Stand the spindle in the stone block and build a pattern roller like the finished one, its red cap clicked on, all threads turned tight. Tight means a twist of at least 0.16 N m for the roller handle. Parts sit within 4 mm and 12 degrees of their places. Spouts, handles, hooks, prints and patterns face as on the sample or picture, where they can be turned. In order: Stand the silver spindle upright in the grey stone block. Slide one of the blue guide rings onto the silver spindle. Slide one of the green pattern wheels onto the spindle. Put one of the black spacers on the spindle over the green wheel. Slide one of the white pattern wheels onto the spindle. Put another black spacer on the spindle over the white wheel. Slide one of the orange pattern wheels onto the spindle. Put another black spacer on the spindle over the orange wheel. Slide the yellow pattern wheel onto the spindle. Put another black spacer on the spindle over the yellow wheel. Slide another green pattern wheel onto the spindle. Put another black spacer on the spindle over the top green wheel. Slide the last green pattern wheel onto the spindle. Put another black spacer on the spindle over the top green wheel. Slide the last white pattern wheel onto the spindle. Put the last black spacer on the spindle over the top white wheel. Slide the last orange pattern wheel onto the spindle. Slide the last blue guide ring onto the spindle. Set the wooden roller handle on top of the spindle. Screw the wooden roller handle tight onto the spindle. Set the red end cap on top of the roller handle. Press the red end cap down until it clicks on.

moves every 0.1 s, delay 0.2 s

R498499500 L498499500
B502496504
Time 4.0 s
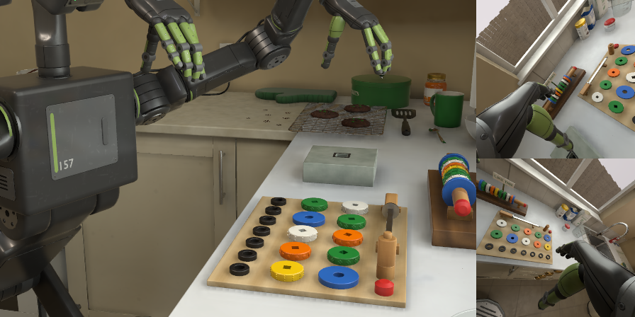C516 R472537516500600500578500437096t515488623i521606624m504606625r487607622l472604602e398507478 L553543568499600500422499562096t515512623i521394624m504394625r487393622l472396602e515541640

B506486515
B513474530
L497497494 B519462542
B524453551
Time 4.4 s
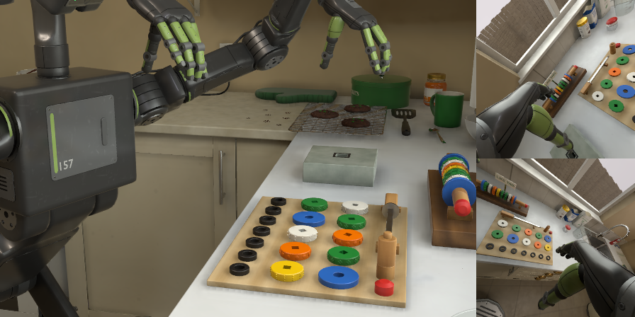C516 R473537515500600500581500441096t515488623i521606624m504606625r487607622l472604602e401507471 L552543571499600499419500558096t515512623i521394624m504394625r487393622l472396602e510541639

B527448557
B528448559
B526451556
B523456550
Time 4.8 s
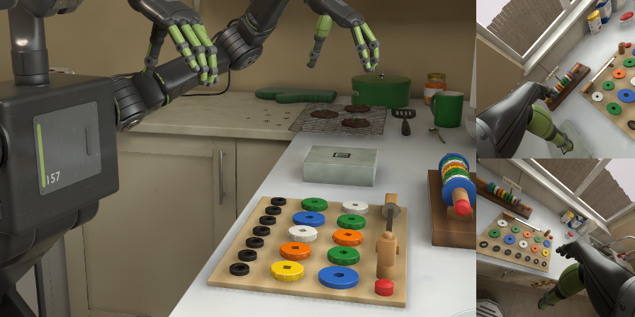C516 R479537499500600501590500457096t515488623i521606624m504606625r487607622l472604602e415507448 L546542569499600500409500542096t515512623i521394624m504394625r487393622l472396602e494541631

B518465540
B512477527
B505489512
hold
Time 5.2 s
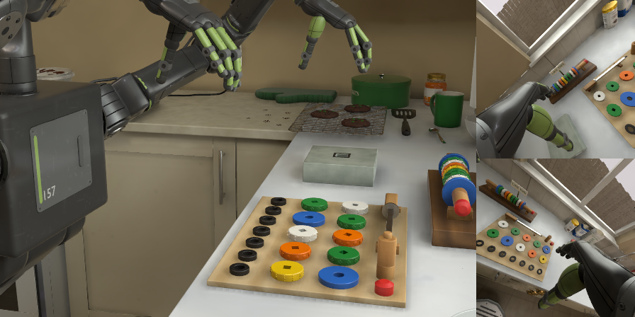C516 R484537492499600501594501467096t515488623i521606624m504606625r487607622l472604602e428507433 L543542569499600500405499532096t515512623i521394624m504394625r487393622l472396602e483541625

hold
hold
hold
hold
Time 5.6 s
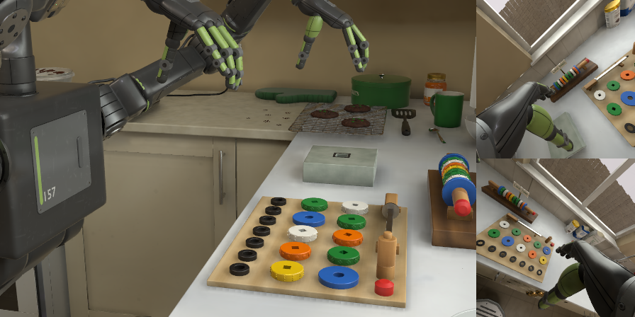C516 R484537495500600500594500467096t515488623i521606624m504606625r487607622l472604602e428507433 L543542571499600499405500532096t515512623i521394624m504394625r487393622l472396602e483541625

hold
hold
hold
hold
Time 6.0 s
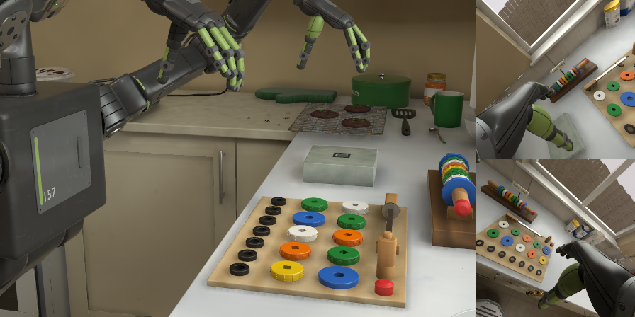C516 R484537493499600500594501467096t515488623i521606624m504606625r487607622l472604602e428507433 L543542570499600500405499532096t515512623i521394624m504394625r487393622l472396602e483541625

hold
Li499500500m500504500
Li498500500m500524497r500516501l500505502
Li496500500m501551480r500543492l502529507
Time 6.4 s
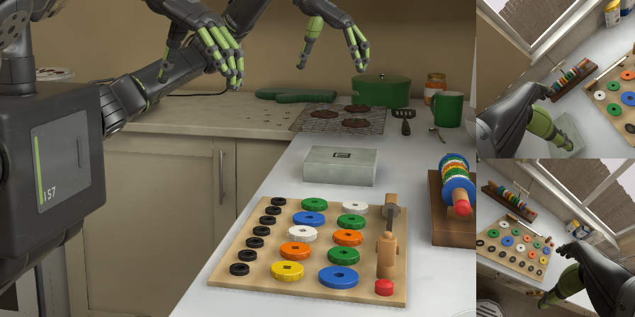C516 R484537494500600500594500467096t515488623i521606624m504606625r487607622l472604602e428507433 L543542570499600499405499532096t515512623i521394624m504394625r487393622l472396602e483541625

Li495500500m502556456r502563465l506558492
Lm502536456r503550448l507559464
Lm501514472r503524456l505535455
Lr501504478l501508466
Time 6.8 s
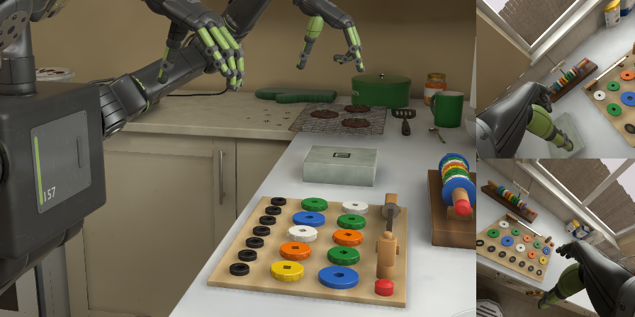C516 R484537494500600500594500467096t515488623i521606624m504606625r487607622l472604602e428507433 L543542570499600499405499532072t515512623i516396624m506455582r490460581l479460585e483541625

Lm500501495l500500485
Lt500497501i500503501r500499496l500500494
R498499497 L500501496501500500500t500488501i500512501
R497499495 L501504492502500499500t500489501
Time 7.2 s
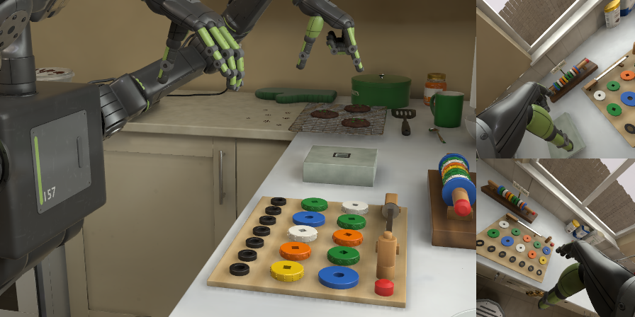C516 R484537493500600500594500467096t515488623i521606624m504606625r487607622l472604602e428507433 L543543570499600500405499532069t515511623i515398625m506456575r490460568l478461560e483541625

R496500490 L503507486503500499500t500487501i500511500
R494500485 L505510482504499499500t500489500i500510500
R492499480 L506513478505499498500t500488500i500511500
R490499476 L507516475506499498500t500489500i500511500
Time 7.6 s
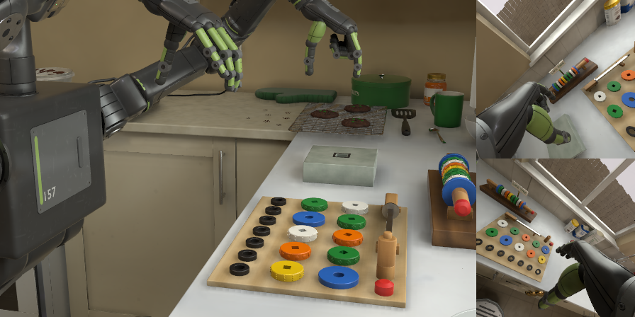C516 R483537490500600500594500467096t515488623i521606624m504606625r487607622l472604602e426508429 L545546565500600504405499532048t515497625i515412626m506456575r490459566l478461560e485541622

R489499472 L508517472506499498500t500489500i500510500
R488499468 L509519471506499498500t500490500i500512500
R487500465e480512476 L510519471507499497500t500491500i500511500
R486500463e477513476 L510519470507499497500t500491500i500506500
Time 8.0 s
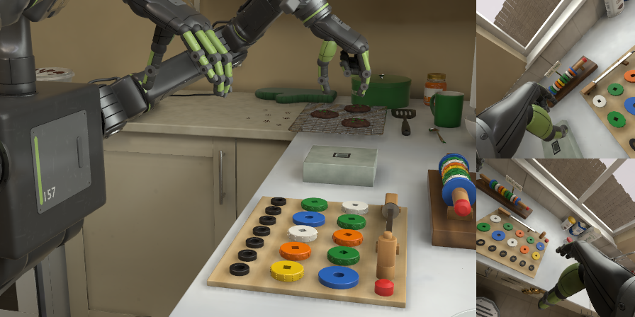C516 R479537478500600500594500467096t515488623i521606624m504606625r487607622l472604602e421513420 L549554554503599513405499530028t515483625i515425626m506456575r490459566l478461560e491540614

R485499461 L509518470507499497500t500495499i500508498m500500499r500500499
R484499460 L509519471507499498500t500499500i500501500
R485500459 L509519471506499498500t500494498i500508498e511499471
R485500459 L510519472506499497500t501483495i502517495m500500497r500500497l501499498e510499470
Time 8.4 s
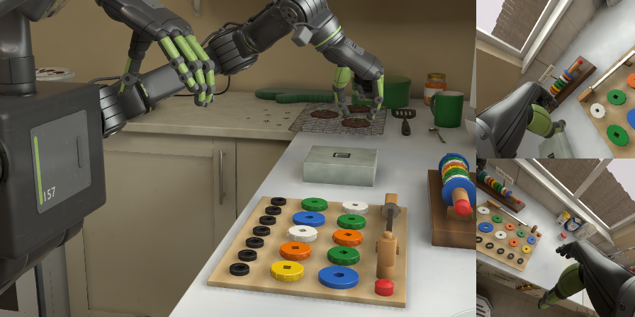C516 R473537461500600501594500467096t515488623i521606624m504606625r487607622l472604602e410520409 L554563541506597524404499528015t515476624i516435625m506457574r490459566l478461560e496540603

R485499461 L510519472507499497500t500498500i500501500m500500501r500500501l501500500e509500469
R485499463 L509520473507499498500i499493502m500500501r500500501
R487499465 L508522475507499498500
R488500467 L508523476506499497500i499494501
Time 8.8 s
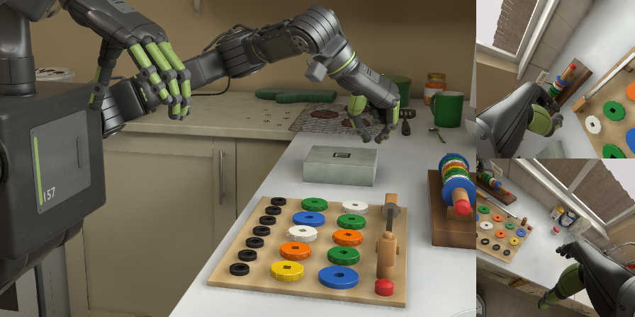C516 R467537443500600501595500467096t515488623i521606624m504606625r487607622l472604602e400529401 L559572529508594534404499526007t515470623i516439624m506457574r490460566l479461559e501540589

R489500471 L506524482504499498500
R490499475 L504524489502500499500
R491498480 L502521495501500499500
R493498485 L501519497
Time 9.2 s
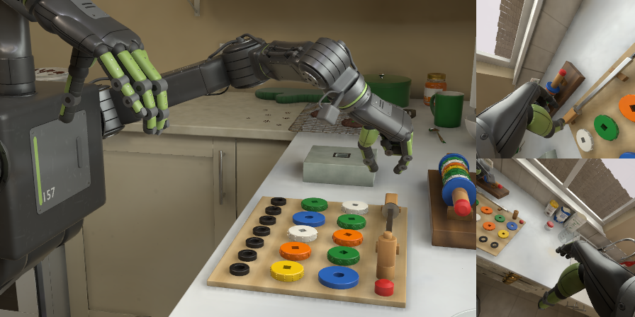C516 R463538429500600501595501468096t515488623i521606624m504606625r487607622l472604602e394537397 L562583520510591541403500525014t515474624i515433625m506457574r490459566l479461560e503544578

R495499490 L500515499
R497499494e494501500 L500513500
R498499498 L500507501
hold
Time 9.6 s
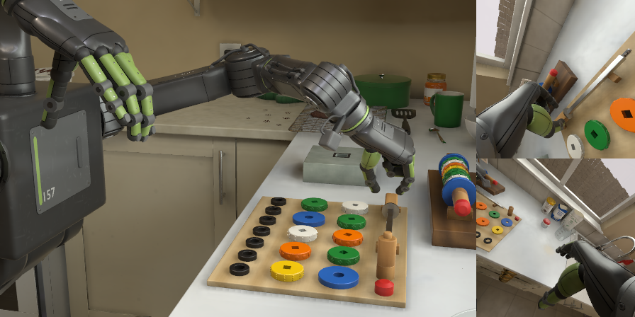C516 R461538424500600501595501468096t515488623i521606624m504606625r487607622l472604602e390539396 L563590519511590541403500525014t515474624i515433625m506457574r490459566l479461560e504548577

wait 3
R500498502
R499497503 L499498502
hold
hold
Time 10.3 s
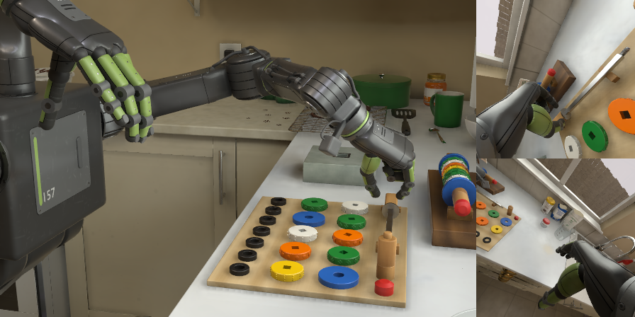C516 R461537424500600501595501467096t515488623i521606624m504606625r487607622l472604602e390539397 L563591519511591541403500525014t515474624i515433625m506457574r490459566l479461560e504548578

hold
L500503501e500499499
L500509500e500500499
L500513500e501505499
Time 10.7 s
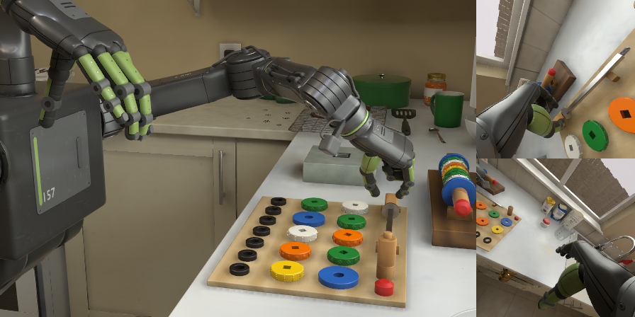C516 R460537424500600501595500467096t515488623i521606624m504606625r487607622l472604602e390538397 L563591519511591541403500525014t515474624i515433625m506457574r490459566l479461560e504548578

L500515500t500495500i500505500
L500513501
L500510501t500495500i500505500
L499505501t500496500i501506500
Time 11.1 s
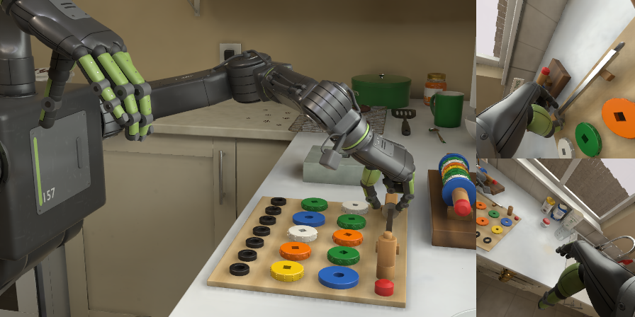C516 R460537424500600501595501467096t515488623i521606624m504606625r487607622l472604602e390539397 L563597519511591541403500525009t515471624i515436626m506457574r490459566l479461560e505551577

L499501501t500496500i501506500
Lt500496500i500501500
Lt500496500
Lt500496500
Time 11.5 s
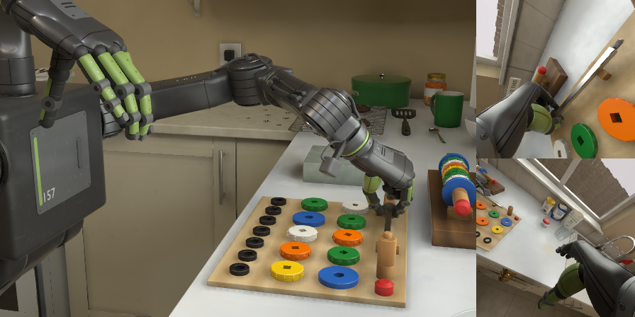C516 R460537424500600501595500467096t515488623i521606624m504606625r487607622l472604602e390539397 L563599519511591541403500525002t515466624i516441626m506457574r490459566l479461560e505551577

Lt500496500
Lt500499500i500502500
Lt500494498i501508498m500500499r500500499l500500499
L500492502t501489495i502514495m500500497r500500497l500500497
L499484502499499500500t501485494i503516494
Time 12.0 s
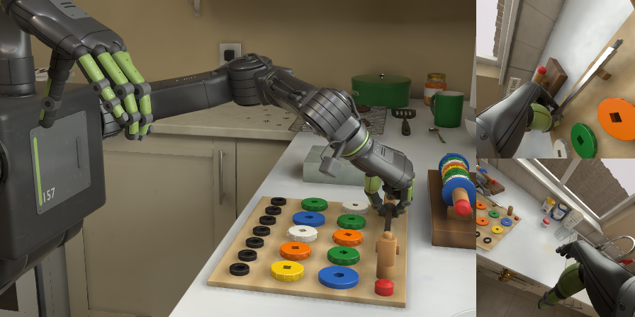C516 R460537424500600501595500467096t515488623i521606624m504606625r487607622l472604602e390539397 L563599519511591541403500525000t515463625i516440626m506457574r490459566l479461560e505552577

L499473502494499501500m500500497r500500497
L499467505489500503500t501485495m500500497r500500497l501499497
L499467515486500503500m500500497
L498474525484500504500m500500497r500500497e494495537
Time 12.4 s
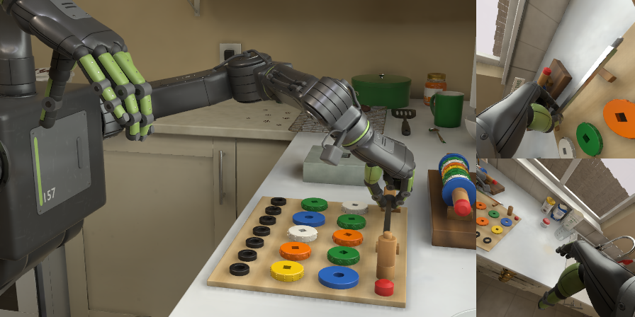C516 R460537424500600501595501467096t515488623i521606624m504606625r487607622l472604602e390539397 L563591519509593536403500524000t516462624i516442625m506456571r491460563l479461557e504548581

L498480531483500504500m500500497r499500497l500500498
L497485532482500504500
L496488534482500505500t502486495m500500497r500499497l500500498
L497488537483500505500
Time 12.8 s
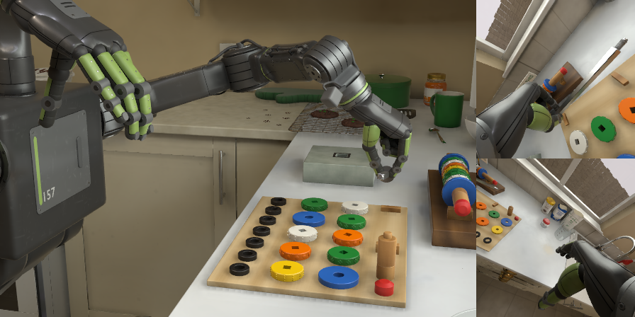C516 R460537424500600501595500467096t515488623i521606624m504606625r487607622l472604602e390538397 L562581530503600509403501524000t515462624i517442625m506456567r490460559l479460553e501549599

L497488539483500505500m500500497r500499498l500499498
L496488540483500504500
L496488540483500504500
L496489539483500505500m500499499r499498499l500499500
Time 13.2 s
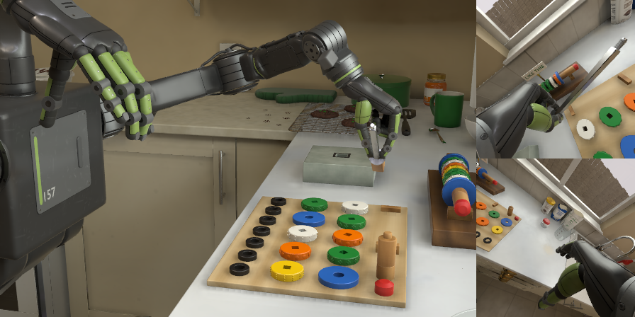C516 R460537424500600501595500467096t515488623i521606624m504606625r487607622l472604602e390538397 L561577544496599486403500524000t515462624i517442625m506456564r490459557l479460552e493554617

L496490538483500505500e478508528
L496491537483500504500
L496492538482500504500
L496493538482500505500
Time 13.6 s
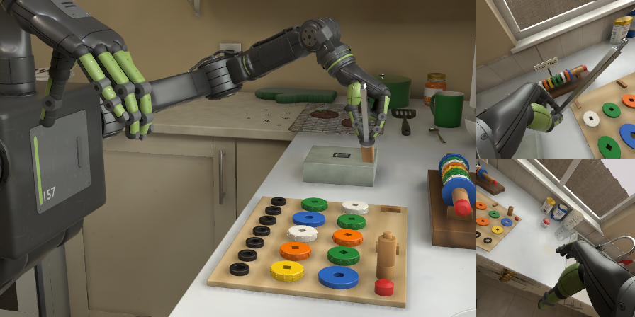C516 R461537424500600501595501467096t515488623i521606624m504606625r487607622l472604602e390539397 L559572560490591461403500524000t515462624i517442625m506455563r490457556l478458551e483559630

L496493539483500505500
L496494540483500504500
L496496540483500504500
L495498540483500505500
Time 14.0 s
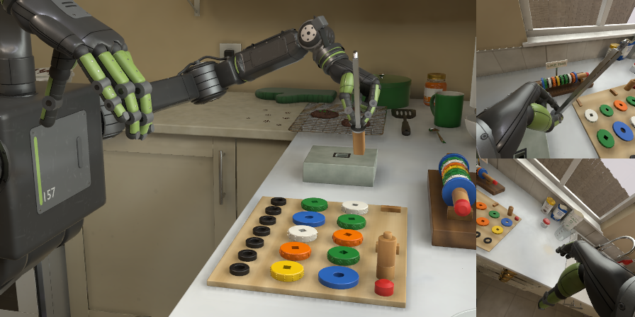C516 R461537424500600501595500467096t515488623i521606624m504606625r487607622l472604602e390539397 L558569578484574435403500524000t515462624i517442625m506455563r490457556l478458551e475563638

L495499539483500505500
L496499537483501504500
L496500532485501504500
L497503525487500504500
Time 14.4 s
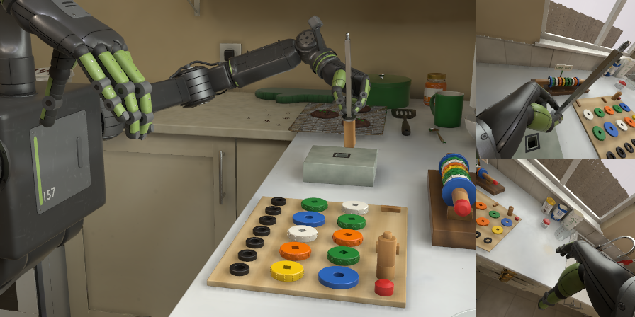C516 R460537424500600501595500467096t515488623i521606624m504606625r487607622l472604602e390539397 L556568593480557420403500524000t515462624i517442625m506455563r490457556l478458551e470566641

L498507515492500502500t504486495
L498509507
L498505501
L499500499
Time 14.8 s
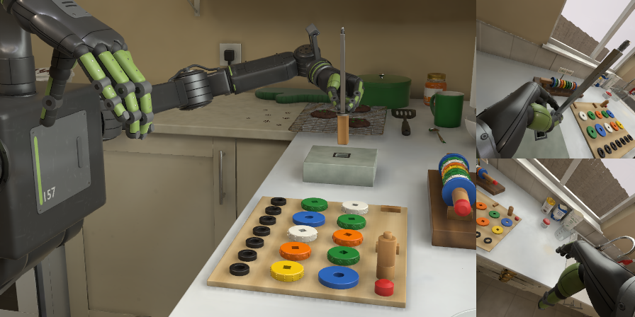C516 R461537424500600500595500467096t515488623i521606624m504606625r487607622l472604602e390539397 L555571603478542412403500525000t516462624i517442625m506455563r490457556l478458551e470568642

hold
hold
hold
hold
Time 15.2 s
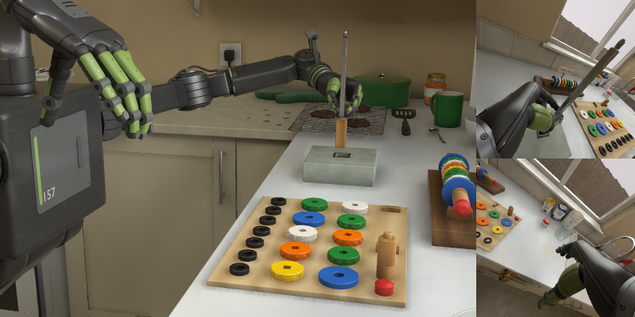C516 R460537424500600501595500467096t515488623i521606624m504606625r487607622l472604602e390539397 L555571603478542412403500525000t516462624i517442625m506455563r490457556l478458551e469568642

L499498498
L499498497
hold
hold
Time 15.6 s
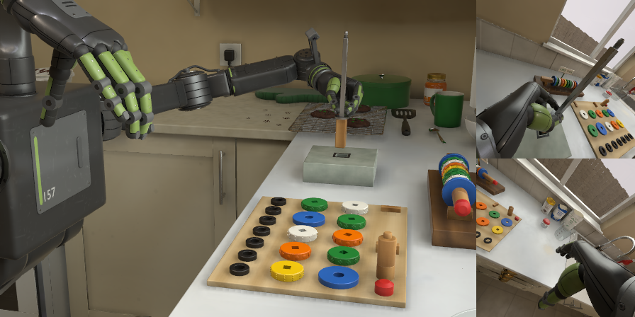C516 R460537424500600500595500467096t515488623i521606624m504606625r487607622l472604602e390539397 L555571603477542412403500525000t516462624i517442625m506455563r490457556l478458551e469568642

hold
L499500499
L500503499500501500500
L501504499
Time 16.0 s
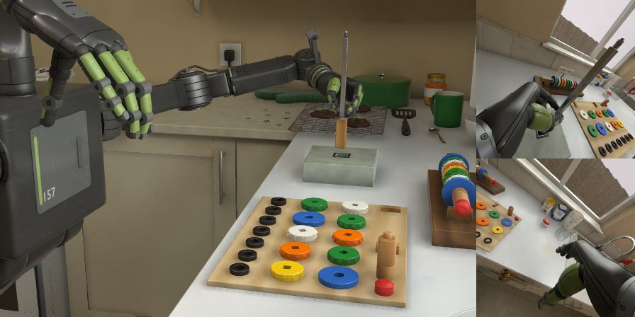C516 R460537424500600500595500467096t515488623i521606624m504606625r487607622l472604602e390539397 L555571602478542412403500525000t516462624i517442625m506455563r490457556l478458551e469568642

L502504499500501500500
L501504499500502500500
L500504499
L500503499
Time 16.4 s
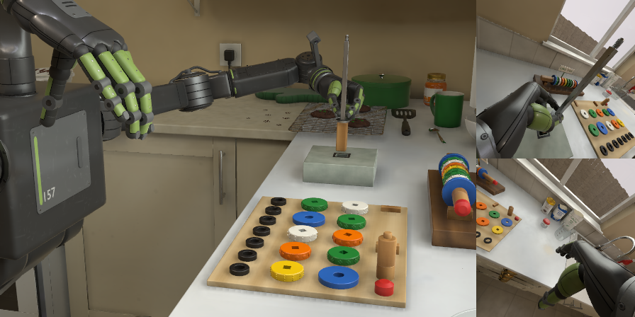C516 R460537424500600500595500467096t515488623i521606624m504606625r487607622l472604602e390539397 L556574602476542413404500527000t516462624i517442625m506455563r490457556l478458551e471569641

L500503499
L499504499
L498504500
L498504500
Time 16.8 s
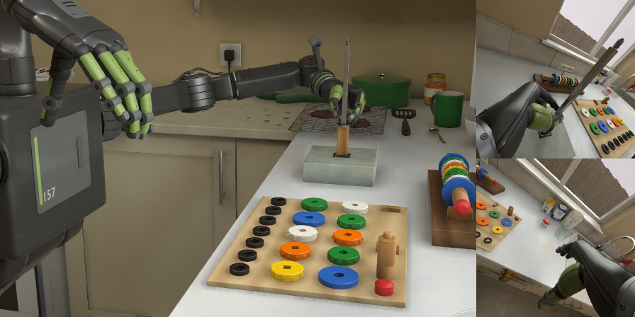C516 R460537424500600500595500467096t515488623i521606624m504606625r487607622l472604602e390539397 L556576602475542413404500527000t516462624i517442625m506455563r490457556l478458551e471569640

L499504500499500500500
L499504500
L499504499500500499500
L499504499500500499500
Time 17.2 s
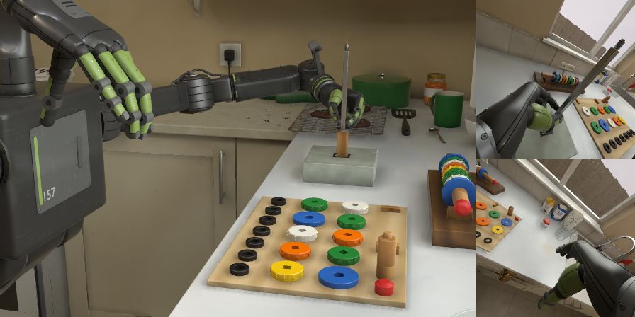C516 R460537424500600500595500467096t515488623i521606624m504606625r487607622l472604602e390539397 L556579603475541412404500527000t517462624i517442625m506455563r490457556l478458551e471570641

L499504500
L499504500
L499504499
L498504499
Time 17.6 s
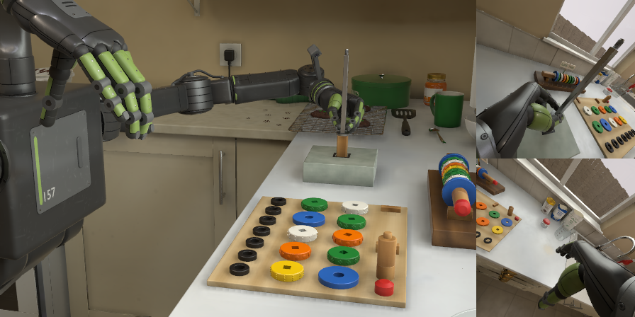C516 R460537424500600500595500467096t515488623i521606624m504606625r487607622l472604602e390539397 L556582603476542412404501527000t517462624i517442625m506455563r490457556l478458551e471570641

L498504499
L499504499
L500504499
L500504499
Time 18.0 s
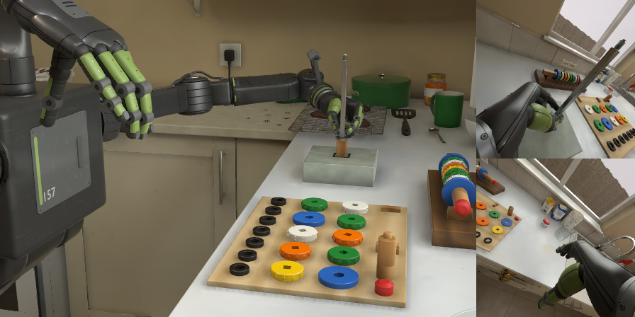C516 R460537424500600500595500467096t515488623i521606624m504606625r487607622l472604602e390539397 L556584603476541412404501527000t517462624i517442625m506455563r490457556l478458551e470571641

L499504499
L499504499
hold
L499498499t500485495
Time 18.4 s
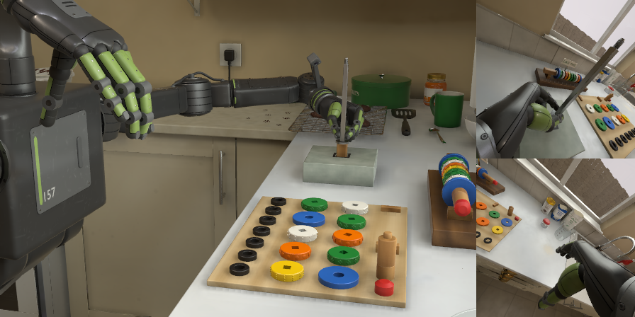C516 R460537424500600500595500467096t515488623i521606624m504606625r487607622l472604602e390538397 L556586603476541412404502527000t518462624i517443625m506455563r490457556l478458551e470571641

hold
hold
hold
hold
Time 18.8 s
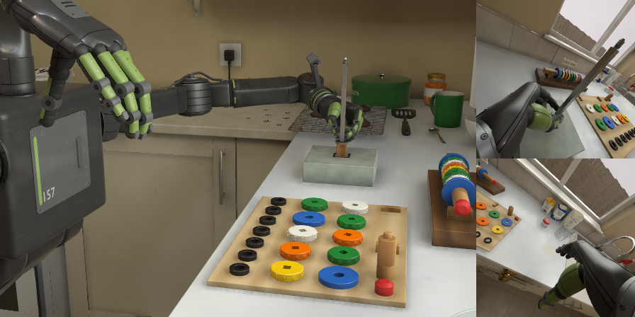C516 R460537424500600500595500467096t515488623i521606624m504606625r487607622l472604602e390539397 L556585603476541412404501527000t517462624i517442625m506455563r490457556l478458551e470571641

hold
Lt501492497i501508497
Lt500499500i500501500
Lt500502500i500498500
Lt500504500i500496500
Lt500510500i500491500m500500502r500501502l500500502
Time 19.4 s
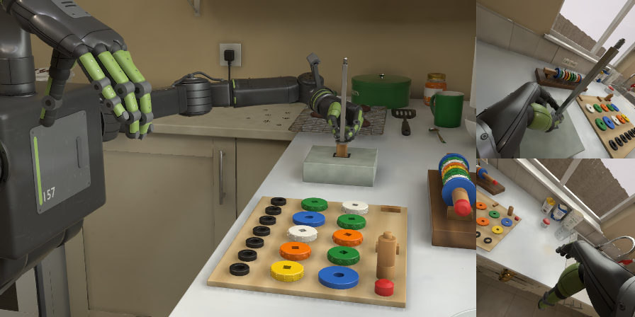C516 R460537424500600500595500467096t515488623i521606624m504606625r487607622l472604602e390539397 L556585603476542412404501527000t517463624i516441626m506455563r490457556l478458551e470571641

Lt499523500i499477500m500502504r500502504l501502503
L500498499t499528500i499474500m500501507r500501503l501503504
Lt499521500i499481500m500501508r500501506l500501503
Lm500500506l501502503
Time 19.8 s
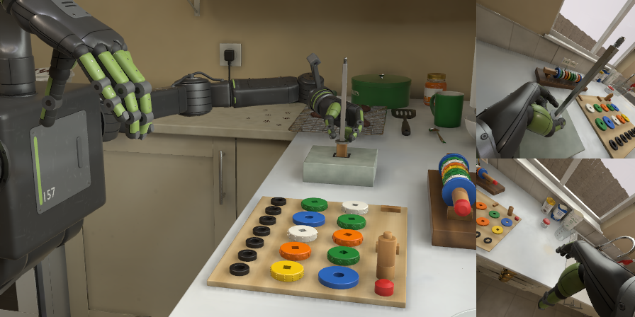C516 R460537424500600500595500467096t515488623i521606624m504606625r487607622l472604602e390539397 L556585602476542412404501527029t516483625i516421626m506457567r490459559l478460554e470571641

Lm500500504l501501503
Lm500500502r500500502
Lr500500502
Lm500500501l500500501
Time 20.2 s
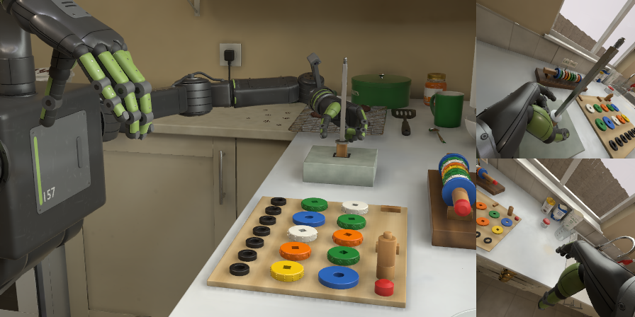C516 R460537424500600500595500467096t515488623i521606624m504606625r487607622l472604602e390539397 L556585602476542412404501527044t515494625i515413626m506457573r490459564l479462558e470571641

Lr500500502
L499497502l500499501
L499494509
L493492515502499500500
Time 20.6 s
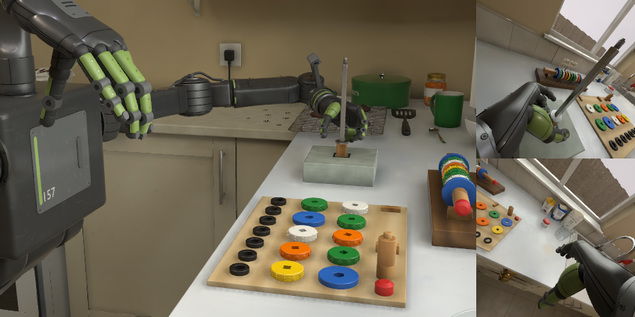C516 R460537424500600500595500467096t515488623i521606624m504606625r487607622l472604602e390539397 L556585603476542412404501527044t515494625i515413626m506457574r490459566l479462559e470571641

L479490520505497500500
L466488517508494500500
L458489505511493500500
L461492486512493500500
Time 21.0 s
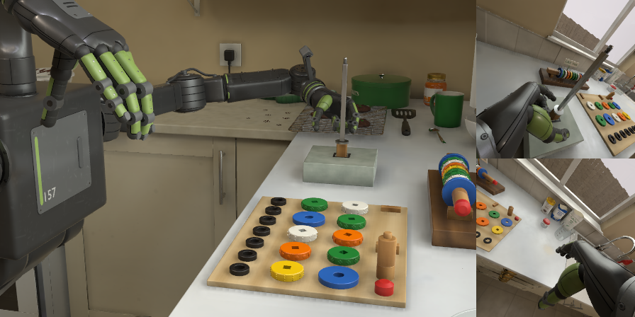C516 R461537424500600501595501467096t515488623i521606624m504606625r487607622l472604602e390539397 L548582611480547414403499522044t515494625i515413626m506457574r490459566l478461559e460568647

L472495465511493500500
L483498451511493500500
L489499446511493500500
L492499445511493500500
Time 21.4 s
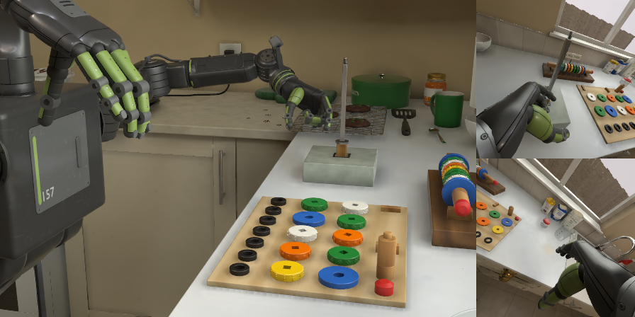C516 R460537424500600500595500467096t515488623i521606624m504606625r487607622l472604602e390539397 L536580599489562422401496511044t515494625i515413626m506457574r490459566l478461559e443561652

L493500445510493500500
L494501444510493500500
L494501445510493500500
L495500446510492500500
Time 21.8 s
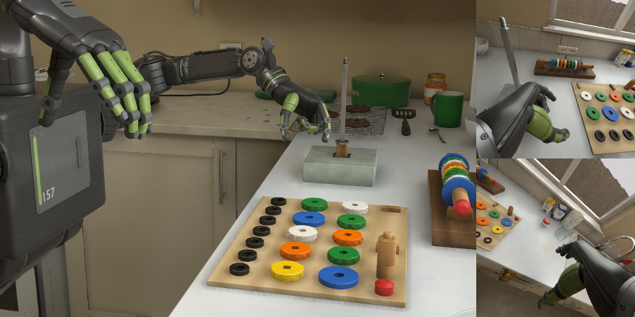C516 R460537424500600500595500467096t515488623i521606624m504606625r487607622l472604602e390538397 L533581575497574433400495499044t515494625i515413626m506457574r490459566l478461559e448561651

L496500447511492500500e560526473
L496500447511492500500e565521462
L496500446510492499500e565513450
L495501446510492500500e562508441
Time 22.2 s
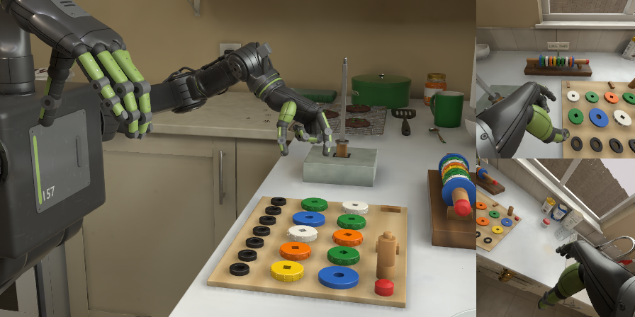C516 R460537424500600500595500467096t515488623i521606624m504606625r487607622l472604602e390538397 L530582549504585448401496486044t515494625i515413626m506457574r490459566l479461559e473571639

L495502446511492500500e556501434
L495509452510493500500e542499440
L495519464507496500500
L496525479504498500500
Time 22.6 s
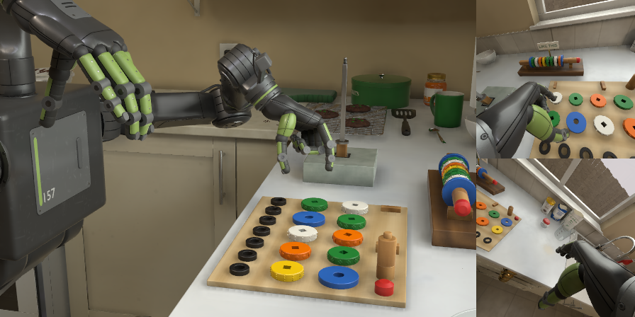C516 R460537424500600501595501467096t515488623i521606624m504606625r487607622l472604602e390539397 L529584530509591460403499475044t515494625i515413626m506457574r490459566l479461559e497573613

L498523492
L499515499
hold
hold
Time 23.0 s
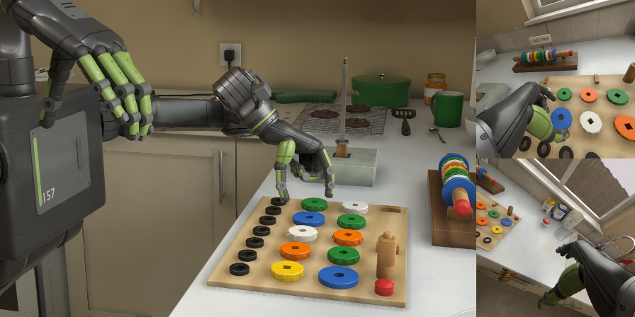C516 R460537424500600501595500467096t515488623i521606624m504606625r487607622l472604602e390539397 L528594524510593464404500474044t515494625i515413626m506457574r490459566l479461559e499577607

L499499501
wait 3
L499500503
hold
L500499502
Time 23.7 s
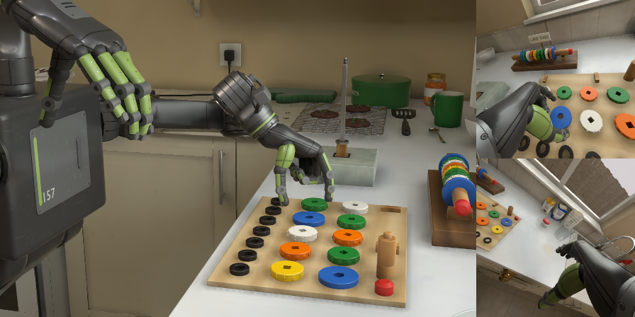C516 R460537424500600501595500467096t515488623i521606624m504606625r487607622l472604602e390539397 L528594524510593464404500474044t515494625i515413626m506457574r490459566l479461559e499577607

hold
hold
L499500501
L499505500
L500510500
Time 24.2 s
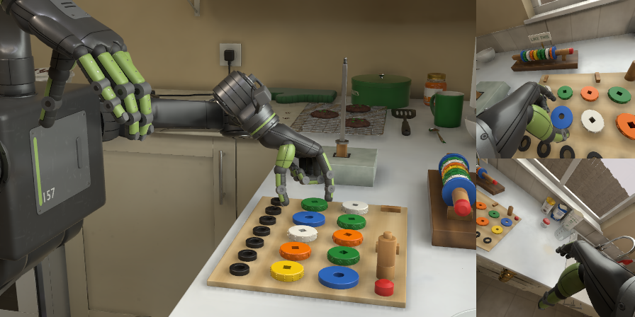C516 R460537424500600501595500467096t515488623i521606624m504606625r487607622l472604602e390539397 L528595524510593464404500474044t515494625i515413626m506457574r490459566l479461559e499577608

L500514500
L500516500
L500513500
L500508501
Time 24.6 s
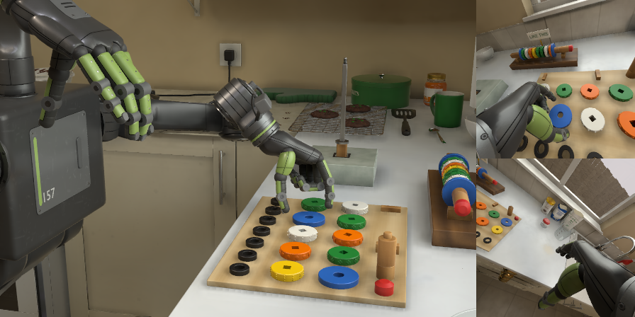C516 R460537424500600501595500467096t515488623i521606624m504606625r487607622l472604602e390539397 L528600524510593464404500474044t515494625i515413626m506457574r490459566l479461559e498580608

hold
hold
hold
Lt499490500i500510500
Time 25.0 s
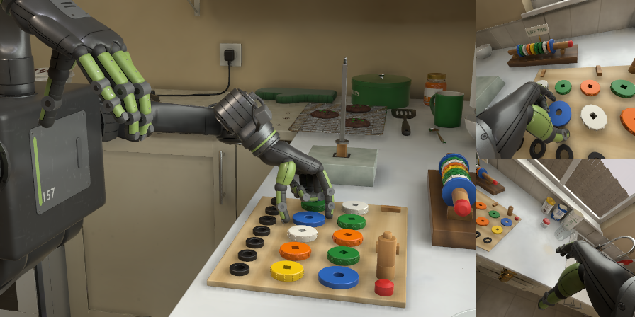C516 R460537424500600501595500467096t515488623i521606624m504606625r487607622l472604602e390539397 L529602524510593463404500474044t516494625i515413626m506457574r490459566l479461559e497581609

Lt499497500i500503500r500500499
Lt499490500i500508500m500500497r500500497l500500498
L500502500t500483498i501513498l501500497
Lt500482498i501515498m500500497r500500497
Lt500481498i501515498m500500497r500500497l501499497
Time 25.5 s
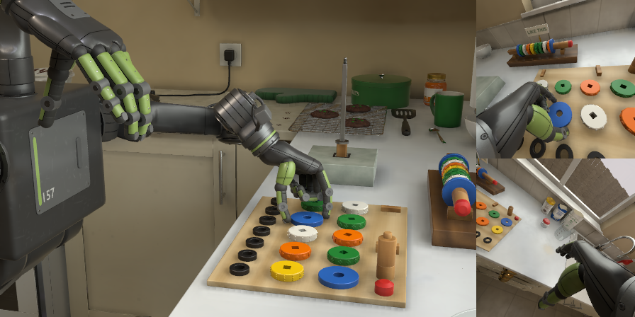C516 R460537424500600501595500467096t515488623i521606624m504606625r487607622l472604602e390539397 L528602524510593463403500474036t516489625i515420626m506457572r490459564l478461557e498581609

Li501515498m500500497
Lm500500497r500500497l500499498
Lm500500497r500500497l500500498
Lm500500497l500500498
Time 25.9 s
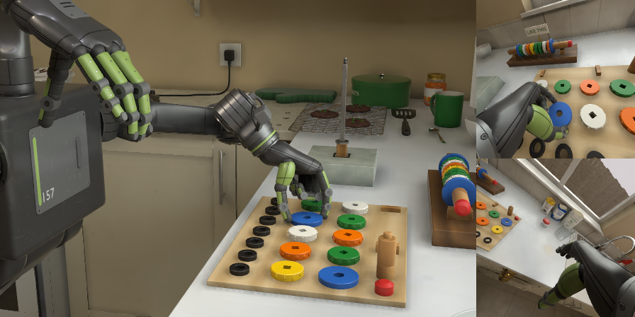C516 R460537424500600501595500467096t515488623i521606624m504606625r487607622l472604602e390539397 L528602524510593463403500474035t517488625i515421625m506457569r490459561l479460555e498581609

L500498501m500500497r500499497l500499498
L500492501
L502480505m500499498r500499498l500499499
L504468513500499500500e500482505
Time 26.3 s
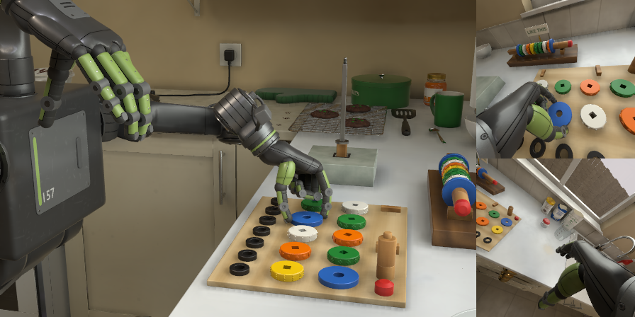C516 R460537424500600501595500467096t515488623i521606624m504606625r487607622l472604602e390539397 L529601524510593464404500474034t516488625i515421625m506457565r490459558l478459552e498581608

L506462522500498500500e497480511
L508463530500498500500m500499498r500499499l500499499e492482518
L510465534500497499500e489483522
L512465536500497499500
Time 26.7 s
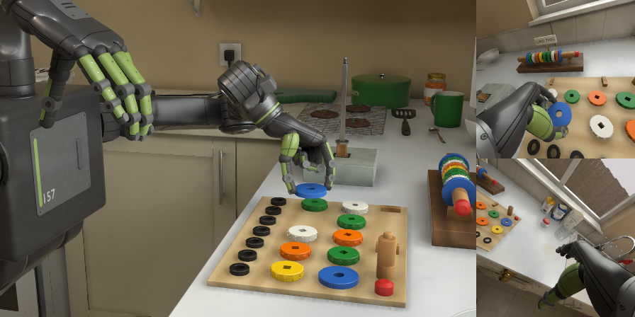C516 R460537424500600501595500467096t515488623i521606624m504606625r487607622l472604602e390539397 L531587532510593464404500472035t516488625i515421625m506455564r490458557l478459551e496573613

L511466536501498500500
L511466536500498500500
L511466536500497500500
L511466536500497500500
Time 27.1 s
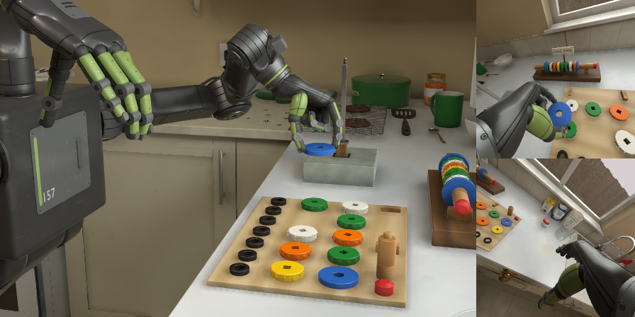C516 R460537424500600501595500467096t515488623i521606624m504606625r487607622l472604602e390539397 L537570550512593464405500468035t516488625i515421625m506455562r490458556l478458551e491567622

L511467536500497500500
L512467536500497500500
L512466536500497500500
L511466536501497499500
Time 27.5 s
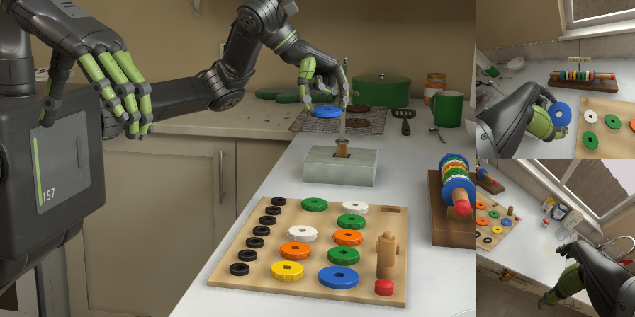C516 R460537424500600501595500467096t515488623i521606624m504606625r487607622l472604602e390539397 L542557564513593465407500464035t516488625i515421625m506455562r490458556l478458551e488562626

L511466535501497499500
L511466535500497500500
L511468536500497500500e497483500
L512470538t502482497
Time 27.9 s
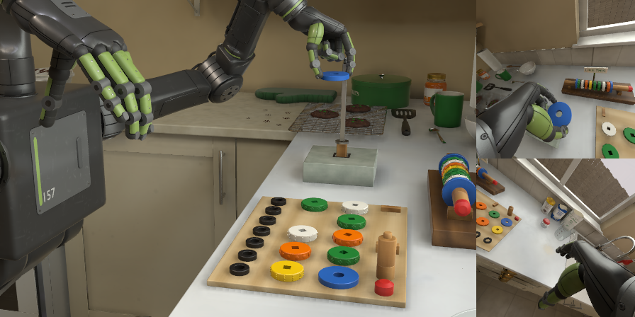C516 R460537424500600501595500467096t515488623i521606624m504606625r487607622l472604602e390539397 L547543580514593465408500461035t515488625i515421625m506455562r490458556l478458551e487557626

L512477538500498499500
L511490536500497499500
L509499530
L506503520
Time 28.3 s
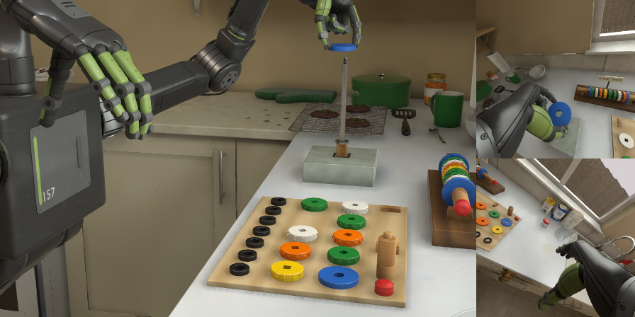C516 R460537424500600501595500467096t515488623i521606624m504606625r487607622l472604602e390538397 L553534598516593466410500457035t516487624i515420625m506455562r490458556l478458551e485552626

L503504510
L500501504
L499499500
hold
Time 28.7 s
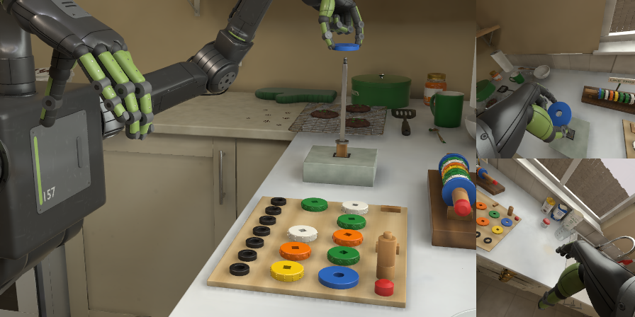C516 R460537424500600501595500467096t515488623i521606624m504606625r487607622l472604602e390538397 L555535602516593466410500457035t516487624i515420625m506455562r490458556l478458551e484553628

hold
hold
hold
L499499498
hold
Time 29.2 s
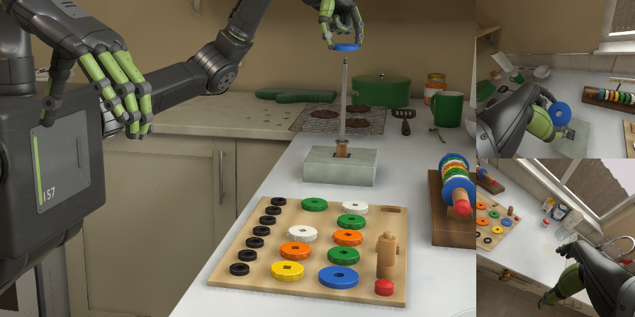C516 R460537424500600501595500467096t515488623i521606624m504606625r487607622l472604602e390538397 L555535602517593466410500457035t516487624i515420625m506455562r490458556l478458551e484553628

hold
hold
L499503500
L499507500
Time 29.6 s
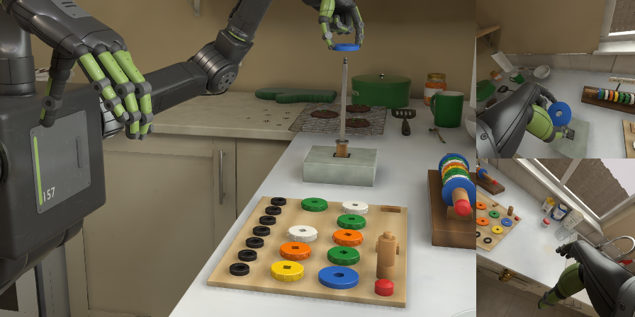C516 R460537424500600501595500467096t515488623i521606624m504606625r487607622l472604602e390538397 L555535601517593466410500457035t516487624i515420625m506455562r490458556l478458551e484553628

L499509500
L499510500
L499512500
L499513500
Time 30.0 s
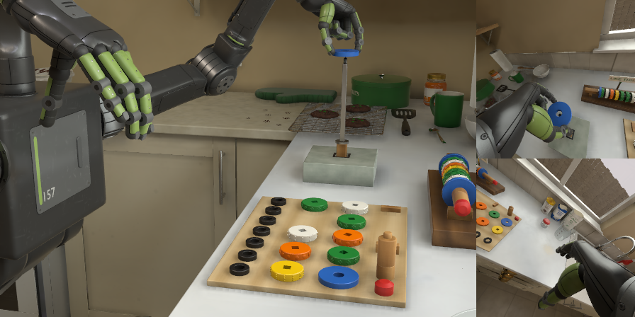C516 R460537424500600501595500467096t515488623i521606624m504606625r487607622l472604602e390538397 L555540601517593466410500457035t516487624i515420625m506455562r490458556l478458551e483555630

L499515500
L500519500
L499529500
L499538500
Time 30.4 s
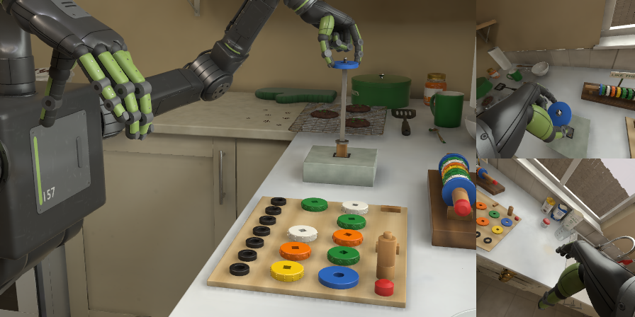C516 R460537424500600501595500467096t515488623i521606624m504606625r487607622l472604602e390538397 L555547602517593466410500457035t516487624i515420625m506455562r490458556l478458551e480559633

L499544500
L499546499
L499546500500501501500
L499543500
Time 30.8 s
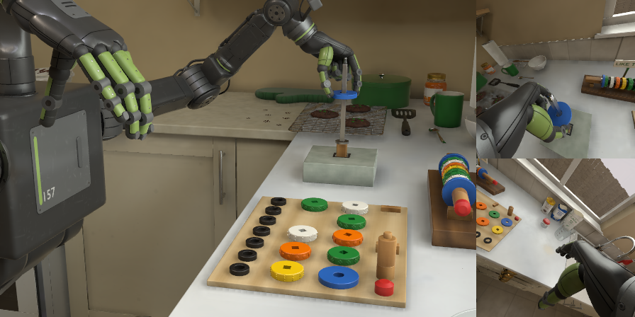C516 R460537424500600501595500467096t515488623i521606624m504606625r487607622l472604602e390538397 L555566602517593466410500456035t516487624i515420625m506455562r490458556l478458551e471566641

L499536499500500500500
L499527499
L499517500
L499510500t501487499i501512499
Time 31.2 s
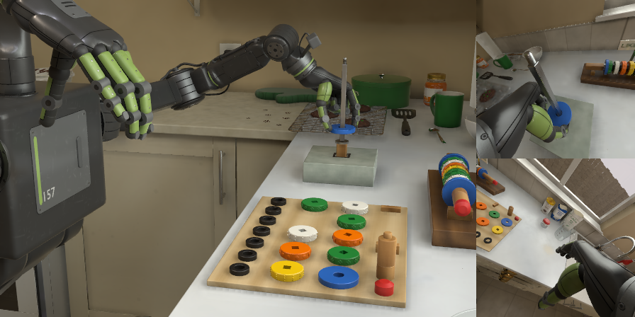C516 R460537424500600501595500467096t515488623i521606624m504606625r487607622l472604602e390538397 L555582602516593466410500457035t516487624i515420625m506455562r490458556l478458551e464567645

L499504500t500496500i500504500
Lt500501500i500499500
Lt500503500i500497500
Lt500505500i500496500
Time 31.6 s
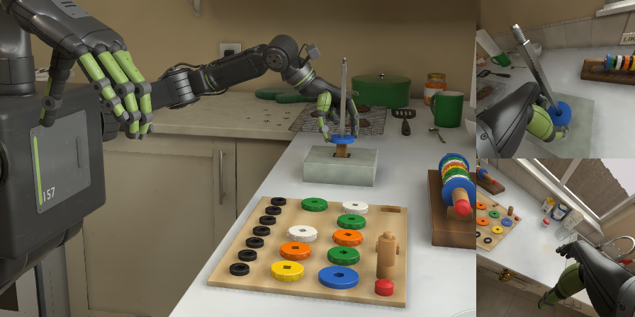C516 R460537424500600501595500467096t515488623i521606624m504606625r487607622l472604602e390538397 L555585602516593466410500457037t517488624i515417625m506455562r490458556l478458551e462567646

Lt499515500i500486500m500501505r500500503l501502503
L500499499t499512500i500488500m500502507r500501504l501503504
Lt499508500i500493500m500501508r500500505l500502504
Lm500500507r500500504
Lm500500505r500500504l500500502
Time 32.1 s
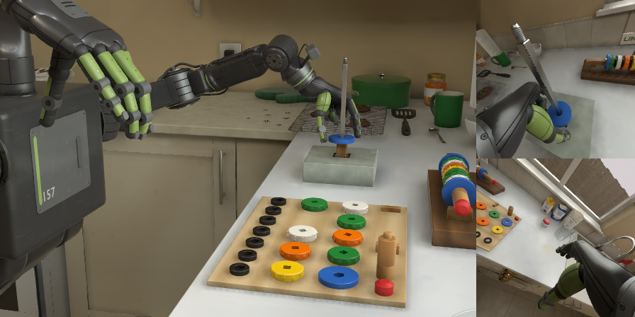C516 R460537424500600501595500467096t515488623i521606624m504606625r487607622l472604602e390538397 L555586602516593466410500457055t516501625i515405626m506456568r490458559l479460554e462567646

Lr500500502
Lr500500502l501500502
Lm500500501
Ll500500502
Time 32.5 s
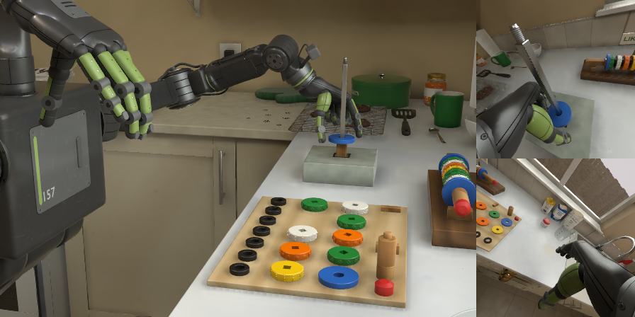C516 R460537424500600501595500467096t515488623i521606624m504606625r487607622l472604602e390538397 L555585602516593466410500457055t515501625i515406626m506457574r490458564l478460558e462567646

Lr500501501
L499498501l500500502
L497496505
L493493510r500501501
L485489513
L476488510t500495500i500504500
L465492497t500489500i500510500
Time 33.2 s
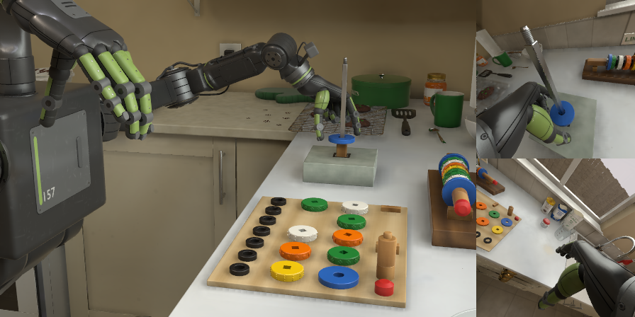C516 R460537424500600501595500467096t515488623i521606624m504606625r487607622l472604602e390538397 L553584605516593466410500457055t515501625i515406626m506457574r490459565l478460559e458566648

L460497482500501500500t500489500i500510500e477495509
L468499473500506500500t500498500i500501500
L480500469500511500500t500493500i500506500m500500498r500500498l501500499
L491501468500515501500t500499500i500501500m499500500r499500500l500501500
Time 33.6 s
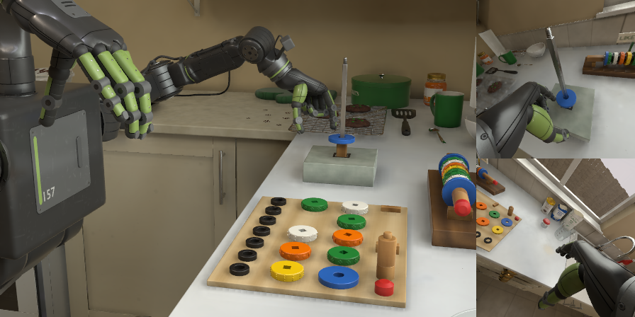C516 R460537424500600501595500467096t515488623i521606624m504606625r487607622l472604602e390539397 L537581600516593466408501460041t515491625i515415626m506457574r490460566l478460559e449563651

L498501467500518501500t500493500i501508500m500500499r500500499l500500499
L500501466500518501500t500500499i500500499m500500501r500500501l500500501
L501500466500518500500t500495499i500505499l501500500
L501500466500518500500t500502500i500498500l500500501
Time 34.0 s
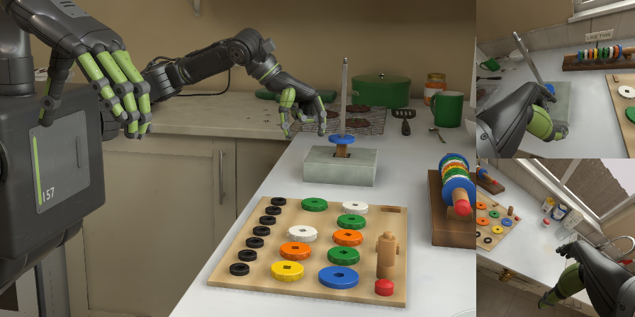C516 R460537424500600501595500467096t515488623i521606624m504606625r487607622l472604602e390539397 L534581588507593463402500481035t515488625i515419626m506457573r490460565l478461559e454564649

L500500466500518500500i500498500
L500501466500517500500
L501501466500517500500
L501500466500518500500
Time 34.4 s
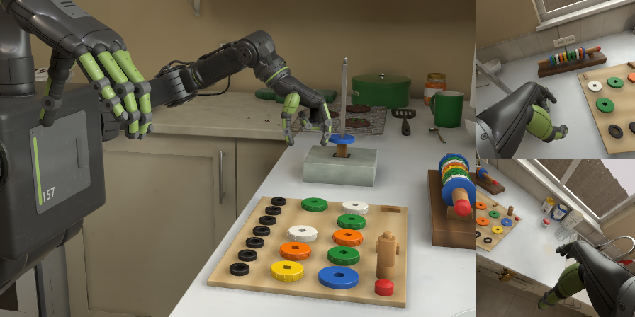C516 R460537424500600500595500467096t515488623i521606624m504606625r487607622l472604602e390538397 L534582573497593463400500508036t515489624i515418625m506457574r490460566l478461560e464567645

L500500466499518500500
L500500466499517500500
L500501467500517500500
L500503469500517500500
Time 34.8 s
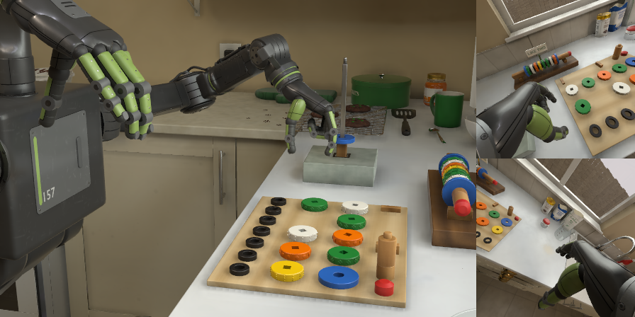C516 R460537424500600501595500467096t515488623i521606624m504606625r487607622l472604602e390539397 L534582558487593465406500534037t515489625i515417625m506457574r490460566l478461560e475570638

L500508473500517500500e519503482
L500516478500512500500
L499522484500506500500
L499522492500503500500
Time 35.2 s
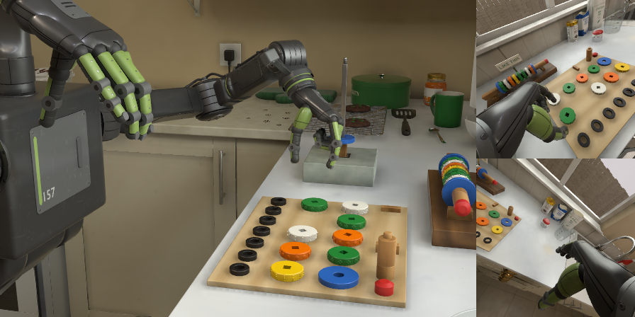C516 R460537424500600501595500467096t515488623i521606624m504606625r487607622l472604602e390538396 L534585545478593470418500557037t515489625i515417625m506457574r490460566l478461560e484572630

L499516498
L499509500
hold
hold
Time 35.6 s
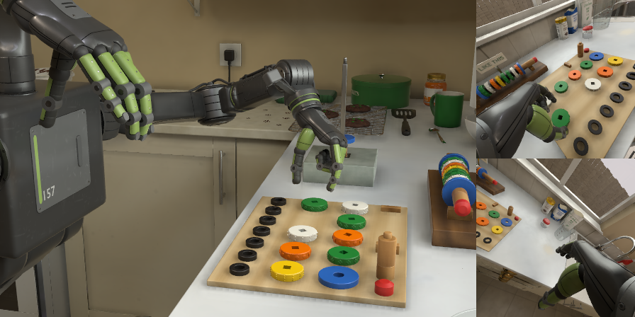C516 R460537424500600501595500467096t515488623i521606624m504606625r487607622l472604602e390538396 L533594541477593471420499560037t515489625i515417625m506457574r490460566l478461560e484575630

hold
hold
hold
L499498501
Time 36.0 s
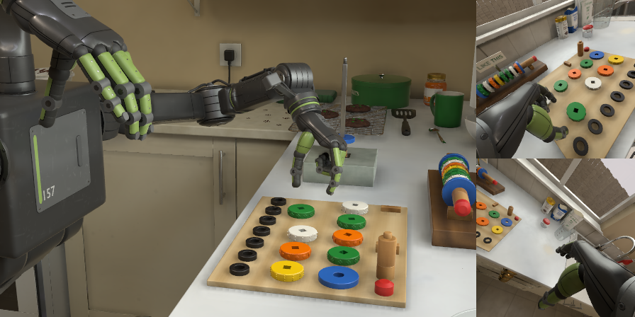C516 R460537424500600501595500467096t515488623i521606624m504606625r487607622l472604602e390538396 L533594541477593471420499560037t515489625i515417625m506457574r490460566l478461560e484575630

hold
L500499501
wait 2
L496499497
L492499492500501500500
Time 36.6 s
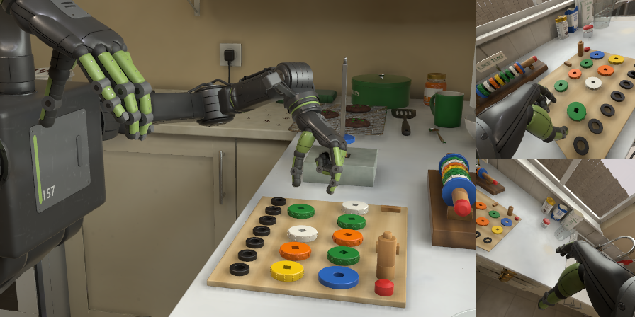C516 R460537424500600501595500467096t515488623i521606624m504606625r487607622l472604602e390538396 L534594542477593471420499560037t515489625i515417625m506457574r490460566l478461560e484575630

L488499486499502500500
L485499482499502500500
L487499484
L491499489500501499500
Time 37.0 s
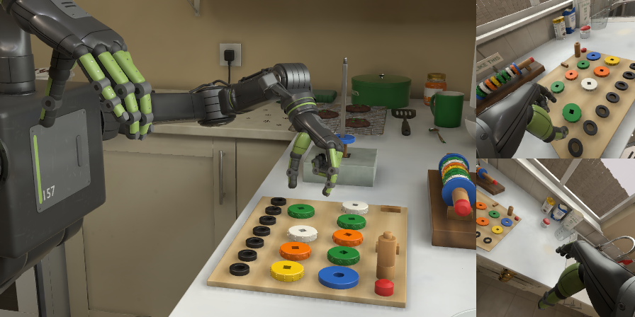C516 R460537424500600501595500467096t515488623i521606624m504606625r487607622l472604602e390538396 L530594537477593470421500561037t515489625i515417625m506457574r490460566l478461560e485575628

L495499495
hold
hold
L500504501
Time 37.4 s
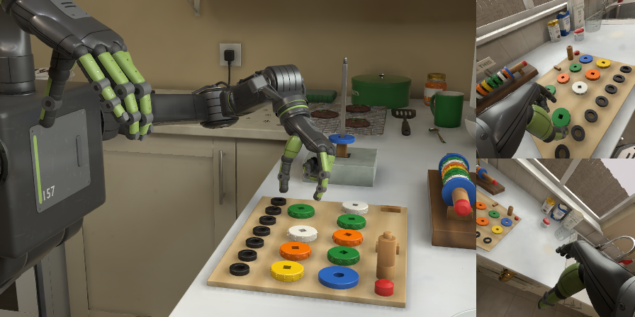C516 R460537424500600501595500467096t515488623i521606624m504606625r487607622l472604602e390538396 L527594533477593471422501562037t515489625i515417625m506457574r490460566l478461560e486576627

L500511500500500501500
L500515500
L500516500
L499513501
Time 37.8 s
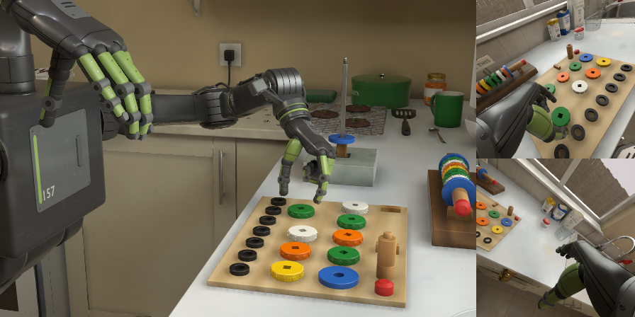C516 R460537424500600501595500467096t515488623i521606624m504606625r487607622l472604602e390538396 L527597533476593471422500562037t515489625i515417625m506457574r490460566l478461560e485577628

L499508501
hold
hold
hold
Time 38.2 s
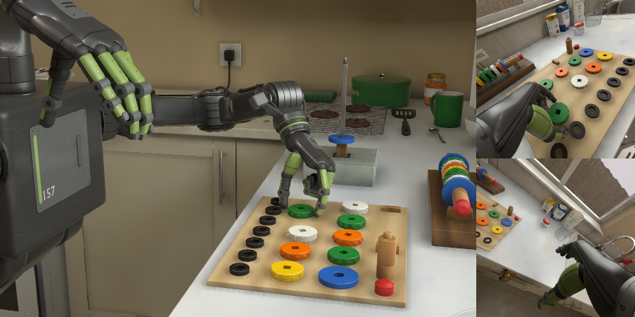C516 R460537424500600501595500467096t515488623i521606624m504606625r487607622l472604602e390538396 L527602533476593471422500562037t516489625i515417625m506457574r490460566l478461560e485578628

Lt499495500i500505500
L499501500
Li500505500
Li500505500
Lt500495500i500505500
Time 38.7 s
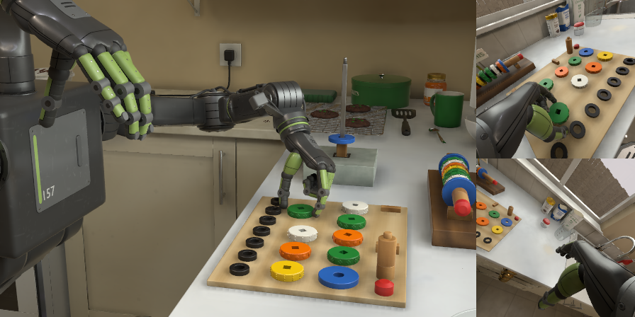C516 R460537424500600501595500467096t515488623i521606624m504606625r487607622l472604602e390538396 L527602533476593471422500562034t516488625i515421625m506457574r490460566l478461560e485578628

Li500505500
Li500504500
Lt499497500i500502500
Lt500490499i501508499m500500498r500500499l501500498
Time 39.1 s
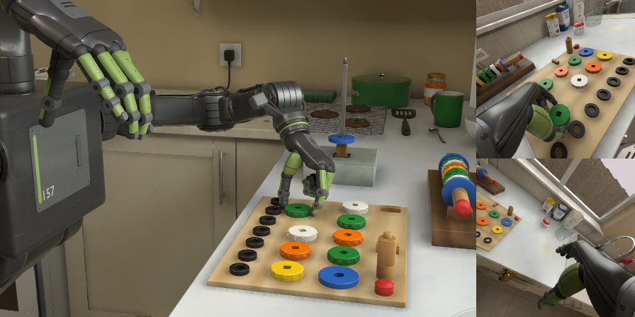C516 R460537424500600501595500467096t515488623i521606624m504606625r487607622l472604602e390538396 L527602533476593471422499562031t516487625i515426625m506457574r490460566l478461560e485578628

Lt500483498i501514497m500500497r500500497
Lt501481497i502516496m500500497l501500497
Lt500479497i501517496m500500497r500500497
Lt500480497m500500497r500500497l501500497
Lm500500497r500500497
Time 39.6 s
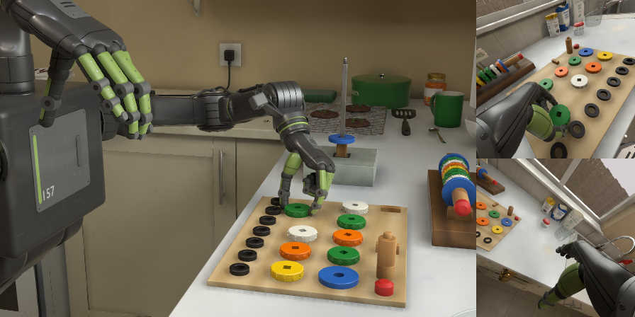C516 R460537424500600501595500467096t515488623i521606624m504606625r487607622l472604602e390538396 L527602533476593471422500562029t516486625i515428625m506456571r490460563l479461557e485578628

L500497500m500500497r500500497l500500498
L500490500i503516497m500500497r500500497l500500498
L502479504500499499500
L504468512500496499500i503517496m500500497r500499498l500499498e499486504
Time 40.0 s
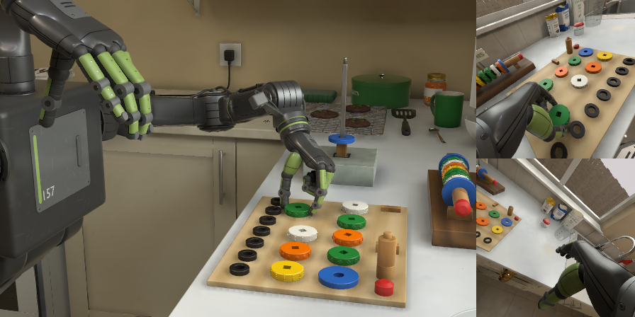C516 R460537424500600501595500467096t515488623i521606624m504606625r487607622l472604602e390538396 L527601533476593471422500562029t515486625i514428625m506456567r490460559l479461554e485578628

L507462521500491500500
L510462528500485500500
L512462533500482500500m500499498r499499499l500499499
L513463535500482500500
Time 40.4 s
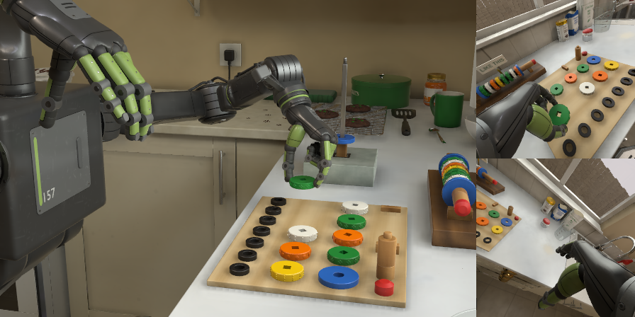C516 R460537424500600501595501467096t515488623i521606624m504606625r487607622l472604602e390539397 L530586541481593468414500551028t515485625i515427625m506456564r491459558l479460552e483572631

L513462536500482500500
L513462536500482500500m500499500r500499499l500499499
L513462536500481500500
L513463536500481500500
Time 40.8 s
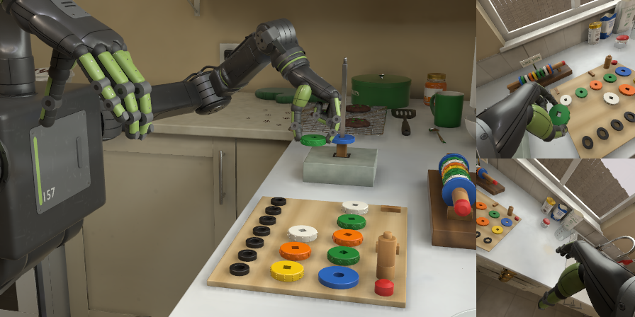C516 R460537424500600501595500467096t515488623i521606624m504606625r487607622l472604602e390539397 L536570557490593464403500526029t515485625i515428625m506455563r490459557l478459551e480566634

L513462536500482500500
L514462535501482500500
L514463535501482500500e504482494
L513464534501482499500e505483493
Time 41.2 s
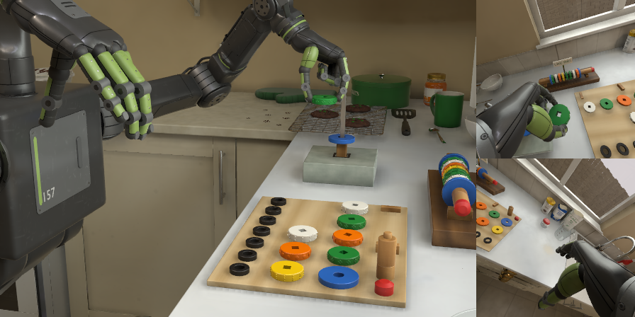C516 R460537424500600501595500467096t515488623i521606624m504606625r487607622l472604602e390539397 L543553573500593462400499498029t515485625i515428625m506455563r490458556l478458551e481561633

L512466534501482499500e505483492
L512471532500482500500
L512479532500484500500
L513488533501486500500
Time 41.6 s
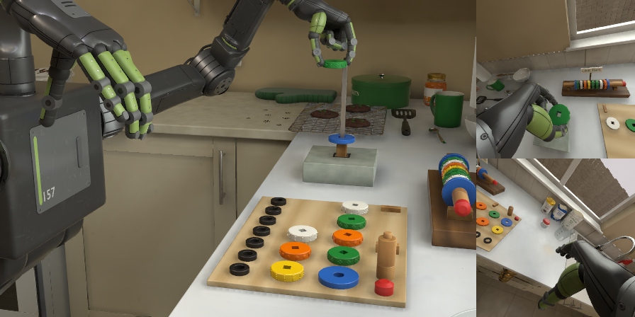C516 R460537424500600501595500467096t515488623i521606624m504606625r487607622l472604602e390539397 L549539588511593464404499471029t515485625i515428625m506455563r490458556l478458551e483553630

L511497530501490500500
L508503521
L505504512500499499500
L501501505
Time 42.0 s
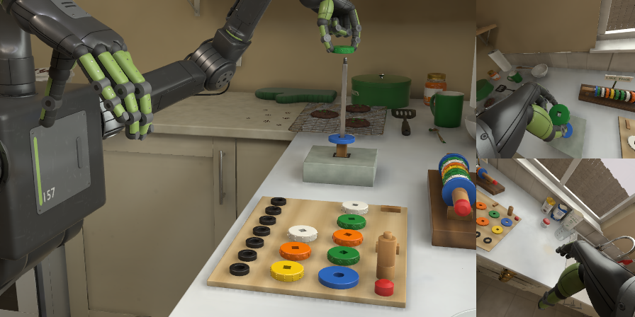C516 R460537424500600501595500467096t515488623i521606624m504606625r487607622l472604602e390539397 L554537600515593466410499457029t515485625i515428625m506455563r490458556l478458551e483552629

L499499500
hold
hold
hold
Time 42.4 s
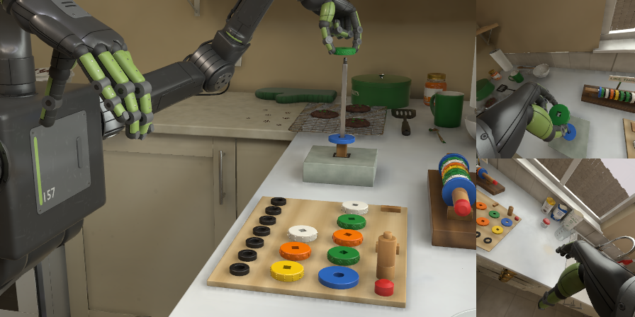C516 R460537424500600501595500467096t515488623i521606624m504606625r487607622l472604602e390539397 L555537602516593466410500457029t515485625i515428625m506455563r490458556l478458551e482552630

hold
L499499499
hold
L499499499
Lt502481497r500499499
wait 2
L501501501
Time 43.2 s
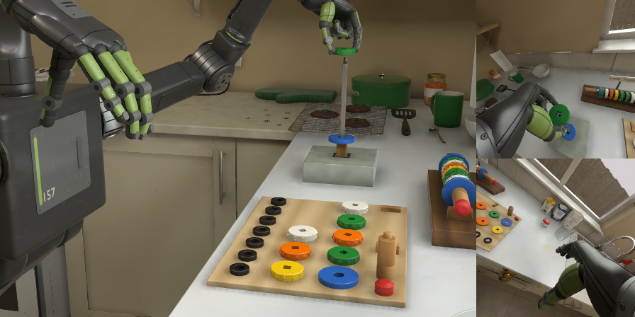C516 R460537424500600501595500467096t515488623i521606624m504606625r487607622l472604602e390539397 L555538601516593466410500457029t515485625i515428625m506455563r490457556l478458551e482553630

L503503501501499500500
L502507501
L500511500500500500500
L499513500
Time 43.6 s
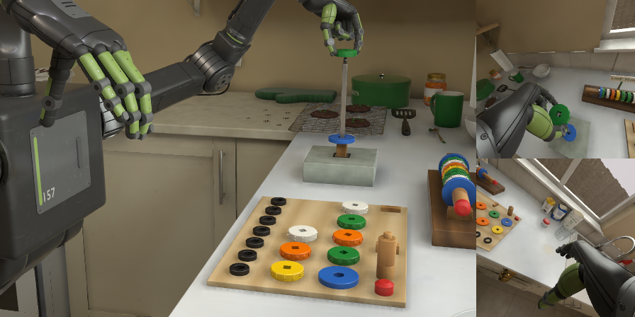C516 R460537424500600501595500467096t515488623i521606624m504606625r487607622l472604602e390539397 L556540602516593467410500456029t516485625i515428625m506455563r490457555l478458551e482553630

L499515500
L499523500
L498533500
L498541500
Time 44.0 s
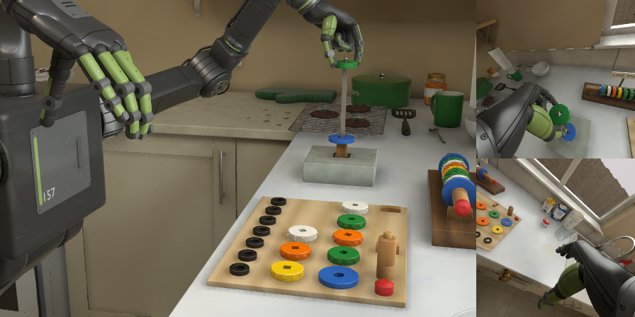C516 R460537424500600501595500467096t515488623i521606624m504606625r487607622l472604602e390539397 L556548602516593467410500456029t516485625i515428625m506455563r490457555l478458551e479558634

L499546500
L499548500
L499546499
L499538499
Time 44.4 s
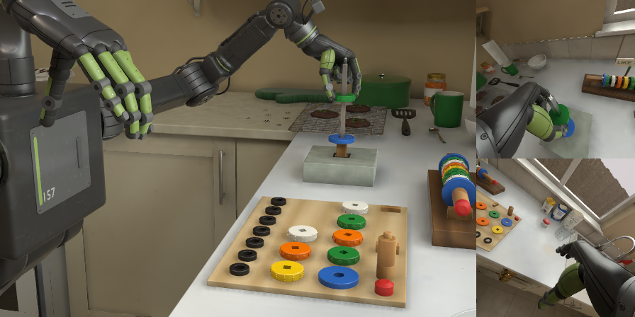C516 R460537424500600501595500467096t515488623i521606624m504606625r487607622l472604602e390539397 L556571602516593467410500456029t516485625i515428625m506455563r490457555l478458551e470565641

L499530500
L499519500
L499511499
hold
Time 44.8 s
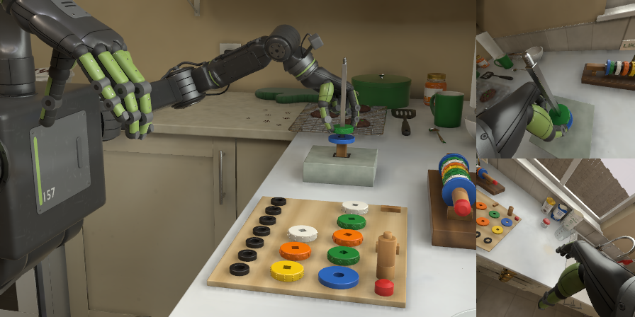C516 R460537424500600501595500467096t515488623i521606624m504606625r487607622l472604602e390539397 L556582602516593466410500456029t516485625i515428625m506455563r490457555l478458551e464567645

L500500500
hold
hold
hold
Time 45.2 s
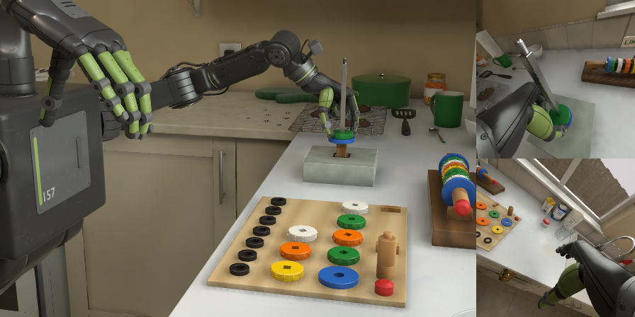C516 R460537424500600501595500467096t515488623i521606624m504606625r487607622l472604602e390539397 L556583602516593466410500456029t516485625i515428625m506455563r490457555l478458551e464567645

Lt500486499i501510499
Lt500499502i500497502m500501503r500500502
Lt500511502i500481502m500502507r500503503l501502502
Lt499524499i500469498m500500507r500501505l501501503
Lt500521498m500500506r500502508l501502507
Lt499517496i500485496m500500506
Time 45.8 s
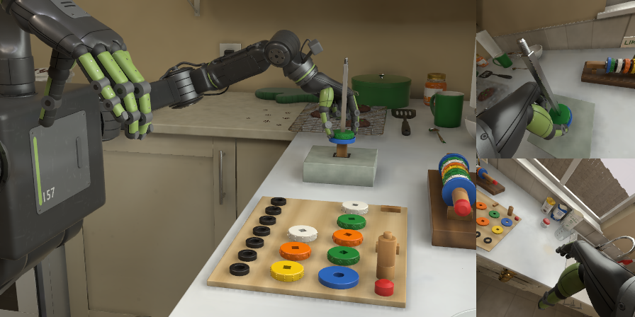C516 R460537424500600501595500467096t515488623i521606624m504606625r487607622l472604602e390539397 L556583602516593466410500456039t516490627i515416628m506456567r490459558l478459552e464567645

Lm500501504
Lr500500502l500501502
hold
Lr500500501l500500501
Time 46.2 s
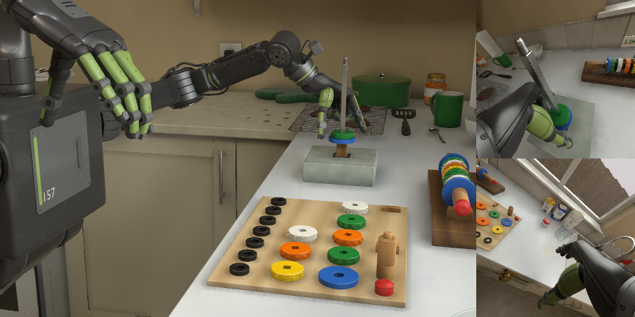C516 R460537424500600501595500467096t515488623i521606624m504606625r487607622l472604602e390539397 L556583602516593466410500456069t515511623i515398625m506456574r490460565l479460558e464567645

Ll500500501
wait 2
L496496505t500494502i500503501
L492492511t500491502i500505501
L483489513
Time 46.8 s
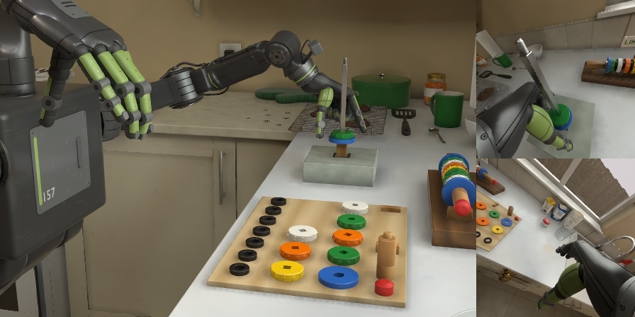C516 R460537424500600501595500467096t515488623i521606624m504606625r487607622l472604602e390539397 L555583603516593467410500456069t515511623i515398625m506457574r490460566l479461560e463567645

L473488509t500490501i500508500
L462492496t500490497i500510495
L456496482500501500500t500490493i500509494
L459500474500504500500t500490488i500511484
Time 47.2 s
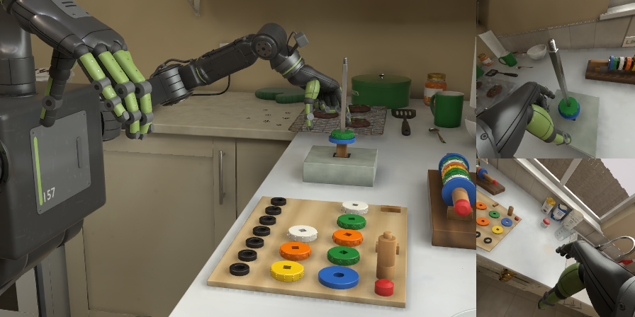C516 R460537424500600500595500467096t515488623i521606624m504606625r487607622l472604602e390539397 L544579606517593467410500456051t515498625i515409625m506457574r490460566l479461560e454565649

L467502471500508501500t501490484i501511485
L478504470500513501500t501489488i501510489
L487504470501516501500t500496496i500501500
L491505470501518500500t500498498i500502499
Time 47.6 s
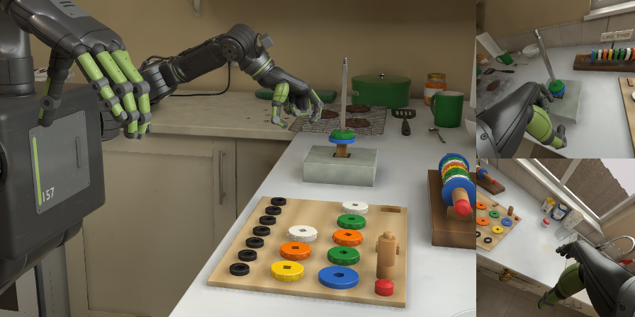C516 R460537424500600501595500467096t515488623i521606624m504606625r487607622l472604602e390539397 L529580594513593465406501466030t516485609i516424608m506457574r490460566l479461560e447563651

L493505469501519500500t500498498i500503498
L493504469501519500500t501493497i502507496m500500498r500500498l500500498
L493504468500519500500t500498499i500501499m500500501r499500500l501500500
L492505469500518501500t500498500i500503500m500500499r500500499
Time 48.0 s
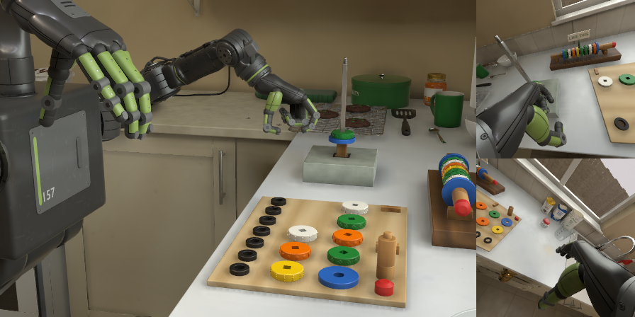C516 R460537424500600500595500467096t515488623i521606624m504606625r487607622l472604602e390539397 L525582579502594465400501497022t516479606i517428607m506457573r490460565l479461559e451564650

L492505469501518501500t500502500i499498501m500500501r500500501l500500501
L492505469501518500500
L493505469501518500500
L493504469500518500500i500499500e520502490
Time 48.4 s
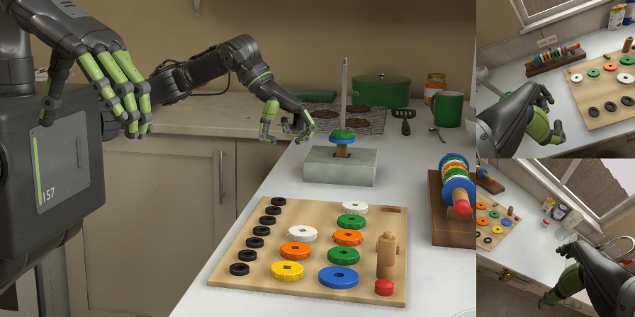C516 R460537424500600501595500467096t515488623i521606624m504606625r487607622l472604602e390539397 L521585565492594467403500525023t516480606i516427608m506457574r490460566l479461559e459566647

Re499499500 L493505469500519500500e520500490
L493508472501519500500
L493510475501517500500
L494517480500512500500
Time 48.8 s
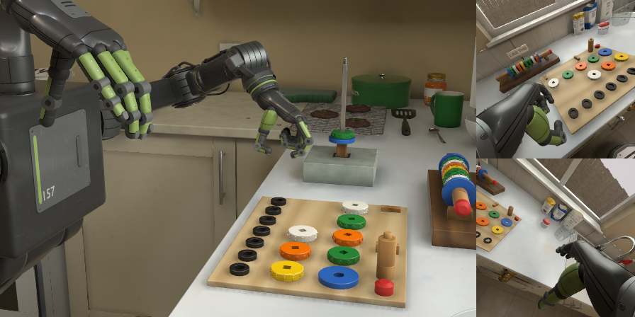C516 R460537424500600501595500467096t515488623i521606624m504606625r487607622l472604602e390538397 L518588552483595472414500551024t516480606i517426607m506457574r490460566l479461559e468567643

L496524485500507500500
L497523492500503500500
L498518497
L499509500
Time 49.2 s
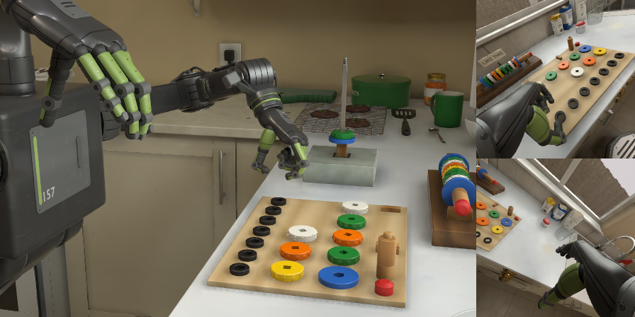C516 R460537424500600501595500467096t515488623i521606624m504606625r487607622l472604602e390538397 L516596547480595474420499559024t516480606i517426607m506457574r490460566l479461559e472569640

hold
L500499500
hold
hold
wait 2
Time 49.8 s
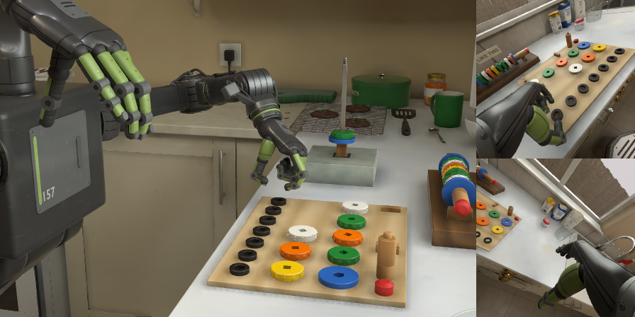C516 R460537424500600501595500467096t515488623i521606624m504606625r487607622l472604602e390538397 L516599547480595474419500559024t516480606i517426607m506457574r490460566l479461559e471569641

L500499501
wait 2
L500500500
hold
L500502500
L501507500
L502513500
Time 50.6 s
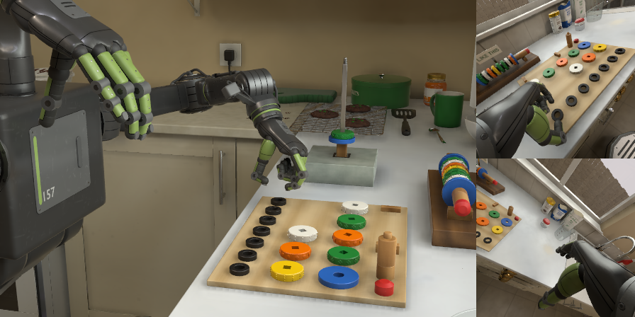C516 R460537424500600501595500467096t515488623i521606624m504606625r487607622l472604602e390538397 L516599547480595474419500559024t516480606i517426607m506457574r490460566l479461559e471569641

L502516500
L501515501
L500511501
L499505500
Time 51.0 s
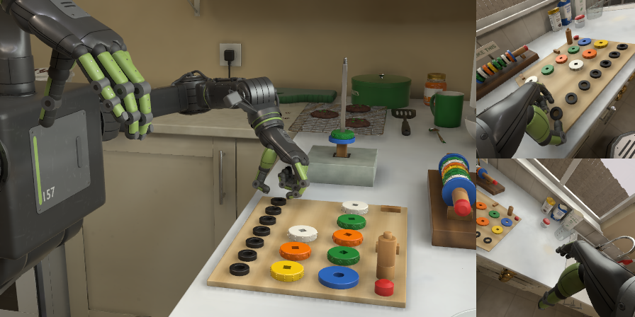C516 R460537424500600501595500467096t515488623i521606624m504606625r487607622l472604602e390538397 L517605547480595474419499559024t516480606i517426607m506457574r490460566l479461559e471571641

L499502500t502500500
L499502500500501500500t500496501i500504501
hold
L500502500500500500500i501505501
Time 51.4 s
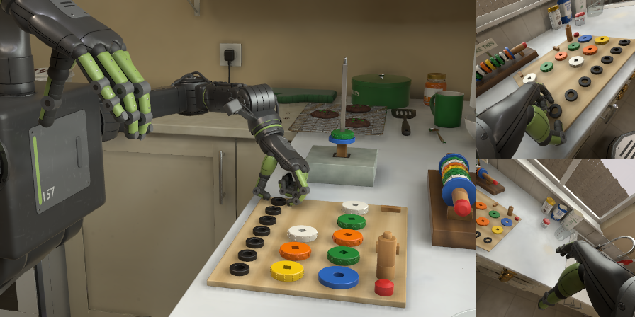C516 R460537424500600501595500467096t515488623i521606624m504606625r487607622l472604602e390538397 L517607547481595474419500559024t517480606i517426607m506457574r490460566l479461559e470571641

L500502500t500497500i501505500
Lt500496500i501505500
Li500505500
L500502499t500496500i500505500
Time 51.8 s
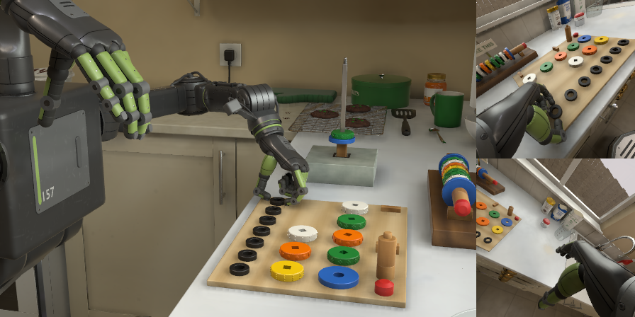C516 R460537424500600501595500467096t515488623i521606624m504606625r487607622l472604602e390538397 L517607547481595474420500560017t517477606i518433608m506457574r490460566l479461559e470571641

Lt499500500i500501499
Lt499497499i500503498m500500498r500500498l500499498
Lt499495498i501505497m500500497r500500497l501500497
Lm500500497l501499497
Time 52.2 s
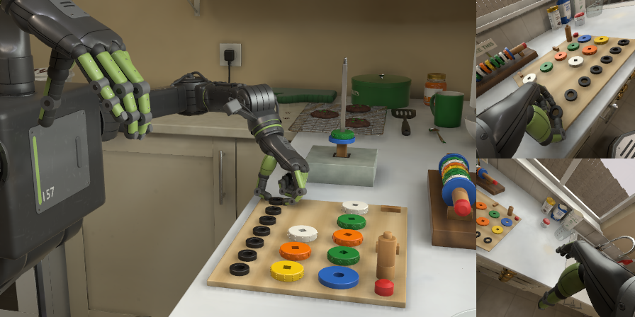C516 R460537424500600501595500467096t515488623i521606624m504606625r487607622l472604602e390538397 L517607547481595474420500560016t518476606i517435608m506457574r490460566l479461559e470571641

Lt499495499i501507498m500500497r500500497l501499497
Lm500500497r500500497
Lm500500497l500500498
Lm500500497r500500497l500500498
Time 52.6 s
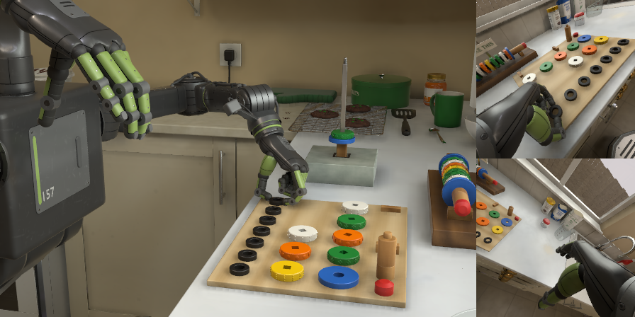C516 R460537424500600501595500467096t515488623i521606624m504606625r487607622l472604602e390538397 L517607547481595474420500560014t518474606i517434608m506456570r490460562l479460556e470571641

hold
L500501500m500500497r500499497l500499498
L500495500
L501487500m500500497l500499498
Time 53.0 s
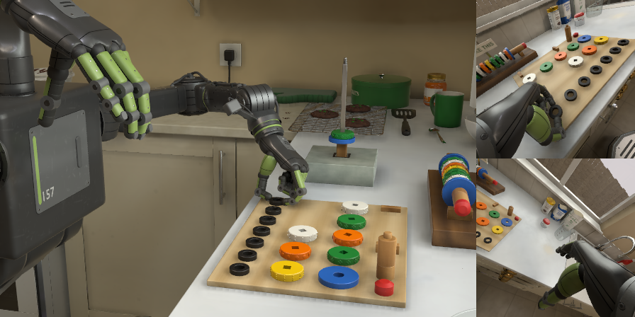C516 R460537424500600501595500467096t515488623i521606624m504606625r487607622l472604602e390538397 L517607547481595474420500560014t518474606i517434608m506456567r490460559l479460553e470571641

L504474505500497500500t499497498i501507497m500499498r500499498
L508465512500494500500t500499499i501505498r499499499
L512462518500489500500t500500499i501504498m500499501r499499500l500500501
L515462522500484500500i501505498m500500502r500499502
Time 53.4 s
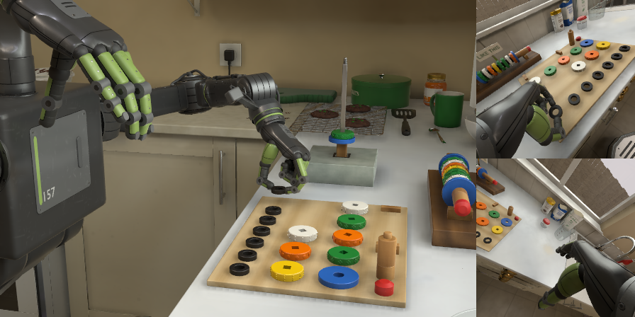C516 R460537424500600501595500467096t515488623i521606624m504606625r487607622l472604602e390538397 L519597549482595473417500556014t517474607i517434608m506456564r490459556l478459551e470569641

L518462526500482500500l501501502
L519462528500482500500t499499499m500501502r500500502
L519462528500482500500
L519462528500482500500t499498499m500500501
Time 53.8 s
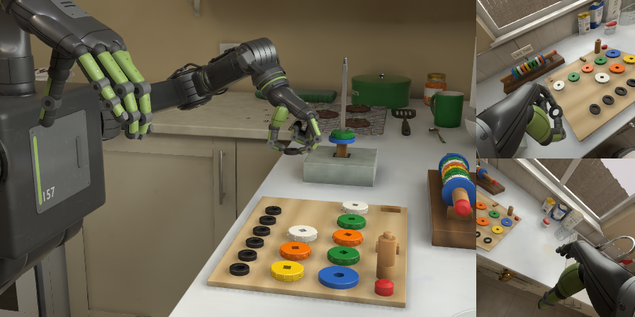C516 R460537424500600501595500467096t515488623i521606624m504606625r487607622l472604602e390538397 L527581560489594469406500533015t517475606i518435608m506456566r490458559l479459553e469566642

L519462527500482500500t500497499i501505498m500499499r500500499e507490494
L519462527501482499500t500496499m500499498r500499498l500499499
L519461528501483499500t500496498i501506497l500499498
L519462527500483500500t500497498i501506498m500500498r500499498
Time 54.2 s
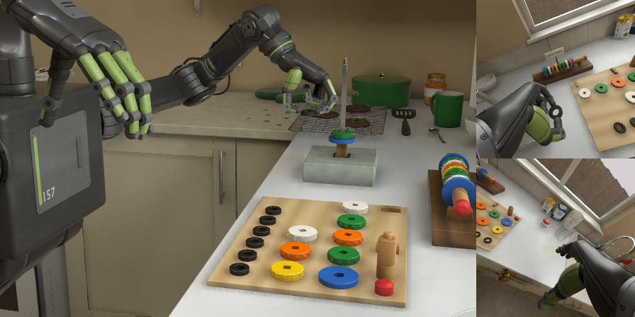C516 R460537424500600501595500467096t515488623i521606624m504606625r487607622l472604602e390538397 L537562574499594467400500503015t517474607i518434608m506455565r490458558l479459553e472562640

L519463526500482500500
L518465526501482500500t499496498i501507497
L518469526501483500500i501508497m500500499
L518474526501484499500r500500499
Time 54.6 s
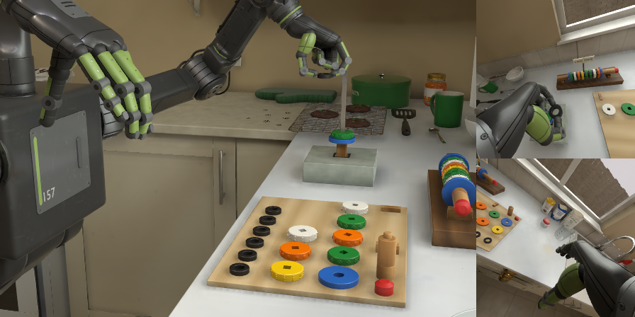C516 R460537424500600501595500467096t515488623i521606624m504606625r487607622l472604602e390538397 L544548585506594468402499479014t518474607i518434608m506455564r490457557l478459552e479557634

L519484526501486499500
L519494526500488500500t500496498l500500499
L515501521500493500500
L509504514t500497498i501507497e496500504
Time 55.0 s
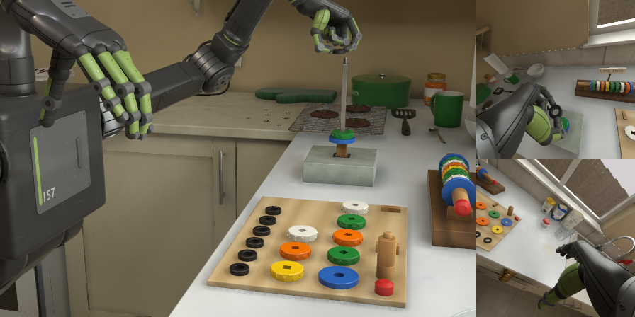C516 R460537424500600501595500467096t515488623i521606624m504606625r487607622l472604602e390538397 L554541598513594470409499458014t517474607i517434608m506455563r490457556l478459551e482553630

L504504507t500498498i501506497
Lt499500499i501504499m500500501r499500501l500500501
Li501505498m500500502r500500502l501500502
Lm500500503l501501502
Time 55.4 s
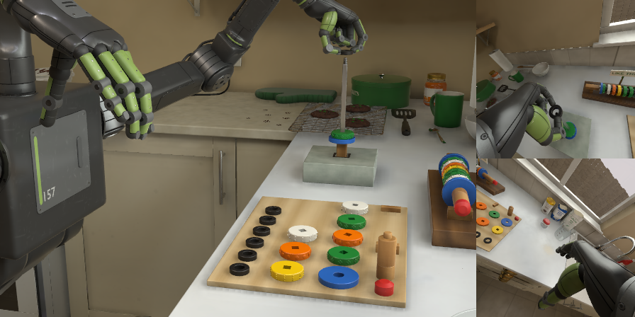C516 R460537424500600500595500467096t515488623i521606624m504606625r487607622l472604602e390538397 L556542600513595470410499457015t518474606i517434608m506455563r490457556l478459551e481553631

Li500504498r500501502l501501502
hold
L499501501
L500504502
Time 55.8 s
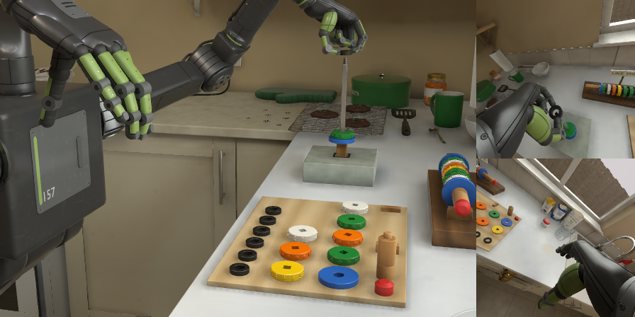C516 R460537424500600501595500467096t515488623i521606624m504606625r487607622l472604602e390538397 L556542600514595470410500457015t517475607i517435608m506455566r490458559l479460553e481553631

L500507501
L499510500
L499513500
L499514500
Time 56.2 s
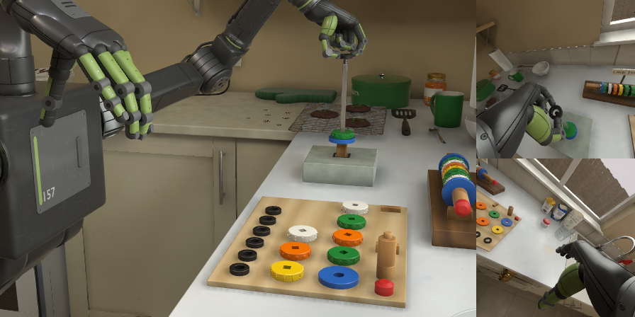C516 R460537424500600501595500467096t515488623i521606624m504606625r487607622l472604602e390538397 L556546601514595470410500457015t517475607i517435608m506455566r490458559l479460553e480555632

L499519499
L499528500
L499537500
L499541500
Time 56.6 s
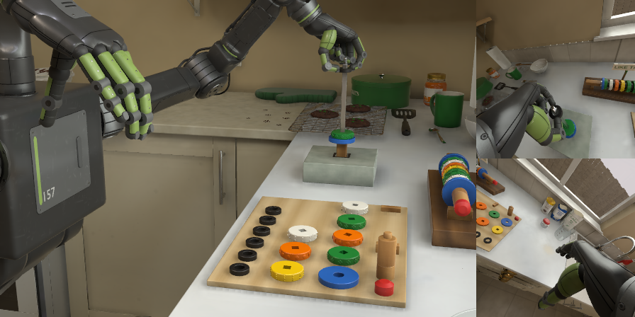C516 R460537424500600501595500467096t515488623i521606624m504606625r487607622l472604602e390538397 L556557601514595471410500457015t517475606i517435608m506455566r490458559l479460553e477559636

L499542500
L499542500
L499537500
L499528499
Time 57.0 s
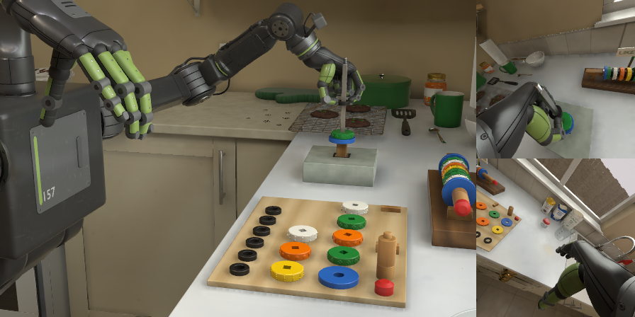C516 R460537424500600501595500467096t515488623i521606624m504606625r487607622l472604602e390538397 L556576601514595470410500457015t517475607i517435608m506455566r490458559l479460553e469565642

L500518499
L500512500
L499506500i500502499
Lt500499500i500501500
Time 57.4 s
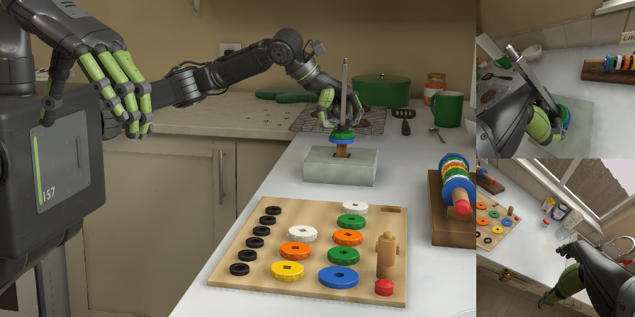C516 R460537424500600501595500467096t515488623i521606624m504606625r487607622l472604602e390538397 L556584601514594470410500457015t517475606i517435608m506455566r490458559l479460553e466566644

Lt500502500i500498500
Lt499505501i499496500
Lt498511502i499488499m500500502r500500502l500500502
Lt498512504i498486501m500501505r500501504l500501504
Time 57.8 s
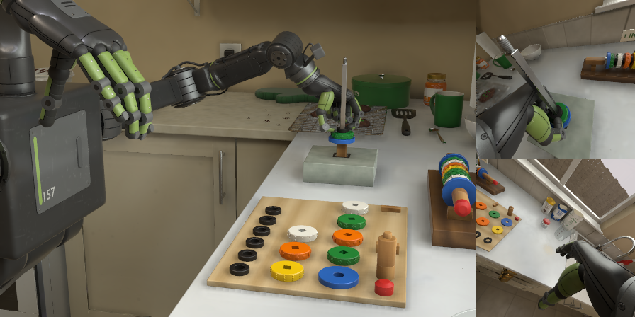C516 R460537424500600501595500467096t515488623i521606624m504606625r487607622l472604602e390538397 L556585601514595470410500457018t517477607i517432608m506455566r490458559l479460553e465566644

Lt498511503i499491501m500500505r500501505
Lt498508503m500501505r500501505l501501504
Lt500500499m500500504r500500502l500500502
Lt501496498r500500502l500500502
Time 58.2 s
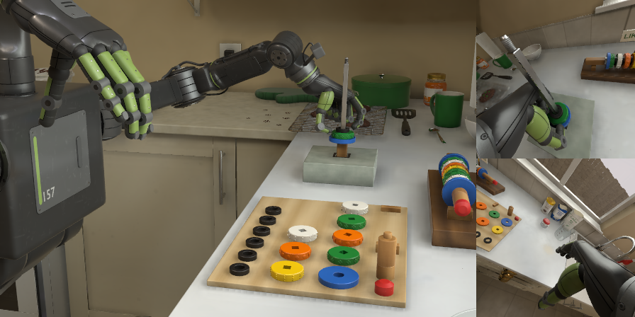C516 R460537424500600501595500467096t515488623i521606624m504606625r487607622l472604602e390538397 L556585601514595470410500457037t514490611i516420609m506456572r490460565l479461558e466566644

L500497500l500500501
L500494499
L500493499
hold
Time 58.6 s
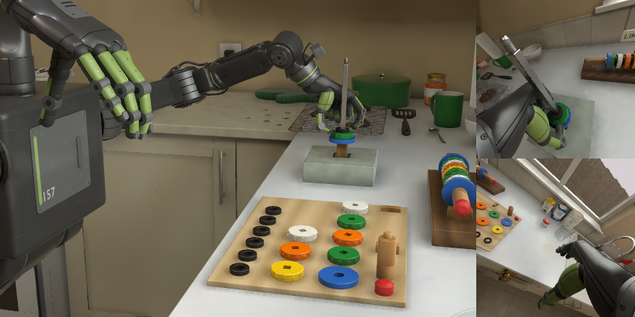C516 R460537424500600501595500467096t515488623i521606624m504606625r487607622l472604602e390538397 L556583601514594470410500457033t516486609i516420609m506456574r490460566l478461559e466566644

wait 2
Lt500500501i499499502
Lt501504507i499494509
Lt503513514i499484515
Lt499521514i500480513
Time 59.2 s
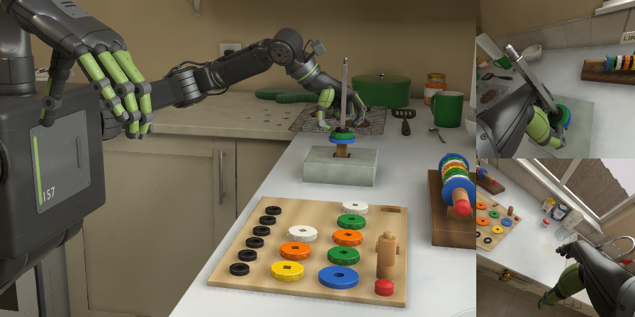C516 R460537424500600501595500467096t515488623i521606624m504606625r487607622l472604602e390538397 L556583601514595470410500457034t516486610i515418612m506456574r490460566l478461559e466566644

Lt497522507i501484506
Lt499513501
Lt500506499i501496499
Lt500503500
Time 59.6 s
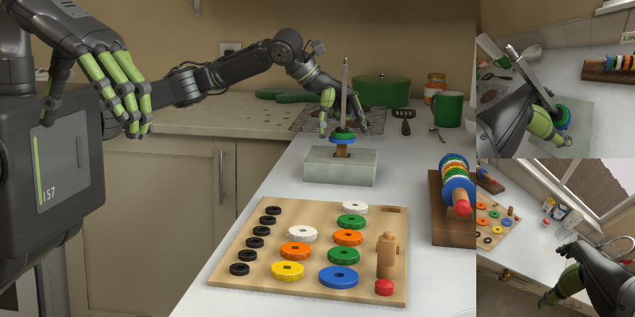C516 R460537424500600501595500467096t515488623i521606624m504606625r487607622l472604602e390538397 L556583601514595470410500457068t515510623i515398625m506456574r490460566l478461559e466566644

hold
hold
L497496505t500493502i499504502
L493492511t500492502
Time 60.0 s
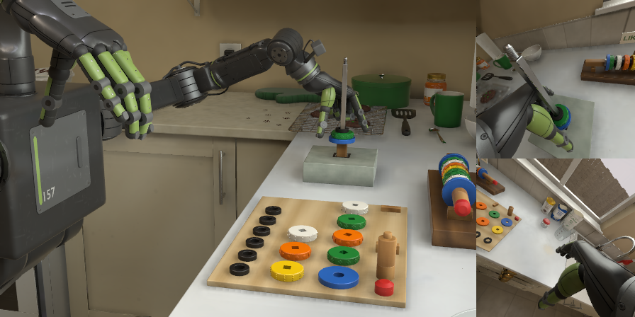C516 R460537424500600501595500467096t515488623i521606624m504606625r487607622l472604602e390538397 L556583601514595470410500457073t515513623i516394624m506456574r490460566l478461559e466566644

L485489513t500492501
L476488511t500490501i500511501
L465492499t500491500i500514501
L459496485i500513500
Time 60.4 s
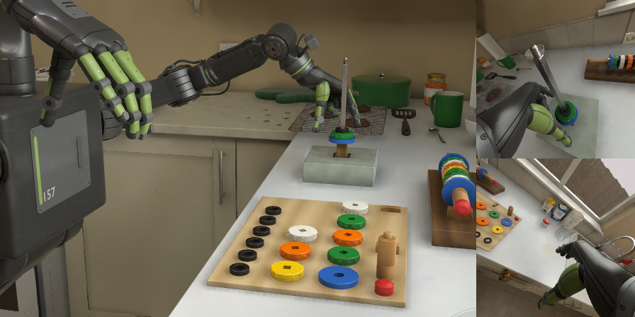C516 R460537424500600501595500467096t515488623i521606624m504606625r487607622l472604602e390538397 L548579606514594470410500457057t515502625i515404626m506456574r490460566l478461559e460565647

L462499472500501500500i500510500
L471500465t500498498i500504500
L489502458499503500500t500499500i500501500
L507503452499505500500t500496500i500505500m500500499r500500499l500500499
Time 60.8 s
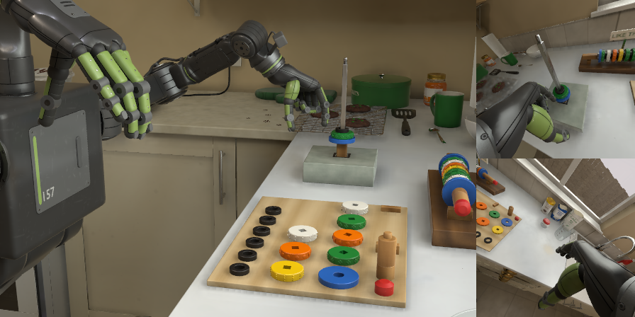C516 R460537424500600501595500467096t515488623i521606624m504606625r487607622l472604602e390538397 L534578596515594471410501457045t515496625i515416626m506456574r490460566l478461559e454565649

L515504450499505500500t500496500i500501500m500500501r500500501l501500500e541501479
L517504451499504500500i500501500e539499477
L516503452498504500500t500497500m500500501r500500501
L516503452498505500500t500499500i500503500
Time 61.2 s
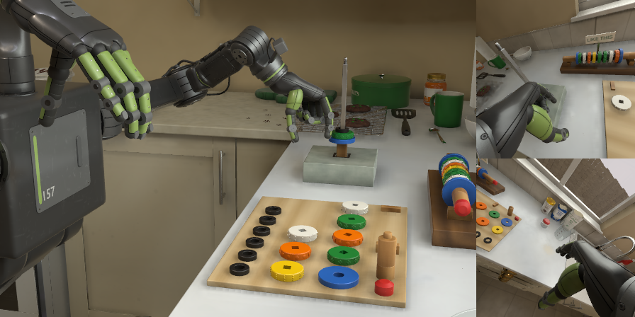C516 R461537424500600500595500467096t515488623i521606624m504606625r487607622l472604602e390538397 L539580572512594468407500464040t515492624i515418626m506456575r490460566l479461559e470565641

L516503452499505499500t501495500i501507500m500500498r500500498l500500499
L515503453499504499500t500499500i500502500m500500499r500500499l499500500
Re500500501 L515505453499504499500t500499500i500497500e528499468
L514508455499504499500m500500501r500500501l500500501
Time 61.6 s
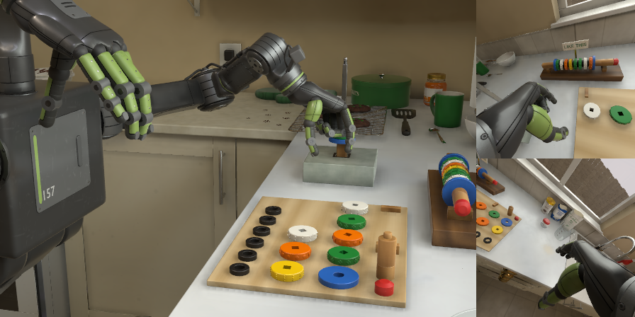C516 R460537424500600501595500467096t515488623i521606624m504606625r487607622l472604602e390538396 L546582551510593466404500471035t515489625i515422626m506456573r490460565l478461559e486566628

L511516466499503499500
L507525478499502500500
L503524490
L500517498
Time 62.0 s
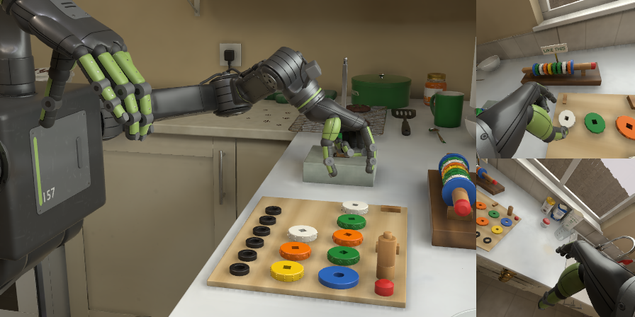C516 R460537424500600501595500467096t515488623i521606624m504606625r487607622l472604602e390538397 L551589538509593465403500475037t515489625i515418626m506456574r490460566l479461560e494568617

L498508501
L498502501
hold
hold
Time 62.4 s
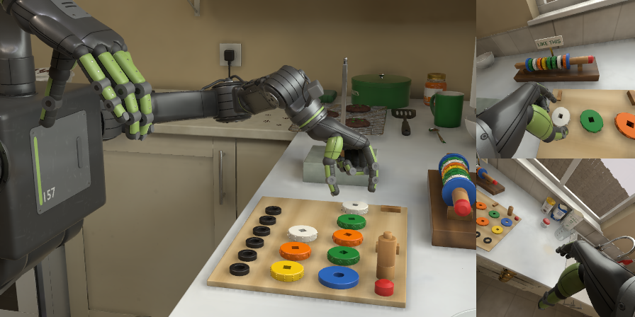C516 R460537424500600501595500467096t515488623i521606624m504606625r487607622l472604602e390538397 L551594537509593464403500475037t515489625i515418626m506456574r490460566l479461560e494570617

L500504501
L501510501500501499500
L501514501
L500516501
L499512501
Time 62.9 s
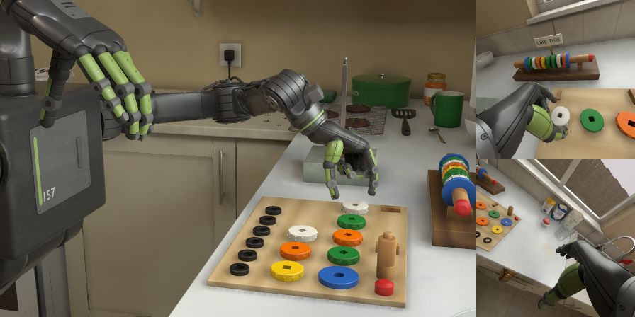C516 R460537424500600501595500467096t515488623i521606624m504606625r487607622l472604602e390538397 L552598537510593464403501476037t515489625i515418626m506456574r490460566l479461560e494572618

L499507501
L499503501
hold
hold
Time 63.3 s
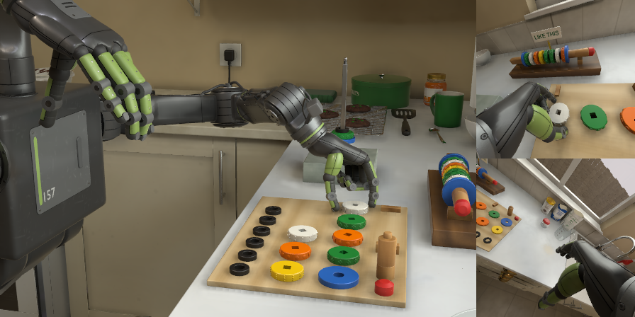C516 R460537424500600501595500467096t515488623i521606624m504606625r487607622l472604602e390538397 L552602537510593464403501475038t515489625i515418626m506456574r490460566l479461560e493574619

Lt499495500i500505500
hold
L500501500500501500500i500505500
Lt499495500i500505500
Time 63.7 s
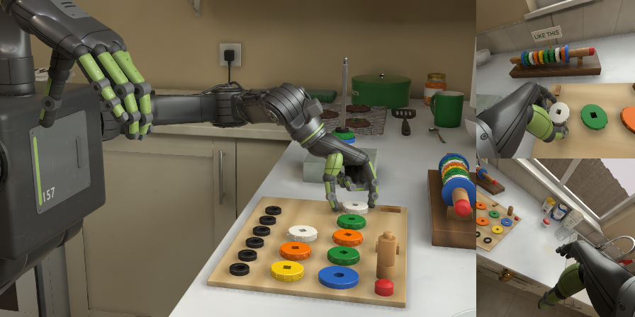C516 R460537424500600501595500467096t515488623i521606624m504606625r487607622l472604602e390538397 L551602537509593464403500475035t516488625i515421626m506456574r490460566l479461560e493574619

L500501500500500500500i500506500
Li500506500
Lt499500500i500501500
Lt500493499i501507499m500500499r500500499l500500499
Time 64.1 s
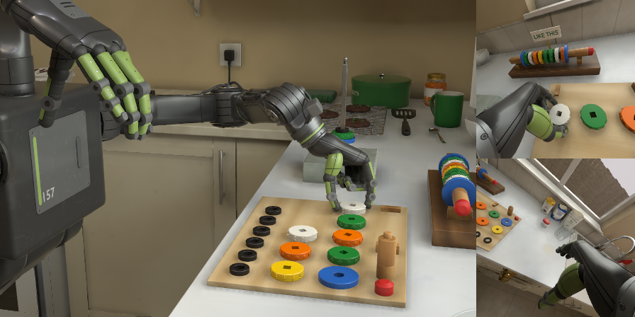C516 R460537424500600501595500467096t515488623i521606624m504606625r487607622l472604602e390538397 L551602537509593464403500476031t515487625i515426626m506456574r490460566l479461560e493574619

Lt501486498i502513497m500500497r500500497l501500497
Lt501481497i502517496
Lt501481497m500500497r500500497
Lt500480497i501517496m500500497r500500497l501500497
Lm500500497
Lm500500497r500500497
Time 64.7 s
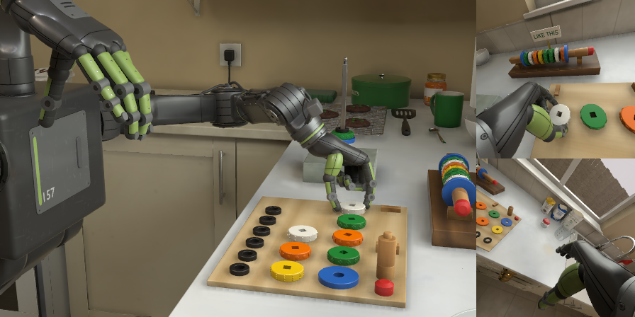C516 R460537424500600501595500467096t515488623i521606624m504606625r487607622l472604602e390538397 L551602537509593464403500476029t516486624i515428625m506456571r490460563l479461557e493574619

L500500501m500500497r500500497l500500498
L500493501
L500484502m500500497r500499497l500499498
L500469509500499499500e499486503
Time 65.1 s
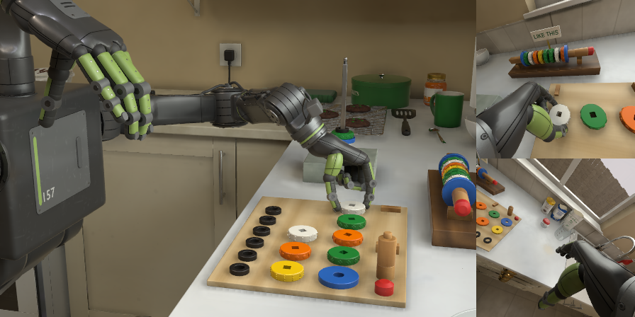C516 R460537424500600501595500467096t515488623i521606624m504606625r487607622l472604602e390538397 L551602537509593464403500476029t516486624i514428625m507456567r490460559l479461554e493573619

L500459518500498500500i503517496m500500497l500499499e496481508
L501456527500497500500
L501457534500496500500m500499498r499499499l500499499
L501458536500496500500
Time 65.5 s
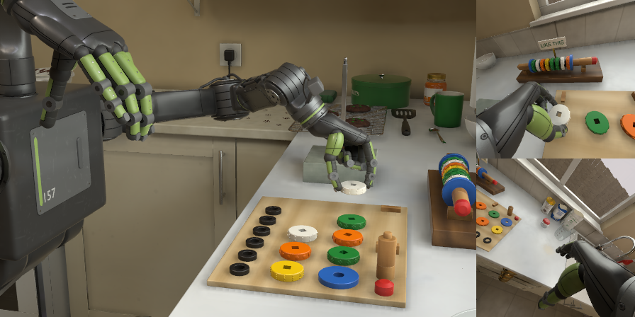C516 R461537424500600501595501467096t515488623i521606624m504606625r487607622l472604602e390538397 L552588542510593464403500474029t515486624i515428625m507456564r491459557l479460552e491567621

L502459536500497500500
L502459536500497500500t502480497r500499499l500499499
L501459536500496500500
L501459536500496500500
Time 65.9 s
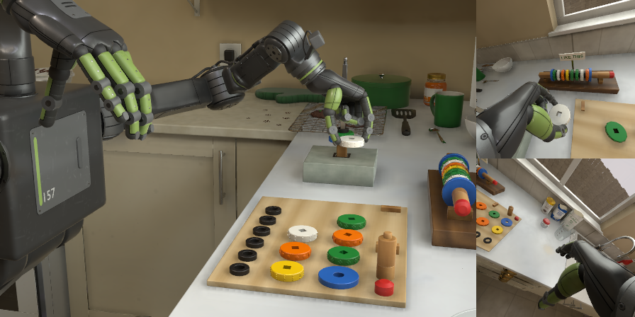C516 R460537424500600501595500467096t515488623i521606624m504606625r487607622l472604602e390538397 L553570558512593464405500469029t515486624i515428625m507455563r490458557l478459551e487561626

L502459536501496500500
L502459536501496500500e496483501
L501459536500496500500
L501461538500496499500
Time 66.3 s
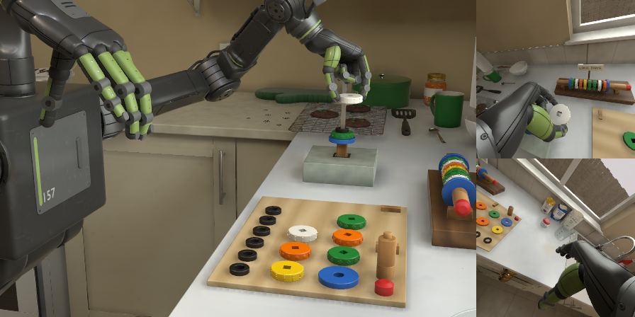C516 R460537424500600501595500467096t515488623i521606624m504606625r487607622l472604602e390538397 L554553574514593465407500464029t515486624i515428625m507455563r490458556l478458551e485555628

L502465539500496499500
L502476539500497500500
L502489537501497500500
L501500529
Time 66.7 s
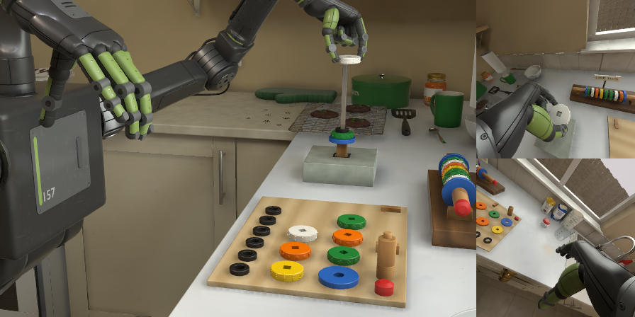C516 R460537424500600501595500467096t515488623i521606624m504606625r487607622l472604602e390538397 L555537591516592465409500459029t515486624i515428625m507455563r490458556l478458551e484550628

L500504518
L500503508
hold
L499499499
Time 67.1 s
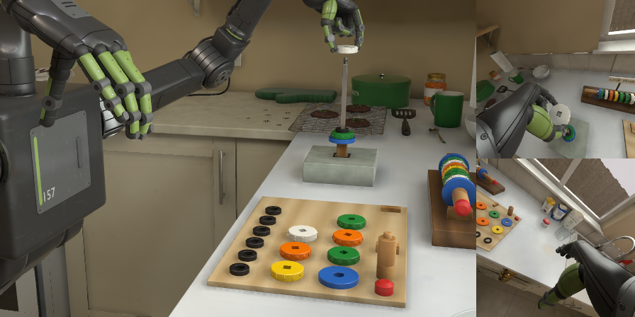C516 R460537424500600501595500467096t515488623i521606624m504606625r487607622l472604602e390538397 L556537602516593466410500457029t515485624i515428625m507455563r490458556l478458551e481551630

hold
hold
hold
hold
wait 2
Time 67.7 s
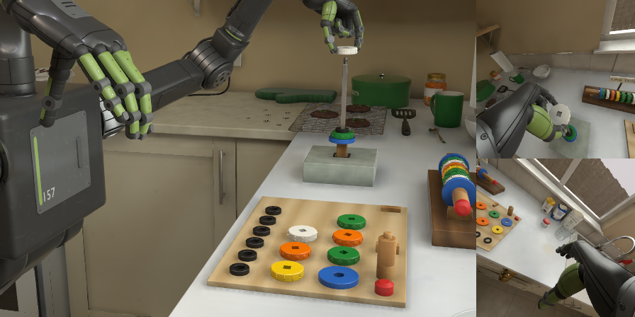C516 R460537424500600501595500467096t515488623i521606624m504606625r487607622l472604602e390538397 L556537602516593467410500457029t515486624i515428625m507455563r490458556l478458551e481551630

L499503499
L499507499499501500500
L499510500
L499512500
L499512500
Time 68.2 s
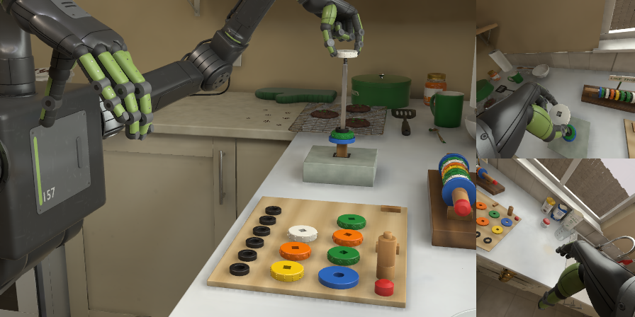C516 R460537424500600501595500467096t515488623i521606624m504606625r487607622l472604602e390538397 L556540602516593466409500458029t515486624i515428625m507455563r490458556l478458551e480553632

L499513500
L499521499
L499530500
L499537500e483512515
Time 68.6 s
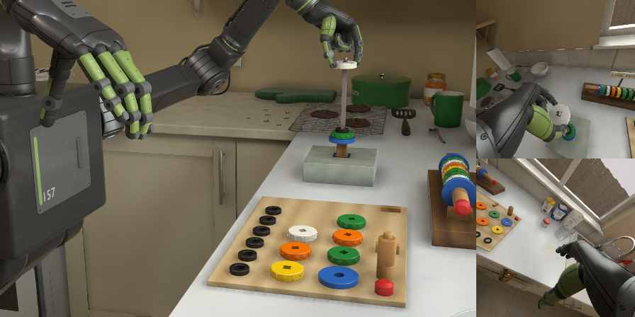C516 R460537424500600501595500467096t515488623i521606624m504606625r487607622l472604602e390538397 L556548602516592466409500457029t515485624i515428625m507455563r490458556l478458551e478557635

L499541500
L499542499
L499540499
L499532500
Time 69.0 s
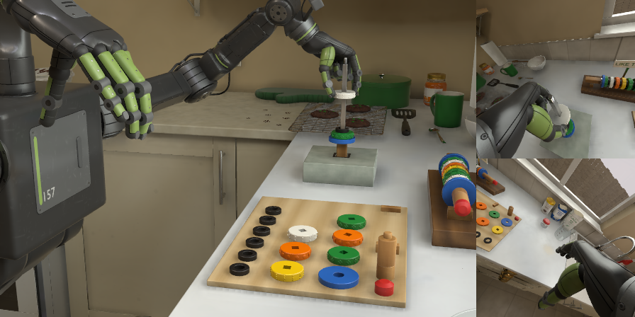C516 R460537424500600501595500467096t515488623i521606624m504606625r487607622l472604602e390538397 L556565602516593466410500457029t515485624i515428625m507455563r490458556l478458551e470563641

L499523500
L499515500
L499509499
hold
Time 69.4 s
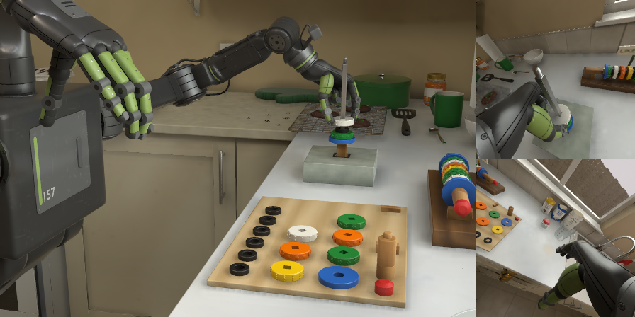C516 R460537424500600501595500467096t515488623i521606624m504606625r487607622l472604602e390538397 L556577602516592466410500457029t515485624i515428625m507455563r490458556l478458551e465565644

hold
hold
Lt503481497i502516496r500499500
Lt502485499i501510499m500500501
Lt501499502i500497502m500501503r500500501l500500501
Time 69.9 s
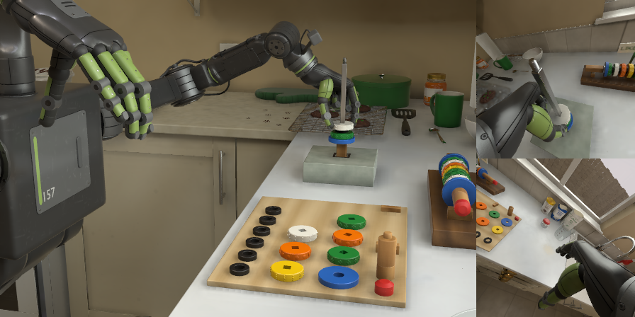C516 R460537424500600501595500467096t515488623i521606624m504606625r487607622l472604602e390538397 L556578602516592466410500457029t515485624i515428625m507455563r490458556l478458551e465565645

Lt500514501i500481501m500502507r500500503
Lt499523499i500470498m500501509r500504505l501502505
Lt499524498i500473497m500500506r500502505l501504505
L500500500t499517497m500500505r500501503l500501505
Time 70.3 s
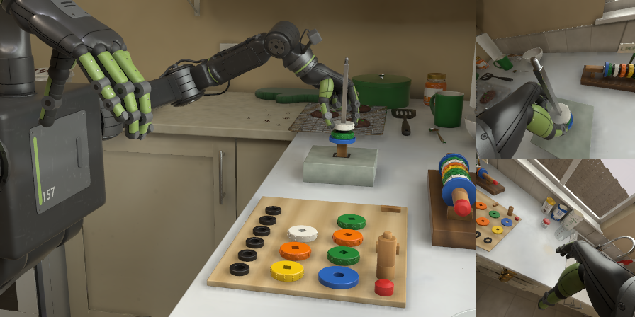C516 R460537424500600501595500467096t515488623i521606624m504606625r487607622l472604602e390538397 L555578602516592466410500457039t516491626i515417627m507457567r490457558l478458552e465565645

Lr500500502l500500502
Lr500500502l500500502
Li500499500l501501503
L499498501t500495501i500505501r500500504
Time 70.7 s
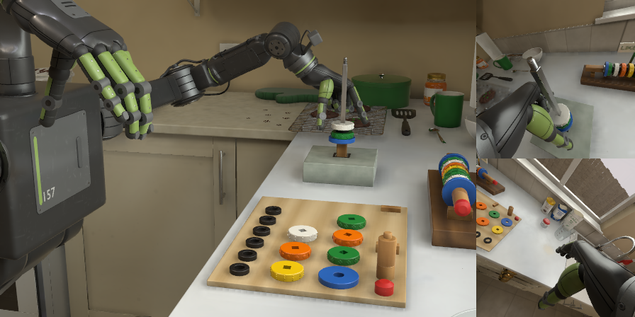C516 R460537424500600501595500467096t515488623i521606624m504606625r487607622l472604602e390538397 L556578602516592466410500457072t515513623i515395624m507457574r490460562l478460557e465565645

L496495506
L493492512t500494501i500505501
L485490516t500494501i500501500
L476489516t500490501i500505499
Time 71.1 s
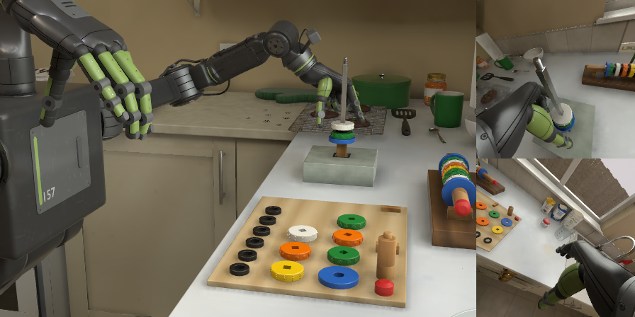C516 R460537424500600501595500467096t515488623i521606624m504606625r487607622l472604602e390538397 L554577605516592466410500457062t515507624i515404627m507457574r490460566l479461560e463565646

L465491502t500488497
L458496484500501501500t500489493i500504498
L462501472501506501500t500490487i500506490
L471504467501512500500t500490485i500510484
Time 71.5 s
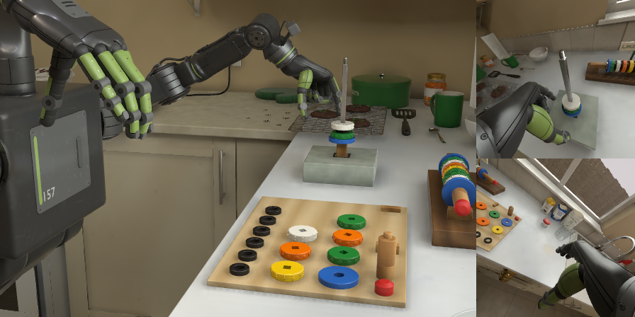C516 R460537424500600500595500467096t515488623i521606624m504606625r487607622l472604602e390538397 L540574606516592466409500458046t515494622i515410626m507457574r490460566l479461560e453565650

L480506463500516501500t501489488i501511483
L486507461500518501500t500494494i501509490
L489508460501519500500i501503496
L489508461501519500500t500498499
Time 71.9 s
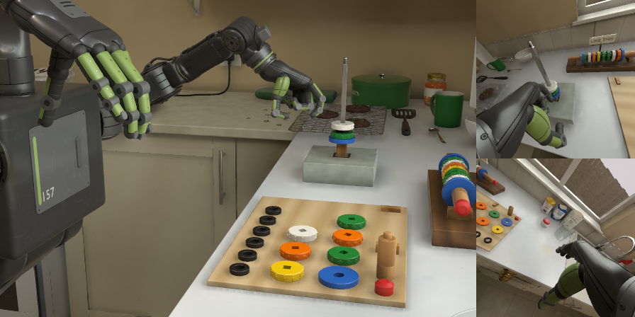C516 R460537424500600501595500467096t515488623i521606624m504606625r487607622l472604602e390538397 L530576590508593464402500478027t516482607i516423608m507457574r490460566l479461560e451565650

L489507461501519500500t501495499i500501499r500500499l500500499
L489507461501518500500t501499499i500501500r499500500l500499500
L489507460500518500500t500498499i500504499m500500499r500500499l500500499
L489507460500519500500t500495499i501507498m500500497r500500497l500500498
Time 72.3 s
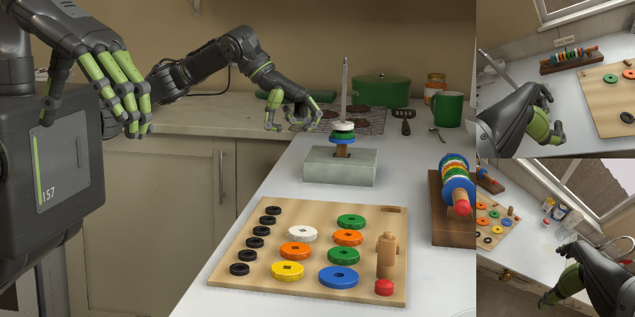C516 R460537424500600500595500467096t515488623i521606624m504606625r487607622l472604602e390538397 L525580573499594465400501506023t516479606i516425607m507457574r490460566l479461559e457565648

L489507461501519500500t500501500i500500501m500500501r500500501l500500501
Re499500500 L489507461501519500500r500500501l500500501e523498488
L489507460501519500500
L488507461500518500500i500499500
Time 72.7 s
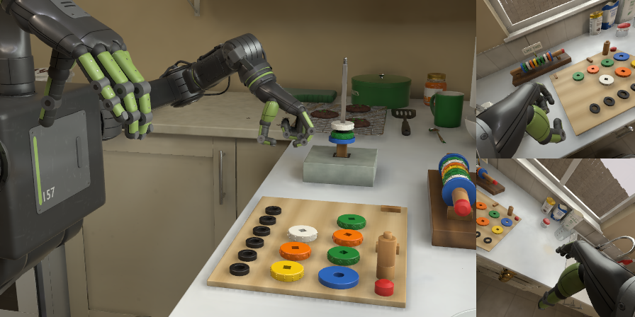C516 R460537424500600500595500467096t515488623i521606624m504606625r487607622l472604602e390538397 L519584556489594468406500535022t516479606i517427608m507457574r490460566l479461559e467565643

L489510463500518500500
L490512467501518500500
L492520474501513500500
L495526482500507500500
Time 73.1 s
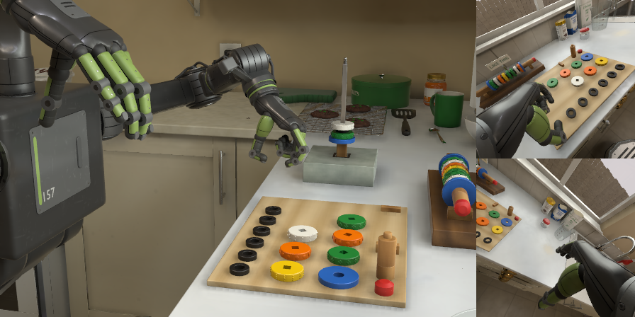C516 R460537424500600501595500467096t515488623i521606624m504606625r487607622l472604602e390538397 L514588539480595474420500560024t517480606i517426608m507457575r490460566l478461560e478566635

L496524491499503500500
L498518497
L499509500
L499502500500500500500
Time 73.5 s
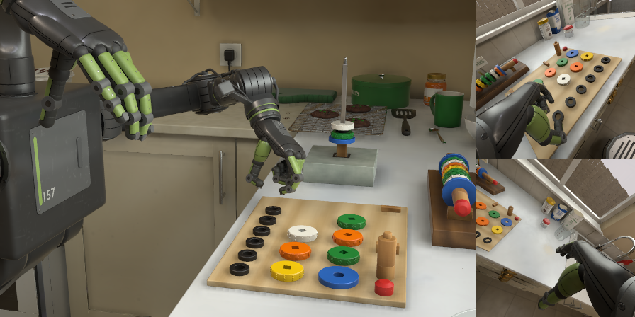C516 R460537424500600501595500467096t515488623i521606624m504606625r487607622l472604602e390538397 L513598534479595475424500565024t517480606i517426608m507457575r490460566l478461560e480569634

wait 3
L500499501
L501499501
hold
hold
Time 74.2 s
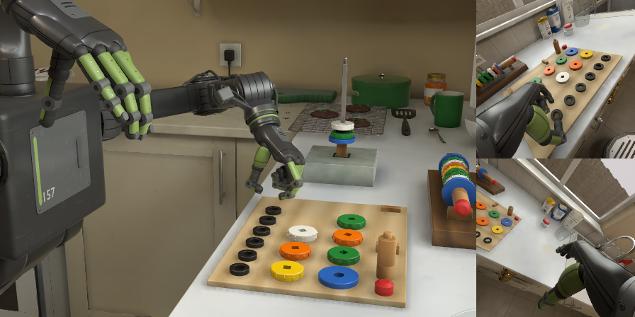C516 R460537424500600501595500467096t515488623i521606624m504606625r487607622l472604602e390538397 L513599534479595475424500565024t517480606i517426608m507457575r490460566l478461560e480569634

hold
L500505501
L501510501
L501515501
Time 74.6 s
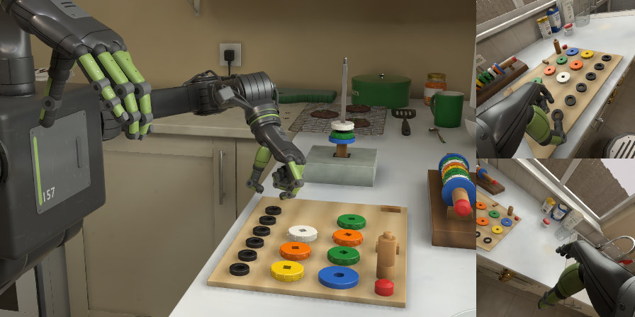C516 R460537424500600501595500467096t515488623i521606624m504606625r487607622l472604602e390538397 L513600534479594475424500565024t517480606i517426608m507457575r490460566l478461560e480570634

L501516501
L500513500
L500508500
hold
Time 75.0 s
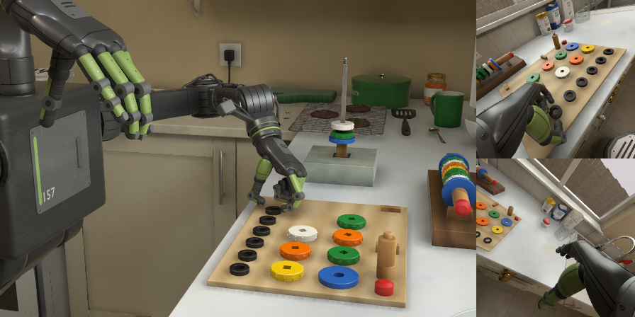C516 R460537424500600501595500467096t515488623i521606624m504606625r487607622l472604602e390538397 L514606535479594475424500565024t517480606i517426608m507457575r490460566l478461560e479571634

hold
Lt500496500i500505500
hold
L500502501
Lt500498501i501505501
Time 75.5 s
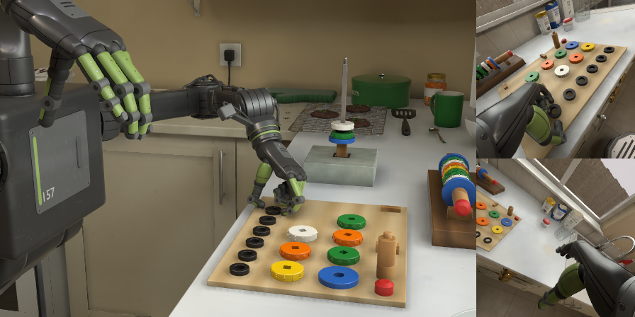C516 R460537424500600501595500467096t515488623i521606624m504606625r487607622l472604602e390538397 L514607535479594475424500565020t517478606i517430607m507457575r490460566l478461560e479572634

Lt500497501
L500501500t500497501i501505501
Lt500496500i500505500
Lt499500500i500501499
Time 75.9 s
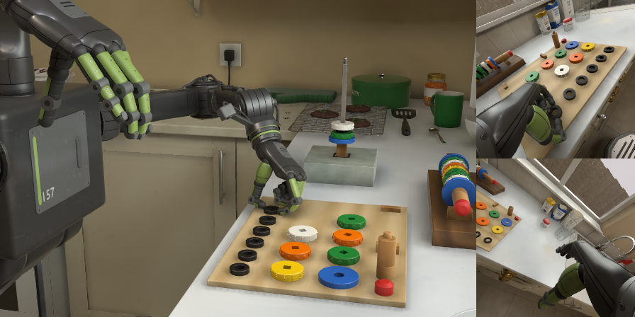C516 R460537424500600501595500467096t515488623i521606624m504606625r487607622l472604602e390538397 L514607535479595475424500565017t517477606i518434608m507457575r490460566l478461560e479572634

Lt499497499i500503498m500500498r500500499l501500499
Lt500495498i501505497m500500497r500500497l501500497
hold
Lt500494499i501507498m500500497r500500497
Lt499495499m500500497r500500497l501500497
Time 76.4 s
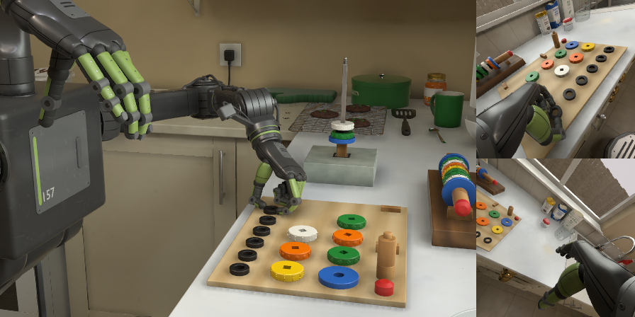C516 R460537424500600501595500467096t515488623i521606624m504606625r487607622l472604602e390538397 L514607535479595475424500565014t518475606i517434608m507457572r490460564l479461558e479572634

Lm500500497
Li501508497m500500497r500500497
Lm500500497r500500497l500500498
L500501500
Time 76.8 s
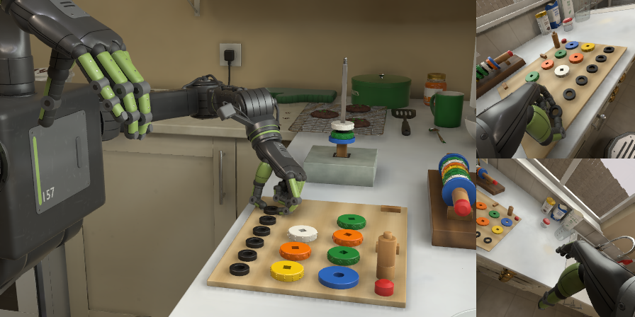C516 R460537424500600501595500467096t515488623i521606624m504606625r487607622l472604602e390538397 L514607535479594475424500565014t518474607i517434608m507457569r490460561l479461555e479572634

L500495500t499495498m500500497r500499497l500499498
L501487501
L504476506500498500500t499496498i501507497m500500497l500499499
L507468513500495500500t499499498i501505498m500499498r499499499l500499499
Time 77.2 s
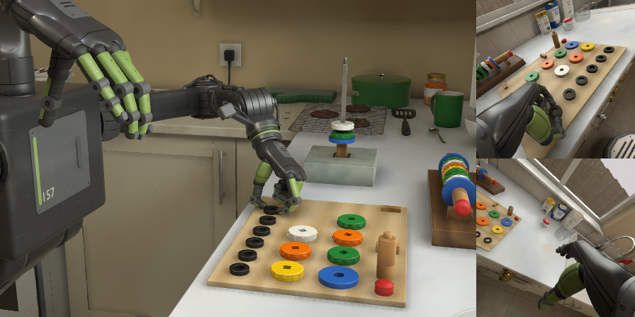C516 R460537424500600501595500467096t515488623i521606624m504606625r487607622l472604602e390538397 L514606535479595475424500565014t517474607i517434608m507457566r491460558l479460553e480571634

L512464520500490500500m500499500r499498500l500499500
L515465526500485500500t500499499m500499502r499499501l500500501
L517467530500483500500r500499502e488488509
Re502502499 L519467532500483500500m500500502l500500502
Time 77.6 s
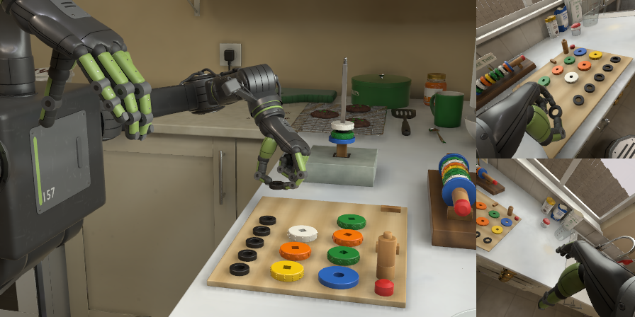C516 R460537424500600501595500467096t515488623i521606624m504606625r487607622l472604602e390538397 L518592541481595473417500556015t517475606i517434608m507456564r490458557l479459552e477567637

L519466532500483500500
L519466531500483500500
L519465531500483500500
L519466532501483500500t499498499i501505498l501500499
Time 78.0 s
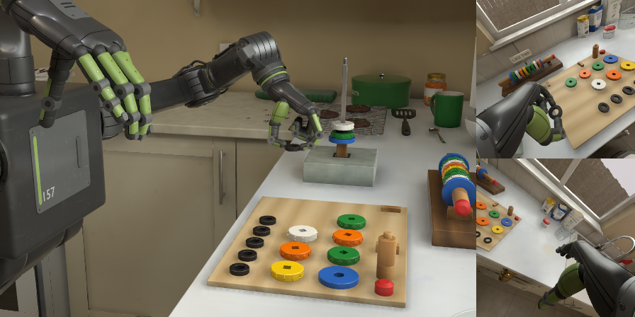C516 R460537424500600501595501467096t515488623i521606624m504606625r487607622l472604602e390539397 L527577555489594469405500533015t517475607i517434608m507456566r490458559l478459554e473564639

L520466532501483499500t499497499i501506498m500500499r500500499e502488497
L519466531500483499500t499496498m500500498r500500498l500500498
L519466531500483500500t500497498r500499498l500499498
L519467531501483500500i501505498
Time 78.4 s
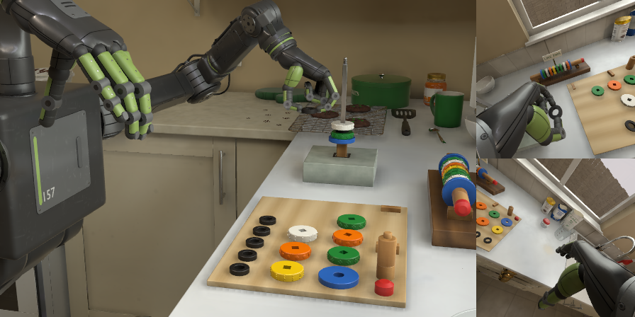C516 R460537424500600501595500467096t515488623i521606624m504606625r487607622l472604602e390539397 L536562569498594467400500507015t517474607i518434608m507456566r490458558l479459553e474559638

L519467530501483500500i501506497
L518468529500483500500i501507497m500499499
L518472529500484499500t499496498i501508497r500500499
L518477529501485499500
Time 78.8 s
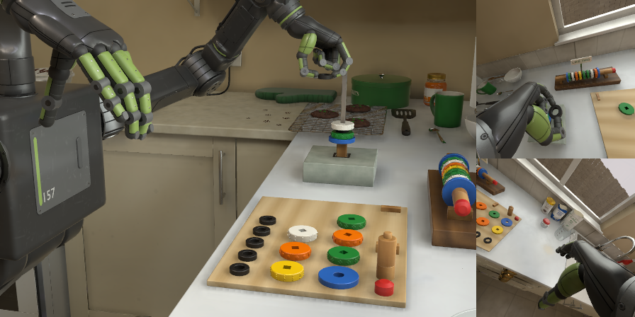C516 R460537424500600501595500467096t515488623i521606624m504606625r487607622l472604602e390539397 L544548583505594468402499481014t517474607i518434608m507456564r490457557l478458551e479554634

L517486529501486500500m500500499
L517496528501489500500t500496498
L513502522501493499500
L508505514t500497498i501507497
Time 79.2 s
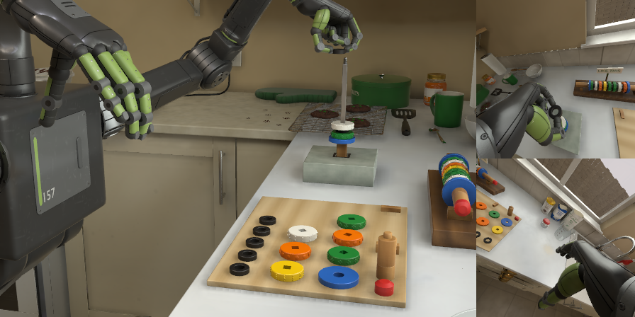C516 R460537424500600501595500467096t515488623i521606624m504606625r487607622l472604602e390539397 L553540597513595470409499459015t517474607i517434609m507455563r490457556l478458551e481551631

L504503506
Lt500499499i501504498m500500501
L499499499i501505498m500501502r500501501l500501501
Lm500501503r500501502l501501502
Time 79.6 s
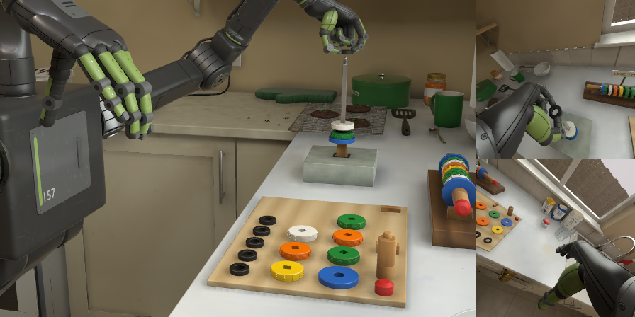C516 R460537424500600501595500467096t515488623i521606624m504606625r487607622l472604602e390539397 L556542601514595471410500457015t517474607i517434609m507455563r490457556l478458551e481551631

Lt499499499
hold
hold
L498498499
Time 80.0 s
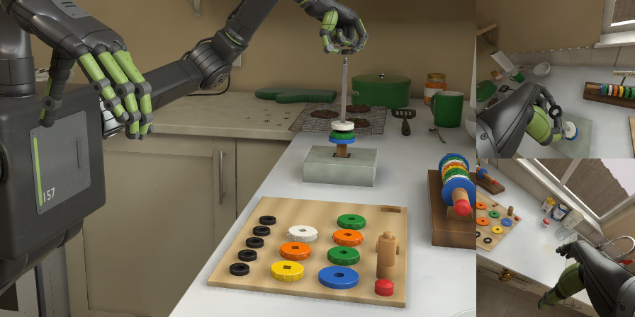C516 R460537424500600501595500467096t515488623i521606624m504606625r487607622l472604602e390539397 L556542601514595471410500457014t517474607i517434608m507456566r490458558l479459553e481552631

hold
hold
hold
L499504499
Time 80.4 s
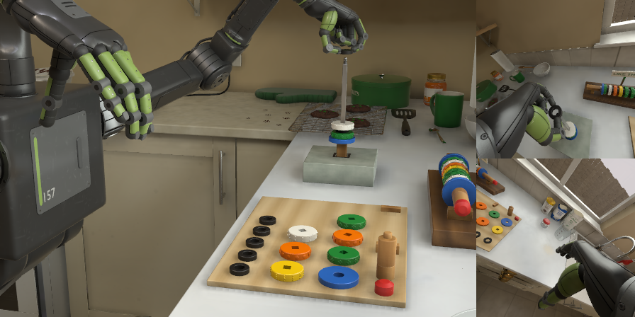C516 R460537424500600501595500467096t515488623i521606624m504606625r487607622l472604602e390539397 L556542601514595471410500457014t517474607i517434608m507456566r490458558l479459553e480551631

L499509499m500500501r500500501l500500501
L499512499
L499512500
L499515500
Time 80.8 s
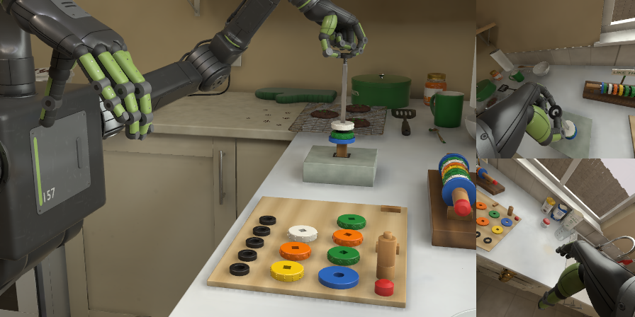C516 R460537424500600501595500467096t515488623i521606624m504606625r487607622l472604602e390539397 L556545600514595471410500457014t517474607i517434608m507456566r490458559l479459554e479553633

L499519500e491507509
L499529500e488511512
L499538500e485515514
L499544500e483514514
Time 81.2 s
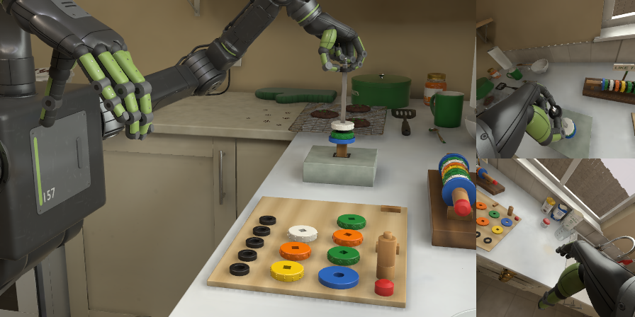C516 R460537424500600501595500467096t515488623i521606624m504606625r487607622l472604602e390538397 L556555600514595471410500457014t517474607i517434608m507456567r490458559l478459554e476557637

L499544499
L499537499499501500500
L499528500
L499519500
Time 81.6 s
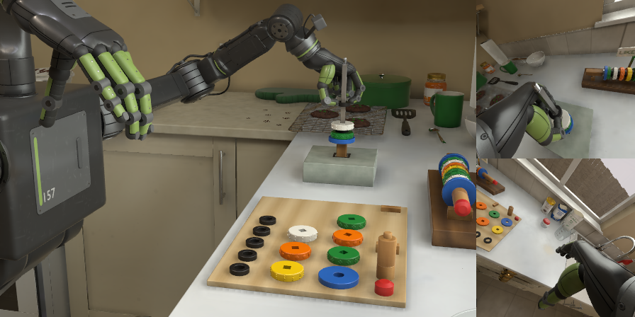C516 R460537424500600501595500467096t515488623i521606624m504606625r487607622l472604602e390539397 L556574600514595471410500457014t517474607i517434608m507456567r490458559l478459554e469563642

L499511499t500499499i500503499
Li500501500
Lt500501500i500499500
Lt500504501i500497500
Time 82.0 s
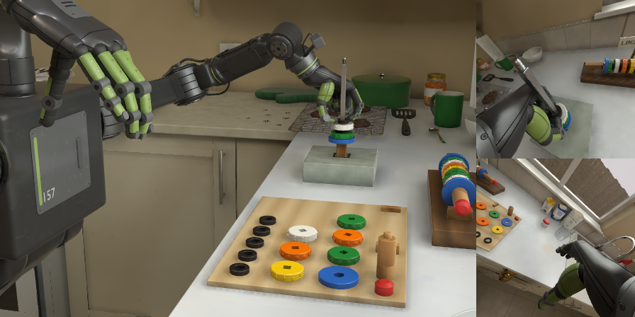C516 R460537424500600501595500467096t515488623i521606624m504606625r487607622l472604602e390539397 L556580600514594470410500457015t517474606i517434608m507456567r490458559l478459554e467564643

Lt499506502i499495500
Lt498512504i498485501m500500503r500501503l500501502
Lt497511503i498485501m500501505r500502503l500501504
Lt497511502i498486500m500500506r500502504
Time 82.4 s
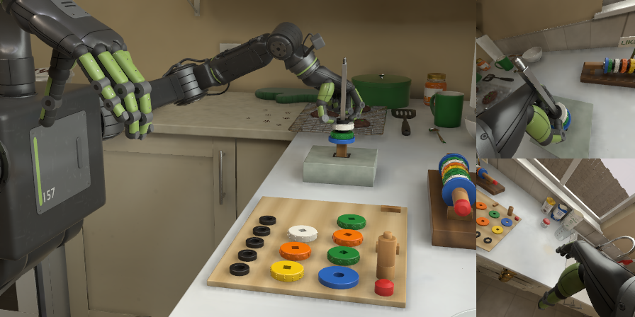C516 R460537424500600501595500467096t515488623i521606624m504606625r487607622l472604602e390539397 L556579600514594470410500457023t517480608i516428609m507456567r490458560l478459554e467564643

Lt500504499i500497500r500501503l501501503
Lt501499498i500503500m500500503l500500502
Lt501496498r500500502
Ll500500501
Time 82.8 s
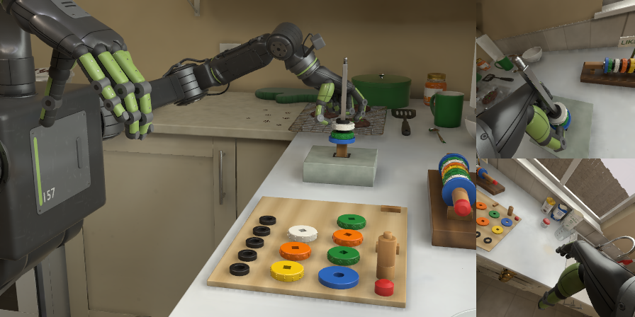C516 R460537424500600501595500467096t515488623i521606624m504606625r487607622l472604602e390539397 L556580600514594470410500457037t515489609i515417609m507456573r490460564l479461559e467564643

L500498500
L500495500r500500501
L499493499
L499495499
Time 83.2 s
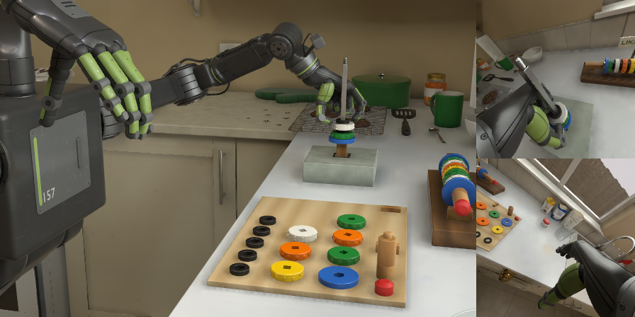C516 R460537424500600501595500467096t515488623i521606624m504606625r487607622l472604602e390539397 L556579600514594470410500457032t515485608i515420609m507457574r490460565l478461560e467564643

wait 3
Lt501502504i500498505
Lt502508511i499490512
Lt500517515i499480514
Lt499523511i500481509
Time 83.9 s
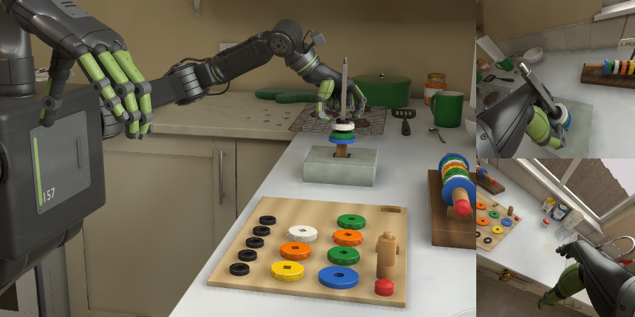C516 R460537424500600501595500467096t515488623i521606624m504606625r487607622l472604602e390539397 L556578600514594470410500457036t516488612i515416615m507457574r490460566l479461560e467564643

Lt498518505i501486503
Lt501509501i501494500
Lt500504500
hold
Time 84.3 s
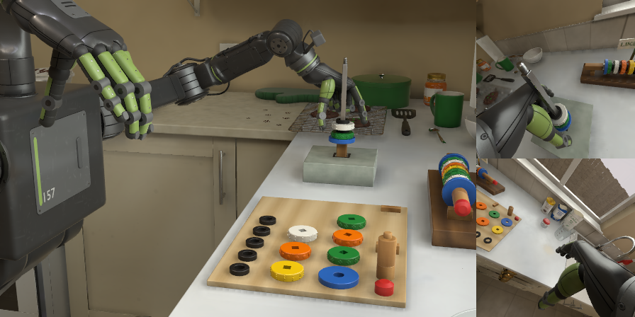C516 R460537424500600501595500467096t515488623i521606624m504606625r487607622l472604602e390539397 L556578600514594470410500457069t515510624i515396624m507457574r490460566l479461560e467564643

L499499501t499495501i500505502
L497496506t499492502
L493493511
L487490516i500505500
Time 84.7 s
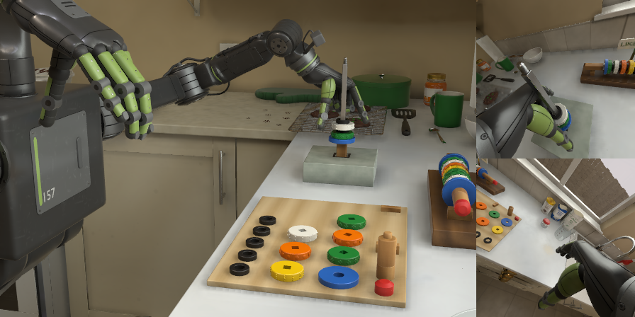C516 R460537424500600501595500467096t515488623i521606624m504606625r487607622l472604602e390539397 L555578601514594470410500457068t515510623i515397624m507457574r490460566l479461560e467564643

L480489517t500492500i500510500
L469491505t501492500i500512500
L461495488i500512500
L465499472500501501500t500495499i500505500
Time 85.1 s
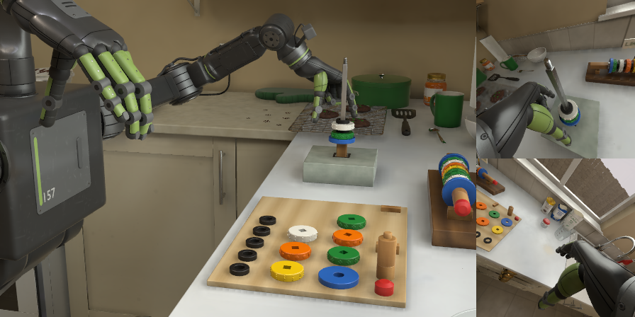C516 R460537424500600501595500467096t515488623i521606624m504606625r487607622l472604602e390539397 L549574607514594470410500457054t515500626i515406625m507457574r490460566l479461560e459565647

L474501461500503501500t500492499i500505500
L488503453500505501500t500499500i500503500
L499504449499507500500t500495500i500509500m500500498r500499498l500500498
L504505448499507500500t499500500i500501500m499500500r500499500l501500500
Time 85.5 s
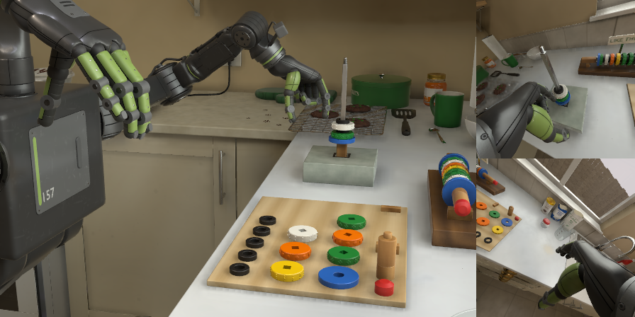C516 R460537424500600501595500467096t515488623i521606624m504606625r487607622l472604602e390539397 L535574594514594470409500459041t515492625i515415625m507457574r490460566l479461560e460564647

L505505449499507500500t500494500i500504500m500500499r500500499l500500499e531494481
L505504450499507500500t500498500i500497500m500500501r500500501l500500501e530492480
L504503450499506500500e532494476
L504504450499506500500e532498474
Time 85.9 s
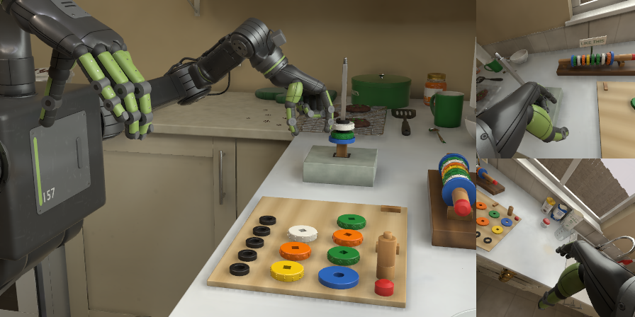C516 R460537424500600500595500467096t515488623i521606624m504606625r487607622l472604602e390539397 L537576572510594468405500469036t515489625i515420625m506457573r490460565l479461559e473562639

L504504450499506500500e530498473
L504504450499507500500e528496471
L504504450499507499500
L503504450499506499500
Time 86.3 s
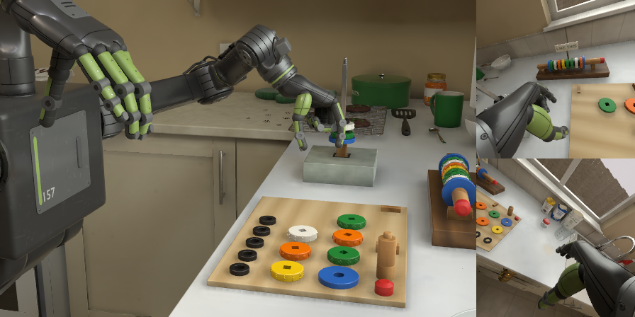C516 R460537424500600501595500467096t515488623i521606624m504606625r487607622l472604602e390538397 L538578549507594466402499478037t515489625i515418625m506457574r490460566l478461559e487560627

L503504450499506500500
L504504450499506500500
L504504451499506499500
L503506452498507499500e515499465
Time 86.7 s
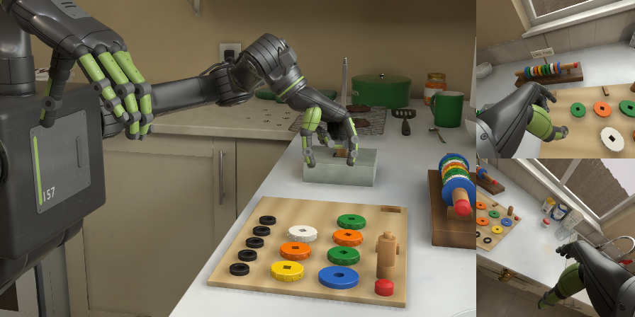C516 R460537424500600501595500467096t515488623i521606624m504606625r487607622l472604602e390538397 L540580527503594465401499488037t515489625i515417625m506457574r490460566l478461559e498560610

L503509455498507499500
L502517465499505499500
L501526478
L500524490499501500500
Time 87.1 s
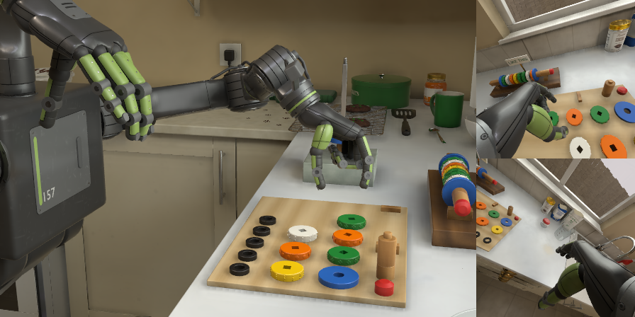C516 R460537424500600501595501467096t515488623i521606624m504606625r487607622l472604602e390538397 L542584506501593463400500498037t515489625i515417625m506457574r490460566l478461559e503561596

L500516498
L499508502
L499502502
hold
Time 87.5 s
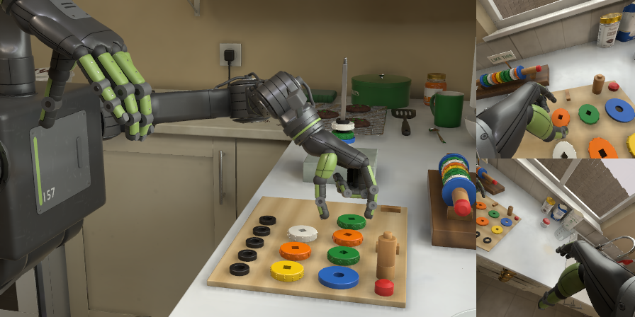C516 R460537424500600501595501467096t515488623i521606624m504606625r487607622l472604602e390538397 L542594501500593463400500499037t515489625i515417625m506457574r490460566l478461559e504566595

hold
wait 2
L500499503
hold
hold
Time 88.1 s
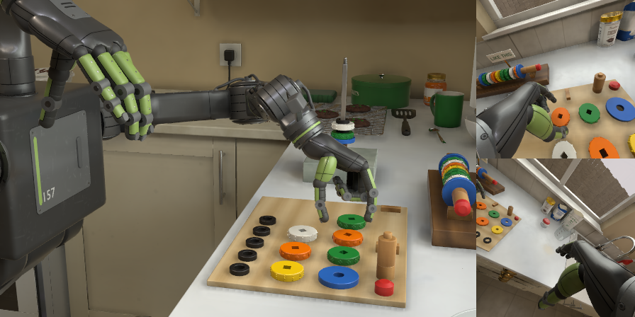C516 R460537424500600501595500467096t515488623i521606624m504606625r487607622l472604602e390538397 L542594502500593463400500499037t515489625i515417625m506457574r490460566l478461559e504566595

hold
L500504500
L500510500
L500515501500501500500
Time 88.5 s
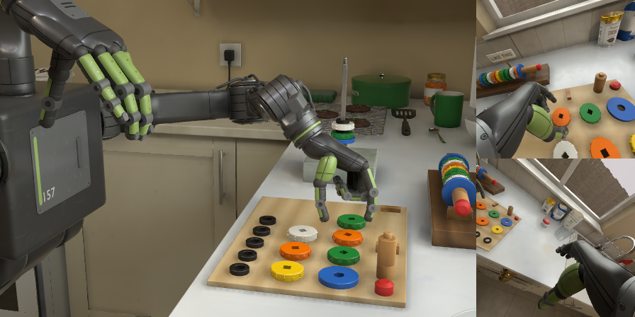C516 R460537424500600501595500467096t515488623i521606624m504606625r487607622l472604602e390538397 L542594502500593463400500499037t515489625i515417625m506457574r490460566l478461559e504566595

L500516501
L499513501
L499508501e500500500
L499503501
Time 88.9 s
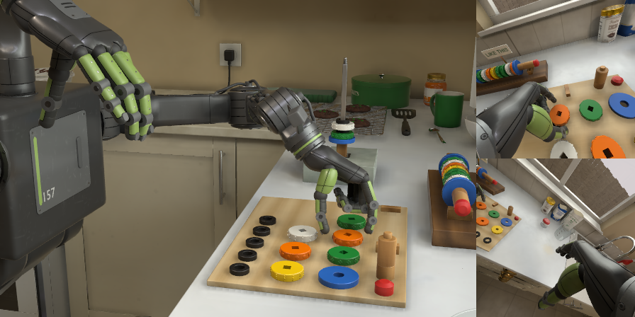C516 R460537424500600501595500467096t515488623i521606624m504606625r487607622l472604602e390538397 L543601502500593463400500500037t515489625i515417625m506457574r490460566l478461559e504570595

hold
hold
Lt499496500i500505500
hold
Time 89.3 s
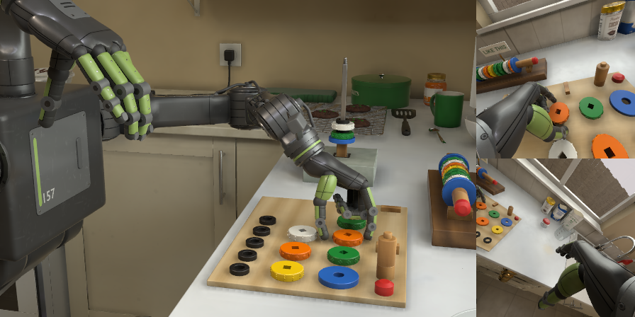C516 R460537424500600501595500467096t515488623i521606624m504606625r487607622l472604602e390539397 L543602502500593463400500500037t516489625i515417625m506457574r490460566l478461559e504569596

Li500505500
Li500505500
Li500505500
Lt500501500i500505500
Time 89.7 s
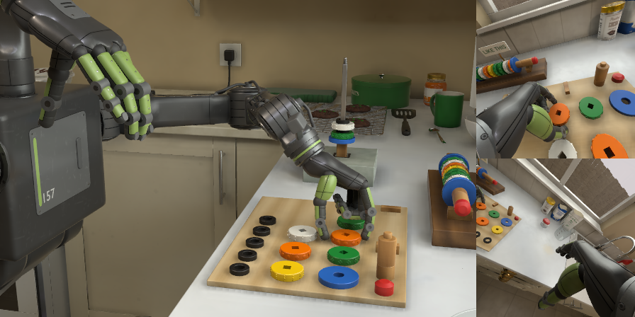C516 R460537424500600501595500467096t515488623i521606624m504606625r487607622l472604602e390539397 L542602502500593463400500500033t515488625i515423626m506457574r490460566l478461559e504569596

Li500505500
Lt500499500i500501500
Lt500492499i501506499m500500499r500500499
Lt500484498i501512497m500500497r500500497l501500497
Lt501480497i502516496
Lt500481497m500500497r500500497
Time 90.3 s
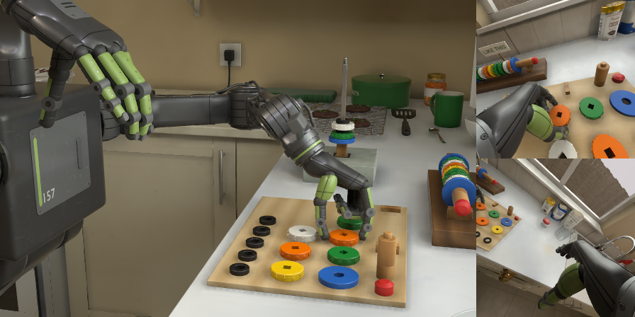C516 R460537424500600501595500467096t515488623i521606624m504606625r487607622l472604602e390539397 L542602502500593463400500500030t516487624i515428625m506457573r490460565l479461559e504569596

Lt500480497i502517496m500500497r500500497l501500498
Lt500481497m500500497l501500498
Lm500500497r500500497l500500498
Lm500500497r499500497l500500498
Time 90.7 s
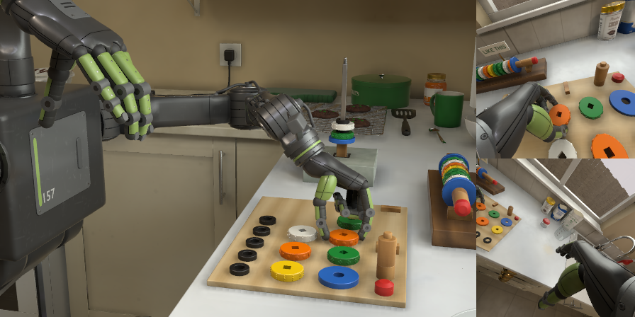C516 R460537424500600501595500467096t515488623i521606624m504606625r487607622l472604602e390539397 L542602502500593463400500500029t516486624i515429625m506457569r491460561l480461555e504569596

L500497501
L500491501m500500497r500499497l500499498
L500479506
L501468515500498500500
L502464527500496500500m500499498r499499499l500499499
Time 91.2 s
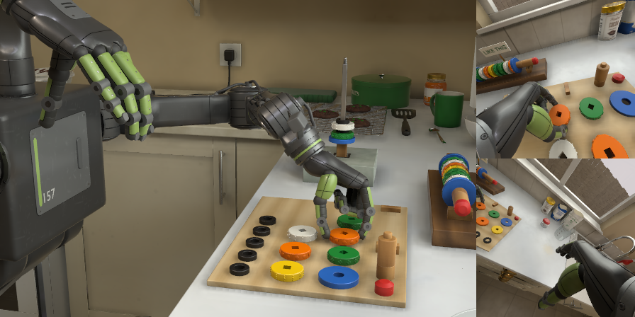C516 R461537424500600501595501467096t515488623i521606624m504606625r487607622l472604602e390539397 L543600502499593463400500500029t515486624i515428625m506457565r490459558l479460553e504567596

L504466536500495500500
L505469541500495500500
L505470543500494500500m500499499r500498499l500499499e487486528
L505471543500494500500
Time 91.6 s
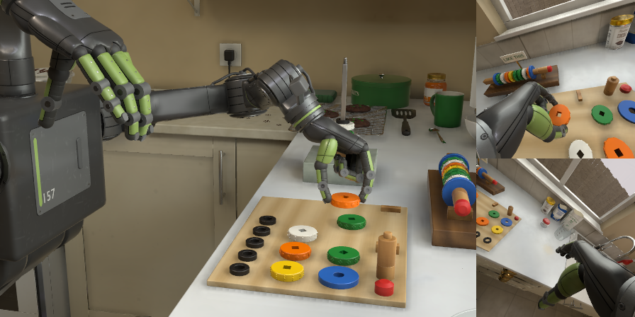C516 R460537424500600501595500467096t515488623i521606624m504606625r487607622l472604602e390539397 L544586514502593463400500494029t515486624i515428625m506456563r490458557l478459552e500562605

L505471542500494500500
L504471542500494500500
L504471542500495500500
L505471543501495500500
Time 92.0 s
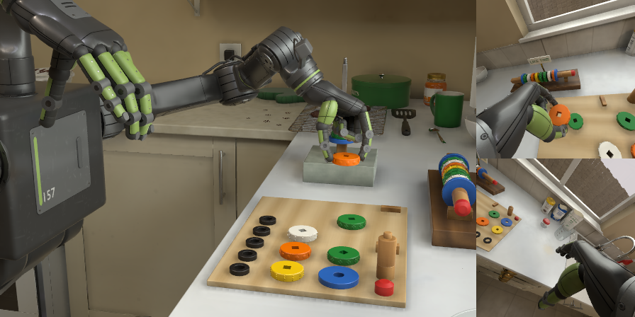C516 R460537424500600501595500467096t515488623i521606624m504606625r487607622l472604602e390539397 L547573533505593463401500485030t515486624i515428625m506455562r490457556l478458551e494557616

L505471543501494500500
L504471542500494500500
L504470542500494500500
L505471542500494500500e489491511
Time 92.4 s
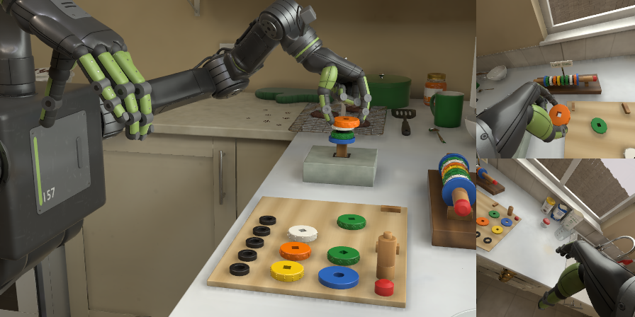C516 R460537424500600501595500467096t515488623i521606624m504606625r487607622l472604602e390539397 L549561552508593464403500477030t515486624i515428625m506455562r490457556l478458551e489555623

L505471542500494500500e489490510
L505471542501494500500
L505471542501494500500
L505472542500494499500
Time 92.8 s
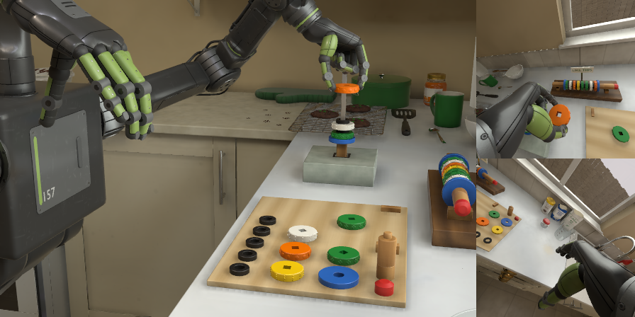C516 R460537424500600501595500467096t515488623i521606624m504606625r487607622l472604602e390539397 L552548570511593464405499469030t515486624i515428625m506455562r490457556l478458551e484551627

L505474543500494499500
L504481543500494500500
L504490540500495500500
L503498532501497500500
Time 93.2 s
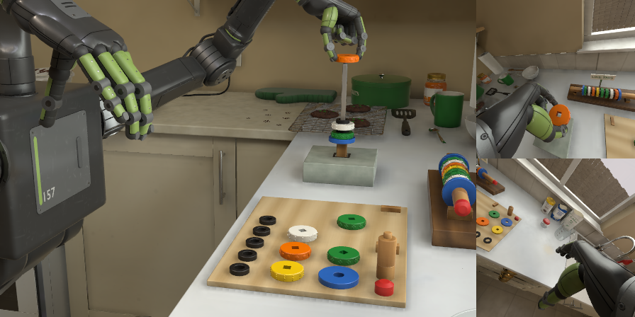C516 R460537424500600501595500467096t515488623i521606624m504606625r487607622l472604602e390539397 L554537589515593465408500461030t515486624i515428625m506455562r490457556l478458551e482548629

L502503522
L501504512
hold
hold
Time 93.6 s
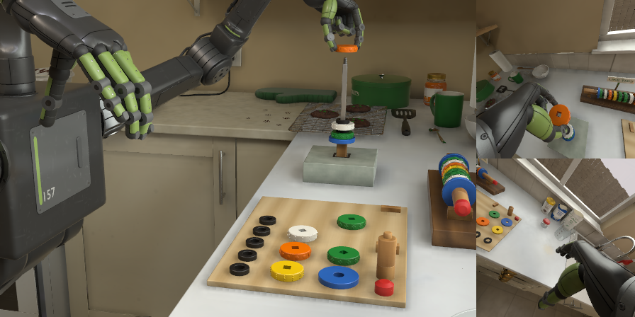C516 R460537424500600501595500467096t515488623i521606624m504606625r487607622l472604602e390539397 L556537602516593466410500457030t515486624i515428625m506455562r490457556l478458551e480549631

hold
hold
hold
hold
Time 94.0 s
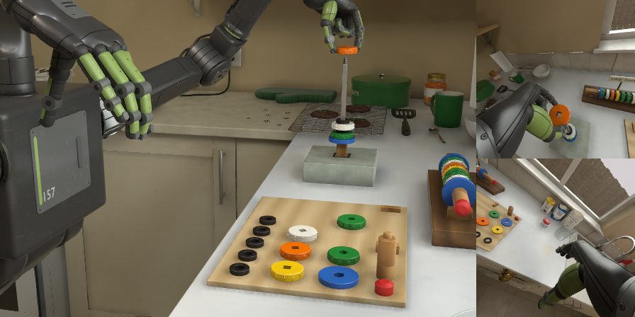C516 R460537424500600501595500467096t515488623i521606624m504606625r487607622l472604602e390539397 L556537602516593467410500457030t515486624i515428625m506455562r490457556l478458551e480549631

L499499498
hold
hold
hold
L499503500500500499500
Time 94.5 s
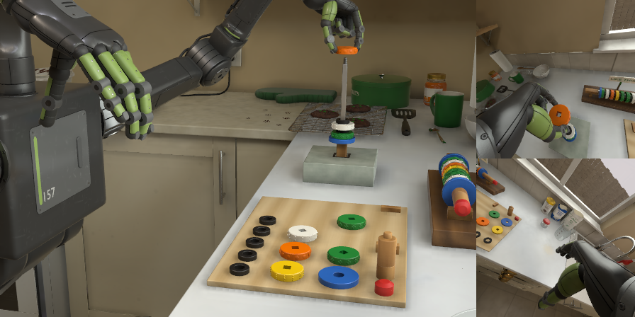C516 R460537424500600501595500467096t515488623i521606624m504606625r487607622l472604602e390538397 L556537602516593467410500457030t515486624i515428625m506455562r490457556l478458551e480549631

L499507500500500498500
L499510501499501498500
L499512500
L499514500
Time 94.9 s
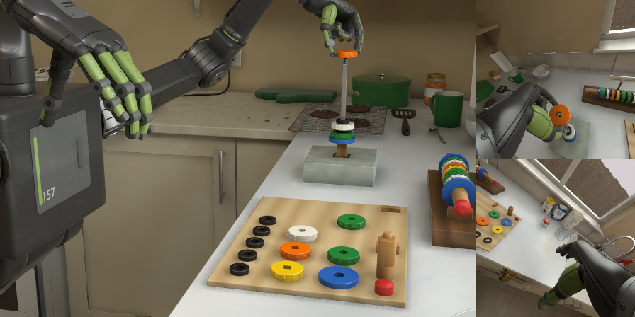C516 R460537424500600501595500467096t515488623i521606624m504606625r487607622l472604602e390538397 L556540602517592466409501458030t515486624i515428625m506455562r490457556l478458551e479552633

L499516500
L499525500e487509512
L499535499
L499542500
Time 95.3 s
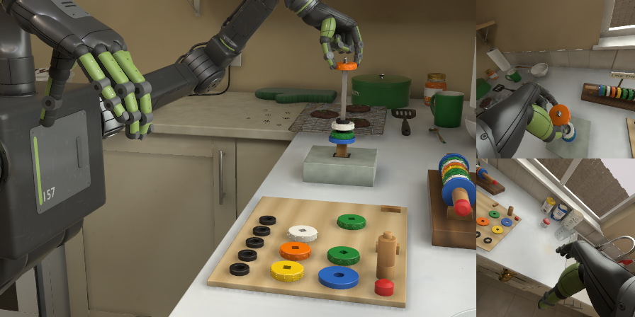C516 R460537424500600501595500467096t515488623i521606624m504606625r487607622l472604602e390538397 L556549602517592466409502458030t515486624i515428625m506455562r490457556l478458551e475556637

L499544500
L499538500
L499529499
L499519499
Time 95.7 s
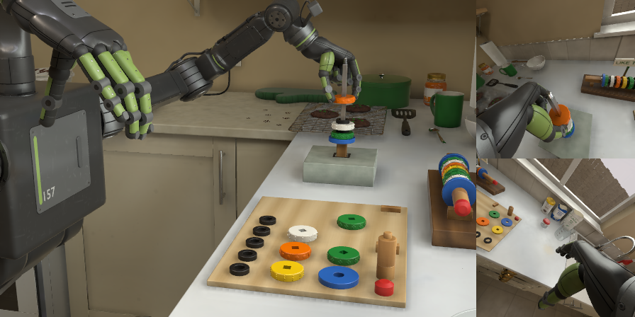C516 R460537424500600501595500467096t515488623i521606624m504606625r487607622l472604602e390538397 L556567602518592466409502458030t515486624i515428625m506455562r490457556l478458551e468562643

L499510500
L499504500
hold
hold
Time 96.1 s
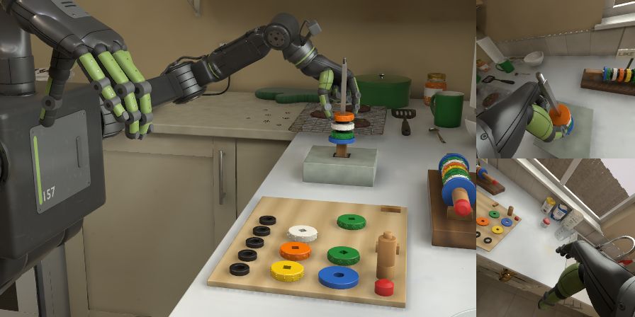C516 R460537424500600501595500467096t515488623i521606624m504606625r487607622l472604602e390538397 L556573602518592466409502458030t515486624i515428625m506455562r490457556l478458551e465563644

Lt501483498i501515497
Lt500492501i500503501m500501502
Lt500507502i500485502m500501505r500502502l501501501
Lt500517501i500471499m500501508r500501503l501502503
Lt500524498i500473498m500499508r500502508l500501505
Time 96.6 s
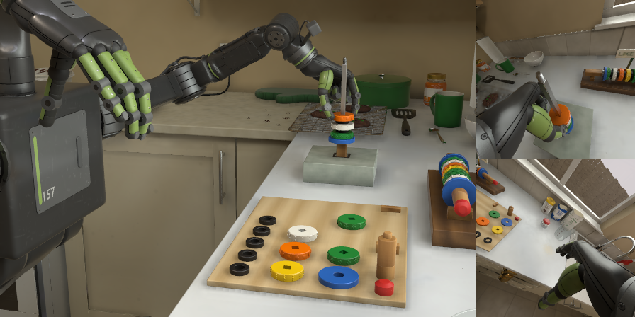C516 R460537424500600501595500467096t515488623i521606624m504606625r487607622l472604602e390538397 L556573602518592466409502458030t516485625i514426626m506455563r490457556l478458551e465563644

Lt500520497i501483497m500500506r500502507l501502506
Lt500512497i501492498m500501505r500501505l500501505
Lm500501503r500501503l501501504
Lr500500502l500500502
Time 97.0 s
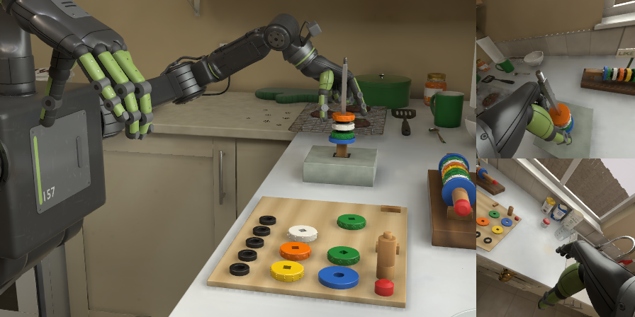C516 R460537424500600501595500467096t515488623i521606624m504606625r487607622l472604602e390538397 L556573602517592466409501458067t516509624i515398625m506456572r490460563l479460557e465563644

hold
hold
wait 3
L497495505t500492501i500504501
L493492511
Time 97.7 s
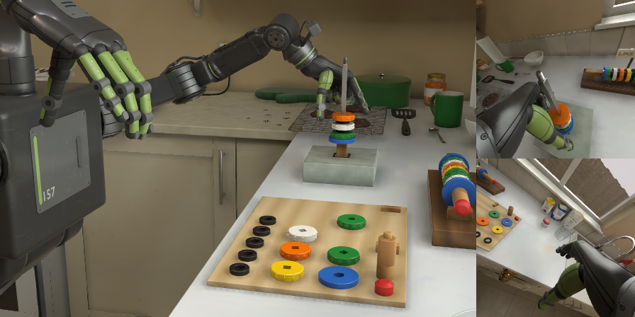C516 R460537424500600501595500467096t515488623i521606624m504606625r487607622l472604602e390538397 L556573602518592466409501458071t516512623i515394624m506456575r490460566l478461559e465563644

L483489513i500504501
L473488510t499495501i499505501
L463492497t500490502i500511502m500500498r500500499l500500499
L456497483t500492499i500511499m499500500r500500501l501500500
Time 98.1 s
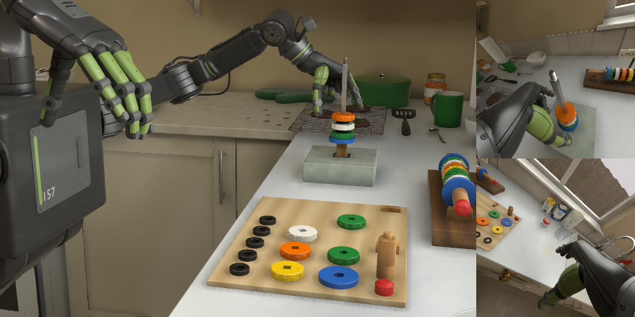C516 R461537424500600501595500467096t515488623i521606624m504606625r487607622l472604602e390538397 L551570606518592466409502458061t515504624i515399625m506456575r490460566l478461559e460564647

L458501473501503500500t500490492i500510494
L465503468501507501500t500492487i500508489m500500501r500500501
L476506464501512501500t501490484i501511483
L485508461500517501500t501490488i501511487
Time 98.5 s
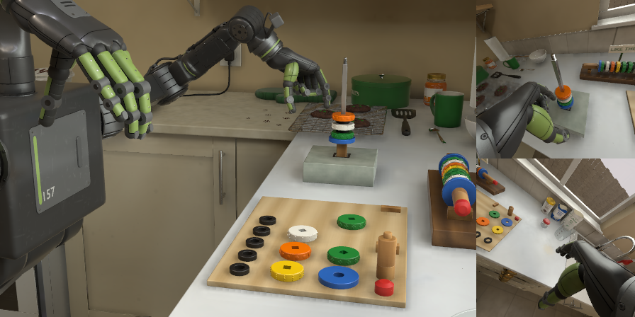C516 R460537424500600501595500467096t515488623i521606624m504606625r487607622l472604602e390538397 L533569599517592466408503460042t515492621i515413622m506456574r490460566l479461559e452565650

L489510459500519501500t500497497i500502499r500500499
L490510459501519501500t500494498i500503501m500500497r500500497l500500498
L490509459501519500500t500498498i500502498m499500500r499500500l499500500
L491509459501518500500i500501495m500500501r500500501l500500501
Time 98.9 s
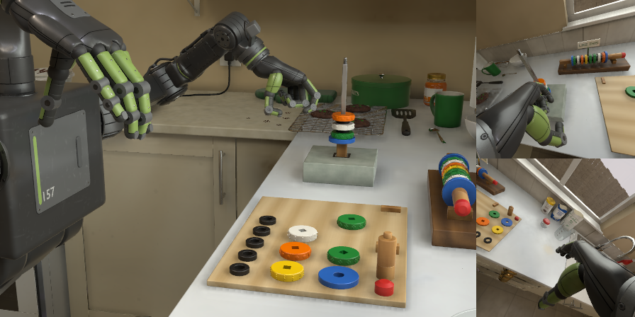C516 R460537424500600500595500467096t515488623i521606624m504606625r487607622l472604602e390538397 L526573582508593464401502484029t516483609i516422611m506456574r490460566l479461559e456564649

L490509459501518500500i500500497m500500502
L490509459500518500500i500501500
L490510459500518500500i500502500e520497489
L490509460501518501500e522494486
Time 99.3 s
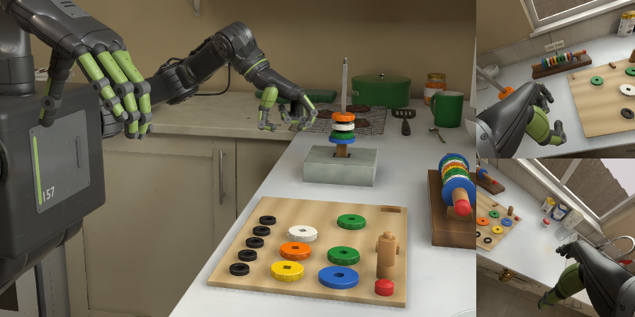C516 R460537424500600501595500467096t515488623i521606624m504606625r487607622l472604602e390538397 L521577564498594465401502512025t516480606i516424607m506456575r490460566l479461560e464564645

L490509460501518500500
L490509459501518500500
L490509459501519501500
L490510460500518500500
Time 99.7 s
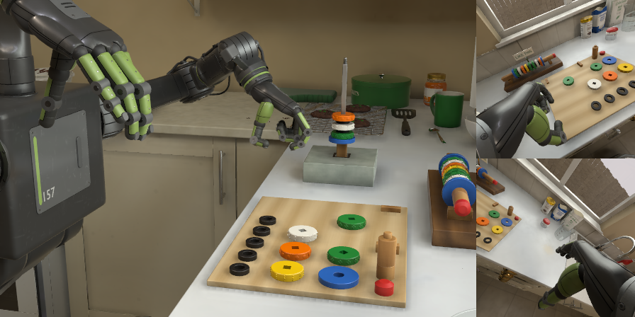C516 R460537424500600501595500467096t515488623i521606624m504606625r487607622l472604602e390539397 L516582546488594469408501539024t516481606i516426608m506456575r490460566l479461560e475562638

L491512462500518500500
L491514466501517500500
L493521474500512500500
L495526482500507500500
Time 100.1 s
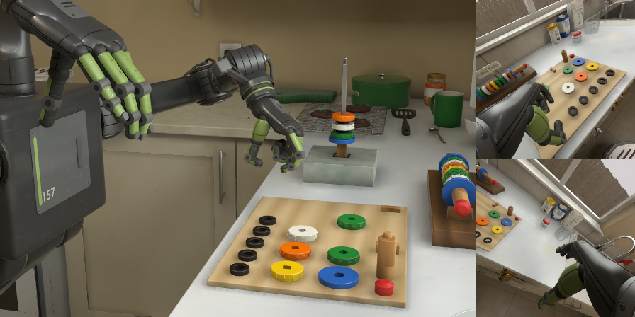C516 R460537424500600501595500467096t515488623i521606624m504606625r487607622l472604602e390538397 L511588527479595476424500565024t516481606i516426608m506456575r490460566l479461560e486563627

L496524492
L498518498
L499509500
hold
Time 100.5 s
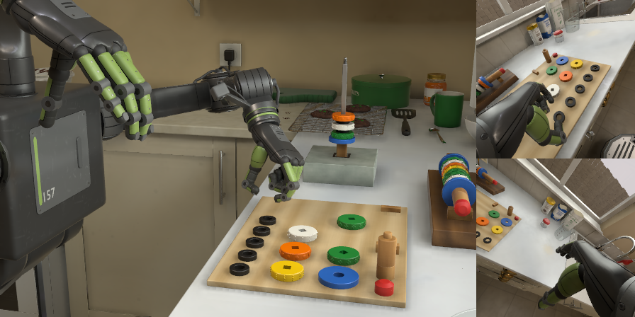C516 R460537424500600501595500467096t515488623i521606624m504606625r487607622l472604602e390539397 L510599522477595477429499570024t516481606i516426608m506456575r490460566l479461560e489567625

hold
hold
hold
L500499502
hold
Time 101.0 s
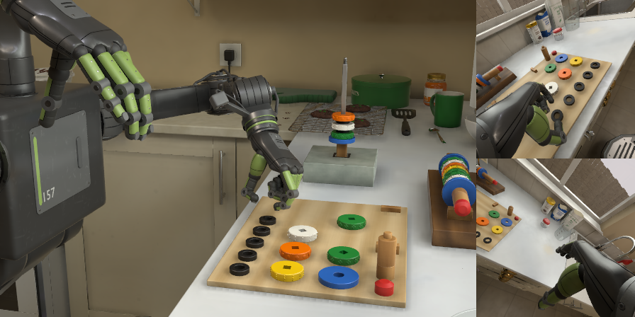C516 R460537424500600501595500467096t515488623i521606624m504606625r487607622l472604602e390539397 L510599522477595477428499570024t516481606i516426608m506456575r490460566l479461560e489567625

hold
hold
L500505501
L501510501
L501514501
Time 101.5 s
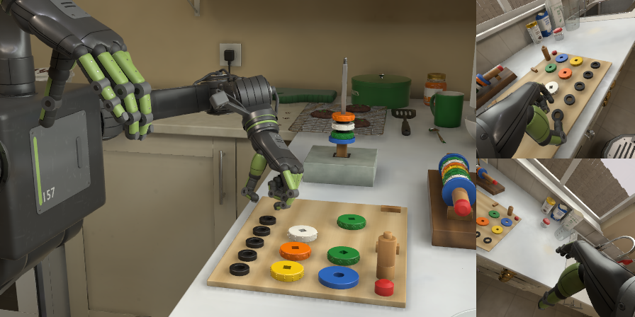C516 R460537424500600501595500467096t515488623i521606624m504606625r487607622l472604602e390539397 L510599522477595477428500570024t516481606i516426608m506456575r490460566l479461560e489568625

L501515501499500500500e498503502
L500513501
L500507501
L499503500
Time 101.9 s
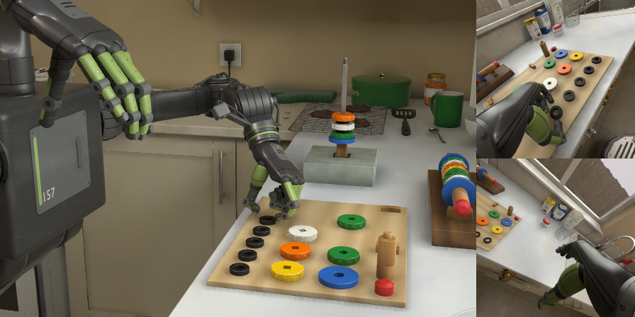C516 R460537424500600501595500467096t515488623i521606624m504606625r487607622l472604602e390539397 L511606522477594477428500570024t516481606i516426608m506456575r490460566l479461560e488569626

Lt501500500
Lt501500501
Lt501496501i501505501
Lt500496501
hold
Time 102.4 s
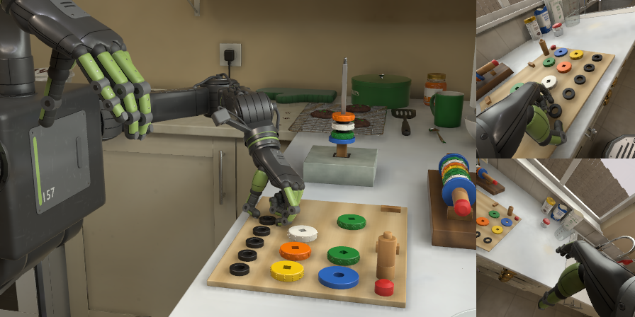C516 R460537424500600501595500467096t515488623i521606624m504606625r487607622l472604602e390539397 L511607522477594476428500570024t517480606i517427607m506456575r490460566l479461560e488569626

Li500505500
L500502500t499496500i500505500
Lt500497500i501505500
Lt500496500i501505500
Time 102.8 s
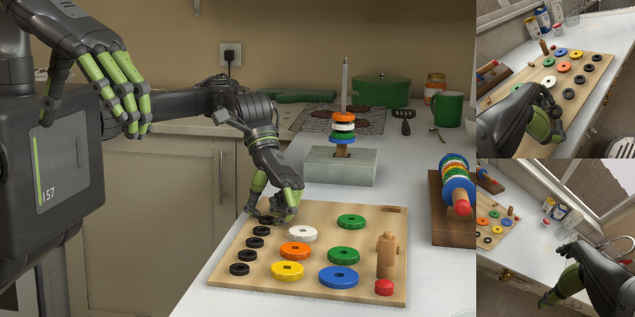C516 R460537424500600501595500467096t515488623i521606624m504606625r487607622l472604602e390539397 L511607522477594476428500570018t517478606i517432608m506456575r490460566l479461560e488569626

Lt499500500i500502499m500500499r500500499l500500499
Lt499497499i500503498m500500498r500500498l500500498
Lt500495498i501505497m500500497r500500497l500500497
Lm500500497r500500497l501500497
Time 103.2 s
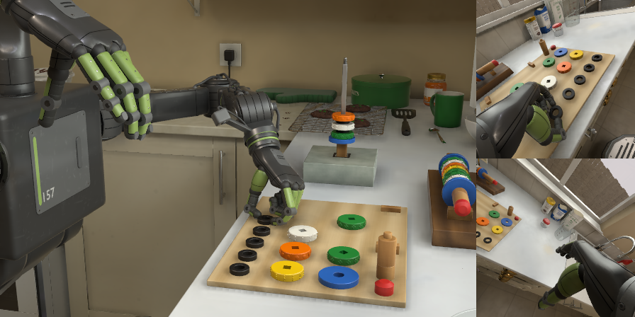C516 R460537424500600501595500467096t515488623i521606624m504606625r487607622l472604602e390539397 L511607522477594476428500570016t518476606i518435608m506456574r490460566l479461560e488569626

Lt500494499i501507498m500500497r500500497
Lm500500497r500500497l501499498
Li501508497m500500497r500500497l500500498
Lm500500497r500500497l500500498
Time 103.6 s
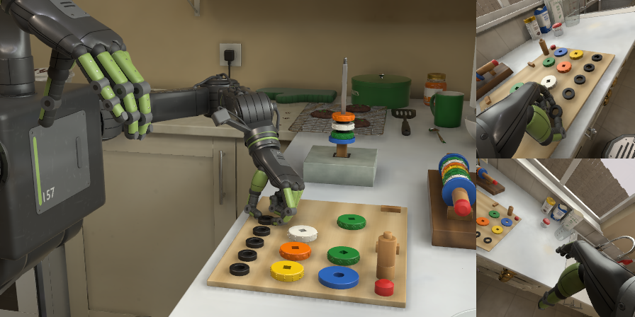C516 R460537424500600501595500467096t515488623i521606624m504606625r487607622l472604602e390539397 L511607522477594476428500570014t518474606i518434608m506456570r490460562l479461556e488569626

Lm500500497r500500497l500500498
L500501501
L500495501m500500497r500499498l500499498
L500486502
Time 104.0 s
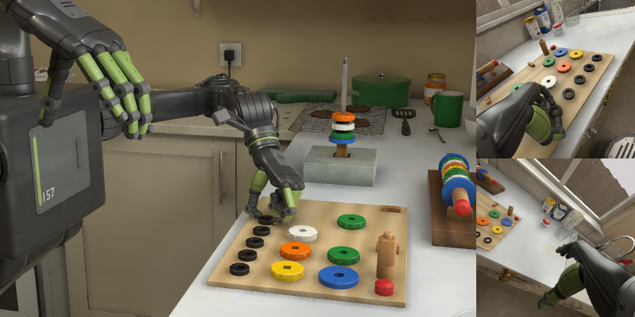C516 R460537424500600501595500467096t515488623i521606624m504606625r487607622l472604602e390539397 L511607522477594476428500570014t518474607i518434608m506456566r491460559l479460553e488569626

L504474508500497499500t499496498i501507497m500500497r499499498l500499498
L509466517500493499500t499499498i501505498m500499498r499499499l500499499
L514464526500488500500i500504499m500499500r499498500l500499500
L517465533500484500500t499499499m500500502r500499501l500500501
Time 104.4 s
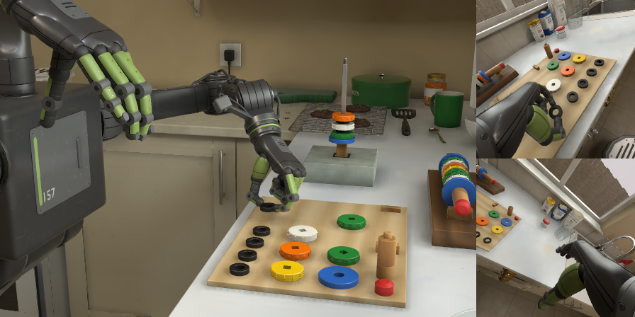C516 R460537424500600501595500467096t515488623i521606624m504606625r487607622l472604602e390539397 L514595527480595475423500564015t518475607i518434608m506456563r490459557l478459551e486566628

L519467536500483500500m500500503r500499502l501501502
L520467537500483500500i501505498
L520467538500483500500t500499499r500500501
L520467537500482500500e488490509
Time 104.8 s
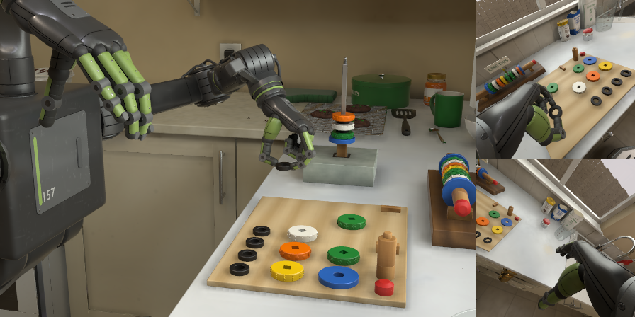C516 R460537424500600501595500467096t515488623i521606624m504606625r487607622l472604602e390539397 L521583541485594471411500545015t517475607i517434608m506456566r490458559l479460553e479563634

L520468537500482500500
L520467537501483500500
L520467537501483500500t500498499
L520467536500483500500i501505498
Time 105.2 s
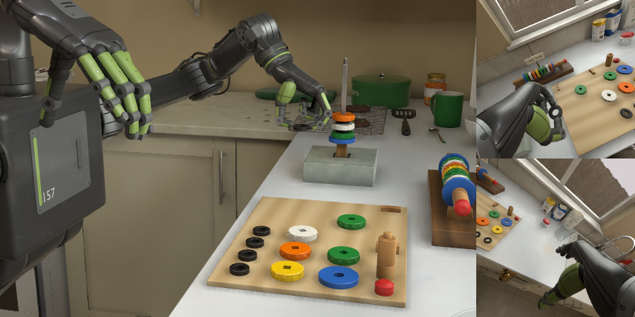C516 R460537424500600501595500467096t515488623i521606624m504606625r487607622l472604602e390539397 L532566560495594468401500517015t517475607i517435608m506456566r490458559l479460553e475559637

L520467536500482500500t500497499i501506498m500500499r500500499l500499499
L520468536501482500500t500496498m500500498r500499498
L520468536501482500500i501507497l500499498
L520468536501483499500t500495498i501508497m500500498r500499498
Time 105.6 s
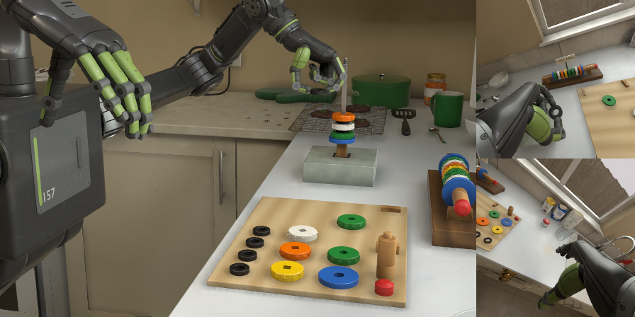C516 R460537424500600501595500467096t515488623i521606624m504606625r487607622l472604602e390539397 L540554574502594467400500493015t518474607i518434608m506455565r490458558l479459553e476555636

L519471535500483499500e504485493
L519476533500483500500
L519485533501485500500
L518493532501488500500
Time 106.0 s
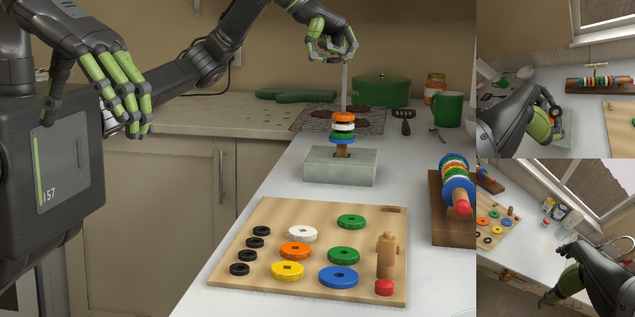C516 R460537424500600501595500467096t515488623i521606624m504606625r487607622l472604602e390539397 L550541591511594469406499465014t518474607i517434608m506455563r490457557l478459551e478550633

L514500525501493499500t500496498i501507497
L509504516
L504504508m500499499
Lt500498499i501505498
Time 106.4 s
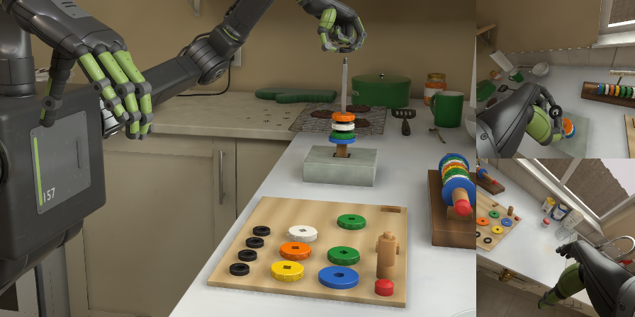C516 R460537424500600501595500467096t515488623i521606624m504606625r487607622l472604602e390539397 L556541600514595471410500457014t518474607i517434608m506455563r490457557l478459551e479549632

Lt500499499m500500501r500500501l500500501
Lm500501503r500501502
Lt499499498l500501502
Lm500501503
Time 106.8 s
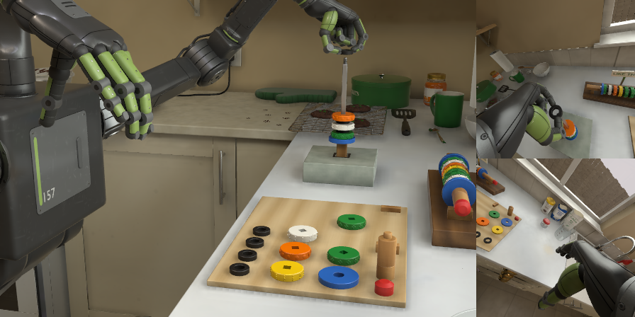C516 R460537424500600501595500467096t515488623i521606624m504606625r487607622l472604602e390539397 L556542601514595471410500457015t518475607i517434608m506455564r490457557l478459552e479550632

L499499499
hold
hold
hold
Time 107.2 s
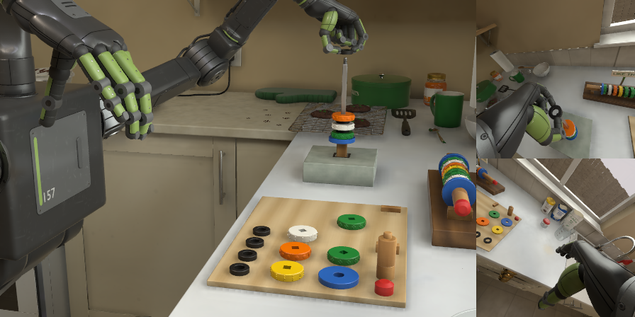C516 R460537424500600501595500467096t515488623i521606624m504606625r487607622l472604602e390539397 L556542601514595471410500457015t517475606i517435608m506456567r490458559l478460553e479550632

L498503499
L498507498
L499510499
L499511500
L499513500
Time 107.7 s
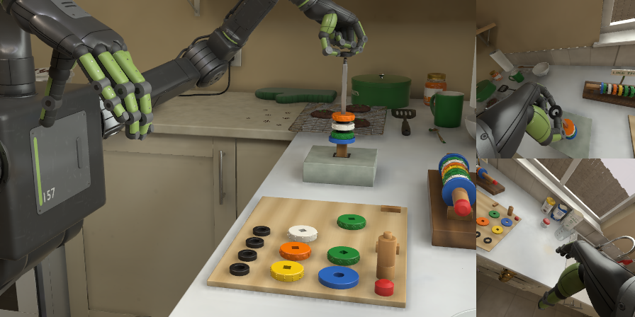C516 R460537424500600501595500467096t515488623i521606624m504606625r487607622l472604602e390539397 L556544600514595471410500457015t517475606i517435608m506456567r490458559l478460553e478551634

L499516500
L499524500
L499532500
L499538499
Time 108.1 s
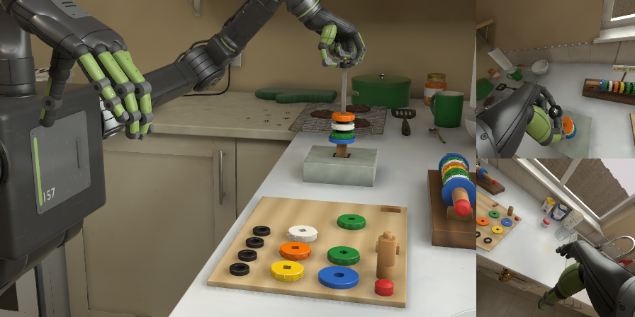C516 R460537424500600501595500467096t515488623i521606624m504606625r487607622l472604602e390539397 L556553600514595471410500457015t517475606i517435608m506456567r490458559l478460553e475555637

L499540499
L499533500
L499523500
L499514499
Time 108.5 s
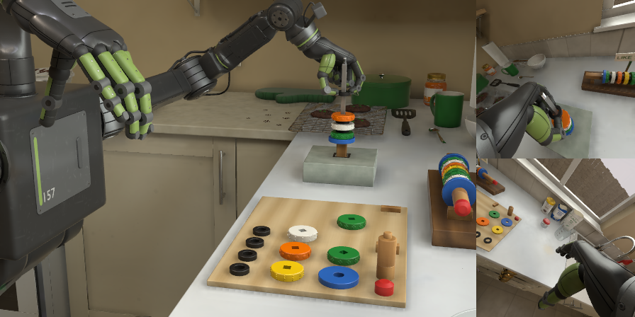C516 R460537424500600501595500467096t515488623i521606624m504606625r487607622l472604602e390539397 L556568600514595471410500457015t517475606i517435608m506456567r490458559l478460553e470561641

L499509499t500499500i500503499r500500501
Li500501500r500500501
L500500500t500501500i500499500r500500499
Lt500504501i500497500r500500499
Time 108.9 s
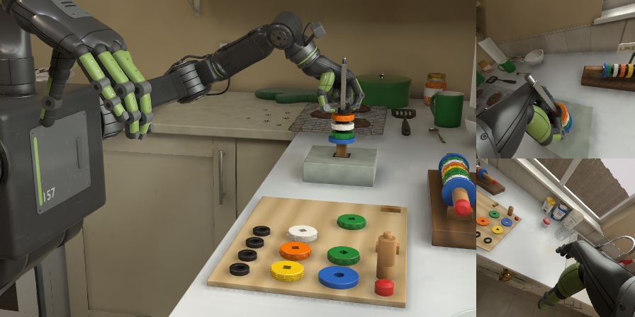C516 R460537424500600501595500467096t515488623i521606624m504606625r487607622l472604602e390539397 L555575600514595471410500457015t517475607i517434608m506456567r490458559l478460553e468563643

Lt499506500i499495500
Lt498513504i498485500m500500503r500501503l501501502
Lt496511504i498484500m500500505r500501505l501501504
Lt496510504i498486500m500500506r500500504
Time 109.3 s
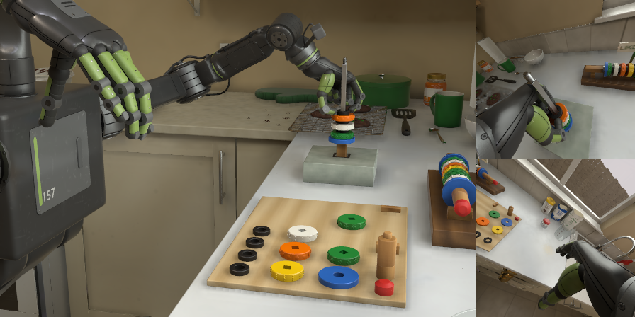C516 R460537424500600501595500467096t515488623i521606624m504606625r487607622l472604602e390539397 L556574600514595471410500457024t517481607i517428609m506456567r490458559l478460554e468563642

Lt499502499i499496500r500499503l500500504
Lt501498498i500503501m500500503r500500502l500500502
L499498499t502496497l500500502
L499495499i500504500r500501501
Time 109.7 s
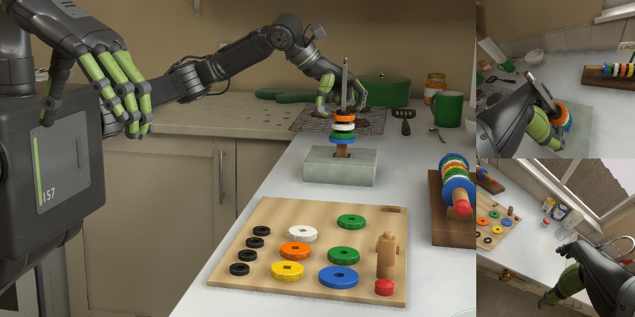C516 R460537424500600501595500467096t515488623i521606624m504606625r487607622l472604602e390539397 L556575600514595471410500457038t514489610i515416609m506456573r490458563l479461558e468563642

L499493500i500502500r500501501
L500495500r500501501
hold
Lr500500501
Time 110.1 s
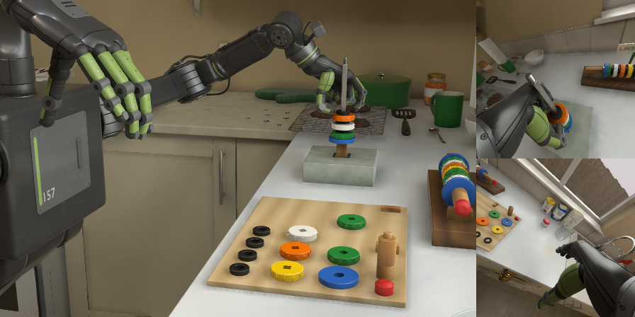C516 R460537424500600501595500467096t515488623i521606624m504606625r487607622l472604602e390539397 L555573600514595471410500457032t515485608i515420609m506456574r490460565l479461559e469562642

L499499500
hold
Lt501502504i500497505
Lt502508512i499489513
Lt500517515i499480514
Lt499523511i500481509
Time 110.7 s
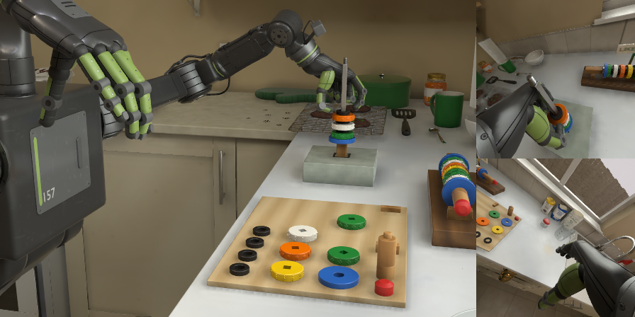C516 R460537424500600501595500467096t515488623i521606624m504606625r487607622l472604602e390539397 L556573600514595471410500457037t516488612i515416615m506456574r490460566l479461559e469562642

Lt498518504i501486502
Lt500509500
Lt500504499
hold
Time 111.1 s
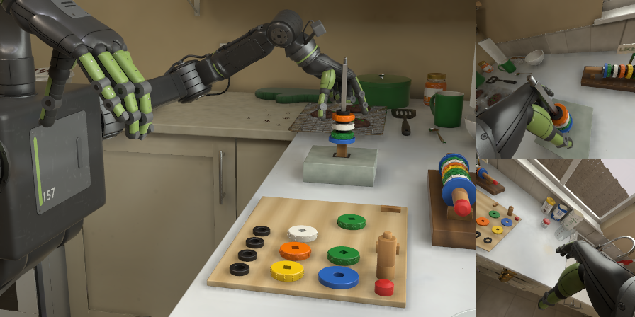C516 R460537424500600501595500467096t515488623i521606624m504606625r487607622l472604602e390539397 L556573600514595471410500457070t515510623i515395624m506456574r490460566l479461559e469562642

hold
hold
L496496506t500496501i500502501
L492493513t500491501i500504501
L485489517
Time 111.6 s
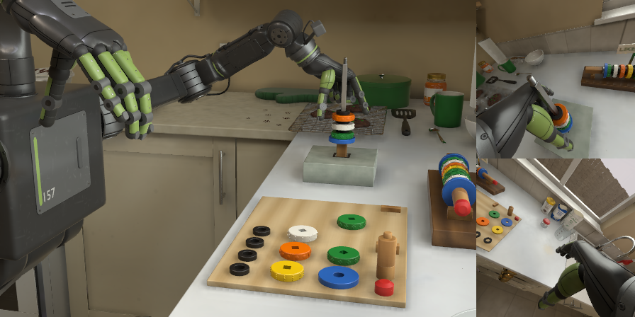C516 R460537424500600501595500467096t515488623i521606624m504606625r487607622l472604602e390539397 L555572601514595471410500457071t515512623i515395624m506456574r490460566l479461559e468562642

L477488515t500489501i500509501
L466492501t500487500i500509499
L458496484t500487500i500506499
L462500468t499495500
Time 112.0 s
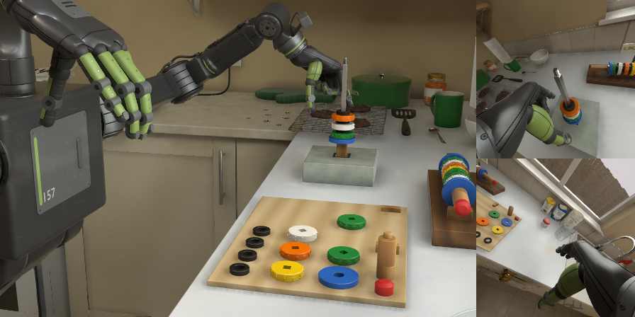C516 R460537424500600500595500467096t515488623i521606624m504606625r487607622l472604602e390539397 L545569606515594471410500457052t516499625i515407627m506456574r490460566l479461559e461564646

L472502457499500501500t500496500i500507499
L482504449499500501500t500495500i500503500
L490505446t500497500i500503500e524489487
L493506446499500500500t500498500i500502500
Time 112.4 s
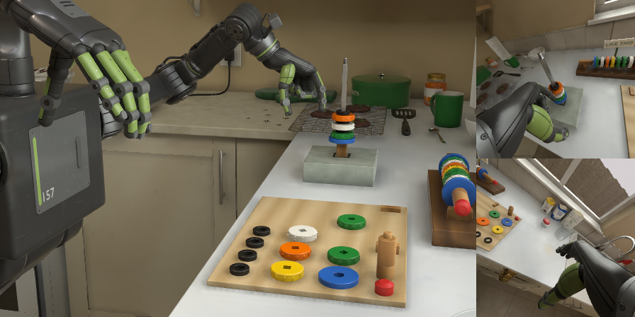C516 R460537424500600500595500467096t515488623i521606624m504606625r487607622l472604602e390539397 L532569589515594470410500456040t515490624i515414625m506456574r490460566l479461559e462563646

L492505447t500495500i500508500m500500498r500500498l500500499
L491506447t499500500i500501500m500500501r499500500l501500500
L492505447499501500500t500495500i500505500m500500499r500500499l500500499
L492505446t500503500i500498500m500500501r500500501l500500501
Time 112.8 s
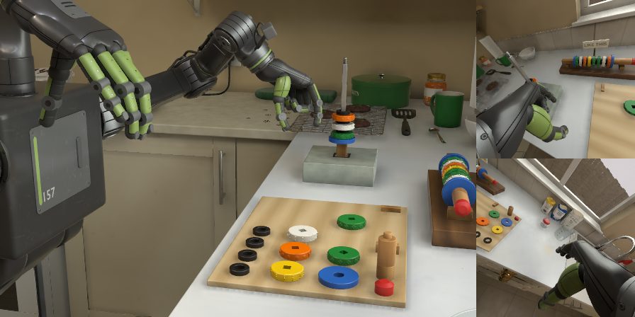C516 R460537424500600500595500467096t515488623i521606624m504606625r487607622l472604602e390539397 L529572566515594470410500456034t515486624i515419626m506456573r490460565l479461559e476557637

L492505447499500500500
L492505447e531486459
L492505448499500500500e527485456
L491504448e522480453
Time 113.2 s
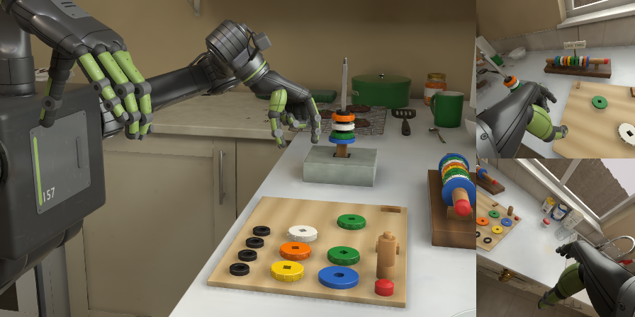C516 R460537424500600501595500467096t515488623i521606624m504606625r487607622l472604602e390538397 L525575542515594469410500456037t515488624i515417626m506456574r490460566l478461560e491552620

L491505448499500500500e516475453
L492504448e513477452
L492504448499500499500e512486449
L491505448e507485448
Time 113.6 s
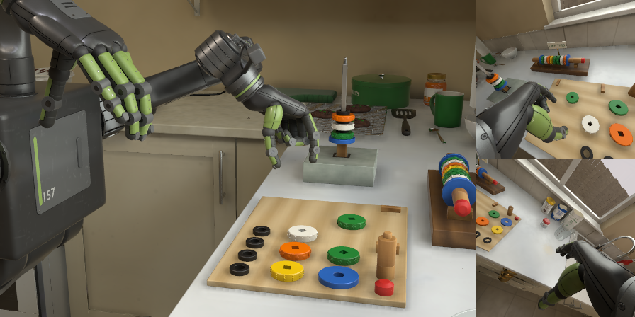C516 R460537424500600501595500467096t515488623i521606624m504606625r487607622l472604602e390538397 L522577519515594469410500456037t515489624i515417626m506456574r490460566l478461560e499543598

L491505449498500500500e502484449
L492504449e500490449
L492505449e499497448
L492506450
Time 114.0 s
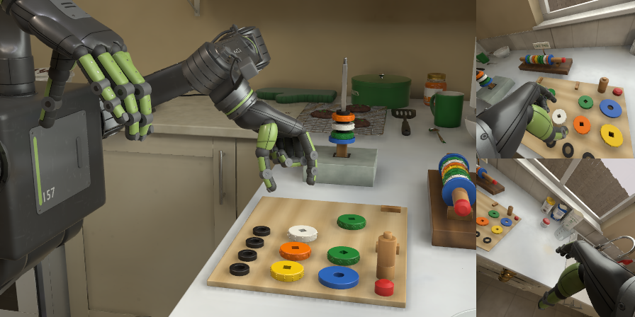C516 R460537424500600501595500467096t515488623i521606624m504606625r487607622l472604602e390538397 L518580495516593467410500456037t515489624i515417626m506456574r490460566l478461560e501537575

L492508452499500499500
L493518462
L495526474
L497524488
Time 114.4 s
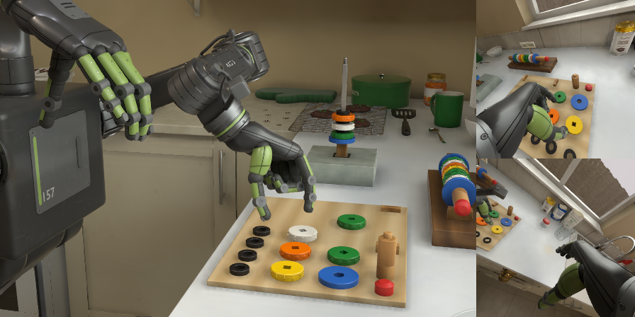C516 R460537424500600501595500467096t515488623i521606624m504606625r487607622l472604602e390538397 L515585474516593467410500455037t515489624i515417626m506456574r490460566l478461560e499540554

L499518498e501508496
L499509501e500502499
L499502501
hold
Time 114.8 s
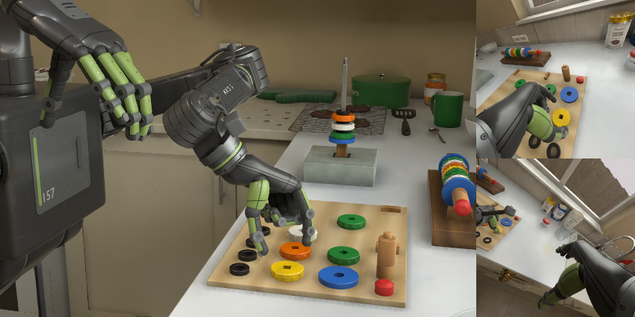C516 R460537424500600501595501467096t515488623i521606624m504606625r487607622l472604602e391538397 L515594471517593467410500456037t515489624i515417626m506456574r490460566l478461560e499544550

hold
hold
hold
L500499503
hold
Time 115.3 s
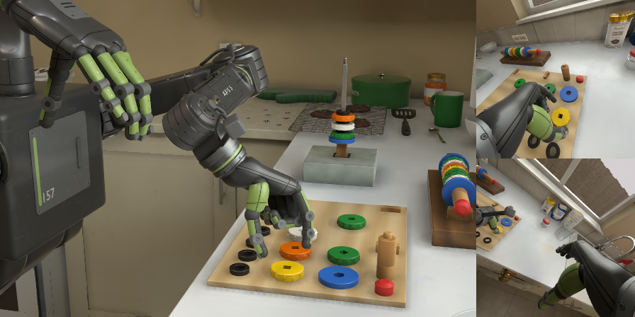C516 R460537424500600501595500467096t515488623i521606624m504606625r487607622l472604602e390538397 L515594471517593467410500456037t515489624i515417626m506456574r490460566l478461560e499544550

hold
L499498502
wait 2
L500505501
L501511501
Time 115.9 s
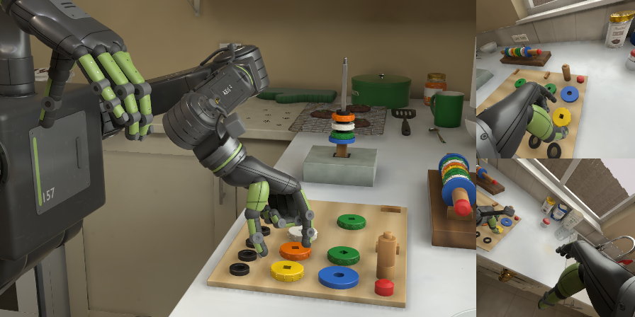C516 R460537424500600501595500467096t515488623i521606624m504606625r487607622l472604602e390538397 L515594471517593467410500456037t515489624i515417626m506456574r490460566l478461560e499544551

L500516501
L500517501499501500500
L500513501
L499508501
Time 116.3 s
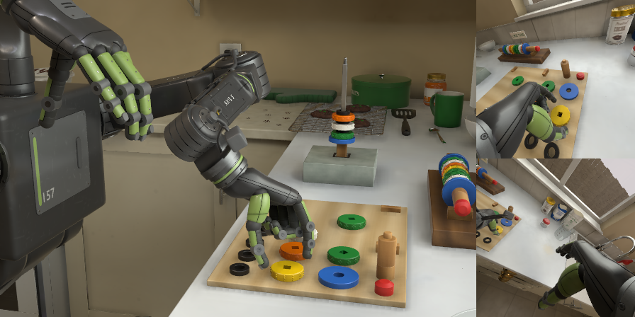C516 R460537424500600501595500467096t515488623i521606624m504606625r487607622l472604602e390538397 L515600471516593466410500456037t515489624i515417626m506456574r490460566l478461560e500547551

L499503501
hold
Lt500495500i500505500
hold
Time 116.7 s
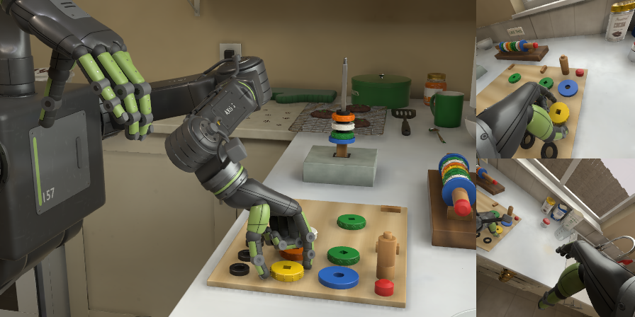C516 R460537424500600501595500467096t515488623i521606624m504606625r487607622l472604602e390538397 L515602471516593466410500456037t515489624i515417626m506456574r490460566l478461560e501549551

hold
Lt499496500i499505500
Lt499496500i500505500
L499501501i500505500
Lt499496500i500506500
Li500504499
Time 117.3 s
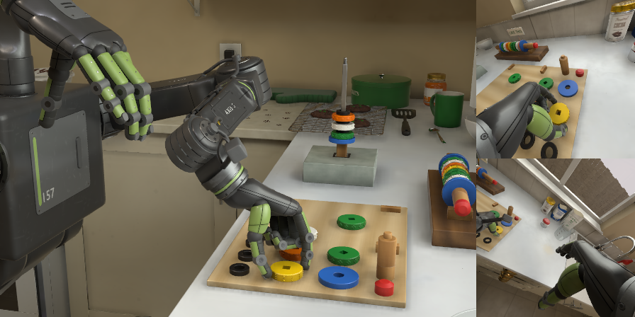C516 R460537424500600501595500467096t515488623i521606624m504606625r487607622l472604602e390538397 L515602471516592466410500456030t516484625i515423626m506456574r490460566l478461560e501549550

Lt500490498i501511498m500500498r500500498l501500498
Lt501484497i502517497m500500497r500500497
Lt501482497i502517497m500500497l501500497
Lt501482497i502517497m500500497r500500497
Lt500481497m500500497r500500497l500500497
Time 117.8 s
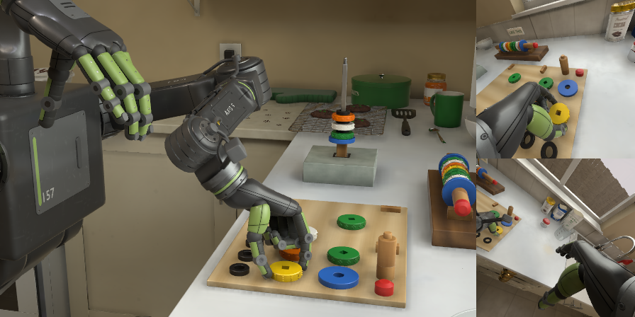C516 R460537424500600501595500467096t515488623i521606624m504606625r487607622l472604602e390538397 L515602471516592466410500456027t516483624i515425625m506456572r490460564l479461558e501549550

Lt500482497m500500497r500500497
L500499502i501517497m500500497r500500497l500500498
L500493502m500500497r500500497l500499498
L501484504
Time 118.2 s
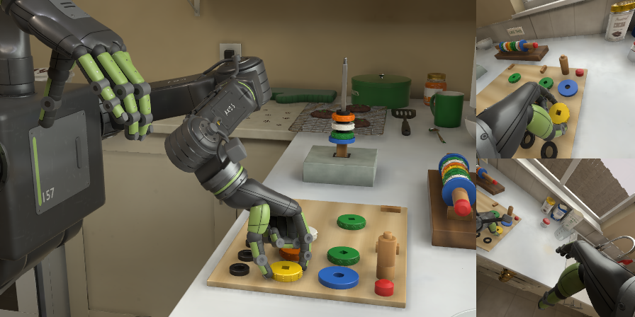C516 R460537424500600501595500467096t515488623i521606624m504606625r487607622l472604602e390538397 L515602471516593466410499456027t516483624i515425625m506456568r490460560l479460555e501549551

L503473514m500500497r500499498l500499498e499483513
L507467526
L510468538
L513473545m500499498r499499499l500499498
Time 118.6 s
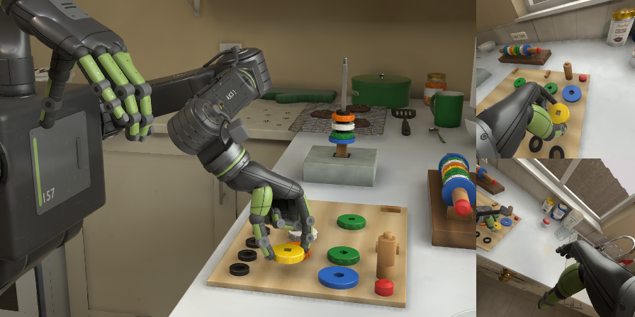C516 R460537424500600501595501467096t515488623i521606624m504606625r487607622l472604602e390538397 L517592476516593466410500456027t515482624i515425625m506456565r491459558l479459553e501543557

L514476547e500489545
L514476547
L513476547r500499499
L513477547
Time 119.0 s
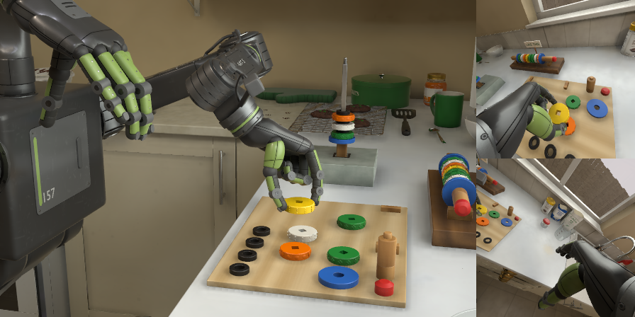C516 R461537424500600501595500467096t515488623i521606624m504606625r487607622l472604602e390538397 L523581496516592465410500457028t515482624i515425625m506455563r490459557l478458551e501538578

L514477547
L514477547e487497543
L514476547
L513476547
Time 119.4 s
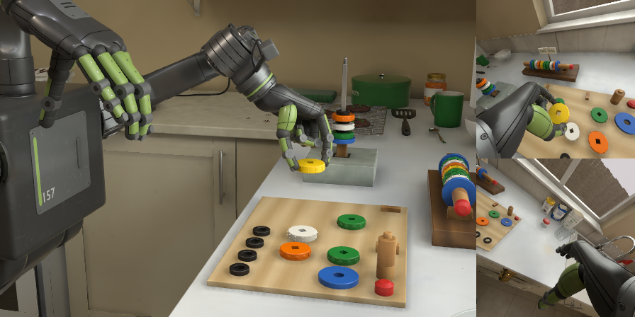C516 R460537424500600501595501467096t515488623i521606624m504606625r487607622l472604602e390539397 L529572516516592465410499457028t515482624i515425625m506455563r490458556l478458551e497538599

L514477547
L514477547501499499500
L514476547e482503530
L514477547e481503528
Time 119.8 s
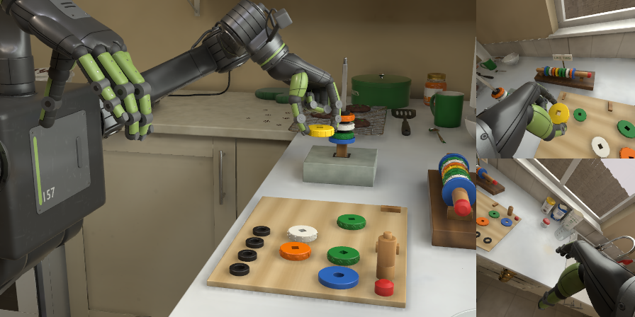C516 R460537424500600501595500467096t515488623i521606624m504606625r487607622l472604602e390539397 L536560540517593466410500456028t515482624i515425625m506455563r490458556l478458551e490540615

L514477547
L513477546
L513476546
L514476546
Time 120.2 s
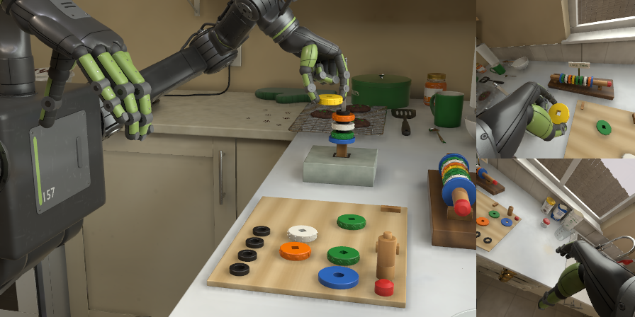C516 R460537424500600501595500467096t515488623i521606624m504606625r487607622l472604602e390539397 L542552558517593466410500456028t515482624i515425625m506455563r490458556l478458551e483542626

L514477546
L514477546
L514478547e491498507
L514480547e493497505
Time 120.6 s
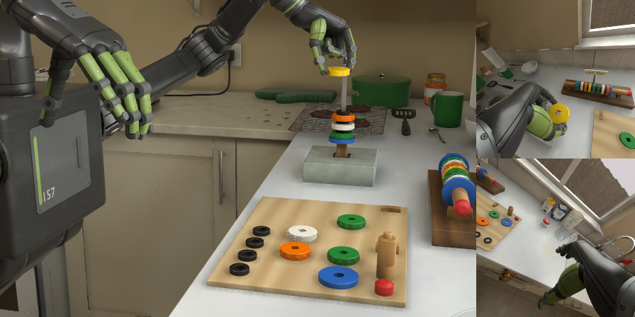C516 R460537424500600501595500467096t515488623i521606624m504606625r487607622l472604602e390539397 L548541578516592466410500457028t515482624i515425625m506455563r490458556l478458551e478544631

L513487544e495499504
L512494540501500500500e494501505
L508501530e496504505
L505504518
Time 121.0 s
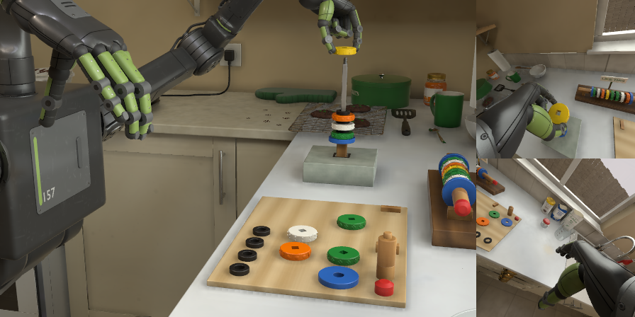C516 R460537424500600501595500467096t515488623i521606624m504606625r487607622l472604602e390539397 L555536599516593466410500457028t515482624i515425625m506455563r490458556l478458551e475543633

L502504507
L500500501
hold
hold
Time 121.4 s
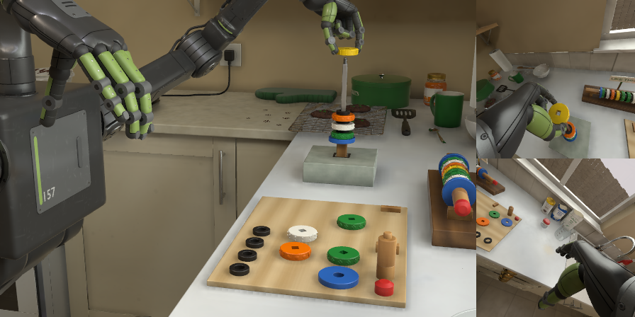C516 R460537424500600500595500467096t515488623i521606624m504606625r487607622l472604602e390538397 L556538603516593466410500457028t515482624i515425625m506455563r490458556l478458551e475545634

hold
hold
L499499499
L499499498
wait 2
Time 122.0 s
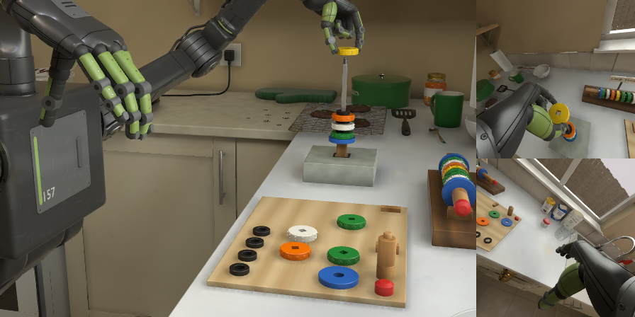C516 R460537424500600501595500467096t515488623i521606624m504606625r487607622l472604602e390538397 L556537602516593466410500457028t515482624i515425625m506455563r490458556l478458551e475545634

hold
L498499501
L498499503
hold
hold
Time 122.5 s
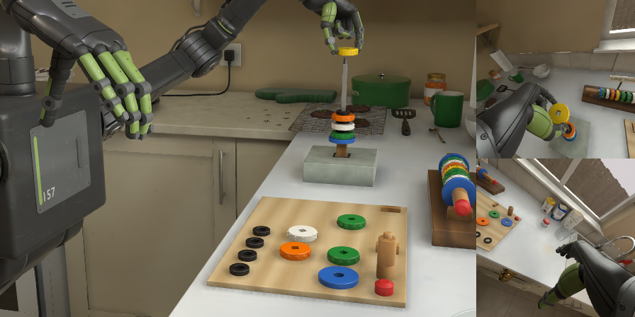C516 R460537424500600501595500467096t515488623i521606624m504606625r487607622l472604602e390538397 L555537603516593466410500457028t515482624i515425625m506455563r490458556l478458551e475545634

hold
L499500499499502499500
L498500499499504499500
L498502499499506499500
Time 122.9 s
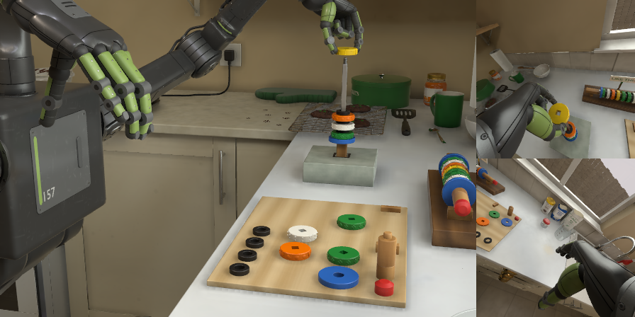C516 R460537424500600501595500467096t515488623i521606624m504606625r487607622l472604602e390538397 L555538603516592465409500458028t515482624i515425625m506455563r490458556l478458551e474545635

L499504499499506499500
L499508499
L499511499500501500500
L499513499
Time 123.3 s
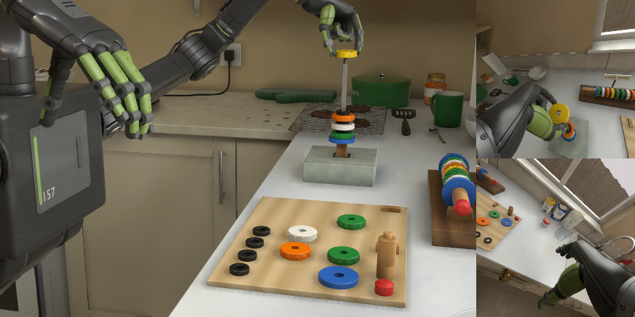C516 R460537424500600501595500467096t515488623i521606624m504606625r487607622l472604602e390538397 L555540602515592463407501464028t516482624i515425625m506455563r490458556l478458551e473548636

L500516500
L500521500
L499529500
L499536499
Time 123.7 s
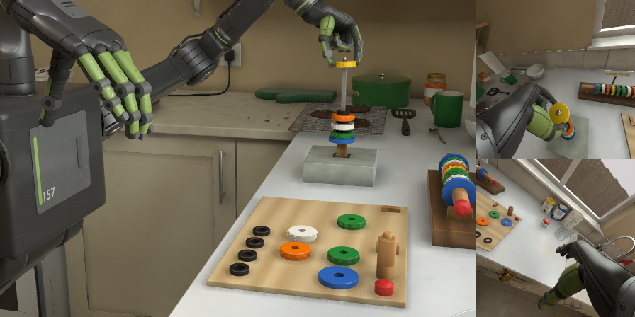C516 R460537424500600501595500467096t515488623i521606624m504606625r487607622l472604602e390538397 L555547602515592464407501464028t515482624i515425625m506455563r490458556l478458551e471552639

L499538499
L499532500
L499523500
L499515499
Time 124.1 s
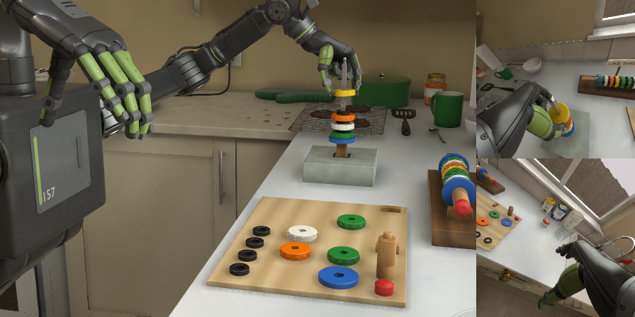C516 R460537424500600501595500467096t515488623i521606624m504606625r487607622l472604602e390538397 L555563602515592463407501464028t515482624i515425625m506455563r490458556l478458551e466559643

L499509499
L499504500
hold
hold
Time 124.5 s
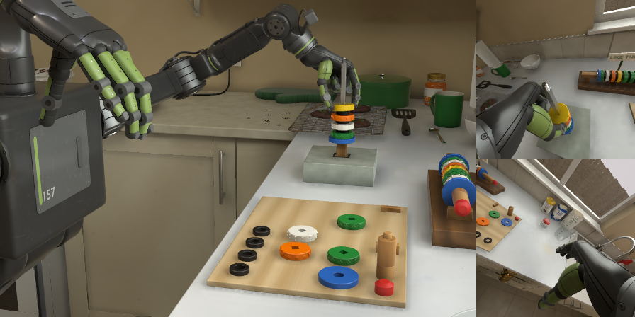C516 R460537424500600501595500467096t515488623i521606624m504606625r487607622l472604602e390538397 L555568602515592463407501464028t515482624i515425625m506455563r490458556l478458551e465560644

hold
Lr500499500
Lt500487498i502511499
Lt500501502i501496502m500501503r500500501l500500501
Lt500516501i501483501m500501506r500501502l501501503
Lt500526500i500472498r500502506
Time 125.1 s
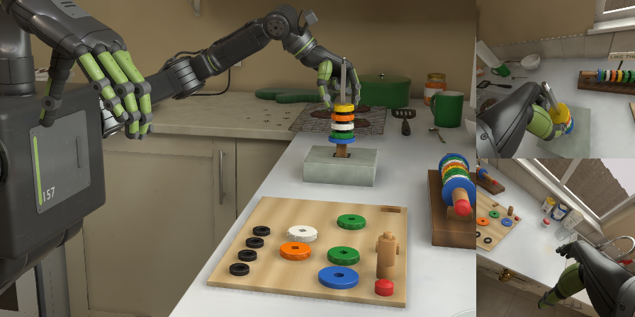C516 R460537424500600501595500467096t515488623i521606624m504606625r487607622l472604602e390538397 L555568602515592463407501464028t515482625i515423626m506456563r490457556l478458551e465560644

Lm500500506r500502508l501502507
Lt500516497i500486497m500500506
Lt500508498m500500505r500500505
Lr500500502l500500502
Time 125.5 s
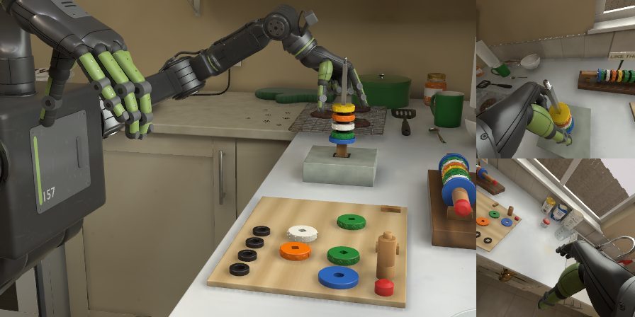C516 R460537424500600501595500467096t515488623i521606624m504606625r487607622l472604602e390538397 L555568602515592463407501464066t515507624i515396624m506456571r490460564l479461557e465560644

hold
L500498500t500496501i500504501m500500501
L498496505
L494492511t500492501i500504501
L486489514t500496501i500504501
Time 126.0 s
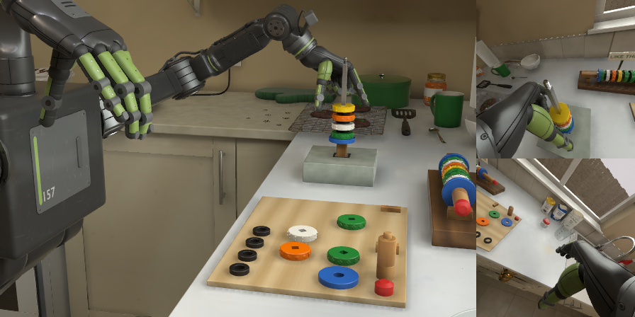C516 R460537424500600501595500467096t515488623i521606624m504606625r487607622l472604602e390538397 L555568603515592463407501464069t515510624i515397625m506456574r490460566l479461559e464560644

L477488512t500492502i500509502m500500498r500500498l500500499
L466492500t500492500i500511499m500500499r499500500l500500501
L460496484t500490497i500511495m500500501r500500501
L469498468t500493495i500508491m500500501r500500501
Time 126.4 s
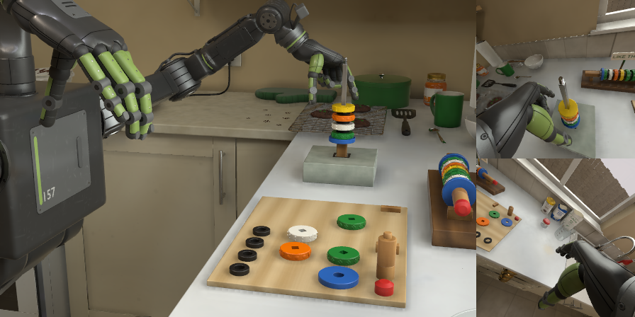C516 R460537424500600501595500467096t515488623i521606624m504606625r487607622l472604602e390538397 L545564607515592463407501464054t516501626i515407626m506456573r490460565l479461559e459563647

L483499457t499493491i500511483
L496500450t500490484i500510486
L502502448t501490486i501509491e523483487
L500505448t501491490i501503497
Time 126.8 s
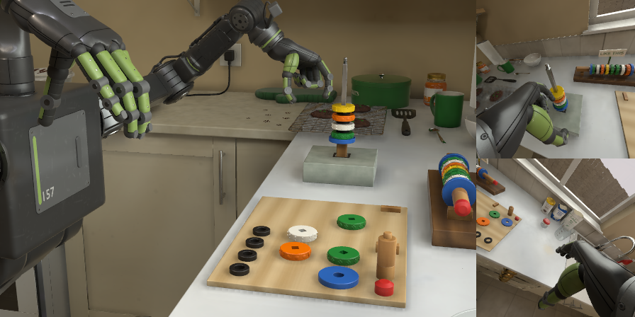C516 R460537424500600500595500467096t515488623i521606624m504606625r487607622l472604602e390538397 L536564593515592464407501464038t515491619i516420613m506456574r490460566l479461560e461562646

L493506450t500497497i500502500
L486511452501500501500t500497499
L482513454t500497499i500503499m500500499r500500499l500500499
L480514455501499501500t500499500i500501500m500500499r500500499
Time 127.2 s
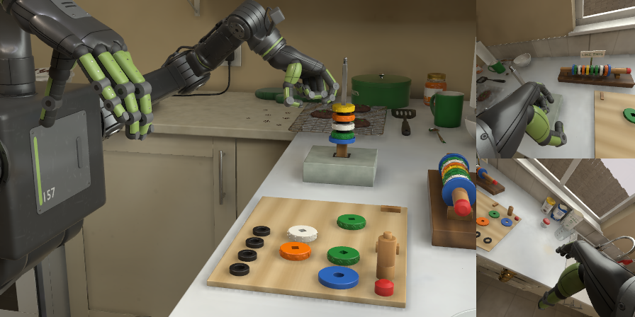C516 R460537424500600501595500467096t515488623i521606624m504606625r487607622l472604602e390539397 L535566571515592464407501464026t516482607i516426608m506456574r490460566l479461560e471554639

L480515455m500500501r500501500
L480515456501499501500i500499500m500500501r500500501e524483474
L479515456i500499500
L479514456501499501500
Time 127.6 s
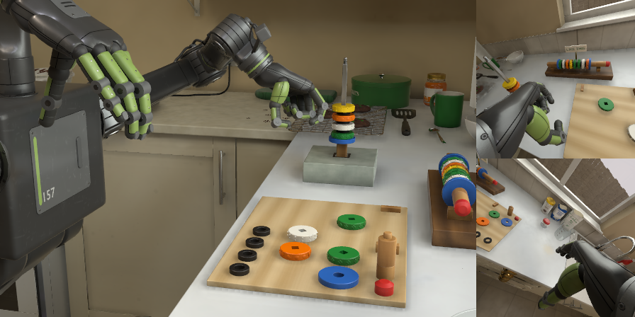C516 R460537424500600501595500467096t515488623i521606624m504606625r487607622l472604602e390538397 L526573551514593466407501463024t516480607i516427608m506456574r490460566l478461559e482548629

L479515456
L480514456501500501500
L480515456501499501500e522487450
L480517457e518489448
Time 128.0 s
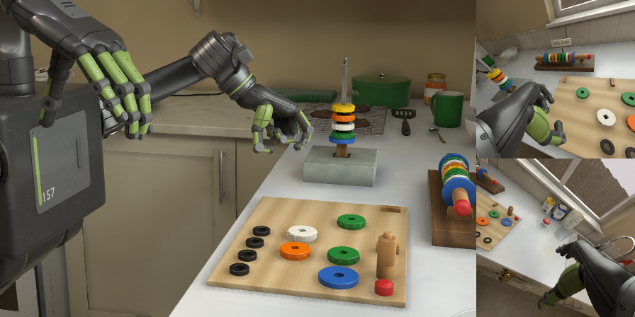C516 R460537424500600501595500467096t515488623i521606624m504606625r487607622l472604602e390538397 L516581529514594469408501462024t516481607i517426608m506456575r490460567l478461559e494542610

L481519460501499501500e515494448
L486525471
L491529483
L495525493
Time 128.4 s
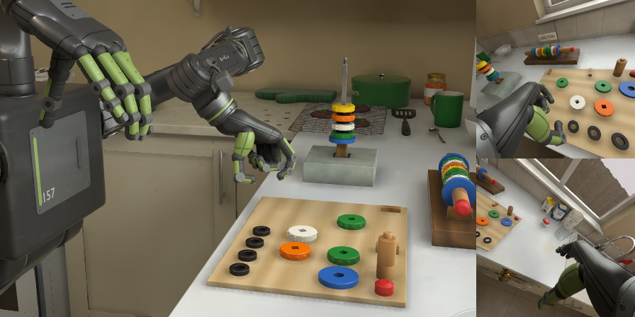C516 R460537424500600501595500467096t515488623i521606624m504606625r487607622l472604602e390538397 L509589513513595470408500460024t516481607i517426608m506456575r490460567l478461559e501540589

L498518499
L499509501
hold
hold
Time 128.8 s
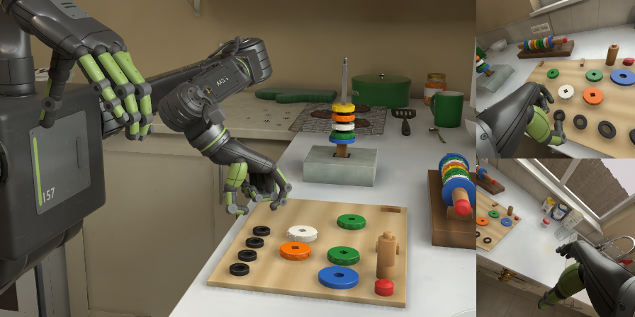C516 R460537424500600501595500467096t515488623i521606624m504606625r487607622l472604602e390538397 L507599510513595470408500460024t516481607i517426608m506456575r490460567l478461559e503545585

hold
hold
hold
L500499502
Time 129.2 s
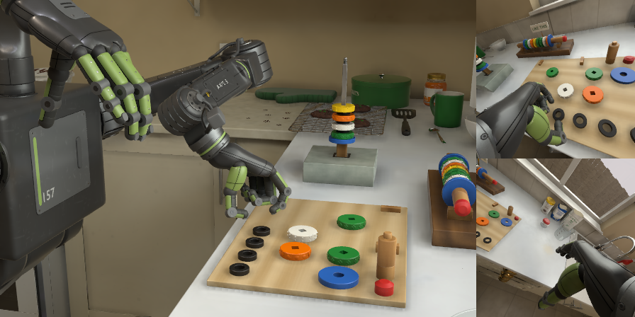C516 R460537424500600501595500467096t515488623i521606624m504606625r487607622l472604602e390539397 L507599509513595470408500460024t516481607i517426608m506456575r490460567l478461559e503545585

L500499503
L500499503
hold
hold
L500504501
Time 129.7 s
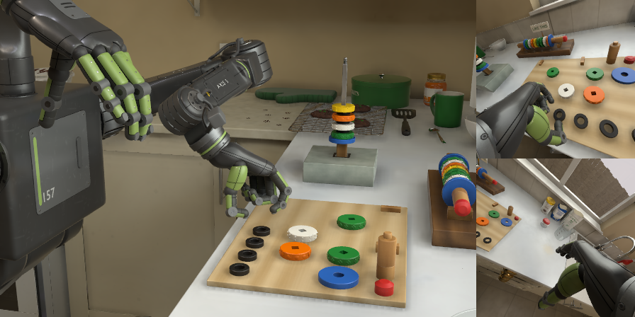C516 R460537424500600501595500467096t515488623i521606624m504606625r487607622l472604602e390539397 L507599510513595470408500460024t516481607i517426608m506456575r490460567l478461559e503545586

L500510500
L500515500
L500516500
L500513500e502505498
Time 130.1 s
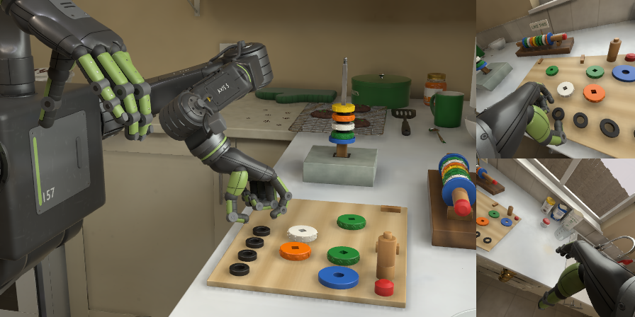C516 R460537424500600501595500467096t515488623i521606624m504606625r487607622l472604602e390539397 L508603510513595470408500460024t516481607i517426608m506456575r490460567l478461559e503547585

L500508501e501502499
L500503501
hold
hold
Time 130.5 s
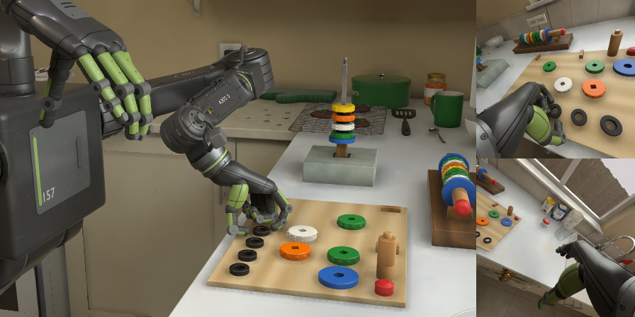C516 R460537424500600501595500467096t515488623i521606624m504606625r487607622l472604602e390538397 L508607509513594470408500460024t516481606i517426607m506456575r490460567l478461559e504549584

Lt500496500i500505500
hold
L500502502
Li500505500
Lt500497500
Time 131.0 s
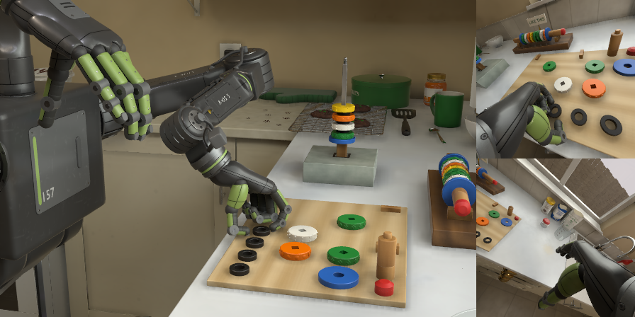C516 R460537424500600501595500467096t515488623i521606624m504606625r487607622l472604602e390538397 L508607509513594470408500460020t517478606i517431607m506456575r490460567l478461559e504549584

Lt500497500i501505500
Lt500496500i501505500
Lt499500500i500501500r500500499
Lt499498500i500502499m500500498r500500498
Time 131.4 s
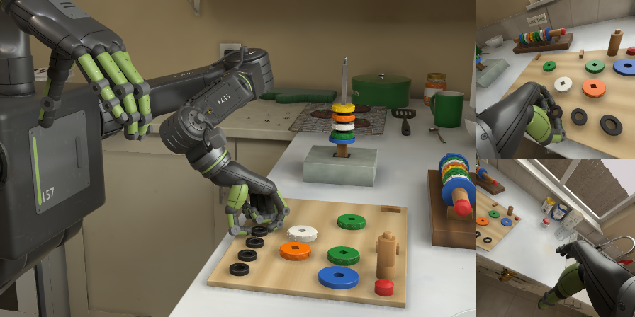C516 R460537424500600501595500467096t515488623i521606624m504606625r487607622l472604602e390538397 L508607509513594470408500460016t518476606i518434608m506456575r490460567l478461559e504549584

Lt499495499i500504498m500500497r500500497l501500497
Li501505498m500500497r500500497
Lt500494499i501507498m500500497r500500497
Lm500500497r500500497l501500498
Lm500500497r500500497l500500498
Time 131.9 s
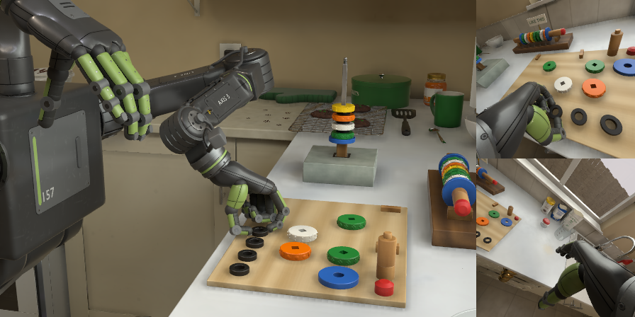C516 R460537424500600501595500467096t515488623i521606624m504606625r487607622l472604602e390538397 L508607509513594470408500460014t518475606i517434608m506456571r490460563l479461556e504549584

Lm500500497r500500497l500500498
hold
L500500501m500500497r500499497l500499498
L500495501
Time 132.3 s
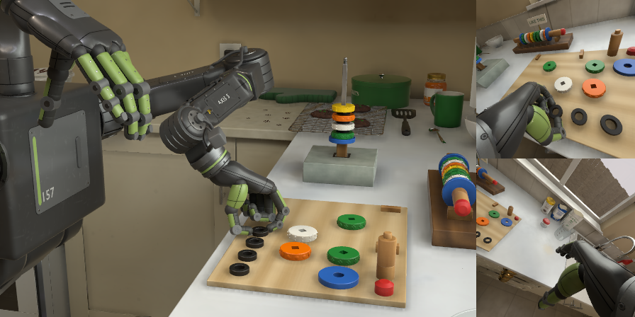C516 R460537424500600501595500467096t515488623i521606624m504606625r487607622l472604602e390538397 L508607509513594470408500460014t518474606i517434608m506456568r490460560l479460554e504549584

L501486503m500500497l500499498
L505474511t499497498i501506497m500500497r500499498l500499498
L510466521t499499499i501504498m500499498r499498499l500499499
L514465530m500499501r499499500l500500501e486486540
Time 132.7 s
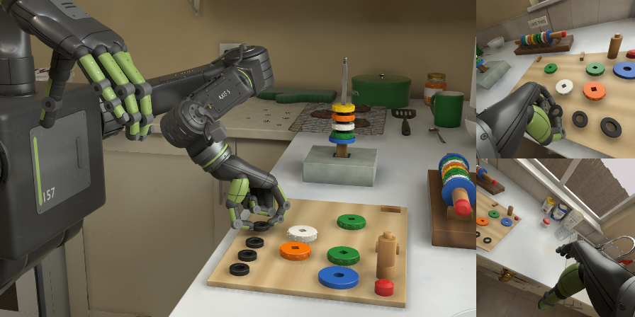C516 R461537424500600501595501467096t515488623i521606624m504606625r487607622l472604602e390538397 L509601511513595470408500460014t518474607i517434608m506456564r490459557l478459552e503546587

L517468536r500500502e483490545
L519470539500499500500m500500503e481495546
L520471539
L520472539
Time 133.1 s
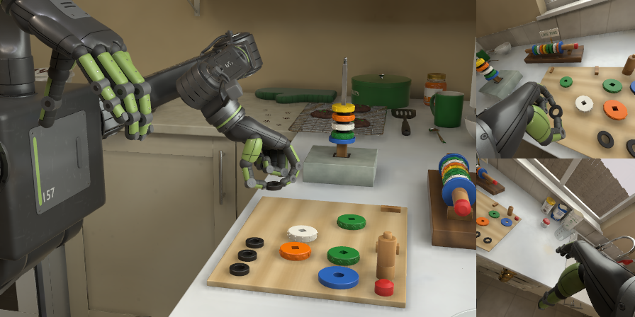C516 R460537424500600501595500467096t515488623i521606624m504606625r487607622l472604602e390538397 L516587526513594470409500460015t517474607i518434608m506455565r490458558l478459553e496542606

L520471539
L520471539
L519472539500499500500
L519472539
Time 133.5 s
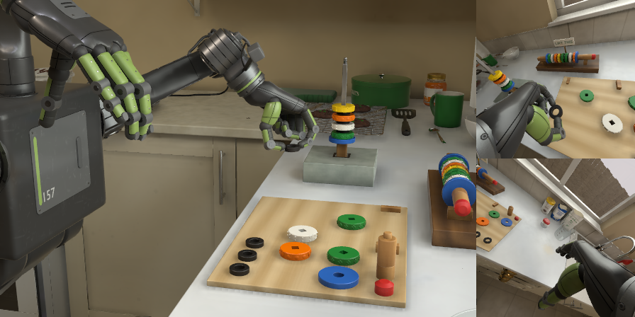C516 R460537424500600501595500467096t515488623i521606624m504606625r487607622l472604602e390539397 L525574543513594470409499460015t517474607i518434608m506456567r490458559l478459553e487544622

L520471539501499499500e483502519
L520472539501499499500e485501515
L520472539e487501512
L520472539500499500500
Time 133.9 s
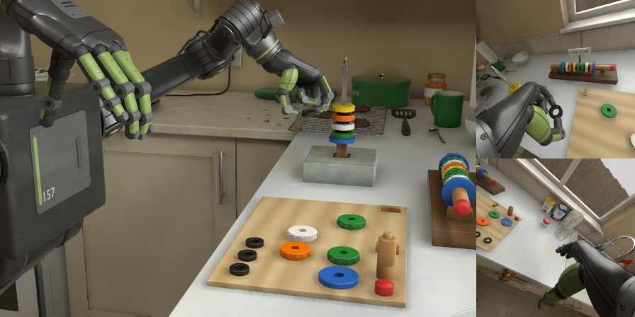C516 R460537424500600501595500467096t515488623i521606624m504606625r487607622l472604602e390538397 L534562560513595470409500458015t517474607i518434608m506456567r490458559l478459553e479546631

L519471538
L519471538
L520472539
L520474540501499499500
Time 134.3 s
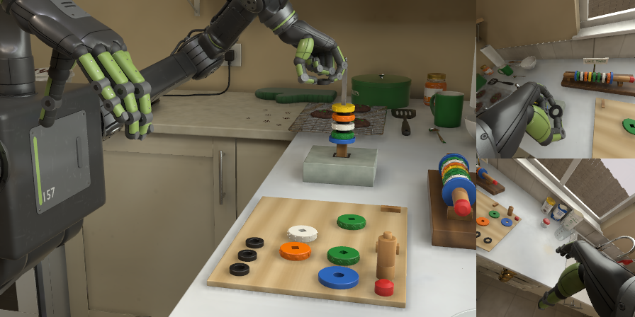C516 R460537424500600501595500467096t515488623i521606624m504606625r487607622l472604602e390539397 L544548579513594470409499458015t517474607i518434608m506456567r490458559l478459553e476546634

L520477539t500498499l501500501
L519485537t500497498i500505498m500500499l501500500
L517494534500499500500i501506498m500500498r499499499l500500499e498498501
L513501526t500496498m500500497r499499498l500499498
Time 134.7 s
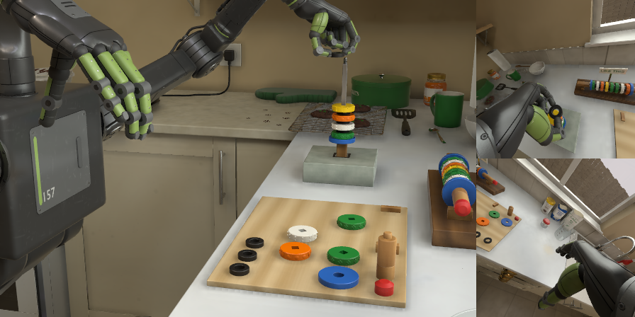C516 R460537424500600501595500467096t515488623i521606624m504606625r487607622l472604602e390539397 L552541596513595470409499457014t517474607i517434608m506456566r490458559l479459553e476545633

L508504516t500496498i501507498
L503503507r500499498
L500500501t500499499i500505498
Li501504498m500500501r500500501l500501501
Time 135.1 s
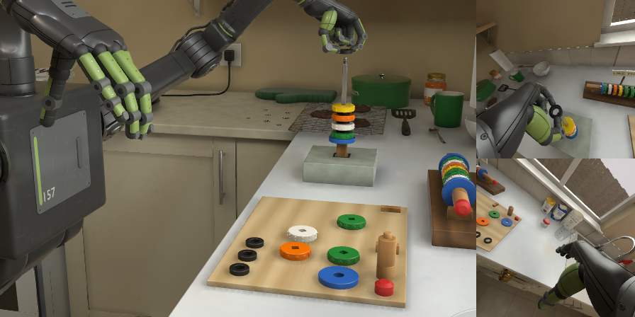C516 R460537424500600501595500467096t515488623i521606624m504606625r487607622l472604602e390539397 L556542602514594470410499457014t517474607i517434608m506456564r490457556l478458551e475545634

Lm500500502r500501502
Ll501501502
Lm500500502r500501502
L499499498
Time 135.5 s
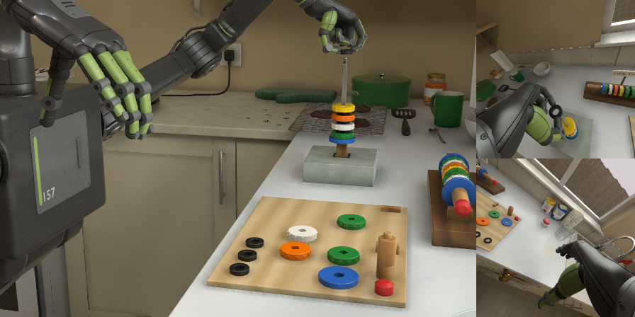C516 R460537424500600501595500467096t515488623i521606624m504606625r487607622l472604602e390539397 L556542602514594470410500457015t517474607i518434608m506456565r490458558l478459553e475546634

hold
L499499498
hold
hold
hold
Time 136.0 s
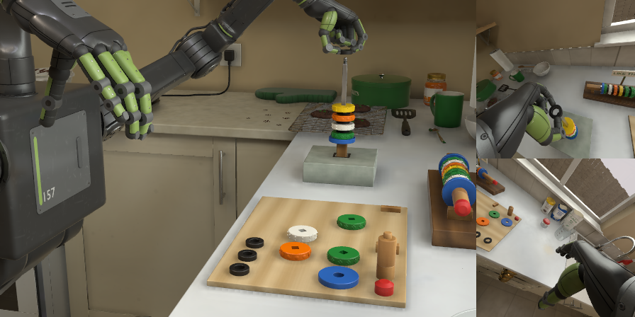C516 R460537424500600501595500467096t515488623i521606624m504606625r487607622l472604602e390539397 L556542601514594470410500457015t517474607i518434608m506456566r490459559l479459553e475545634

L499504499
L499508499
L499511500
L499513500
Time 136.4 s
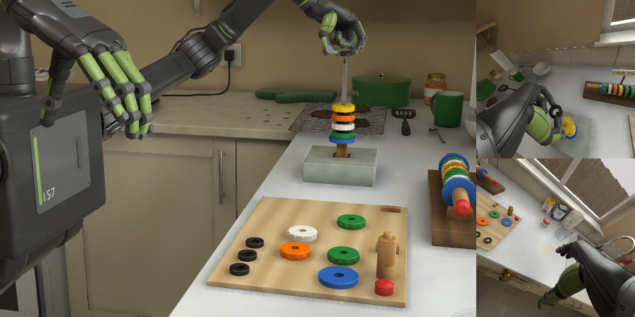C516 R460537424500600501595500467096t515488623i521606624m504606625r487607622l472604602e390539397 L555544601514595470410500457015t517474607i518434608m506456566r490459559l479459553e474547635

L499516500
L499520499
L499530500
L500538500
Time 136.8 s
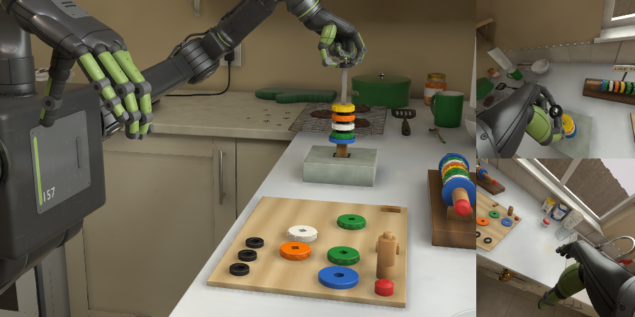C516 R460537424500600501595500467096t515488623i521606624m504606625r487607622l472604602e390539397 L555553601514595470410500457015t517474607i518434608m506456566r490459559l479459553e473551638

L500536500
L499527499
L499518499
L499511500t500499499i500503499
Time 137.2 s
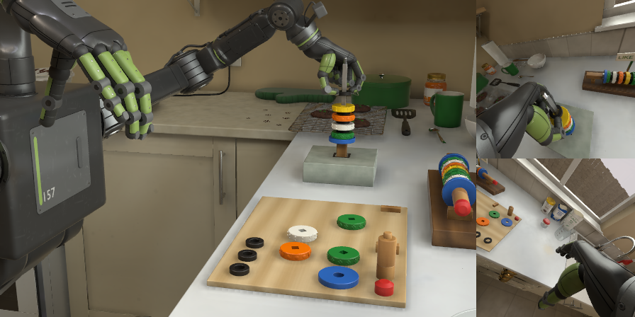C516 R460537424500600501595500467096t515488623i521606624m504606625r487607622l472604602e390539397 L556568601514595470410500457015t517474607i518434608m506456566r490459559l479459553e469557641

L499504500i500501500
Lt500501500i500499500
Lt499504501i500497500
Lt499506502i499495500
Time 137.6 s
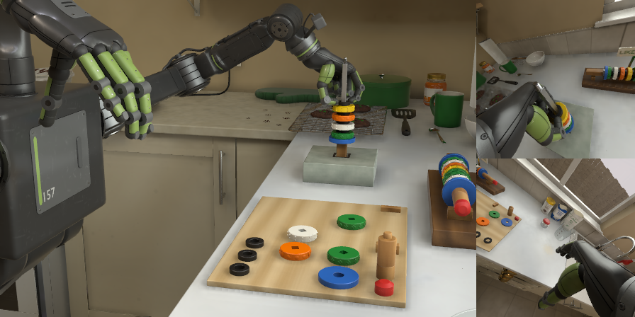C516 R460537424500600501595500467096t515488623i521606624m504606625r487607622l472604602e390539397 L555570601514594470410500457015t518474606i517433608m506456566r490459559l479459553e468558642

Lt497512503i498486501m500501504r500500502l500501502
Lt497513503i498485501m500501505r500501505l500501504
Lt497513502i498487501m500500506
Lt499506500i500497500m500500504r500501504l500501504
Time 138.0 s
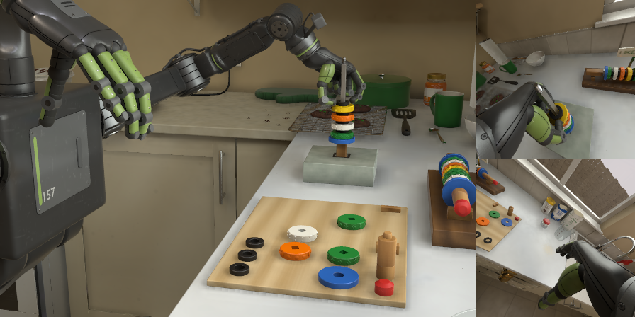C516 R460537424500600501595500467096t515488623i521606624m504606625r487607622l472604602e390539397 L555569601514594470410500457031t516485609i516421609m506457569r490459561l478460555e468558642

Lt501498499i500503500m500500503r500500502l500500502
Lt501495499r500500502
Ll501500501
L500497499
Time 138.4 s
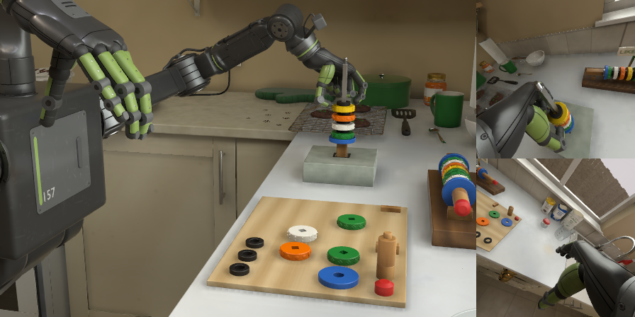C516 R460537424500600501595500467096t515488623i521606624m504606625r487607622l472604602e390539397 L555570601514595470410500457034t515487609i515420609m506457574r490460566l478461559e468558642

L500495499
L499493499
L499495500
hold
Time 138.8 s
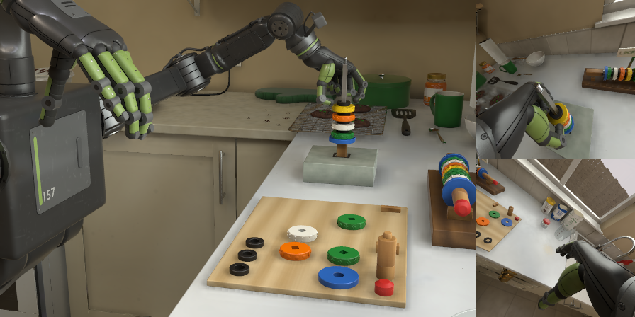C516 R460537424500600501595500467096t515488623i521606624m504606625r487607622l472604602e390539397 L556568601514595470410500457033t515486609i515420609m506457574r490460566l479461559e468558642

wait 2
Lt501500501i500500502
Lt501504507i499494509
Lt503512513i499484514
Lt500521513i500479512
Lt496522507i501484506
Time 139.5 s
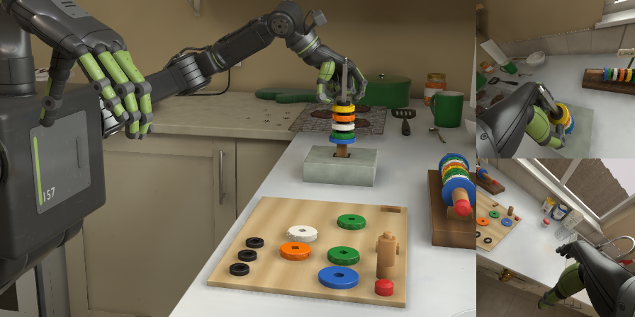C516 R460537424500600501595500467096t515488623i521606624m504606625r487607622l472604602e390539397 L556568601514595470410500457037t516488613i515416615m506457574r490460566l479461560e468558642

Lt499514502
Lt500505500i501496500
Lt501502500
hold
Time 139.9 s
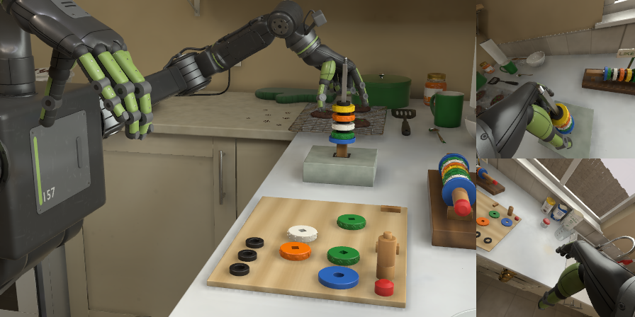C516 R460537424500600501595500467096t515488623i521606624m504606625r487607622l472604602e390539397 L556568601514595470410500457069t515511623i515397624m506457574r490460566l479461560e468558642

hold
hold
L497495505t500496501i500509502
L492491511
L483489513
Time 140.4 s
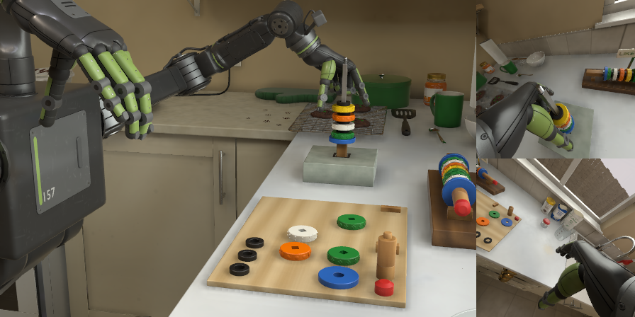C516 R460537424500600501595500467096t515488623i521606624m504606625r487607622l472604602e390539397 L555568601514595470410500457072t515512623i516394624m506457574r490460566l479461560e468558642

L473489509t499488500i499508500
L462492496t499487500i499511500
L456497481t500488500i500511500
L462502468500499500500t500490500i500504500
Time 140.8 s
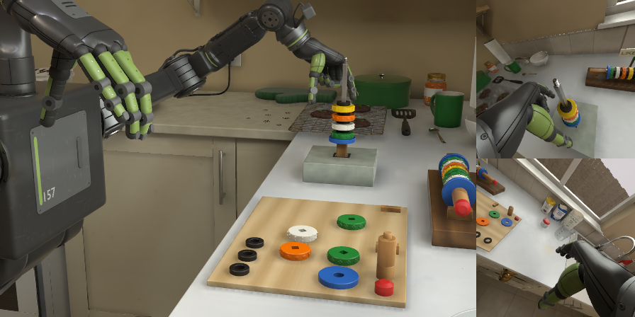C516 R460537424500600501595500467096t515488623i521606624m504606625r487607622l472604602e390539397 L547564606514594470410500457056t515503625i515407626m506457574r490460566l479461560e462561646

L474506458499498500500t500495500i500504500r500500499
L491509451499496500500t500495500i500503500r500501500e517487490
L504511448499495501500r500500499e527479483
L509511447499495500500r500500501e531478478
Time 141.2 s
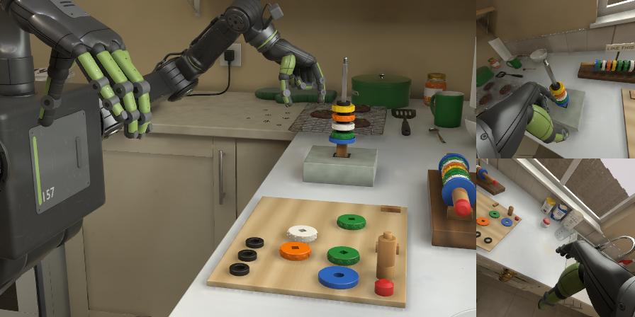C516 R460537424500600500595500467096t515488623i521606624m504606625r487607622l472604602e390538397 L532565591516594470411501454041t515491624i515415626m506457574r490460566l479461559e463559645

L510512448499495500500t500496500i500504500r500499500e533480474
L510512448499495500500t500501500i500500499e534481470
L510512448499495499500t500496500i500504500r500500499e534482465
L509512449499495499500t500501500i500498500r500501500
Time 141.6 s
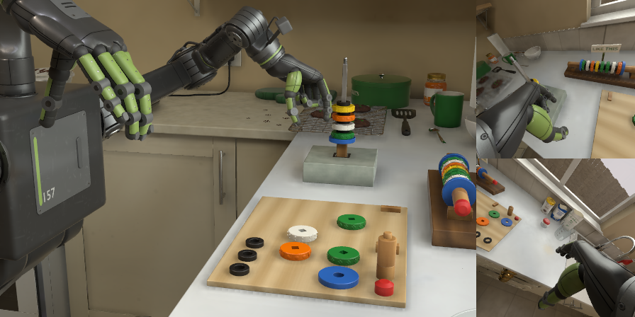C516 R460537424500600501595500467096t515488623i521606624m504606625r487607622l472604602e390538397 L536571568518594471415500447036t515488624i515418626m506457574r490460566l479461560e478550633

L509512449499495499500
L509512449499494499500
L509512449499494499500e526491452
L509513450499495499500r500499500e522493451
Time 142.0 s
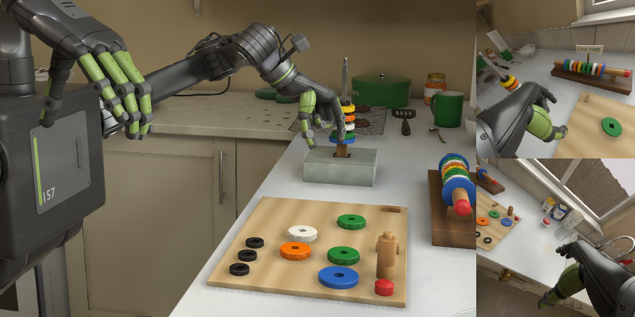C516 R460537424500600501595500467096t515488623i521606624m504606625r487607622l472604602e390539397 L541576545522594472420500440036t515488624i515418626m506457574r490460566l479461560e492545614

L509515453499495499500e519498452
L507523464499496500500e515506462
L504529476499498500500e510510475
L501526489e506511488
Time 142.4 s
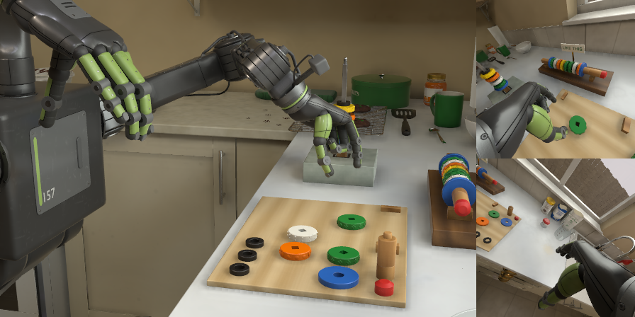C516 R460537424500600501595500467096t515488623i521606624m504606625r487607622l472604602e390538397 L545583524525593473425500434037t515489624i515417625m506457574r490460566l479461560e501544594

L500518498
L499509502
hold
hold
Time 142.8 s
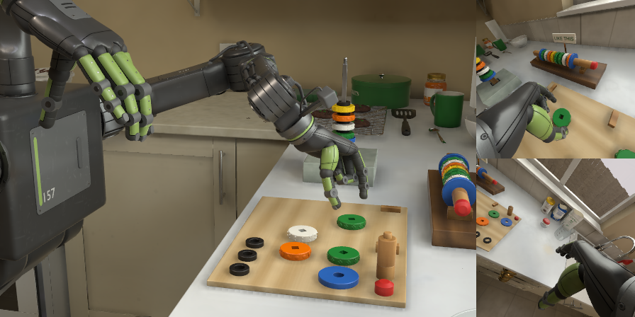C516 R460537424500600501595500467096t515488623i521606624m504606625r487607622l472604602e390539397 L546594519525593473426500433037t515489624i515417625m506457574r490460566l479461560e502548591

hold
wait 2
L500498502
hold
L500499502
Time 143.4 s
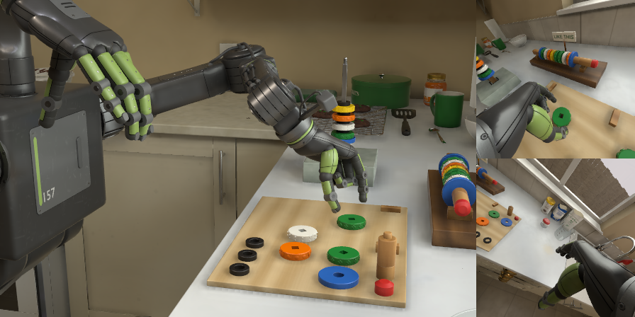C516 R460537424500600501595500467096t515488623i521606624m504606625r487607622l472604602e390539397 L546594519525593472426500433037t515489624i515417625m506457574r490460566l479461560e502548591

hold
hold
L499504501
L500510500
L500516500
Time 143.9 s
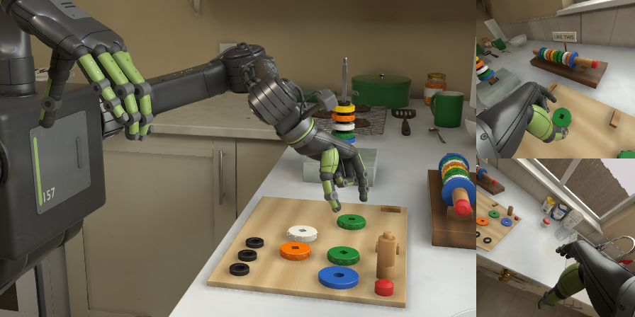C516 R460537424500600501595500467096t515488623i521606624m504606625r487607622l472604602e390539397 L546594519525593472426500433037t515489624i515417625m506457574r490460566l479461560e502548591

L500517500
L499513501
L499508501
L499503501
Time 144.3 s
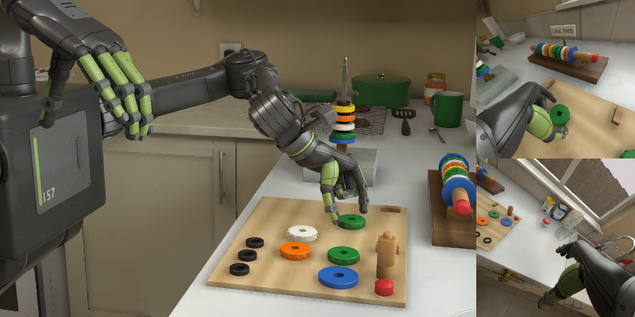C516 R461537424500600501595501467096t515488623i521606624m504606625r487607622l472604602e390539397 L547601519525593473426500433037t515489624i515417625m506457574r490460566l479461560e503552591

hold
L500501501500501500500t500495500i500505500
hold
hold
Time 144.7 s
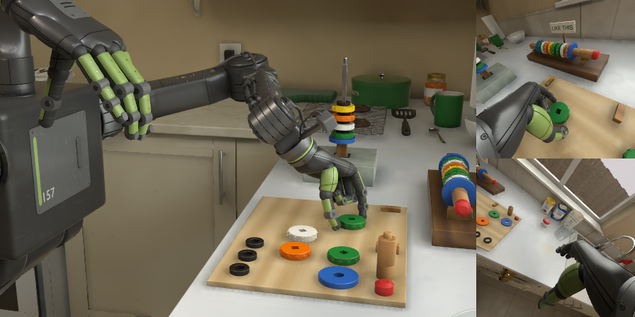C516 R460537424500600501595500467096t515488623i521606624m504606625r487607622l472604602e390539397 L546602519525593472426500433037t515489624i515417625m506457574r490460566l479461560e503552591

Lt500496500i500505500
Lt500496500i500505500
Li500505500
Lt499501500i500505500
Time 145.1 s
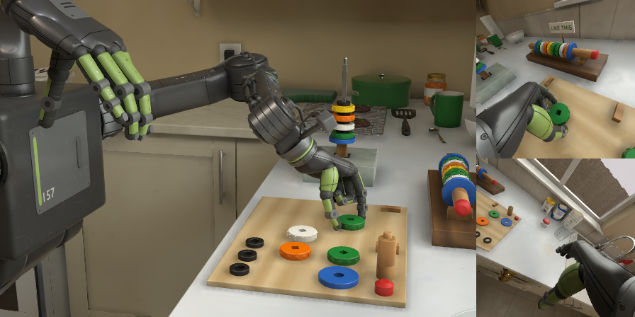C516 R460537424500600501595500467096t515488623i521606624m504606625r487607622l472604602e390539397 L546602519525593472425500434032t516486624i515423626m506457574r490460566l479461560e503552591

Lt499496499i500505499
Lt500489499i501511498m500500498r500500497l500500498
Lt501481497i502516496m500500497
Lm500500497r500500497l501500497
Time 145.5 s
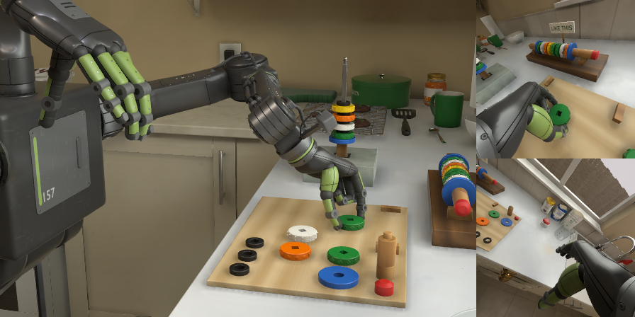C516 R460537424500600501595500467096t515488623i521606624m504606625r487607622l472604602e390539397 L547602519525593472425500434029t516486624i515426625m506457573r490460565l479461559e503552591

Lt500480497i501516497m500500497r500500497l501499497
Lt500481497m500500497r500500497
Lm500500497r500500497l500500498
L500500502i502516497m500500497r500500497l500500498
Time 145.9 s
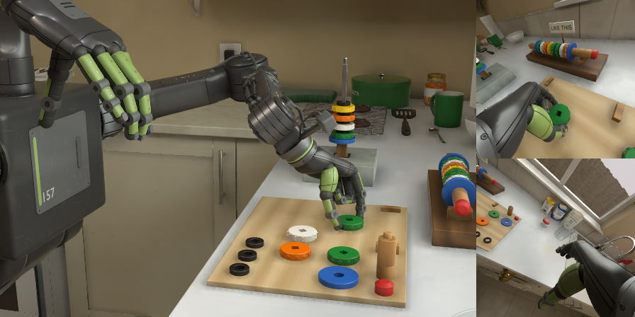C516 R460537424500600501595500467096t515488623i521606624m504606625r487607622l472604602e390539397 L546602519525593472425500434028t516485624i515427625m506456569r490460561l479460555e503552591

L500494502
L500484504m500500497r500499497l500499498
L501470513e494485512
L502461523500502500500m500500497l500499498e489481524
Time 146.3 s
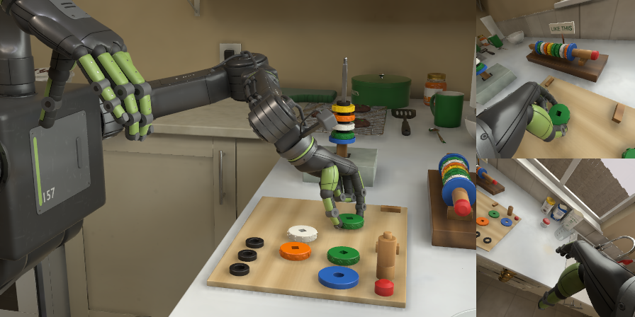C516 R461537424500600501595501467096t515488623i521606624m504606625r487607622l472604602e390539397 L547599519525593472425500434028t515484624i515426625m506456566r490460559l479460553e503551592

L503459533500504500500m500499498r499499499
L503462540500504500500
L504464543500504500500
L504465543500504500500m500499499r500499499l500499499
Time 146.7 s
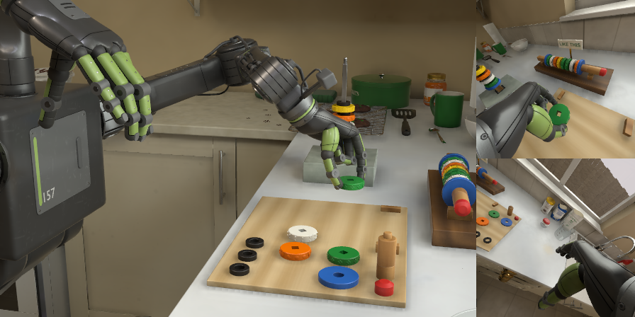C516 R460537424500600501595500467096t515488623i521606624m504606625r487607622l472604602e390539397 L548583532523593471422500437029t515484624i515426625m506456563r490458557l478459552e497545605

L504465542500504500500
L504464542500504500500e479497530
L504464543500504499500e479497527
L504465543500504499500e481499523
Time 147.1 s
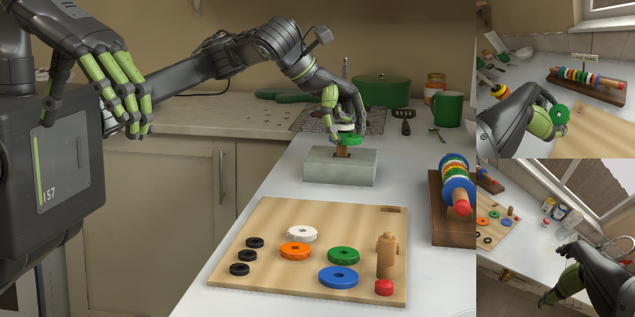C516 R461537424500600501595501467096t515488623i521606624m504606625r487607622l472604602e390539397 L550568551521593469418499442029t515484624i515426625m506455563r490458556l478458551e489544619

L504465542500504500500
L504465542501504500500
L505464542501504500500
L505465542500504500500
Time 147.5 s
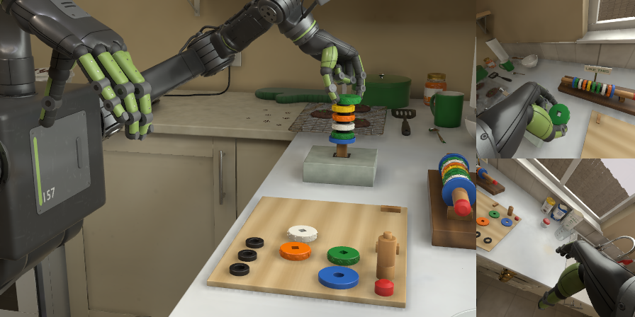C516 R460537424500600501595500467096t515488623i521606624m504606625r487607622l472604602e390539397 L552552569520593468415500448029t515484624i515426625m506455563r490458556l478458551e481544628

L504466543500505500500
L504470544500505500500
L504480544501504499500e490498508
L504490540501503499500
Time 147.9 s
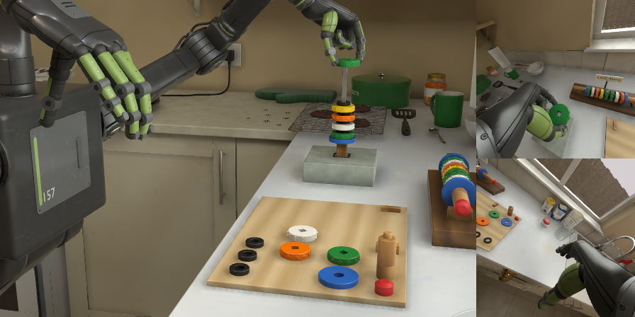C516 R460537424500600501595500467096t515488623i521606624m504606625r487607622l472604602e390539397 L554537591517593466411499455029t515484624i515426625m506455563r490458556l478458551e478543631

L503499530
L501505519
L500504508
hold
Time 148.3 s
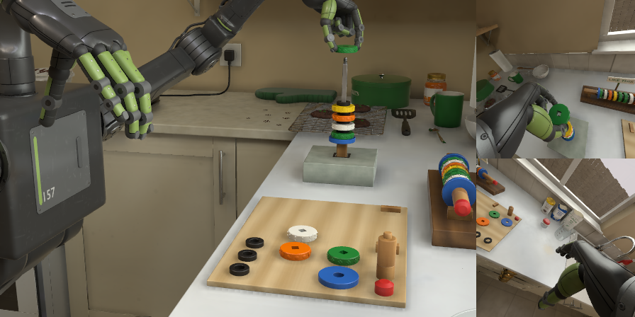C516 R460537424500600500595500467096t515488623i521606624m504606625r487607622l472604602e390539397 L555537602516593466410500457029t515484624i515426625m506455563r490458556l478458551e474544634

hold
hold
hold
L499499498
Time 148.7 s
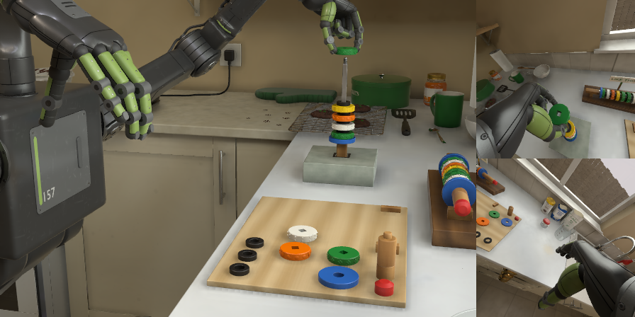C516 R460537424500600501595500467096t515488623i521606624m504606625r487607622l472604602e390539397 L555537603516593466410500457029t515484624i515426625m506455563r490458556l478458551e474544634

hold
L499499498
hold
hold
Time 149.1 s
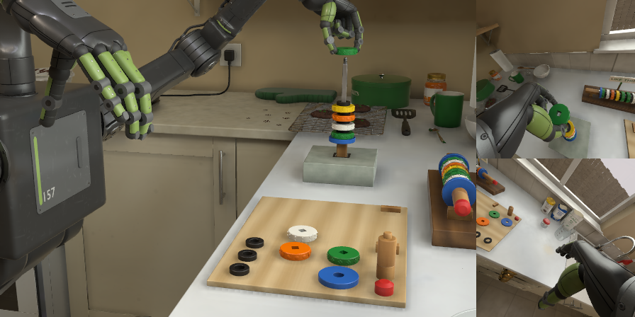C516 R460537424500600501595500467096t515488623i521606624m504606625r487607622l472604602e390539397 L555537602517593466410500457029t515484624i515426625m506455563r490458556l478458551e474544634

hold
L500502500500501500500
L500506500500502500500
L500510500
L500512500
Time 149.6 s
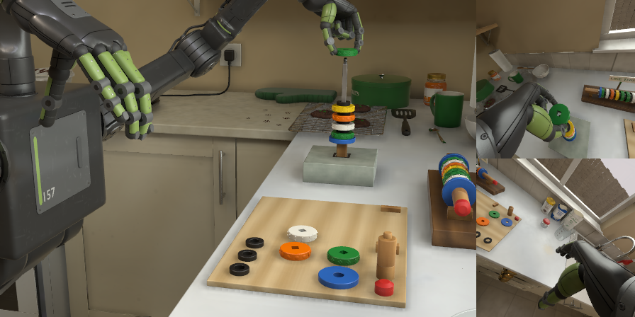C516 R460537424500600501595500467096t515488623i521606624m504606625r487607622l472604602e390539397 L556539602516593466409500458029t515484624i515426625m506455563r490458556l478458551e474545635

L499514500
L499517499
L499526499
L499535500
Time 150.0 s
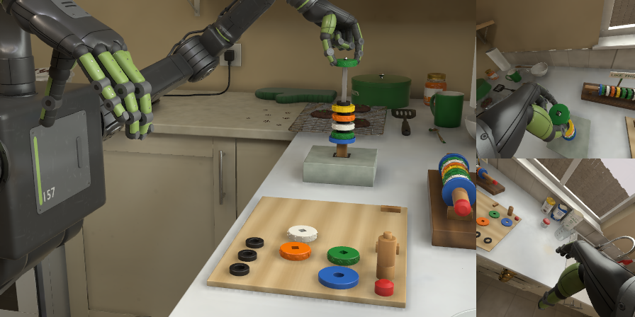C516 R460537424500600501595500467096t515488623i521606624m504606625r487607622l472604602e390539397 L556547602516593466409500458029t515484624i515426625m506455563r490458556l478458551e473549637

L499534500
L499527500
L499518500500501500500
L499510499
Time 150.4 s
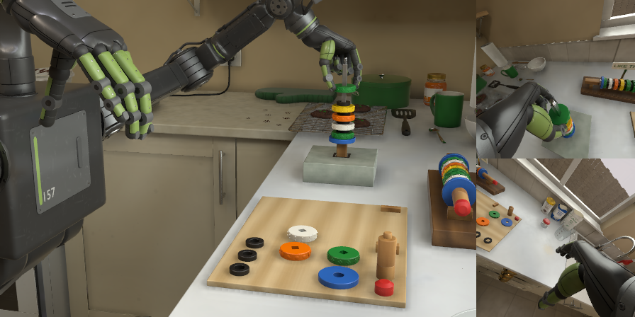C516 R460537424500600501595500467096t515488623i521606624m504606625r487607622l472604602e390539397 L556561602516593466409500458029t515484624i515426625m506455563r490458556l478458551e469556641

L499504499
hold
hold
hold
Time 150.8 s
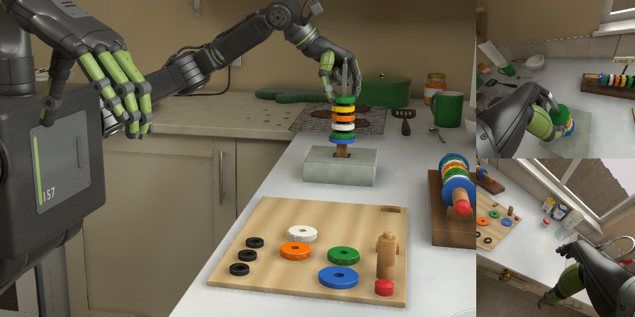C516 R460537424500600501595500467096t515488623i521606624m504606625r487607622l472604602e390539397 L555563602516593466409500459029t515484624i515426625m506455563r490458556l478458551e468557642

hold
Lt501483497i502514497r500499500
Lt500492500i501503501m500501502
Lt500505502i500486502m500501505r500501502l500501501
Lt500520501i500473499m500502508r500501503l501501503
Lt500527499i500475498m500500506r500502505l501502506
Lm500500506r500501504l501502507
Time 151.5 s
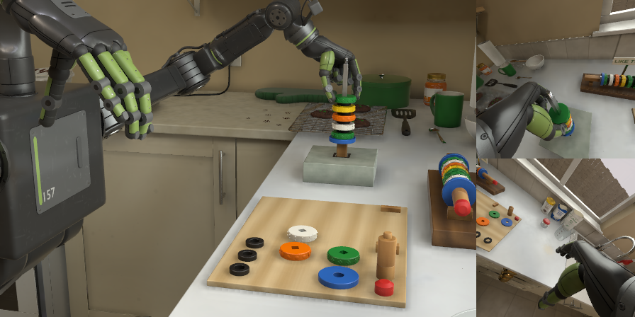C516 R460537424500600501595500467096t515488623i521606624m504606625r487607622l472604602e390539397 L555563602516593466409500459040t515489626i515413627m506456567r490458558l478459552e468557642

Lt500512497i501492498m500500505r500503504
Lr500502504l500501504
Li500498499l500500502
Lr500500502
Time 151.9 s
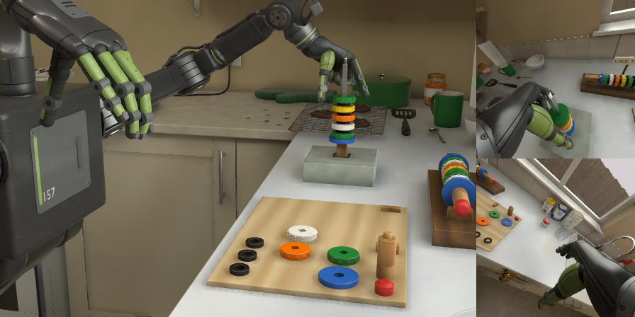C516 R460537424500600501595500467096t515488623i521606624m504606625r487607622l472604602e390539397 L556563602516593466409500459071t515512623i516395624m506457574r490461564l479461559e468557642

L499498502t500491501i500505501r500499502
L496495507i500505501
L491492511i500503500
L482489513
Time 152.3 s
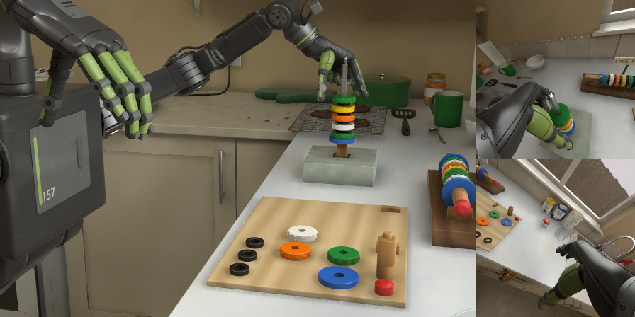C516 R460537424500600501595500467096t515488623i521606624m504606625r487607622l472604602e390539397 L555562603516593466409500459061t515505624i515403626m506457575r490460566l479461560e467557643

L473489508t500493500i500504499
L462493495t500489495
L456498481t500486487
L458501472t501487483i500505491
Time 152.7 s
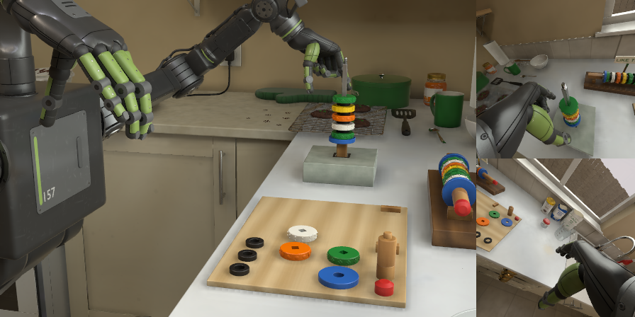C516 R460537424500600501595500467096t515488623i521606624m504606625r487607622l472604602e390539397 L544559606516593466409500459049t515497624i515409627m506457575r490460566l479461560e461560646

L465504464500501501500t501490487i500508487
L475509457500502501500i500511482
L483512452500502501500i501510488
L487513451500502501500t500496499i500499501e514485491
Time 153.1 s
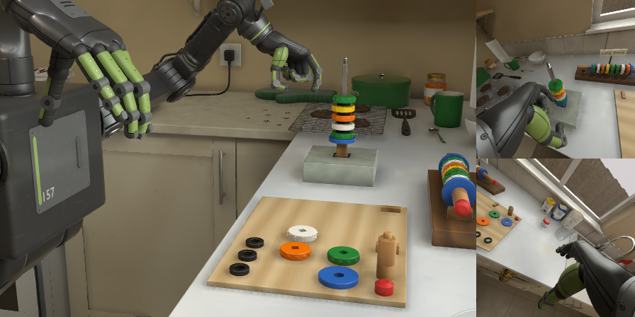C516 R460537424500600501595500467096t515488623i521606624m504606625r487607622l472604602e390539397 L528561591516593466409501460030t516483607i516419614m506457575r490460566l479461560e459562647

L488513451501503501500t500494499i500500504m500500498r500500499l500500499e518483489
L488512452501503501500t500499500i501503498m500500499r499500500e522484486
L488514451500503501500t500497499i501510493m500500498r500500498l500500498e525483481
L488513451t500495499i501511493m500500497r500500497l501500497e525480479
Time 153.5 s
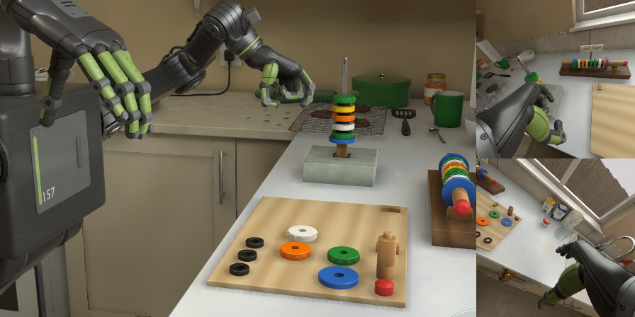C516 R460537424500600500595500467096t515488623i521606624m504606625r487607622l472604602e390538397 L523567570514593467407500463024t516478606i516423612m506457573r490460566l478461559e468555642

L487512452500502501500t500501500i500500499m500500501r500500501l501500501
L487512452501503501500
L488513452i499495502r500500502l500500502
L488513452500502500500
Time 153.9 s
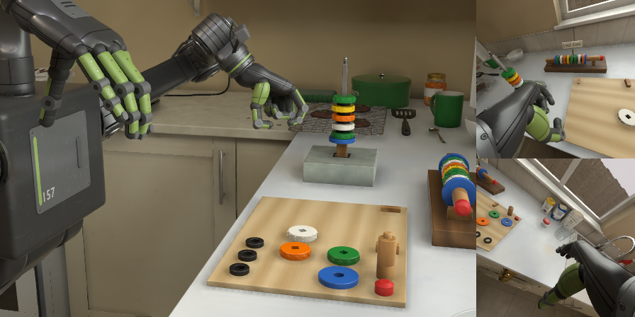C516 R460537424500600501595500467096t515488623i521606624m504606625r487607622l472604602e390538397 L517573548512594467406500466020t516478606i517428607m506457573r490460566l479461559e480546630

L488513453500503500500t500501500
L487513453e523484454
L487512453500502501500e520485450
L487511453500502500500e518489448
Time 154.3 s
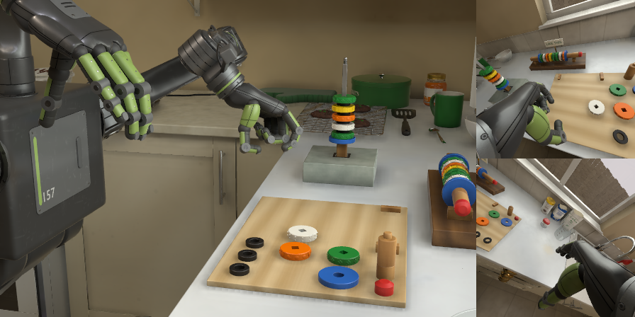C516 R460537424500600501595500467096t515488623i521606624m504606625r487607622l472604602e390539397 L512579527511594468405500468023t516480606i516426608m506457574r490460566l479461559e492539611

L488513453500502500500e516493447
L488516454501503500500e513497448
L489520460e510503453
L492526472500501500500e508509465
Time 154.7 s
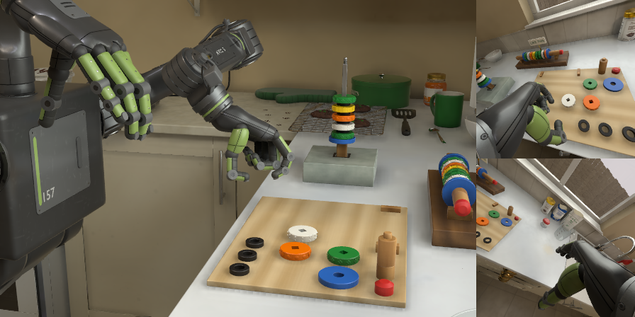C516 R460537424500600501595500467096t515488623i521606624m504606625r487607622l472604602e390538397 L506586506509595469404500472023t517480606i516426608m506457574r490460566l479461559e499535587

L495528485499501500500e507513480
L498523495e505512490
L499515500
L499506501
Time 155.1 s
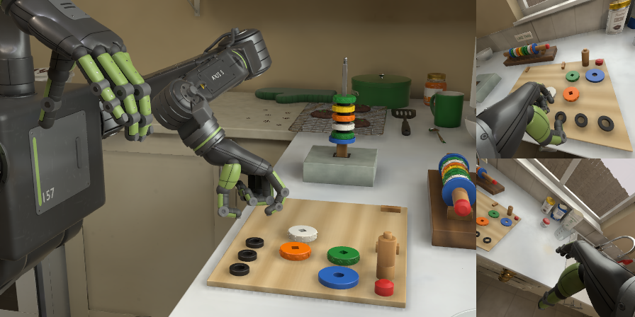C516 R460537424500600501595501467096t515488623i521606624m504606625r487607622l472604602e390538397 L504597497509595469404500473023t517480606i516426608m506457574r490460566l479461559e502540576

hold
hold
hold
hold
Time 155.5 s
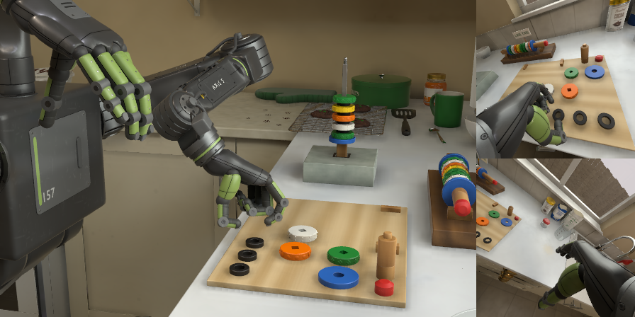C516 R460537424500600501595500467096t515488623i521606624m504606625r487607622l472604602e390538397 L504599497509594469404500473023t517480606i516426608m506457574r490460566l479461559e502541576

hold
L500499503
hold
L500499503
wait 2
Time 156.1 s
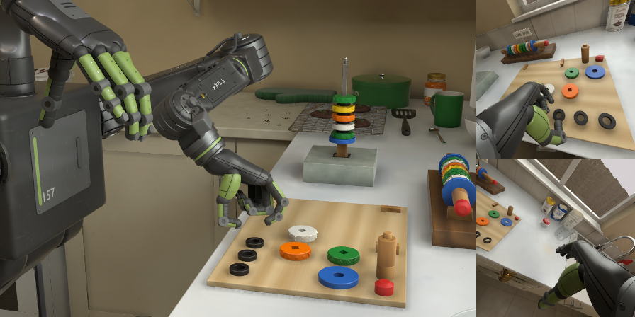C516 R460537424500600501595500467096t515488623i521606624m504606625r487607622l472604602e390538397 L504599498509594469404500473023t517480606i516426608m506457574r490460566l479461559e502541576

hold
L499504500
L499510500500500501500
L500515500
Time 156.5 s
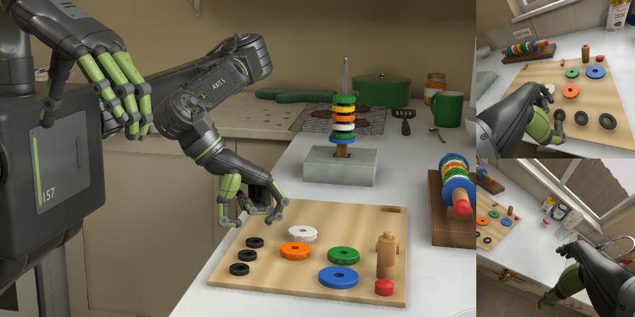C516 R460537424500600501595500467096t515488623i521606624m504606625r487607622l472604602e390538397 L504600497509595469404500473023t517480606i516426608m506457574r490460566l479461559e502541576

L500516500
L500513500
L499508501
L499503501
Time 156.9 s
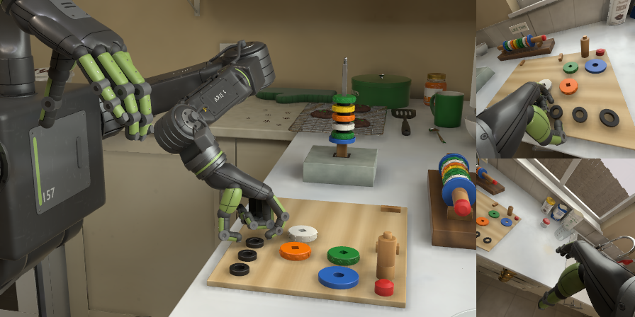C516 R460537424500600501595500467096t515488623i521606624m504606625r487607622l472604602e390538397 L505606497508595469404499473023t517480606i516426608m506457574r490460566l479461559e504545575

hold
Lt500495500i500505500
hold
hold
Li500505500
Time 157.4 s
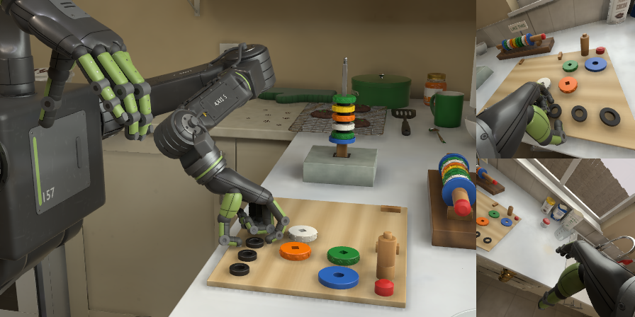C516 R460537424500600501595500467096t515488623i521606624m504606625r487607622l472604602e390538397 L505607497508595469404500473021t517478606i517428607m506457574r490460566l479461559e504546575

hold
Lt500498500i500505500
Lt500501500i500501500
Lt500498499i500502499m500500499r500499499l500500499
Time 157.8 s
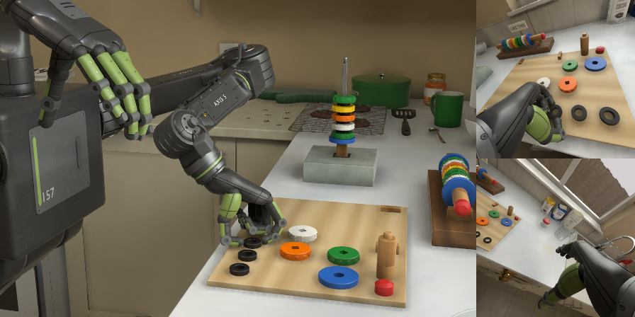C516 R460537424500600501595500467096t515488623i521606624m504606625r487607622l472604602e390538397 L504607497508595468404499473016t517476606i517434607m506457574r490460566l479461559e504546575

Lt500496499i501504498m500500497r500500497l500500497
Lt500495499l501500497
Lt500494499i501506498m500500497r500500497
Li501507498m500500497r500500497l501499497
Lm500500497
Lm500500497r500500497
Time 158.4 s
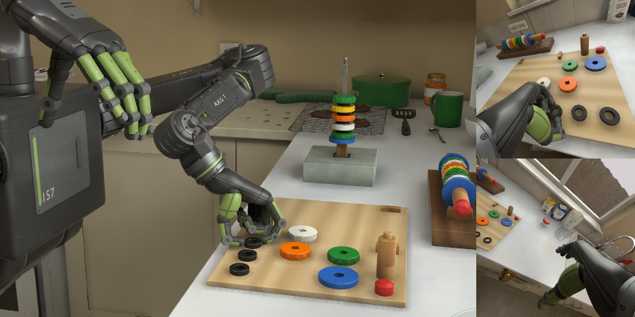C516 R460537424500600501595500467096t515488623i521606624m504606625r487607622l472604602e390538397 L504607497508595469404499473014t517474606i518434607m506457571r490460563l479461556e504546575

Lm500500497r500500497l500500498
hold
L500500501m500500497r500499497l500500498
L500494501
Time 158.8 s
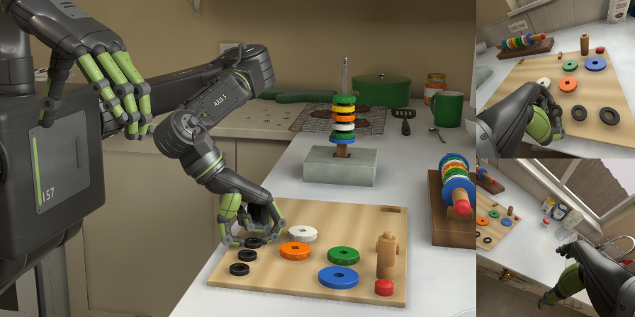C516 R460537424500600501595500467096t515488623i521606624m504606625r487607622l472604602e390538397 L504607497508595469404499473014t517474606i518434608m506456567r490460559l479460553e504546575

L501486503e497489504
L505474511t500497498i501505498m500499498r499499499l500499499
L509466521500499499500t499499499i500504499m500499499r499498500
L514467532500498500500m500499501r499499501l500499501
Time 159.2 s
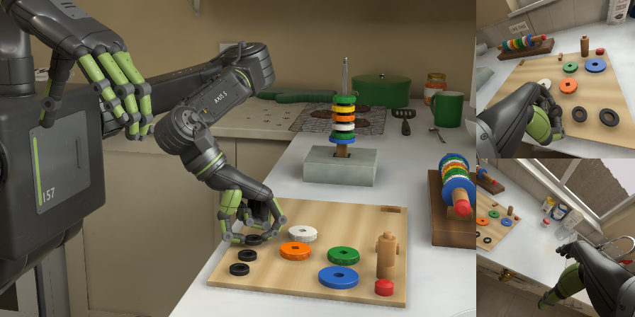C516 R461537424500600501595501467096t515488623i521606624m504606625r487607622l472604602e390538397 L505603498508595469404499473014t517474607i517434608m506456565r491459557l479460552e503542578

L517471538500498500500m500500502
L519473540500498500500t500499499m500500502r500500502l500500502
L519474541500498500500e483496545
L519474541500498500500
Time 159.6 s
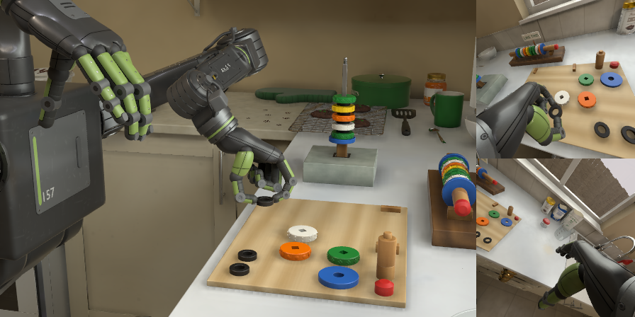C516 R460537424500600501595500467096t515488623i521606624m504606625r487607622l472604602e390538397 L512589512509595469404500471014t517474606i517434608m506456565r490458558l478459552e498539597

L519474540500498500500
L519474540500498499500
L519474540501498499500
L520474541501498500500
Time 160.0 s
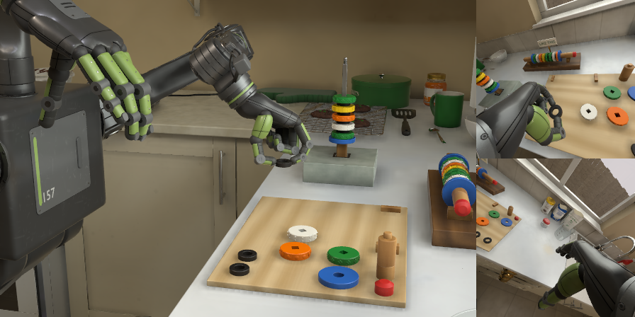C516 R460537424500600501595500467096t515488623i521606624m504606625r487607622l472604602e390539397 L520578529510594469405499468015t517474606i517434608m506455566r490458559l478459553e490540615

L520474541500498500500e481505526
L519474540500497500500e482503522
L519474540i501504498m500500501e485505518
L519474540500498500500e487505515
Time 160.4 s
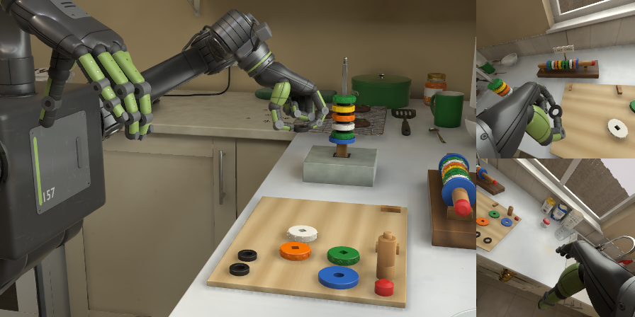C516 R460537424500600501595500467096t515488623i521606624m504606625r487607622l472604602e390539397 L529567547511595469406499465015t517474606i517434608m506455566r490458559l478459553e482542627

L519474540500497499500e489504512
L519474540e491503509
L519474540501498500500e493500506
L520474540501497500500e494498504
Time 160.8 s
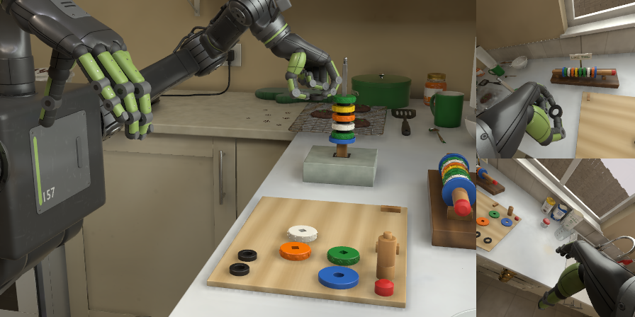C516 R460537424500600501595500467096t515488623i521606624m504606625r487607622l472604602e390539397 L539554567512594469407500462015t517474606i518434608m506455567r490458559l478459553e477545632

L520475540t500498499
L519476540500498499500
L519479541500497500500t499499499
L519487539t499498499
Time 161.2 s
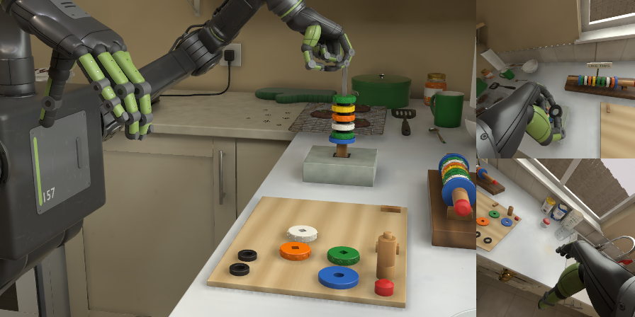C516 R460537424500600501595500467096t515488623i521606624m504606625r487607622l472604602e390539397 L546545582513595470408499460015t517474606i518434608m506455567r490458559l478459553e475544633

L517495534501498499500i501505498m500500499r500500499
L512501525t500497499i501506498m500500498l501500499
L507504515t500498499i501505498r500499498l501500498
L503503507t500499499i500504498r500500499l500500499
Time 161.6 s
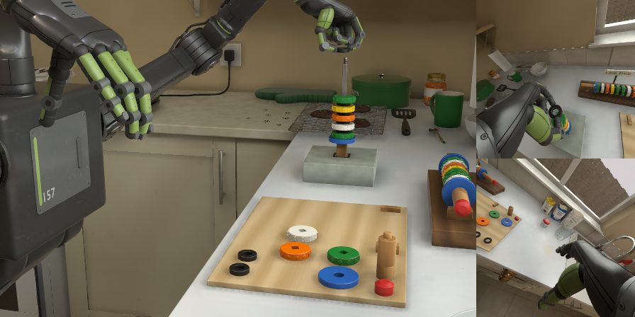C516 R460537424500600501595500467096t515488623i521606624m504606625r487607622l472604602e390539397 L555541600513595471410500457014t517474607i518434608m506455566r490458558l478459553e475544634

Lm500500501
Lr500501501l500500501
hold
hold
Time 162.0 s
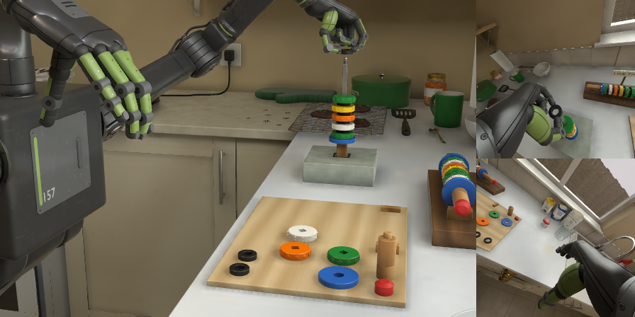C516 R460537424500600501595500467096t515488623i521606624m504606625r487607622l472604602e390539397 L556542602514595471410500457015t517474606i517434608m506455565r490458558l478459552e475545634

hold
L499499499
L499499498
hold
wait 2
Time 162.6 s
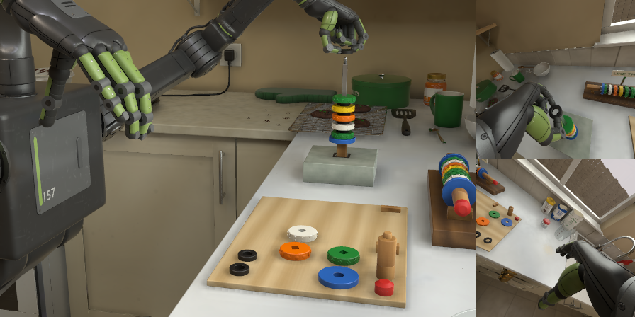C516 R460537424500600501595500467096t515488623i521606624m504606625r487607622l472604602e390539397 L556542601514595471410500457015t517474606i517434608m506455566r490459558l478459553e475545634

L498503499
L498507499
L499510500
L499512500e496504505
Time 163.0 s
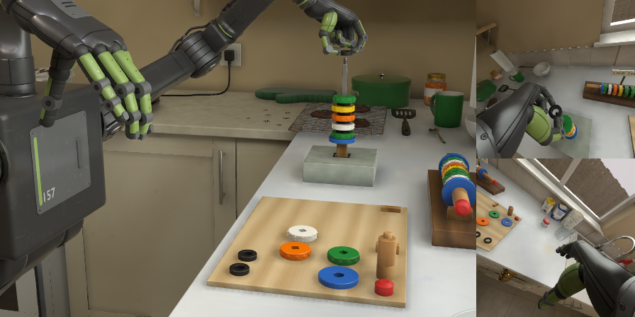C516 R460537424500600501595500467096t515488623i521606624m504606625r487607622l472604602e390539397 L555543601514595471410500457015t517474606i517434608m506455566r490459558l478459553e474546635

L499514500e495505506
L499515500e495507506
L500523500
L499530499
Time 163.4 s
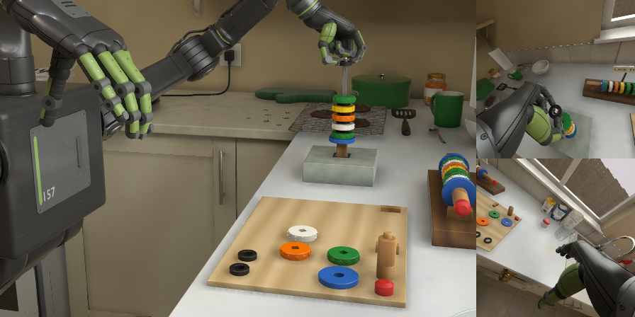C516 R460537424500600501595500467096t515488623i521606624m504606625r487607622l472604602e390538397 L555550601514595471410500457015t517474606i517434608m506455566r490459558l478459553e472549637

L499529499
L499522500
L499515500
L499509499i501503499m500500501r500500501l500500501
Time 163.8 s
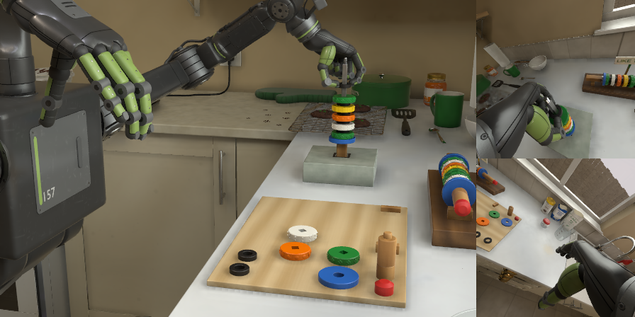C516 R460537424500600501595500467096t515488623i521606624m504606625r487607622l472604602e390539397 L556562601514595471410500457015t517474606i517434608m506455566r490459558l478459553e470554640

Lt500499500i500501500r500500501
Lt500501500i500499500m500500499r500500499l500500499
L500499500t499504501i499497500m500500499r500500499l500500499
Lt499506500i499495499
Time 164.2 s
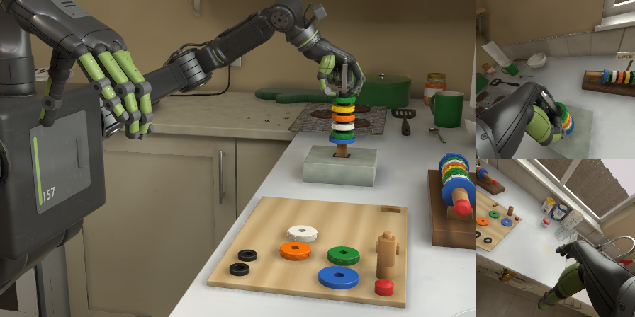C516 R460537424500600501595500467096t515488623i521606624m504606625r487607622l472604602e390538397 L555564601514595471410500456015t517474607i517433608m506455566r490459559l478459554e469555641

Lt497511502i498487501m500501504r500501503l501501502
Lt497512502m500500506r500502503l501501504
Lt498512502m500501507r500501506
Ll500500503
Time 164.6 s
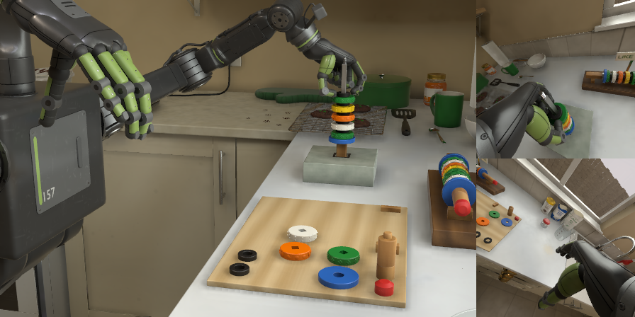C516 R460537424500600501595500467096t515488623i521606624m504606625r487607622l472604602e390538397 L556564601514595471410500457033t515486608i515420609m506456570r490460561l479460555e469555641

Lt501499500i500501500m500500503l500500502
Lt501496499r500500502l500500502
Lt501495499m500500501
L499497499
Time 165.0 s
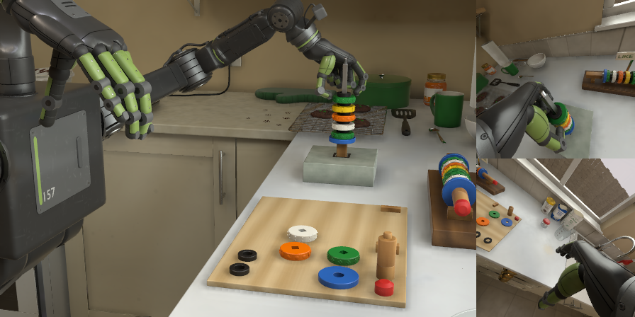C516 R460537424500600501595500467096t515488623i521606624m504606625r487607622l472604602e390539397 L556565601514595471410500457035t515488609i515420609m506456574r490460565l478460558e469555641

L499495500t500499500r500500501l500501501
L499493500
hold
Ll501500500
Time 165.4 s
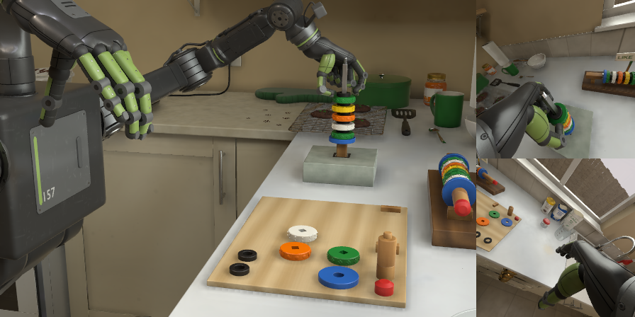C516 R460537424500600501595500467096t515488623i521606624m504606625r487607622l472604602e390539397 L555563601514595471410500457032t515486608i515421609m506457574r490460566l478461559e469555641

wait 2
Lt501500501i500499502
Lt501504507i499494509
Lt503513514i499484515
Lt499521514i500480513
Lt498520508i501484506
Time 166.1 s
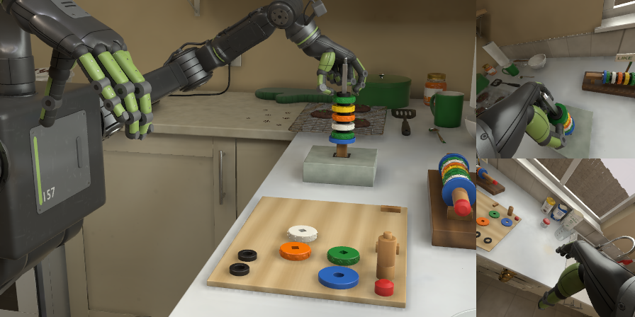C516 R460537424500600501595500467096t515488623i521606624m504606625r487607622l472604602e390539397 L555563601514595471410500457036t516488612i515416615m506457574r490460566l479461559e469555641

Lt499513502
Lt499506500i500496499
Lt500503499
Li500498499
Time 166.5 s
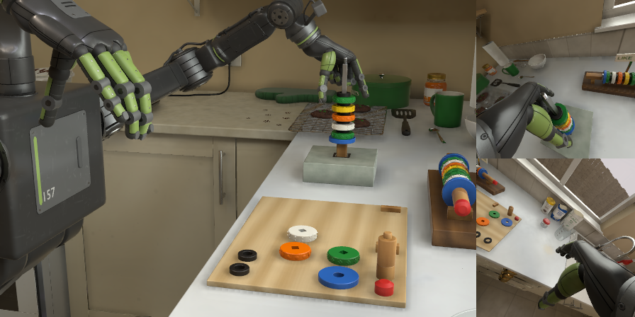C516 R460537424500600501595500467096t515488623i521606624m504606625r487607622l472604602e390539397 L555563601514595471410500457068t516510624i515397625m506457574r490460566l479461559e469555641

Lt500501500
L498497503t500492502i500505502
L495494508i500505501
L488490512t500493501i500504500
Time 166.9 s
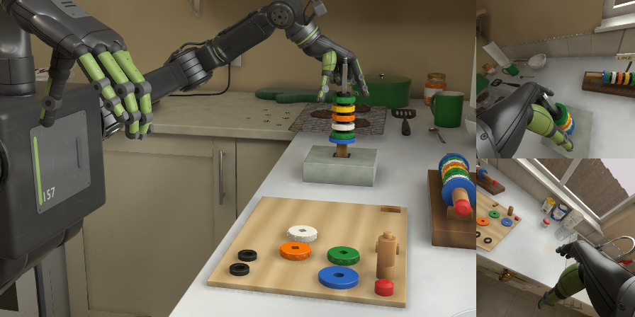C516 R460537424500600501595500467096t515488623i521606624m504606625r487607622l472604602e390539397 L555563601514595471410500457068t515511623i515398625m506457574r490460566l479461559e469555641

L479488512i500503500
L468489503t500492500i500511500
L458494489t500496501i500512500
L457499475500501500500t500506499i500511500
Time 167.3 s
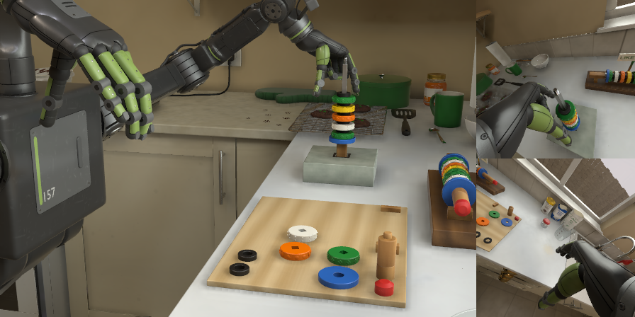C516 R460537424500600501595500467096t515488623i521606624m504606625r487607622l472604602e390539397 L549559606514595471410500456059t515504624i515403625m506457574r490460566l479461559e464557644

L464503464499503501500t500504499i500501500
L478506455499506501500t500495500i500504500m500500498r500499498l500500499
L492509449499508501500t500491500i500503500m499500500r500499500l500500501
L501510447499509501500t500492499m500500501e516484489
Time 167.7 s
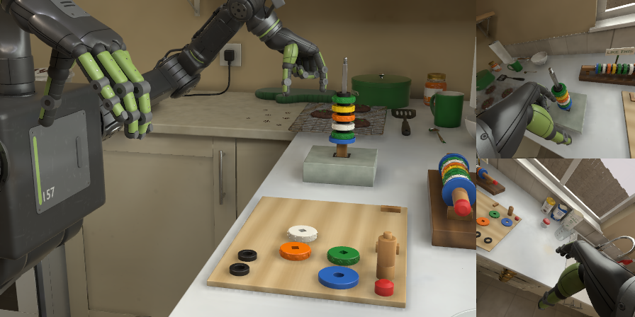C516 R460537424500600501595500467096t515488623i521606624m504606625r487607622l472604602e390538397 L532559594514594470409500459054t515504625i515414626m506457574r490460566l479461559e462559645

L504511447499509500500t500494499m500500501r500500501l500500501
L503510448499509500500t500499500i500501500
L503511448499509500500t500499500i500505499m500500499r500500499l500500499
L503510448499508500500t500497500i500499500m500499500r500501500
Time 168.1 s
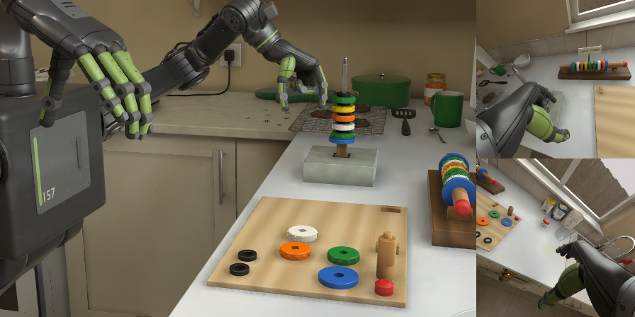C516 R460537424500600501595500467096t515488623i521606624m504606625r487607622l472604602e390539397 L532565568509594468404499473041t515493625i515418626m506457574r490459566l479461560e471552639

L503510448499508500500t500498500i500498500m500500501
L503510448499509500500t500497499i500497500m500500501e523487475
L504510449498509500500t499500500i500502500e523488471
L504510449499508499500t500496500i500507500m500500498r500499499l500500499e523491470
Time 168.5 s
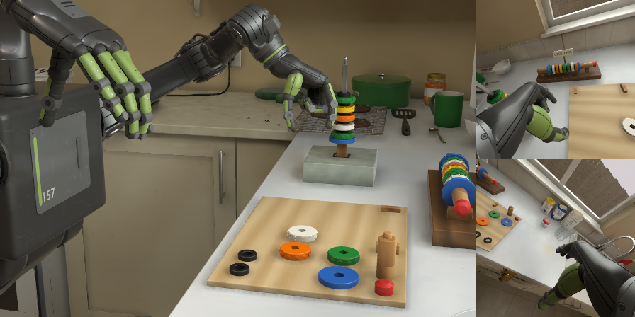C516 R460537424500600500595500467096t515488623i521606624m504606625r487607622l472604602e390539397 L533569548505594466401499484040t515492625i515417625m506456575r490460566l479461559e482546628

L503511449499508499500t500499500i500499500m500500499r500499500l500500501e523493467
L503510449499509500500e522496465
L503510449499509500500i500496500m500500501e520497463
L503510449499508499500e518498462
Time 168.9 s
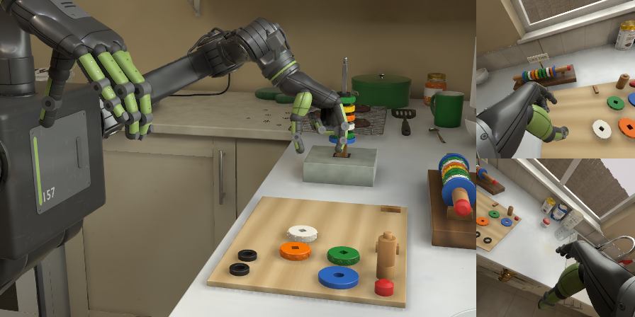C516 R460537424500600501595500467096t515488623i521606624m504606625r487607622l472604602e390538397 L535574525500594465400499497036t515489625i515420625m506456574r490459566l478461559e492542613

L503509450498508499500e516499461
L503510450498508500500
L503512450499509500500
L502518457499508499500
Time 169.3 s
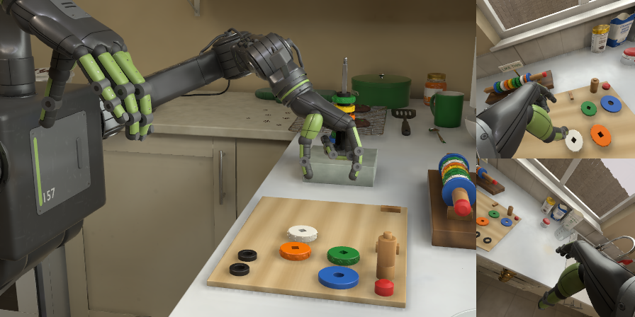C516 R460537424500600501595500467096t515488623i521606624m504606625r487607622l472604602e390539397 L537579502496593464400499510038t515490624i515417625m506456574r490459566l478461560e500542595

L501526470499505499500
L500527484e505511487
L500522495499501500500e503508495
L500513500
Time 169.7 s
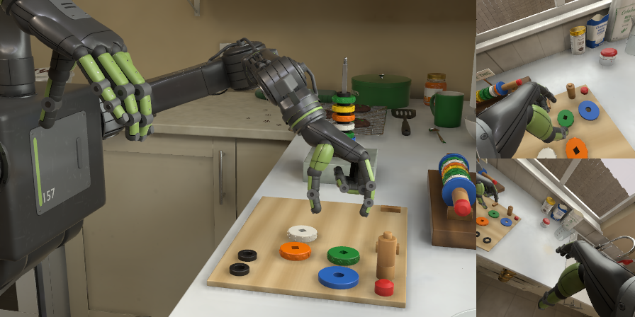C516 R460537424500600501595501467096t515488623i521606624m504606625r487607622l472604602e390539397 L537589484492593464402499520038t515490624i515417625m506456574r490459566l478461560e504547583

L500505502
L499500502
hold
hold
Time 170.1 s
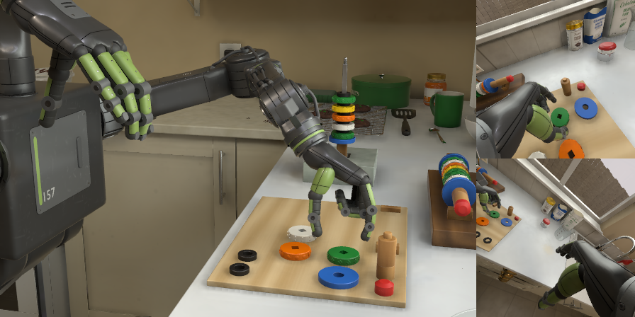C516 R460537424500600501595500467096t515488623i521606624m504606625r487607622l472604602e390538397 L538594484492593463402499520038t515490624i515417625m506456574r490459566l478461560e504549583

hold
hold
L500499503
hold
L500499502
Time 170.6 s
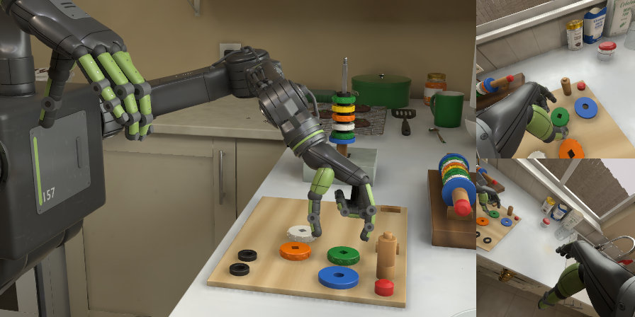C516 R460537424500600501595500467096t515488623i521606624m504606625r487607622l472604602e390538397 L538594484492593463402499520038t515490624i515417625m506456574r490459566l478461560e504549584

hold
hold
L500504501
L501510501
L501515501
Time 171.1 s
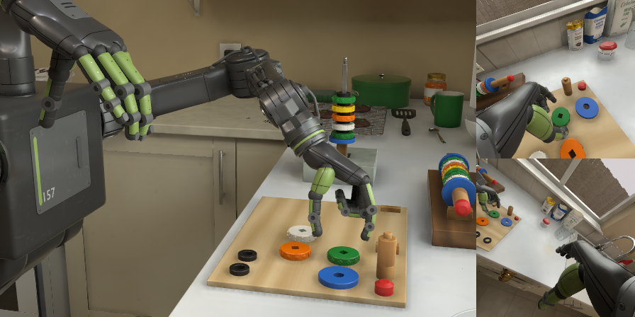C516 R460537424500600501595500467096t515488623i521606624m504606625r487607622l472604602e390538397 L538595484492593463402499520038t515490624i515417625m506456574r490459566l478461560e504549584

L500517501
L500513501
L500508501
L499503501
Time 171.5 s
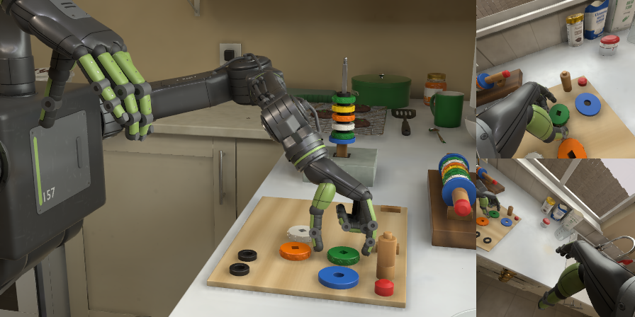C516 R460537424500600501595501467096t515488623i521606624m504606625r487607622l472604602e390538397 L538602484492593463402499520038t515490624i515417625m506456574r490459566l478461560e505553584

hold
Lt500494500i500505500
hold
hold
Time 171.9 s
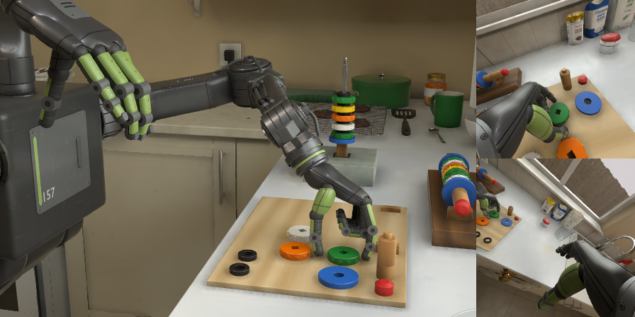C516 R460537424500600501595500467096t515488623i521606624m504606625r487607622l472604602e390538397 L538602484492593463402500520037t515489624i515418625m506456574r490459566l478461560e505553584

Lt499496500i500505500
Lt499496500i500505500
Li500505500
Lt499496500i500502500
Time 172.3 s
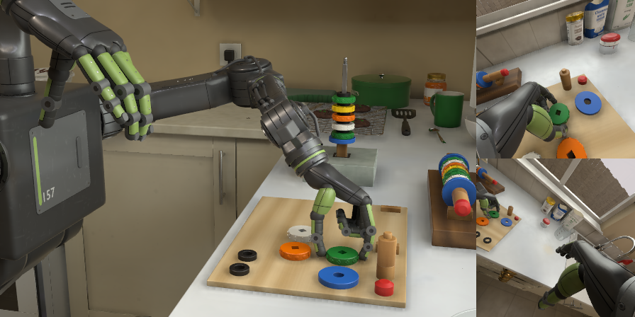C516 R460537424500600501595500467096t515488623i521606624m504606625r487607622l472604602e390538397 L538602484492593463402500520031t516485624i515423626m506456574r490459566l478461560e505553583

Lt500494499i501506499m500500499r500500499l501500499
Lt500488498i501512498m500500497r500500497l501500497
Lt501482497i502518496
Li501516497m500500497r500500497
Lt500482497i501517496m500500497r500500497l501500497
Lm500500497
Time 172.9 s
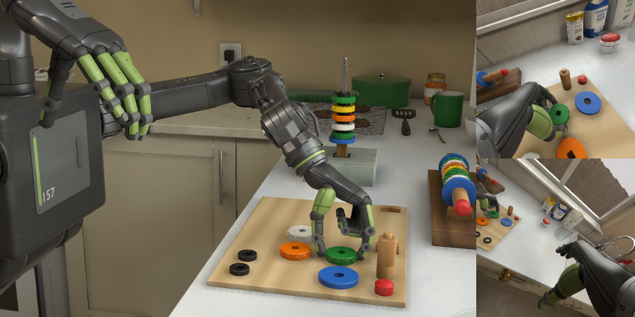C516 R460537424500600501595500467096t515488623i521606624m504606625r487607622l472604602e390538397 L538602484492593463402500520028t516484624i516426625m506456572r490459564l479461557e505553583

Li502517497m500500497r500500497
L500500502m500500497r500500497l500500498
L500494502
L500485503m500500497r500499497l500500498
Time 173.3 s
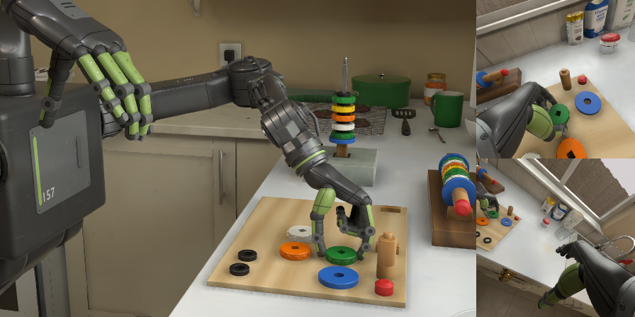C516 R460537424500600501595500467096t515488623i521606624m504606625r487607622l472604602e390538397 L538602484492593463402500520028t516484624i515426625m506456568r490460560l480461555e505553583

L501473513500499499500e496486509
L502466525500497499500t501481497m500500497l500499498e493482520
L503466536499494500500e491485528
L505470543500493500500m500499498r499499499e489488532
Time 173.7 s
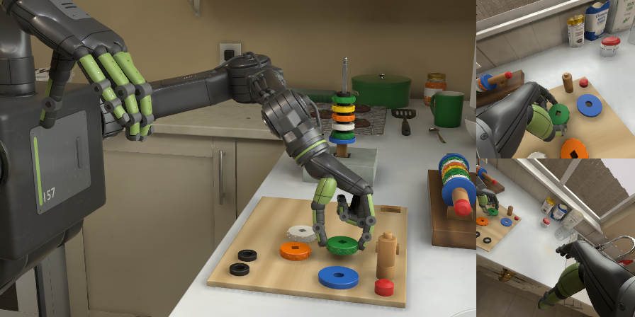C516 R461537424500600501595501467096t515488623i521606624m504606625r487607622l472604602e390538397 L539594487493593464402500519028t515484624i515426625m506456565r491459557l479461553e503548588

L506473546500493500500
L506474546500493500500r499499499l500499500
L506474545500492500500
L505474545500492500500
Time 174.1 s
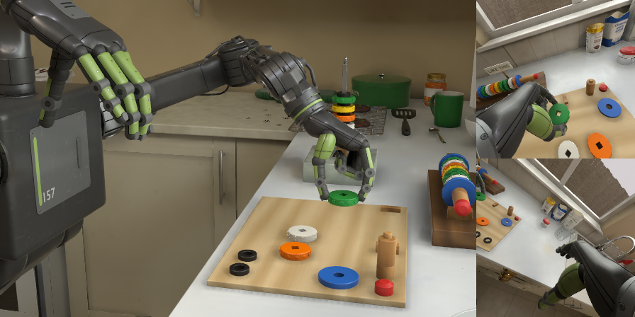C516 R460537424500600501595500467096t515488623i521606624m504606625r487607622l472604602e390539397 L542582506497593462400500508028t515483624i515426625m506455563r490458557l479460551e498545603

L505474546500493500500e483494528
L506474546500493501500
L506474546501492501500
L506474546501492500500
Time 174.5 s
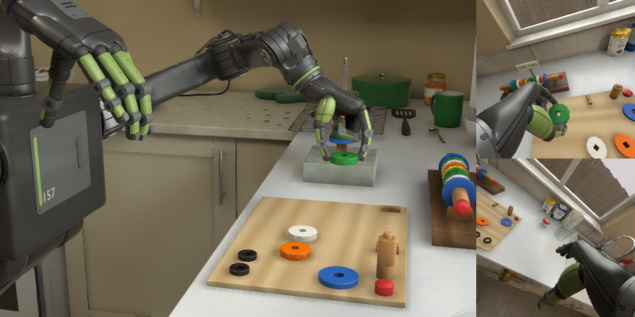C516 R460537424500600501595501467096t515488623i521606624m504606625r487607622l472604602e390539397 L545571526501592462400500497028t515483624i515426625m506455563r490458556l478459551e491543616

L506474545500493500500
L505474545500493500500
L505474546501492500500e485497516
L506474546501492500500e485496514
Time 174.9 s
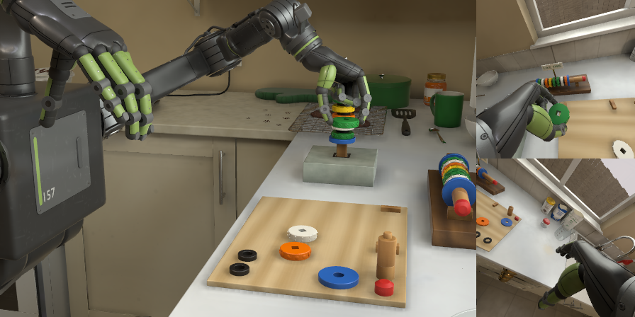C516 R460537424500600501595500467096t515488623i521606624m504606625r487607622l472604602e390539397 L548560546505592462401500486028t515483624i515426625m506455563r490458556l478459551e484543624

L506474545500493500500
L506475545500493500500
L506474545500492500500
L506474545500492500500
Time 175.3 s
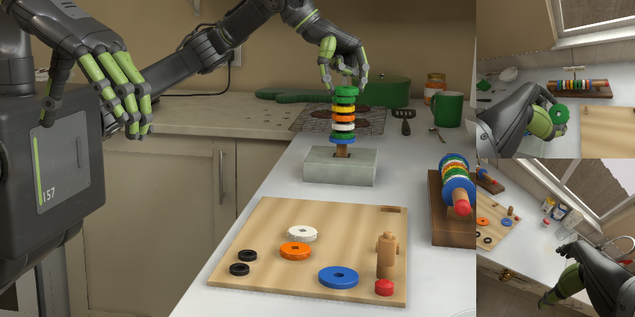C516 R460537424500600501595500467096t515488623i521606624m504606625r487607622l472604602e390539397 L550548566509593463403500475028t515483624i515426625m506455563r490458556l478459551e479543630

L506475546501492500500
L505479546501492500500t502482497r500499499l500499499
L505486543500493499500e492497506
L505494539500494499500
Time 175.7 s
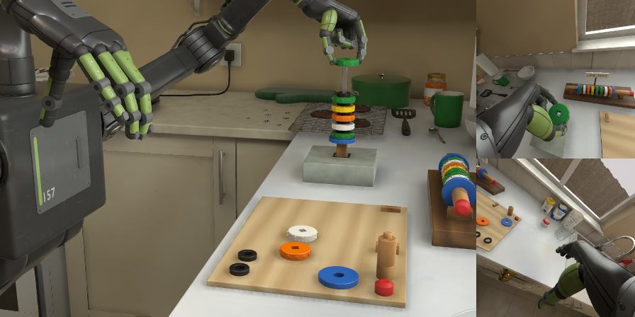C516 R460537424500600501595500467096t515488623i521606624m504606625r487607622l472604602e390539397 L553538586513593465407499463028t515483624i515426625m506455563r490458556l478459551e476542631

L504501529
L502505518501499500500
L501503507
hold
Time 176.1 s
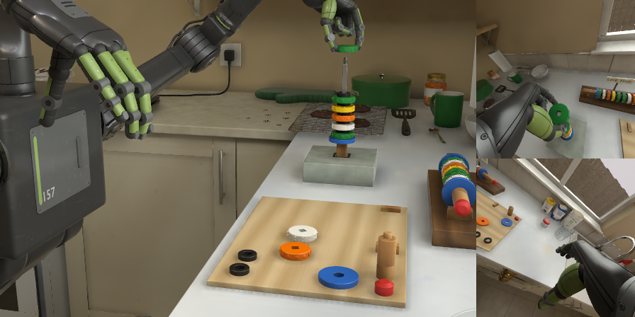C516 R460537424500600500595500467096t515488623i521606624m504606625r487607622l472604602e390539397 L555537601516593466410500457028t516483624i515426625m506455563r490457556l478458550e474543634

hold
hold
L499499500
hold
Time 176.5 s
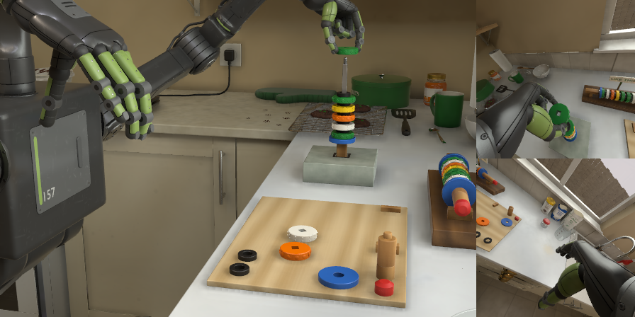C516 R460537424500600501595500467096t515488623i521606624m504606625r487607622l472604602e390539397 L556537602516593466410500457028t516483624i515426625m506455563r490457556l478458550e474543634

L499499499
hold
hold
L499499499
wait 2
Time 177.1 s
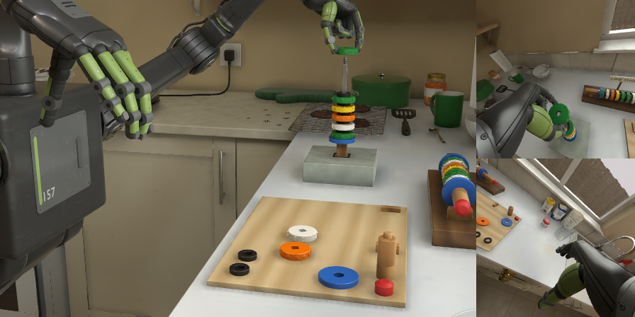C516 R460537424500600501595500467096t515488623i521606624m504606625r487607622l472604602e390538397 L556537602516593466410500457028t516483624i515426625m506455563r490457556l478458550e474543634

L499503499
L498507498
L498510498
L499511499
L499512500
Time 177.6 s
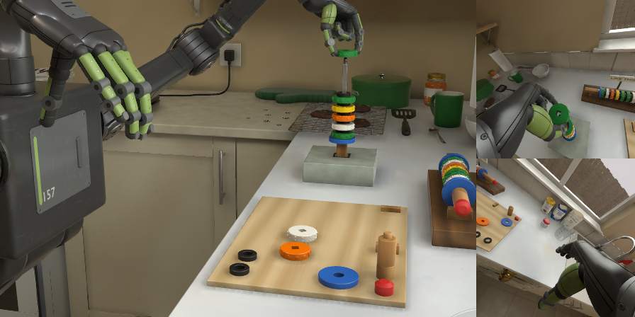C516 R460537424500600501595500467096t515488623i521606624m504606625r487607622l472604602e390538397 L555539602516593466410500457028t516483624i515426625m506455563r490457555l478458550e473545636

L499513500
L499520500
L499527500
L500525499
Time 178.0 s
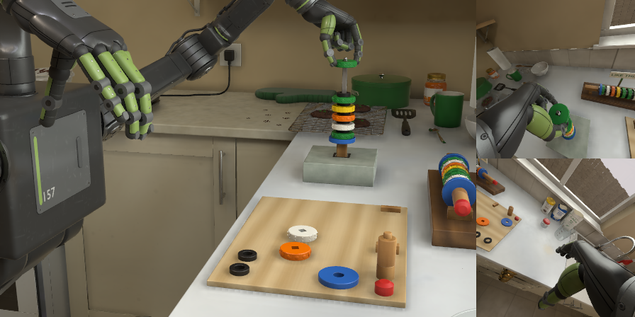C516 R460537424500600501595500467096t515488623i521606624m504606625r487607622l472604602e390538397 L555547602516593466410500457028t516483624i515426625m506455563r490457555l478458550e471549638

L499520499
L499514500
L499508500
L499503499
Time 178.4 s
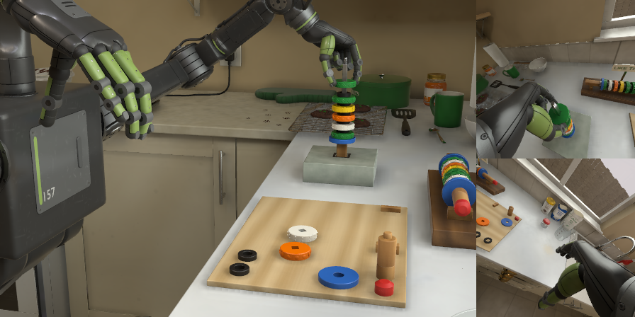C516 R460537424500600501595500467096t515488623i521606624m504606625r487607622l472604602e390539397 L555557602516593466410500457028t516483624i515426625m506455563r490457555l478458550e469554641

hold
hold
hold
Lt501482497
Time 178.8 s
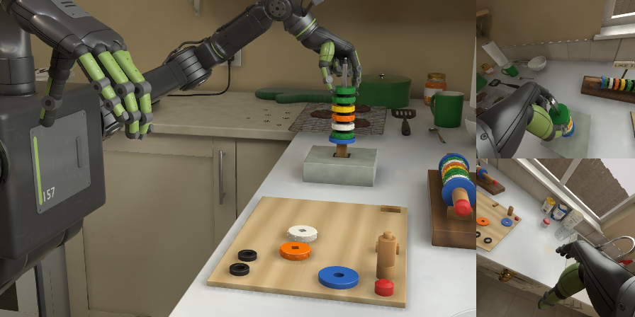C516 R460537424500600501595500467096t515488623i521606624m504606625r487607622l472604602e390538397 L555558602516593466410500457028t516483624i515426625m506455563r490457555l478458550e469554641

Lt500485498i501513498
Lt500497501i500499501m500500503r500500501l500500501
Lt500510502i500484502m500501506r500500503
L500500500t499522500i500475499r500503508l501502505
Lt499524499i500474497m500501508r500502505l501502505
Lt500518498m500500506l501502507
Lt500511497m500500505r500500502
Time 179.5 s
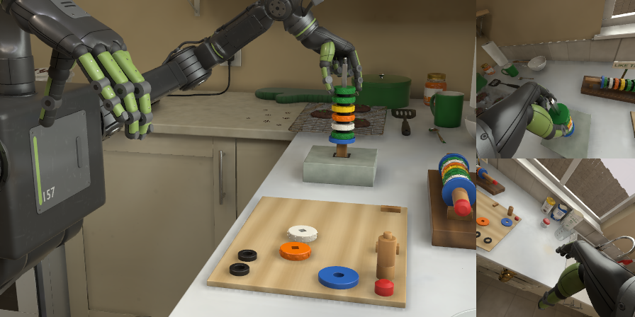C516 R460537424500600501595500467096t515488623i521606624m504606625r487607622l472604602e390539397 L555558602516593466410500457057t515501626i515402626m506456569r490459562l478460555e469554641

Li500498499l501501503
Lt499496501i500503501r500501504
L497496504t500494501i500505501
L494493510t500495501i500505501r500500502
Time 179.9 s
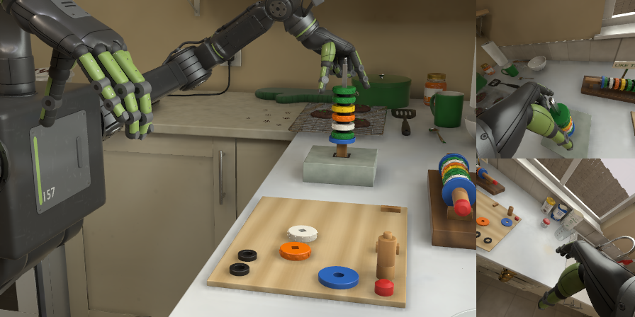C516 R460537424500600501595500467096t515488623i521606624m504606625r487607622l472604602e390538397 L555558602516593466410500457070t515512623i515396624m506456574r490459563l479461559e469554641

L486490513t500496500i500503500
L477488511t500494500i500503499
L466490500t500490498i500504499
L458495486t500488492
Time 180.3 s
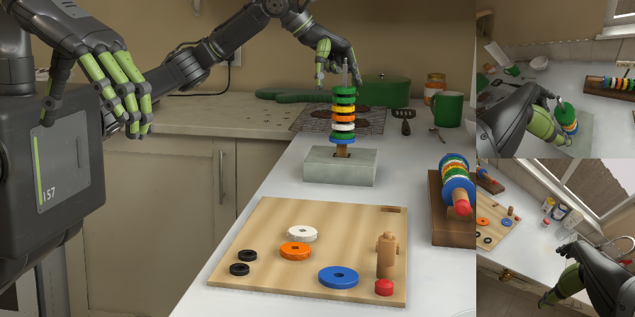C516 R460537424500600501595500467096t515488623i521606624m504606625r487607622l472604602e390538397 L551555606516593466410500457058t515504624i515406627m506456574r490460566l479461559e465556643

L457500475t500488487i500507492
L461504467t501489485i500509487
L470508459t501489489i501511483
L480511453500501501500t500494494i501509488
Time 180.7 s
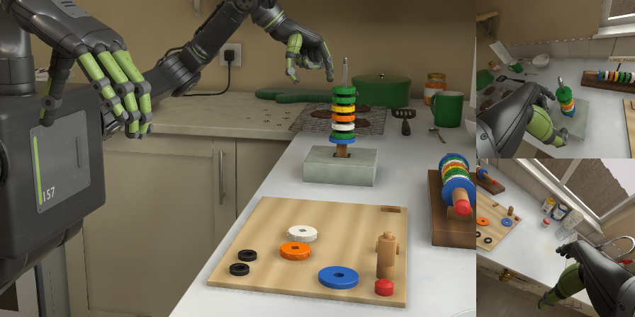C516 R460537424500600501595500467096t515488623i521606624m504606625r487607622l472604602e390538397 L534554599517593466410501457039t515489615i515414623m506456574r490460566l479461559e461559646

L486513450t500496497i500503494e512485492
L487514450500501501500i500503498
L487513451
L487514452500501501500t501497500i501505499m500500499r500500499l500500499
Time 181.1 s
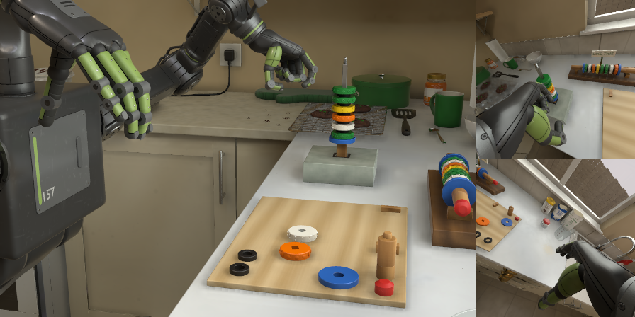C516 R460537424500600500595500467096t515488623i521606624m504606625r487607622l472604602e390538397 L525559579516593467410501457026t516481607i516423608m506456574r490460566l479461559e466554643

L488514452t501500500i500501500m500500501r500500501l500500501
L488514451500501501500t500496499i500504499m500500498r500500499l500500499e524475473
L488514451501501501500t500501500i500499500m500500501r500500501l500500501
L487512452
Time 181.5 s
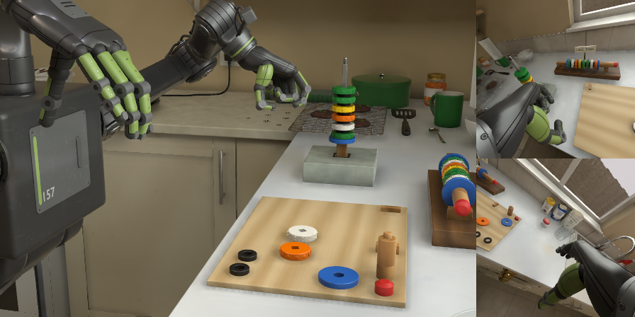C516 R460537424500600500595500467096t515488623i521606624m504606625r487607622l472604602e390538397 L520566558515593467409500458023t517479606i517427607m506456574r490460566l479461559e476544633

L487513452m500500501
L488513452
L488514452500501501500e521482452
L487514453e518484449
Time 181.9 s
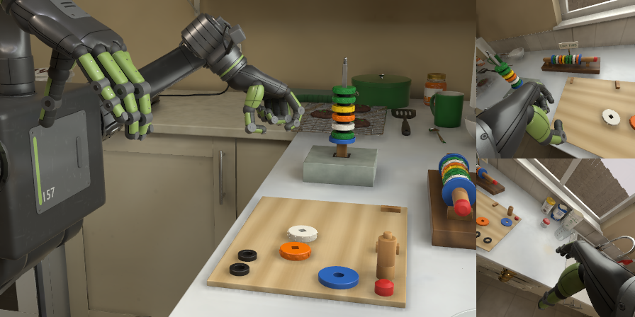C516 R460537424500600501595500467096t515488623i521606624m504606625r487607622l472604602e390538397 L514572536515594469409500458024t517480606i517426607m506456574r490460566l479461560e488535615

L487513453e516487447
L488513453500501500500e513491445
L488513453
L488513453
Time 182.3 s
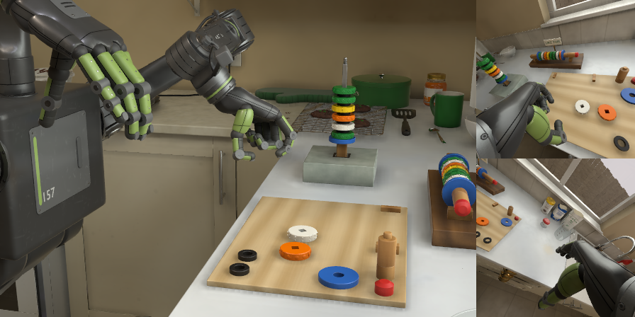C516 R460537424500600501595500467096t515488623i521606624m504606625r487607622l472604602e390538397 L509579515514594469409500459024t517480606i517426607m506456574r490460566l479461560e495529591

L488514454500500500500
L488517456e500503448
L490523466500501500500
L493529478
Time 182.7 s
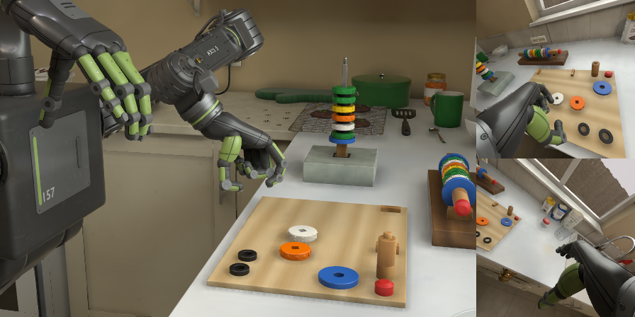C516 R460537424500600501595500467096t515488623i521606624m504606625r487607622l472604602e390538397 L504585494514594470409500459024t517480606i517426607m506456574r490460566l479461560e497530567

L496526490
L499519498
L499510501
L499503501
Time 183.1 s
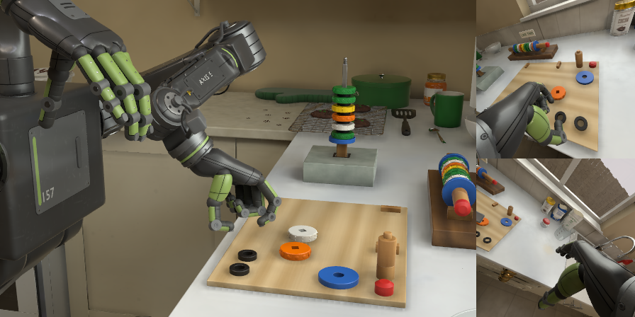C516 R460537424500600501595501467096t515488623i521606624m504606625r487607622l472604602e390538397 L501597484513594470408500460024t517480606i517426607m506456574r490460566l479461560e498535558

hold
hold
hold
hold
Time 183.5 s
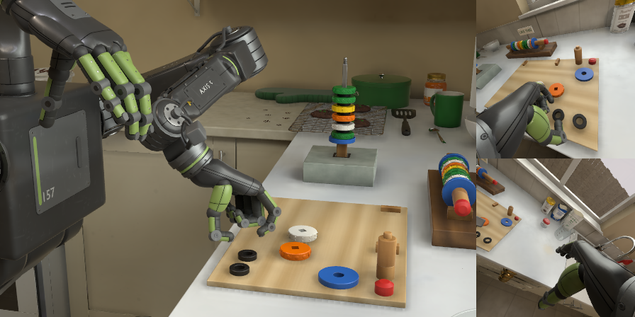C516 R460537424500600501595500467096t515488623i521606624m504606625r487607622l472604602e390538397 L501599484513594470408500460024t517480606i517426607m506456574r490460566l479461560e498536558

L500499502
L500499503
hold
hold
hold
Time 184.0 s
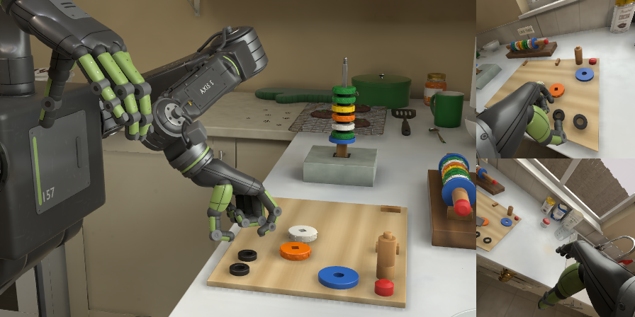C516 R460537424500600501595500467096t515488623i521606624m504606625r487607622l472604602e390538397 L501599485513594470408500460024t517480606i517426607m506456574r490460566l479461560e499536558

L499504501
L499510500500500501500
L499514500
L500516501e501506495
L500513502
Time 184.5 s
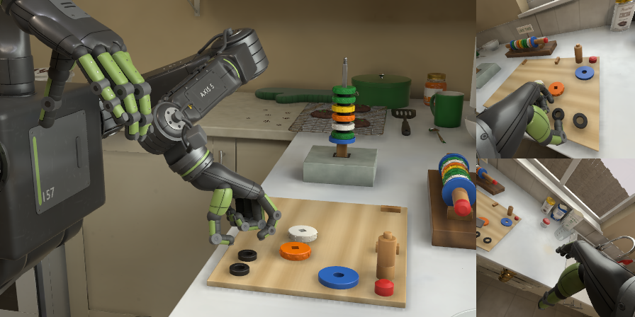C516 R460537424500600501595500467096t515488623i521606624m504606625r487607622l472604602e390538397 L501602485513595470408499460024t517480606i517426607m506456574r490460566l479461560e499538557

L499507501
L499503501
hold
Lt500496501i500504501
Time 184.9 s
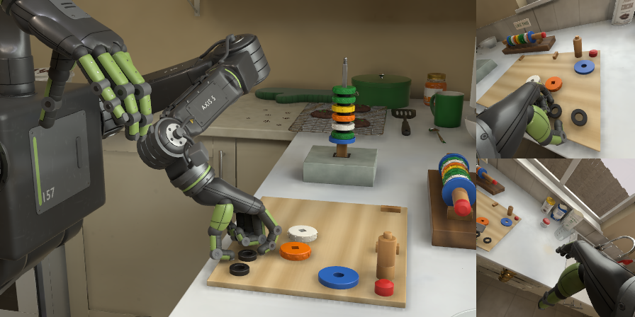C516 R460537424500600501595500467096t515488623i521606624m504606625r487607622l472604602e390538397 L501607485513594470408500460024t517480606i517426607m506456574r490460566l479461560e500540556

hold
Lt500495500i500504500
Li500505500
Li501505500
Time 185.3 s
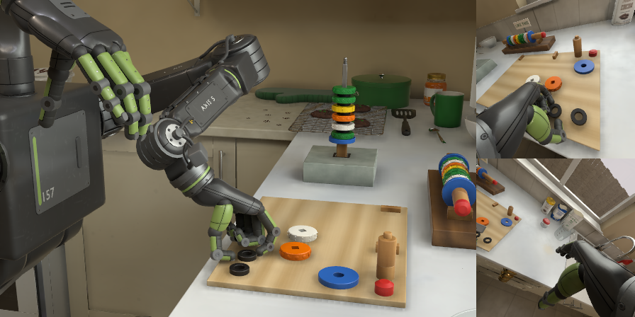C516 R460537424500600501595500467096t515488623i521606624m504606625r487607622l472604602e390538397 L501607484513594470408499460019t517477607i517430608m506456574r490460566l479461560e500540556

Lt500498500
Lt500500501i500500501
Lt500499499i500501499m500500499r500500499l500500499
Lt500497499i501504498m500500497r500500497l501500497
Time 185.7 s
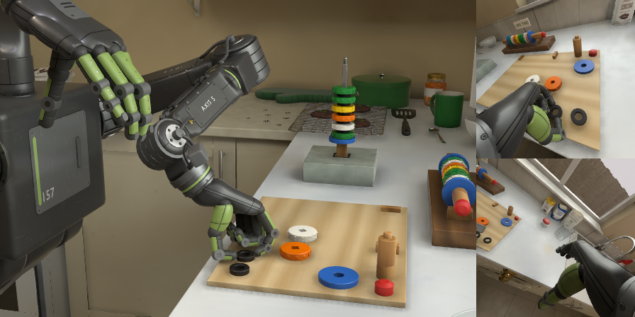C516 R460537424500600501595500467096t515488623i521606624m504606625r487607622l472604602e390538397 L501607484513594470408499460016t517476606i518433608m506456574r490460566l479461560e500540556

Lt500495499i501505498
Lt500496499m500500497r500500497
Lt500495499i501507498m500500497r500500497l501500497
Lm500500497
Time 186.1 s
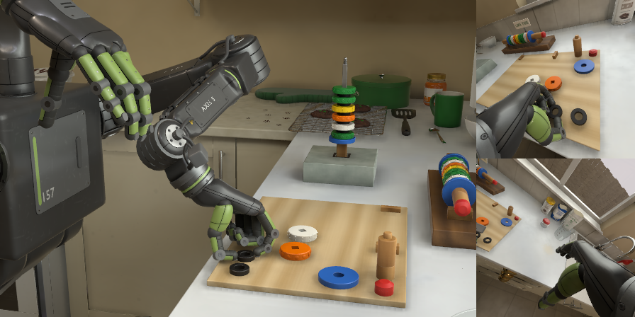C516 R460537424500600501595500467096t515488623i521606624m504606625r487607622l472604602e390538397 L501607484512595470408499460014t518474606i518434607m506456571r490460563l479461557e500540556

Lm500500497r500500497
Lm500500497r500500497l500500498
hold
L500499502t500495498m500500497r500499497l500500498
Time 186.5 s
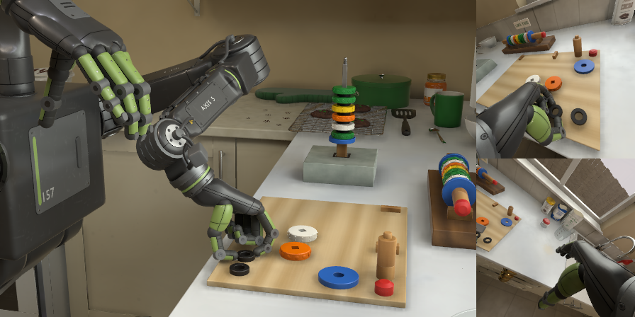C516 R460537424500600501595500467096t515488623i521606624m504606625r487607622l472604602e390538397 L501607485513594470408499460014t518474606i518434608m506456568r490460560l479461554e500540556

L500494502
L501486503t499496498i500506498m500500497l500499498
L505474511t499498499i500504499m500499498r499499499l500499499
L509467522t499499499m500499500r499498500l500498500
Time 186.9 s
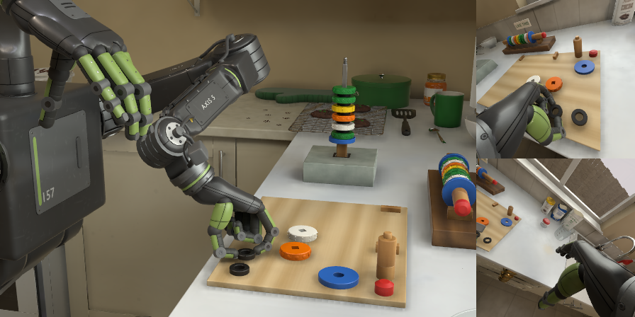C516 R460537424500600501595501467096t515488623i521606624m504606625r487607622l472604602e390538397 L501604485512595470408499460014t518474606i518433608m506456564r490459558l479461552e499539557

L513468532m500500502l500499501
L517473539r500499502e497488545
L519475542501499500500m500500502l500500501e495490548
L519476542e493494548
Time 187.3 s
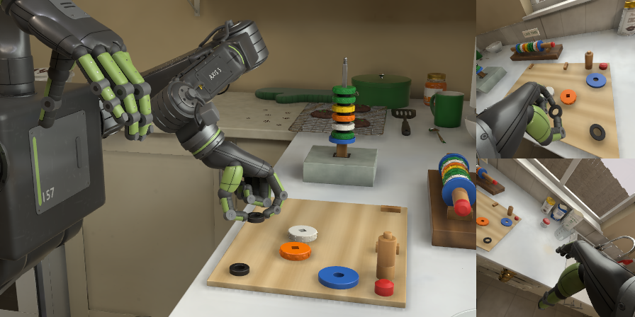C516 R460537424500600501595500467096t515488623i521606624m504606625r487607622l472604602e390538397 L507591497512595470408499460014t517474606i517433608m506456565r490458558l478459553e499533574

L518476541t500498499i501505498e491497549
L518476542t500499499i501504498e489500548
L518476542e487503546
L519476542500499499500l501500501e485505544
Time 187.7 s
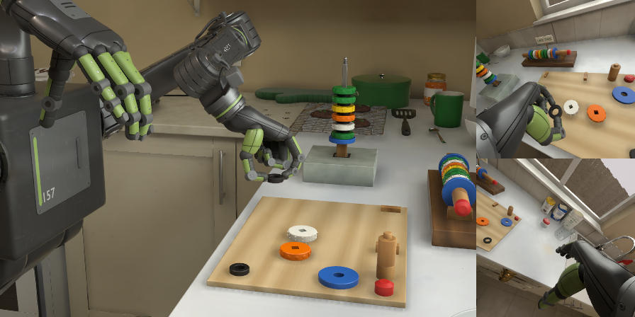C516 R460537424500600501595500467096t515488623i521606624m504606625r487607622l472604602e390538397 L516581516513595470409499459014t517474606i517434608m506456566r490458559l478459553e495531596

L519476542e483507541
L519476542e483508537
L519476542e483509534
L519477541e483509530
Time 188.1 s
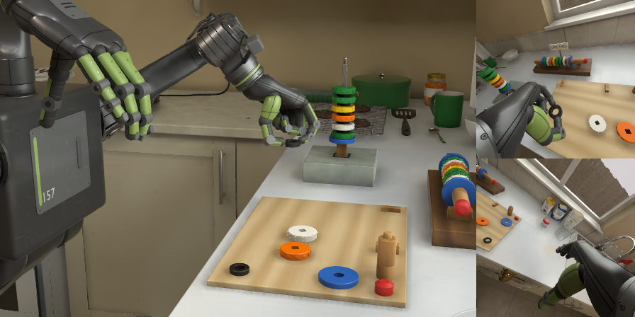C516 R460537424500600501595501467096t515488623i521606624m504606625r487607622l472604602e390539397 L524571534513595470409500459015t518474606i518434608m506456566r490458559l479459554e488534614

L519477541500499500500
L519476542
L519476542
L519476541r500501500
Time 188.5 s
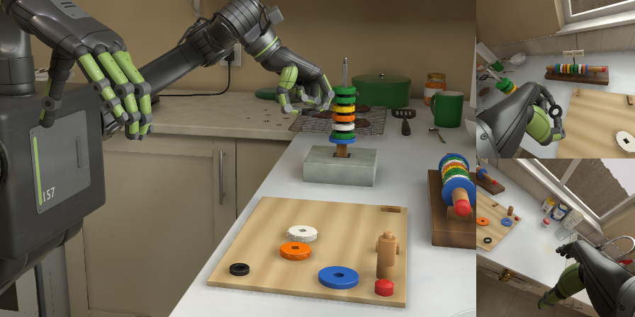C516 R460537424500600501595500467096t515488623i521606624m504606625r487607622l472604602e390539397 L533560552513595470409499458015t518474606i518434608m506456566r490458559l479459554e481539626

L519476541
L519476541501499499500e490502510
L519477541e491499507
L519477541500499500500t499498499
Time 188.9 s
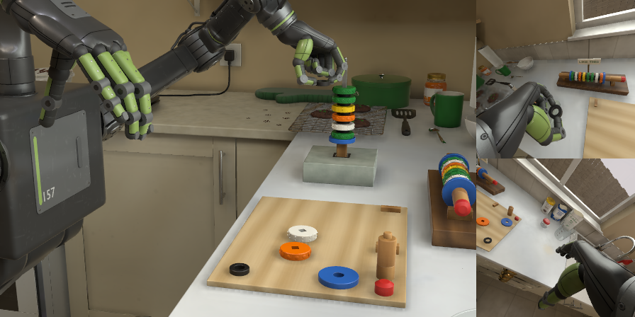C516 R460537424500600501595500467096t515488623i521606624m504606625r487607622l472604602e390538397 L541550571513595470409499458015t518474606i518434608m506456566r490459559l479459554e476542632

L519478542500499500500t499499500
L519481542
L518488540t500498499i501505498l500500499
L516495535t500497498m500500499r500499498
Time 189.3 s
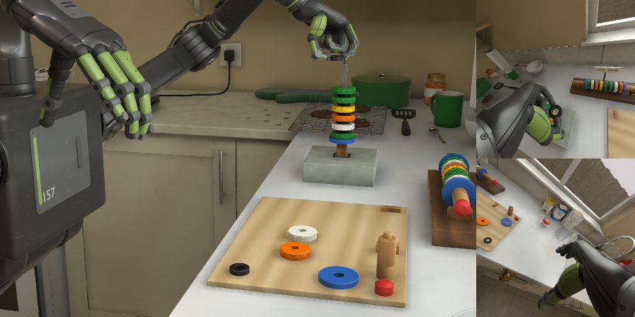C516 R460537424500600501595500467096t515488623i521606624m504606625r487607622l472604602e390539397 L550541589513595470409499457015t517474607i518434608m506456566r490459559l479459554e474541633

L511501525m500500498l500500498
L507505515t500499499i500504499
L503503507m501500500
Lm500500501r500500501l500500501
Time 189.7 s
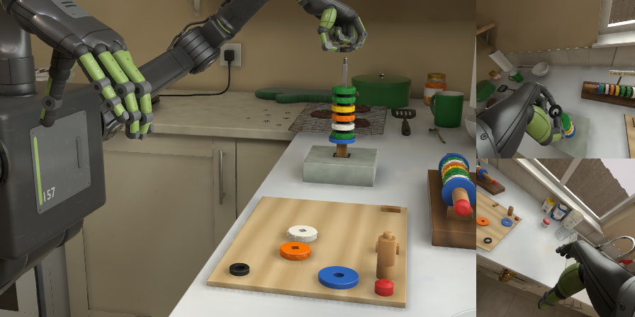C516 R460537424500600501595500467096t515488623i521606624m504606625r487607622l472604602e390539397 L555541601513594470409499457014t517474606i518433608m506456565r490458558l478459552e474543634

Lm500500502
hold
hold
hold
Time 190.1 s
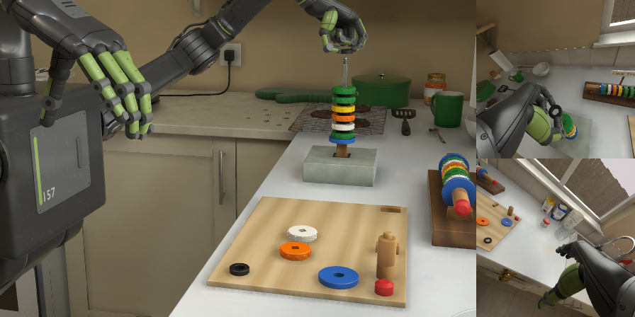C516 R460537424500600501595500467096t515488623i521606624m504606625r487607622l472604602e390539397 L556541601514595470410500457014t518474606i517434608m506456566r490458559l478459553e474544634

L499499499
L499499498
L499499498
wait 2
L499504500
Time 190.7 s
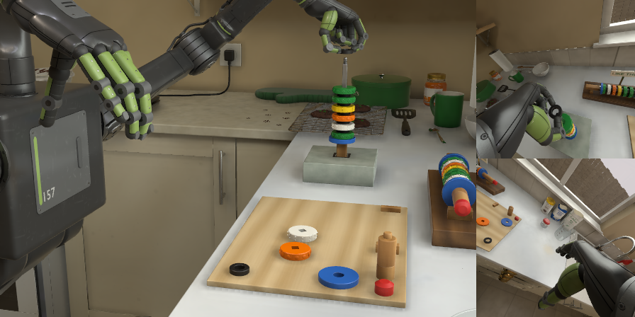C516 R460537424500600501595500467096t515488623i521606624m504606625r487607622l472604602e390539397 L556541601514595470410500457014t518474606i517434608m506456566r490458559l478459553e474543634

L498509500
L499512500
L499513500e496505505
L499516500e495506506
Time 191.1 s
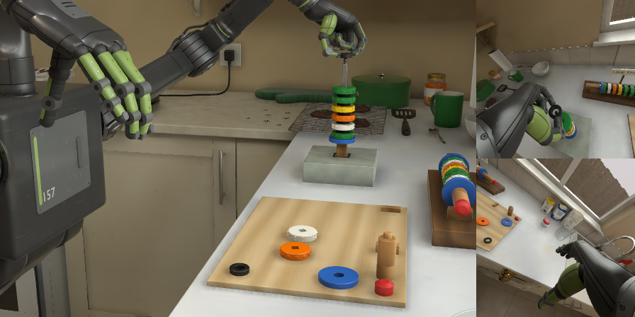C516 R460537424500600501595500467096t515488623i521606624m504606625r487607622l472604602e390539397 L555545601514595470410500457014t518474606i517434608m506456566r490458559l478459553e473546636

L499518500e496509506
L499523500e495511507
L499524499
L499518499
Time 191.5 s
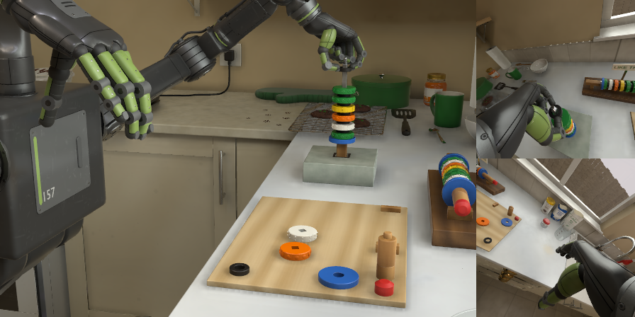C516 R460537424500600501595500467096t515488623i521606624m504606625r487607622l472604602e390538397 L555554601514595471410500457014t518474606i517434608m506456566r490458559l478459553e471549639

L499511500i501503499
L499504500t500499500i500501500
Lt500501500i500499500
Lt499504501i499497500
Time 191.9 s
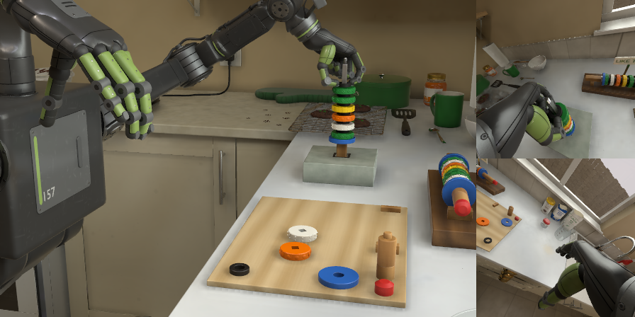C516 R460537424500600501595500467096t515488623i521606624m504606625r487607622l472604602e390538397 L555560601514594470410500457015t518474607i517433608m506456566r490458559l478459553e469552640

Lt499506500i499495500
Lt498512503i498486501m500501504r500500502l500500502
Lt497513503i498486501m500501505l500500503
Lt497512502i498487500m500500506r500503504l501502505
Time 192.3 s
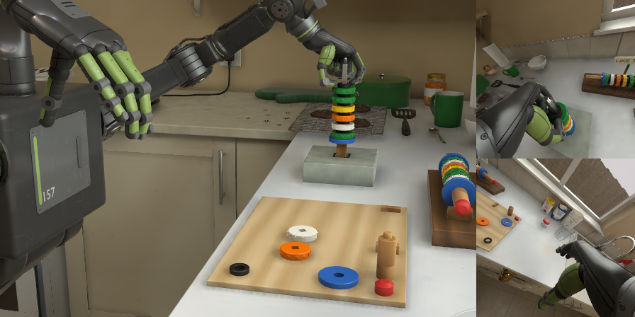C516 R460537424500600501595500467096t515488623i521606624m504606625r487607622l472604602e390538397 L555559601514594470410500457023t517480607i516428608m506456567r490458559l478459554e469552640

Lt499506500i500497500m500500504r500502504l501502503
Lt501498499i500502500m500500503l501501503
Lt501495499i500504500r500500502
Li500503500r500500502
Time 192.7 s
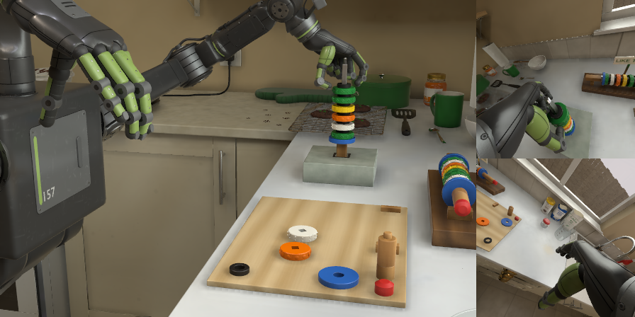C516 R460537424500600501595500467096t515488623i521606624m504606625r487607622l472604602e390538397 L555560601514595470410500457038t515490609i515417609m506456573r490460564l479461558e469552640

L500498499r500500502l500500501
L500495499i500501500
L499493500
L499495500
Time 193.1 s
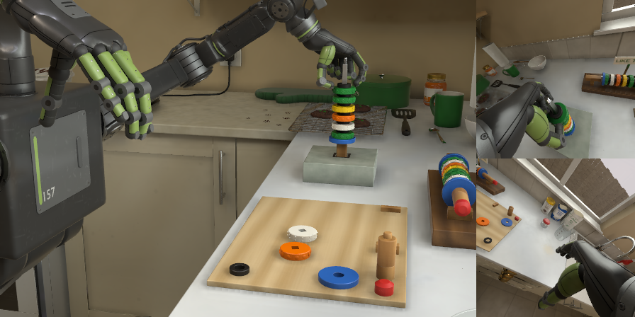C516 R460537424500600501595500467096t515488623i521606624m504606625r487607622l472604602e390538397 L555559601514595470410500457032t515486608i515420609m506457574r490460566l479461560e469552640

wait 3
Lt501502503i499497505
Lt502508511i499489513
Lt502517515i499480515
Lt500523511i501481509
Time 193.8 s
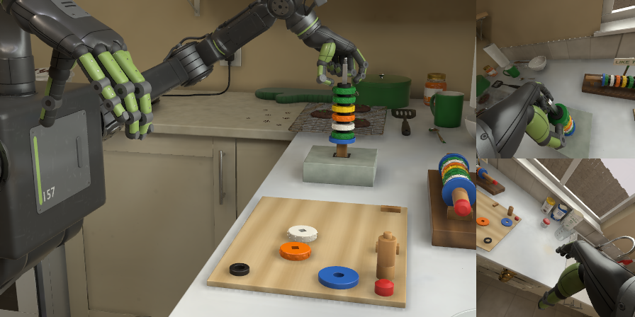C516 R460537424500600501595500467096t515488623i521606624m504606625r487607622l472604602e390538397 L555558601514595470410500457034t516487610i515419612m506457574r490460566l479461560e470552640

Lt500518505i501486502
Lt499510500
Lt498504499
hold
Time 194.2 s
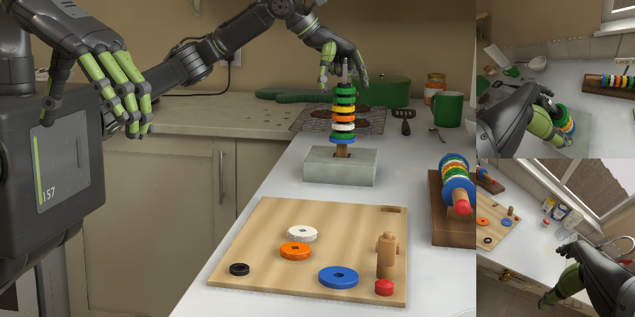C516 R460537424500600501595500467096t515488623i521606624m504606625r487607622l472604602e390538397 L555558601514595470410500457070t517510624i515395624m506457574r490460566l479461560e470552640

L499498500t499492501i500505502
L497496505
L493493511
L486490517i500503501
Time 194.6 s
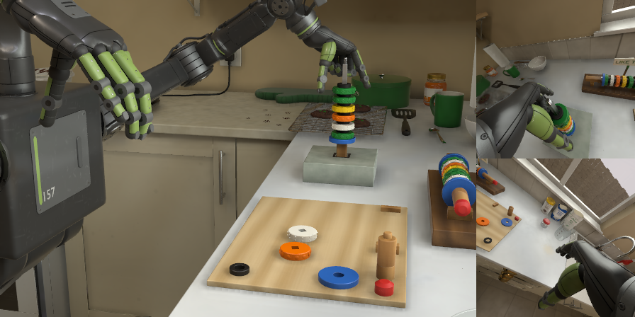C516 R460537424500600501595500467096t515488623i521606624m504606625r487607622l472604602e390538397 L555557602514595470410500457064t515506624i515398625m506457574r490460566l479461560e469552640

L478488518t500495501i500507502m500500499r500500499l500500499
L467492504t500495500i500504500m500500501r499500500l501500500
L458496488t500488500i500509500r500500501
L457500475i500506499m500500501r500500501
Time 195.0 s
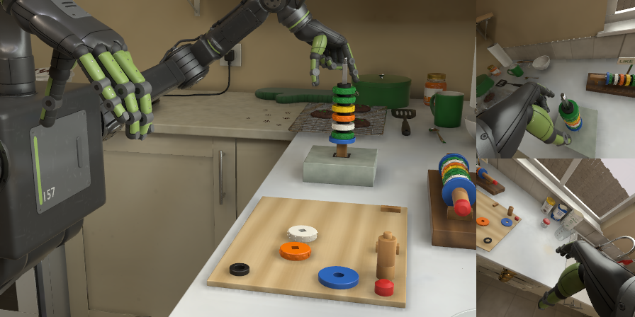C516 R460537424500600501595500467096t515488623i521606624m504606625r487607622l472604602e390538397 L548554608514594470410500457057t515502625i515402626m506456574r490460566l479461559e464555644

L462503467500503501500t500496500
L475508459500508501500t500496500i500506499
L487513453499512501500t500498500i500499500m500500499
L495514450499514501500t500492500i500504501m500500498r500500498l500500499
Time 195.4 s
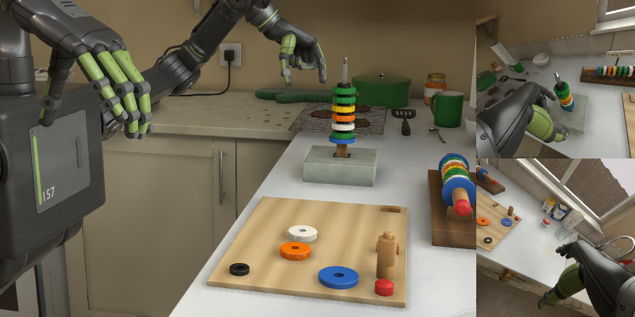C516 R460537424500600501595500467096t515488623i521606624m504606625r487607622l472604602e390538397 L531555596513595470408500460044t515492625i515410626m506457575r490460566l479461560e462557645

L497515449499514500500t500498500i500503500m500500499r500500499l499500500e510490493
L498515449498514500500i500502500r500499500e511489492
L497514450498514500500i500500499m500500501r500500501e513488490
L497515451499514500500i500498500l501500500
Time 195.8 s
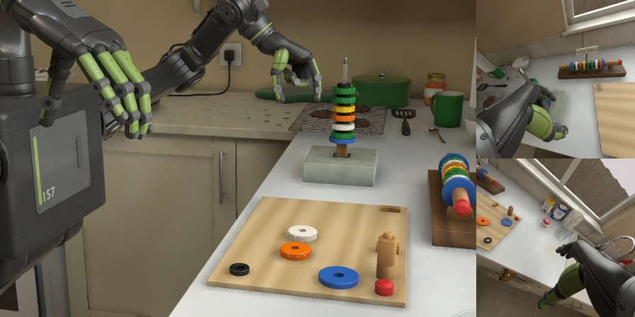C516 R460537424500600501595500467096t515488623i521606624m504606625r487607622l472604602e390539397 L528561575507594467402500479037t515487625i515415626m506456573r490460565l479461559e466553642

L498515451499514500500t500496500i500503500m500500499r500500499l501500499
L498515450499514500500t500501500i500503500m500500501r499500500l501500500
L498515450499514500500t500498500m499500500r500500499
L498515451498513500500t500502500m500500501r500500501
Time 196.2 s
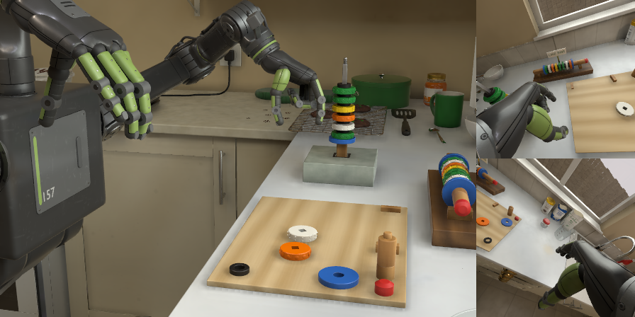C516 R460537424500600501595500467096t515488623i521606624m504606625r487607622l472604602e390538397 L527569550498594466400499503036t515487625i515416626m506456574r490460565l479461559e475548635

L497514451498513500500e522490475
L497514451498514500500e521489473
L498515451499514500500
L498517452499513499500
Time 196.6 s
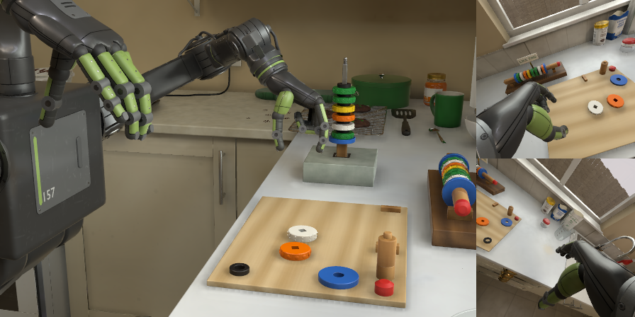C516 R460537424500600500595500467096t515488623i521606624m504606625r487607622l472604602e390538397 L526575530492593465402499521037t515488625i515417626m506457574r490460566l479461560e485544624

L498519455498513499500
L498525467499510500500
L499529480499505500500
L500525491
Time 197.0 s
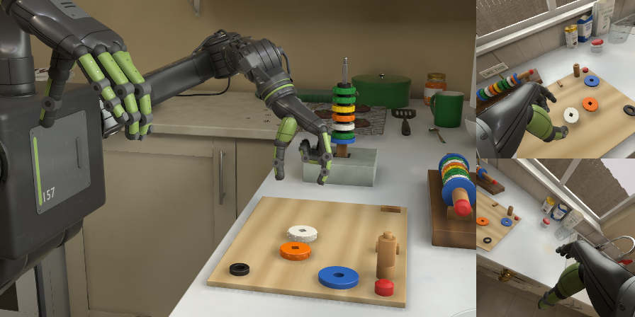C516 R460537424500600501595500467096t515488623i521606624m504606625r487607622l472604602e390538397 L524584510485593466409499540037t515489625i515417626m506457574r490460566l479461560e494545611

L499518498
L499509501e500500500
Le499497500
L499498501500501500500
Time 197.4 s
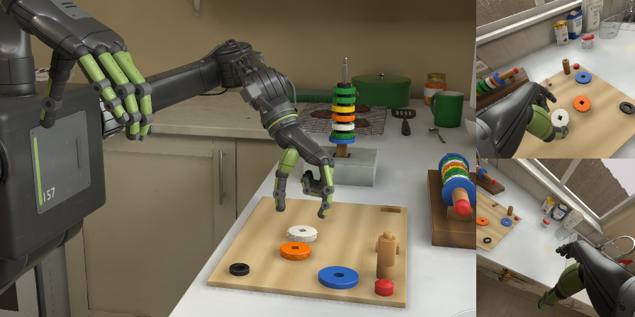C516 R461537424500600501595500467096t515488623i521606624m504606625r487607622l472604602e390539397 L525594506484593466409500542037t515489625i515417626m506457574r490460566l479461560e496548609

hold
hold
hold
hold
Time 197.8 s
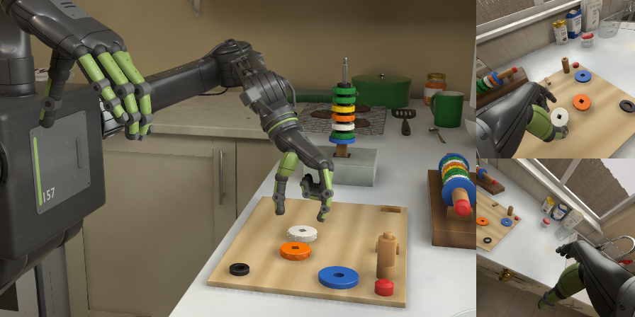C516 R460537424500600501595500467096t515488623i521606624m504606625r487607622l472604602e390539397 L524594506483593466410500543037t515489625i515417626m506457574r490460566l479461560e496548609

L500499502
hold
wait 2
L500505502
L500510502
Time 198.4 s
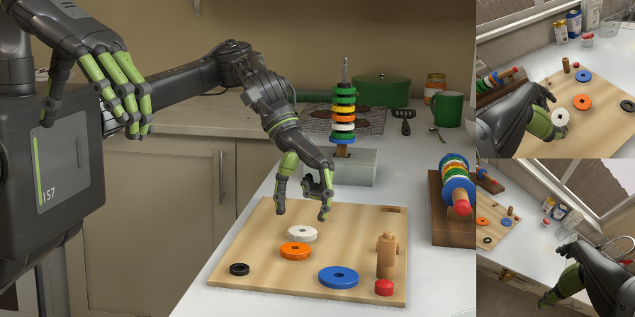C516 R460537424500600501595500467096t515488623i521606624m504606625r487607622l472604602e390539397 L525594506483593466410500543037t515489625i515417626m506457574r490460566l479461560e496548609

L500515502
L500516501
L499513501
L499508501
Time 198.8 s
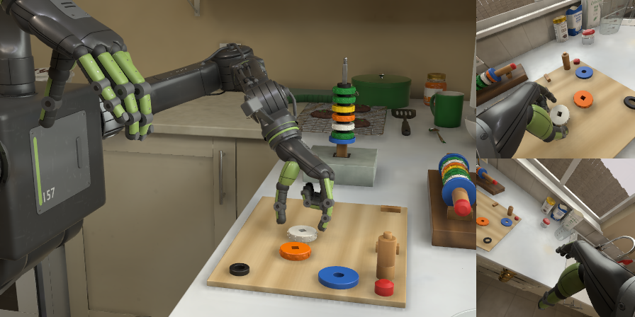C516 R460537424500600501595500467096t515488623i521606624m504606625r487607622l472604602e390539397 L525600507483593466410500543037t515489625i515417626m506457574r490460566l479461560e496551610

hold
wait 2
Lt500496500i500504500
L499501501
Li500504500
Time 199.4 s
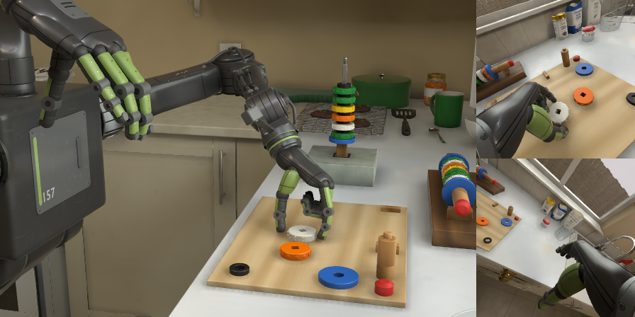C516 R460537424500600501595500467096t515488623i521606624m504606625r487607622l472604602e390539397 L525602507483593466410500543036t516488625i515418626m506457574r490460566l479461560e497552610

Lt499496500i500505500
Lt499496500i500505500
Lt499496500i500505500
Lt499496500i500506500
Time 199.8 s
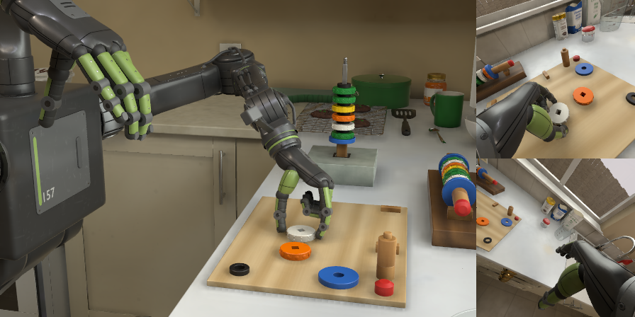C516 R460537424500600501595500467096t515488623i521606624m504606625r487607622l472604602e390539397 L525602507483593466410500543033t516487625i515422626m506457574r490460566l479461560e497552610

Lt499496500i500506500
Lt499495500i500503500
Lt499493499i500507499m500500499r500500499
Lt500487498i501513497m500500497r500500497l500500498
Lt501481496i502519495
Li502518496m500500497r500500497l501500497
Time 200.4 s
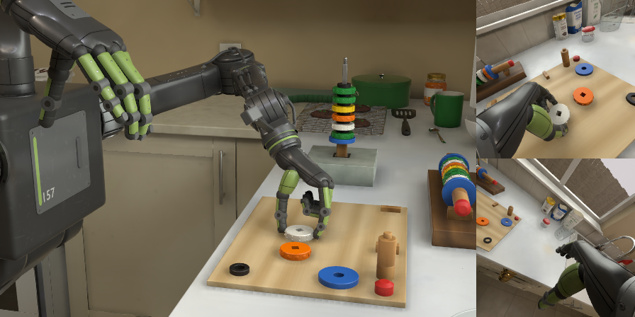C516 R460537424500600501595500467096t515488623i521606624m504606625r487607622l472604602e390539397 L525602507484593466410500543029t516485625i515426626m506456573r490460565l479461559e497552610

Lt500481497i502518496m500500497r500500497
Lm500500497r500500497l501499497
Lm500500497r500500497
L500497501
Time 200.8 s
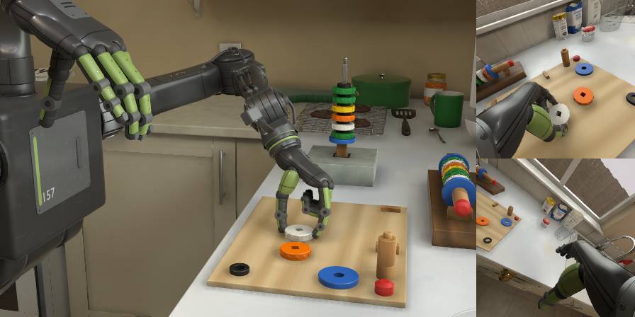C516 R460537424500600501595500467096t515488623i521606624m504606625r487607622l472604602e390539397 L525602507484593466410500543028t516485624i515427625m506456569r490460562l479461556e497552610

L500491501m500500497r500500497l500500498
L502480505
L504469514500497499500
L506464525500494499500t501480497m500500497r500499498l500499498
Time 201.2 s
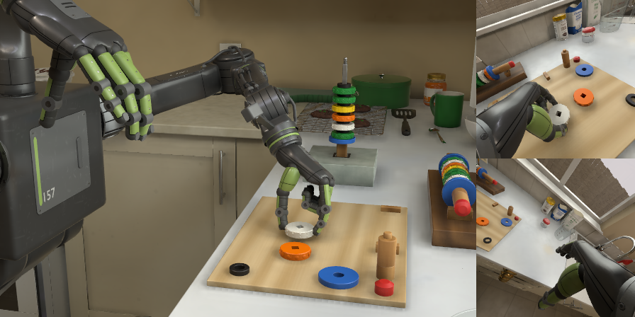C516 R461537424500600501595501467096t515488623i521606624m504606625r487607622l472604602e390539397 L525598507483593466410499543028t515485624i515427625m506456566r490460559l479460553e496550611

L508466535500490500500e483489522
L511468539500488500500e481491524
L512470540500489500500t501481497m500499499r499499499l500499499e481495524
L512471541500489500500
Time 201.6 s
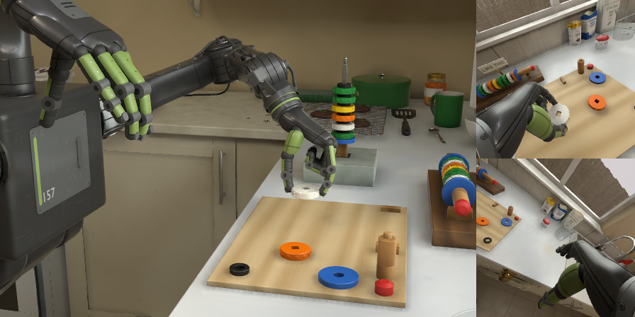C516 R460537424500600501595500467096t515488623i521606624m504606625r487607622l472604602e390539397 L529584521489593464405500530028t515485624i515427625m507456563r490459557l479459552e489546620

L512471541500488500500
L512472540500489500500r500498499
L512471540500489500500
L512471540500488500500
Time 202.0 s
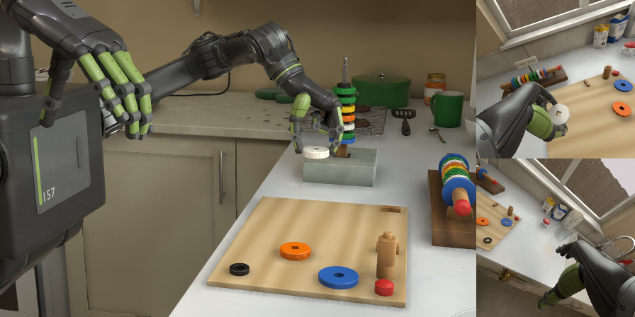C516 R460537424500600501595500467096t515488623i521606624m504606625r487607622l472604602e390539397 L535571539495593463401500514029t515485624i515427625m506455563r490458556l478458551e482546629

L512471540501488500500
L512471540501489500500e489495508
L512471540500489500500
L511471540500489500500
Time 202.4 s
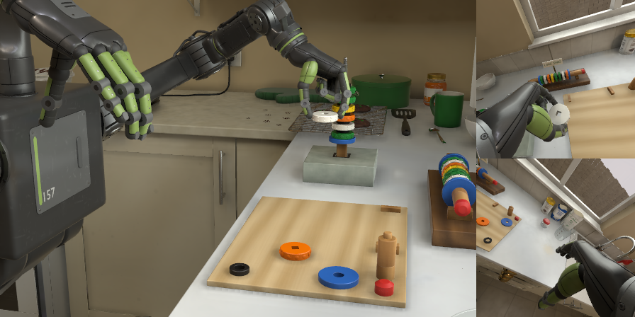C516 R460537424500600501595500467096t515488623i521606624m504606625r487607622l472604602e390538397 L541559556502593462400500496029t515485624i515427625m506455563r490457556l478458551e476546633

L511472540501488500500
L512472539501488500500
L512471539500488500500
L512472540500488500500e497490498
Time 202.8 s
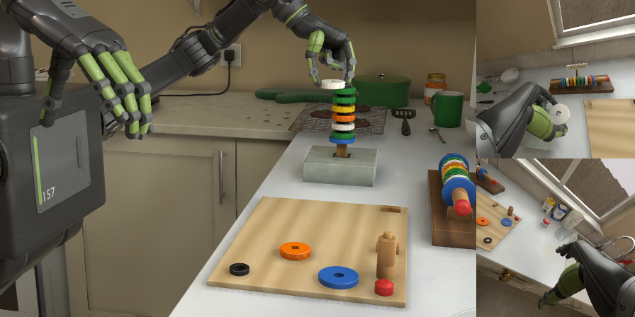C516 R460537424500600501595500467096t515488623i521606624m504606625r487607622l472604602e390538397 L546547574508593463402500479029t515485624i515427625m506455563r490457556l478458551e474544634

L512474541501488500500e497488497
L512480541501489499500
L512490538501491499500
L510499531500493500500
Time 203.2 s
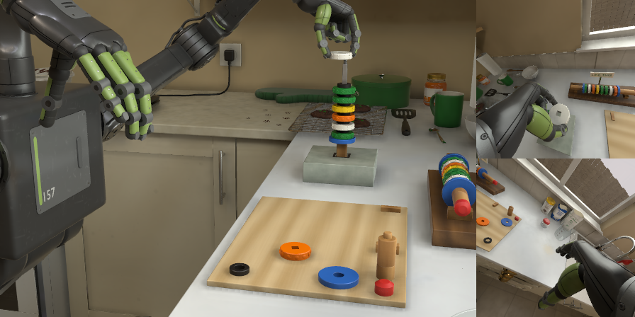C516 R460537424500600501595500467096t515488623i521606624m504606625r487607622l472604602e390539397 L553535594515593465408500461029t515485624i515427625m506455563r490457556l478458551e473540634

L506504521
L503504511
L501502503501500499500
hold
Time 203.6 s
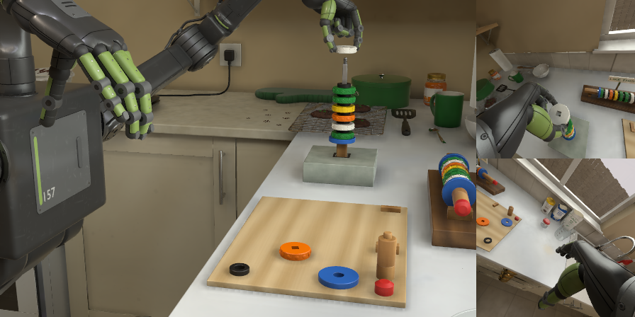C516 R460537424500600501595500467096t515488623i521606624m504606625r487607622l472604602e390539397 L555537602516593466410499457029t515485624i515427625m506455563r490457556l478458551e473542635

L499499499
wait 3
L499498498
hold
hold
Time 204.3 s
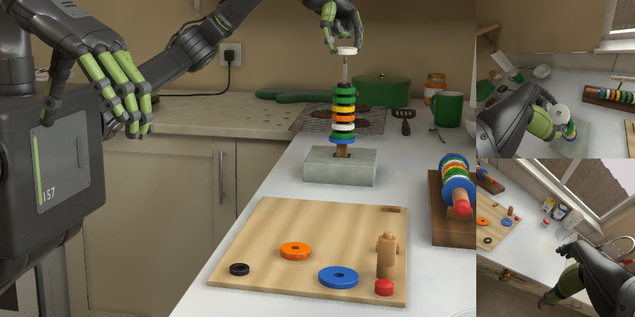C516 R460537424500600501595500467096t515488623i521606624m504606625r487607622l472604602e390539397 L555537602517593466410500457029t515485624i515427625m506455563r490457556l478458551e472542635

hold
L499504500
L499508500500501501500
L500511500
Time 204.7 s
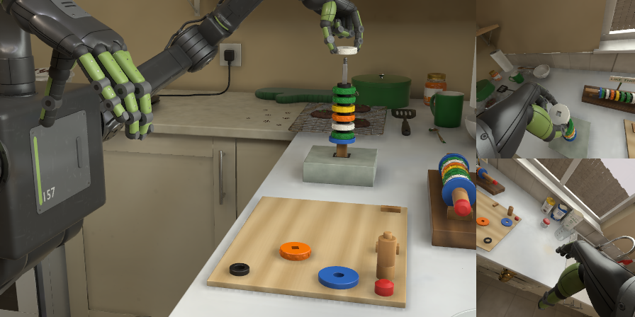C516 R460537424500600501595500467096t515488623i521606624m504606625r487607622l472604602e390539397 L555538602517593467410500457029t515485624i515427625m506455563r490457556l478458551e472542635

L500513499
L499515499
L499515500
L499518500
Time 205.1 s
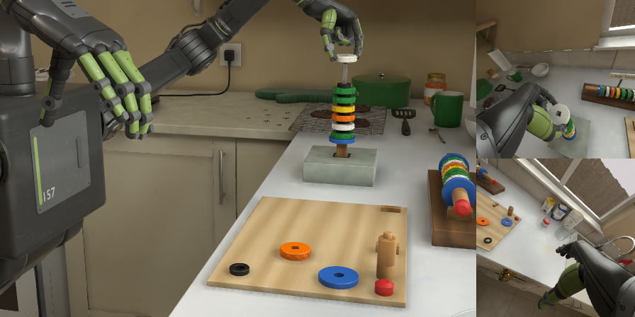C516 R460537424500600501595500467096t515488623i521606624m504606625r487607622l472604602e390539397 L555544602515593466410500457029t515485624i515427625m506455563r490457556l478458551e471546637

L499521500
L499516499
L499510499
L499504500
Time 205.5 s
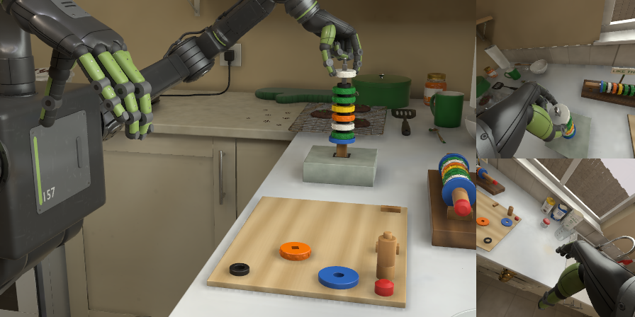C516 R460537424500600501595500467096t515488623i521606624m504606625r487607622l472604602e390539397 L555551602515593466410500457029t515485624i515427625m506455563r490457556l478458551e470550639

hold
hold
hold
hold
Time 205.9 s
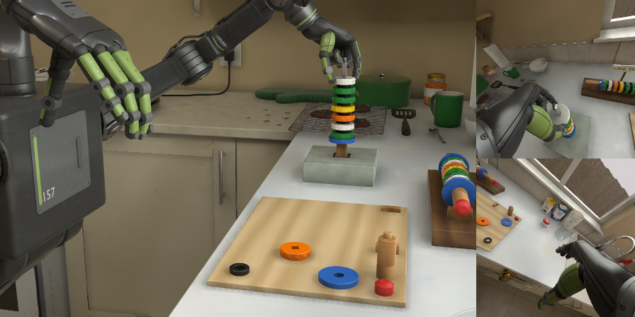C516 R460537424500600501595500467096t515488623i521606624m504606625r487607622l472604602e390539397 L555553602515593466410500457029t515485624i515427625m506455563r490457556l478458551e469551640

Lt502481497i502517496
Lt501486499i501511499
Lt500499502i500497502m500500503r500501502
Lt499514501i500481501m500501507r500500503l501501502
Lt499523499i500470497m500502508r500502507l501502505
Lt500525498i501473497m500501508r500502508l500501505
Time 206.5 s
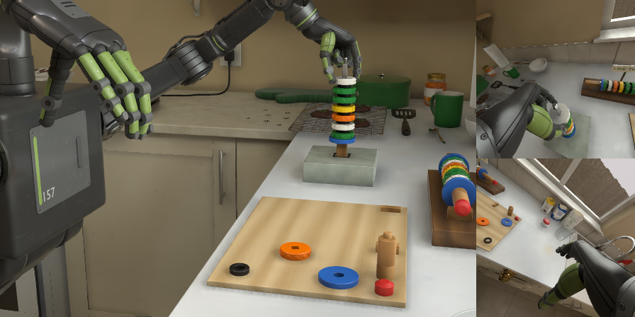C516 R460537424500600501595500467096t515488623i521606624m504606625r487607622l472604602e390539397 L555553602515593466410500457039t515490626i515416627m506456567r490458558l479459552e469551640

Lt500517497m500500505l500501503
L499499499r500501504l500500502
Li500499500l500500502
Ll500500502
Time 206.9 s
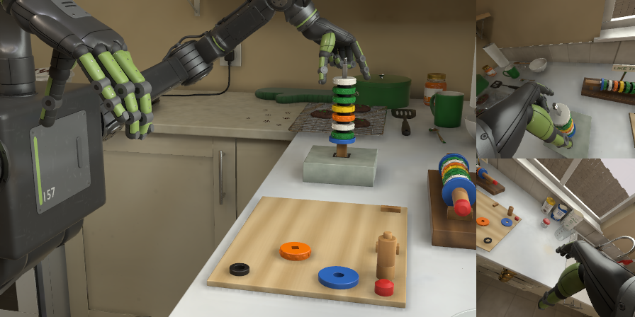C516 R460537424500600501595500467096t515488623i521606624m504606625r487607622l472604602e390539397 L555553602515593466410500457071t515511623i516395624m506457574r490460565l478460556e469551640

Ll500500502
Lt500494501i500504501l501501502
L497496504t500491502i500505502
L494493510t500492501
L486490513t500496501i500505501
L477488512t500494501i500509502m500500499r500500499l500500499
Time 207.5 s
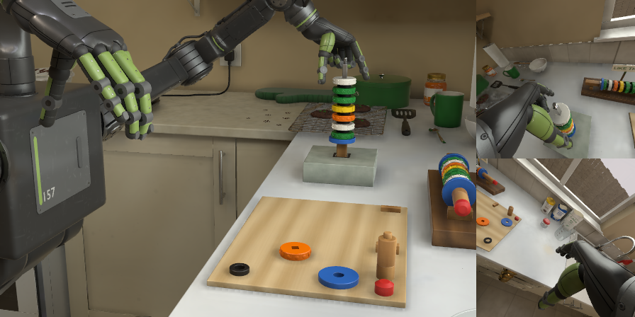C516 R460537424500600501595500467096t515488623i521606624m504606625r487607622l472604602e390539397 L555552603515593466410500457064t515506624i515398625m506457574r490460566l479461559e469551640

L465490500t500493500i500508500m500500501r500499500l500500501
L457495485t500491496i500510495l500500501
L456500474t500492492i500507494r500500501l500500501
L461504466t500490485i500511484
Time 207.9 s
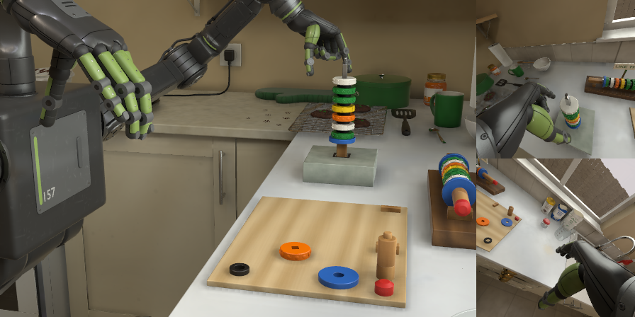C516 R460537424500600500595500467096t515488623i521606624m504606625r487607622l472604602e390539397 L540549604516593466410500457049t515497624i516409625m506457574r490460566l479461560e463555644

L471509458t501490485i501511485e498497501
L480512452500501501500t501490489i501510489e505490496
L485514450t500496497i500501500m500500499r500500499l500500499e509484492
L488515450t500500498i500502499e513482489
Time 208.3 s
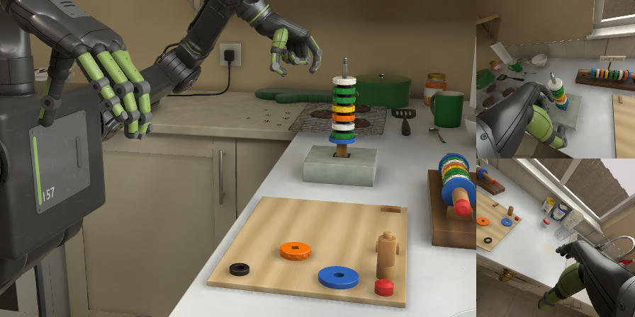C516 R460537424500600500595500467096t515488623i521606624m504606625r487607622l472604602e390539397 L528552590516593467410501457031t516485610i516423610m506457575r490460567l479461560e463554644

L488514450t500499499i500502498
L487515450500501501500t500494498i501507496m500500499r500500499l500500499
L487514451t500498499i500501499m500500501r500500501l501500500
L487514451500501500500m500500501r500500501
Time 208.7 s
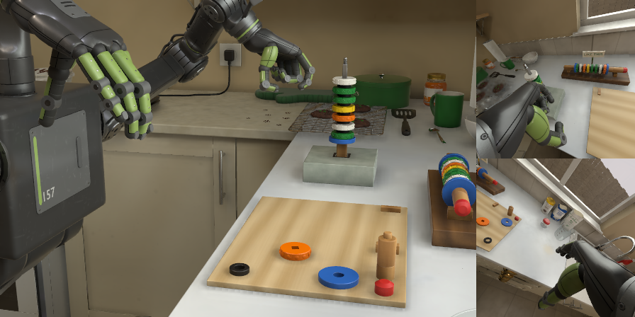C516 R460537424500600500595500467096t515488623i521606624m504606625r487607622l472604602e390538397 L522558568515593467410500457026t516482607i516426608m506457574r490460566l479461559e470545638

L488514451t500501500l500500501e522474469
L488514452e521474465
L487514452500501501500e522476460
L487514452e522479455
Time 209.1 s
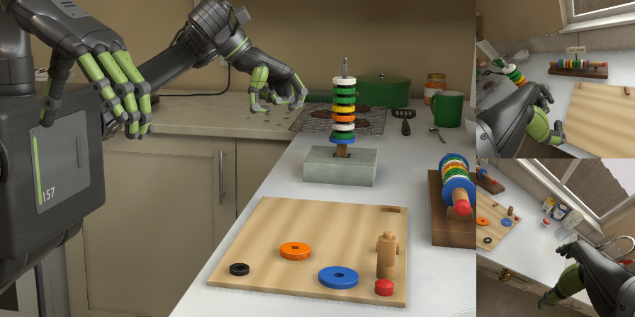C516 R460537424500600500595500467096t515488623i521606624m504606625r487607622l472604602e390538397 L517565546515593468409500458024t516480606i516426607m506457575r490460566l479461560e480534624

L488513452e520481451
L487514452501500500500e518484448
L487514452e516487446
L487514452500501500500e512490446
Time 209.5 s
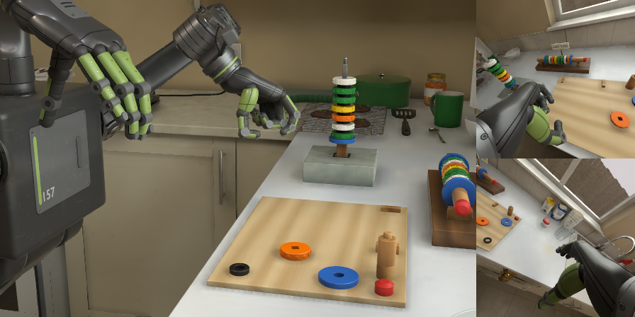C516 R460537424500600501595500467096t515488623i521606624m504606625r487607622l472604602e390539397 L511572525514594468409500459024t516480606i516426607m506457575r490460566l478461560e489526603

L488514453e508493446
L488514453
L488513453500500501500
L487513453
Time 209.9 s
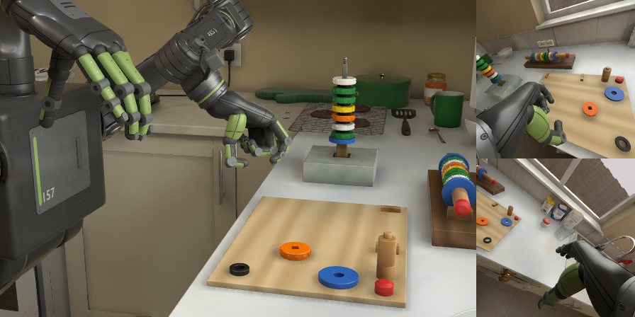C516 R460537424500600501595500467096t515488623i521606624m504606625r487607622l472604602e390539397 L506578503514594469409501459024t516480606i516426607m506457575r490460566l478461560e493523578

L487515453500501500500
L488518455e493507450
L491524465
L493529478
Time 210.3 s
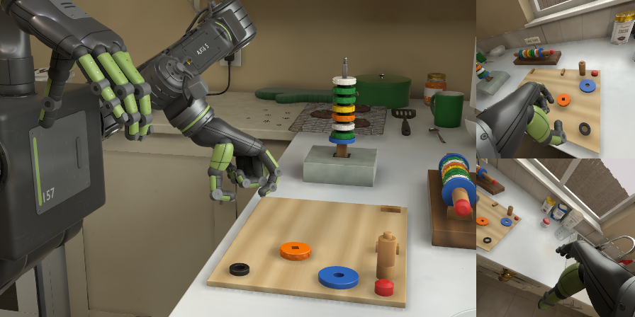C516 R460537424500600501595500467096t515488623i521606624m504606625r487607622l472604602e390538397 L500585482513595470409500460024t516480606i516426607m506457575r490460566l478461560e492525555

L496526490
L499519497
L500511501
hold
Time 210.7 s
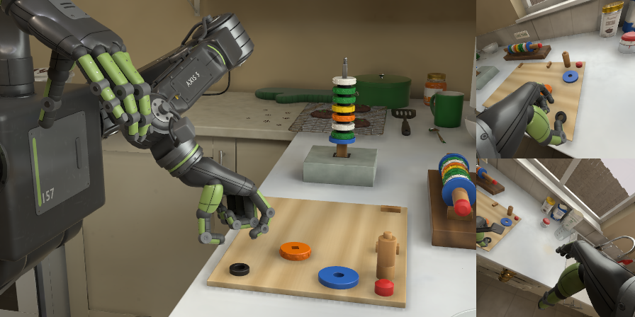C516 R460537424500600501595501467096t515488623i521606624m504606625r487607622l472604602e391538397 L498597472513594470408500460024t516480606i516426607m506457575r490460566l478461560e492531546

hold
hold
hold
hold
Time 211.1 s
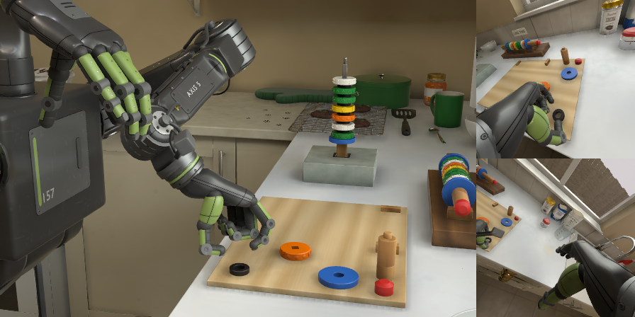C516 R460537424500600501595500467096t515488623i521606624m504606625r487607622l472604602e391538397 L498599472513594470408500460024t516480606i516426607m506457575r490460566l478461560e492532546

L500499503
hold
hold
hold
L499504501
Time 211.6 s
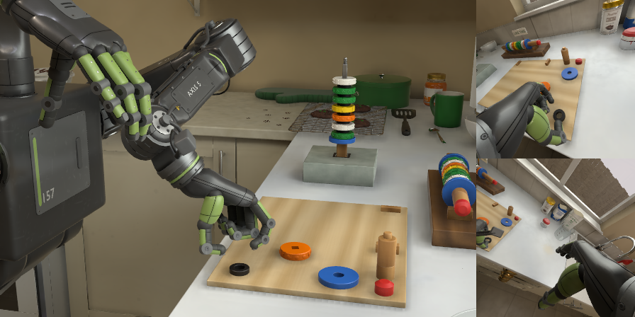C516 R460537424500600501595500467096t515488623i521606624m504606625r487607622l472604602e391538397 L498599473513594470408500460024t516480606i516426607m506457575r490460566l478461560e493532546

L499510500
L499514500e504513494
L500515500500500500500e507519495
L500513501e506515497
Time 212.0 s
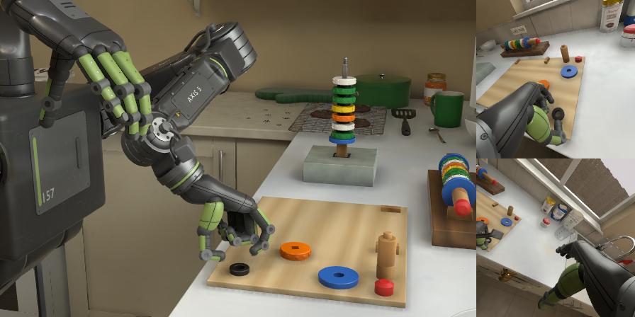C516 R460537424500600501595500467096t515488623i521606624m504606625r487607622l472604602e391538397 L498603472514594470408500460024t516480606i516426607m506457575r490460566l478461560e494535545

L499508501
hold
hold
Lt500497501i500504501
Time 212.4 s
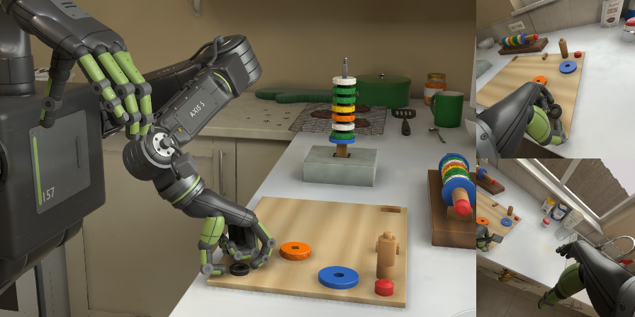C516 R460537424500600501595500467096t515488623i521606624m504606625r487607622l472604602e390538397 L498607472514594470408500460023t517480606i516426607m506457575r490460566l478461560e495539544

hold
L499501501i500505501
Lt501496500i501505500
Li501505500
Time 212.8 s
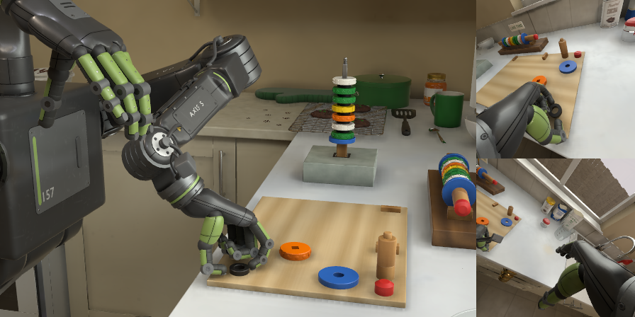C516 R460537424500600501595500467096t515488623i521606624m504606625r487607622l472604602e390538397 L498607472513594470408500460020t517478606i517430608m506457575r490460566l478461560e495539544

Li500505500
Li500502500
Lt499500500i500502499m500500499r500500499l501500499
L500501501t499497499i500504498m500500497r500500497l501500497
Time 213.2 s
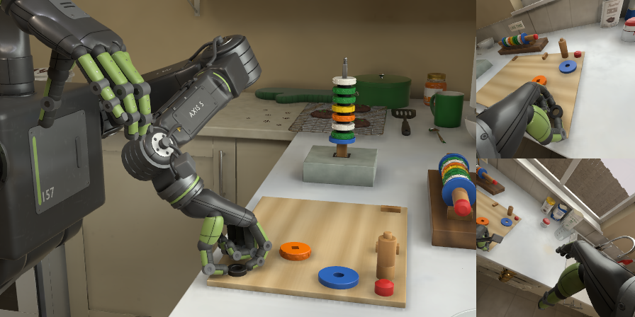C516 R460537424500600501595500467096t515488623i521606624m504606625r487607622l472604602e390538397 L498607472513594470408500460016t518476606i517434608m506457575r490460566l478461560e495539544

Lt499495498i501505497
Li501505498m500500497r500500497
Lt499494499i501507498m500500497r500500497l501500497
Lm500500497
Lm500500497r500500497
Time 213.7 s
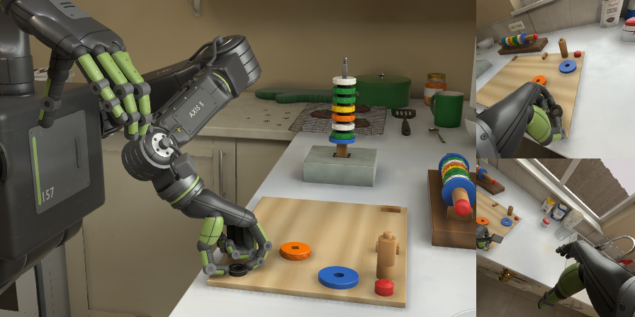C516 R460537424500600501595500467096t515488623i521606624m504606625r487607622l472604602e390538397 L498607472513594470408500460014t518474606i517434608m507457571r490460563l479461556e495539544

Lm500500497r500500497l500500498
hold
L500500501m500500497r500499497l500500498
L500494501
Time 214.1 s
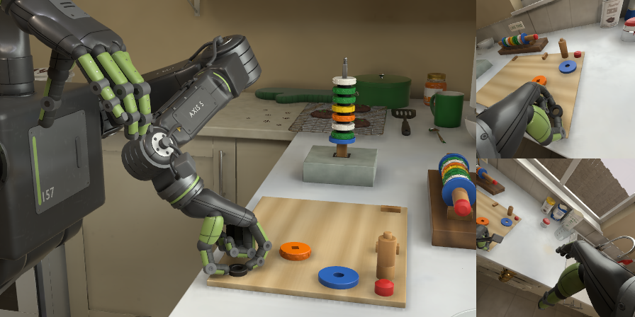C516 R460537424500600501595500467096t515488623i521606624m504606625r487607622l472604602e390538397 L498607472513594470408500460014t518474607i517434608m507456567r491460559l479461554e495539544

L501486503m500500497r499499498l500499499
L505475512500500500500t500497498i501506497m500499498r499499499l500499499
L509469523t500499498i501504498m500499499r499498500
L513469534t500499499m500499501l500499501
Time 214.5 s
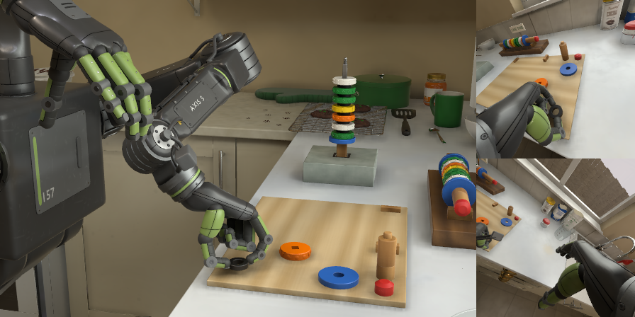C516 R460537424500600501595501467096t515488623i521606624m504606625r487607622l472604602e390538397 L499601474513595470408500460014t517474607i517434608m507456564r490459557l479460552e495536547

L517474540m500500502r500499501e504485545
L518477543m500500502r500500502
L518477543
L518477543500499500500t500498499m500500501
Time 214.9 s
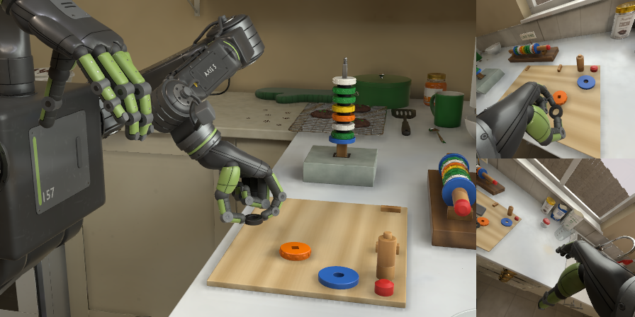C516 R460537424500600501595500467096t515488623i521606624m504606625r487607622l472604602e390538397 L506590490513594470408500460015t517474607i518434608m507456565r490458558l478459553e497530567

L518478543i501505498r500500499
L518478543t500497498i501506498m500500499l500500499e492498548
L518478543t500499499i501504499e488498546
L518478543i500504499m500500499l501500500
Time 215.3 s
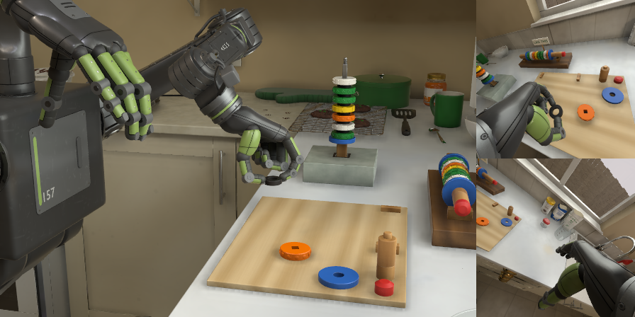C516 R460537424500600501595500467096t515488623i521606624m504606625r487607622l472604602e390538397 L514580509513594470409500459014t517474607i518434608m507456566r490458558l478459553e495529589

L518478543501499500500m500500501r500500501
L519478543l501500501
L519478543
L519478543e483508535
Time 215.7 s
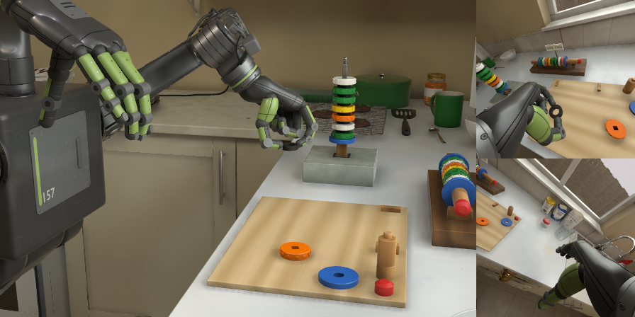C516 R460537424500600501595500467096t515488623i521606624m504606625r487607622l472604602e390539397 L523571528513595471409500459015t518474607i517434608m507456566r490458559l479459553e490531608

L518478543e482508531
L518478543500499499500e484510528
L518478543e485511524
L519478542e486509520
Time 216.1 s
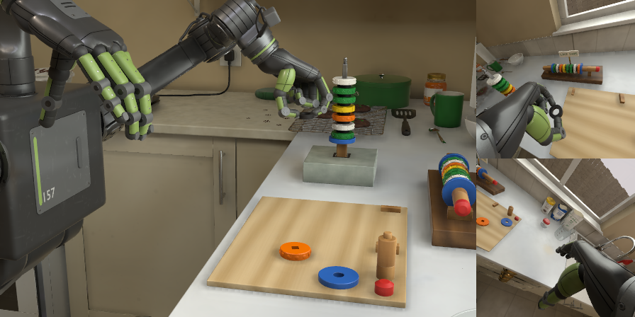C516 R460537424500600501595500467096t515488623i521606624m504606625r487607622l472604602e390539397 L531561546513595470409500458015t518474607i517434608m507456566r490458559l479459553e482536622

L519479542
L519478542500499500500
L518478543
L518478542
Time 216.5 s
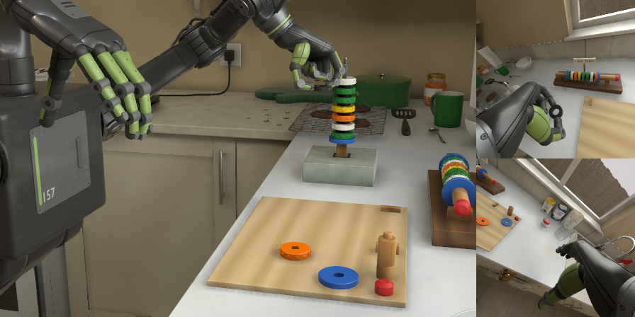C516 R460537424500600501595500467096t515488623i521606624m504606625r487607622l472604602e390539397 L540552565513594470409500458015t518474607i517434608m507456566r490458559l479459553e477540630

L518478542
L519479543501499499500i501505498e494498504
L519482543t500497499r500500499
L517489540i501506497m500500499l500500499
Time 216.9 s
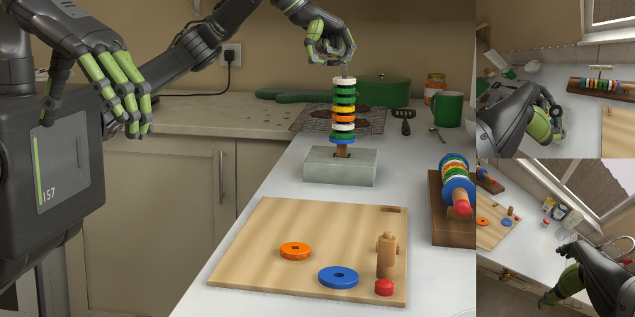C516 R460537424500600501595500467096t515488623i521606624m504606625r487607622l472604602e390539397 L549541586514595470410500457015t518474607i517434608m507456566r490458559l479459553e474541633

L515496536t500496498i501507497m500500498r500499498
L511502526t499497498i501506497m500500497r500499498l500499498
L507505515t499496498
L503503506t499497498i501506498r500499498
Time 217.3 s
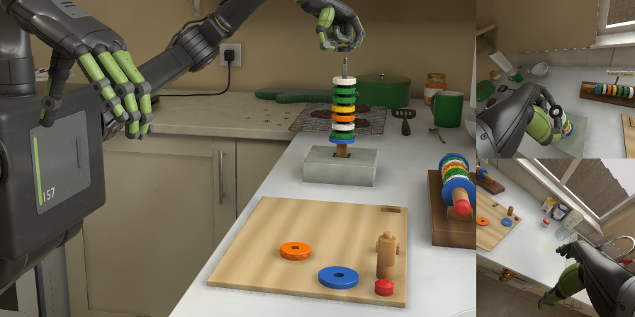C516 R460537424500600501595500467096t515488623i521606624m504606625r487607622l472604602e390539397 L555540599514595470410500457014t518474607i517434608m507456564r490457557l478459552e473542634

L500500501t500499499i501504499r499500500
Lm500500502r500501501l500501501
Lm500500503r500501502l500501502
Lt499499499r500501502
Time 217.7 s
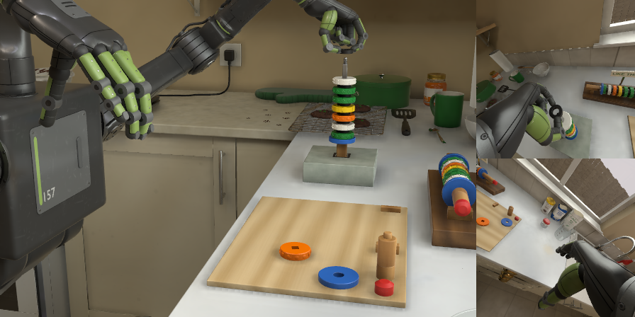C516 R460537424500600501595500467096t515488623i521606624m504606625r487607622l472604602e390539397 L556541601514594471410500457014t518474607i518434608m507456564r490458557l478459552e473543635

L499499500
L499499499
L498499498
hold
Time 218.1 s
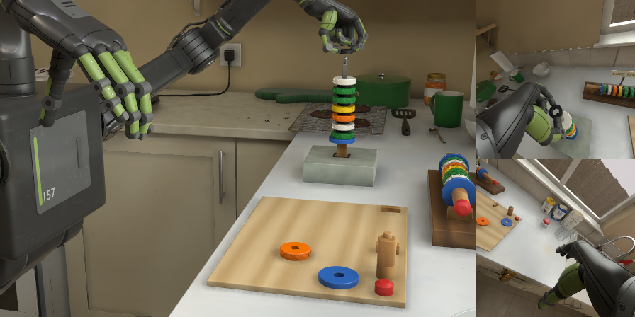C516 R460537424500600501595500467096t515488623i521606624m504606625r487607622l472604602e390539397 L555541601514594471410500457015t517474606i518434608m507456566r490458559l478459553e473543635

hold
hold
L500503501
L500506501
L500509501
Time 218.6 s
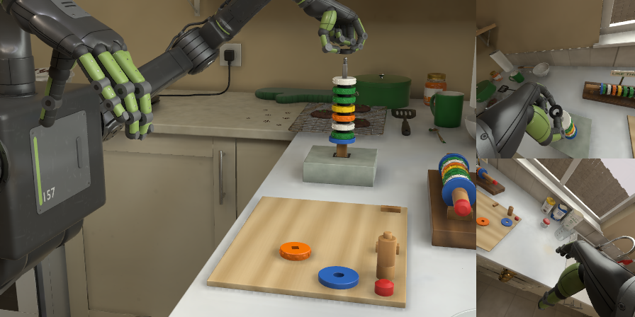C516 R460537424500600501595500467096t515488623i521606624m504606625r487607622l472604602e390539397 L555542601514595471410500457015t517474606i518434608m507456566r490458559l478459553e473544635

L500511500
L499512500
L499513500
L499514499
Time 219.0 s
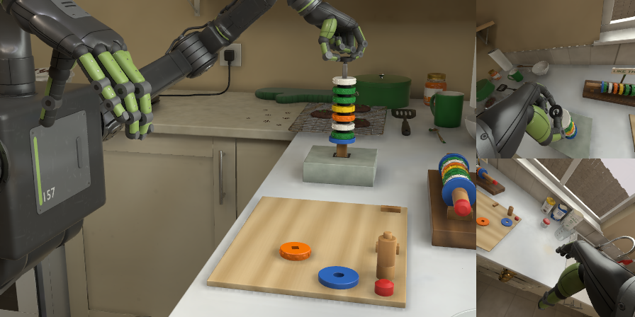C516 R460537424500600501595500467096t515488623i521606624m504606625r487607622l472604602e390539397 L556547601514594471410500457015t517474606i518434608m507456566r490458559l478459553e472546637

L500515499
L500512500
L499508500t500499500i500503499m500500501l501500501
L499503499i500501500m500500501l500500501
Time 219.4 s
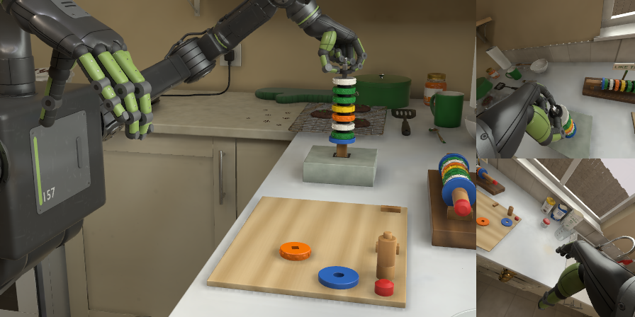C516 R460537424500600501595500467096t515488623i521606624m504606625r487607622l472604602e390539397 L556553601514595471410500457015t517474606i518434608m507456566r490458559l478459553e471550639

L499500499t500501500i500499500m500500499l500500499
Lt500504501i500497500m500500499l500500499
Lt499506500i500495499
Lt497513503i498486500m500501504r500500502l501501502
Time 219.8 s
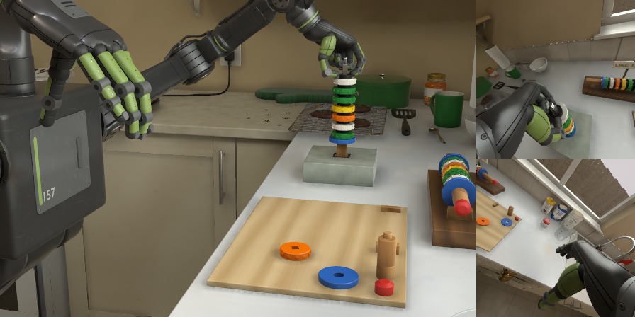C516 R460537424500600501595500467096t515488623i521606624m504606625r487607622l472604602e390539397 L556554601514595471410500457017t517475607i517432609m507456566r490458559l478459553e471550639

Lt497513503i498489501m500500506r500500503l501501504
Lt497512503m500500506r500500504l500501503
Lt498509502m500500505r500500503l500500503
Ll500500502
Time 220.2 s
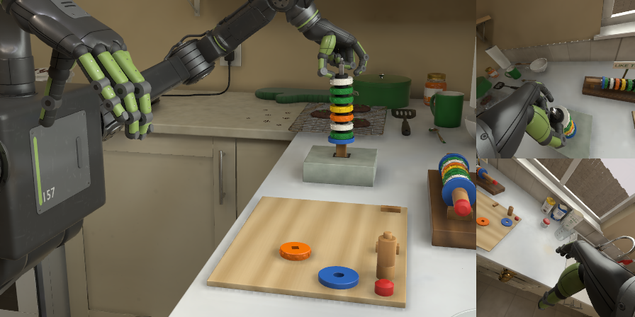C516 R460537424500600501595500467096t515488623i521606624m504606625r487607622l472604602e390539397 L555554601514594470410500457035t515488609i516420609m507456571r490459562l478460556e471550639

Lt500500499i500501500r500500502
Lt502494498l500500502
L499498500t502493498
L499495500r500501501l501500501
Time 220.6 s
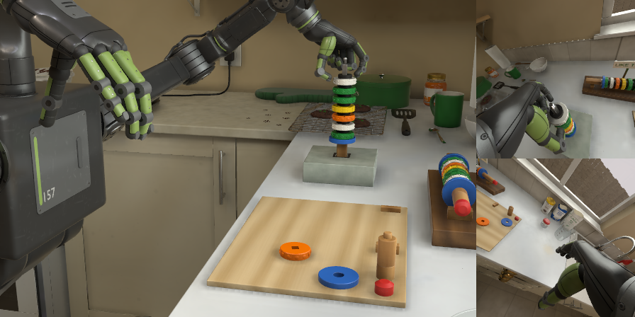C516 R460537424500600501595500467096t515488623i521606624m504606625r487607622l472604602e390539397 L556555601514595471410500457037t514491609i516421609m507456574r490459564l478460558e471550639

L500493500e501494498
L500494499r500501501l501501501e499494499
hold
hold
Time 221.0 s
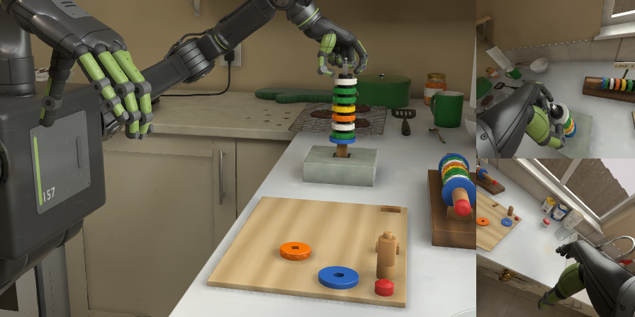C516 R460537424500600501595500467096t515488623i521606624m504606625r487607622l472604602e390539397 L556553601514595471410500457032t516486608i516421609m507456574r490459565l479461559e470549639

hold
Lt500500501i500499502
Lt501504507i499493509
Lt503513513i499483514
Lt499521514i500479512
Lt496522508i501484506
Lt499513502
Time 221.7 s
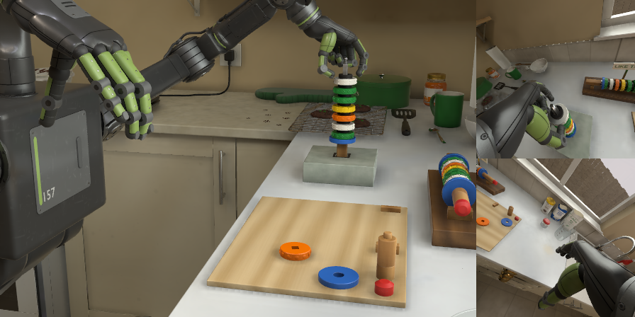C516 R460537424500600501595500467096t515488623i521606624m504606625r487607622l472604602e390539397 L556553601514595471410500457046t518494618i514408621m507456574r490460566l479461560e470549639

Lt500506499i501496499
Li500498499
hold
hold
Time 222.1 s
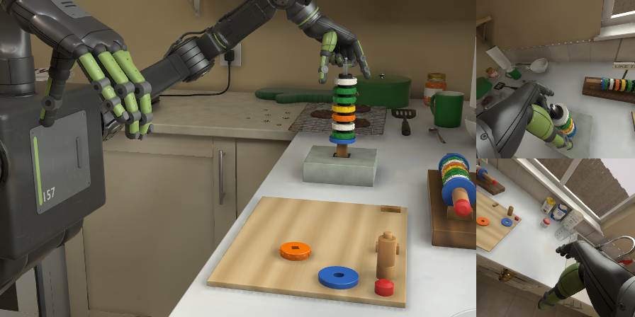C516 R460537424500600501595500467096t515488623i521606624m504606625r487607622l472604602e390539397 L556553601514595471410500457069t516511623i516397625m507456574r490460566l479461560e470549639

hold
Lt500501500
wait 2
L496496506t500492502i500504501
L492492512t500495501i500504500
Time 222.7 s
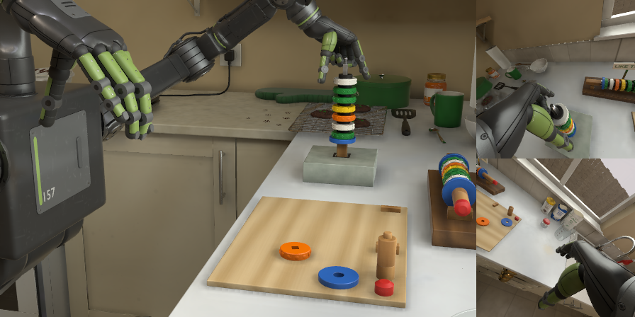C516 R460537424500600501595500467096t515488623i521606624m504606625r487607622l472604602e390539397 L556553601514595471410500457070t515513623i515398625m507456574r490460566l479461560e470549639

L483489513i500503500
L474488509t500490500i500505499
L463492496t500487500i500504498
L456497482t500487500i500498499
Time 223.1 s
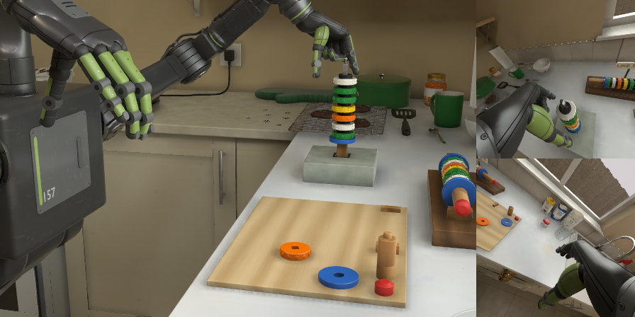C516 R460537424500600501595500467096t515488623i521606624m504606625r487607622l472604602e390539397 L549549606515594471410500457059t516506624i515406627m507456574r490460566l479461560e467551641

L458502470i500491499
L466506461500499501500t500495500i500504500l500500499
L478510454499499501500t500496500i500504499
L489514450499499501500i500510499e510485491
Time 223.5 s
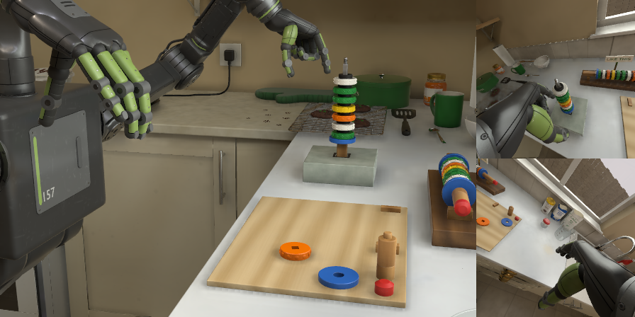C516 R460537424500600501595500467096t515488623i521606624m504606625r487607622l472604602e390539397 L531550595515594471410501456048t516493624i515404626m507456574r490460566l479461560e464553644

L494516448499499501500t500499500i500499500
L495515448499498500500t500493500i500504501
L494516449499498500500t500499500i500506500
L494515449499499500500t500498500i500505500
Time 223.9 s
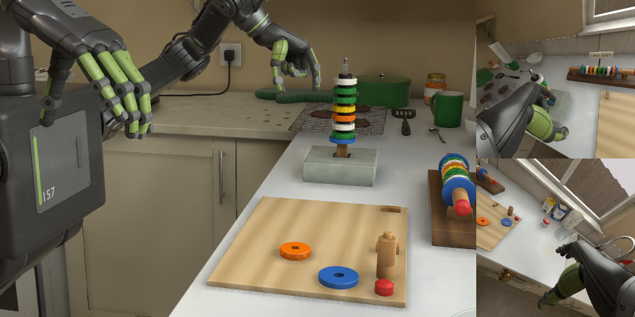C516 R460537424500600500595500467096t515488623i521606624m504606625r487607622l472604602e390538397 L528556573516594471411500454041t516489624i515410626m507456574r490460566l479461559e470546638

L494515449499499500500t500495500i500507500m500500498r500500498l500499498e522478472
L495515450499498500500t499500500i500501500m500500501r500500501l500500501e522477468
L494515450499498500500t500497500i500505500m500500499r500500499l501500500e523480464
L494515450499498500500t500505500i500499499m500500501r500500501l500500501e523483460
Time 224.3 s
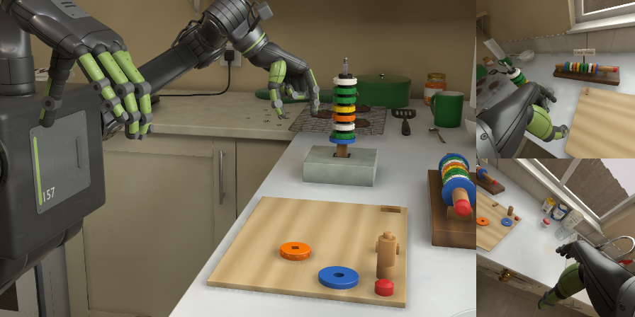C516 R460537424500600500595500467096t515488623i521606624m504606625r487607622l472604602e390538397 L525563550517594470413500451032t515485624i515418626m507456573r490460565l478461558e480537626

L494515450t500504500e522485456
L495515450499499500500r500500501e520487454
L495515451498498499500e518490451
L494514451e516493449
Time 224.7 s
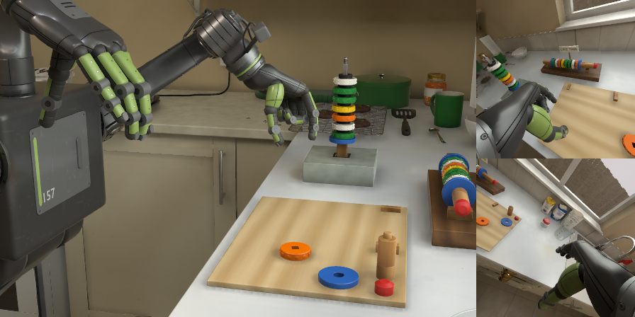C516 R460537424500600501595500467096t515488623i521606624m504606625r487607622l472604602e390539397 L523571528518594470414500449037t515489624i515418625m507456574r490460566l478461559e490530606

L494514451499498500500e513496448
L494515451499498500500e510499447
L495517452e507502448
L495519455499499499500e505506452
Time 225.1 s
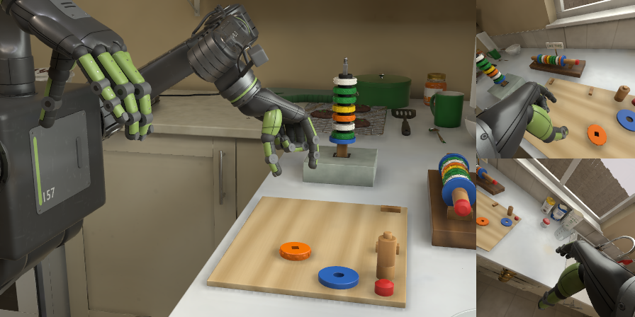C516 R460537424500600501595500467096t515488623i521606624m504606625r487607622l472604602e390539397 L521578505519593470416500446037t515489624i515418625m507456574r490460566l478461559e496528582

L495525466e504511461
L496530479499499500500e505514473
L498526491e505513486
L500518498e503508494
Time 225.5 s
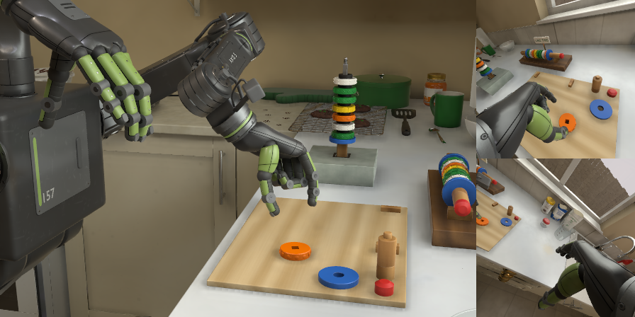C516 R460537424500600501595501467096t515488623i521606624m504606625r487607622l472604602e390538397 L519589489520593469417500445037t515489624i515418625m507456574r490460566l478461559e498532565

L499509501e501504498
hold
hold
hold
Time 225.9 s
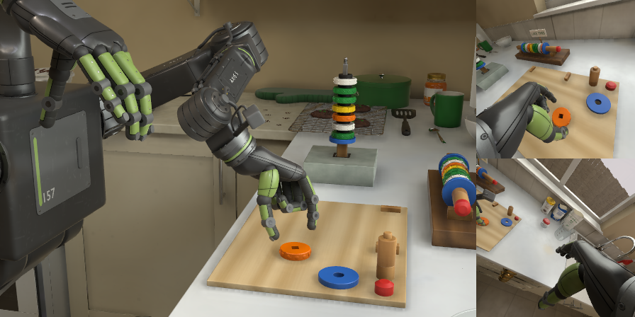C516 R460537424500600501595501467096t515488623i521606624m504606625r487607622l472604602e390539397 L519594488520593469417500445037t515489624i515418625m507456574r490460566l478461559e499534563

hold
hold
L500499502
L501499503
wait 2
L499499501
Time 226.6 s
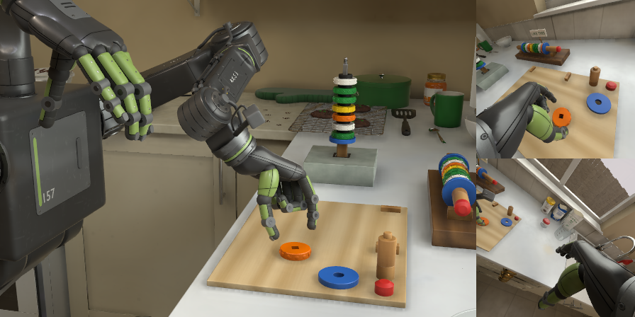C516 R460537424500600501595500467096t515488623i521606624m504606625r487607622l472604602e390539397 L519594489520593469417500445037t515489624i515418625m507456574r490460566l478461559e499534564

hold
L499502501
L499507500
L499512500
L499516500
L500515501500501500500
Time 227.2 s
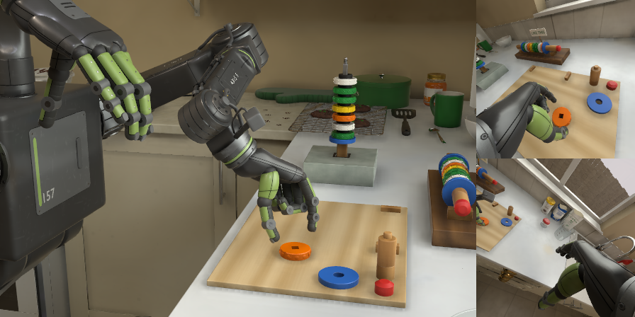C516 R460537424500600501595500467096t515488623i521606624m504606625r487607622l472604602e390539397 L519597488520593469417500445037t515489624i515418625m507456574r490460566l478461559e499536563

L500510501
L499505501
hold
hold
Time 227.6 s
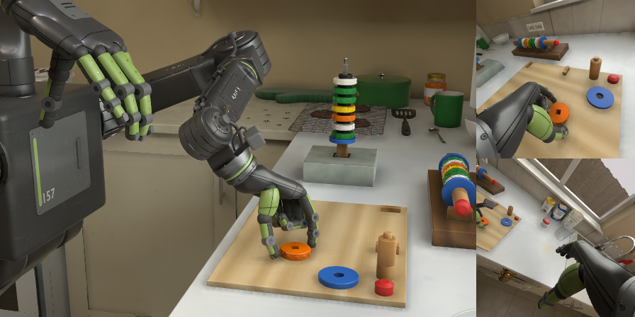C516 R460537424500600501595501467096t515488623i521606624m504606625r487607622l472604602e390539397 L519602488520593469416500445037t515489624i515418625m507456574r490460566l478461559e500539562

Lt499494500i499505500
hold
Li500505500
Li500505500
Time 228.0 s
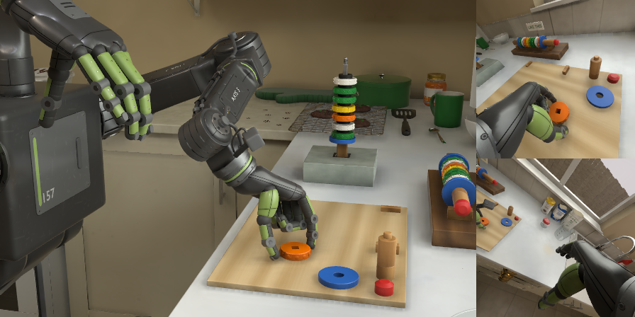C516 R460537424500600501595500467096t515488623i521606624m504606625r487607622l472604602e390539397 L519602488520593469416499446034t516487624i515420625m507456574r490460566l478461559e500539562

Lt499496500i500505500
hold
Lt499500500i501500500
Lt500493499i501506499m500500499r500500499
Lt500486498i501512498m500500497r500500497l501500497
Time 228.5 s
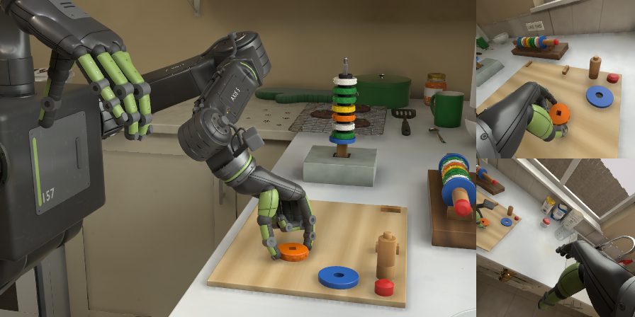C516 R460537424500600501595500467096t515488623i521606624m504606625r487607622l472604602e390539397 L519602488520593469416500446030t516486625i515424625m507456574r490460566l478461559e500539562

Lt501481497i502516497
Lm500500497r500500497
Lt500481497i502516497m500500497r500500497l501499498
Lm500500497l501499498
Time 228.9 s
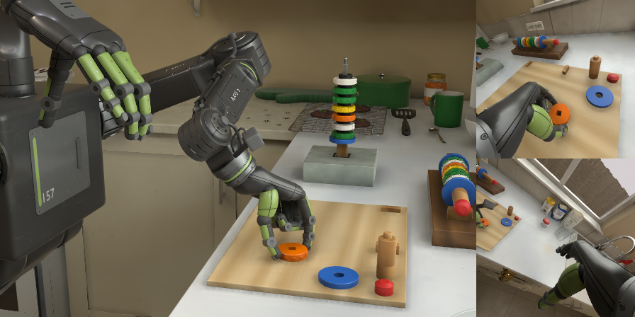C516 R460537424500600501595500467096t515488623i521606624m504606625r487607622l472604602e390538397 L519602488520593469416499446028t516484624i515426625m507456571r490460563l479461557e500539562

Lm500500497r500500497l501499498
L501500502m500500497r500500497l500500498
L501494502
L501485504m500500497r500499497l500500498
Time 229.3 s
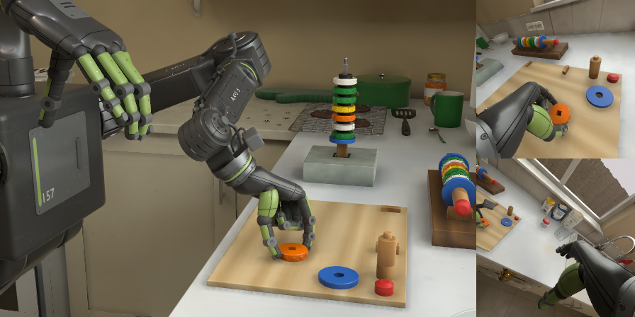C516 R460537424500600501595500467096t515488623i521606624m504606625r487607622l472604602e391538397 L519602488520593469416499446028t516484624i515426625m507456568r490460560l479460554e500539562

L503473512e496485515
L506466523500501499500e495481528
L509467535500502499500t502482497m500499498r499499499l500499499e496485541
L512471542500503500500e495490549
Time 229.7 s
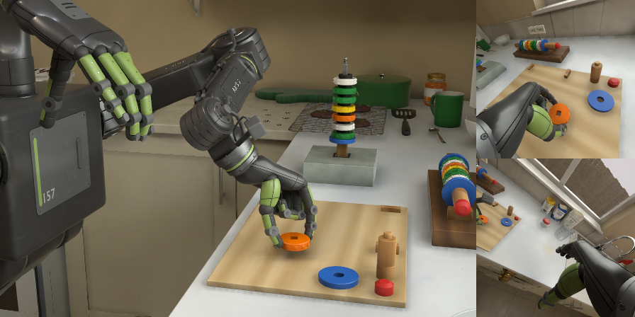C516 R461537424500600501595501467096t515488623i521606624m504606625r487607622l472604602e391538397 L521594491520593469416500446028t515484624i515426625m507456564r490459557l479460552e499534569

L514473544500503500500e493494551
L513474544500503500500r500499499l500499499e490497550
L513474544500503500500e487499549
L513474544500503500500e485502547
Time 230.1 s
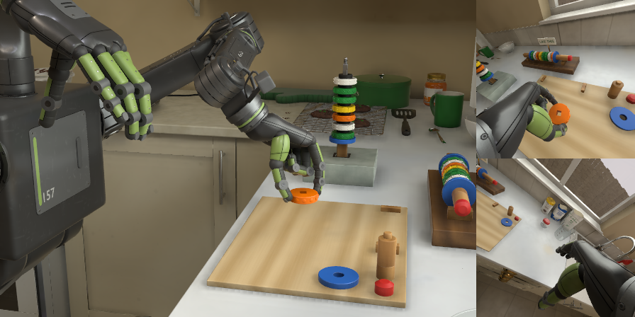C516 R460537424500600501595500467096t515488623i521606624m504606625r487607622l472604602e390538397 L526582509519593468414500449028t515484624i515426625m507455563r490458557l478459552e496531591

L513474544500503500500e484504544
L513474544500503500500
L514474544500502500500
L514474545500502500500
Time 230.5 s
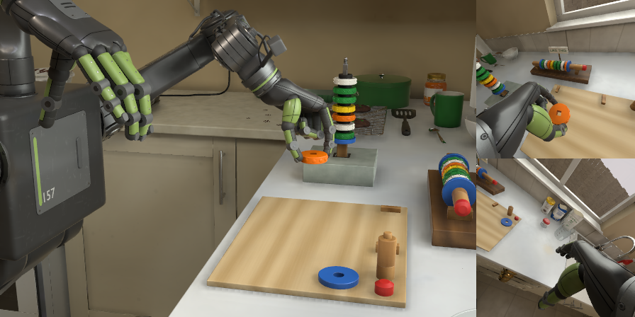C516 R460537424500600501595500467096t515488623i521606624m504606625r487607622l472604602e390538397 L533569531517593466411500454028t515484624i515426625m507455563r490458556l478458551e489532611

L513474544501503500500
L513474544501503499500e482508526
L514475544500502499500e483507522
L514474544500502500500e485508519
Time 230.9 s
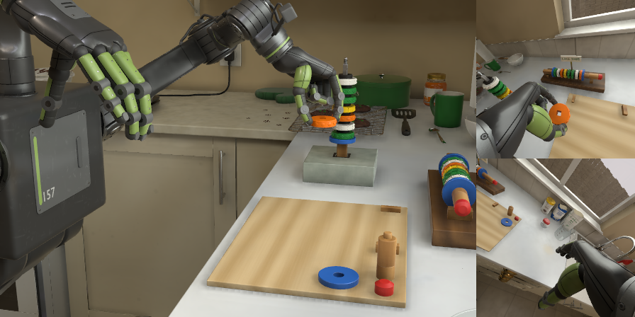C516 R460537424500600501595500467096t515488623i521606624m504606625r487607622l472604602e390539397 L538560548515593466409500458028t515484624i515426625m507455563r490458556l478458551e481537625

L513474544500503500500t503482497r500499500e488507515
L513474543501503500500e490505512
L514474543501503499500e491503509
L514475543500503500500
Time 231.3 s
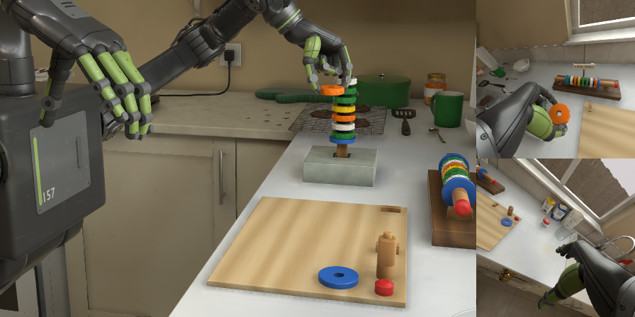C516 R460537424500600501595500467096t515488623i521606624m504606625r487607622l472604602e390538397 L544548567514593465408499461028t516484624i515426625m507455563r490457556l478458551e475540632

L514476544500502500500
L513479545501502500500
L513486543501503499500
L512494538500502499500
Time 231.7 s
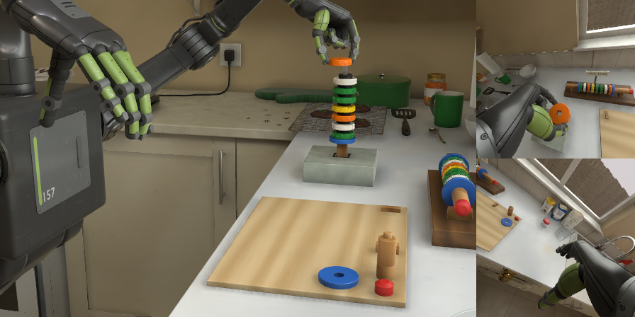C516 R460537424500600501595500467096t515488623i521606624m504606625r487607622l472604602e390539397 L551537589512593465406499466028t517484624i515426625m507455563r490457556l478458551e473540633

L508501528
L505504516
L502503507
hold
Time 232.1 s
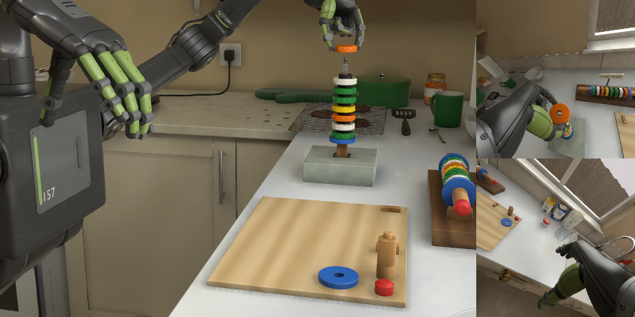C516 R460537424500600501595500467096t515488623i521606624m504606625r487607622l472604602e390539397 L555536601512593464405500468028t517484624i515426625m507455563r490457556l478458551e473542635

hold
L499499499
Lt500482497
hold
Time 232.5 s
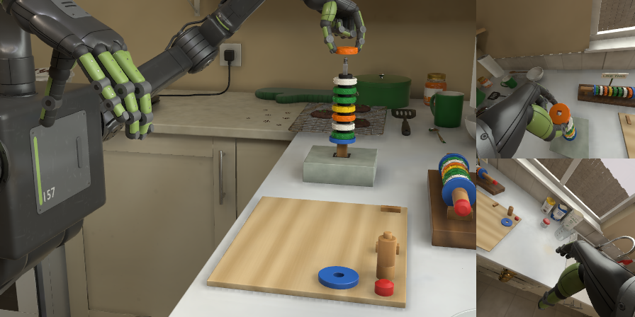C516 R460537424500600501595500467096t515488623i521606624m504606625r487607622l472604602e390539397 L555537602512593464405500468028t517484624i515426625m507455563r490457556l478458551e473543635

L499499498
hold
hold
L499499499
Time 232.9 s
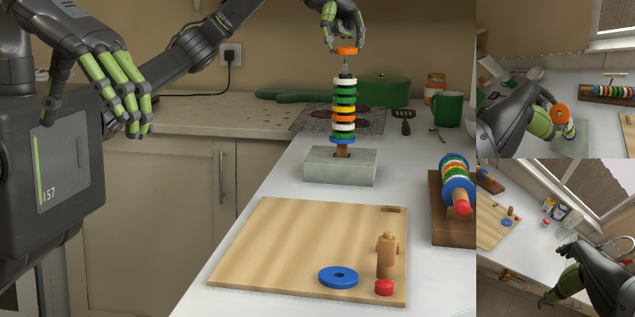C516 R460537424500600501595500467096t515488623i521606624m504606625r487607622l472604602e390539397 L555537602512593464405500468028t516484624i515426625m507455563r490457556l478458551e473543635

hold
hold
L500503500500501500500
L500508501500502500500
L499511501e496504505
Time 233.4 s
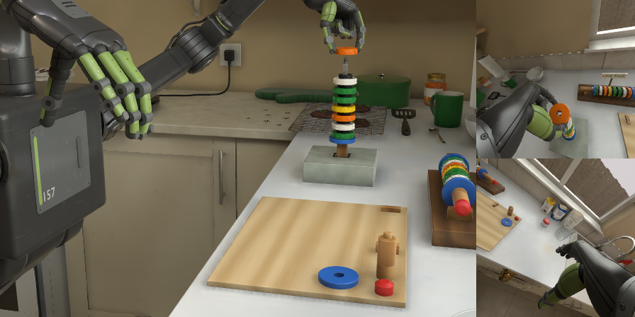C516 R460537424500600501595500467096t515488623i521606624m504606625r487607622l472604602e390539397 L555537602512593464405500468028t516484624i515426625m507455563r490457556l478458551e473543635

L499513500
L499514499
L499514499
L499512500
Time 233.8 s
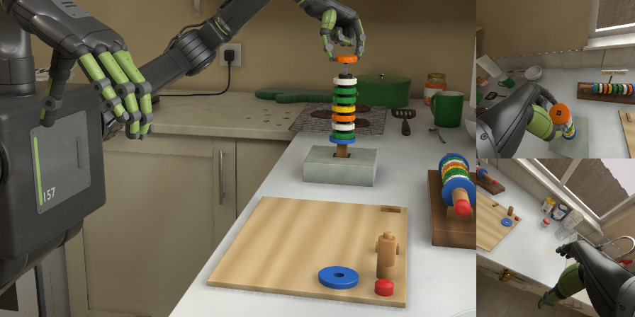C516 R460537424500600501595500467096t515488623i521606624m504606625r487607622l472604602e390539397 L555544602512593464405500469028t516484624i515426625m507455563r490457556l478458551e471546637

L499509500t501486498i501512498
L499505500t500495500i500504500
Lt500501500i500499500
Lt500503500i500497500
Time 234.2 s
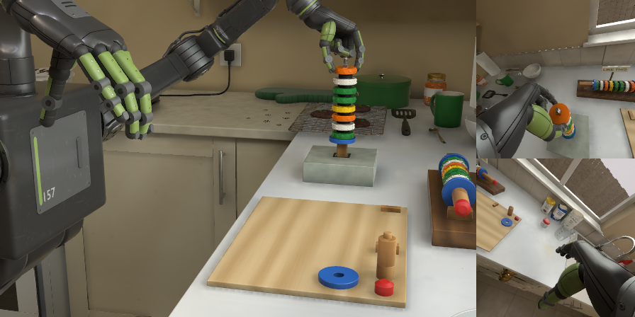C516 R460537424500600501595500467096t515488623i521606624m504606625r487607622l472604602e390539397 L555548602512593464405500469028t516484624i515426625m507455563r490457556l478458551e470549639

Lt500505500i500495500
L500499499t499513500i500486500m500501505r500502503l500502504
Lt499510500m500502507r500502506l500501503
Li500492500m500501509r500501504l501502506
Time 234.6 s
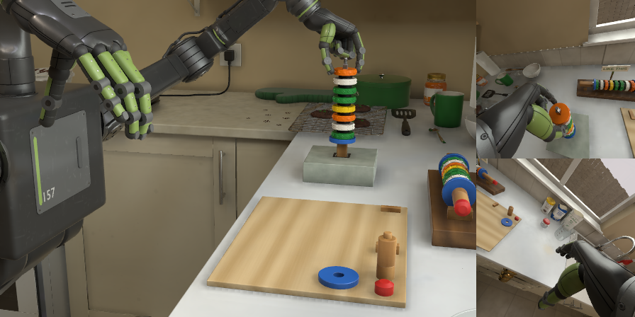C516 R460537424500600501595500467096t515488623i521606624m504606625r487607622l472604602e390539397 L555548602511593464405500469038t516490625i515419625m507456564r490457556l478458551e470549639

Lr500501503l500500503
Lm500499504r500500502l500500503
Lt500499500l500500502
Lt500499500m500500502r500500502
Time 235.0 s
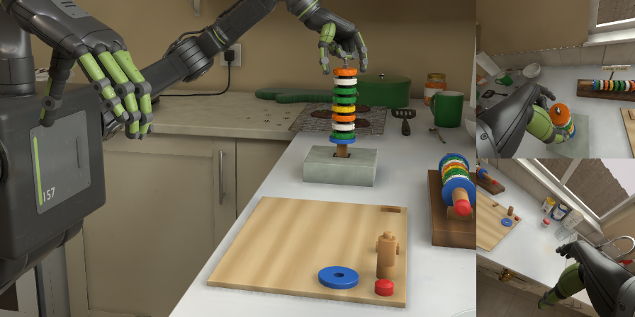C516 R460537424500600501595500467096t515488623i521606624m504606625r487607622l472604602e390539397 L555548602511593464405500469047t515496625i515411625m507456574r490459563l478460558e470549639

Lr500500502
Lr500500502l501500501
Lr500500502
hold
Ll500501501
L500498500r500501501
L500492500
L499483499
L499470497
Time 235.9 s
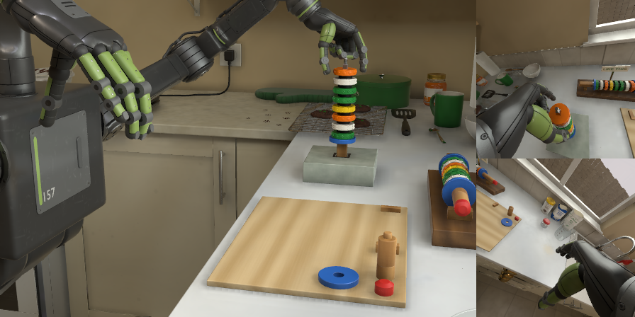C516 R460537424500600501595500467096t515488623i521606624m504606625r487607622l472604602e390539397 L556548602511593464405500469047t515496624i515411625m507457574r490460566l479461559e470548638

L498464493501499500500
L496473478t500495500i500505500m500500499r500500499e506479487
L493486462500499500500t500498500i500502500m499500500r500499500
L491498452500499500500t500494500i501506500m500500499r500499499l500500499
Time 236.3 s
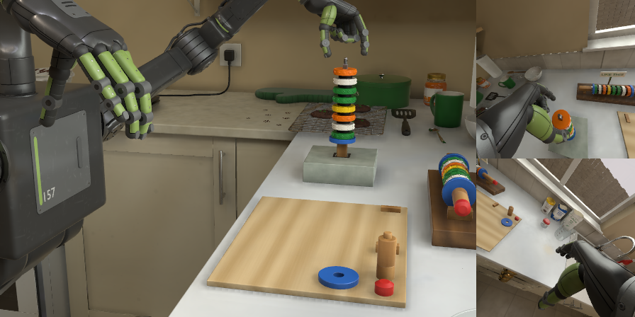C516 R460537424500600500595500467096t515488623i521606624m504606625r487607622l472604602e390538397 L555535598512593465405500468046t515495625i515412625m507457574r490460566l479461560e473540633

L491506448500499500500t500501500i500499500m500500501r500500501l501500500
L491512448
L491516449499499500500l500500501e508494489
L491518451e508493488
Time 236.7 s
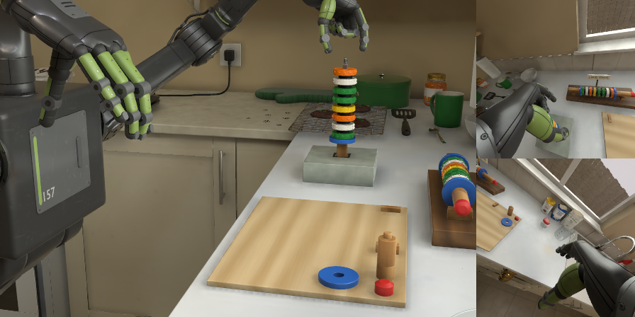C516 R460537424500600501595500467096t515488623i521606624m504606625r487607622l472604602e390538397 L552536579512593465406500467041t515492625i515415625m506457574r490460566l479461559e477537629

L491519451e510492485
L491520451500499500500
L491521451
L491520451
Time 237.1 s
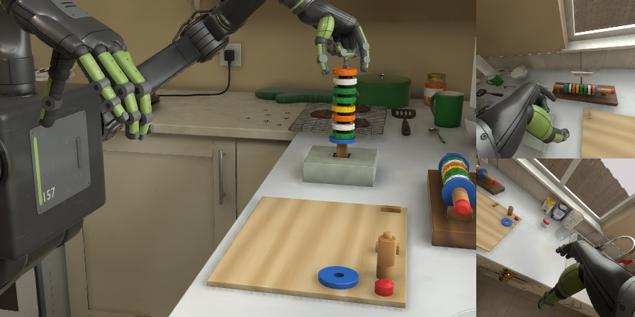C516 R460537424500600501595500467096t515488623i521606624m504606625r487607622l472604602e390539397 L548545557513593465406500466044t515494625i515413625m506457575r490460566l478461560e481534622

L491520451
L491520451500499500500e514490469
L490520451e513490466
L490519451499499500500e514493464
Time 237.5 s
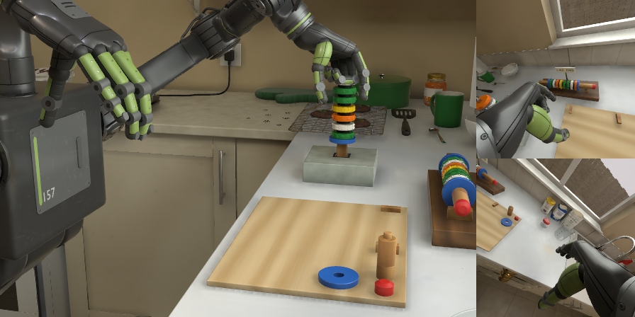C516 R460537424500600501595500467096t515488623i521606624m504606625r487607622l472604602e390539397 L544554535513593465406500465044t515494625i515413625m506457575r490460566l478461560e488530610

L491520452e514495461
L492520452500499500500e512496458
L491520452500499500500e510499456
L491519452e509501455
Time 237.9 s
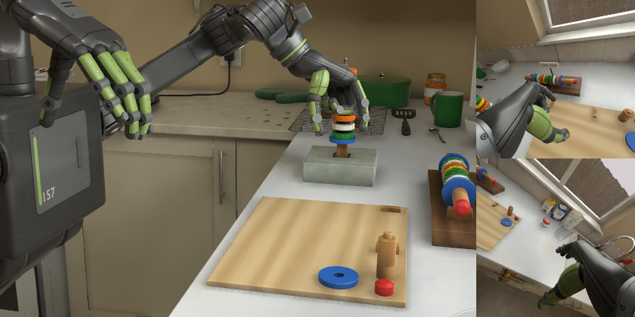C516 R460537424500600501595500467096t515488623i521606624m504606625r487607622l472604602e390538397 L541563513514593466407500463044t515494625i515413625m506457575r490460566l478461560e494528593

L491520453499499500500e507503454
L491520453e504505452
L491520453500499500500e501508451
L491521453e499510451
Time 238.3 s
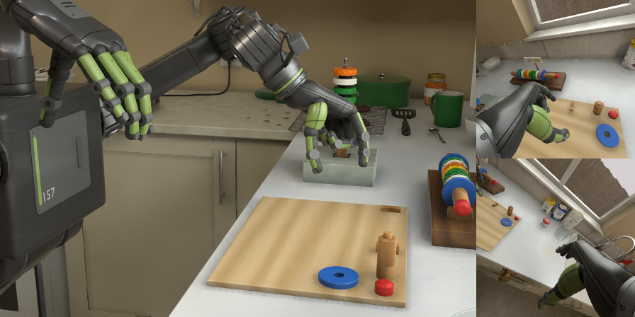C516 R460537424500600501595500467096t515488623i521606624m504606625r487607622l472604602e390539397 L537573491514593466408500461044t515494625i515413625m506457575r490460566l478461560e497529572

L492523456
L494528467499499499500
L495532479
L497527491
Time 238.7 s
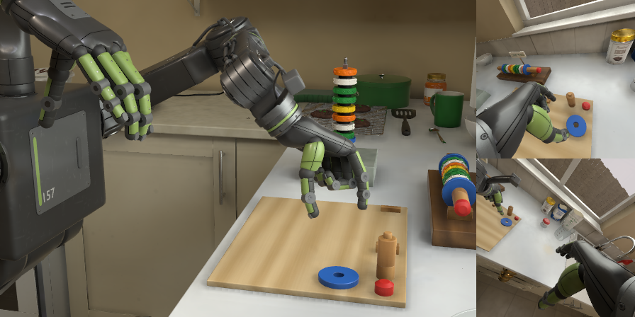C516 R460537424500600501595500467096t515488623i521606624m504606625r487607622l472604602e390538397 L533583470514593466408500460044t515494625i515413625m506457575r490460566l478461560e496535552

L499519498
L499509501
hold
hold
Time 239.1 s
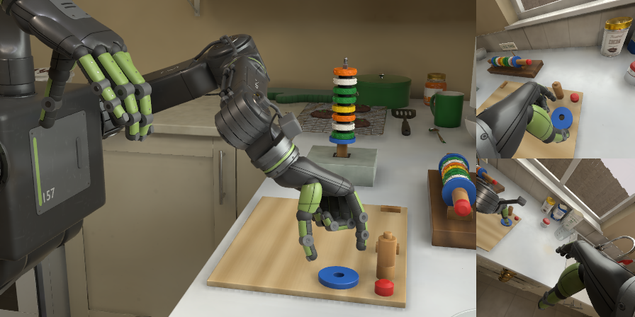C516 R460537424500600501595501467096t515488623i521606624m504606625r487607622l472604602e390538397 L533594466515593466408500460044t515494625i515413625m506457575r490460566l478461560e497540549

hold
L500499502
hold
L500499503
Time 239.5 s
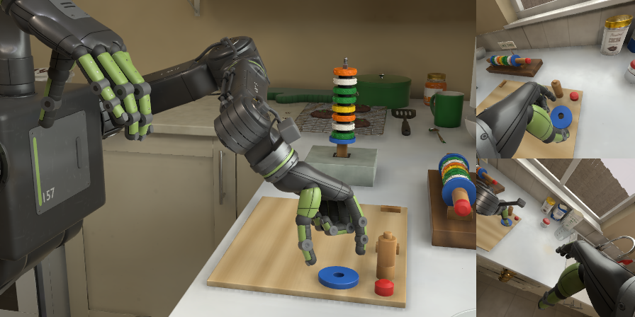C516 R460537424500600501595500467096t515488623i521606624m504606625r487607622l472604602e390538397 L533594466515593466408500460044t515494625i515413625m506457575r490460566l478461560e497540549

L500499503
hold
L500498502
hold
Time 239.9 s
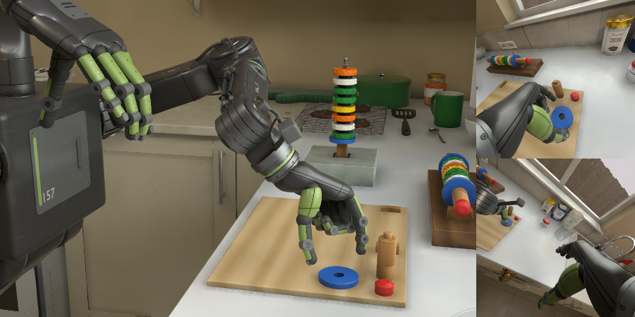C516 R460537424500600501595500467096t515488623i521606624m504606625r487607622l472604602e390538397 L533594467515593466408500460044t515494625i515413625m506457575r490460566l478461560e498540550

hold
L499504501e499500497
L499510500e499502496
L500515499
L500516500
L499512501
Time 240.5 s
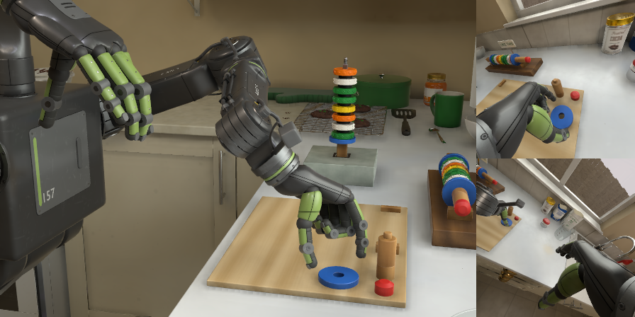C516 R460537424500600501595501467096t515488623i521606624m504606625r487607622l472604602e391539397 L533598466515593466408500460044t515494625i515413625m506457575r490460566l478461560e498541549

L499507501
L499503501
hold
hold
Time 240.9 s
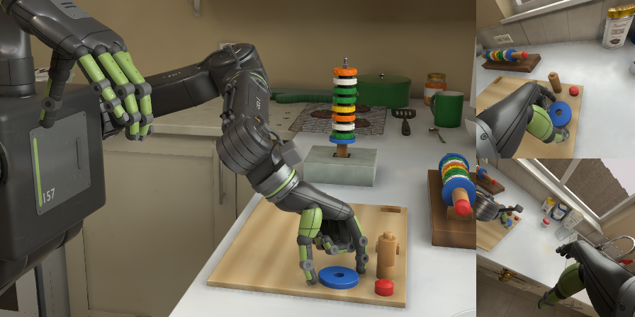C516 R460537424500600501595500467096t515488623i521606624m504606625r487607622l472604602e391538397 L533602466515593465408500460044t516494624i515413625m506457575r490460566l478461560e498543548

Lt499490500i500510500
Lt499495500i500505500m500500499r500500499l501500499
Lt500489500i501509500m500500497r500500497l501500497
Lt500483498i501515498
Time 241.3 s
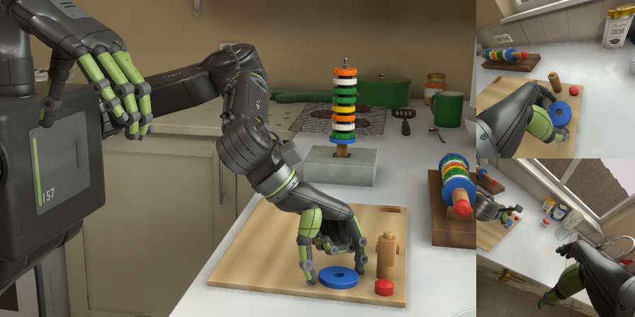C516 R460537424500600501595500467096t515488623i521606624m504606625r487607622l472604602e391538397 L533602466515593465408500460038t516491625i515418626m506457575r490460566l479461560e498543549

Lt500482498i501515498m500500497r500500497
Lt500482498i501515498m500500497r500500497l501500497
Lt500482498m500500497r500500497
Lm500500497r500500497
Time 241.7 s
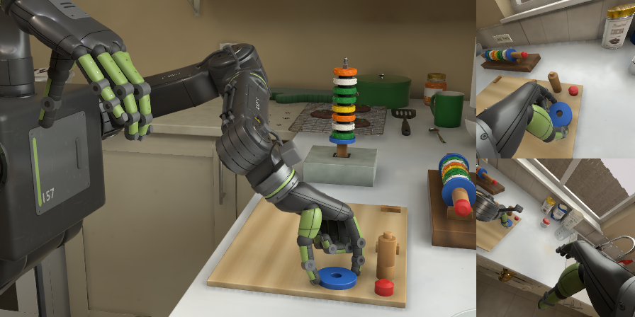C516 R460537424500600501595500467096t515488623i521606624m504606625r487607622l472604602e391538397 L533602466515593465408500460034t516488624i515421625m506456571r490460563l479461557e498543548

Lm500500497r500500497l500500498
Lm500500497l500500498
L500498501i502515498m500500497r500499497l500500498
L500490502
L501479508m500500497l500499499
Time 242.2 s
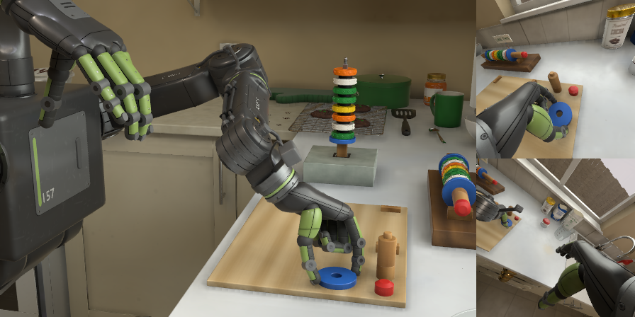C516 R460537424500600501595500467096t515488623i521606624m504606625r487607622l472604602e391538397 L533602466515593465408500460034t516488625i515421625m506456567r491460559l479461553e498543548

L502469521
L504466534500500500500m500499498r499499499l500499499e501479532
L506470543e501480541
L507474548e501485545
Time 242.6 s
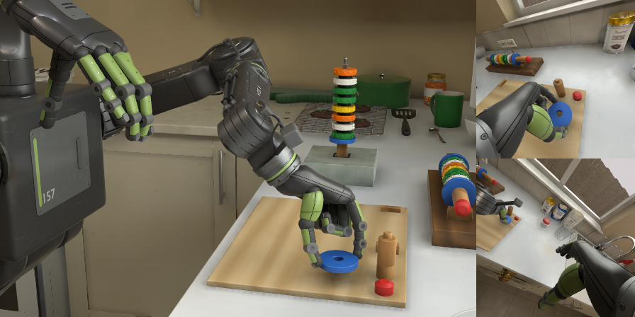C516 R460537424500600501595501467096t515488623i521606624m504606625r487607622l472604602e391538397 L534593472515593466408500460034t515487624i516421625m506456563r491459557l479460552e499537557

L507476549r500498499l500499499e499489546
L507476548e496490545
L507476548500499500500
L507476548
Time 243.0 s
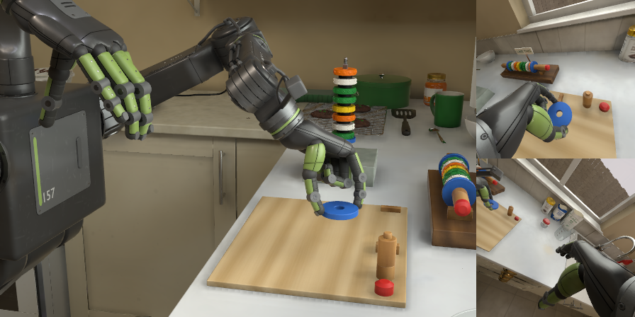C516 R460537424500600501595500467096t515488623i521606624m504606625r487607622l472604602e390539397 L537582492515593466408500460034t515487624i516421625m506455563r490458556l478459551e498531578

L507477548
L507476549e487498542
L507477549e485499540
L507477548501499500500t502483498i500516498l500499500e485502537
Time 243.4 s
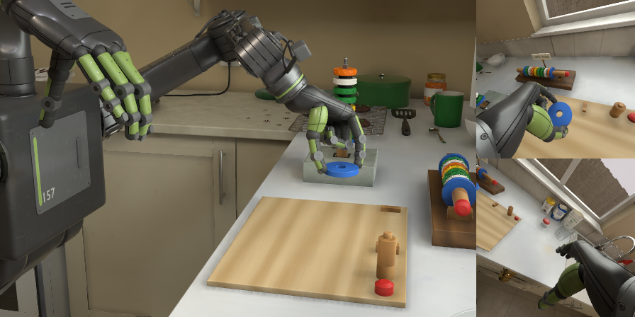C516 R460537424500600501595500467096t515488623i521606624m504606625r487607622l472604602e390539397 L541572513515593465409500459034t515487624i516421625m506455563r490457556l478459551e494530598

L507476548e485504535
L507476548e484505533
L507476549e483506531
L507476549
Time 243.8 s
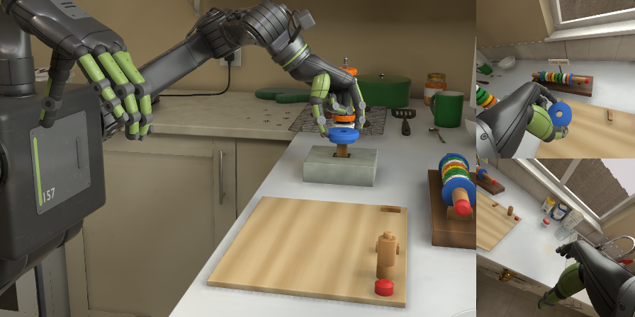C516 R460537424500600501595500467096t515488623i521606624m504606625r487607622l472604602e390538397 L544561534516593466409500459034t516488625i515421625m506455563r490457556l478458551e487532614

L507476548500499500500
L507477547
L507477547
L507476548e486504516
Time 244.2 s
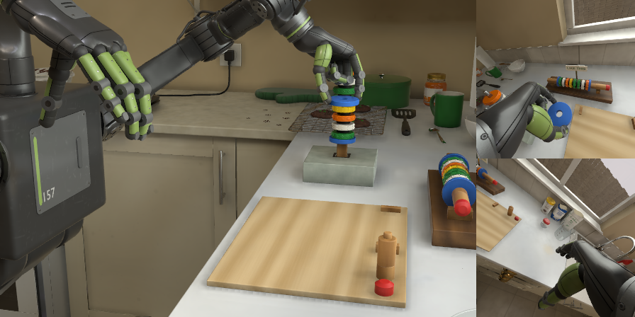C516 R460537424500600501595500467096t515488623i521606624m504606625r487607622l472604602e390539397 L547551555516593466409500458034t516488625i514421625m506455563r490457556l478458551e480536625

L507476548e487502513
L507477548500499500500e490503510
L508479548e492502508
L508483547501499500500
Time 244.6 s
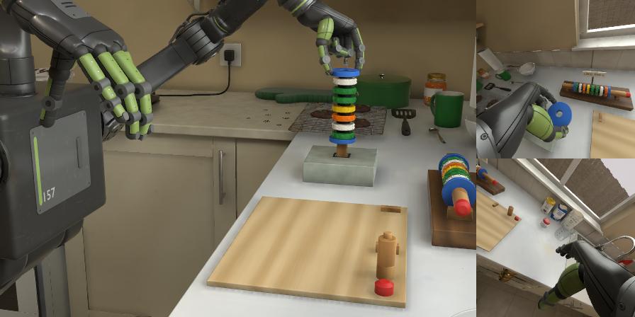C516 R460537424500600501595500467096t515488623i521606624m504606625r487607622l472604602e390539397 L551540579515593466409499458034t516488625i514421625m506455563r490457556l478458551e475537631

L507490545
L505498536
L503503524
L502504513
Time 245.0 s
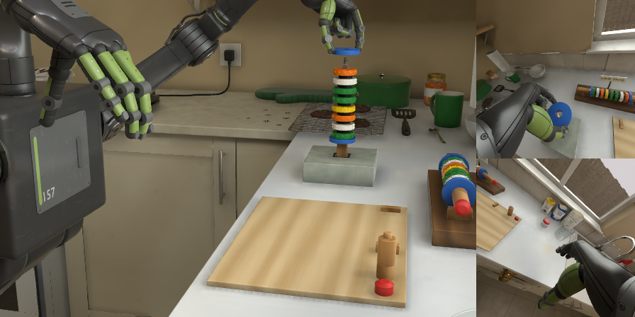C516 R460537424500600501595500467096t515488623i521606624m504606625r487607622l472604602e390539397 L554535597515593466410499457034t516488625i514421625m506455563r490457556l478458551e472539634

L500502504
Lt500483498
hold
hold
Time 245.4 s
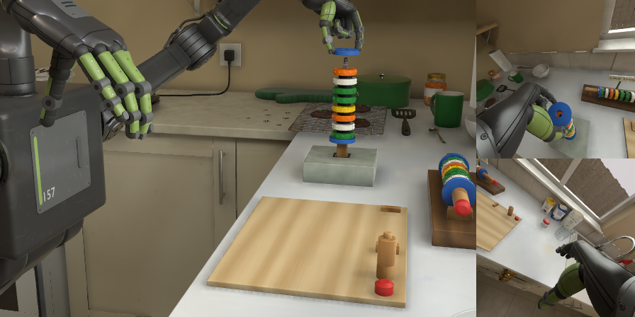C516 R460537424500600501595500467096t515488623i521606624m504606625r487607622l472604602e390539397 L555537602515593466410500457034t516488625i514421625m506455563r490457556l478458551e472541635

hold
hold
L499499498
L499499497
hold
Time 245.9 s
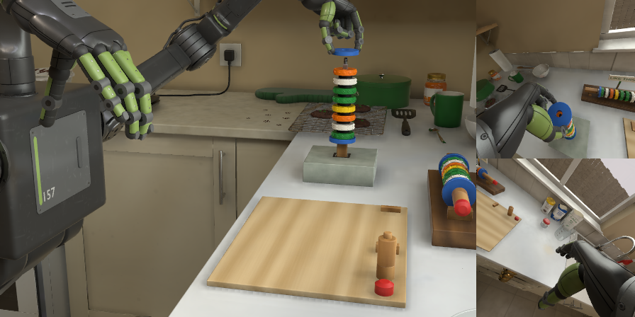C516 R460537424500600501595500467096t515488623i521606624m504606625r487607622l472604602e390539397 L555537602516593466410500457034t516488625i514421625m506455563r490457556l478458551e472541635

hold
hold
L500500501499500499500
L500502502498499498500
L500506502499499498500
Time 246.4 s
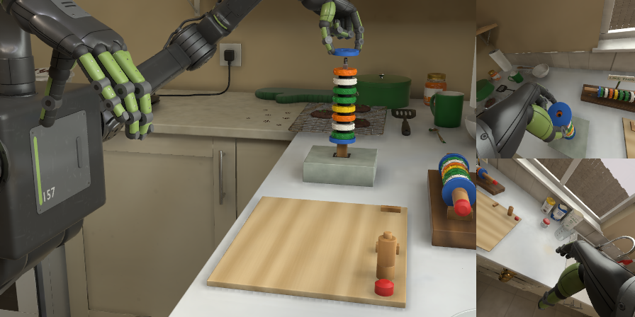C516 R460537424500600501595500467096t515488623i521606624m504606625r487607622l472604602e390539397 L555537601516593466410500457034t516488625i514421625m506455563r490457556l478458551e472541635

L500508501
L499510500
L499511500
L499510499
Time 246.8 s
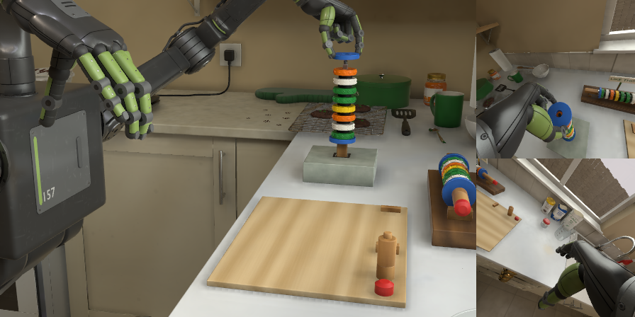C516 R460537424500600501595500467096t515488623i521606624m504606625r487607622l472604602e390539397 L555540602518592465410501456034t516488625i514421625m506455563r490457556l478458551e470544637

L499508500499500500500t500487499i502512499
L500504500t500496500i501504500
Lt500501500i500499500
Lt500503500i499497500
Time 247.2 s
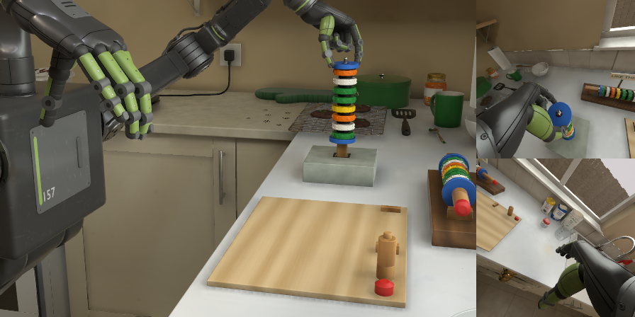C516 R460537424500600501595500467096t515488623i521606624m504606625r487607622l472604602e390539397 L555545602518592464410501456035t515488625i515421626m506455563r490457556l478458551e470547639

L499499499t500505500i499495500
Lt500517499i500482499m500501505r500502504l500502503
Lt500523498i501478499m500502507r500501504l500501503
Lt500518498m500502508r500502507l501502506
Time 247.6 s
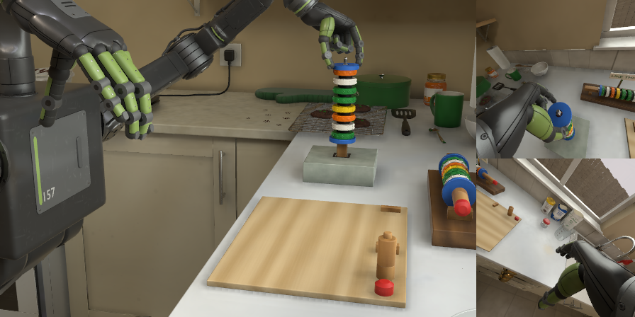C516 R460537424500600501595500467096t515488623i521606624m504606625r487607622l472604602e390539397 L555545602518592464410501456041t515492625i514416626m506455563r490457556l478458551e470547638

Li501491498m500500506l501501503
Lm500499504r500500504l501502504
Lm500499503r500500502
Li500499500r500500502l500501502
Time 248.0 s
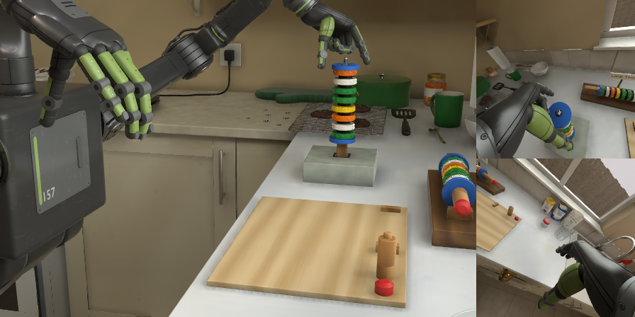C516 R460537424500600501595500467096t515488623i521606624m504606625r487607622l472604602e390539397 L555545602518592464410501456071t515512623i515395624m506457572r490459563l479461556e470547638

Ll500500502
Lr500500502
hold
hold
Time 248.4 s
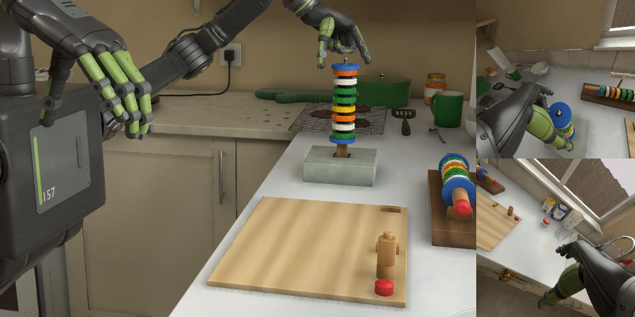C516 R460537424500600501595500467096t515488623i521606624m504606625r487607622l472604602e390539397 L555545602518592464410501456072t515512623i515394624m506457574r490459566l478461560e470547638

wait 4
L499498500
L499495500
L500490499
L500483499
L499479499
L499483500e501488495
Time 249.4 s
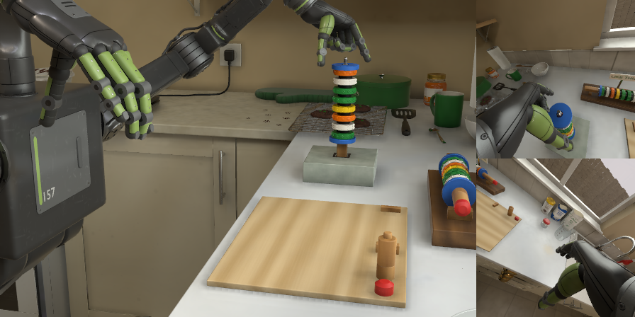C516 R460537424500600501595500467096t515488623i521606624m504606625r487607622l472604602e390539397 L555542602518592464410501456072t515512623i515394624m506457574r490459566l478461560e471545637

L499488499
L499493500
L500498500
hold
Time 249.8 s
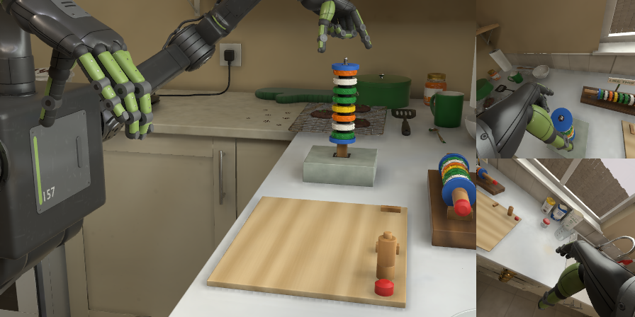C516 R460537424500600501595500467096t515488623i521606624m504606625r487607622l472604602e390538397 L555536602518592464410501457072t515512623i515394624m506457574r490459566l478461560e471541635

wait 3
Li501500500m500500502
Li504500500m499497517
Li506500500m498482538
Li507500500m499450547
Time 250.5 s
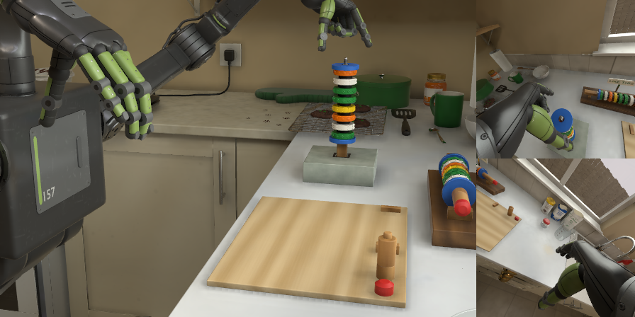C516 R460537424500600501595500467096t515488623i521606624m504606625r487607622l472604602e390538397 L555536602518592464410501456072t515512623i517395624m506456584r490459566l478461560e471541635

Lm501445534
Lm502460514
Lm501478501
hold
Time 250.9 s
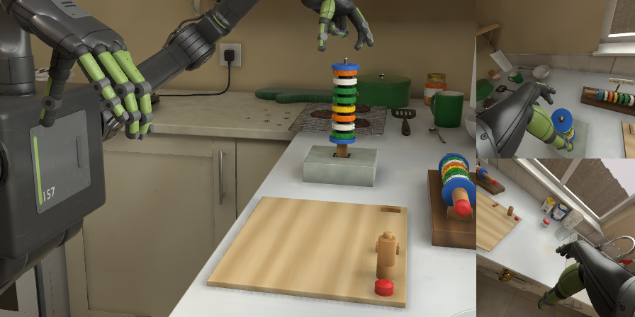C516 R460537424500600501595500467096t515488623i521606624m504606625r487607622l472604602e390538397 L555536602518592464410501456096t515512623i523395624m506404626r490459566l478461560e471541635

hold
hold
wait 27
L499492498501501500500t500494502i500504502m500503500
L499486493502502500500t500485502i500515502m500511500
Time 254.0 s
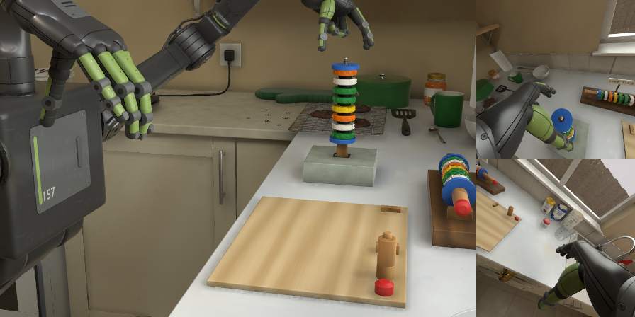C516 R460537424500600501595500467096t515488623i521606624m504606625r487607622l472604602e390538397 L555536602518592464410501456096t515512623i523395624m506394625r490459566l478461560e471541635

L499486479503503500500t500483501i500516501m500512500
L498490464504505501500i500511500m500512500
L498497453504505501500t500491499i501508499m500512500
L498503448504505501500t500486500i500511500m500512500e510487483
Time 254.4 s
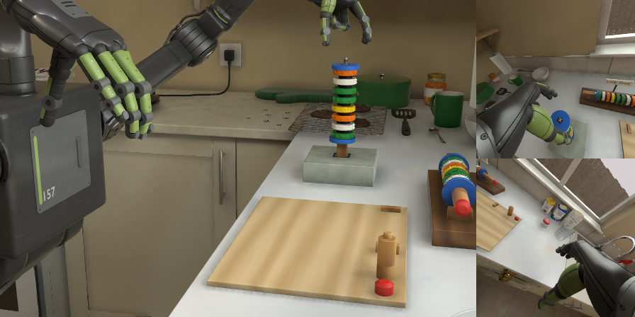C516 R460537424500600500595500467096t515488623i521606624m504606625r487607622l472604602e390538397 L555531596516593467408502460075t515497625i523410626m506405625r490459566l478461560e474536631

L498508448504506501500t500486500i500511500m500512500e509488483
L498511449504506500500t500494500i500511500m501512500e511491482
L498515450504505501500t500497500i500505500m501505500e512493481
L498516451504505501500t500498500i500505500m500505500e513493479
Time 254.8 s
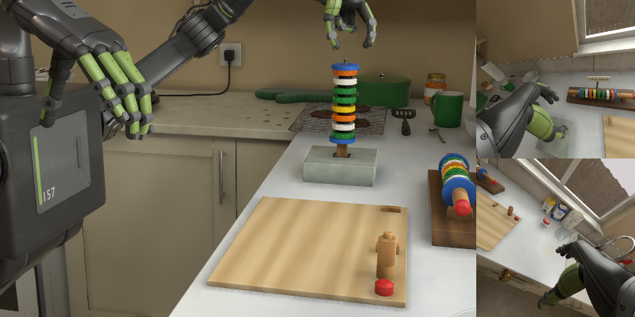C516 R460537424500600501595500467096t515488623i521606624m504606625r487607622l472604602e390539397 L554534574512595472405503468048t515483624i523421626m506419625r490459566l478461560e479531623

L498516451504506501500m500503500e513493477
L497516451504506501500t500501500i500501500m500501500e514493475
L497516451503505501500t500495499i500503499m500503499r500500499l500500499e514493472
L498516451503505500500t499500500i500501500m500501500r500501500l501500500e514494469
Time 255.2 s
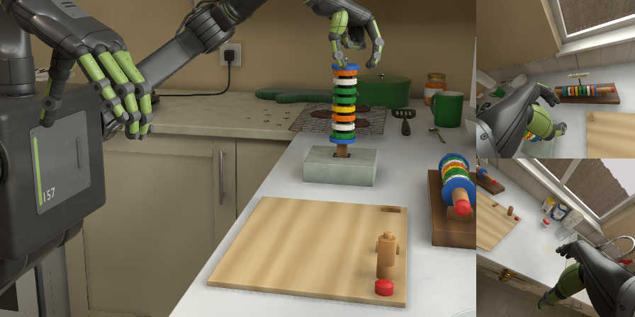C516 R460537424500600501595500467096t515488623i521606624m504606625r487607622l472604602e390538397 L553541552509597478403503476040t515481624i523427626m506426625r490459566l478461560e485528612

L498516451504505500500t500494499i500503499m500503499r500500499l500500499e513495466
L498516451504506501500t500500501i500499500m500499500r500501500l500500501e513496464
L497516451504506501500m500499500e512497462
L497516452504505501500e510499460
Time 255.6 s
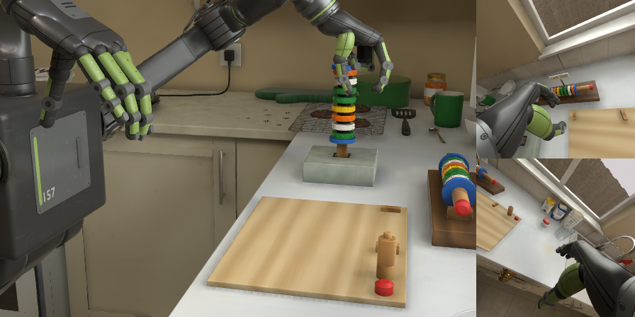C516 R460537424500600501595501467096t515488623i521606624m504606625r487607622l472604602e390538397 L553549530506598483401504484035t515478624i523429625m506428625r490460566l479461559e491525598

L498516452504505501500t500501500e509501458
L498516452503505500500r500499500e507502456
L497516452503505500500e505504455
L497516452504506501500e503507452
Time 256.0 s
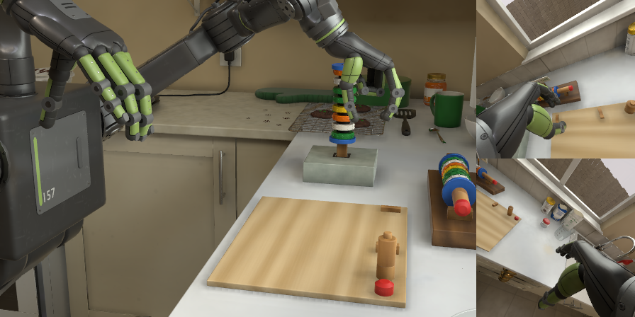C516 R460537424500600501595500467096t515488623i521606624m504606625r487607622l472604602e390539397 L552557508503599489400502492037t515479625i523427625m506427625r490460566l478461560e495525579

L498515451504506501500e500509450
L498517452504505500500e497512449
L498518453504505500500e494516448
L498520456503505500500e493521450
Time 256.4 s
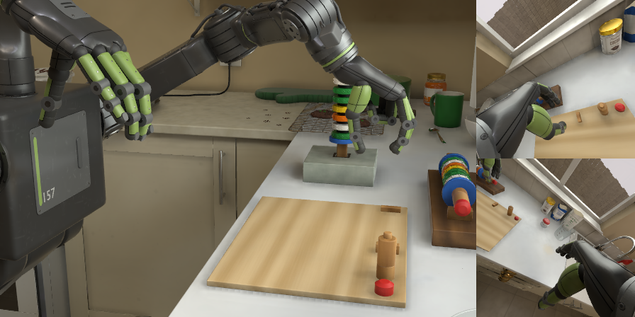C516 R460537424500600501595500467096t515488623i521606624m504606625r487607622l472604602e390538397 L551564486501600495400501501038t515480625i523427625m506427625r490459566l478461560e495529557

L498526467502504500500e497526464
L499530481e503527481
L500526493500501500500e507524491
L500517499e506518498
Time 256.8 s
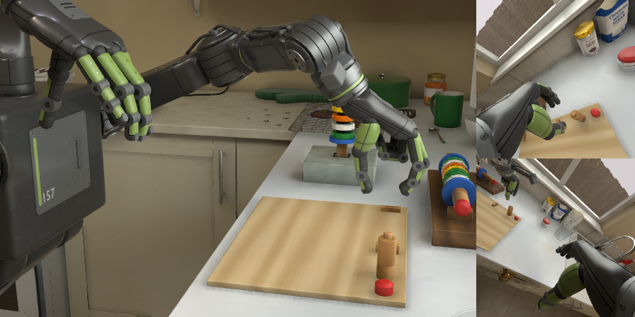C516 R460537423500600501595500467096t515488623i521606624m504606625r487607622l472604602e390538397 L550575469500600500400500507038t515480625i523427625m506427625r490459566l478461560e494540541

L499508501
hold
hold
hold
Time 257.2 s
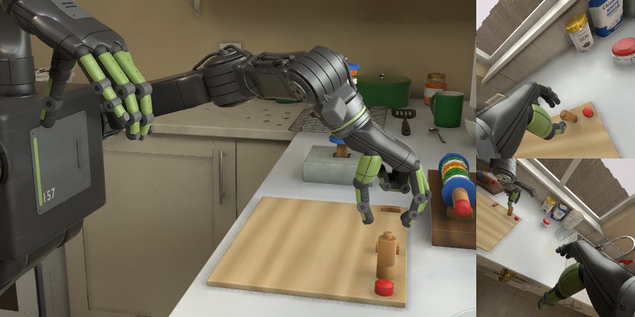C516 R461537424500600501595501467096t515488623i521606624m504606625r487607622l472604602e390538397 L550582468500600500400500508038t515480625i523427625m506427625r490459566l478461560e496544541

hold
hold
L500499503
hold
L499499503
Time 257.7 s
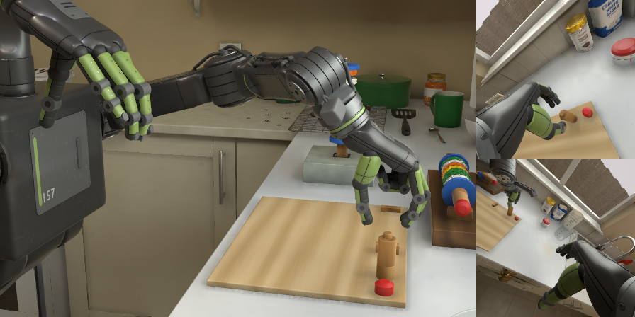C516 R460537424500600501595500467096t515488623i521606624m504606625r487607622l472604602e390538397 L550582468500600500400500508038t515480625i523427625m506427625r490459566l478461560e496544541

hold
hold
hold
L499505501
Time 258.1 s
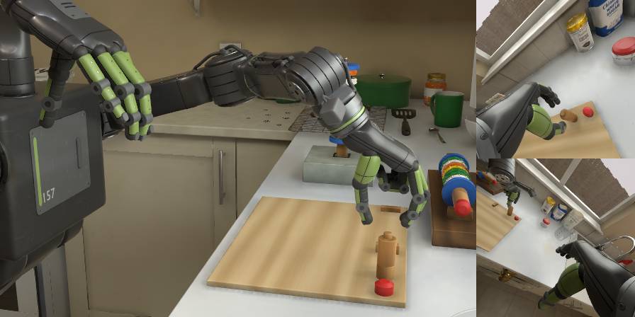C516 R460537424500600501595500467096t515488623i521606624m504606625r487607622l472604602e390538397 L550582468500600500400500508038t515480625i523427625m506427625r490459566l478461560e496544542

L499513501
L499519502
L499520502500500499500
L500516502
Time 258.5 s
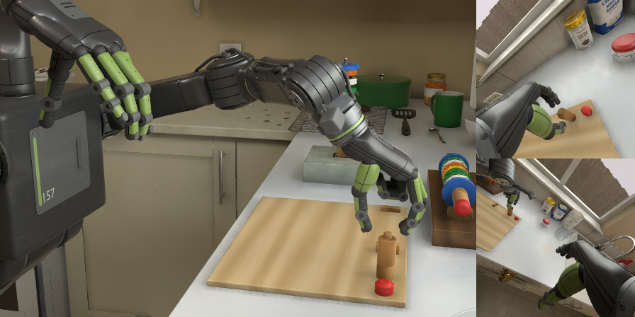C516 R460537424500600501595500467096t515488623i521606624m504606625r487607622l472604602e390538397 L550587468500600500400500508038t515480625i523427625m506427625r490459566l478461560e497547542

L499510501
L499504501
hold
hold
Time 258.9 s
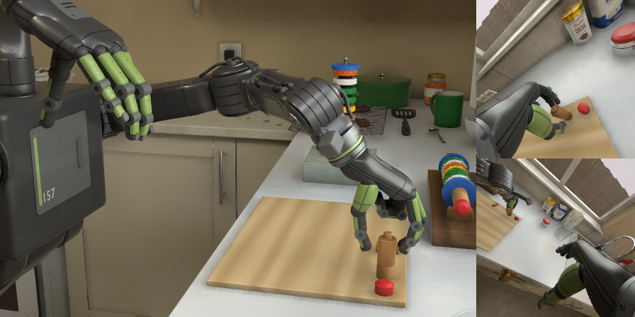C516 R460537424500600501595501467096t515488623i521606624m504606625r487607622l472604602e390538397 L550593468501600500400501508038t515480625i523427625m506427625r490459566l478461560e498550543

Lt500494500i500505500m500505500
Lt500488500i500511500m500511500
Lm500511500
Lt501491498i500503500m500504499r500500499l501500499
Lt502479492i499508497m499508496r500500497l501500497
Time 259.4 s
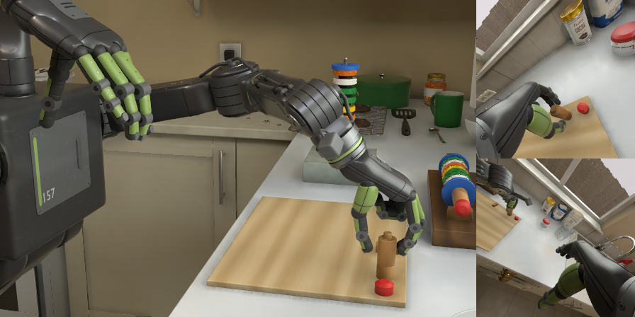C516 R460537424500600501595500467096t515488623i521606624m504606625r487607622l472604602e390538397 L550593468500600500400500508024t515472625i524434625m506433625r490459566l478461560e498550543

Lt504467485i498514494m499513493
Lt504468486i497518494m499515493r500500497l501500497
Lt504469486i497519493m500517493r500500497l501500497
Li497520493
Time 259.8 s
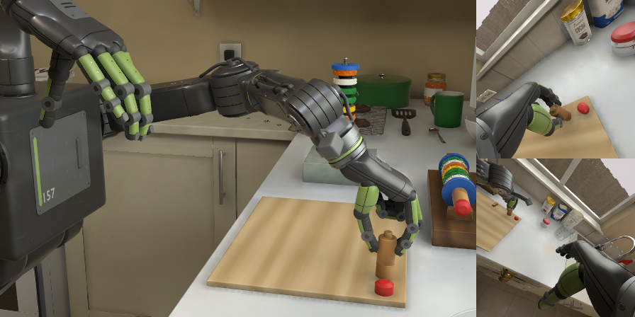C516 R460537424500600501595500467096t515488623i521606624m504606625r487607622l472604602e390538397 L550593468500600500400500508017t515467623i524434625m506435624r490460563l479461557e498550543

Lr500500497l500500498
Lt503469486i497519493m499516493r499500497l500500498
Lt503471487i497517494m498515493l500500498
L499497501t503473489i497516495m498514494r500499497l500499498
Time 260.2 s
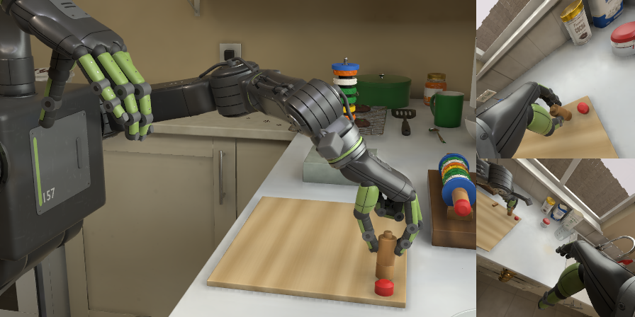C516 R460537424500600501595500467096t515488623i521606624m504606625r487607622l472604602e390538397 L550593468500600500400500508017t515468624i524435625m507436625r491460560l479461555e498550543

L499491502t503475490i498515495m499513494r500499498
L499484504i498515495m500512495l500499499
L500474514t503476491r500499499l500499499
L500467526t503477491i497514495m500511495
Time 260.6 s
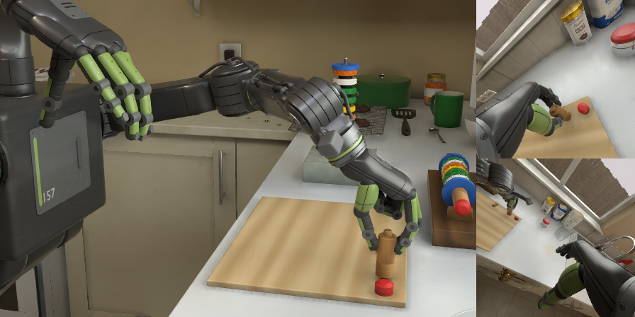C516 R460537424500600501595501467096t515488623i521606624m504606625r487607622l472604602e390538397 L550591468500600500400500508017t515468624i524435625m505436625r490459557l479460552e498548543

L501468538r500499499l500499499e506481534
L501472545t502478492r499499499l500499499e506483541
L501475548e505487544
L501476548t502476491r499499500e503490543
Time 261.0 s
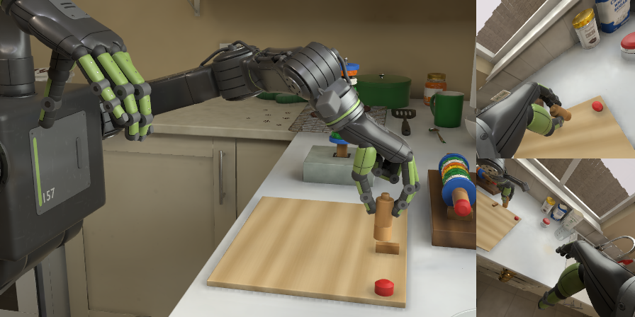C516 R460537424500600501595500467096t515488623i521606624m504606625r487607622l472604602e390538397 L551578480501600500400501508017t515468624i523435625m506436624r490458556l478459551e500541558

L501476548e500490541
L501476548e497491540
L500476548
L501476548
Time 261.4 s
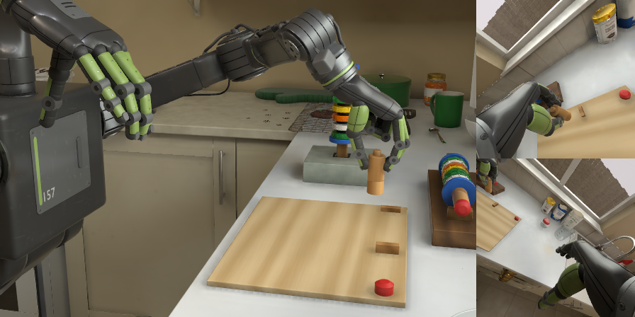C516 R460537424500600501595500467096t515488623i521606624m504606625r487607622l472604602e390539397 L551568501501600500400501508018t515468624i523435625m506436624r489457556l478458551e500536577

L501476548
L501477548
L501476548e489495532
L501476548
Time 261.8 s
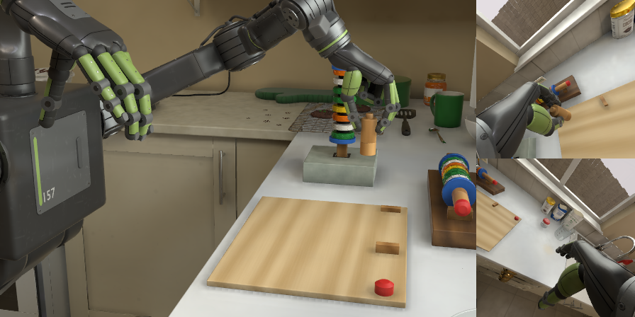C516 R460537424500600501595500467096t515488623i521606624m504606625r487607622l472604602e390539397 L552558522501600500400501508018t515468624i523435625m506436624r489457556l478458551e497535593

L501476548
L501476548
L501477547
L501476547500499500500
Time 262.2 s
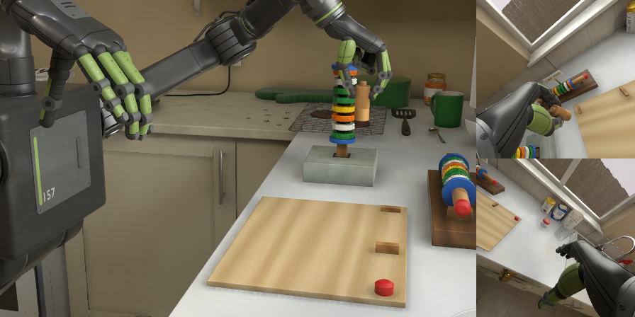C516 R460537424500600501595500467096t515488623i521606624m504606625r487607622l472604602e390539397 L553548543501600500400501508018t515468624i523435625m506436624r489457556l478458551e492534606

L501476548e487495518
L500476548
L500476547
L501476547
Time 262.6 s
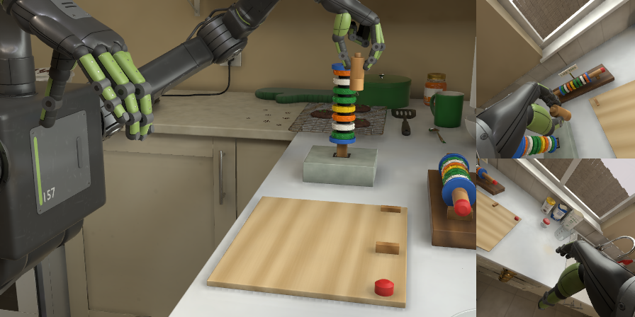C516 R461537424500600501595501467096t515488623i521606624m504606625r487607622l472604602e390539397 L554537564500600500400501508018t515468624i523435625m506436624r489457556l478458551e487533614

L501478548
L500480548501500500500
L500487546
L501495541e492499509
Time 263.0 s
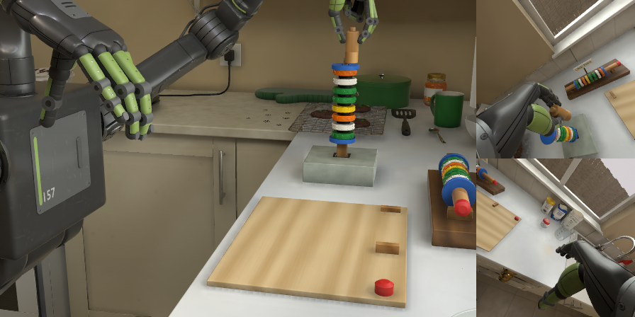C516 R460537424500600501595500467096t515488623i521606624m504606625r487607622l472604602e390539397 L554528585500600500400500508018t515468624i523435625m506436624r489457556l478458551e483531618

L501501530e493501509
L500504518
L499503507
L499500501
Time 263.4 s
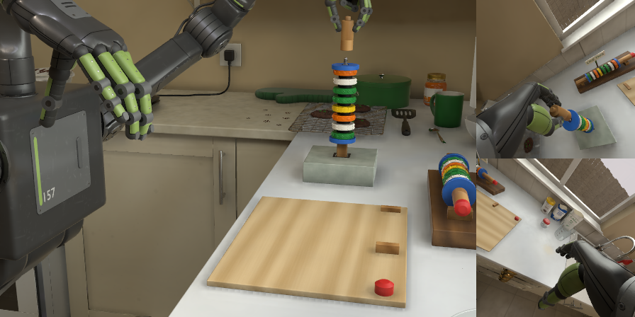C516 R460537424500600501595500467096t515488623i521606624m504606625r487607622l472604602e390539397 L555527600500600500400500508018t515468624i523435625m506436624r489457556l478458551e481532622

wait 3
L499499500
L499499499i498515495
hold
L499499499
hold
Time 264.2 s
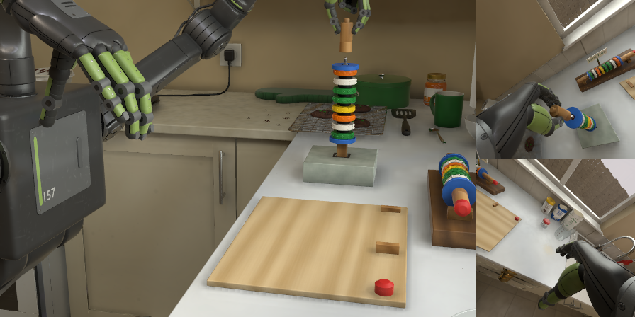C516 R460537424500600501595500467096t515488623i521606624m504606625r487607622l472604602e390539397 L555527601500600500400500508018t515468624i523435625m506436624r489457556l478458551e481532622

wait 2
L498501499
L498504499499500499500
L498505500499500498500
L499505500
L499504500
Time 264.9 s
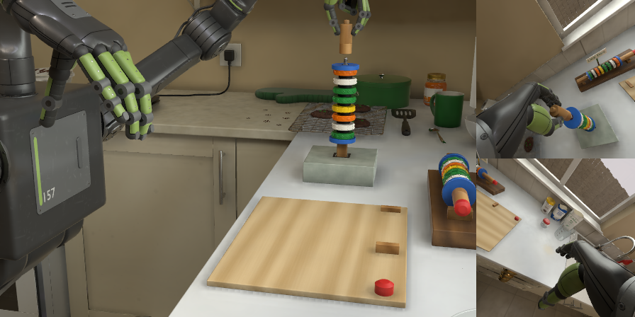C516 R460537424500600501595500467096t515488623i521606624m504606625r487607622l472604602e390539397 L554529601502600499400502508018t515468624i523435625m506436624r489457556l478458551e480534624

L499504499
L499504499
L499504500
L499504500
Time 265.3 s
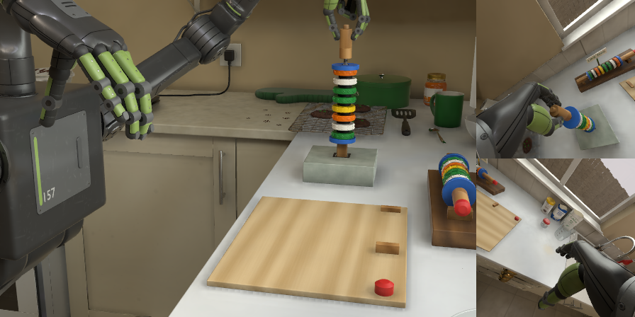C516 R460537424500600501595500467096t515488623i521606624m504606625r487607622l472604602e390539397 L554531601502600500400502508018t515468624i523435625m506436624r489457556l478458551e480536625

L499504500
L499499500
hold
hold
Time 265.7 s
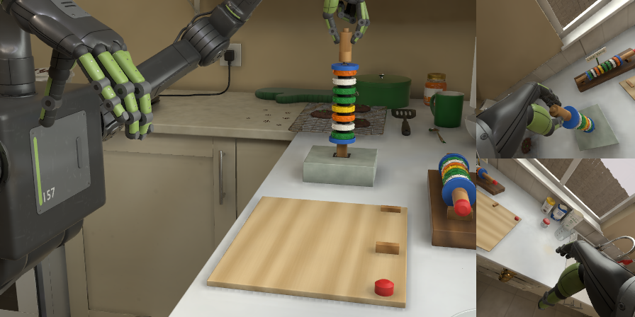C516 R460537424500600501595500467096t515488623i521606624m504606625r487607622l472604602e390539397 L554532601503600499400503508017t515468624i523435625m506436624r489457556l478458551e480537626

hold
hold
hold
L500499500501519500500t503475490i498516494
L500499500501538500500
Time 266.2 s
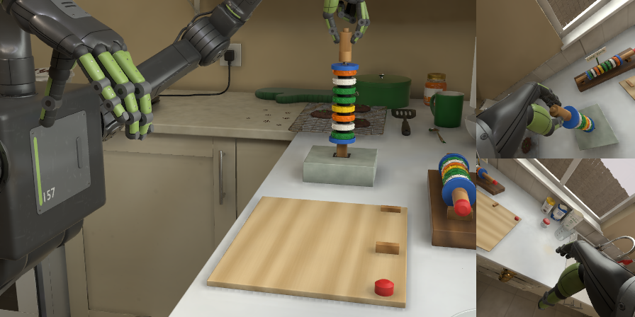C516 R460537424500600501595500467096t515488623i521606624m504606625r487607622l472604602e390539397 L554532601502600500401502511017t515468624i523435625m506436624r489457556l478458551e480537626

L500499501501545499500
L500499501501543499500t502480493i498512496m500509497
L499499499501527499500t501493498i499504499m500503499
L499499499500510500500t500501500i500499500m500499500
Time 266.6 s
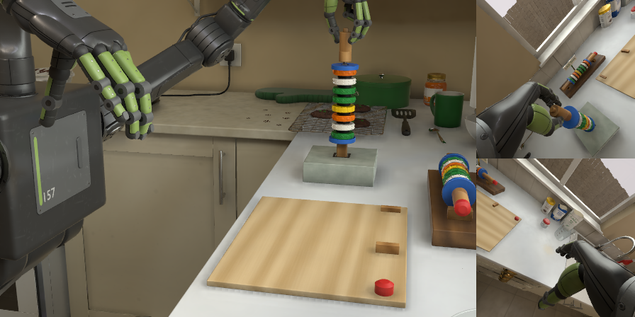C516 R460537424500600500595500467096t515488623i521606624m504606625r487607622l472604602e390539397 L555532601502600499423502564017t515468624i524436625m506436624r489457556l478458551e483536621

Lt500503500i500497500m500497500
Lt500505500i500495500m500495500
Lt500508500i500493500m500493500r500501502l500501504
Li500496500r500502506l500501503
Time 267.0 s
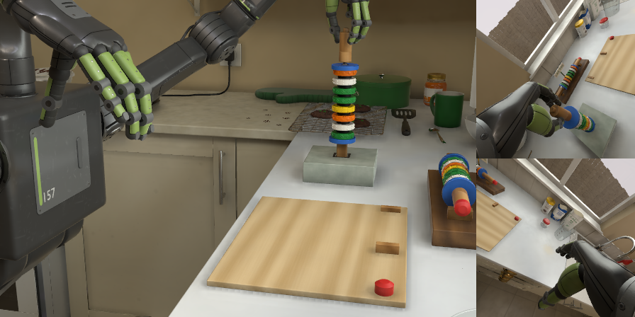C516 R460537424500600501595500467096t515488623i521606624m504606625r487607622l472604602e390539397 L555532601502600499429502570024t515472624i524432625m506433625r489457556l478458551e484535619

Lt500504500i500499500m500498500r500501504l501502506
L499499499500496500500l501500503
L499499499500479500500r500500502l500500503
L498499500500460500500l500500502e486508521
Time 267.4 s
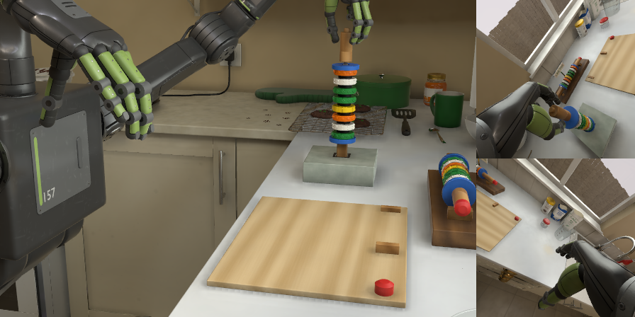C516 R460537424500600501595500467096t515488623i521606624m504606625r487607622l472604602e390539397 L555532601502600499427502569034t515478624i524429625m506429625r490459561l478460556e484535620

L498499500499450499500m500500501
L498498499498446499500r500500502
L499498498498445500500l501500501
L500498498498445500500r500500502e504485485
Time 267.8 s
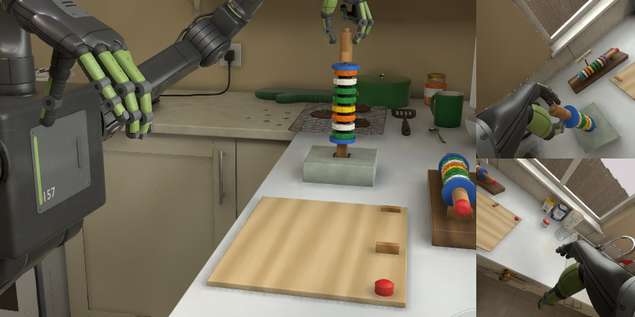C516 R460537424500600500595500467096t515488623i521606624m504606625r487607622l472604602e390539397 L554533601502600500400502505034t515478624i524429625m506429625r490459563l478460558e480537626

L500499499498445500500r500500502l501500501
L500499498499445500500e510477469
L500500498499450501500r500501501l500501501e504468464
L500499499499456501500e498463461
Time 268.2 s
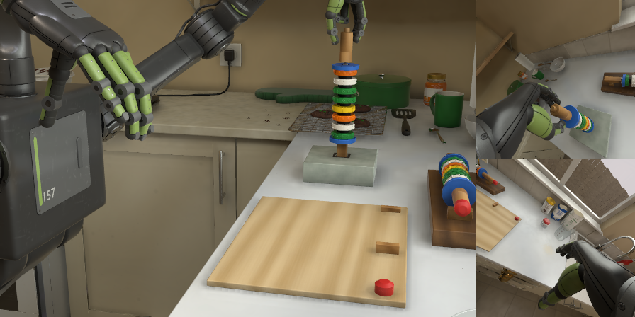C516 R460537424500600501595500467096t515488623i521606624m504606625r487607622l472604602e390539397 L555533601502600499429501430034t515478624i524429625m506429626r490459565l479460559e483530617

L499498501499462500500e497467459
L498498501500477500500
L499498502501493501500
L500500502
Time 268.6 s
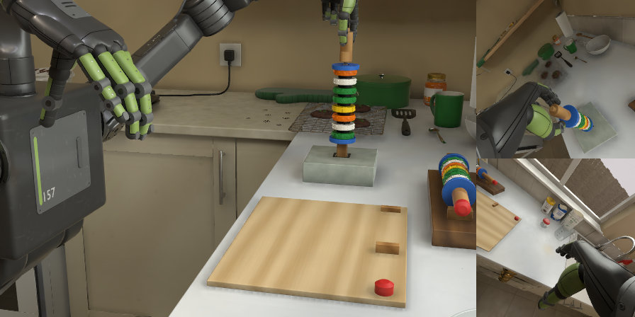C516 R460537424500600501595500467096t515488623i521606624m504606625r487607622l472604602e390539397 L554532600502600500476500403034t515478624i524429625m506429626r490460566l478461560e483517602

L499500502500500501500e499498497
L499500501
hold
hold
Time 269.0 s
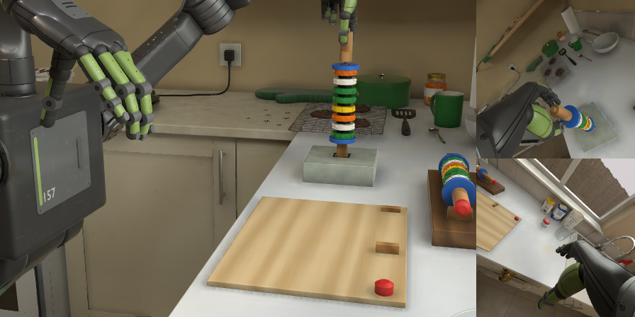C516 R461537424500600501595501467096t515488623i521606624m504606625r487607622l472604602e390539397 L555532601501600500476500403034t515478624i524429625m506429626r490460566l478461560e483517600

L501498500
L503498500t500494501i500506501m500506500
Lt500490501i500509501
Lt500494500i500505500m500506499
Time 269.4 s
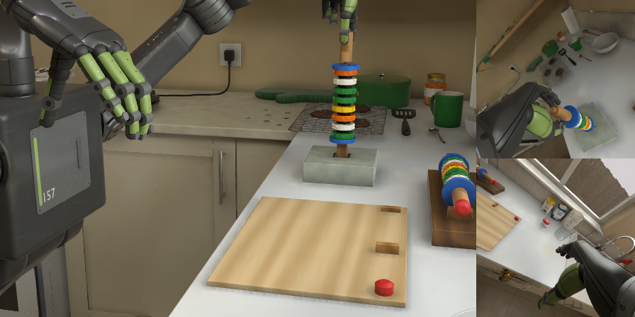C516 R460537424500600501595500467096t515488623i521606624m504606625r487607622l472604602e390539397 L555532600501600500476500403032t515477624i524430625m506430626r490460566l478461560e483517599

Lt500495500i500505500m500505500
Lt501494498i499505499m500504499l501500499
Lt502483494i498510497m500509496r500499498l501499498
Lt503473489i498513495m500513494r500500497l501500497
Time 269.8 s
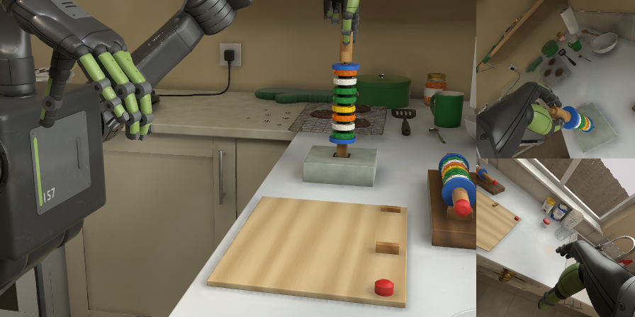C516 R460537424500600501595500467096t515488623i521606624m504606625r487607622l472604602e390539397 L556532600501600500475500403020t515471625i524437626m506435626r490460566l478461560e484517598

L499499500t502479493i499510497m500510496l501500497
L499498500500506500500t501485496i499507498m500507498r500500497l501500497
L499499500500526500500m500507497r500500497
L498499500500542500500l500500498
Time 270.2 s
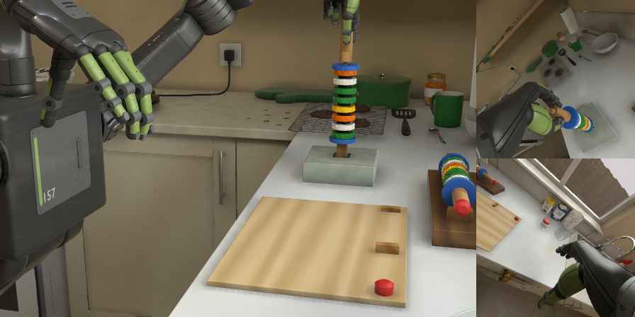C516 R461537424500600501595501467096t515488623i521606624m504606625r487607622l472604602e390539397 L556532600500600500472500404018t515470624i524438625m506436625r490460562l479461556e483517600

L497499501500537500500t501486496i499507498r500499497l500500498e483506535
L499499501500525500500t501485495l500500498
L500499499500519500500t500487496i499506498m499506498r500499497l500499498
L500499499500518500500t500489497i499505498m499505498l500499498
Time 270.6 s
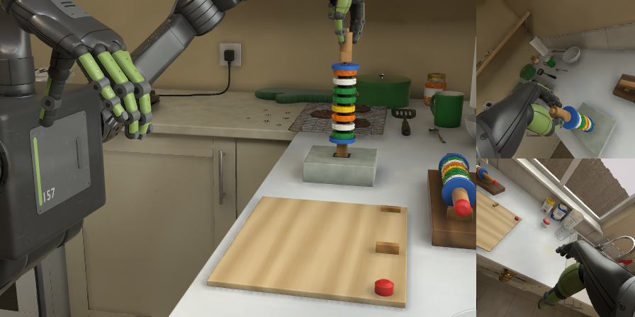C516 R460537424500600501595500467096t515488623i521606624m504606625r487607622l472604602e390539397 L555532600500600500428500430018t516470624i524438625m507436625r490459559l479461554e477519614

L499499500500518500500t500488497r500499498
L499499501499521500500i499506498m500506498l500499499
L499499501499535500500t500486496r500499499l500499499e493512519
L499499500500548500500i498507498m500507497r500499499
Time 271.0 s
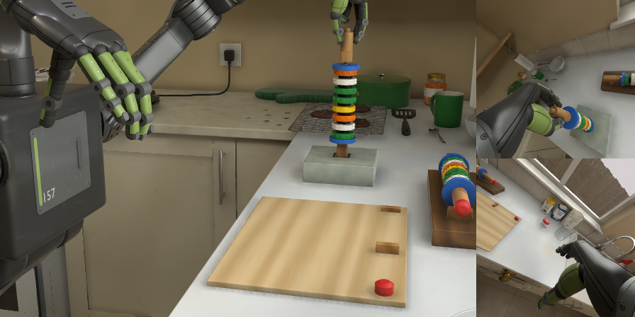C516 R460537424500600501595500467096t515488623i521606624m504606625r487607622l472604602e390539397 L556532600500600500408500460018t515470624i524438625m506436625r490458557l478459552e475523620

L498499501500554500500t500485495l500499499
L499499501500554500500t500483494i498509497m500509496
L500499501500553500500t501481493i499510497
L500499500501549500500t500483494i499509497m500508497
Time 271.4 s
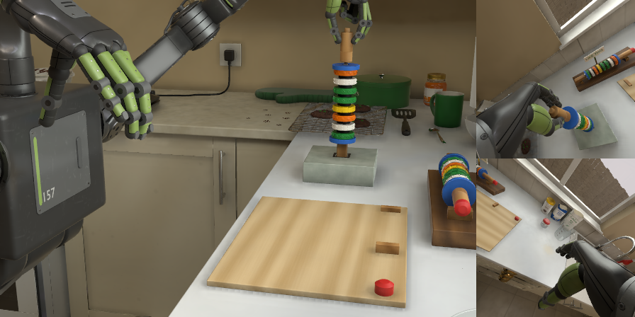C516 R460537424500600500595500467096t515488623i521606624m504606625r487607622l472604602e390539397 L555532600500600500404500529018t516469624i523438625m506436625r490458556l478458551e475529625

L499499499501531499500t500493498i499503499m500503499
L499499499500512499500t500501500i499499500m500499500
Lt500503500i499496500m500497500
Lt500505500i500495500m500495500
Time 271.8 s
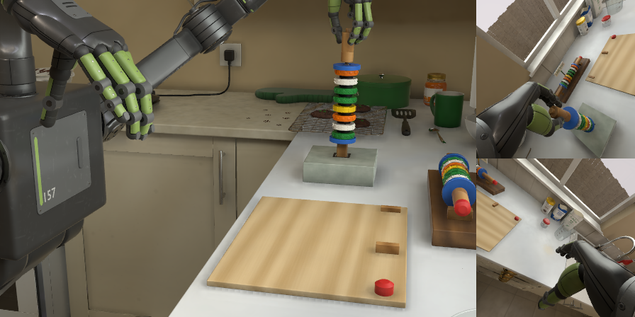C516 R461537424500600501595501467096t515488623i521606624m504606625r487607622l472604602e390539397 L556532600501600500429501570019t516470624i524437625m506435625r490457556l478458551e481529619

Lt500507500i500492500m500493500r500502503l501502502
Lm500496500r500502506l501502505
Li500497500r500502506l500502504
L499499500501498500500t499501500m501500500r500500503l500501503e496497502
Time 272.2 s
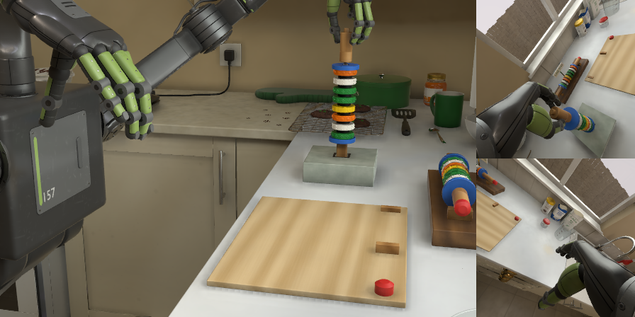C516 R460537424500600501595500467096t515488623i521606624m504606625r487607622l472604602e390539397 L555532600501600500429501570034t516477624i523429625m506428625r490460560l479460554e481529619

L499499500500482500500r500500502l500501504e488499513
L498498500500464500500r500500502
L498499499500454500500r500501503l501500504
L499498498500449499500r500500502l501500502
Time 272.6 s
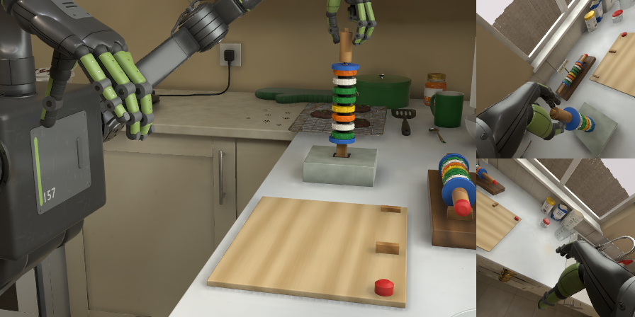C516 R461537424500600501595501467096t515488623i521606624m504606625r487607622l472604602e390539397 L555532601500600500412500548034t515478624i523429625m507428625r490460563l478461558e477529623

L500499498499446499500r500500502e492487497
L500498498499445499500
L500498499500445500500t500490500i500505500m500505500
L500499500500445500500e512478465
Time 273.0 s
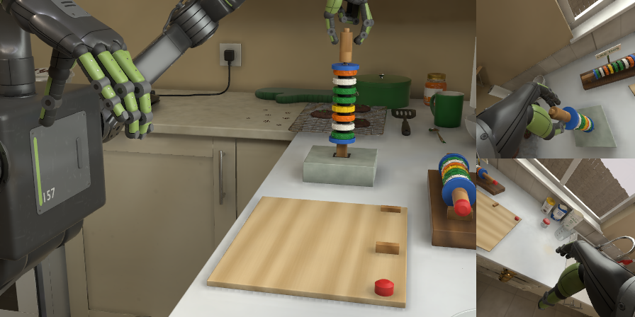C516 R460537424500600500595500467096t515488623i521606624m504606625r487607622l472604602e390539397 L555532600500600500404500470034t515478624i523429625m507428625r490460565l479461560e474524622

L500499500500444500500t500496500m500505500
L500499500500444500500t500497500i500505500m500505500
L500500499500457500500t500502500i500505500m500502500
L500500499500480500500t502488497i499505499m499505498r500500499l500499499
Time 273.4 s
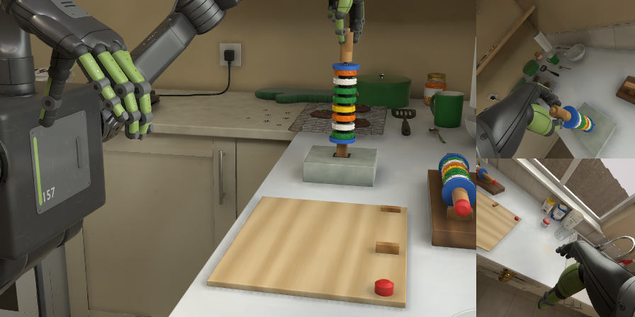C516 R460537424500600501595500467096t515488623i521606624m504606625r487607622l472604602e390539397 L555532600500600500458500409023t514472624i524434625m507434625r490460566l479461560e481517604

L499500501500508500500t503474490i498510496m499511495r500500497l500500498e494498507
L498500502500534500500t505464484i498514494m499515492l501500497
L497499502499550501500t504467485r500500497l501500497
L498499501499555500500t503467485i498517494m500517493r500500497
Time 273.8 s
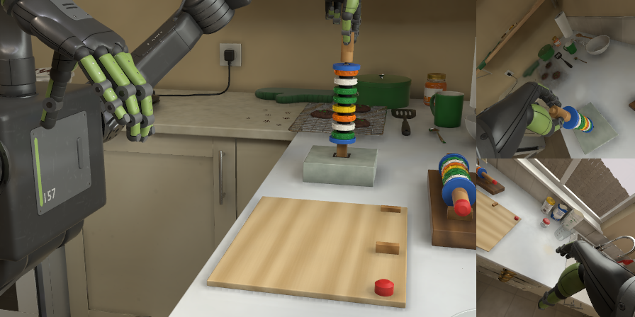C516 R461537424500600501595501467096t515488623i521606624m504606625r487607622l472604602e390539397 L556532600500600501453501412018t516468623i523436625m506435625r490460563l479461558e480517606

L499499500500556500500r500500497l500500497e485519539
L500499499500555500500t502468486r500500497
L500499499500555500500t501470487i498515495m499515493r500500497l500500498
L499500500500555500500t501473489i498513496m499514494l500499498e503515511
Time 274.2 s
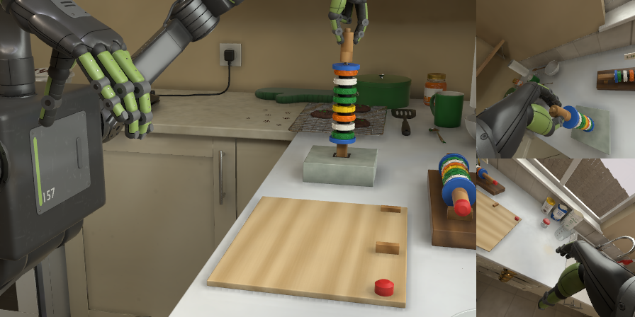C516 R460537424500600501595500467096t515488623i521606624m504606625r487607622l472604602e390539397 L555532600500600501403500476017t516468624i524437625m507435625r491460560l479461554e474525623

L499500501500554500500t500475490i498512496m499513495r499499498
L500499501500552500500t500477491i498511496m499512495l500499498
L500499500500543500500t500486496i499507498m499507497l500500499
L500500499500523500500t500498500i500501500m500501500r501501501l500500501
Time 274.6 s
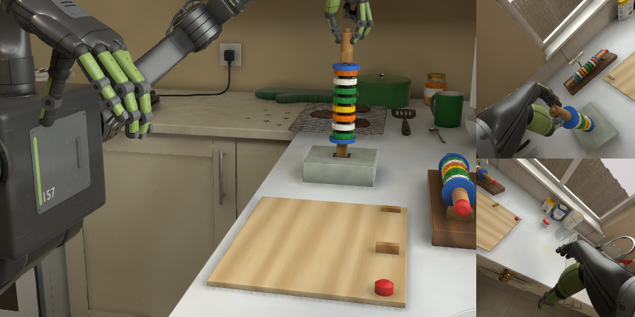C516 R460537424500600500595500467096t515488623i521606624m504606625r487607622l472604602e390539397 L555532601500600500416500554018t516468624i524436625m507435625r490460557l479460552e478529623

L499499499501507500500t500502500i500498500m501498500r501501501
Lt500503500i500496500m501496500
L499500501t500507500i500493500m500493500r500500501l500500501
Lt499508500m500493500r500500502l500500502
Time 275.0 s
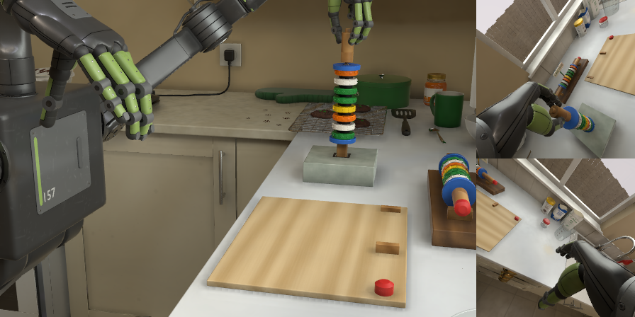C516 R460537424500600501595500467096t515488623i521606624m504606625r487607622l472604602e390539397 L555532600500600500429500570023t516471624i524434625m507433625r491460558l478460553e481528618

Lt499505500m499497500r499499505l500500503
Ll500500503
L499499500500493500500r500500503l500500503
L499498500500475500500m500501500r500500502e484501517
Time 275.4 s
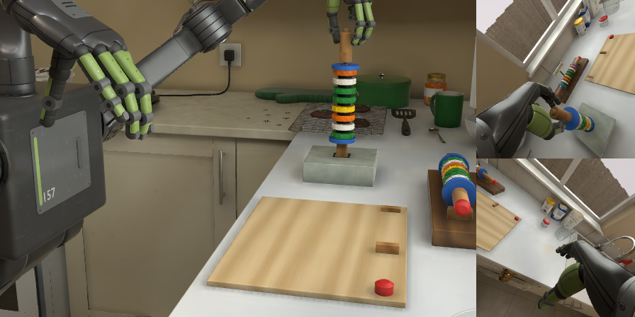C516 R460537424500600501595500467096t515488623i521606624m504606625r487607622l472604602e390539397 L555532600500600500429500570035t515478624i524429625m506428625r490460562l478460556e481529619

L498498500500460500500r500500502
L498499499499451499500r500500502l501500501
L499499498499447499500r500500502
L500498498500445499500e495483491
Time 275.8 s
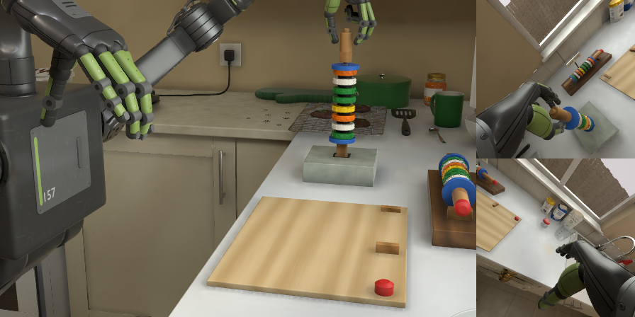C516 R460537424500600501595500467096t515488623i521606624m504606625r487607622l472604602e390539397 L555532601500600500403500524034t515478624i524429625m506429625r490460565l478460558e474529625

L500498498500445500500l500501501
L500498499500445500500
L500499500500445500500e513479461
L500499500500444499500
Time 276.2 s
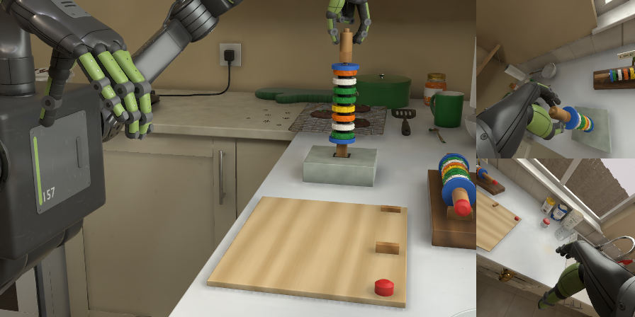C516 R460537424500600501595500467096t515488623i521606624m504606625r487607622l472604602e390539397 L555532600500600500417500444034t515478624i524429625m506429625r490460566l479461559e475521618

L500499500500447499500
L500500499500466500500
L499500500500487500500
hold
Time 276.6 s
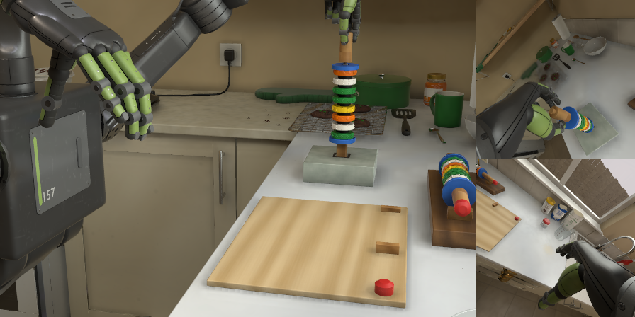C516 R461537424500600501595501467096t515488623i521606624m504606625r487607622l472604602e390539397 L556532600501600501473501404034t515478624i524429625m506429625r490460566l478461559e483517599

hold
hold
hold
L500500499
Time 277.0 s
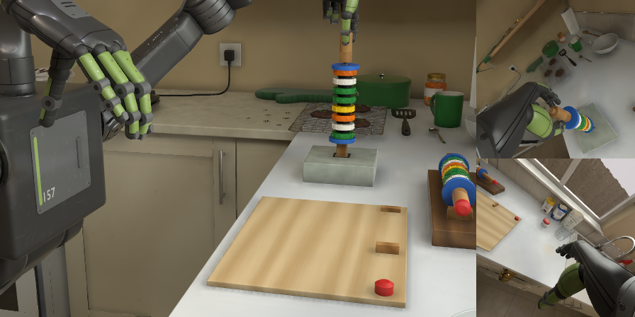C516 R460537424500600501595500467096t515488623i521606624m504606625r487607622l472604602e390539397 L555532600501600500476501403034t515478624i524429625m506429625r490460566l478461559e483517599

hold
L500499500
hold
hold
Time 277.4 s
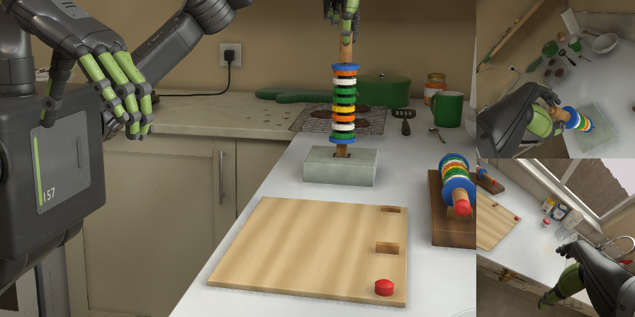C516 R460537424500600501595500467096t515488623i521606624m504606625r487607622l472604602e390539397 L556532600501600501475501403034t515478624i524429625m506429625r490460566l478461559e484517599

hold
L498499502
L497499502t500495500i499506500m500505500
L497499502t500497500i499501500m500501500
Lt501485497i499507499m500507498r500500498l500500499
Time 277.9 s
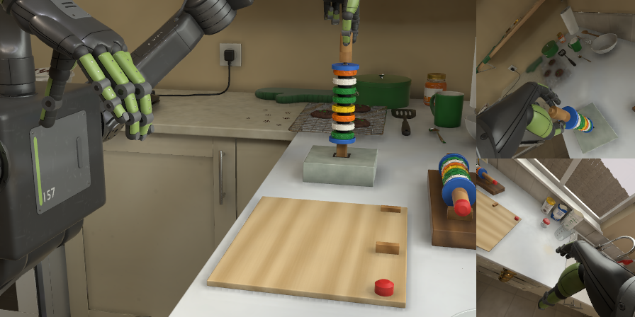C516 R461537424500600501595501467096t515488623i521606624m504606625r487607622l472604602e390539397 L556532600501600501475501403033t515477624i524429625m506429625r490460566l478461559e483517599

Lt500497500i500505500m500505500r499500500l501500500
Lt500498501i500504501m500504501
Lt500498500i500501500m500501500r500500501
Lt502481494i499506498m500506497r500499498l500500498
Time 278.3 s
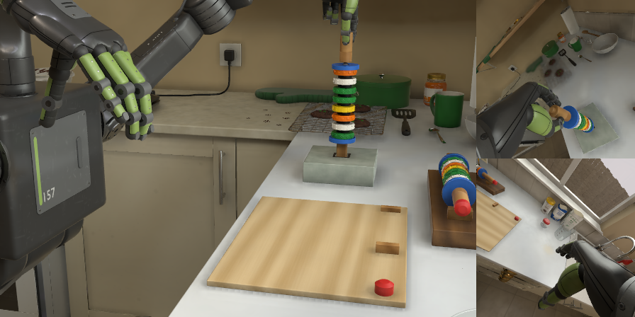C516 R460537424500600501595500467096t515488623i521606624m504606625r487607622l472604602e390539397 L555532600501600501475501403022t515472624i524435626m506435625r490460566l479461559e483517600

Lt504468486i498513495m499512494r500500497
Lt504467485i498515494m499515493r500500497l501500497
Lt504467485i498518493m499517492r500500497l501499497
L499499500499504500500m500518493r500500497
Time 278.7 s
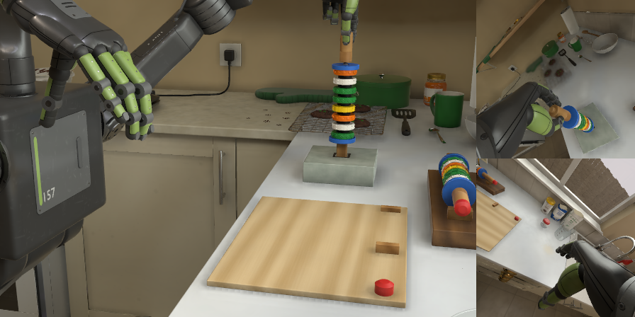C516 R461537424500600501595500467096t515488623i521606624m504606625r487607622l472604602e390539397 L555532600501600501475501403017t516467623i523435625m506435624r490460563l479461557e483517600

L499499500499523501500l500500498e487499523
L498499501500544501500t503471487i497516495m500516494r500500497l500500498
L498500502500554500500t501477491i497511496m499512495l500500498
L498500501499556500500t501476491i497512497r500499497l500499498e482518543
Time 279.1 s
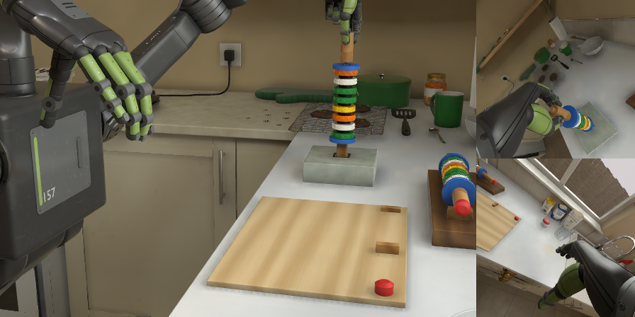C516 R461537424500600501595501467096t515488623i521606624m504606625r487607622l472604602e390538397 L555532600500600500444500417017t516468623i525436625m507435625r490460560l479460554e478517609

L499500500500555500500t501475490i498513496m499513495l500499498
L500500500500555500500t501474490r500499498
L500500500500555500500t501475490r500499499l500499499
L500500501500555500500t501476491i497512496m500512495r500499499l500499499e505512505
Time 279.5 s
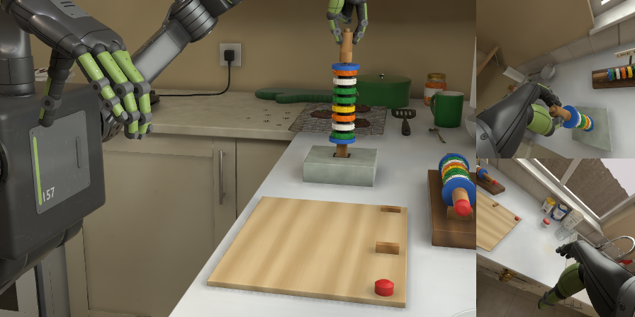C516 R460537424500600501595500467096t515488623i521606624m504606625r487607622l472604602e390539397 L555532600500600500401500486017t516468623i524436625m506435625r490459557l478459552e473526624

L500500501500553500500
L500500501500550500500t500481493i498510497m500510496r500499499
L500500500500533500500t500492498i500504499m500504499
L500500499500513500500t500501500i501500500m500499500r500501500
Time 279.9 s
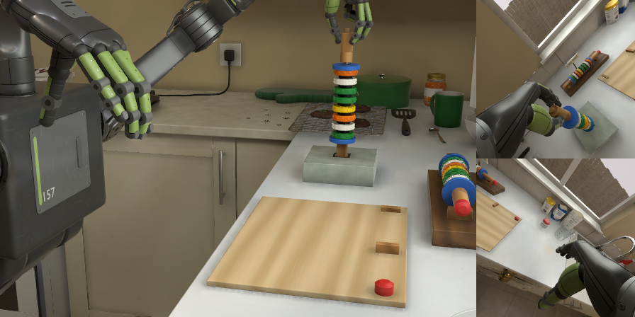C516 R460537424500600500595500467096t515488623i521606624m504606625r487607622l472604602e390539397 L555532601500600500421500561017t516468624i523436625m505435625r490458556l478458551e478529622

Lt500502500i501497500m500497500r500501501
Lt500504500i500495500m500495500
Lt499508500i500493500m500493500r500501502l500501501
L499499501t499508500i499495500m501494500r500501506l501502505
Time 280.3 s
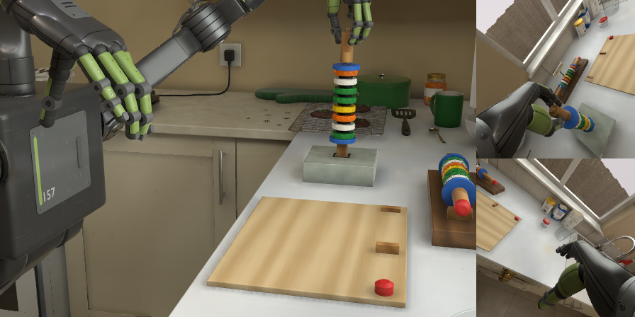C516 R460537424500600501595500467096t515488623i521606624m504606625r487607622l472604602e390539397 L555532600500600500429501570023t516471624i525433625m505432625r490459557l478458551e480529619

Lt499505500m501498500r500500505l500502504
L499498500500499500500i499500500m501501500r500500504l501502504
L499498499500485500500r500500502l500501504
L499499499500466500500r500501503e481501520
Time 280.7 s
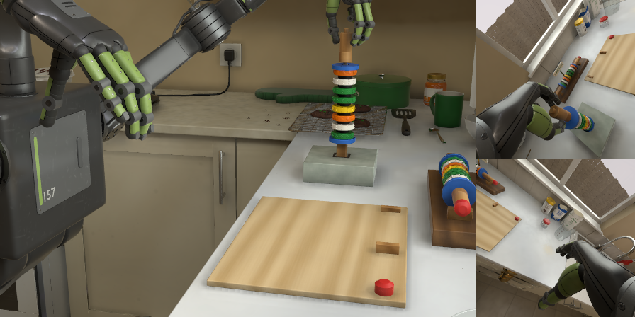C516 R460537424500600501595500467096t515488623i521606624m504606625r487607622l472604602e390539397 L555533601500600500428500569035t515478624i524428625m506428625r490459562l478461555e480529619

L498499500500454499500r500500502l500499503
L498499499500449499500r500500502l501500502
L499498498500446499500r500500502
L500498499500445500500
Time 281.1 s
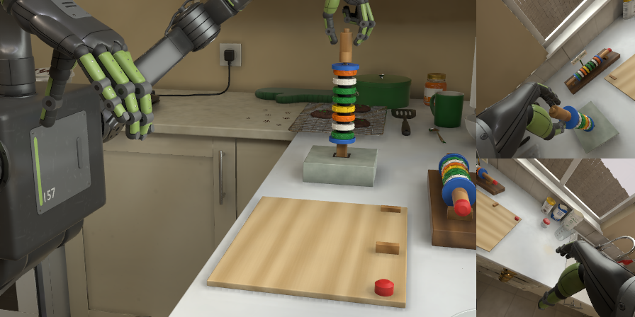C516 R460537424500600501595500467096t515488623i521606624m504606625r487607622l472604602e390539397 L555533601500600500400500504034t515478624i523429625m506429625r491460565l479461559e473528626

L501498499499445500500t500490500i500509500m500509500
L501499499499445500500t500494499i500503499m500503499r499500500l500500499
L500499500500444500500t500499500i500503500m500502500l500499500
L500500500500444500500t500498500i500504500m500504500
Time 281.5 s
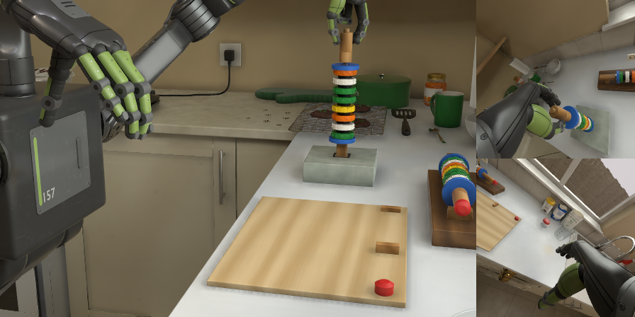C516 R460537424500600501595500467096t515488623i521606624m504606625r487607622l472604602e390539397 L555532601500600500423500436023t515472624i523434625m507434625r490460566l479461560e476521616

L499500499500455500500t501490498i499506499m500506499r500499499l500500499e519491454
L499500499500477500500t502475492i499513496m499512495r500500497l500500497
L499499501500505500500t500498500i500501500m500501500r501500500l500501500
L498499502500532501500t502486496i499508498m499508497r500500499l500500499
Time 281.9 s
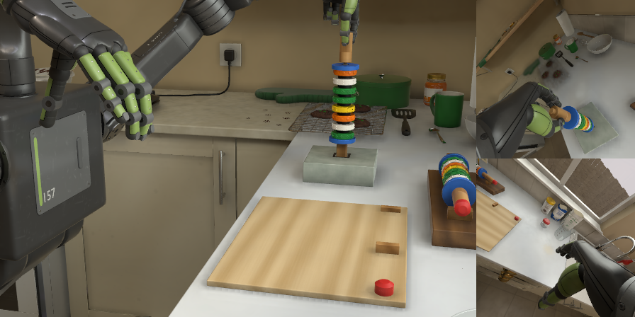C516 R461537424500600501595501467096t515488623i521606624m504606625r487607622l472604602e390539397 L556533600501600500475500403019t515470623i523437625m506436625r490460565l479461559e483517600

L497499502500549501500t503473489i498514495m499514494r500499498l500499498
L498499501500555500500t503466485i497518493m499517492r500500497l501499497e480515546
L499499500499556500500i497518493m500517492r500500497
L500499499499556500500r500500497l501499498
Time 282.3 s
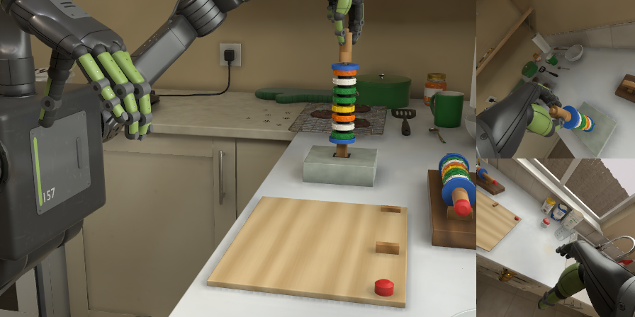C516 R460537424500600501595500467096t515488623i521606624m504606625r487607622l472604602e390539397 L555533601500600501423500436017t516469623i524438625m505437624r490460563l478460556e476521617

L500499499500555500500t502469487i498517494m500516493l500499498e495519521
L499499500500555500500t502471488i498516495m499515494r500500497l500500498
L499499501500554500500t501473489i498514495m499514494r500499497l500500498
L500500501500552500500t501475491i498513496m500513495l500499498
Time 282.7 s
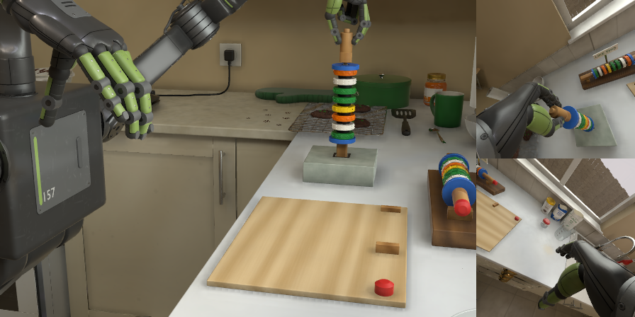C516 R460537424500600501595500467096t515488623i521606624m504606625r487607622l472604602e390538397 L555532600500600500401500515017t516469624i524438625m506437625r490460560l479459554e474529626

L499500500500545500500t500484495i499508497m500508497r500500499l500499499
L499499499500526500500t500496499i500502499m500502499r500501501l500500501
Lt500501500i500498500m499499500
Lt500503500i500496500m500496500
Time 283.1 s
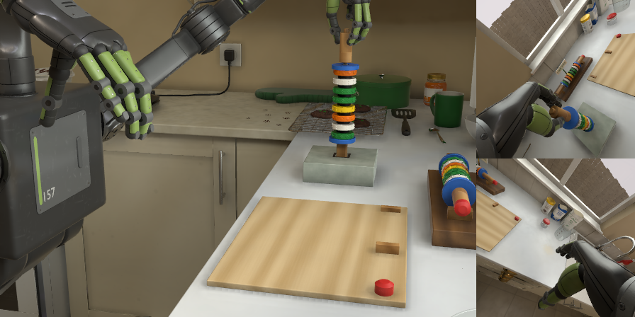C516 R461537424500600501595500467096t515488623i521606624m504606625r487607622l472604602e390539397 L555532600500600499429500570019t516471624i524437625m506437625r490460558l478459553e481529619

Lt500506500i500493500m500493500r500500501l500501501
Lt499507500i500493500m501492500r500500502l500500502
Lt499505500m500495500l500500502
Lt499502500r500499504l500500502
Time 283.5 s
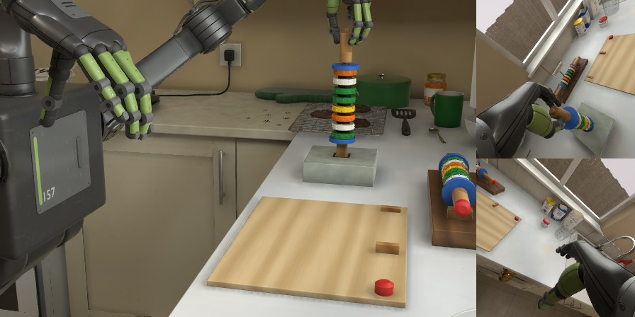C516 R460537424500600501595500467096t515488623i521606624m504606625r487607622l472604602e390539397 L555533601500600500429500570030t516476624i524431625m506430625r490460560l478460554e481529619

L499499500500494499500r500500504e495499506
L499499500500477499500r500500504l500500502
L499499500500461500500
L498498500500452500500r500500502l500500502e484497514
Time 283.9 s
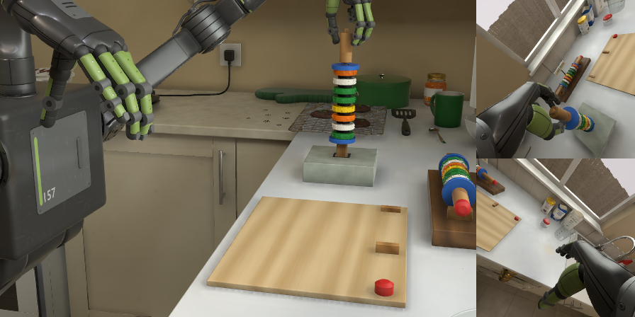C516 R461537424500600501595501467096t515488623i521606624m504606625r487607622l472604602e390539397 L555533601500600500419500558035t515478624i524429625m506428625r490460564l478460556e478530623

L499498499500448499500l501501503
L500499498499446499500
L500499498499445500500e501480481
L500498499500444500500
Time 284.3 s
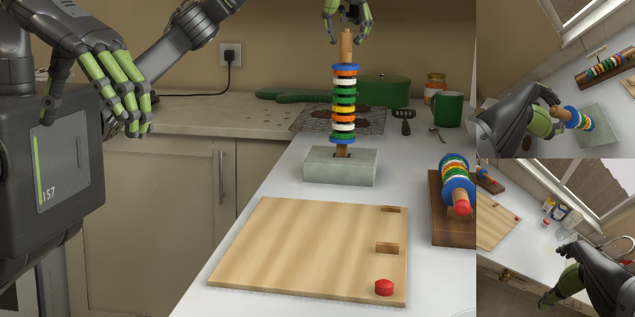C516 R460537424500600500595500467096t515488623i521606624m504606625r487607622l472604602e390538397 L555533601500600500401500485035t515478624i524429625m506428625r490460566l479461559e474527625

L500498500500444500500
L500499500500445500500e518482455
L500500500500446500500
L500499499500463499500
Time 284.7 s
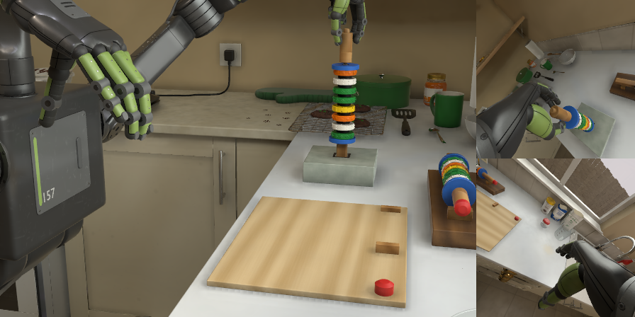C516 R460537424500600501595500467096t515488623i521606624m504606625r487607622l472604602e390539397 L555532601500600500454500411035t515478624i524429625m506428625r490460566l479461560e479518609

L499500499500486500500
hold
L498499502500500500500
Lt500497500i500503500m500503500
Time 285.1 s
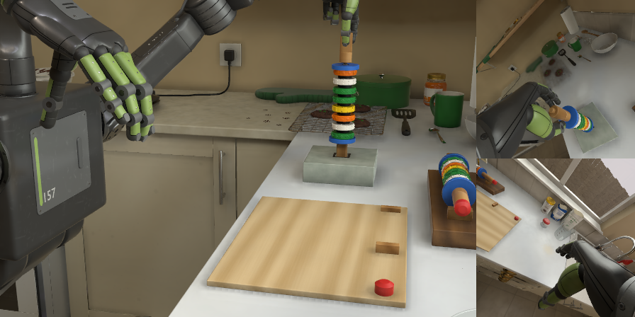C516 R461537424500600501595501467096t515488623i521606624m504606625r487607622l472604602e390539397 L555533600500600500475500403035t515478624i524429625m506428625r490460566l479461560e483517600

Lm500502500
L501500500t501488498i499505499m500505499r500500498l500500498
Lt500497500i500504500m500504500r499500500l500501500
Lt500498501
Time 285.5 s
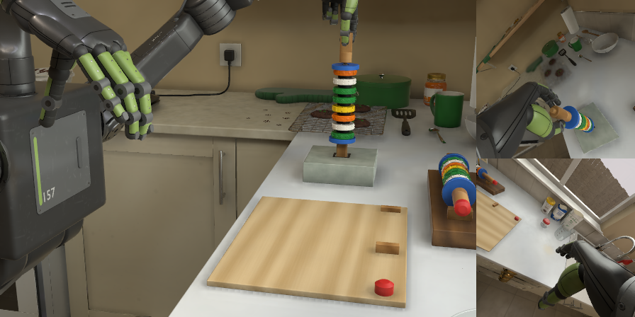C516 R460537424500600501595500467096t515488623i521606624m504606625r487607622l472604602e390539397 L555533600501600500475501403028t515474624i524432625m506431625r490460566l479461560e483517600

Lt499505501i500502501m500503501r500500501l500500501
Li500504500m500504500
Lt500497500i500501500m500501500
Lt502481495i499507498m500507497r500500498l500500498
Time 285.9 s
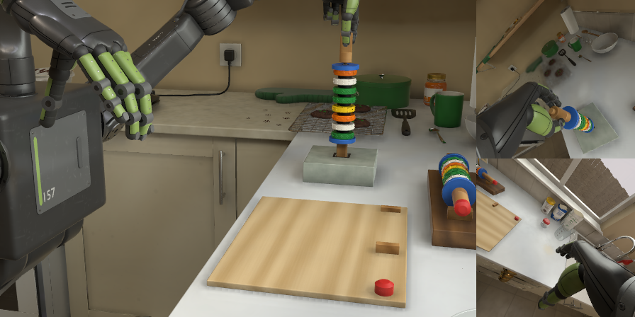C516 R460537424500600501595500467096t515488623i521606624m504606625r487607622l472604602e390539397 L556533600501600500475501403024t515474624i524435625m506435625r490460566l479461560e484517600

Lt503468488i498512495m500512494r500500497l501500497
Lt504465484i497517493m500517492
Lt504467485r500500497l501499497
L498498501500502500500i498518494m499518492r500500497
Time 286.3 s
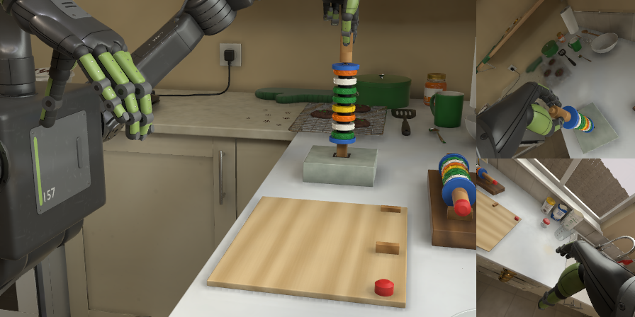C516 R461537424500600501595501467096t515488623i521606624m504606625r487607622l472604602e390539397 L556533601501600500475501403017t516469623i523437625m506436625r490460563l479461557e484517600

L498498500500519500500t503468486i498517494l500500498
L499499500500540500500t502471488i498516495m499516493r500500497l500500498e480504540
L498499501499552500500t501474490i497514495m499514494l500500498
L498499501499555501500t501477492i498512496m500511496r500499497l500499498
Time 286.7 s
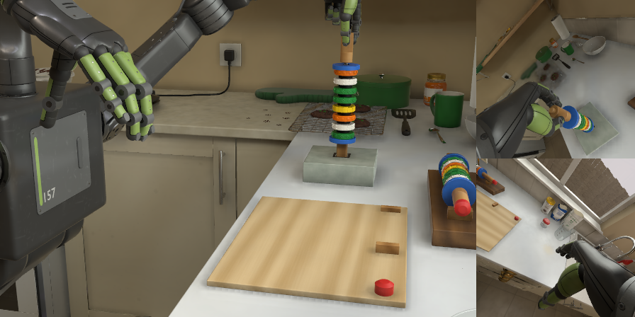C516 R461537424500600501595501467096t515488623i521606624m504606625r487607622l472604602e390539397 L556533600500600501448501415017t516469624i524437625m506436625r490460560l479460555e479518609

L499499501500556500500t500480493i498510496m499510496l500499498e487520536
L499499500500555500500t500481494i498509497m500510496l500499498
L499499500500555500500t500482494m500509496r499499498
L500499500500555500500l500499499
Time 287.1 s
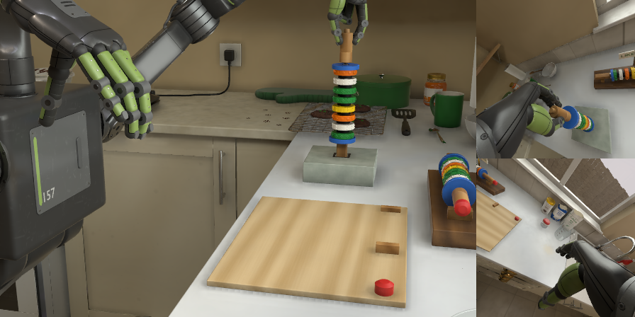C516 R460537424500600501595500467096t515488623i521606624m504606625r487607622l472604602e390539397 L555533601500600500402500482018t516470624i524437625m506436625r491459558l478459552e474526624

L500499501500553500500t500480493i499510497m500510496r499499499e510505495
L499499501500551500500t500479493
L499499500500538500500t500490497i499505498m500505498
L499499499500517499500t500501500i499500500m500499500
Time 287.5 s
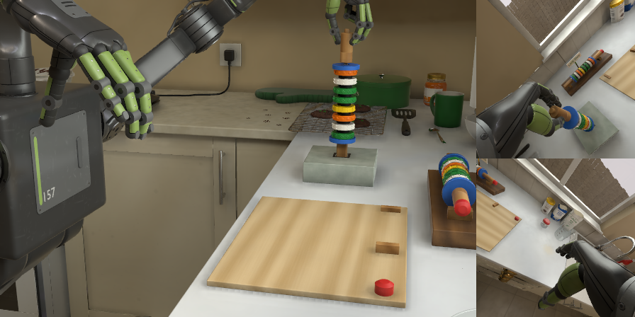C516 R460537424500600500595500467096t515488623i521606624m504606625r487607622l472604602e390538397 L555533601500600500419500558018t516470624i524437625m506436625r490458556l478458551e478529622

Lt500503500i499497500m500498500
L499499501501500500500t500504500i500495500m500495500
L499499501t500506500i500493500m500493500r500500502l500501501
Lt499505500r500501504l501503503
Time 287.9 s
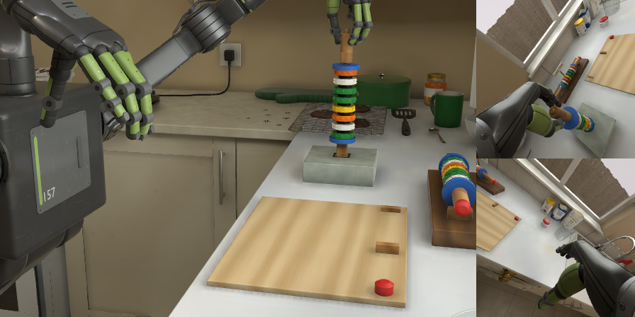C516 R460537424500600501595500467096t515488623i521606624m504606625r487607622l472604602e390539397 L555533601501600500429501570024t516473624i523435625m506434625r490458556l478458551e480529619

Lm500497500l500501503
Lr500501506l501501506
L499499500500488500500
L499499499500469500500r500500504l501501504
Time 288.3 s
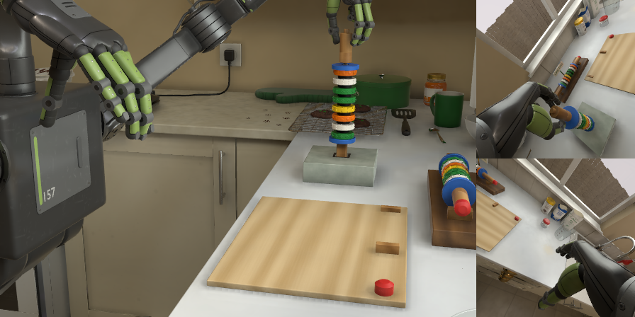C516 R460537424500600501595500467096t515488623i521606624m504606625r487607622l472604602e390539397 L555533601500600500428500570034t515478624i523429625m506428625r490460561l478460555e480529619

L498499499500457499500l500500502e481500519
L498499499499450499500r500500502
L499498499499446499500l500500501
L500498499500445500500e497483488
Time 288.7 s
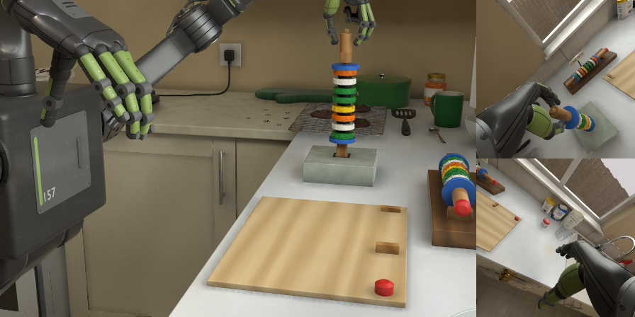C516 R460537424500600501595500467096t515488623i521606624m504606625r487607622l472604602e390539397 L555533601500600500402500518034t515478624i523429625m506428625r490460565l478461559e474529626

L501499498500445500500t500492500i500507500m500508500
L500499499499445500500t500495500i500501500m500502500
L500499500499445500500t500500501e515480460
L500499500500444500500t500497500i500504500m500504500
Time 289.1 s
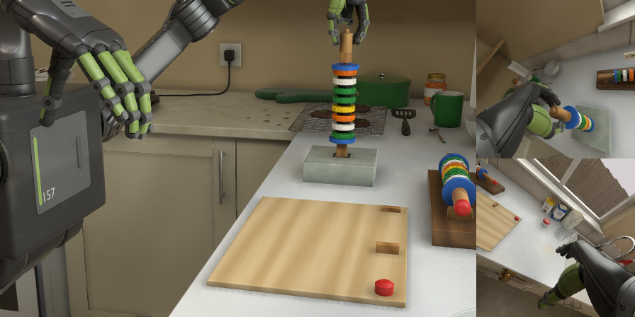C516 R460537424500600501595500467096t515488623i521606624m504606625r487607622l472604602e390539397 L555533601500600500421500439025t515473624i523433625m506433625r490460566l478461560e476521617

L500499500501451500500t500496500i500504500m500504500
L500500499500472500500
L499500500500499500500
L498500502500527500500t502484495i499507498m500508497r500500498l501500498e485500528
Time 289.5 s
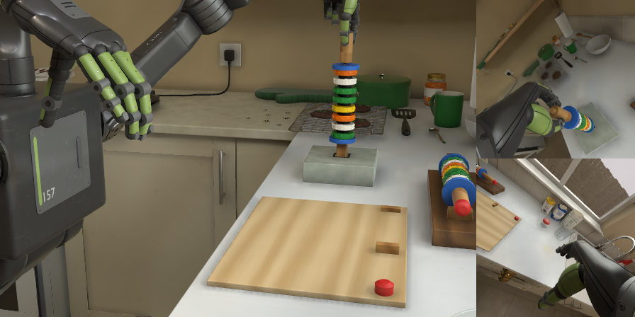C516 R461537424500600501595501467096t515488623i521606624m504606625r487607622l472604602e390539397 L556533600501600500475500403022t515472625i523435625m506435625r490460566l478461560e483517600

L498500502500547500500t503471488i498514495m500514494r500500497
L498500501499555501500t504465484i498518493m499517492l501500497
L499499500500556501500t503468486r500500497e484519540
L500499499500555500500i498518494r500500497l501499497
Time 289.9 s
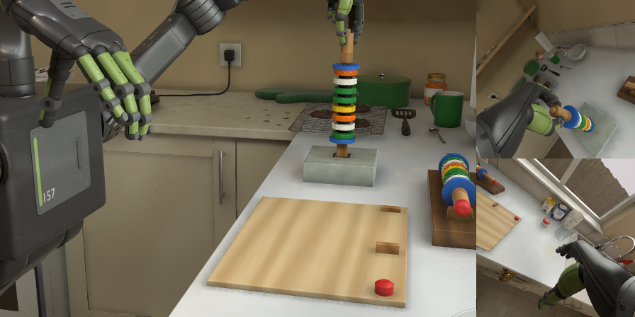C516 R460537424500600501595500467096t515488623i521606624m504606625r487607622l472604602e390539397 L555533601500600500425500433017t516468624i523435625m506436625r490460563l479461557e476520616

L499499499499555500500t502469486i497517494m500515493
L499499500499555500500t501471488i497515495m501514494r500500497l500500498e500517514
L500499501500555500500t501474489i497514495m501513494l500500498
L500499501500553500500t501476491i498513496m501512495r500499497l500500498
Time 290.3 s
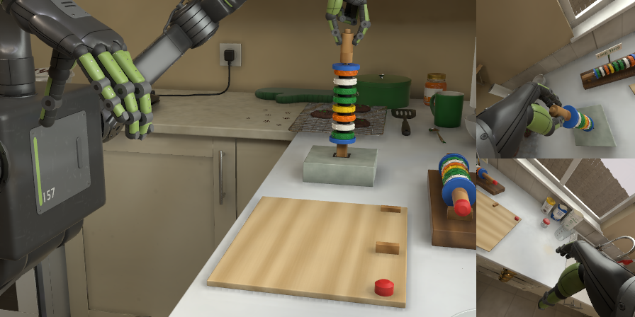C516 R460537424500600501595500467096t515488623i521606624m504606625r487607622l472604602e390539397 L555533601500600500401500511017t516468624i524436625m505437624r490460560l479460555e474528626

L499499500500548500500t500482494i499510498m500509497r500500498
L499499499500529499500t500494498i500503499m500503499r500500501l500500501
L499499499501510499500t500501500i500499500m499499500
Lt500503500i499497500m500497500
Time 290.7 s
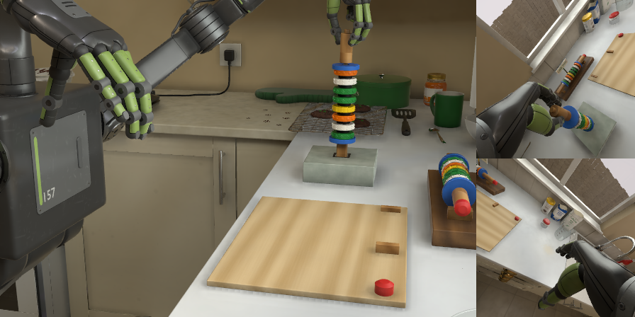C516 R461537424500600501595500467096t515488623i521606624m504606625r487607622l472604602e390539397 L555533601501600499428501569018t516469624i524436625m506436625r490460558l479460553e480529620

Lt500504500i499495500m500495500
Lt499508500i499492500m500492500r500500502l500500502
Li500495500m500495500r500501503l500500503
Lt499504500i500498500r500500502
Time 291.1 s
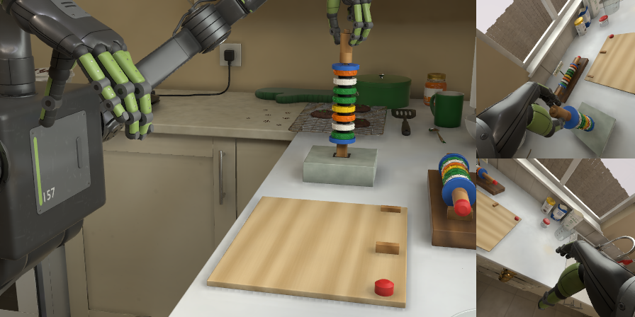C516 R460537424500600501595500467096t515488623i521606624m504606625r487607622l472604602e390539397 L555533601501600500428500570028t516474624i523431625m506431625r490460560l478460554e480529620

L499499500500497500500r500500502
L499499500500481500500r500500502l500500502e488500513
L499499500500463500500r500500502
L498499500499453500500r500500502
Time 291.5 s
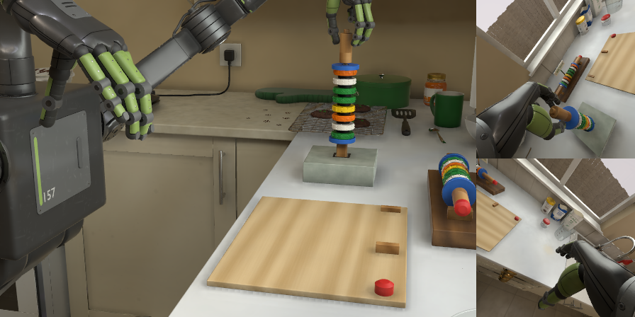C516 R461537424500600501595501467096t515488623i521606624m504606625r487607622l472604602e390539397 L555533601500600501420500561035t515478624i523428625m506428625r490460563l478460557e478529622

L499498499499448499500l501500501
L500498498500446499500r500499502l501501501e493485495
L500499498500445500500
L500499499499445500500
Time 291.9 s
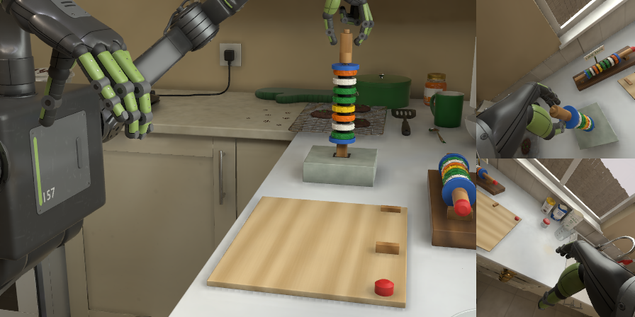C516 R460537424500600500595500467096t515488623i521606624m504606625r487607622l472604602e390539397 L555533601500600500401500489035t515478624i523428625m506428625r490460565l479460559e473526625

L500499499500445499500e512479465
L500499500500444500500
L500499500500445500500
L500499500500459500500
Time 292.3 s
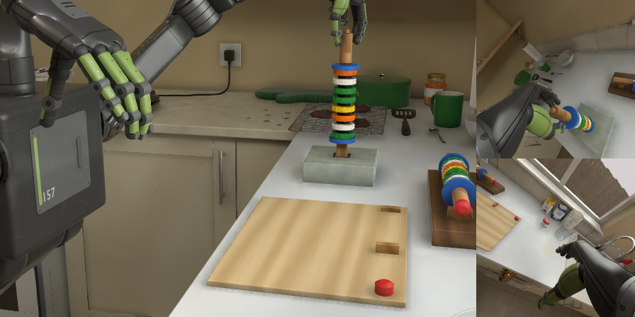C516 R460537424500600501595500467096t515488623i521606624m504606625r487607622l472604602e390539397 L555533601500600500442500419035t515478624i523428625m506428625r490459566l479461560e478518611

L500500499500482500500
L499500501500496500500
hold
L498499501
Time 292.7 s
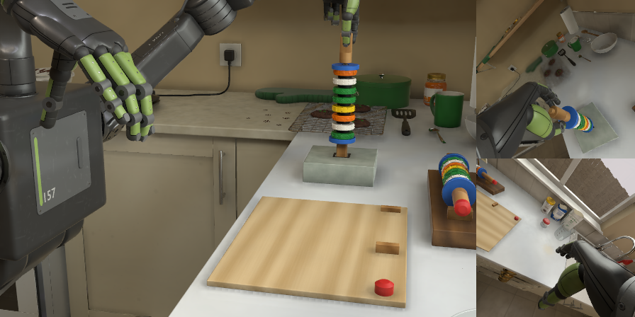C516 R461537424500600501595501467096t515488623i521606624m504606625r487607622l472604602e390539397 L556533600500600500476501403035t515478624i523428625m506428625r490459566l479461560e484517600

hold
Lt500493500i500506500m501506500
L500499499t500496500i500501500m500501500r500500499
Lt501484497i500507499m500507498r500500498l500499498
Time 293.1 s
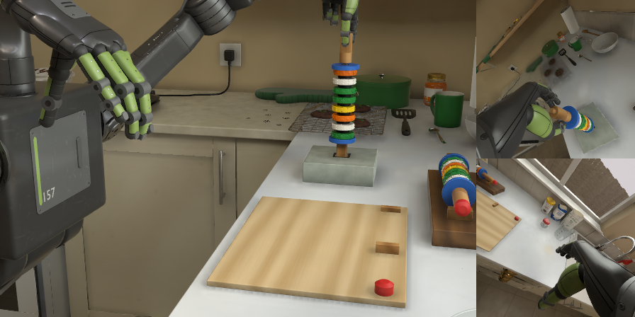C516 R460537424500600501595500467096t515488623i521606624m504606625r487607622l472604602e390539397 L555533600500600500475500403033t515477624i523429625m506429625r490459566l479461560e484517600

Lt500497500i500504500m500504500r500501500l500499500
L499498500500505500500t500498501r500500501l500500501e495497504
L499499500500526500500t499500500i500499500m500500501r500500501e485498526
L498500501500546500500t501483495i499506498m500505498r500499498l500500499
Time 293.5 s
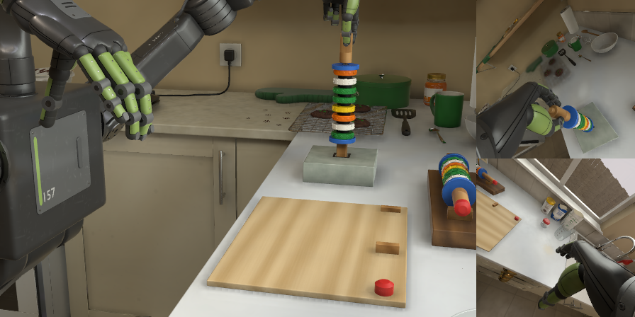C516 R461537424500600501595501467096t515488623i521606624m504606625r487607622l472604602e390539397 L556533600500600500472501404022t516471624i523435625m506434625r490460566l479460559e483517600

L497499502499554500500t503470487i498512495m499511494r500500497l501500497
L498499501499555500500t503467484i498516494m499516492e483518541
L500499500500555500500t503469486r500500497l501500497
L499498499500555500500t502469486i498518495m500517493r500500497
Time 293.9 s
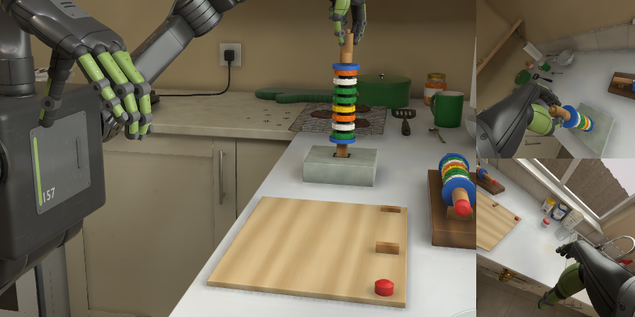C516 R460537424500600501595500467096t515488623i521606624m504606625r487607622l472604602e390539397 L555533600500600500414500449017t517466623i523435624m505434624r490460564l479461557e474522619

L499498500500555500500l500500498
L500498501500554500500t502469485i498517494r500500497l500500498e506510503
L500499501500553500500t502470486i498516494l500500498
L499499500500549500500t501477491i498512496m500512495
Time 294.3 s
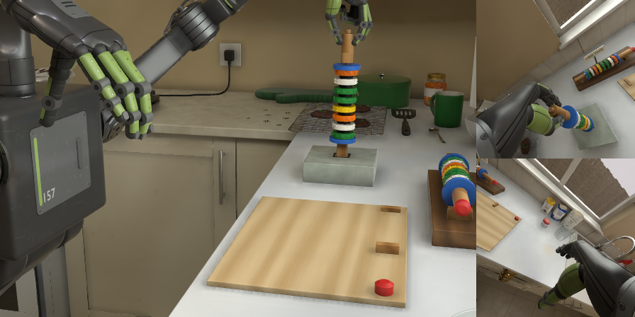C516 R460537424500600501595500467096t515488623i521606624m504606625r487607622l472604602e390539397 L555533600500600500404500529016t517467623i524436625m505435625r491460561l479461555e475529625

L499499499500532499500t500491497i499504499m500505498r500500501l501500500
L499499499501512499500t500501500i500499500m500499500l500500501
Lt500503500i500497500m500497500
Lt500504500i500495500m500495500l500500501
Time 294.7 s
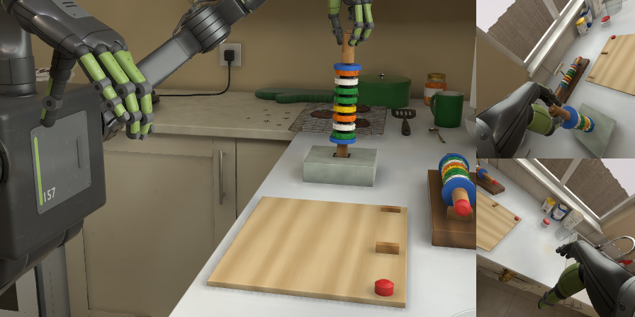C516 R461537424500600501595500467096t515488623i521606624m504606625r487607622l472604602e390539397 L555533600501600500429501570019t517469624i524435625m505433625r491460560l479461554e480529620

Lt499509500i499493500m501493500r500500502l500500502
Li500495500r499499503l500500503
Li500498500m501499500r499499503
L499498500500498500500t499502500r500500502
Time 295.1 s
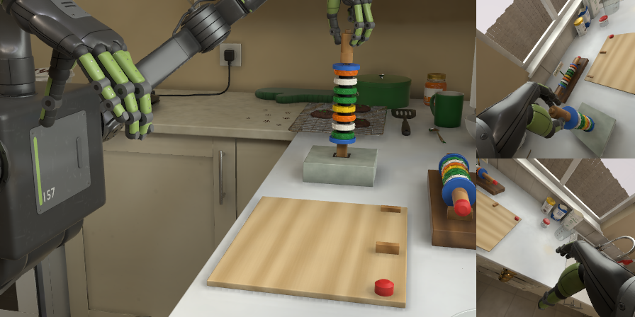C516 R460537424500600501595500467096t515488623i521606624m504606625r487607622l472604602e390539397 L555533600501600500429500570033t516476624i523429625m505427625r491460562l479461556e480529620

L499498500500483500500r500500502l500500502
L499499500500465500500t499500501r500500502e482501520
L499499500499454500500r500500502
L499499499499448499500
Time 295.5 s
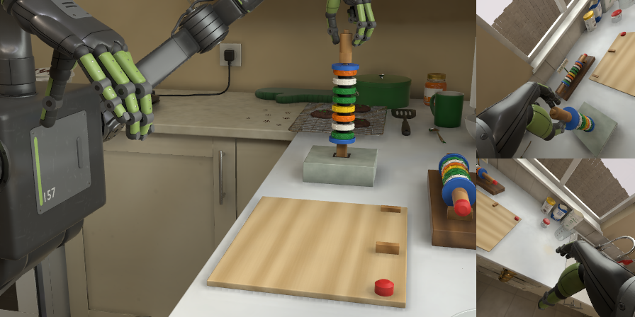C516 R461537424500600501595501467096t515488623i521606624m504606625r487607622l472604602e390539397 L555533600500600501413500549034t515478624i524429625m506428625r490459565l478461559e477529624

L499499498500445499500e492486496
L500499498500445500500
L500498498499445500500t500494500i500509501m500510501
L500499499500445500500e511478465
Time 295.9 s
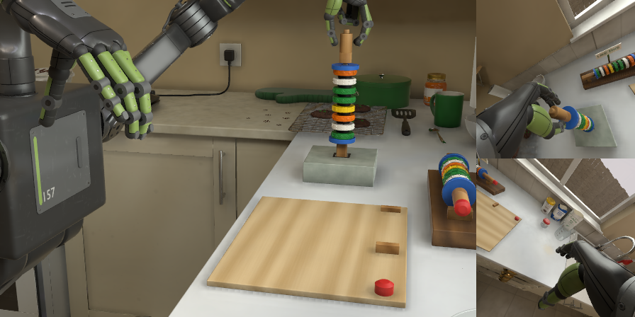C516 R460537424500600501595500467096t515488623i521606624m504606625r487607622l472604602e390539397 L555533600500600500404500471034t515478625i524429625m506428625r490460566l478461559e473524623

L500499500500445500500i500505500m500505500
L500499501500444499500t500495500i500503499m500501499
L500499500500457500500t501494498i499505498m500504498
L500499499500479500500t502482494i499511497m500511496r500500498l501500498
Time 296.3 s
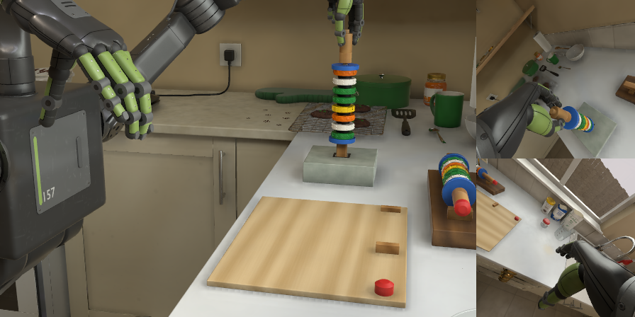C516 R460537424500600501595500467096t515488623i521606624m504606625r487607622l472604602e390538397 L556533600501600500466501406022t515472625i524436625m506435625r490460566l478461559e480517605

L499500500500507500500t503472489i498516495m500517493r500500497e495498506
L498500501500535501500t504471488l501500497
L497500502499551501500t503472489r500500497
L498500501499555500500t502474490i497512496r500500497l501500498e480516546
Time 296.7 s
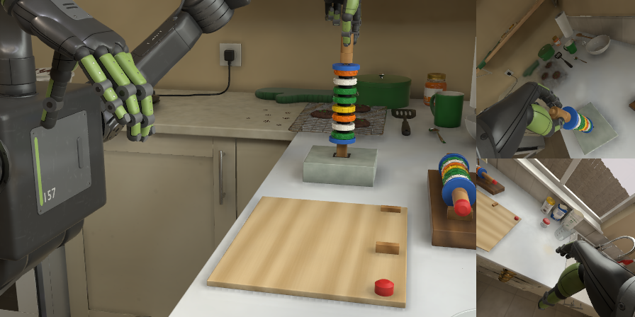C516 R461537424500600501595501467096t515488623i521606624m504606625r487607622l472604602e390539397 L556533600500600501453501412017t516470624i525440625m507437625r490460564l479461557e479516606

L499500500500547500500t501477492i497511496m499512495l500500498
L500499499500532500500t500480493i497510497m499511496r500500497l500500498
L500499499500522500500t500483495i498509498m499510497l500500498
L500500499500519500500t499488496i499506498m499507497r500499497l500499498e501513511
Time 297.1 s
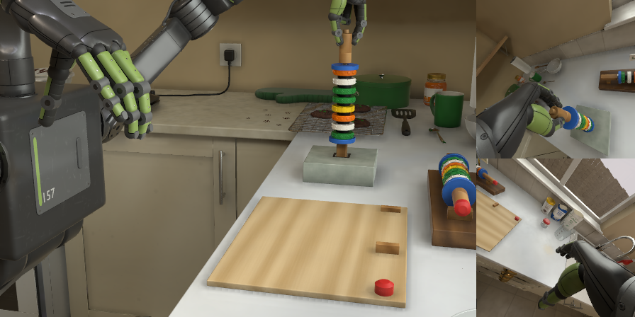C516 R460537424500600501595500467096t515488623i521606624m504606625r487607622l472604602e390539397 L555533600500600500408501460017t516470624i524439625m507437625r490460561l479460555e474523621

L499500500499518500500t499492498i499505498m500506498r500499497l500499498
L499500501499518500500t499493498i499504498m500505498l500499498
L499500501500527500500t499491498r499499498
L499500500500541501500t499487497i499505499m500506498l500499499
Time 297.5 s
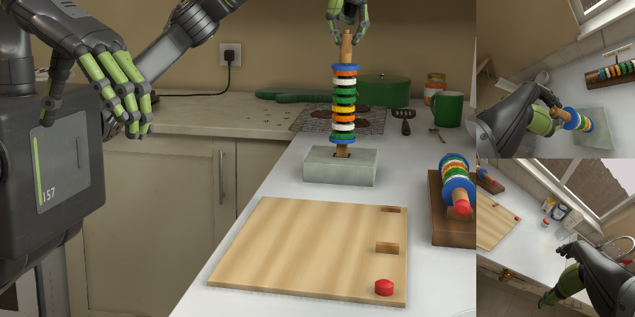C516 R460537424500600501595500467096t515488623i521606624m504606625r487607622l472604602e390539397 L555533600501600500401501488019t516472624i524440625m506437625r490459557l479459552e474527625

L499500500500550501500t500483495i499507498m500508497r499498499
L500500501501551500500t500480494i498509497m500510496
L500500501501543499500t500488497i499505498m500506498r500499500
L500500500500524500500t500498500i500501500m500501500r500501500
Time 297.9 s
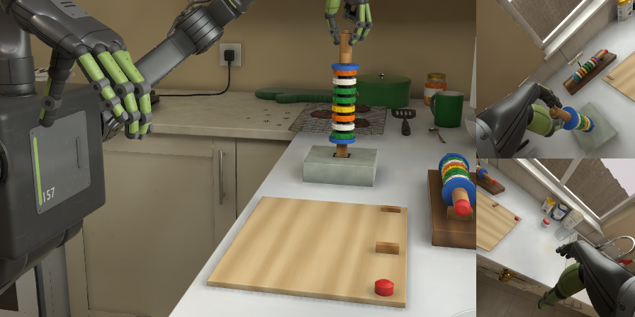C516 R460537424500600501595500467096t515488623i521606624m504606625r487607622l472604602e390539397 L555533600500600500416500554018t516471624i524440625m506437625r490457556l478458551e478531623

Lt500502500i500498500m500498500
Lt500504500i500496500m500496500
Lt499507500i500490500m500492500r500501502l500501501
Lt499507500i500490500m500492500r500502503l500502504
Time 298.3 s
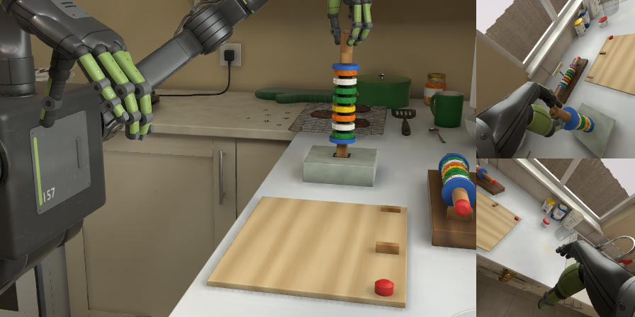C516 R460537424500600501595500467096t515488623i521606624m504606625r487607622l472604602e390539397 L555533600500600500429500570022t516474624i524438625m506435625r490458556l478458551e481530619

Lt499503500i500493500m500495500r500501506l500501503
Ll501501505
L499498499500493499500t500498500r500500503e493498507
L499498499500475499500r500500502l501501504
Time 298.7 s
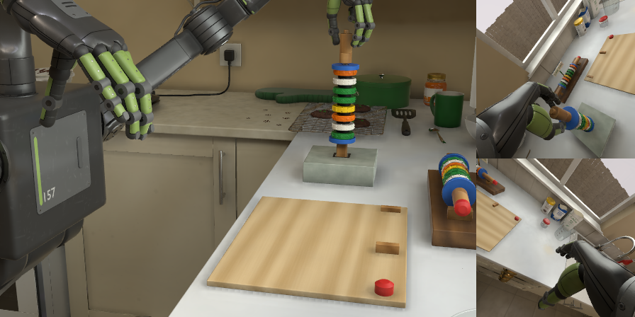C516 R460537424500600501595500467096t515488623i521606624m504606625r487607622l472604602e390539397 L555533600500600500429500570036t515479624i524428625m506428625r490460561l478460555e481530619

L498499500500460500500t500499500r500500502
L498499500500451500500r500500502
L499498499500447499500r500500502l500500501e490490503
L500498498499445499500r500500502l500500501
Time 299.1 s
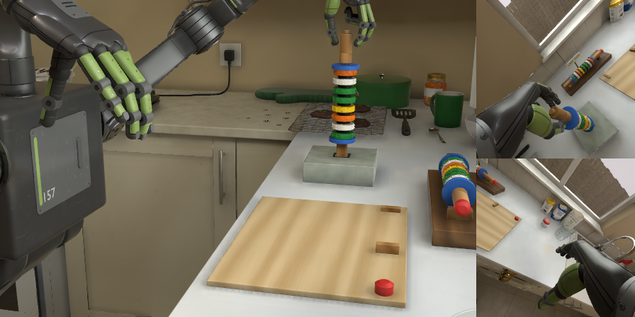C516 R460537424500600501595500467096t515488623i521606624m504606625r487607622l472604602e390539397 L555533601500600500403500524034t515478624i524428625m506428625r490460564l479461559e475530626

L500498498499445499500
L500499499500445500500e508478470
L500499500500445500500
L500498500500444500500
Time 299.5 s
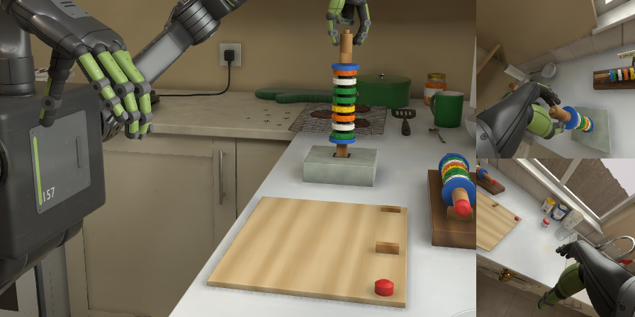C516 R460537424500600501595500467096t515488623i521606624m504606625r487607622l472604602e390539397 L555533600500600500423500436034t515478624i524428625m506428625r490460566l478461560e476522619

L500499500500447500500
L500500499500466500500e515494463
L499500499500487500500
L498499501
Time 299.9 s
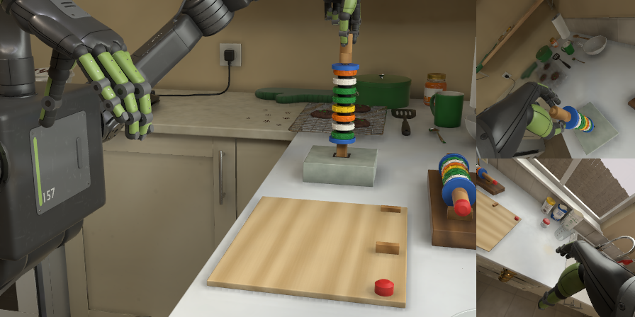C516 R461537424500600501595501467096t515488623i521606624m504606625r487607622l472604602e390539397 L556533600500600500473500404034t515478624i524428625m506428625r490460566l478461560e483517600

hold
hold
hold
L500499500t500495500i500510500m500505500
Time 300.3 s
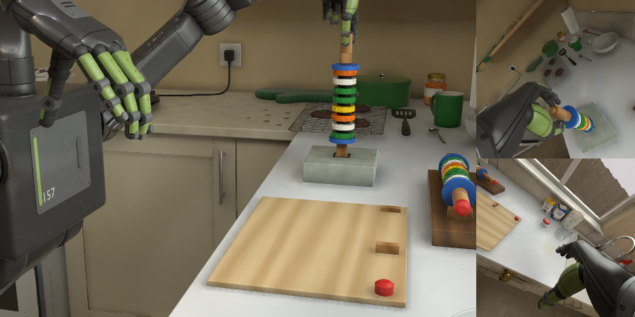C516 R460537424500600501595500467096t515488623i521606624m504606625r487607622l472604602e390539397 L555533600500600500476500403034t515478624i524428625m506428625r490460566l478461560e484517599

hold
L499499502t500495500i500505500m500505500
Lt500496500i499503500m500506500
L499499501t500496500m500505500
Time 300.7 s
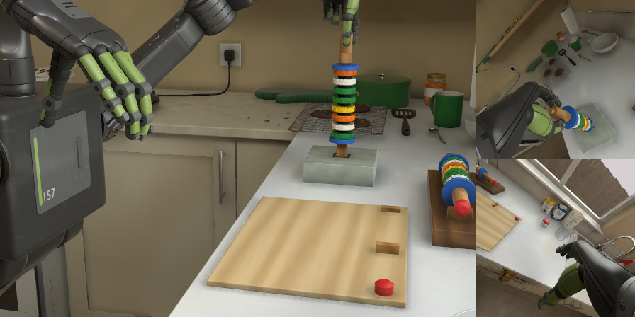C516 R460537424500600501595500467096t515488623i521606624m504606625r487607622l472604602e390539397 L556533600500600500475500403023t515473624i524437625m506433625r490460566l478461560e484517599

Lt499500500i499500500m500501500
Lt501487496i499505498m500505497r500500499l500500499
Lt502475491i499511496m499511495r500500497l501500497
Lt503470488i498514495m499514493
Lt502479493i499510497m500511496r500500497l501499497
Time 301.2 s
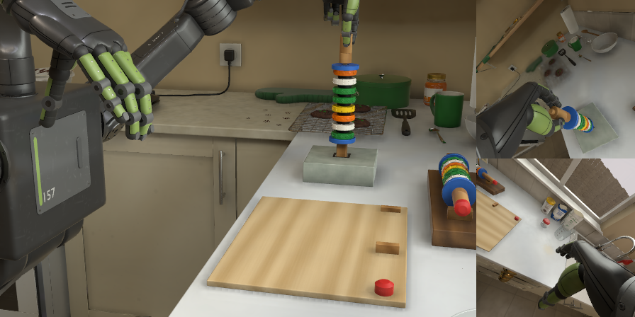C516 R461537424500600501595501467096t515488623i521606624m504606625r487607622l472604602e390539397 L556533600500600500475500403018t516470624i523438625m506435625r490460565l478461559e484517599

L498499500500511500500t502481493r500500497l501499497
L498499500500533500500t502481494m500511496
L498499501499549500500t501482494r500500497l500500498
L498499502499554500500r500499497l500500498e480515545
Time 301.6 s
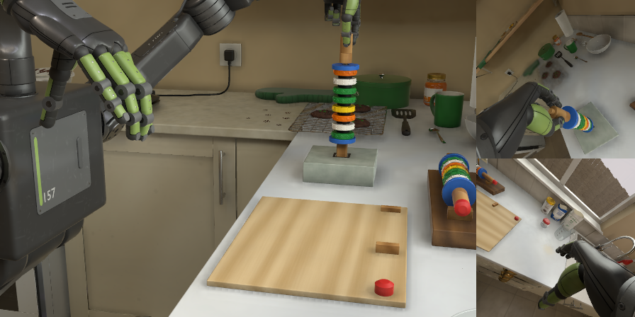C516 R461537424500600501595501467096t515488623i521606624m504606625r487607622l472604602e390539397 L556533600500600501454501411017t516469624i524439625m506435625r490460561l479460555e481518607

L499499501500555500500t500480493i498510497l500500498
L499499500500555500500t501478492m500512495r500499498l500499498
L500500500500555500500i498511497r500499498
L500500500500555500500i498510496l500499499e501514511
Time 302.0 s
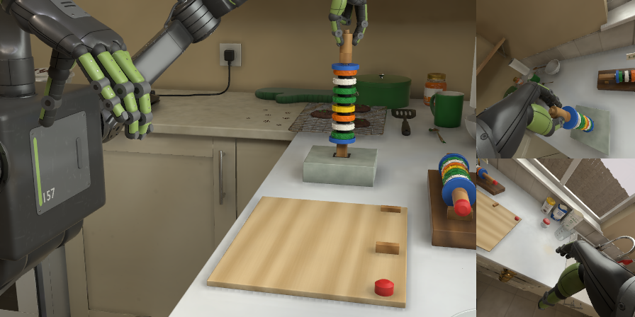C516 R460537424500600501595500467096t515488623i521606624m504606625r487607622l472604602e390539397 L555533600500600500404500474017t516469624i524439625m506436625r490459558l479460553e474526623

L500499501500554500500t500479493i498510497m499511496r500499499l500499499
L500499501500552500500t500480494i498509497
L500500500500545500500t500487496i499506498m500507497
L500500499500525500500t500497499i500502499m501502499
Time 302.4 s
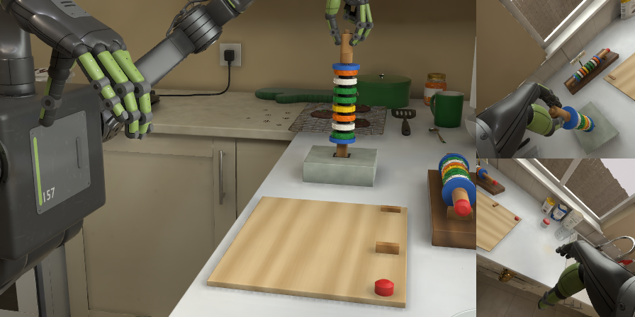C516 R460537424500600500595500467096t515488623i521606624m504606625r487607622l472604602e390539397 L555533601500600500415500552017t516470624i524439625m506436625r490458557l478458551e478530623

L499500499501508500500t500501500i500499500m501498500l500501501
Lt500503500i500496500m500496500
L499499501t500506500i500492500m500493500r500501501
Lt499507500i500491500m500493500r500502503l500500502
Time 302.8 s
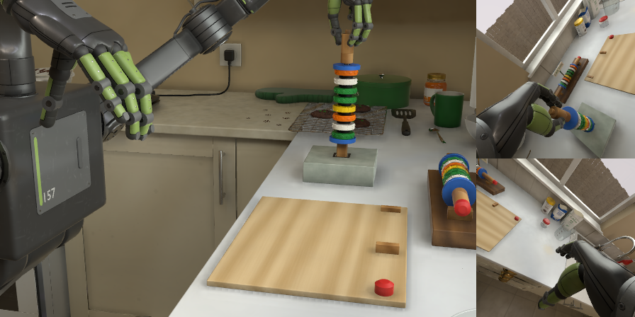C516 R460537424500600501595500467096t515488623i521606624m504606625r487607622l472604602e390539397 L555533600501600500429500570021t517472624i524437625m506434625r490458557l478459552e481529619

Lt499505500i500494500m500496500r500501506l501501505
Lt499502500m500499500r500501505
L499499499500494500500m500501500l500500503
L499499500500477500500r500500502l500500502e486502517
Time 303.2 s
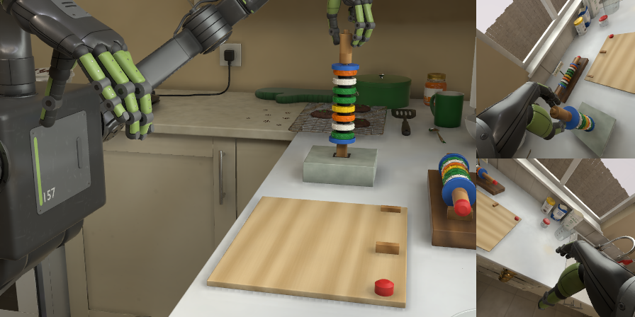C516 R460537424500600501595500467096t515488623i521606624m504606625r487607622l472604602e390539397 L556533601500600500429500570035t516478624i524429625m506428625r490460562l479460556e481529619

L498499500500461500500r500500502l500500502
L498499500499452499500
L499498499499447499500r500500502e489492504
L500498498500445499500l500500501
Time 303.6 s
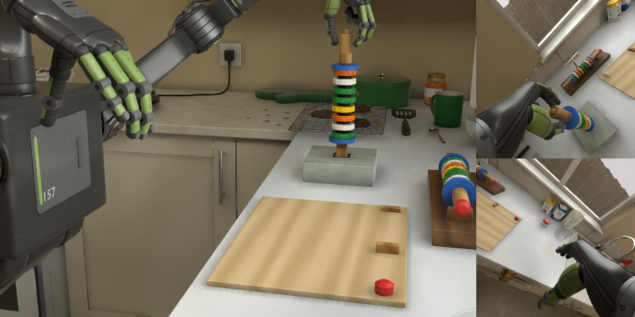C516 R460537424500600500595500467096t515488623i521606624m504606625r487607622l472604602e390538397 L555533601500600500401500516034t515478624i524429625m506429625r490460564l478460558e475530626

L500498498500445500500t500497500i500502500m500504500l501501501
L500499499499445500500t500490500i500509500m500505500e507478472
L500499500500445500500m500505500
L500498500500444500500t500496500i500504500m500505500
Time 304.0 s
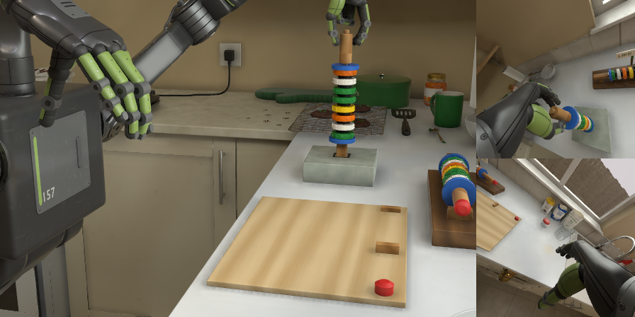C516 R460537424500600501595500467096t515488623i521606624m504606625r487607622l472604602e390539397 L556533601500600500416500446029t515475624i524431625m506432625r490460566l479461560e475522619

L500499500500446500500t500501500i500499500m500502500
L500500499500464500500t501490497i499504499m500506498r500500499l500500499e516494461
L499500499t503474491i498511497m499511495r500500497l500500498
L498499501500516500500t504467486i498516495m499514493l500500497
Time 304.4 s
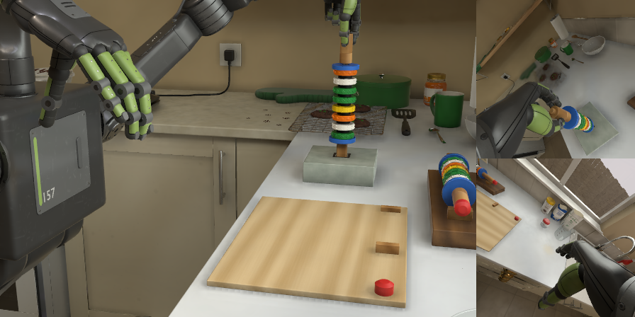C516 R461537424500600501595501467096t515488623i521606624m504606625r487607622l472604602e390539397 L556533600500600500473500404021t515471624i524435625m506435625r490460565l479461559e483517600

L498499502500541500500t503476491i498512496m499511495r500500497
L498499502500553500500t502476491i498514496m500512495r500500497l501499497
L498499501500555500500t502474490i497515495m500514495e482517543
L499499500500555500500t503472488i498516494m500514494r500500497l501499498
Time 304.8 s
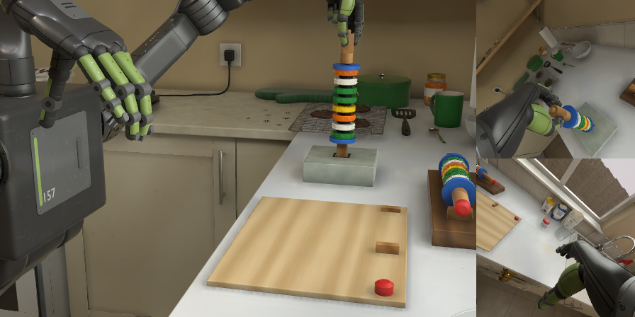C516 R460537424500600501595500467096t515488623i521606624m504606625r487607622l472604602e390539397 L555533601500600500424501435018t516468624i524436625m506435625r491460561l479461556e477520614

L500499499500556500500t503472489i498515495r500500497l500500498
L500500500500556500500t502475490i498514495m499512494l500500498e498519518
L500500500500555501500t502477491i498512496m499511495r499499498l500500498
L499499501500553501500t502478492m500510496l500499498
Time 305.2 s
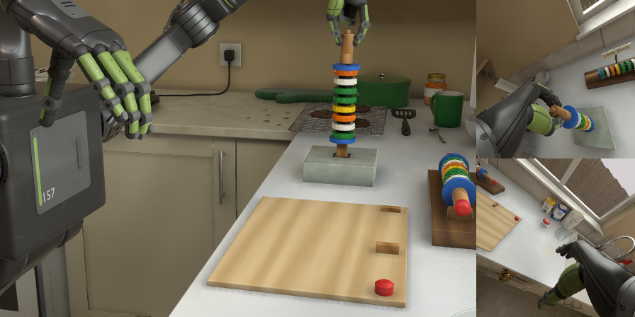C516 R460537424500600501595500467096t515488623i521606624m504606625r487607622l472604602e390539397 L555533600500600501400500503017t516469624i524437625m506436625r491460559l479460553e474528626

L500499501500551500500t501480493i498511497
L500499500500538499500t500490497i499505498m500505498l501500500
L500499499500517499500t500501500i499500500m499500500r501501501l500501501
Lt500502500i500498500m499498500
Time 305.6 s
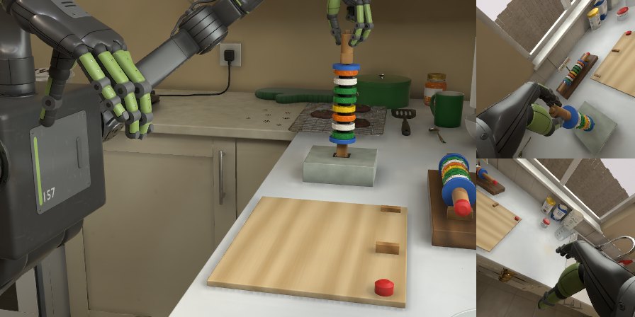C516 R461537424500600500595500467096t515488623i521606624m504606625r487607622l472604602e390539397 L556533601500600500426500567018t516469624i524436625m506436625r490459557l479459552e480530620

Lt500504500i500496500m500496500
Lt500507500i500493500m500493500r500500502l500500502
L499500500t500507500m501493500r499500503
Lt500504500m500497500r499501503l500499504
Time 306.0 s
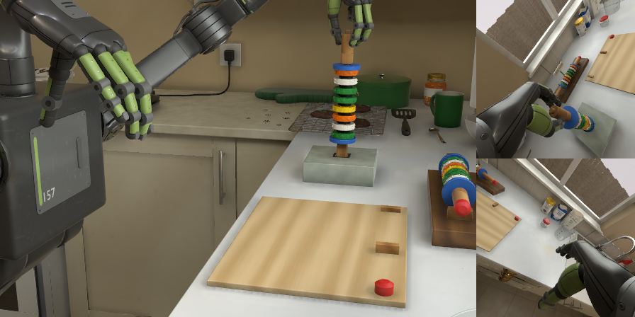C516 R460537424500600501595500467096t515488623i521606624m504606625r487607622l472604602e390539397 L556533601501600500428501570027t516474624i524432625m506432625r491460559l478460553e481530619

Li500499500r500500502l500500503
L499498500500488500500m500501500r500500502l500500503e492499508
L499498500500470500500r500500502
L498499500500457500500r500500502l500500502
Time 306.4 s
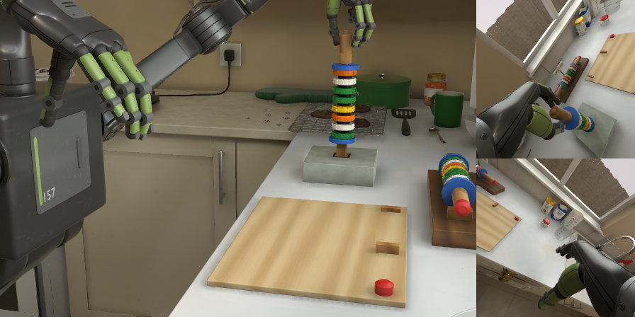C516 R461537424500600501595501467096t515488623i521606624m504606625r487607622l472604602e390539397 L556533600500600500424500564034t515478624i524429625m506428625r490461562l478460557e479530621

L498499499499450499500r500500502e485496512
L499498498499446499500
L500498498500445500500r500500502
L500499498500445500500r500499502l501501501e504478477
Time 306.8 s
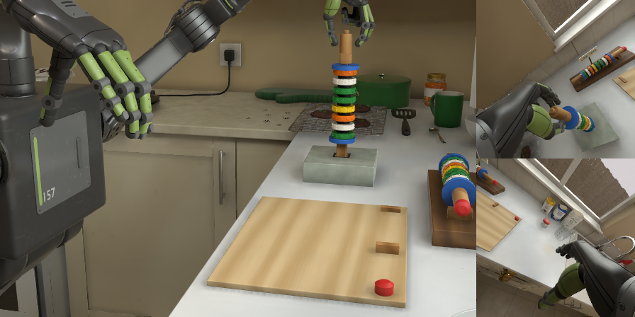C516 R460537424500600500595500467096t515488623i521606624m504606625r487607622l472604602e390539397 L555533601500600500400500497034t515478624i524429625m506428625r490461565l478460559e473528626

L500499499500445500500
L500498500500444499500
L500499500500444499500e521485451
L500499500500452500500
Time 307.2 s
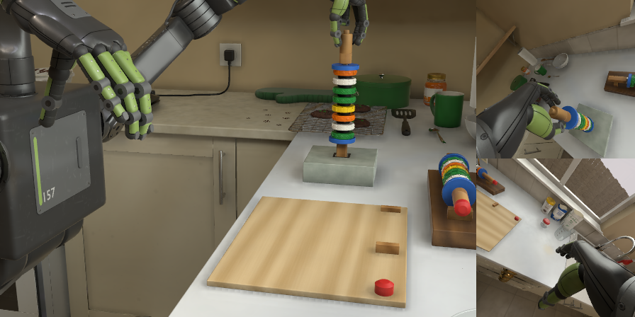C516 R460537424500600501595500467096t515488623i521606624m504606625r487607622l472604602e390539397 L555533601501600500435501424034t515478624i524429625m506429625r490460566l479461560e478519613

L500499499500473500500
L499500500
L498500502499499500500
hold
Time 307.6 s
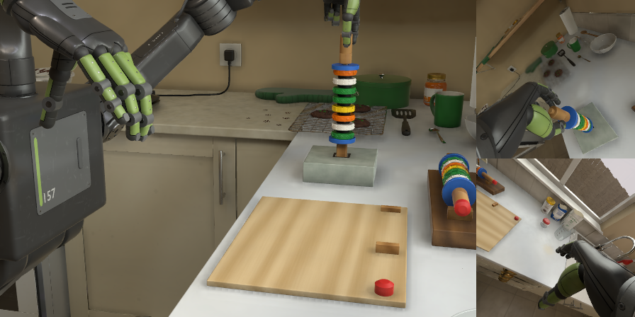C516 R461537424500600501595501467096t515488623i521606624m504606625r487607622l472604602e390539397 L556533600501600501475501403034t515478624i524429625m506429625r490460566l479461560e483517600

hold
Lt500493500i500508500m500505500
Lt500490500i500510500
L498498500t499496500i500505500m500505500
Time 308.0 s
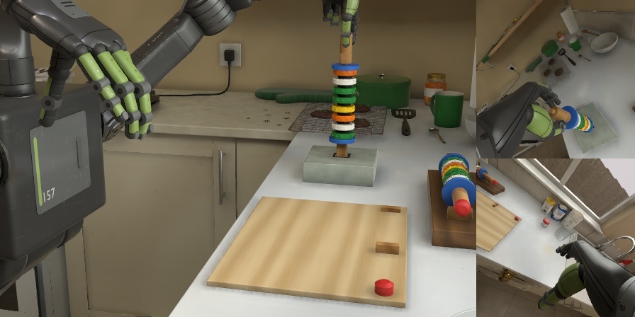C516 R460537424500600501595500467096t515488623i521606624m504606625r487607622l472604602e390539397 L556533600501600500475500403032t516477624i524430625m506429625r490460566l479461560e484517600

Lt499497500i500504500m500505500
Lt500502500i500501500m500505500
Lt501491498i499505499m500504498r500500499l500500499
Lt502477492i498511496m500509495r500500497l500500498
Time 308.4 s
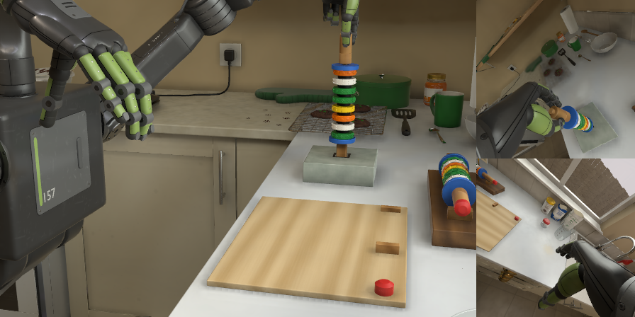C516 R460537424500600501595500467096t515488623i521606624m504606625r487607622l472604602e390539397 L555533600501600500475500403022t515473624i524437626m506435626r490460566l479461560e483517600

Lt504465485i497516494m499514493l501500497
Lt503469487i498515494r500500497
Lt502477492i499512496m500511496r500500497l501499497
L499499500500507500500t501480493i499511496m501510496r500500497
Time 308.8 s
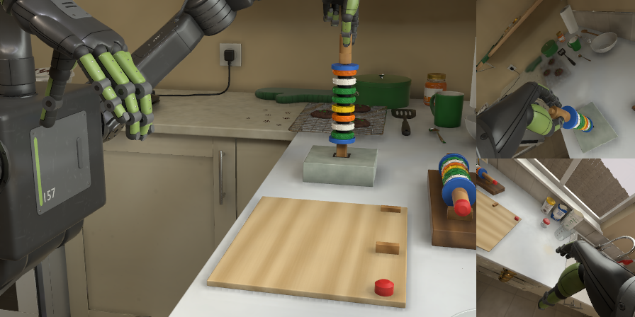C516 R461537424500600501595501467096t515488623i521606624m504606625r487607622l472604602e390539397 L556533600501600500475500403017t516468623i523438625m505435625r490460564l479461557e483517600

L499499500500528500500t501482494i498509497r500500497l500500498
L498499501500547500500t501483495m500509497r500500497l500500498e478505545
L497499502500554500500t501482494l500500498
L498500501500555500500t501480493m499510496r500499497l500499498
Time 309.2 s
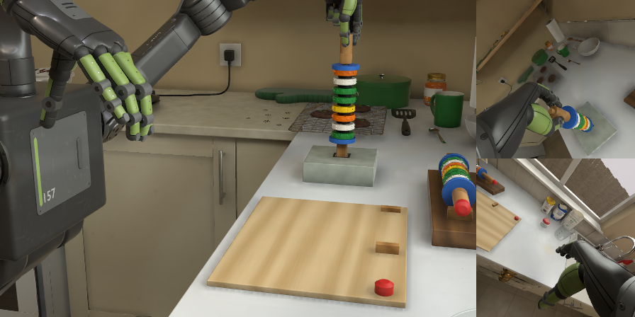C516 R461537424500600501595501467096t515488623i521606624m504606625r487607622l472604602e390539397 L556533600500600500441500420017t516469624i524439625m506435625r491460560l479460554e478518611

L500500500500555500500t501478493i498510497m499511496l500499498e489521533
L500500500500555500500r499499498
L500500501500556500500t501478492i498511496r499499499l500499499
L500500502500555500500t501480492r499499499l500499499
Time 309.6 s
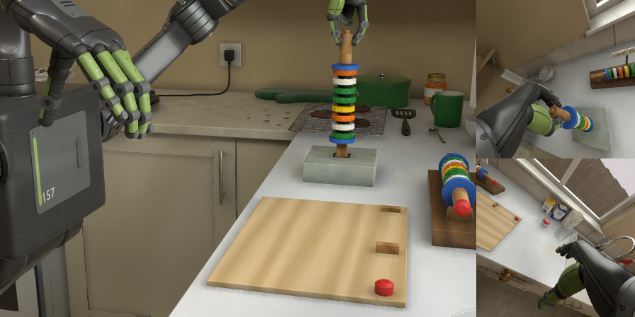C516 R460537424500600501595500467096t515488623i521606624m504606625r487607622l472604602e390538397 L555533600500600500401500490017t516469624i523438625m505435625r491459557l479459552e473527625

L500500501500552500500t501481493i499510496m501510496
L500500500500547500500t500486496i499507498m500507497e518497480
L500500500500530500500t500495499i500502499m500502499
Lt500501500i499498500m499499500l500501500
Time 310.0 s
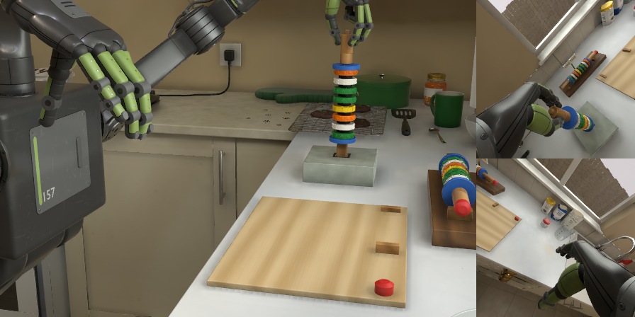C516 R460537424500600500595500467096t515488623i521606624m504606625r487607622l472604602e390539397 L555533601500600500422500563017t516469624i524439625m506435625r490458556l478458551e479530622

Lt500502500i500496500m500497500
Lt500504500i500495500m500495500
Lt500507500i500491500m501492500r500500503l501501504
Li500494500m501495500r500501504l501501503
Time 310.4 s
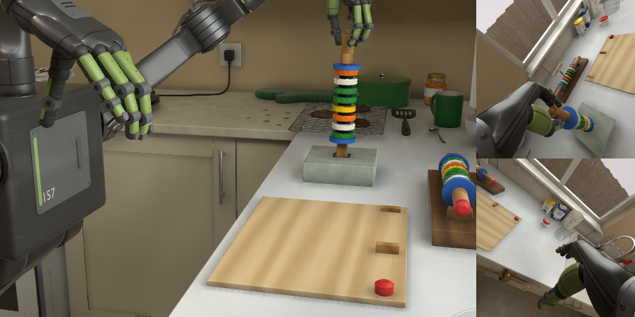C516 R460537424500600501595500467096t515488623i521606624m504606625r487607622l472604602e390539397 L555533601500600500428500570023t516472624i524435625m505432625r490458556l478459551e480529620

Lm501499500r500501508l501501506
L499498499500497500500
L499498499500480500500l500501504
L499499500500462500500r500500502l500500502
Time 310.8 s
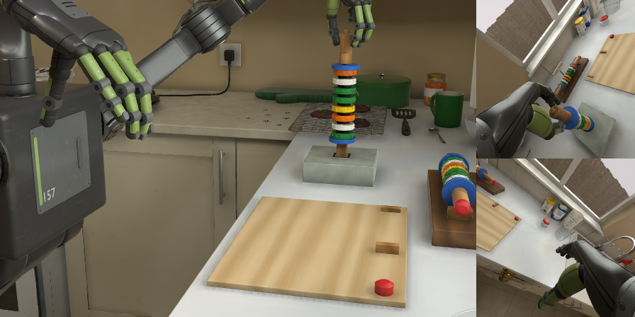C516 R461537424500600501595500467096t515488623i521606624m504606625r487607622l472604602e390539397 L555533600500600500424500565034t515478624i524429625m506428625r490460564l479461557e480529620

L498499500500452499500l500500502e482497516
L498498499500447499500r500500501
L499498499499445499500
L500499498499445499500e501480483
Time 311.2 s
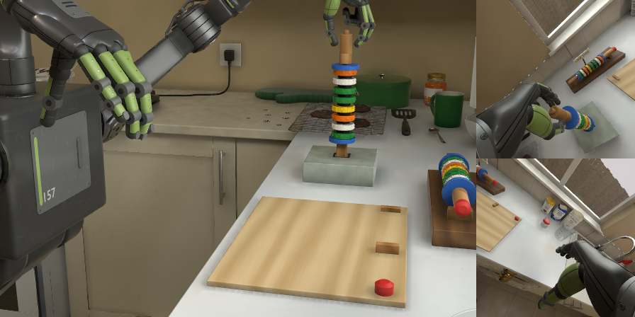C516 R460537424500600501595500467096t515488623i521606624m504606625r487607622l472604602e390539397 L555533601500600500400500497034t515478624i524429625m506429625r490460566l478461560e473528626

L501499498500445500500
L500498499500445500500
L500499500500445500500e519482455
L500499501500445500500
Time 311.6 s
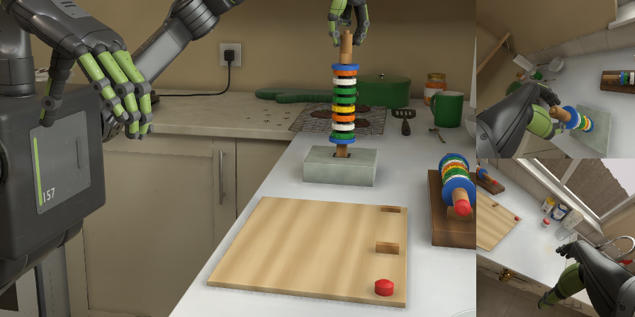C516 R460537424500600501595500467096t515488623i521606624m504606625r487607622l472604602e390539397 L555533600500600500427500431034t515478624i524429625m506429625r490460566l478461560e476520615

L500499500500461500500
L500500499500484500500
hold
hold
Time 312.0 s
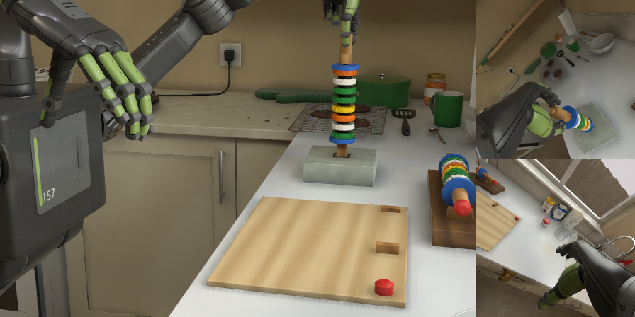C516 R461537424500600501595501467096t515488623i521606624m504606625r487607622l472604602e390539397 L556533600501600501475501403034t516478624i524429625m506429625r490460566l478461560e483517600

hold
hold
Lt499492500i500507500m500505500
Lt499490500i500509500
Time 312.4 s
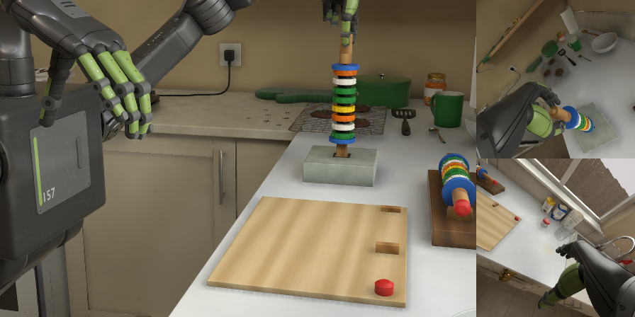C516 R460537424500600501595500467096t515488623i521606624m504606625r487607622l472604602e390539397 L556533600500600500475500403034t515478624i524429625m506429625r490460566l478461560e483517600

Lt500496500i500506500
Lt500497500i500504500m500505500
Lt500502500i500499500m500505500
Lt500499500i499500500m500501500
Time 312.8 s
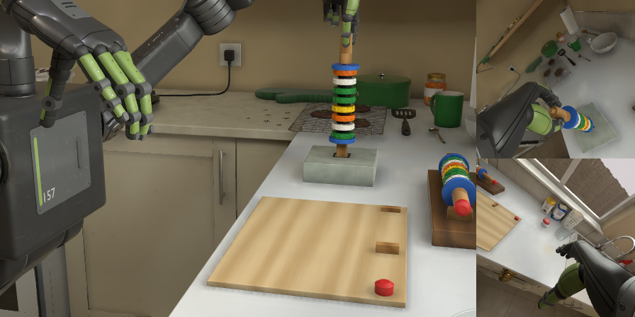C516 R460537424500600501595500467096t515488623i521606624m504606625r487607622l472604602e390539397 L556533600500600500475500403022t515472624i524436625m506434625r490460566l478461560e483517600

Lt502484495i499506498m500506497r500500498l501500498
Lt503472490i498513496m499510495r500500497
Lt502478493i499510497m499509496l501500497
L499499500t502478492i499511496m499511495r500500497l501500497
L499499500500506500500t502478492r500500497
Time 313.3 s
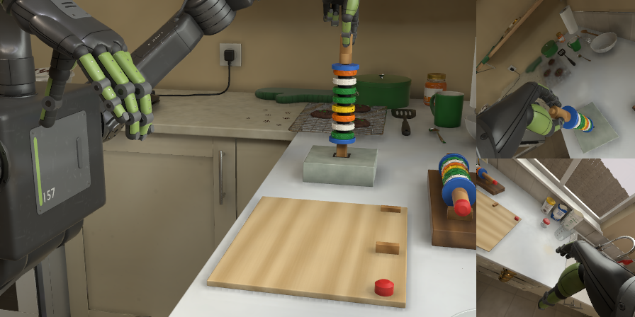C516 R461537424500600501595501467096t515488623i521606624m504606625r487607622l472604602e390539397 L556533600500600500475500403018t515469624i523437625m506435625r490460564l479461558e483517600

L499499500500527500500t502479492l501500498e485500529
L498499501499547500500i498509497m500510496r500500497l500500498
L497499501499554500500t502477491i498511496m500511495l500500498
L498499501500555500500t502474490i497512496m500513495r500499497l500500498e483519540
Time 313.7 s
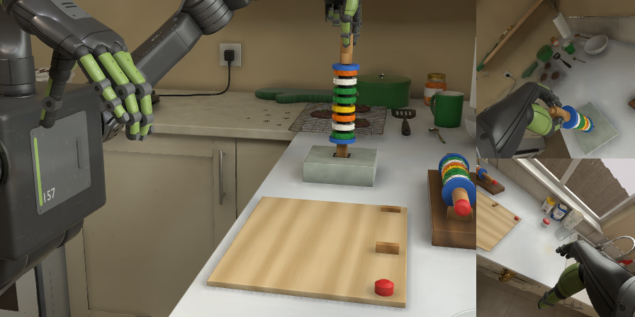C516 R461537424500600501595501467096t515488623i521606624m504606625r487607622l472604602e390538397 L556533600500600501449501414017t515469624i524438624m505435625r490460561l479461555e478518611

L499499500500555500500t503471487i497514495m500515493l500499498
L499499500500555500500t503471488r500499498
L500500501500555500500t502472488i498514495m500514494r500499498e500517514
L500500501500555500500t502473489l500499499
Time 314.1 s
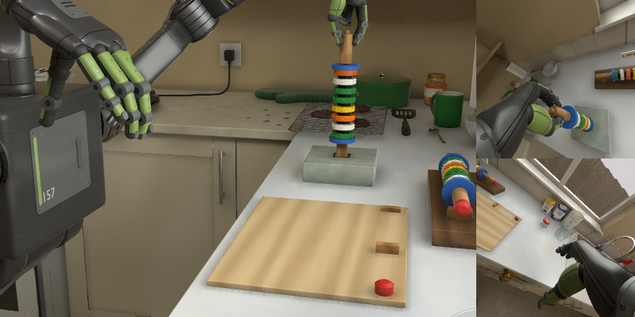C516 R460537424500600501595500467096t515488623i521606624m504606625r487607622l472604602e390539397 L555533600500600500402500480017t516468623i523438624m505435625r490459558l479460553e473527625

L500499501500554500500
L500500501500548500500t501481493i499509497m500509496
L500500499500529500500t500494498i499503499m500503499
Lt500501500i500499500m500499500l500501501
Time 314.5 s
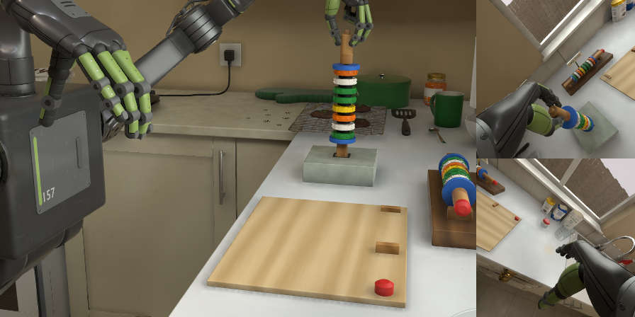C516 R460537424500600500595500467096t515488623i521606624m504606625r487607622l472604602e390539397 L555533601500600500418500557017t516468624i523438624m505435625r490458556l478459551e479530622

Lt500503500i500496500m500497500
L499499501t500506500i500494500m500494500r500500501
Lt500508500i500492500m501493500r500501504l500500503
Lt499507501i500495501m501496501l501501503
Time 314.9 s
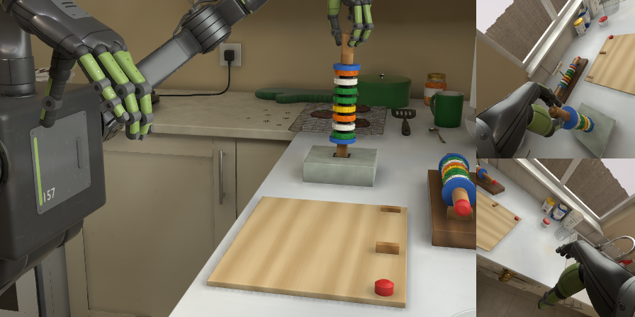C516 R460537424500600501595500467096t515488623i521606624m504606625r487607622l472604602e390539397 L555533600500600500429500570022t516471624i524435625m505433625r490458556l478460552e480529620

Lt499503501r500501507
L499499499500496500500m500501500l501502503
L499499500500478500500m500501500r500500504e487501515
L498499500500460499500r500500502l500500502
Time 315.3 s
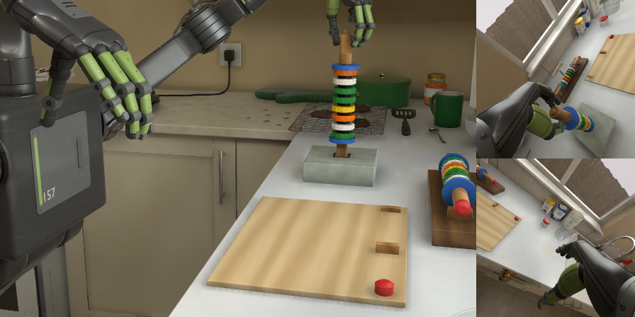C516 R460537424500600501595500467096t515488623i521606624m504606625r487607622l472604602e390539397 L555533600500600500428500569035t515478624i524429625m506428626r490460562l479461555e480529620

L498499500500451499500r500500502l500500502
L499498499500447500500e489490502
L500498498499445500500
L500498498500445499500l500499501e500479482
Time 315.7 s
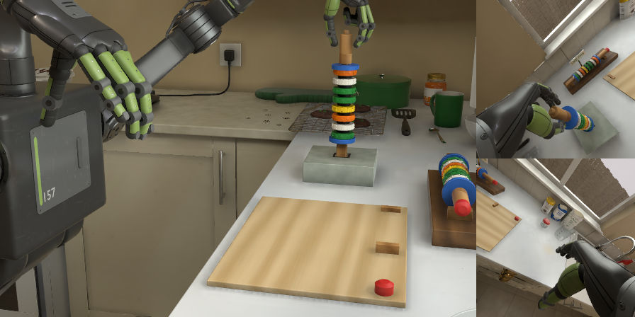C516 R460537424500600501595500467096t515488623i521606624m504606625r487607622l472604602e390539397 L555534601500600500401500516034t515478625i524429625m506429625r490460566l479462558e473528626

L500499499500445499500
L500499500500445500500
L500500500499444500500e519482453
L500499500500446500500
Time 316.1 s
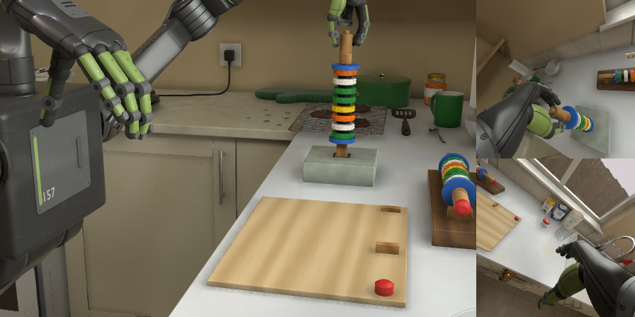C516 R460537424500600501595500467096t515488623i521606624m504606625r487607622l472604602e390539397 L555533600501600500422501438034t515478625i524429625m506429625r490460566l478461559e476519615

L499498499500464500500
L499500499500486500500
L499500501
L499499502500500500500
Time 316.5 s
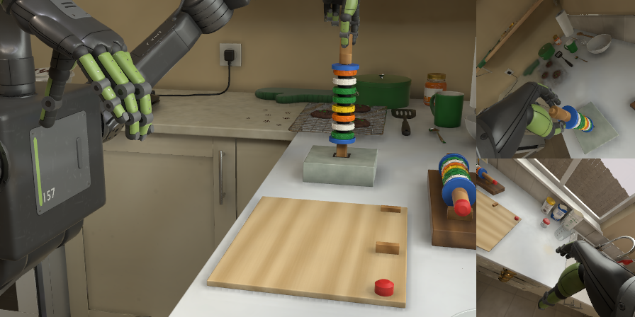C516 R461537424500600501595501467096t515488623i521606624m504606625r487607622l472604602e390539397 L556533600501600500475500403034t515478625i524429625m506429625r490460566l478461559e483517600

hold
Lt500496500i500504500m500504500
Lt500494500i500505500m500505500
L499499501t500494500i500505500m500505500
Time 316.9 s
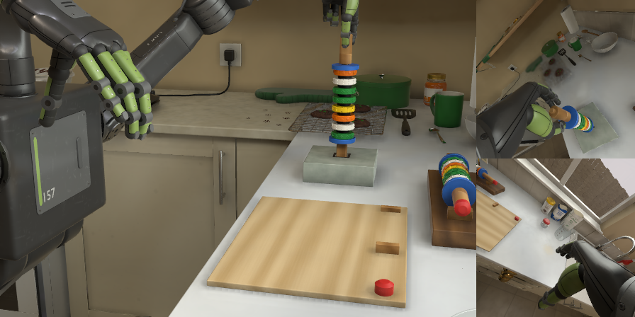C516 R460537424500600501595500467096t515488623i521606624m504606625r487607622l472604602e390539397 L555533600501600500475500403034t515478625i524429625m506429625r490460566l478461559e483517599

Lt500495500i500506500m500505500
Lt500498500i500501500m500501500
Lt501486496i499507498m500507497r500500498l501500499
Lt503473489i498512495m500513494r500500497l501500497
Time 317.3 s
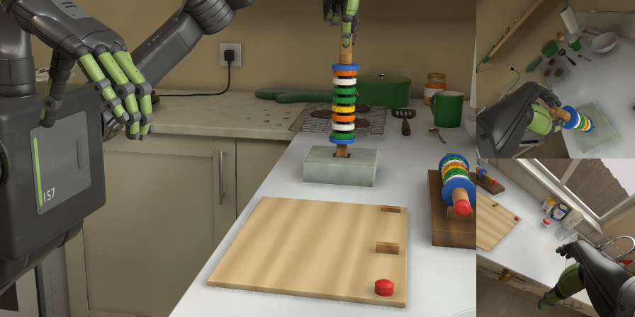C516 R460537424500600501595500467096t515488623i521606624m504606625r487607622l472604602e390539397 L556533600500600500475500403022t515472625i524436626m506434626r490460566l478461559e483517599

Lt504468486i498515494m499516493
Lt503471487i498514495r500500497
Lt503471488i498515495m499516493r500500497l500500498
L498498500500501500500t503472488l500500498
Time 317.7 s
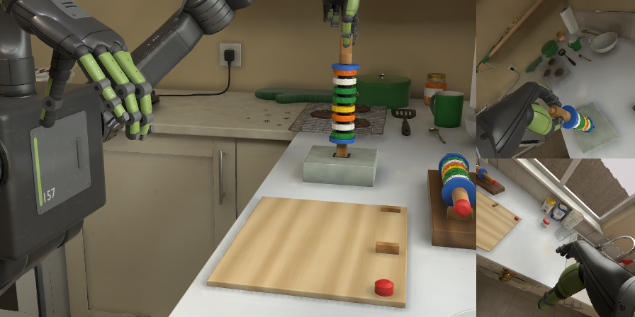C516 R461537424500600501595501467096t515488623i521606624m504606625r487607622l472604602e390539397 L556534600500600500475500403017t515468624i524437625m506435625r490460563l479461557e483517600

L498499500500519500500t502473489i498514495r500500497l501499498
L499499500499541500500t502476490i498512496m500514494r500500497l501499498
L498499502499552500500t501478492i498510497m501512495l500499498e477510548
L498499502500555500500t501479493r499499497l500500498
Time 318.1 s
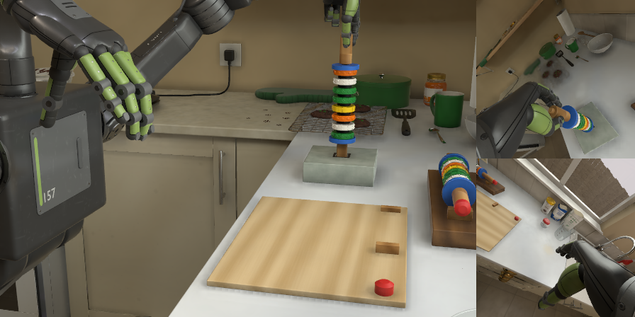C516 R461537424500600501595501467096t515488623i521606624m504606625r487607622l472604602e390539397 L556534600500600501456501410016t516468624i524438625m505435625r491460560l479460554e479518609

L498499500500556500500t500481493i498509497m501511496l500499498
L499499499500556500500t497482493m500510496
L500499500500555500500t494483494i498509497m500508497r500499499l500499499
L500499500500554500500t492482494r500499499
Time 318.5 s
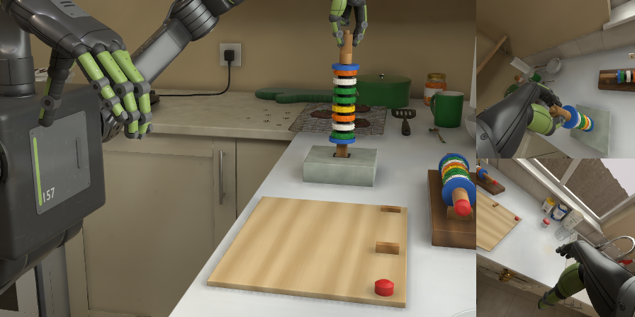C516 R460537424500600501595500467096t515488623i521606624m504606625r487607622l472604602e390539397 L555533601500600500404500472016t521468624i524437625m506437625r490459557l479459552e473526624

L499499499500488500500t492481493m500510496r500498499
Lt495486494
Lt501487495i500502500m499511496
Lt501492497
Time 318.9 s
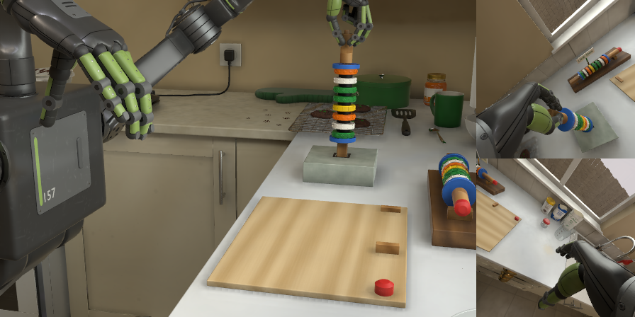C516 R461537424500600501595500467096t515488623i521606624m504606625r487607622l472604602e390539397 L555533600499600500400499501001t516458621i523446622m506437624r490458556l478459551e474528625

Li499504499
Lm500504499
Lt500503501i500499500m500499500r500501502l500501501
Lt500516504i501489502m501490502r500502507l501502506
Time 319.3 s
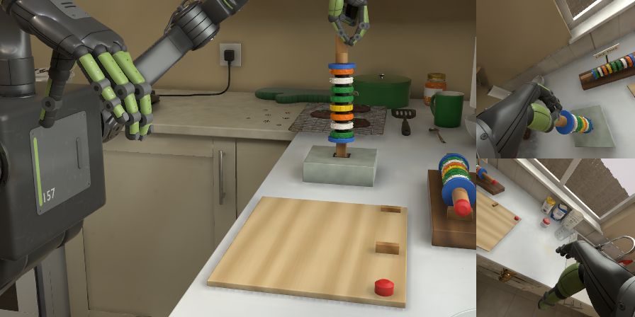C516 R461537424500600501595501467096t515488623i521606624m504606625r487607622l472604602e390539397 L555533600500600500400500492000t516453619i523445623m506444622r490457556l478459551e474528625

Lt499525505i501484502m500484503r500502506l501502507
Lt499525505i501486502m500485503l500501506
Lt498520502m500492501r500500502l500500504
Lt499508500i500497500r500500502l500500502
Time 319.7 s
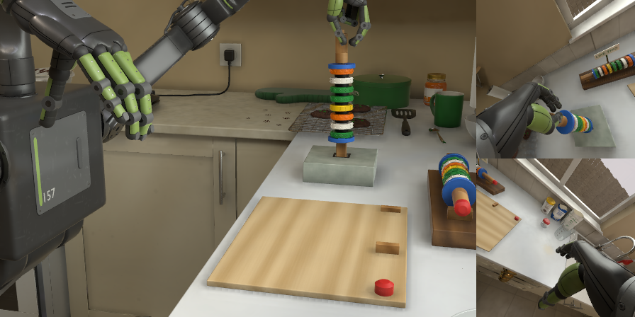C516 R460537424500600501595500467096t515488623i521606624m504606625r487607622l472604602e390539397 L555533600500600500400500492022t516470623i524433625m506433625r490459562l479461557e474528625

Lt500500499r500500502
Lt500497500r500500502
Lr500500502
L499499500500496500500e498496499
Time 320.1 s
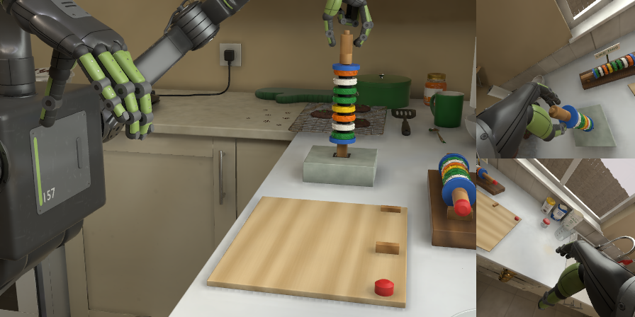C516 R460537424500600501595500467096t515488623i521606624m504606625r487607622l472604602e390539397 L555533600500600500400500492038t515480624i524428625m506428625r490459565l479461560e474528625

L499499500500481500500t500499500e498490494
L499499499500467500500
L500499499500460500500
L500499499501463499500
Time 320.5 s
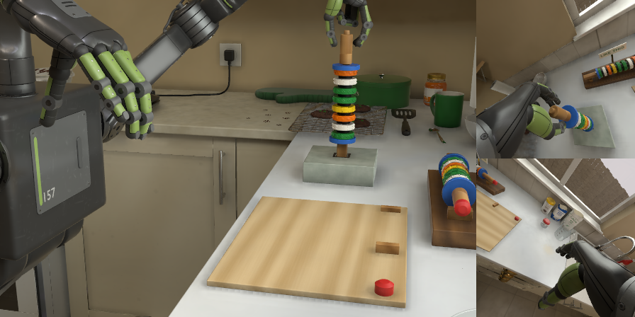C516 R460537424500600500595500467096t515488623i521606624m504606625r487607622l472604602e390539397 L555534600500600500404500473036t515479624i524428625m506428625r490459566l479461560e474525623

L500499499501478499500
L499499501500492500500
hold
hold
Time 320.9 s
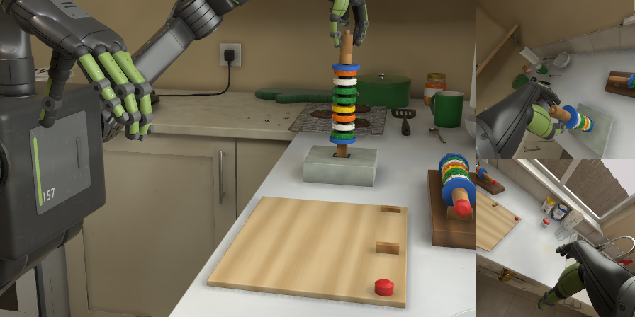C516 R461537424500600501595501467096t515488623i521606624m504606625r487607622l472604602e390539397 L555533600501600501424501435036t515479624i524428625m506428625r490459566l479461560e476521616

L499499500
Lt500499500i500501500m500501500
Lt500488500i500512500m500512500
L500499500
Lt500491500i500508500m500508500
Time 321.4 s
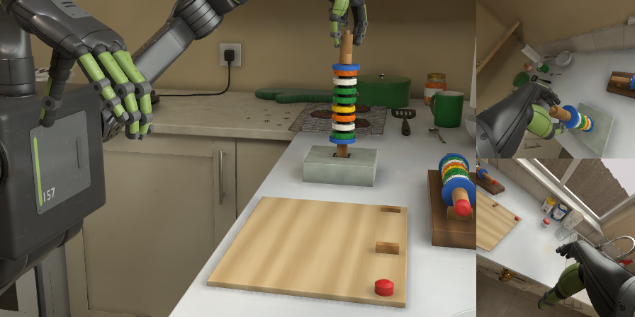C516 R460537424500600501595500467096t515488623i521606624m504606625r487607622l472604602e390539397 L555533600500600500424500435035t515478624i524428625m506428625r490459566l479461560e476521616

Lt501493498i499501499m500502498r500500499l500500499
Lt502478492i498506497m499508495r500500497l500500497
Lt504466484i498514494m499515492l501500497
Li498515494m499516492r500500497
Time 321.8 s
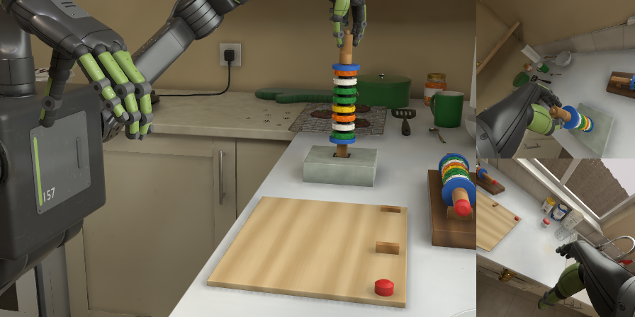C516 R460537424500600501595500467096t515488623i521606624m504606625r487607622l472604602e390539397 L555533600500600500424500435019t515469624i523436625m506435625r490459565l478461559e477521616

L499498500t504467484i498518493m500520491r500500497l501499498
Lt504468485l501500498
Lr500500497l500500498
Lr500500497l500500498
hold
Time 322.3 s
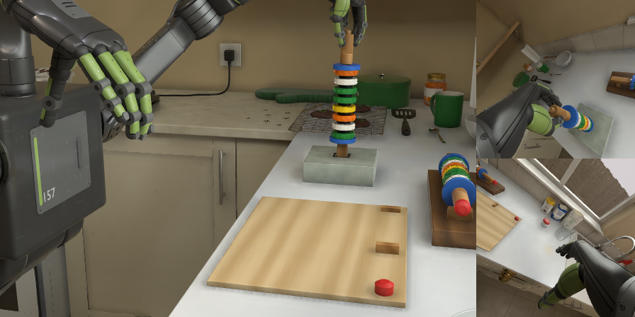C516 R460537424500600501595500467096t515488623i521606624m504606625r487607622l472604602e390539397 L555534600500600500424500435017t516468624i525437625m508435625r490460561l479460555e477521616

L499498500500506500500i496517494r500499497l500499498
L499498500500516500500e494503509
L498498500500522500500
L498498500500523500500r499499499l500499499
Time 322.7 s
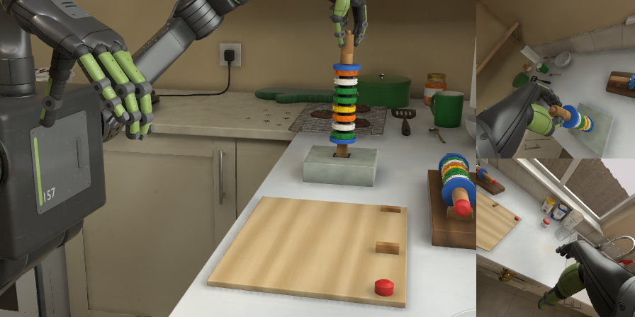C516 R461537424500600501595501467096t515488623i521606624m504606625r487607622l472604602e390539397 L556534600500600501420500440017t516468624i524437625m508435625r490459558l479460553e475522618

L499498500500523500500
L499498499500523500500t497466484m498517492l500499499
L499498499499517500500m498515492r500499499
L499498499499508500500t493467484i498519493m499514493
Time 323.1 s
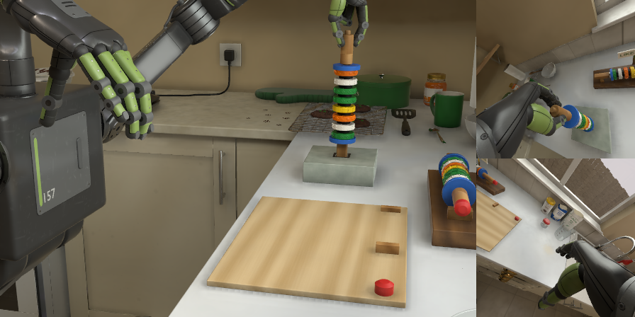C516 R460537424500600501595500467096t515488623i521606624m504606625r487607622l472604602e391539397 L555533600500600501403500475016t524468624i523436625m506438624r490458557l478459552e474526623

Lt492467485m500514493r500499499
hold
Lt491468485i497518493m501515493
hold
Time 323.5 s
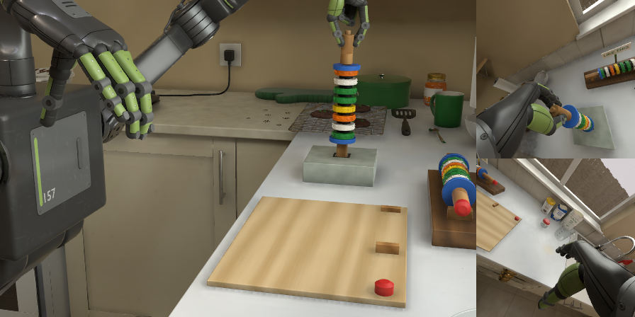C516 R460537424500600501595500467096t515488623i521606624m504606625r487607622l472604602e391539397 L555533600500600500402500482015t523467624i525437625m504438624r490457556l478458551e474527624

Lt489469485i496517494
L498497499
Lt488470486i496516494m500514493
Lt488471486
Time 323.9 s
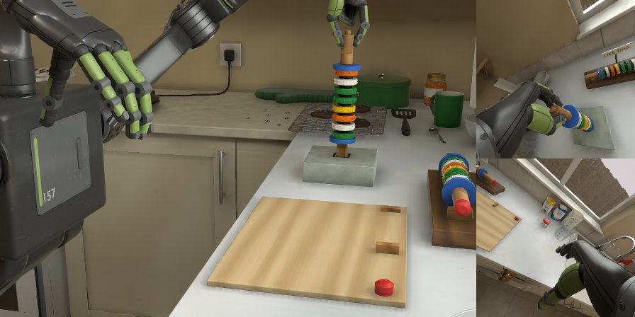C516 R460537424500600501595500467096t515488623i521606624m504606625r487607622l472604602e391539397 L555533600500600500402500481015t522467624i525437625m505438625r490457556l478458551e474527624

Lt487471487i497516494
Lt487472487i497515494
Lt491480492i498511496m500510495
Lt498494498i500503499m500503499
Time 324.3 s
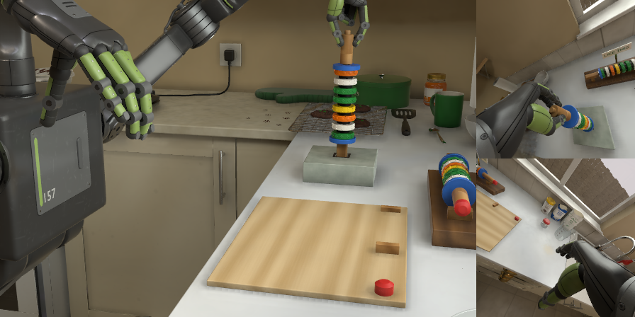C516 R461537424500600501595500467096t515488623i521606624m504606625r487607622l472604602e390539397 L555533600500600500402500481016t520468624i524437625m505437625r490457556l478458551e474527624

Lt501501500i500498500m500499500
L499497499t501503500i500496500m501497500
Lt500506500i500494500m501495500r500500501
Lt497511500i500490500m501489500r500501502l500500503
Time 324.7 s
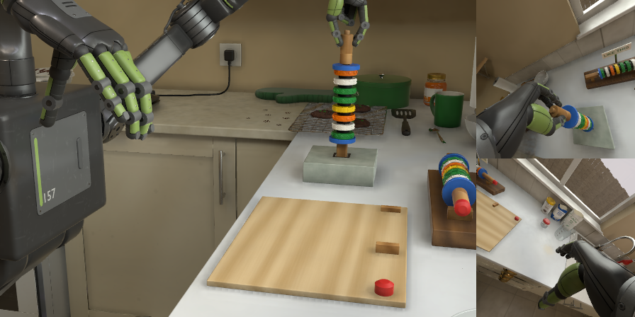C516 R461537424500600501595500467096t515488623i521606624m504606625r487607622l472604602e390539397 L555533600500600500402500482019t521470624i524436625m504436625r490457556l478458551e474527624

Lt496509500i500493500m501491500r500502506l500501503
Lt496505500m501495500r500501504l501502506
Lt497501500l500501504
Lr500502503
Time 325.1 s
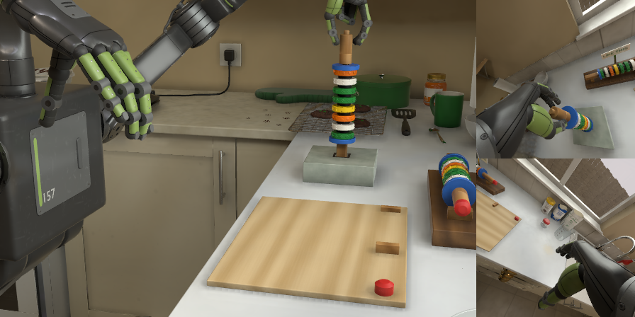C516 R460537424500600501595500467096t515488623i521606624m504606625r487607622l472604602e390539397 L555533600500600500402500482038t518479624i524427625m506426625r490459560l478459554e474526624

Lm500501500r500502504l500500502
hold
Lr500500502
Lr500499501l501500501
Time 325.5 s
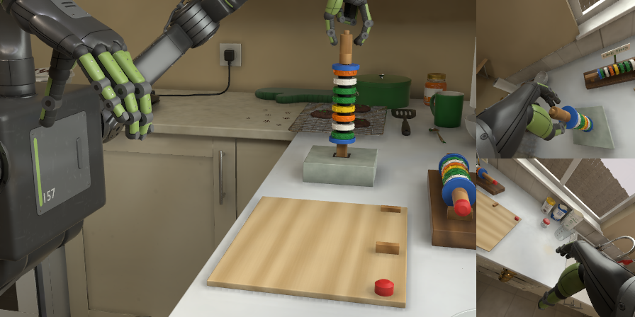C516 R460537424500600501595500467096t515488623i521606624m504606625r487607622l472604602e390539397 L555533600500600500402500482038t516480624i524426625m506426625r490461564l478460558e474527624

L499497500r500499501
L499490500r500499501l500501501
L499481499l500501501
L499470498e501481482
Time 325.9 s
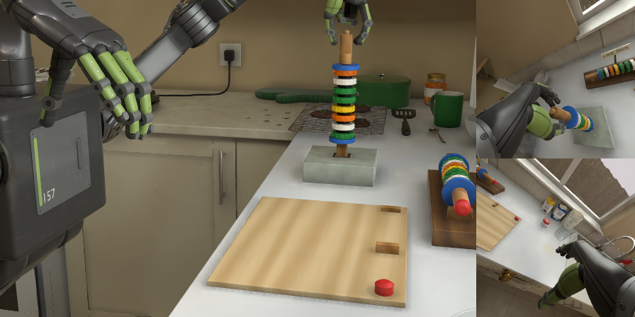C516 R460537424500600501595500467096t515488623i521606624m504606625r487607622l472604602e390539397 L555531600500600500402500482038t516480624i524426625m506427625r490460565l479460559e474526623

L499466493
L497474477501502499500
L497488461500505500500
L497501452500506500500
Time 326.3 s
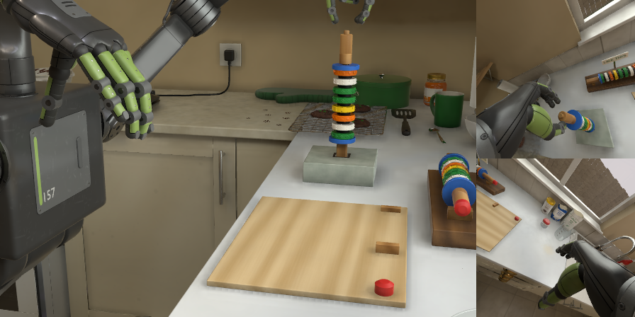C516 R460537424500600501595500467096t515488623i521606624m504606625r487607622l472604602e390539397 L555519595500600500401500483038t516480624i524426625m506427625r490460566l478461560e475518614

L497512449500506500500e504498492
L496519450500506500500e504500495
L496522452500506500500e506502494
L496523452499506500500e508503492
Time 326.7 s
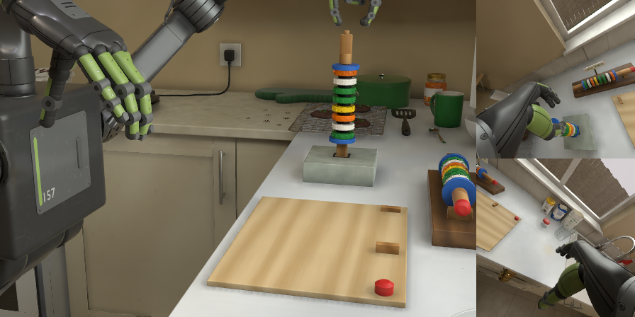C516 R460537424500600501595500467096t515488623i521606624m504606625r487607622l472604602e390539397 L553524574500600501400500492038t516480624i524426625m506427625r490460566l478461560e478517610

L496523452499506500500e508502489
L496523452499506500500
L496523452499506500500
L496523452500506500500
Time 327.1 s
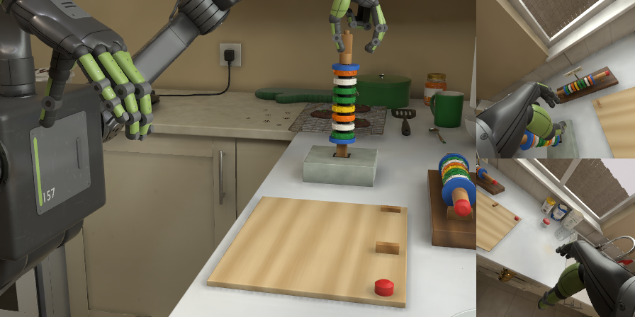C516 R460537424500600501595501467096t515488623i521606624m504606625r487607622l472604602e390539397 L552534552500600500400500501038t516480624i524426625m506427625r490460566l478461560e481518605

L496523452500506500500e510500479
L496523452499507500500e510500477
L496523453499507499500e511502475
L496523453500506499500e511504473
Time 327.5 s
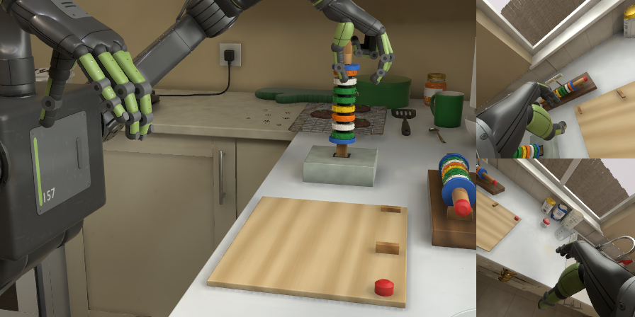C516 R460537424500600501595500467096t515488623i521606624m504606625r487607622l472604602e390539397 L551545530500600500401500511038t516480624i524426625m506427625r490460566l478461560e486518596

L496522453500506500500e510504470
L496523453499506500500e510506468
L496523453499506500500e509508467
L497522453499506500500e508509465
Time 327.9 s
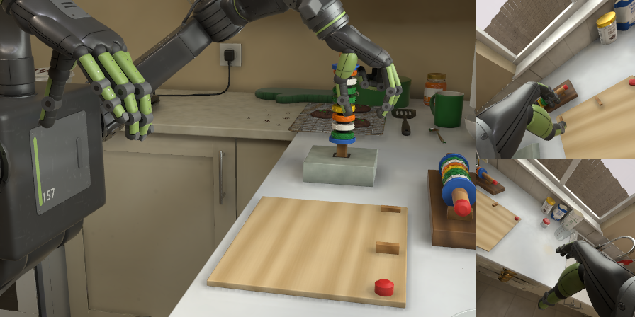C516 R460537424500600501595500467096t515488623i521606624m504606625r487607622l472604602e390539397 L549556509500600501402500520038t516480624i524426625m506427625r490460566l478461560e491520582

L497523453499506500500e507510463
L496523454500506499500
L496523454500506499500
L497523453499506500500
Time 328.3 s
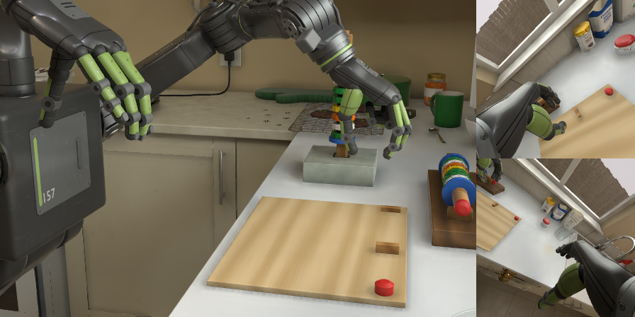C516 R460537424500600501595500467096t515488623i521606624m504606625r487607622l472604602e390539397 L548568485500600501405500530038t516480624i524426625m506427625r490460566l478461560e494525566

L497523453499506500500
L496524454500506499500
L496527458500506499500
L497531469499504500500e501532471
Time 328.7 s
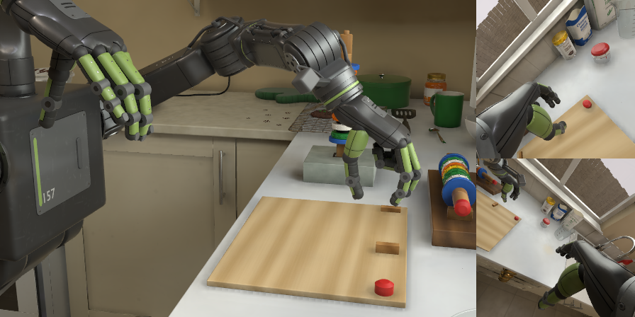C516 R460537424500600501595500467096t515488623i521606624m504606625r487607622l472604602e390539397 L547577466500600501408500538038t516480624i524426625m506427625r490460566l478461560e494534547

L499532481499502500500e504534484
L500527493e505526494
L499518499e504517499
L499508501e502509500
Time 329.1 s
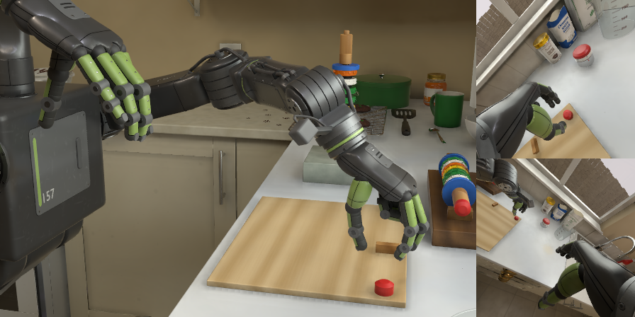C516 R461537424500600501595501467096t515488623i521606624m504606625r487607622l472604602e391538397 L546591456500600500409499542038t516480624i524426625m506427625r490460566l478461560e495547539

hold
hold
hold
hold
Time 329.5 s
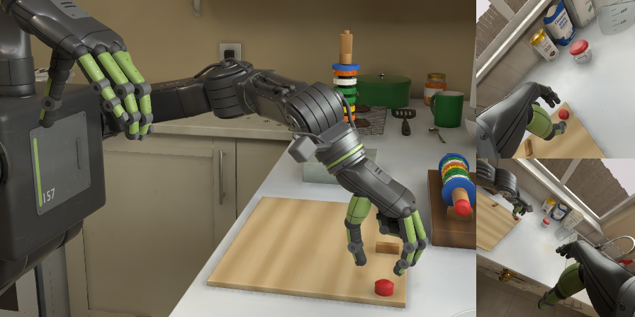C516 R460537424500600501595500467096t515488623i521606624m504606625r487607622l472604602e390538397 L546593456500600500409500542038t516480624i524426625m506427625r490460566l478461560e496549539

hold
L500499503
hold
L500499503
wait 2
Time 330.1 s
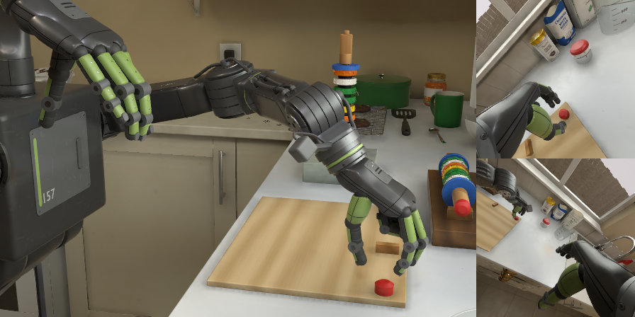C516 R460537424500600501595500467096t515488623i521606624m504606625r487607622l472604602e391538397 L546594456500600500409500542038t516480624i524426625m506427625r490460566l478461560e496549539

hold
L500504502
L502510502
L502515502e504517499
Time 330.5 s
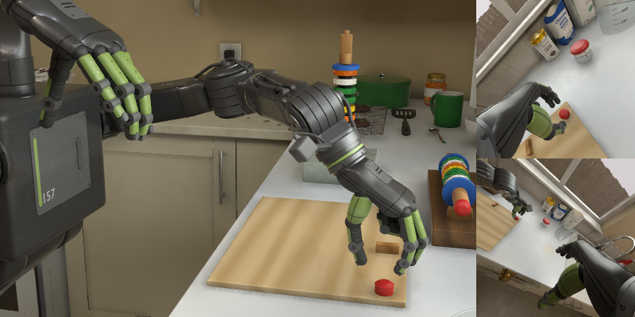C516 R460537424500600501595500467096t515488623i521606624m504606625r487607622l472604602e391538397 L547594456500600500409500542038t516480624i524426625m506427625r490460566l478461560e496549539

L501517501e504520500
L501514501e502515500
L499508501e501510499
L499503501
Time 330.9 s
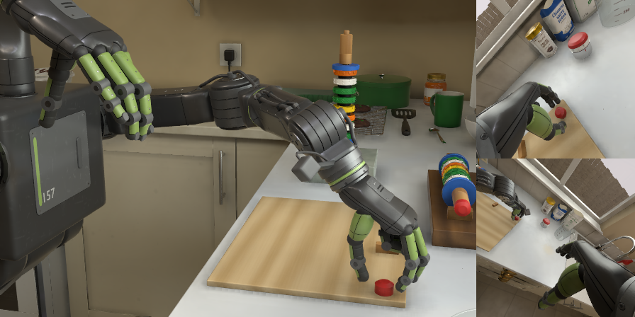C516 R461537424500600501595500467096t515488623i521606624m504606625r487607622l472604602e390538397 L548601457500600500409500542038t516480624i524426625m506427625r490460566l478461560e498556540

hold
Lt499500500
Lt499495500i499505500m500506500
Lt499489500i499511500m500512500
L499500502i500511500
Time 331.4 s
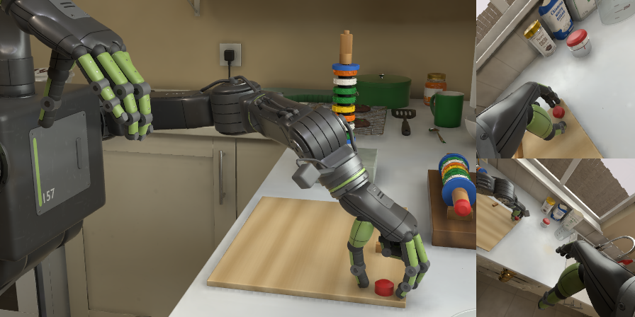C516 R460537424500600501595500467096t515488623i521606624m504606625r487607622l472604602e391538397 L548602457500600500409500542038t515480624i524426625m506427625r490460566l478461560e498557540

Lt501492499i500503500m500503499
L500500502500500499500t502479493i499508497m500508496r500500498l501500498
L500500501t504467486i497515494m499514492r500500497
Lt504466485i497518493m499517492l501500497
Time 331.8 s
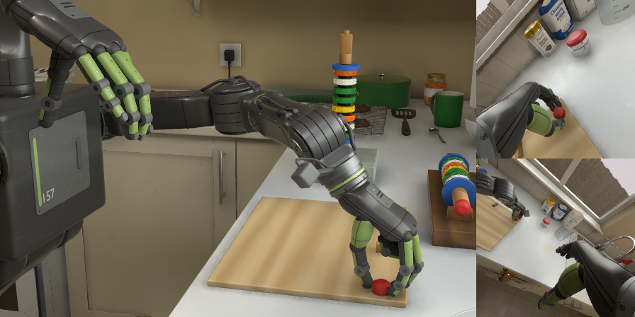C516 R460537424500600501595500467096t515488623i521606624m504606625r487607622l472604602e391538397 L547602457500600500409500542021t515472624i524435625m506436625r490460566l478461560e498557540

Lt504468486i497518494r500500497l501500497
Lt503472488i498517494m500514494r500500497
Lt502479492i499513496m500510496l501500498
Lr500500497l500500498
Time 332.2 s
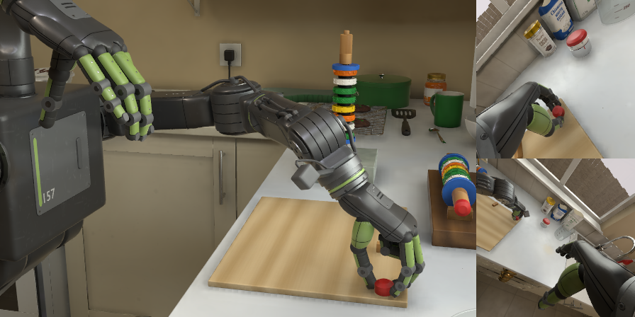C516 R460537424500600501595501467096t515488623i521606624m504606625r487607622l472604602e391538397 L548602457500600500409500542017t515468623i523435625m505438624r490460562l479461556e498557540

Ll500500498
L499498502t502480493m500510497r500499497l500500498
L499492502
L500483504i498512496r500499498l500499498
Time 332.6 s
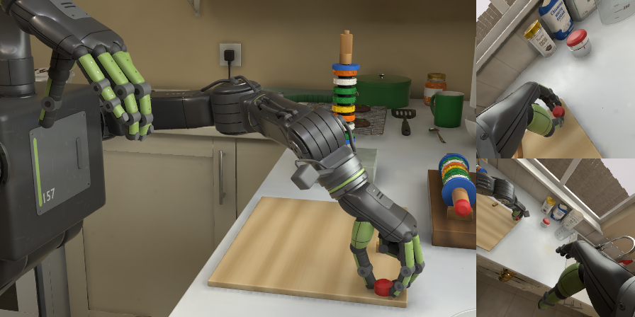C516 R460537424500600501595500467096t515488623i521606624m504606625r487607622l472604602e391538397 L548602457500600500409500542017t515468623i524435625m505438624r490460559l479461554e498557540

L500472514499499500500t501481493m500509496
L501465526499498500500t501481494i498511497r499499499
L502465539500497500500t501482494m500508496r499499499l500499499
L501469546500497500500e509482540
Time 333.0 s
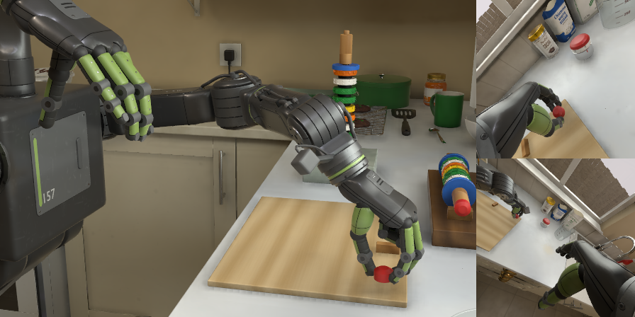C516 R460537424500600501595501467096t515488623i521606624m504606625r487607622l472604602e391538397 L548594460500600500409501541017t515469623i524436625m506438625r490459557l479460552e500552546

L501472548500497500500t502479493m500508497r500499499l500499499e507483541
L502474548500497501500t502477491i498512496m500510496r500498499e504486541
L502474548500497501500t503473489i497514495m500512495l500499500
L502473548500497500500t503472489i497515495
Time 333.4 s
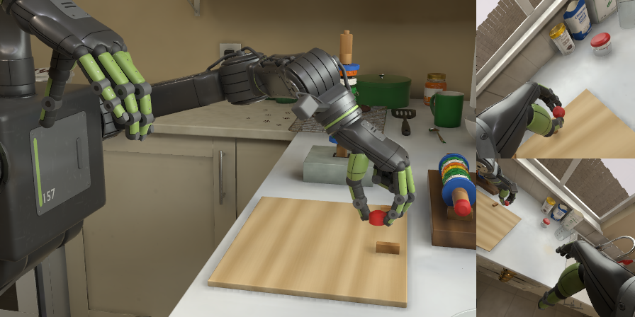C516 R460537424500600501595500467096t515488623i521606624m504606625r487607622l472604602e390538397 L549581480501600500407501537017t514469624i524436625m506438624r490458556l478459551e503545565

L501473548501496500500t503471488i497517494m500514494
L501473548501496501500t503474490i498515495m500512495
L502473548500497501500t503479493i499513496m500509497e493490534
L502473548500497500500t502481494i499511497m499508498e491490533
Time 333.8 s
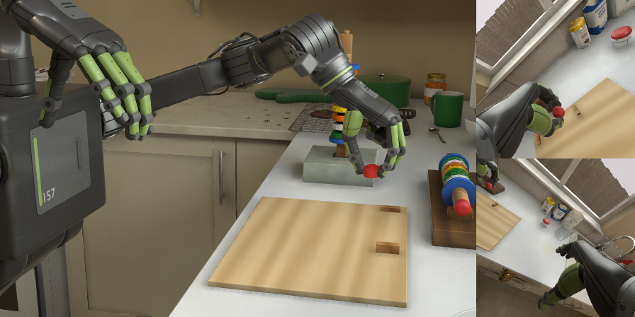C516 R460537424500600501595500467096t515488623i521606624m504606625r487607622l472604602e390539397 L550568503501600500405501531017t514469624i523436625m507438624r490457556l478458551e502541582

L502473548500497500500t502482494e490492531
L502473548500496500500t502483495i498510497m500507497
L502473548500496500500t502484495i498509497
L502473548501497500500t502485495m500506497
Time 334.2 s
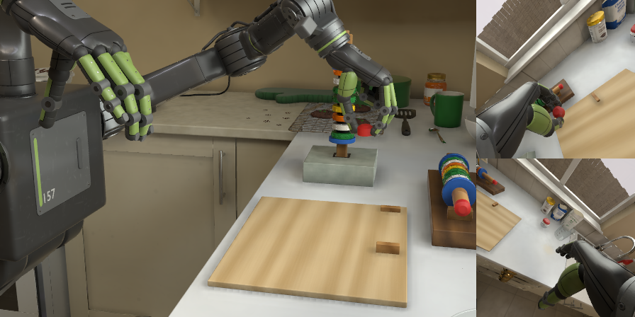C516 R460537424500600501595501467096t515488623i521606624m504606625r487607622l472604602e390539397 L551558521501600499404501527017t514470624i524436625m506438625r490457556l478458551e498538596

L502473548501497500500t502485496i498508498
L502474548500496500500t502484495i499509497
L502474548500496500500t503482495m500507498e488493519
L501473548500497500500e488492517
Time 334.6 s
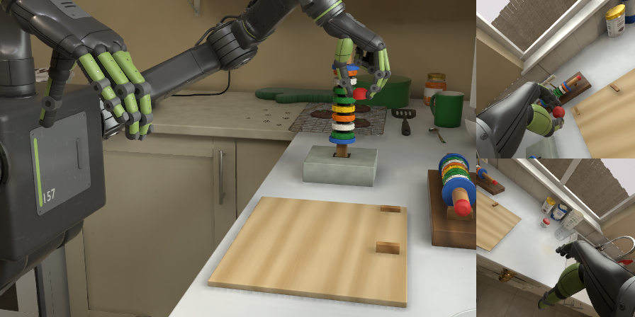C516 R460537424500600501595500467096t515488623i521606624m504606625r487607622l472604602e391539397 L552545545501600500402501521018t514470624i523436625m506438625r490457556l478458551e493536606

L501473548500497500500e489493514
L502473547500496500500e490493510
L502473547501496500500e491492507
L502473547501497500500t502484495e490491506
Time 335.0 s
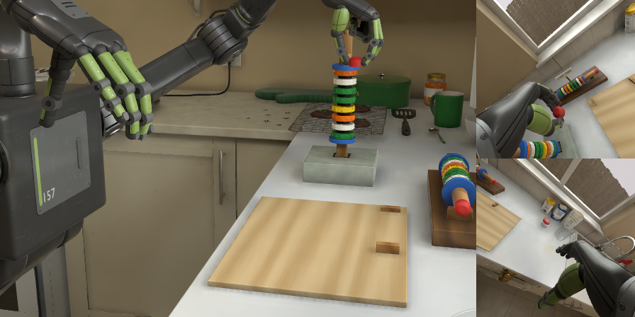C516 R460537424500600501595500467096t515488623i521606624m504606625r487607622l472604602e390539397 L553535563500600499401501517018t515470624i524436625m506438625r490457556l478458551e488533613

L502475548500497500500
L501478548500496500500
L501484547501496500500t502482494i498510497m499508497
L501492542501497500500t503479493i497511496m499509496
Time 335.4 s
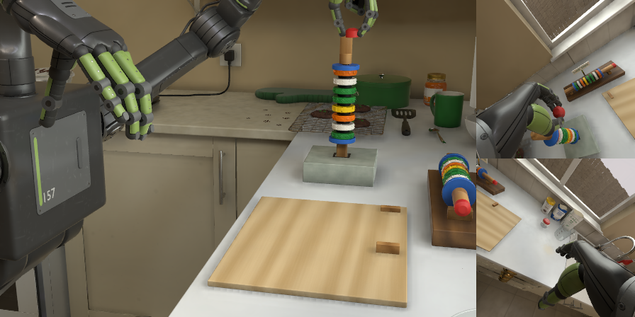C516 R460537424500600501595500467096t515488623i521606624m504606625r487607622l472604602e390539397 L554524584500600499401500512018t515470624i524436625m506438625r490457556l478458551e484529615

L501500531t502482494i498510497m500507497
L501505519t502484495i498509497m500506497
L500504509
hold
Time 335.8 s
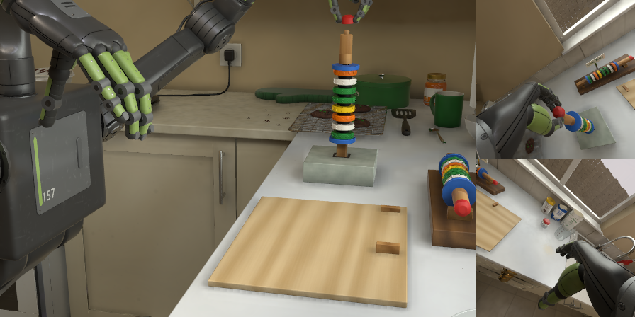C516 R460537424500600501595500467096t515488623i521606624m504606625r487607622l472604602e390539397 L555522600500600499400500508017t515470624i524436625m506439625r490457556l478458551e482530618

hold
hold
Lt502482495i499510497
L499499499
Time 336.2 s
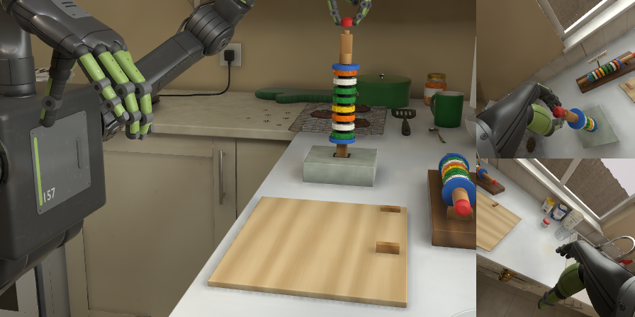C516 R460537424500600501595500467096t515488623i521606624m504606625r487607622l472604602e390539397 L555523601500600500400500508018t515470624i523436625m506438625r490457556l478458551e482530618

hold
L499499499
Lt502484495m500506498
hold
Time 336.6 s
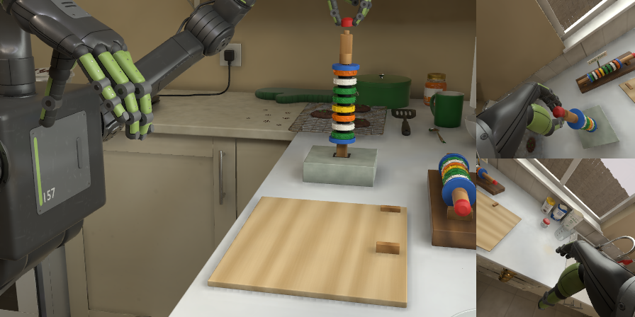C516 R460537424500600501595500467096t515488623i521606624m504606625r487607622l472604602e390539397 L555523601500600500400500508017t515470624i524436625m506438625r490457556l478458551e482530618

Lt502485495i498509497m500505498
L499500500499500500500
L499502501497500501500t502486496
L499504502496500502500
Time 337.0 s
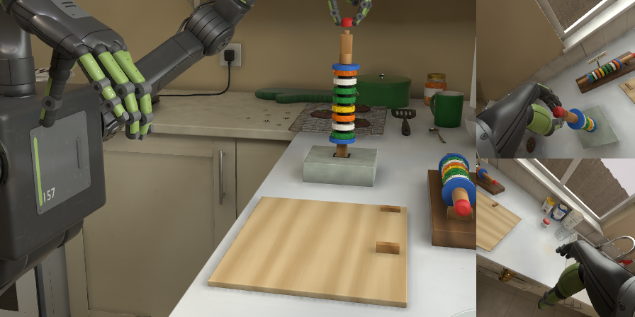C516 R460537424500600501595500467096t515488623i521606624m504606625r487607622l472604602e390539397 L555523601500600499400500508018t515470624i524436625m506438625r490457556l478458551e482530618

L499504501497500502500t502483495i499510497m500506498
L498504500498500501500
L498503500
L499503500
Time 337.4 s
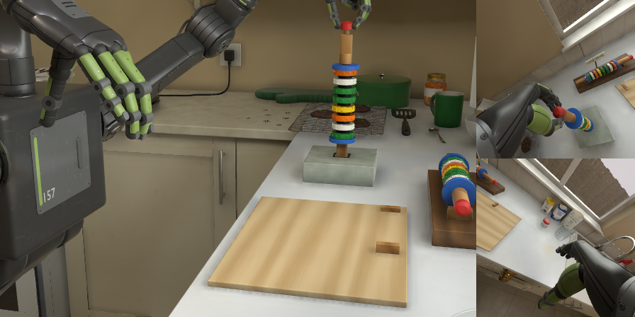C516 R460537424500600501595500467096t515488623i521606624m504606625r487607622l472604602e390539397 L555525601498600495400498508018t515470624i524436625m506438625r490457556l478458551e482532619

L499504500
L499504500
L499503500
L500503500t502482494i498510497m500507497
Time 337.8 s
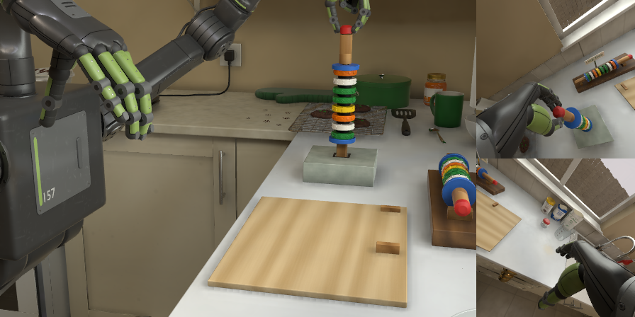C516 R460537424500600501595500467096t515488623i521606624m504606625r487607622l472604602e390539397 L555527601498600494400498508018t514470624i524436625m506438625r490457556l478458551e482533621

L500499500t503479493i497512497m500508497
Li497512496
hold
hold
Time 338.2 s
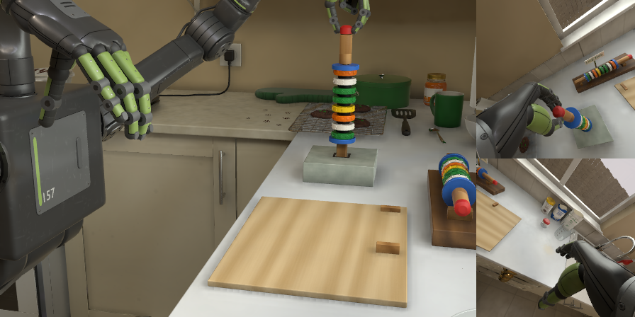C516 R460537424500600501595500467096t515488623i521606624m504606625r487607622l472604602e390539397 L555527601498600494400498508017t514469624i523436625m506438625r490457556l478458551e482533620

hold
L499499500
Lt502486496i499508498m500505498
Lt500497499i500502499m500501499
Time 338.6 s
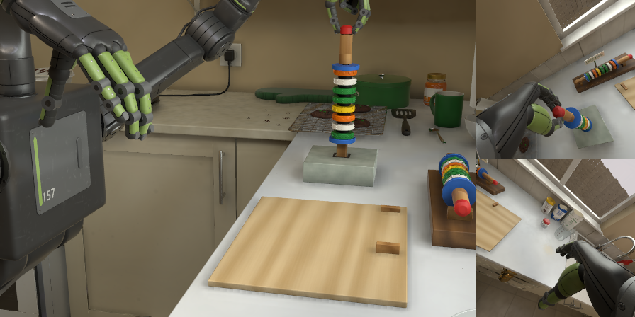C516 R460537424500600501595500467096t515488623i521606624m504606625r487607622l472604602e390539397 L555527601498600494400498508017t514469624i523436625m506438625r490457556l478458551e482533620

Lt500502500i500498500m500498500
Lt500504500i500497500m500497500
Lt500506500i500493500m500492500r500501501l500500501
Lt501507500i500493500m500491500r500502504l501502503
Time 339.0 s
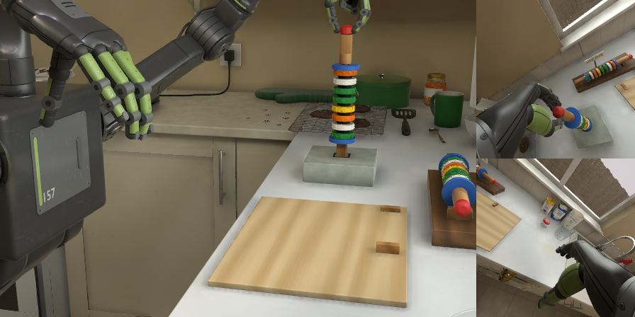C516 R460537424500600501595500467096t515488623i521606624m504606625r487607622l472604602e390539397 L555527601498600495400498508022t514472624i523434625m506436625r490457556l478458551e482533620

Lt501505500i500497500m500494500r500501503l501503504
Lt501502500r500502506l500501503
Li500501500r500501504l500500502
Lr500500504l500500502
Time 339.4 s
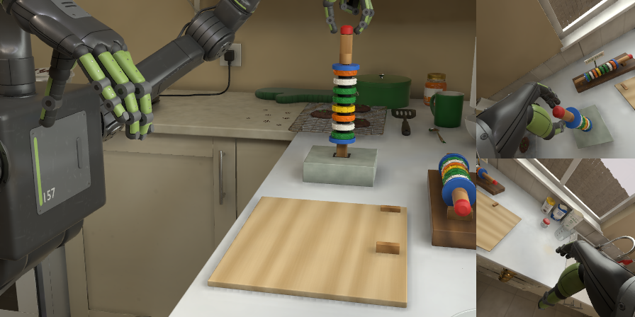C516 R460537424500600501595500467096t515488623i521606624m504606625r487607622l472604602e390539397 L555527601498600495400498508034t515478624i523429625m506428625r490458560l478461554e482533620

Lr500499503
Lr500501503l500500502
L499496500l501500502
L499490500r500501501
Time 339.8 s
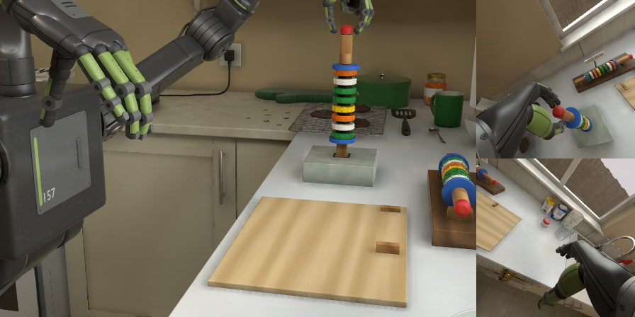C516 R460537424500600501595500467096t515488623i521606624m504606625r487607622l472604602e390539397 L555527601498600495400498508034t515478624i523429625m506428625r490459564l478460557e482533620

L501485500r500500501l501500502
L508486500
L514489501
L515496501
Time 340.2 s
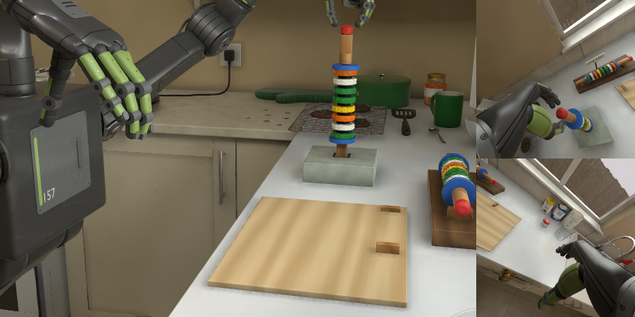C516 R460537424500600501595500467096t515488623i521606624m504606625r487607622l472604602e390539397 L556522601497600494400498508034t515478624i523429625m506428625r490460566l479460559e483529615

L511501501l500501501
L505504501
L501504501
L499504501
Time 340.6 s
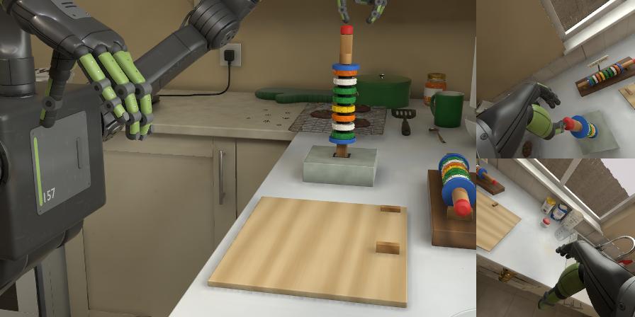C516 R461537424500600501595500467096t515488623i521606624m504606625r487607622l472604602e390539397 L562523601497600495400498508034t515478624i523429625m506428625r490460566l479461560e485526609

L499506500
L500509500
L501510501t499501501
Lt499502501
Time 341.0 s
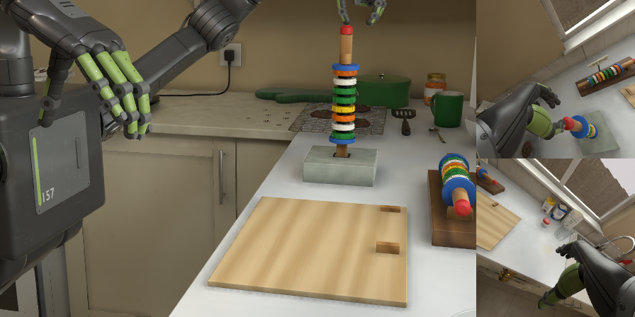C516 R460537424500600501595500467096t515488623i521606624m504606625r487607622l472604602e390539397 L561523601498600494400498509032t515475623i523429625m506428625r490460566l479461560e485527611

Lt499504501
Lt500505502
hold
Lt500506502
L504508503
L504502503
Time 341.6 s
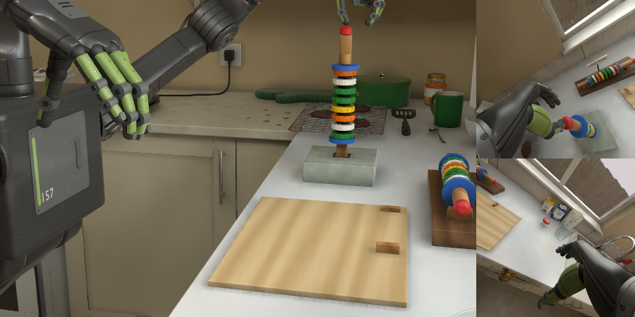C516 R460537424500600501595500467096t515488623i521606624m504606625r487607622l472604602e390539397 L560523601498600494400498509032t515475624i523429625m506428625r490460566l479461560e485527611

L503496503t500506501
L501487502
L498479502t500501500
L495477500t500501499i500496500m500496500
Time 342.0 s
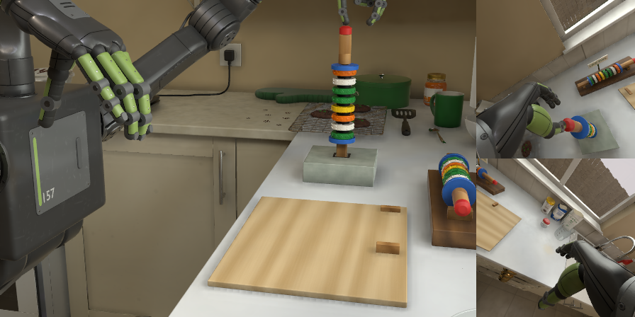C516 R461537424500600501595501467096t515488623i521606624m504606625r487607622l472604602e390539397 L562522602497600494400497508037t515481625i523429625m506428625r490460566l479461560e485524607

L487481501t500510499i500487500m500487500
L479487504
L474491509t500508500
L466492511
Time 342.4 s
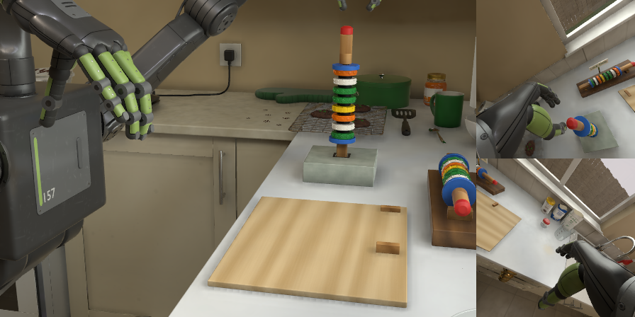C516 R460537424500600501595501467096t515488623i521606624m504606625r487607622l472604602e390539397 L558514602498600495400498509049t515486625i523421625m506421625r490460566l479461560e483519604

L457492511e483512538
L455492511e482510534
L457492510e481506527
L467494507e481501519
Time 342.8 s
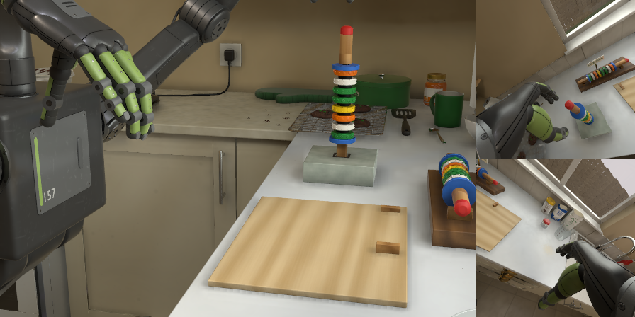C516 R461537424500600501595501467096t515488623i521606624m504606625r487607622l472604602e390539397 L543511607498600495400499508060t515491625i523416625m506416625r490460566l479461560e476524619

L480497504e485499512
L490498501e492498505
L497499500
hold
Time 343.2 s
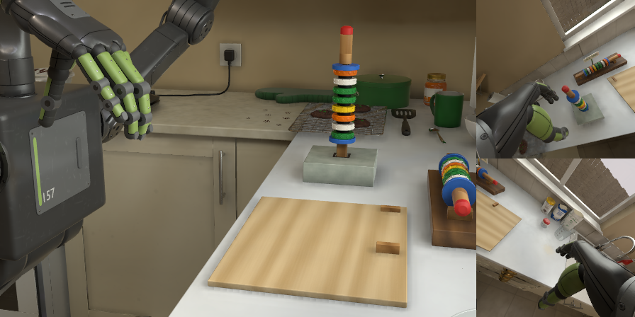C516 R460537424500600501595500467096t515488623i521606624m504606625r487607622l472604602e390539397 L530509610498600495400499508060t515491625i523416625m506416625r490460566l479461560e470524625

hold
hold
hold
hold
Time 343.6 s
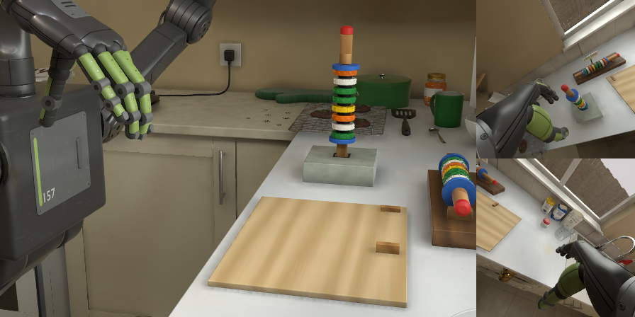C516 R460537424500600501595500467096t515488623i521606624m504606625r487607622l472604602e390539397 L530509610498600495400498508060t515491625i523416625m506416625r490460566l479461560e470524625

hold
hold
hold
hold
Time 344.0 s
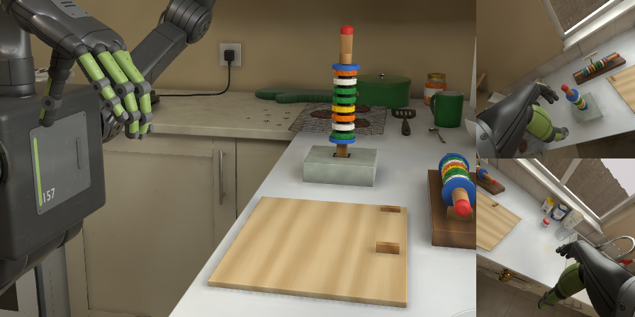C516 R460537424500600501595500467096t515488623i521606624m504606625r487607622l472604602e390539397 L530509610498600495400498508060t515491625i523416625m506416625r490460566l479461560e470524625

hold
hold
hold
hold
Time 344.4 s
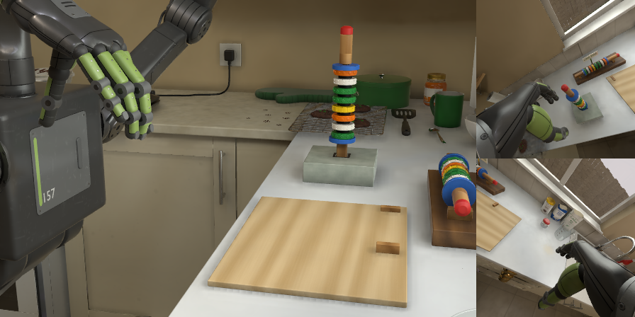C516 R460537424500600501595500467096t515488623i521606624m504606625r487607622l472604602e390539397 L530509610498600495400498508060t515491625i523416625m506416625r490460566l479461560e470524625

done
